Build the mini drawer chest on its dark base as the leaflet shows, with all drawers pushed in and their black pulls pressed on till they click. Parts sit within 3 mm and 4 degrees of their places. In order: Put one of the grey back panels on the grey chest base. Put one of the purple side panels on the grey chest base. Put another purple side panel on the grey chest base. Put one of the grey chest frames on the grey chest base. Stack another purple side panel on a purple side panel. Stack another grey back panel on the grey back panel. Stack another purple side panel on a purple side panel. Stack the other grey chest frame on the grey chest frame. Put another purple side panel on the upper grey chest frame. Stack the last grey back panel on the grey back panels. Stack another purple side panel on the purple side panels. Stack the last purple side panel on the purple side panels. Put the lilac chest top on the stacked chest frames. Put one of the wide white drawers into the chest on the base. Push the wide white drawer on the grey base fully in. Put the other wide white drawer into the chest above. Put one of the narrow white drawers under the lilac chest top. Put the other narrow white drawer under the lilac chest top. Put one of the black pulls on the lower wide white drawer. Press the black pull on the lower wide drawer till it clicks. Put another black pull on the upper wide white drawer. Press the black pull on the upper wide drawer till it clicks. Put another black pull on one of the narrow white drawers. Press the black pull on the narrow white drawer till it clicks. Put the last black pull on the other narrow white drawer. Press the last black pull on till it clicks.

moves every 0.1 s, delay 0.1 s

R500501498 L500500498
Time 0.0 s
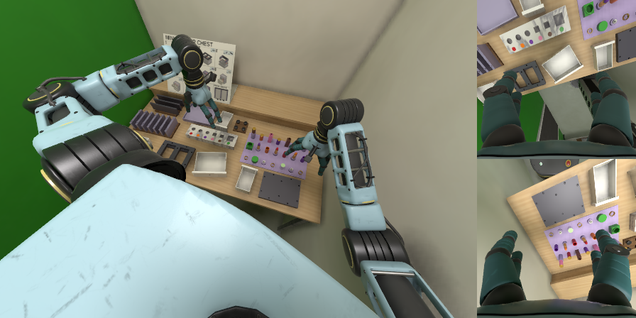C561 R559625319500600500421500561112t519434631i519566631m481566631r481434631e567596248 L465614362500600500579500439112t519566631i519434631m481434631r481566631e403564317

B499503498
B496511493
R499500499 L499501499 B492521485
B489531478
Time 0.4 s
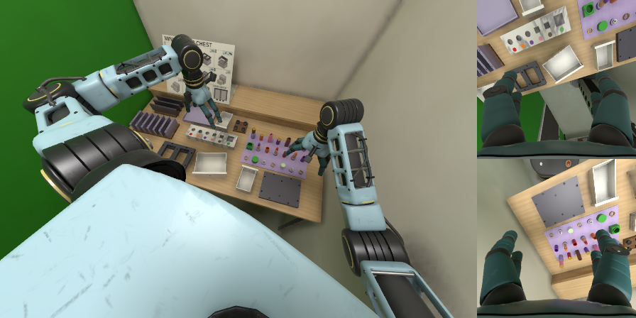C561 R558625319500600500421500561112t519434631i519566631m481566631r481434631e567596248 L464613362500600500579500439112t519566631i519434631m481434631r481566631e402564317

B487540472
B485547468
B483552464
B482554463
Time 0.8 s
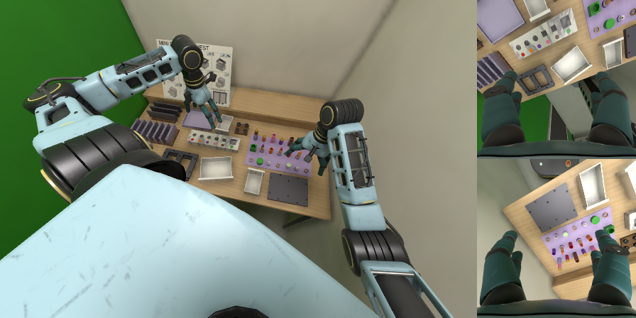C561 R558625319500600500421500561112t519434631i519566631m481566631r481434631e570596248 L465614362500600500579500439112t519566631i519434631m481434631r481566631e404564315

B482554463
B483551464
B485547467
B487540472
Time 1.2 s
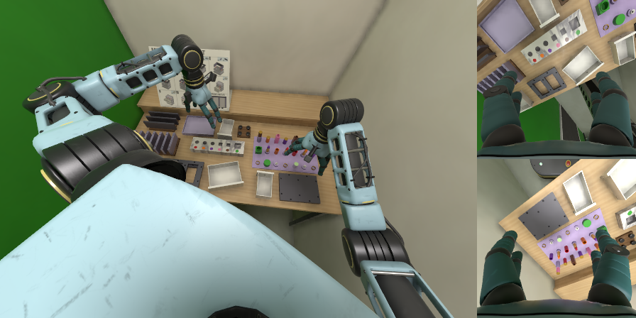C561 R559625319500600500421500561112t519434631i519566631m481566631r481434631e570596248 L465614362500600500579500439112t519566631i519434631m481434631r481566631e405564315

B489531479
B492521485
B496510493
hold
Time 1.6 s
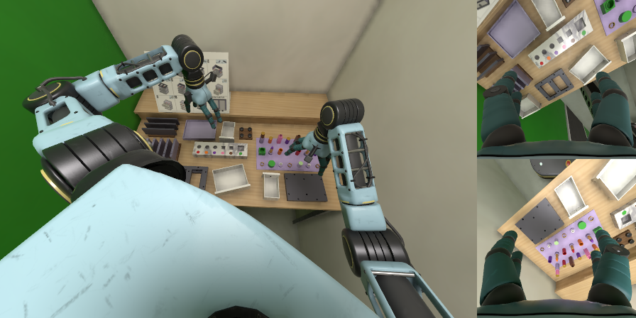C561 R559625319500600500421500561112t519434631i519566631m481566631r481434631e569596247 L465614362500600500579500439112t519566631i519434631m481434631r481566631e404564316

hold
hold
hold
hold
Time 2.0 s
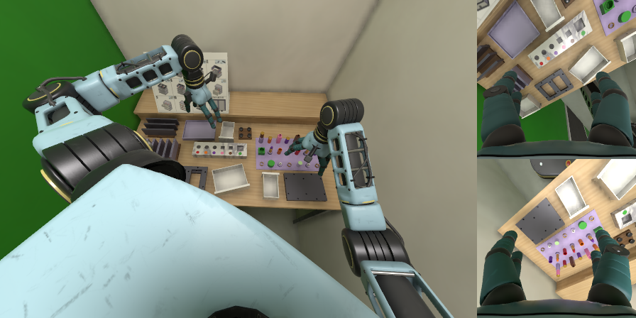C561 R558625319500600500421500561112t519434631i519566631m481566631r481434631e567596248 L464614362500600500579500439112t519566631i519434631m481434631r481566631e402564317

hold
hold
R502506492t500502500i500498500m500498500r500502500 Lt500498500i500503500m500503500r500497500
R504513484t500512500i500488500m500488500r500512500 Lt500488500i500512500m500512500r500488500
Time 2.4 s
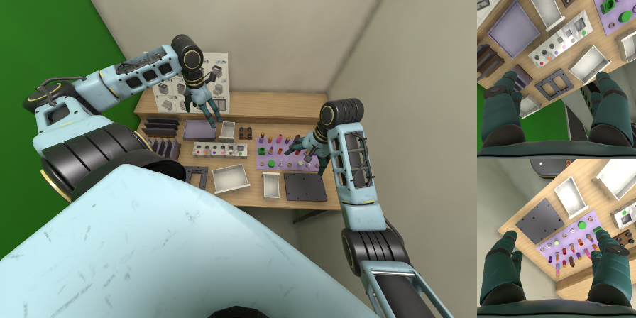C561 R558625319500600500421500561112t519434631i519566631m481566631r481434631e567596248 L465614362500600500579500439112t519566631i519434631m481434631r481566631e403564317

R506524471 Lt500488500i500512500m500512500r500488500
R508534460500501501500t500511500i500489500m500489500r500511500 Lt500489500i500511500m500511500r500489500
R510543449t500511499i500490499m500490499r500510499 Lt500489500i500511500m500511500r500489500
R510550443500501502500t500511500i500489500m500489500r500511500 Lt500489500i500511500m500511500r500489500
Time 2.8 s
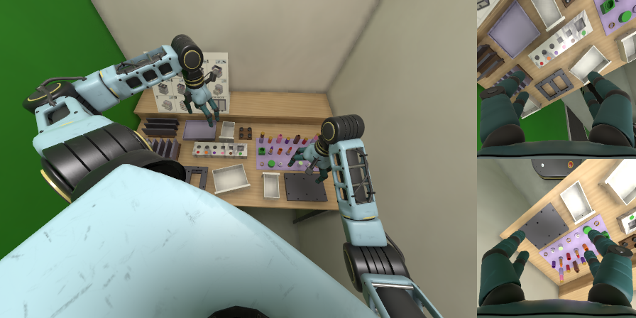C561 R560632311500600500421500562090t519448631i519553632m481553632r481447632e569601240 L465614362500600500579500439089t519553631i519447631m481447631r481553631e403564317

R508555439500501503500t500511500i500489500m500489500r500511500 Lt500489500i500511500m500511500r500489500
R505558438500502504500t500512500i500488500m500488500r500512500 Lt500489500i500511500m500511500r500489500
R503559439500502504500t500512500i500489500m500489500r500511500 Lt500489500i500511500m500511500r500489500
R500560440500502504500t500512500i500489500m500489500r500511500 Lt500489500i500511500m500511500r500489500
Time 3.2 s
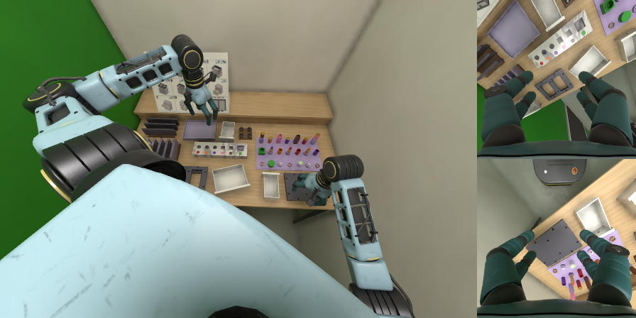C561 R563649292497600501422497563062t519462631i519540631m481540631r481460631e571610220 L465614362500600500579500439062t519538631i519460631m481460631r481540631e403564317

R498561442501502505500t500512500i500488500m500488500r500512500 Lt500488500i500512500m500512500r500488500
R495562443501503505500t500505500i500488500m500488500r500512500 Lt500488500i500512500m500512500r500488500
R492564445501503504500t500505500i500494500m500494500r500506500 Lt500488500i500513500m500513500r500487500
R489565446500503503500t500503500i500494500m500494500r500506500e488498452 Lt500494500i500508500m500508500r500492500
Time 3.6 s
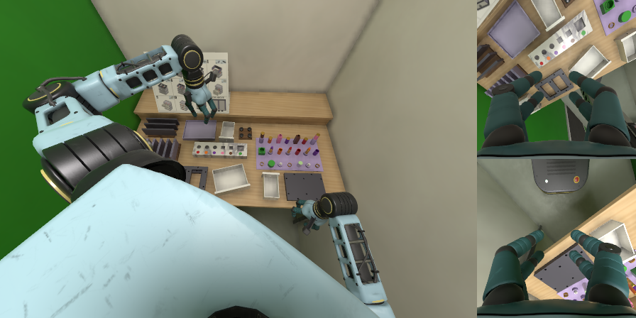C561 R562669275492600502424492565037t519474631i519527632m481527632r481473632e571613199 L465614362500600500579500439035t519524632i519473632m481473632r481527632e403564317

R486566448500503502500t500507498i500491497m500491497r500509497e485497459 Lt500496499i500506499m500506499r500494499
R483567450500504501500t500501499i500498499m500498499r500502499 Lt500496499i500505499m500505499r500495499
R481568453500504499500t500499500 Lt500492498i500510497m500510497r500490497
R478568455499504497500t500498501i500502501m500502501r500498501 Lt500498499i500504499m500504499r500496499
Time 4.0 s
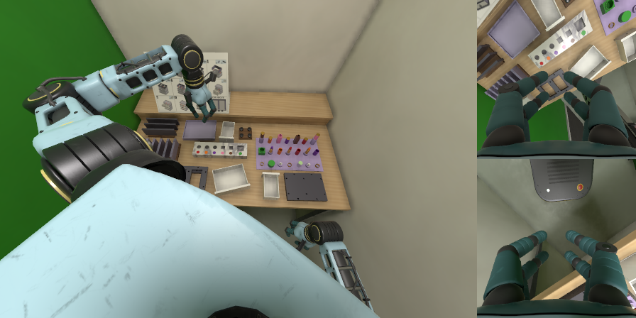C561 R558689259490599502427491568027t519478630i519521630m481521630r481479630e567613186 L465614362500600500579500439020t519517631i519481631m481481631r481519631e403564317

R476569458499504495500 Lt500502501i500499501m500499501r500501501
R475569461499503494500
R474568464499503494500 Lt500503501
R476565467499503494500 Li500499500m500499500r500501500
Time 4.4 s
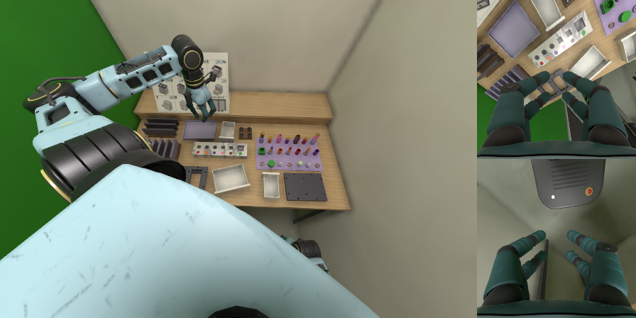C561 R551711246494600501429495571030t519477631i519523631m481523631r481477631e560613182 L465614362500600500579500439018t519517631i519483631m481483631r481517631e403564317

R478558472
R482549477499502497500
R487537483500501498500
R491527488
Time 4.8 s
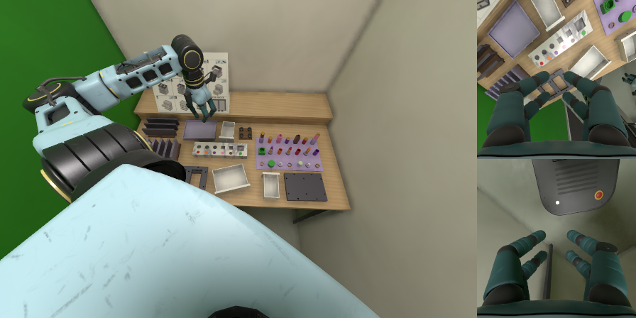C561 R544730237499600500431499573030t519477631i519523631m481523631r481477631e552616188 L465614362500600500579500439020t519518631i519482631m481482631r481518631e403564317

R495518492
R498511496
R499506498
hold
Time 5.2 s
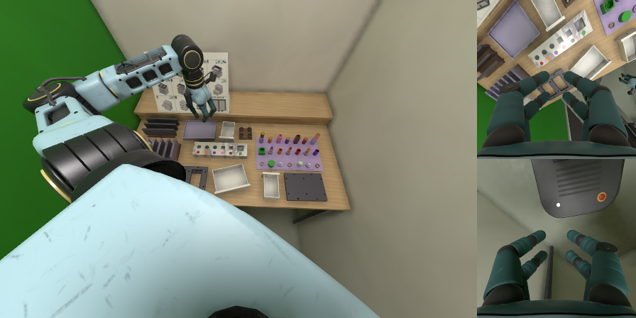C561 R542735235500600500431500573030t519477631i519523631m481523631r481477631e549617193 L465614362500600500579500439020t519518631i519482631m481482631r481518631e403564317

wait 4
R500502499
L500501498
hold
hold
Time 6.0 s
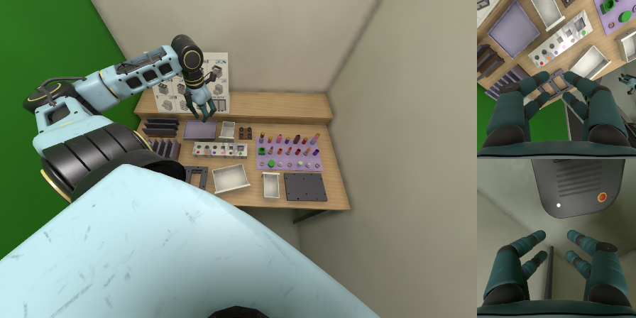C561 R542736235500600500431500573030t519477631i519523631m481523631r481477631e549617194 L465614362500600500579500439020t519518631i519482631m481482631r481518631e403564317

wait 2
L500501500
L500502502500502500500
L499503505499504500500e502499503
L498505509498508500500e504499505
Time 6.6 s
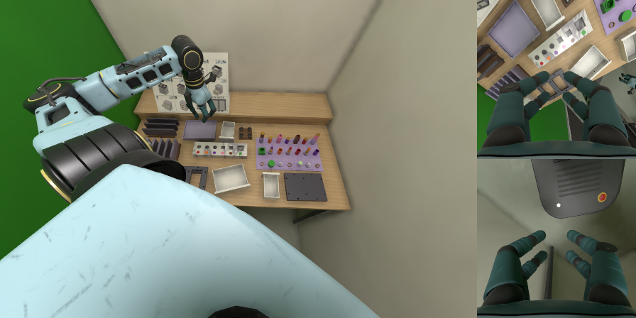C561 R542736235500600500431500573030t519477631i519523631m481523631r481477631e549617194 L464614362500600500579500438020t519518631i519482631m481482631r481518631e403565317

L496506514497512500500e505497507
L494508520496515499500e507497509
L490509525496518499500e509496511
L485509530496521499500e509492512
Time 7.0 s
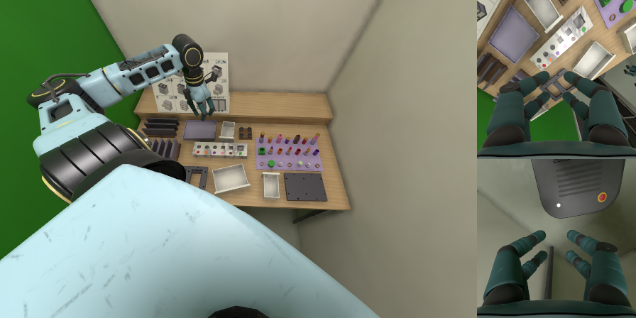C561 R542736235500600500431500573030t519477631i519523631m481523631r481477631e549617194 L463615366500600497572498430020t519518631i519482631m481482631r481518631e405564319

L478508534497523499500e509490512
L471507538498524499500e508488511
L462504540498524499500e506485509
L453501541499524499500e506483510
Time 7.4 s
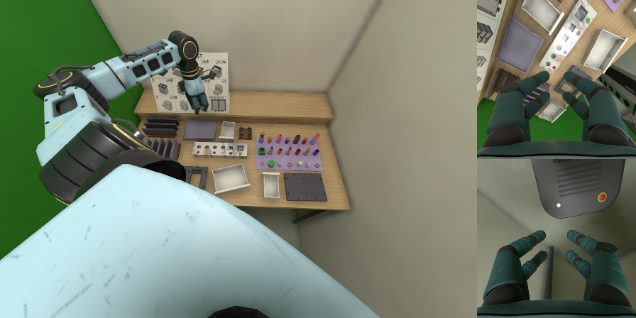C561 R542736235500600500431500573030t519477631i519523631m481523631r481477631e549617194 L456619378500600491550493414020t519518631i519482631m481482631r481518631e408562323

L444497541500523499500e503482506
L435494539502522498500e501483505
L429491534503521498500e498482502
L424489528504519499500e496484499
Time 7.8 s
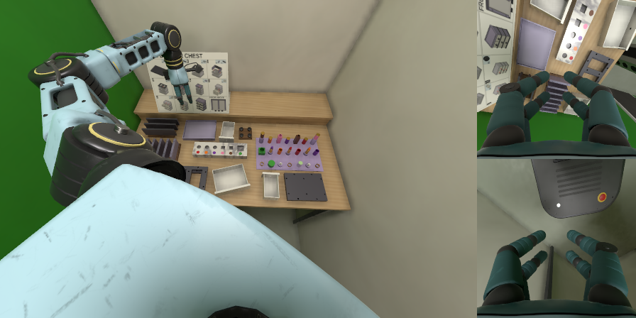C561 R542736235500600500431500573030t519477631i519523631m481523631r481477631e549617194 L439618391500600491527491404020t519518631i519482631m481482631r481518631e409557326

L423488522505517499500e495486498
Re500499501 L424488516505515500500e495488497
L428489510505513500500e494490496
L434490505505511500500e494493496
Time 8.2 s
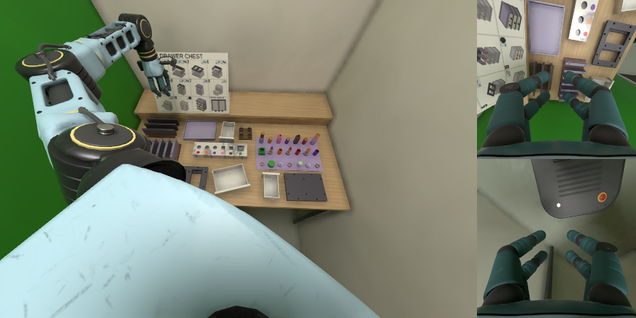C561 R542736235500600500431500573030t519477631i519523631m481523631r481477631e549617194 L415614398500600495508495401020t519518631i519482631m481482631r481518631e409553325

L442492500504509500500e494495496
L453494498504508500500e495496496
L465495497503506501500e496497497
L478497497e497498498
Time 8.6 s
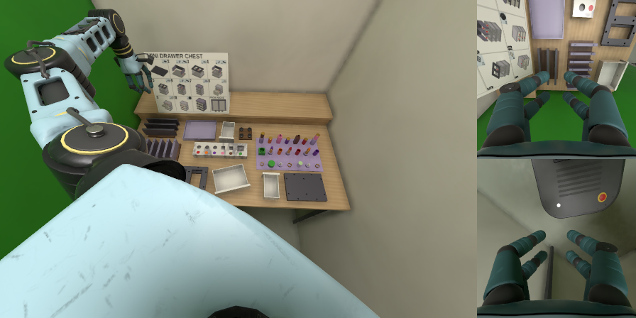C561 R542736235500600500431500573030t519477631i519523631m481523631r481477631e549617194 L398612399501600499498499400020t519518631i519482631m481482631r481518631e407551324

L488498498e498499499
Le499500500
hold
hold
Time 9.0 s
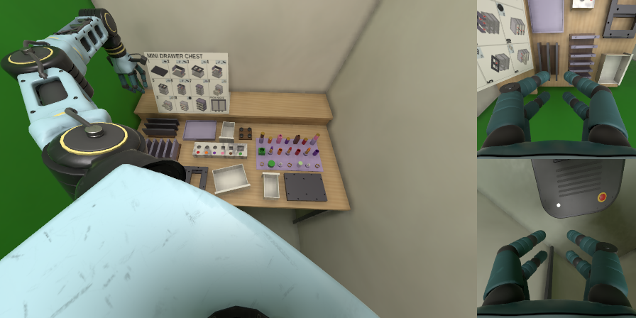C561 R542736235500600500431500573030t519477631i519523631m481523631r481477631e549617194 L393611399500600500496500400020t519518631i519482631m481482631r481518631e407550324

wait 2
R501503500 L501502499
R501506500e500505501 L501505499e500505500
R500511500e500510501 L501511499e500510500
R500518499e500517499 L501517499e500517500
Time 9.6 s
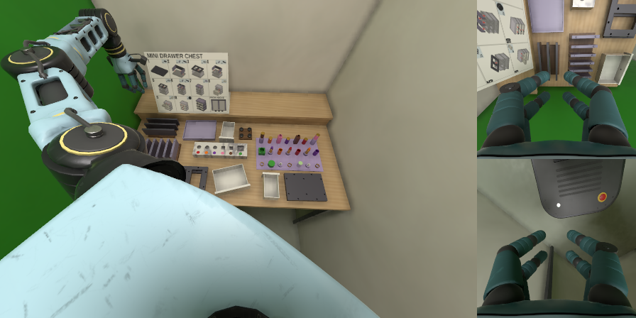C561 R542736235500600500431500573030t519477631i519523631m481523631r481477631e549617195 L393611399500600500496500400020t519518631i519482631m481482631r481518631e407550324

R500524499e500523500 L501523499e500523500
R500530499e499527503 L500529499e500527500
R500535500e498529509 L500534499e501529501
R501534500e499529507 L500533499e501529501
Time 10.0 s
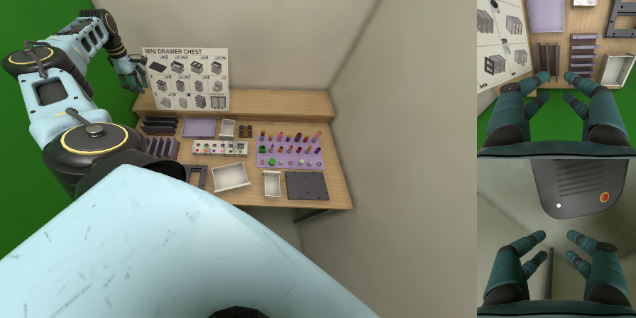C561 R542737235500600500431500573030t519477631i519523631m481523631r481477631e549617195 L393612399500600500496500400020t519518631i519482631m481482631r481518631e407551324

R501532500e499529504 L501531499e500529500
R501530499e500529501 L501529499e500529500
R500530499e500528501 L501529499e500528500
R500529499e500528500 L500528499e500528500
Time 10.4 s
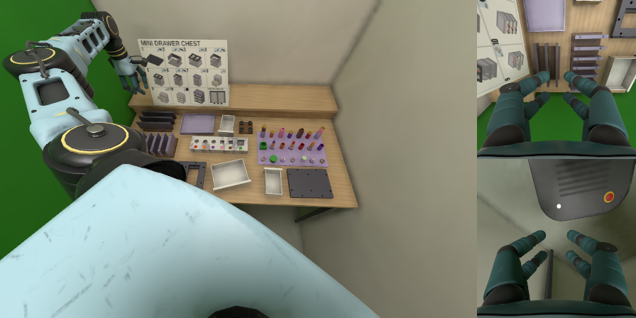C561 R542738235500600500431500573030t519477631i519523631m481523631r481477631e549617197 L393613399500600500496500400020t519518631i519482631m481482631r481518631e407551324

R500529500e500528501 L500528499e500528500
R500529500e500528500 L500528499e500528500
R500528499e500528498 L501527499e500528500
R500529499e500528500 L501528499e500528500
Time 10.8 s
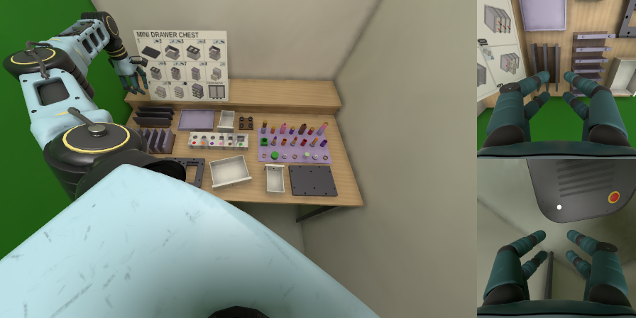C561 R542738235500600500431500573030t519477631i519523631m481523631r481477631e549618197 L393613399500600500496500400020t519518631i519482631m481482631r481518631e407552324

R500528499e500528499 L501527499e500527500
R501529499e500528501 L500529499e500528500
R500528500e500528500 L500527499e500527500
R500529500e500528500 L500528499e500527500
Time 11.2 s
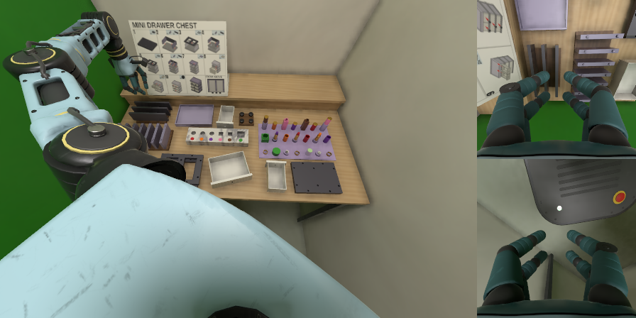C561 R542738235500600500431500573030t519477631i519523631m481523631r481477631e549617197 L393613399500600500496500400020t519518631i519482631m481482631r481518631e407551324

R500529500e500528499 L501527499e500528500
R500530500e500529500 L501529499e500529500
R501530499e500529500 L500529499e500529500
R501529499e500529499 L500528499e500528500
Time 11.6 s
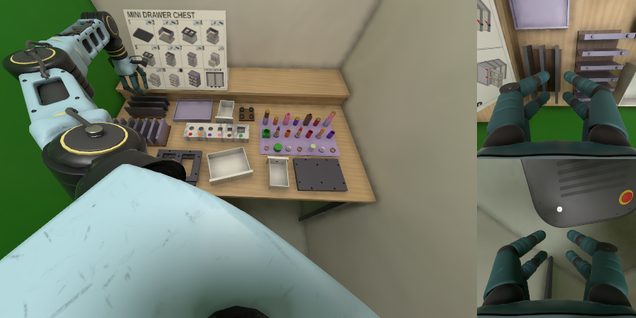C561 R542738235500600500431500573030t519477631i519523631m481523631r481477631e549617197 L393613399500600500496500400020t519518631i519482631m481482631r481518631e407551324

R500528499e500528499 L500528499e500528500
R500527499e500528499 L501527499e500527500
R500526499e501527498 L501525499e500527500
R500523500e501526493 L501522499e500526500
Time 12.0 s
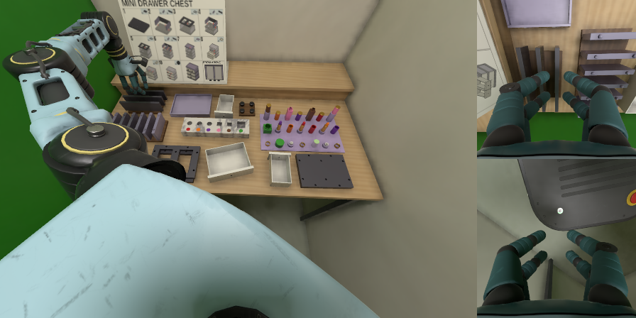C561 R542738235500600500431500573030t519477631i519523631m481523631r481477631e549618197 L393613399500600500496500400020t519518631i519482631m481482631r481518631e407552324

R500518500e502522492 L500516499e500521500
Re501515494 L500510499e500514500
hold
hold
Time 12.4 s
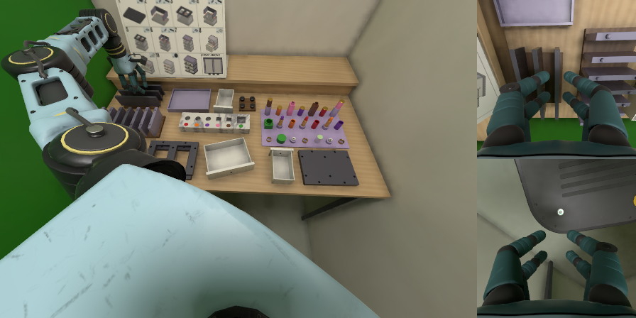C561 R542736235500600500431500573030t519477631i519523631m481523631r481477631e549617195 L393611399500600500496500400020t519518631i519482631m481482631r481518631e407550324

hold
hold
hold
L500509499
L500518499501500501500
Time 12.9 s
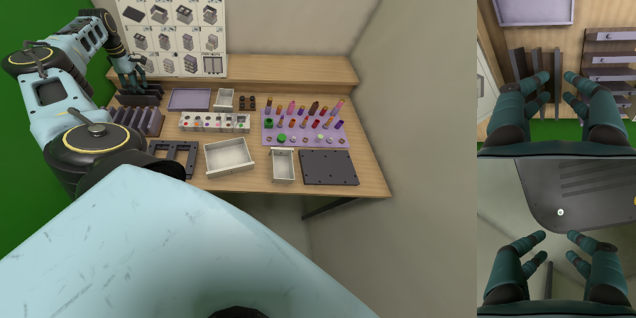C561 R542736235500600500431500573030t519477631i519523631m481523631r481477631e549617194 L393611399500600500496500400020t519518631i519482631m481482631r481518631e407551324

L500528499
L501532499
L500529498
L500523499
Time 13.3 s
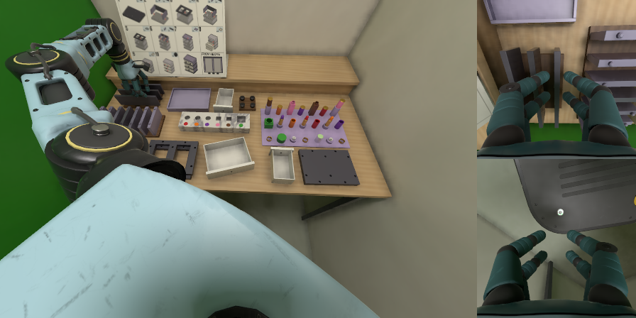C561 R542736235500600500431500573030t519477631i519523631m481523631r481477631e549617194 L393618399499600500496500400020t519518631i519482631m481482631r481518631e407552324

L500514499
L500508499
L501504499
hold
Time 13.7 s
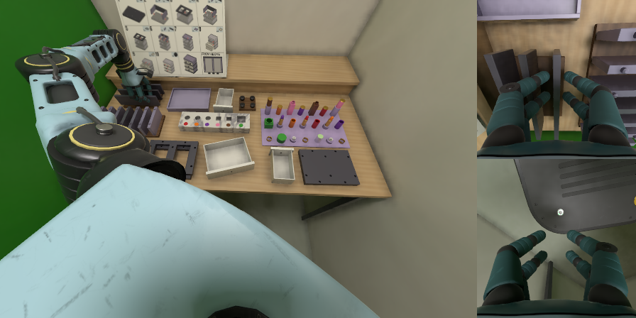C561 R542736235500600500431500573030t519477631i519523631m481523631r481477631e549617194 L393624398499600501496501400020t519518631i519482631m481482631r481518631e408553325

hold
hold
Lt500495500i500505500m500505500r500495500
hold
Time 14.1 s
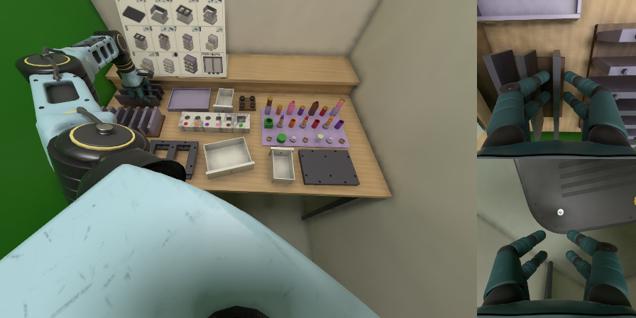C561 R542736235500600500431500573030t519477631i519523631m481523631r481477631e549617194 L393624398499600501496501400020t519518631i519482631m481482631r481518631e408554325

Lt500495500
Lt500495500i500505500m500505500r500495500
Lt500495500i500505500m500505500r500495500
Lt500495500i500505500m500505500r500495500
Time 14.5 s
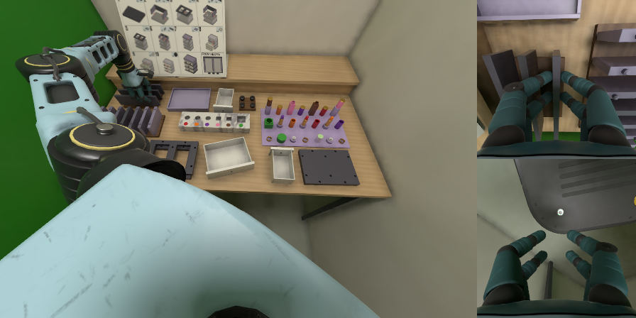C561 R542736235500600500431500573030t519477631i519523631m481523631r481477631e549617194 L393624398499600501496501400008t519512631i519488631m481488631r481512631e408554325

Lt500495498i500507497m500507497r500493497
Lt500486492i500521488m500521488r500479488
Lt500477486i500533478m500533478r500468478
Lt500476485i500536475m500535475r500465475
L500499499
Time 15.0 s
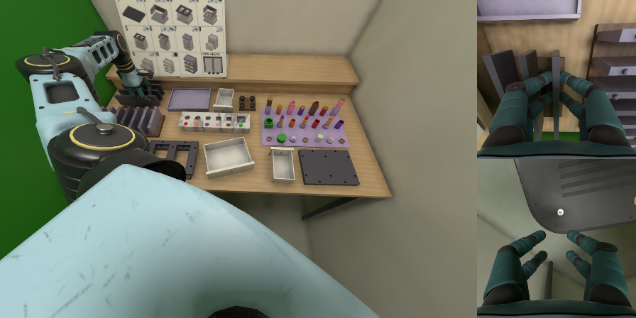C561 R542736235500600500431500573030t519477631i519523631m481523631r481477631e549617194 L393624398499600501496501400004t519509630i519489631m481490631r481510630e408553324

L500491499r500467477
L502481500
L510466500
L520455500500501500500
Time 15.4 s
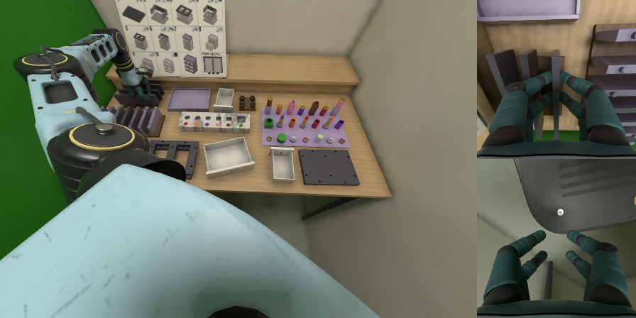C561 R542736235500600500431500573030t519477631i519523631m481523631r481477631e549617194 L393622398499600501496501400003t519509630i519490631m481490630r481510630e407553324

L538449499500505500500
L553450498500511500500
L566456496500519500500
L574463494500525500500
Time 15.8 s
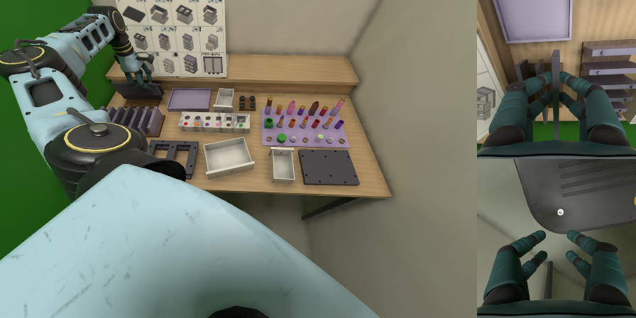C561 R542736235500600500431500573030t519477631i519523631m481523631r481477631e549617194 L402608399499600501492501400003t519509630i519490631m481490630r481509630e405549322

L579470491500531499500
L582476489500535499500
L583481486500538499500
L583485484499540499500
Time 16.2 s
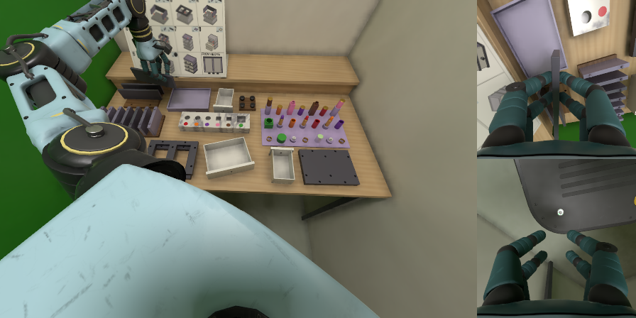C561 R542736235500600500431500573030t519477631i519523631m481523631r481477631e549617194 L426597397499600502463501407003t519509630i519490631m481490630r481509630e405548322

L584488481499542499500e519505518
Re500500500 L584491478499544499500e522504519
L584493475500546499500
L583495473500547499500t500478487i500535475
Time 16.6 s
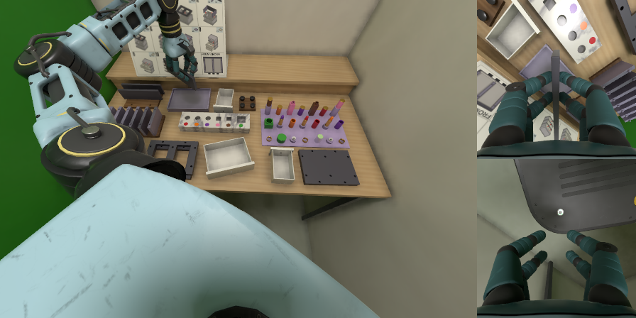C561 R542736235500600500431500573030t519477631i519523631m481523631r481477631e549617195 L452593391500600501427501432003t519509630i519490631m481490630r481509630e411550327

L582497470500548499500
L580500468499549499500
L579502466499549499500
L578504465499549499500
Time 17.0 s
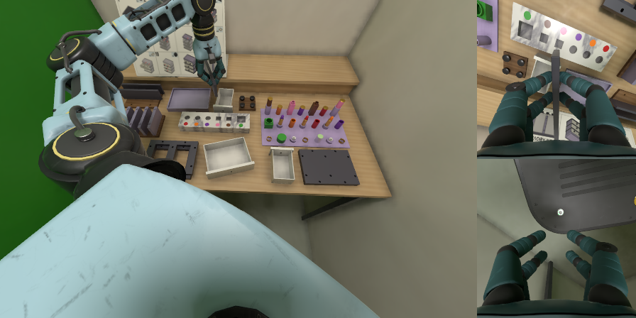C561 R542736235500600500431500573030t519477631i519523631m481523631r481477631e549617194 L477591383501600501403501478003t519509630i519490631m481490630r481509630e420552334

L577506463500549499500e545506518
L577507461500549499500e549506516
L575509459500548499500e550506513
L575510458500547499500e553507510
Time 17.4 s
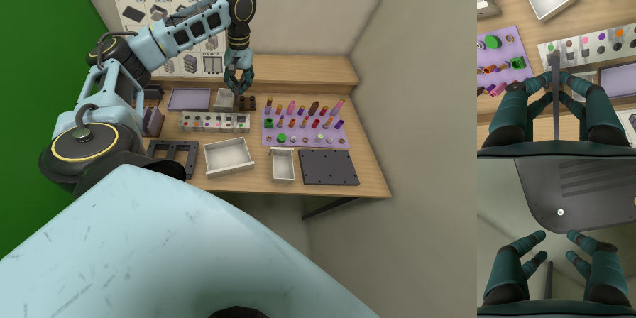C561 R542736235500600500431500573030t519477631i519523631m481523631r481477631e549617194 L502593372501600500405501531003t519509630i519490631m481490630r481509630e434554340

L573513458500546499500e557506507
L573514457500546499500e559507503
L572516457499545499500e562505499
L572518457499543499500
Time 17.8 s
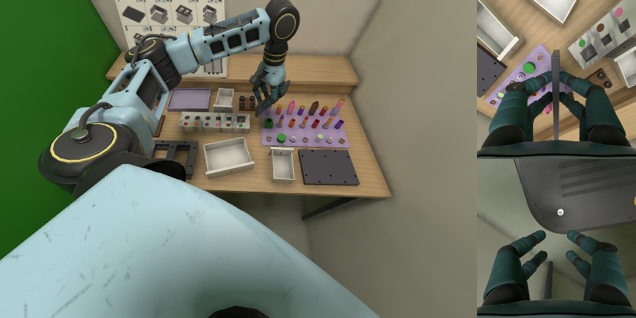C561 R542736235500600500431500573030t519477631i519523631m481523631r481477631e549617194 L525596359501600499432502574003t519509630i519490631m481490630r481509630e452557342

L571521457500541499500
L570523458500539499500
L567526459500535499500
L563528462500531499500
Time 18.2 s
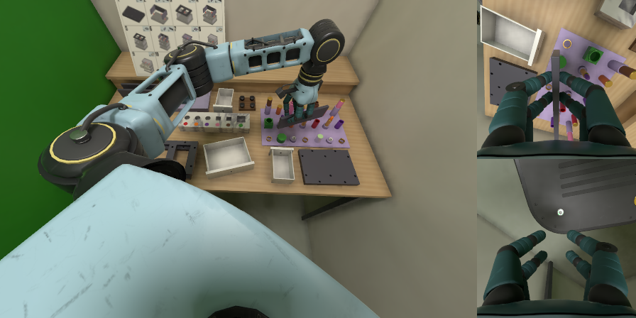C561 R542736235500600500431500573030t519477631i519523631m481523631r481477631e549617194 L548602346500600497472503596003t519509630i519490631m481490630r481509630e473558340

L554529468501522499500
L544528475501513499500
L531525483
L519522489
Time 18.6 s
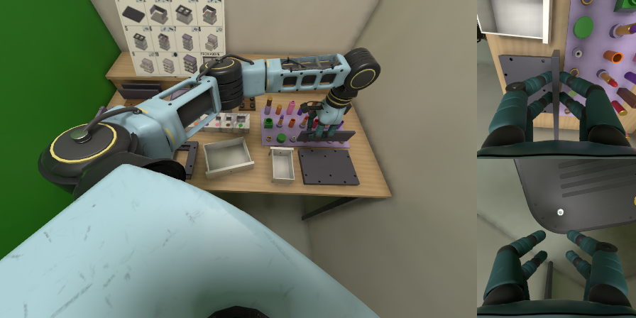C561 R542736235500600500431500573030t519477631i519523631m481523631r481477631e549617194 L566611335499600497500503600003t519509630i519490631m481490630r481509630e490560331

L510517495
L504511498
L501506499500500499500
L500503499
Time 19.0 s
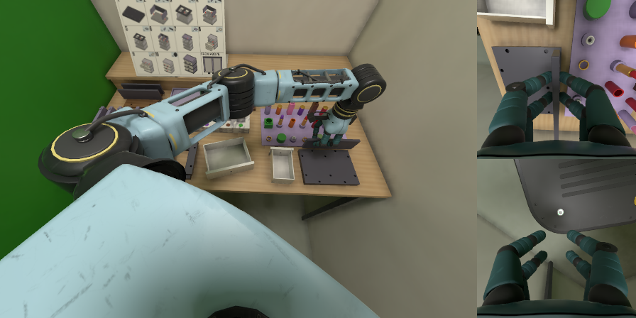C561 R542736235500600500431500573030t519477631i519523631m481523631r481477631e549617194 L571616332499600497502503600003t519509630i519490631m481490630r481509630e495562327

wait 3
Lt500479488i500536474m500535475
hold
L499500500
hold
hold
L498502500500500499500
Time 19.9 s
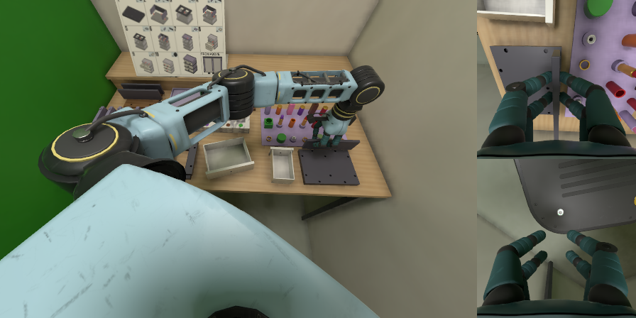C561 R542736235500600500431500573030t519477631i519523631m481523631r481477631e549617194 L571617332500600497502503600003t519509630i519490630m481490630r481510630e495563327

L498504500499501498500
L498506501499501497500
L498506501499501497500
L498507501
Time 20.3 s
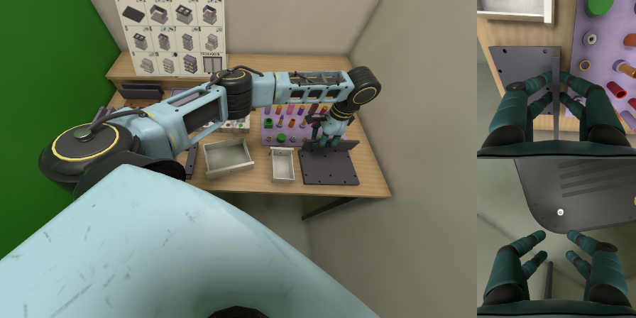C561 R542736235500600500431500573030t519477631i519523631m481523631r481477631e549617194 L571618333502600496503503600003t519509630i519490630m481490630r481510630e494563328

L498508500
L499508500
L499507499
L499507499
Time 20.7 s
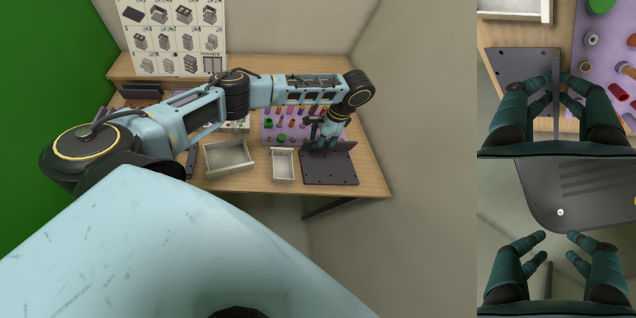C561 R542736235500600500431500573030t519477631i519523631m481523631r481477631e549617194 L571620333503600496503504600003t519509630i519490630m481490630r481510630e493565329

L499507499
L500507500
L499506500
L499505499
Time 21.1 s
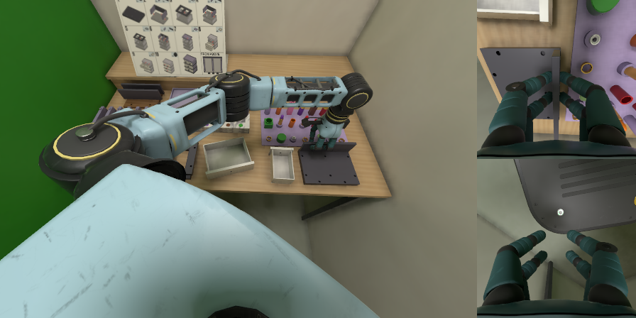C561 R542736235500600500431500573030t519477631i519523631m481523631r481477631e549617194 L571622333503600496503504600003t519509630i519490630m481490630r481510630e493566328

hold
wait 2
L499502500t500489495i500520489m500520489r500481490
L499501500t500499500i500499500m500499500r500499500
Lt500502500i500498500m500498500r500502500
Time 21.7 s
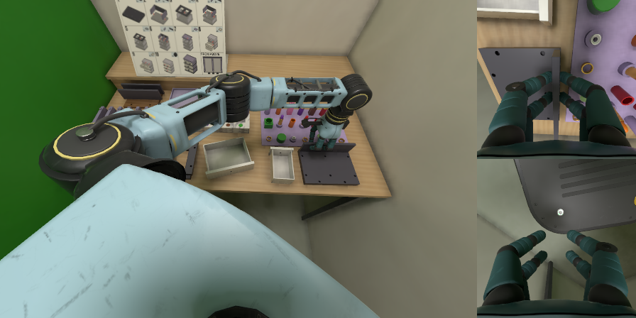C561 R542736235500600500431500573030t519477631i519523631m481523631r481477631e549617195 L571623333503600496503504600004t519510630i519489630m481490631r481510630e493566328

L499500500t500504500i500496500m500496500r500504500
L499500499t500507500i500494500m500494500r500507500
L499498499t500508500i500493500m500493500r500508500
L499492499i500496500m500495500r500505500e499493503
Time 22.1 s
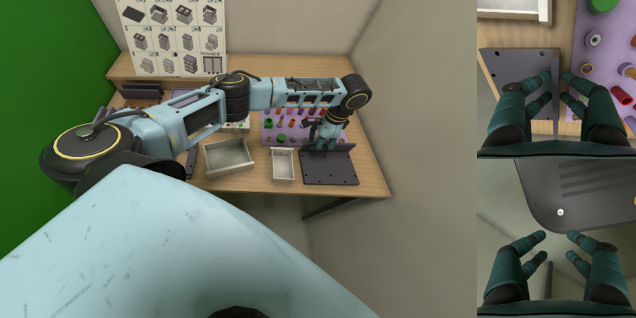C561 R542736235500600500431500573030t519477631i519523631m481523631r481477631e549617194 L571623333503600496503504600015t519515630i519484631m481484631r481515631e493566328

L498483500500499500500t500502500m500498500
L493471501500496500500
L485461503500494500500
L471463507500490500500
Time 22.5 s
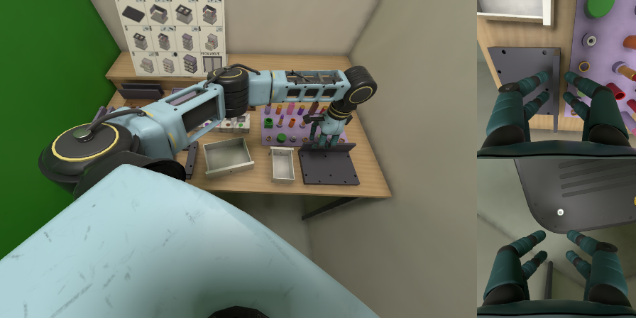C561 R542736235500600500431500573030t519477631i519523631m481523631r481477631e549617194 L570616333503600496501504600021t519519630i519481631m481481631r481519631e492563329

L457470512500487500500
L441485516500484501500
R500501500 L430498519500482501500
L425508520500481501500e427505519
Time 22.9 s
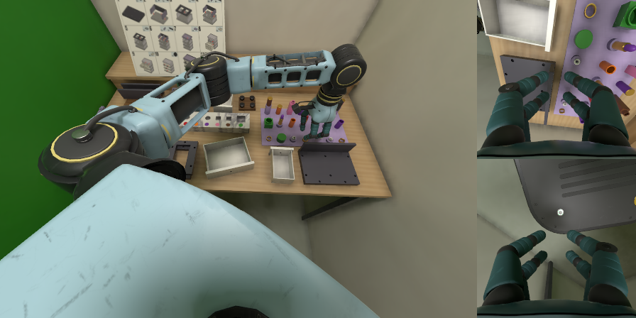C561 R542736235500600500431500573030t519477631i519523631m481523631r481477631e549617194 L557608337504600497487503599021t519519630i519481631m481481631r481519631e481561336

L426512520500482501500
L433511517499485501500
L442508514499488502500
L456504511
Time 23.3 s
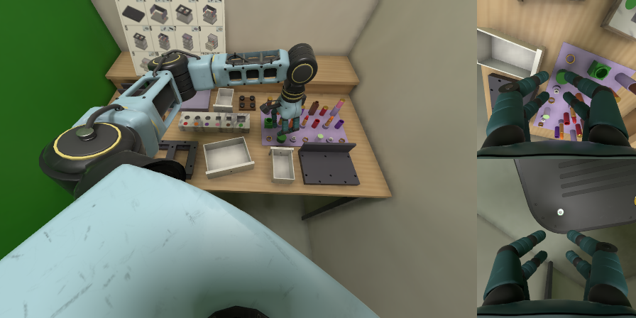C561 R542736235500600500431500573030t519477631i519523631m481523631r481477631e549617194 L535611343505600498469503595021t519519630i519481631m481481631r481519631e458563341

L468501508
L480500505500498501500
L488499502
L493500501
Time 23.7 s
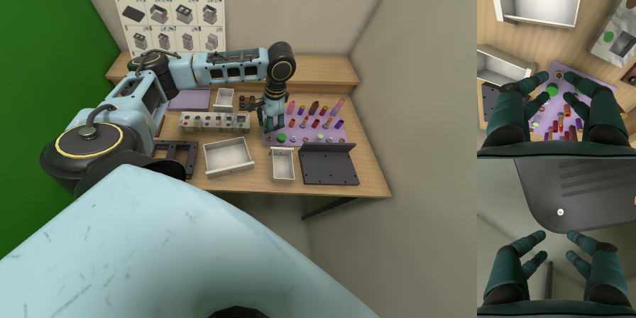C561 R542736235500600500431500573030t519477631i519523631m481523631r481477631e549617194 L525611346504600498465503593021t519519630i519481631m481481631r481519631e447562341

hold
hold
hold
hold
B500496500
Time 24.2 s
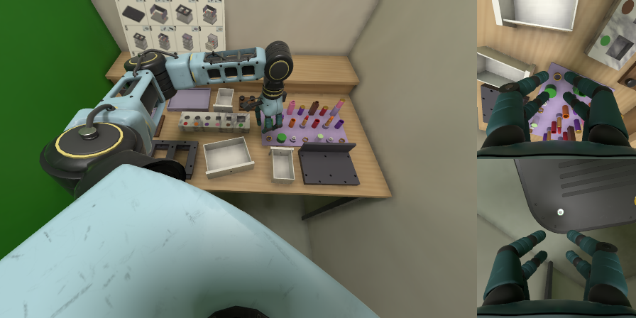C561 R542736235500600500431500573030t519477631i519523631m481523631r481477631e549617194 L523611346503600498464503593021t519519630i519481631m481481631r481519631e446562341

B500485500
B501469501
B501456501
B501447500
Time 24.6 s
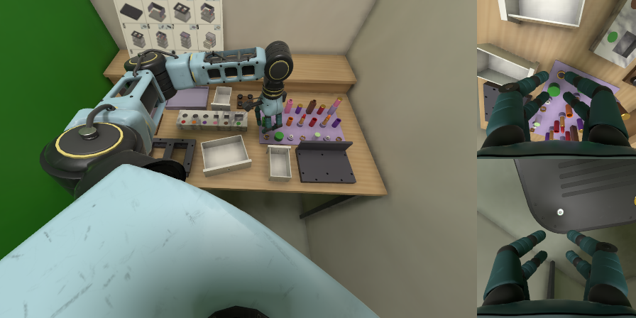C561 R543736234500600500431500573030t519477631i519523631m481523631r481477631e550617193 L524611346504600498464503593021t519519630i519481631m481481631r481519631e447562340

B501445500
B501449501
B501458501
B501472500
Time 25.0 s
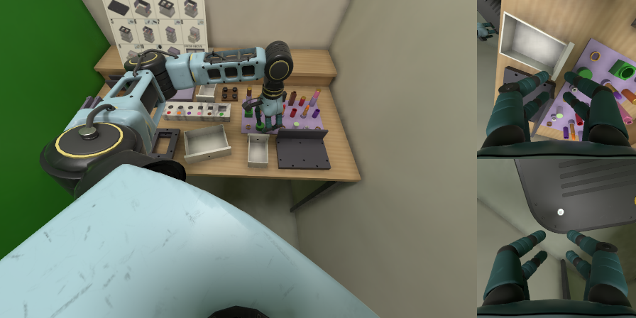C561 R542736235500600500431499573030t519477631i519523631m481523631r481477631e548617195 L523611346503600498464503593021t519519630i519481631m481481631r481519631e445562342

R499501500 B501488500
hold
hold
hold
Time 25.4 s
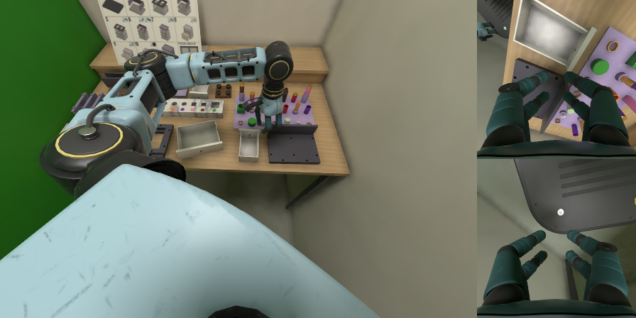C561 R542736235500600500431499573030t519477631i519523631m481523631r481477631e549617194 L523611346503600498464503593021t519519630i519481631m481481631r481519631e445562341

hold
L494500506t500501500m500501500
L485500516500499500500t500497499i500506498m500507498r500494498
L472499529500494500500t500501500i500501500m500501500r500501500
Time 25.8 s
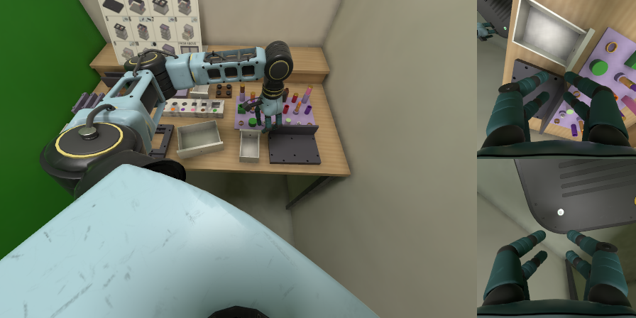C561 R542736235500600500431500573030t519477631i519523631m481523631r481477631e549617194 L523611347503600498464503593021t519519630i519481631m481481631r481519631e445562341

L460498538500488500500t500496499i500508498m500508498r500493498
L445498543500482501500t500502501i500498501m500498501r500502501
L434497545501478501500t500497499i500506498m500506498r500494498
L426497543501475501500t500501501i500496501m500496501r500503501
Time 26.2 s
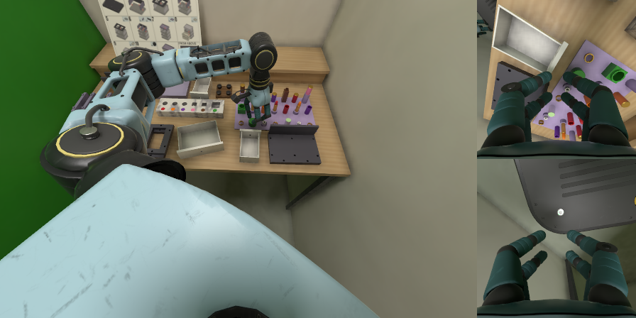C561 R542736235500600500431500573030t519477631i519523631m481523631r481477631e549617194 L512610357504600498455503589015t519517630i519486630m481486630r481515630e436560340

L422496540501474501500r500503501
L419496535500474501500
L417496531500474502500
L416496527500474502500
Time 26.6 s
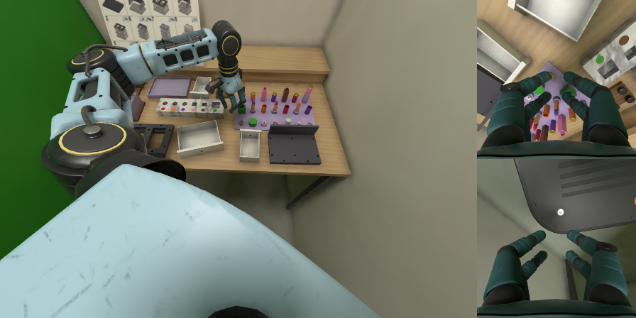C561 R542736235500600500431500573030t519477631i519523631m481523631r481477631e549617194 L489609371504600500433503574018t519518631i519483630m481483631r481517630e420556334

L415497524500475502500
L414497521500475502500
L413497519500476502500
L413497517500476501500
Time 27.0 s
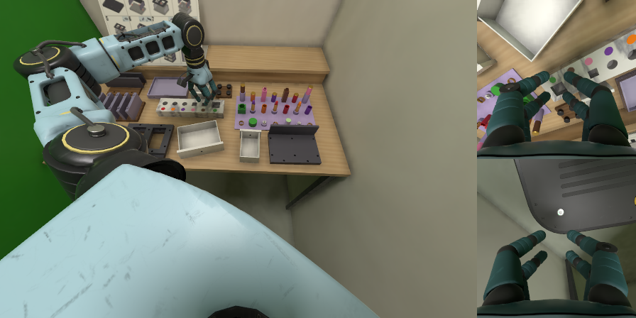C561 R542736235500600500431500573030t519477631i519523631m481523631r481477631e549617194 L462608379502600500415502552019t519518631i519482631m481483631r481518631e408551325

L413497514500477501500
L412498512501477501500e480488476
L412498510500478502500
L412499507500479502500
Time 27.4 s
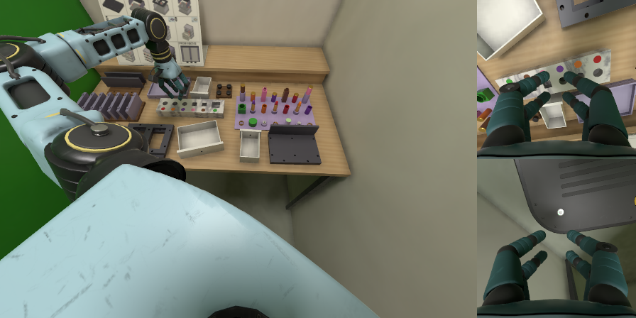C561 R542736235500600500431500573030t519477631i519523631m481523631r481477631e549617194 L435607385502600500404502529019t519518631i519482631m481483631r481518631e400545316

L412500505500480502500
L414501503500484501500
L417502501500488501500
L427503498
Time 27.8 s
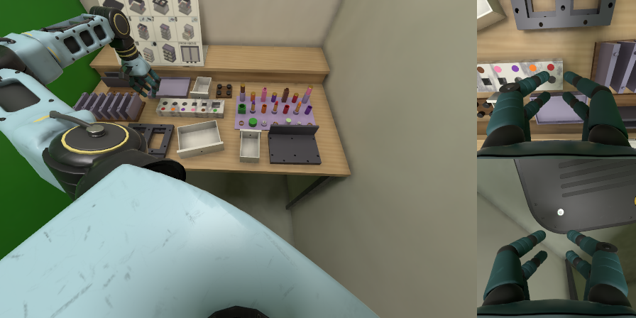C561 R542736235500600500431500573030t519477631i519523631m481523631r481477631e549617194 L407607387501600500400501507019t519518631i519482631m481483631r481518631e397544312

L438505496
L455507495
L470509495
L484509496
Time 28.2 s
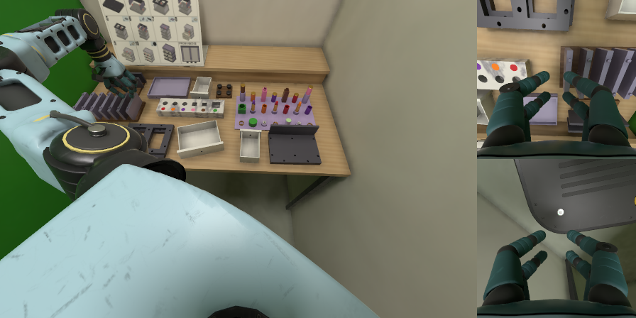C561 R542736235500600500431500573030t519477631i519523631m481523631r481477631e549617194 L386608386501600500400501501019t519518631i519482631m481483631r481518631e397544311

L493507497
hold
hold
hold
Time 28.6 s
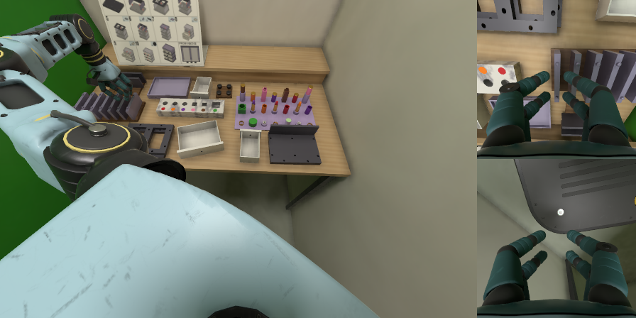C561 R542736235500600500431500573030t519477631i519523631m481523631r481477631e549617194 L382610385500600500400500501019t519518631i519482631m481483631r481518631e397544311

L501501500
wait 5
L501500499
hold
hold
L500508499500499501500
L500517500
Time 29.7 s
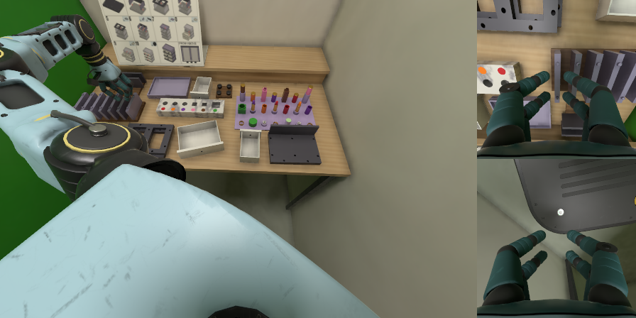C561 R542736235500600500431500573030t519477631i519523631m481523631r481477631e549617194 L382610386500600500400500501019t519518631i519482631m481483631r481518631e397544311

L500527500
L500531500
L500529499
L500522499
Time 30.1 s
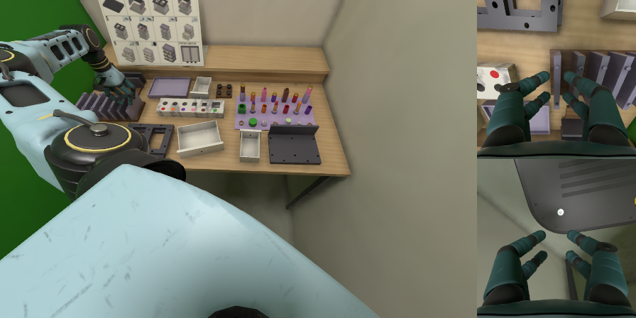C561 R542736235500600500431500573030t519477631i519523631m481523631r481477631e549617194 L382617386500600500400500501019t519518631i519482631m481483631r481518631e398545313

L500514499
L501508499
hold
hold
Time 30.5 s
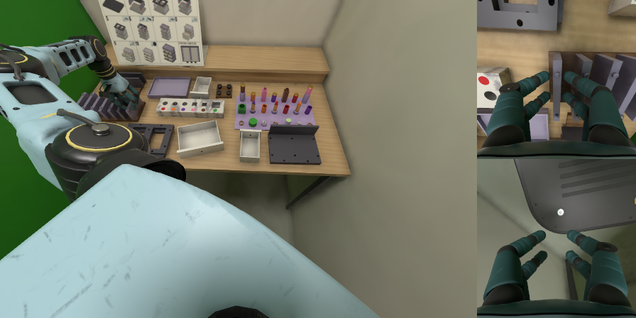C561 R542736235500600500431500573030t519477631i519523631m481523631r481477631e549617194 L382623386500600500400500501019t519518631i519482631m481483631r481518631e399546314

L500501500
hold
hold
hold
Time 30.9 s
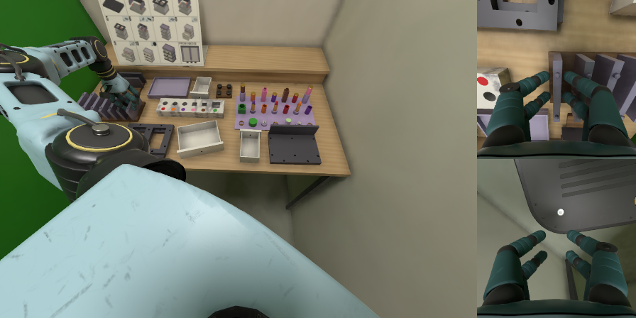C561 R542736235500600500431500573030t519477631i519523631m481523631r481477631e549617194 L382623386499600500400499501019t519518631i519482631m481483631r481518631e399547314

Lt500495500i500504500m500504500r500496500
hold
Lt500495500i500504500m500504500
Lt500495500i500504500m500504500r500496500
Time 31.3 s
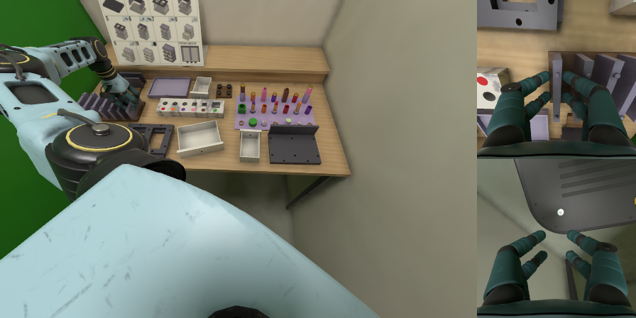C561 R542736235500600500431500573030t519477631i519523631m481523631r481477631e549617194 L382623386499600500400499501014t519514631i519485631m481485631r481515631e399547314

Lt500495500i500504500m500504500r500496500
Lt500501500i500499500m500502500r500496500
Lt500495498i500507498m500507498r500494498
Lt500485492i500521489m500521489r500481490
Lt500477487i500533479m500533479r500469480
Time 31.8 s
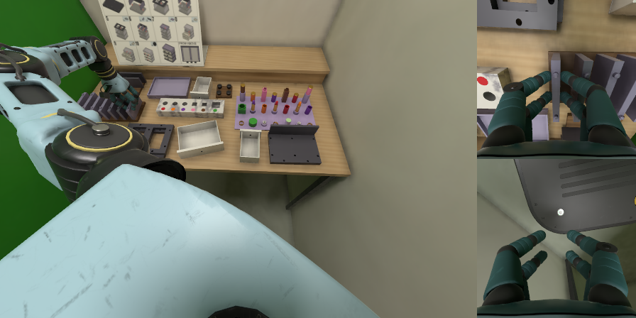C561 R542736235500600500431500573030t519477631i519523631m481523631r481477631e549617194 L381623386499600500400499501008t519511631i519487631m481487631r481512631e399547314

Lt500475485i500536476m500536475r500466476
L501498499i500535477m500535476r500467478
L502491499t500477487
L506482501
L518470504
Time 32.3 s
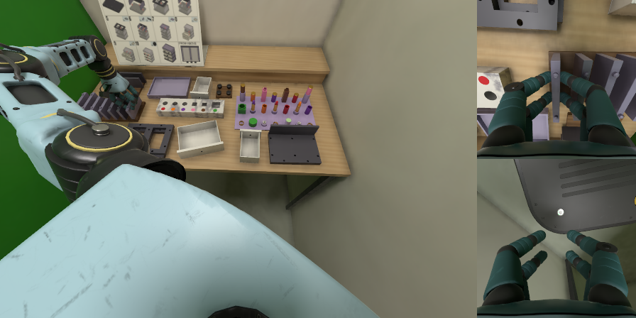C561 R542736235500600500431500573030t519477631i519523631m481523631r481477631e549617194 L382622386499600500400499501005t519510630i519488630m481489630r481510630e399546314

L532461507
L547454508
L558451508
L566451506
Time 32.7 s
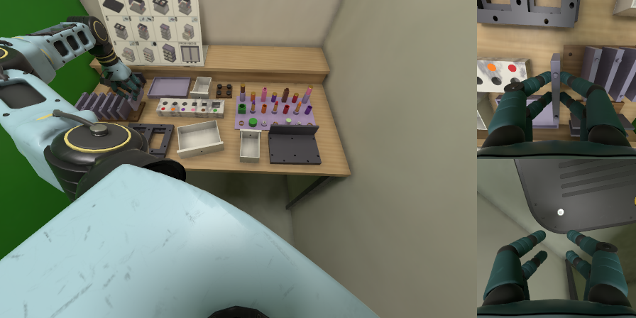C561 R542736235500600500431500573030t519477631i519523631m481523631r481477631e549617194 L392610388499600500400499501005t519510630i519488630m481489630r481510630e397544313

L571452503
L574455499
L576458496
L578462492
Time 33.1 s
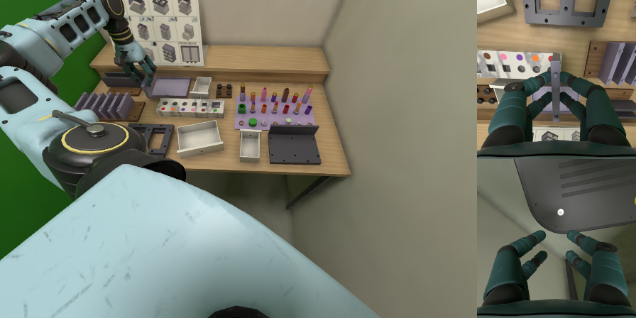C561 R542736235500600500431500573030t519477631i519523631m481523631r481477631e549617194 L414595389499600500400499501005t519510630i519488630m481489630r481510630e398544314

L580466490499501499500
L581469487
L582473484
L582476481
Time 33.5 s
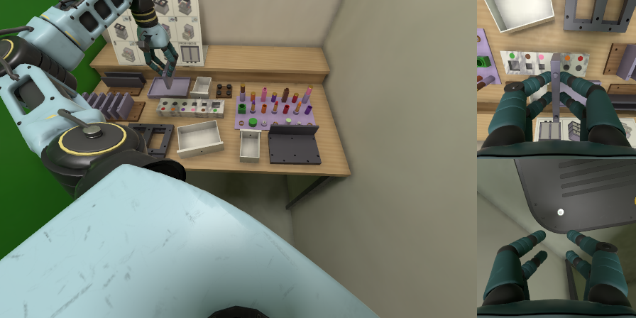C561 R542736235500600500431500573030t519477631i519523631m481523631r481477631e549617194 L438584386499600500400499501005t519510630i519488630m481489630r481510630e403546320

L582479479500500499500e531508529
Re500500500 L582482477e535506528
L583485475e539504529
L583488473
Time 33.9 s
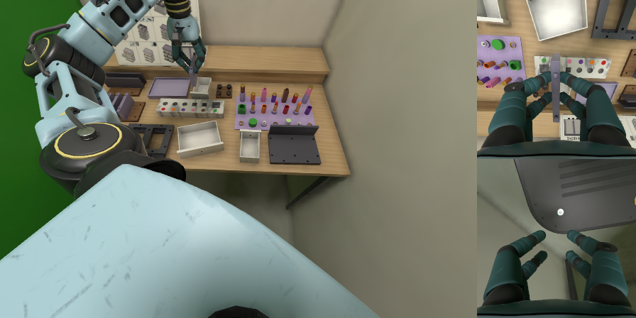C561 R542736235500600500431500573030t519477631i519523631m481523631r481477631e549617195 L464577380500600500400500501005t519510630i519488630m481489630r481510630e412549328

L583491471e546500527
Re501500500 L582494469e546493522
L581497467500501499500e545486518
L580500466e548484516
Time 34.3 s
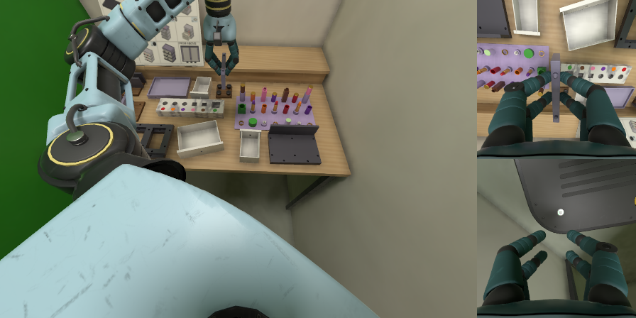C561 R542736235500600500431500573030t519477631i519523631m481523631r481477631e549617194 L490574371500600500400500501005t519510630i519488630m481489630r481510630e426549337

L580503464e551482513
L579506464500500498500e556487511
L578509463e557491507
L577512462
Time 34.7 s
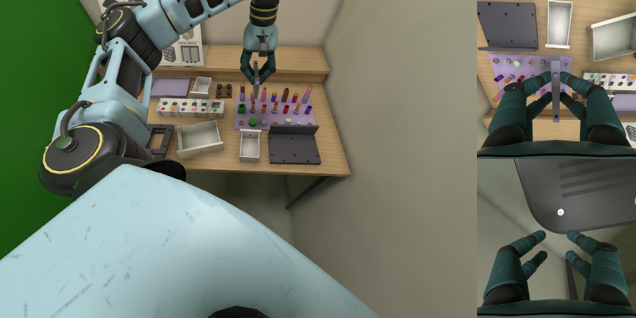C561 R542736235500600500431500573030t519477631i519523631m481523631r481477631e549617194 L515575361500600500400500501005t519510630i519488630m481489630r481510630e442544342

L577515461
L576519460
L575523460
L573528460
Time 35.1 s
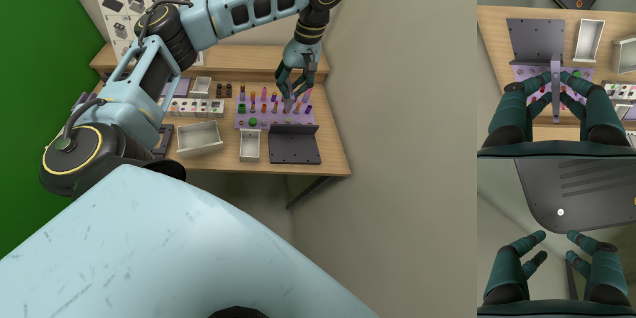C561 R542735235500600500431500573030t519477631i519523631m481523631r481477631e549617194 L539579349500600500400500501005t519510630i519488630m481489630r481510630e462543342

L572532461500501498500
L569538463e559512476
L564545466e556513473
L554554473
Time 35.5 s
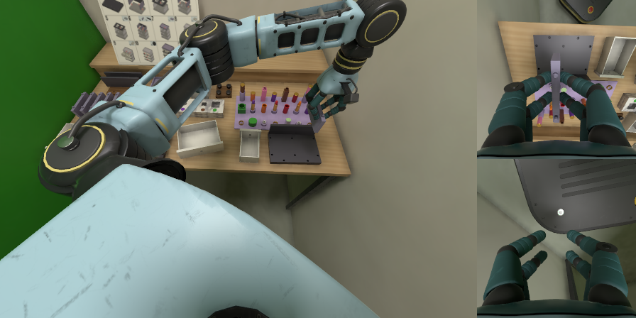C561 R542736235500600500431500573030t519477631i519523631m481523631r481477631e549617194 L561589337500600499400500502005t519510630i519488630m481489630r481510630e483546337

L543560481501500498500
L528559491
L515555498
L506545501t500478488i500535476m500535475
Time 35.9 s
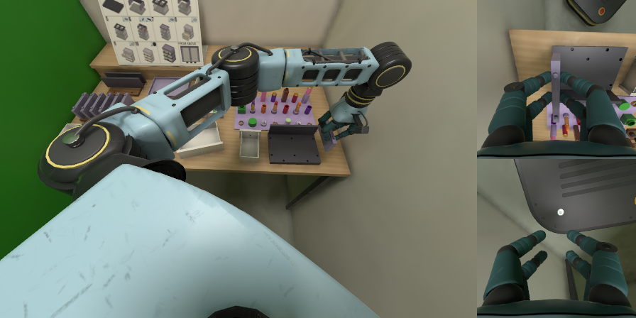C561 R542736235500600500431500573030t519477631i519523631m481523631r481477631e549617194 L573604332501600500400501502005t519510630i519488630m481489630r481510630e497552328

L501535502
L500523501
L500514500
hold
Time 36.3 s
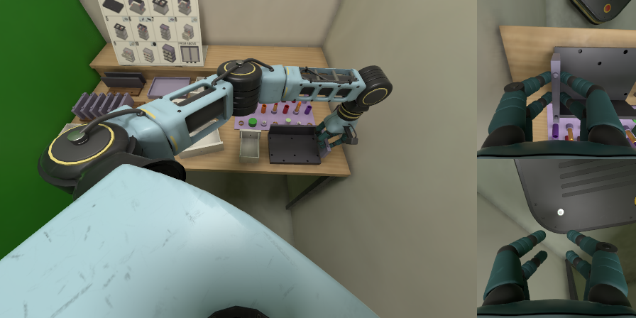C561 R542736235500600500431500573030t519477631i519523631m481523631r481477631e549617194 L575617332502600500400502502005t519510630i519488630m481489630r481510630e498558326

L499504500
hold
hold
hold
hold
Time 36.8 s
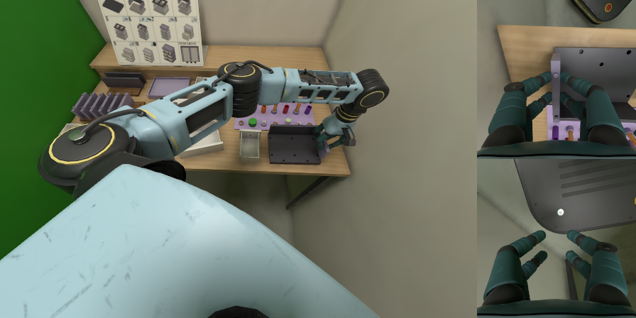C561 R542736235500600500431500573030t519477631i519523631m481523631r481477631e549617194 L575618332502600500400502502005t519510630i519488630m481489630r481510630e498559326

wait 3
L498500500
hold
hold
L499501499
hold
hold
L499501500500501499500
L499502502
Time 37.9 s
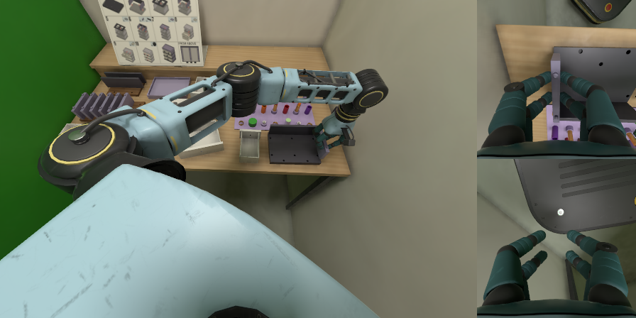C561 R542736235500600500431500573030t519477631i519523631m481523631r481477631e549617194 L575618332502600500400502502005t519510630i519488630m481489630r481510630e498559326

L498502503500502499500
L498503503
L498503502
L499504501
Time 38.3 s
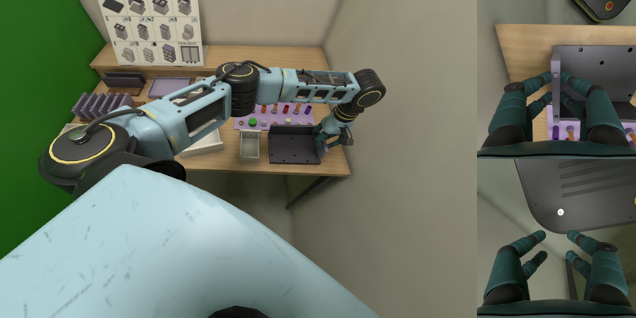C561 R542736235500600500431500573030t519477631i519523631m481523631r481477631e549617194 L575619333503600500400503504005t519510630i519488630m481489630r481510630e497559327

L499505500
L499506499
L499506499
L499507499
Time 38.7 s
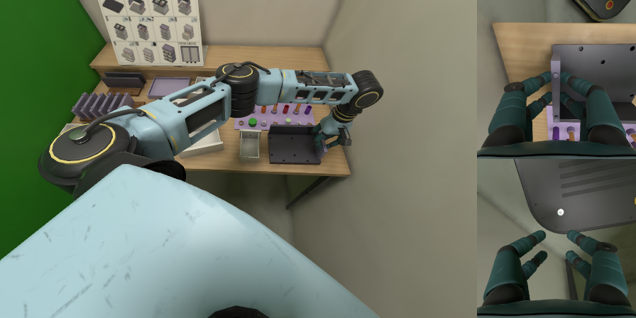C561 R542736235500600500431500573030t519477631i519523631m481523631r481477631e549617194 L575620334503600500400503504005t519510630i519488630m481489630r481510630e497560327

L500506499
L500505499
hold
hold
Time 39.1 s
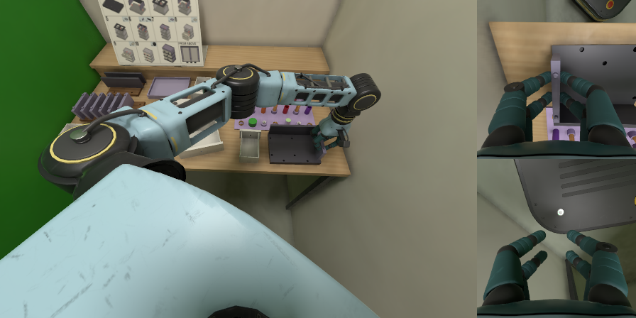C561 R542736235500600500431500573030t519477631i519523631m481523631r481477631e549617194 L575622334503600500400503504005t519510630i519488630m481489630r481510630e497561326

Lt500484492i500528483m500528482r500474484
Lt500494498i500510496m500510496r500490496
L499501500t500501500i500499500m500499500r500501500
Lt500503500i500497500m500497500r500503500
L499500500t500505500i500495500m500495500r500505500
L499499499t500507500i500494500m500494500r500506500
L499493499
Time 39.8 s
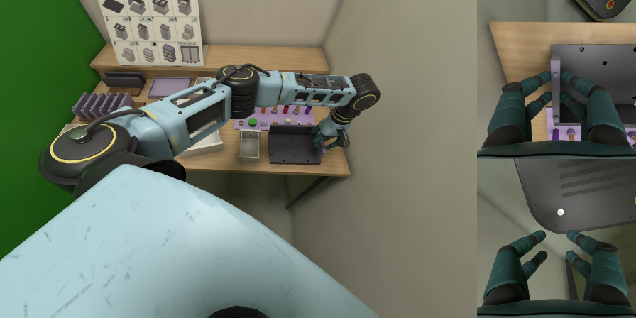C561 R542736235500600500431500573030t519477631i519523631m481523631r481477631e549617195 L575622334503600500400503504011t519512630i519485631m481486631r481513630e497561327

L499486499t500503501i500498501r500503501
L497476501
L492468504
L482469509
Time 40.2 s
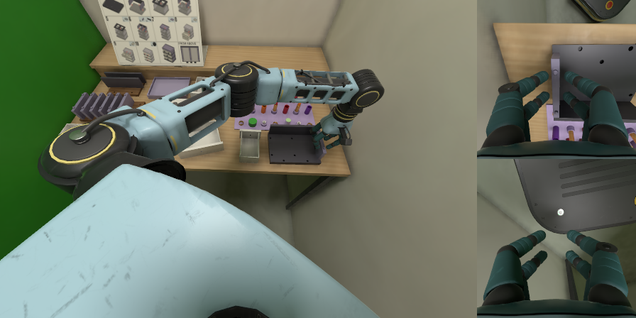C561 R542736235500600500431500573030t519477631i519523631m481523631r481477631e549617194 L574618334503600500400503504022t519519631i519481631m481481631r481518631e496559327

L469476515
L455486522
L444494527
L439501530e441501525
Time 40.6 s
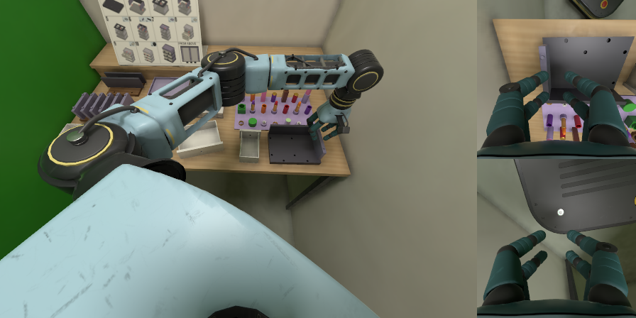C561 R542736235500600500431500573030t519477631i519523631m481523631r481477631e549617195 L568610337503600500400503504021t519519631i519481631m481481631r481519631e488557333

L439505529e441502520
L446506526e450499515
L454505521
L465502516
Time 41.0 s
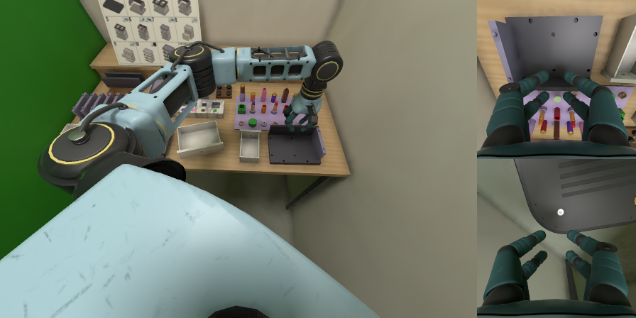C561 R542736235500600500431500573030t519477631i519523631m481523631r481477631e549617195 L549610347504600501400504504021t519519631i519481631m481481631r481519631e470557340

L474500512
L483499507
L490499504
L494500502
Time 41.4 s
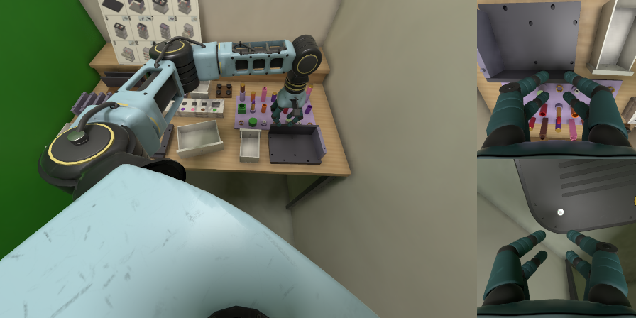C561 R542735235500600500431500573030t519477631i519523631m481523631r481477631e549617194 L539609352504600500400504504021t519519631i519481631m481481631r481519631e462556342

hold
hold
hold
hold
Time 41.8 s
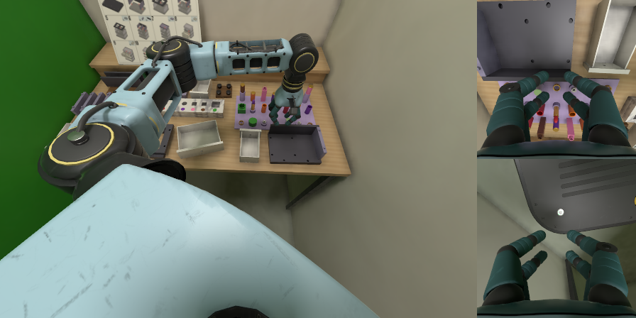C561 R542735235500600500431500573030t519477631i519523631m481523631r481477631e549617194 L538609352503600500400503504021t519519631i519481631m481481631r481519631e460556342

B499502505
B496507518
B493513536
B490518551
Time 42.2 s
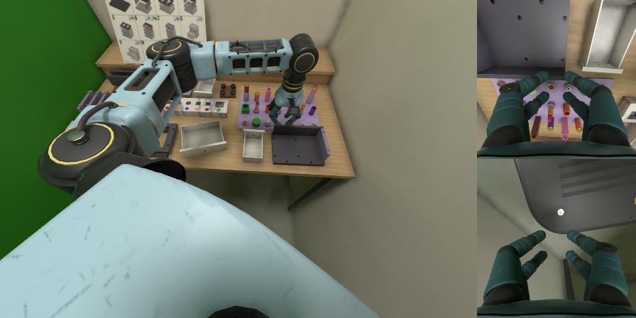C561 R541736235499600500431499573030t519477631i519523631m481523631r481477631e549617193 L537609352503600500400503504021t519519631i519481631m481481631r481519631e462556343

B487521560
B487521560
B489518554
B492514541
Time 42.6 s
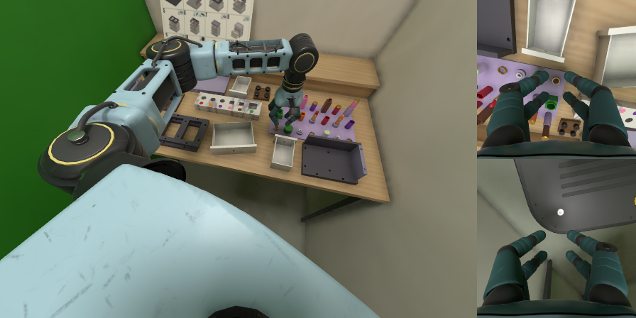C561 R542735235500600500431500573030t519477631i519523631m481523631r481477631e550617192 L538609352503600500400503504021t519519631i519481631m481481631r481519631e464556343

B495508522
hold
hold
hold
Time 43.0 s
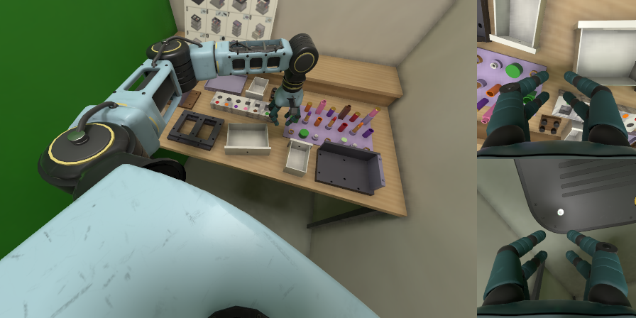C561 R542735235500600500431500573030t519477631i519523631m481523631r481477631e549617194 L538609352503600500400503504021t519519631i519481631m481481631r481519631e460556342

hold
hold
hold
L499501500i500501500m500501500r500499500
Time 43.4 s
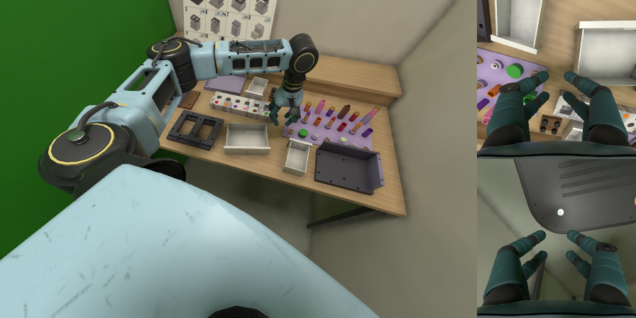C561 R542735235500600500431500573030t519477631i519523631m481523631r481477631e549617194 L538609352503600500400503504021t519519631i519481631m481481631r481519631e461556342

L491500504
L480500509
L463499517500502500500
L448498524500504501500
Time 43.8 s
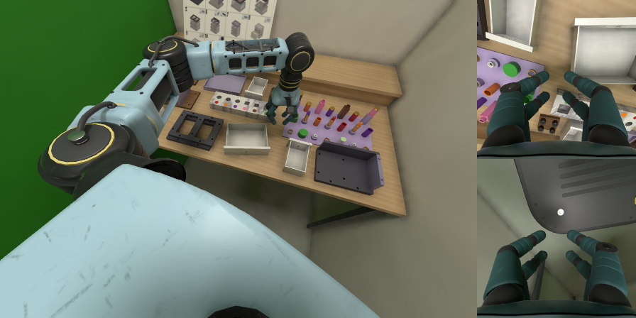C561 R542736235500600500431500573030t519477631i519523631m481523631r481477631e549617194 L534609354503600500400503504020t519519631i519482631m481481631r481518631e458556342

L435497531500506501500
L427497535500507501500
L422497538500508502500
L420497538500508502500e444490485
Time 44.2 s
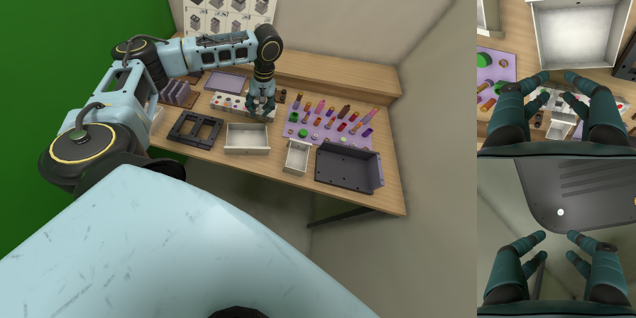C561 R542735235500600500431500573030t519477631i519523631m481523631r481477631e549617194 L515608364503600500401503510020t519519631i519482631m481482631r481518631e443555342

L419498538500507502500
L419499539500506502500
L419499539500506502500
L419500539500505502500
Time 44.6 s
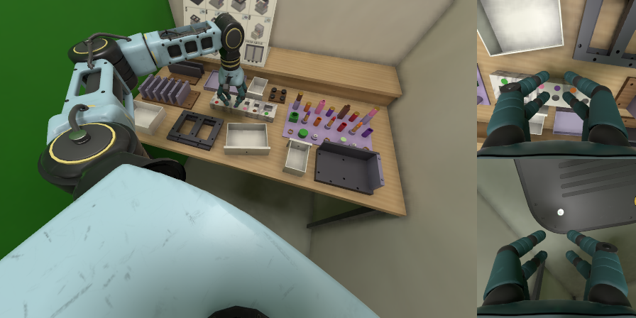C561 R542736235500600500431500573030t519477631i519523631m481523631r481477631e549617194 L490608377502600500402502518020t519519631i519482631m481482631r481518631e426553337

L419500539500505501500
L419501539501504501500
L419501539501504501500
L419502538
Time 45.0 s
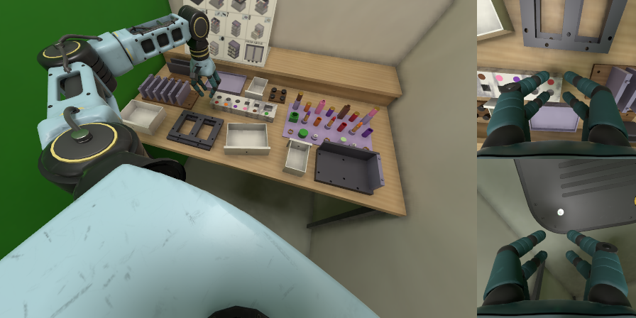C561 R542736235500600500431500573030t519477631i519523631m481523631r481477631e549617194 L464607389501600499403501523020t519519631i519482631m481482631r481518631e416552331

L421502537501503502500
L424503536
L432503532
L442504527501501501500
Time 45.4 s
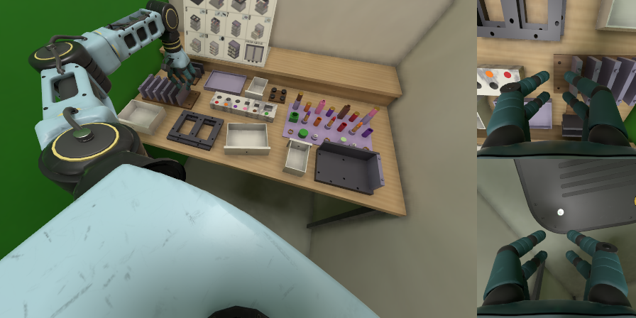C561 R542736235500600500431500573030t519477631i519523631m481523631r481477631e549617194 L440608401500600500404500527020t519519631i519482631m481482631r481518631e413551329

L457504520
L469504515
L481504509
L489503505
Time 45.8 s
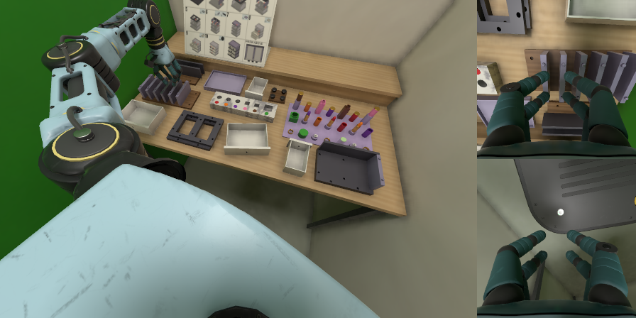C561 R542736235500600500431500573030t519477631i519523631m481523631r481477631e549617194 L425609408500600500404500527020t519519631i519482631m481482631r481518631e417552332

hold
L498501501
hold
hold
hold
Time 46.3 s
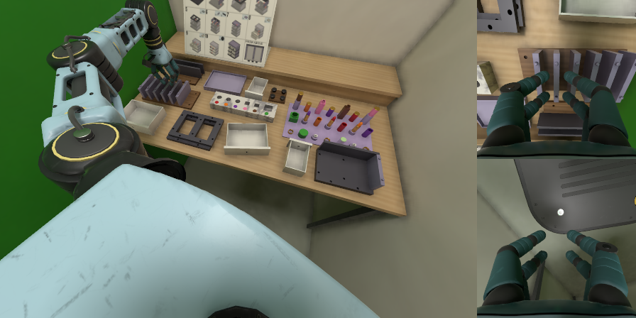C561 R542736235500600500431500573030t519477631i519523631m481523631r481477631e549617194 L423610409500600500404500527020t519519631i519482631m481482631r481518631e418553333

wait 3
L501500499
L502500498
hold
hold
L500501499
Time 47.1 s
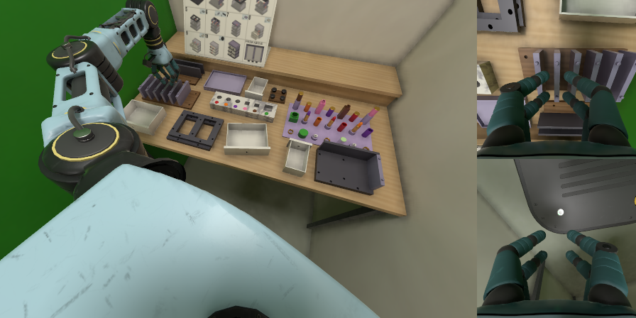C561 R542736235500600500431500573030t519477631i519523631m481523631r481477631e549617194 L424610409500600500404499527020t519519631i519482631m481482631r481518631e418553333

hold
hold
L500509499499500499500
L499517500499500498500
L499527500e506505503
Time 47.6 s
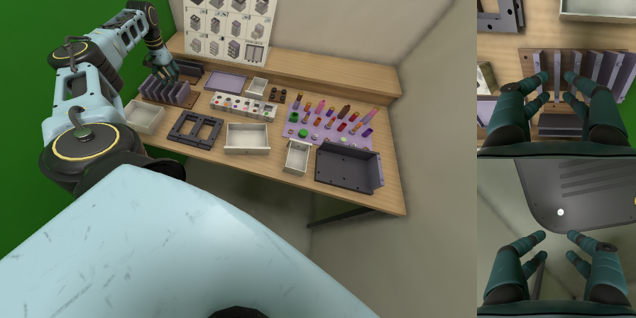C561 R542736235500600500431500573030t519477631i519523631m481523631r481477631e549617194 L424610409500600500404500527020t519519631i519482631m481482631r481518631e418553333

L500531500e506505504
L500529499
L500522499
L500514499
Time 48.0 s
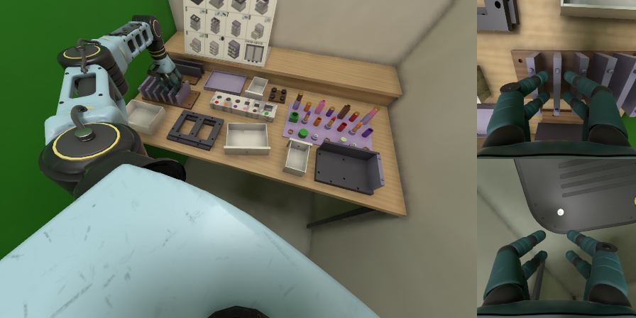C561 R542735235500600500431500573030t519477631i519523631m481523631r481477631e549617194 L424620409501600499404502527020t519519631i519482631m481482631r481518631e421554334

L500509499
hold
hold
hold
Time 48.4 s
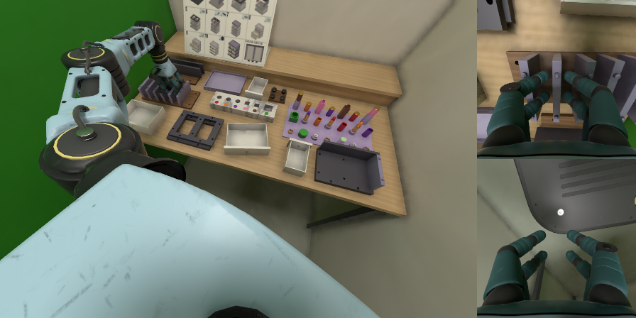C561 R542735235500600500431500573030t519477631i519523631m481523631r481477631e549617193 L424623409501600499404502527020t519519631i519482631m481482631r481518631e421555334

hold
Lt500495500i500506500m500504500r500495500
hold
Lt500494500i500506500m500504500r500495500
Lt500494500i500506500m500504500r500495500
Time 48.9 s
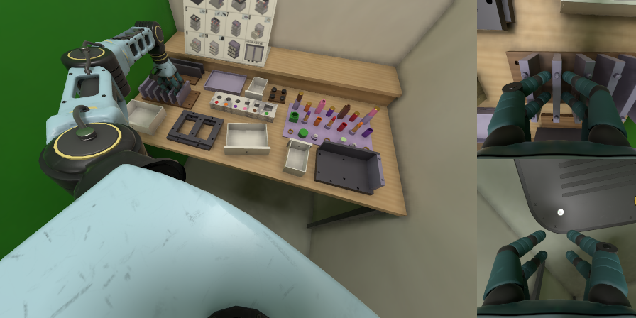C561 R542735235500600500431500573030t519477631i519523631m481523631r481477631e549617193 L424623409501600499404502527013t519515631i519485632m481484631r481515631e421556334

Lt500494500i500504500m500504501r500495500
Lt500500499i500501499m500504500r500500499
Lt500494497i500511495m500508497r500492496
Lt500484492i500526486m500522488r500477488
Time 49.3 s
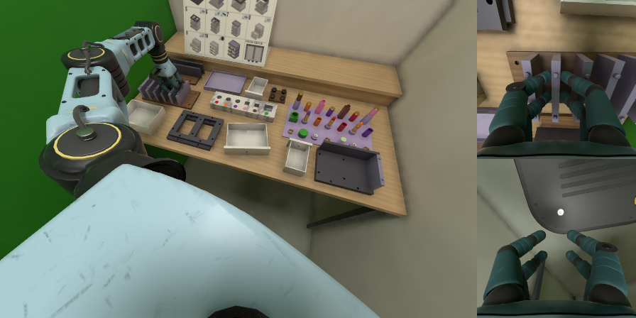C561 R542735235500600500431500573030t519477631i519523631m481523631r481477631e549617194 L424623409501600499404501527009t519512632i519487632m481486632r481512632e421555334

Lt500475487i500536477m500532479r500465478
Lt500474485i500538474m500534477r500464476
L500498499
L500490499m500534477
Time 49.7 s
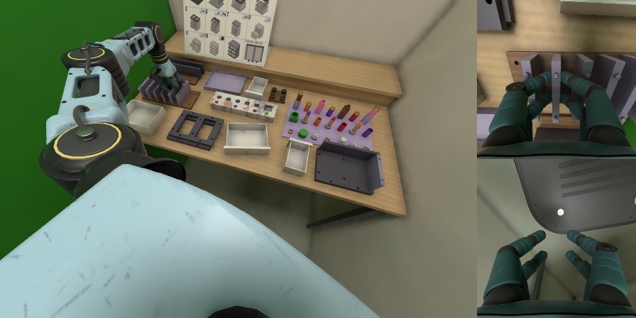C561 R542735235500600500431500573030t519477631i519523631m481523631r481477631e549617193 L424623409501600499404501527005t519510631i519489631m481489631r481510630e421556334

L501479498t500476486
L506462495
L513448489
L524438480
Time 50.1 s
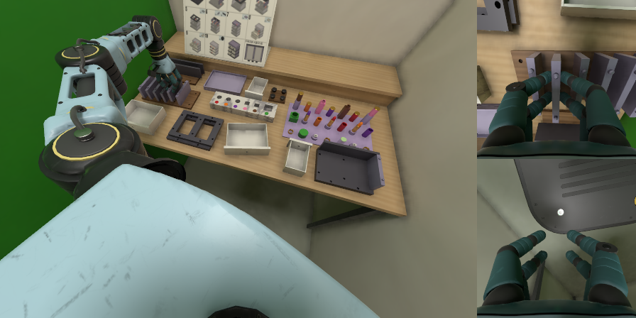C561 R542735235500600500431500573030t519477631i519523631m481523631r481477631e549617193 L424617409501600499404501527005t519510630i519489631m481489631r481510630e419554333

L534435472
L544438464
L552444458
L557451454
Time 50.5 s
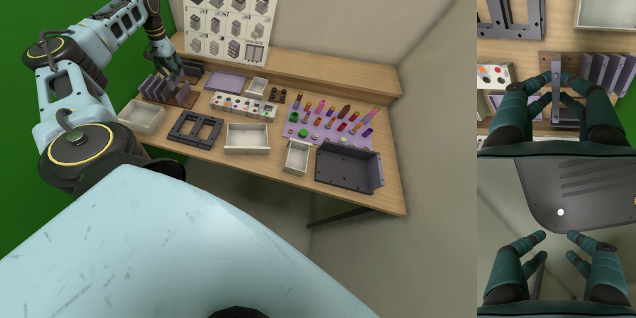C561 R542735235500600500431500573030t519477631i519523631m481523631r481477631e549617194 L433598402501600500404501527005t519510630i519489631m481489631r481510630e412549328

L561457451
L564464449
L566469448498501499500
L568474447
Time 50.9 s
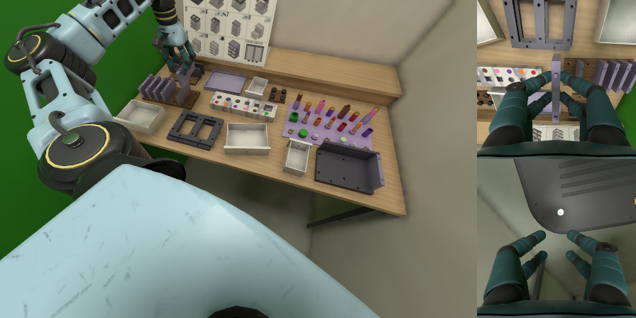C561 R542735235500600500431500573030t519477631i519523631m481523631r481477631e549617194 L452583388501600501404501527005t519510630i519489631m481489631r481510630e409547326

L569477447e517495512
L570481447
L571485447
L572489447
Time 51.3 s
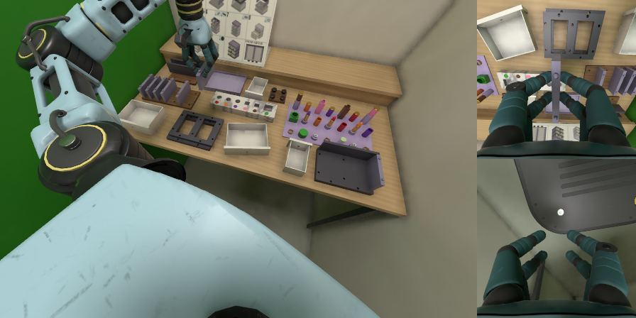C561 R542736235500600500431500573030t519477631i519523631m481523631r481477631e549617194 L473575372501600500404501528005t519510630i519489631m481489631r481510630e414546330

L574492447
L574495448e550493523
L575497448e554492521
L576500449e560490518
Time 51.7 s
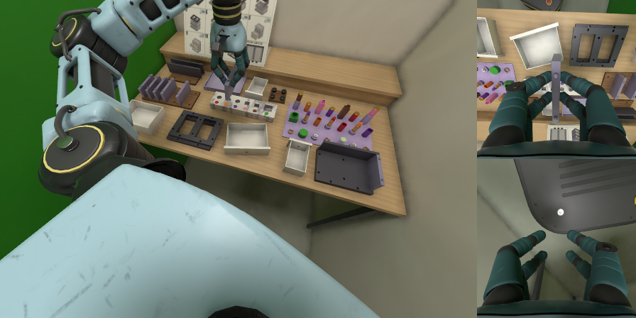C561 R542736235500600500431500573030t519477631i519523631m481523631r481477631e549617194 L496572356501600500404501528005t519510630i519489631m481489631r481510630e426545337

L576503450m500534475e564487514
L577507452e567486509
L577510453
L577515455
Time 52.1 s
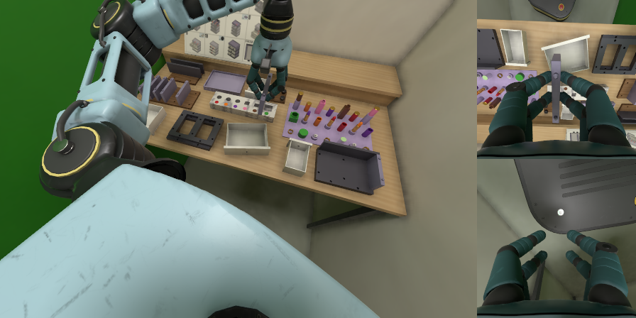C561 R542735235500600500431500573030t519477631i519523631m481523631r481477631e549617194 L519572341501600499404501528005t519510630i519489631m481489630r481510630e446541342

L577519456500501498500
L577526458500501498500
L575533461e571505481
L571542465
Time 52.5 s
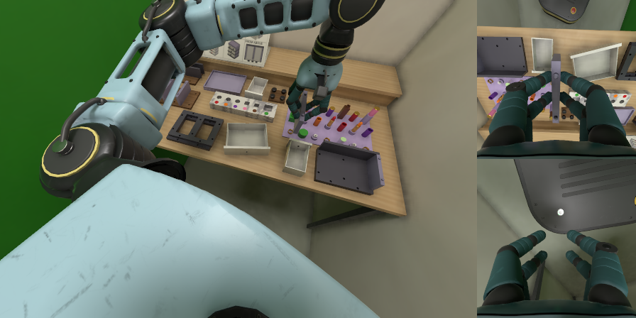C561 R542735235500600500431500573030t519477631i519523631m481523631r481477631e549617194 L543577327501600499404501528005t519510630i519489631m481489630r481510630e469540341

L565551469
L555561475
L543567481
L530566487
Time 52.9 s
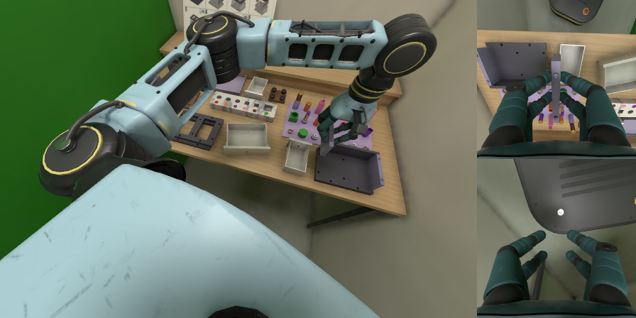C561 R542735235500600500431500573030t519477631i519523631m481523631r481477631e549617194 L564591318501600499404501528005t519510630i519489631m481489630r481510630e489544333

L518560491
L510548495
L504536497
L502524498
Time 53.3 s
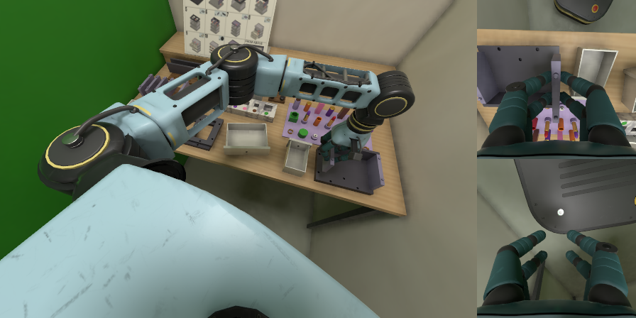C561 R542735235500600500431500573030t519477631i519523631m481523631r481477631e549617194 L572610315501600499404502528005t519510630i519489631m481489630r481510630e496553329

L500514499
L500507499
hold
L499502499
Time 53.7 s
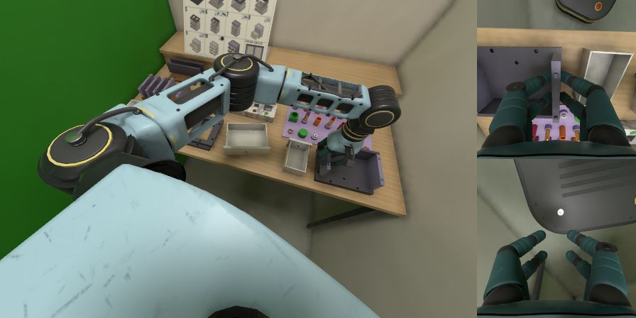C561 R542735235500600500431500573030t519477631i519523631m481523631r481477631e549617194 L573616314502600499404502529005t519510630i519489631m481489630r481510630e496556328

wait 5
L499501500
hold
hold
L499502501
L499503502
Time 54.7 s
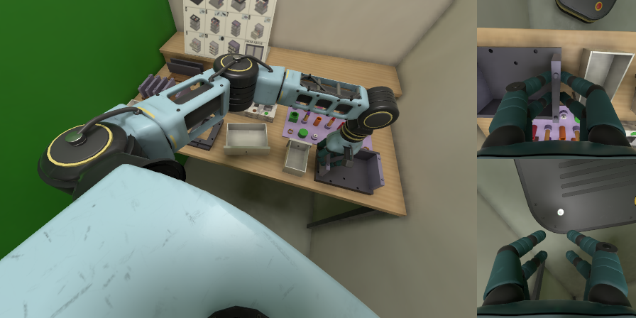C561 R542735235500600500431500573030t519477631i519523631m481523631r481477631e549617194 L572617314502600499404503529005t519510630i519489631m481489630r481510630e496556328

L499504503
L500505503500500499500
L500506503
L500507502
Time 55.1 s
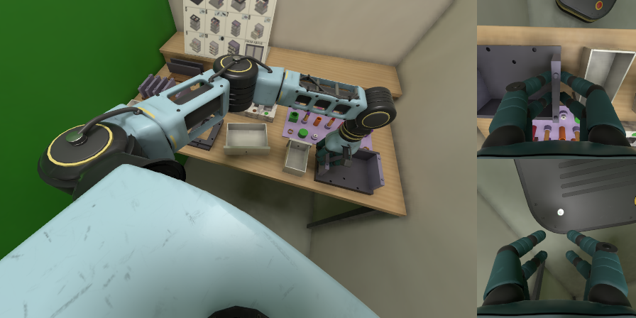C561 R542735235500600500431500573030t519477631i519523631m481523631r481477631e549617194 L572618315503600499404503529005t519510630i519489631m481489630r481510630e496557328

L499507501
L499507500
L499506499
L499506499
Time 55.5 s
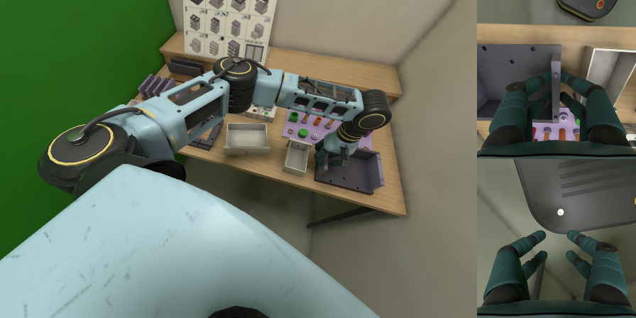C561 R542735235500600500431500573030t519477631i519523631m481523631r481477631e549617194 L572620316503600499404503529005t519510630i519489631m481489630r481510630e496558328

L499506499
L499505499
L500504500
Lt500477487m500535475
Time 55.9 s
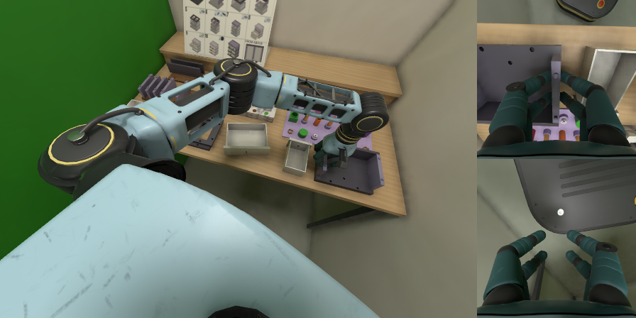C561 R542735235500600500431500573030t519477631i519523631m481523631r481477631e549617194 L572621316503600499404503529005t519510630i519489631m481489630r481510630e496559328

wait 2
Lt500482491i500530482m500528483r500473484
L499502499t500494498i500511496m500510496r500490496
L499501500t500501500i500499500m500499500r500501500
Lt500503500i500497500m500497500r500503500
L499501500t500505500i500495500m500495500r500505500
L499499499t500516500i500484499m500484500r500516500
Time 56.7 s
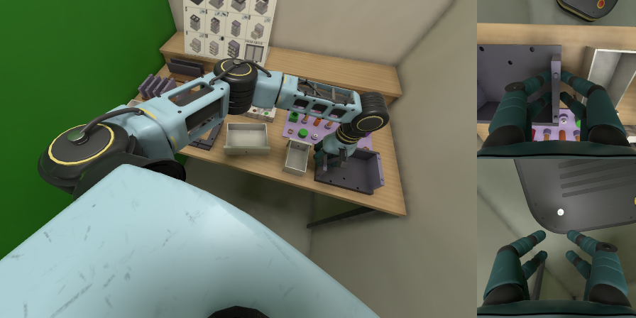C561 R542735235500600500431500573030t519477631i519523631m481523631r481477631e549617194 L572621316503600499404503529010t519512631i519486632m481486631r481513631e496559328

L499492499i500486499m500486500r500514500
L499483499t500509500i500490499m500491500r500510500
L495470501i500497500
L488459504
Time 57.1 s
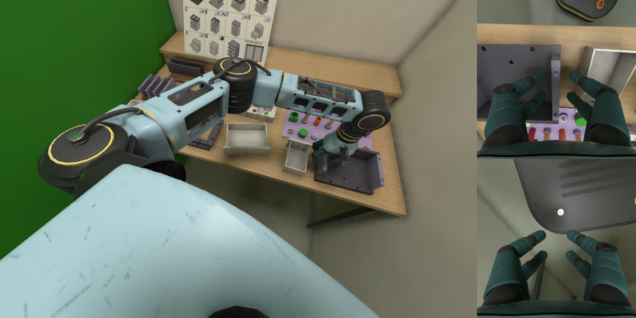C561 R542735235500600500431500573030t519477631i519523631m481523631r481477631e549617194 L572619316503600499404503529037t519527631i519473631m481473631r481526631e495558328

L475458510
L461464515
L445476521500500501500e451489527
L433486526500500502500e437491528
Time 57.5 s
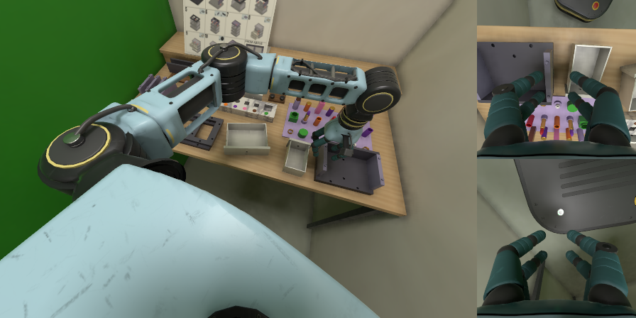C561 R542735235500600500431500573030t519477631i519523631m481523631r481477631e549617194 L566607318504600499404504529038t519527631i519473631m481473631r481527631e489553333

L425495528500501502500
L421501529
L420505529
L420507529500500502500
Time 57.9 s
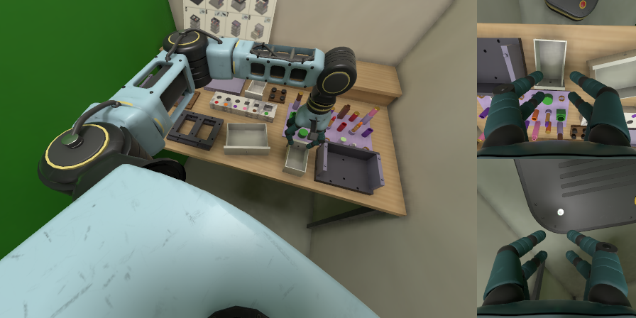C561 R542735235500600500431500573030t519477631i519523631m481523631r481477631e549617194 L545603327504600500404504529038t519527631i519473631m481473631r481527631e468551342

L420508529
L420508529500500503500e421499490
L420509529e422497483
L420510529e424496476
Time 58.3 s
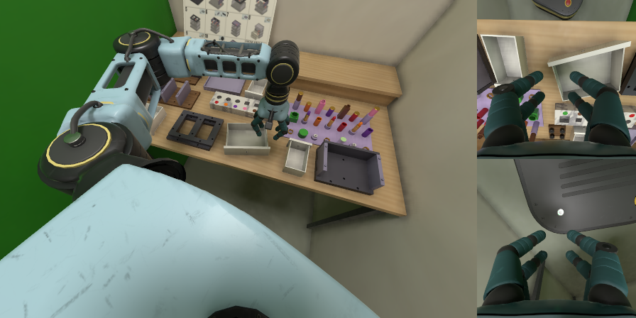C561 R542736235500600500431500573030t519477631i519523631m481523631r481477631e549617194 L520605336503600500404503529038t519527631i519473631m481473631r481527631e443552342

L420511529e429496470
L420511529
L420512529500501502500
L421513529
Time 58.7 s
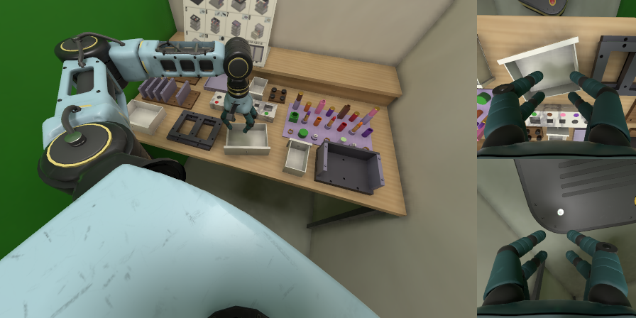C561 R542735235500600500431500573030t519477631i519523631m481523631r481477631e549617194 L496608346502600500404502529038t519527631i519473631m481473631r481527631e420551334

L423514528
L427514527
L436514523
L446513520
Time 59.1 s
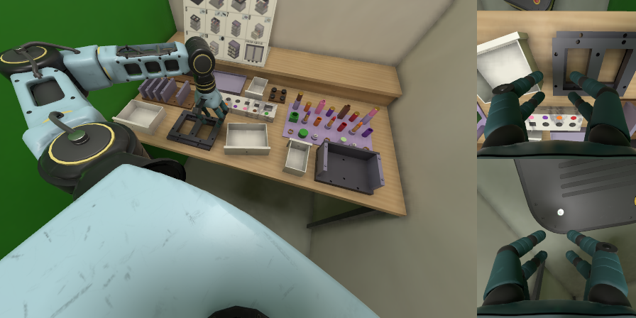C561 R542735235500600500431500573030t519477631i519523631m481523631r481477631e549617194 L472612355501600499405501530038t519527631i519473631m481473631r481527631e404549321

L460511515
L471509510
L482507506
L489505503
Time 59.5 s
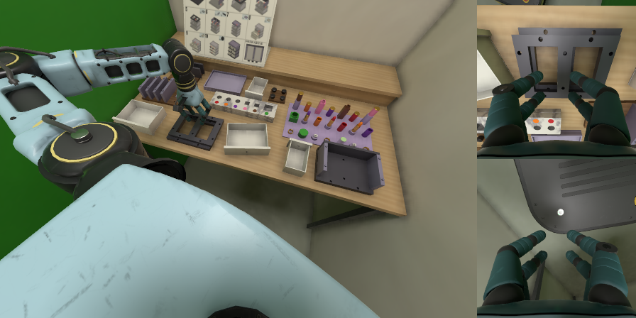C561 R542735235500600500431500573030t519477631i519523631m481523631r481477631e549617194 L457616361501600500405501530038t519527631i519473631m481473631r481527631e398548314

L495504501
hold
hold
L500501500
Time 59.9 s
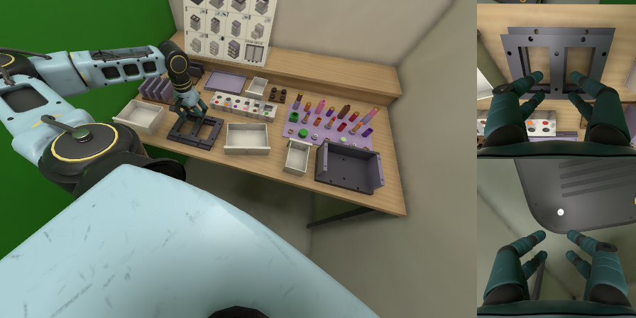C561 R542735235500600500431500573030t519477631i519523631m481523631r481477631e549617194 L454617362500600500405500530038t519527631i519473631m481473631r481527631e398547313

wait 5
L501501499
hold
hold
hold
L501509498
L501517498
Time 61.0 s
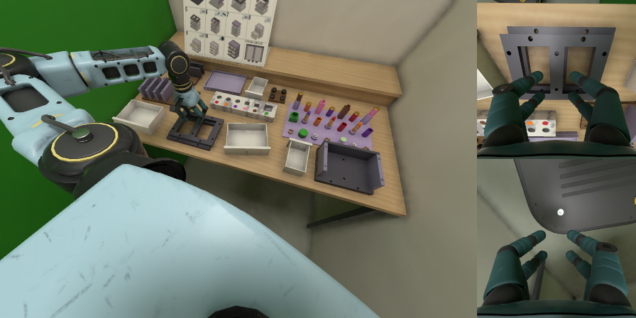C561 R542735235500600500431500573030t519477631i519523631m481523631r481477631e549617194 L455617362500600500405500530038t519527631i519473631m481473631r481527631e398547313

L500527497
L500531498
L500529498
L500522499
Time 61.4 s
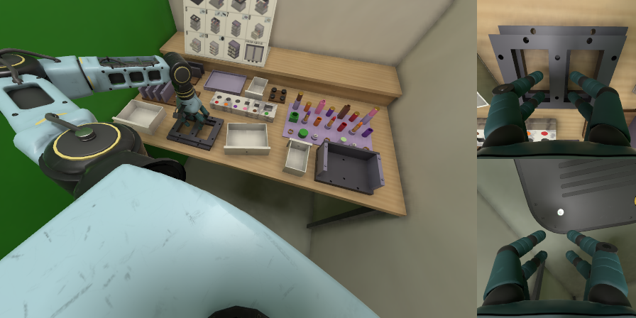C561 R542735235500600500431500573030t519477631i519523631m481523631r481477631e549617194 L455625361500600500405500530038t519527631i519473631m481473631r481527631e398548314

L500515499
hold
hold
L500502499
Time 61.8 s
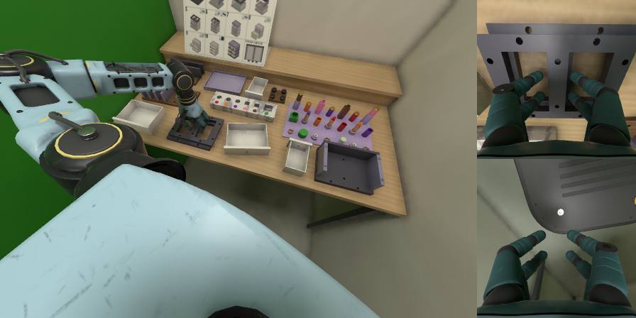C561 R542735235500600500431500573030t519477631i519523631m481523631r481477631e549617194 L455630361500600500405500530038t519527631i519473631m481473631r481527631e399549316

hold
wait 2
Lt500495500i500505500m500505500r500495500
hold
Lt500495500i500505500r500495500
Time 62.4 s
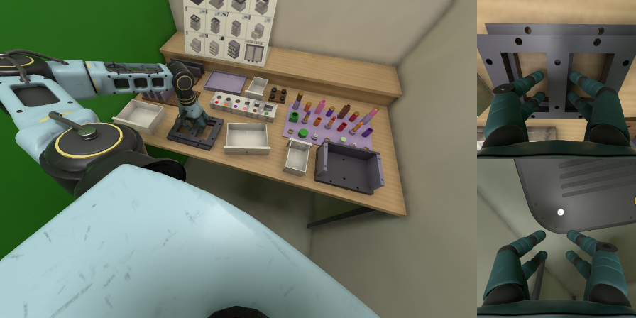C561 R542735235500600500431500573030t519477631i519523631m481523631r481477631e549617194 L455630361500600500405500530033t519525631i519475631m481475631r481525631e399549316

Lt500495500i500505500m500505500r500495500
Lt500499500i500505500r500495500
Lt500501500i500505500m500505500r500495500
Lt500495499i500508498m500507498r500493498
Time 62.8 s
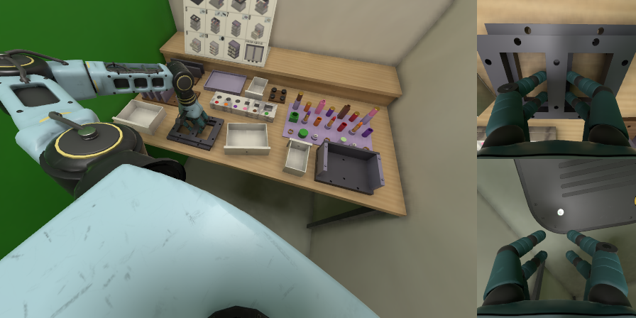C561 R542735235500600500431500573030t519477631i519523631m481523631r481477631e549617194 L455630361500600500405500530026t519521631i519479631m481479631r481521631e399549316

Lt500484494i500522491m500522491r500478491
Lt500475489i500534481m500534482r500465481
Lt500474487i500537477m500537478r500462478
L501495500t500475488i500537478r500464479
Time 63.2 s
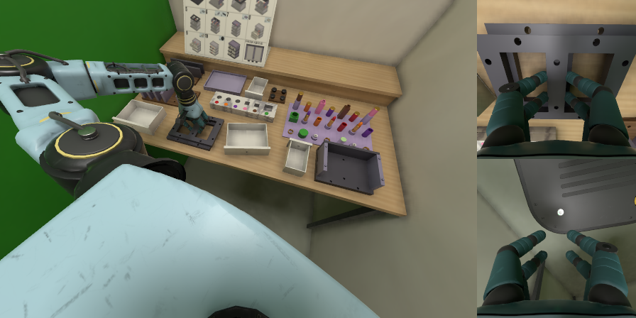C561 R542735235500600500431500573030t519477631i519523631m481523631r481477631e549617194 L455630361500600500405500530021t519519630i519481631m481481631r481519631e399549316

L501486500r500464479
L504471502
L508455505
L519444510500499501500
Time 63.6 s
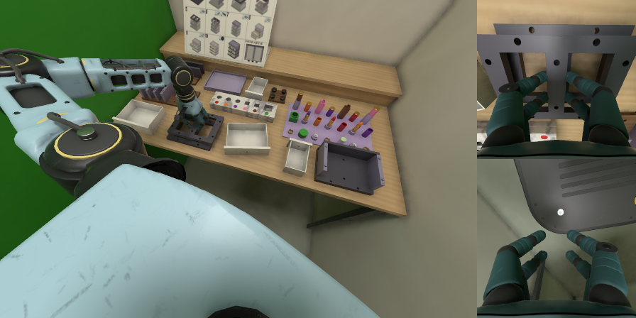C561 R542735235500600500431500573030t519477631i519523631m481523631r481477631e549617194 L455624362500600500405500530021t519519630i519481631m481481631r481519631e399548315

L531440514
L545447511500498500500
L554460503500497500500
L561478488500496500500
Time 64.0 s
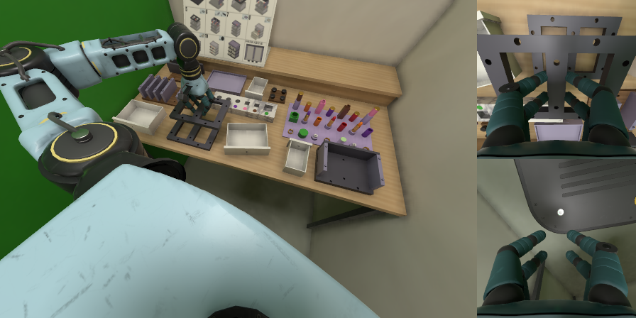C561 R542735235500600500431500573030t519477631i519523631m481523631r481477631e549617194 L463609365500600500404500529021t519519630i519481631m481481631r481519631e402548319

L565495472500496500500e533503531
L566509459500496500500e535503529
L563518452500496500500
L557521453500496500500
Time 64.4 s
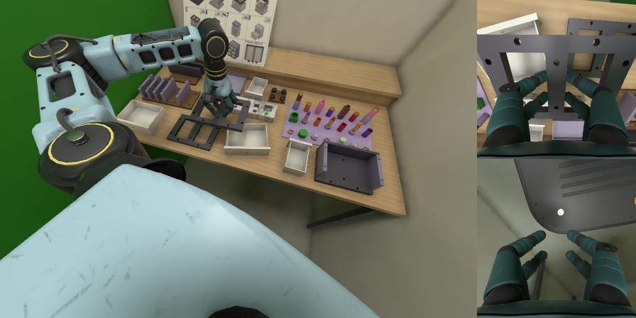C561 R542736235500600500431500573030t519477631i519523631m481523631r481477631e549617194 L485605357499600500403499524021t519519630i519481631m481481631r481519631e413550329

L550521458500497499500
L542517467500498499500
L532513476
L523508484
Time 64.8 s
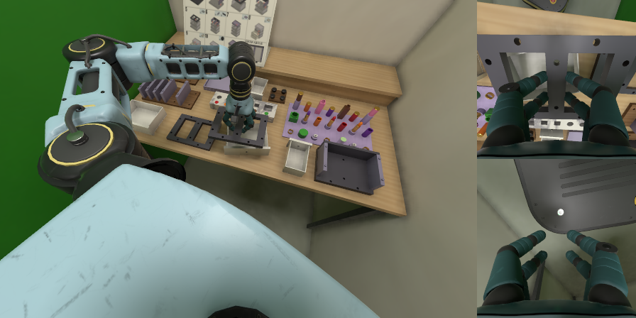C561 R542735235500600500431500573030t519477631i519523631m481523631r481477631e549617194 L500611345499600501402499521021t519519630i519481631m481481631r481519631e424552336

L514505491
L508503495
L504501497
hold
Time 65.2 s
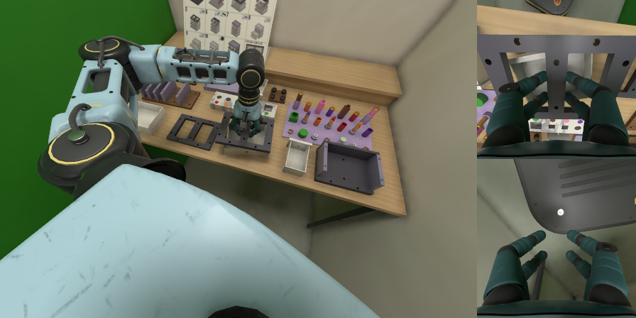C561 R542735235500600500431500573030t519477631i519523631m481523631r481477631e549617194 L505612342499600500402499521021t519519630i519481631m481481631r481519631e429554338

hold
hold
B501499499
B508494490
B519484473
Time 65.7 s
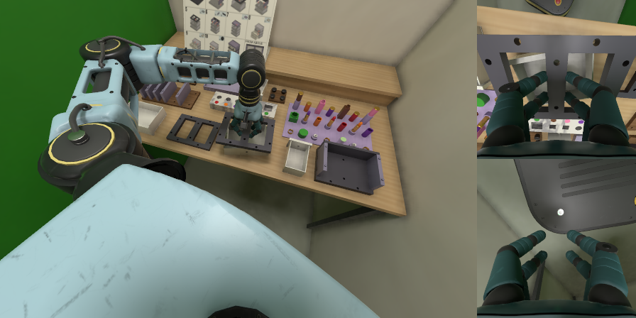C561 R542735235500600500431500573030t519477631i519523631m481523631r481477631e549617194 L506612342500600500402500521021t519519630i519481631m481481631r481519631e430554338

B530475458
B535470451
B533472454
B524479465
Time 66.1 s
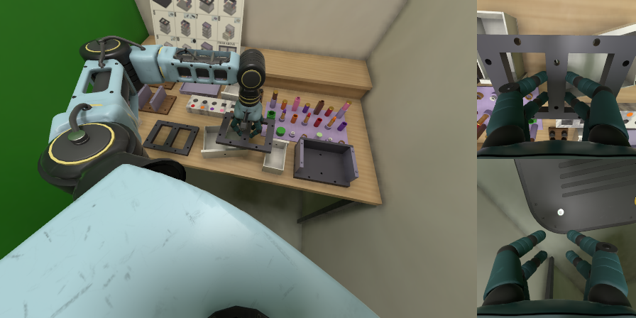C561 R542736235500600500431500573030t519477631i519523631m481523631r481477631e549617193 L506612342500600500402500521021t519519630i519481631m481481631r481519631e429554338

B512490483
hold
hold
hold
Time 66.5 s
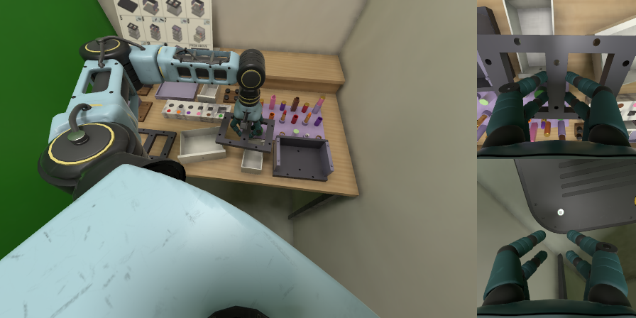C561 R542736235500600500431499573030t519477631i519523631m481523631r481477631e549617194 L505612342499600500402499521021t519519630i519481631m481481631r481519631e429554338

hold
hold
hold
hold
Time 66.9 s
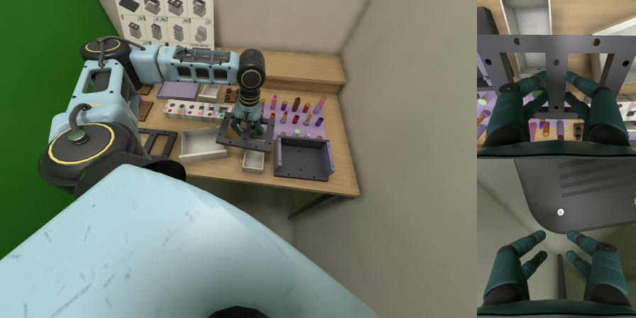C561 R542736235500600500431500573030t519477631i519523631m481523631r481477631e549617194 L505612342500600500402500521021t519519630i519481631m481481631r481519631e429554338

hold
L507498496
L516495493
L529489488500498500500
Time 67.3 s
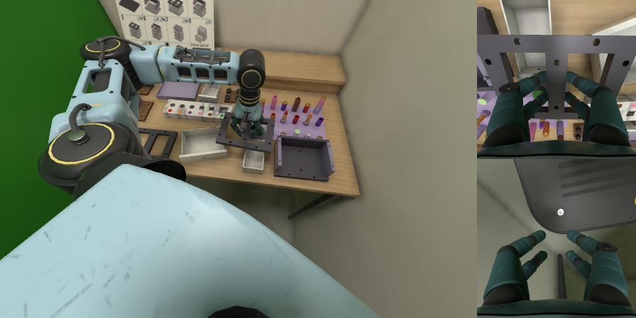C561 R542735235500600500431500573030t519477631i519523631m481523631r481477631e549617194 L506612342500600500402500521021t519519630i519481631m481481631r481519631e430554338

L542485483500497500500
L554482478500496500500
L563481475500496499500
L569484472500495499500e573496504
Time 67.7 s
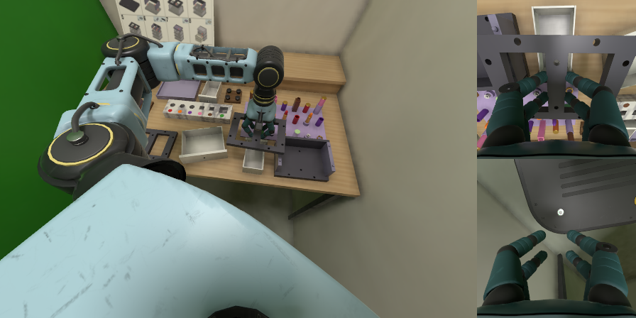C561 R542735235500600500431500573030t519477631i519523631m481523631r481477631e549617194 L517608337499600500402499518021t519519630i519481631m481481631r481519631e441554342

L571489470500496499500e573494499
L570495471500496499500
L565501473
L556508477501498499500
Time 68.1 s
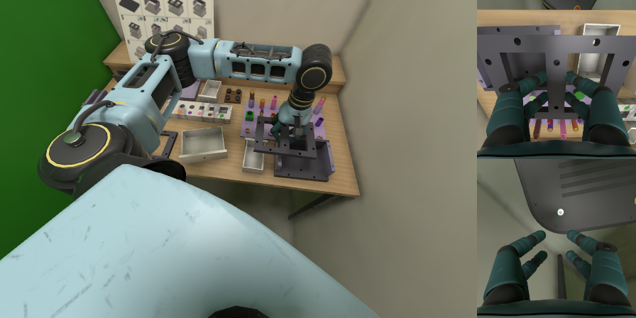C561 R542735235500600500431500573030t519477631i519523631m481523631r481477631e549617194 L539604329499600499401499514021t519519630i519481631m481481631r481519631e464552342

L544515481
L530519487t500476489i500537477
L517519492
L508515496
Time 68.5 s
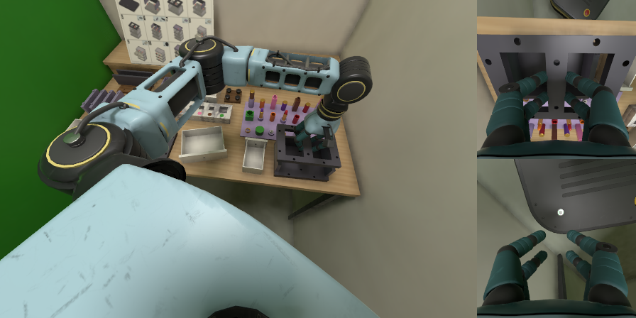C561 R542735235500600500431500573030t519477631i519523631m481523631r481477631e549617193 L554607323499600500401499512021t519519630i519481631m481481631r481519631e480554338

L503510498
L501506499
hold
hold
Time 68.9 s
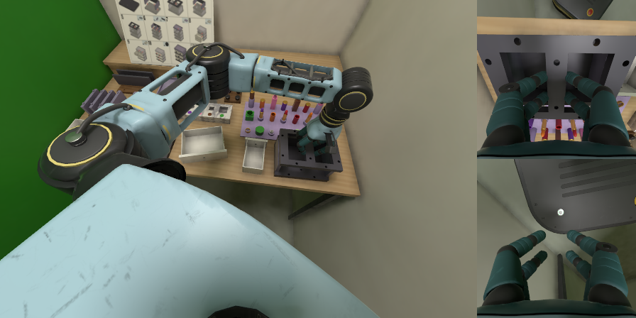C561 R542735235500600500431500573030t519477631i519523631m481523631r481477631e549617193 L557611322500600500401500512021t519519630i519481631m481481631r481519631e482556337

hold
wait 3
L498500499
hold
hold
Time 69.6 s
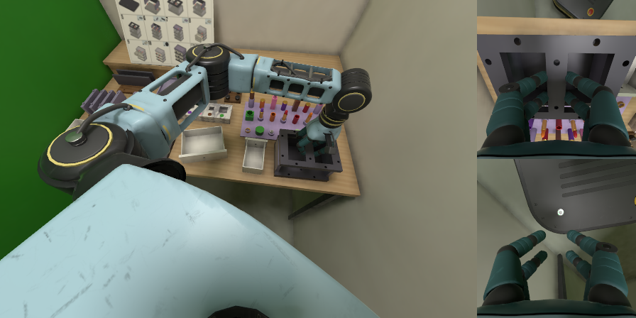C561 R542735235500600500431500573030t519477631i519523631m481523631r481477631e549617193 L557611322500600500401500512021t519519630i519481631m481481631r481519631e482556337

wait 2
L499503500
L499505500500500499500
L499508500
L499508500
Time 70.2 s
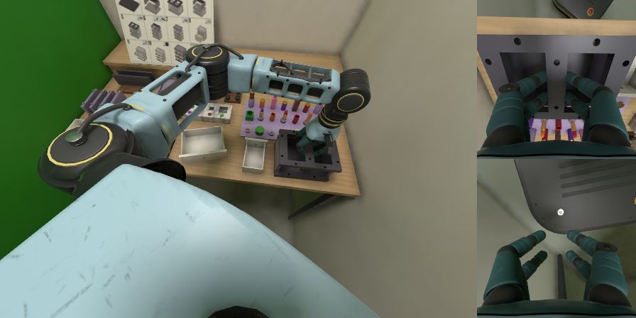C561 R542735235500600500431500573030t519477631i519523631m481523631r481477631e549617193 L556612322500600500401500512021t519519630i519481631m481481631r481519631e482556337

L499508500500500499500
L499507499
L499507499
L500506499
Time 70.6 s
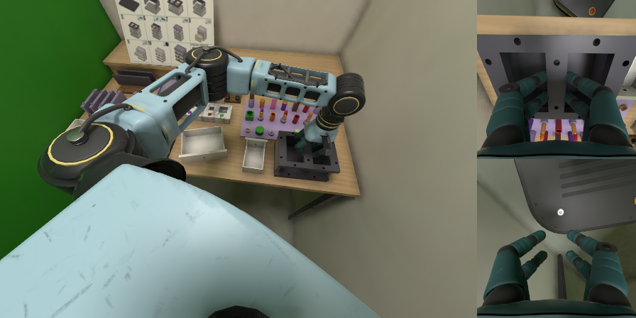C561 R542735235500600500431500573030t519477631i519523631m481523631r481477631e549617193 L556614322501600500401501512021t519519630i519481631m481481631r481519631e481557337

L500506500
L500505500
hold
L499503499
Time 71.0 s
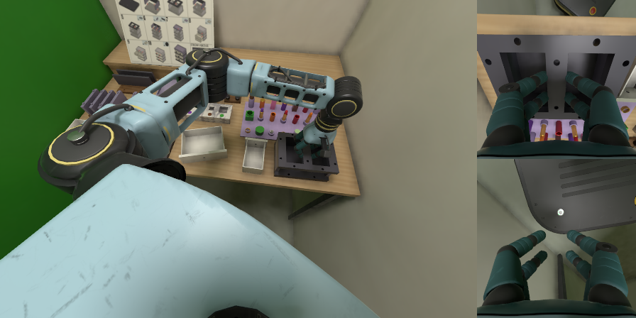C561 R542735235500600500431500573030t519477631i519523631m481523631r481477631e549617193 L557616322501600500401501512021t519519630i519481631m481481631r481519631e481558337

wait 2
Lt500488496i500520492m500520492r500480492
L499502499t500501500i500501500m500501500r500501500
Lt500502500i500498500m500498500r500502500
L499501500t500504500i500496500m500496500r500504500
Lt500504500i500496500m500496500r500504500
L499498500t500503500r500503500
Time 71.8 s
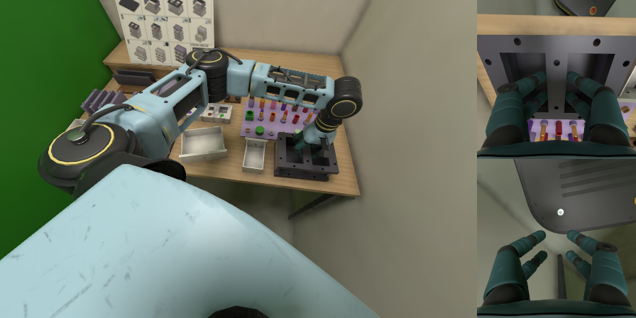C561 R542735235500600500431500573030t519477631i519523631m481523631r481477631e549617193 L556616322501600500401501512027t519522630i519478631m481478631r481522631e481558337

L500491500i500497500m500498500r500502500
L499483502t500501500m500498500r500502500
L494472511
L487462523t500501501e487481507
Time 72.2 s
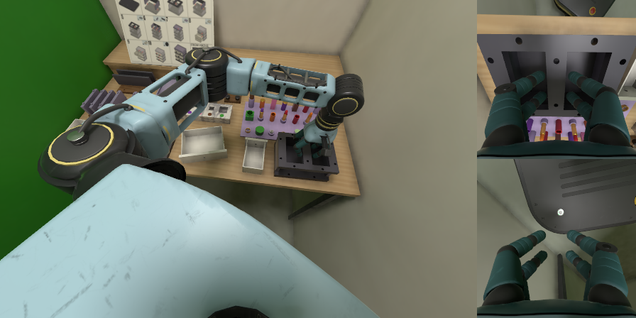C561 R542735235500600500431500573030t519477631i519523631m481523631r481477631e549617193 L556614322501600500401501512033t519525630i519475631m481475631r481525631e481557337

L475460538m500499500e473480511
Re500499501 L462462548e461480513
L450468553e451486513
L441473554e443487512
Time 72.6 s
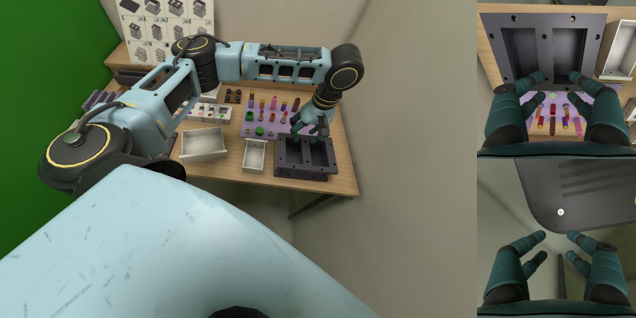C561 R542736235500600500431500573030t519477631i519523631m481523631r481477631e549617194 L550603332502600500401502512035t519526631i519474631m481474631r481526631e473552340

L435478551
L430481548
L426484544
L424485541
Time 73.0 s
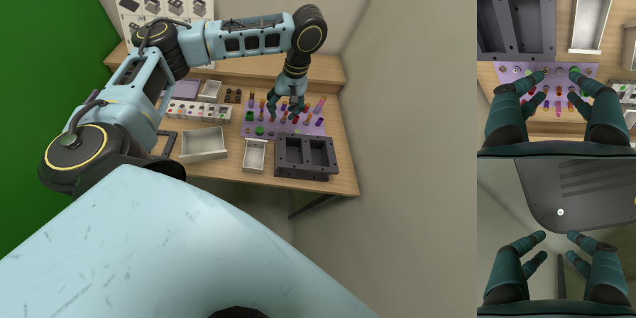C561 R542735235500600500431500573030t519477631i519523631m481523631r481477631e549617194 L531594349502600500401502512035t519526631i519474631m481474631r481526631e455549343

L422487537500499502500
L421488535
L419490533
L419491530
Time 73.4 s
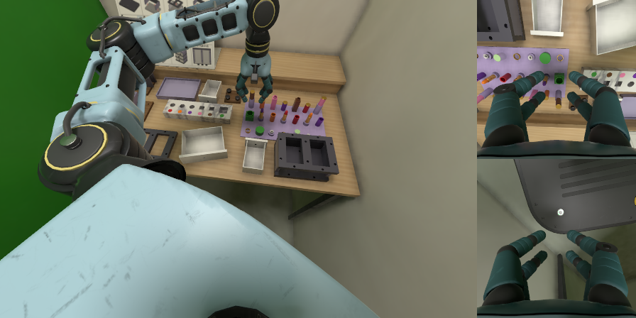C561 R542735235500600500431500573030t519477631i519523631m481523631r481477631e549617194 L508589362502600500401502512035t519526631i519474631m481474631r481526631e434548340

L418492528
L417492526
L416493525
L415494523
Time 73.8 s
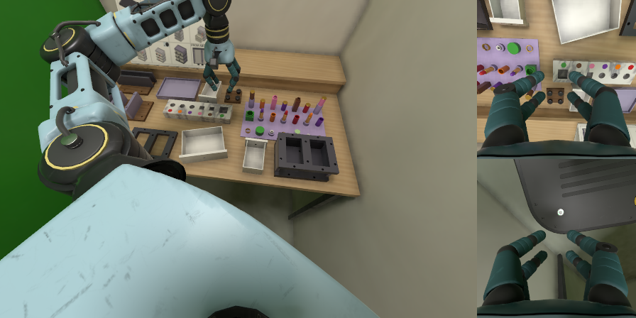C561 R542735235500600500431500573030t519477631i519523631m481523631r481477631e549617194 L482586371502600500401502511035t519526631i519474631m481474631r481526631e418548332

L415496521
L414497519
L414499518
L414500517
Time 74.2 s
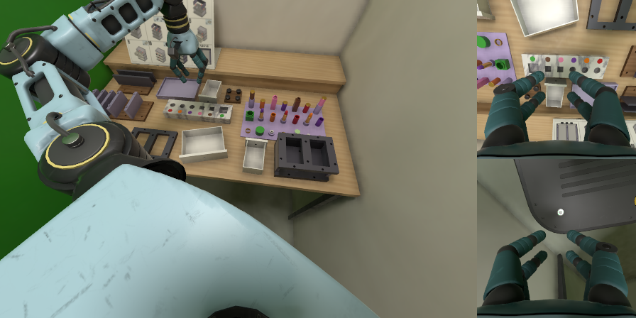C561 R542735235500600500431500573030t519477631i519523631m481523631r481477631e549617194 L456584379502600500401502511035t519526631i519474631m481474631r481526631e406547323

L414503515e481500478
L413505513500499502500e485501481
L413509511e488502484
L413512510e490502488
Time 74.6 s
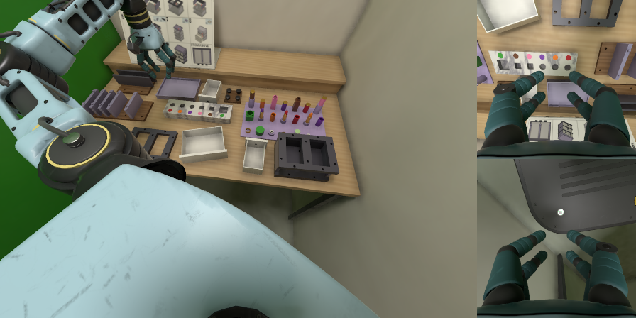C561 R542735235500600500431500573030t519477631i519523631m481523631r481477631e550617193 L429584384502600500401502511035t519526631i519474631m481474631r481526631e399546315

L415517508
L416522506
L422531503
L429537501
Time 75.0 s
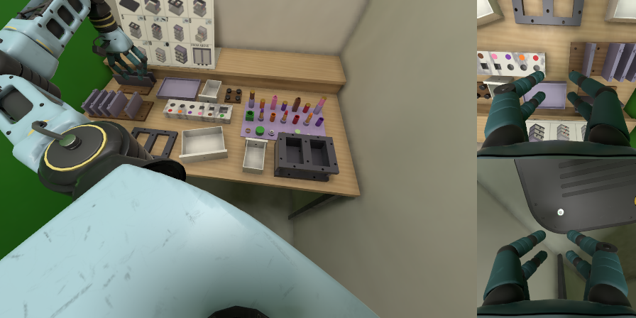C561 R542735235500600500431500573030t519477631i519523631m481523631r481477631e550617194 L402589387501600499401502511035t519526631i519474631m481474631r481526631e397547312

L445542498
L461543497
L477538496
L488530497
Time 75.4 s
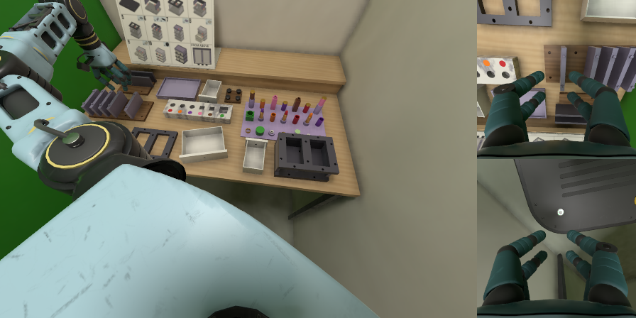C561 R542735235500600500431500573030t519477631i519523631m481523631r481477631e550617194 L384601387501600499401501511035t519526631i519474631m481474631r481526631e397548313

L495521497
L499513498
hold
hold
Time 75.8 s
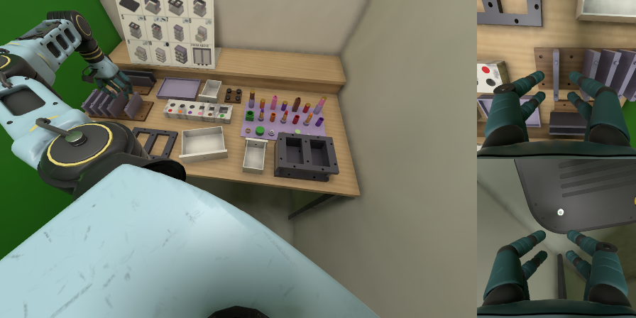C561 R542735235500600500431500573030t519477631i519523631m481523631r481477631e550617194 L380609387500600500401500511035t519526631i519474631m481474631r481526631e397548313

hold
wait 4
L502500500
hold
hold
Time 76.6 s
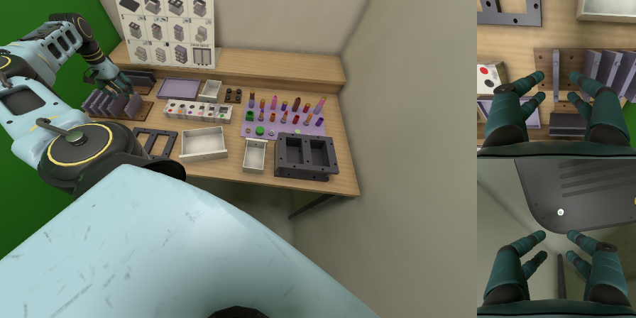C561 R542735235500600500431500573030t519477631i519523631m481523631r481477631e550617194 L381610387500600500401500511035t519526631i519474631m481474631r481526631e397548312

hold
hold
L501507499t500494500i500505500m500505500r500495500
L501513499
L501518499t500494500i500505500m500505500
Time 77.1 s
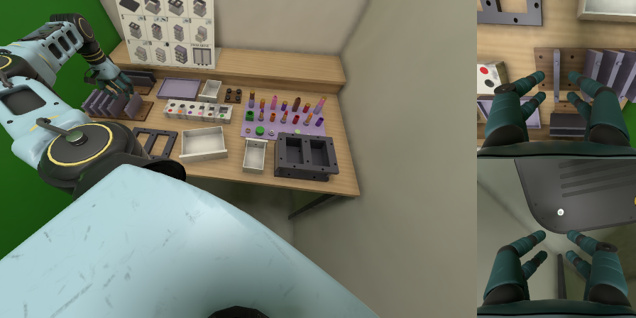C561 R542735235500600500431500573030t519477631i519523631m481523631r481477631e550617194 L381611387500600500401500511030t519523631i519476631m481476631r481524631e397548313

L500521498i500505500m500505500r500495500
L500522499t500496499i500505499m500505499r500495499
L500522499t500491497i500514496m500513496r500487496
L501520499t499500500i500501500m500501500r500499500
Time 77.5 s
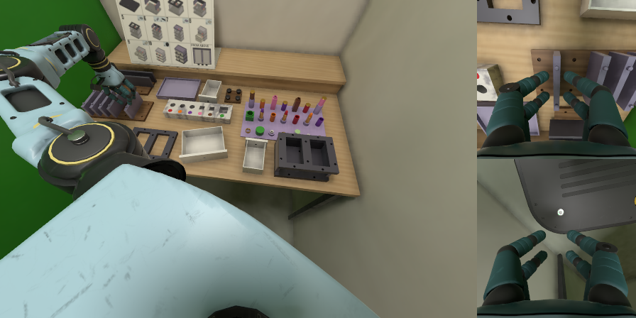C561 R542735235500600500431500573030t519477631i519523631m481523631r481477631e550617194 L381617387500600500401500510019t519517631i519482631m481482631r481518630e398549313

L500516499t500503501
L500511499
L500507499i500497501
hold
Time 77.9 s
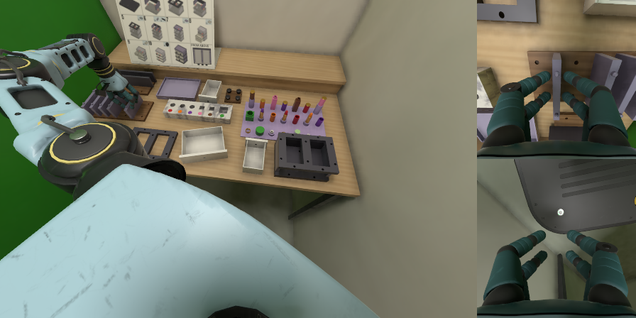C561 R542735235500600500431500573030t519477631i519523631m481523631r481477631e550617194 L381622387500600500401500511018t519518631i519483631m481483631r481517630e399549314

hold
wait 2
Lt500495500i500505500m500504500r500496500
hold
Lt500495500i500505500m500504500
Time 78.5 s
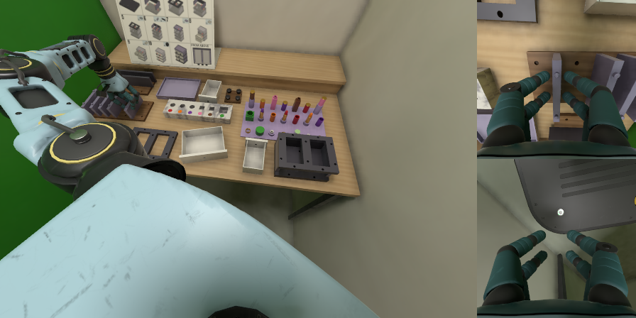C561 R542735235500600500431500573030t519477631i519523631m481523631r481477631e550617194 L381622387500600500401500511018t519517631i519483631m481483631r481517631e399549315

Lt500495500i500505500m500504500r500496500
Lt500494500i500505500m500504501r500496501
Lt500500499i500501500m500504501
Lt500494497i500509496m500507497r500493497
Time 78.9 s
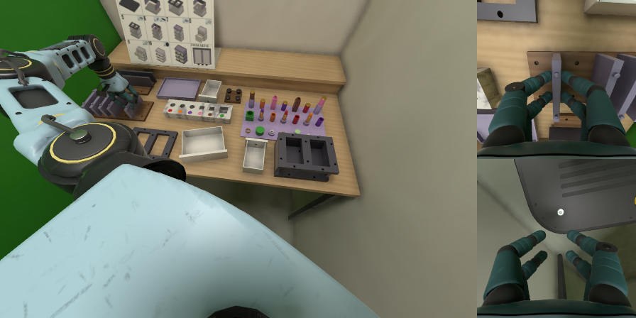C561 R542735235500600500431500573030t519477631i519523631m481523631r481477631e550617194 L381622387500600500401500511009t519512632i519487632m481487631r481513631e399549315

Lt500484492i500524487m500522488r500479489
Lt500476487i500535477m500533478r500468478
Lt500475486i500537475m500535476r500466476
L502496500i500536475m500534476
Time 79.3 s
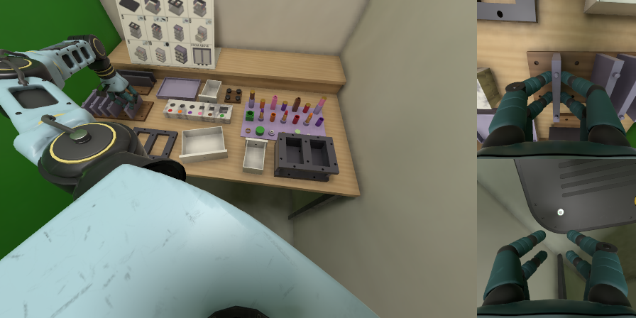C561 R542735235500600500431500573030t519477631i519523631m481523631r481477631e550617194 L381623387500600500401500511005t519511630i519489631m481489631r481511630e399549314

L503487501
L512477504
L526467508
L542460511
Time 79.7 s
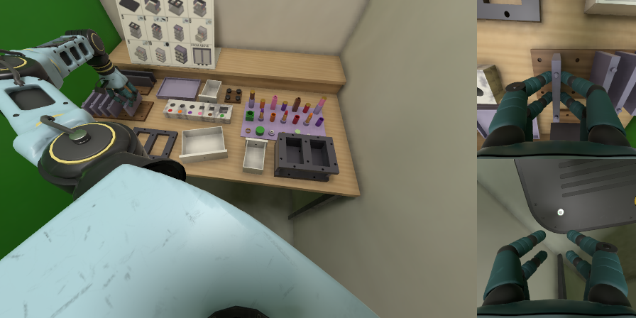C561 R542735235500600500431500573030t519477631i519523631m481523631r481477631e550617194 L383618387500600500401500511005t519510630i519489631m481489631r481511630e398549314

L556455512
L566454510
L572454507
L576457502
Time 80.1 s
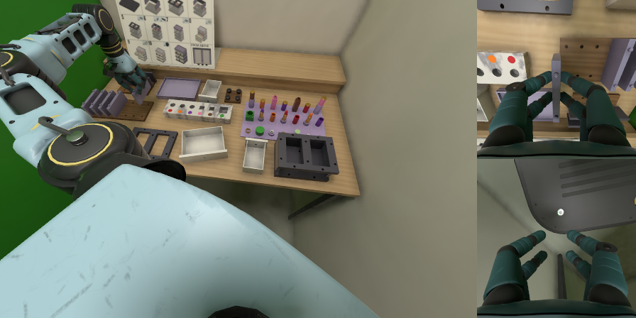C561 R542735235500600500431500573030t519477631i519523631m481523631r481477631e550617194 L400604391500600500401500511005t519510630i519489631m481489631r481511630e399548314

L578460498
L580463493
L581466488
L582470483
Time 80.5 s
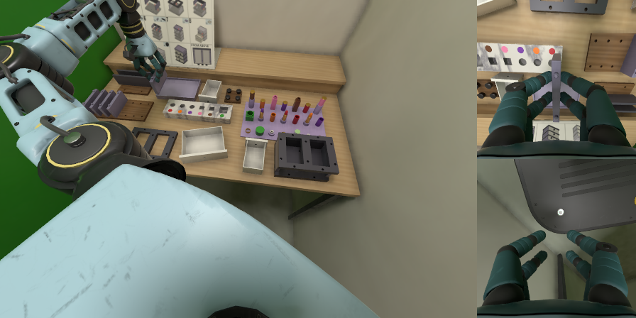C561 R542735235500600500431500573030t519477631i519523631m481523631r481477631e550617194 L424592391499600500401499510005t519510630i519489631m481489631r481511630e401547318

L583474480
L583478476
L583482472e523497521
Re500500500 L582485468e524495521
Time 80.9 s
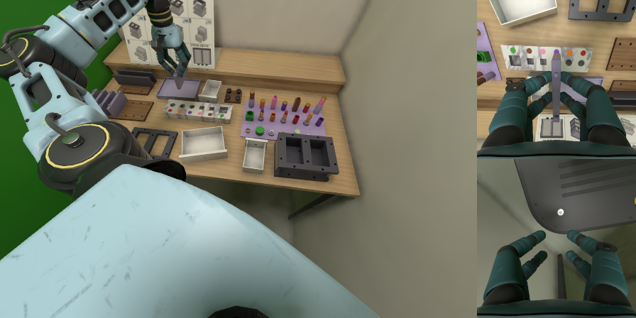C561 R542735235500600500431500573030t519477631i519523631m481523631r481477631e549617194 L449583385499600501401499510005t519510630i519489631m481489631r481511630e406547323

L581489465499501498500
L580492462
L580495460
L579498458
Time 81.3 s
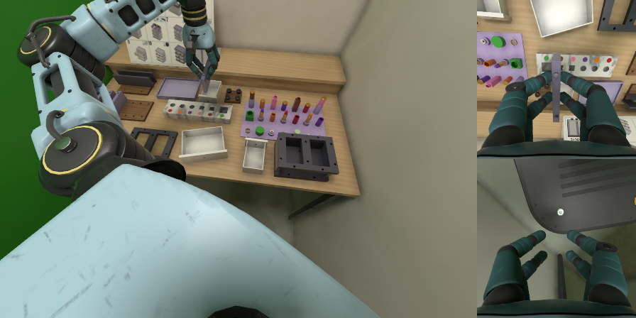C561 R542735235500600500431500573030t519477631i519523631m481523631r481477631e549617194 L471580376500600500401500511005t519510630i519489631m481489631r481511630e414546330

L578501456e541496522
L577503454e546494521
L576506452
L576508451
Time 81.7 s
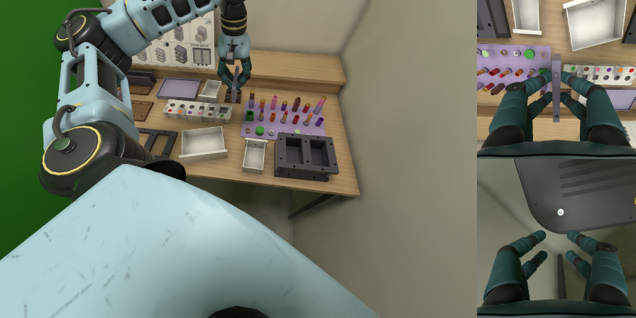C561 R542735235500600500431500573030t519477631i519523631m481523631r481477631e549617194 L499579361500600500401500511005t519510630i519489631m481489631r481511630e427544337

L575510451
L574512450
L573514450e564499506
L573516450e567499501
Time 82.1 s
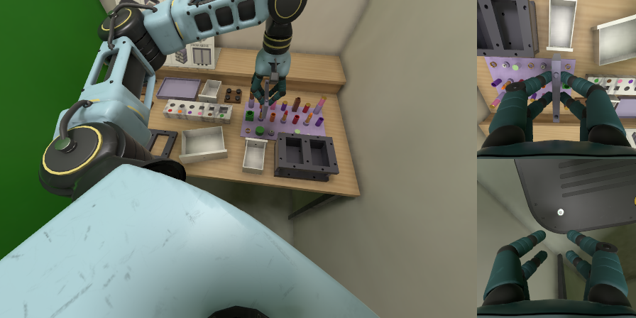C561 R542735235500600500431500573030t519477631i519523631m481523631r481477631e549617194 L522582347500600500401500511005t519510630i519489631m481489631r481511630e445544342

L573518450500501498500t500477488m500534475e568501496
Re500500500 L573519451e570503490
L573521452e572504483
Re500501498 L573522455e571506477
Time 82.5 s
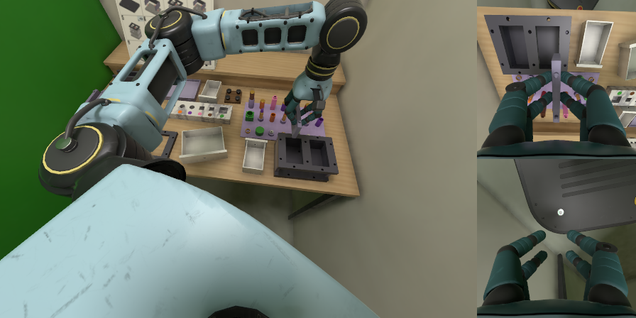C561 R542736235500600500431500573030t519477631i519523631m481523631r481477631e549617194 L545588332501600500401501512005t519510630i519489631m481489630r481511630e467544342

L572523458500500498500e569507471
L567523465e561508468
L558523473e554507467
L547521481
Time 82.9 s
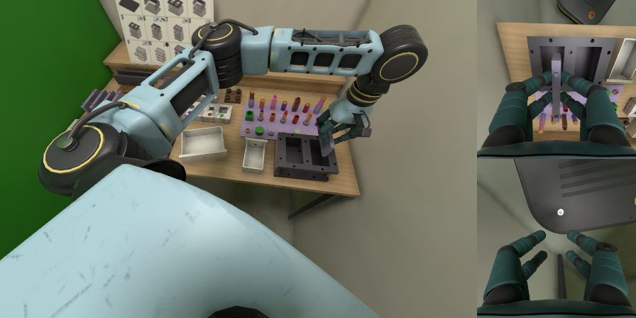C561 R542735235500600500431500573030t519477631i519523631m481523631r481477631e549617194 L567594320501600500401501512005t519510630i519489631m481489630r481511630e489545334

L534518489
L522515494
L512511497
L505508498
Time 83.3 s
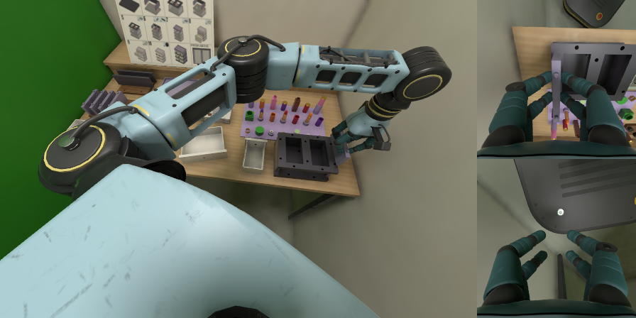C561 R542736235500600500431500573030t519477631i519523631m481523631r481477631e549617194 L577599317501600500401501512005t519510630i519489631m481489630r481511630e500548325

L502505499
hold
hold
hold
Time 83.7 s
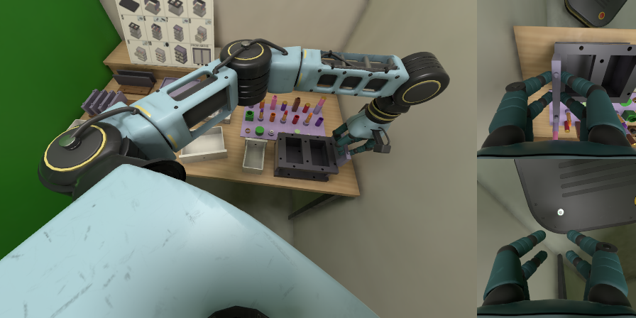C561 R542736235500600500431500573030t519477631i519523631m481523631r481477631e549617194 L578601316502600500401502512005t519510630i519489631m481489630r481511630e501548324

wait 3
L498501499
hold
hold
L499500500
L499500500
hold
hold
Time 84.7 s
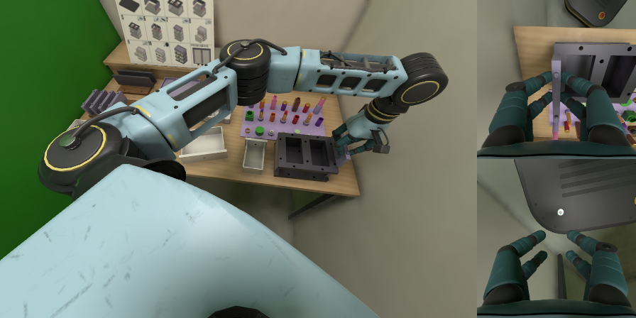C561 R542736235500600500431500573030t519477631i519523631m481523631r481477631e549617194 L578601316502600500401502512005t519510630i519489631m481489630r481511630e501549324

L498502499500501500500
L498503499499501500500
L498505499
L498505499
L499506499
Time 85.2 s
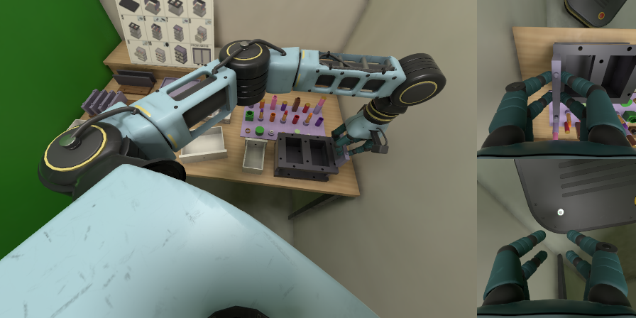C561 R542736235500600500431500573030t519477631i519523631m481523631r481477631e549617194 L578602316502600499401502512005t519510630i519489631m481489630r481511630e501549325

L499506499
L499506499
L499507499
L499506500
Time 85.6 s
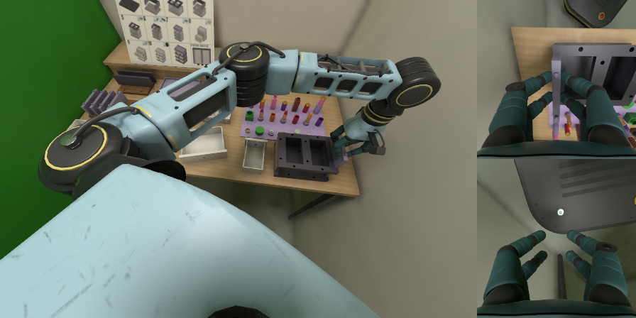C561 R542736235500600500431500573030t519477631i519523631m481523631r481477631e549617194 L578603316502600499401502513005t519510630i519489631m481489630r481511630e501550325

L499505500
hold
Lt500478489i500536474m500535474r500466476
hold
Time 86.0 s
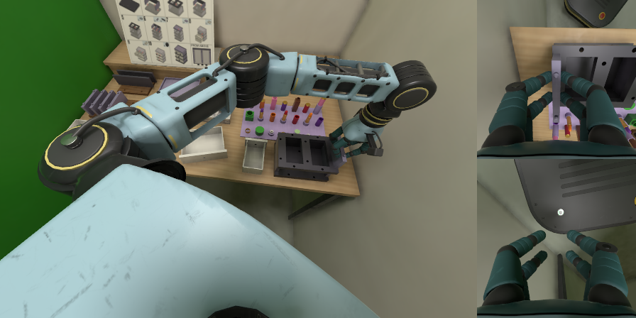C561 R542736235500600500431500573030t519477631i519523631m481523631r481477631e549617194 L578605316502600499401502512005t519511630i519489631m481489630r481511630e501551325

hold
Lt500488495i500520490m500520490r500481490
Lt500499500i500499500m500499500r500499500
L499501500t500502500i500498500m500498500r500502500
Lt500504500i500496500m500496500r500504500
L500500499t500507500i500494500m500495500r500507500
L500498499t500507500i500494500m500494500r500507500
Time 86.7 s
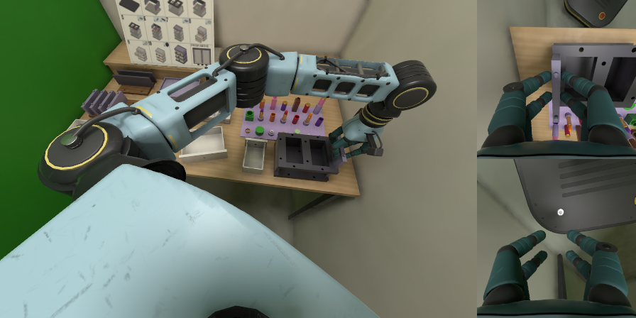C561 R542736235500600500431500573030t519477631i519523631m481523631r481477631e549617194 L578605316502600499401502513012t519514631i519485631m481486631r481514631e500551325

L499491499t500504500i500496500m500496500r500504500
L498482500
L495474503
L490471506
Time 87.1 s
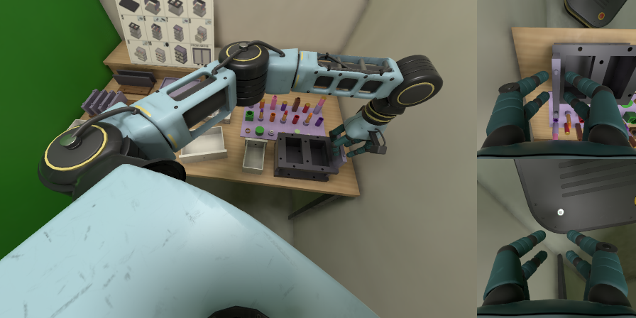C561 R542736235500600500431500573030t519477631i519523631m481523631r481477631e549617194 L577601316502600499401502513022t519519631i519481631m481481631r481519631e500550325

L479480515
L468493523e470495523
L460503529
L458508530
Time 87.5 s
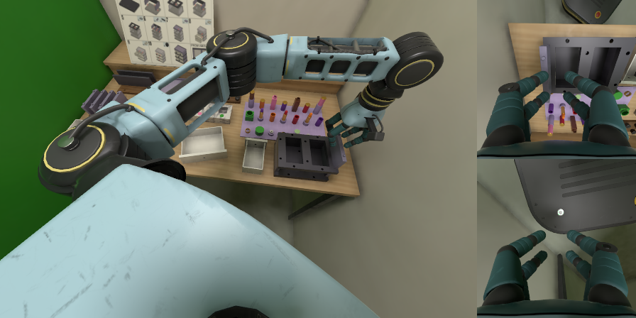C561 R542736235500600500431500573030t519477631i519523631m481523631r481477631e549617194 L571595321503600499401503513022t519519631i519481631m481481631r481519631e495547329

L464508526
L472506520
L481504513
L489502507
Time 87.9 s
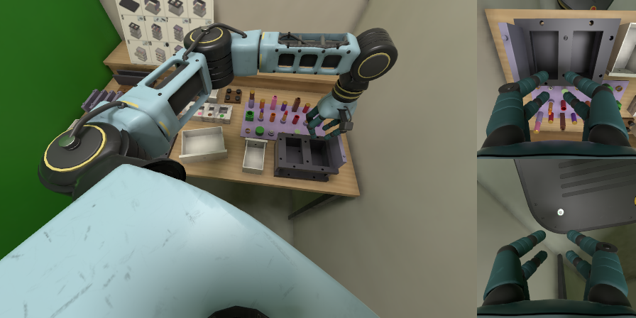C561 R542736235500600500431500573030t519477631i519523631m481523631r481477631e549617194 L560597329503600499401503513022t519519631i519481631m481481631r481519631e484548336

L494501503
L497501501
hold
hold
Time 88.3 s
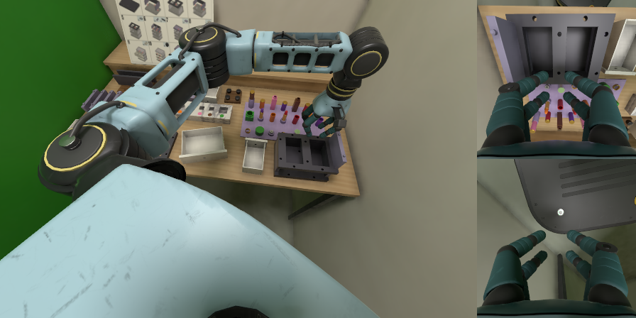C561 R542736235500600500431500573030t519477631i519523631m481523631r481477631e549617194 L558598331502600499401502513022t519519631i519481631m481481631r481519631e481548337

hold
B500504500
B501514500
B503528500
B504542499
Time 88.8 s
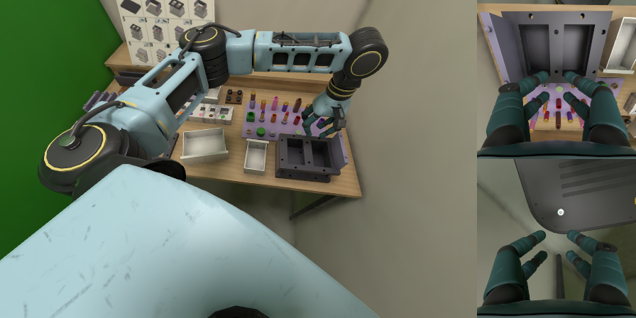C561 R541736236499600501431499573030t519477631i519523631m481523631r481477631e549617194 L558598331502600499401502513022t519519631i519481631m481481631r481519631e481548337

B505552499
B505557499
B505558500
B504554499
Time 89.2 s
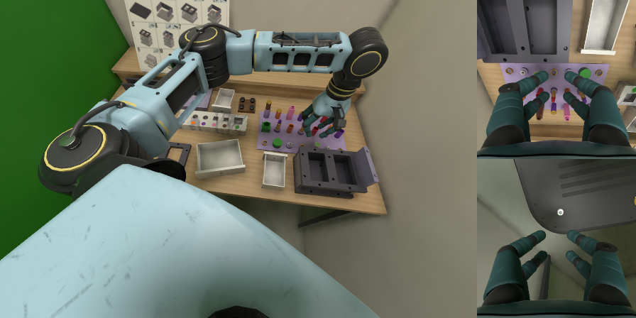C561 R542736235500600500431500573030t519477631i519523631m481523631r481477631e551617192 L558598331502600499401502512022t519519631i519481631m481481631r481519631e484548335

B504545499
B503533500
B502518500
hold
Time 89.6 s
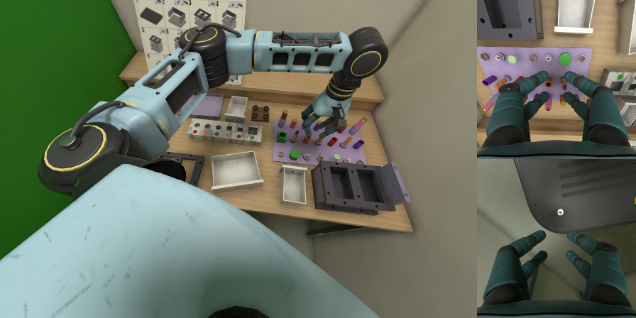C561 R543736234500600500431500573030t519477631i519523631m481523631r481477631e550617192 L559598330502600499401503513022t519519631i519481631m481481631r481519631e483548336

hold
hold
hold
hold
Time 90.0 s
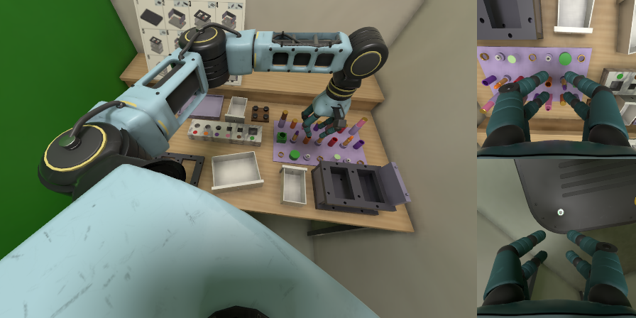C561 R542736235500600500431500573030t519477631i519523631m481523631r481477631e549617194 L558598331502600499401502513022t519519631i519481631m481481631r481519631e481548338

L491500503t500498500i500504499m500503500r500498500
L481500508t500494498i500510496m500509497r500491497
L463498516500499500500t500498499i500505499m500504499r500497499
L449496523500497500500t500501501i500498501m500498501r500501501
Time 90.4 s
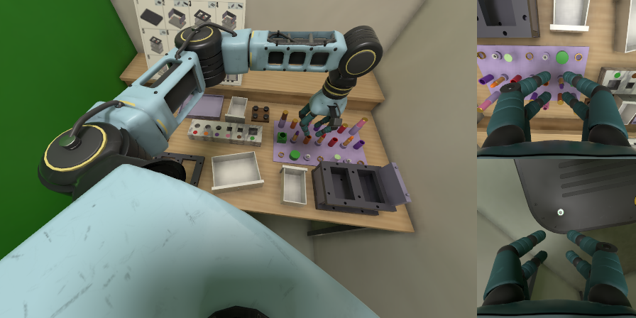C561 R542736235500600500431500573030t519477631i519523631m481523631r481477631e549617194 L555598332502600499401502513013t519516630i519486629m481486630r481515630e479548338

L436493529500493500500r500504502
L427490533500488501500t500502501e429497509
L422488535500484501500e425495504
L420487536500482501500e424493497
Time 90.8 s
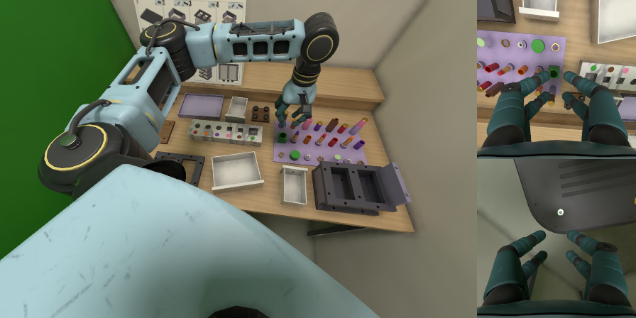C561 R542736235500600500431500573030t519477631i519523631m481523631r481477631e549617194 L536595341503600500400503504019t519518631i519483631m481482631r481517631e461549343

L420487536500481501500
L420487536499479501500
L420487535499477502500
L419487536499476502500
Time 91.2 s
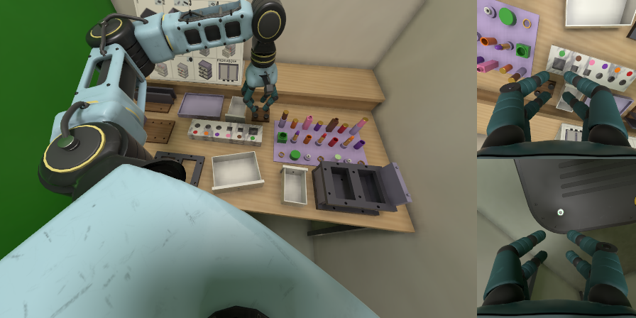C561 R542735235500600500431500573030t519477631i519523631m481523631r481477631e549617193 L511590353503600500401503484020t519518631i519482631m481482631r481518631e438547341

L419487536500475502500
L419487536500474501500
L419487536500473501500
L419488536500471501500
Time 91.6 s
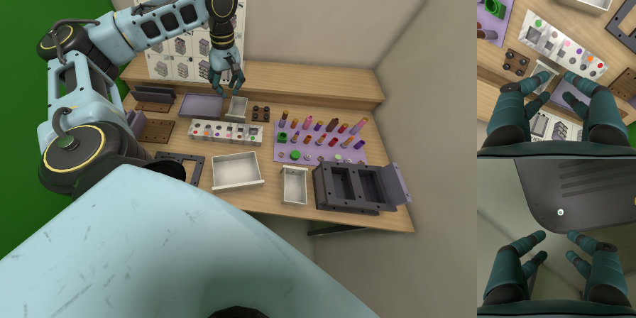C561 R542735235500600500431500573030t519477631i519523631m481523631r481477631e549617193 L486586365503600500409503458020t519518631i519482631m481482631r481518631e419547333

L419490536500470502500
L419492537500469502500
L419495537500469502500
L419497537500468502500
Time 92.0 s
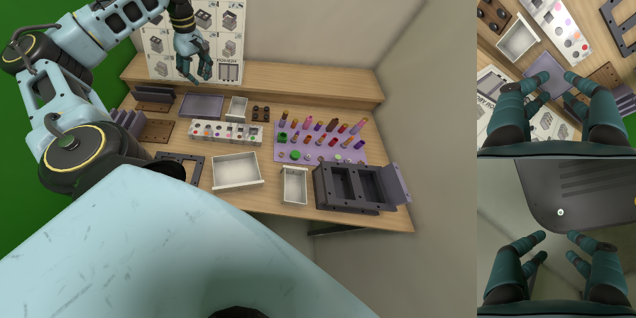C561 R542735235500600500431500573030t519477631i519523631m481523631r481477631e549617193 L461583377502600500427502431020t519518631i519482631m481482631r481518631e408547325

L419502536500467502500
L419507536500467502500
L420515536501467501500
L423524535501469501500
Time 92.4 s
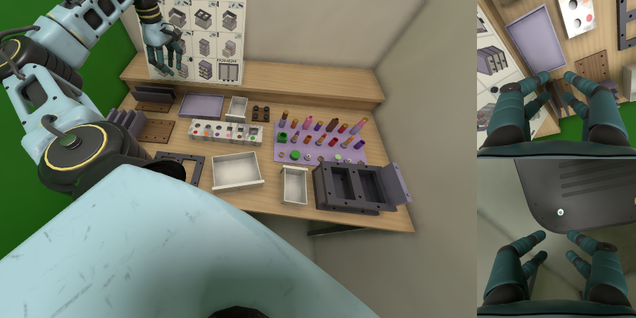C561 R542735235500600500431500573030t519477631i519523631m481523631r481477631e549617193 L436583389501600500455500410020t519518631i519482631m481482631r481518631e404547322

L431537531501473502500
L440546526501478502500
L455551519501485502500
L469550513
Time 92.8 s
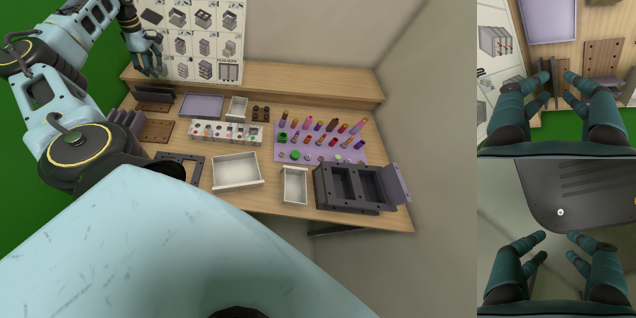C561 R542735235500600500431500573030t519477631i519523631m481523631r481477631e549617193 L415594398501600499482500402020t519518631i519482631m481482631r481518631e406548323

L482543507
L490533503
L496522501
L498513500
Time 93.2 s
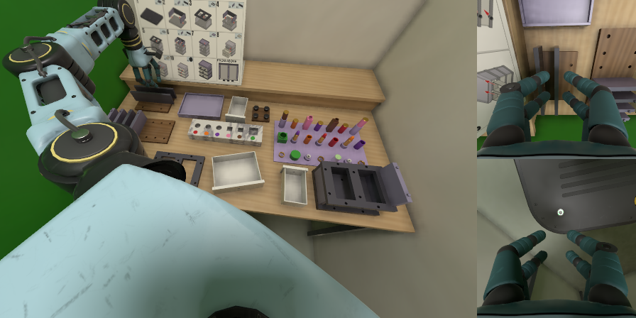C561 R542735235500600500431500573030t519477631i519523631m481523631r481477631e549617193 L409607401500600500487500401020t519518631i519482631m481482631r481518631e408550325

L500507500
hold
hold
L500501499
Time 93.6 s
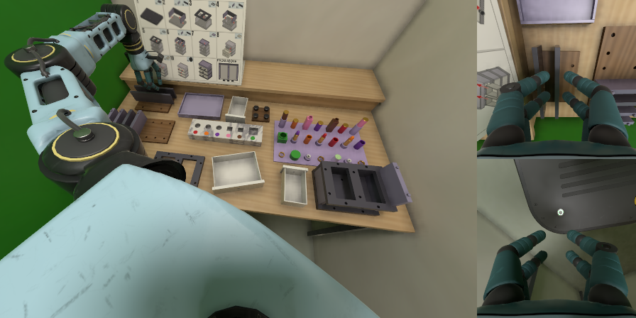C561 R542735235500600500431500573030t519477631i519523631m481523631r481477631e549617193 L409610401500600500487500401020t519518631i519482631m481482631r481518631e408550325

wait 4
L501500499
L502500499
hold
hold
hold
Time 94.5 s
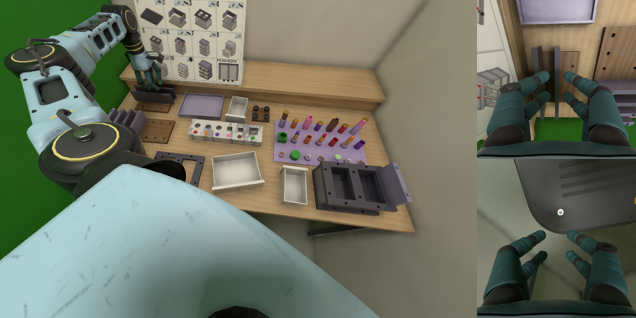C561 R542735235500600500431500573030t519477631i519523631m481523631r481477631e549617193 L409610401500600500487500401020t519518631i519482631m481482631r481518631e408550325

L501509499
L502518498
L502527498
L501531499
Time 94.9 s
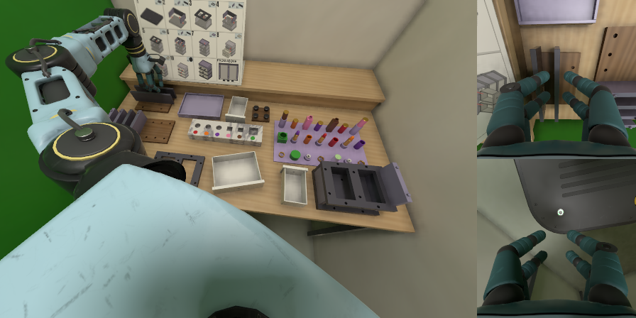C561 R542735235500600500431500573030t519477631i519523631m481523631r481477631e549617193 L409613401500600500487500401020t519518631i519482631m481482631r481518631e408550325

L500529499
L500523499
L501515499
hold
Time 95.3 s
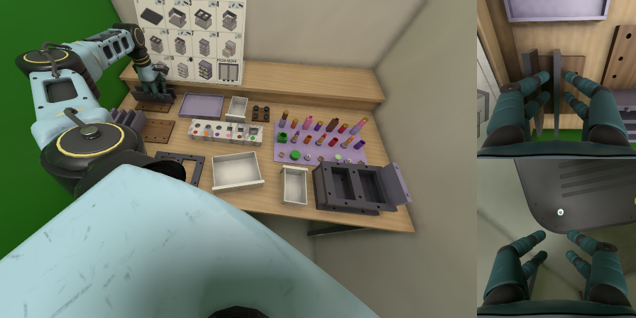C561 R542735235500600500431500573030t519477631i519523631m481523631r481477631e549617193 L409621401500600500487500401020t519518631i519482631m481482631r481518631e409552326

L500504499
hold
hold
hold
Lt500495500i500505500m500506500r500495500
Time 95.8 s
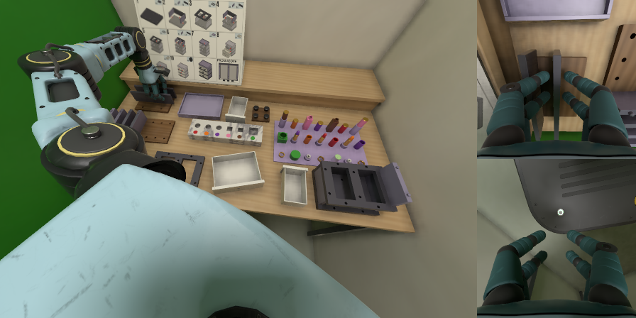C561 R542735235500600500431500573030t519477631i519523631m481523631r481477631e549617193 L409623401500600500487500401020t519518631i519482631m481482631r481518631e409553326

hold
Lt500495500i500505500m500506500r500495500
Lt500495500i500505500m500506500r500495500
Lt500495500i500505500m500506500r500495500
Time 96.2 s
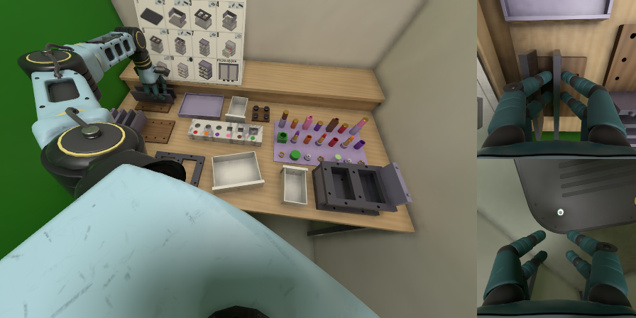C561 R542735235500600500431500573030t519477631i519523631m481523631r481477631e549617193 L409623401500600500487500401011t519513631i519486631m481487631r481513631e409553326

Lt500499500i500505500m500501500r500499500
Lt500495497i500508496m500509495r500491496
Lt500485492i500523487m500524486r500477487
Lt500477486i500533477m500535476r500466477
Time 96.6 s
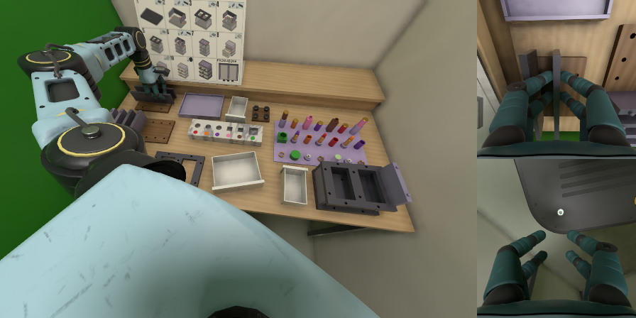C561 R542735235500600500431500573030t519477631i519523631m481523631r481477631e549617193 L409623401500600500487500401006t519512631i519489632m481489632r481512632e409553326

Lt500476486i500535476m500536475r500464475
L501500498i500534476
L500500495
L499500490
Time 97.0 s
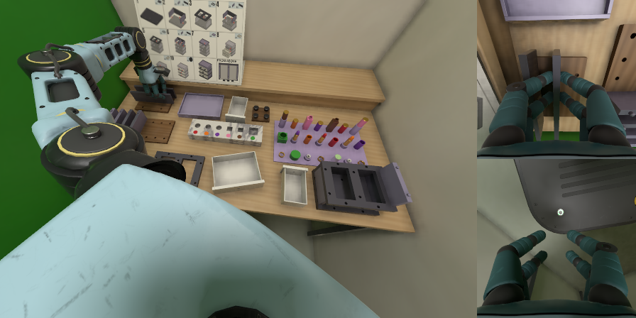C561 R542735235500600500431500573030t519477631i519523631m481523631r481477631e549617193 L409623401500600500487500401003t519510630i519490631m481491631r481510630e409553326

L498500486
L498500483
L498500483
L499500484
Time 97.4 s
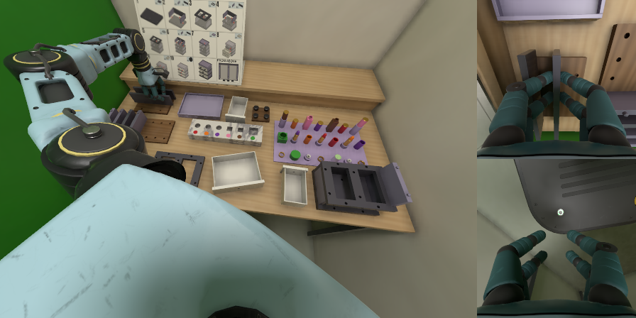C561 R542735235500600500431500573030t519477631i519523631m481523631r481477631e549617193 L409623398499600501487501401003t519510630i519490631m481491631r481510630e406551323

L499500487
L500500491
hold
L500498499
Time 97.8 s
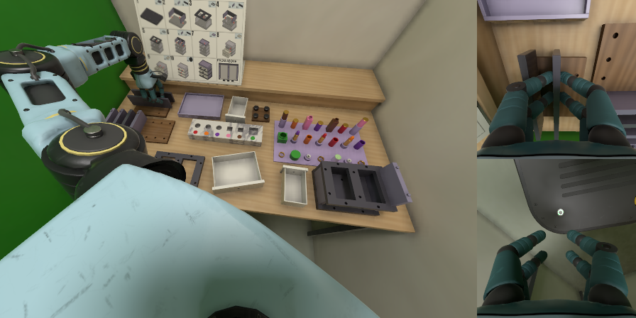C561 R542735235500600500431500573030t519477631i519523631m481523631r481477631e549617193 L409623394500600501487501401003t519510630i519490631m481491631r481510630e402549319

L500490500
L502480501
L506464502
L513452504500501500500
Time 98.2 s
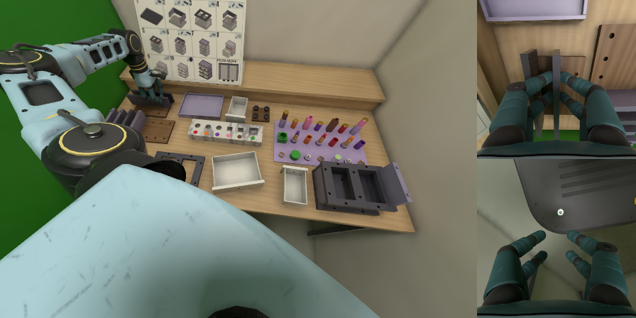C561 R542735235500600500431500573030t519477631i519523631m481523631r481477631e549617193 L408620394500600501487501401003t519510630i519490631m481491631r481510630e402549319

L528446506500509500500
L545448505500518500500
L566456499500531501500
L581465491500541500500
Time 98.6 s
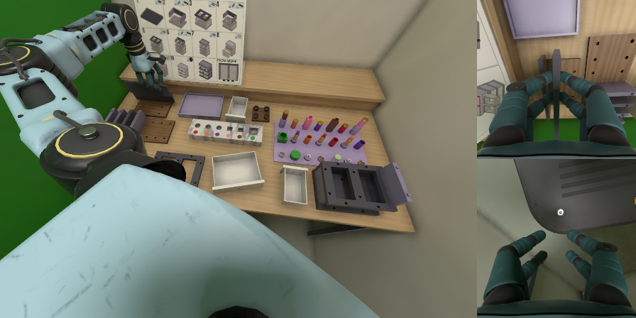C561 R542735235500600500431500573030t519477631i519523631m481523631r481477631e550617193 L416605395500600501480501402003t519510630i519490631m481491631r481510630e403548320

L591473482500547500500
L594480474500549500500
L595485467500549500500
L595489461499549499500
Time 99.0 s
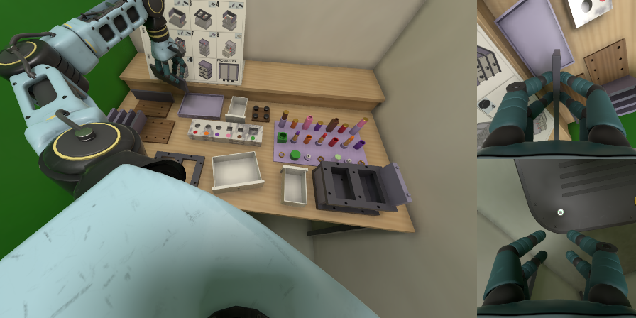C561 R542735235500600500431500573030t519477631i519523631m481523631r481477631e549617193 L438596392500600501444501417003t519510630i519490631m481491631r481510630e406548323

L594492457499548499500e525503521
Re500500500 L593494454499547499500e531502523
L591495452499546499500
L590496450499546499500
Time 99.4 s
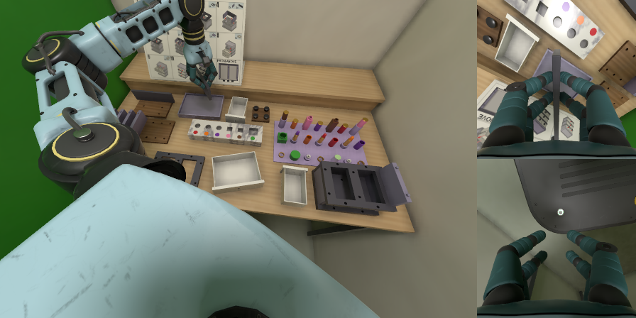C561 R542736235500600500431500573030t519477631i519523631m481523631r481477631e549617194 L471592379500600501408501462003t519510630i519490631m481491631r481510630e414550330

L589496448499546499500t500478488i500535475
L589497446500546499500
L588499445500546499500e562504522
L587500444499545499500e568503518
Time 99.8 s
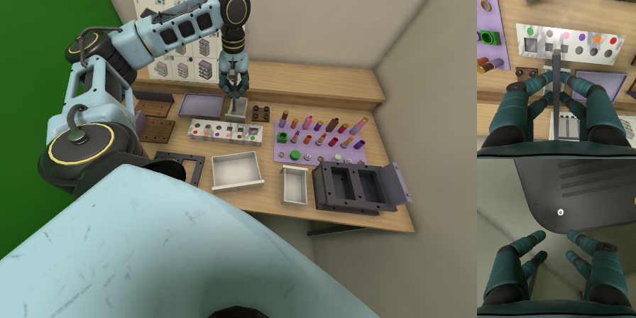C561 R542735235500600500431500573030t519477631i519523631m481523631r481477631e549617193 L495591366501600500400500504003t519510630i519490631m481491631r481510630e428551338

L587501443499546499500e574502513
L587502442499546499500e578500507
L586503441499547499500
L586504440499547499500
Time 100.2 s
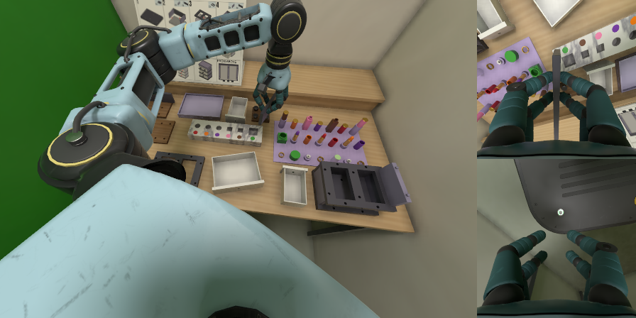C561 R542736235500600500431500573030t519477631i519523631m481523631r481477631e549617194 L526591347501600499417501556003t519510630i519490631m481491631r481510630e451552343

L585506440499548499500
L584509441499549498500
L579512445500548498500
L572514450500546498500
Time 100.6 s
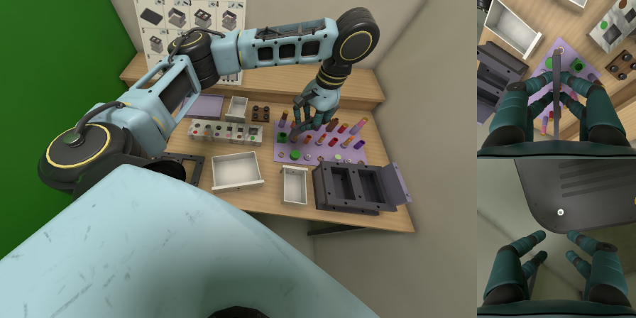C561 R542735235500600500431500573030t519477631i519523631m481523631r481477631e549617193 L549591331500600498450502586003t519510630i519490631m481491631r481510630e478552339

L562515458500541498500
L551516466500535498500e547497464
L538516476500524498500
L527515484
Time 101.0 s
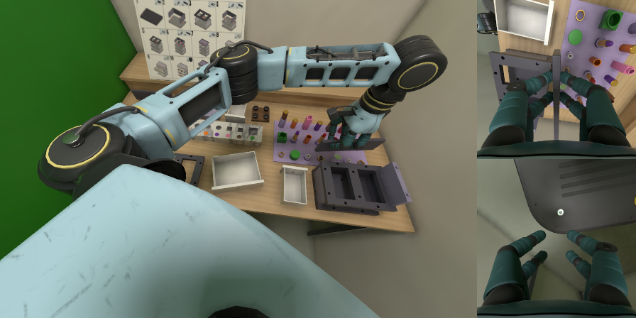C561 R542735235500600500431500573030t519477631i519523631m481523631r481477631e549617194 L573596316499600497500503600003t519510630i519490631m481491631r481510630e498552327

L516512491
L508509495
L503506498
hold
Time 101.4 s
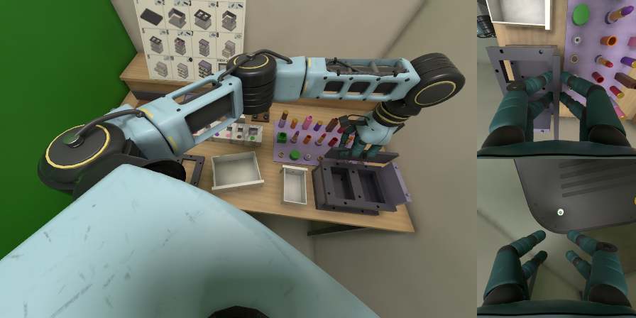C561 R542736235500600500431500573030t519477631i519523631m481523631r481477631e549617194 L580600312499600497511503599003t519510630i519490631m481491631r481510630e504552321

hold
L500501499
hold
hold
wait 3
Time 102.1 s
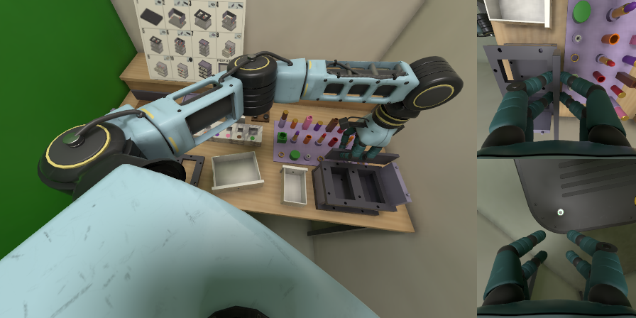C561 R542736235500600500431500573030t519477631i519523631m481523631r481477631e549617194 L580601312500600497512503599003t519510630i519490631m481491631r481510630e505552321

L498500500
hold
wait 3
L499502497
L498503495500500499500
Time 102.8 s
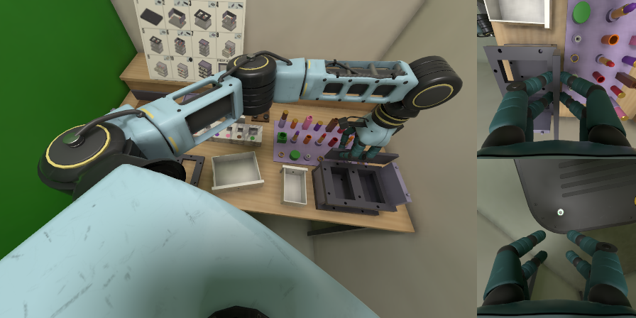C561 R542736235500600500431500573030t519477631i519523631m481523631r481477631e549617194 L580601312500600497512503599003t519510630i519490631m481491631r481510630e504552321

L498504494499501499500
L497505494
L498505495499501499500
L498506497
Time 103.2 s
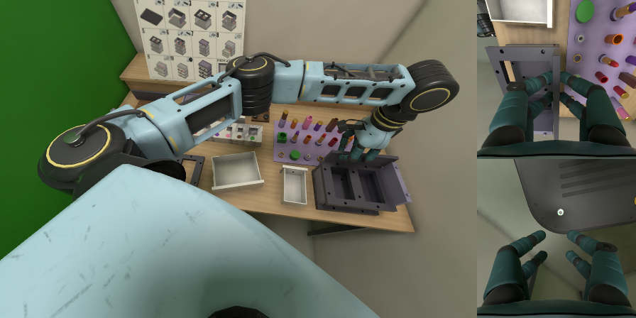C561 R542736235500600500431500573030t519477631i519523631m481523631r481477631e549617194 L580602310501600496512503599003t519510630i519490631m481491631r481510630e504553322

L499506498
L499507499
L499507499
L499507500
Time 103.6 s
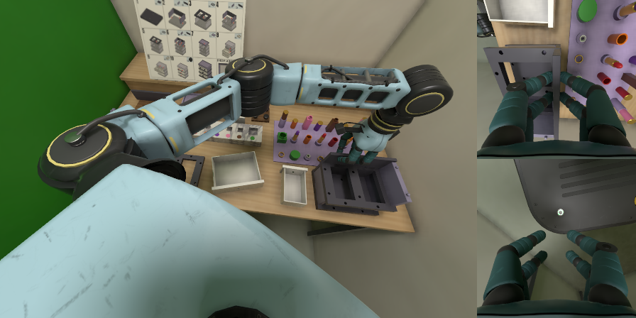C561 R542736235500600500431500573030t519477631i519523631m481523631r481477631e549617194 L579604310501600496513504599003t519510630i519490631m481491631r481510630e503554322

L499506500
L499506500
hold
hold
hold
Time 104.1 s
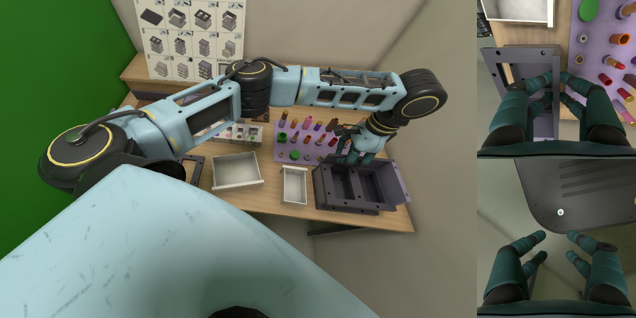C561 R542736235500600500431500573030t519477631i519523631m481523631r481477631e549617194 L579605310501600496513504599003t519510630i519490631m481491631r481510630e503555322

Lt500489495i500520489m500520490r500480490
Lt500501500i500500501m500501500r500501500
L499502500t500502500i500498500m500498500r500502500
Lt500504500i500496500m500496500r500504500
L499501500t500506500i500493499m500492499r500506500
L499499500t500508501i500492500m500491500r500507500
L499492499t500504501i500495500m500495500r500505500
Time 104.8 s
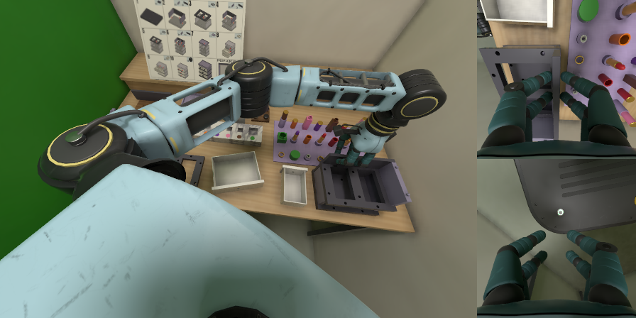C561 R542736235500600500431500573030t519477631i519523631m481523631r481477631e549617194 L579605310501600496513504599010t519513630i519487631m481487631r481513631e503555322

L499485499
L499475500
L496468502
L489471507
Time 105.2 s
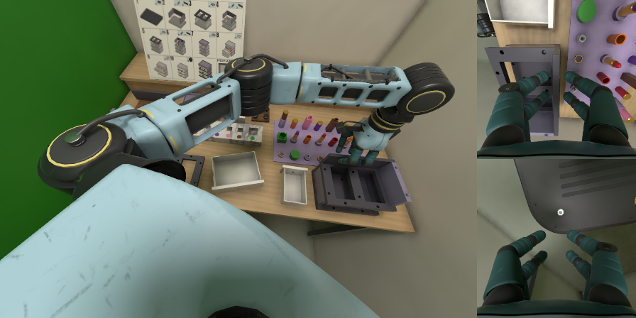C561 R542736235500600500431500573030t519477631i519523631m481523631r481477631e549617194 L579601310501600496513504599021t519519631i519481631m481481631r481519631e503554322

L481480514
L471493523
L463503530e465503528
L461510532e460504528
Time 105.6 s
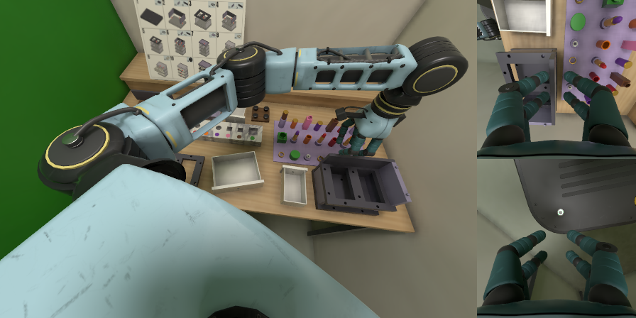C561 R542736235500600500431500573030t519477631i519523631m481523631r481477631e549617194 L575594314502600496513503599021t519519631i519481631m481481631r481519631e499551326

L463513529e462505524
L470512523t500501500e470508517
L477509517e477505512
L485506511e486504507
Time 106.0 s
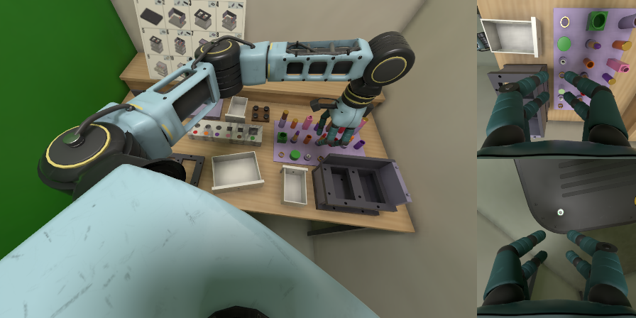C561 R542735235500600500431500573030t519477631i519523631m481523631r481477631e549617193 L564597323502600496513503599021t519519631i519481631m481481631r481519631e487553334

L491504507
hold
hold
hold
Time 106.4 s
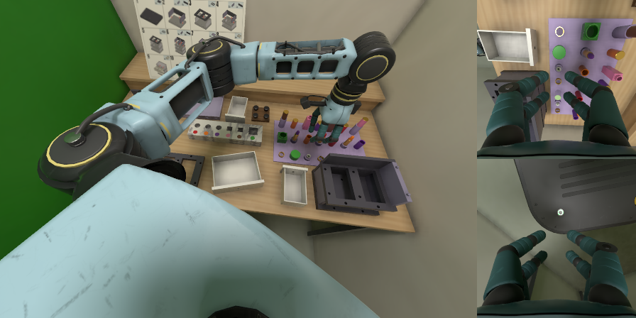C561 R542735235500600500431500573030t519477631i519523631m481523631r481477631e549617193 L560598326501600496513504599022t519519631i519481631m481481631r481519631e484553336

hold
B497497504
B487489515
L499500498 B474479530
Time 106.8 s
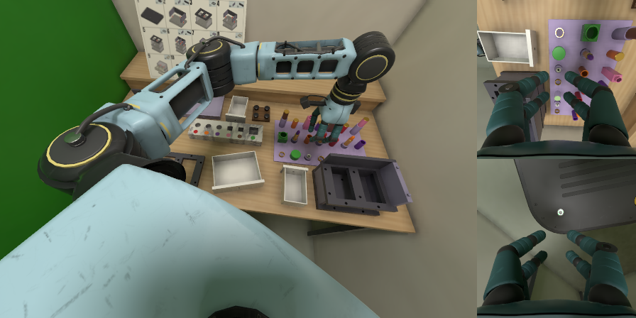C561 R542735234500600500431500573030t519477631i519523631m481523631r481477631e549617193 L560598326501600496513504599022t519519631i519481631m481481631r481519631e484553336

B465472542
B462469546
B466471542
B474478531
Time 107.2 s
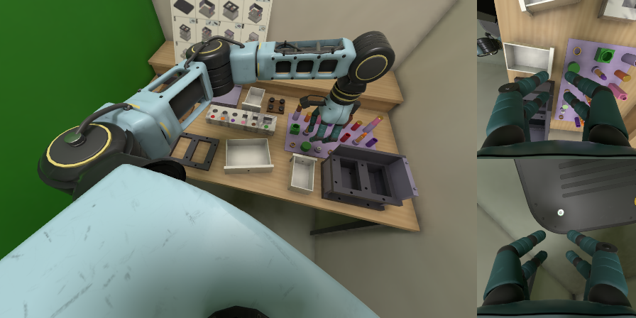C561 R542735235500600500431500573030t519477631i519523631m481523631r481477631e549617195 L560598326501600496513503599022t519519631i519481631m481481631r481519631e486553339

B487489516
hold
hold
hold
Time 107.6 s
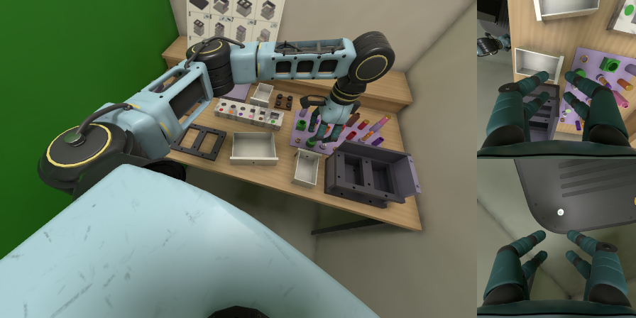C561 R542735235500600500431500573030t519477631i519523631m481523631r481477631e549617193 L560598326501600496513504599022t519519631i519481631m481481631r481519631e484553336

hold
hold
hold
hold
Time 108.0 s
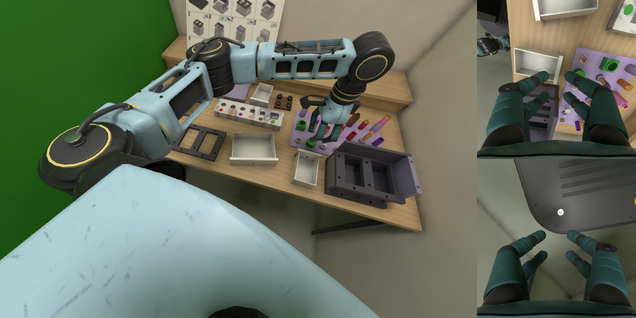C561 R542735235500600500431500573030t519477631i519523631m481523631r481477631e549617193 L560598326501600496513504599022t519519631i519481631m481481631r481519631e484553336

L491500504t500498500i500502500m500502500r500498500
L481499508t500494499i500508498m500508498r500492498
L465497517500498500500t500497499i500504499m500504499r500497499
L450495524500495500500t500501500i500499500m500499500r500501500
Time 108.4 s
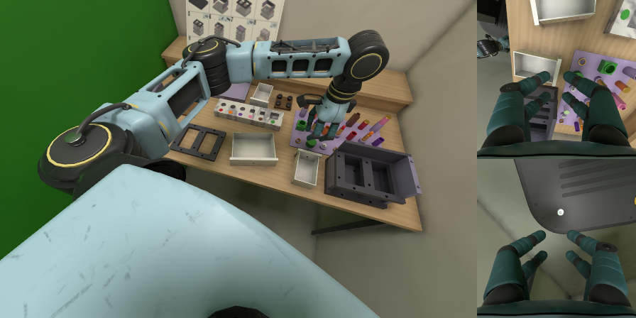C561 R542735235500600500431500573030t519477631i519523631m481523631r481477631e549617193 L556598328501600496513503599015t519516631i519485630m481485630r481516630e481554337

L438492531500490500500i500496501r500503501
L429490535500486501500m500497501
L424488537500482501500e426493508
Re500500500 L422487538500480501500
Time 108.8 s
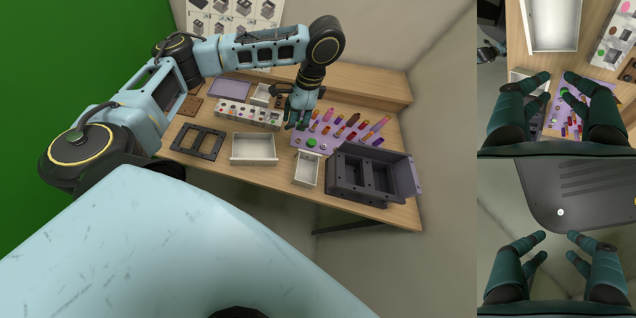C561 R542735235500600500431500573030t519477631i519523631m481523631r481477631e549617193 L538595338502600497502503600019t519518631i519482631m481483631r481517631e464554342

L421487538500478501500
L421487538500478502500
L421488538500477502500
L421488538500477502500
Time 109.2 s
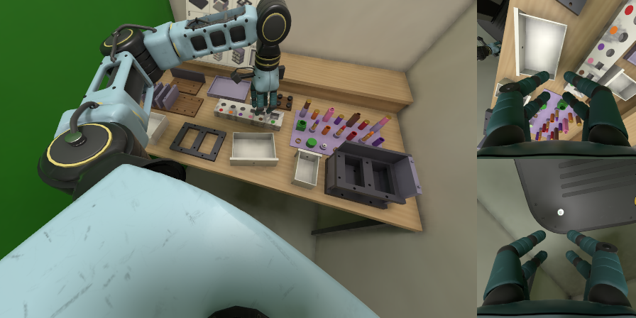C561 R542735235500600500431500573030t519477631i519523631m481523631r481477631e549617193 L514591350503600498479503598020t519518631i519482631m481482631r481518631e441551342

L421489538500476502500
L421490538501476502500
L421491538501475502500
L421492538501475502500
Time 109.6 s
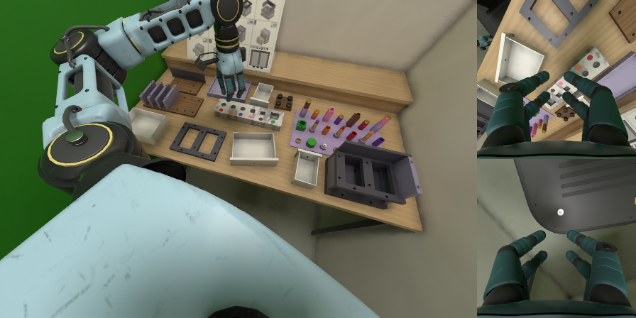C561 R542735235500600500431500573030t519477631i519523631m481523631r481477631e549617193 L489588362503600499455502589020t519518631i519482631m481482631r481518631e422550335

L420493539500475502500
L420495539500474501500
L420497539501474501500
L420500539501474502500
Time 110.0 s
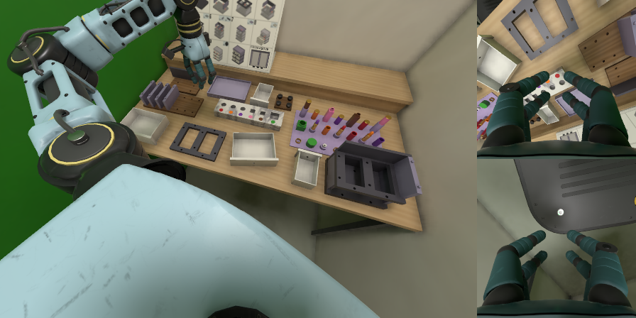C561 R542735235500600500431500573030t519477631i519523631m481523631r481477631e549617193 L465585375502600499432502574020t519518631i519482631m481482631r481518631e410548326

L420503539501474502500
L421507538501475502500
L422513538501475502500
L423519537501475502500
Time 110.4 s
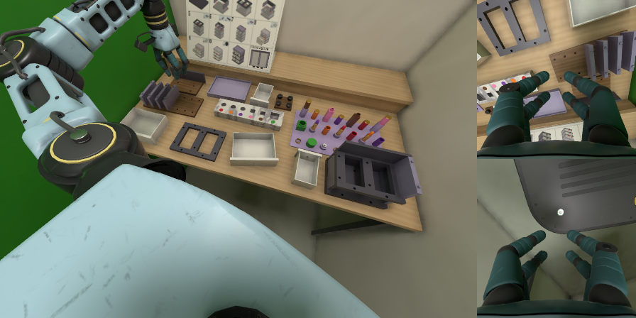C561 R542735235500600500431500573030t519477631i519523631m481523631r481477631e549617193 L440586387501600500415502553020t519518631i519482631m481482631r481518631e405547322

L428528535501477502500
L436537531501480502500
L450543523501487502500
L464544516
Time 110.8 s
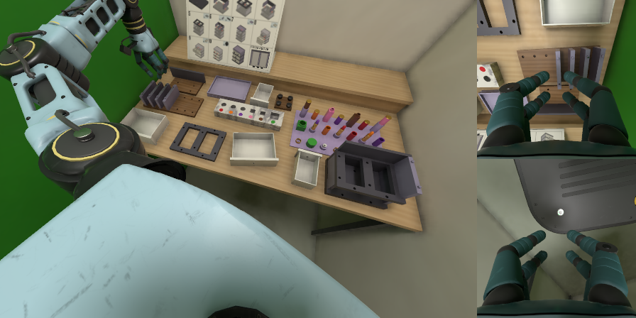C561 R542735235500600500431500573030t519477631i519523631m481523631r481477631e550617193 L418595398501600499405501531020t519518631i519482631m481482631r481518631e406548323

L478538509
L488531505
L495521502501499501500
L498513501
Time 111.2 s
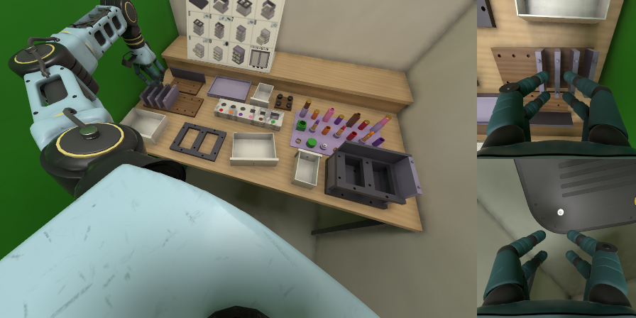C561 R542735235500600500431500573030t519477631i519523631m481523631r481477631e549617193 L411607402500600500404500527020t519518631i519482631m481482631r481518631e409550325

L500507500
hold
hold
hold
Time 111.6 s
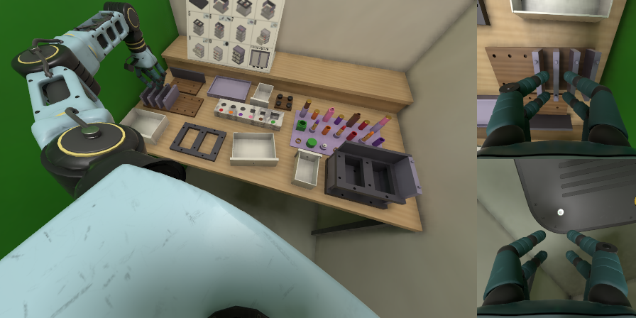C561 R542735235500600500431500573030t519477631i519523631m481523631r481477631e549617193 L411609402500600500404500527020t519518631i519482631m481482631r481518631e409551326

hold
hold
hold
L501500499
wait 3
L500509498
L500518498500500499500
L500528498
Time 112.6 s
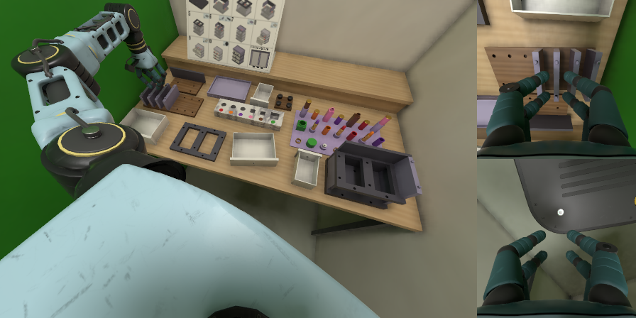C561 R542735235500600500431500573030t519477631i519523631m481523631r481477631e549617193 L411610402500600500404500527020t519518631i519482631m481482631r481518631e409551326

L500532498
L500529498
L500522498
L500514499
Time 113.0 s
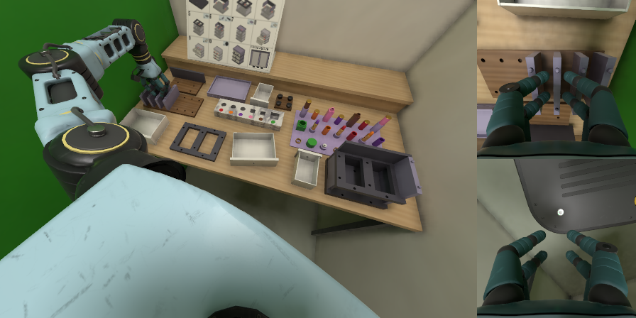C561 R542735235500600500431500573030t519477631i519523631m481523631r481477631e549617193 L411619402500600500404501527020t519518631i519482631m481482631r481518631e409553326

hold
L501504499
hold
hold
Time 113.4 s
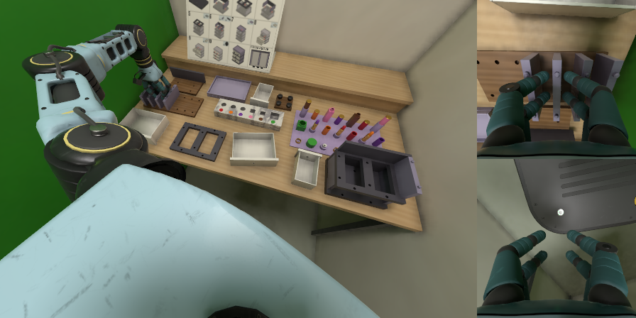C561 R542735235500600500431500573030t519477631i519523631m481523631r481477631e549617193 L411622402501600500404501527020t519518631i519482631m481482631r481518631e410554326

L500501500
hold
hold
hold
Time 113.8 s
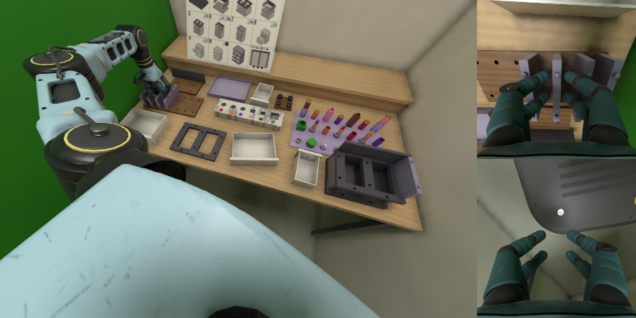C561 R542735235500600500431500573030t519477631i519523631m481523631r481477631e549617193 L411622402501600500404501527020t519518631i519482631m481482631r481518631e410554326

Lt500496500i500504500m500505500r500496500
hold
Lt500496500i500504500m500505500r500496500
Lt500496500i500504500m500505500r500496500
Lt500496500i500504500m500505500r500496500
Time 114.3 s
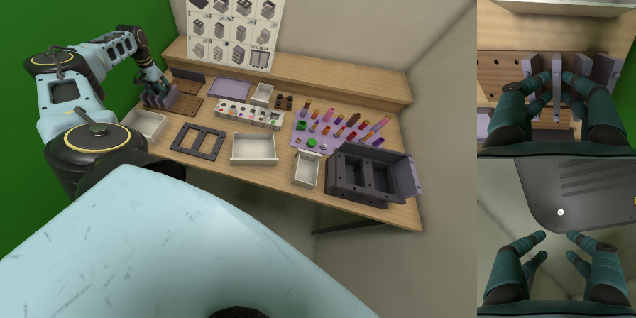C561 R542735235500600500431500573030t519477631i519523631m481523631r481477631e549617193 L411622402501600500404501527013t519514631i519485631m481486631r481514631e410554326

Lt500496500i500504500m500501500r500501500
Lt500496498i500507497m500508496r500493497
Lt500487493i500521489m500522488r500478489
Lt500478487i500533479m500533478r500466479
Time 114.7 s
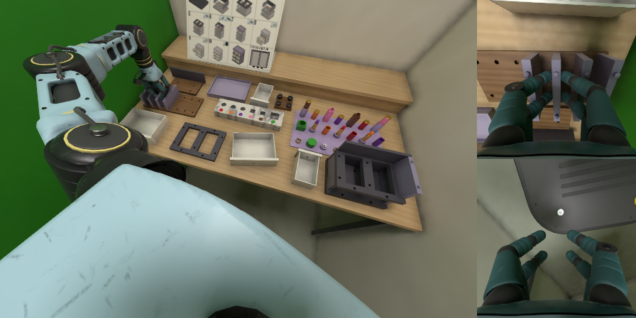C561 R542735235500600500431500573030t519477631i519523631m481523631r481477631e549617193 L411622402501600500404501527009t519512631i519487631m481488632r481514631e410554327

Lt500476486i500534477m500535476r500464476
L501498499t500477487i500534477
L501490499r500466477
L502479498t500478488
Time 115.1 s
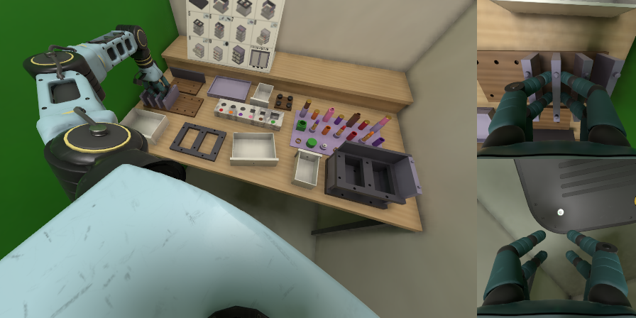C561 R542735235500600500431500573030t519477631i519523631m481523631r481477631e549617193 L411622402501600500404501527005t519510630i519489630m481490630r481511630e410554326

L507462496
L514448493
L527438488
L539435482
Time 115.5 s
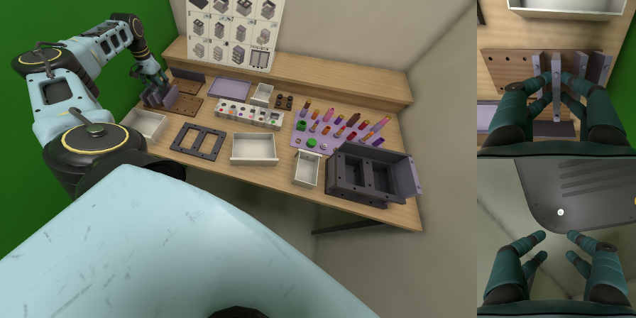C561 R542735235500600500431500573030t519477631i519523631m481523631r481477631e550617193 L413612401501600500404500527005t519510630i519489630m481490630r481511630e408551325

L551439475
L559445469
L566453464
L569459461
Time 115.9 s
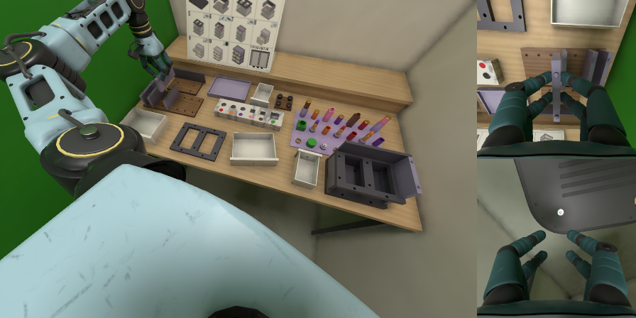C561 R542735235500600500431500573030t519477631i519523631m481523631r481477631e549617193 L427593395500600501404500527005t519510630i519489630m481490630r481511630e405548322

L572466458
L573471456
L574476454498501499500
L574479453
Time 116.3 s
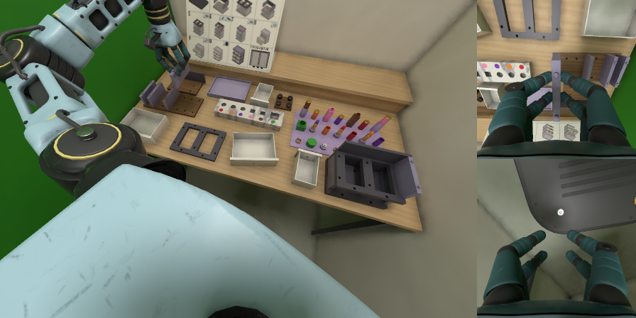C561 R542735235500600500431500573030t519477631i519523631m481523631r481477631e549617193 L449581383500600501404500527005t519510630i519489630m481490630r481511630e405547323

L575483451e525503522
Re500500500 L575486451e530502524
L575488450
L575490449
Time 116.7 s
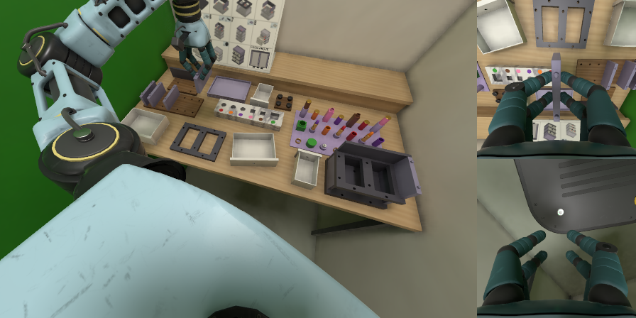C561 R542735235500600500431500573030t519477631i519523631m481523631r481477631e549617194 L472575368500600500404500527005t519510630i519489630m481490630r481511630e413548329

Re499501499 L575491449e548497526
L575493448e550487523
L575494448e554478520
L574495447e557472516
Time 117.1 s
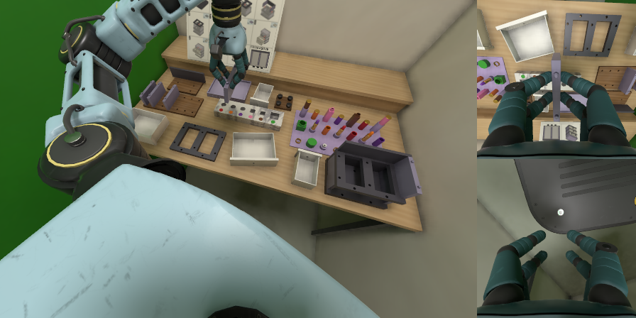C561 R542735235500600500431500573030t519477631i519523631m481523631r481477631e549617193 L495572353500600500404500527005t519510630i519489630m481490630r481511630e427547337

L574496448e562473512
L574497448500501498500e566479508
L574499448e573482502
L575500448
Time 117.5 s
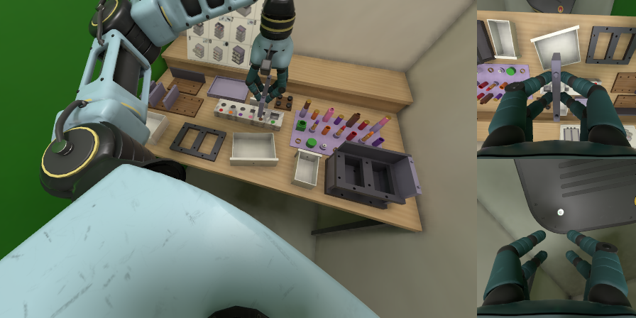C561 R542735235500600500431500573030t519477631i519523631m481523631r481477631e549617193 L518570337500600500404500528005t519510630i519489630m481490630r481511630e446540342

L575501448
L576503449
L576505450
L576510452e575494468
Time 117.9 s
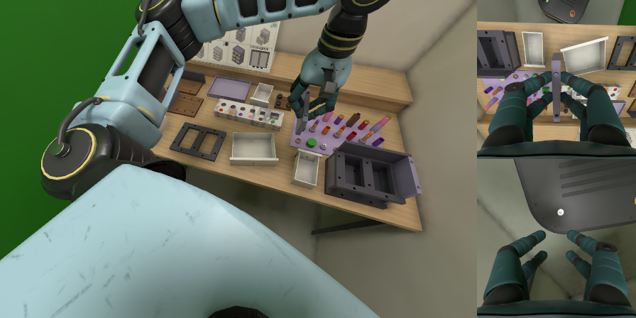C561 R542735235500600500431500573030t519477631i519523631m481523631r481477631e549617193 L542570322501600500404501528005t519510630i519489630m481490630r481511630e470536340

L574518455
L570527460
L559541469
L546553478
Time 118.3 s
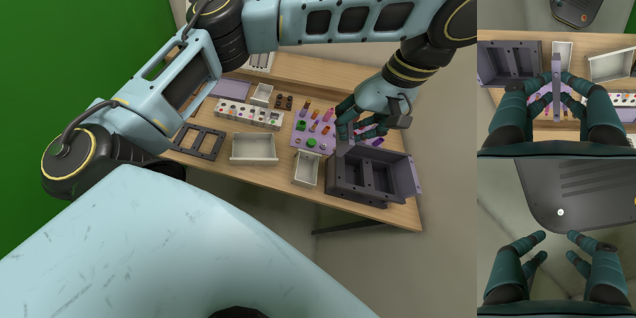C561 R542735235500600500431500573030t519477631i519523631m481523631r481477631e549617193 L565574308500600500404500528005t519510630i519489630m481490630r481511630e493535329

L530558487
L518556493
L509547497t500479488i500534476r500466476
L504536498
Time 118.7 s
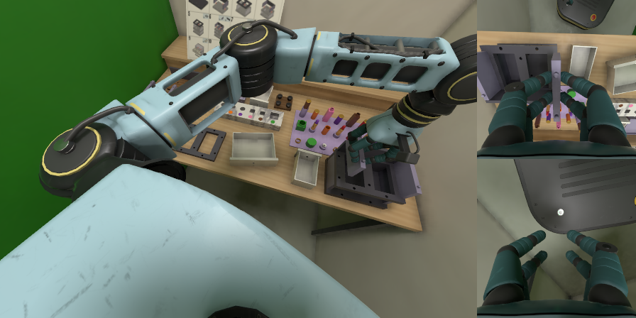C561 R542735235500600500431500573030t519477631i519523631m481523631r481477631e549617193 L577590303501600500404501528005t519510630i519489630m481490630r481511630e503542322

L501524499
L500514499
L499507499500500499500
L499504499
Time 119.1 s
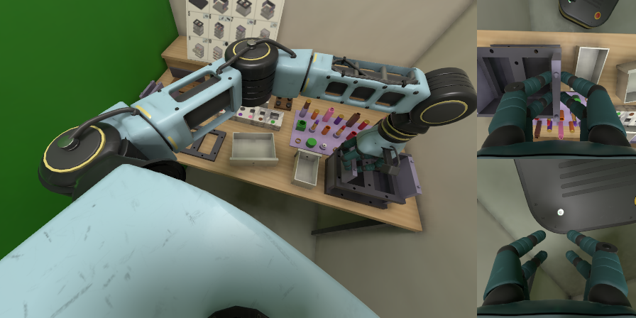C561 R542735235500600500431500573030t519477631i519523631m481523631r481477631e549617193 L578599302502600500404502528005t519510630i519489630m481490630r481511630e504547322

hold
hold
hold
hold
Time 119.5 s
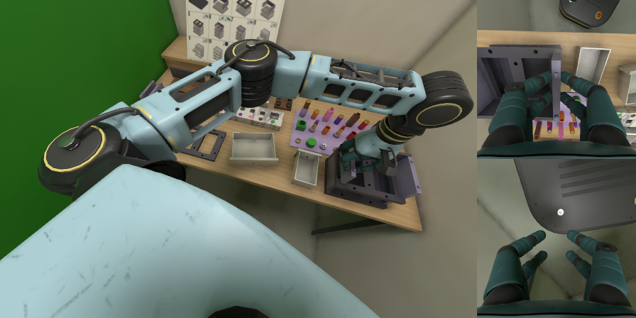C561 R542735235500600500431500573030t519477631i519523631m481523631r481477631e549617193 L578600302502600500404502528005t519510630i519489630m481490630r481511630e503548322

hold
hold
L498501500
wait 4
L500501501
L500502503
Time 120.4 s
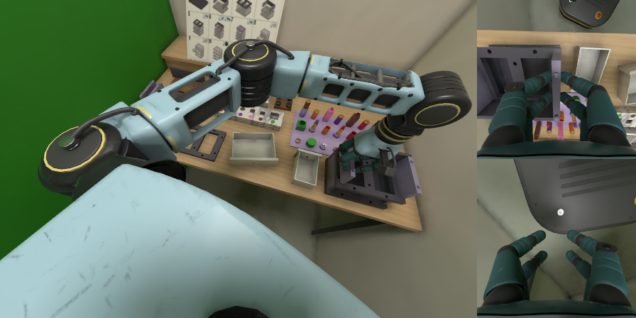C561 R542735235500600500431500573030t519477631i519523631m481523631r481477631e549617193 L578600302502600500404502528005t519510630i519489630m481490630r481511630e503548322

L501503504501501500500
L501504504
L500505503
L500505502
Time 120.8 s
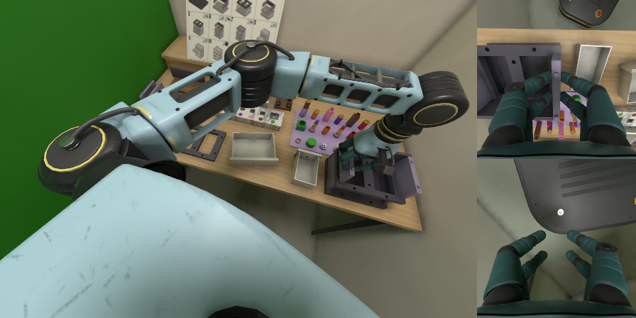C561 R542735235500600500431500573030t519477631i519523631m481523631r481477631e549617193 L579601304502600500404502529005t519510630i519489630m481490630r481511630e503548322

L499505501
L499506500
L499506500
L499506500
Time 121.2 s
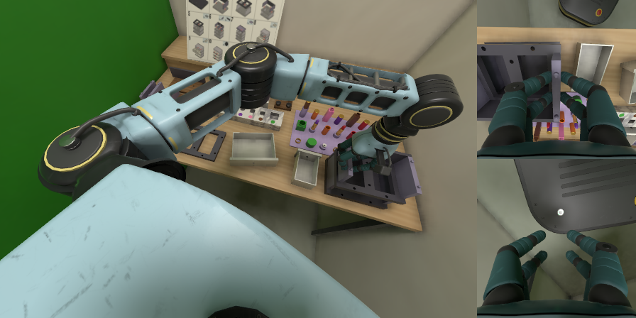C561 R542735235500600500431500573030t519477631i519523631m481523631r481477631e549617193 L579603304502600500404502529005t519510630i519489630m481490630r481511630e503549322

L499506500
L499505499
L499504499t500479489
hold
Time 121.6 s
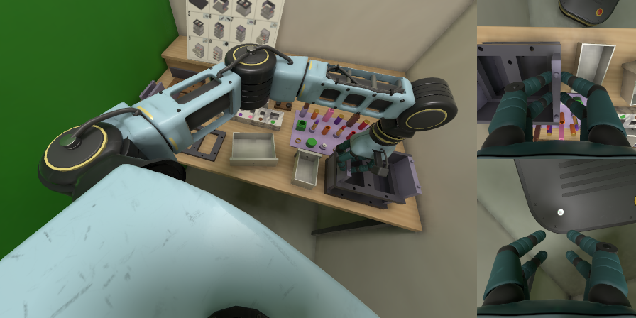C561 R542735235500600500431500573030t519477631i519523631m481523631r481477631e549617193 L579604304502600500404502529005t519510630i519489630m481490630r481511630e503549322

hold
Lt500489495i500519490m500520490r500481490
L499502499t500500499i500500501m500500501r500500501
Lt500502500i500498500m500498500r500502500
L499501500t500504500i500496500m500496500r500504500
Lt500510501i500489500m500488500r500510500
L500498500t500515501i500485500m500483500r500515500
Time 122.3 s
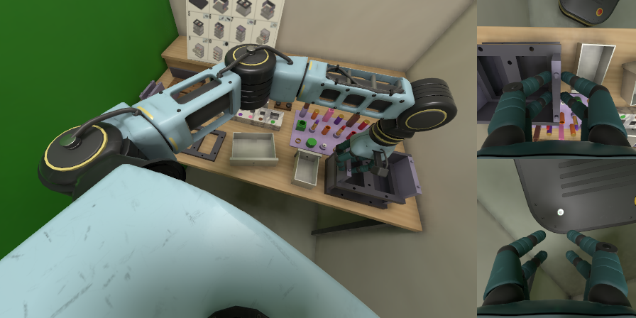C561 R542735235500600500431500573030t519477631i519523631m481523631r481477631e549617193 L578604304502600500404502529012t519514630i519486631m481486631r481514630e503550322

L499491499t500511501i500489500m500488500r500511500
L498482499i500494500r500506500
L493469501m500499500
L487458505
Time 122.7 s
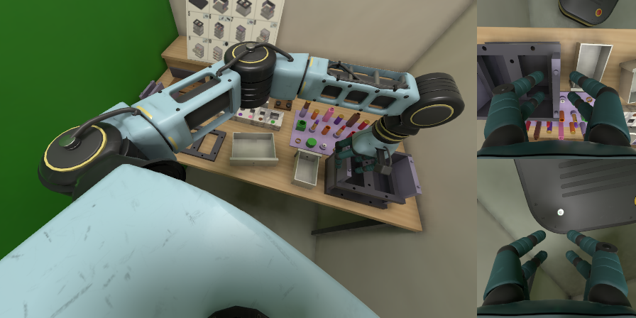C561 R542735235500600500431500573030t519477631i519523631m481523631r481477631e549617193 L578601304502600500404502529037t519527631i519473631m481473631r481526631e503549323

L473458511
L458465517e464483528
L442480523e449491536
L429493528e438499538
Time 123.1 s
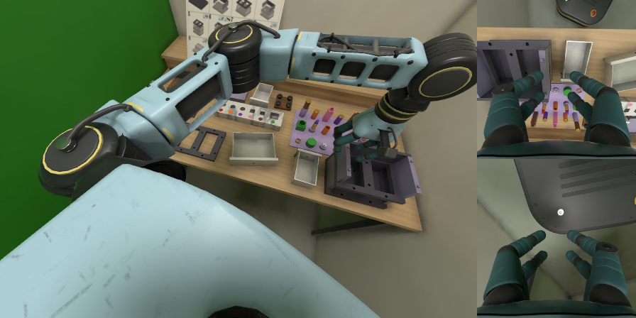C561 R542735235500600500431500573030t519477631i519523631m481523631r481477631e549617193 L570589308503600501404503529037t519527631i519473631m481473631r481526631e497544328

L422505530e428505536
L419513531499500502500e423508530
L419518531
L419521531
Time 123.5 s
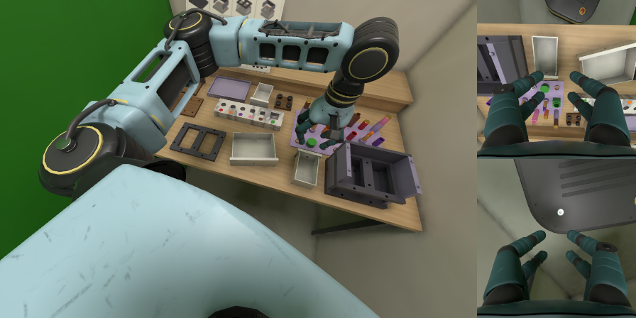C561 R542735235500600500431500573030t519477631i519523631m481523631r481477631e549617193 L547589317504600501404503529037t519527631i519473631m481473631r481526631e476544339

L419523531
L419524530500500503500
L420525530
L420526530
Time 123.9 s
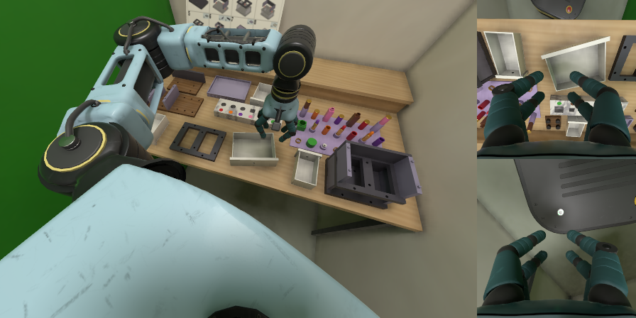C561 R542735235500600500431500573030t519477631i519523631m481523631r481477631e549617193 L522596328503600500404502529037t519527631i519473631m481473631r481526631e449548343

L421526530
L420527530
L421528530
L421529530500500502500
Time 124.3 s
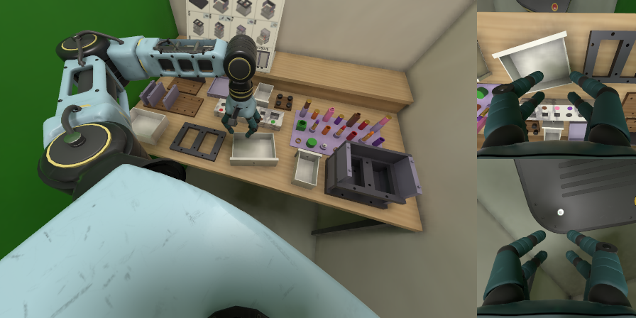C561 R542735235500600500431500573030t519477631i519523631m481523631r481477631e549617193 L497604337502600500404502529037t519527631i519473631m481473631r481526631e423550336

L424529529
L427528527
L436526524
L446523520
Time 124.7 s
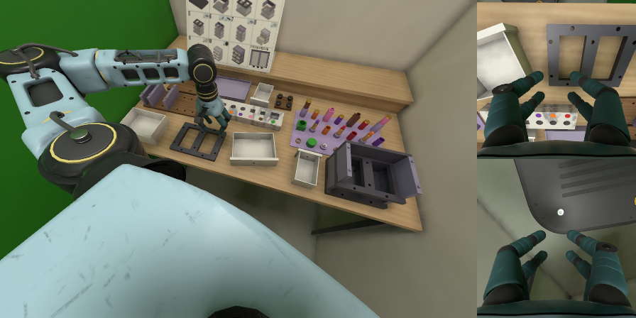C561 R542735235500600500431500573030t519477631i519523631m481523631r481477631e549617193 L474613347501600500404501530037t519527631i519473631m481473631r481526631e404549321

L459519515
L471515511
L482511506
L490507503
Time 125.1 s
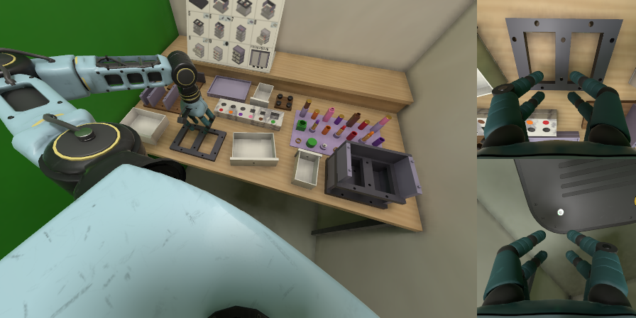C561 R542735235500600500431500573030t519477631i519523631m481523631r481477631e549617193 L461618352501600500405501530037t519527631i519473631m481473631r481526631e398547313

L495505501
hold
hold
L500501500
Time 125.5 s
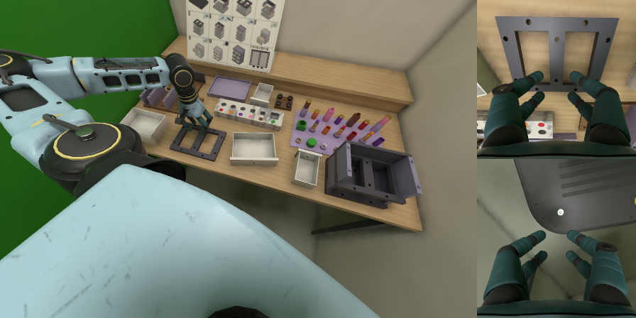C561 R542735235500600500431500573030t519477631i519523631m481523631r481477631e549617193 L459620353500600500404500530037t519527631i519473631m481473631r481526631e397547312

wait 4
L501501499
hold
hold
hold
L501509497
L501518493
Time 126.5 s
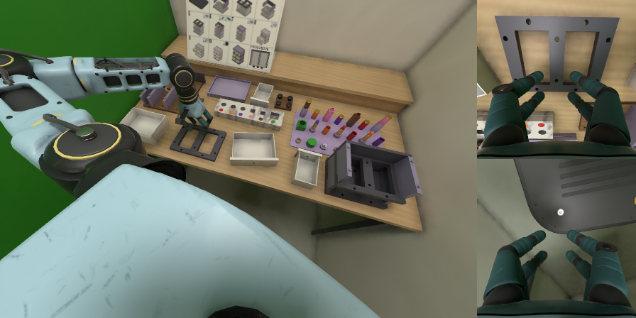C561 R542735235500600500431500573030t519477631i519523631m481523631r481477631e549617193 L459620353500600500404500530037t519527631i519473631m481473631r481526631e397547312

L498527487500501501500e499504500
Re501499501 L496531483e498504497
L495528483
L496522487
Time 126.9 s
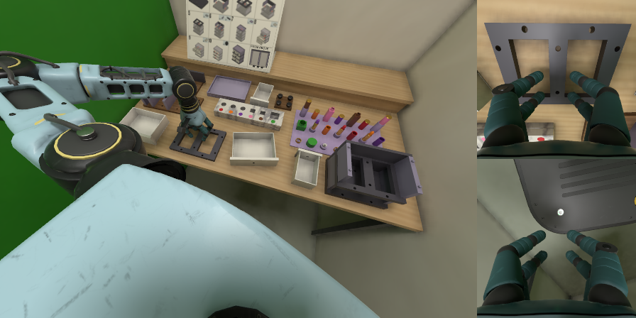C561 R542735235500600500431500573030t519477631i519523631m481523631r481477631e549617193 L459628349499600500405499530037t519527631i519473631m481473631r481526631e397548312

L497515492
hold
hold
L500502499
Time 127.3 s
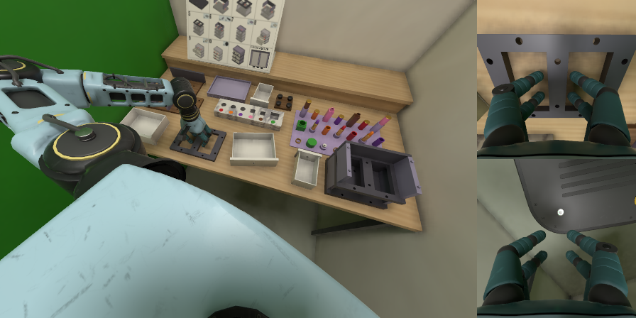C561 R542735235500600500431500573030t519477631i519523631m481523631r481477631e549617193 L458633346499600500405499530037t519527631i519473631m481473631r481526631e397548312

hold
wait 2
Lt500495500i500504500m500505500r500496500
hold
Lt500495500i500504500m500505500r500496500
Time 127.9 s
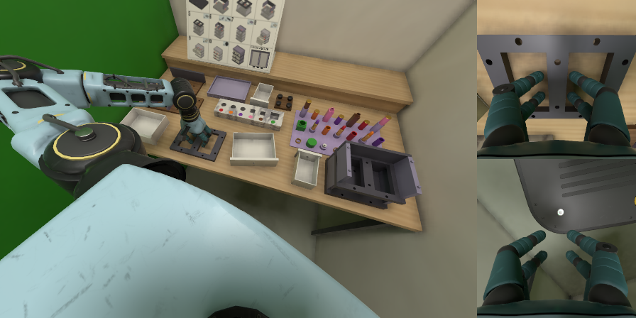C561 R542735235500600500431500573030t519477631i519523631m481523631r481477631e549617193 L458633346499600500405499530034t519525631i519475631m481475631r481525631e397548312

Lt500495500i500504500m500505500r500496500
Lt500495500i500504500m500505500r500496500
Lt500495500i500504500m500505500r500496500
Lt500499500i500501500m500502500r500499500
Lt500490496i500515495m500516494r500485495
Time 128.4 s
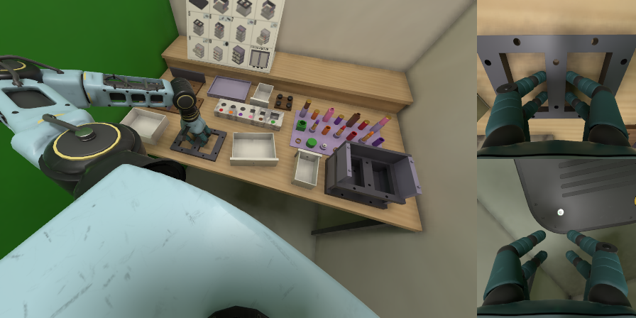C561 R542735235500600500431500573030t519477631i519523631m481523631r481477631e549617193 L458633346499600500405499530025t519520632i519478631m481479632r481521631e397548312

Lt500480491i500529487m500530485r500472487
Lt500474487i500538479m500539477r500463479
L500495500i500537479m500537478
L501486500
L504470503t500476488m500537478
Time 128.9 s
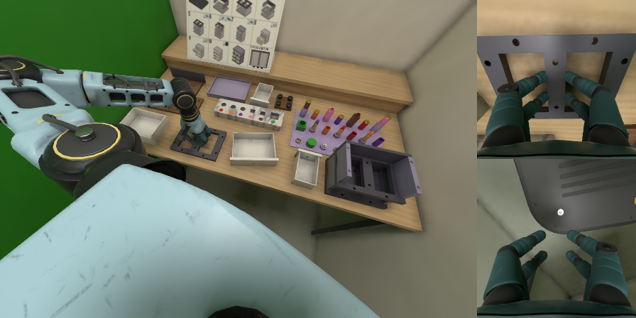C561 R542735235500600500431500573030t519477631i519523631m481523631r481477631e549617193 L458632346499600500405499530021t519518630i519480631m481481631r481519630e397548312

L509454507
L519444512500499500500
L533441515
L548449511499498500500
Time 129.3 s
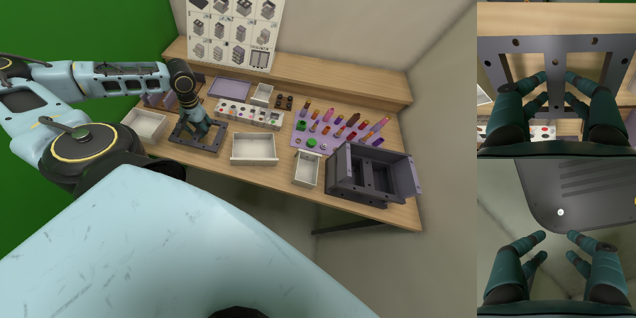C561 R542735235500600500431500573030t519477631i519523631m481523631r481477631e549617193 L460621348500600501405499530021t519517630i519480631m481481631r481519630e396548311

L563461502499497500500
L572477488500496500500
L577492475500496500500
L577504465500496500500e557506544
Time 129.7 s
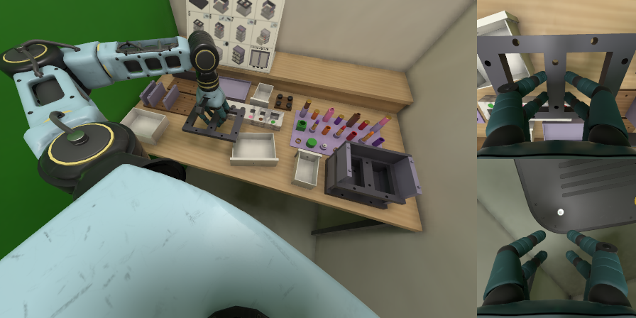C561 R542735235500600500431500573030t519477631i519523631m481523631r481477631e549617193 L480606349499600500404499527021t519517630i519480631m481481631r481519630e406549323

L574512460500496499500
L568515462500496499500
L561514468500497499500
L551509477500498499500
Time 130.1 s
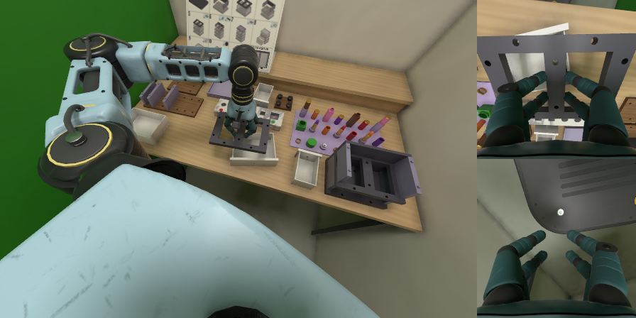C561 R542735235500600500431500573030t519477631i519523631m481523631r481477631e549617193 L503609338499600500403499522021t519517630i519480631m481481631r481519630e425552336

L539504486
L527501492
L516499495
L509499497
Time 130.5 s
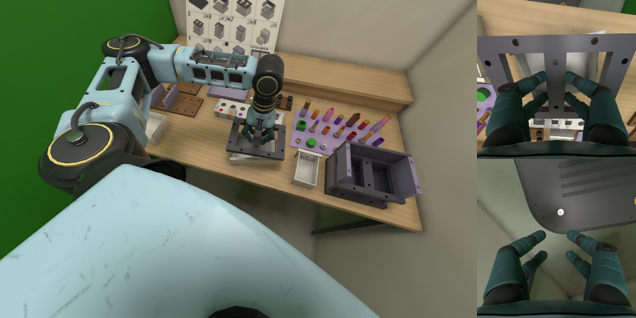C561 R542735235500600500431500573030t519477631i519523631m481523631r481477631e549617193 L515611334499600500402499521021t519517630i519480631m481481631r481519630e439554341

hold
L502500499
hold
hold
hold
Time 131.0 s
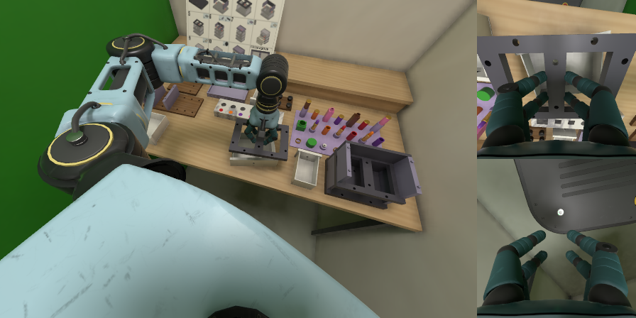C561 R542735235500600500431500573030t519477631i519523631m481523631r481477631e549617193 L517610333500600500402500521021t519517630i519480631m481481631r481519630e441554342

Lt499477489i500537478 B501498495
B503493481
B506486463
B508481451
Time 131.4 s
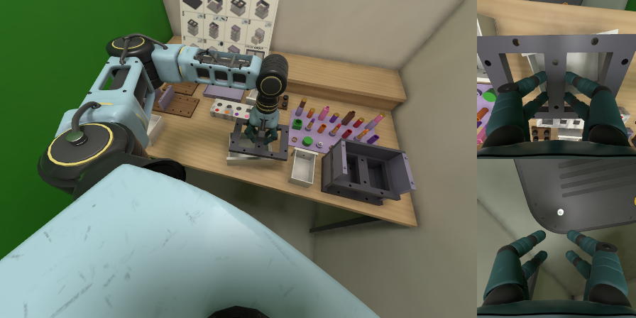C561 R543735235500600500431500573030t519477631i519523631m481523631r481477631e550617194 L517610333500600500402500521021t518518630i519480631m481481631r481518630e440554341

B509480450
B507484460
B504492478
hold
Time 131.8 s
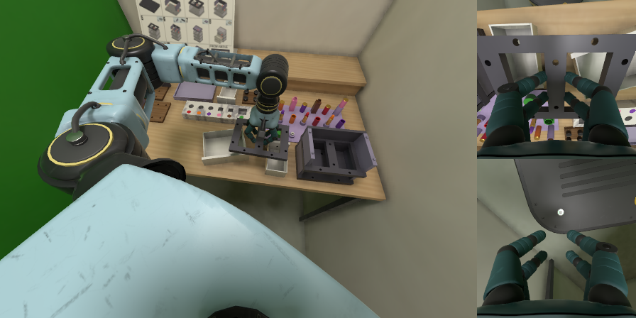C561 R541735235499600500431499573030t519477631i519523631m481523631r481477631e548617194 L517610333499600500402499521021t518518630i519480631m481481631r481518630e439554341

hold
hold
hold
L505493497
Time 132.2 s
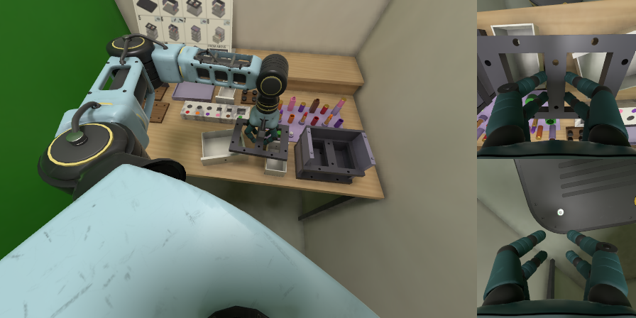C561 R542735235500600500431500573030t519477631i519523631m481523631r481477631e550617193 L517610333500600500402500521021t518518630i519480631m481481631r481518630e442554341

L508485495
L515471493
L522459491500499500500
L530447490500498500500
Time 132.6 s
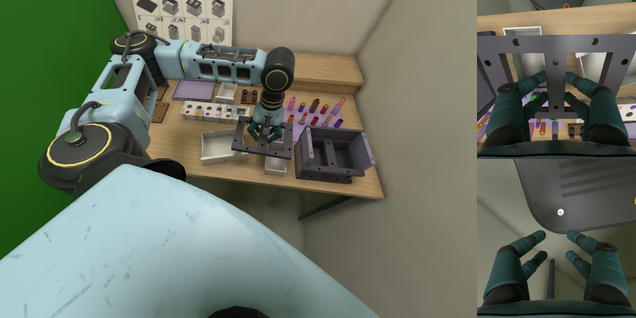C561 R542735235500600500431500573030t519477631i519523631m481523631r481477631e549617193 L520605332500600500402500521021t518518630i519480631m481481631r481518630e444553342

L537440489
L545439489500498500500
L553443489500497500500e559470494
L561454489500497500500
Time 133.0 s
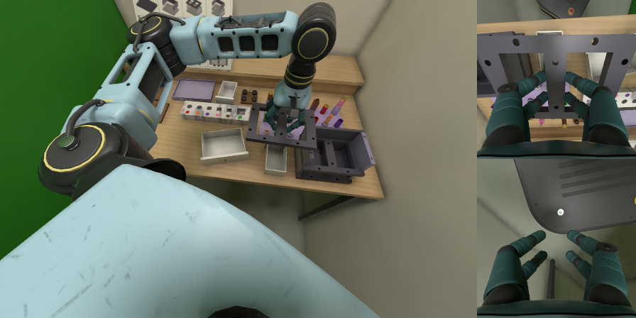C561 R542735235500600500431500573030t519477631i519523631m481523631r481477631e549617193 L532587329499600500402500519021t518518630i519480631m481481631r481518630e456547343

L567466489500496499500
L571486488501496499500
L571504487
L566522487501497499500
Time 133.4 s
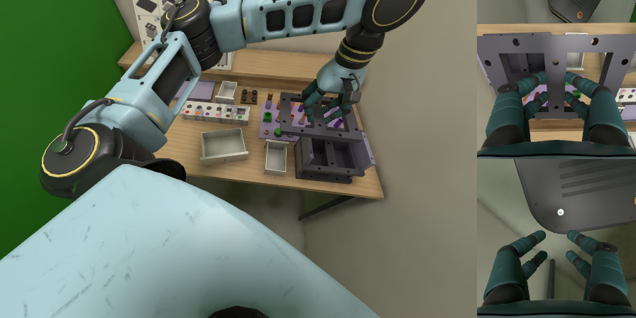C561 R542735235500600500431500573030t519477631i519523631m481523631r481477631e549617193 L553576326499600499401499514021t518518630i519480631m481481631r481518630e477539338

L558534486
L546540487501498498500
L535539489
L524533491
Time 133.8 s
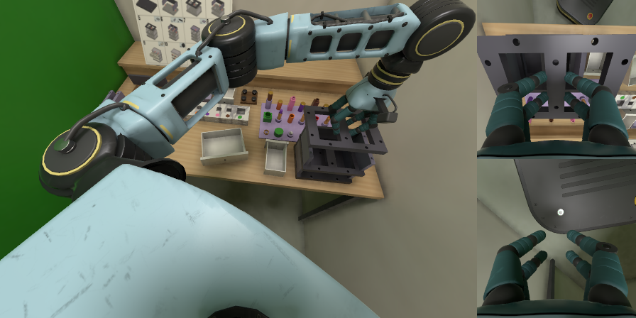C561 R542735235500600500431500573030t519477631i519523631m481523631r481477631e549617193 L571586322499600499401499512021t518518630i519480631m481481631r481518630e495541329

L515526494
L509518496e506504495
L504512498
hold
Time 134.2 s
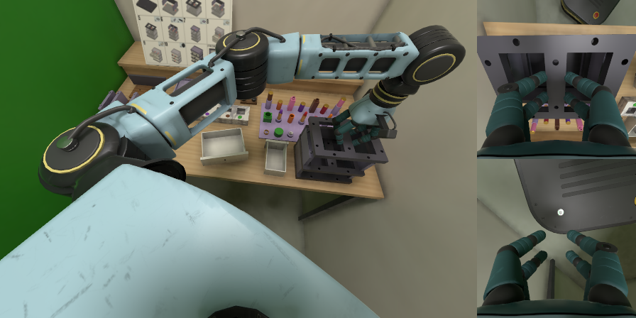C561 R542735235500600500431500573030t519477631i519523631m481523631r481477631e549617193 L576594320500600500401500512021t518518630i519480631m481481631r481518630e500545325

L500503499
hold
Lt501477490
hold
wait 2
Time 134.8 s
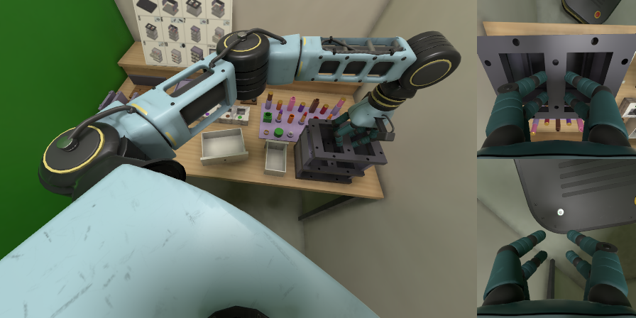C561 R542735235500600500431500573030t519477631i519523631m481523631r481477631e549617194 L576595320500600500401500512021t519518630i519480631m481481631r481519630e500545325

hold
L498501499
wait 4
L498502500
L497504500500501500500
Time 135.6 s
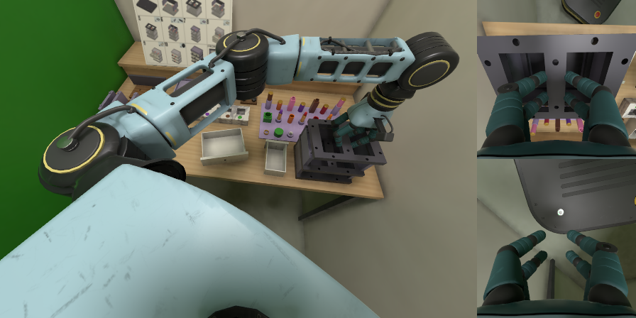C561 R542735235500600500431500573030t519477631i519523631m481523631r481477631e549617193 L576595320500600500401500512021t519518630i519480631m481481631r481519630e500546325

L497506500
L498506499501502499500
L499506499
L499506499
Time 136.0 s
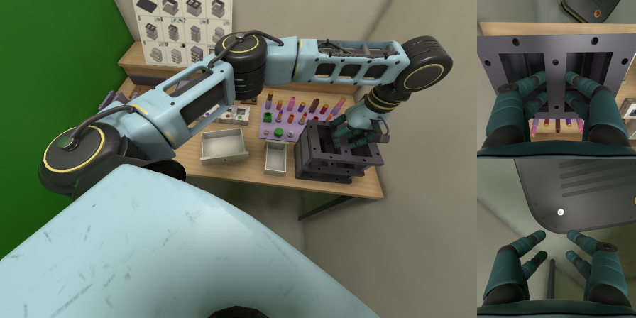C561 R542735235500600500431500573030t519477631i519523631m481523631r481477631e549617193 L576597320501600500401501513021t519518630i519480631m481481631r481519630e499546326

L499507500500500500500
L499507500
L499506500
L499505499
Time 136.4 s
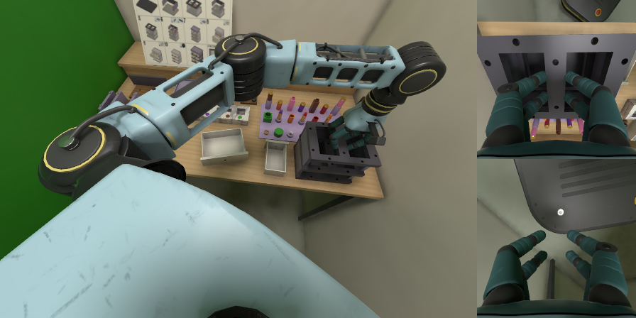C561 R542735235500600500431500573030t519477631i519523631m481523631r481477631e549617193 L576599320501600500401501513021t519518630i519480631m481481631r481519630e499547326

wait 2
Lt500483493i500530485m500530485r500472486
Lt500494498i500511496m500511496r500490496
L499501500t500501500i500499500m500499500r500501500
L499500500t500503500i500497500m500497500r500503500
Lt500505500i500495500m500495500r500505500
L499498500t500506500i500495500m500495500r500506500
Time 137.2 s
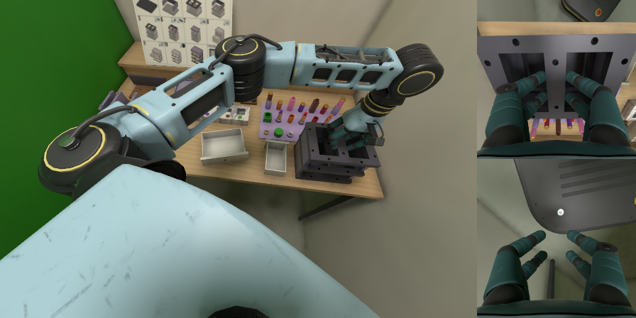C561 R542735235500600500431500573030t519477631i519523631m481523631r481477631e549617194 L576599320501600500401501513026t519520630i519478631m481479631r481521630e499548326

L499492500r500504500
L498483501i500499500
L493473508
L486466518t499500501
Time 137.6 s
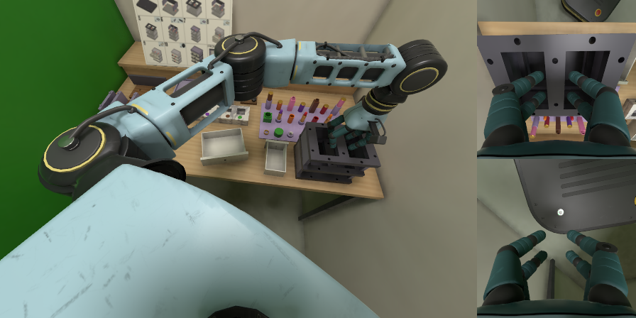C561 R542735235500600500431500573030t519477631i519523631m481523631r481477631e549617193 L575597320501600500401501513036t519526630i519473631m481474631r481526631e499547326

L473466533
L461472545e463487524
L449481553e452491528
L441490555r500500501
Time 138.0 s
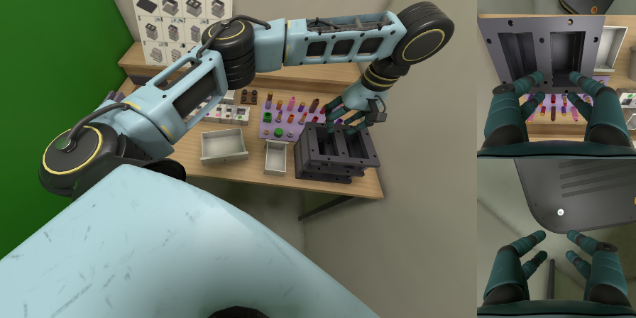C561 R542735235500600500431500573030t519477631i519523631m481523631r481477631e549617194 L569587329501600500401501513036t518526631i519474631m481474631r481526631e493543331

L435497554
L432502551
L429505549
L427508546e433504512
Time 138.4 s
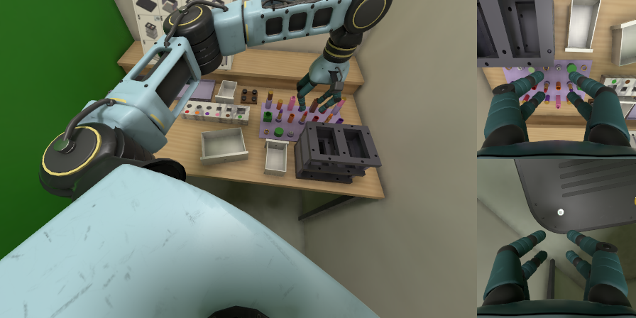C561 R542735235500600500431500573030t519477631i519523631m481523631r481477631e549617193 L550583346502600500401502513035t518526631i519474631m481474631r481526631e474542340

L425509543500499501500
L424510539
L422511537
L421512534
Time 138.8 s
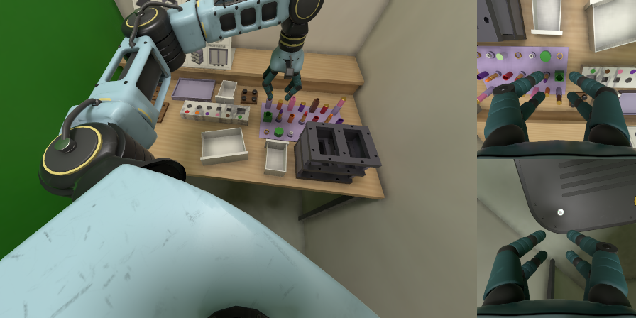C561 R542735235500600500431500573030t519477631i519523631m481523631r481477631e549617193 L528586360502600501401502513035t518526631i519474631m481474631r481526631e453544343

L420512532
L420512529
L419512527e444503480
L418512525500499502500e448501477
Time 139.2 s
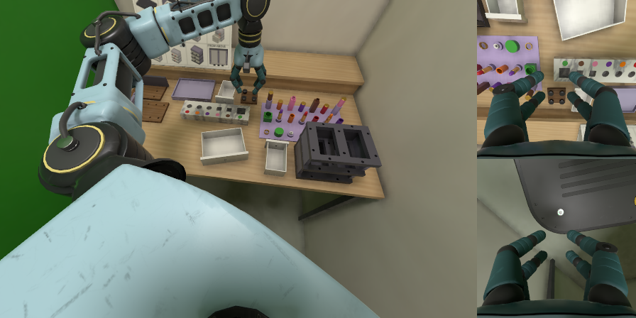C561 R542735235500600500431500573030t519477631i519523631m481523631r481477631e549617193 L503589371502600500401502513035t518526631i519474631m481474631r481526631e433547340

L417512523
L417512521
L417512518
L417511516
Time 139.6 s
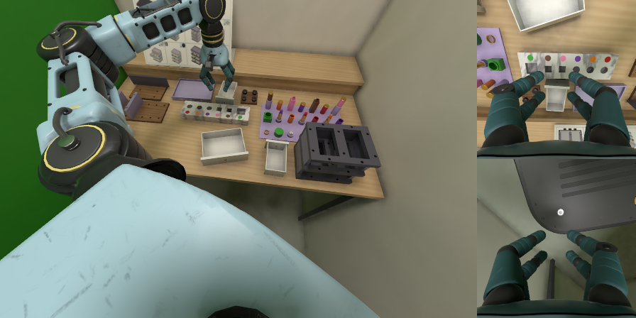C561 R542735235500600500431500573030t519477631i519523631m481523631r481477631e549617193 L477593379501600500401501512035t518526631i519474631m481474631r481526631e417548332

L416511514500499501500
L416511513
L416510511
L416510509
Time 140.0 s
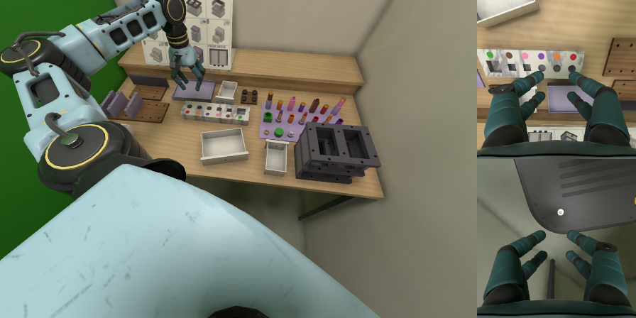C561 R542735235500600500431500573030t519477631i519523631m481523631r481477631e549617193 L451597384501600500401501511035t518526631i519474631m481474631r481526631e406548323

L415510507
L415511505
L415511502500499501500
L416511501e489501485
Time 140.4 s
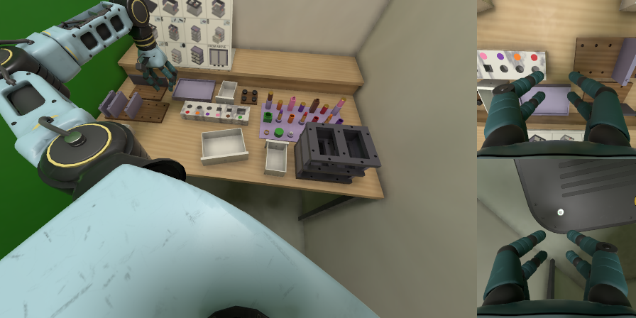C561 R542735235500600500431500573030t519477631i519523631m481523631r481477631e549617193 L424600387501600500401501511035t518526631i519474631m481474631r481526631e399547315

L418511498e492502489
L423512496e494503493
L432512495
L444512494
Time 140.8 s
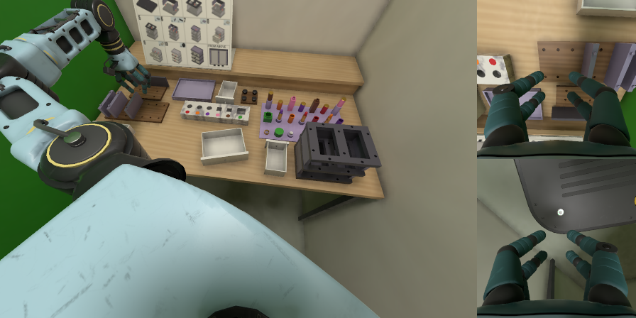C561 R542735235500600500431500573030t519477631i519523631m481523631r481477631e550617193 L398603387501600500401501511035t518526631i519474631m481474631r481526631e396548311

L459512494500499501500
L472512495
L484510497
L493508498
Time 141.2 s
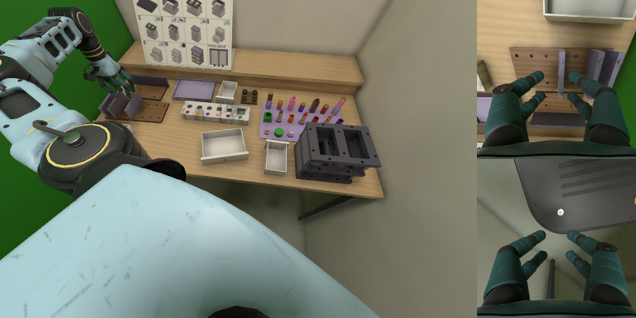C561 R542735235500600500431500573030t519477631i519523631m481523631r481477631e550617193 L383607386501600499400501510035t518526631i519474631m481474631r481526631e396548311

hold
L500503499
hold
hold
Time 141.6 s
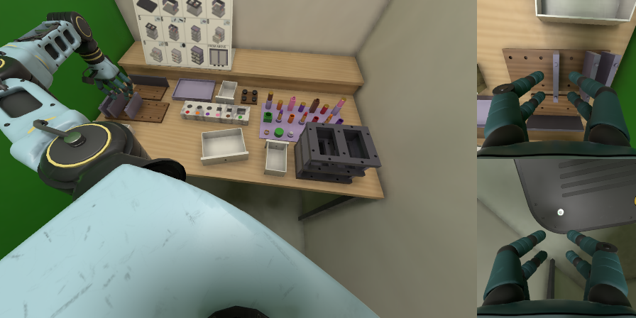C561 R542735235500600500431500573030t519477631i519523631m481523631r481477631e550617193 L381609385500600499400500510035t518526631i519474631m481474631r481526631e396548311

hold
hold
hold
L501500499
L502500499
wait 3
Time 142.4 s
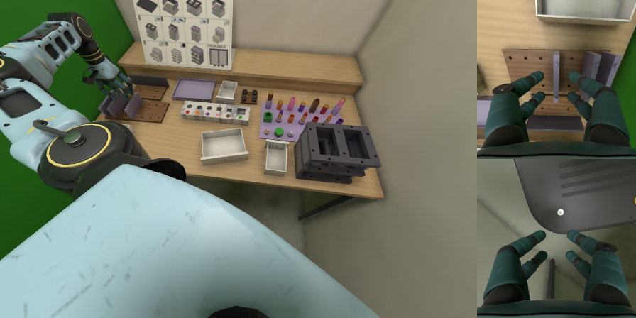C561 R542735235500600500431500573030t519477631i519523631m481523631r481477631e550617193 L381609385500600499400500510035t518526631i519474631m481474631r481526631e396548311

L501506500t500494500i500504500m500505500r500494500
L501513501
L501519501501501500500t500494500i500504501m500505500r500494500
L501521501i500504501m500505500r500496500
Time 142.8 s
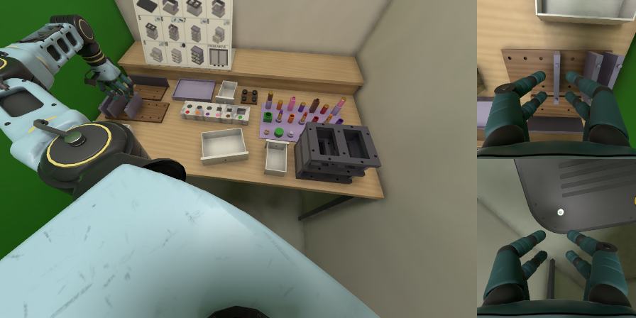C561 R542735235500600500431500573030t519477631i519523631m481523631r481477631e550617193 L381611385500600499400500510027t518521631i519477631m481477631r481521631e396548311

L501522500i500505500
L501522500t500496498i500505498m500505498r500494498
L501520499t500499500i500502500m500501500r500499500
L500517500i500501500
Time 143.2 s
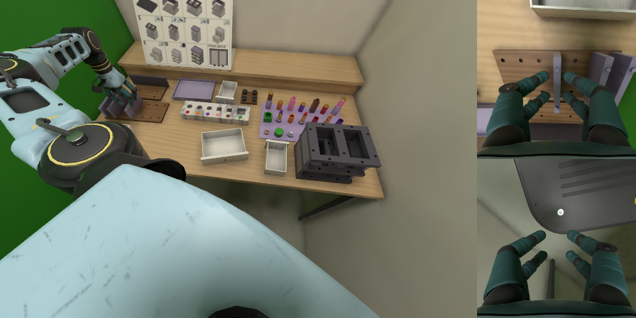C561 R542735235500600500431500573030t519477631i519523631m481523631r481477631e550617193 L382618386500600500401500511019t518517631i519482631m481482630r481517631e397549312

L500512499
Lr500501500
L501504499
hold
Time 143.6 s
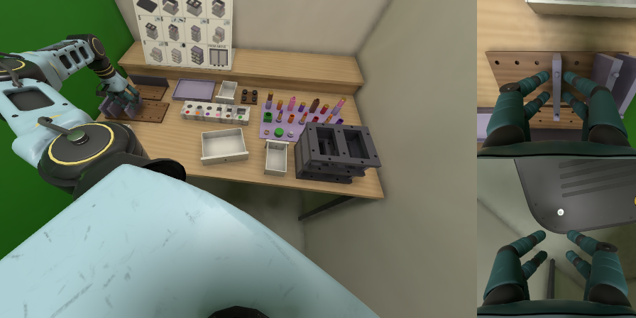C561 R542735235500600500431500573030t519477631i519523631m481523631r481477631e550617193 L382622386500600500401500511019t518518631i519482631m481481631r481518631e398549313

hold
hold
Lt500494500i500505500m500505500r500495500
hold
Lt500494500i500505500m500505500r500495500
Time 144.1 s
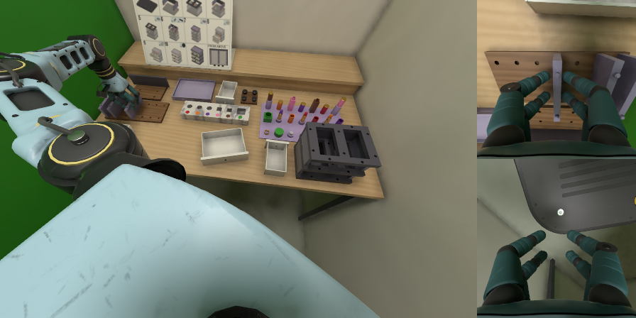C561 R542735235500600500431500573030t519477631i519523631m481523631r481477631e550617193 L382622386500600500401500511017t518516631i519483631m481482631r481517631e398549313

Lt500494500i500505500m500505500r500495500
Lt500499500i500501500m500505500r500495500
Lt500498499i500502499m500502499r500499499
Lt500488494i500516493m500515493r500485493
Lt500479489i500530484m500528484r500472484
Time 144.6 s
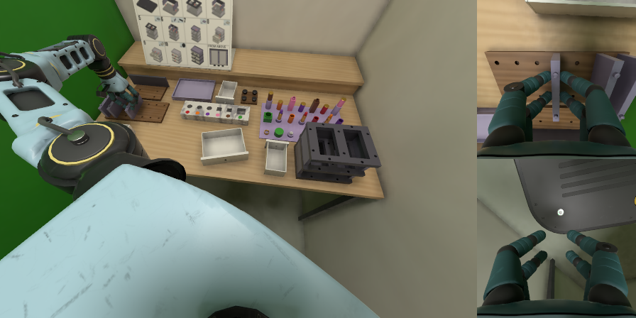C561 R542735235500600500431500573030t519477631i519523631m481523631r481477631e550617193 L382622386500600500401500511010t518512632i519486632m481487632r481512632e398549313

L501499500t500474484i500537475m500536475r500464475
L502491500r500466476
L506482502
L519472506t500476486
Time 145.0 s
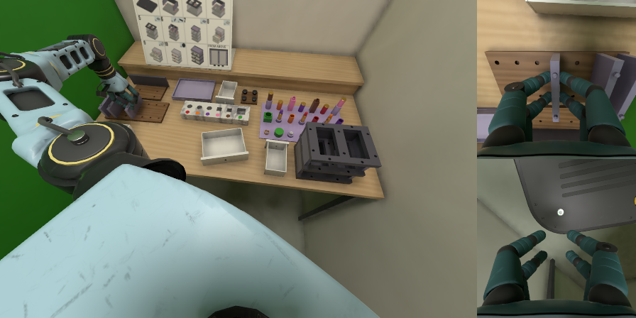C561 R542735235500600500431500573030t519477631i519523631m481523631r481477631e550617193 L382621386500600500401500511005t518509630i519488631m481488631r481510630e398549313

L534464509r500467477
L549456512
L559451513
L566449511
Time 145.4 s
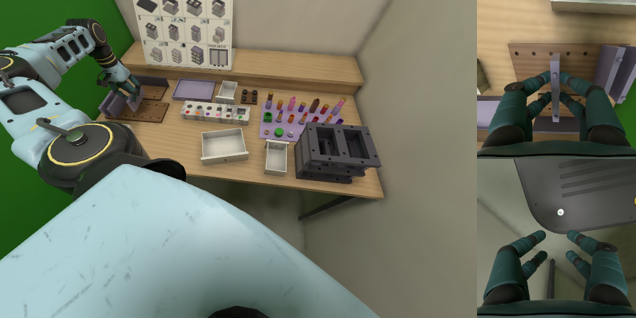C561 R542735235500600500431500573030t519477631i519523631m481523631r481477631e550617193 L390611388500600500401500511005t518509630i519488631m481488631r481510630e397548312

L569448508
L572449503
L573451498
L574453493499500499500
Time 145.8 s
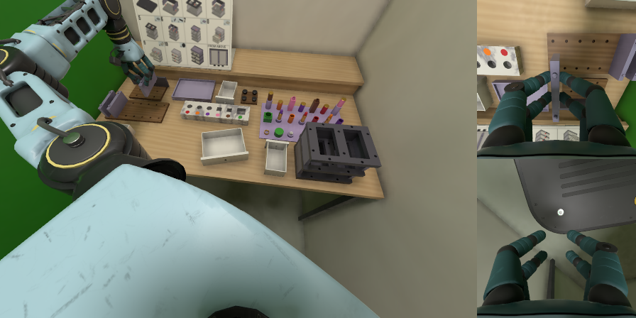C561 R542735235500600500431500573030t519477631i519523631m481523631r481477631e549617193 L411595392500600501401500510005t518509630i519488631m481488631r481510630e400547316

L575455488
L576458483
L576461477
L576466472
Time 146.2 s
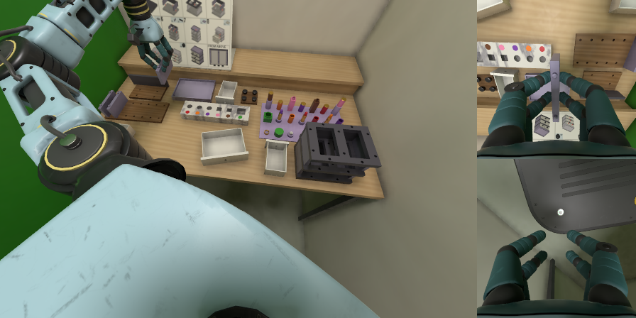C561 R542735235500600500431500573030t519477631i519523631m481523631r481477631e549617193 L431582390500600500401500510005t518509630i519488631m481488631r481510630e404546321

L576470467e521492517
L576475462
L576479458
L575485455499501499500
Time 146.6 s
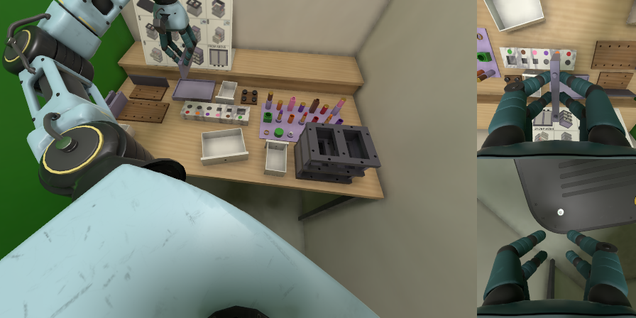C561 R542736235500600500431500573030t519477631i519523631m481523631r481477631e549617194 L458571380500600501401500510005t518509630i519488631m481488631r481510630e410545327

L575489453
L575494451e532493519
L574498449e536491519
L574501448t500477487i500537474
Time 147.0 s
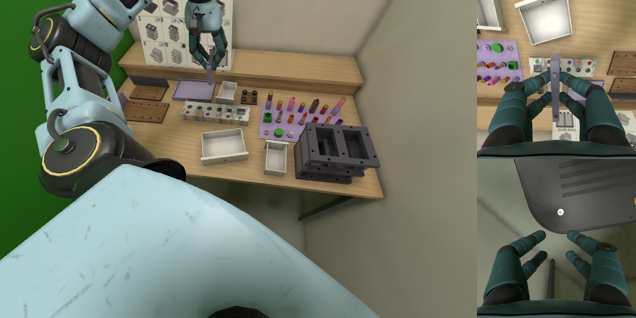C561 R542736235500600500431500573030t519477631i519523631m481523631r481477631e549617194 L481566366500600501401500511005t518509630i519488631m481488631r481510630e420543333

L573504449499500499500
L574508449
L574511450
L574514451e561494511
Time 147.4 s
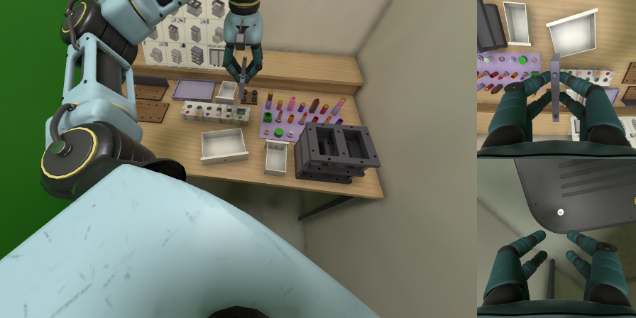C561 R542735235500600500431500573030t519477631i519523631m481523631r481477631e549617193 L504566351500600501401500511005t518509630i519488631m481488631r481510630e434540339

L575515453
L575517455
L576519456500501498500
L577520459
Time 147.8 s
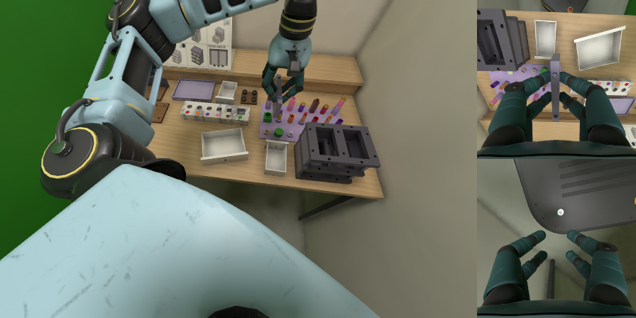C561 R542735235500600500431500573030t519477631i519523631m481523631r481477631e549617194 L524570338500600500401500511005t518509630i519488631m481488631r481510630e455539342

L578521461e573500483
L577522465e571500477
L574522469
L566521474500500498500
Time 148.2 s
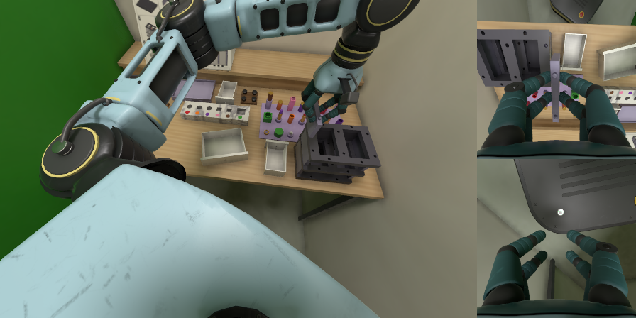C561 R542735235500600500431500573030t519477631i519523631m481523631r481477631e549617193 L551576325501600500401501512005t518509630i519488631m481488631r481510630e478538338

L557518480
L543515485
L531512490
L520509494
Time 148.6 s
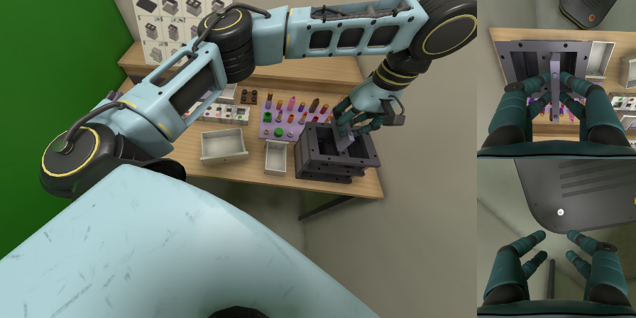C561 R542735235500600500431500573030t519477631i519523631m481523631r481477631e549617193 L570582318501600500401501511005t518509630i519488631m481488631r481510630e495540329

L511506497
L506504499
hold
hold
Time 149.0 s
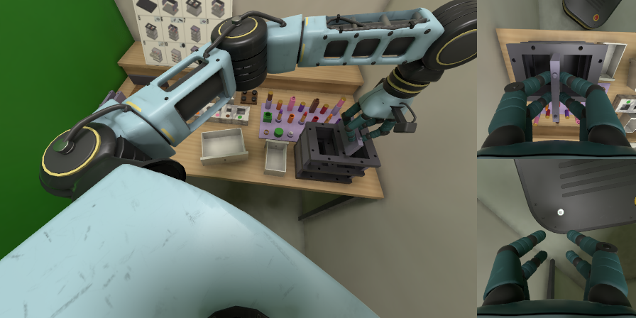C561 R542735235500600500431500573030t519477631i519523631m481523631r481477631e549617193 L575584317502600500401502511005t518509630i519488631m481488631r481510630e499540325

hold
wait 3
L498501499
hold
hold
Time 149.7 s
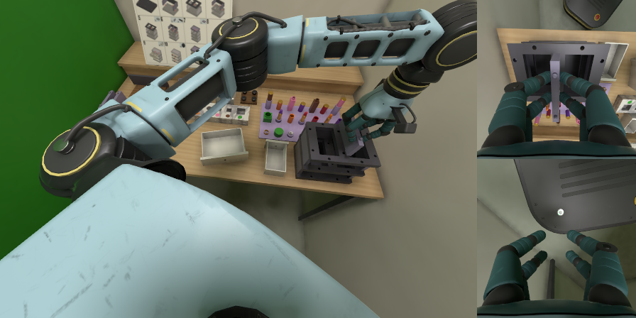C561 R542735235500600500431500573030t519477631i519523631m481523631r481477631e549617193 L576584317502600500401502512005t518509630i519488631m481488631r481510630e499541325

hold
Lt501478488m500536475
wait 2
L498502499500500499500
L497503499500501498500
L496504499
L497504499500501498500
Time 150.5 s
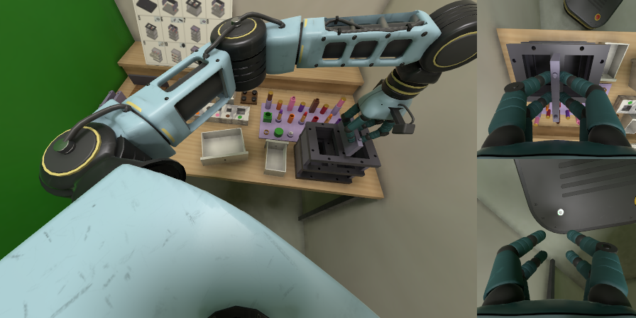C561 R542735235500600500431500573030t519477631i519523631m481523631r481477631e549617193 L575584316503600500401503512005t519509630i519488631m481488631r481510630e499541326

L498505499
L499506499
L499507499
L499507499
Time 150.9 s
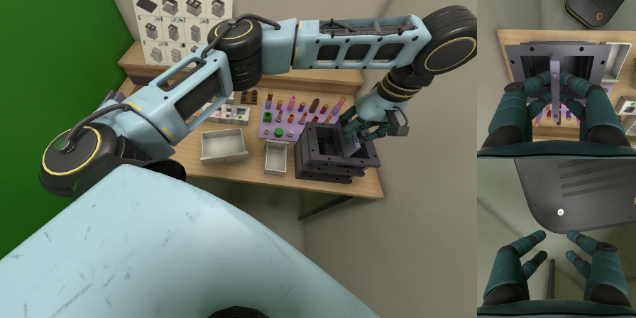C561 R542735235500600500431500573030t519477631i519523631m481523631r481477631e549617193 L575586316505600500401505513005t519509630i519488631m481488631r481510630e497542327

L499506499
L499505500
hold
hold
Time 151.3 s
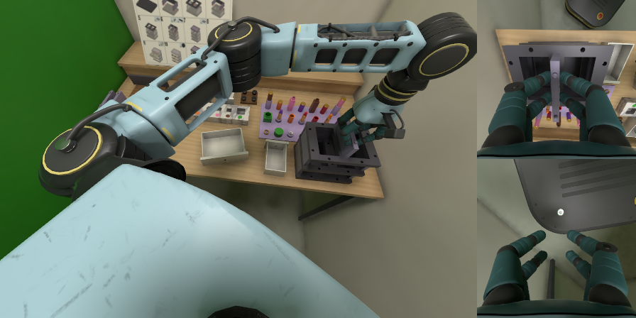C561 R542735235500600500431500573030t519477631i519523631m481523631r481477631e549617193 L575588316505600500401505513005t519509630i519488631m481488631r481510630e497543328

Lt500483492i500530482m500529483r500474485
L499502500t500494498i500511496m500511496r500490496
Lt500501500i500499500m500499500r500501500
L499501500t500503500i500497500m500497500r500503500
Lt500505500i500495500m500495500r500505500
L499499500t500508500i500494500m500493500r500507500
L499492499m500495500
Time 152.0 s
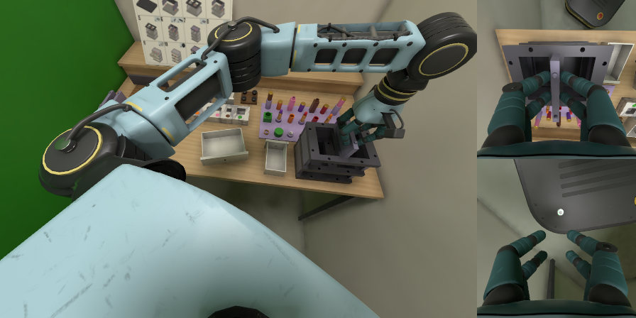C561 R542735235500600500431500573030t519477631i519523631m481523631r481477631e549617193 L575588316505600500401505513012t519513631i519484631m481485631r481513631e497543328

L498483500i500498500m500498500
L496476502t500501500e497486500
L491473506
L480482514
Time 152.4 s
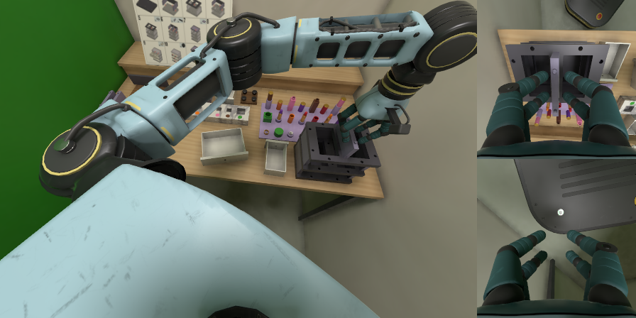C561 R542735235500600500431500573030t519477631i519523631m481523631r481477631e549617193 L574584317505600500401505513023t519519631i519480631m481481631r481519631e497541327

L469493523
L462502528
L460506530
L465506526
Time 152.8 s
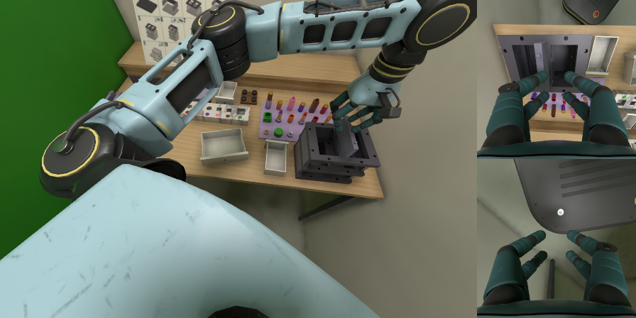C561 R542735235500600500431500573030t519477631i519523631m481523631r481477631e549617194 L567580323505600500401505513022t519519631i519480631m481481631r481519631e490539332

L473505520e472503513
L482503512e484499507
L489501507
L494500503
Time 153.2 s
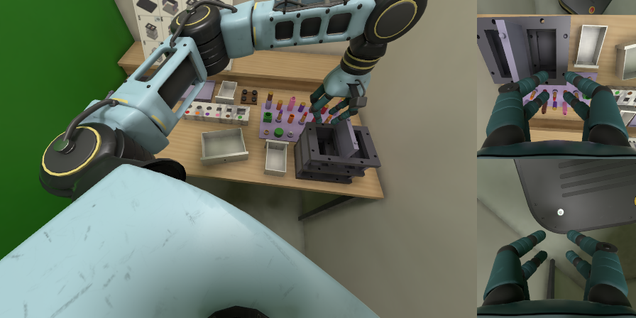C561 R542735235500600500431500573030t519477631i519523631m481523631r481477631e549617193 L558581330505600500401505513022t519519631i519480631m481481631r481519631e480541337

hold
hold
L499501500
hold
hold
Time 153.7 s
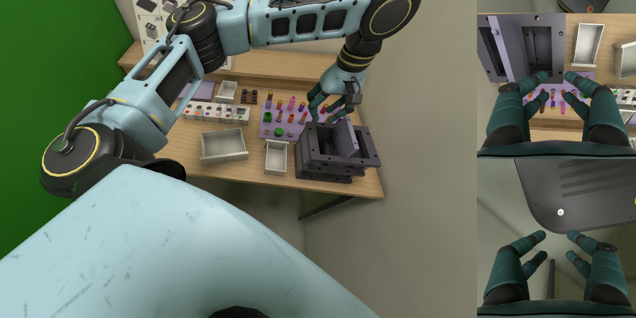C561 R542735235500600500431500573030t519477631i519523631m481523631r481477631e549617193 L556580331505600500401505513022t519519631i519480631m481481631r481519631e479540338

B503503500
B511512500
B521524500
B529534500
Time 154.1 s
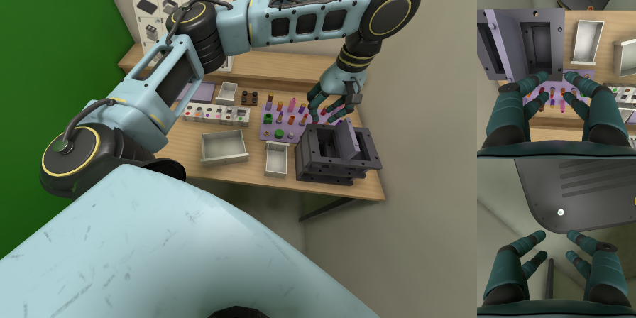C561 R542735236500600501431499573030t519477631i519523631m481523631r481477631e549617193 L556580331505600501401505513022t519519631i519480631m481481631r481519631e479540338

B534539500
B534539500
B529533500
B519522499
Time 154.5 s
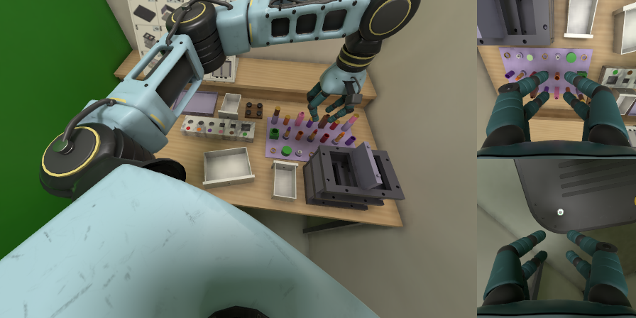C561 R542735234500600500431500573030t519477631i519523631m481523631r481477631e550617190 L556581331505600500401505513022t519519631i519480631m481481631r481519631e479540335

B508509500
hold
hold
hold
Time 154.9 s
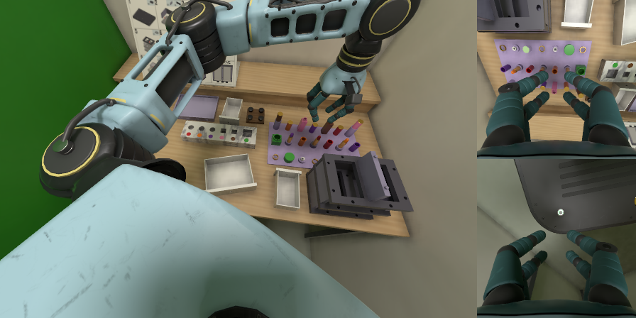C561 R542735235500600500431500573030t519477631i519523631m481523631r481477631e549617193 L556580331505600500401505513022t519519631i519480631m481481631r481519631e479540338

hold
hold
hold
hold
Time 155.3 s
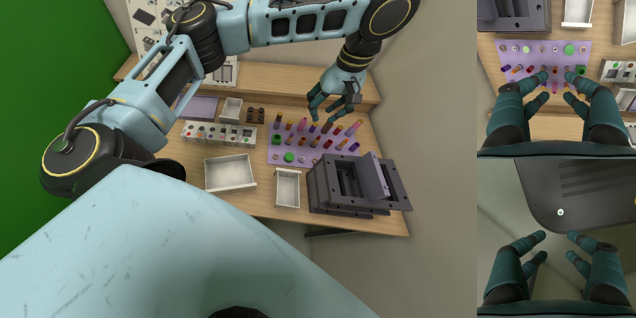C561 R542735235500600500431500573030t519477631i519523631m481523631r481477631e549617193 L556580331505600500401505513022t519519631i519480631m481481631r481519631e479540338

hold
L491502503i500501500m500501500
L481504506500499500500t500496499i500507498m500506498r500495498
L466507513500494500500t500501500i500501500m500501500r500501500
L453510519500487500500t500496499i500506498m500506498r500494499
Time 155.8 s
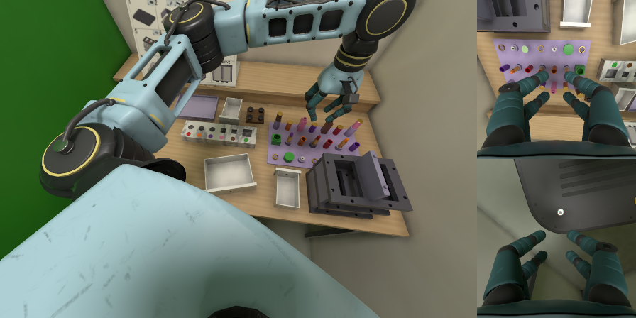C561 R542735235500600500431500573030t519477631i519523631m481523631r481477631e549617193 L554581332505600500401505512020t519518631i519482631m481482631r481518630e477540339

L441513527500477501500t500501501i500498501m500498501r500501501
L433515532500468502500e435506508
Re500500500 L428516536499462502500
L427516538499459502500
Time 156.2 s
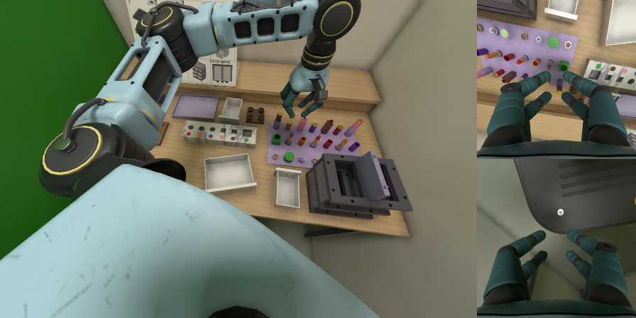C561 R542735235500600500431500573030t519477631i519523631m481523631r481477631e549617193 L538584339505600501400505492018t519517631i519483631m481484631r481517630e461543342

L427515539499458502500
L427515540499458502500
L427515541499460502500
L426515541499461502500
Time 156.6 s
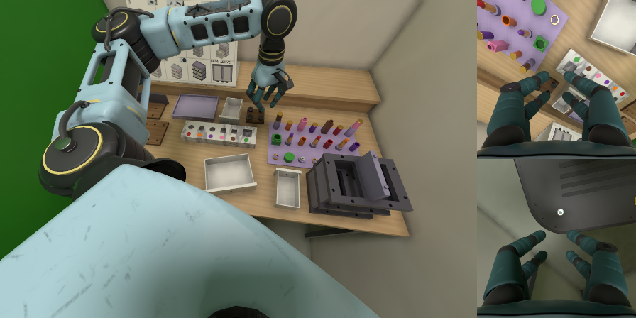C561 R542735235500600500431500573030t519477631i519523631m481523631r481477631e549617193 L516589352503600502413504450020t519518631i519482631m481482631r481518631e439545341

L426514541499463502500
L426514540499465501500
L426514540499467501500
L426514539500470501500
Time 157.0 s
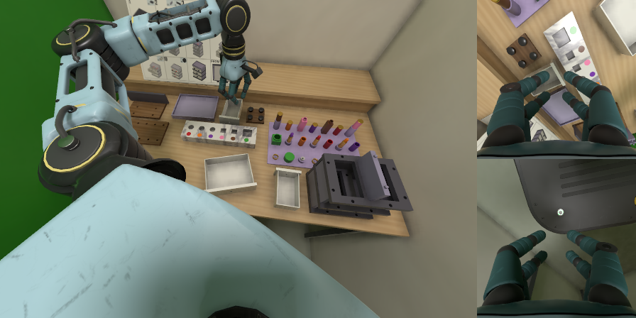C561 R542735235500600500431500573030t519477631i519523631m481523631r481477631e549617193 L493593365501600501440502420020t519518631i519482631m481482631r481518631e422547335

L425514538500472501500
L425514537500475501500
L424513535500478501500
L424513534500481501500
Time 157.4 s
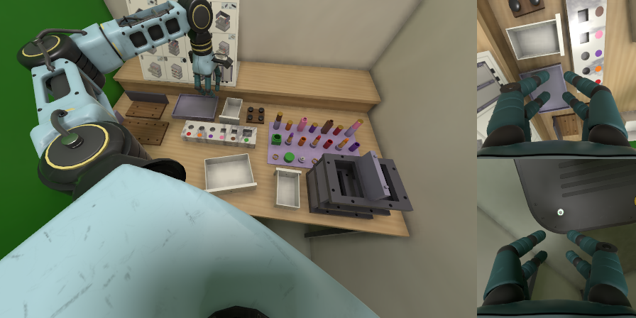C561 R542735235500600500431500573030t519477631i519523631m481523631r481477631e549617193 L470598377501600500468501405020t519518631i519482631m481482631r481518631e411548328

L423513533500486501500
L422513531500491501500
L421513530
L421513528501498501500
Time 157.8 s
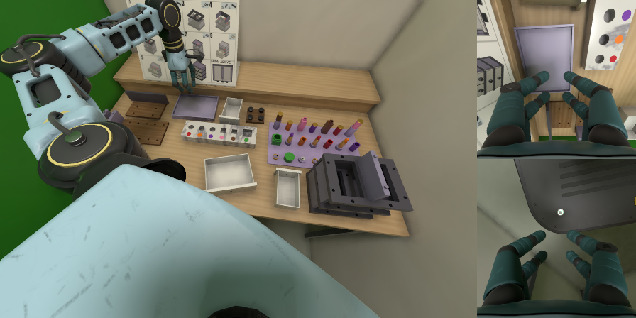C561 R542735235500600500431500573030t519477631i519523631m481523631r481477631e550617193 L446602388501600500485500401020t519518631i519482631m481482631r481518631e406549323

L423512525
L427512522
L435511517
L445510513
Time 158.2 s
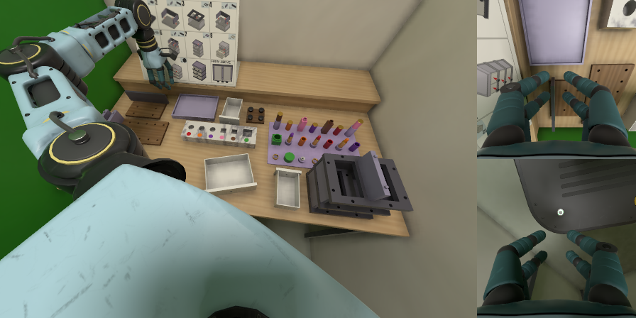C561 R542735235500600500431500573030t519477631i519523631m481523631r481477631e550617193 L421605397501600499487500401020t519518631i519482631m481482631r481518631e405549322

L458509509
L471507506
L482506504
L490504502
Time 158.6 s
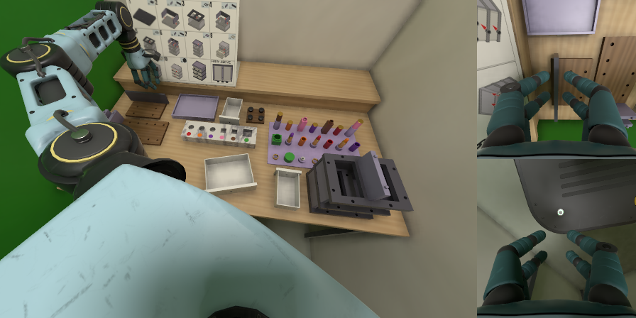C561 R542735235500600500431500573030t519477631i519523631m481523631r481477631e550617193 L406608401501600500487500401020t519518631i519482631m481482631r481518631e407550324

L495503501
hold
hold
hold
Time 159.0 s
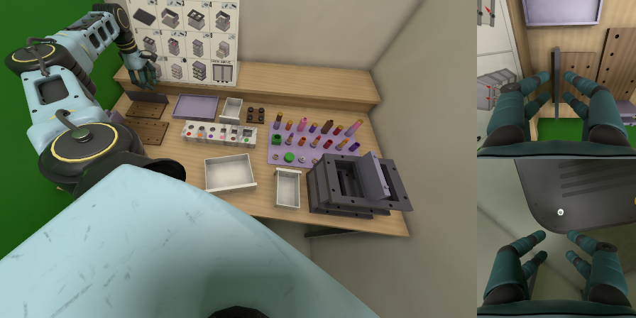C561 R542735235500600500431500573030t519477631i519523631m481523631r481477631e550617193 L403609401500600500487500401020t519518631i519482631m481482631r481518631e408550325

hold
hold
L501500499
L502500499
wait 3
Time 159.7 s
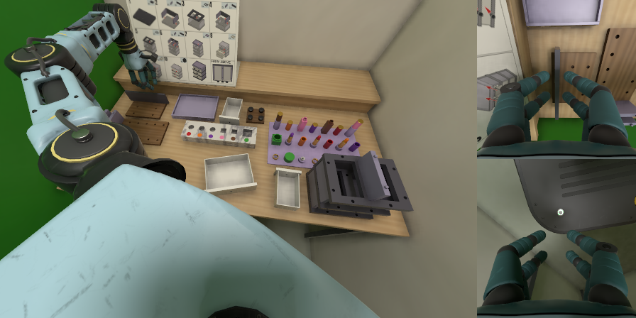C561 R542735235500600500431500573030t519477631i519523631m481523631r481477631e550617193 L404609401500600500487500401020t519518631i519482631m481482631r481518631e408550325

hold
L500509498
L500518498
L500527498
L501532499
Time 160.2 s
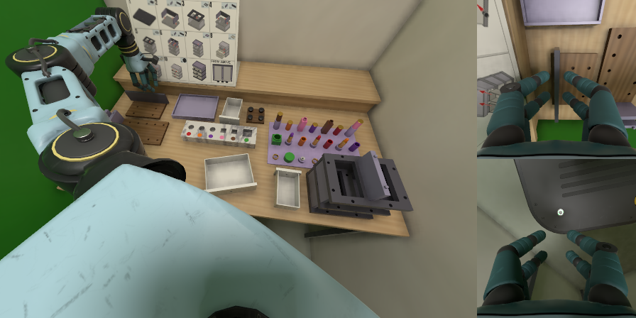C561 R542735235500600500431500573030t519477631i519523631m481523631r481477631e550617193 L404612401500600500487500401020t519518631i519482631m481482631r481518631e408550325

L501529499
L500523499500499501500
L500514499
L500508499
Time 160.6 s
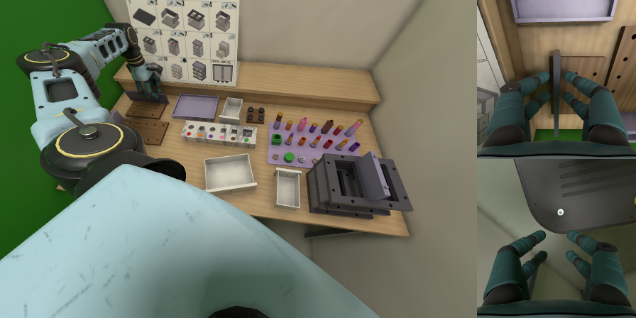C561 R542735235500600500431500573030t519477631i519523631m481523631r481477631e550617193 L404621401499600500487500401020t519518631i519482631m481482631r481518631e409552326

L500504499500500500500
hold
hold
hold
Lt500494500i500506500m500505500r500496500
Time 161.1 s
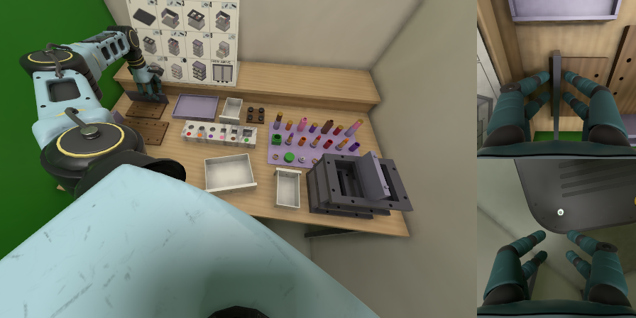C561 R542735235500600500431500573030t519477631i519523631m481523631r481477631e550617193 L404622401499600500487500401020t519518631i519482631m481482631r481518631e409553326

hold
Lt500494500i500506500m500505500r500496500
Lt500494500i500506500m500505500r500496500
Lt500494500i500506500m500505500r500496500
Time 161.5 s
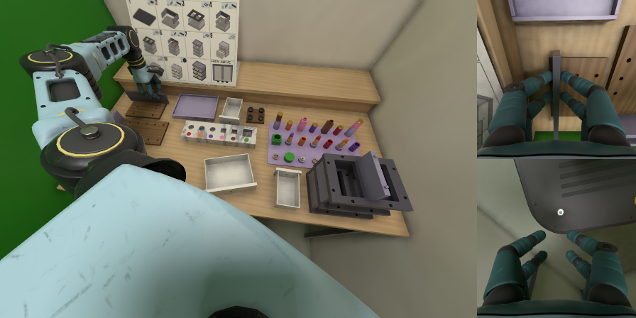C561 R542735235500600500431500573030t519477631i519523631m481523631r481477631e550617193 L404622401499600500487500401008t519512631i519487631m481487631r481514631e410553326

Lt500499499i500501499m500505500r500496500
Lt500497499i500504499m500502500r500499500
Lt500487494i500518491m500516492r500486493
Lt500478489i500531482m500529483r500473484
Lt500473483i500538472m500537473r500465475
L501499499i500538473m500536474r500466477
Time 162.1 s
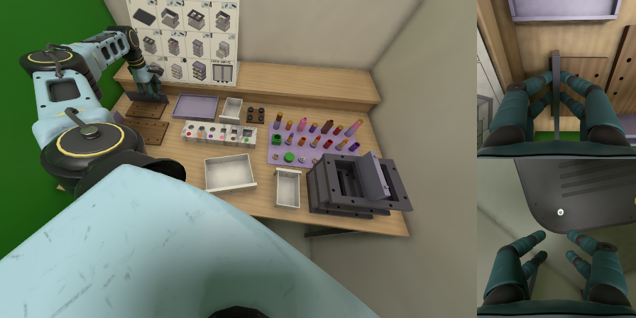C561 R542735235500600500431500573030t519477631i519523631m481523631r481477631e550617193 L404622401499600500487500401004t519510632i519489632m481490631r481511631e409553326

L501491499t500474484
L502481499t500475485i500537474
L509466498
L518455498500501500500
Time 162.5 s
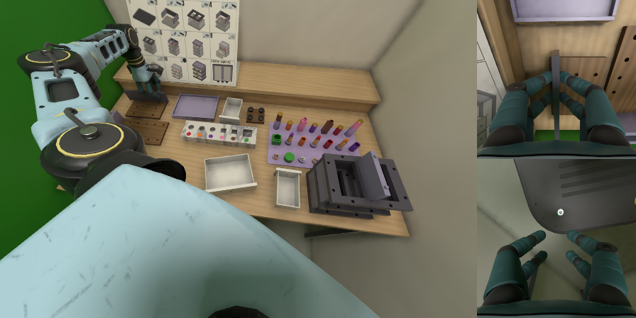C561 R542735235500600500431500573030t519477631i519523631m481523631r481477631e550617193 L404620401499600500487500401003t519509631i519490631m481490631r481510630e409552326

L535450495500506500500
L551450492500513500500
L565456487500521500500
L572463483500527500500
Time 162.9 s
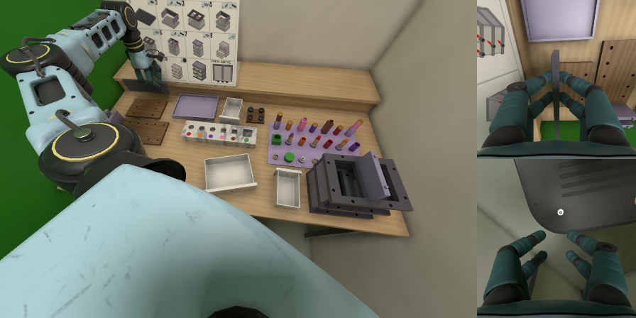C561 R542735235500600500431500573030t519477631i519523631m481523631r481477631e550617193 L413606400499600500482500402003t519509631i519490631m481490631r481510630e407549324

L576471478500531500500
L578476475500534500500
L579480471500536499500
L579483469499537499500
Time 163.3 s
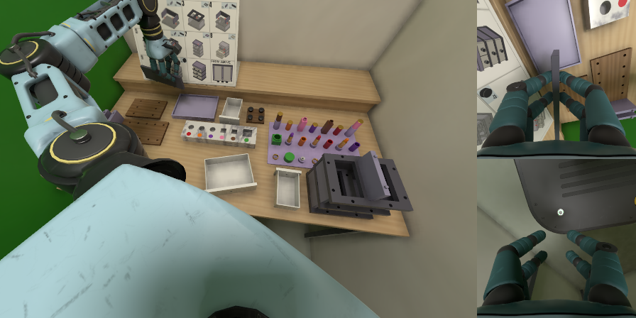C561 R542735235500600500431500573030t519477631i519523631m481523631r481477631e550617193 L435595394499600501453501412003t519509631i519490631m481490631r481510630e406548324

L579486466499538499500
L579487464499539499500
L578488462499539499500e522499518
Re500500500 L577489460499540499500e526498519
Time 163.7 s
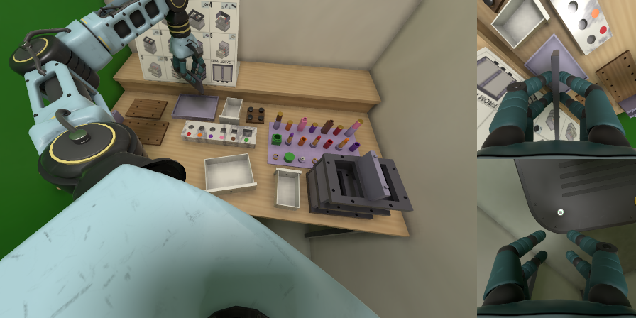C561 R542735235500600500431500573030t519477631i519523631m481523631r481477631e550617193 L460590385500600502422501437003t519509631i519490631m481490631r481510630e410549327

L576490458499540499500e530497520
L575491456499541499500
L574491455499541499500
L573491454499541499500
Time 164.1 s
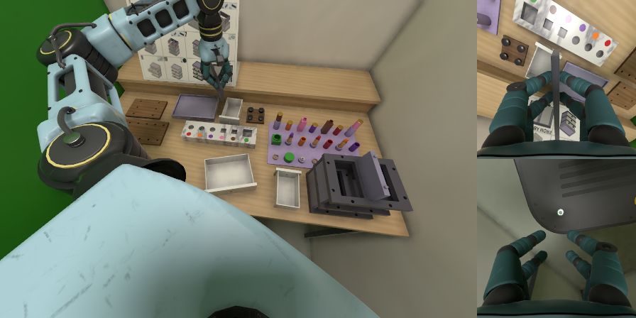C561 R542735235500600500431500573030t519477631i519523631m481523631r481477631e549617193 L483587372501600501403501475003t519509631i519490631m481490631r481510630e419548333

L573492453499541499500
L572492452500542499500
L571492451500543499500e559497515
L571492450500543499500e561494511
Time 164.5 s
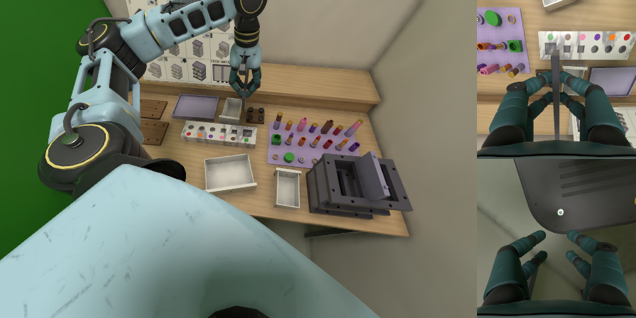C561 R542735235500600500431500573030t519477631i519523631m481523631r481477631e549617193 L506584358501600500402501519003t519509631i519490631m481490631r481510630e434548340

L570492449499543499500e565494507
L569493448499544499500e566494502
L568493447499544499500e568485496
L568494447499545499500e569481490
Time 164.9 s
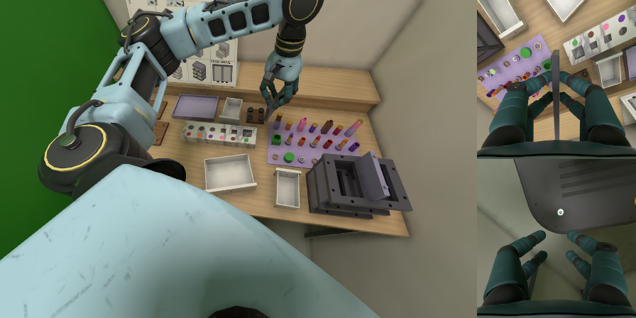C561 R542735235500600500431500573030t519477631i519523631m481523631r481477631e549617193 L528581343501600499421501562003t519509631i519490631m481490631r481510630e454547343

L568494447500546499500
L567495447500546499500
L565497448500546499500
L562500451499544499500
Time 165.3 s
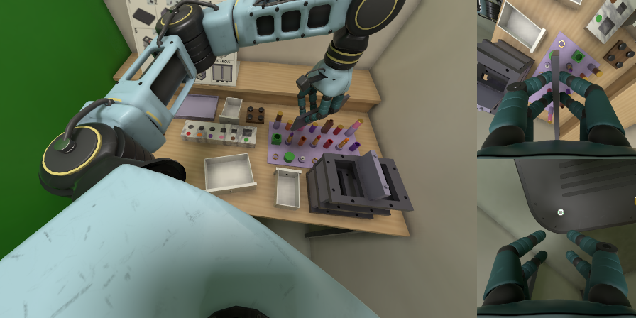C561 R542734235500600500431500573030t519477631i519523631m481523631r481477631e549617192 L550578327500600498460502592003t519509631i519490631m481490631r481510630e476541339

L555504457499538499500
L546508464500530499500
L533512475500519498500
L521515484e519503486
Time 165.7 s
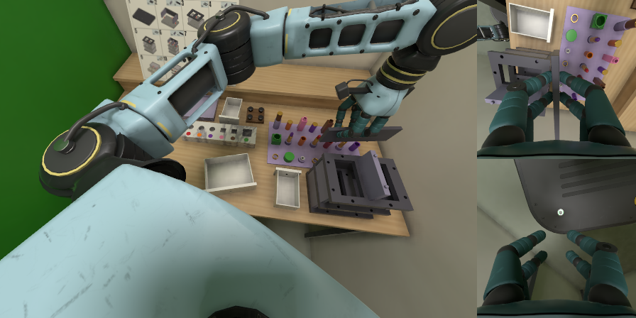C561 R542734235500600500431500573030t519477631i519523631m481523631r481477631e549617192 L567579313498600497502503600003t519509631i519490631m481490631r481510630e495541329

L511513491e508503494
L505510496e503501498
Lt500476486i500538473m500536473
hold
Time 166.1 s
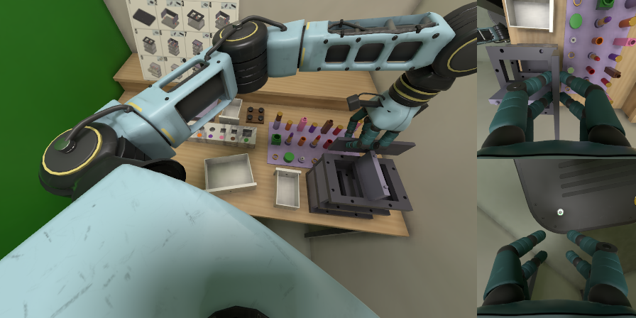C561 R542735235500600500431500573030t519477631i519523631m481523631r481477631e549617193 L573583309499600497511503599003t519509631i519490631m481490631r481510630e500542325

L499502500
hold
hold
hold
hold
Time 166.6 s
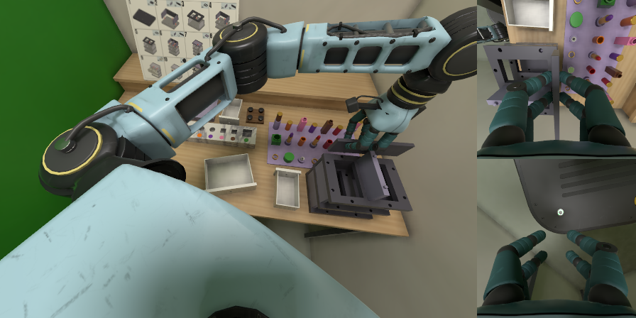C561 R542735235500600500431500573030t519477631i519523631m481523631r481477631e549617193 L573584309500600497511503599003t519509631i519490631m481490631r481510630e500542325

hold
hold
L498501499
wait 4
L499501498500501500500
L498502496499502499500
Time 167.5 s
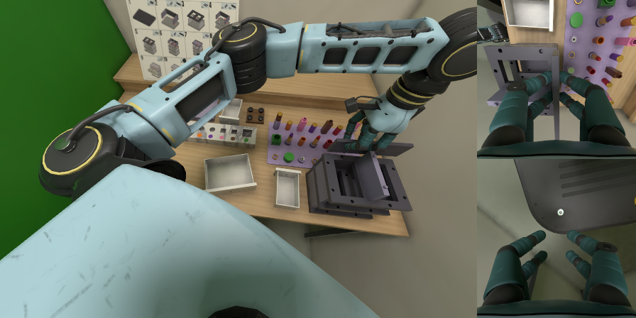C561 R542735235500600500431500573030t519477631i519523631m481523631r481477631e549617193 L573584309500600497511503599003t519509631i519490631m481490631r481510630e499542326

L497503495
L497504495499502499500
L498505496
L499506497
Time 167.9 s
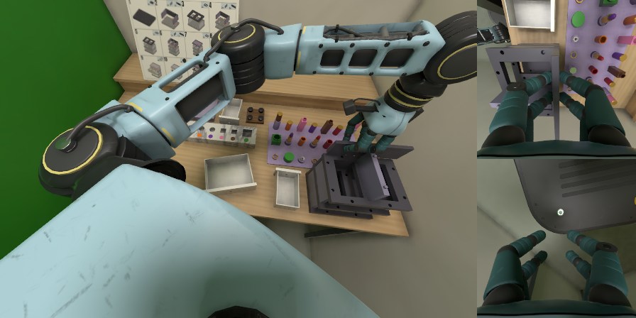C561 R542735235500600500431500573030t519477631i519523631m481523631r481477631e549617193 L572585307501600496513503599003t519509631i519490631m481490631r481510630e499543326

L499506498
L499506499
L499506500
L499507500
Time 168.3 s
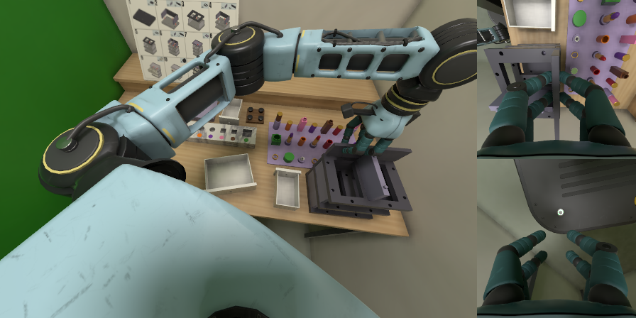C561 R542735235500600500431500573030t519477631i519523631m481523631r481477631e549617193 L572587307501600496514504599003t519509631i519490631m481490631r481510630e499544326

L499507499
L499507499
hold
hold
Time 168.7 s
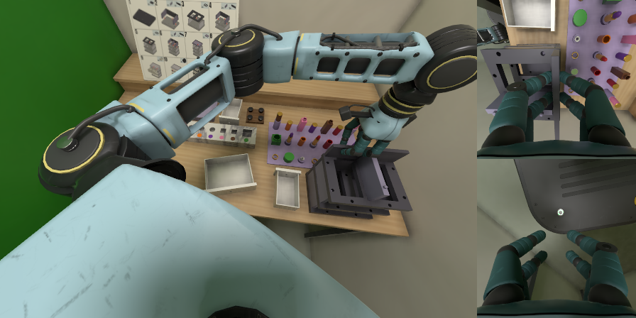C561 R542735235500600500431500573030t519477631i519523631m481523631r481477631e549617193 L572588307501600496514504599003t519509631i519490631m481491631r481510630e499545327

hold
Lt500487494i500521489m500521489r500482491
L499503499t500501500i500500501m500500501r500500501
L499502499t500502500i500498500m500498500r500502500
L499502500t500504500i500496500m500496500r500504500
L499501500t500508500i500492499m500492499r500508500
L499499500t500509500i500492499m500491499r500509500
L499492499t500505500i500495499m500494500r500505500
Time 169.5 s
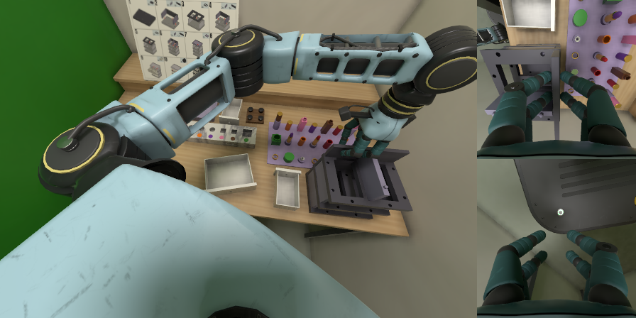C561 R542735235500600500431500573030t519477631i519523631m481523631r481477631e549617193 L572588307501600496514504599010t519513631i519486632m481487631r481513630e499545327

L498485500i500499500m500498500r500501500
L495473501500499500500
L489463503500498500500
L480461507500494500500
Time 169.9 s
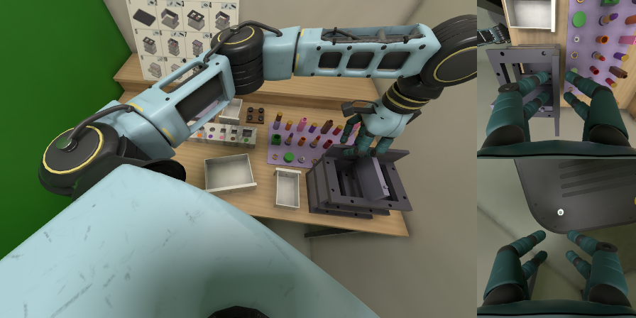C561 R542735235500600500431500573030t519477631i519523631m481523631r481477631e549617193 L572584307501600496513504599022t519519631i519481631m481481631r481519631e498543327

L470468511500490500500e475478515
L456482516501485500500e459482524
L445497520501482501500e447490529
L435509523500481501500e438502531
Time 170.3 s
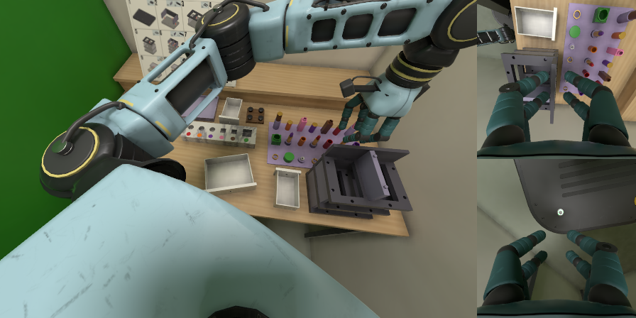C561 R542735235500600500431500573030t519477631i519523631m481523631r481477631e549617193 L564573310502600497504503600022t519519631i519481631m481481631r481519631e491537331

L431517525500482501500e433508528
L431520525499484501500
L434519524500487501500
L442515520499491502500
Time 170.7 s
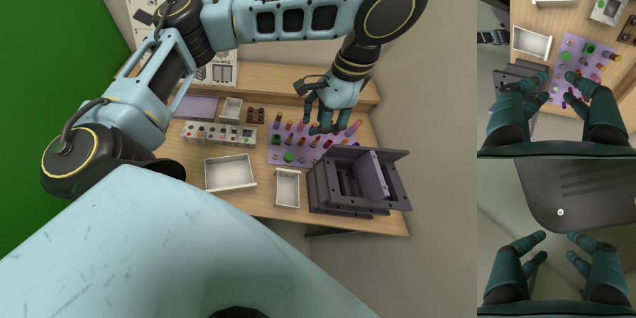C561 R542735235500600500431500573030t519477631i519523631m481523631r481477631e549617193 L544577318503600498485502599022t519519631i519481631m481481631r481519631e471538340

L451512517500494502500
L462508513
L472505509
L482503506500499501500
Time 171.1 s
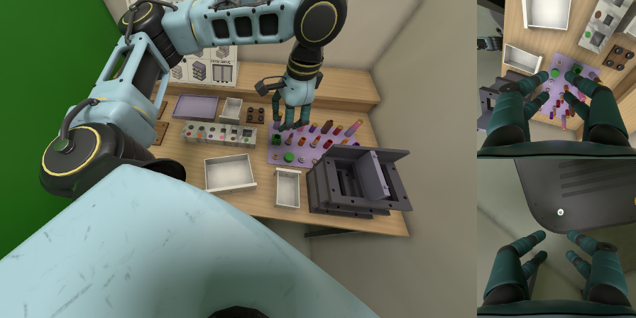C561 R542735235500600500431500573030t519477631i519523631m481523631r481477631e549617193 L528581324503600498477503597022t519519631i519481631m481481631r481519631e454542343

L489502503
L494501502
hold
hold
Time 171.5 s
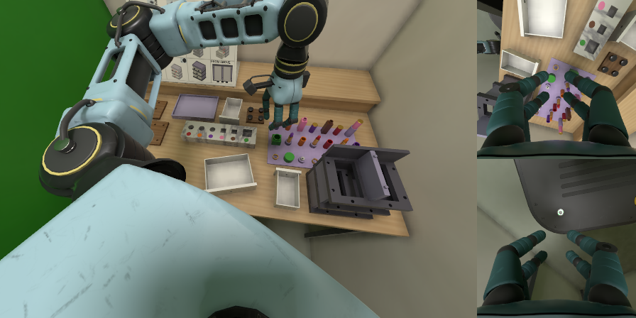C561 R542735235500600500431500573030t519477631i519523631m481523631r481477631e549617193 L523581326502600498476502597022t519519631i519481631m481481631r481519631e449543343

hold
hold
B496498504
B486492514
B474485526
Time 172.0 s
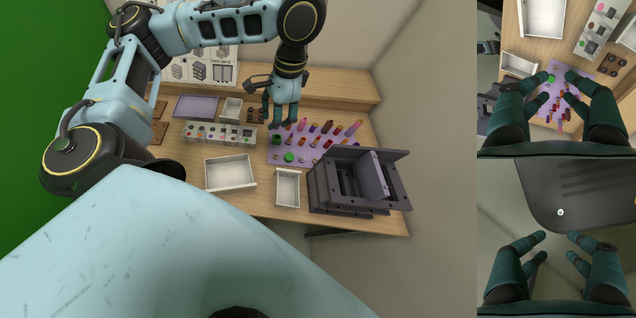C561 R542735234500600500431500573030t519477631i519523631m481523631r481477631e549617192 L523581326502600498476503597022t519519631i519481631m481481631r481519631e449543342

B469483531
B474486525
B487493512
hold
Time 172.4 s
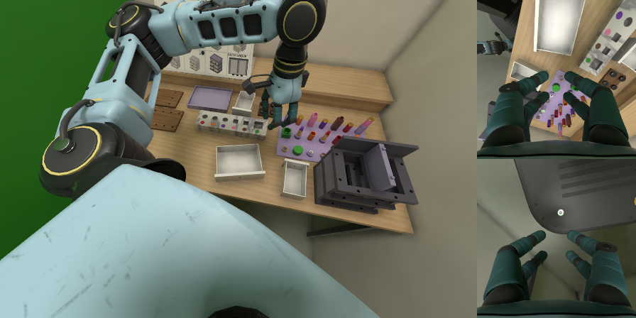C561 R543735236500600501431499573030t519477631i519523631m481523631r481477631e550617194 L523581326502600499476502597022t519519631i519481631m481481631r481519631e450543344

hold
hold
hold
hold
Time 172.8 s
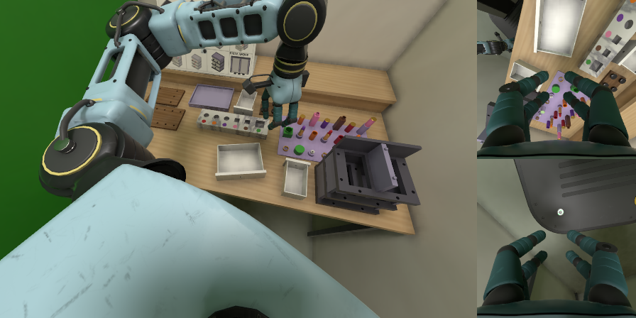C561 R542735235500600500431500573030t519477631i519523631m481523631r481477631e549617193 L523581326502600498476503597022t519519631i519481631m481481631r481519631e449543342

hold
hold
hold
hold
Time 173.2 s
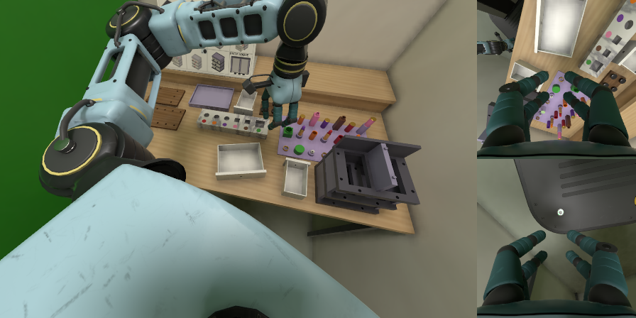C561 R542735235500600500431500573030t519477631i519523631m481523631r481477631e549617193 L523581326502600498476502597022t519519631i519481631m481481631r481519631e449543343

L495504506t500498499i500504499m500503499r500497499
L490509515t500494498i500509497m500509497r500492498
L483515530500496500500t500498500i500504499m500503500r500498500
L478519544500492500500t500496499i500507498m500507498r500493498
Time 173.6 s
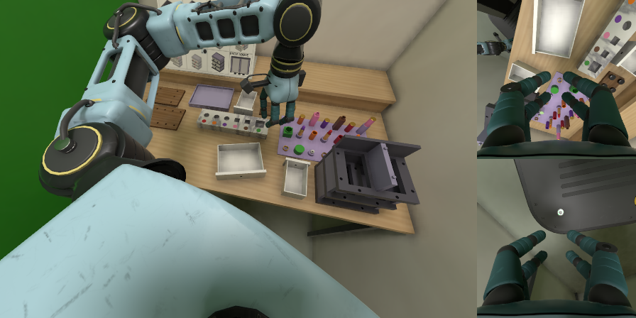C561 R542735235500600500431500573030t519477631i519523631m481523631r481477631e549617193 L521582329502600498476503597014t519516630i519486630m481485630r481515630e448543343

L467520555500487500500t500503501i500495501m500496501r500504501
L456518560501484500500m500496501
L443515557501482501500i500494502m500495502r500505502
L435511554501482501500
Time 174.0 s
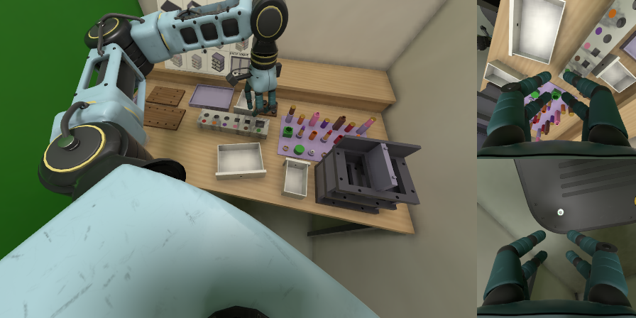C561 R542735235500600500431500573030t519477631i519523631m481523631r481477631e549617193 L511588346502600498463503593018t519518631i519484630m481484630r481517630e437547341

L428508548501482501500
L425505544501483501500
L422503539501483501500
L420502535501484501500
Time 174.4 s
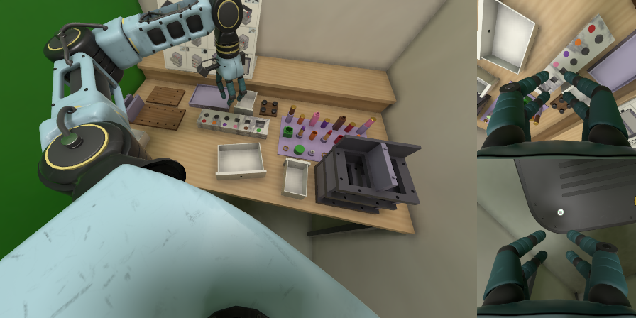C561 R542735235500600500431500573030t519477631i519523631m481523631r481477631e549617193 L489591361502600498446503584020t519518631i519482631m481482631r481518631e421548334

L418502532501484501500
L417502529501484502500
L417501527501484502500
L417501525501485501500
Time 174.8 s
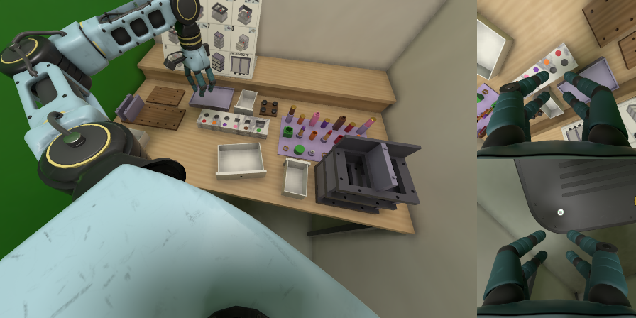C561 R542735235500600500431500573030t519477631i519523631m481523631r481477631e550617193 L464591372502600499432502574020t519518631i519482631m481482631r481518631e407548324

L416501523501485501500e476499473
L415502521501485501500e480500476
L414503518500484501500e484501479
L414504516500484501500e488501482
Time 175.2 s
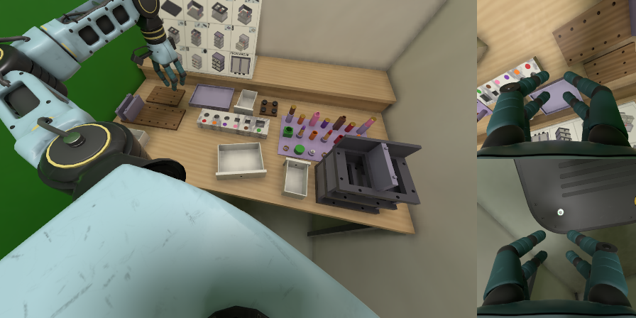C561 R542735235500600500431500573030t519477631i519523631m481523631r481477631e550617193 L438591380502600500421502561020t519518631i519482631m481482631r481518631e399547315

L414506514500484502500e491500486
L414507513501484502500e493501490
L414509510501483502500
L415512508501483502500
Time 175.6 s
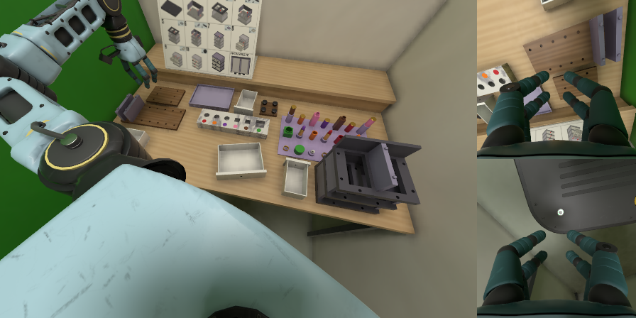C561 R542735235500600500431500573030t519477631i519523631m481523631r481477631e550617193 L411593385501600499412502547020t519518631i519482631m481482631r481518631e396547311

L418517504501482502500
L423521500501482502500
L435525495501483502500
L449528492501485502500
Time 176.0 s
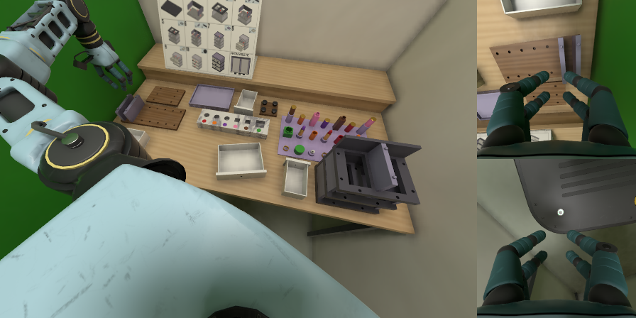C561 R542735235500600500431500573030t519477631i519523631m481523631r481477631e550617193 L385599386501600500404501529020t519518631i519482631m481482631r481518631e396547311

L466527491
L481523492
L491516494
L497511496
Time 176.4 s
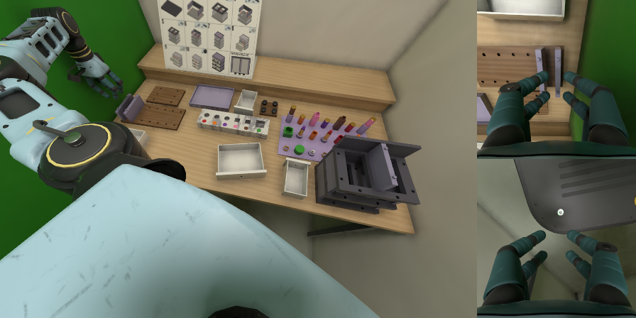C561 R542735235500600500431500573030t519477631i519523631m481523631r481477631e550617193 L374607384500600500402500519020t519518631i519482631m481482631r481518631e396548310

L499506498500499500500
hold
hold
hold
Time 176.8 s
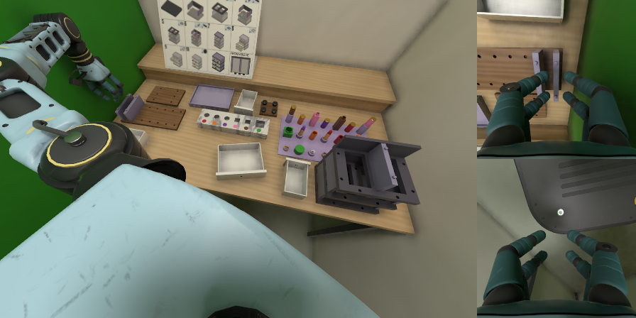C561 R542735235500600500431500573030t519477631i519523631m481523631r481477631e550617193 L374609383500600500402500518020t519518631i519482631m481482631r481518631e396548310

hold
hold
L501500499
L502500499
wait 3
L501509499
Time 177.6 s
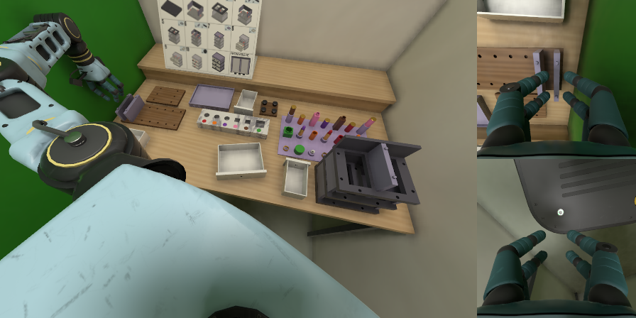C561 R542735235500600500431500573030t519477631i519523631m481523631r481477631e550617193 L374609383500600500402500518020t519518631i519482631m481482631r481518631e396548310

L501518499
L501528500
L500532500
L500529499
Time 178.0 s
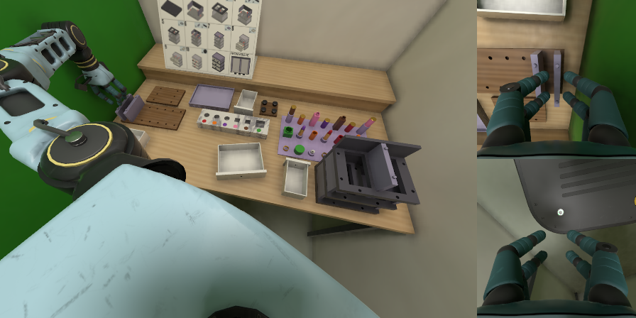C561 R542735235500600500431500573030t519477631i519523631m481523631r481477631e550617193 L374613383500600500402500518020t519518631i519482631m481482631r481518631e396548310

L500523499
L501515499
hold
L500504499
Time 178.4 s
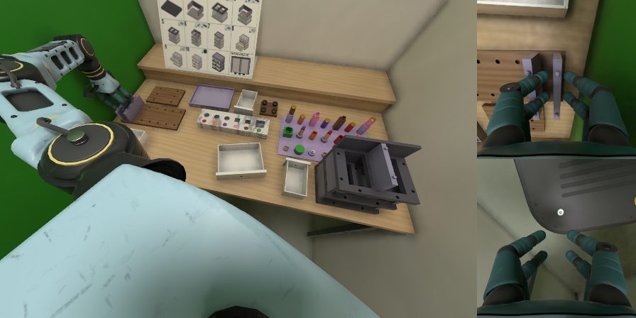C561 R542735235500600500431500573030t519477631i519523631m481523631r481477631e550617193 L374621383500600500402500518020t519518631i519482631m481482631r481518631e397549312

hold
hold
hold
Lt500496501i500506500m500505500r500495500
hold
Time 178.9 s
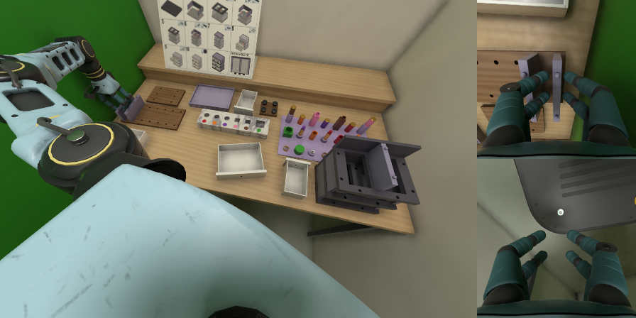C561 R542735235500600500431500573030t519477631i519523631m481523631r481477631e550617193 L374622383500600500402500518020t519518631i519482631m481482631r481518631e397549312

Lt500495500i500506500m500506500r500494500
Lt500494500i500506500m500506500r500494500
Lt500494500i500506500m500505500r500494500
Lt500495498i500508497m500508497r500492497
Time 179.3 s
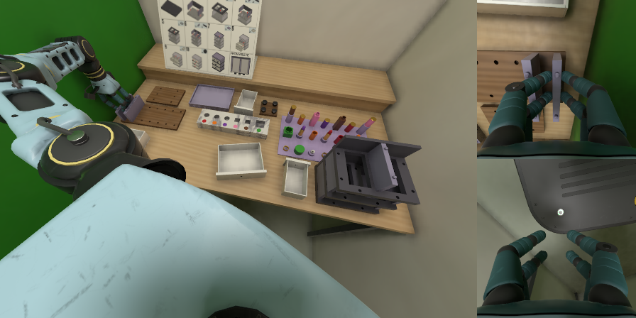C561 R542735235500600500431500573030t519477631i519523631m481523631r481477631e550617193 L374622383500600500402500518009t519513632i519488632m481487632r481513632e397549312

Lt500486492i500523488m500522488r500478488
Lt500478486i500534476m500534477r500467477
L501499500t500476485i500536474m500536474r500464475
L501491499r500465475
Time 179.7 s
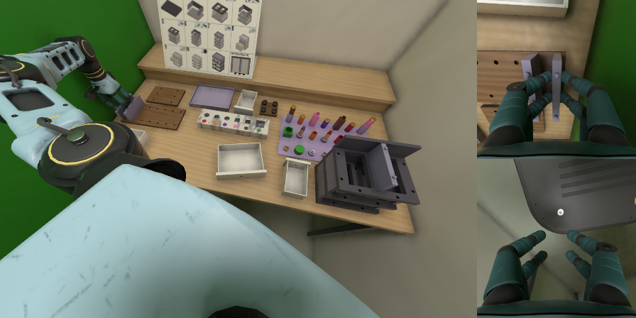C561 R542735235500600500431500573030t519477631i519523631m481523631r481477631e550617193 L374622383500600500402500518005t519511630i519489631m481489631r481511631e397549312

L502479500t500477487m500535475
L505462503
L511448506500501499500
L524439511
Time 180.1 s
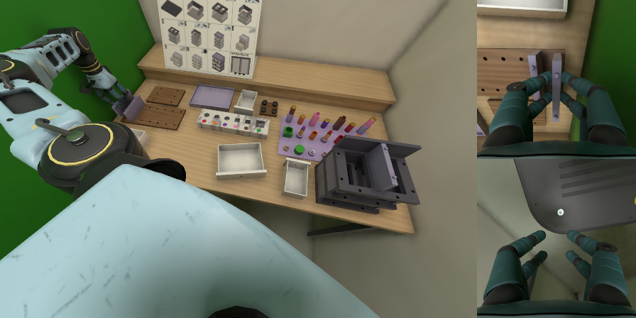C561 R542735235500600500431500573030t519477631i519523631m481523631r481477631e550617193 L375615384500600500402500518005t519511630i519490631m481489631r481511631e396549311

L538437515
L555442514
L567450509
L576459501
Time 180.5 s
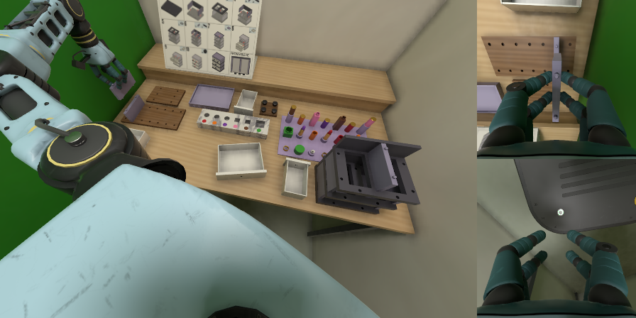C561 R542735235500600500431500573030t519477631i519523631m481523631r481477631e550617193 L387596388501600500402501519005t519511630i519490631m481489631r481511631e397547312

L580466492e500501502
L582472484e500502501
L583476477e500503502
L582478471
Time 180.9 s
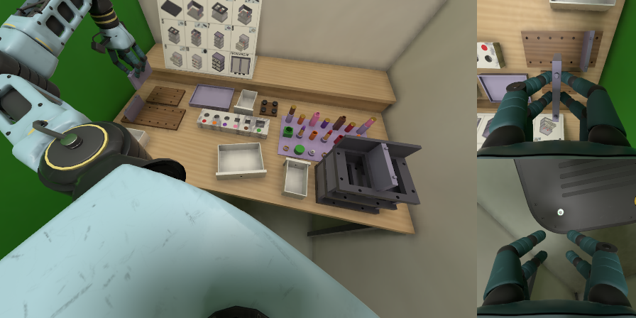C561 R542735235500600500431500573030t519477631i519523631m481523631r481477631e550617193 L411584386500600501402500519005t519511630i519490631m481489631r481511631e397547312

L581480467
L580481463
L579482460
L578482457
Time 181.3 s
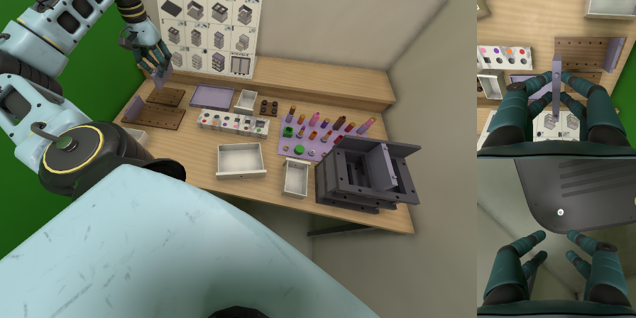C561 R542735235500600500431500573030t519477631i519523631m481523631r481477631e550617193 L436578376500600501402500519005t519511630i519490631m481489631r481511631e398547314

L577483455
L575483453
L574483452498501498500
L573483451
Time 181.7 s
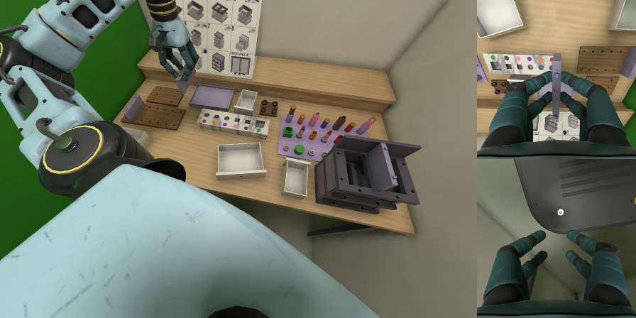C561 R542735235500600500431500573030t519477631i519523631m481523631r481477631e549617193 L460572363500600501402500519005t519511630i519490631m481489631r481511631e402546319

L573483450e537492532
L573483449e544489534
L572483449e552486534
L572483448t500478488m500536474e558483532
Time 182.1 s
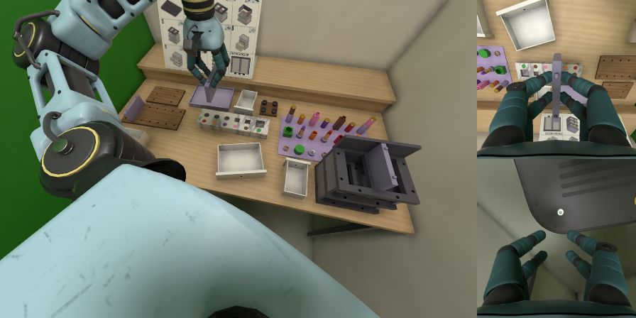C561 R542735235500600500431500573030t519477631i519523631m481523631r481477631e549617193 L480567350501600500402501519005t519511630i519490631m481489631r481511631e413544329

L572484448e563477527
L572484447e565469520
L571485447e567463512
L571485447e570464506
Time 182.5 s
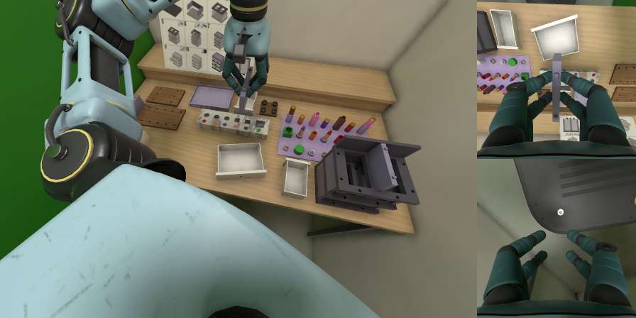C561 R542735235500600500431500573030t519477631i519523631m481523631r481477631e549617193 L505561332501600500402501520005t519511630i519490631m481489631r481511631e432537338

L572486448e574468500
L573489448e577472493
L573492449
L574496449500500498500
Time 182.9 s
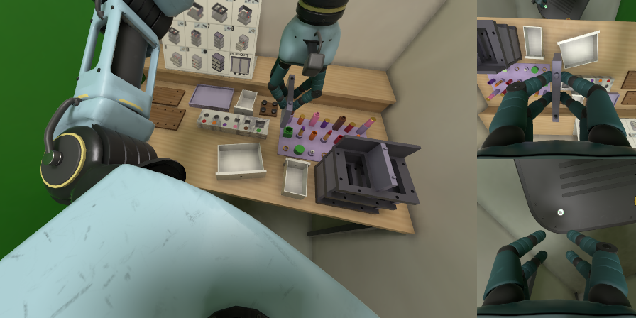C561 R542735235500600500431500573030t519477631i519523631m481523631r481477631e549617193 L528557317501600500402501520005t519511630i519490631m481489631r481511631e455527339

L575501451
L574511454
L570523459e564501469
L560539468e551509474
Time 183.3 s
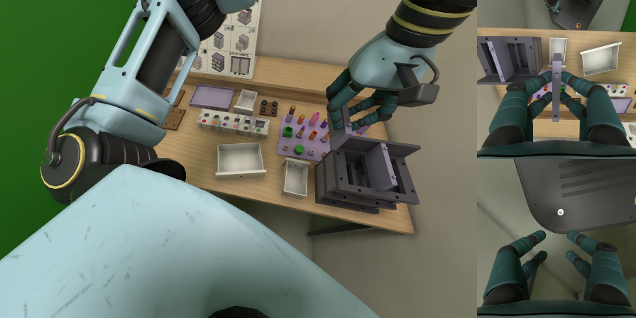C561 R542735235500600500431500573030t519477631i519523631m481523631r481477631e549617193 L548556304501600500402501520005t519511630i519490631m481489631r481511631e480522332

L547551476
L532557485
L519555491
L510546495
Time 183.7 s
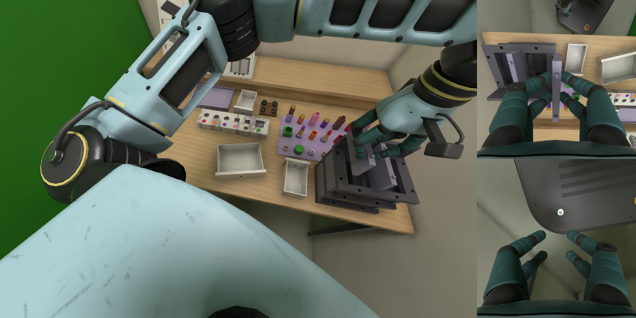C561 R542735235500600500431500573030t519477631i519523631m481523631r481477631e549617193 L565572295501600500402501520005t519511630i519490631m481489631r481511631e494526325

L504535497
L502523498
L500514499
hold
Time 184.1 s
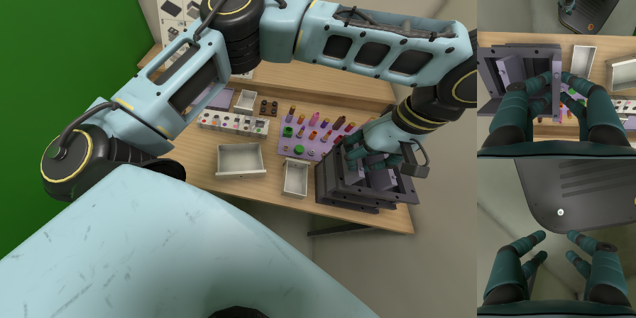C561 R542735235500600500431500573030t519477631i519523631m481523631r481477631e549617193 L568582294502600500402502520005t519511630i519490631m481489631r481511631e497532325

L499504500
Lt500479489i500536474
hold
hold
hold
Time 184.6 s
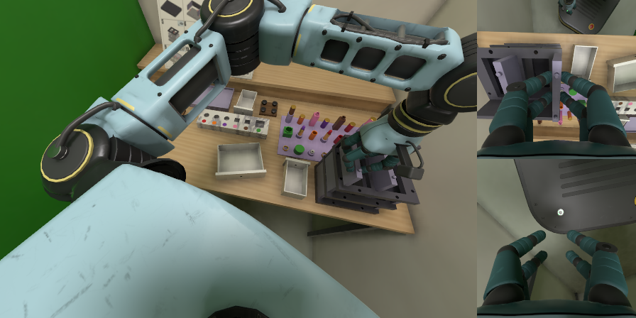C561 R542735235500600500431500573030t519477631i519523631m481523631r481477631e549617193 L568583294502600500402502520005t519511630i519490631m481489631r481511631e497532326

hold
L499501499
L498501499
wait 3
L499501501
L500502503500499499500
L500504505
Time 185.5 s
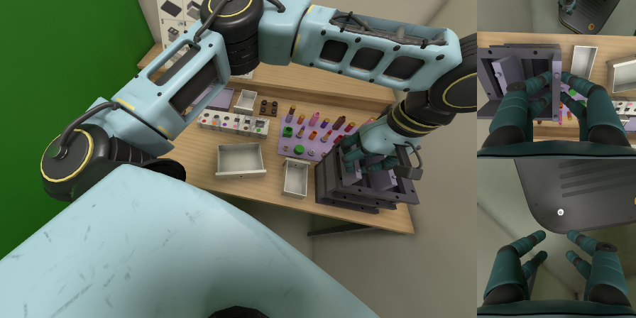C561 R542735235500600500431500573030t519477631i519523631m481523631r481477631e549617193 L567584294502600500402502520005t519511630i519490631m481489631r481511631e496532326

L500504505501498498500
L500505504
L499505502
L499506500
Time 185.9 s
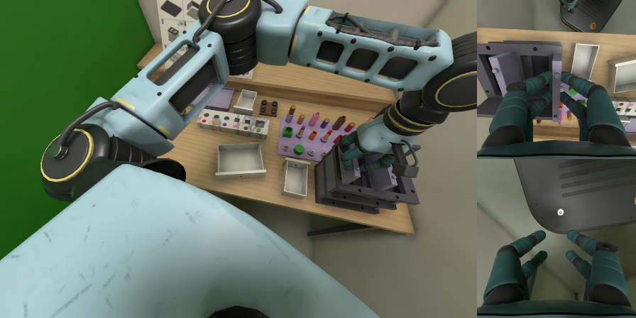C561 R542735235500600500431500573030t519477631i519523631m481523631r481477631e549617193 L567584296504600500402504518005t519511630i519490631m481489631r481511631e496533327

L499506500
L499506499e500499500
L499506499
L500506499
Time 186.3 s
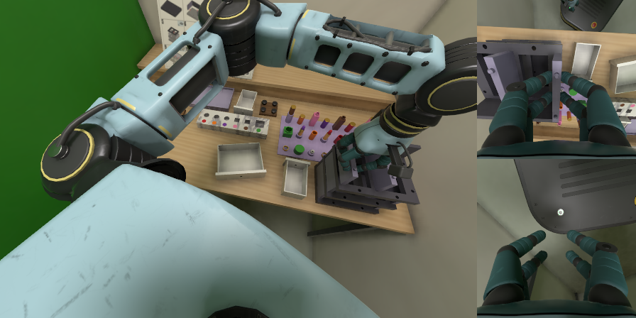C561 R542735235500600500431500573030t519477631i519523631m481523631r481477631e549617193 L567586296504600500402504518005t519511630i519490631m481489631r481511631e495534327

L500506500
hold
hold
L499502500t500484493i500529482m500529482r500472483
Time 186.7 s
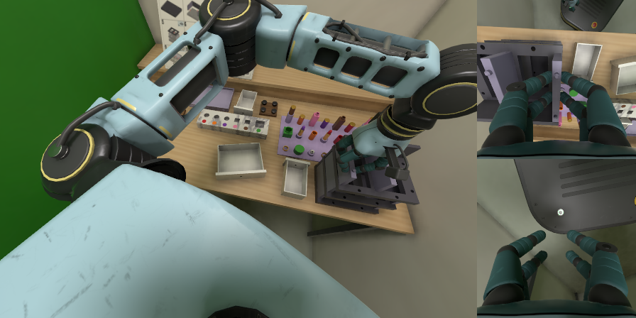C561 R542735235500600500431500573030t519477631i519523631m481523631r481477631e549617193 L568588296504600500402504518005t519511630i519490631m481489631r481511631e496534327

Lt500495498i500511495m500511495r500490495
L499501500t500501500i500499500m500499500r500501500
Lt500503500i500497500m500497500r500503500
L499500500t500504500i500495500m500495500r500504500
L499499500t500507500i500492500m500493500r500507500
L499492501t500505501i500494500
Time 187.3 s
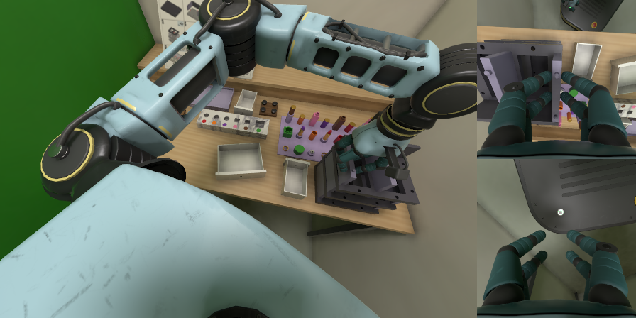C561 R542735235500600500431500573030t519477631i519523631m481523631r481477631e549617193 L568588296504600500402504518012t519515630i519486631m481486631r481514631e495534327

L500482504500498500500t500502501m500497500r500504500
L500467512500489500500i500499500r500501500
L499454523500477500500
L494445539500465500500e487474500
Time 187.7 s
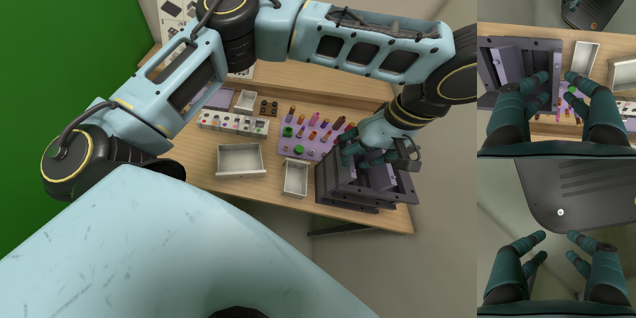C561 R542735235500600500431500573030t519477631i519523631m481523631r481477631e549617193 L568581299504600501401504512022t519519631i519481631m481481631r481519631e495532327

L487443552500456501500e481472502
L478448564499450501500e473475507
L468458570499447501500
L458472573500446501500
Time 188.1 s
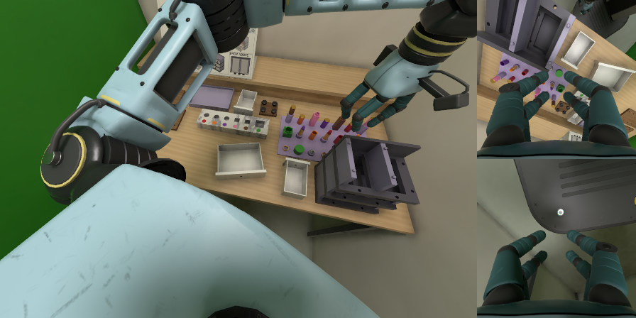C561 R542735235500600500431500573030t519477631i519523631m481523631r481477631e549617193 L564564315503600501406503466022t519519631i519481631m481481631r481519631e490524328

L450484574500447501500
L442496571500449501500e447499520
L437504567500452501500
L432512562500454501500
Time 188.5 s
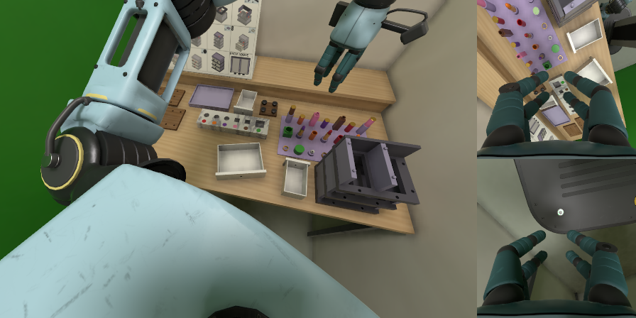C561 R542735235500600500431500573030t519477631i519523631m481523631r481477631e549617193 L549558338502600502439502420022t519519631i519481631m481481631r481519631e476522334

L429517558500457501500
L426522553500459501500e436514510
L424525549500461501500e436515505
L422527545500463501500
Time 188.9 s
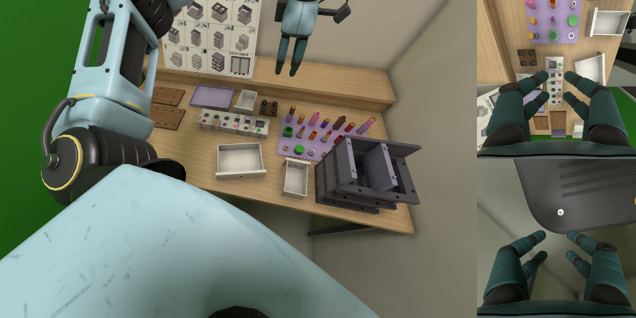C561 R542735235500600500431500573030t519477631i519523631m481523631r481477631e549617193 L530562355501600502477502403022t519519631i519481631m481481631r481519631e456525339

L420529541500465501500
L419530537500466501500
L418531534500467501500
L417531531500469501500
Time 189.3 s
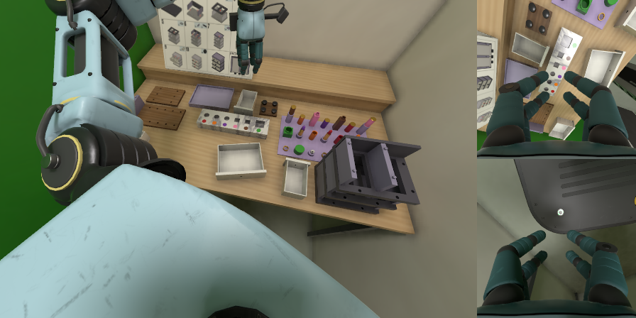C561 R542735235500600500431500573030t519477631i519523631m481523631r481477631e549617193 L502571370500600501521501402022t519519631i519481631m481481631r481519631e436531338

L416532528500470501500
L415532525500471501500
L414532523500472501500
L414531520500473501500
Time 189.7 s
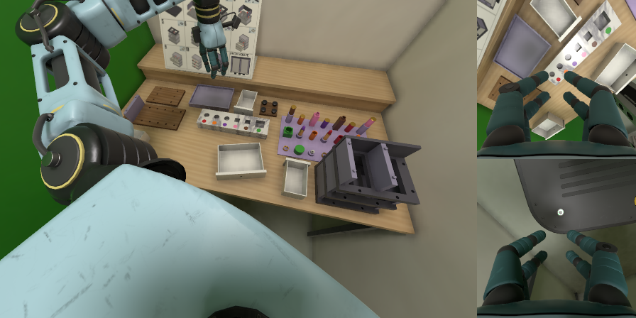C561 R542735235500600500431500573030t519477631i519523631m481523631r481477631e549617193 L476581379500600501552500414022t519519631i519481631m481481631r481519631e420539333

L413531518500474501500
L412531515500475501500
L411531513500475501500
L411530510500476501500
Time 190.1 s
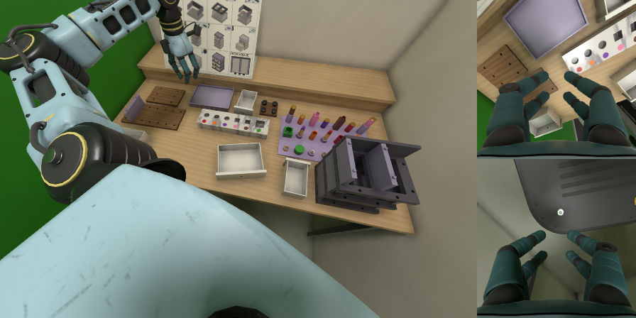C561 R542735235500600500431500573030t519477631i519523631m481523631r481477631e549617193 L449590386501600500574500432022t519519631i519481631m481481631r481519631e407546324

L411529508500476501500e481514476
L410528506500477501500e484513479
L411527504500477501500e488512483
L413526502500479501500
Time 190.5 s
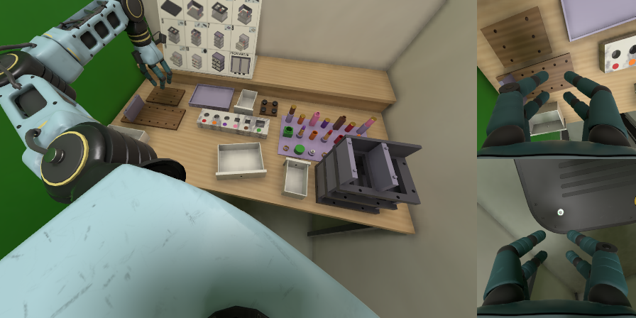C561 R542735235500600500431500573030t519477631i519523631m481523631r481477631e550617193 L421598389501600499589499454022t519519631i519481631m481481631r481519631e400550317

L418524500501480502500
L427522497501482502500
L439517497501485502500
L453514496500490502500
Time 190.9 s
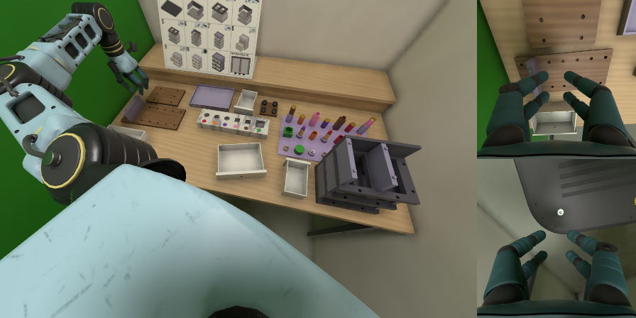C561 R542735235500600500431500573030t519477631i519523631m481523631r481477631e550617193 L399605389501600499596499472022t519519631i519481631m481481631r481519631e398552313

L466510497
L479507498
L488504499
L494503499501500501500
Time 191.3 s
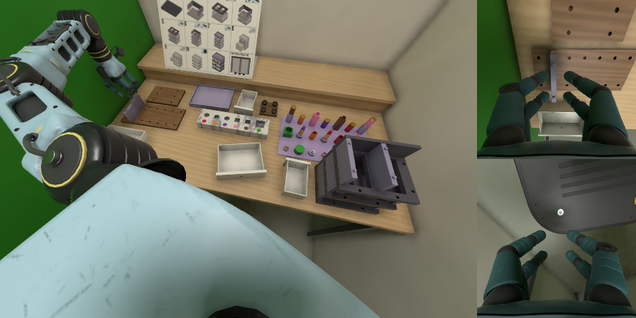C561 R542735235500600500431500573030t519477631i519523631m481523631r481477631e550617193 L386609388500600499598500481022t519519631i519481631m481481631r481519631e398552313

hold
hold
hold
hold
hold
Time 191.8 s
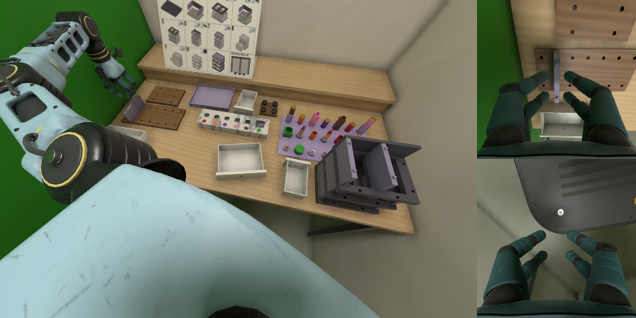C561 R542735235500600500431500573030t519477631i519523631m481523631r481477631e550617193 L384609388500600500598500481022t519519631i519481631m481481631r481519631e398552313

L501500499
L502500499
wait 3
L501508499501500499500
L501517498501499498500
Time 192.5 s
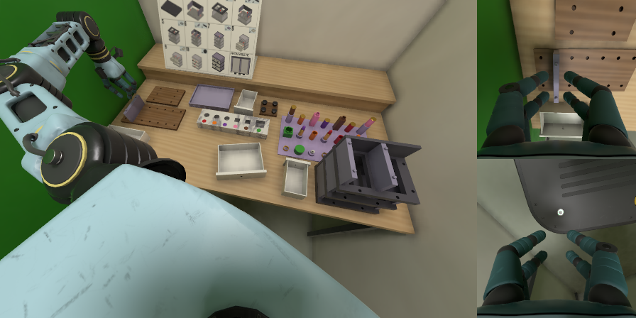C561 R542735235500600500431500573030t519477631i519523631m481523631r481477631e550617193 L385609388500600500598500481022t519519631i519481631m481481631r481519631e398552313

L500526498
L500531498
L500528498
L500522499
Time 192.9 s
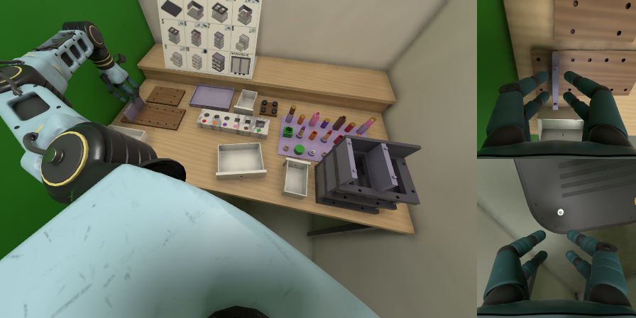C561 R542735235500600500431500573030t519477631i519523631m481523631r481477631e550617193 L385616388501600500598499482022t519519631i519481631m481481631r481519631e398553313

L500514499
hold
L501504499
hold
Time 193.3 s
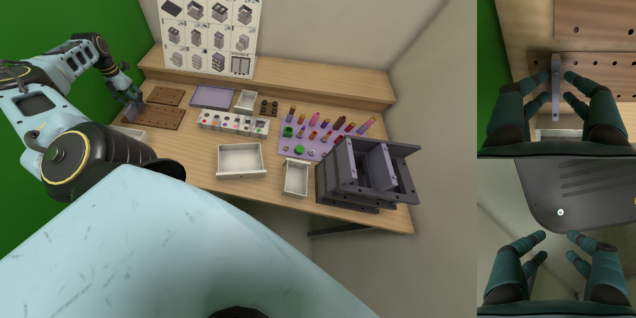C561 R542735235500600500431500573030t519477631i519523631m481523631r481477631e550617193 L385622388501600500598499482022t519519631i519481631m481481631r481519631e398553314

hold
hold
Lt500494500i500506500m500506500r500495500
hold
Lt500494500i500506500r500495500
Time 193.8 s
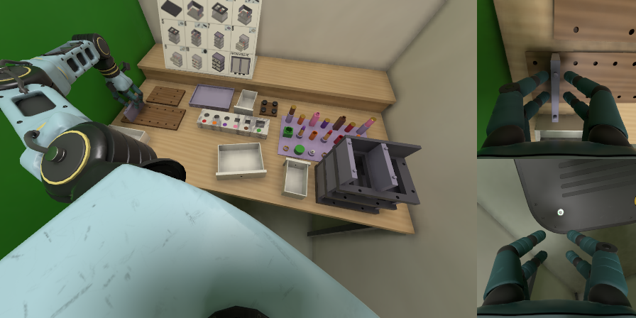C561 R542735235500600500431500573030t519477631i519523631m481523631r481477631e550617193 L385622388501600501598499482021t519518631i519481631m481481631r481519631e398553314

Lt500494500i500506500m500506500r500495500
Lt500494500i500506500m500506500r500495500
Lt500499499i500501499m500501499r500495500
Lt500493497i500509496m500509496r500493497
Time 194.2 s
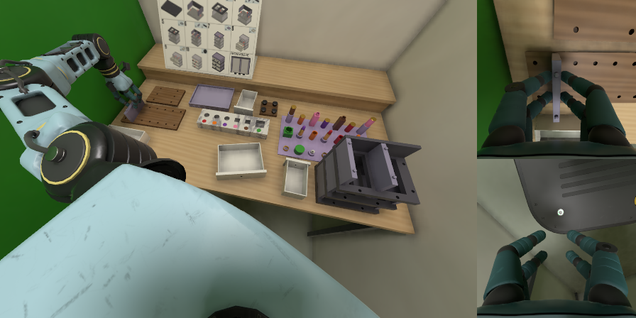C561 R542735235500600500431500573030t519477631i519523631m481523631r481477631e550617193 L385622388501600501598499482009t519512632i519487632m481487632r481513631e398553314

Lt500484492i500524488m500523488r500480489
Lt500476486i500535478m500535478r500468479
Lt500474484i500538474m500538474r500465476
L501498500r500466477
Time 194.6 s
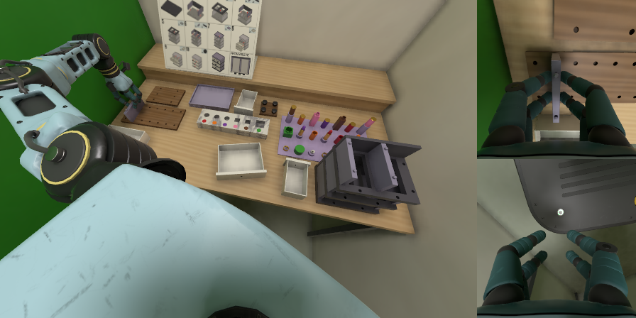C561 R542735235500600500431500573030t519477631i519523631m481523631r481477631e550617193 L385622388501600501598499482006t519510631i519488631m481488631r481510630e398553314

L501492500
L504482501
L514471505500501500500t500475486
L527461509500503500500
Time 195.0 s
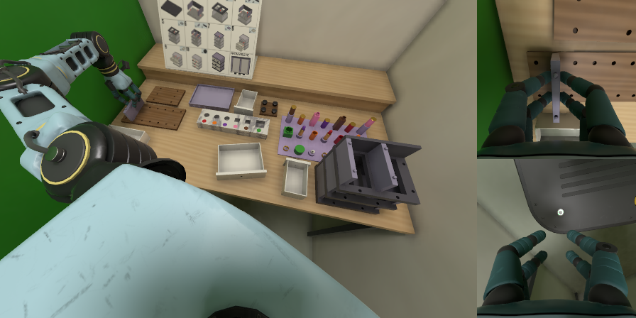C561 R542735235500600500431500573030t519477631i519523631m481523631r481477631e550617193 L385621388501600501598499482005t519509630i519488631m481489631r481510630e398553313

L541454511500508500500
L553451511500514500500
L562453507500520500500
L568458501500525500500
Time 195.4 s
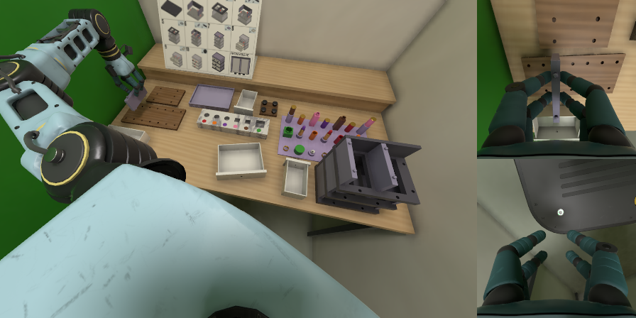C561 R542735235500600500431500573030t519477631i519523631m481523631r481477631e550617193 L396607391501600501597499475005t519509631i519488631m481489631r481510630e399551314

L573468493500529500500
L576479484500533500500
L576492474500536500500e501503499
L574503465499538500500e499505497
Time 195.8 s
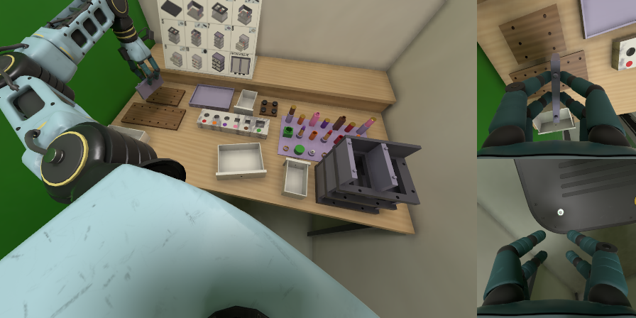C561 R542735235500600500431500573030t519477631i519523631m481523631r481477631e550617193 L417595391501600501586500448005t519509631i519488631m481489631r481510630e400550316

L570512458499538500500e497507494
L566519452499538500500
L563524448499537499500
L560527444499537499500
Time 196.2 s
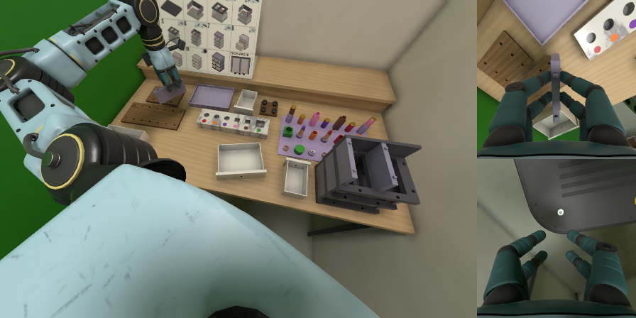C561 R542735235500600500431500573030t519477631i519523631m481523631r481477631e550617193 L440597379500600502558501419005t519509631i519488631m481489631r481510630e399552315

L557526442499536499500
L556524440499535499500
L554518441499534499500
L552512444499532499500
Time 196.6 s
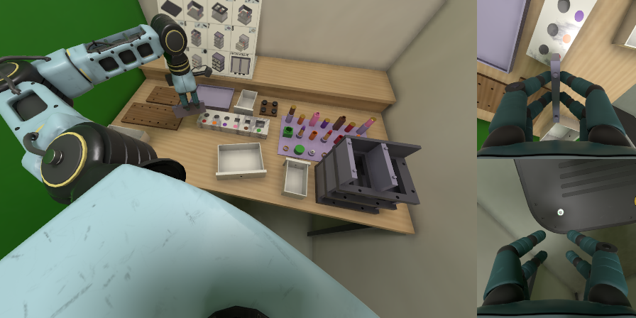C561 R542735235500600500431500573030t519477631i519523631m481523631r481477631e550617193 L458605362500600502523502403005t519509631i519488631m481489631r481510630e398552314

L547504452498527499500
L540497461498521499500
L531494471499514499500
L523493480t500476486i500538473r500466476
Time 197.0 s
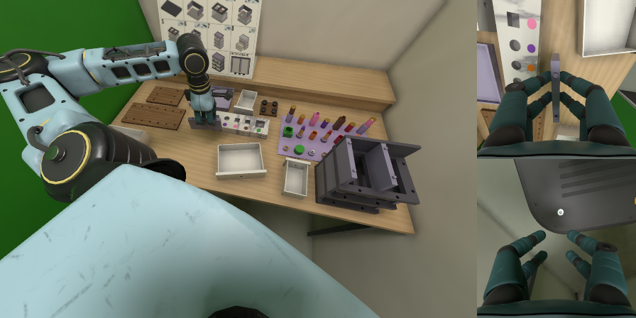C561 R542735235500600500431500573030t519477631i519523631m481523631r481477631e549617193 L473607347500600502492502400005t519509631i519488631m481489631r481510630e402550319

L515494487
L510496493
L506498496
hold
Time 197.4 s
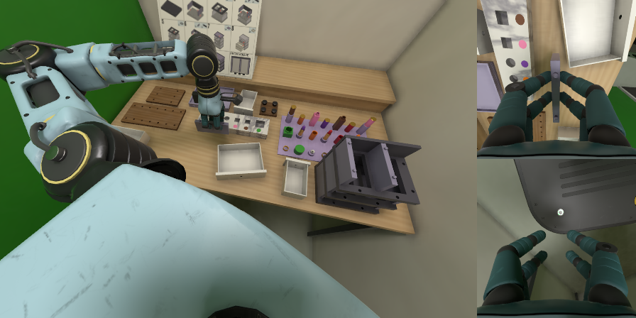C561 R542735235500600500431500573030t519477631i519523631m481523631r481477631e549617193 L479604342501600501485502401005t519509630i519488631m481489631r481510630e405548322

hold
hold
hold
B503497498
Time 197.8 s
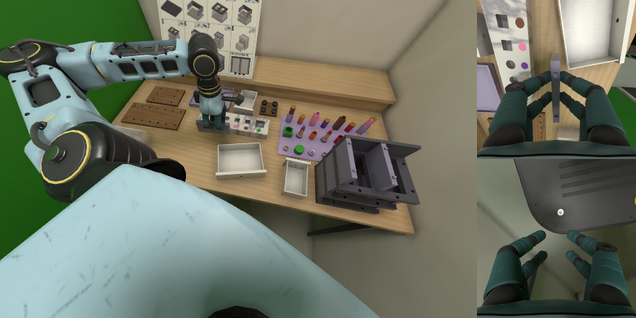C561 R542735235500600500431500573030t519477631i519523631m481523631r481477631e549617193 L480604342501600501485501401005t519509630i519488631m481489631r481510630e405548323

B510487493
B519474487
B526463482
B530458479
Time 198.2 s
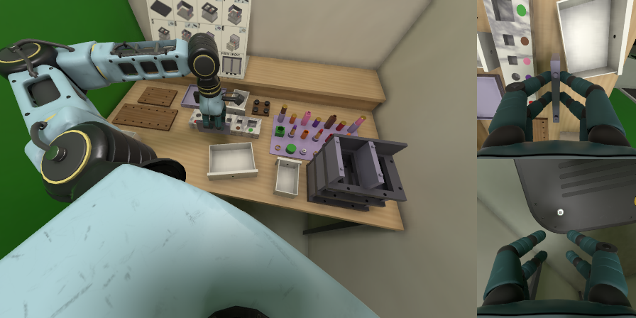C561 R543735235500600500431500573030t519477631i519523631m481523631r481477631e548617193 L480604342501600501485501401005t519509630i519488631m481489631r481510630e403548322

B530459479
B525466482
B517478488
B507491495
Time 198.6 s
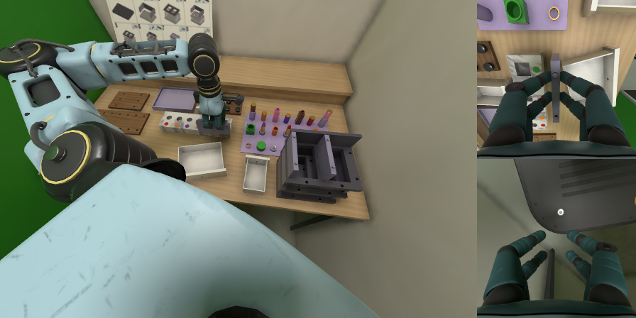C561 R541735235499600500431499573030t519477631i519523631m481523631r481477631e548617193 L479604342501600501485501401005t519509630i519488631m481489631r481510630e404548322

hold
hold
hold
Lt500477487
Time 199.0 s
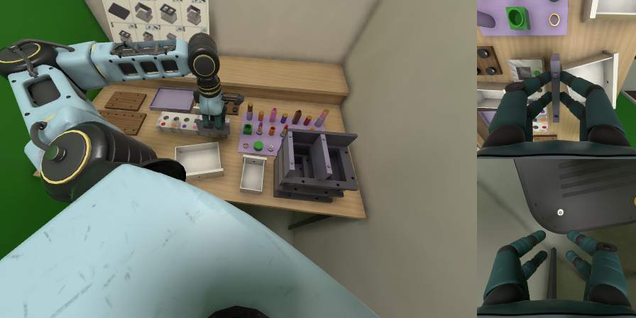C561 R543735235500600500431500573030t519477631i519523631m481523631r481477631e550617193 L480604342501600501485501401005t519509630i519488631m481489631r481510630e406548323

hold
hold
hold
hold
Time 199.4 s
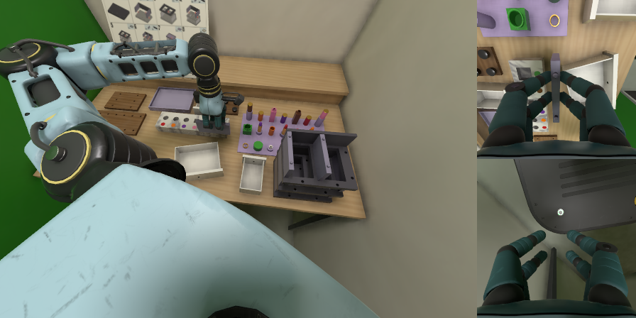C561 R542735235500600500431500573030t519477631i519523631m481523631r481477631e550617193 L480604342501600501485501401005t519509631i519488631m481489631r481510630e405548323

L506495495
L512488490500501500500
L522477482500506500500
L530467474500513500500
L539458467500522500500
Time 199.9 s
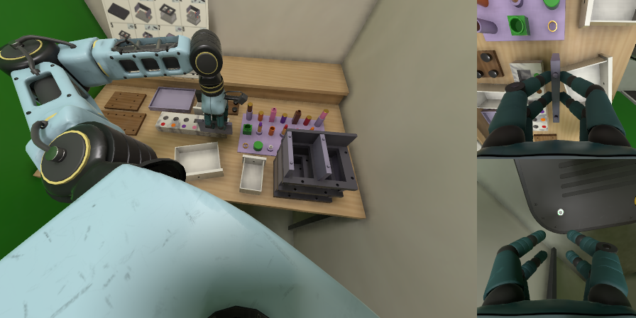C561 R542735235500600500431500573030t519477631i519523631m481523631r481477631e550617193 L483601339501600501484501401005t519509631i519488631m481489631r481510630e407547325

L544453461500530500500
L548452456500536500500
L551453453500539500500e558464525
L553455452500542500500e565461520
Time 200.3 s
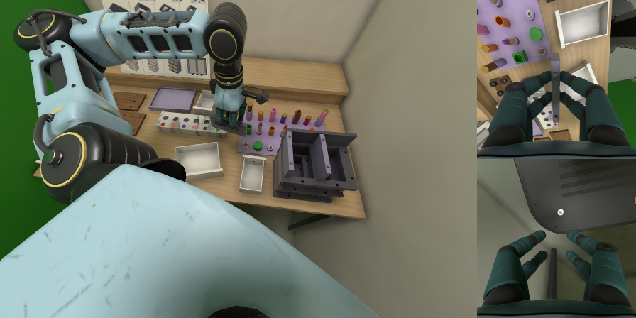C561 R542735235500600500431500573030t519477631i519523631m481523631r481477631e549617193 L496587328501600502458502409005t519509631i519488631m481489631r481510630e419540333

L555458451500543500500e570461514
L558462451500545500500e574464508
L561466451499545500500e578468501
L564471453499545499500
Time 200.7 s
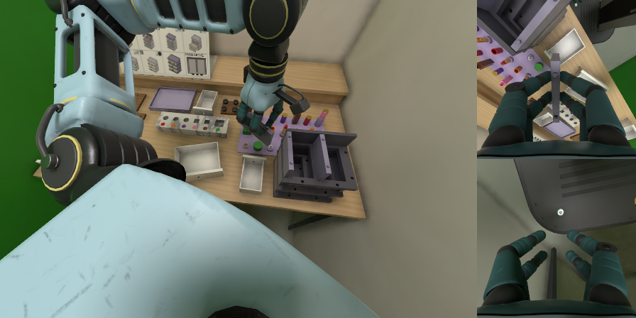C561 R542735235500600500431500573030t519477631i519523631m481523631r481477631e549617193 L513573314501600502422502438005t519509631i519488631m481489631r481510630e441528338

L568476455499545499500
L572484459499543499500
L575492463499540499500
L578504470500531498500t499477488i500539472e574500473
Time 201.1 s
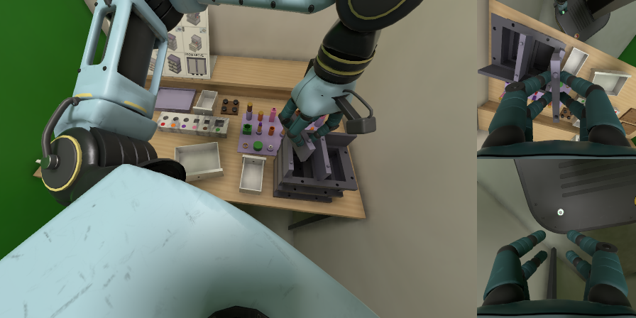C561 R542735235500600500431500573030t519477631i519523631m481523631r481477631e549617193 L530565302501600501403501475005t519509631i519488631m481489631r481510630e466521336

L579514479500521498500e568505469
L574525490500512498500
L567534499
L554538505
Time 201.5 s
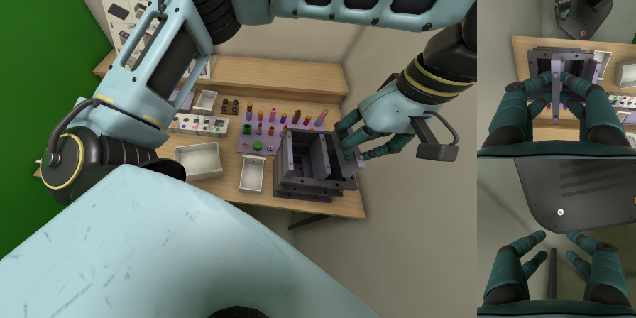C561 R542735235500600500431500573030t519477631i519523631m481523631r481477631e549617193 L557567293501600499400501509005t518510631i519488631m481489631r481510630e489522327

L541539508
L527534508
L516527507
L508519504
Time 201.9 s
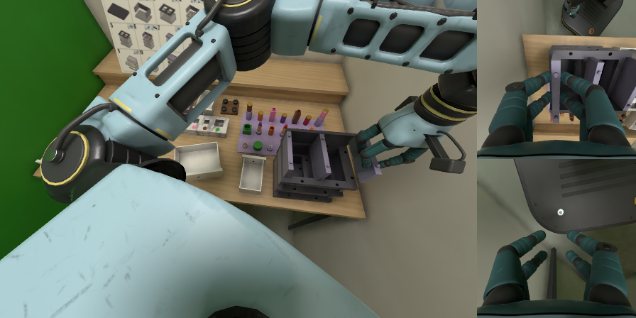C561 R542735235500600500431500573030t519477631i519523631m481523631r481477631e549617193 L572578294501600499401501511005t518510631i519488631m481489631r481510630e500528321

L503512502
L501507501
hold
hold
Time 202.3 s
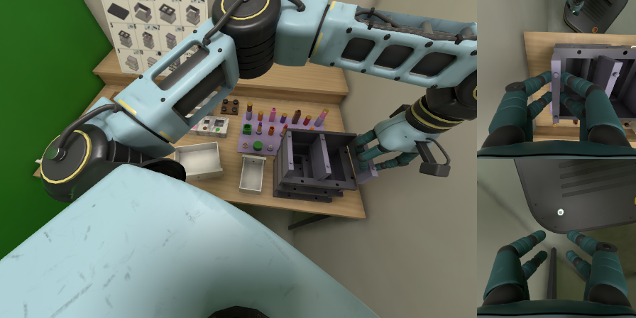C561 R542735235500600500431500573030t519477631i519523631m481523631r481477631e549617193 L574583295502600500401502511005t518510631i519488631m481489631r481510630e501531321

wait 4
L498501499
hold
hold
hold
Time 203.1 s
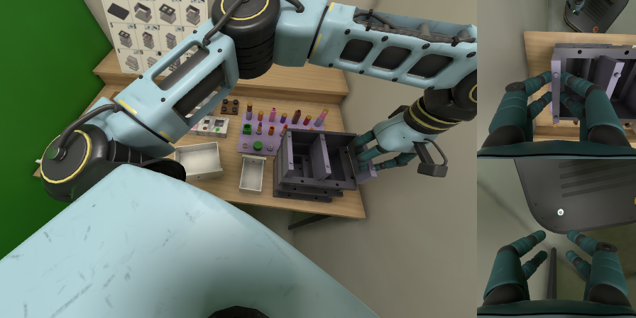C561 R542735235500600500431500573030t519477631i519523631m481523631r481477631e549617193 L574583295503600500401503511005t518510631i519488631m481489631r481510630e501531321

hold
L499502502
L499503503500500501500
L499504504
L499504504499501502500
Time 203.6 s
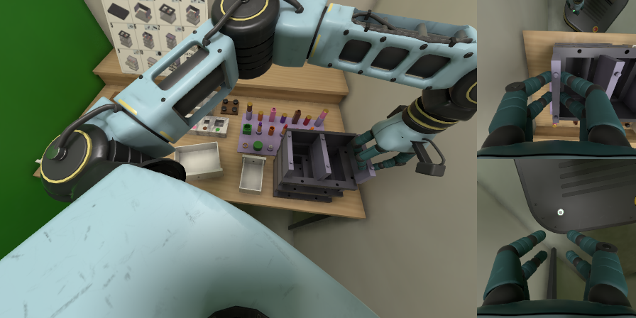C561 R542735235500600500431500573030t519477631i519523631m481523631r481477631e549617193 L574584296502600500401502511005t518510631i519488631m481489631r481510630e501531322

L499505503
L499506501
L499506500
L499506500
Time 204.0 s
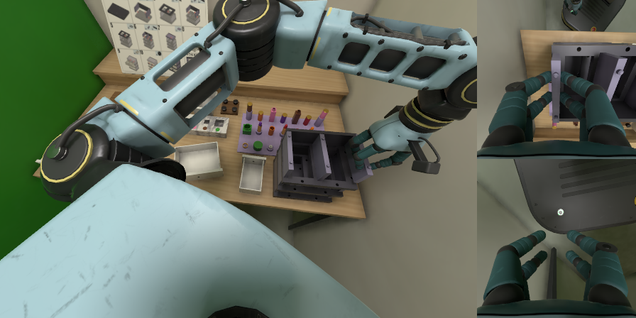C561 R542735235500600500431500573030t519477631i519523631m481523631r481477631e549617193 L574585297501600499401501512005t518510631i519488631m481489631r481510630e501532322

L499506500
L499507500e500499500
L500506499
L499505499
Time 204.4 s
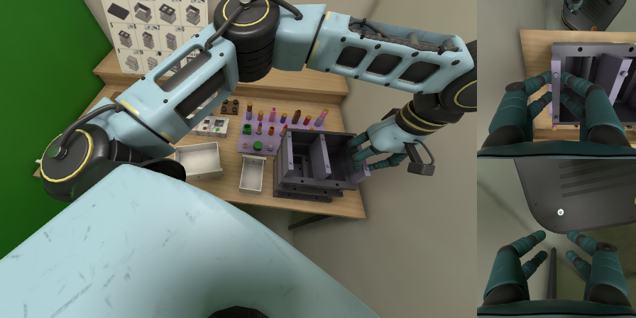C561 R542735235500600500431500573030t519477631i519523631m481523631r481477631e549617193 L574587297501600499401501512005t518510631i519488631m481489631r481510630e501533322

hold
L499503500
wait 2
L499502500t500488495i500522489m500521489r500481490
Lt500501500i500500501m500499500r500500501
L499501500t500502500i500498500m500498500r500502500
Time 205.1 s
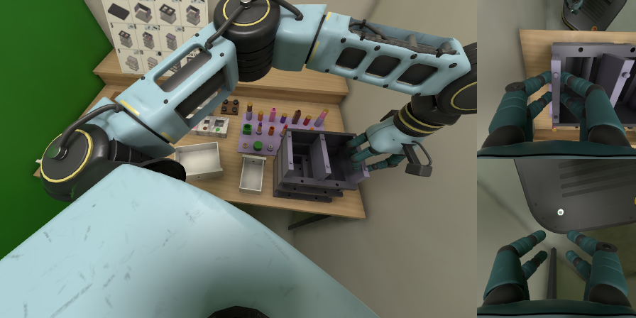C561 R542735235500600500431500573030t519477631i519523631m481523631r481477631e549617193 L574587297501600499401501512006t518510631i519488631m481488631r481510630e501533322

Lt500504500i500496500m500496500r500504500
L500500500t500511500i500491499m500491500r500510500
L500498499t500523499i500477498m500477499r500524499
L499491499t500523500i500477499m500478500r500524500
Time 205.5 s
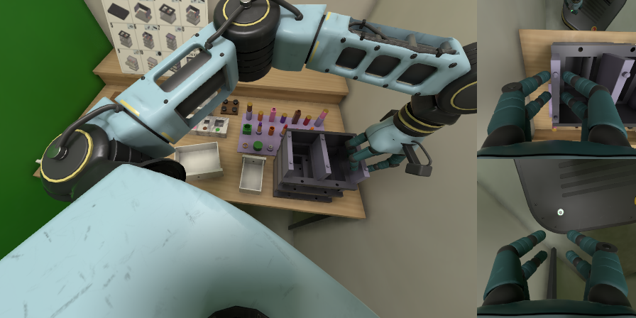C561 R542735235500600500431500573030t519477631i519523631m481523631r481477631e549617193 L574587297501600499401501512021t518518631i519481632m481481631r481517631e501533322

L498482500i500484500r500517500
L493468506i500493500
L485457513500499500500
L472456525500496500500e472479516
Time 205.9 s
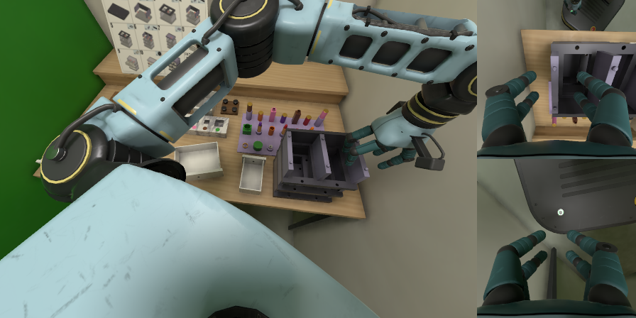C561 R542735235500600500431500573030t519477631i519523631m481523631r481477631e549617193 L573581298501600499401501512059t518538631i519462631m481463631r481537631e501531322

L458462537500491500500e458481525
L446475547501486500500e445487532
L437489553500482501500e436494534
L432501555500479501500
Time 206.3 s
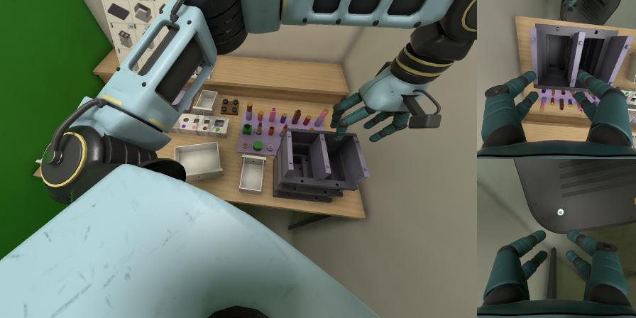C561 R542735235500600500431500573030t519477631i519523631m481523631r481477631e549617193 L561569310502600499400502502060t518538631i519462631m481462631r481538631e489525328

L430510554500476502500
L429517552500475502500
L429522551500474502500
L428525550500473501500e426517509
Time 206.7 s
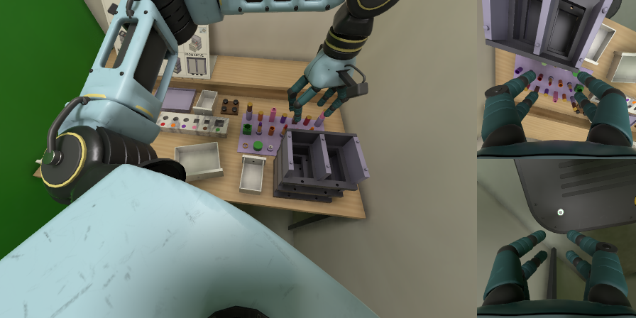C561 R542735235500600500431500573030t519477631i519523631m481523631r481477631e549617193 L540572327502600500403502477060t518538631i519462631m481462631r481538631e467527338

L428527548500473501500e427517502
L427528547500473501500
L428529545500473502500
L427530544500473502500
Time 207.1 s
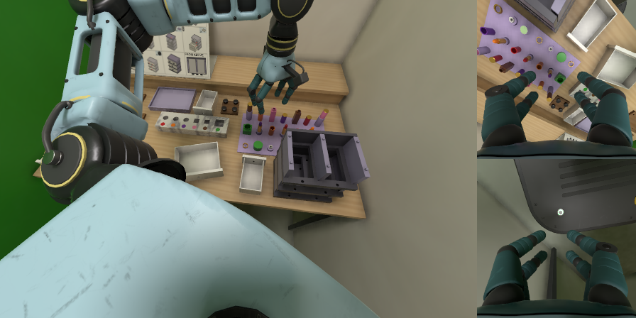C561 R542735235500600500431500573030t519477631i519523631m481523631r481477631e549617193 L518580343502600500413502450060t518538631i519462631m481462631r481538631e444532340

L427531544500473502500
L427531543500474501500
L427531543500475501500
L426532542500475501500
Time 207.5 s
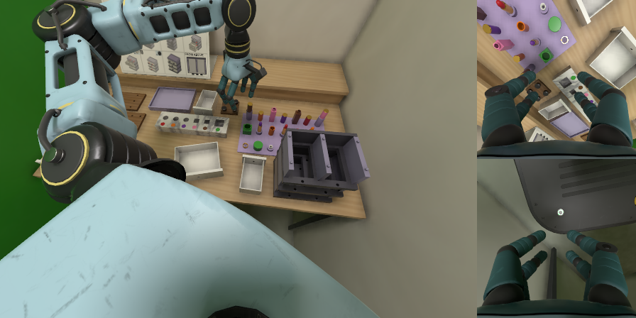C561 R542735235500600500431500573030t519477631i519523631m481523631r481477631e549617193 L495589357502600500431501428060t518538631i519462631m481462631r481538631e424540335

L426532542500476501500
L426531542500476502500
L426531543501477502500
L426531543501478502500
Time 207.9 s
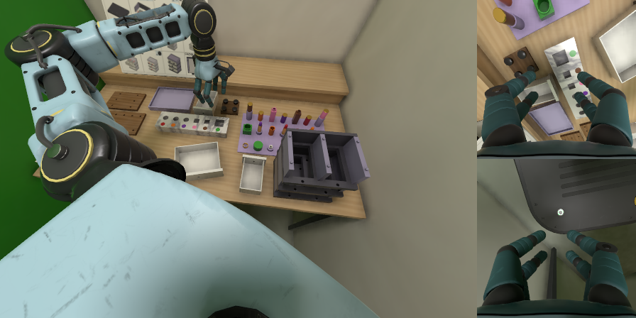C561 R542735235500600500431500573030t519477631i519523631m481523631r481477631e550617193 L473598370501600499452500412060t518538631i519462631m481462631r481538631e411546328

L425531543501479501500
L425531543501481501500
L426531543501482501500
L428530543501483501500
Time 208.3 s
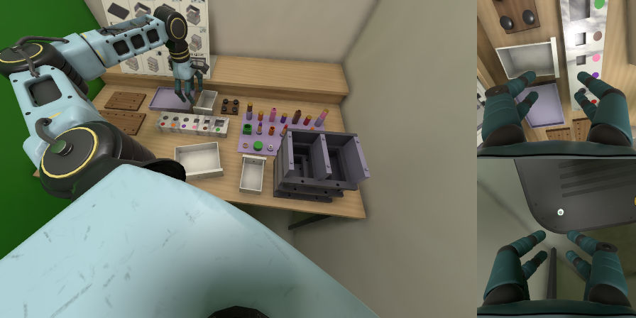C561 R542735235500600500431500573030t519477631i519523631m481523631r481477631e550617193 L450607384501600499472500404060t518538631i519462631m481462631r481538631e406549323

L431529541501485501500
L439527536501488502500
L448523531501492502500e515499515
Re500499501 L461518524e515498513
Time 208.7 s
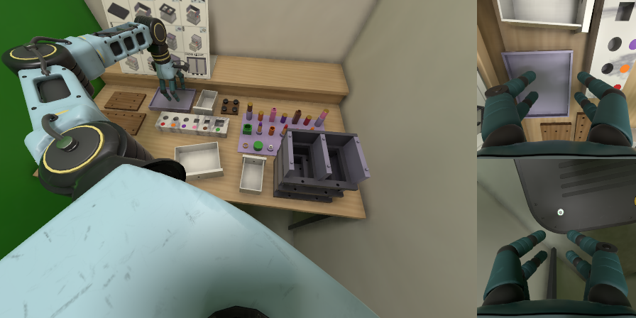C561 R542735235500600500431500573030t519477631i519523631m481523631r481477631e550617193 L430616397501600499488499401060t518538631i519462631m481462631r481538631e408549324

L472514518502498501500
L482510511
L489506506
hold
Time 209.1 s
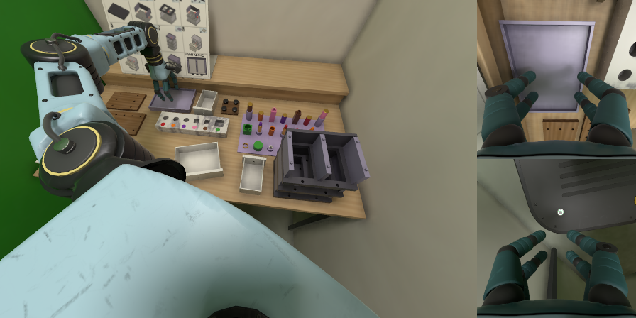C561 R542735235500600500431500573030t519477631i519523631m481523631r481477631e550617193 L421621403501600499490499400060t518538631i519462631m481462631r481538631e412549328

L498502501
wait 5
L501500499
hold
hold
hold
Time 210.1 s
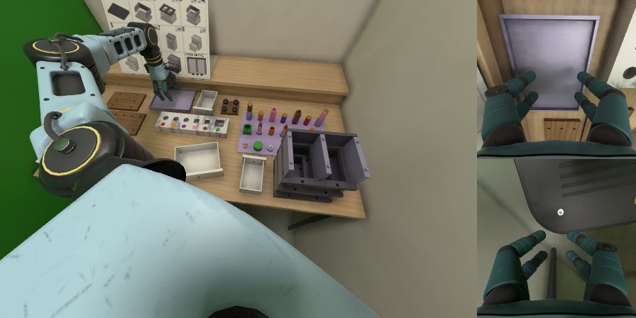C561 R542735235500600500431500573030t519477631i519523631m481523631r481477631e550617193 L420621403500600500490500400060t518538631i519462631m481462631r481538631e413550329

L493501499
L485502500
L473505500
L466509500
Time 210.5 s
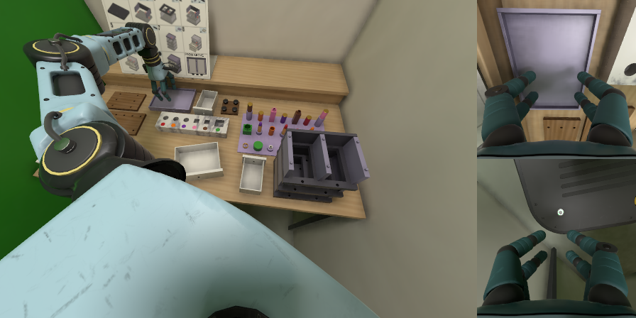C561 R542735235500600500431500573030t519477631i519523631m481523631r481477631e550617193 L417621403500600500490500400060t518538631i519462631m481462631r481538631e413550329

L466515500
L473519500501501501500
L482519500
L490516500
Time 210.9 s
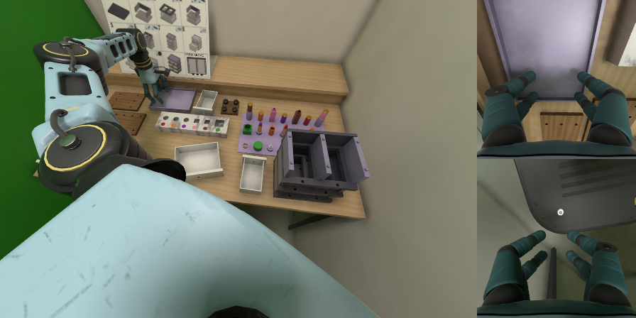C561 R542735235500600500431500573030t519477631i519523631m481523631r481477631e550617193 L408626403501600500490500401060t518538631i519462631m481462631r481538631e414551330

L491510496
L489506493
L486502491
L483501491
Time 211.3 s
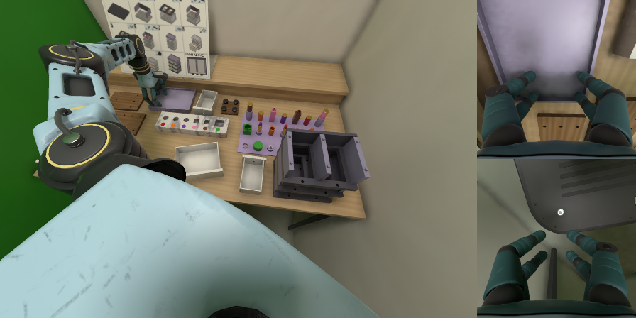C561 R542735235500600500431500573030t519477631i519523631m481523631r481477631e550617193 L404629403500600501489501401060t518538631i519462631m481462631r481538631e414553330

L482500491
L480500492
L480500492
L481500492
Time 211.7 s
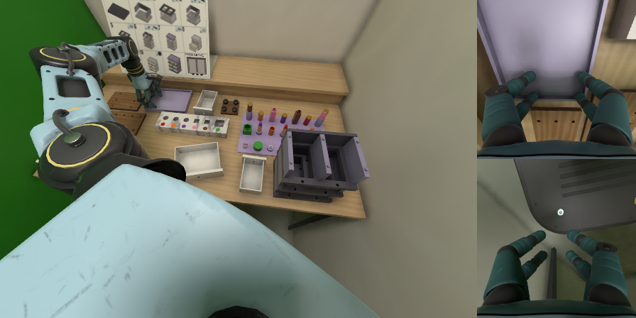C561 R542735235500600500431500573030t519477631i519523631m481523631r481477631e550617193 L398629400500600501489501401060t518538631i519462631m481462631r481538631e411553328

L482500492
L485500493
L489500495
L493501496
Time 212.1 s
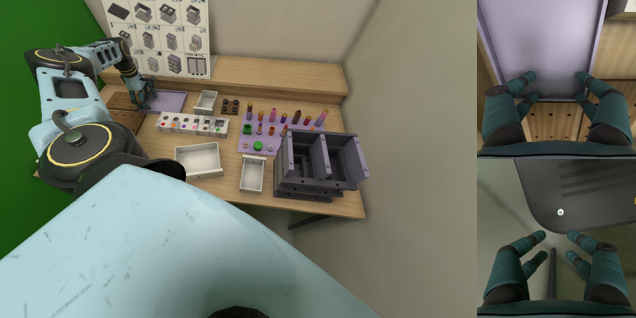C561 R542735235500600500431500573030t519477631i519523631m481523631r481477631e550617193 L393629398500600501489501401060t518538631i519462631m481462631r481538631e410553326

hold
L499499498
L502494499
L506488500
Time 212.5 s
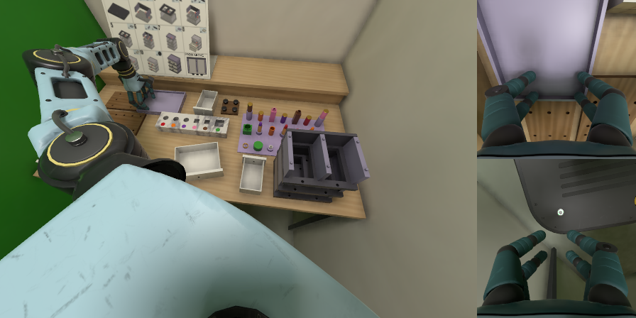C561 R542735235500600500431500573030t519477631i519523631m481523631r481477631e550617193 L392629398500600501489501401060t518538631i519462631m481462631r481538631e409553326

L516482500
L526479501
L533482500
L534486500
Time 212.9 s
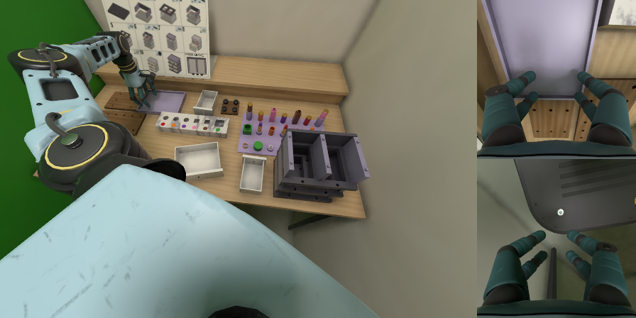C561 R542735235500600500431500573030t519477631i519523631m481523631r481477631e550617193 L397624398500600501489501401060t518538631i519462631m481462631r481538631e407551324

L529492499
L523496500
L516499499
L511500499
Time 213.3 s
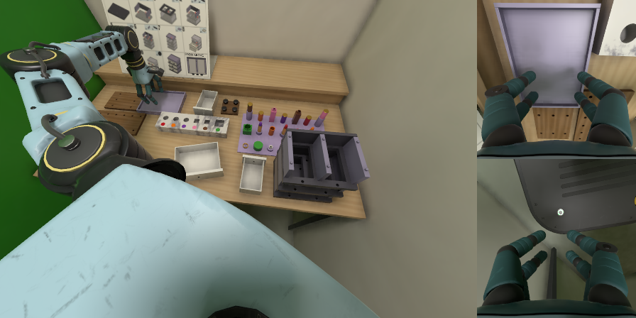C561 R542735235500600500431500573030t519477631i519523631m481523631r481477631e550617193 L405621398499600501489501401060t518538631i519462631m481462631r481538631e406550323

hold
hold
hold
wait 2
Lt500509501i500491501m500491501r500509501
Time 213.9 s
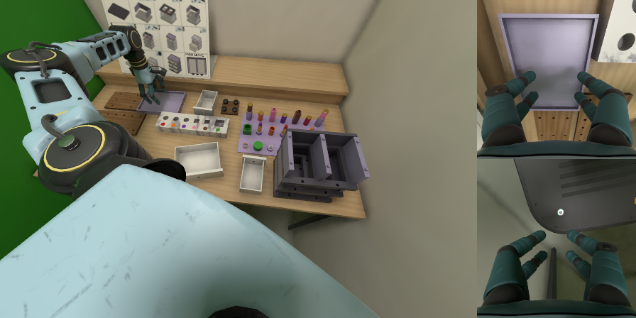C561 R542735235500600500431500573030t519477631i519523631m481523631r481477631e550617193 L408621398500600501489501401060t518538631i519462631m481462631r481538631e406550323

Lt500528498i500472498m500472498r500529498
Lt500545489i500456490m500457490r500544490
Lt500542484i500457484m500457484r500543484
Lt500529483i500467482m500467482r500533482
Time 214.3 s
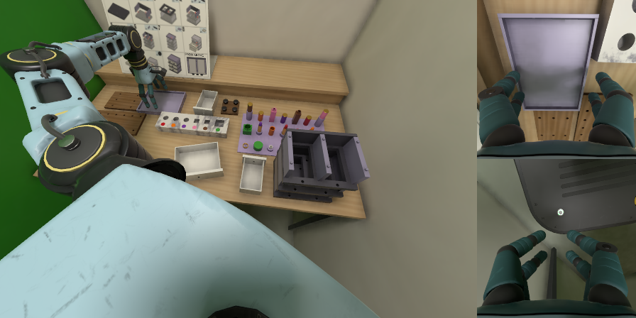C561 R542735235500600500431500573030t519477631i519523631m481523631r481477631e550617193 L408621398500600501489501401112t518574627i519431628m481431628r481569628e406550323

hold
hold
hold
L500507501t500494504i500506504m500506504r500495504
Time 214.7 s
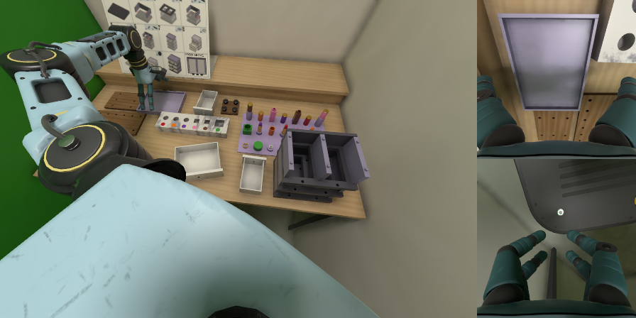C561 R542735235500600500431500573030t519477631i519523631m481523631r481477631e550617193 L408621398500600501489501401112t518592614i519408615m481409615r481594613e406550323

L500513503i500506504m500506504
L500519505499500500500t500494504i500506504
L500522505r500495503
L500523505t500498501i500503502m500503502r500498501
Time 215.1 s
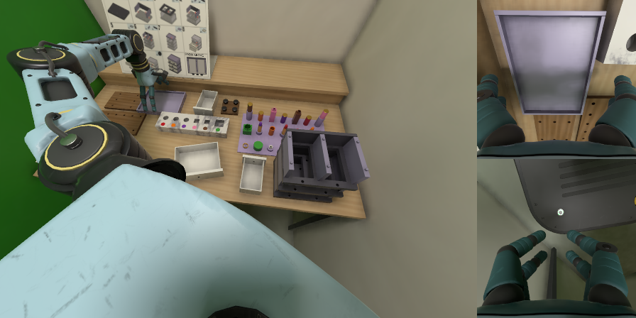C561 R542735235500600500431500573030t519477631i519523631m481523631r481477631e550617193 L407625399500600500489500401112t518586619i519414619m481414619r481589617e407551324

L500523505t500495503i500508505m500508505r500494504
L500521504t500501500i500500499m500501500r500499501
L500518503501500500500t500502499i500498499m500498499
L500513501
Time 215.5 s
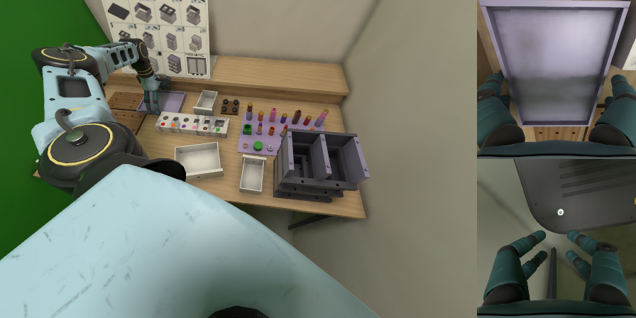C561 R542735235500600500431500573030t519477631i519523631m481523631r481477631e550617193 L407632401500600499490499401112t518584620i519417621m481418621r481585620e412553328

L501508500
hold
hold
hold
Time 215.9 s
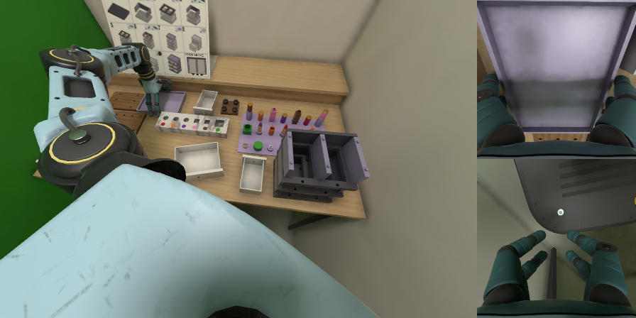C561 R542735235500600500431500573030t519477631i519523631m481523631r481477631e550617193 L408635401500600500490500401112t518586619i519414619m481414619r481586619e413554329

hold
Lt500495502i500504502m500504502r500497501
hold
Lt500495503i500504502m500504502r500496502
Lt500501500i500498499m500499499r500495503
Lt500502499i500498499r500495503
Lt500494503i500507504m500507504r500494503
Lt500487506i500517508m500516508r500485507
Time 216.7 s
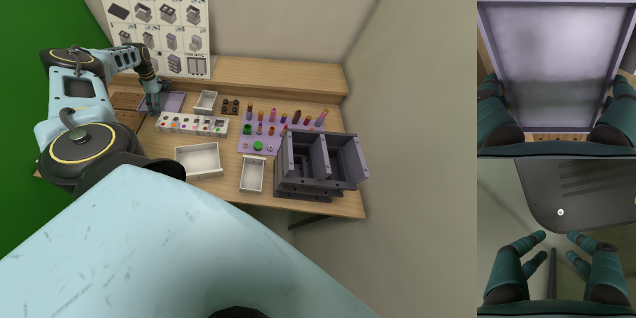C561 R542735235500600500431500573030t519477631i519523631m481523631r481477631e550617193 L408634401500600500490500401112t518583620i519415619m481416620r481582621e413554329

Lt500483508i500524511m500523511r500478510
Lm500522510r500478510
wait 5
L500497499
L499488497
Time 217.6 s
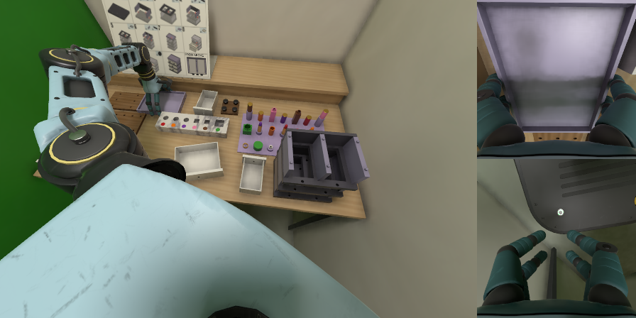C561 R542735235500600500431500573030t519477631i519523631m481523631r481477631e549617193 L408634401500600500490500401112t518579622i519419621m481419621r481579623e413554329

L500472494
L501453490
L507437489
L514428490
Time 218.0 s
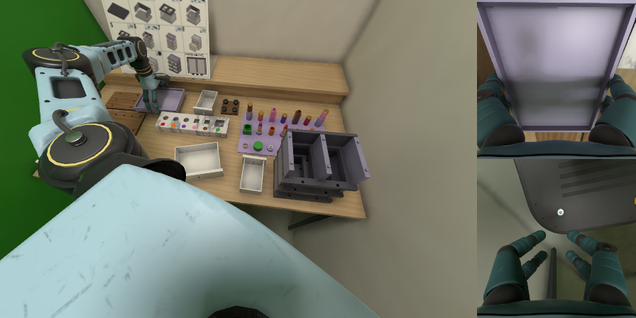C561 R542735235500600500431500573030t519477631i519523631m481523631r481477631e550617193 L408627399500600500489500401112t518579623i519419621m481419621r481579623e409552326

L529429491
L545436491
L561447489
L572458485
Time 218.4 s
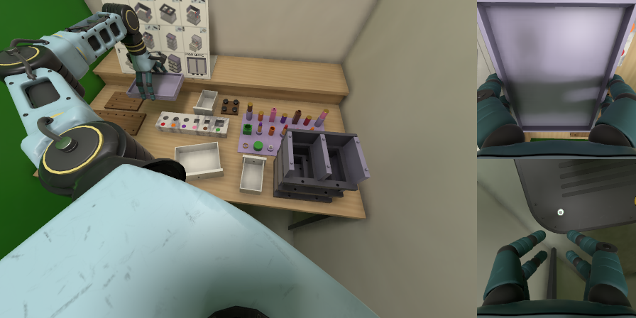C561 R542735235500600500431500573030t519477631i519523631m481523631r481477631e550617193 L415606397500600501489501401112t518579623i519419621m481419621r481579623e404549321

L579467480
L581473474
L582476469
Re499500500 L581478464e513492512
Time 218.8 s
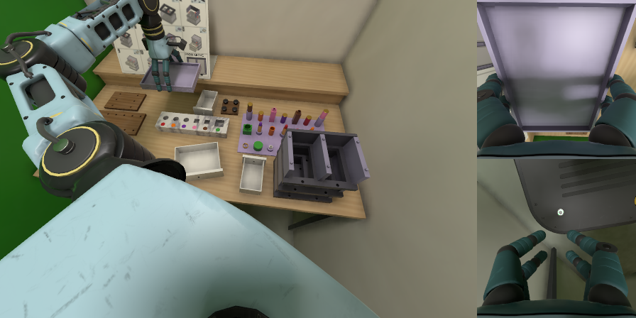C561 R542735235500600500431500573030t519477631i519523631m481523631r481477631e550617193 L438594392500600501490501401112t518579623i519419621m481419621r481579623e406548323

L580480461e516490514
L579480458e520487516
L577480455
L576481452
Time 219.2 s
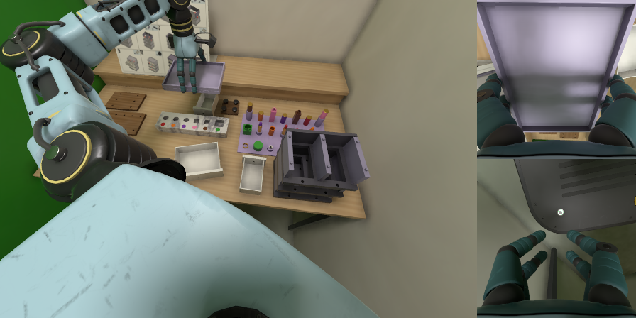C561 R542735235500600500431500573030t519477631i519523631m481523631r481477631e549617193 L460588382500600501490501401112t518579623i519419621m481419621r481579623e410545327

L574481450
L573482448t500488506m500522510
L572483446e541482520
L571484445e546481519
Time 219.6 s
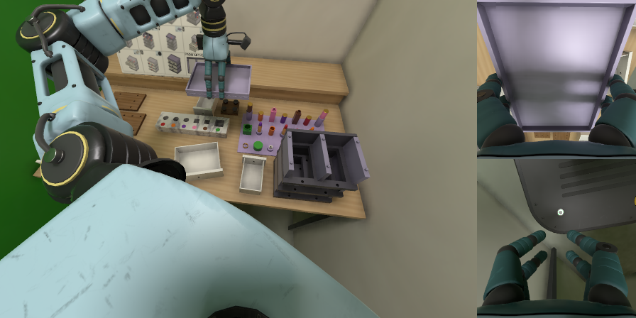C561 R542735235500600500431500573030t519477631i519523631m481523631r481477631e549617193 L483582368499600501490501401112t518579623i519419621m481419621r481579623e419541333

L570485443e550480517
L569486442e554479514
L568487440e558479511
L567489438e562480507
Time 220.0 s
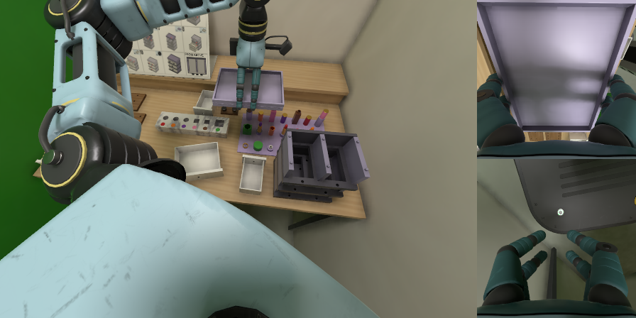C561 R542735235500600500431500573030t519477631i519523631m481523631r481477631e549617193 L508576349499600501490501401112t518579623i519419621m481419622r481579623e434535338

L565490436e566480502
L564493434e568482497
L562496434e568485492
L559501434e567487487
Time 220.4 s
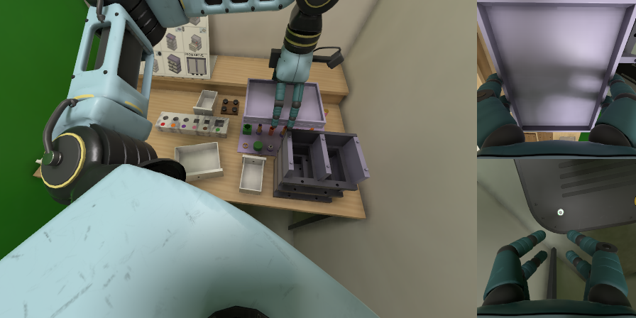C561 R542735235500600500431500573030t519477631i519523631m481523631r481477631e549617193 L529573331499600501490501401112t518579623i519419621m481419622r481579623e454528340

L553505439
L545510445
L534513456
L524515468
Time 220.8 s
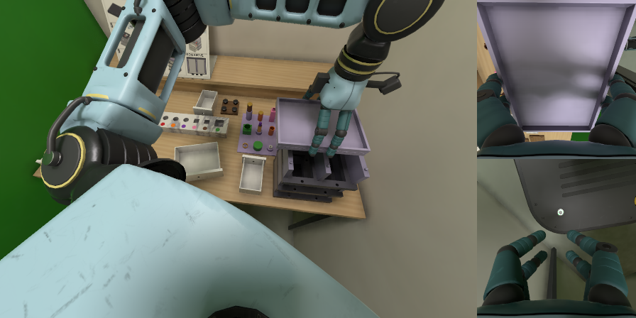C561 R542735235500600500431500573030t519477631i519523631m481523631r481477631e549617193 L546573312499600501490501401112t518579623i519419621m481419622r481579623e474525336

L514514479
L507511488
L503507494
hold
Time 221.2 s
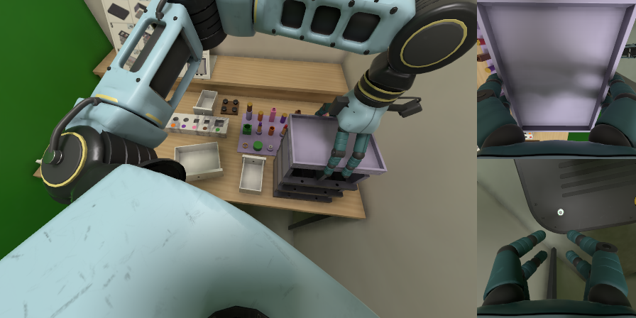C561 R542735235500600500431500573030t519477631i519523631m481523631r481477631e549617193 L552578304500600500490500401112t518579623i519419622m481419622r481579623e482526333

L500502499
hold
hold
hold
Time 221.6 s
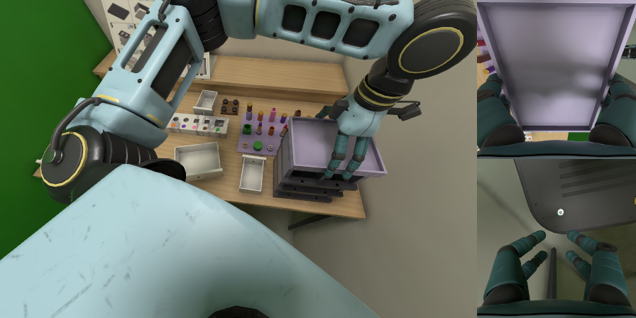C561 R542735235500600500431500573030t519477631i519523631m481523631r481477631e549617193 L552579303500600500490500401112t518579623i519419621m481419622r481579623e482526333

hold
hold
L499500499
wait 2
L499503498
L499505498500501501500
L499508497
L499508498
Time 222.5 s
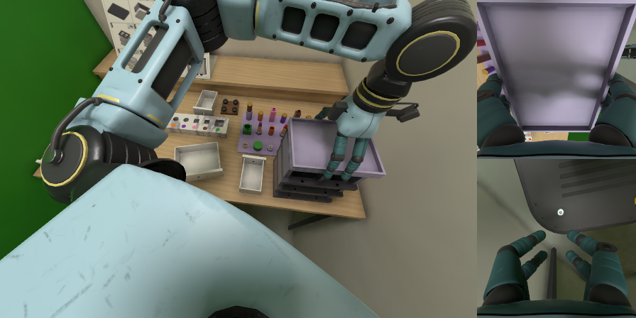C561 R542735235500600500431500573030t519477631i519523631m481523631r481477631e549617193 L552580303500600500489500401112t518579623i519419621m481419622r481579623e482527333

L499508498
L499507499
L499507499
L499507499
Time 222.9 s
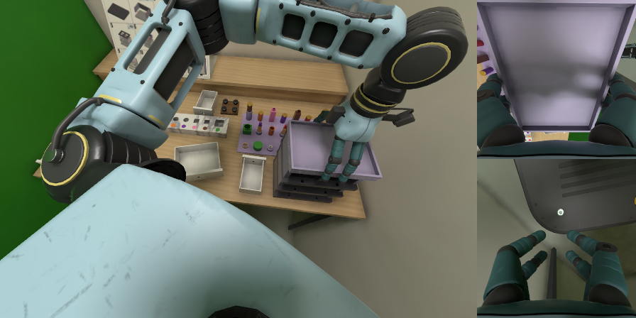C561 R542735235500600500431500573030t519477631i519523631m481523631r481477631e549617193 L552582303499600500489500401112t518579623i519419621m481419622r481579623e483528333

L499506499
L499505500
hold
Li500520509r500478509
hold
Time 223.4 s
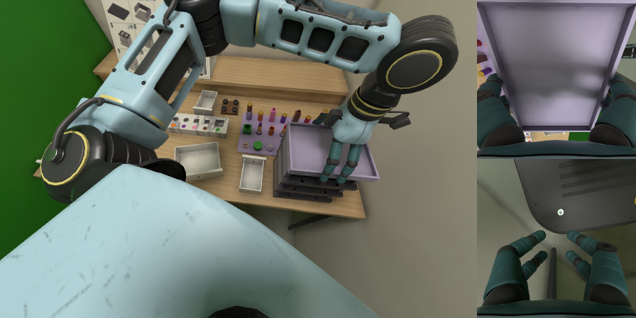C561 R542735235500600500431500573030t519477631i519523631m481523631r481477631e549617193 L552583303499600500489500401112t518579623i519419622m481419622r481579623e483529334

hold
Lt500494503i500510505m500510505r500489505
Lt500501500i500501500m500501500r500501500
L500501500t500502499i500498499m500498499r500502499
Lt500504498i500496498m500496498r500504498
L499499499
L499498499
L499496499r500502499
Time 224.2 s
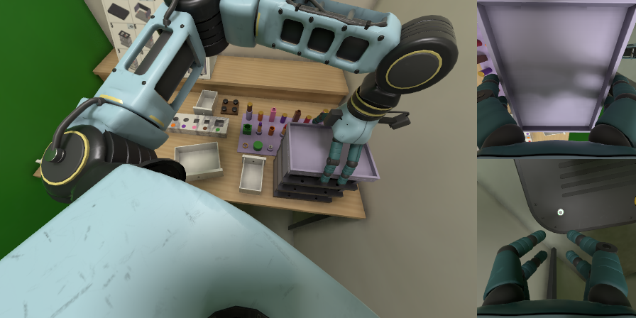C561 R542735235500600500431500573030t519477631i519523631m481523631r481477631e549617193 L552583303499600500489500401112t518584620i519415619m481415619r481584620e483529334

L499494499t500501499
L500490499r500501499
L500486499
L500485500
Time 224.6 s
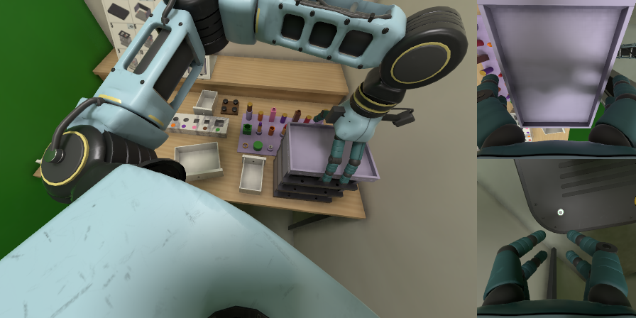C561 R542735235500600500431500573030t519477631i519523631m481523631r481477631e549617193 L552582303499600500489500401112t518585620i519414619m481414619r481585619e483528333

L499486499
L499491500
L499495500
hold
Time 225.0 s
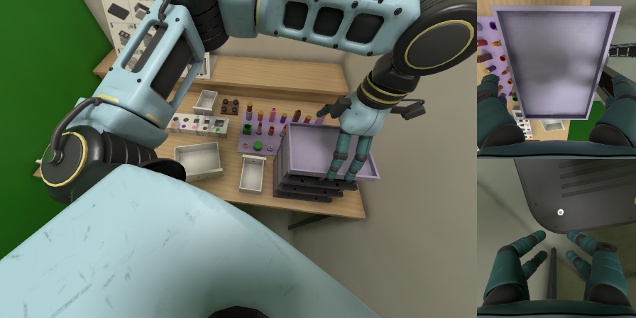C561 R542735235500600500431500573030t519477631i519523631m481523631r481477631e549617193 L552577303499600500489500401112t518584620i519414619m481414619r481585619e483526333

hold
hold
L499493500t500494504i500506504m500506504r500494504e499493498
L496486504t500488508i500512508m500512508r500488508
L489485516t500488508i500512508
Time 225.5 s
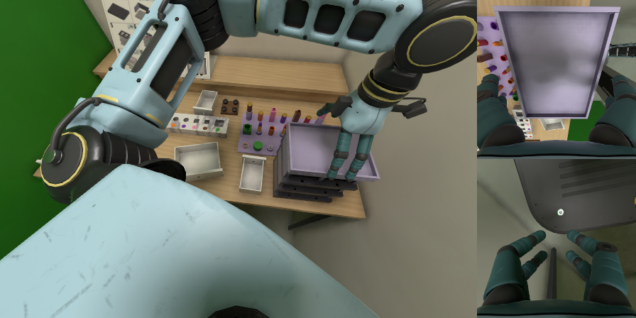C561 R542735235500600500431500573030t519477631i519523631m481523631r481477631e549617193 L552576303499600500489500401112t518584620i519415619m481415619r481585620e482526333

L481488529t500487507i500509505m500509505r500491505
L475491538t500487505i500515506m500515506r500486506
L473492541t500488503i500513505m500513505r500487505
L476493535t500489502
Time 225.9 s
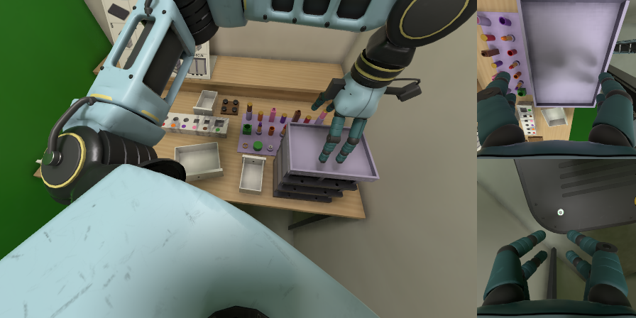C561 R542735235500600500431500573030t519477631i519523631m481523631r481477631e549617193 L548572310499600500489500401112t518567630i519428627m481428627r481572628e476524335

L481494527t500487500i500512501m500511501r500488501
L488496517t500489500i500513501m500514501r500487501
L493498510t500489499i500512500m500513500r500488500
L496499505t500489500i500512500m500512500r500488500
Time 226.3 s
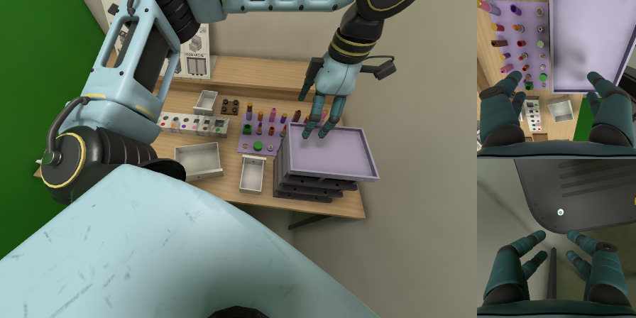C561 R542735235500600500431500573030t519477631i519523631m481523631r481477631e549617193 L542570319500600500489500401096t518553631i519441631m481441631r481559631e468526338

Lt500488500i500512500m500512500r500489500
Lt500488500i500512500m500512500r500489500
Lt500488500i500512500m500512500r500489500
Lt500488500i500512500m500512500r500489500
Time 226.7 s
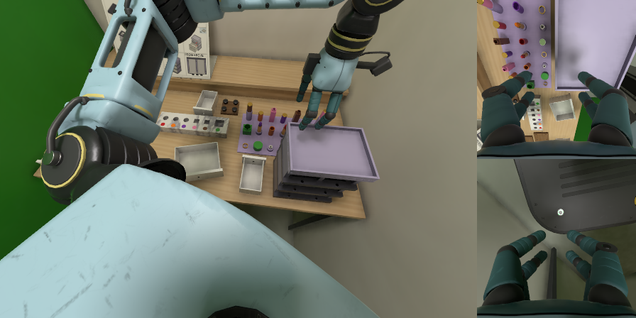C561 R542735235500600500431500573030t519477631i519523631m481523631r481477631e549617193 L540569321499600500489500401064t518537631i519457631m481457631r481543631e467526338

Lt500488500i500512500m500512500r500488500
Lt500489500i500512500m500512500r500488500
Lt500495500i500512500m500512500r500488500
Lt500499500i500505500m500505500r500494500
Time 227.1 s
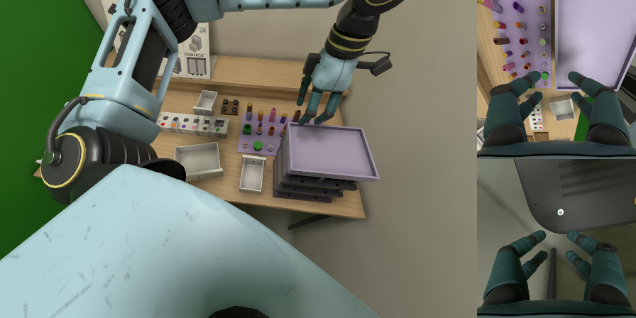C561 R542735235500600500431500573030t519477631i519523631m481523631r481477631e549617193 L540569321499600500489500401036t518523631i519471631m481471631r481530631e467526338

Lt500494498i500507498m500507498r500492498
Lt500498500i500504500m500504500r500494500
Lt500496499i500508498m500508498r500492498
Lt500501501i500502501m500502501r500498501 B495500507
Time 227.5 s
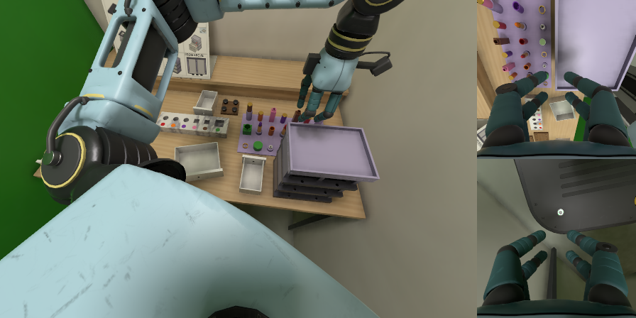C561 R542735235500600500431500573030t519477631i519523631m481523631r481477631e549617193 L540569321499600500489500401022t518518630i519479630m481479630r481521631e467526338

Lt500497499i500505499m500505499r500495499 B486500519
Lt500502501i500499501m500499501r500501501 B474500534
B464499547
B456498559
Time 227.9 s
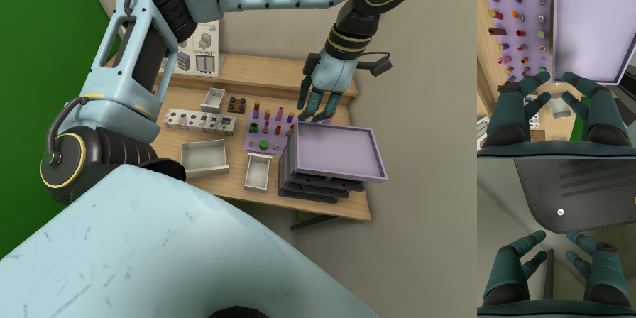C561 R541735234499600500431500573030t519477631i519523631m481523631r481477631e548617192 L540569321499600500489500401017t518517630i519483630m481483630r481517631e466526337

B450498567
Li500499500m500499500 B446498572
B445497574
B446497573
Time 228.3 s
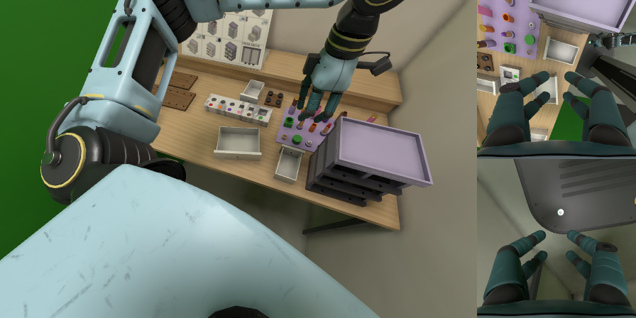C561 R542735235500600500431500573030t519477631i519523631m481523631r481477631e549617193 L540569321499600500489500401021t518519631i519482631m481482631r481518631e467526337

B450498568
B456498560
B463499550
B472499537
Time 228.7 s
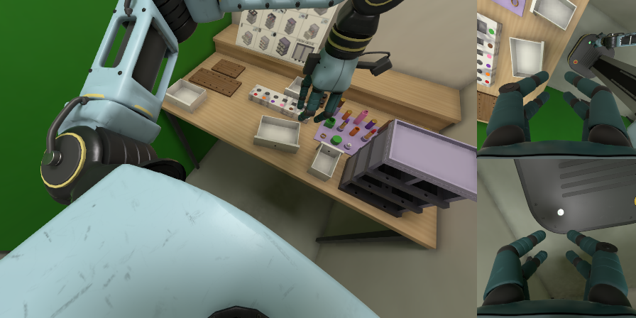C561 R543735235500600500431500573030t519477631i519523631m481523631r481477631e550617193 L541569321499600500489500401022t518519631i519481631m481481631r481518631e468526338

B483500523
hold
hold
hold
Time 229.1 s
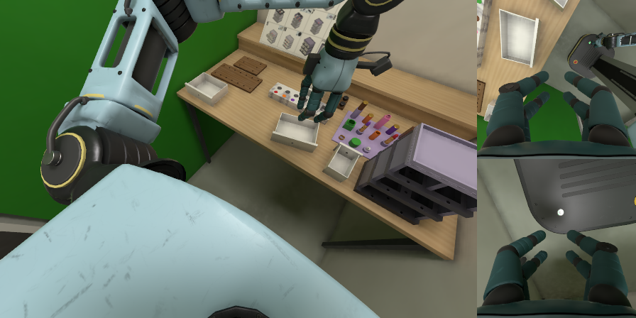C561 R542735235500600500431500573030t519477631i519523631m481523631r481477631e550617194 L541569321500600500489500401022t518519631i519481631m481481631r481518631e468526339

hold
hold
L493503505
L486507513
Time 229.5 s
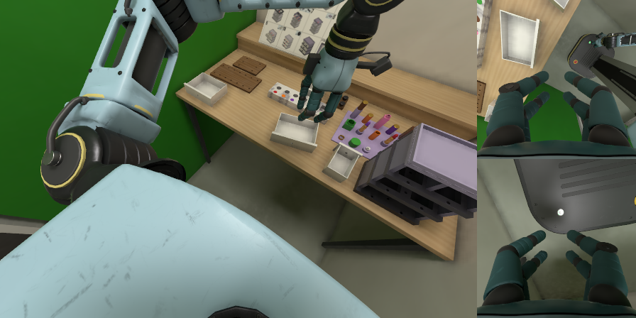C561 R542735235500600500431500573030t519477631i519523631m481523631r481477631e549617193 L540569321499600500489500401022t518519631i519481631m481481631r481518631e467526338

L474513525500503500500
L462517535500506500500
L453521545500509500500
L446524551500511500500e443520504
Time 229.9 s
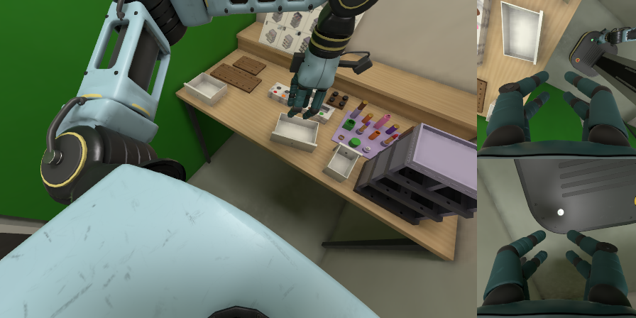C561 R542735235500600500431500573030t519477631i519523631m481523631r481477631e549617193 L534572328500600500486500401022t518519631i519481631m481481631r481519631e460529340

L443525555500513500500e440519499
L441527556500514500500
L440527556500515500500
L440528557501514501500
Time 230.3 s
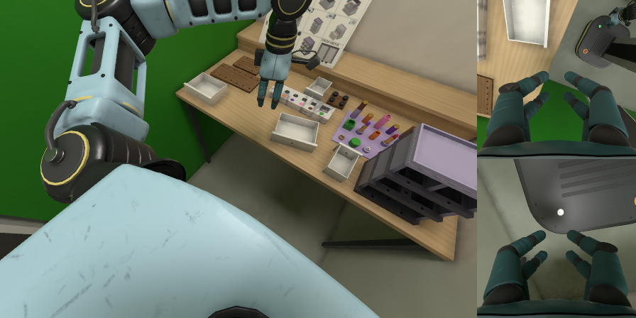C561 R542735235500600500431500573030t519477631i519523631m481523631r481477631e549617193 L517579344500600499473500404022t518519631i519481631m481481631r481519631e442535341

L440528557501514501500
L440528556501513501500
L440528556501512501500
L440528556501511501500e474510488
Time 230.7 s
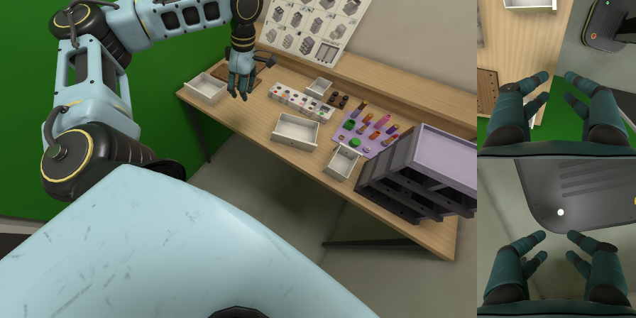C561 R542735235500600500431500573030t519477631i519523631m481523631r481477631e549617193 L499588363500600499459500409022t518519631i519481631m481481631r481519631e427541337

L440529557501511501500e480507490
L440529557501510500500
L440530557501509500500
L441530557501508500500
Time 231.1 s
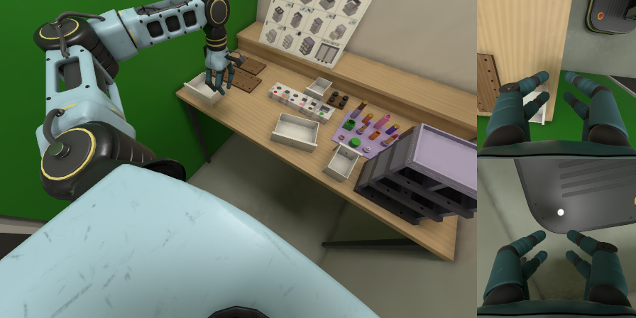C561 R542735235500600500431500573030t519477631i519523631m481523631r481477631e549617193 L480597381500600499448499414022t518519631i519481631m481481631r481519631e420545334

L443530555501508501500
L446528552502507501500
L452526546502505501500
L460522538
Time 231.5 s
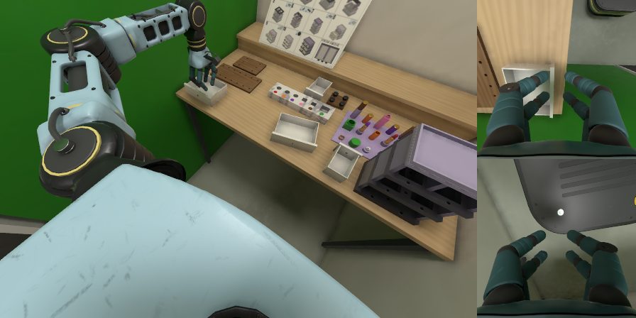C561 R542735235500600500431500573030t519477631i519523631m481523631r481477631e549617193 L463606398501600499441499419022t518519631i519481631m481481631r481519631e421547335

L470518529502502501500
L479514521
L487509513
L493506507
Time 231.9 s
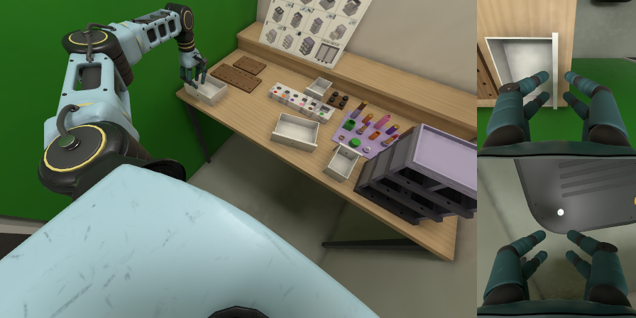C561 R542735235500600500431500573030t519477631i519523631m481523631r481477631e549617193 L451612409500600499438500421022t518519631i519481631m481481631r481519631e427550337

L497504503
hold
L499501500500500500500
L500501500
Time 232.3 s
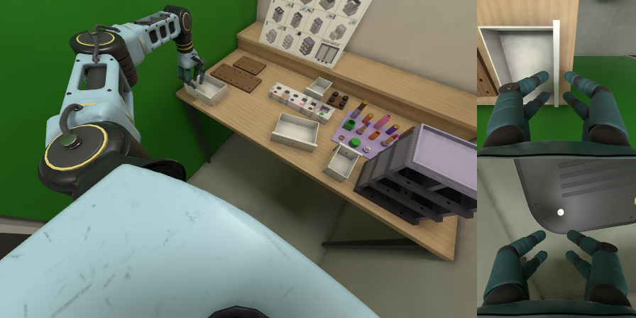C561 R542735235500600500431500573030t519477631i519523631m481523631r481477631e549617193 L449614411500600500438500421022t518519631i519481631m481481631r481519631e428550338

hold
hold
hold
L500500499
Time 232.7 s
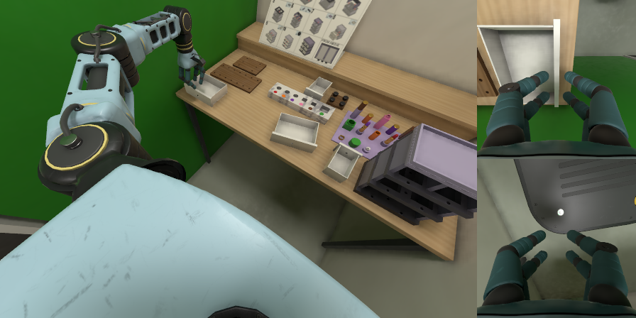C561 R542735235500600500431500573030t519477631i519523631m481523631r481477631e549617193 L449614411500600500438500421022t518519631i519481631m481481631r481519631e429550338

hold
hold
L501499499
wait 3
L502509497
L503517496
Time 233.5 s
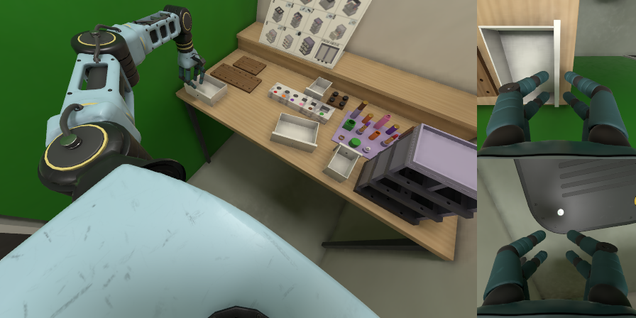C561 R542735235500600500431500573030t519477631i519523631m481523631r481477631e549617193 L450614411500600500438500421022t518519631i519481631m481481631r481519631e429550338

L503526496501499500500e500505501
L502530497e502506501
L501528498
L501523498500500500500
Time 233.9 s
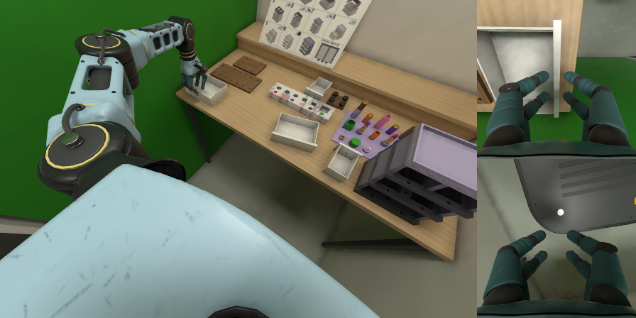C561 R542735235500600500431500573030t519477631i519523631m481523631r481477631e549617193 L450621410500600500439500421022t518519631i519481631m481481631r481519631e429552338

L500515499
hold
L500504499
hold
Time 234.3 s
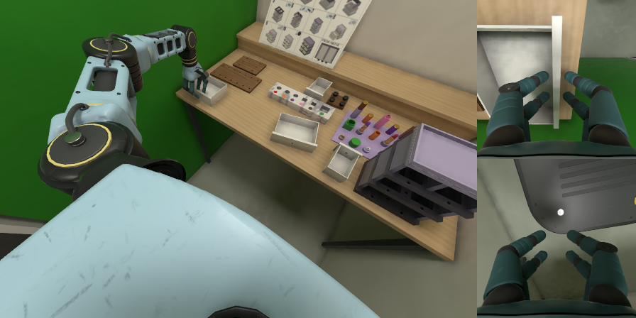C561 R542735235500600500431500573030t519477631i519523631m481523631r481477631e549617193 L450626410500600500439500421022t518519631i519481631m481481631r481519631e430553338

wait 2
Lt500494500i500505500m500505500r500495500
hold
Lt500494500i500505500r500494500
Lt500494500i500505500m500505500r500494500
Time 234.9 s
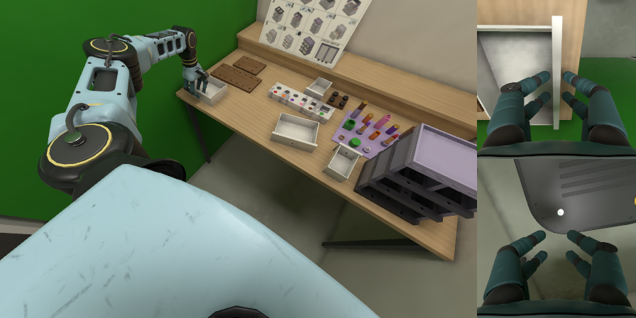C561 R542735235500600500431500573030t519477631i519523631m481523631r481477631e549617193 L451626410500600500439500421015t518515631i519484631m481484631r481516631e430554338

Lt500494500i500505500m500505500r500495500
Lt500494500i500505500r500494500
Lt500495497i500507497m500506497r500493497
Lt500485492i500521489m500521489r500479489
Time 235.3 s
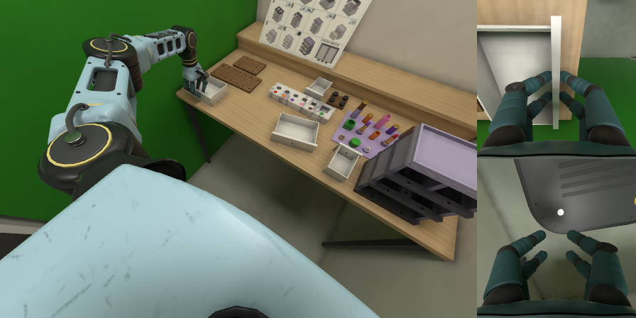C561 R542735235500600500431500573030t519477631i519523631m481523631r481477631e549617193 L451626410500600500439500421006t518510632i519487632m481487632r481511632e430554338

Lt500477486i500533478m500533479r500468478
Lt500475485i500536475m500536476r500465475
L500498499t500476485m500535476
L501491498
L504481496500499500500
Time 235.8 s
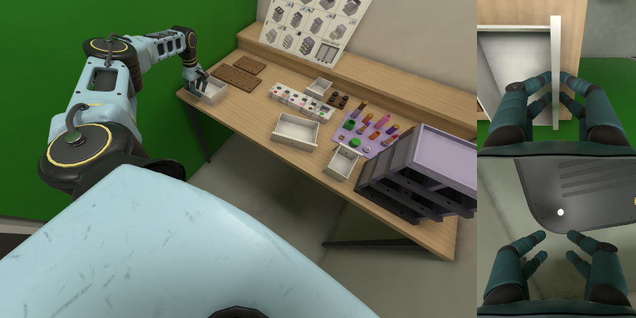C561 R542735235500600500431500573030t519477631i519523631m481523631r481477631e549617193 L451626410500600500439500421003t518508630i519489631m481489630r481509631e430554338

L514470488501496499500t500477486
L525461478501492499500
L538460468501490499500
L545462461501490499500
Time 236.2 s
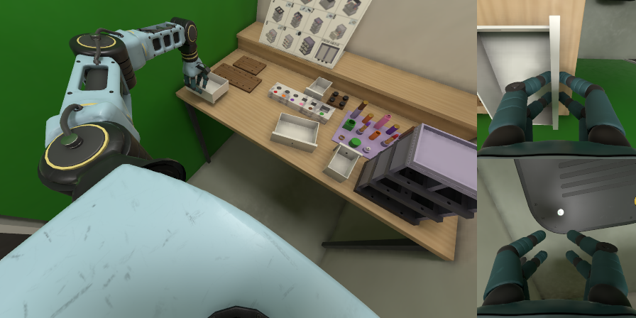C561 R542735235500600500431500573030t519477631i519523631m481523631r481477631e549617193 L454619407500600501442501419003t518508630i519489631m481489630r481509631e426551337

L545469461500492500500
L541474464500495500500
L532481472
L523485479
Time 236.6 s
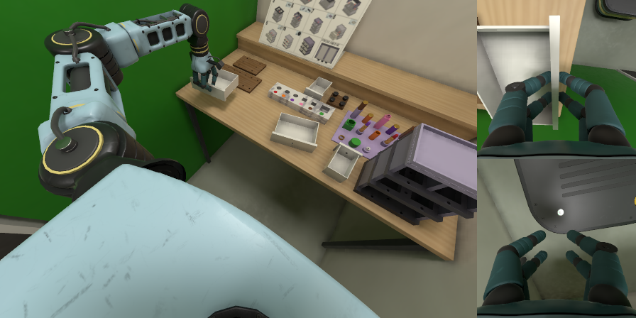C561 R542735235500600500431500573030t519477631i519523631m481523631r481477631e549617193 L466609397500600502449502414003t518508630i519489631m481489630r481509631e421548334

L515491486499499499500e500495499
L509494491
hold
hold
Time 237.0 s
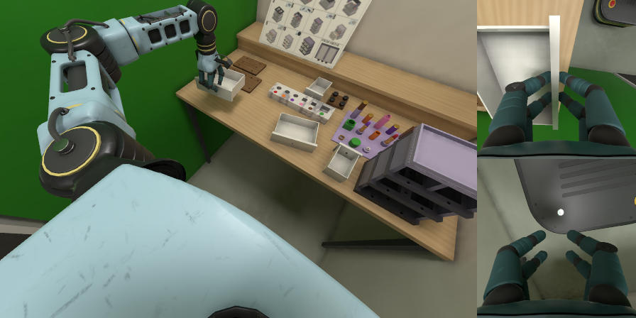C561 R542735235500600500431500573030t519477631i519523631m481523631r481477631e549617193 L473604391501600502450502413003t518508630i519489631m481489630r481509631e421547334

hold
hold
hold
B499498493
Lt500478487i500536475 B497495481
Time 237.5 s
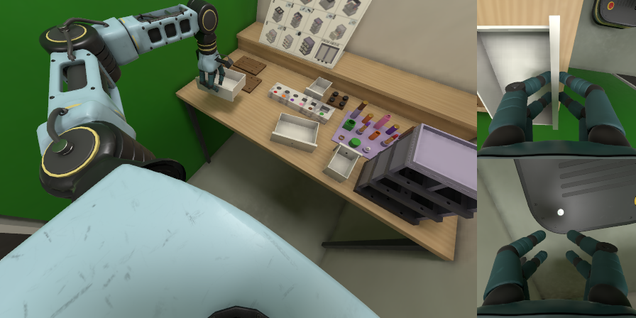C561 R542735235500600500431500573030t519477631i519523631m481523631r481477631e549617193 L474604390501600501451502413003t518508630i519489631m481489630r481509631e421546334

B494492468
B491490456
B489487445
B487485436
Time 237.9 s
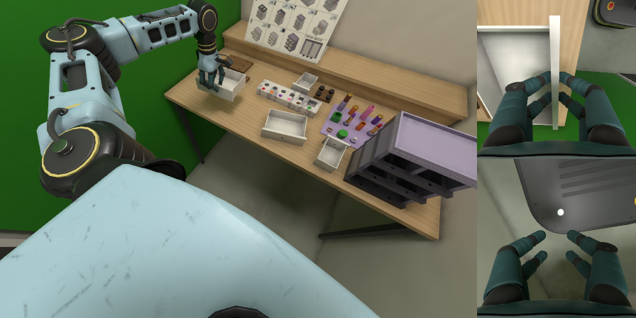C561 R542735235500600500431500573030t519477631i519523631m481523631r481477631e549617193 L474604390501600501451501413003t518508630i519489631m481489630r481509631e421546334

B486484429
B485483425
L500500499501500500500 B485482424
B485482425
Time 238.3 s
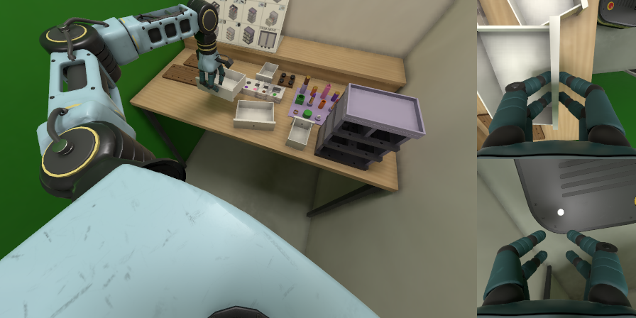C561 R542735235500600500431500573030t519477631i519523631m481523631r481477631e549617193 L474604390501600501451501413003t518508630i519489631m481489630r481509631e421546334

B486484428
B487485434
L499500499 B489487442
B491489452
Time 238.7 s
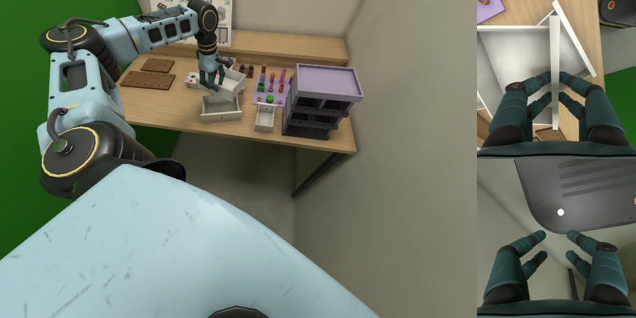C561 R542735235500600500431500573030t519477631i519523631m481523631r481477631e549617193 L474604390501600502451502413003t518508630i519489631m481489630r481509631e421546334

B493491464
B496494477
Li500536474m500535475
hold
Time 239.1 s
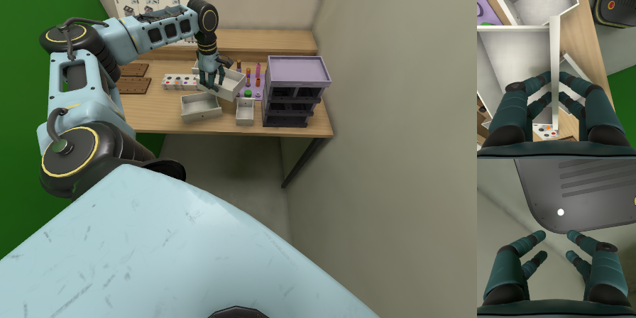C561 R542735235500600500431499573030t519477631i519523631m481523631r481477631e549617193 L474604390501600502451502413003t518508630i519489631m481489630r481509631e421546335

hold
hold
hold
hold
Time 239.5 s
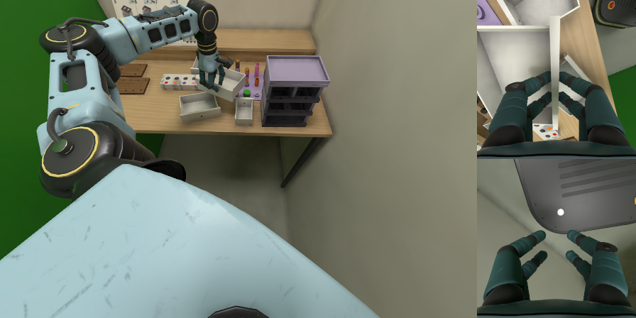C561 R542735235500600500431500573030t519477631i519523631m481523631r481477631e549617193 L474604390501600502451502413003t518508630i519489631m481489630r481509631e421546334

hold
L503502491
L506503480
L510505463500499500500
L512506448500498500500
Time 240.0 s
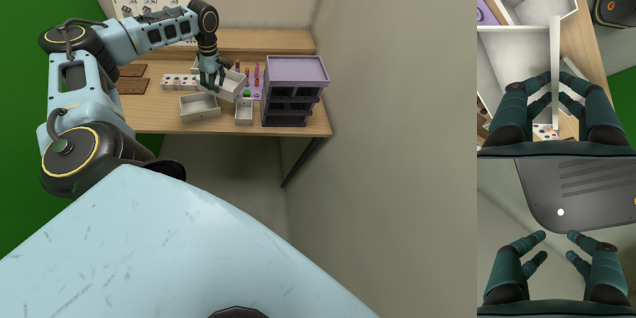C561 R542735235500600500431500573030t519477631i519523631m481523631r481477631e549617193 L475604388501600502451502413003t518508630i519489631m481489630r481509631e420546334

L513507434501496500500
L515506424501494499500
L516505418500492499500
L519504416500490499500
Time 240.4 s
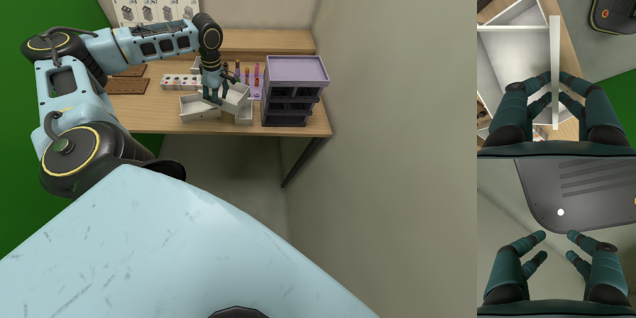C561 R542735235500600500431500573030t519477631i519523631m481523631r481477631e549617193 L479606371501600503454503411003t518508630i519489631m481489630r481509631e413548329

L524503417500489499500
L531502420500488499500
L543503428500487499500e530497521
L554506437500486499500e551495532
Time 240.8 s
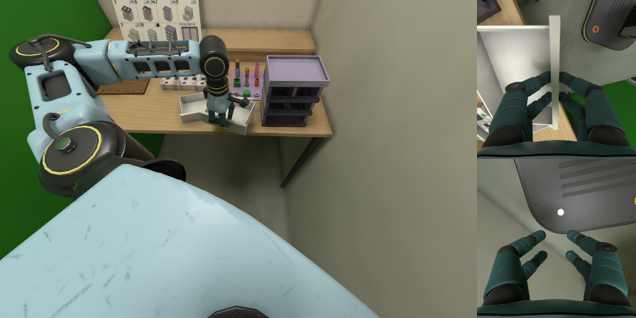C561 R542735235500600500431500573030t519477631i519523631m481523631r481477631e549617193 L486607345501600505464505407003t518508630i519489631m481489630r481509631e411548327

L565510451501486499500t500479488i500537473e572494538
L573514463501487499500e584496536
L578518475501489499500
L581521483501491499500
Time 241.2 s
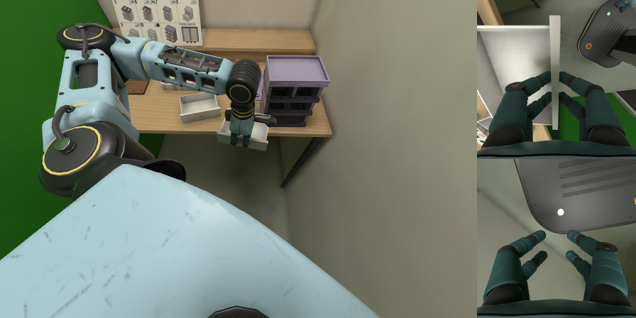C561 R542735235500600500431500573030t519477631i519523631m481523631r481477631e549617193 L504610328501600506478506403003t518508630i519489631m481489630r481509631e429547338

L579523492501492499500
L576523498501494499500
L566521505
L555518510501497498500
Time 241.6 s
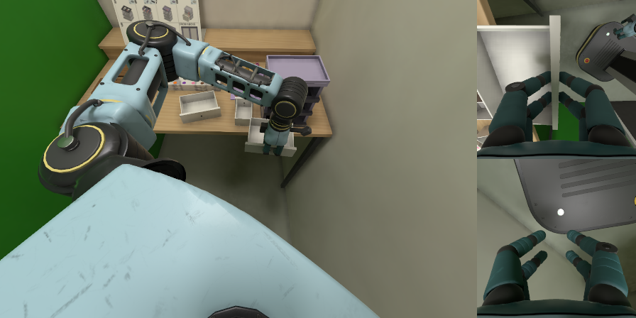C561 R542735235500600500431500573030t519477631i519523631m481523631r481477631e549617193 L526615325499600507487506401003t518508630i519489631m481489630r481509631e457549343

L539513514e533505494
L525509515
L513505513
L506502509
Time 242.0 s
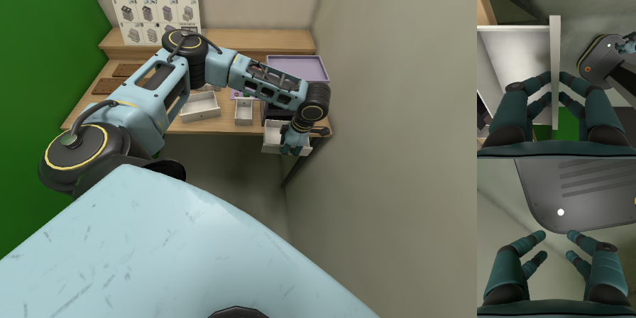C561 R542735235500600500431500573030t519477631i519523631m481523631r481477631e549617193 L543621329500600507490507401003t518508630i519489631m481489630r481509631e470552341

L502501505
hold
hold
L500500500
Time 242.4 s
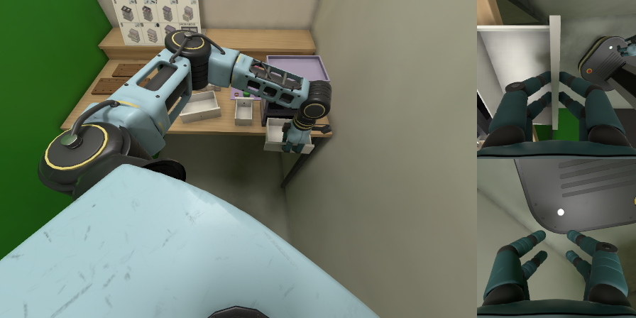C561 R542735235500600500431500573030t519477631i519523631m481523631r481477631e549617193 L545622331501600507490507401003t518508630i519489631m481489630r481509631e471552341

hold
L500500500
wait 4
L500500501499501500500
L500499502498501501500
L500499504
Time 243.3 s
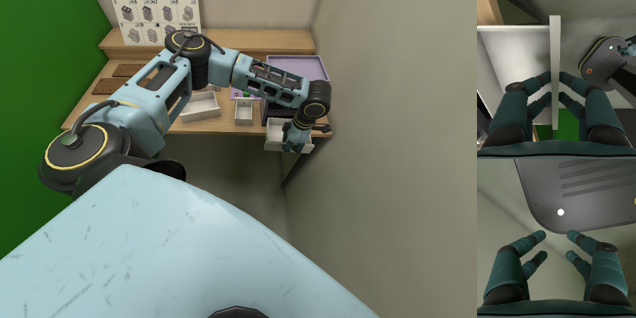C561 R542735235500600500431500573030t519477631i519523631m481523631r481477631e549617193 L545622332501600507490507401003t518508630i519489631m481489630r481509631e471552341

L500500506
L500500507
L500500507
L500500507
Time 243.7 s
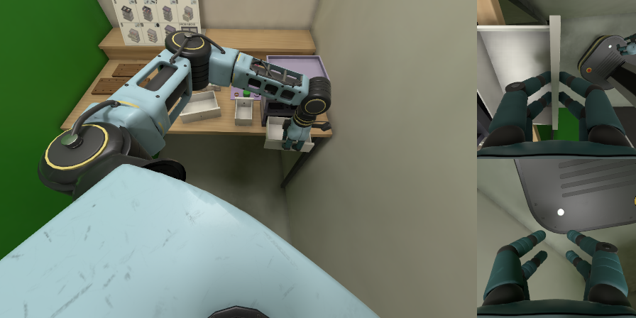C561 R542735235500600500431500573030t519477631i519523631m481523631r481477631e549617193 L545622334500600505489505401003t518508630i519489631m481489630r481509631e471552341

L500500507
L499500507
L499500507t500479489i500537472m500536474
L499500507
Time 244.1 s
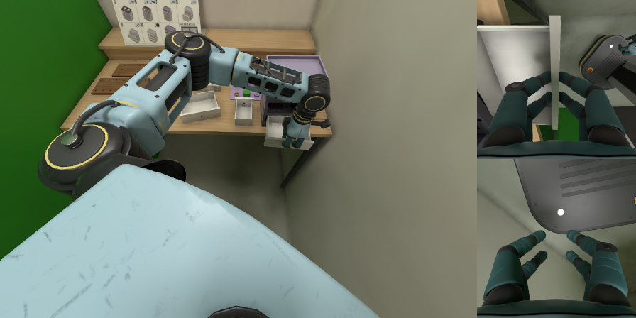C561 R542735235500600500431500573030t519477631i519523631m481523631r481477631e549617193 L545622336500600505489505401003t518508630i519489631m481489630r481509631e471552341

L498500507
L497500507
L497501507
L498501507
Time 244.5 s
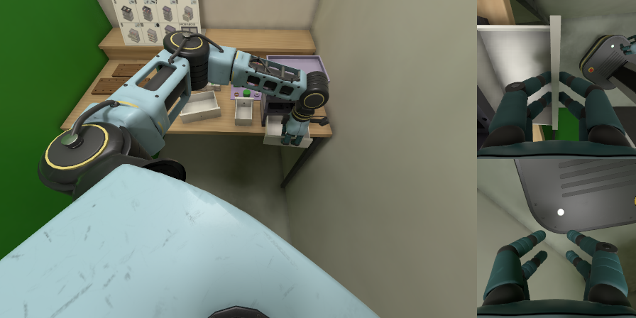C561 R542735235500600500431500573030t519477631i519523631m481523631r481477631e549617193 L545621338500600505489505401003t518509630i519489631m481489630r481509631e470552341

L500500506500499500500
L502500506500498500500
L503500506500497500500
L504500506500497500500
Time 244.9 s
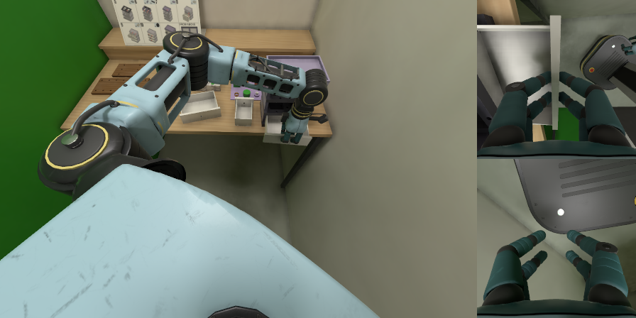C561 R542735235500600500431500573030t519477631i519523631m481523631r481477631e549617193 L545622340500600505490505401003t518509630i519489631m481489630r481509631e470552341

L504500506501497500500
L503500506501497500500
L503501506501497499500
L502501507
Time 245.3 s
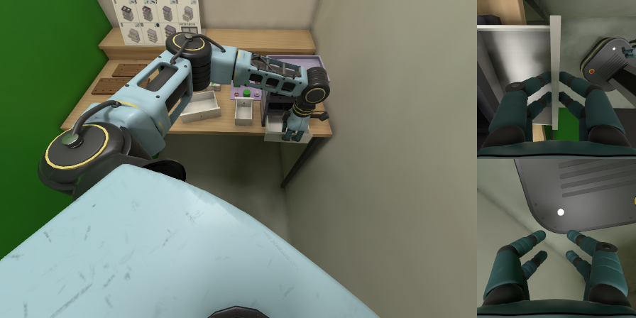C561 R542735235500600500431500573030t519477631i519523631m481523631r481477631e549617193 L546622343499600505494505400003t518509630i519489631m481489630r481509631e471553341

L502501507500498500500
L502500507500498500500
L502500507500498500500
L502500507501498500500
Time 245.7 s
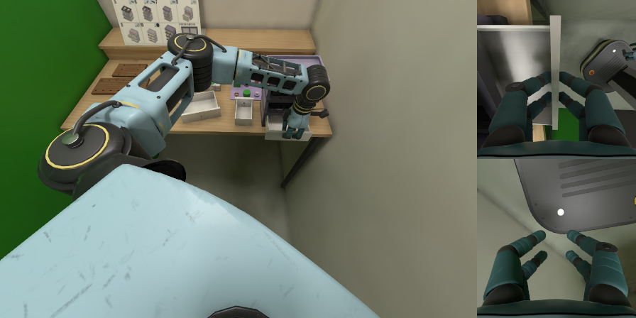C561 R542735235500600500431500573030t519477631i519523631m481523631r481477631e549617193 L547622345499600505496505400003t518509630i519489631m481489630r481509631e472553340

L501501507501498500500
L501501507
L500501507
L500500507
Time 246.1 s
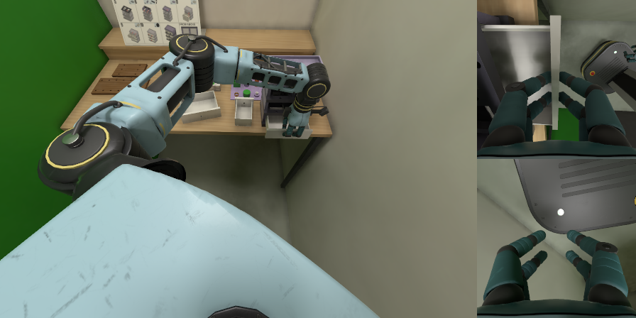C561 R542735235500600500431500573030t519477631i519523631m481523631r481477631e549617193 L547622347499600505498505400003t518509630i519489631m481489630r481509631e473553340

L500500505
hold
hold
L499500500
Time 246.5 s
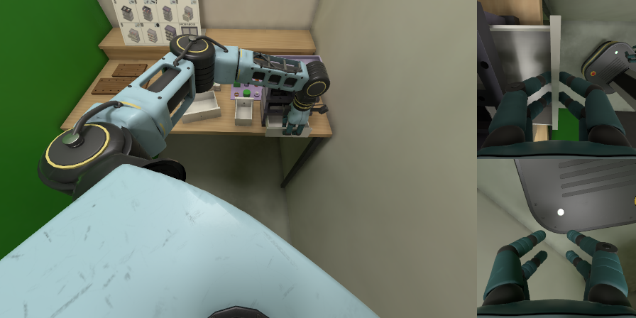C561 R542735235500600500431500573030t519477631i519523631m481523631r481477631e549617193 L547622349499600505498505400003t518509630i519489631m481489630r481509631e473553340

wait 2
Lt500481490i500536474m500535475r500468478
L500501499500500500500t500490496i500519490m500519490r500483491
Lt500501500i500499500m500499500r500501500
L500502499t500502500i500498500m500498500r500502500
Lt500504500i500496500m500496500r500504500
Lt500508500i500493500m500493500r500508500
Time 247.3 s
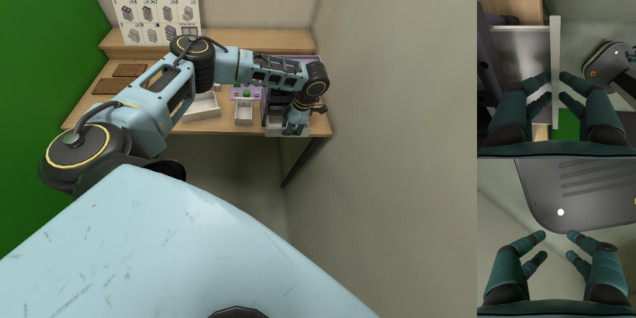C561 R542735235500600500431500573030t519477631i519523631m481523631r481477631e549617193 L547622350499600505498505400008t518511631i519487631m481487631r481511631e473554340

L500499500t500509500i500493500m500493500r500509500
L499491500t500505500i500496500m500496500r500505500
L499481498502500500500i500499500m500499500e498487501
Re500500500 L499470493508500500500
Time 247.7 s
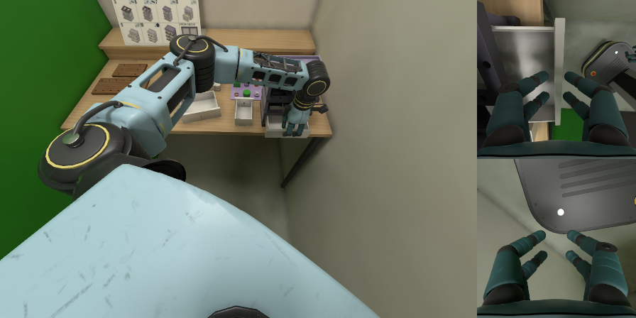C561 R542735235500600500431500573030t519477631i519523631m481523631r481477631e549617193 L547621350499600505498505400022t518519631i519481631m481481631r481519631e473553340

L499464486514500500500
L499468475522500500500
L499478466528500500500e511476496
L498497460533500499500
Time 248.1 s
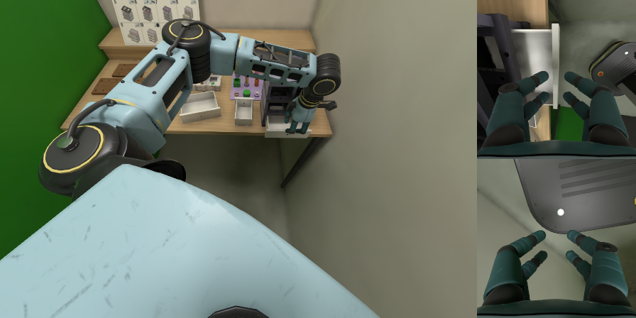C561 R542735235500600500431500573030t519477631i519523631m481523631r481477631e549617193 L547612347500598517498517402022t518519631i519481631m481481631r481519631e472547341

L498514460536500499500
L499531470537500499500
L499541483536500499500
L500544500532501499500
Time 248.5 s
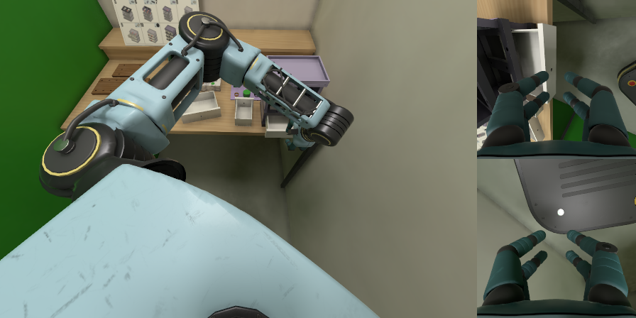C561 R542735235500600500431500573030t519477631i519523631m481523631r481477631e549617193 L547615335500582557499557418022t518519631i519481631m481481631r481519631e481544338

L501540514528501499500
L501528524519501499500e516515490
L500516530e503506498
L500507533e494498504
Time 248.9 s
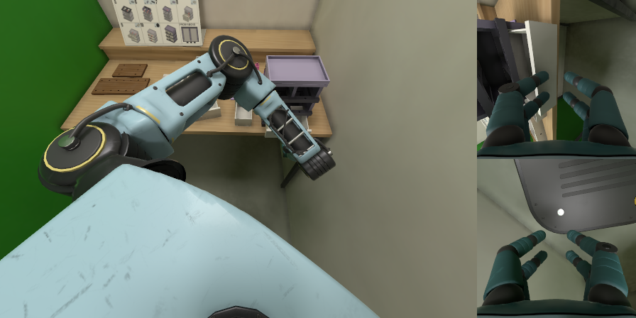C561 R542735235500600500431500573030t519477631i519523631m481523631r481477631e549617193 L547626340501563577499577437022t518519631i519481631m481481631r481519631e491552332

L499503534
L499501533
L500500530
L500500525
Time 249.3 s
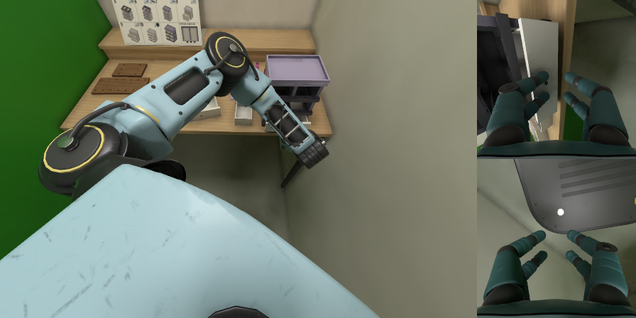C561 R542735235500600500431500573030t519477631i519523631m481523631r481477631e549617193 L547626350501562579499579438021t518519631i519481631m481481631r481519631e489551333

L499501521
L499501516
L499501513
L500500509
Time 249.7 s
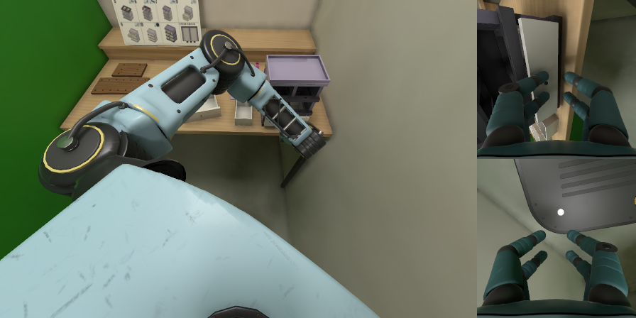C561 R542735235500600500431500573030t519477631i519523631m481523631r481477631e549617193 L547626357501562579499579438021t518519631i519481631m481481631r481519631e487550335

L500500506
hold
L500501502
hold
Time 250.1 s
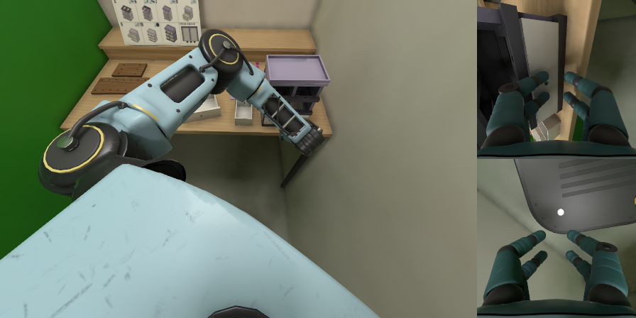C561 R542735235500600500431500573030t519477631i519523631m481523631r481477631e549617193 L547626359501562579499579438021t518519631i519481631m481481631r481519631e486550335

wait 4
L499501500
hold
hold
hold
L498497492
L496492484e502492499
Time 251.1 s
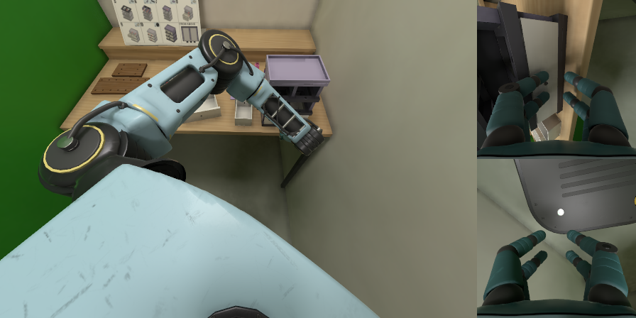C561 R542735235500600500431500573030t519477631i519523631m481523631r481477631e549617193 L547626360501562579499579438021t518519631i519481631m481481631r481519631e486551335

L485486476
L472481474498499500500
L453479480493497500500
L437477488486495500500e441475519
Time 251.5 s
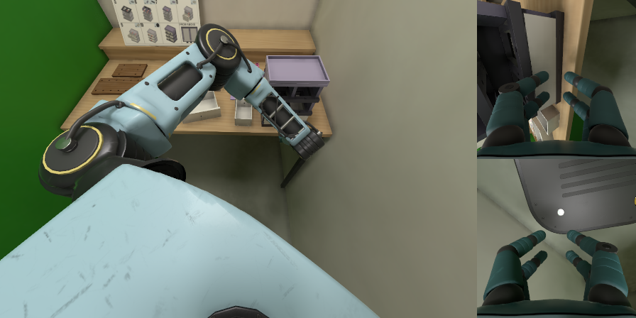C561 R542735235500600500431500573030t519477631i519523631m481523631r481477631e549617193 L544623354501562578499578438022t518519631i519481631m481481631r481519631e484548336

L426478500480494500500e417474519
L421479509475492500500e402477512
L420483517470491499500e392485501
L421485524467490498500
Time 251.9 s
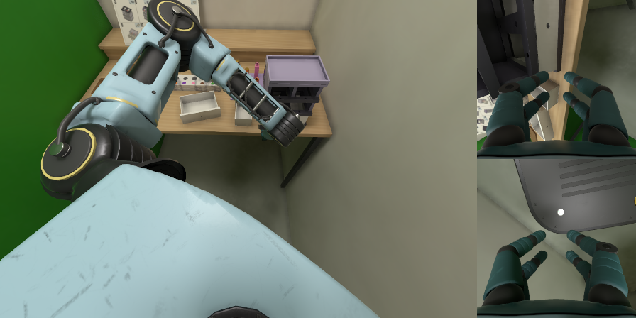C561 R542735235500600500431500573030t519477631i519523631m481523631r481477631e549617193 L523616352498575566502566425022t518519631i519481631m481481631r481519631e462540342

L422488529466490496500
L423491533467490495500
L423495535470491495500
L424498536473492495500
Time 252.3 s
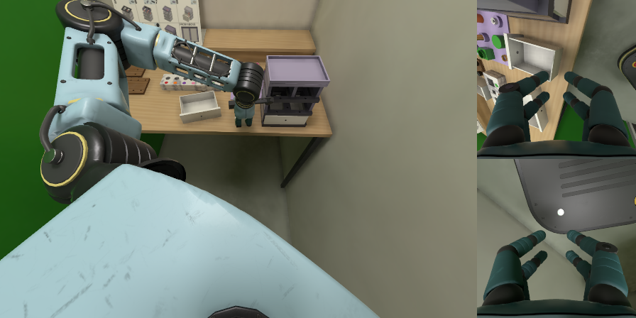C561 R542735235500600500431500573030t519477631i519523631m481523631r481477631e549617193 L498612360495593536512536408022t518519631i519481631m481481631r481519631e428540337

L425500534477493495500
L428502532481494496500
L436503527486495497500
L445504522490496498500
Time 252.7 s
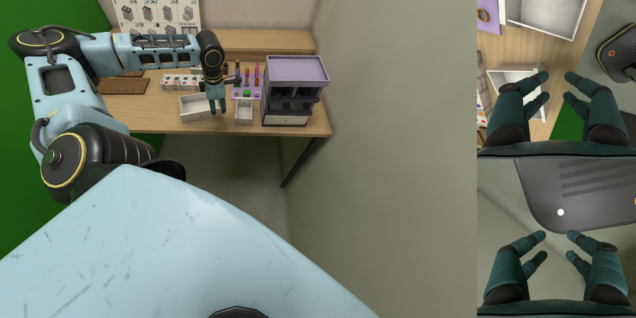C561 R542735235500600500431500573030t519477631i519523631m481523631r481477631e549617193 L475612371498600509521509403022t518519631i519481631m481481631r481519631e411546328

L458504516
L469505511497499500500
L481504506
L489504503
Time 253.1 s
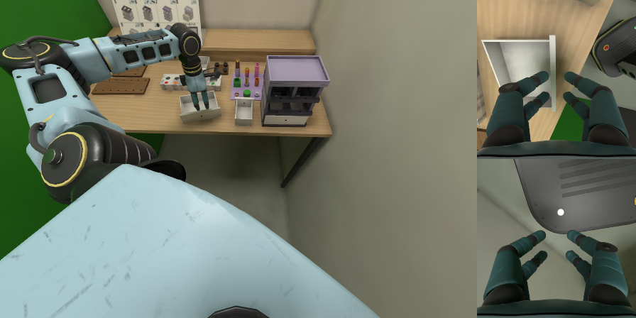C561 R542735235500600500431500573030t519477631i519523631m481523631r481477631e549617193 L460613377501600500524500403022t518519631i519481631m481481631r481519631e406549323

hold
hold
L499501500
hold
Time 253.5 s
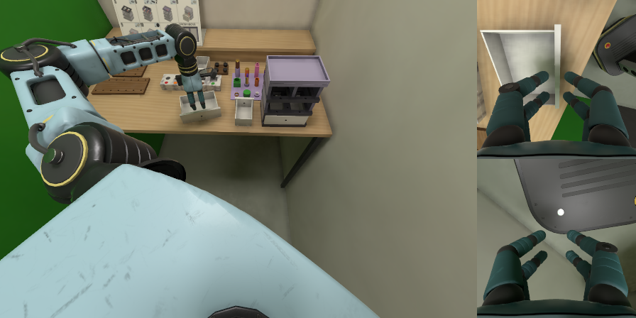C561 R542735235500600500431500573030t519477631i519523631m481523631r481477631e549617193 L458614378500600500524500403022t518519631i519481631m481481631r481519631e406549323

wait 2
L500509498
L500518498
L500527497500499500500
L500532498
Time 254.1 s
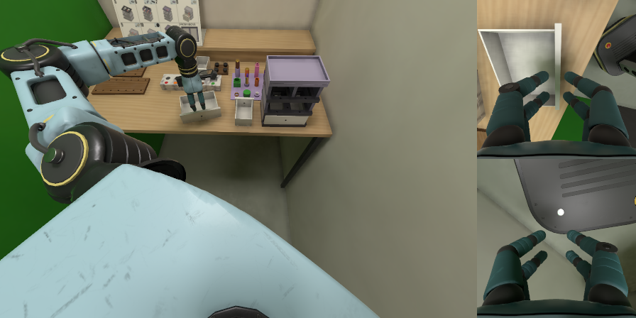C561 R542735235500600500431500573030t519477631i519523631m481523631r481477631e549617193 L457615378500600500524500403022t518519631i519481631m481481631r481519631e406549323

L500529498
L500523499
L500515499
hold
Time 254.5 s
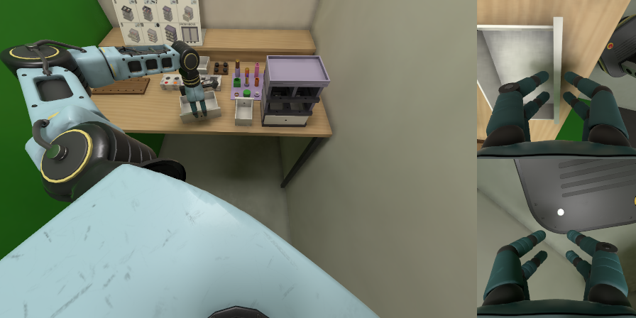C561 R542735235500600500431500573030t519477631i519523631m481523631r481477631e549617193 L457625377500600499525500403022t518519631i519481631m481481631r481519631e407550324

hold
hold
L500501499
hold
hold
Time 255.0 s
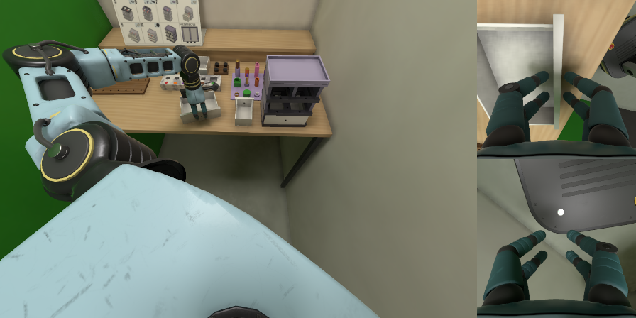C561 R542735235500600500431500573030t519477631i519523631m481523631r481477631e549617193 L457627377500600500525500403022t518519631i519481631m481481631r481519631e407550324

Lt500496500i500505500m500504500r500495500
hold
Lt500495500i500505500m500504500r500495500
Lt500495500i500505500m500504500r500495500
Lt500495500i500505500m500504500r500495500
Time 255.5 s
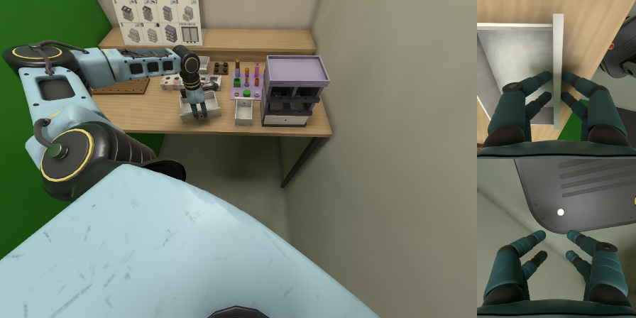C561 R542735235500600500431500573030t519477631i519523631m481523631r481477631e549617193 L457627377500600500525500403012t518514631i519486631m481485631r481514631e407550324

Lt500495500i500505500m500504500r500495500
Lt501500500i500501500m500504500r500499500
Lt500499500i500502499m500501500r500498499
Lt500489495i500517492m500515493r500484492
Lt500480490i500530483m500527484r500471483
Lt500475485i500537475m500535476r500464475
Li500536475
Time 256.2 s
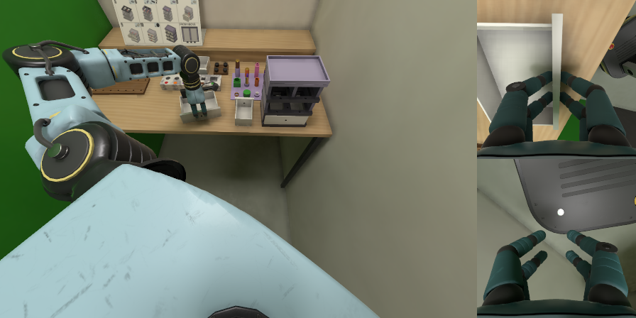C561 R542735235500600500431500573030t519477631i519523631m481523631r481477631e549617193 L457627377500600500525500403003t519510630i519490631m481490630r481509630e407550324

L501495498
L503487497
L509475490
L518464480
L529456468
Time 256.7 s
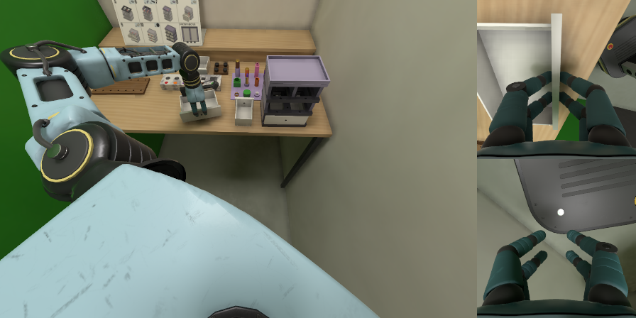C561 R542735235500600500431500573030t519477631i519523631m481523631r481477631e549617193 L458624376500600500525500403003t519509630i519490631m481490630r481509630e406550323

L538452457
L545452450
L549455444
L552460441500501500500
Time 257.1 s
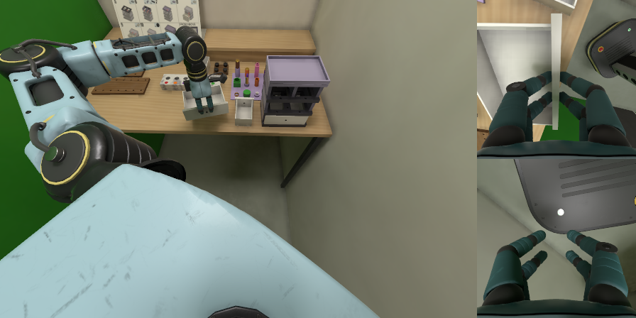C561 R542735235500600500431500573030t519477631i519523631m481523631r481477631e549617193 L469609365500600500525500403003t519509630i519490631m481490630r481509630e405549323

L555466439500502500500e524481519
L557474439500504500500
L560482439500505501500
L563491441501508501500
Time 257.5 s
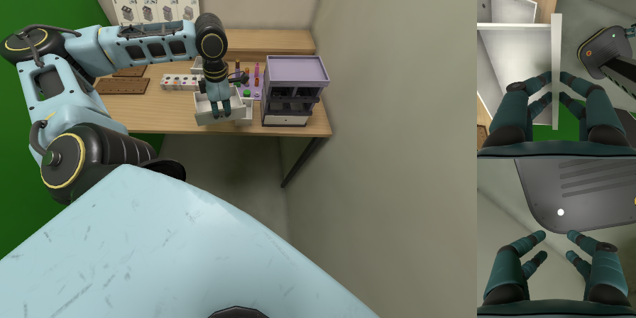C561 R542735235500600500431500573030t519477631i519523631m481523631r481477631e549617193 L486598347500600501523501403003t519509630i519490631m481490630r481509630e412544328

L568500444501510500500e569471530
L572510451501512500500
L576518460502514499500
L577523474502515499500
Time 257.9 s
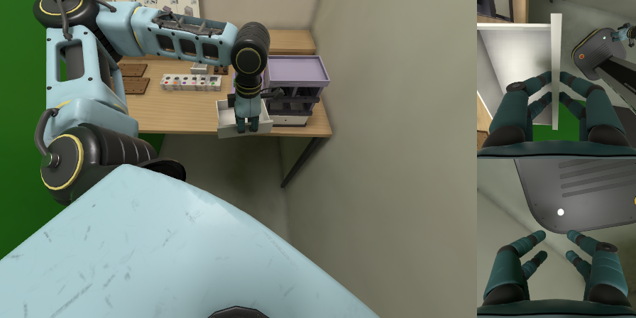C561 R542735235500600500431500573030t519477631i519523631m481523631r481477631e549617193 L503596332499600503515503401003t519509630i519490631m481490630r481509630e432535338

L578525489502516499500
L572522502502515499500
L563517511502512498500e558506497
L550510516502508498500e543504495
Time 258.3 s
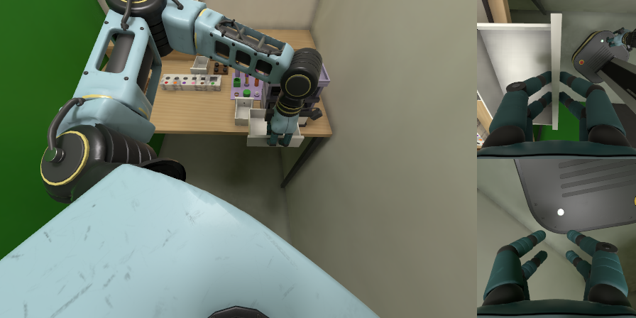C561 R542735235500600500431500573030t519477631i519523631m481523631r481477631e549617193 L530603325498600505498505400003t519509630i519490631m481490630r481509630e458534341

L536505516
L523502514501503498500t500478487i500536474m500534476r500466477
L513501510
L507500506
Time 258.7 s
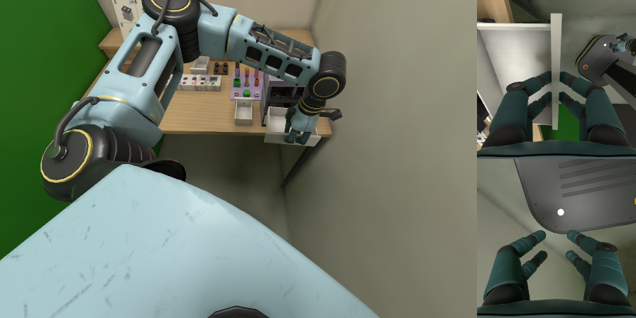C561 R542735235500600500431500573030t519477631i519523631m481523631r481477631e549617193 L543605330499600506491506401003t519509630i519490631m481490630r481509630e470535340

hold
hold
L500500500
hold
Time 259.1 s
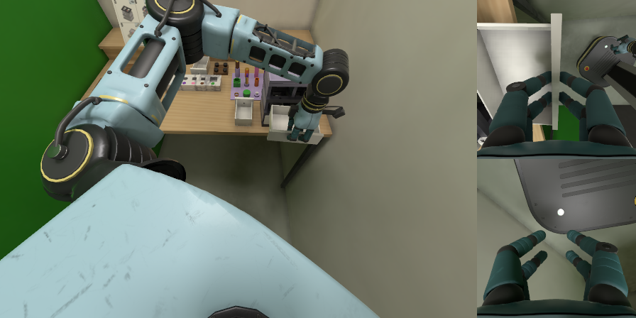C561 R542735235500600500431500573030t519477631i519523631m481523631r481477631e549617193 L545605331501600506490506401003t519509630i519490631m481490630r481509630e471536340

hold
L499500501
L499501502500499500500
L499501504
L499501506
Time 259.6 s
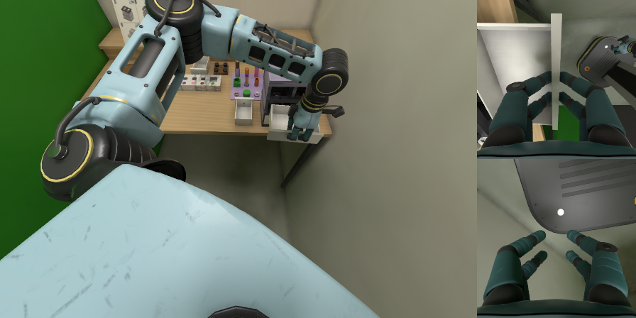C561 R542735235500600500431500573030t519477631i519523631m481523631r481477631e549617193 L545605332501600506490506401003t519509630i519490631m481490630r481509630e471536340

L499501507
L499500507
L499500507
L499500507
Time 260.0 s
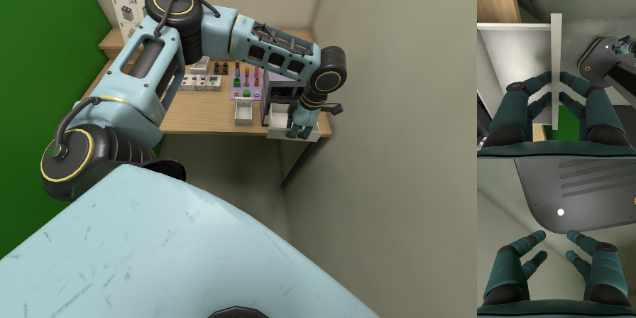C561 R542735235500600500431500573030t519477631i519523631m481523631r481477631e549617193 L545606334501600506491506401003t519509630i519490631m481490630r481509630e470536340

L499500507
L500500507
L499500507
L498500507
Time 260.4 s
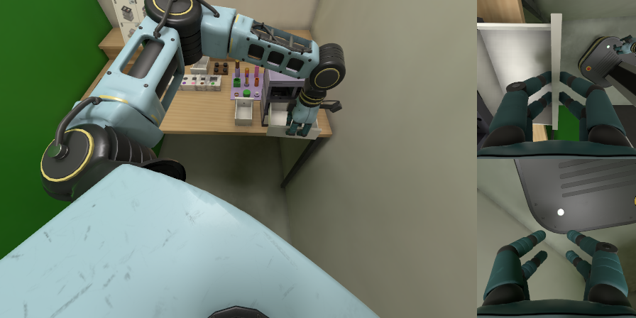C561 R542735235500600500431500573030t519477631i519523631m481523631r481477631e549617193 L545605337500600506491506401003t519509630i519490631m481490630r481509630e470537340

L497500507
L497501506501499500500
L498501506
L500500507
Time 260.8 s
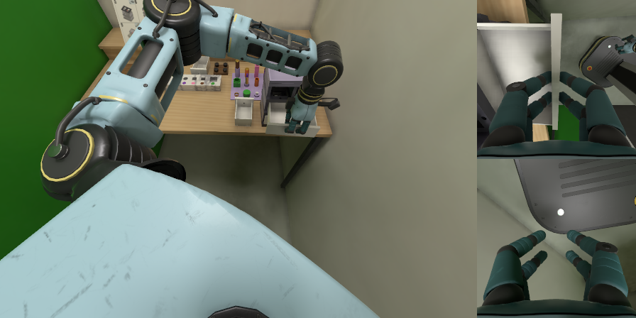C561 R542735235500600500431500573030t519477631i519523631m481523631r481477631e549617193 L544606339500600506491506401003t519509630i519490631m481490630r481509630e469537340

L502500507500499500500
L503500506500498500500
L503500506500497500500
L503500506501497500500
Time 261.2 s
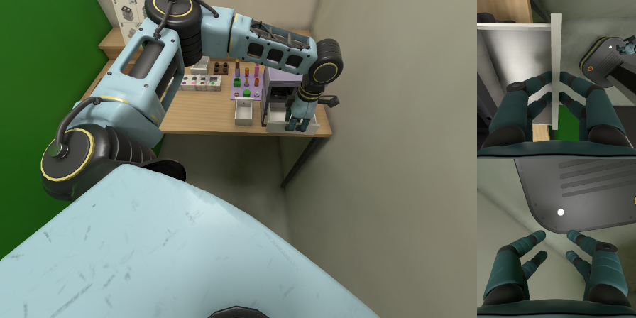C561 R542735235500600500431500573030t519477631i519523631m481523631r481477631e549617193 L545606341500600506493506400003t519509630i519490631m481490630r481509630e469537340

L503500506501497500500
L503500506501497500500
L503500506
L502500507500498499500
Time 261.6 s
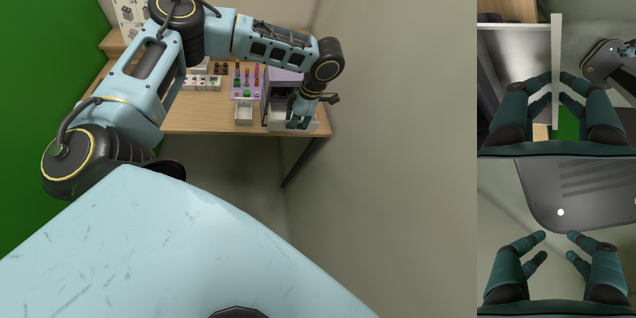C561 R542735235500600500431500573030t519477631i519523631m481523631r481477631e549617193 L546606344500600506496506400003t519509630i519490631m481490630r481509630e471538340

L502500507500498499500
L502501507
L502501507501498500500
L502501506501498500500t500478488i501536473m501535475r501467477
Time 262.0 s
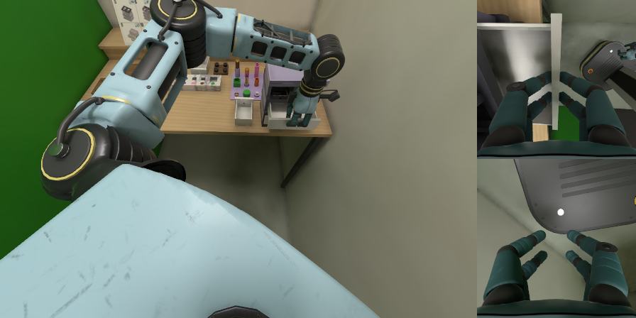C561 R542735235500600500431500573030t519477631i519523631m481523631r481477631e549617193 L547606346500600506498506400003t519509630i519490631m481490630r481509630e471538340

L501500506
L500500507
L499500507
L499501507e501499500
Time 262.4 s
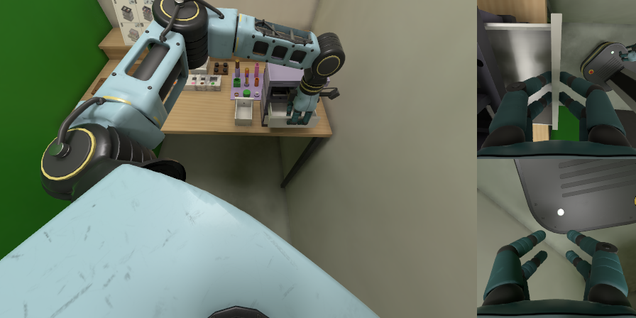C561 R542735235500600500431500573030t519477631i519523631m481523631r481477631e549617193 L547606348500600507499507400003t519509630i519490631m481490630r481509630e472538340

Le501496499
hold
L500500500
hold
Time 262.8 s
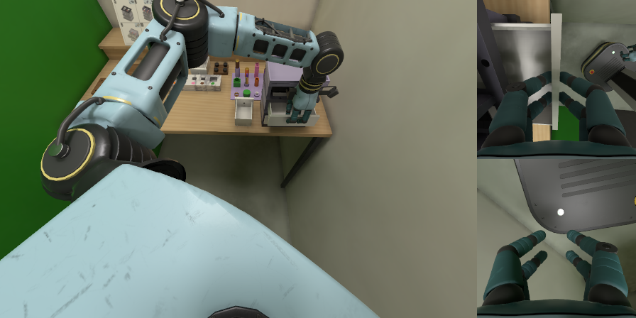C561 R542735235500600500431500573030t519477631i519523631m481523631r481477631e549617193 L547606350500600507500507400003t519509630i519490631m481490630r481509630e472538340

hold
L500501499500500500500t500484492i500528483m500526484r500475486
Lt500495498i500509496m500508496r500492497
Lt500501500i500499500m500499500r500501500
L499501499t500503500i500497500m500497500r500503500
Lt500505500i500495500m500495500r500506500
L499499500t500508500i500493500m500493500r500508500
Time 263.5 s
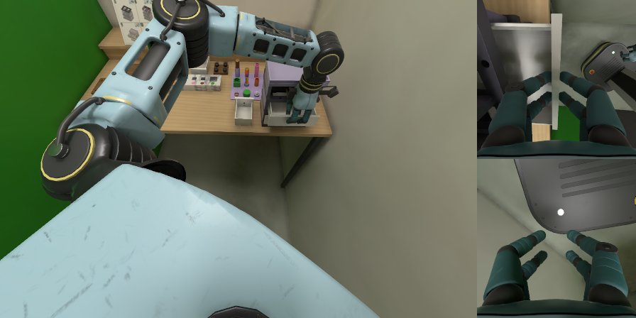C561 R542735235500600500431500573030t519477631i519523631m481523631r481477631e549617193 L547606350500600506500506400008t519512630i519487631m481487631r481511631e472538340

L500491499m500495500r500507500
L500481499502500500500t500503500i500497500r500504500
L500470494507500500500
L499463488512500500500
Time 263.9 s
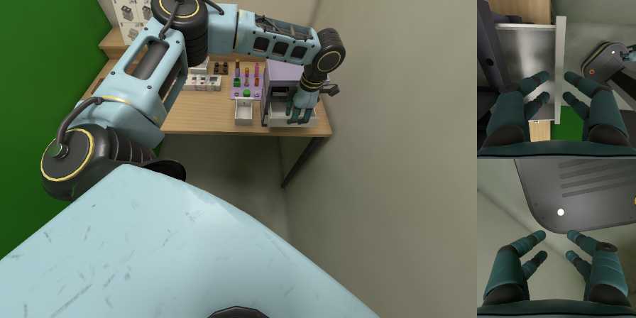C561 R542735235500600500431500573030t519477631i519523631m481523631r481477631e549617193 L547605350500600507500507400021t519519630i519481631m481481631r481518631e472537340

L499468477520500500500t500500501
L499479466527500500500
L499497459533500500500
L500514458537500500500e537480480
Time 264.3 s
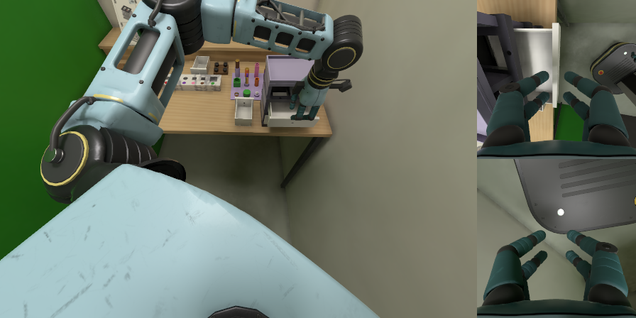C561 R542735235500600500431500573030t519477631i519523631m481523631r481477631e549617193 L547594345500597525499525403021t519519631i519481631m481481631r481519631e472529338

L500530468538500500500
L500540482536500500500
L499543500532501499500
L499540514527501499500
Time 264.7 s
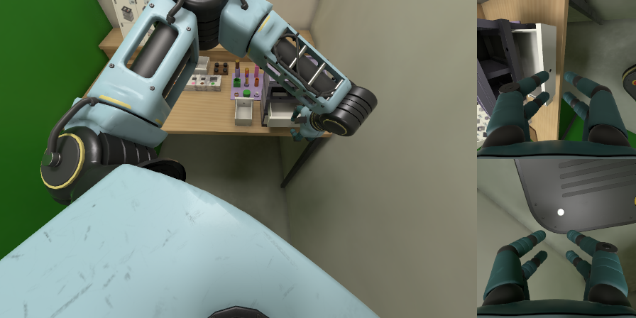C561 R542735235500600500431500573030t519477631i519523631m481523631r481477631e549617194 L547599336499582557500557418021t519519631i519481631m481481631r481519631e484526332

L499528524519501499500
L499516530e507509498
L500507533
L500502534e488504509
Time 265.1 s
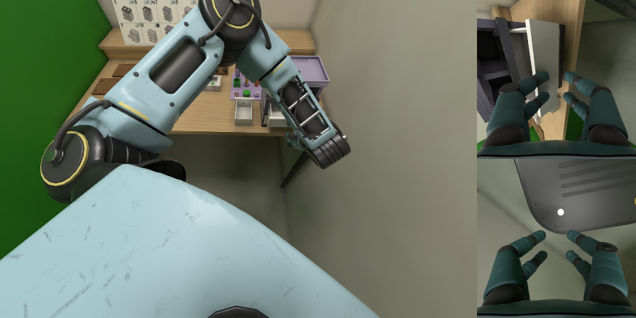C561 R542735235500600500431500573030t519477631i519523631m481523631r481477631e549617193 L547610341501562578500578438021t519519631i519481631m481481631r481519631e493531328

L499501532e484509513
L499501529
L499501525
L499501521
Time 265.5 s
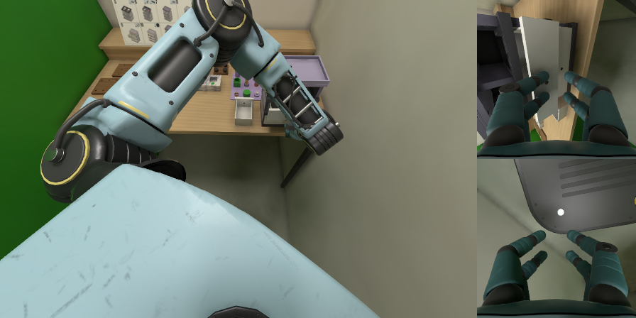C561 R542735235500600500431500573030t519477631i519523631m481523631r481477631e549617193 L547610352500562579500579438021t519519631i519482631m481481631r481519631e489533332

L499500516
L499500513
L500500509
L500501506e495506504
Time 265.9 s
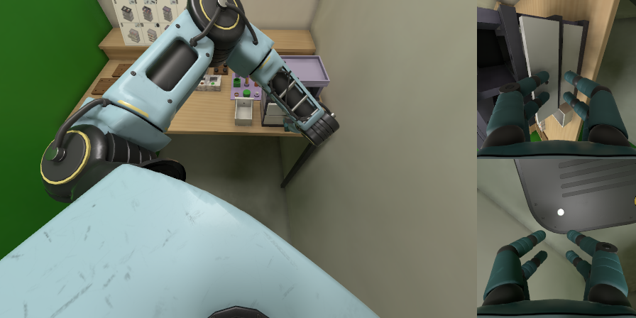C561 R542735235500600500431500573030t519477631i519523631m481523631r481477631e549617193 L547610358501562579500579438021t519519631i519482631m481481631r481519631e486534333

L500501504e496508504
Le494509505
hold
hold
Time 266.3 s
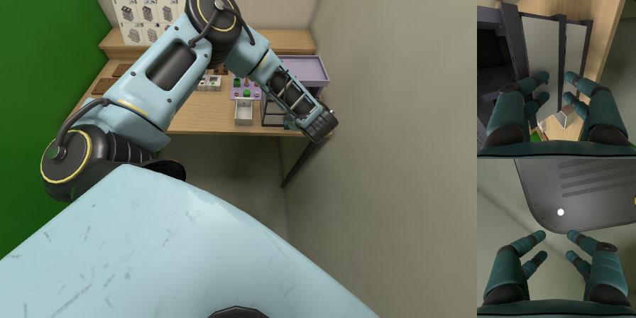C561 R542735235500600500431500573030t519477631i519523631m481523631r481477631e549617193 L547610359501562579500579438021t519519631i519482631m481481631r481519631e485535334

hold
hold
L498496492500502500500
L496491483499506500500
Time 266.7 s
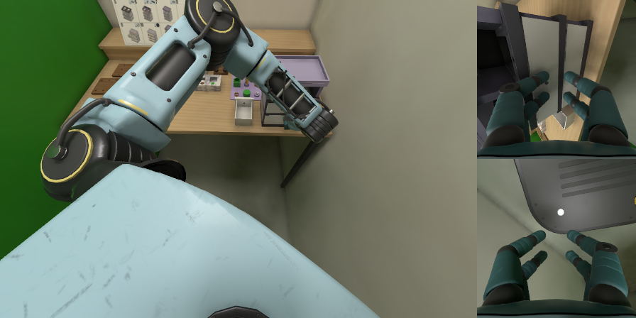C561 R542735235500600500431500573030t519477631i519523631m481523631r481477631e549617193 L547610359501562579499579438021t519519631i519482631m481481631r481519631e485536335

L489483472496516501500
L481476465492526502500
L469470465489536503500e427466512
L460467468487543504500e402470509
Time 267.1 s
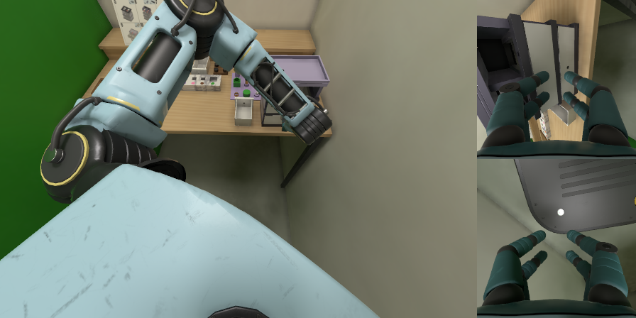C561 R542735235500600500431500573030t519477631i519523631m481523631r481477631e549617193 L544604351514565574487576436021t519519631i519482631m481481631r481519631e478532336

L454467476487547506500e381493504
L453469485487549508500e370518495
L454472495489550509500e376537483
L456475505490551510500e395541473
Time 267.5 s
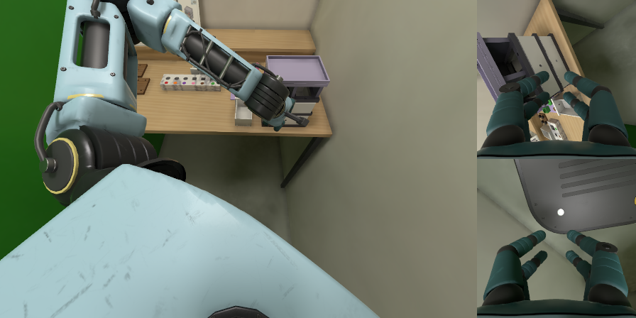C561 R542735235500600500431500573030t519477631i519523631m481523631r481477631e549617193 L531595344540577550450564441021t519519631i519481631m481481631r481519631e445527339

L458478513492551510500e422536470
L461481520493551511500e449525475
L464484526495551511500
L467488531496551512500
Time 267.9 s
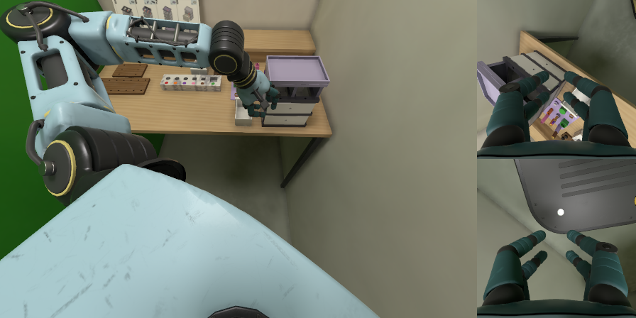C561 R542735235500600500431500573030t519477631i519523631m481523631r481477631e549617194 L517589348548586518419551473021t519519631i519481631m481481631r481519631e417538331

L470493536498551513500
L474497540500551513500
L478502543502551513500
L481507546504551513500e540483519
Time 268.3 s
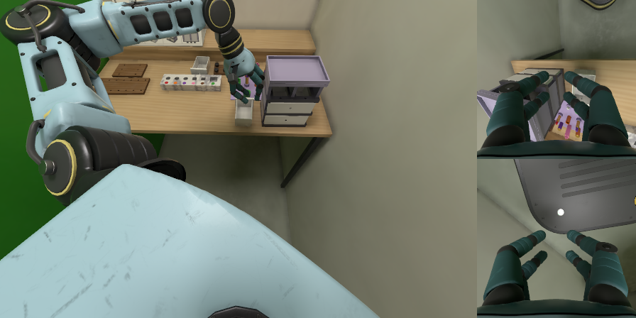C561 R542735235500600500431500573030t519477631i519523631m481523631r481477631e549617193 L508586359538592493410538520021t519519631i519481631m481481631r481519631e416539331

L485513549506550513500
L489518551509550512500
L494524552511550511500
L498530552512550509500
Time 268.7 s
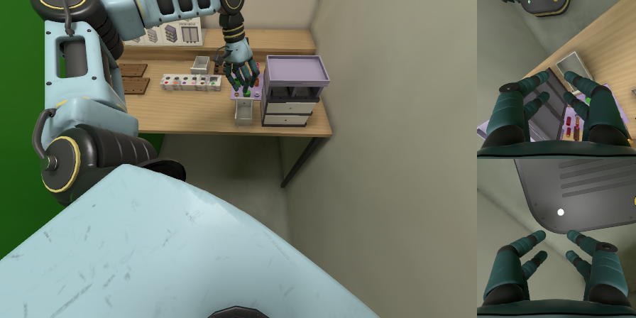C561 R542735235500600500431500573030t519477631i519523631m481523631r481477631e549617193 L502590374518597483430525567021t519519631i519481631m481481631r481519631e429534337

L502536550513549508500
L505541546513546506500e547512510
L507542538513541504500
L508540530511534503500
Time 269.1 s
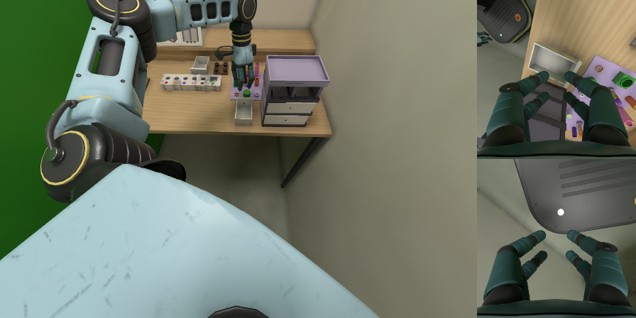C561 R542735235500600500431500573030t519477631i519523631m481523631r481477631e549617193 L502599388505599488467513593021t519519631i519481631m481481631r481519631e445537341

L506533520509526502500
L505526512507519501500
L502518506505513500500
L502512503504508500500
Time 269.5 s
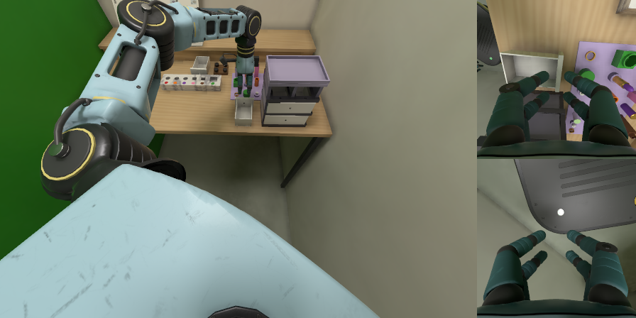C561 R542735235500600500431500573030t519477631i519523631m481523631r481477631e549617193 L505611396500600498500502600021t519519631i519481631m481481631r481519631e453541343

hold
hold
hold
L499501499
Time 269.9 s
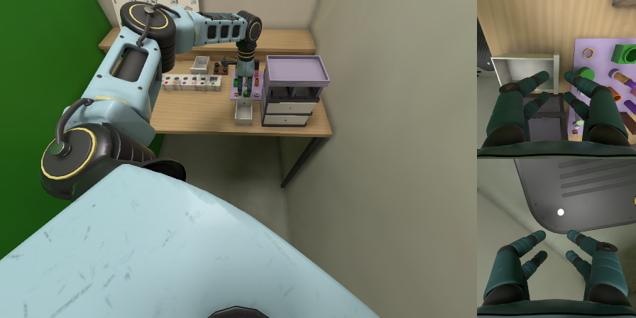C561 R542735235500600500431500573030t519477631i519523631m481523631r481477631e549617193 L505613397500600500505500600021t519519631i519481631m481481631r481519631e454542343

hold
hold
hold
L501509499500501499500
L501518499
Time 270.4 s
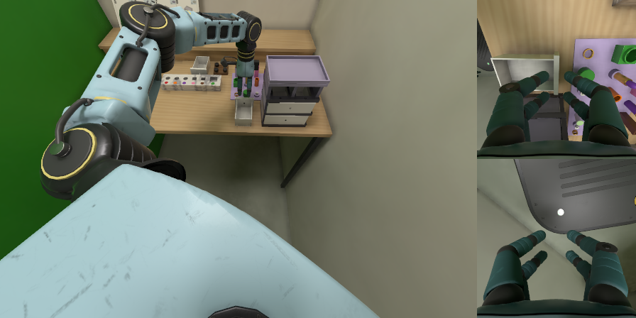C561 R542735235500600500431500573030t519477631i519523631m481523631r481477631e549617193 L505614397500600500505500600021t519519631i519481631m481481631r481519631e453542343

L501528499
L501532499
L500530499
L500523499
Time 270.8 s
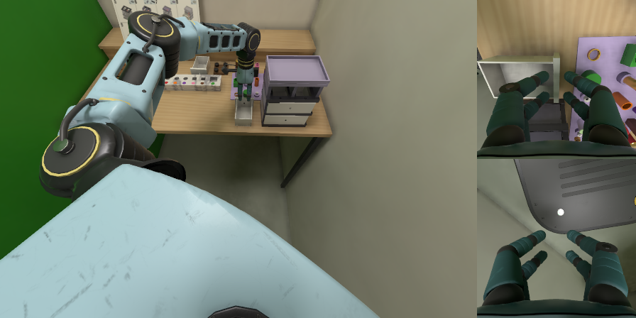C561 R542735235500600500431500573030t519477631i519523631m481523631r481477631e549617193 L505620397500600500506500600021t519519631i519481631m481481631r481519631e455546343

L499515499
L500509499
hold
L500502499
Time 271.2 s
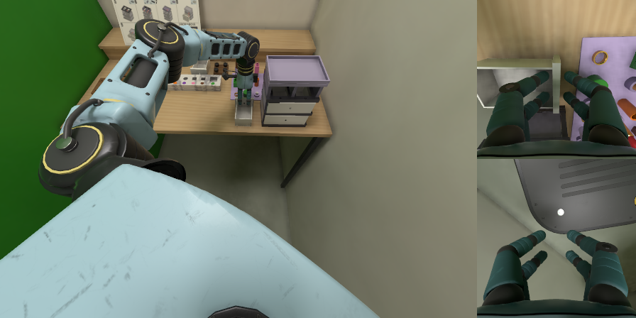C561 R542735235500600500431500573030t519477631i519523631m481523631r481477631e549617193 L505627397500600500506500600021t519519631i519481631m481481631r481519631e456549343

hold
hold
Lt500494500i500505500m500504501r500495500
hold
Lt500494500i500505500m500504500
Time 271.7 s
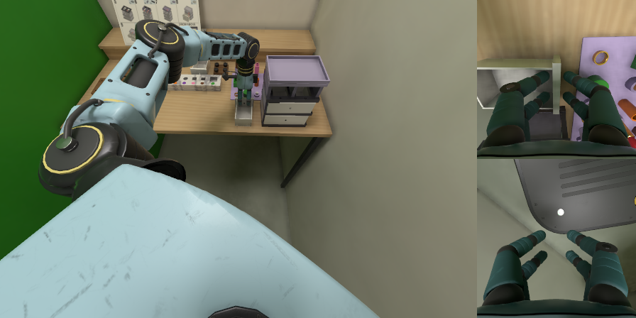C561 R542735235500600500431500573030t519477631i519523631m481523631r481477631e549617193 L505627397500600500506500600016t519516632i519483631m481482631r481517631e456549343

Lt500494500i500505500m500505500r500495500
Lt500494500i500505500m500506500r500495500
Li500505500
Lt500500499i500500499m500501500r500495500
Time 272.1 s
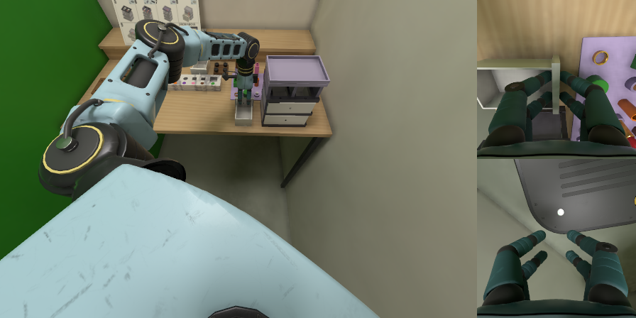C561 R542735235500600500431500573030t519477631i519523631m481523631r481477631e549617193 L505627397500600500506500600007t519510632i519487632m481487632r481512631e456549343

Lt500493496i500509496m500508496r500493497
Lt500483491i500523488m500523488r500479489
Lt500475486i500535478m500534478r500468479
L500495498500499500500t500474485i500538474m500537475r500466476e501494499
L499487498500497500500m500536475
L495476491500489500500
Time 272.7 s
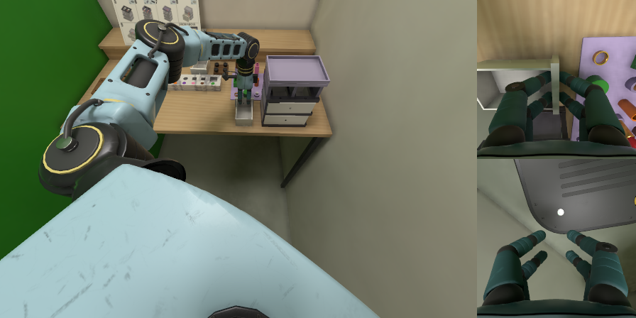C561 R542735235500600500431500573030t519477631i519523631m481523631r481477631e549617193 L505627397500600500506500600003t519508631i519489631m481490631r481509630e456549343

L488467478499478500500
L481463462499467500500
L476464447499458500500e441473488
L475469434499452500500e436485484
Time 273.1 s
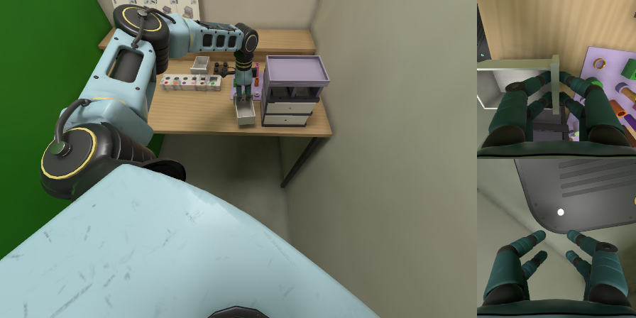C561 R542735235500600500431500573030t519477631i519523631m481523631r481477631e549617193 L502618392501600500487500599003t519508631i519489631m481490631r481509630e447542342

L476474427498449500500
L480479424498448500500
L484482425498448499500
L490485426498448499500
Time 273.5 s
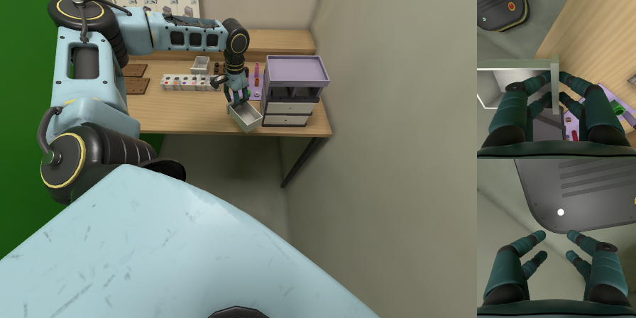C561 R542735235500600500431500573030t519477631i519523631m481523631r481477631e549617193 L495609371501600501439500579003t519508631i519489631m481490631r481509630e428539337

L496487428498448499500
L503489432498448500500
L509489436498448500500
L515489441498448499500e507489502
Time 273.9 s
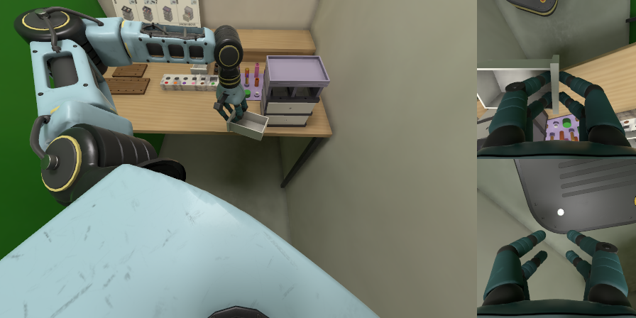C561 R542735235500600500431500573030t519477631i519523631m481523631r481477631e549617193 L493604349502600501406502534003t519508630i519489631m481490631r481509630e418541332

L521489446498448499500e517483507
L527488452498447499500e528479511
L534487459499447499500
L541486467499447499500
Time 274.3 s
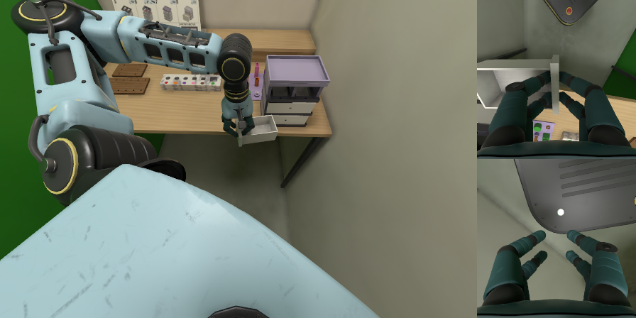C561 R542735235500600500431500573030t519477631i519523631m481523631r481477631e549617193 L499600332502600502402503478003t519508630i519489631m481490631r481509630e422536334

L547484475500448499500
L552482485500449499500e558473508
L556481495500451498500e558475504
L553482505500455498500e552479500
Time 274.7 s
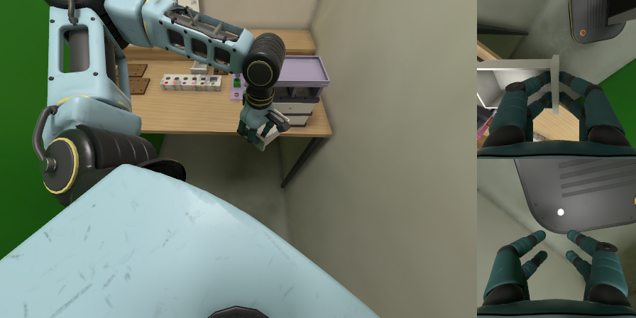C561 R542735235500600500431500573030t519477631i519523631m481523631r481477631e549617193 L512596323501600503430503429003t519508630i519489631m481490631r481509630e438528338

L547483514500460498500
L537487519500468499500
L525491520501476499500
L515495517501484499500t500476486r500466476
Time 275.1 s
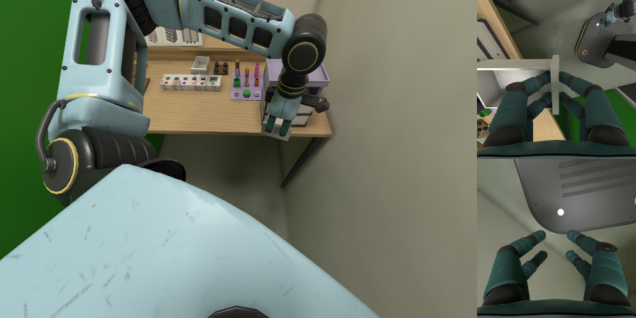C561 R542735235500600500431500573030t519477631i519523631m481523631r481477631e549617193 L527590326500600503468503405003t519508630i519489631m481490631r481509630e453523338

L508497512501490499500
hold
L502500503
hold
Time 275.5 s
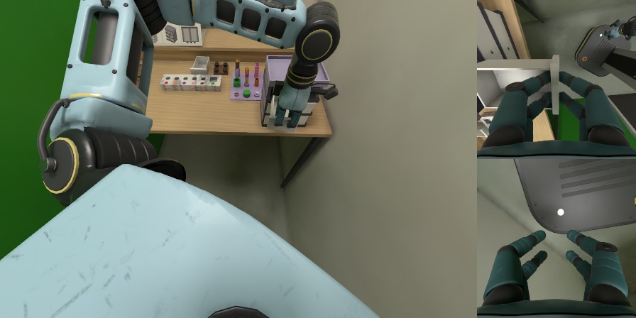C561 R542735235500600500431500573030t519477631i519523631m481523631r481477631e549617193 L531589331500600503482503402003t519508631i519489631m481490631r481509630e456522338

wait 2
L499500500
L499501502
L500501504500501500500
L500501506
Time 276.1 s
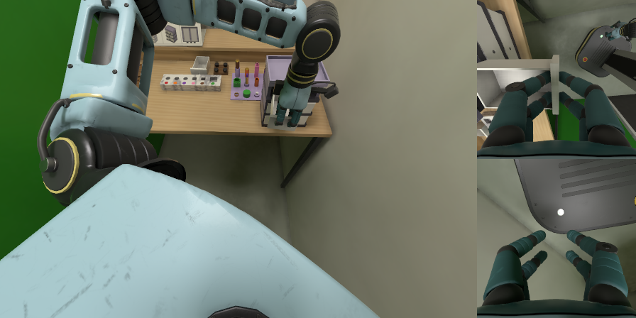C561 R542735235500600500431500573030t519477631i519523631m481523631r481477631e549617193 L532589332501600504482504402003t519508631i519489631m481490631r481509630e456522338

L500501507
L500500507
L499500507
L499500507
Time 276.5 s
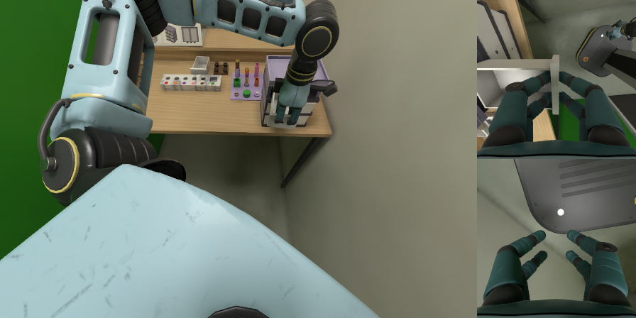C561 R542735235500600500431500573030t519477631i519523631m481523631r481477631e549617193 L532589334501600503482503402003t519508631i519489631m481490631r481509630e456523338

L499501507
L500501507
L500500507
L499500507
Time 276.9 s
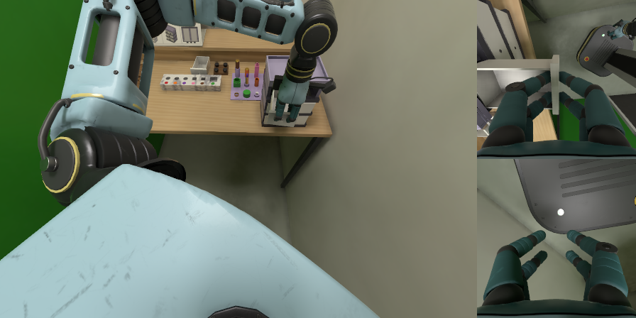C561 R542735235500600500431500573030t519477631i519523631m481523631r481477631e549617193 L532589336501600503482503402003t519508631i519489631m481490631r481509630e456524338

L498500507
L497500506
L498500506
L499501506t500477487i500537473m500536474r500466475
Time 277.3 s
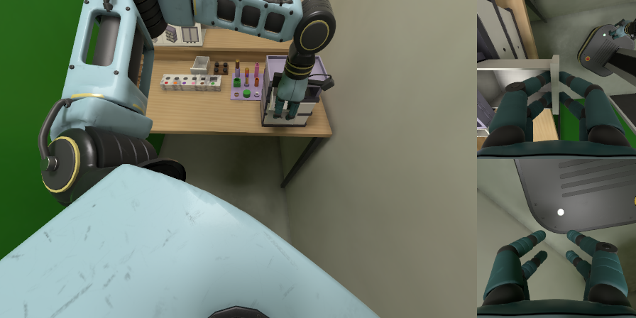C561 R542735235500600500431500573030t519477631i519523631m481523631r481477631e549617193 L531589339501600503482503402003t519508631i519489631m481490631r481509630e455524339

L501501506500498500500
L503501506500497500500
L505500505500496500500
L505500505501496500500
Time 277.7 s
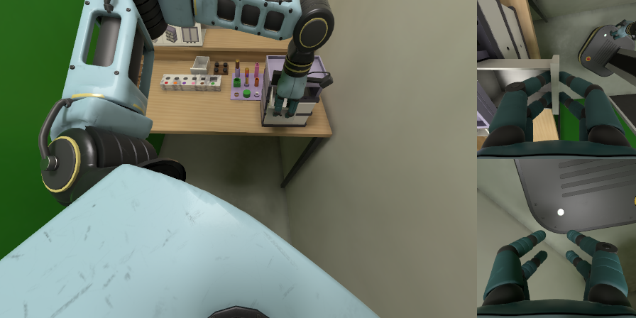C561 R542735235500600500431500573030t519477631i519523631m481523631r481477631e549617193 L531589341500600503483503402003t519508631i519489631m481490631r481509630e455524339

L505500505501495500500e506498499
L505501505501495500500e506496498
L505501505500495499500
L505500505500496499500
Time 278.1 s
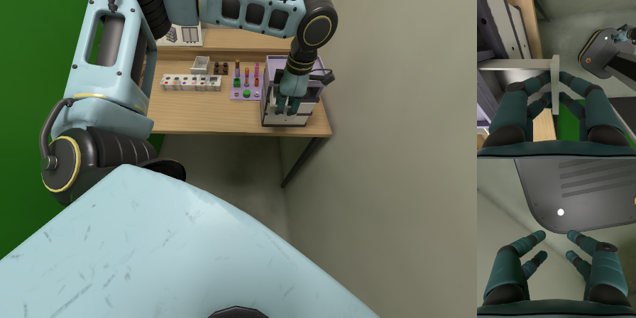C561 R542735235500600500431500573030t519477631i519523631m481523631r481477631e549617193 L533589343500600504488504401003t519508631i519489631m481490631r481509630e457524338

L504500506500497499500
L503500506501497500500
L503501506501497500500
L503501506501496500500
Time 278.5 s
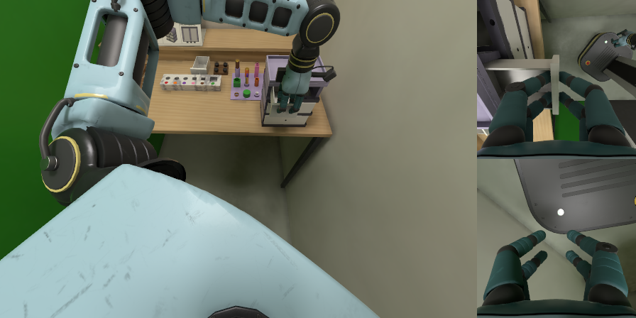C561 R542735235500600500431500573030t519477631i519523631m481523631r481477631e549617193 L535589345501600503492503400003t519508631i519489631m481490631r481509630e459524338

L503501506500496500500
L503501506500497500500
L502501506500498500500
L501500507
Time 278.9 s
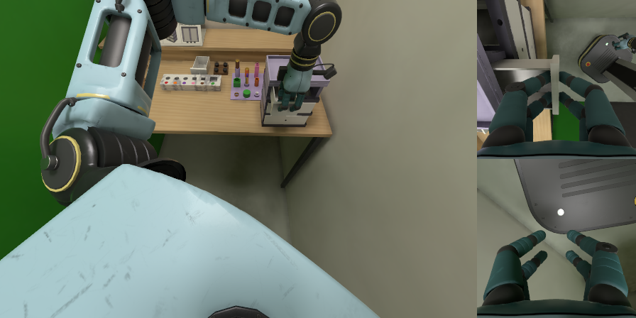C561 R542735235500600500431500573030t519477631i519523631m481523631r481477631e549617193 L536589347500600503496503400003t519508631i519489631m481490631r481509630e460524338

L500500507
L500500507
hold
hold
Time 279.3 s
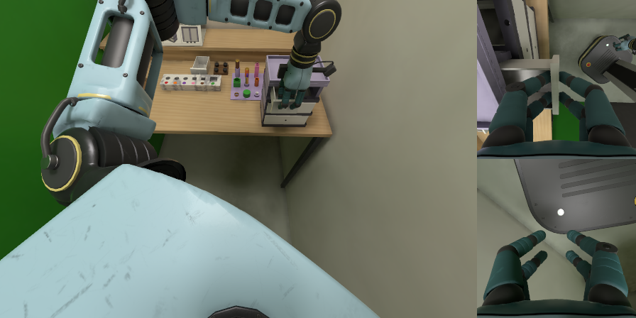C561 R542735235500600500431500573030t519477631i519523631m481523631r481477631e549617193 L536589349500600503497503400003t519508631i519489631m481490631r481509630e461525338

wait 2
L500501499t500485493i500527485m500526485r500476486
L500502499t500496498i500507497m500506497r500494497
Lt500502500i500498500m500498500r500502500
L499502499t500503500i500496500m500497500r500503500
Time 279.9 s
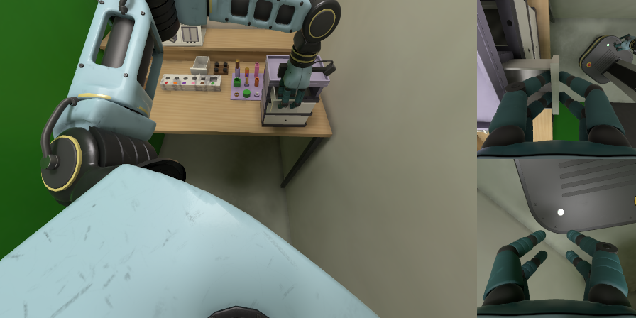C561 R542735235500600500431500573030t519477631i519523631m481523631r481477631e549617193 L536589350500600503497503400004t519509631i519488631m481489631r481510630e461525338

Lt500507500i500494500m500494500r500506500
L499499499t500510500i500493500m500492500r500509500
L500491499t500507500i500496500m500495500r500507500
L500480498502500500500r500503500
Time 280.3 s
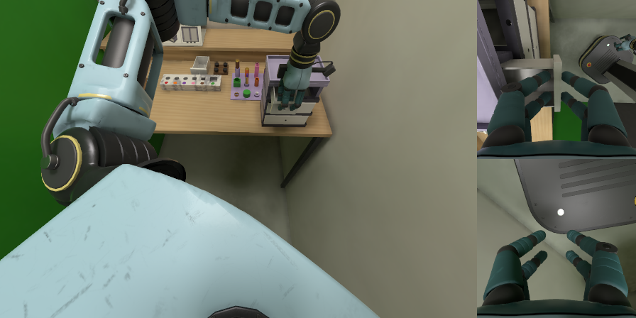C561 R542735235500600500431500573030t519477631i519523631m481523631r481477631e549617193 L536589350500600504497504400014t519514631i519484631m481484631r481514631e461525339

L500468494508500500500
L499460487514499500500e496474489
L499465475522499499500e497468485
L498476465528499499500
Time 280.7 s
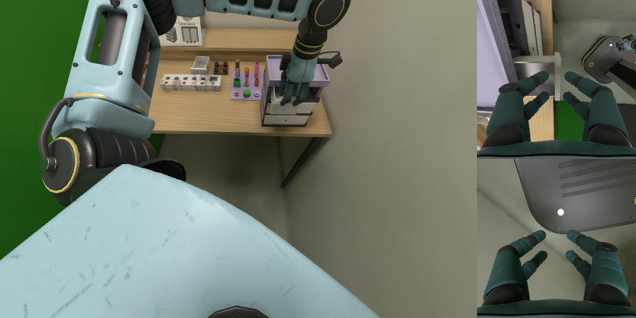C561 R542735235500600500431500573030t519477631i519523631m481523631r481477631e549617193 L536581349501599510497510401022t519519631i519481631m481481631r481519631e460521337

L499496459534499500500
L499514460537499500500
L499533470538499500500
L499544483536500499500e553491478
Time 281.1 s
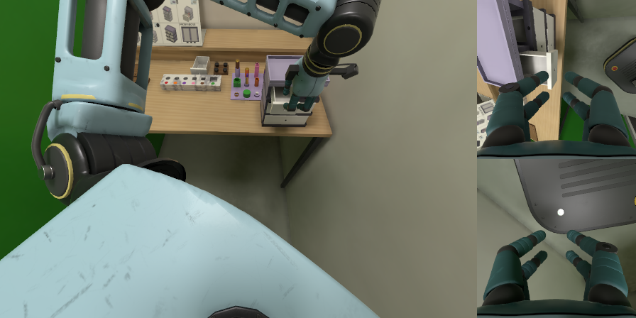C561 R542735235500600500431500573030t519477631i519523631m481523631r481477631e549617193 L536577339500590543498543410022t519519631i519481631m481481631r481519631e463511331

L499547500533500499500
L500543513528500499500
L500530524519500499500
L500517530e507514506
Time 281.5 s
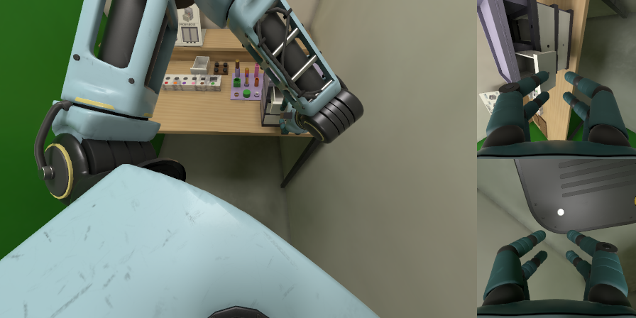C561 R542735235500600500431500573030t519477631i519523631m481523631r481477631e549617193 L536590337500568573499573432022t519519631i519481631m481481631r481519631e479510325

L499507533e490515515
L499503534e481518521
L499501533e481519520
L499501530e483515516
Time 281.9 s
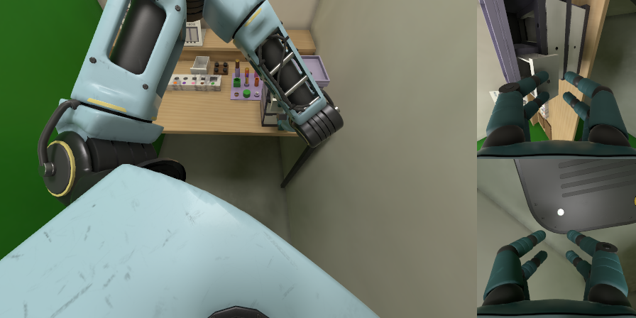C561 R542735235500600500431500573030t519477631i519523631m481523631r481477631e549617193 L536593347501562579500579438022t519519631i519481631m481481631r481519631e480514328

L499501525e486512512
L499501521e488510510
L499501516e490510508
L499500512e491511508
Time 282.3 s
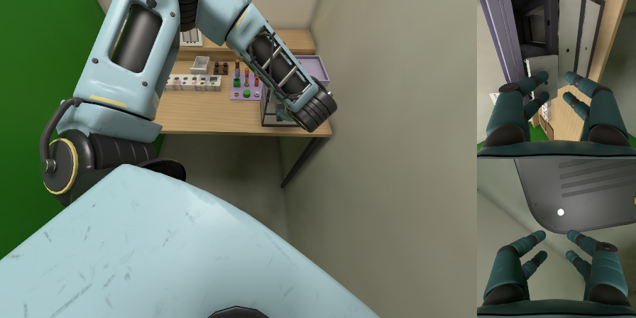C561 R542735235500600500431500573030t519477631i519523631m481523631r481477631e549617193 L536594355501562579500579438022t519519631i519481631m481481631r481519631e475519333

L500500508e494507505
L500500506
L500501504
hold
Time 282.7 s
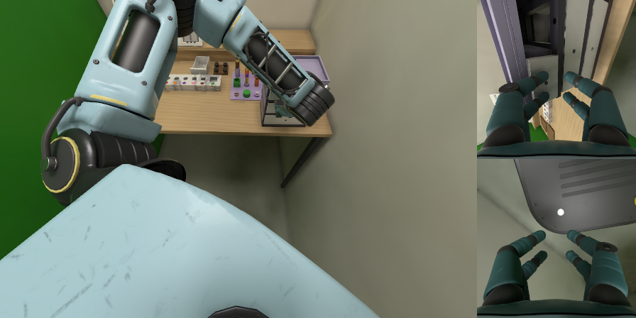C561 R542735235500600500431500573030t519477631i519523631m481523631r481477631e549617193 L536593359501562579500579438022t519519631i519481631m481481631r481519631e473521335

hold
hold
hold
L499497492
L498492484
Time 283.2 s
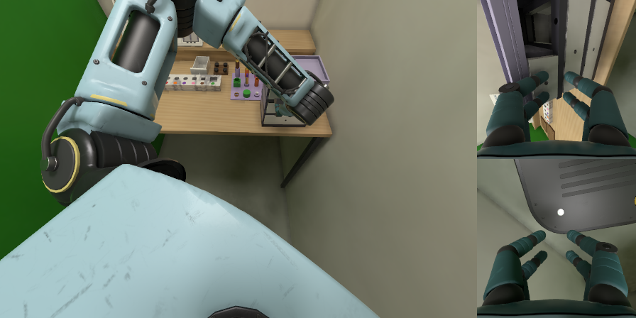C561 R542735235500600500431500573030t519477631i519523631m481523631r481477631e549617193 L536594360501562579500579438022t519519631i519481631m481481631r481519631e472522335

L494486473
L488482467
L476482472498499500500
L465484484495498500500e466487501
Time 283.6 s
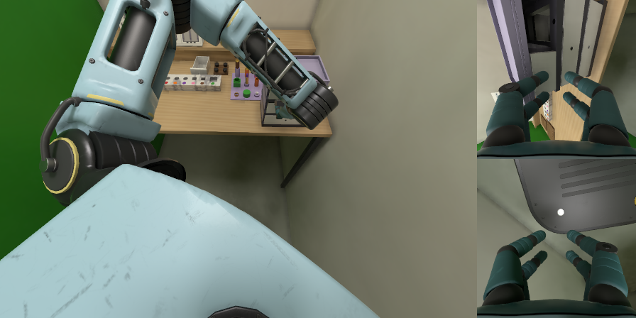C561 R542735235500600500431500573030t519477631i519523631m481523631r481477631e549617193 L535591354501562579500579438022t519519631i519481631m481481631r481519631e472519334

L450489502490496500500e443492505
L441493518485495500500e423503506
L438496530478493499500e409522507
L441498538473491499500
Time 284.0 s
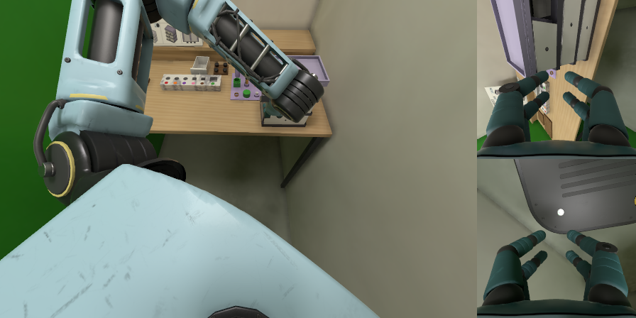C561 R542735235500600500431500573030t519477631i519523631m481523631r481477631e549617193 L521586351499568573501573432022t519519631i519481631m481481631r481519631e457517335

L449500540472491498500
L459502537476492498500
L470503529483495498500
L478503521
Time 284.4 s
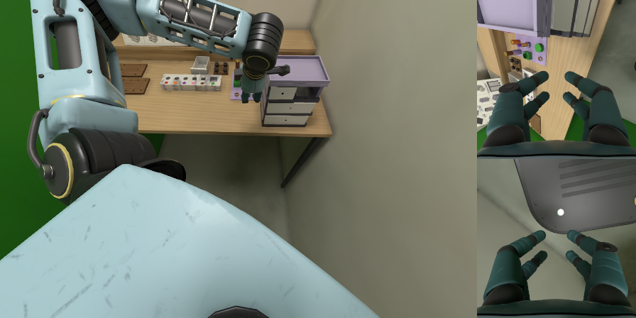C561 R542735235500600500431500573030t519477631i519523631m481523631r481477631e549617193 L505585363495586551509551415022t519519631i519481631m481481631r481519631e433526335

L486502513496498500500
L491501507
L495501503
hold
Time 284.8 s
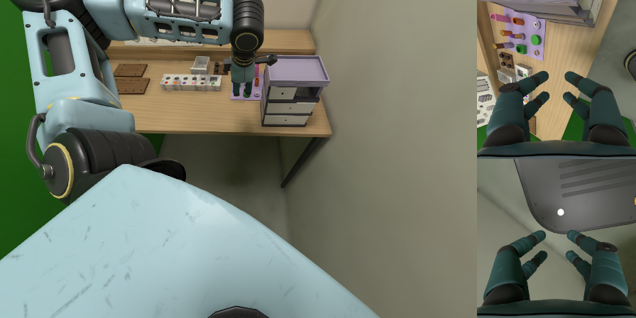C561 R542735235500600500431500573030t519477631i519523631m481523631r481477631e549617193 L499586368495590543512544411022t519519631i519481631m481481631r481519631e427529334

hold
hold
hold
B499503497
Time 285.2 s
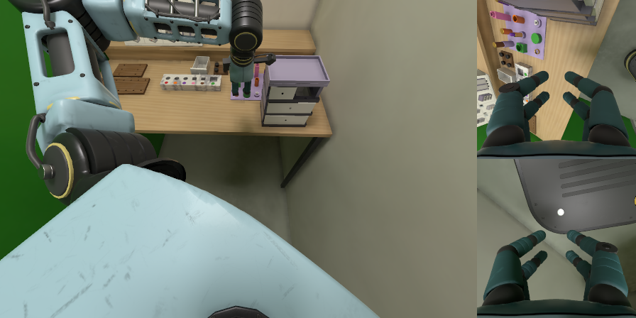C561 R542735235500600500431500573030t519477631i519523631m481523631r481477631e549617193 L499586369494590543512544411022t519519631i519481631m481481631r481519631e427530334

B497512488
B495525475
B492537463
B490547453
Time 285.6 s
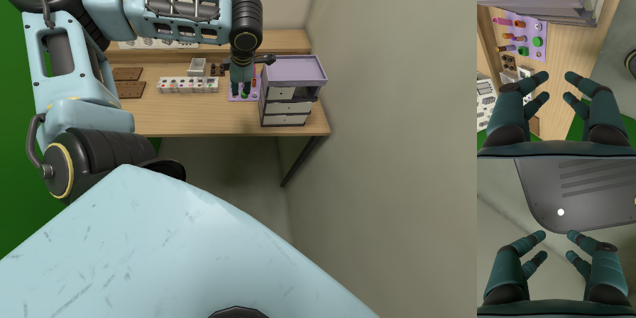C561 R542735235499600500431499573030t519477631i519523631m481523631r481477631e551617194 L498586369494590544512544411022t519519631i519481631m481481631r481519631e426530333

B489554446
B489558441
B489559440
B489556443
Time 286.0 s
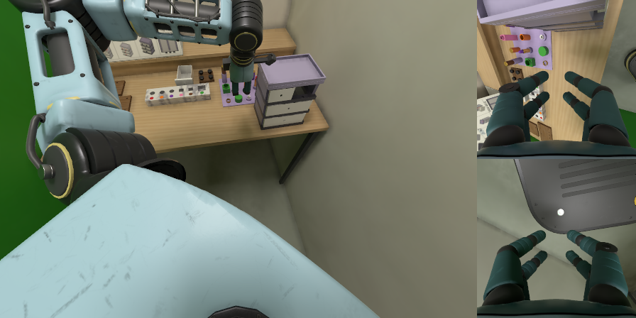C561 R542735235500600500431500573030t519477631i519523631m481523631r481477631e553617193 L499586369494590544512544411022t519519631i519481631m481481631r481519631e427530332

B490550449
B491542458
B493531469
B496518482
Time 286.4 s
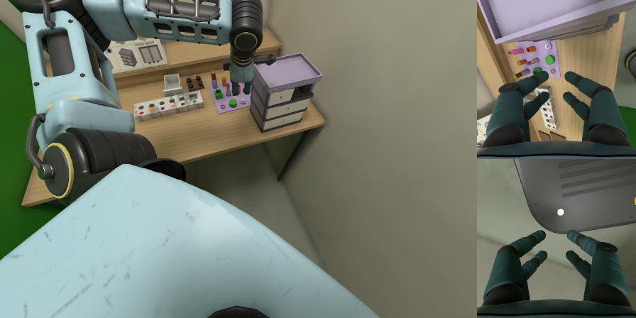C561 R543735235500600500431500573030t519477631i519523631m481523631r481477631e550617193 L499586369494590543512544411022t519519631i519481631m481481631r481519631e427530334

hold
hold
hold
hold
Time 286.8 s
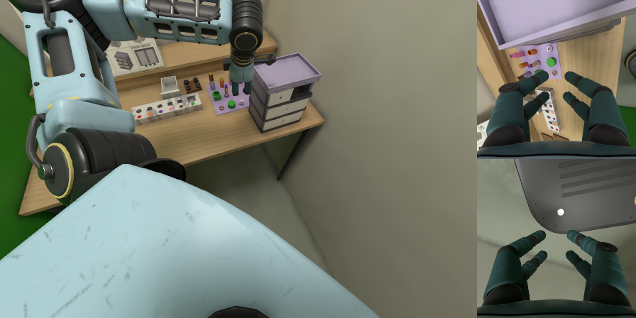C561 R542735235500600500431500573030t519477631i519523631m481523631r481477631e549617193 L499586369494590544512544411022t519519631i519481631m481481631r481519631e426529335

hold
hold
hold
L493504503499500500500
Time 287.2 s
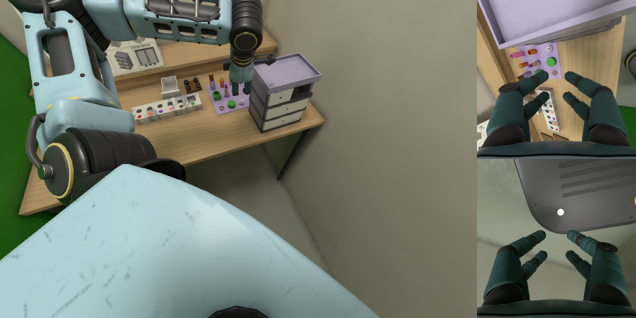C561 R542735235500600500431500573030t519477631i519523631m481523631r481477631e549617193 L499586369494590544512544411022t519519631i519481631m481481631r481519631e427530334

L483508508497499499500
L468513515491497499500e475523493
L454516522486495498500e469527489
L441519529482494497500
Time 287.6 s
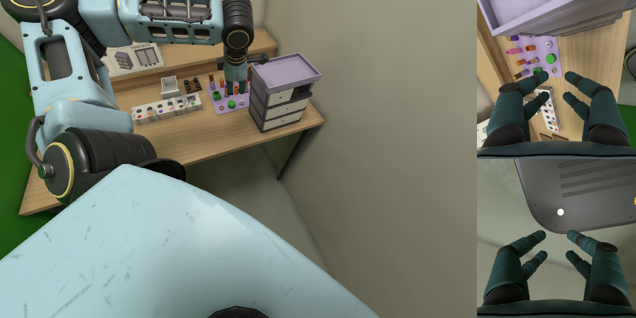C561 R542735235500600500431500573030t519477631i519523631m481523631r481477631e549617193 L493588372494592539514539409022t519519631i519481631m481481631r481519631e423532333

L433520533481494496500
L428521535483494496500
L426521536485495497500
L425521536488495498500
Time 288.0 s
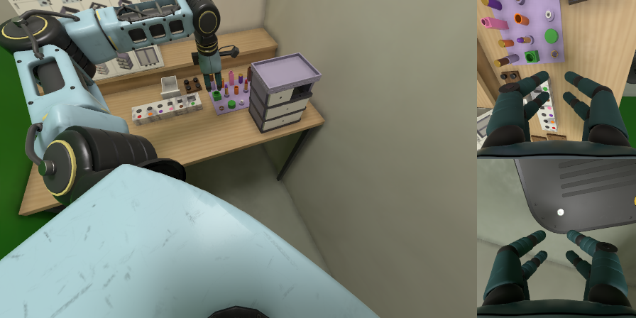C561 R542735235500600500431500573030t519477631i519523631m481523631r481477631e549617193 L472595382497598519521519404022t519519631i519481631m481481631r481519631e413541328

L425522536489496498500
L425522536491497498500
L425523535493497499500
L428522534495498499500
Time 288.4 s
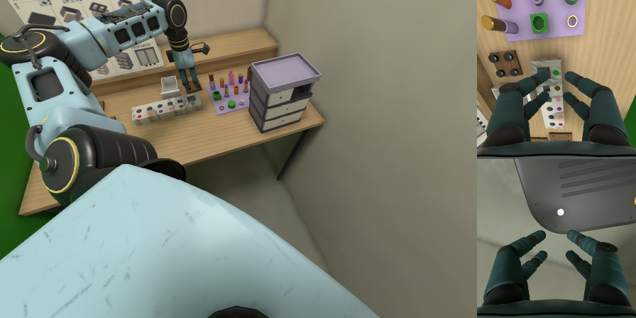C561 R542735235500600500431500573030t519477631i519523631m481523631r481477631e549617193 L449602393499600506525506403022t519519631i519481631m481481631r481519631e409546325

L432521532496498500500
L440519529497499500500
L449517525
L462514519
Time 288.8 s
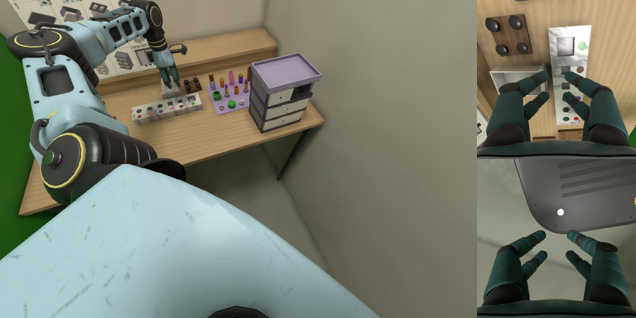C561 R542735235500600500431500573030t519477631i519523631m481523631r481477631e549617193 L428608403501600500527500404022t519519631i519481631m481481631r481519631e412546328

L473511513
L484508508501500501500
L491505505
hold
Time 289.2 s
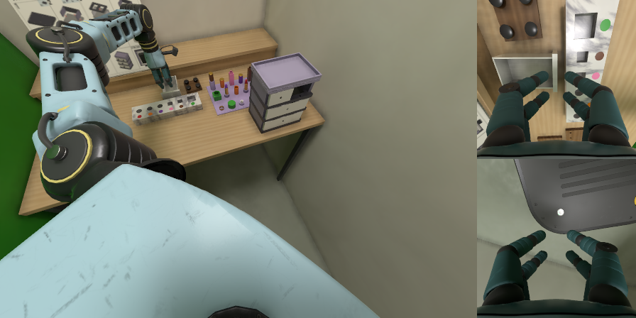C561 R542735235500600500431500573030t519477631i519523631m481523631r481477631e549617193 L419612407501600500527500404022t519519631i519481631m481481631r481519631e416546332

hold
L500501500
hold
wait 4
L501500499
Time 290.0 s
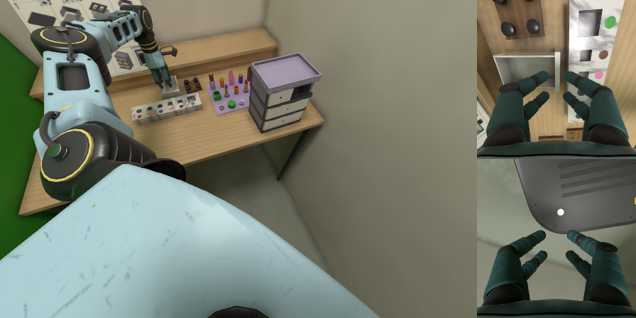C561 R542735235500600500431500573030t519477631i519523631m481523631r481477631e549617193 L418612408500600500527500404022t519519631i519481631m481481631r481519631e417547332

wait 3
L502508499500499500500t500498500i500504499m500503499r500498500
L503517499t500493498i500512496m500512496r500489497
L503527499t500497499i500505498m500505498r500496499
L502531499t500492498i500512496m500512496r500488496
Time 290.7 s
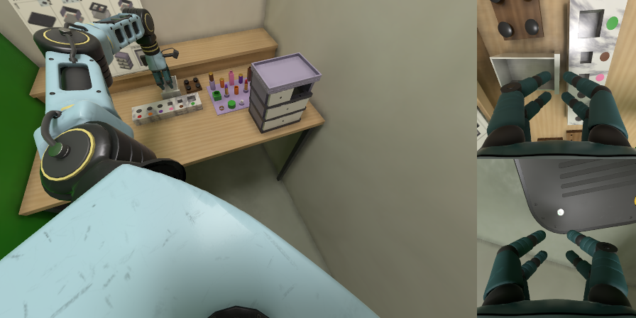C561 R542735235500600500431500573030t519477631i519523631m481523631r481477631e549617193 L419615408500600500528500404012t519515630i519487629m481486629r481514630e418547333

L501529499t500503501i500495502m500495502r500505502
L500522499
L500514499
L500508499
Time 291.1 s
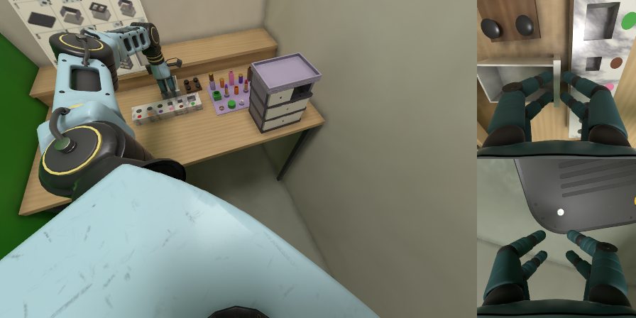C561 R542735235500600500431500573030t519477631i519523631m481523631r481477631e549617193 L419624408500600500528500404015t519517630i519485630m481485630r481515630e420550334

hold
hold
hold
Lt500496500i500505500m500504500r500495500
hold
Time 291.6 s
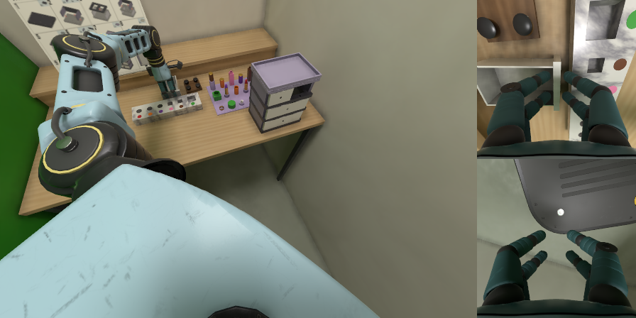C561 R542735235500600500431500573030t519477631i519523631m481523631r481477631e549617193 L419625408500600500528500404018t519517631i519483631m481483631r481517631e420551334

Lt500496500m500504500r500495500
Lt500496500i500505500m500504500r500495500
Lt500496500i500505500m500504500r500495500
Lt500496500i500500501m500504500r500499500
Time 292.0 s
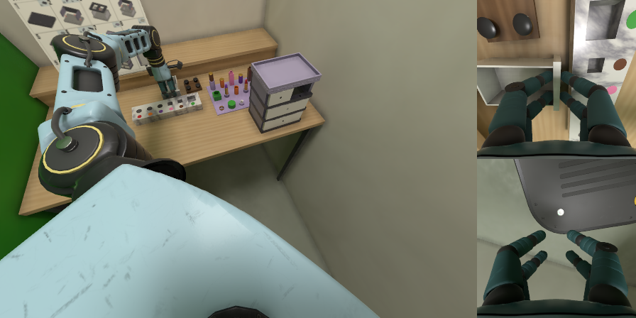C561 R542735235500600500431500573030t519477631i519523631m481523631r481477631e549617193 L419625408500600500528500404007t519512631i519489631m481488631r481512632e420551334

Lt500496499i500508497m500506498r500492497
Lt500487493i500522488m500521489r500478488
Lt500479488i500534477m500532479r500466478
Lt500477486i500536474m500535475r500464474
L501499499t500478487m500534476r500465475
L501491499i500535475
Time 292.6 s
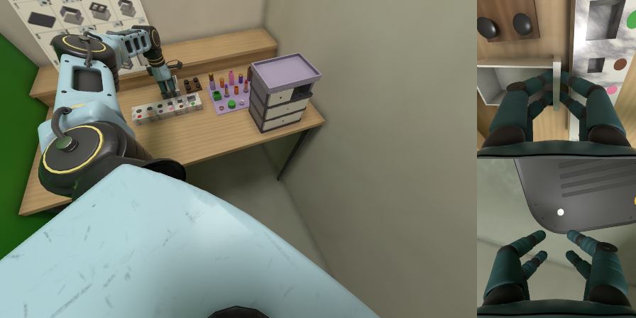C561 R542735235500600500431500573030t519477631i519523631m481523631r481477631e549617193 L419625408500600500528500404003t519510630i519490631m481490630r481509631e420551334

L501479498
L504461497
L509446494
L518434489
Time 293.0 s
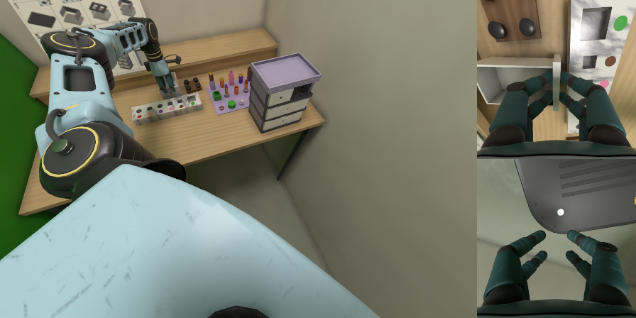C561 R542735235500600500431500573030t519477631i519523631m481523631r481477631e549617193 L420618408500600500528500404003t519510630i519490631m481490630r481509630e418549333

L526428483
L536427476
L543430470
L549435465
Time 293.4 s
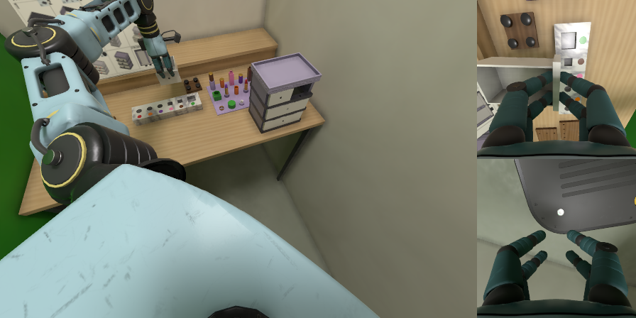C561 R542735235500600500431500573030t519477631i519523631m481523631r481477631e549617193 L427599404500600501528501404003t519510630i519490631m481490630r481509630e412545328

L554441462
L558447458e501489499
L561453455e503487501
L563458452499501500500
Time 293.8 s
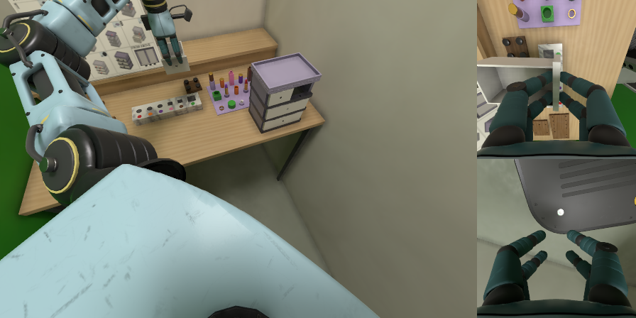C561 R542735235500600500431500573030t519477631i519523631m481523631r481477631e549617193 L445577391500600501528501404003t519510630i519490631m481490630r481509630e409543326

L564463450
L565468448
L566472446499501500500
L567476445
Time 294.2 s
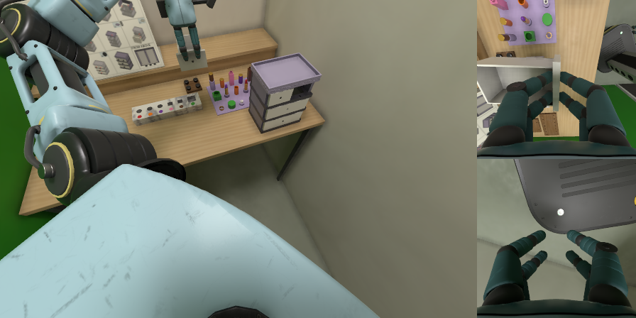C561 R542735235500600500431500573030t519477631i519523631m481523631r481477631e549617193 L465566376500600502528502404003t519510630i519490631m481490630r481509630e412539327

L568480443499501500500e526474511
L568485442499501500500
L568489441499502500500
L568493441
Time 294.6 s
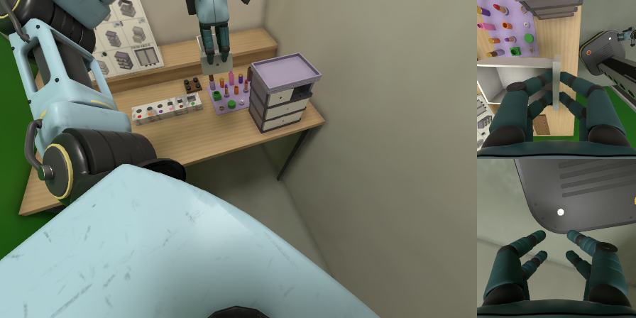C561 R542735235500600500431500573030t519477631i519523631m481523631r481477631e549617193 L486559359499600502527502404003t519510630i519490631m481490630r481509630e419532331

L569498441500502499500
L569503442e550473508
L570508442500501499500e555474506
L570514445e561476503
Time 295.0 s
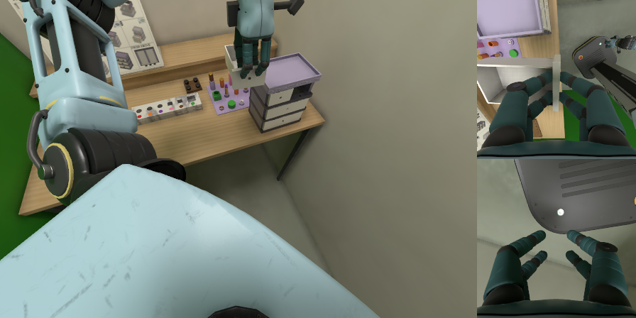C561 R542735235500600500431500573030t519477631i519523631m481523631r481477631e549617193 L508558341499600503525503403003t519510630i519490631m481490630r481509630e433523334

L571520448499502499500
L572527453500502499500
L574533460500502499500
L574539470500502499500
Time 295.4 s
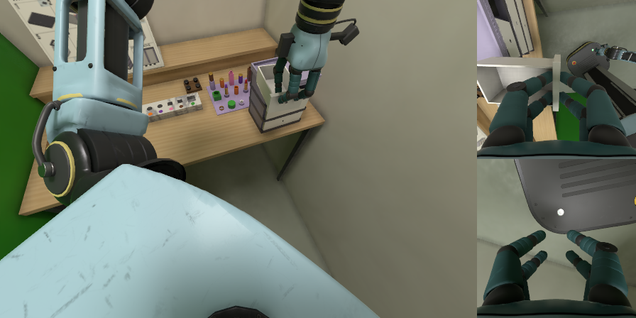C561 R542735235500600500431500573030t519477631i519523631m481523631r481477631e549617193 L530564326498600503524504403003t519510630i519490631m481490630r481509630e453517335

L574544482500502499500e572511490
L570547499e566518488
L563547513501502498500e558523488
L549540527e543525491
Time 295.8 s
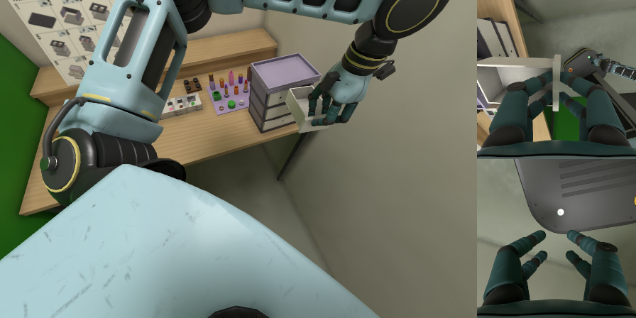C561 R542735235500600500431500573030t519477631i519523631m481523631r481477631e549617193 L552577322497600503522503402003t519510630i519490631m481490630r481509630e476519333

L534531534t500479488i500536474m500534475r500466476e529523495
L519521533e515516498
L507513528
L501507519
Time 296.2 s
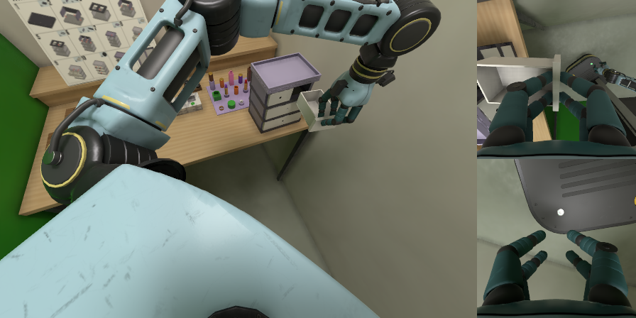C561 R542735235500600500431500573030t519477631i519523631m481523631r481477631e549617193 L563586331498600503521503402003t519510630i519490631m481490630r481509630e487526330

L499503512
hold
L499501503
hold
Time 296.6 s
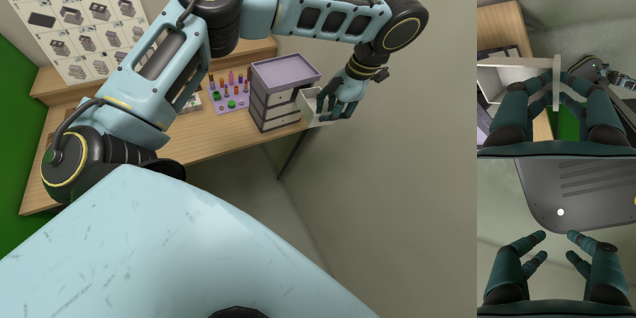C561 R542735235500600500431500573030t519477631i519523631m481523631r481477631e549617193 L563587336499600504521504402003t519510630i519490631m481490630r481509630e487527331

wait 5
L499500499
hold
hold
L498500499
L498500500501499501500
L497501502
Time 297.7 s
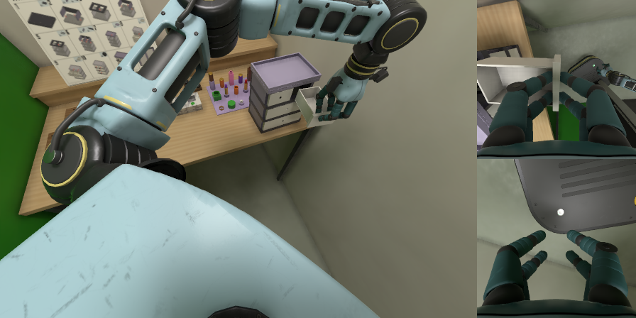C561 R542735235500600500431500573030t519477631i519523631m481523631r481477631e549617193 L563587336499600504521504402003t519510630i519490631m481490630r481509630e487527331

L497501504
L496501505
L496500506
L496500506
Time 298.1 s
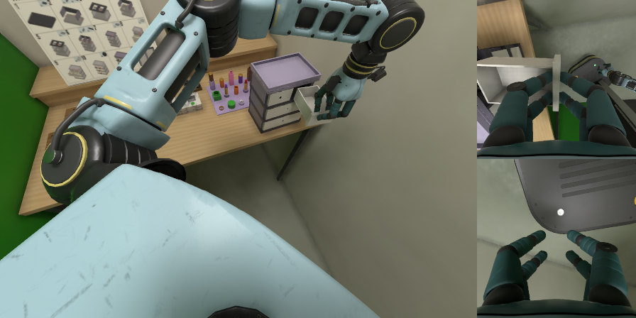C561 R542735235500600500431500573030t519477631i519523631m481523631r481477631e549617193 L562587337499600504522505402003t519510630i519490631m481490630r481509630e487527331

L497500507
L497500507t500480489m500535475r500466477
L496500507
L496500506
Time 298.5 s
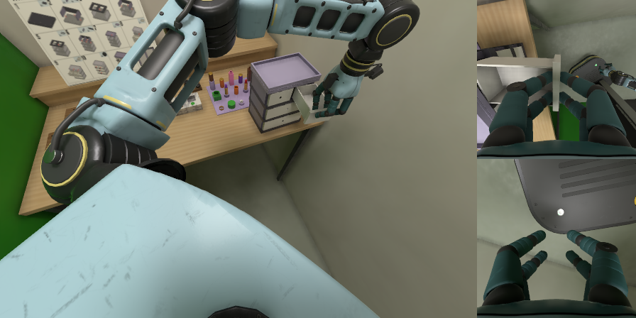C561 R542735235500600500431500573030t519477631i519523631m481523631r481477631e549617193 L561587340498600504522505402003t519510630i519490631m481490630r481509630e486528331

L495501506
L495501505
L494501505
L495500505
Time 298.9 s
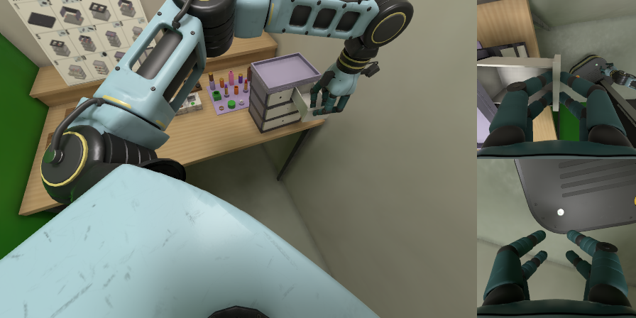C561 R542735235500600500431500573030t519477631i519523631m481523631r481477631e549617193 L560587342498600504522505402003t519510630i519490631m481490630r481509630e485528332

L497500506500499500500
L499500507500497500500
L501500507500496500500
L502500507500496500500
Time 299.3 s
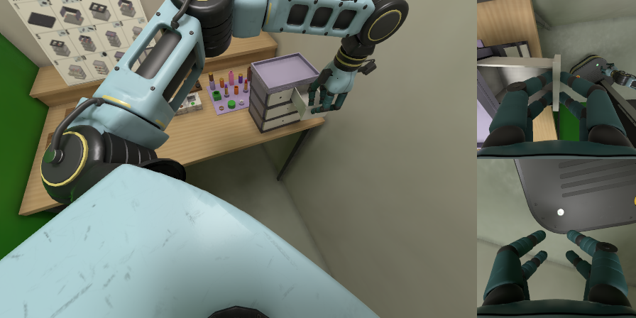C561 R542735235500600500431500573030t519477631i519523631m481523631r481477631e549617193 L559587344498600504523505403003t519510630i519490631m481490630r481509630e484528333

L503500506500495500500
L503500506501495500500
L503501506501495500500
L502501507501496500500
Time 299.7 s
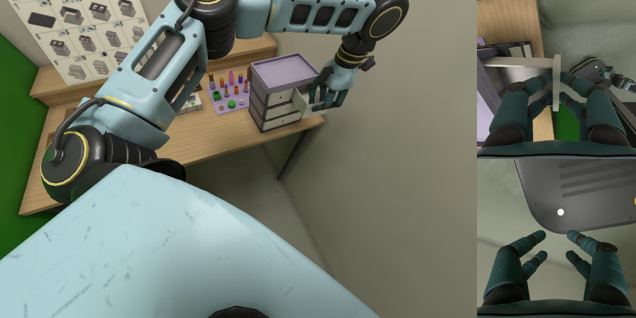C561 R542735235500600500431500573030t519477631i519523631m481523631r481477631e549617193 L560587346498600504528504404003t519510630i519490631m481490630r481509630e486529332

L501501507500497500500
L500500507500497500500
L500500507500497500500
L500500507501496500500
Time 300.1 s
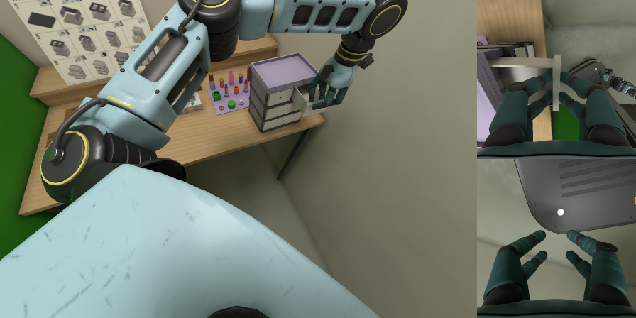C561 R542735235500600500431500573030t519477631i519523631m481523631r481477631e549617193 L561587349498600504532504405003t519510630i519490631m481490630r481509630e487530332

L500501507501496500500
L500501507501496500500
L499501507
L498500507
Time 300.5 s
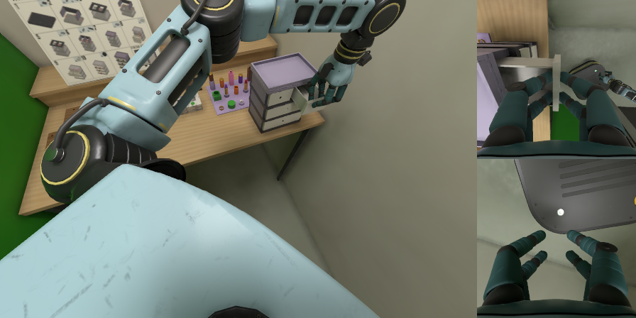C561 R542735235500600500431500573030t519477631i519523631m481523631r481477631e549617193 L561587351497600504536505407003t519510630i519490631m481490630r481509630e488530331

L497500506
L497500506
L498501505
hold
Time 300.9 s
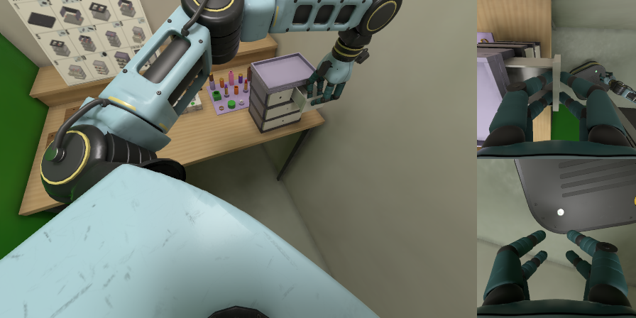C561 R542735235500600500431500573030t519477631i519523631m481523631r481477631e549617193 L560587353497600504536505407003t519510630i519490631m481490630r481509630e488531331

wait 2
Lt500483491i500532478m500531479r500470481
L499501499t500493497i500515493m500514493r500487494
L499502499t500501500i500499500m500499500r500501500
Lt500502500i500497500m500497500r500503500
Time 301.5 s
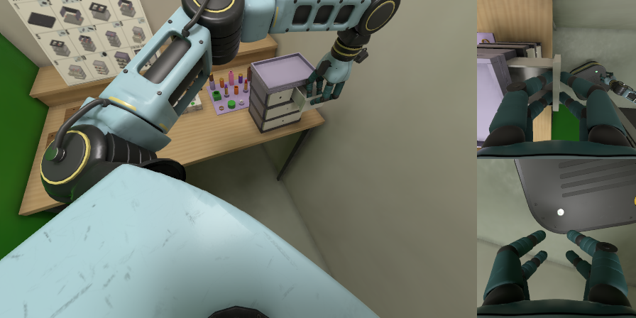C561 R542735235500600500431500573030t519477631i519523631m481523631r481477631e549617193 L560587354497600505536505407004t519510630i519490631m481490630r481510631e488531331

Lt500504500i500495500m500496500r500504500
L499499499t500507501i500492500m500494500r500508500
L499490499t500507501
L500480498i500496500r500504500e501488495
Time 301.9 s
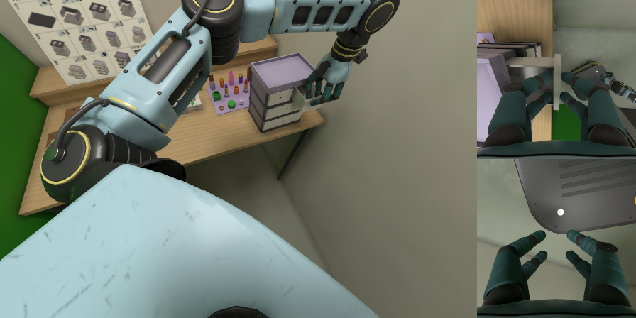C561 R542735235500600500431500573030t519477631i519523631m481523631r481477631e549617193 L560588354497600505536505407014t519515630i519485631m481485631r481515631e488531332

L501469496504500501500t500501500
L502463492508500503500
L504472485514500506500m500499500
L507487479520500508500
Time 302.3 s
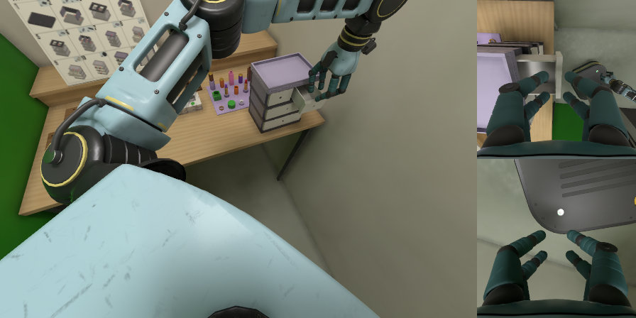C561 R542735235500600500431500573030t519477631i519523631m481523631r481477631e549617193 L561580353497600508536508407022t519519631i519481631m481482631r481519631e489527330

L509508474529500511500
L510523472536501514500
L509534475540501515500
L506539480540501515500
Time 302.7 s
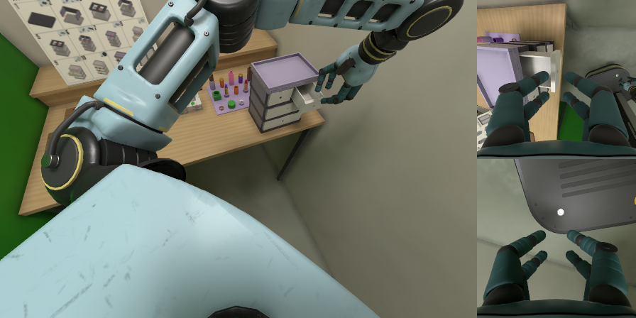C561 R542735235500600500431500573030t519477631i519523631m481523631r481477631e549617193 L563579347486593534534537413022t519519631i519481631m481481631r481519631e495522323

L503539489536501513500
L500536497530501511500
L495526509520501507500
L491515520511501504500
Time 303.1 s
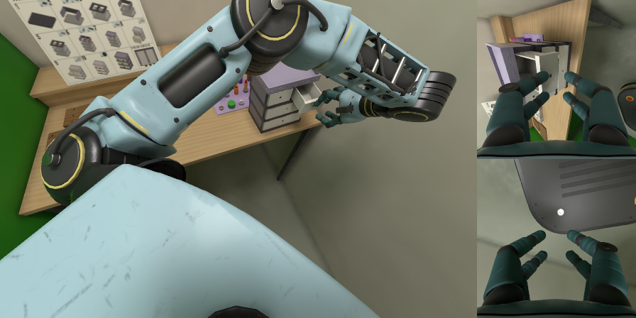C561 R542735235500600500431500573030t519477631i519523631m481523631r481477631e549617193 L564589343474572564526569433022t519519631i519481631m481481631r481519631e507527313

L488506528
L487503530
L487501530
L488501527
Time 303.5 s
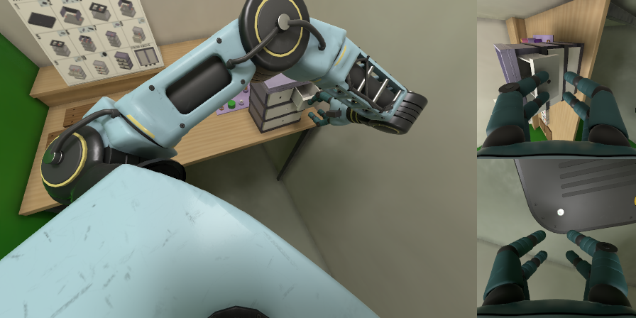C561 R542735235500600500431500573030t519477631i519523631m481523631r481477631e549617193 L561593351472562574522579442021t519519631i519481631m481481631r481519631e507530314

L490501523
L491500519e491503512
L493501515e492505511
L495500511e493506510
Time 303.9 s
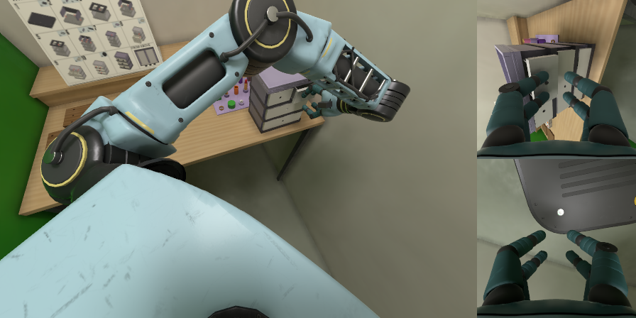C561 R542735235500600500431500573030t519477631i519523631m481523631r481477631e549617193 L558593359472562573522579442021t519519631i519481631m481481631r481519631e503530318

L496500508e495504507
L497500506e497503505
hold
L498501502
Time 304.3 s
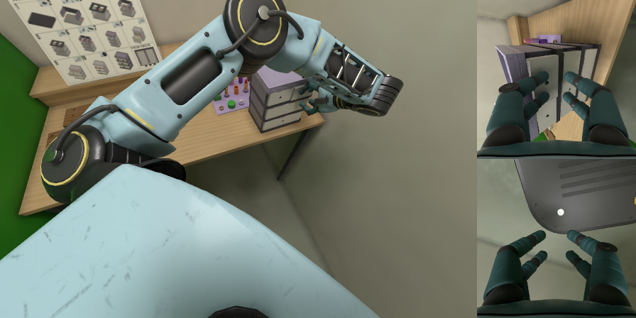C561 R542735235500600500431500573030t519477631i519523631m481523631r481477631e549617193 L557593362472562573522579442021t519519631i519481631m481481631r481519631e502531321

hold
hold
hold
hold
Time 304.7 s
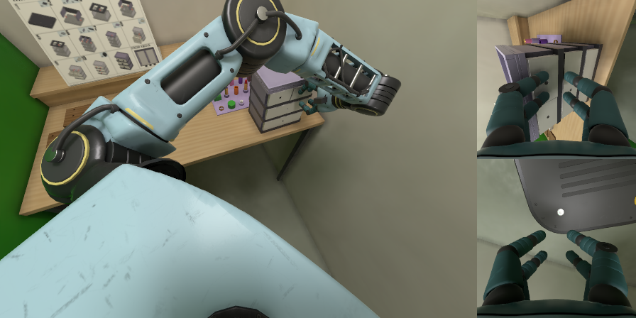C561 R542735235500600500431500573030t519477631i519523631m481523631r481477631e549617193 L557594363472562574522579442021t519519631i519481631m481481631r481519631e501532321

L503496492t500507500i500493500m500493500r500507500
L506490484
L509480476500500499500
L509471475500499497500m500498500
L502461486499499493500
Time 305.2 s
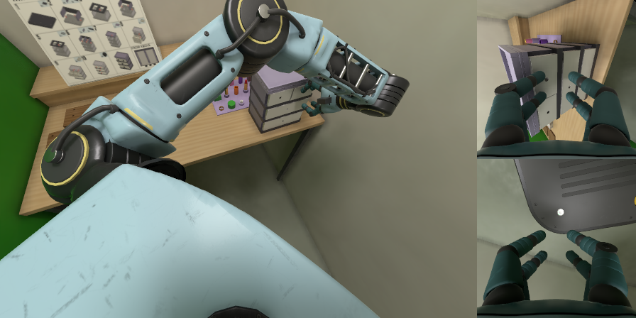C561 R542735235500600500431500573030t519477631i519523631m481523631r481477631e549617193 L558591359472562574522579442034t519525631i519475631m481475631r481524631e502531320

L493455501497498488500e476469508
L481451519496497484500
L472449530496497482500
L470452533497497484500
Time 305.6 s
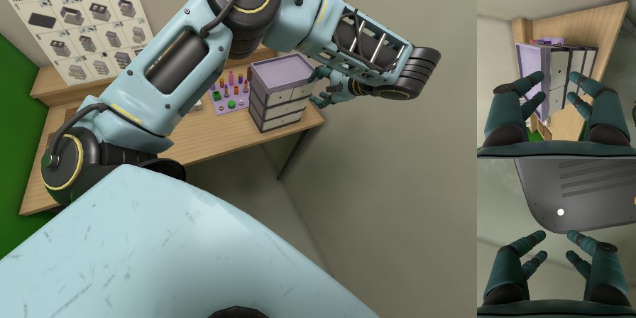C561 R542735235500600500431500573030t519477631i519523631m481523631r481477631e549617193 L558578358478566572531575441035t519526631i519474631m481475631r481525631e496522322

L473458531498498487500
L480467524498498491500
L486475517499499495500
L491484510
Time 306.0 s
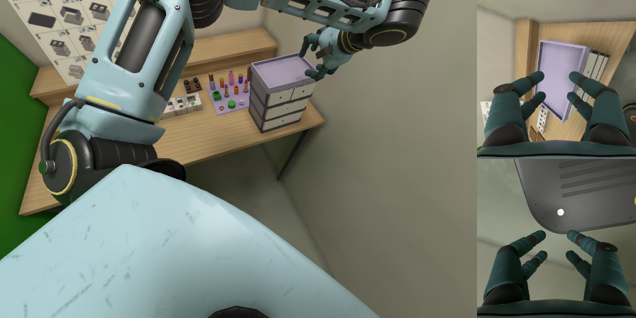C561 R542735235500600500431500573030t519477631i519523631m481523631r481477631e549617193 L550564367487571569543567440035t519526631i519474631m481475631r481525631e481515328

L494490505
L497495502
hold
hold
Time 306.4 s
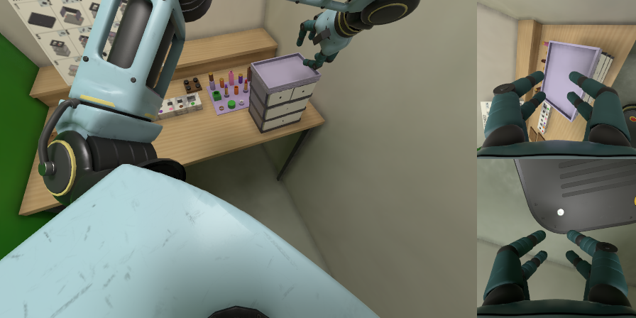C561 R542735235500600500431500573030t519477631i519523631m481523631r481477631e549617193 L547560370488572569545566439035t519526631i519474631m481475631r481525631e478514329

hold
B500500501
B503498508
B508495521
B514492536
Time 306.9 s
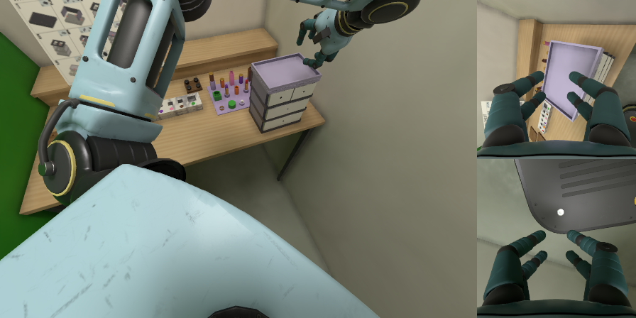C561 R542735235500600500431500573030t519477631i519523631m481523631r481477631e549617193 L547559370488571569545566440035t519526631i519474631m481475631r481525631e478514329

B520489550
B524487561
B527485568
B529485572
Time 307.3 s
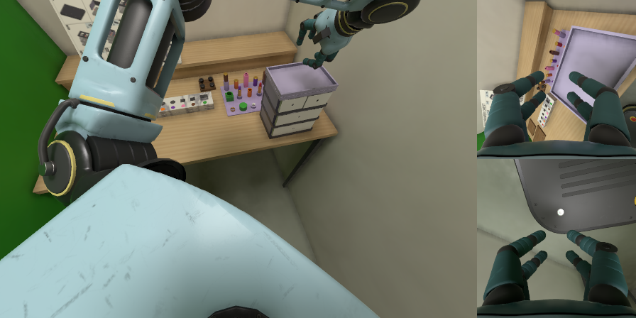C561 R542735235500600500431500573030t519477631i519523631m481523631r481477631e549617193 L547559370488571569545566440035t519526631i519474631m481475631r481525631e478514329

B529485573
B527485570
B525486564
B521488555
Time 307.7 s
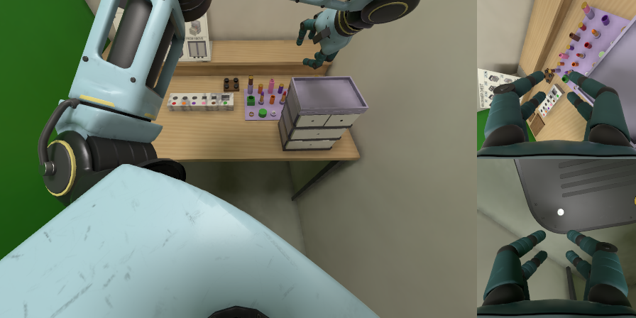C561 R542735235500600500431500573030t519477631i519523631m481523631r481477631e549617193 L547559370488572569545566440035t519526631i519474631m481475631r481525631e478514328

B516491542
B511494527
B505497512
hold
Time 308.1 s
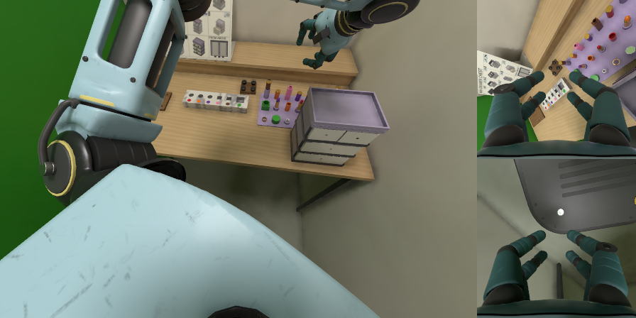C561 R542735235500600500431500573030t519477631i519523631m481523631r481477631e549617193 L547559370488572569545566440035t519526631i519474631m481475631r481525631e478514328

hold
hold
hold
hold
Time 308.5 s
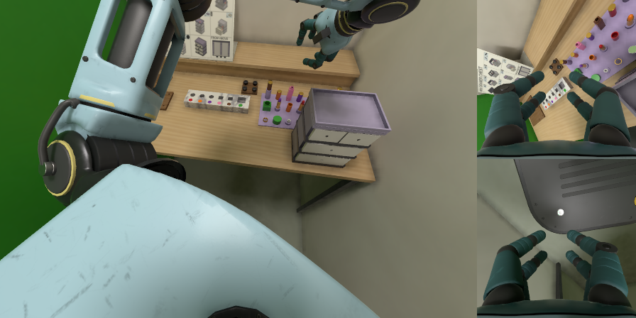C561 R542735235500600500431500573030t519477631i519523631m481523631r481477631e549617193 L547559370488572569545566440035t519526631i519474631m481475631r481525631e478514329

hold
R496494505t500495500i500505500m500505500r500495500 L495506504
R492486511t500483500i500517500m500517500r500483500 L490512511500500499500
R486474521500499501500t500472500i500528500m500528500r500472500 L482522522499499495500
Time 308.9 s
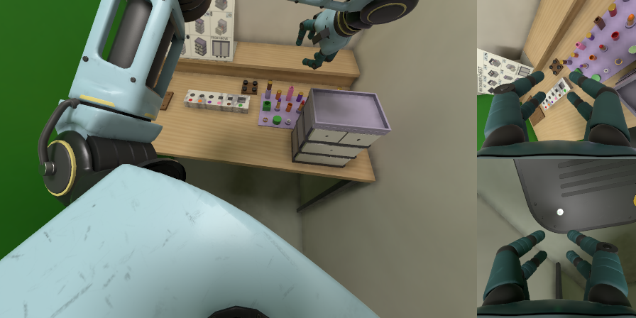C561 R541734236500600500431500573035t519474631i519525631m481525631r481475631e549617193 L547560371488571569545566440035t519526631i519474631m481475631r481525631e478514329

R481463530500498502500t500476500i500525500m500525500r500475500 L475530531498498490500
R476452538500497504500 L468539540497498484500
R474444544500497505500 L463545545497497479500e445523522
R474438547501496507500 L460549549497497476500e440527519
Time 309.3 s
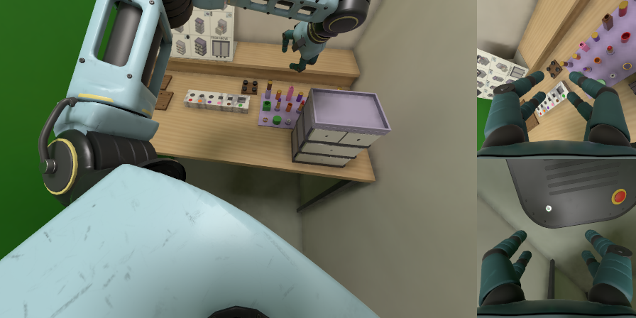C561 R536722245497600500430498571087t519448631i519551631m481551631r481449631e548616190 L540569381495574567553559439035t519526631i519474631m481475631r481525631e469518334

R476435548501496508500 L459551549497496474500e440530515
R477434547502495508500 L459551550497496474500e441534511
R479432546502495508500 L459552550497496473500e446536507
R480431545503494508500 L459552550497497473500e448542503
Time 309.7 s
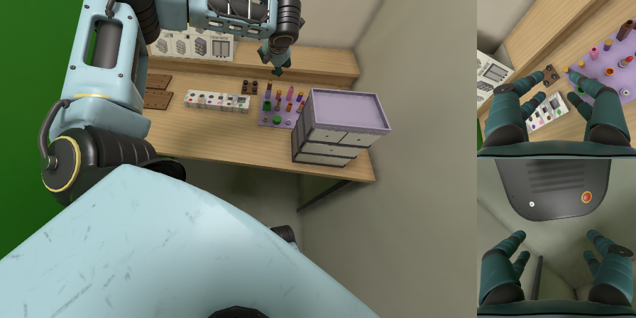C561 R528702260490599501427491568090t519447631i519553631m481553631r481447631e548616190 L528585397512575565569540440035t519526631i519474631m481475631r481525631e452527339

R482430544504494508500 L458552549498497473500e454543500
R483429542504494508500 L459551547499497474500
R484427541505494507500 L461548545499496476500
R486426539505494506500 L467543538500497479500
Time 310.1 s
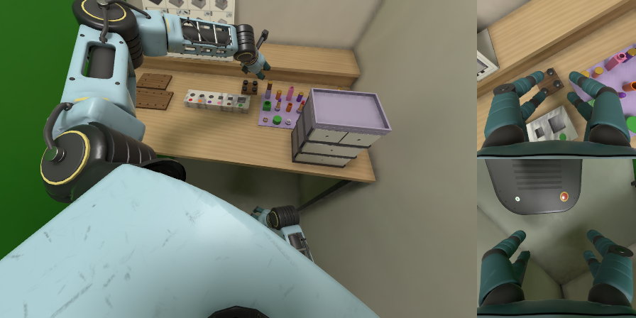C561 R523682272482598504425484564090t519447631i519553631m481553631r481447631e548617196 L518599411529572563579519442035t519526631i519474631m481475631r481525631e437539340

R487425538506494505500 L473537532500498483500
R489424536506494503500 L480529523501499488500
R490423534507493502500 L486522516501499493500
R492421532507493501500e493494543 L491514510
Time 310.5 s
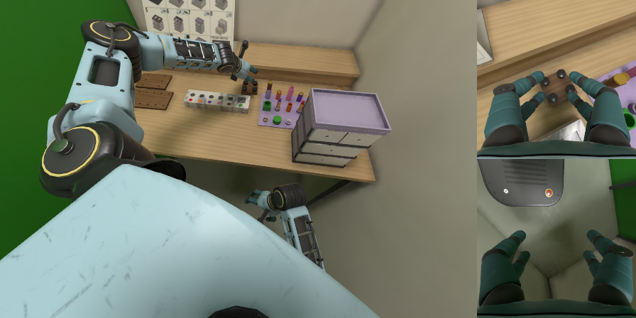C561 R519656286476597509422475557090t519447631i519553631m481553631r481447631e547617205 L508613422542565563583502444035t519526631i519474631m481475631r481525631e433547340

R494420531508493500500e500491548 L496509505
R496420529508493498500e516486556 L498505502
R498420528508493497500e531479562
R501419526508493495500e548467569 L500501499500500500500
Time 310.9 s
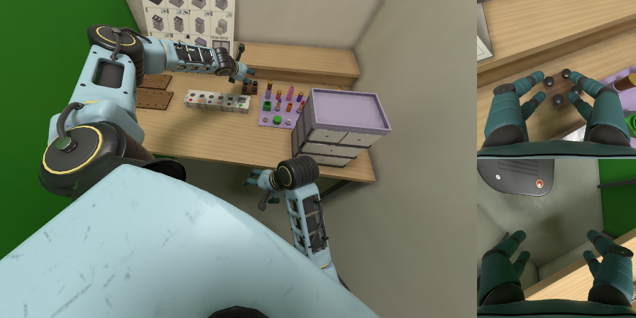C561 R517631296476596516418471549090t519447631i519553631m481553631r481447631e547615220 L507616425542564564583500444035t519526631i519474631m481475631r481525631e434549340

R503419524508493494500e559451572
R507419523507492492500e563436571 L500500499
R511419521506492492500e557425565
R516419521505492491500e548417556
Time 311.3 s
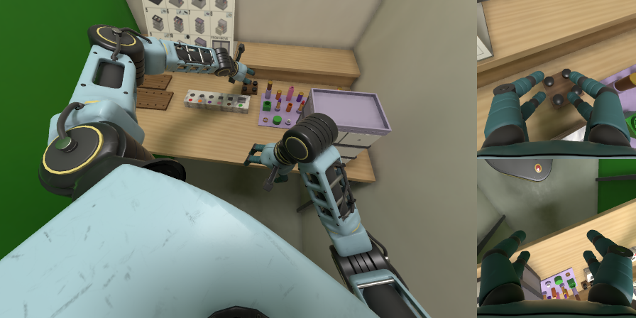C561 R518608304481596522413473541090t519447631i519553631m481553631r481447631e563603242 L506616425542564564583500444035t519526631i519474631m481475631r481525631e434550340

R521420520504492490500e540412545
R527422520503492489500e534412533
R534425520502492489500e529412522
R542430520500492489500e528411510
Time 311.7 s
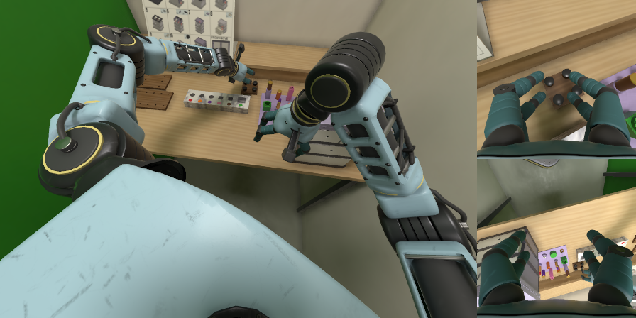C561 R525581311491596525406483531090t519447631i519553631m481553631r481447631e577576258 L506616425542564564583500444035t519526631i519474631m481475631r481525631e434550340

R549435520497491489500e528410498 Le501499501
R559445520494491490500e526414488
R567456520492491492500e520422483
R573474520490492495500e515435480
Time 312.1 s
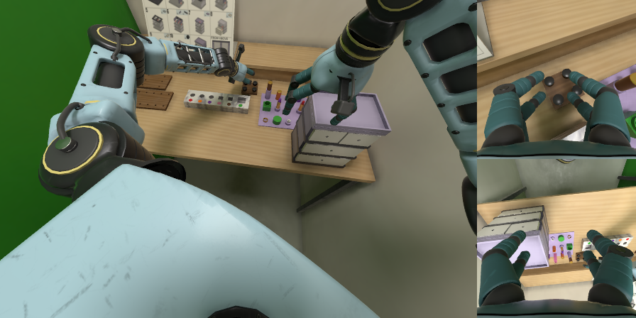C561 R541562318500598520402496522090t519447631i519553631m481553631r481447631e586549259 L506616425542564564583500444035t519526631i519474631m481475631r481525631e434550340

R576491520488493498500e508449482
R572511518488495500500e504471488
R563527515490497501500e502491496
R548539511492499501500
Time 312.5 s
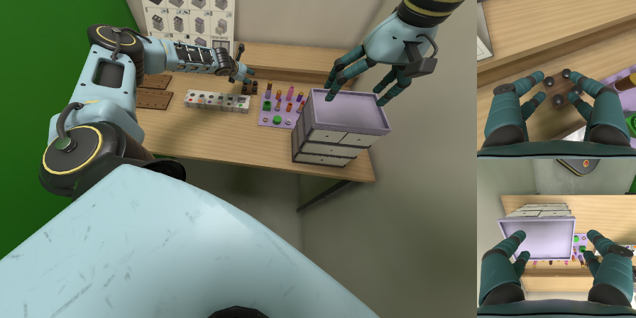C561 R564559324501600507401500514090t519447631i519553631m481553631r481447631e589531254 L506616425542564564583500444035t519526631i519474631m481475631r481525631e434549340

R532544507494499501500
R518540503
R509533501498500500500
R504522499
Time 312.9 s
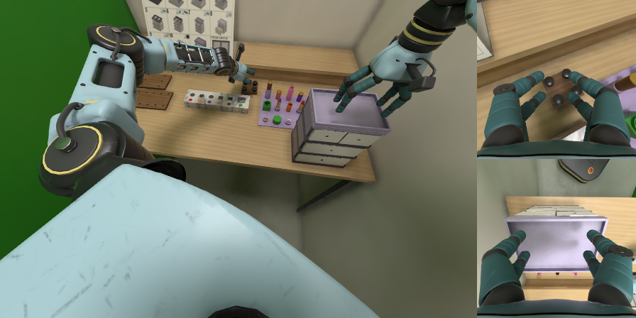C561 R574571327500600500401499513090t519447631i519553631m481553631r481447631e590534254 L506616425542564564583500444035t519526631i519474631m481475631r481525631e434549340

R502514499
hold
hold
hold
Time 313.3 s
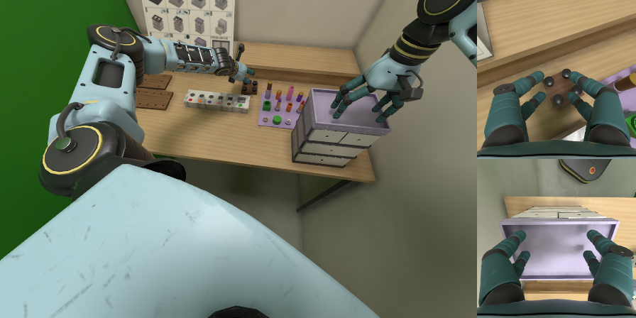C561 R575575327500600500401500513090t519447631i519553631m481553631r481447631e591537254 L506616425542564564583500444035t519526631i519474631m481475631r481525631e434549340

hold
hold
hold
R499501498
R499500498
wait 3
R498504499 L501507498
R497507500 L503515498
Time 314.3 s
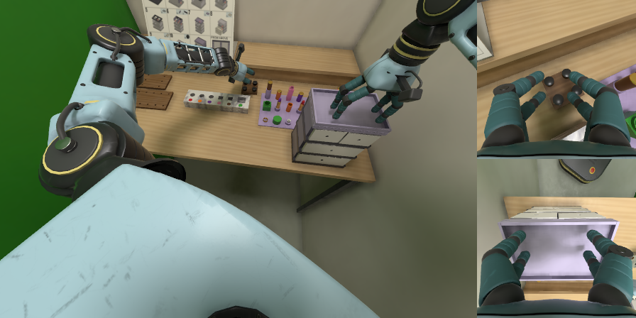C561 R575575327500600500401500513090t519447631i519553631m481553631r481447631e591537254 L506616425542564564583500444035t519526631i519474631m481475631r481525631e434549340

R497511499 L503524498
R498512498 L502528498
R499512497 L501525498
R499512496 L500519498
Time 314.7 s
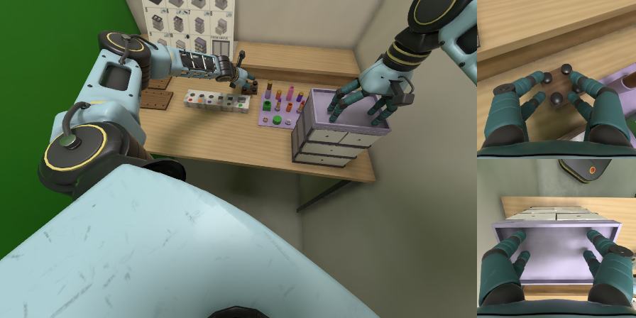C561 R574578327500600500401500513090t519447631i519553631m481553631r481447631e591538254 L507623424542564564583500444035t519526631i519474631m481475631r481525631e436552340

R500511497 L500512498
R500510498 L500508499
hold
hold
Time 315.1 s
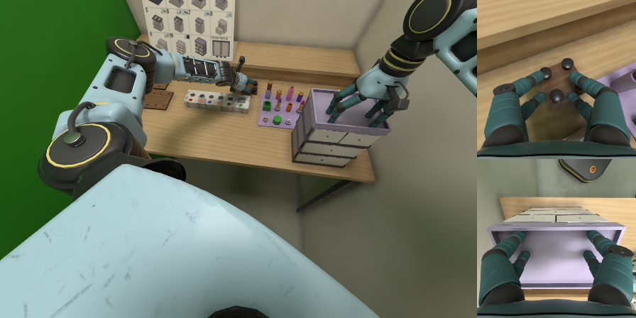C561 R574580327500600500401500513090t519447631i519553631m481553631r481447631e592540254 L507627424543564564583500444035t519526631i519474631m481475631r481525631e437555341

Rm500501500
Ri500501500
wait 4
Rm500501500 L501500500
Ri500501500
Rr500499500
hold
L501501499
hold
hold
Rm500502500 Lt500495500i500506500m500506500r500494500
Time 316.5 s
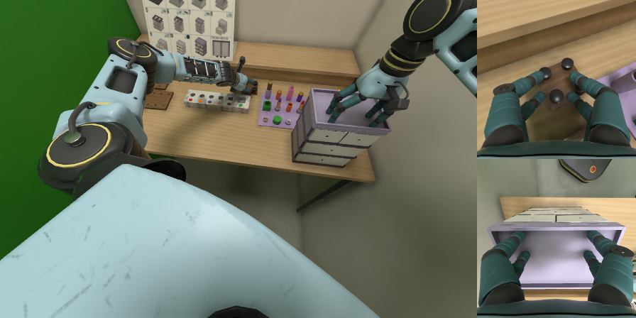C561 R574580327500600500401500513090t519447631i519553631m481553631r481447631e592540254 L508627425543564564583500444035t519526631i519474631m481475631r481525631e438556341

Lt500498500i500503500m500502500r500498500
Ri500502500 Lt500493498i500512497m500512497r500488497
Lt500496500i500505500m500505500r500495500
hold
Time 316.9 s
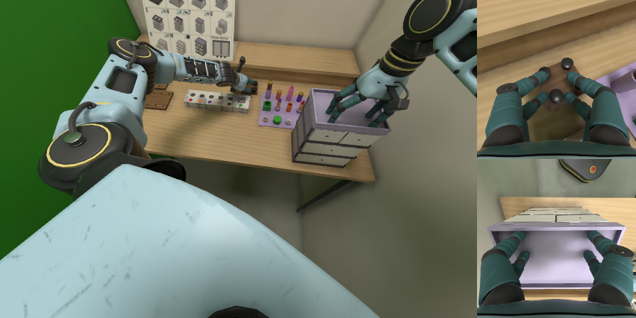C561 R574580327500600500401500513090t519447631i519553631m481553631r481447631e592540254 L508627424543564564583500444027t519522630i519479631m481479631r481521631e438556341

Lt500498501i500502501m500497501r500503501
Ri500501500m500501500 Lt500497500
Lt500499500i500502499m500503499r500497499
Lt500492497i500513495m500516495r500484495
Lt500486494i500522489m500526489r500474489
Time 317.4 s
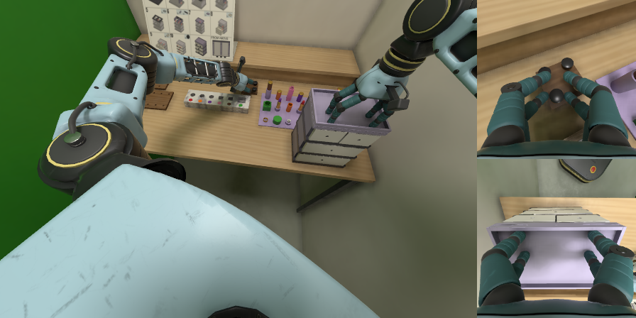C561 R574580327500600500401500513091t519447631i519554631m481554631r481447631e592540254 L508627424543564564583500444016t519517631i519485630m481481631r481519631e438556341

Ri500500501 Lt500499500i500502500m500504499r500496499
Rm500500501 Lt500497500i500505499m500514495r500486495
Ri500499500 L500499500t500504502i500495503m500506498r500494498
L500491499500501500500t500497499i500504498m500514495r500486495
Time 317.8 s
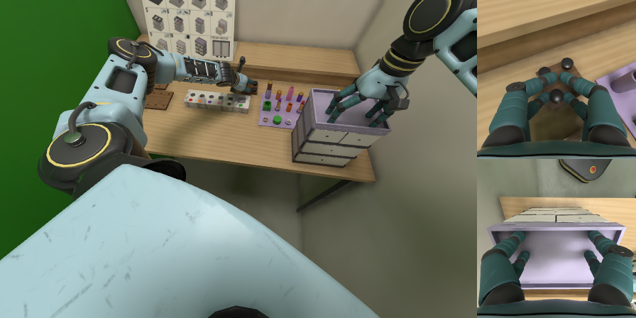C561 R574580327500600500401500513091t519447631i519554631m481554631r481447631e592540254 L508627424543564564583500444000t519510629i519495627m481483630r481518631e438556341

Rm500499500 L500482498499503501500t500493496i500510494m500521490r500478490
L501471489498508505500t500493497i500509495m500519492r500480492
L501465477496514510500t500498499i500503499m500515494r500485494
Rt500501500 L502466457495522515500t500505502i500493503m500504499r500495498
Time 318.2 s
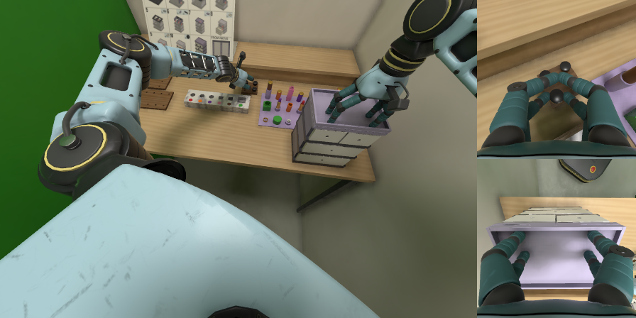C561 R574580327500600500401500513091t519447631i519553631m481554631r481447631e593540254 L508621423544566561580502441000t519509628i519497626m481483630r481517630e436552341

L502472439494527519500t500506502i500491503m500502499r500497499
L504480425494531522500t500505502i500492503
L506488418496533524500t500498499i500502499m500510496r500490496
Rm500499500 L508493415498534525500t500491496i500513494m500520492r500480492
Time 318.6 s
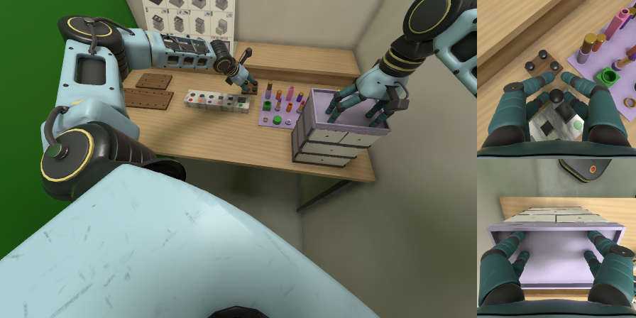C561 R574580327500600500401500513091t519447631i519553631m481554631r481447631e593540254 L508613408544576548564511424008t519514630i519490629m481482630r481518631e427545337

L509498414500535525500t500486493i500521488m500527487r500473487
Ri500499501 L511501414502535525500t500489495i500517491
Rm500498501r500500501 L514503414504535525500t500494498i500509495m500522490r500478490
L517505415507535525500t500501501i500499501m500512496r500487496
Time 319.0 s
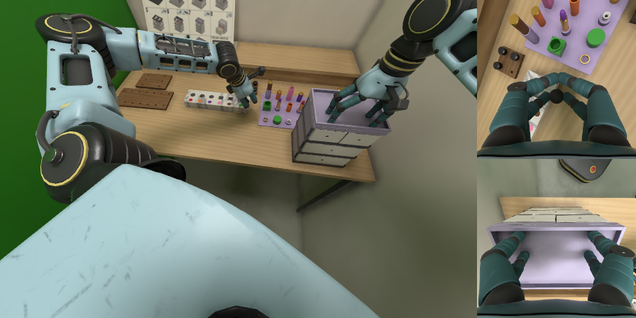C561 R574580327500600500401500513091t519447631i519553631m481554631r481447631e593540254 L511611378536588532523525406000t519508627i519497626m481483630r481517630e422543335

L521507415510536524500t500508503i500490504m500502500r500497500
L524509416513537523500i500490504
L528510417515537522500t500503501i500495502m500506498r500493498
L532511419517537521500t500494497i500508496m500516494r500484493
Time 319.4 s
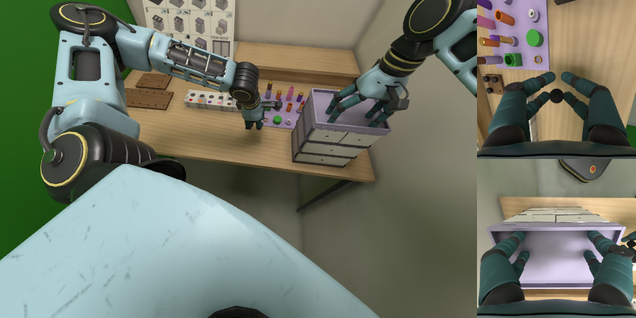C561 R574580327500600501401500513090t519447631i519553631m481553631r481446631e593540254 L517613351524592531478537410009t519515630i519489629m481482631r481518631e429540338

Rr500501500 L536513422519536519500t500487494i500519490m500525489r500475488e592487511
L541514425521536516500t500487494i500519489m500526487r500473487e603491502
L546516428522536513500t500492496i500513492r500474487e609497490
Rm500498500 L551517431522535511500t500498499i500504498m500518492r500482492e609505477
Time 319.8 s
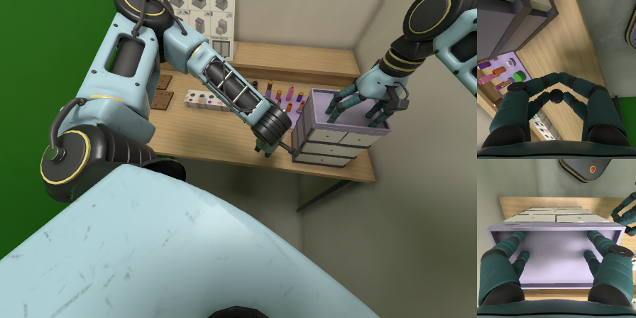C561 R574580327500600500401500513090t519447631i519553631m481553631r481447631e593540254 L526617330519589541442544431000t519508627i519497625m481483630r481517630e455537342

Rt500501501 L556518435522535508500t500505502i500494502m500508497r500492497e603510465
L562520441522534506500t500508503i500489504m500502499r500498499e593514456
L566521448522533503500t500507503e581517449
L568522458521530501500t500498499i500502499m500513495r500487495e566518449
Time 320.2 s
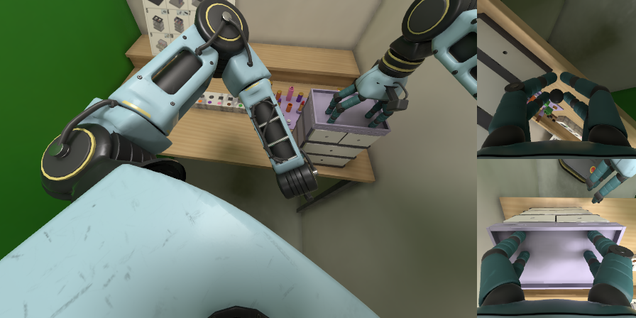C561 R574580327500600500401500513090t519447631i519553631m481553631r481447631e592540254 L543622311527580553418548470003t519513628i519493627m481482630r481518631e489539333

L568521470518527500500t500488495i500516492m500523490r500477490e547524458
Ri500498500 L562519486513520499500t500485493i500521489m500527487r500473487e529528472
Re502505499 L552516501508512499500t500490495e512529487
L537511512t500498500i500504499m500518493r500482493e500524500
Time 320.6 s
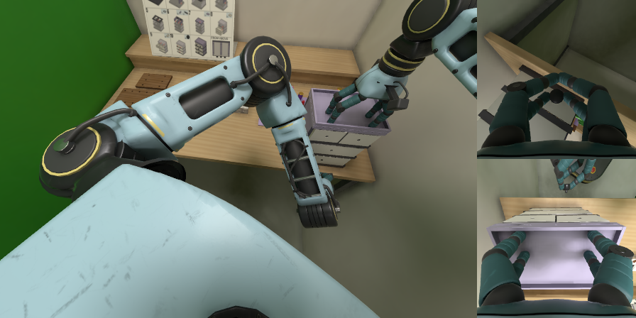C561 R574580327500600500401500513090t518447631i519553631m481553631r481447631e592540254 L566629300544568559413549507000t519508627i519497625m481484630r481517630e507546319

Re503502498 L523507517t500504502i500494502m500508497r500491497e495517507
Rm500497501r500501501 L512505516500502499500t500508503i500489504m500502499r500497499
Rt501500500 L506503513i500490504m500502500
Lt500498500i500502500m500512496r500487496
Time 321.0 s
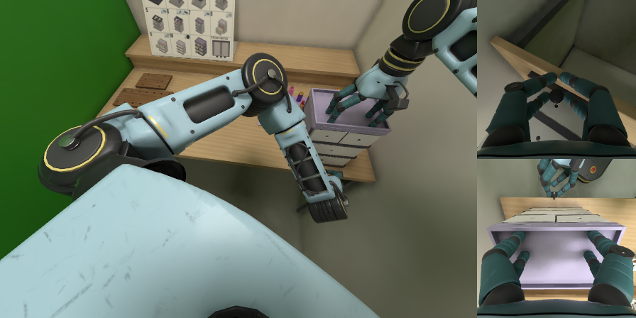C561 R574580327500600500401500513090t518447631i519553631m481553631r481447631e592540254 L574631304546567559414550511006t519514629i519491628m481482630r481518630e507552319

Lt500488495i500516492m500523490r500477490
L501501502t500485493i500521488m500527487r500473487
Rr500502500 Lt500490495i500515491
Rt500501500i500498501 Lt500498499i500504498m500518492r500482492
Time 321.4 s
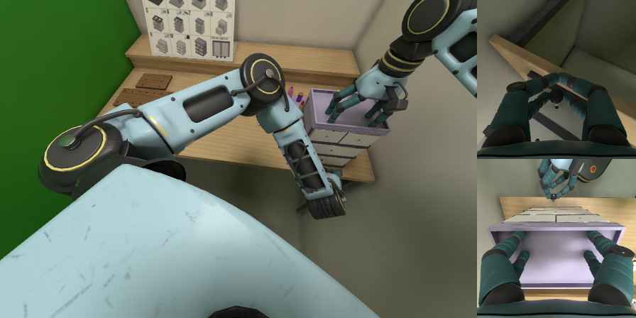C561 R574580327500600501401500513090t519447631i519553631m481553631r481446631e592539254 L575631305547566558414550512000t519508627i519497625m481483630r481517630e506553320

L500501501t500505502i500494503m500508497r500492497
Lt500509503i500489504m500502499r500498499
Li500490504
Lt500498499i500502499m500512496r500488496
Lt500488495i500516492m500523490r500478490
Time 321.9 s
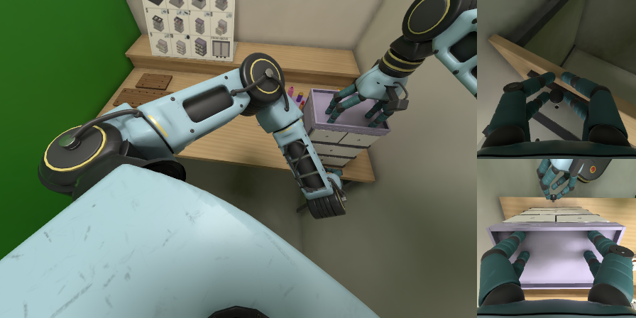C561 R574580327500600500401500513091t519447631i519553631m481553631r481447631e592540254 L575631305547566558414550512010t519515629i519489628m481482630r481518630e506553320

Lt500485493i500522488m500527487r500473487
Lt500490495i500516491
Lt500495498i500508496m500523490r500477490
Lt500501501i500499501m500513495r500487495
Lt500508503i500490504m500503499r500497499
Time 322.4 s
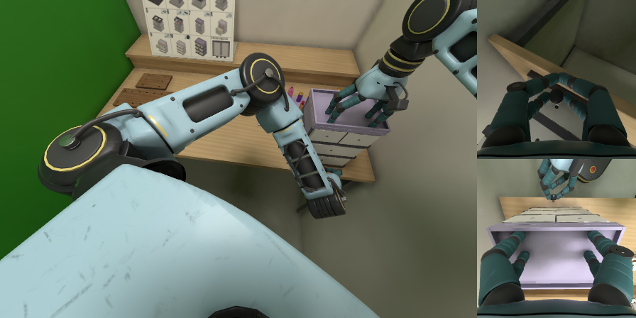C561 R574580327500600500401500513091t519447631i519553631m481553631r481447631e592540254 L575631305547566558414550512000t519509627i519497625m481483630r481517630e506553320

Lt500508503i500489504m500502499r500498499
Ri500497501r500502501 Lt500503501i500495502m500507498r500493498
Lt500492497i500510495m500518493r500482493
Lt500485493i500521488m500527487r500473487
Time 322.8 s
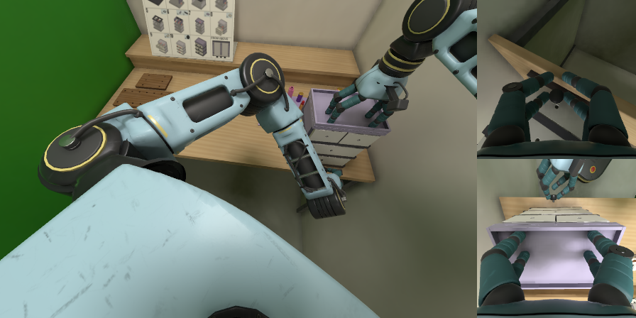C561 R574580327500600500401500513090t519447631i519553631m481553631r481447631e592540254 L575631305547566558414550512009t519515629i519489628m481482630r481518630e506553320

Rm500497501 Li500519490
Rt499501501 Lt500493496i500512493
L499501501t500499500i500503499m500517493r500483493
Rr500503501 L498499502t500506503i500493504m500507498r500493498
L497497504t500509504i500488505m500502500r500498500
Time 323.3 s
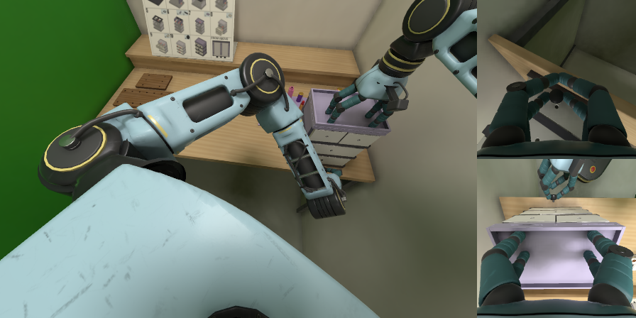C561 R574580327500600500401500513090t519447631i519553631m481553631r481447631e592540254 L575631305547566558414550512000t519509627i519497625m481483630r481517630e506553320

L497496504t500507503i500490504
Rt500502500i500495501m500495501r500505501 L497496504t500497498i500503498m500513495r500487495
Rt500506500i500490501m500490501r500510501 L497496504t500487494i500517491m500523489r500476489
Rt500510501i500484501m500484501r500515501 L498496505t500485493i500521488m500527486r500473486
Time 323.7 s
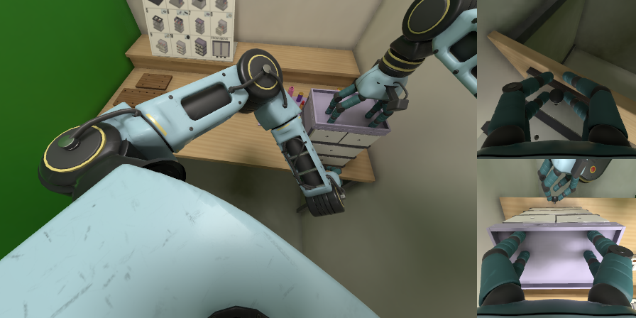C561 R574580327500600500401500514090t518447631i519553631m481553631r481447631e592539254 L574629306547566558414550512010t519515630i519489629m481482631r481518631e505552321

Rt500509501i500485501m500486501 L499497507i500515492m500526487
Rt500504501i500493501m500493501r500508501 L499498507t500497499i500505498m500519492r500481492
Rt500501500i500499500m500499500r500502500 L500500507t500504502i500495503m500509497r500491497
Rt500499500i500501500m500502500r500499500 L500500507t500509504i500489505m500502500r500498500
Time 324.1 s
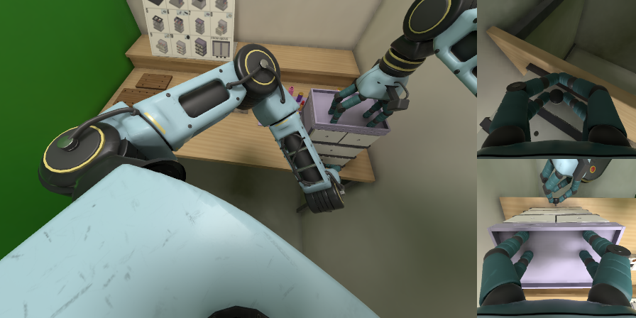C561 R574580327500600500401500513078t518452632i519546632m481546632r481453632e592539254 L573628308547566558414550512000t519508627i519497625m481483630r481517630e503550323

Rt500498500i500503500m500503500r500498500 L501501507r500497499
Rt500497500m500504500r500497500 L501501507t500501500i500499500m500509497r500490497
Ri500504500 L501502507t500490495i500514493m500520491r500480491
Rt500497500i500504500m500505500r500496500 L501502506t500484492i500522488m500527486r500473486
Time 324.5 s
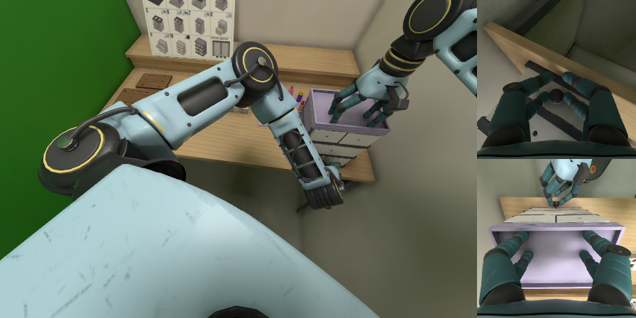C561 R574580327500600500401500513079t518452632i519546632m481546632r481453632e592539254 L573628310547566558414550512011t519516630i519488629m481482631r481518631e503550324

Ri500504500 L501501505t500488495i500517491
Ri500504500 L500501505t500496499i500506497m500521491r500479491
Rr500497500 L500501504t500502501i500497501m500511496r500489496
Rt500499500 L500501504t500508503i500488504m500502499r500498499
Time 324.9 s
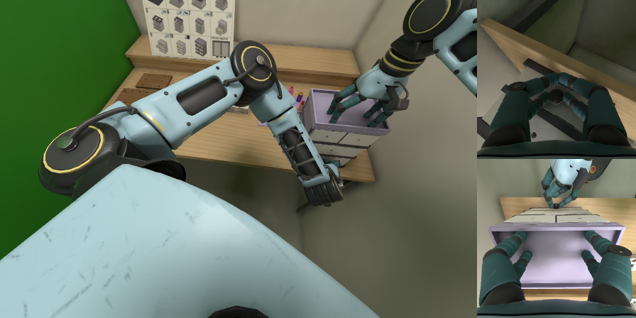C561 R574580327500600500401500513084t518449632i519549632m481550632r481451631e592539254 L574628312547566558414550512000t519509627i519497625m481483630r481517630e502550324

Rm500502500 L500501504i500489504
L501501504t500501501i500498501m500510497r500491497
L501502505t500490496i500513494m500520492r500480492
R500501500500500500500t500499500 L500501500t500485493i500522488m500527487r500473487
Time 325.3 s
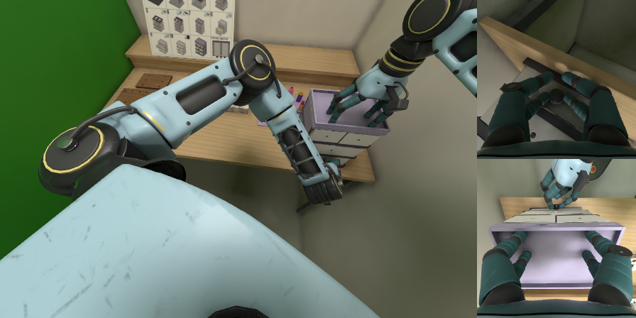C561 R574580327500600500401500513086t518449631i519550631m481551631r481450631e592540254 L574628313547566558414550512011t519515630i519488629m481482630r481518630e501550325

Li500518490
Lt500493496i500512493
Lt500493497i500511494
Lt500494497i500510494
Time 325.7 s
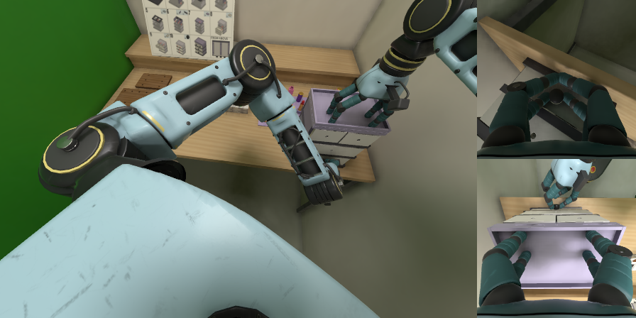C561 R574580327500600500401500513086t518448632i519551632m481551632r481449631e592539254 L573628313547566558414550512000t519508627i519497625m481483630r481517630e501550324

hold
R499502500 Lt500495497i500509494
R499503500 Lt500501500i500502498m500518492r500481492
R499505500 L500501501t500517504i500482505m500499499r500500499
R500507500 L500501502t500530504i500464506m500482501r500518501
R500509500 Lt500528504i500464506m500479501r500521501
R500510500 Lt500517501i500476502m500477501r500523501
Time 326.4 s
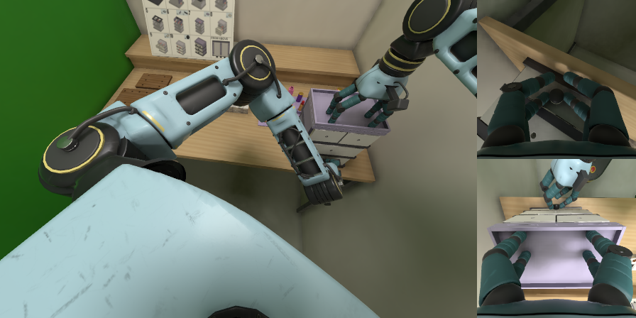C561 R574580327500600500401500513087t518448631i519551632m481552632r481449631e592540254 L573628313547566558414550512024t519524630i519484629m481480630r481520630e501550324

R500511500 L499503503t500511500m500482499r500519499
Lt500510500i500497500m500488499r500514499
Lt500511500r500510499
Lt501512500r500504500
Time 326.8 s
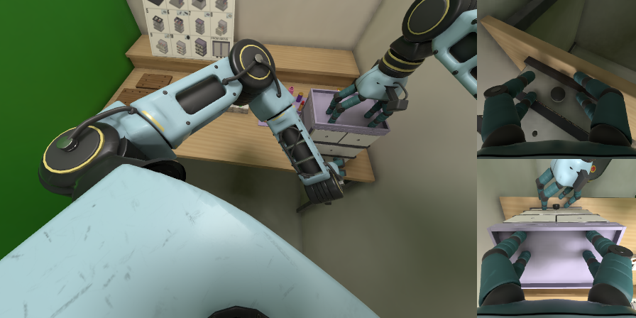C561 R574580327500600501401500513087t518448631i519551631m481552631r481448631e592540254 L574627313547566558414550512055t518532630i519461631m481459631r481542630e501550325

Lt501512501m500496500r500502501
Lt501513501i500501500m500497500r500501501
Lr500499501
Lt501503501i500504500m500501501r500498501
L499505498t500497501i500512500m500512501r500488501
L499504492t500496500i500512500r500488500
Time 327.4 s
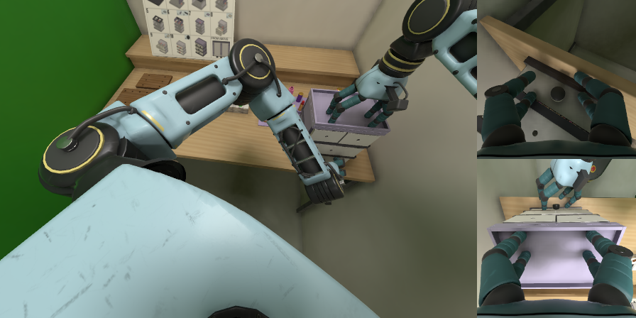C561 R574580327500600501401500513087t518448631i519551631m481552631r481448631e592540255 L574627313546567558414550512055t518533631i519462631m481459631r481544631e501549325

L501503485t500495500i500506500m500512500r500488500
L503501479t501496500i500505500m500505500r500489500
L507497479m500505500r500495500
L510495482t500498500r500495500
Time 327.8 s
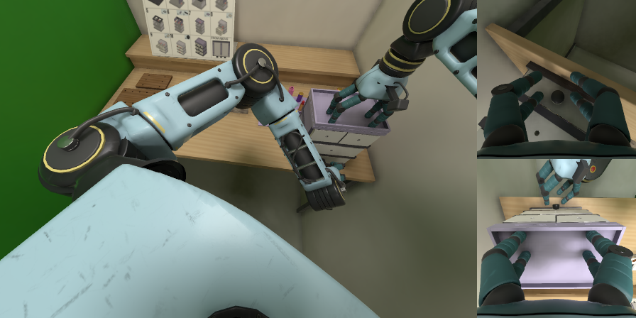C561 R574580327500600501401500513087t518448631i519551631m481552631r481448631e592540254 L574627308547566558414550512039t518527631i519472631m481471631r481529631e503551323

L513494491t500496499i500506499m500507499r500495499
L512495501t500499500i500501500m500502500r500498500
L509497508
L506498511m500499500
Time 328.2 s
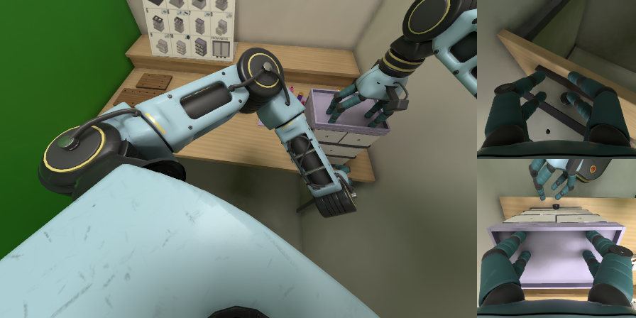C561 R574580327500600501401500513087t518448631i519551631m481552631r481448631e592540254 L577625306546566559414550511032t519524631i519476631m481476631r481525631e505551321

L504500510t500501500
L502501509
L502501507
L501501508e501495501
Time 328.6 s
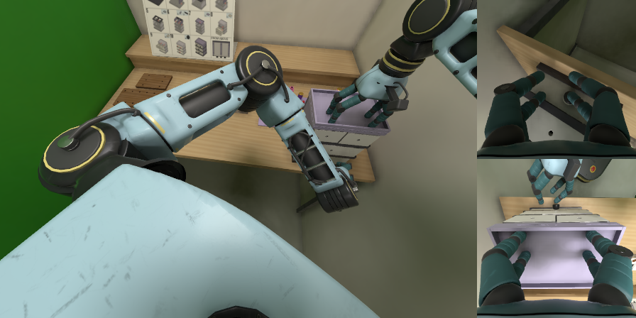C561 R574580327500600501401500513087t518448631i519551631m481552631r481448631e592540254 L578625308547567558414550512034t519526631i519475631m481475631r481526631e505551322

L501501508r500499500e499495500
L501501507501500500500e500497500
hold
L501502507
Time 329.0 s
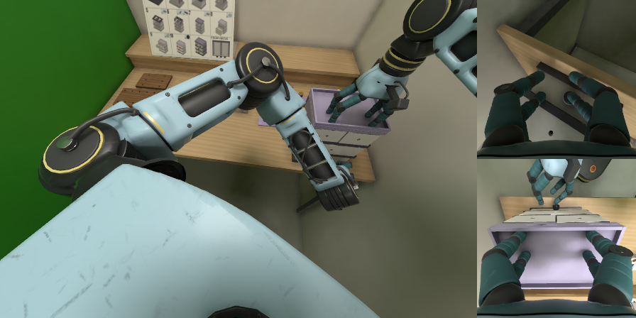C561 R574580327500600501401500513087t518448631i519551631m481552631r481448631e592540255 L579624309547567558414550511034t519526631i519475631m481475631r481526631e505549322

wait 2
L500502498
L497501489r500499501
L490500475
R500511500 L481498464500500500500r500499500
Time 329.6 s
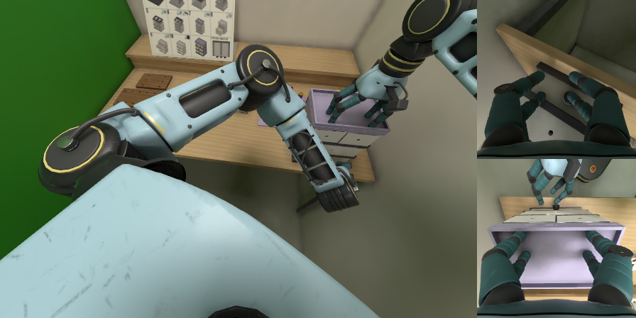C561 R574580327500600501401500513087t518448631i519551631m481552631r481448631e592540254 L578625308546566559414550511034t519526631i519475631m481475631r481526631e505550321

L467494466497497500500e502497498
L453489477493492501500r500500499
L440483495486484501500r500501500
L433478511481478500500
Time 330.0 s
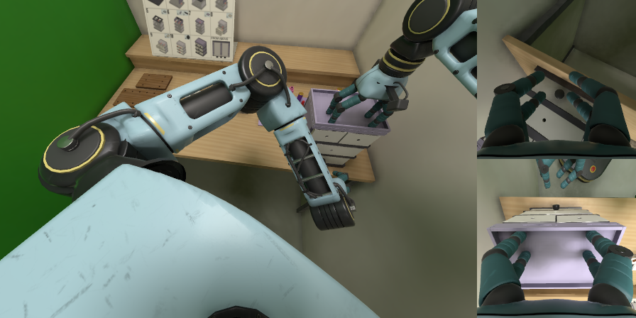C561 R574580327500600501401500513087t518448631i519551631m481552631r481448631e592540254 L570623298545568558414551508035t519526631i519475631m481475631r481525631e506550321

Re502504498 L432475527476473499500e438490548
L434473539474469497500e421490549
L438472549472467495500e404490545
L443473556471465492500e393493535
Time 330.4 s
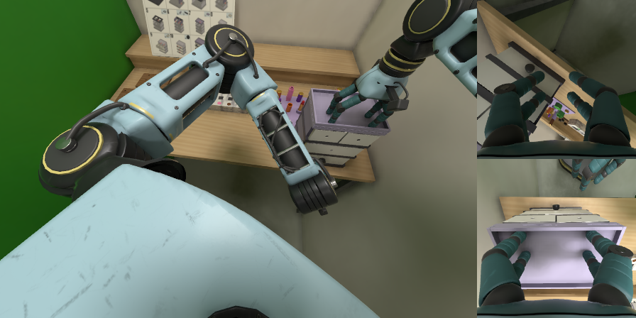C561 R574580327500600501401500513087t518448631i519551631m481552631r481448631e592540254 L551616302534579552416550480035t519526631i519475631m481475631r481526631e489547334

L449473562471464489500e385496522
L455474567472464486500e385499507
L461477572474464483500e393501493
L466479576476464480500
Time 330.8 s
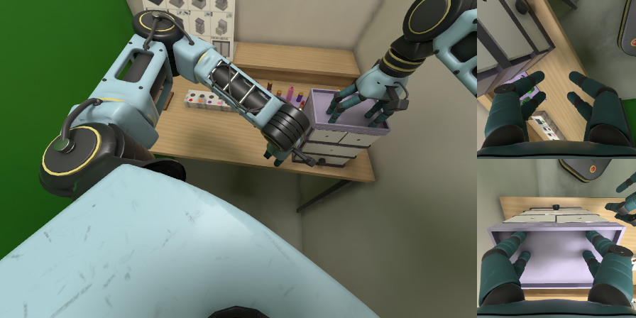C561 R574580327500600501401500513087t518448631i519551631m481552631r481448631e593540254 L532607321526591533440542432035t519526631i519475631m481475631r481526631e455545343

L472482579479465478500
L477484581481467477500
L481488583484468477500
L485491584487469477500
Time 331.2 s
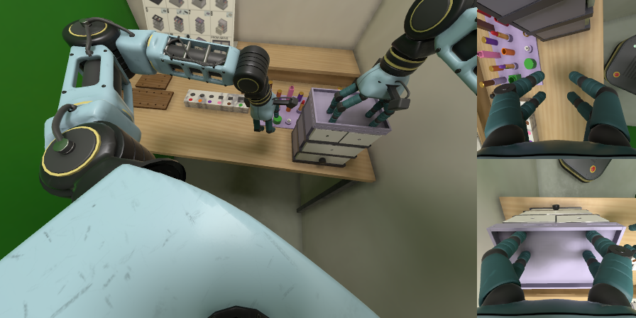C561 R574580327500600501401500513087t518448631i519551631m481552631r481448631e593539254 L524600342534591522474532409035t519526631i519475631m481475631r481526631e427546338

L488495585490471477500
L491499584492472477500
L494503584494474478500e499503500
L497508584496475479500
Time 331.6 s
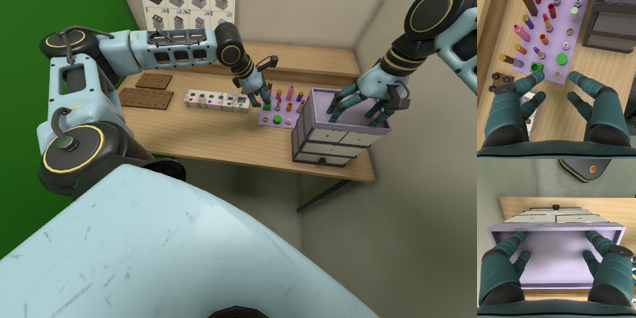C561 R574580327500600501401500513087t518448631i519551631m481552631r481448631e593539254 L519597371551583523516517403035t519526631i519475631m481475631r481526631e419548334

L499513583498477480500
L501518582500479482500
L502524578501482484500
L503529571501485487500
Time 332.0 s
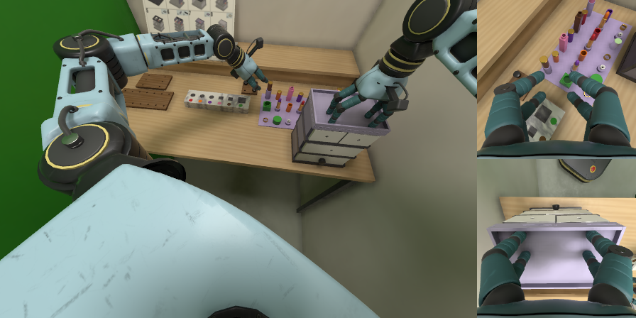C561 R574580327500600501401500513087t518448631i519551631m481551631r481448631e593540254 L518599394560573531540506409035t519526631i519475631m481475631r481526631e423551336

L503532559
L503534545502494496500
L503532530
L503527517
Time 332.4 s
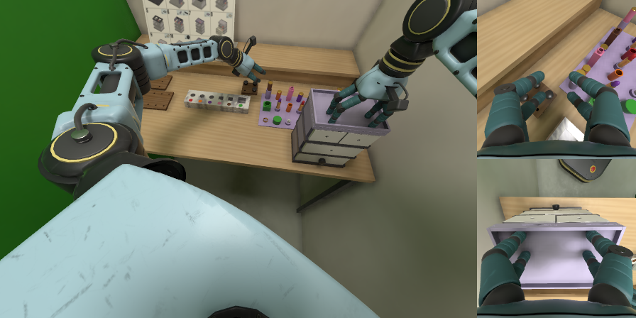C561 R574580327500600501401500513087t518448631i519551631m481551631r481448631e593540254 L519608418564565541554500416035t519526631i519475631m481475631r481526631e434557340

L502521508
L503514503
L503508501500500500500
L502505500
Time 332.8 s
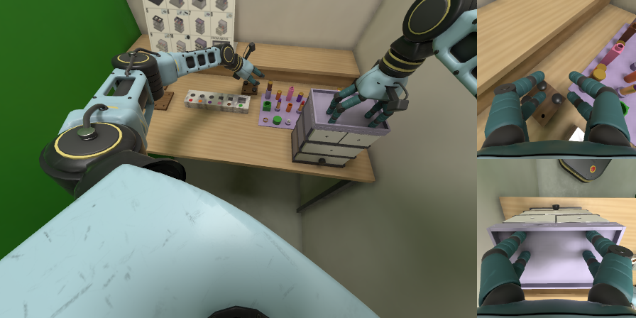C561 R574580327500600501401500513087t518448631i519551631m481551631r481448631e593540254 L519615423564564542555500416035t519526631i519475631m481475631r481526631e439561340

hold
hold
L501502500
hold
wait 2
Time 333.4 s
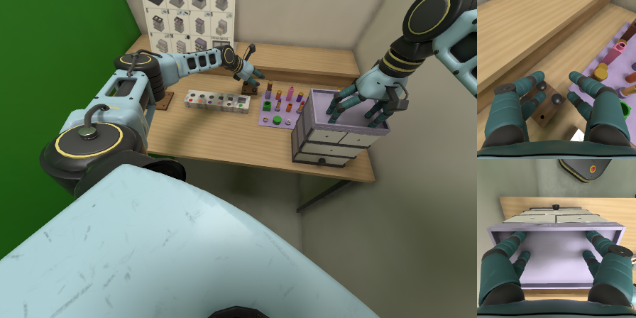C561 R574580327500600501401500513087t518448631i519551631m481551631r481448631e593540254 L519616423564564542555500416035t519526631i519475631m481475631r481526631e440562340

hold
hold
L502501500
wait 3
L501509500
L502517500
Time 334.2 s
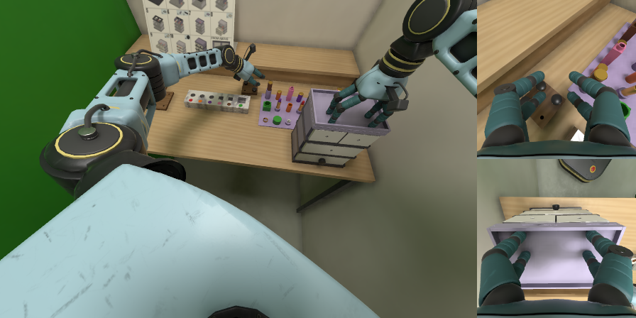C561 R574580327500600501401500513087t518448631i519551631m481551631r481448631e593540254 L520616423564564542555500416035t519526631i519475631m481475631r481526631e440562340

L502525500
L502529500
L501527500
L501521500
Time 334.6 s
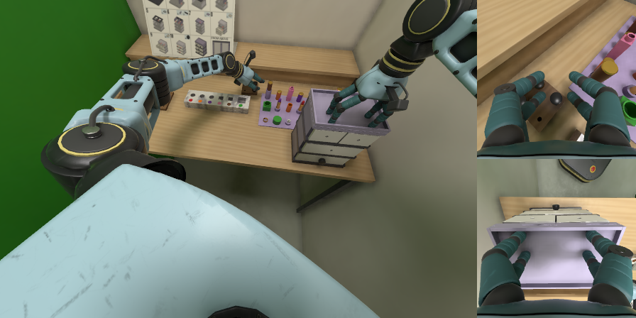C561 R574580327500600501401500513087t518448631i519551631m481551631r481448631e593540254 L520623423564564542555500416035t519526631i519475631m481475631r481526631e442565340

L500514500
L500509500
hold
hold
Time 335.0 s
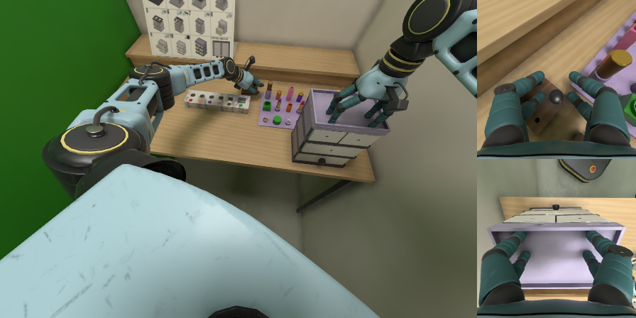C561 R574580327500600501401500513087t518448631i519551631m481551631r481448631e593540254 L520627423564564542555500416035t519526631i519475631m481475631r481526631e444568340

L501502500
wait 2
Lt500489500i500505500m500510500r500489500
hold
Lt500495500i500505500m500505500r500494500
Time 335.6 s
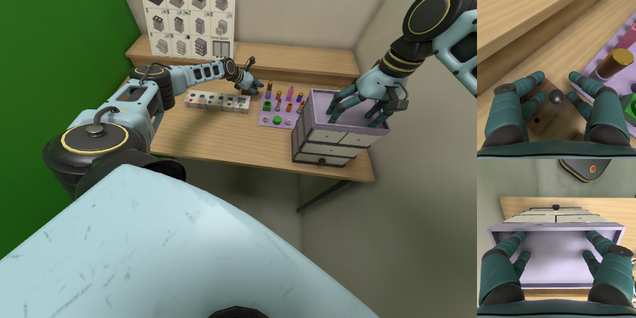C561 R574580327500600501401500513087t518448631i519551631m481551631r481448631e593540254 L520627423564564542555500416032t519524631i519476631m481476631r481524631e444568340

Lt500497500i500505500m500501500
Li500505500
Lt500498499i500502499m500504498r500495498
Lt500494498i500509497m500512496r500487496
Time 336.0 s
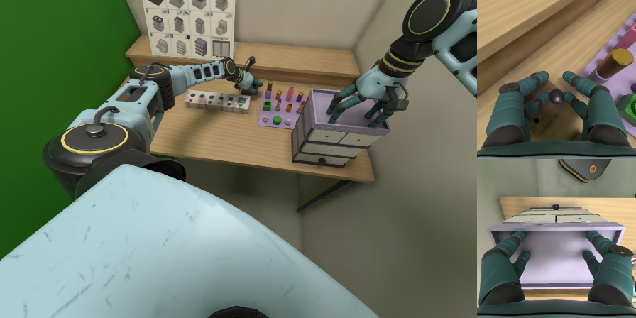C561 R574580327500600501401500513087t518448631i519551631m481551631r481448631e593540254 L520627423564564542555500416019t519516631i519481631m481481632r481519632e444568340

Lt500490495i500516493m500520492r500480492
L500497500t500488495i500518492m500523491r500477490e499494502
L500488500t500493497i500511495m500521491r500479491
L496476496500501500500t500508504i500491505m500503500r500498500
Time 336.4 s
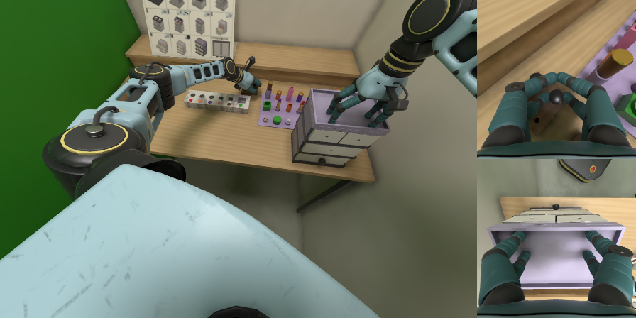C561 R574580327500600501401500513087t518448631i519551631m481551631r481448631e593540254 L520627423564564542555500416000t519507627i519495626m481483631r481517631e444568340

L490465488501501501500
L482462474504503503500r500497500
L476464456510506507500m500505500r500495499
L476472438515509510500m500506499
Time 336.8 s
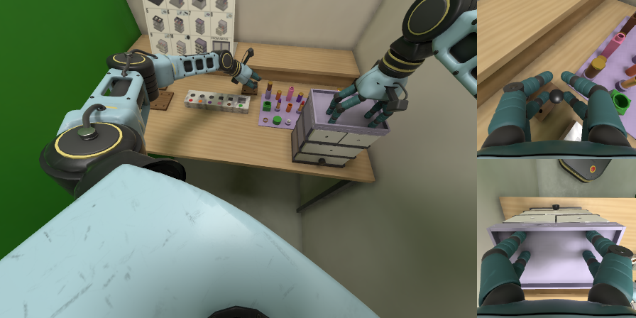C561 R574581327500600501401500513087t518448631i519551631m481551631r481448631e593540254 L517616418563564543554504416012t519514631i519486631m481482632r481518632e436561340

L481481424519511511500r500494498
L490489417522512511500m500507498r500493498
L499495414523513511500
L507498413524513510500m500508498r500492498
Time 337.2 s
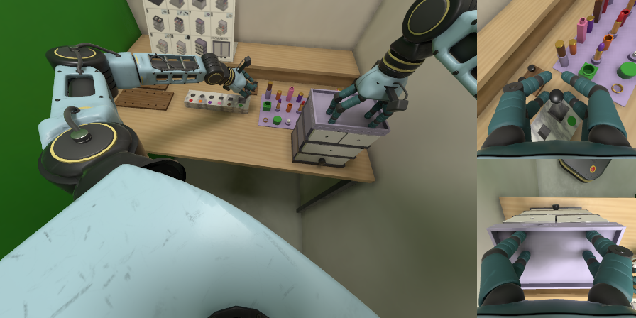C561 R574581327500600501401500513087t518448631i519551631m481551631r481448631e593540254 L510610396560562550543528414013t519515631i519486631m481482632r481518632e417554332

L513501414524513509500
L519503415524513508500m500509497r500491497
L524504416524513507500
L528505418524512506500m500510497r500490497
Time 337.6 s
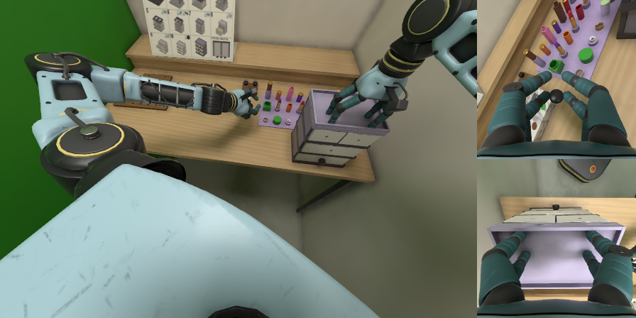C561 R574581327500600501401500514087t518448631i519551631m481551631r481448631e593540254 L513611369561555557526554420013t519515631i519485631m481482632r481518632e410554326

L532505419524512505500m500510496r500490496e531525519
L535505421524511504500r500489496e545533524
L539506423524512503500m500511496e558539524
L542507425524511503500m500511496r500488496
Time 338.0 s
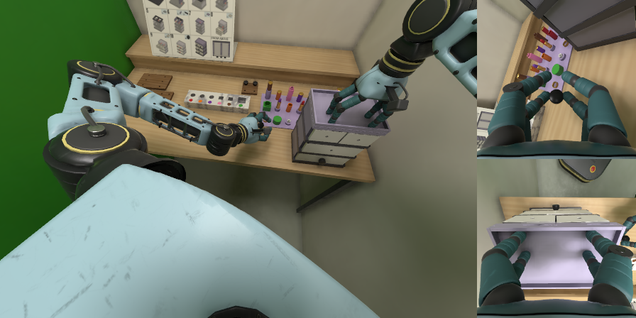C561 R574580327500600501401500514087t518448631i519551631m481551631r481448631e593540254 L523612344565543562513574434013t519515631i519485631m481482632r481518632e417561331

L545507427524511503500m500512496
L549506430524511502500e581552501
L553506433525511502500m500513495r500487495e583548492
L557504437525512501500e583540484
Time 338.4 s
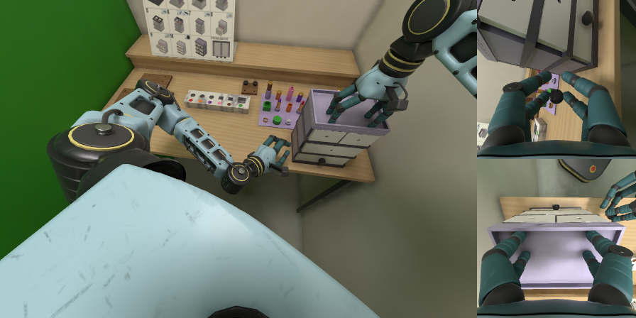C561 R574580327500600501401500514087t518448631i519551631m481551631r481448631e593540254 L538614322572529564503590456013t519515631i519485631m481483632r481518632e440576336

L562503441526512500500r500486495e580532478
L566500449525512499500m500514495e574521476
L569498460525512499500r500485495e566511477
L565495476521511499500m500514494r500485494e553501482
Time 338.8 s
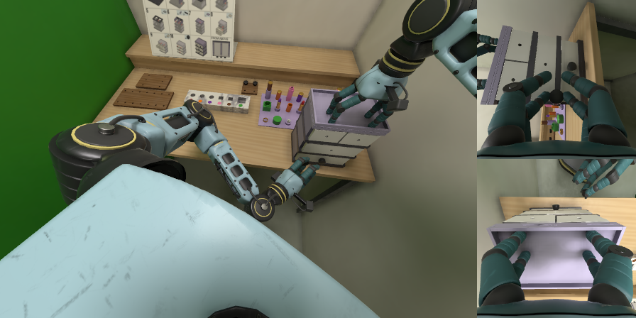C561 R574580327500600501401500514087t518448631i519551631m481551631r481448631e592540254 L557614304579511560500598482013t519515631i519485631m481483632r481518632e465588330

L558493494515508499500m500515494r500484494e538493490
L544493508509506500500
L530495516
L517498517m500516494r500483494
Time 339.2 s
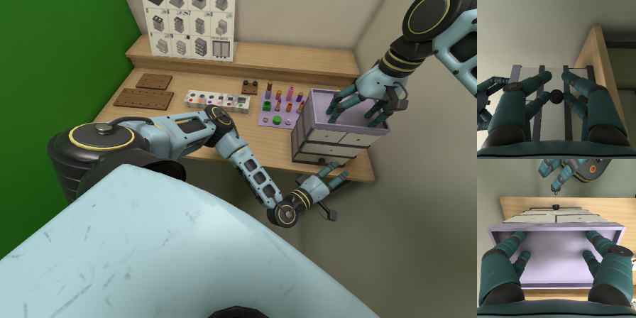C561 R574580327500600501401500513087t518448631i519551631m481552631r481448631e592540254 L574611301584500555500600500013t519515631i519485631m481483631r481517632e480588325

L509500515r500483493
L504501510m500517494r500482493
L502501506500500500500
Lm500517493r500481493
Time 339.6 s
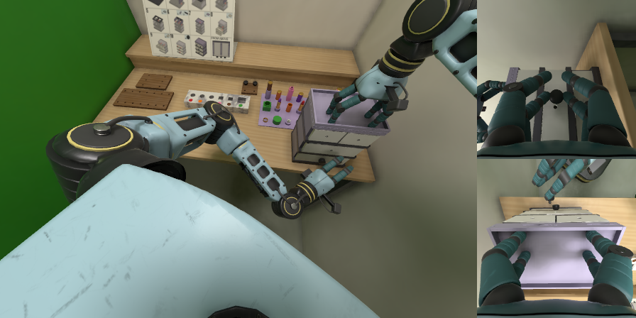C561 R574580327500600501401500513087t518448631i519551631m481552631r481448631e592540254 L577610305585500553500600500013t519515631i519485631m481483631r481517632e480586326

Lm500518493
Lr500481492
Lr500480492
Lm500519493
hold
Lm500520492r500479491
L499501501
L498501503
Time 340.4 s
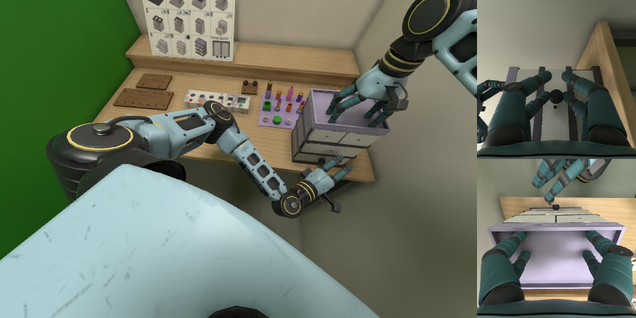C561 R574580327500600501401500513087t518448631i519551631m481552631r481448631e592540254 L578610305584500554500600500013t519515631i519485631m481483632r481517632e480586327

L496501504r500478491
L495501505m500521491
L494500505r500478490
L495500505m500522491
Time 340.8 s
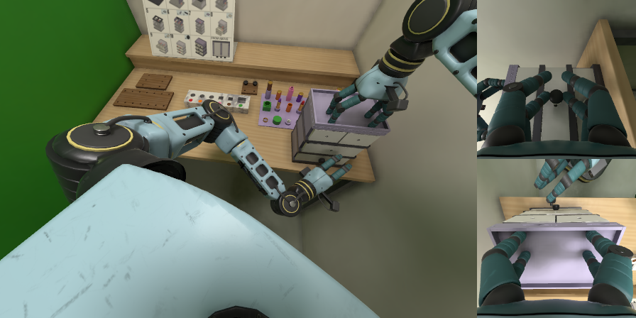C561 R574580327500600501401500513087t518448631i519551631m481552631r481448631e592540254 L577610306584500554500600500013t519515631i519485631m481483632r481517632e479585327

L496501506r500477490
L497502507m500522490
L498502508m500523490r500477489
L499501507r500476489
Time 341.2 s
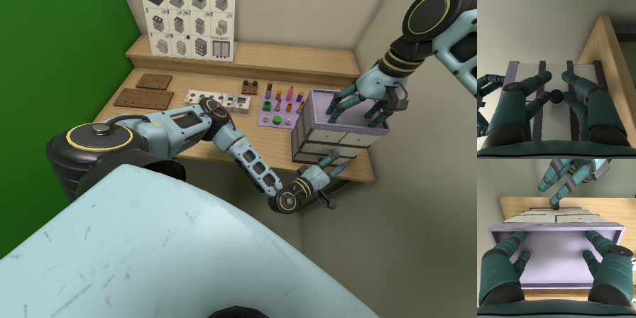C561 R574580327500600501401500513087t518448631i519551631m481552631r481448631e592540254 L575610308584500554500600500013t519515631i519485631m481483632r481517632e477585329

L500501507
L501502507m500524489e499495504
L501502507
L501502507r500475489
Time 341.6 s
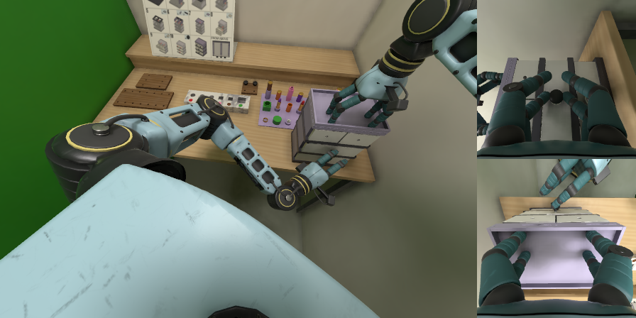C561 R574580327500600501401500513087t518448631i519551631m481552631r481448631e593540254 L575610310584500554500600500013t519515631i519485631m481483632r481517632e476584330

L501501507m500525489r500475488
L501501506
L501501505m500525488
L501502504m500526488r500474488
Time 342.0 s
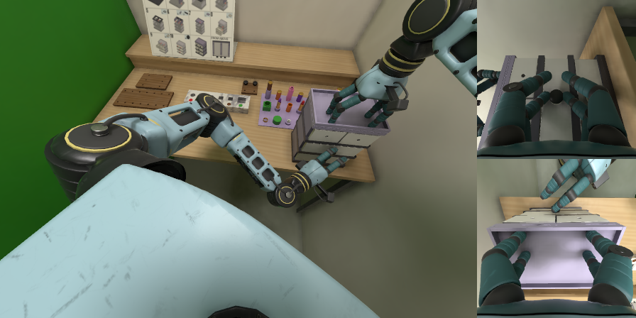C561 R574580327500600501401500513087t518448631i519551631m481552631r481448631e592540254 L575610312584500554500600500013t519515631i519485631m481483632r481517632e476583330

L501502504
L501502504r500474487
R501502501 L500502501r500473487
Lm500527487
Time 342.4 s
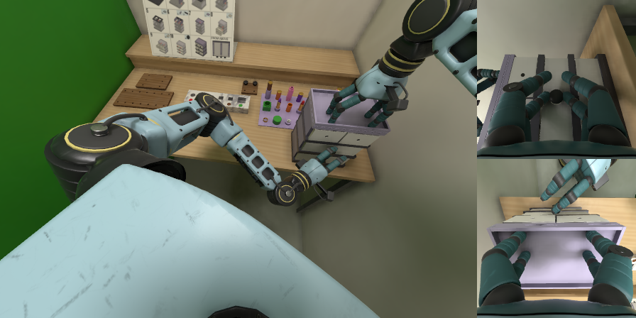C561 R574580327500600501401500513087t518448631i519551631m481552631r481448631e592540254 L575610313584500553500600500013t519515631i519485631m481483632r481517631e475583331

hold
R500502500 L500501500
Lm500528487
Lm500528486r500472486
L500501500t500504500i500496500m500525487r500475487
R499503499 Lt500515500i500484500m500513491r500487491
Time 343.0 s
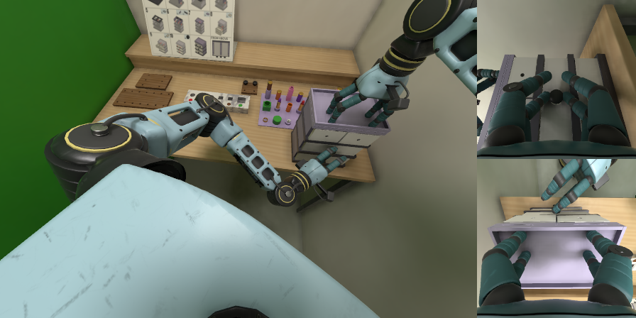C561 R574580327500600500401500513088t518448631i519552631m481552631r481449631e592539254 L575610312584500554500600500013t519515631i519485631m481483632r481517631e475583330

R499505499 L500501501t500522500i500477500m500503494r500498494
R499507500 L500501501m500499496r500501496
R499509500 L500501501m500496498r500505498
R500510500 Lm500492500r500508500
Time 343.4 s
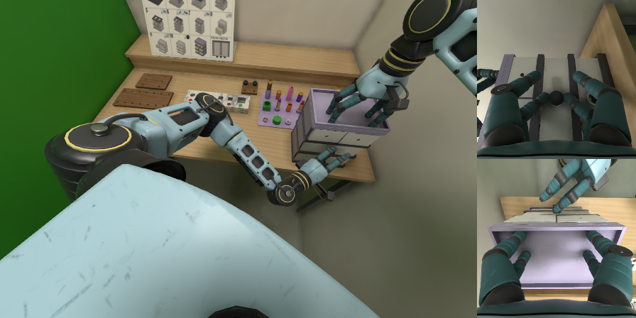C561 R574580327500600500401500513088t518448631i519552631m481552631r481448631e592540254 L575610313584500554500600500051t519534631i519467632m481482628r481518628e475583330

R500511500 L500501501m500489501r500511501
Lm500485503r500514503
Lm500487503r500516503
Lm500488503r500518504
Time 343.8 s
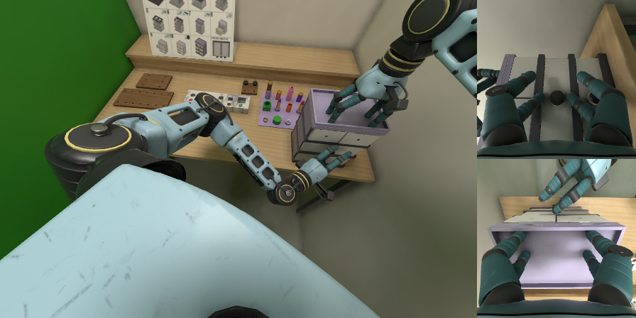C561 R574580327500600501401500513088t518448631i519551631m481552631r481448631e592540254 L575610313584500554500600500059t519537631i519462631m481472629r481524628e475583331

L501503503r500518503
Lm500497501r500515502
hold
Lm500501500r500505500
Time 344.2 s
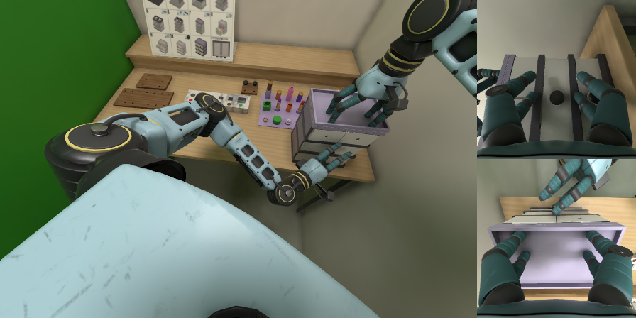C561 R574580327500600501401500513088t518448631i519551631m481552631r481448631e592540255 L575610313584500554500600500059t519537631i519462631m481461632r481540632e475583331

L501501501500500500500r500501500
L500501499t500491500i500509500m500509500r500494500
L500501494t500488500i500512500m500512500r500491500
L499500487r500490500
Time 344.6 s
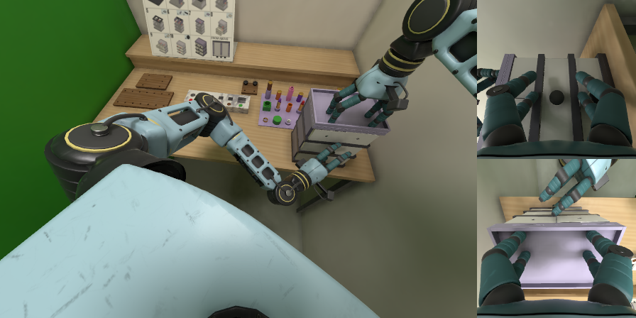C561 R574580327500600501401500513088t518448631i519551631m481552631r481448631e592540254 L575610313584500554500600500051t519533631i519466631m481463632r481542632e475583331

L498498481m500500499r500490499
L498494479m500495499r500488499
R500511500 L498489482t500495499i500507498m500508498r500495499
L499486489t500499500i500501500m500503500
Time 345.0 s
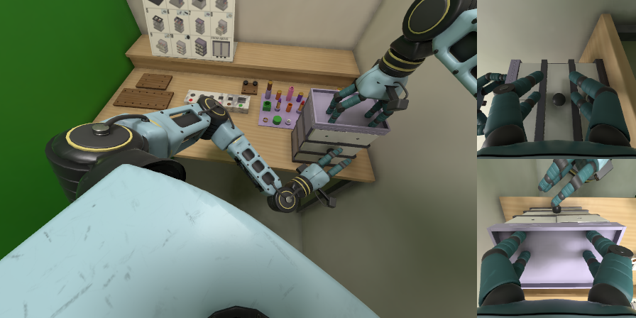C561 R574580327500600501401500513088t518448631i519551631m481552631r481448631e592540254 L574608307584500554500600500036t519526631i519474631m481465631r481530631e477584329

L500486498t500501500m500505500r500497500e502493504
L501489506m500503500
L501494511m500504500
L502498512r500498500
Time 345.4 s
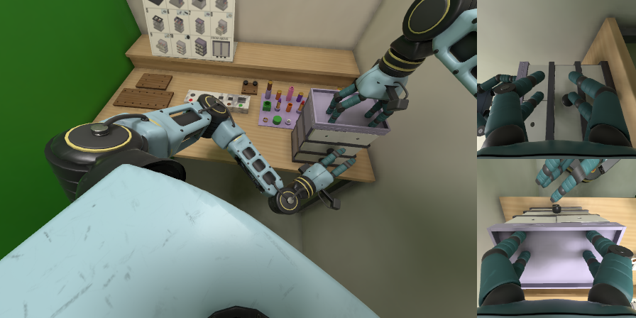C561 R574580327500600501401500513088t518448631i519551631m481552631r481448631e592540254 L574604306584500554500600500034t519525631i519475631m481471631r481527631e477583330

L501500510
L502501508
L501501506
L501501506
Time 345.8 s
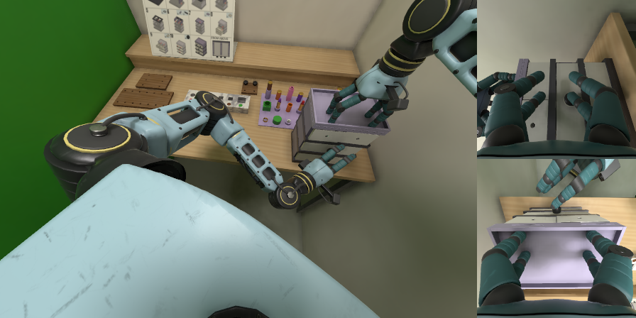C561 R574580327500600501401500513088t518448631i519551631m481552631r481448631e592540254 L574603309585500553500600500034t519526631i519475631m481474631r481526631e476582331

L501501506
hold
L501502505
hold
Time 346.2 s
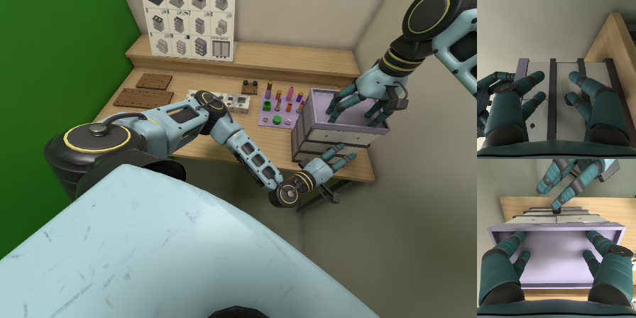C561 R574580328500600501401500514088t518448631i519551631m481552631r481448631e592540255 L574603310585500553500600499034t519526631i519475631m481475631r481525631e476581331

Lr500499501
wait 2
L499501496r500500501
L497501487
L487503479e503507494
L475505476e497508496
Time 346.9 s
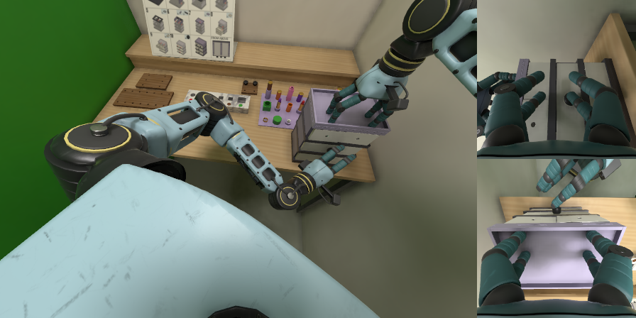C561 R574580327500600501401500514088t518448631i519551631m481552631r481448631e592540254 L574603308584500554500600500034t519526631i519475631m481475631r481525632e476582331

L458508486e480504504
L443511501r500500499e462499512
L434512519e445490518
L431512535498498500500e433481520
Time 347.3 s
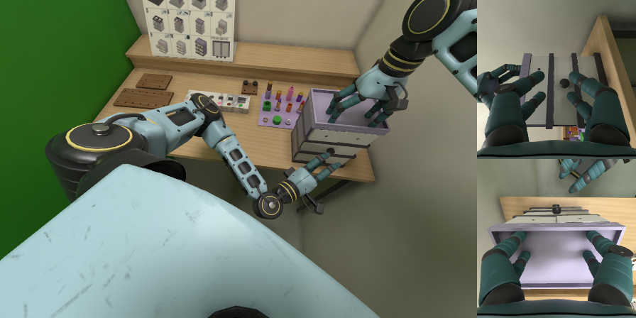C561 R574580327500600501401500514088t518448631i519551631m481552631r481448631e592540254 L560605304585500553500600500035t519526631i519475631m481475631r481525631e471584331

L434510548492494500500e428475517
L439509557485489501500e428472511
L445507564477484501500e430469505
L450506569472480500500e434467499
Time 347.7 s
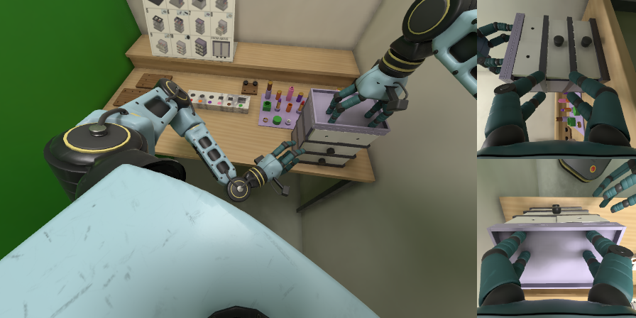C561 R574580327500600501401500513088t518448631i519551631m481552631r481448631e592540254 L540609318581506558499600490035t519526631i519475631m481475631r481525631e450577337

L456505573468477498500e440466495
L461504576466476496500e446465491
L466504578466475494500
L470503580465475492500
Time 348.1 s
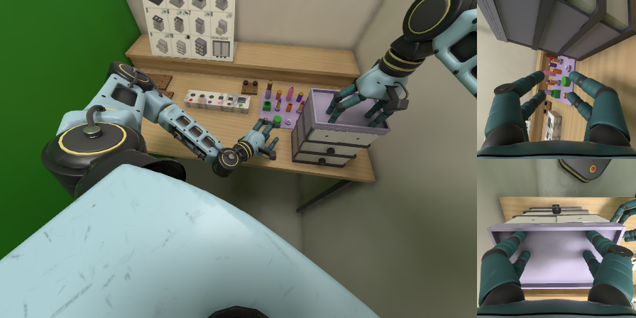C561 R574580327500600501401500513088t518448631i519551631m481552631r481448631e592540254 L526610342567527569507591458035t519526631i519475631m481475631r481525631e430566337

L474503581466475489500
L478502582466475487500
L481502583468476485500
L483502585469476483500
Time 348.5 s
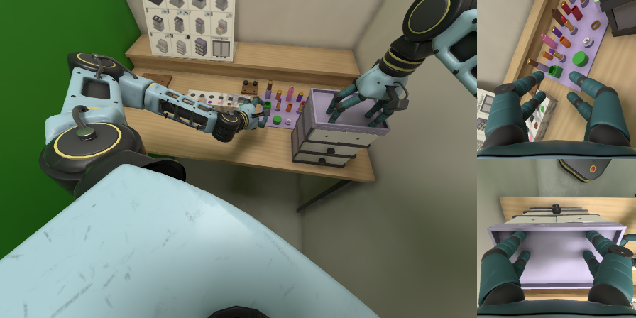C561 R574580327500600501401500514088t518447631i519551631m481552631r481448631e593540254 L518612367552547571530568433035t519526631i519475631m481475631r481525631e420558333

L485502585472477482500e504489504
L487502586474477481500
L490502586476478480500
L491504586478479480500
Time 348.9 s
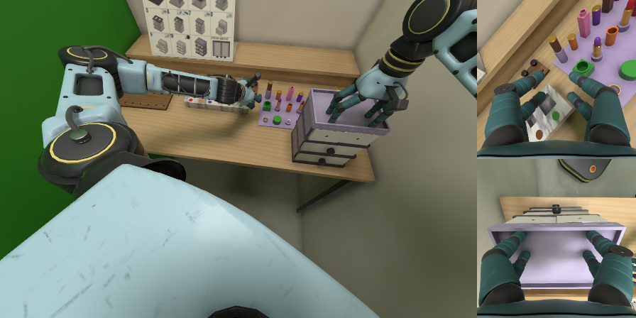C561 R574580327500600501401500514088t518447631i519551631m481552631r481448631e593540254 L513613394545560566558537428035t519526631i519475631m481475631r481525631e420555334

L493505583481481481500
L494506579484484483500
L495505570489487486500
L496505560493491490500
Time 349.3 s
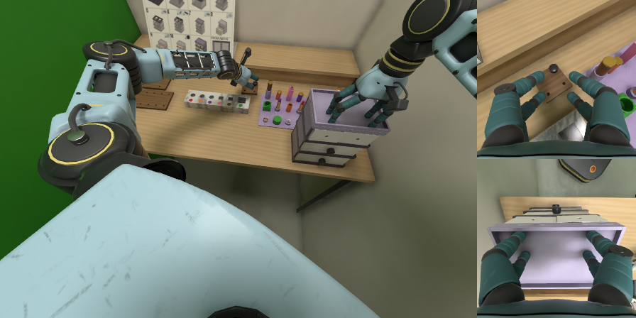C561 R574580327500600501401500514088t518448631i519551631m481552631r481448631e593540254 L510615420545565561577507436035t519526631i519475631m481475631r481525631e429555338

L498505546
L499506533
L500506521
L500506512
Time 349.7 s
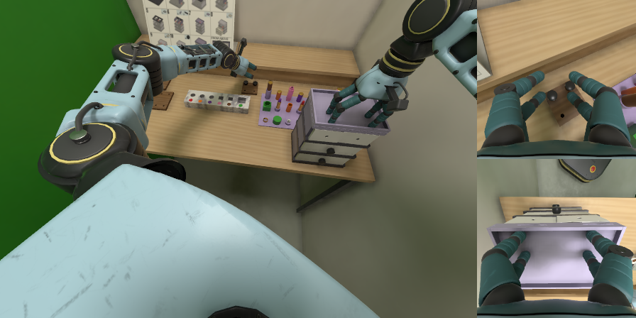C561 R574580327500600501401500514088t518448631i519551631m481552631r481448631e592540254 L509615434546565561581499441035t519526631i519475631m481475631r481525631e441558341

L501505506
hold
L501503501
hold
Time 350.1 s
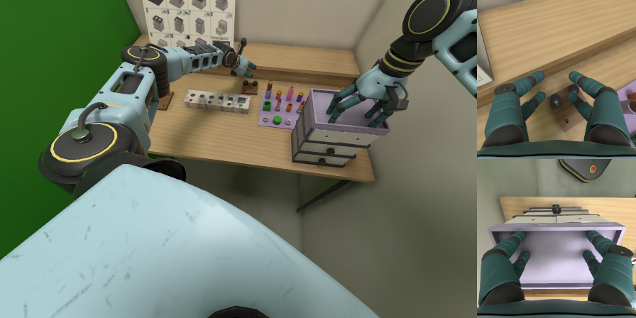C561 R574580327500600501401500514088t518448631i519551631m481552631r481448631e593540254 L509616437545565561581499441035t519526631i519475631m481475631r481525631e444559342

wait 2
L501509500
L501517499e505504500
L501525499
L500529500
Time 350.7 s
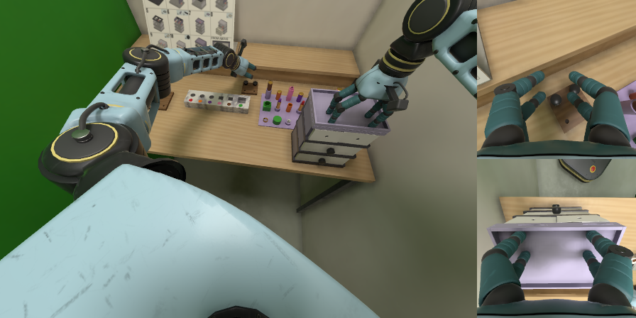C561 R574580327500600501401500514088t518448631i519551631m481552631r481448631e593540254 L509618437545565561581499441035t519526631i519475631m481475631r481525631e445560342

L500526500
L500521500501499500500
L501514500
hold
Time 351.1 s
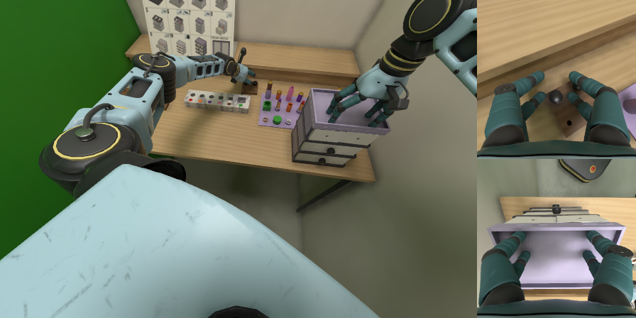C561 R574580327500600501401500514088t518448631i519551631m481552631r481448631e592540254 L509625436545564562581500441035t519526631i519475631m481475631r481525631e448563341

hold
hold
hold
Lt500489500i500506500m500510500r500490500
hold
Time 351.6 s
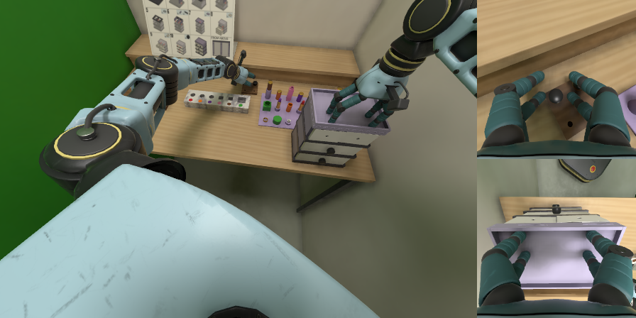C561 R574580327500600501401500514088t518448631i519551631m481552631r481448631e592540254 L509627436545564562581500441034t519525631i519475631m481475631r481525631e448564341

Lt500495500i500506500m500505500r500494500
Lt500497500i500506500m500499500r500495500
Li500502499m500502499r500499499
Lt500493498i500508497m500510497r500491497
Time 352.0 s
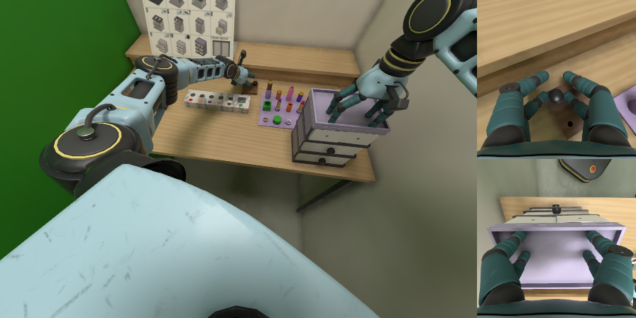C561 R574580327500600501401500514088t518448631i519551631m481552631r481448631e592540254 L509627436545564562581500442018t519516631i519482631m481480631r481518631e448564341

Lt500488495i500516493m500520493r500482493
Lt500485493i500522490m500526489r500476489
L501497500t500491496i500515493m500523490r500479491
L500489499t500509504i500491505m500503501r500498501
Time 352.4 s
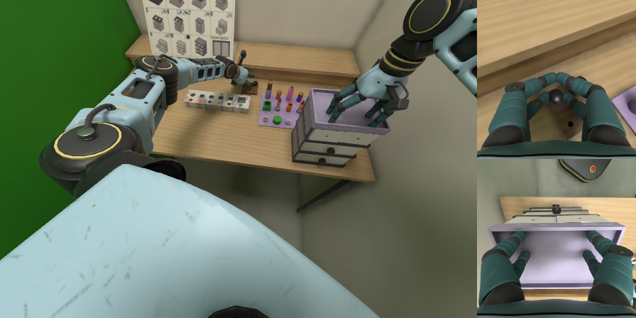C561 R574580327500600501401500514088t518447631i519551631m481552631r481448631e592540254 L509627436545564562581500442000t519506627i519494626m481483631r481517630e448564341

L497477493501502502500i500490505
L492469482503504505500i500491504m500504500
L489466464509510512500m500506499r500495500
L487469445516517519500r500495499
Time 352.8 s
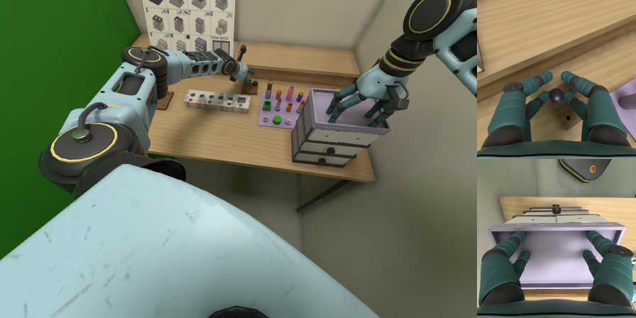C561 R574580327500600501401500514088t518447631i519551631m481552631r481448631e592540254 L508620434544564563580504440012t519514631i519486631m481482632r481518632e443560341

L490473430522523524500m500506498r500494498
L495478421527526525500m500507498r500493498
L502481418530527524500
L507485416532527522500m500508497r500492497
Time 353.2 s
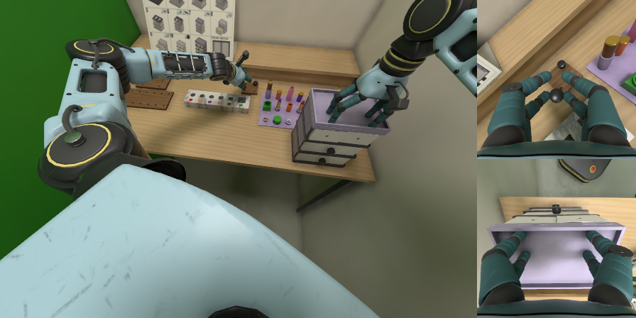C561 R574580327500600501401500514088t518447631i519551631m481552631r481448631e593540254 L505611413544560567559537428014t519515631i519485631m481482632r481518632e424553336

L512487416532526519500
L516490415532525516500m500509497r500491497
L519492416532524513500m500509497
L522493416531524510500r500490497
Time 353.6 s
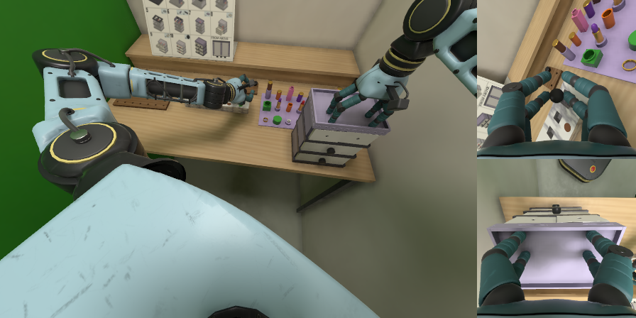C561 R574580327500600501401500514088t518447631i519551631m481552631r481448631e593540254 L508607387551546572528571435014t519515631i519485631m481483632r481518632e412553329

L525494417531523508500m500510496r500489496e499507499
L528494418530522506500e510510506
L530495419529520504500r500488496
L533495421527519503500m500511496
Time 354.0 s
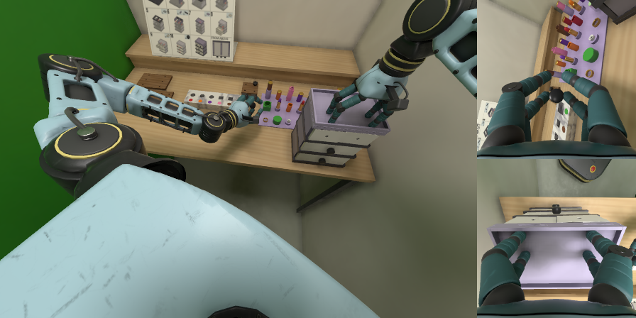C561 R574580327500600501401500514088t518447631i519551631m481552631r481448631e592540254 L515605361565527571507591459014t519515631i519485631m481483632r481518632e411556327

L535496422526518501500r500488495
L539495424524517500500m500512496r500487495e545531520
L542495425521515499500e555534520
L545494428518513499500m500513496r500487495e564536516
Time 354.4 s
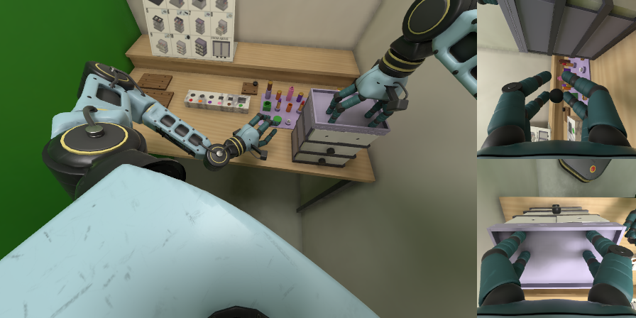C561 R574580327500600501401500514088t518447631i519551631m481552631r481448631e593540254 L527603336578510562500599485014t519515631i519485631m481483632r481517632e421563333

L549493430514510499500r500486495e572539510
L553492434m500514495e579541502
L558490440r500485494e582539494
L561489448501502500500m500515495e581532487
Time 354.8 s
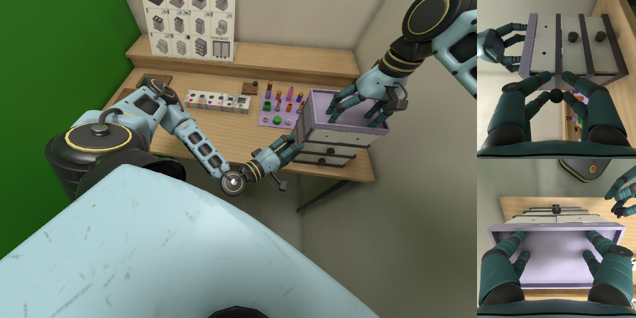C561 R574580327500600501401500514088t518447631i519551631m481552631r481448631e593540254 L542600315584500555500600499014t519515631i519485631m481482632r481517632e442575337

L560487462e570522485
L555487479m500516494r500484494e554510487
L544490495e535501493
L531493508
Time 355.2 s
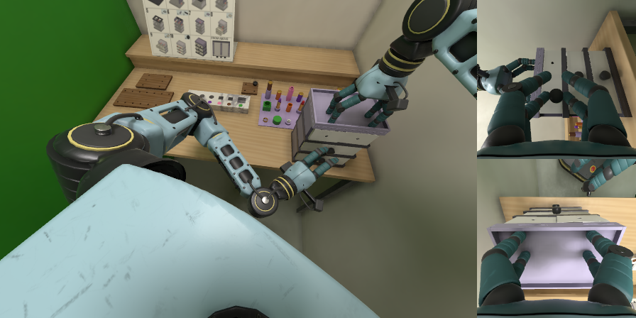C561 R574580327500600501401500514088t518448631i519551631m481552631r481448631e592540254 L560595303584500554500600500014t519515631i519485631m481482632r481517631e466584333

L518497513m500517494r500483494
L509499512m500517493
L504501509m500518493r500483493
L502501505r500482493
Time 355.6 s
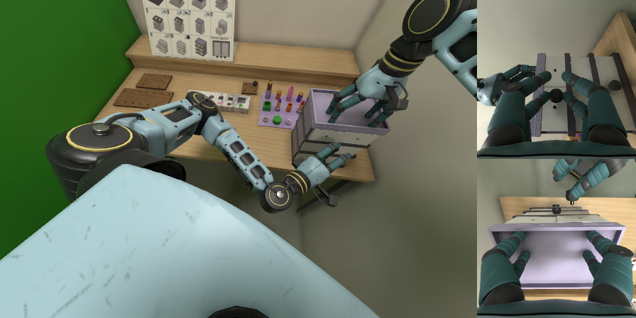C561 R574580327500600501401500514088t518447631i519551631m481552631r481448631e592540254 L566594306584500554500600500014t519515631i519485631m481483632r481517632e470583332

Lm500518493
Lm500519493
Lm500519492
Lm500520492r500481492
hold
Lr500480492
Lm500521491
L499501501
L497501502r500479491
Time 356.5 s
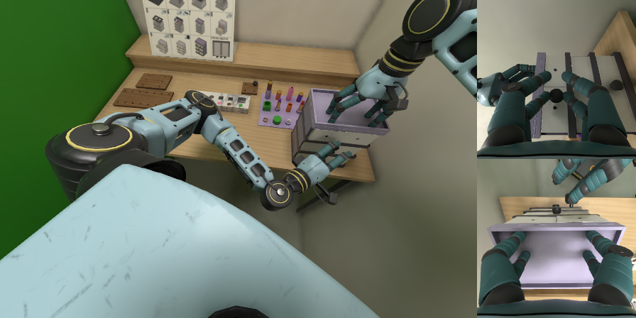C561 R574580327500600501401500514088t518447631i519551631m481552631r481448631e592540254 L567594307584500554500600500014t519515631i519485631m481483632r481517632e469582333

L496501503m500522491
L495501504
L494500504r500478491
L494500504m500523490
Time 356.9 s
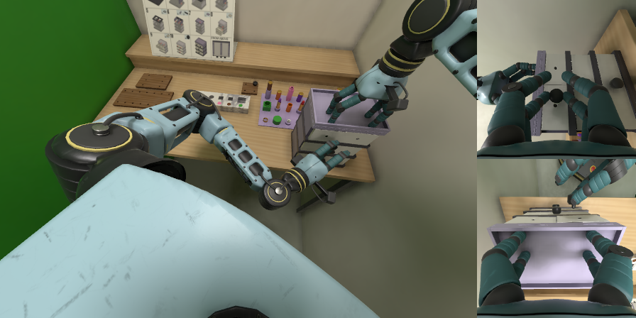C561 R574580327500600501401500514088t518447631i519551631m481552631r481448631e592540254 L565594307584500554500600500014t519515631i519485631m481483632r481517632e468582333

L495501505
L496501507r500477490
L497501508
L498501508m500524489
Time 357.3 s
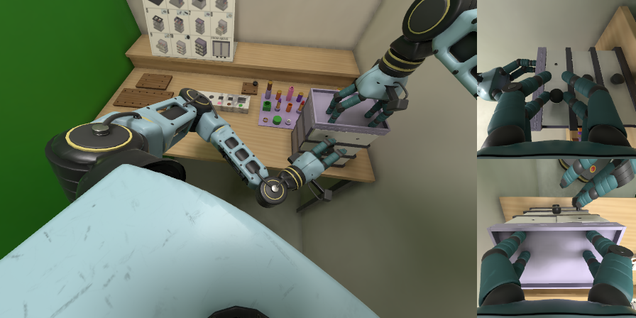C561 R574580327500600501401500514088t518447631i519551631m481552631r481448631e592540254 L563593309584500554500600500014t519515631i519485631m481483632r481517632e466581334

L500502508r500476490
L501502507
L502502507m500525489r500476489
L501501507r500475489
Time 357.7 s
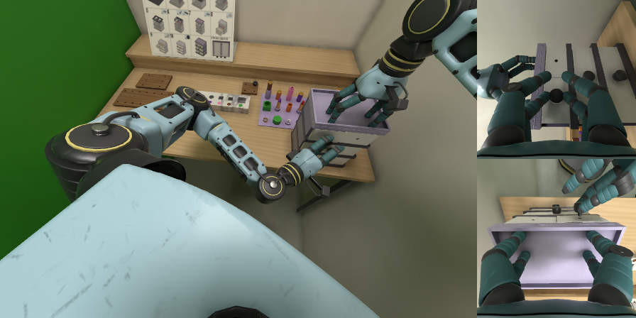C561 R574580327500600501401500514088t518447631i519551631m481552631r481448631e592540254 L563593311584500554500600500014t519515631i519485631m481483632r481517632e464581335

L501501507
L501501506m500526488e500495502
L502502505r500475488
L502502504r500474488
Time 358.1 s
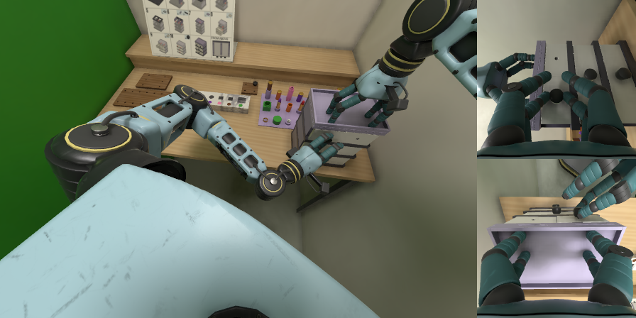C561 R574580327500600501401500514088t518447631i519551631m481552631r481448631e592540254 L563593313584500554500600500014t519515631i519485631m481483632r481517632e463580335

L501502504
L501501504m500527488
L501501504m500527487r500473487
L501501504
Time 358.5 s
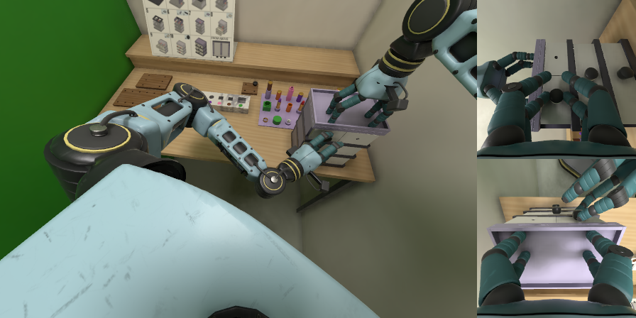C561 R574580327500600501401500514088t518447631i519551631m481552631r481448631e592540254 L564593314584500554500600500014t519515631i519485631m481483632r481517632e463579336

R501502501 L501502500m500527487
Lm500528487
Lr500472486
R500502500 L500501500m500528486
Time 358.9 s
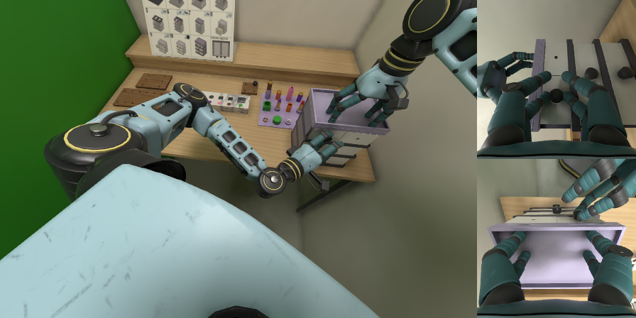C561 R574580327500600500401500514088t518448631i519552631m481552631r481448631e592540254 L564593314584500554500600500014t519515631i519485631m481483632r481517632e463579336

hold
Lm500529486r500472486
Lt500507500i500493500m500522488r500478488
R499504499 Lt500519500i500481500m500510492r500491492
R499506499 L500502501t500522500i500478500m500502494r500498494
R500507499 Lm500499496r500502496
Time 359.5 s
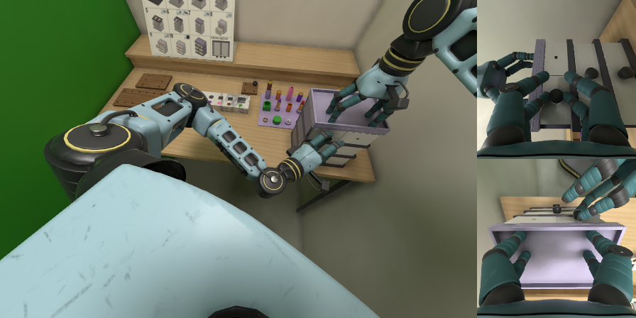C561 R574580327500600500401500513088t518448631i519552631m481552631r481448631e592540254 L563593314584500554500600500027t519522632i519479631m481483631r481517630e462579335

R500509500 L500501501m500495498r500505498
R500510500 L500501501m500493500r500509501
L500501501m500489502r500513503
R500511500 Lm500486503r500515504
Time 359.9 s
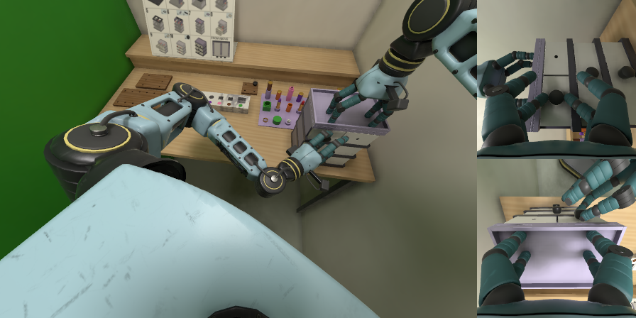C561 R574580327500600500401500513088t518448631i519552631m481552631r481448631e592540254 L564593315584500554500600500059t519538631i519463631m481479627r481520627e462579336

Lm500486503r500518504
Lm500484503r500520503
Lm500488502r500522502
Lm500491501r500519501
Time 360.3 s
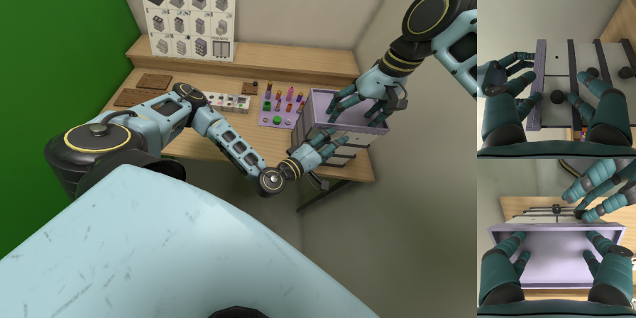C561 R575580328500600501401500514088t518448631i519552631m481552631r481448631e592540255 L563593314584500554500600500060t519538631i519462631m481465630r481530630e463579336

Lr500514500
L501501502t500493500i500507500m500505501r500493501
L500500497500500500500t500488500i500512500m500511500r500489500
L500500490t500489500m500512500r500489500
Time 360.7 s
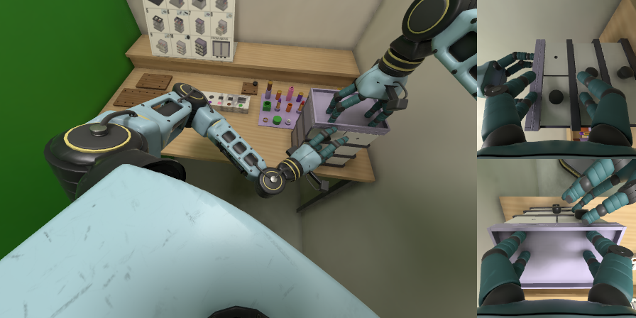C561 R574580328500600501401500514088t518448631i519552631m481552631r481448631e592540255 L563593314584500554500600500058t519537631i519463631m481461631r481546631e462579336

L499498483t500494500i500505500m500511500r500489500
R500510500 L499495479t500497500i500503500r500488500
L499490481t500496499i500505499m500504499r500496499
L500486487t500490497i500515496m500513496r500489497
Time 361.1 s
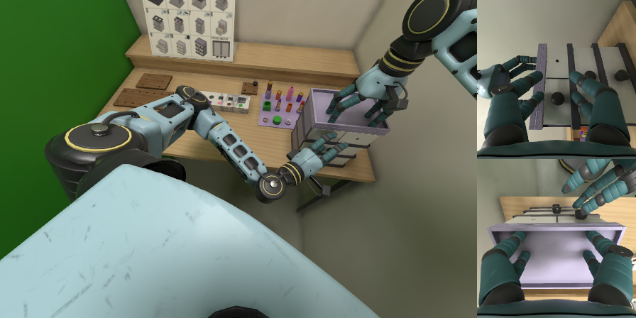C561 R574580327500600501401500514088t518448631i519552631m481552631r481448631e592540255 L563592310584500554500600500037t519526631i519472631m481473631r481531632e464581335

L500486497t500501500i500501500m500501500r500497500
L501488505t500503501e500491504
L502493510
L502497511
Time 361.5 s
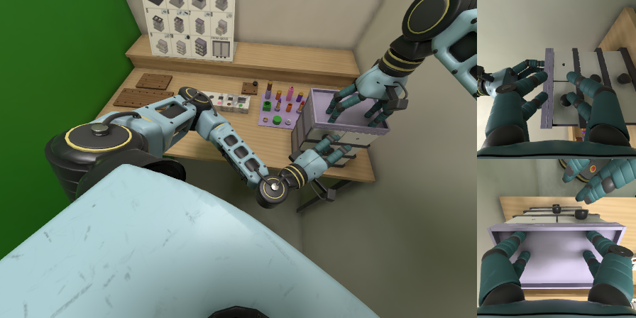C561 R574580328500600501401500514088t518448631i519552631m481552631r481448631e592540255 L563588308584500554500600500029t519524631i519478630m481477630r481525631e466580335

L502500510
L501501509
L501501507
L501501506
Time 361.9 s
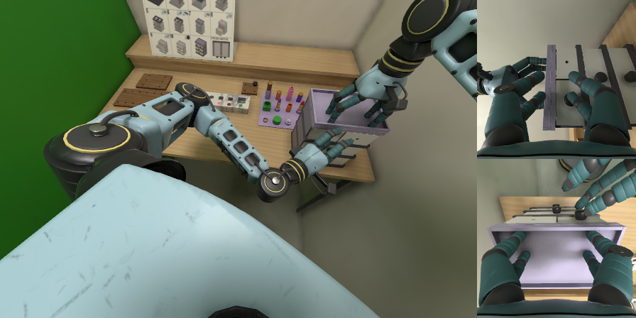C561 R574581328500600501401500514088t518448631i519552631m481552631r481448631e592540255 L563587311584500554500600500034t519525631i519475631m481475631r481526631e465578336

L501501506
hold
hold
L499502497
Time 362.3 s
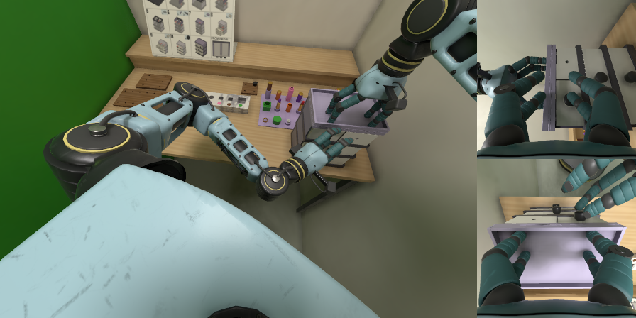C561 R574581328500600501401500514088t518448631i519552631m481552631r481448631e592540255 L563587311585501553500600499034t519525631i519475631m481475631r481526631e464578336

L497502488
L490506480r500499500e507509494
L480511477e501510495
L467518488r500499500e482507499
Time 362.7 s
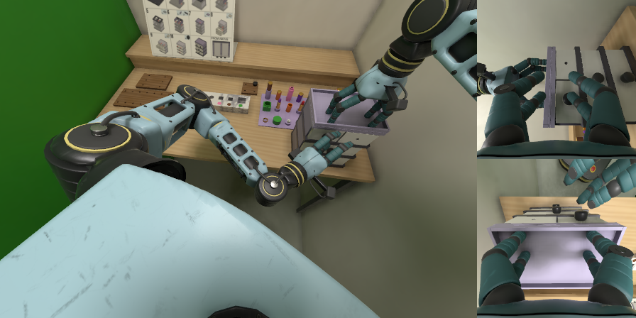C561 R574581327500600501401500514088t518448631i519552631m481552631r481448631e592540254 L562588307584500554500600500034t519525631i519475631m481475631r481526631e465580335

L455522505r500501500e461500504
R500510500 L448523526499499500500r500501500e440488508
L445523543498498500500e426476508
L448520556493495501500e423469503
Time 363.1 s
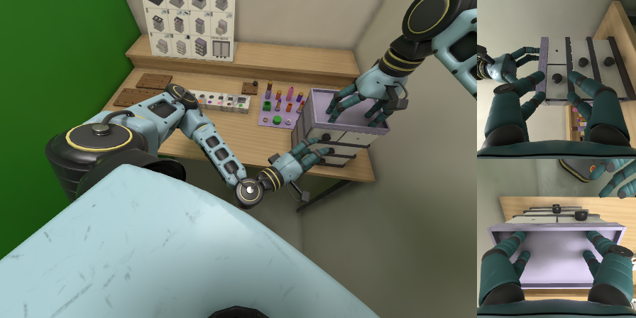C561 R574580327500600501401500514088t518448631i519552631m481552631r481448631e592540255 L548594309584500554500600500034t519525631i519475631m481475631r481526631e456580336

L452516565488491501500e426466497
L457512570483487501500e434466492
L461509573480485500500e443466488
L465506576477483499500e453466487
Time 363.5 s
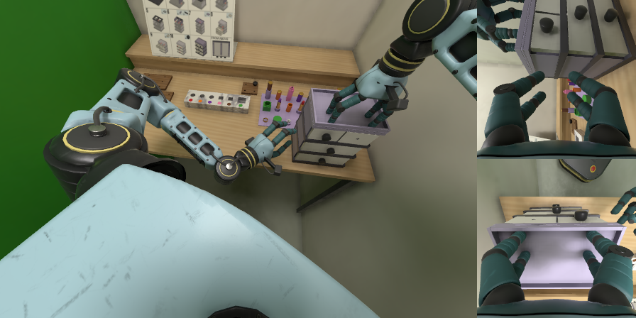C561 R574580327500600501401500513088t518448631i519552631m481552631r481448631e592540254 L533599329579508560499599487034t519525631i519475631m481475631r481526631e432570336

L469505578476482499500
L473503579474481497500
L477502580474481496500
L480501581473480494500r500499500
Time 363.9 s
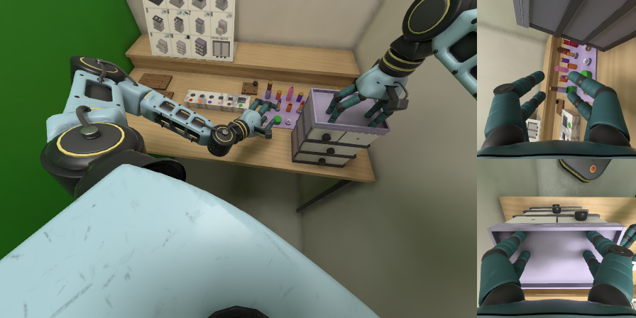C561 R574580327500600501401500513088t518448631i519552631m481552631r481448631e592540254 L523601354567525570506592462034t519525631i519475631m481475631r481526631e419560332

L483500582473480493500
L487500583472479491500
L490500583472479489500
L494501584472478487500
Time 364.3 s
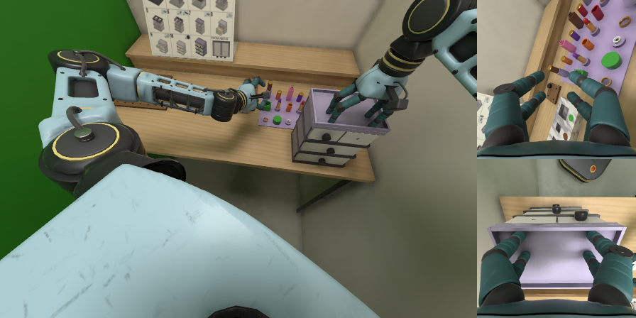C561 R574580327500600501401500514088t518448631i519552631m481552631r481448631e592540254 L518601380554541573523576440034t519525631i519475631m481475631r481525631e416555331

L497502584472478485500e528494517
L501505584472477483500e537494520
L504507583473477480500
L508512579474476478500
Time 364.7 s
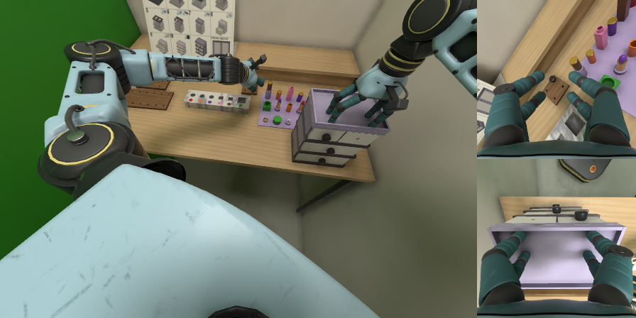C561 R574580327500600501401500513088t518448631i519552631m481552631r481448631e592540254 L516603407545556570550549429034t519525631i519475631m481475631r481525631e423554336

L510516573476476477500
L512522560479478479500
L511527546483481481500
L509528530489486486500
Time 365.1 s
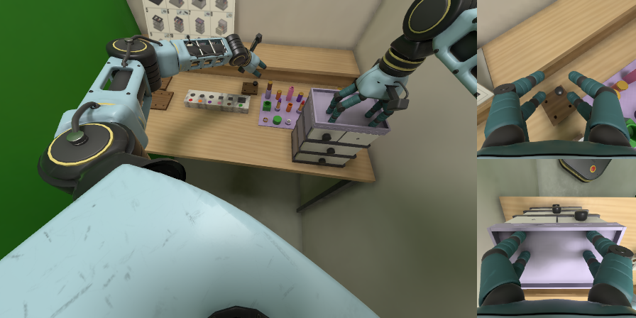C561 R574580327500600501401500513088t518448631i519552631m481552631r481448631e592540254 L519607429543563564575515435034t519525631i519475631m481475631r481525631e440555341

L506526517493491490500
L504520508496494494500
L503515503
hold
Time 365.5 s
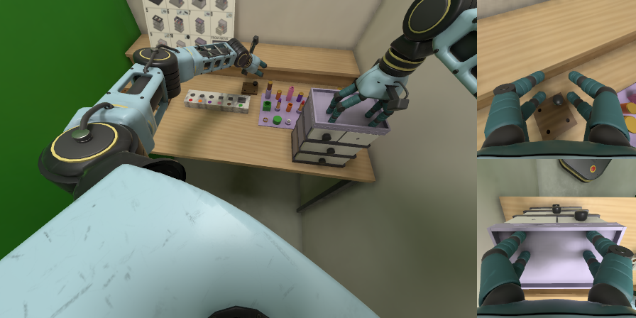C561 R574580327500600501401500513088t518448631i519552631m481552631r481448631e592540254 L521614435543564563582501443034t519525631i519475631m481475631r481525631e451560342

hold
hold
hold
hold
L501510499
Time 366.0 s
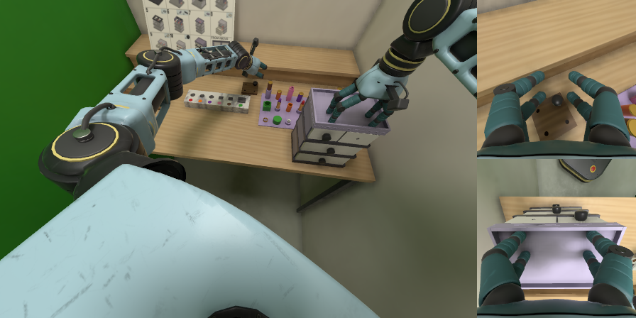C561 R574580327500600501401500513088t518448631i519552631m481552631r481448631e592540254 L521615435543564564583500444034t519525631i519475631m481475631r481525631e452561342

L502517499
L502526499
L501530499
L501527499500501500500
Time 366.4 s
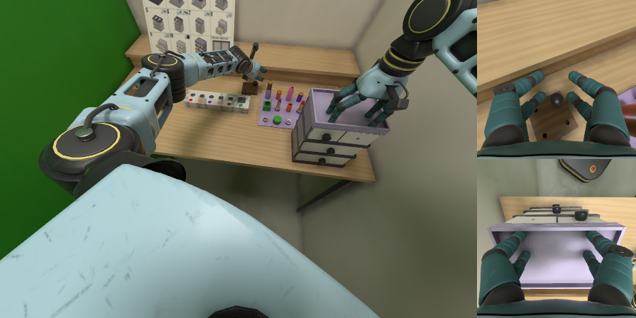C561 R574580327500600501401500513088t518448631i519552631m481552631r481448631e592540254 L521620435543564564583500444034t519525631i519475631m481475631r481525631e453563342

L501522499
L501514500
L501509500
hold
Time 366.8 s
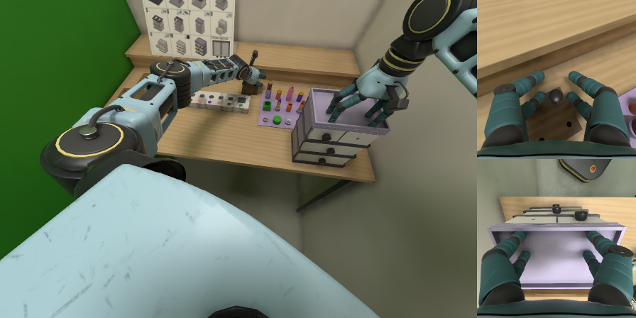C561 R574580327500600501401500513088t518448631i519552631m481552631r481448631e592540254 L521627435544564563582500443034t519525631i519475631m481475631r481525631e456567341

hold
hold
Lt500494500i500506500m500505500r500494500
Li500510500r500490500
Lt500494500i500505500m500506500r500495500
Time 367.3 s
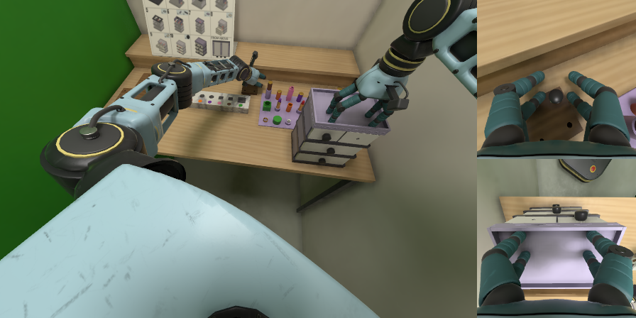C561 R574580327500600501401500513088t518448631i519552631m481552631r481448631e592540254 L521627435544564563582500443032t519524631i519476631m481475631r481524631e457567341

Lt500494500i500505500m500506500r500495500
Li500503500m500506500r500496500
Lt500498499i500503499m500504499r500496499
L500500500t500494497i500510496m500512495r500488495
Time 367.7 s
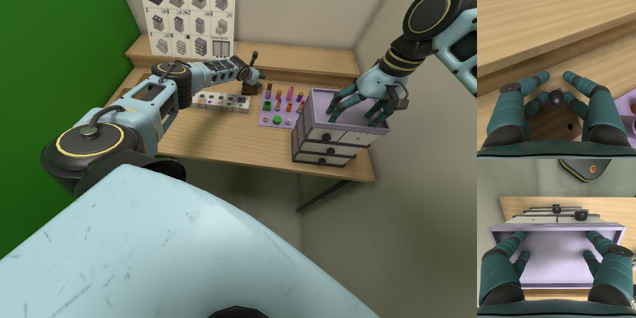C561 R574580327500600501401500513088t518448631i519552631m481552631r481448631e592540254 L521627435544564563582500443017t519516631i519483631m481480632r481518631e457567341

L500492500t500499500i500501500m500505499r500497499e496491502
L500480499t500501501
L498462496m500505499r500497500
L494447490m500506499
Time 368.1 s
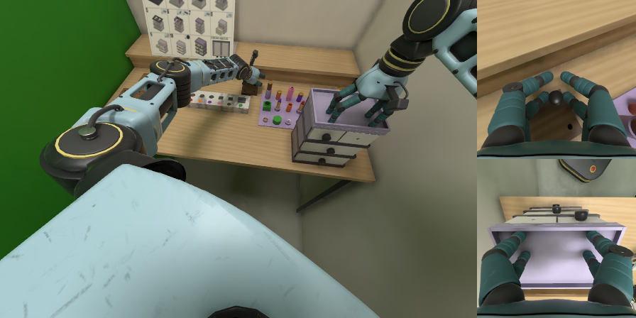C561 R574580327500600501401500513088t518448631i519552631m481552631r481448631e592540254 L521625435544564563582500443011t519514631i519487630m481481632r481517631e456565341

L486438477499503502500m500507499r500495500
L479437463498506505500
L472445448496513509500m500507499r500494499
L469455436495520514500m500507498r500493498e437474482
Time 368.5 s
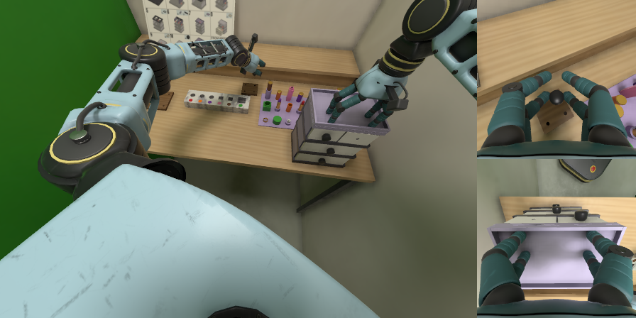C561 R574580327500600500401500513088t518448631i519552631m481552631r481448631e592540254 L518608429544565562581501442014t519515631i519485631m481483632r481518632e442556342

L469468427494526518500m500508497r500492497e442479479
L471479421494530521500
L475489416495533524500m500508497r500491497
L480495414497535526500m500509497r500491497
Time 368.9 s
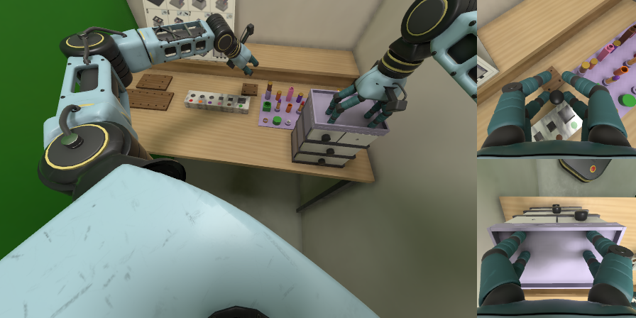C561 R574581327500600501401500513088t518448631i519552631m481552631r481448631e592540254 L508596408545575549565511425014t519515631i519485631m481483632r481518632e423550336

L487500412500537528500r500490497
L493504411502539528500m500509496r500490496
L501506411506540529500m500510496
L509507412508540528500r500489496
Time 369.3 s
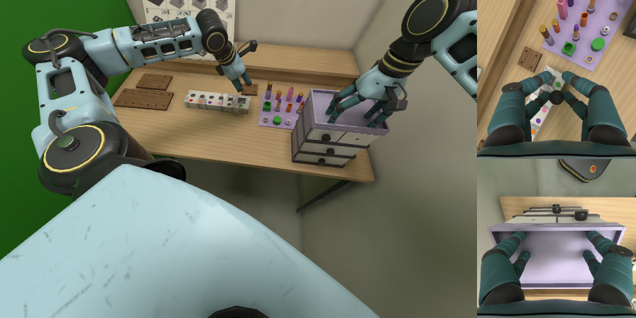C561 R574581327500600501401500513088t518447631i519552631m481552631r481448631e592540254 L503595381537586534527525407014t519515631i519485631m481483632r481518632e414548330

Re501504499 L518508413512540527500m500511496r500489496e520495514
L526508415514540526500
L534508417517539524500m500512496r500488496
L541508420519538521500
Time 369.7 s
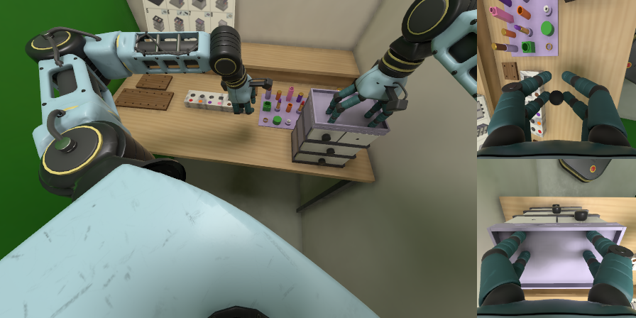C561 R574581327500600501401500513088t518447631i519552631m481552631r481448631e592540254 L507597353525592532478537410014t519515631i519485631m481483632r481517632e417547332

L549507424520537518500e593489530
L555507429520536515500m500513495r500487495e604488522
L561506434521534512500e613488509
L565505439521532509500m500514495r500486495e612491495
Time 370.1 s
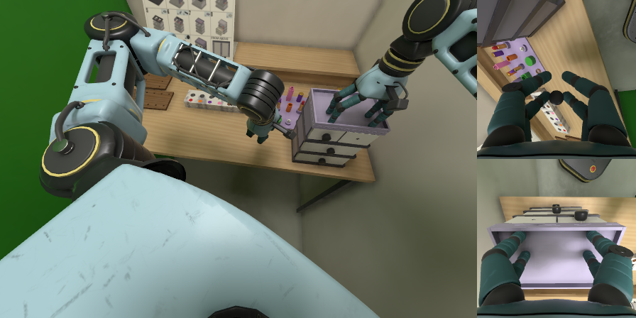C561 R574580327500600501401500513088t518447631i519552631m481552631r481448631e592540254 L521598329520588543437545436014t519515631i519485631m481483632r481517632e443544342

L569504443520530507500e608492481
L573503448519529504500r500486495
L576502453518527503500m500515495r500485495
L579502459517526501500
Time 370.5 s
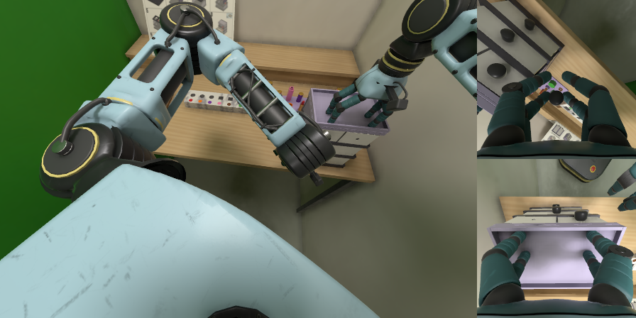C561 R574580327500600501401500513088t518447631i519552631m481552631r481448631e592540254 L539599313526581553419548467014t519515631i519485631m481483632r481517631e478541339

L580501468516523500500m500515494e559496460
L579501477514521499500m500516494r500484494e548497461
L572499489510515498500e535499468
L561499501m500517494e523501477
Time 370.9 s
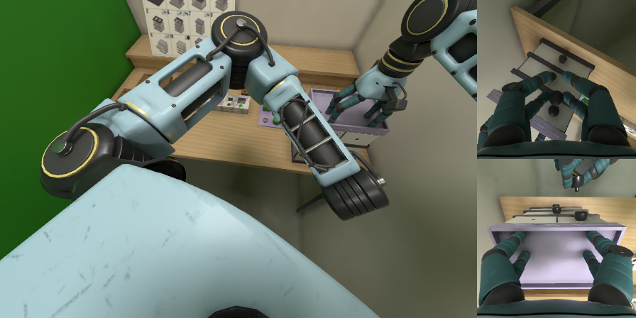C561 R574581327500600501401500513088t518448631i519552631m481552631r481448631e592540254 L567600300541570559413549502014t519515631i519485631m481483632r481517632e500541326

L545499510m500517493
L529499515r500483494
L516500515m500518493
L508500512r500483493
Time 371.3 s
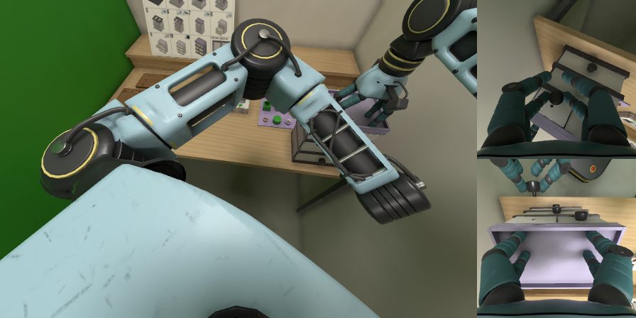C561 R574580327500600501401500513088t518448631i519552631m481552631r481448631e592540255 L583599301545566560414549511014t519515631i519485631m481483632r481517632e506541319

Lr500482493
Lm500519493
Lm500519492
hold
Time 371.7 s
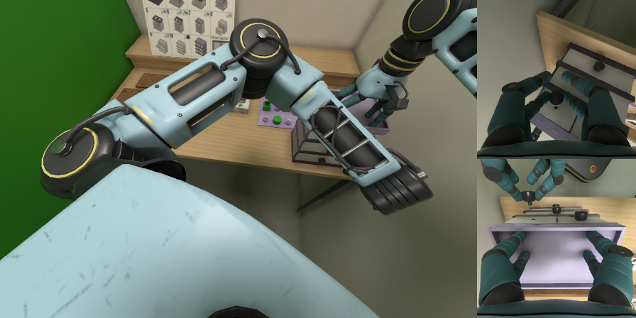C561 R574580327500600501401500513088t518448631i519552631m481552631r481448631e592540254 L585598304546566559414550511014t519515631i519485631m481483632r481517632e505541320

Lr500481492
L500502501m500520492
hold
Lm500520491r500480492
Lm500521491
hold
Lr500480491
Lr500479491
Lm500522490
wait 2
L499500501m500523490r500478490
L498498503
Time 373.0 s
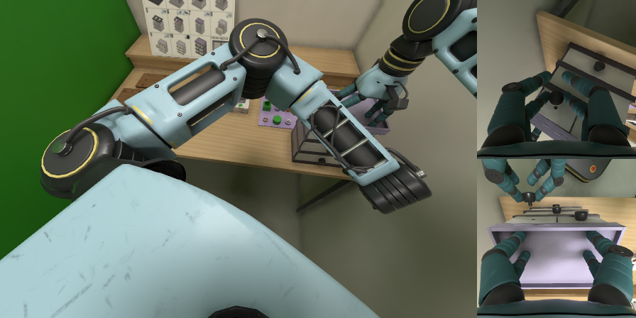C561 R574580327500600501401500513088t518448631i519552631m481552631r481448631e592540254 L585598304546566559414550511014t519515631i519485631m481483631r481517631e505541320

L498496504
L498496504
L498496504500501501500m500524489r500477490
L498496505
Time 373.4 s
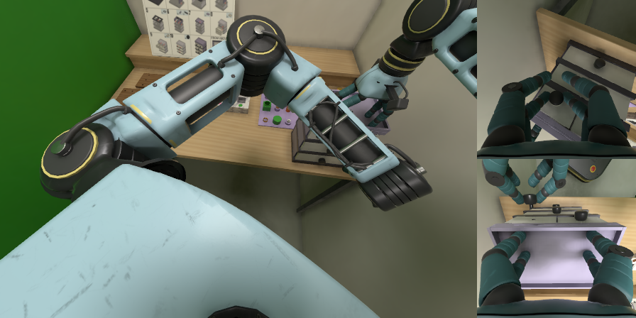C561 R574580327500600501401500513088t518448631i519552631m481552631r481448631e592540254 L584597305546566559414550511014t519515631i519485631m481483632r481517631e504540321

L499497507
L499498508
L500499508m500525489
L500500507r500476489
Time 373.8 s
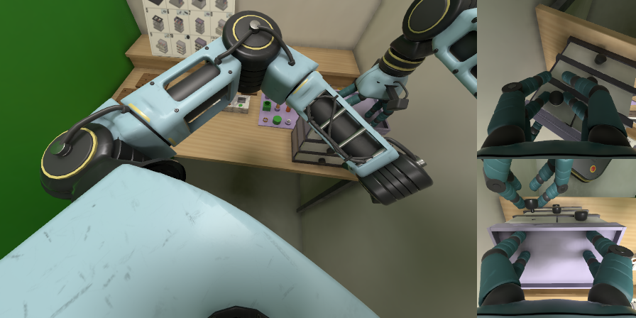C561 R574580327500600501401500513088t518448631i519552631m481552631r481448631e592540254 L584596307546566559414549512014t519515631i519485631m481483631r481516631e503539323

L501501507m500525488
L501502507
L501502507m500526488r500475489
L502502506
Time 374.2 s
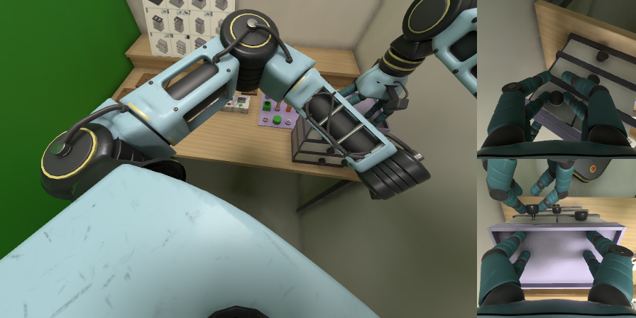C561 R574580327500600501401500513088t518448631i519552631m481552631r481448631e592540254 L584595309546566559414549512014t519515631i519485631m481484631r481517631e502539324

L502501506
L501501505m500526487r500475488
L501501504r500474488
L501501504m500527487
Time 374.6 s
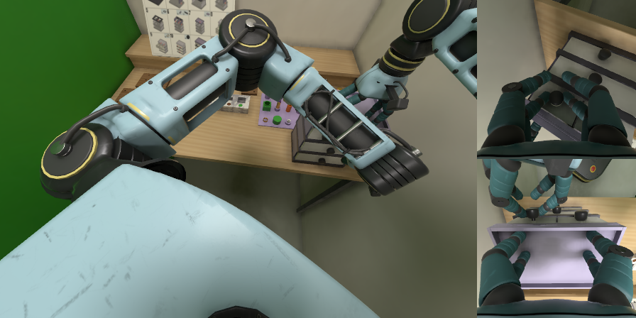C561 R574580327500600501401500513088t518448631i519552631m481552631r481448631e592540254 L584595311546567559414549512014t519515631i519485631m481484631r481517631e501539324

L501501504
hold
L500502503r500473487
L500502504
Lm500528486
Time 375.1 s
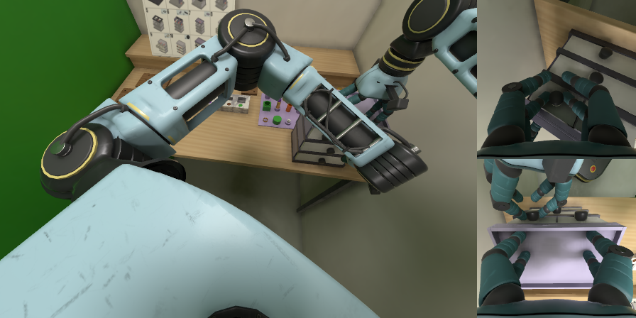C561 R574580328500600501401500513088t518448631i519552631m481552631r481448631e592540255 L585595312547566558414549512014t519515631i519485631m481484631r481516631e501539325

R500501500 L500501500
hold
Lr500472487
R500502500
Lm500529485r500472486
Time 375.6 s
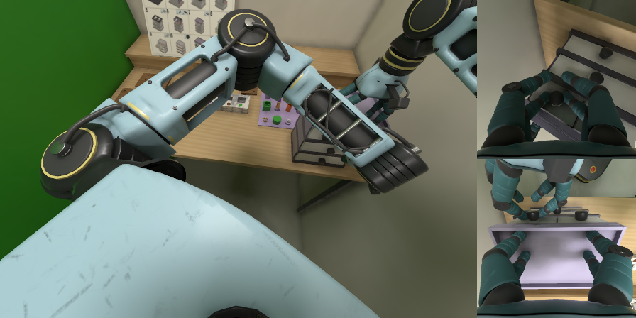C561 R574580327500600500401500513088t518448631i519552631m481552631r481448631e591539254 L584595311546567558414549512014t519515631i519485631m481484631r481516631e500539324

hold
Lt500510500i500490500m500520488r500481489
R499504500 L500501501t500521500i500478500m500507493r500494493
R499506500 Lt500521500i500478501m500501495r500499495
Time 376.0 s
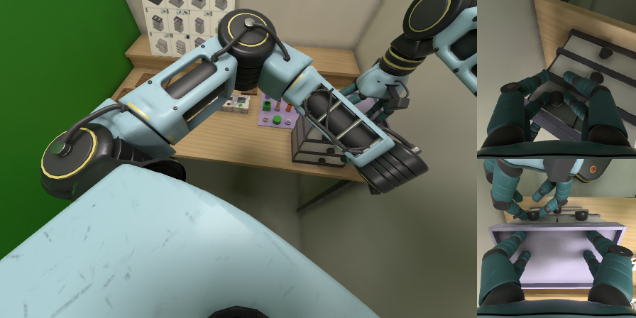C561 R574580327500600500401500513088t518448631i519552631m481552631r481448631e592539254 L584595312546567559414549512023t519520631i519481631m481484631r481517631e500539324

R499508500 Li500485500m500497497r500503497
R499509500 L499501501m500494499r500506499
R500510500 Lm500491500r500509500
L500502502m500485503r500512502
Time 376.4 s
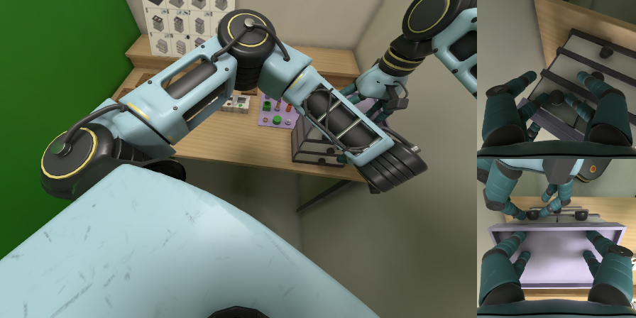C561 R574580328500600500401500513088t518448631i519552631m481552631r481448631e592540255 L585595312546566559414549512059t519538631i519463631m481479627r481522628e501539325

R500510500 Lm500485503r500514503
Lm500488503r500511503
L500501501m500492502r500510503
Lr500509502
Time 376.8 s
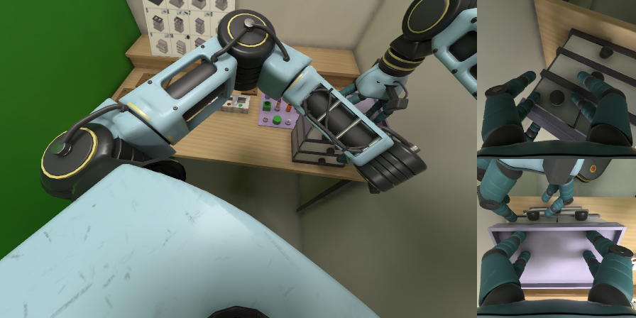C561 R574580328500600501401500513088t518448631i519552631m481552631r481448631e592540255 L585595312546566559414549512060t519538631i519462631m481464631r481533630e501539325

Lr500510501
Lm500499500r500510501
L499503500t500491500i500509500m500509500r500497501
R500511500 L498503494t500488500i500512500m500512500r500496500
L497503488t500489500i500511500m500512500r500495500
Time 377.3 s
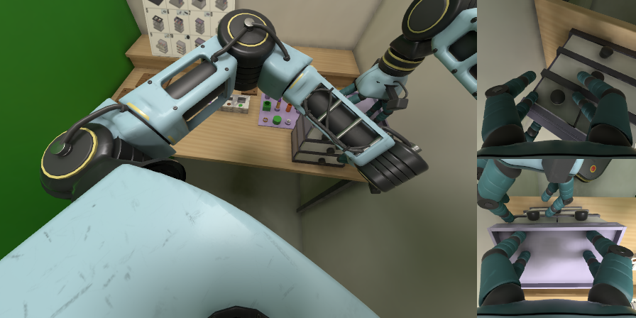C561 R574580328500600501401500513088t518448631i519552631m481552631r481448631e592540255 L585595312546566559414549512057t519536631i519463631m481463631r481534631e501539325

L495503482i500505500m500506500r500494500
L491504481i500503500m500503500r500495500
L487506484r500496500
L484508491
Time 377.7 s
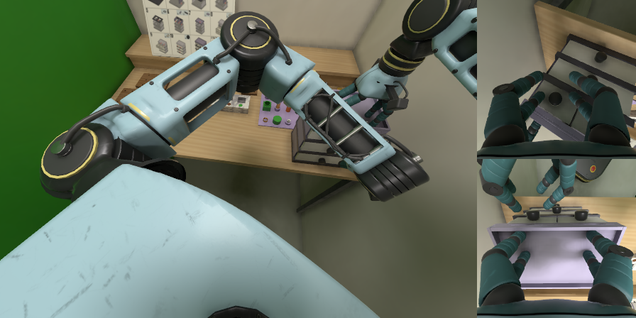C561 R574580328500600501401500513088t518447631i519552631m481552631r481448631e592540255 L583596307546566559414549512036t519526631i519473631m481473632r481528631e502540324

L486508500
L490506508
L495504512
L499503512
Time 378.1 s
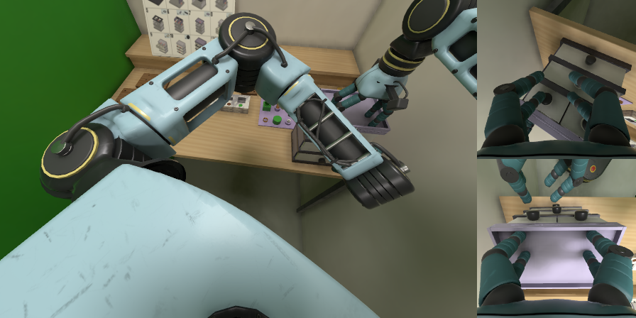C561 R574580328500600501401500513088t518447631i519552631m481552631r481448631e592540255 L579598306547566559414550512035t519526631i519474631m481474632r481526631e501540325

L500502510
L501502508
L501501507
L501501507
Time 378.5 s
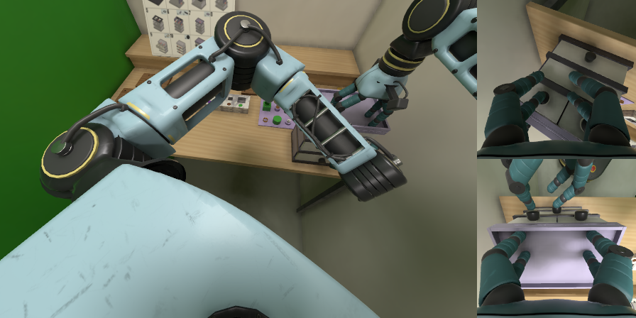C561 R574580328500600501401500513088t518447631i519552631m481552631r481448631e592540255 L578598309547566558414549512035t519526631i519474631m481474632r481526631e499541327

L501501507
Lm500501500
hold
hold
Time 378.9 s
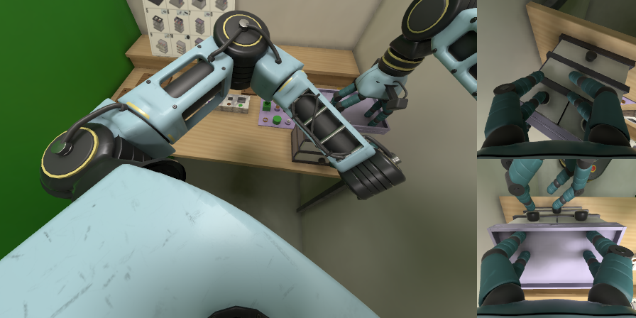C561 R574580328500600501401500513088t518447631i519552631m481552631r481448631e592540255 L578598309547566558414549513035t519526631i519474631m481474631r481526631e499540327

R501509500 L499502499e502498498
R501506499 L497501490e505496495
R502505497 L488499481
R502504496 L477495473
R501504495 L464490471
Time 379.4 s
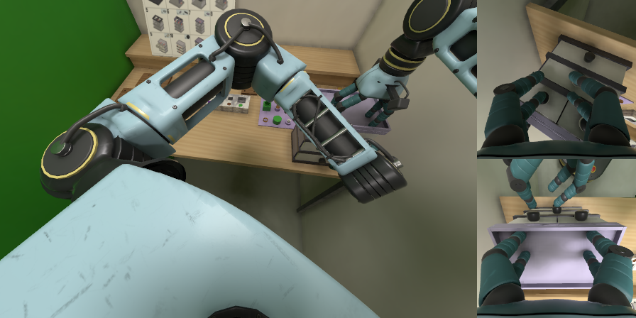C561 R574580327500600500401500513088t518448631i519552631m481552631r481448631e592540254 L577598307547566558414549512035t519526631i519474631m481475631r481526631e499539325

R501504495 L455487474
R500503495 L452486480
L456487486500499500500
R500500498 L465490491e489490507
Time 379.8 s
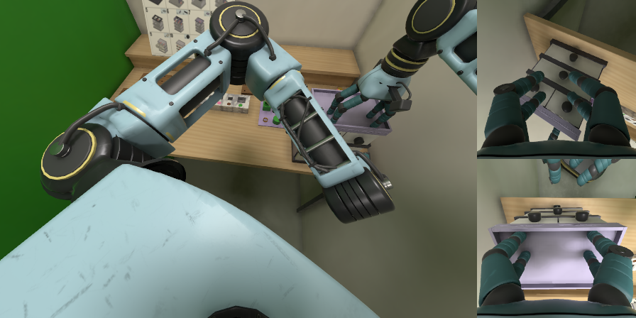C561 R575580326500600501401500513089t518448631i519553631m481553631r481448631e593540253 L565594298547567558414550512035t519526631i519474631m481475631r481526631e497537327

R500497499 L474493494e492493505
L482496496e495495503
L489497497
L493499498
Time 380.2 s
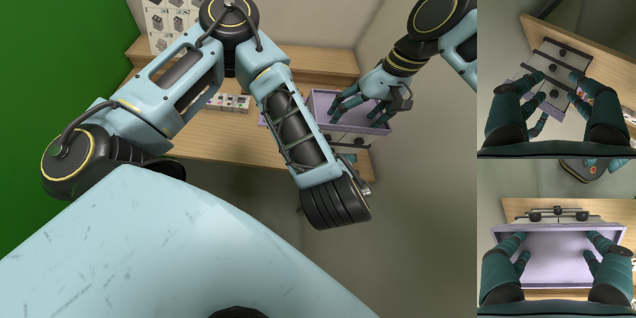C561 R575579326500600500401500513088t518448631i519552631m481552631r481448631e593540253 L555591296547567558414550512035t519526631i519474631m481475631r481526631e494535328

Rm500499500
R500500499i500499500r500501500
hold
hold
hold
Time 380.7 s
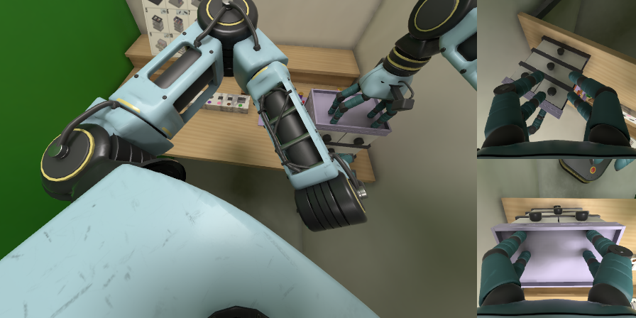C561 R575579326500600500401500513088t518448631i519552631m481552631r481449631e593539253 L554591296546567558414550512035t519526631i519474631m481475631r481526631e494535329

hold
Rr500499500
L499500498
Ri500501500
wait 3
L497506507
L494512516
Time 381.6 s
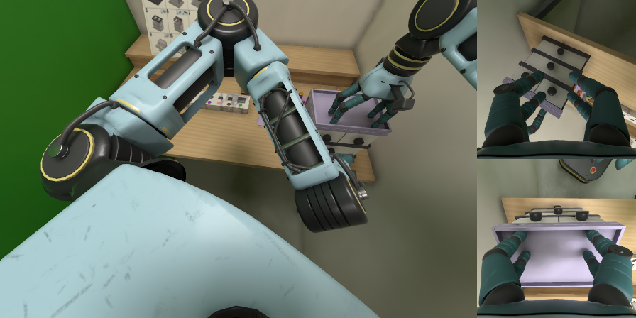C561 R575579326500600500401500513088t518448631i519552631m481552631r481448631e593539253 L554591296546567558414550512035t519526631i519474631m481475631r481526631e494535329

L490518527
L488521534
L490519533
L493514528
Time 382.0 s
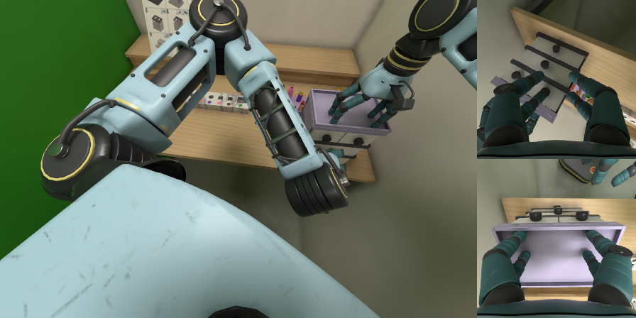C561 R575579326500600500401500513088t518448632i519552631m481552631r481448631e593539253 L551595303546566558414550512035t519526631i519474631m481475631r481526631e488536333

L497508522
L499504518
L500502514
L501501511
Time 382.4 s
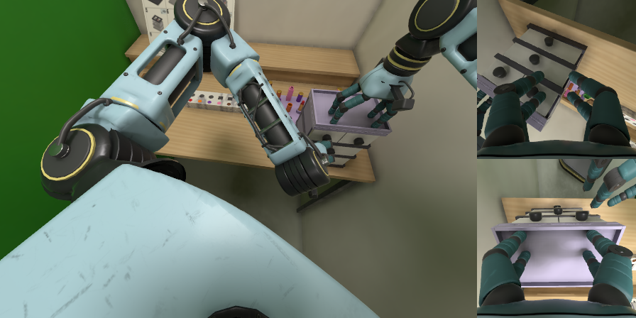C561 R575579326500600500401500513088t518448632i519552631m481552631r481448631e593539253 L550598311547567558414550512035t519526631i519474631m481475631r481526631e481538336

L502501508e495495501
L502500505e498496500
L503500502
L504500500
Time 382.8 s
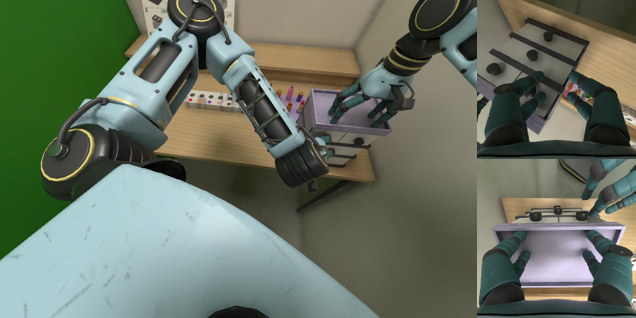C561 R575579326500600500401500513088t518448632i519552631m481552631r481448631e593539253 L551598314546567558414550512035t519526631i519474631m481475631r481526631e479536337

L504501499
L504501499
hold
Lm500499500
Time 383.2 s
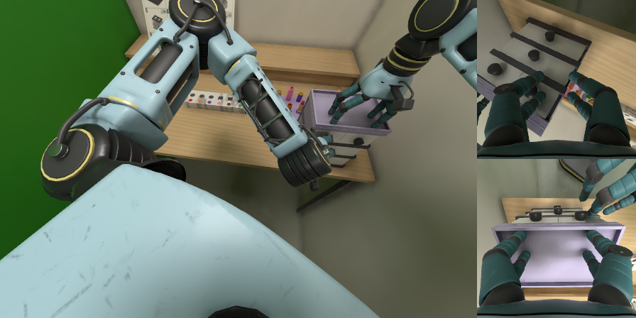C561 R575579326500600500401500513088t518448632i519552631m481552631r481448631e593539253 L552598314546567558414550512035t519526631i519474631m481475631r481526631e480537337

hold
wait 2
L495500492
L491501485
L489502476
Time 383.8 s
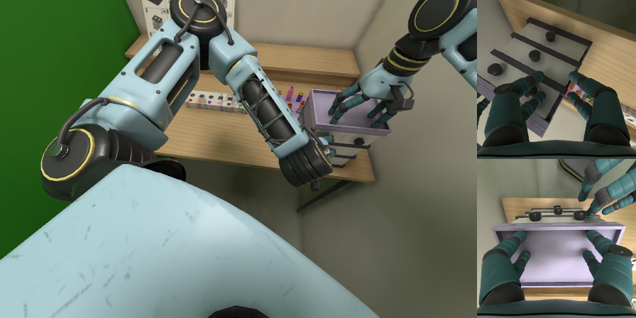C561 R575579326500600500401500513088t518448632i519552631m481552631r481448631e593539253 L552598314546567558414550512035t519526631i519474631m481475631r481526631e480537337

L494505470500500502500
L508510469501500505500
L524516472501500510500
L539521481502500514500e545511472
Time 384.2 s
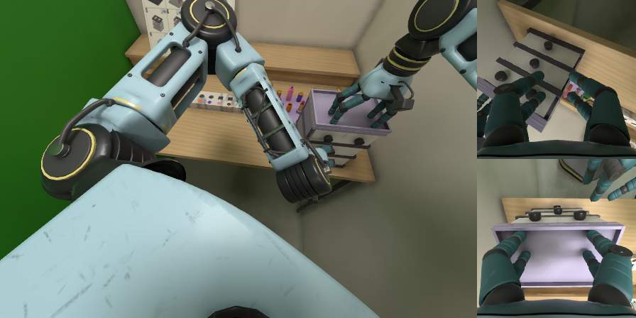C561 R575579326500600500401500513088t518448632i519552631m481552631r481448631e593539253 L551600306545567559413548512035t519526631i519474631m481474631r481526631e486538334

L548525490502500516500e544510468
L547523501502500515500e535510472
L541520509501501513500
L530514514501501508500
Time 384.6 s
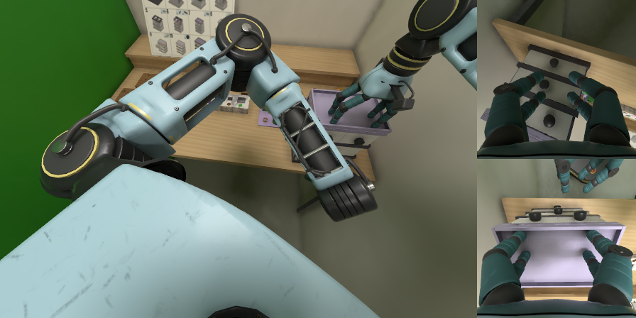C561 R575579326500600500401500513088t518448632i519552631m481552631r481448631e593539253 L563606302533572561406533512035t519526631i519474631m481474631r481526631e500542325

L520508516
L511504516
Ri500499500 L506502515
L503501514500500500500
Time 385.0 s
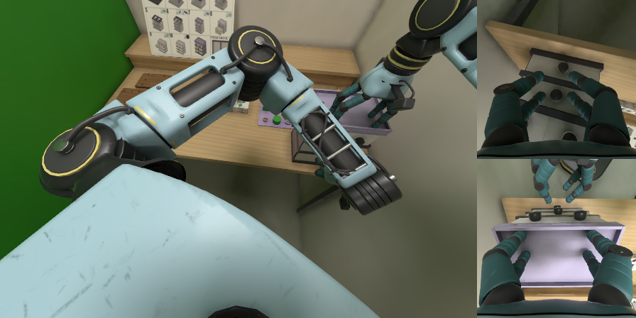C561 R575579326500600500401500513088t518448632i519552631m481552631r481448631e593539253 L571610307528574561404526513035t519526631i519474631m481474631r481526631e503544322

L502501511
L502501508
L502501505
L503501502
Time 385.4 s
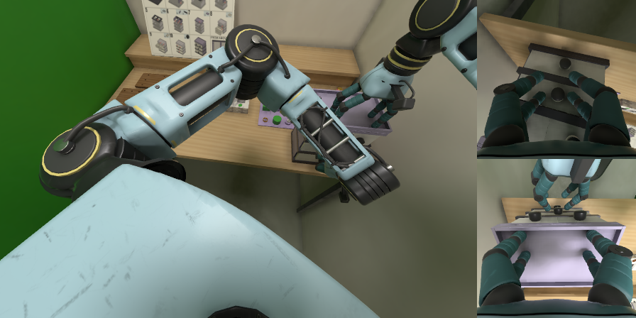C561 R575579326500600500401500513088t518448632i519552631m481552631r481448631e593539253 L572610311528574561404526513035t519526631i519474631m481474631r481526631e502544323

L504500500
L504500499
L504500499
hold
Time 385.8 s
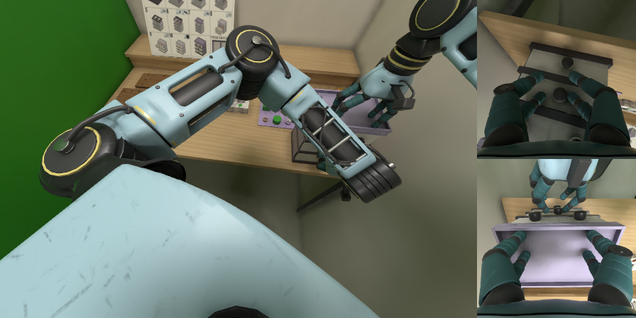C561 R575579326500600500401500513088t518448632i519552631m481552631r481448631e593539253 L574610311528574561404526513035t519526631i519474631m481474631r481526631e502544323

hold
hold
L500501499
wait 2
Lr500499499
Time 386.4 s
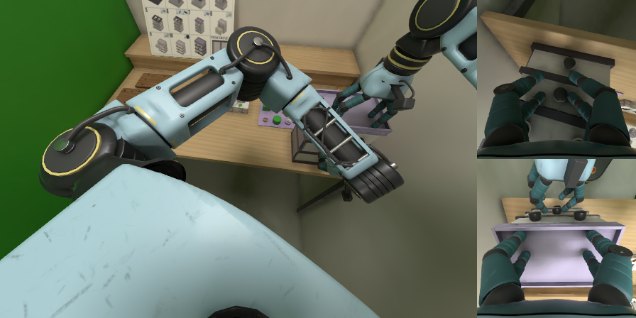C561 R575579326500600500401500513088t518448632i519552631m481552631r481448631e593539253 L575610311528574561404526513035t519526631i519474631m481474631r481526631e503544322

hold
R499499500 L498500498
R499493501 L494500492
R499484502 L489499484
R499470500t500499500i500501500m500501500r500499500 L488493470
R499460497 L489485459r500500501e512492486
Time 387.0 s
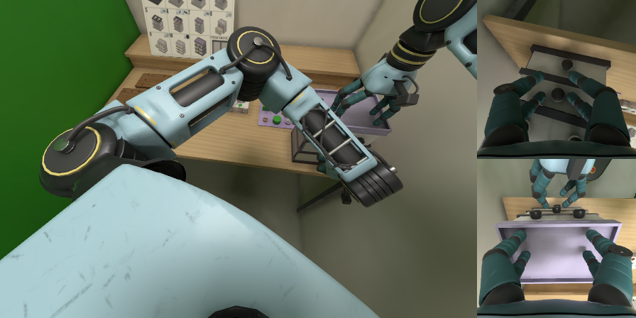C561 R575576326500600500401500513088t518448632i519552631m481552631r481448631e592538253 L573610309528574561404526513035t519526631i519474631m481474631r481525630e503544322

R499455494 L494480454
R498458492e494474496 L498478455
R498466492e495475496 L501481463
R498474493e497479495 L501485473
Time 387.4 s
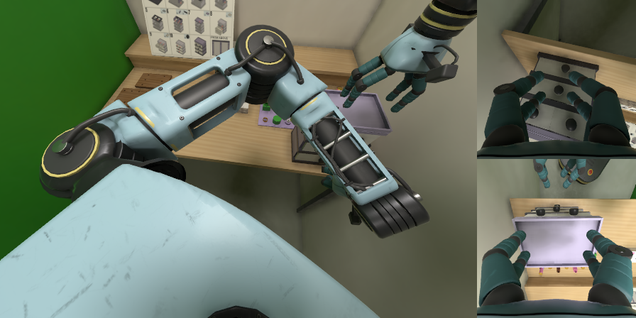C561 R575563325500600501401500513089t518447632i519552631m481552631r481447631e590532254 L571604295528574561404526513035t519526631i519474631m481474631r481525631e507542318

R499483495e497487498 L501490483
R499490496e499492498 L500494490
R499495498 L500498494
hold
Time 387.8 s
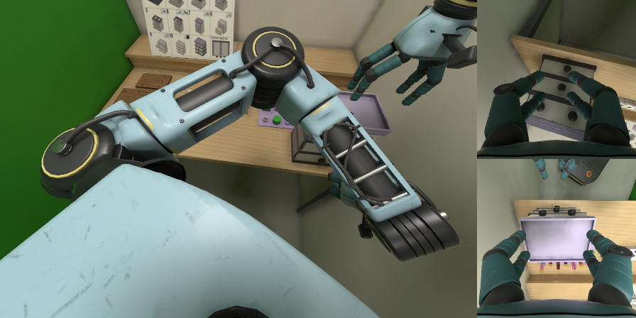C561 R574557324500600500401500513089t518447632i519552631m481552631r481447631e589527253 L571600290528574561404526513035t519526631i519474631m481474631r481525631e510541314

hold
L499500499
hold
hold
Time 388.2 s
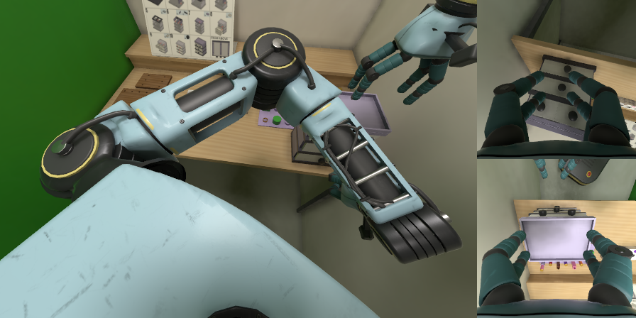C561 R574557323500600500401500513089t518447632i519552631m481552631r481447631e589526252 L572600289528574561404526513035t519526631i519474631m481474631r481525631e510541313

hold
hold
hold
hold
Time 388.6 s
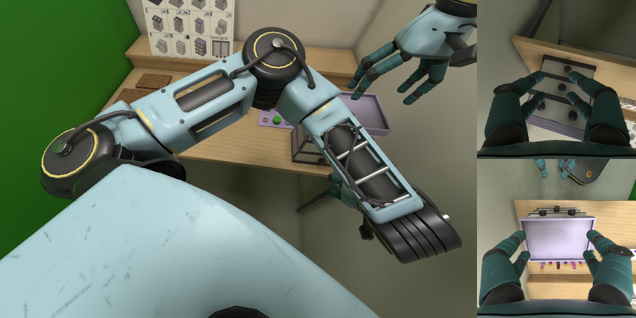C561 R574557324500600500401500513089t518447632i519552631m481552631r481447631e589526252 L571600289528574561404526513035t519526631i519474631m481474631r481525631e510541313

done
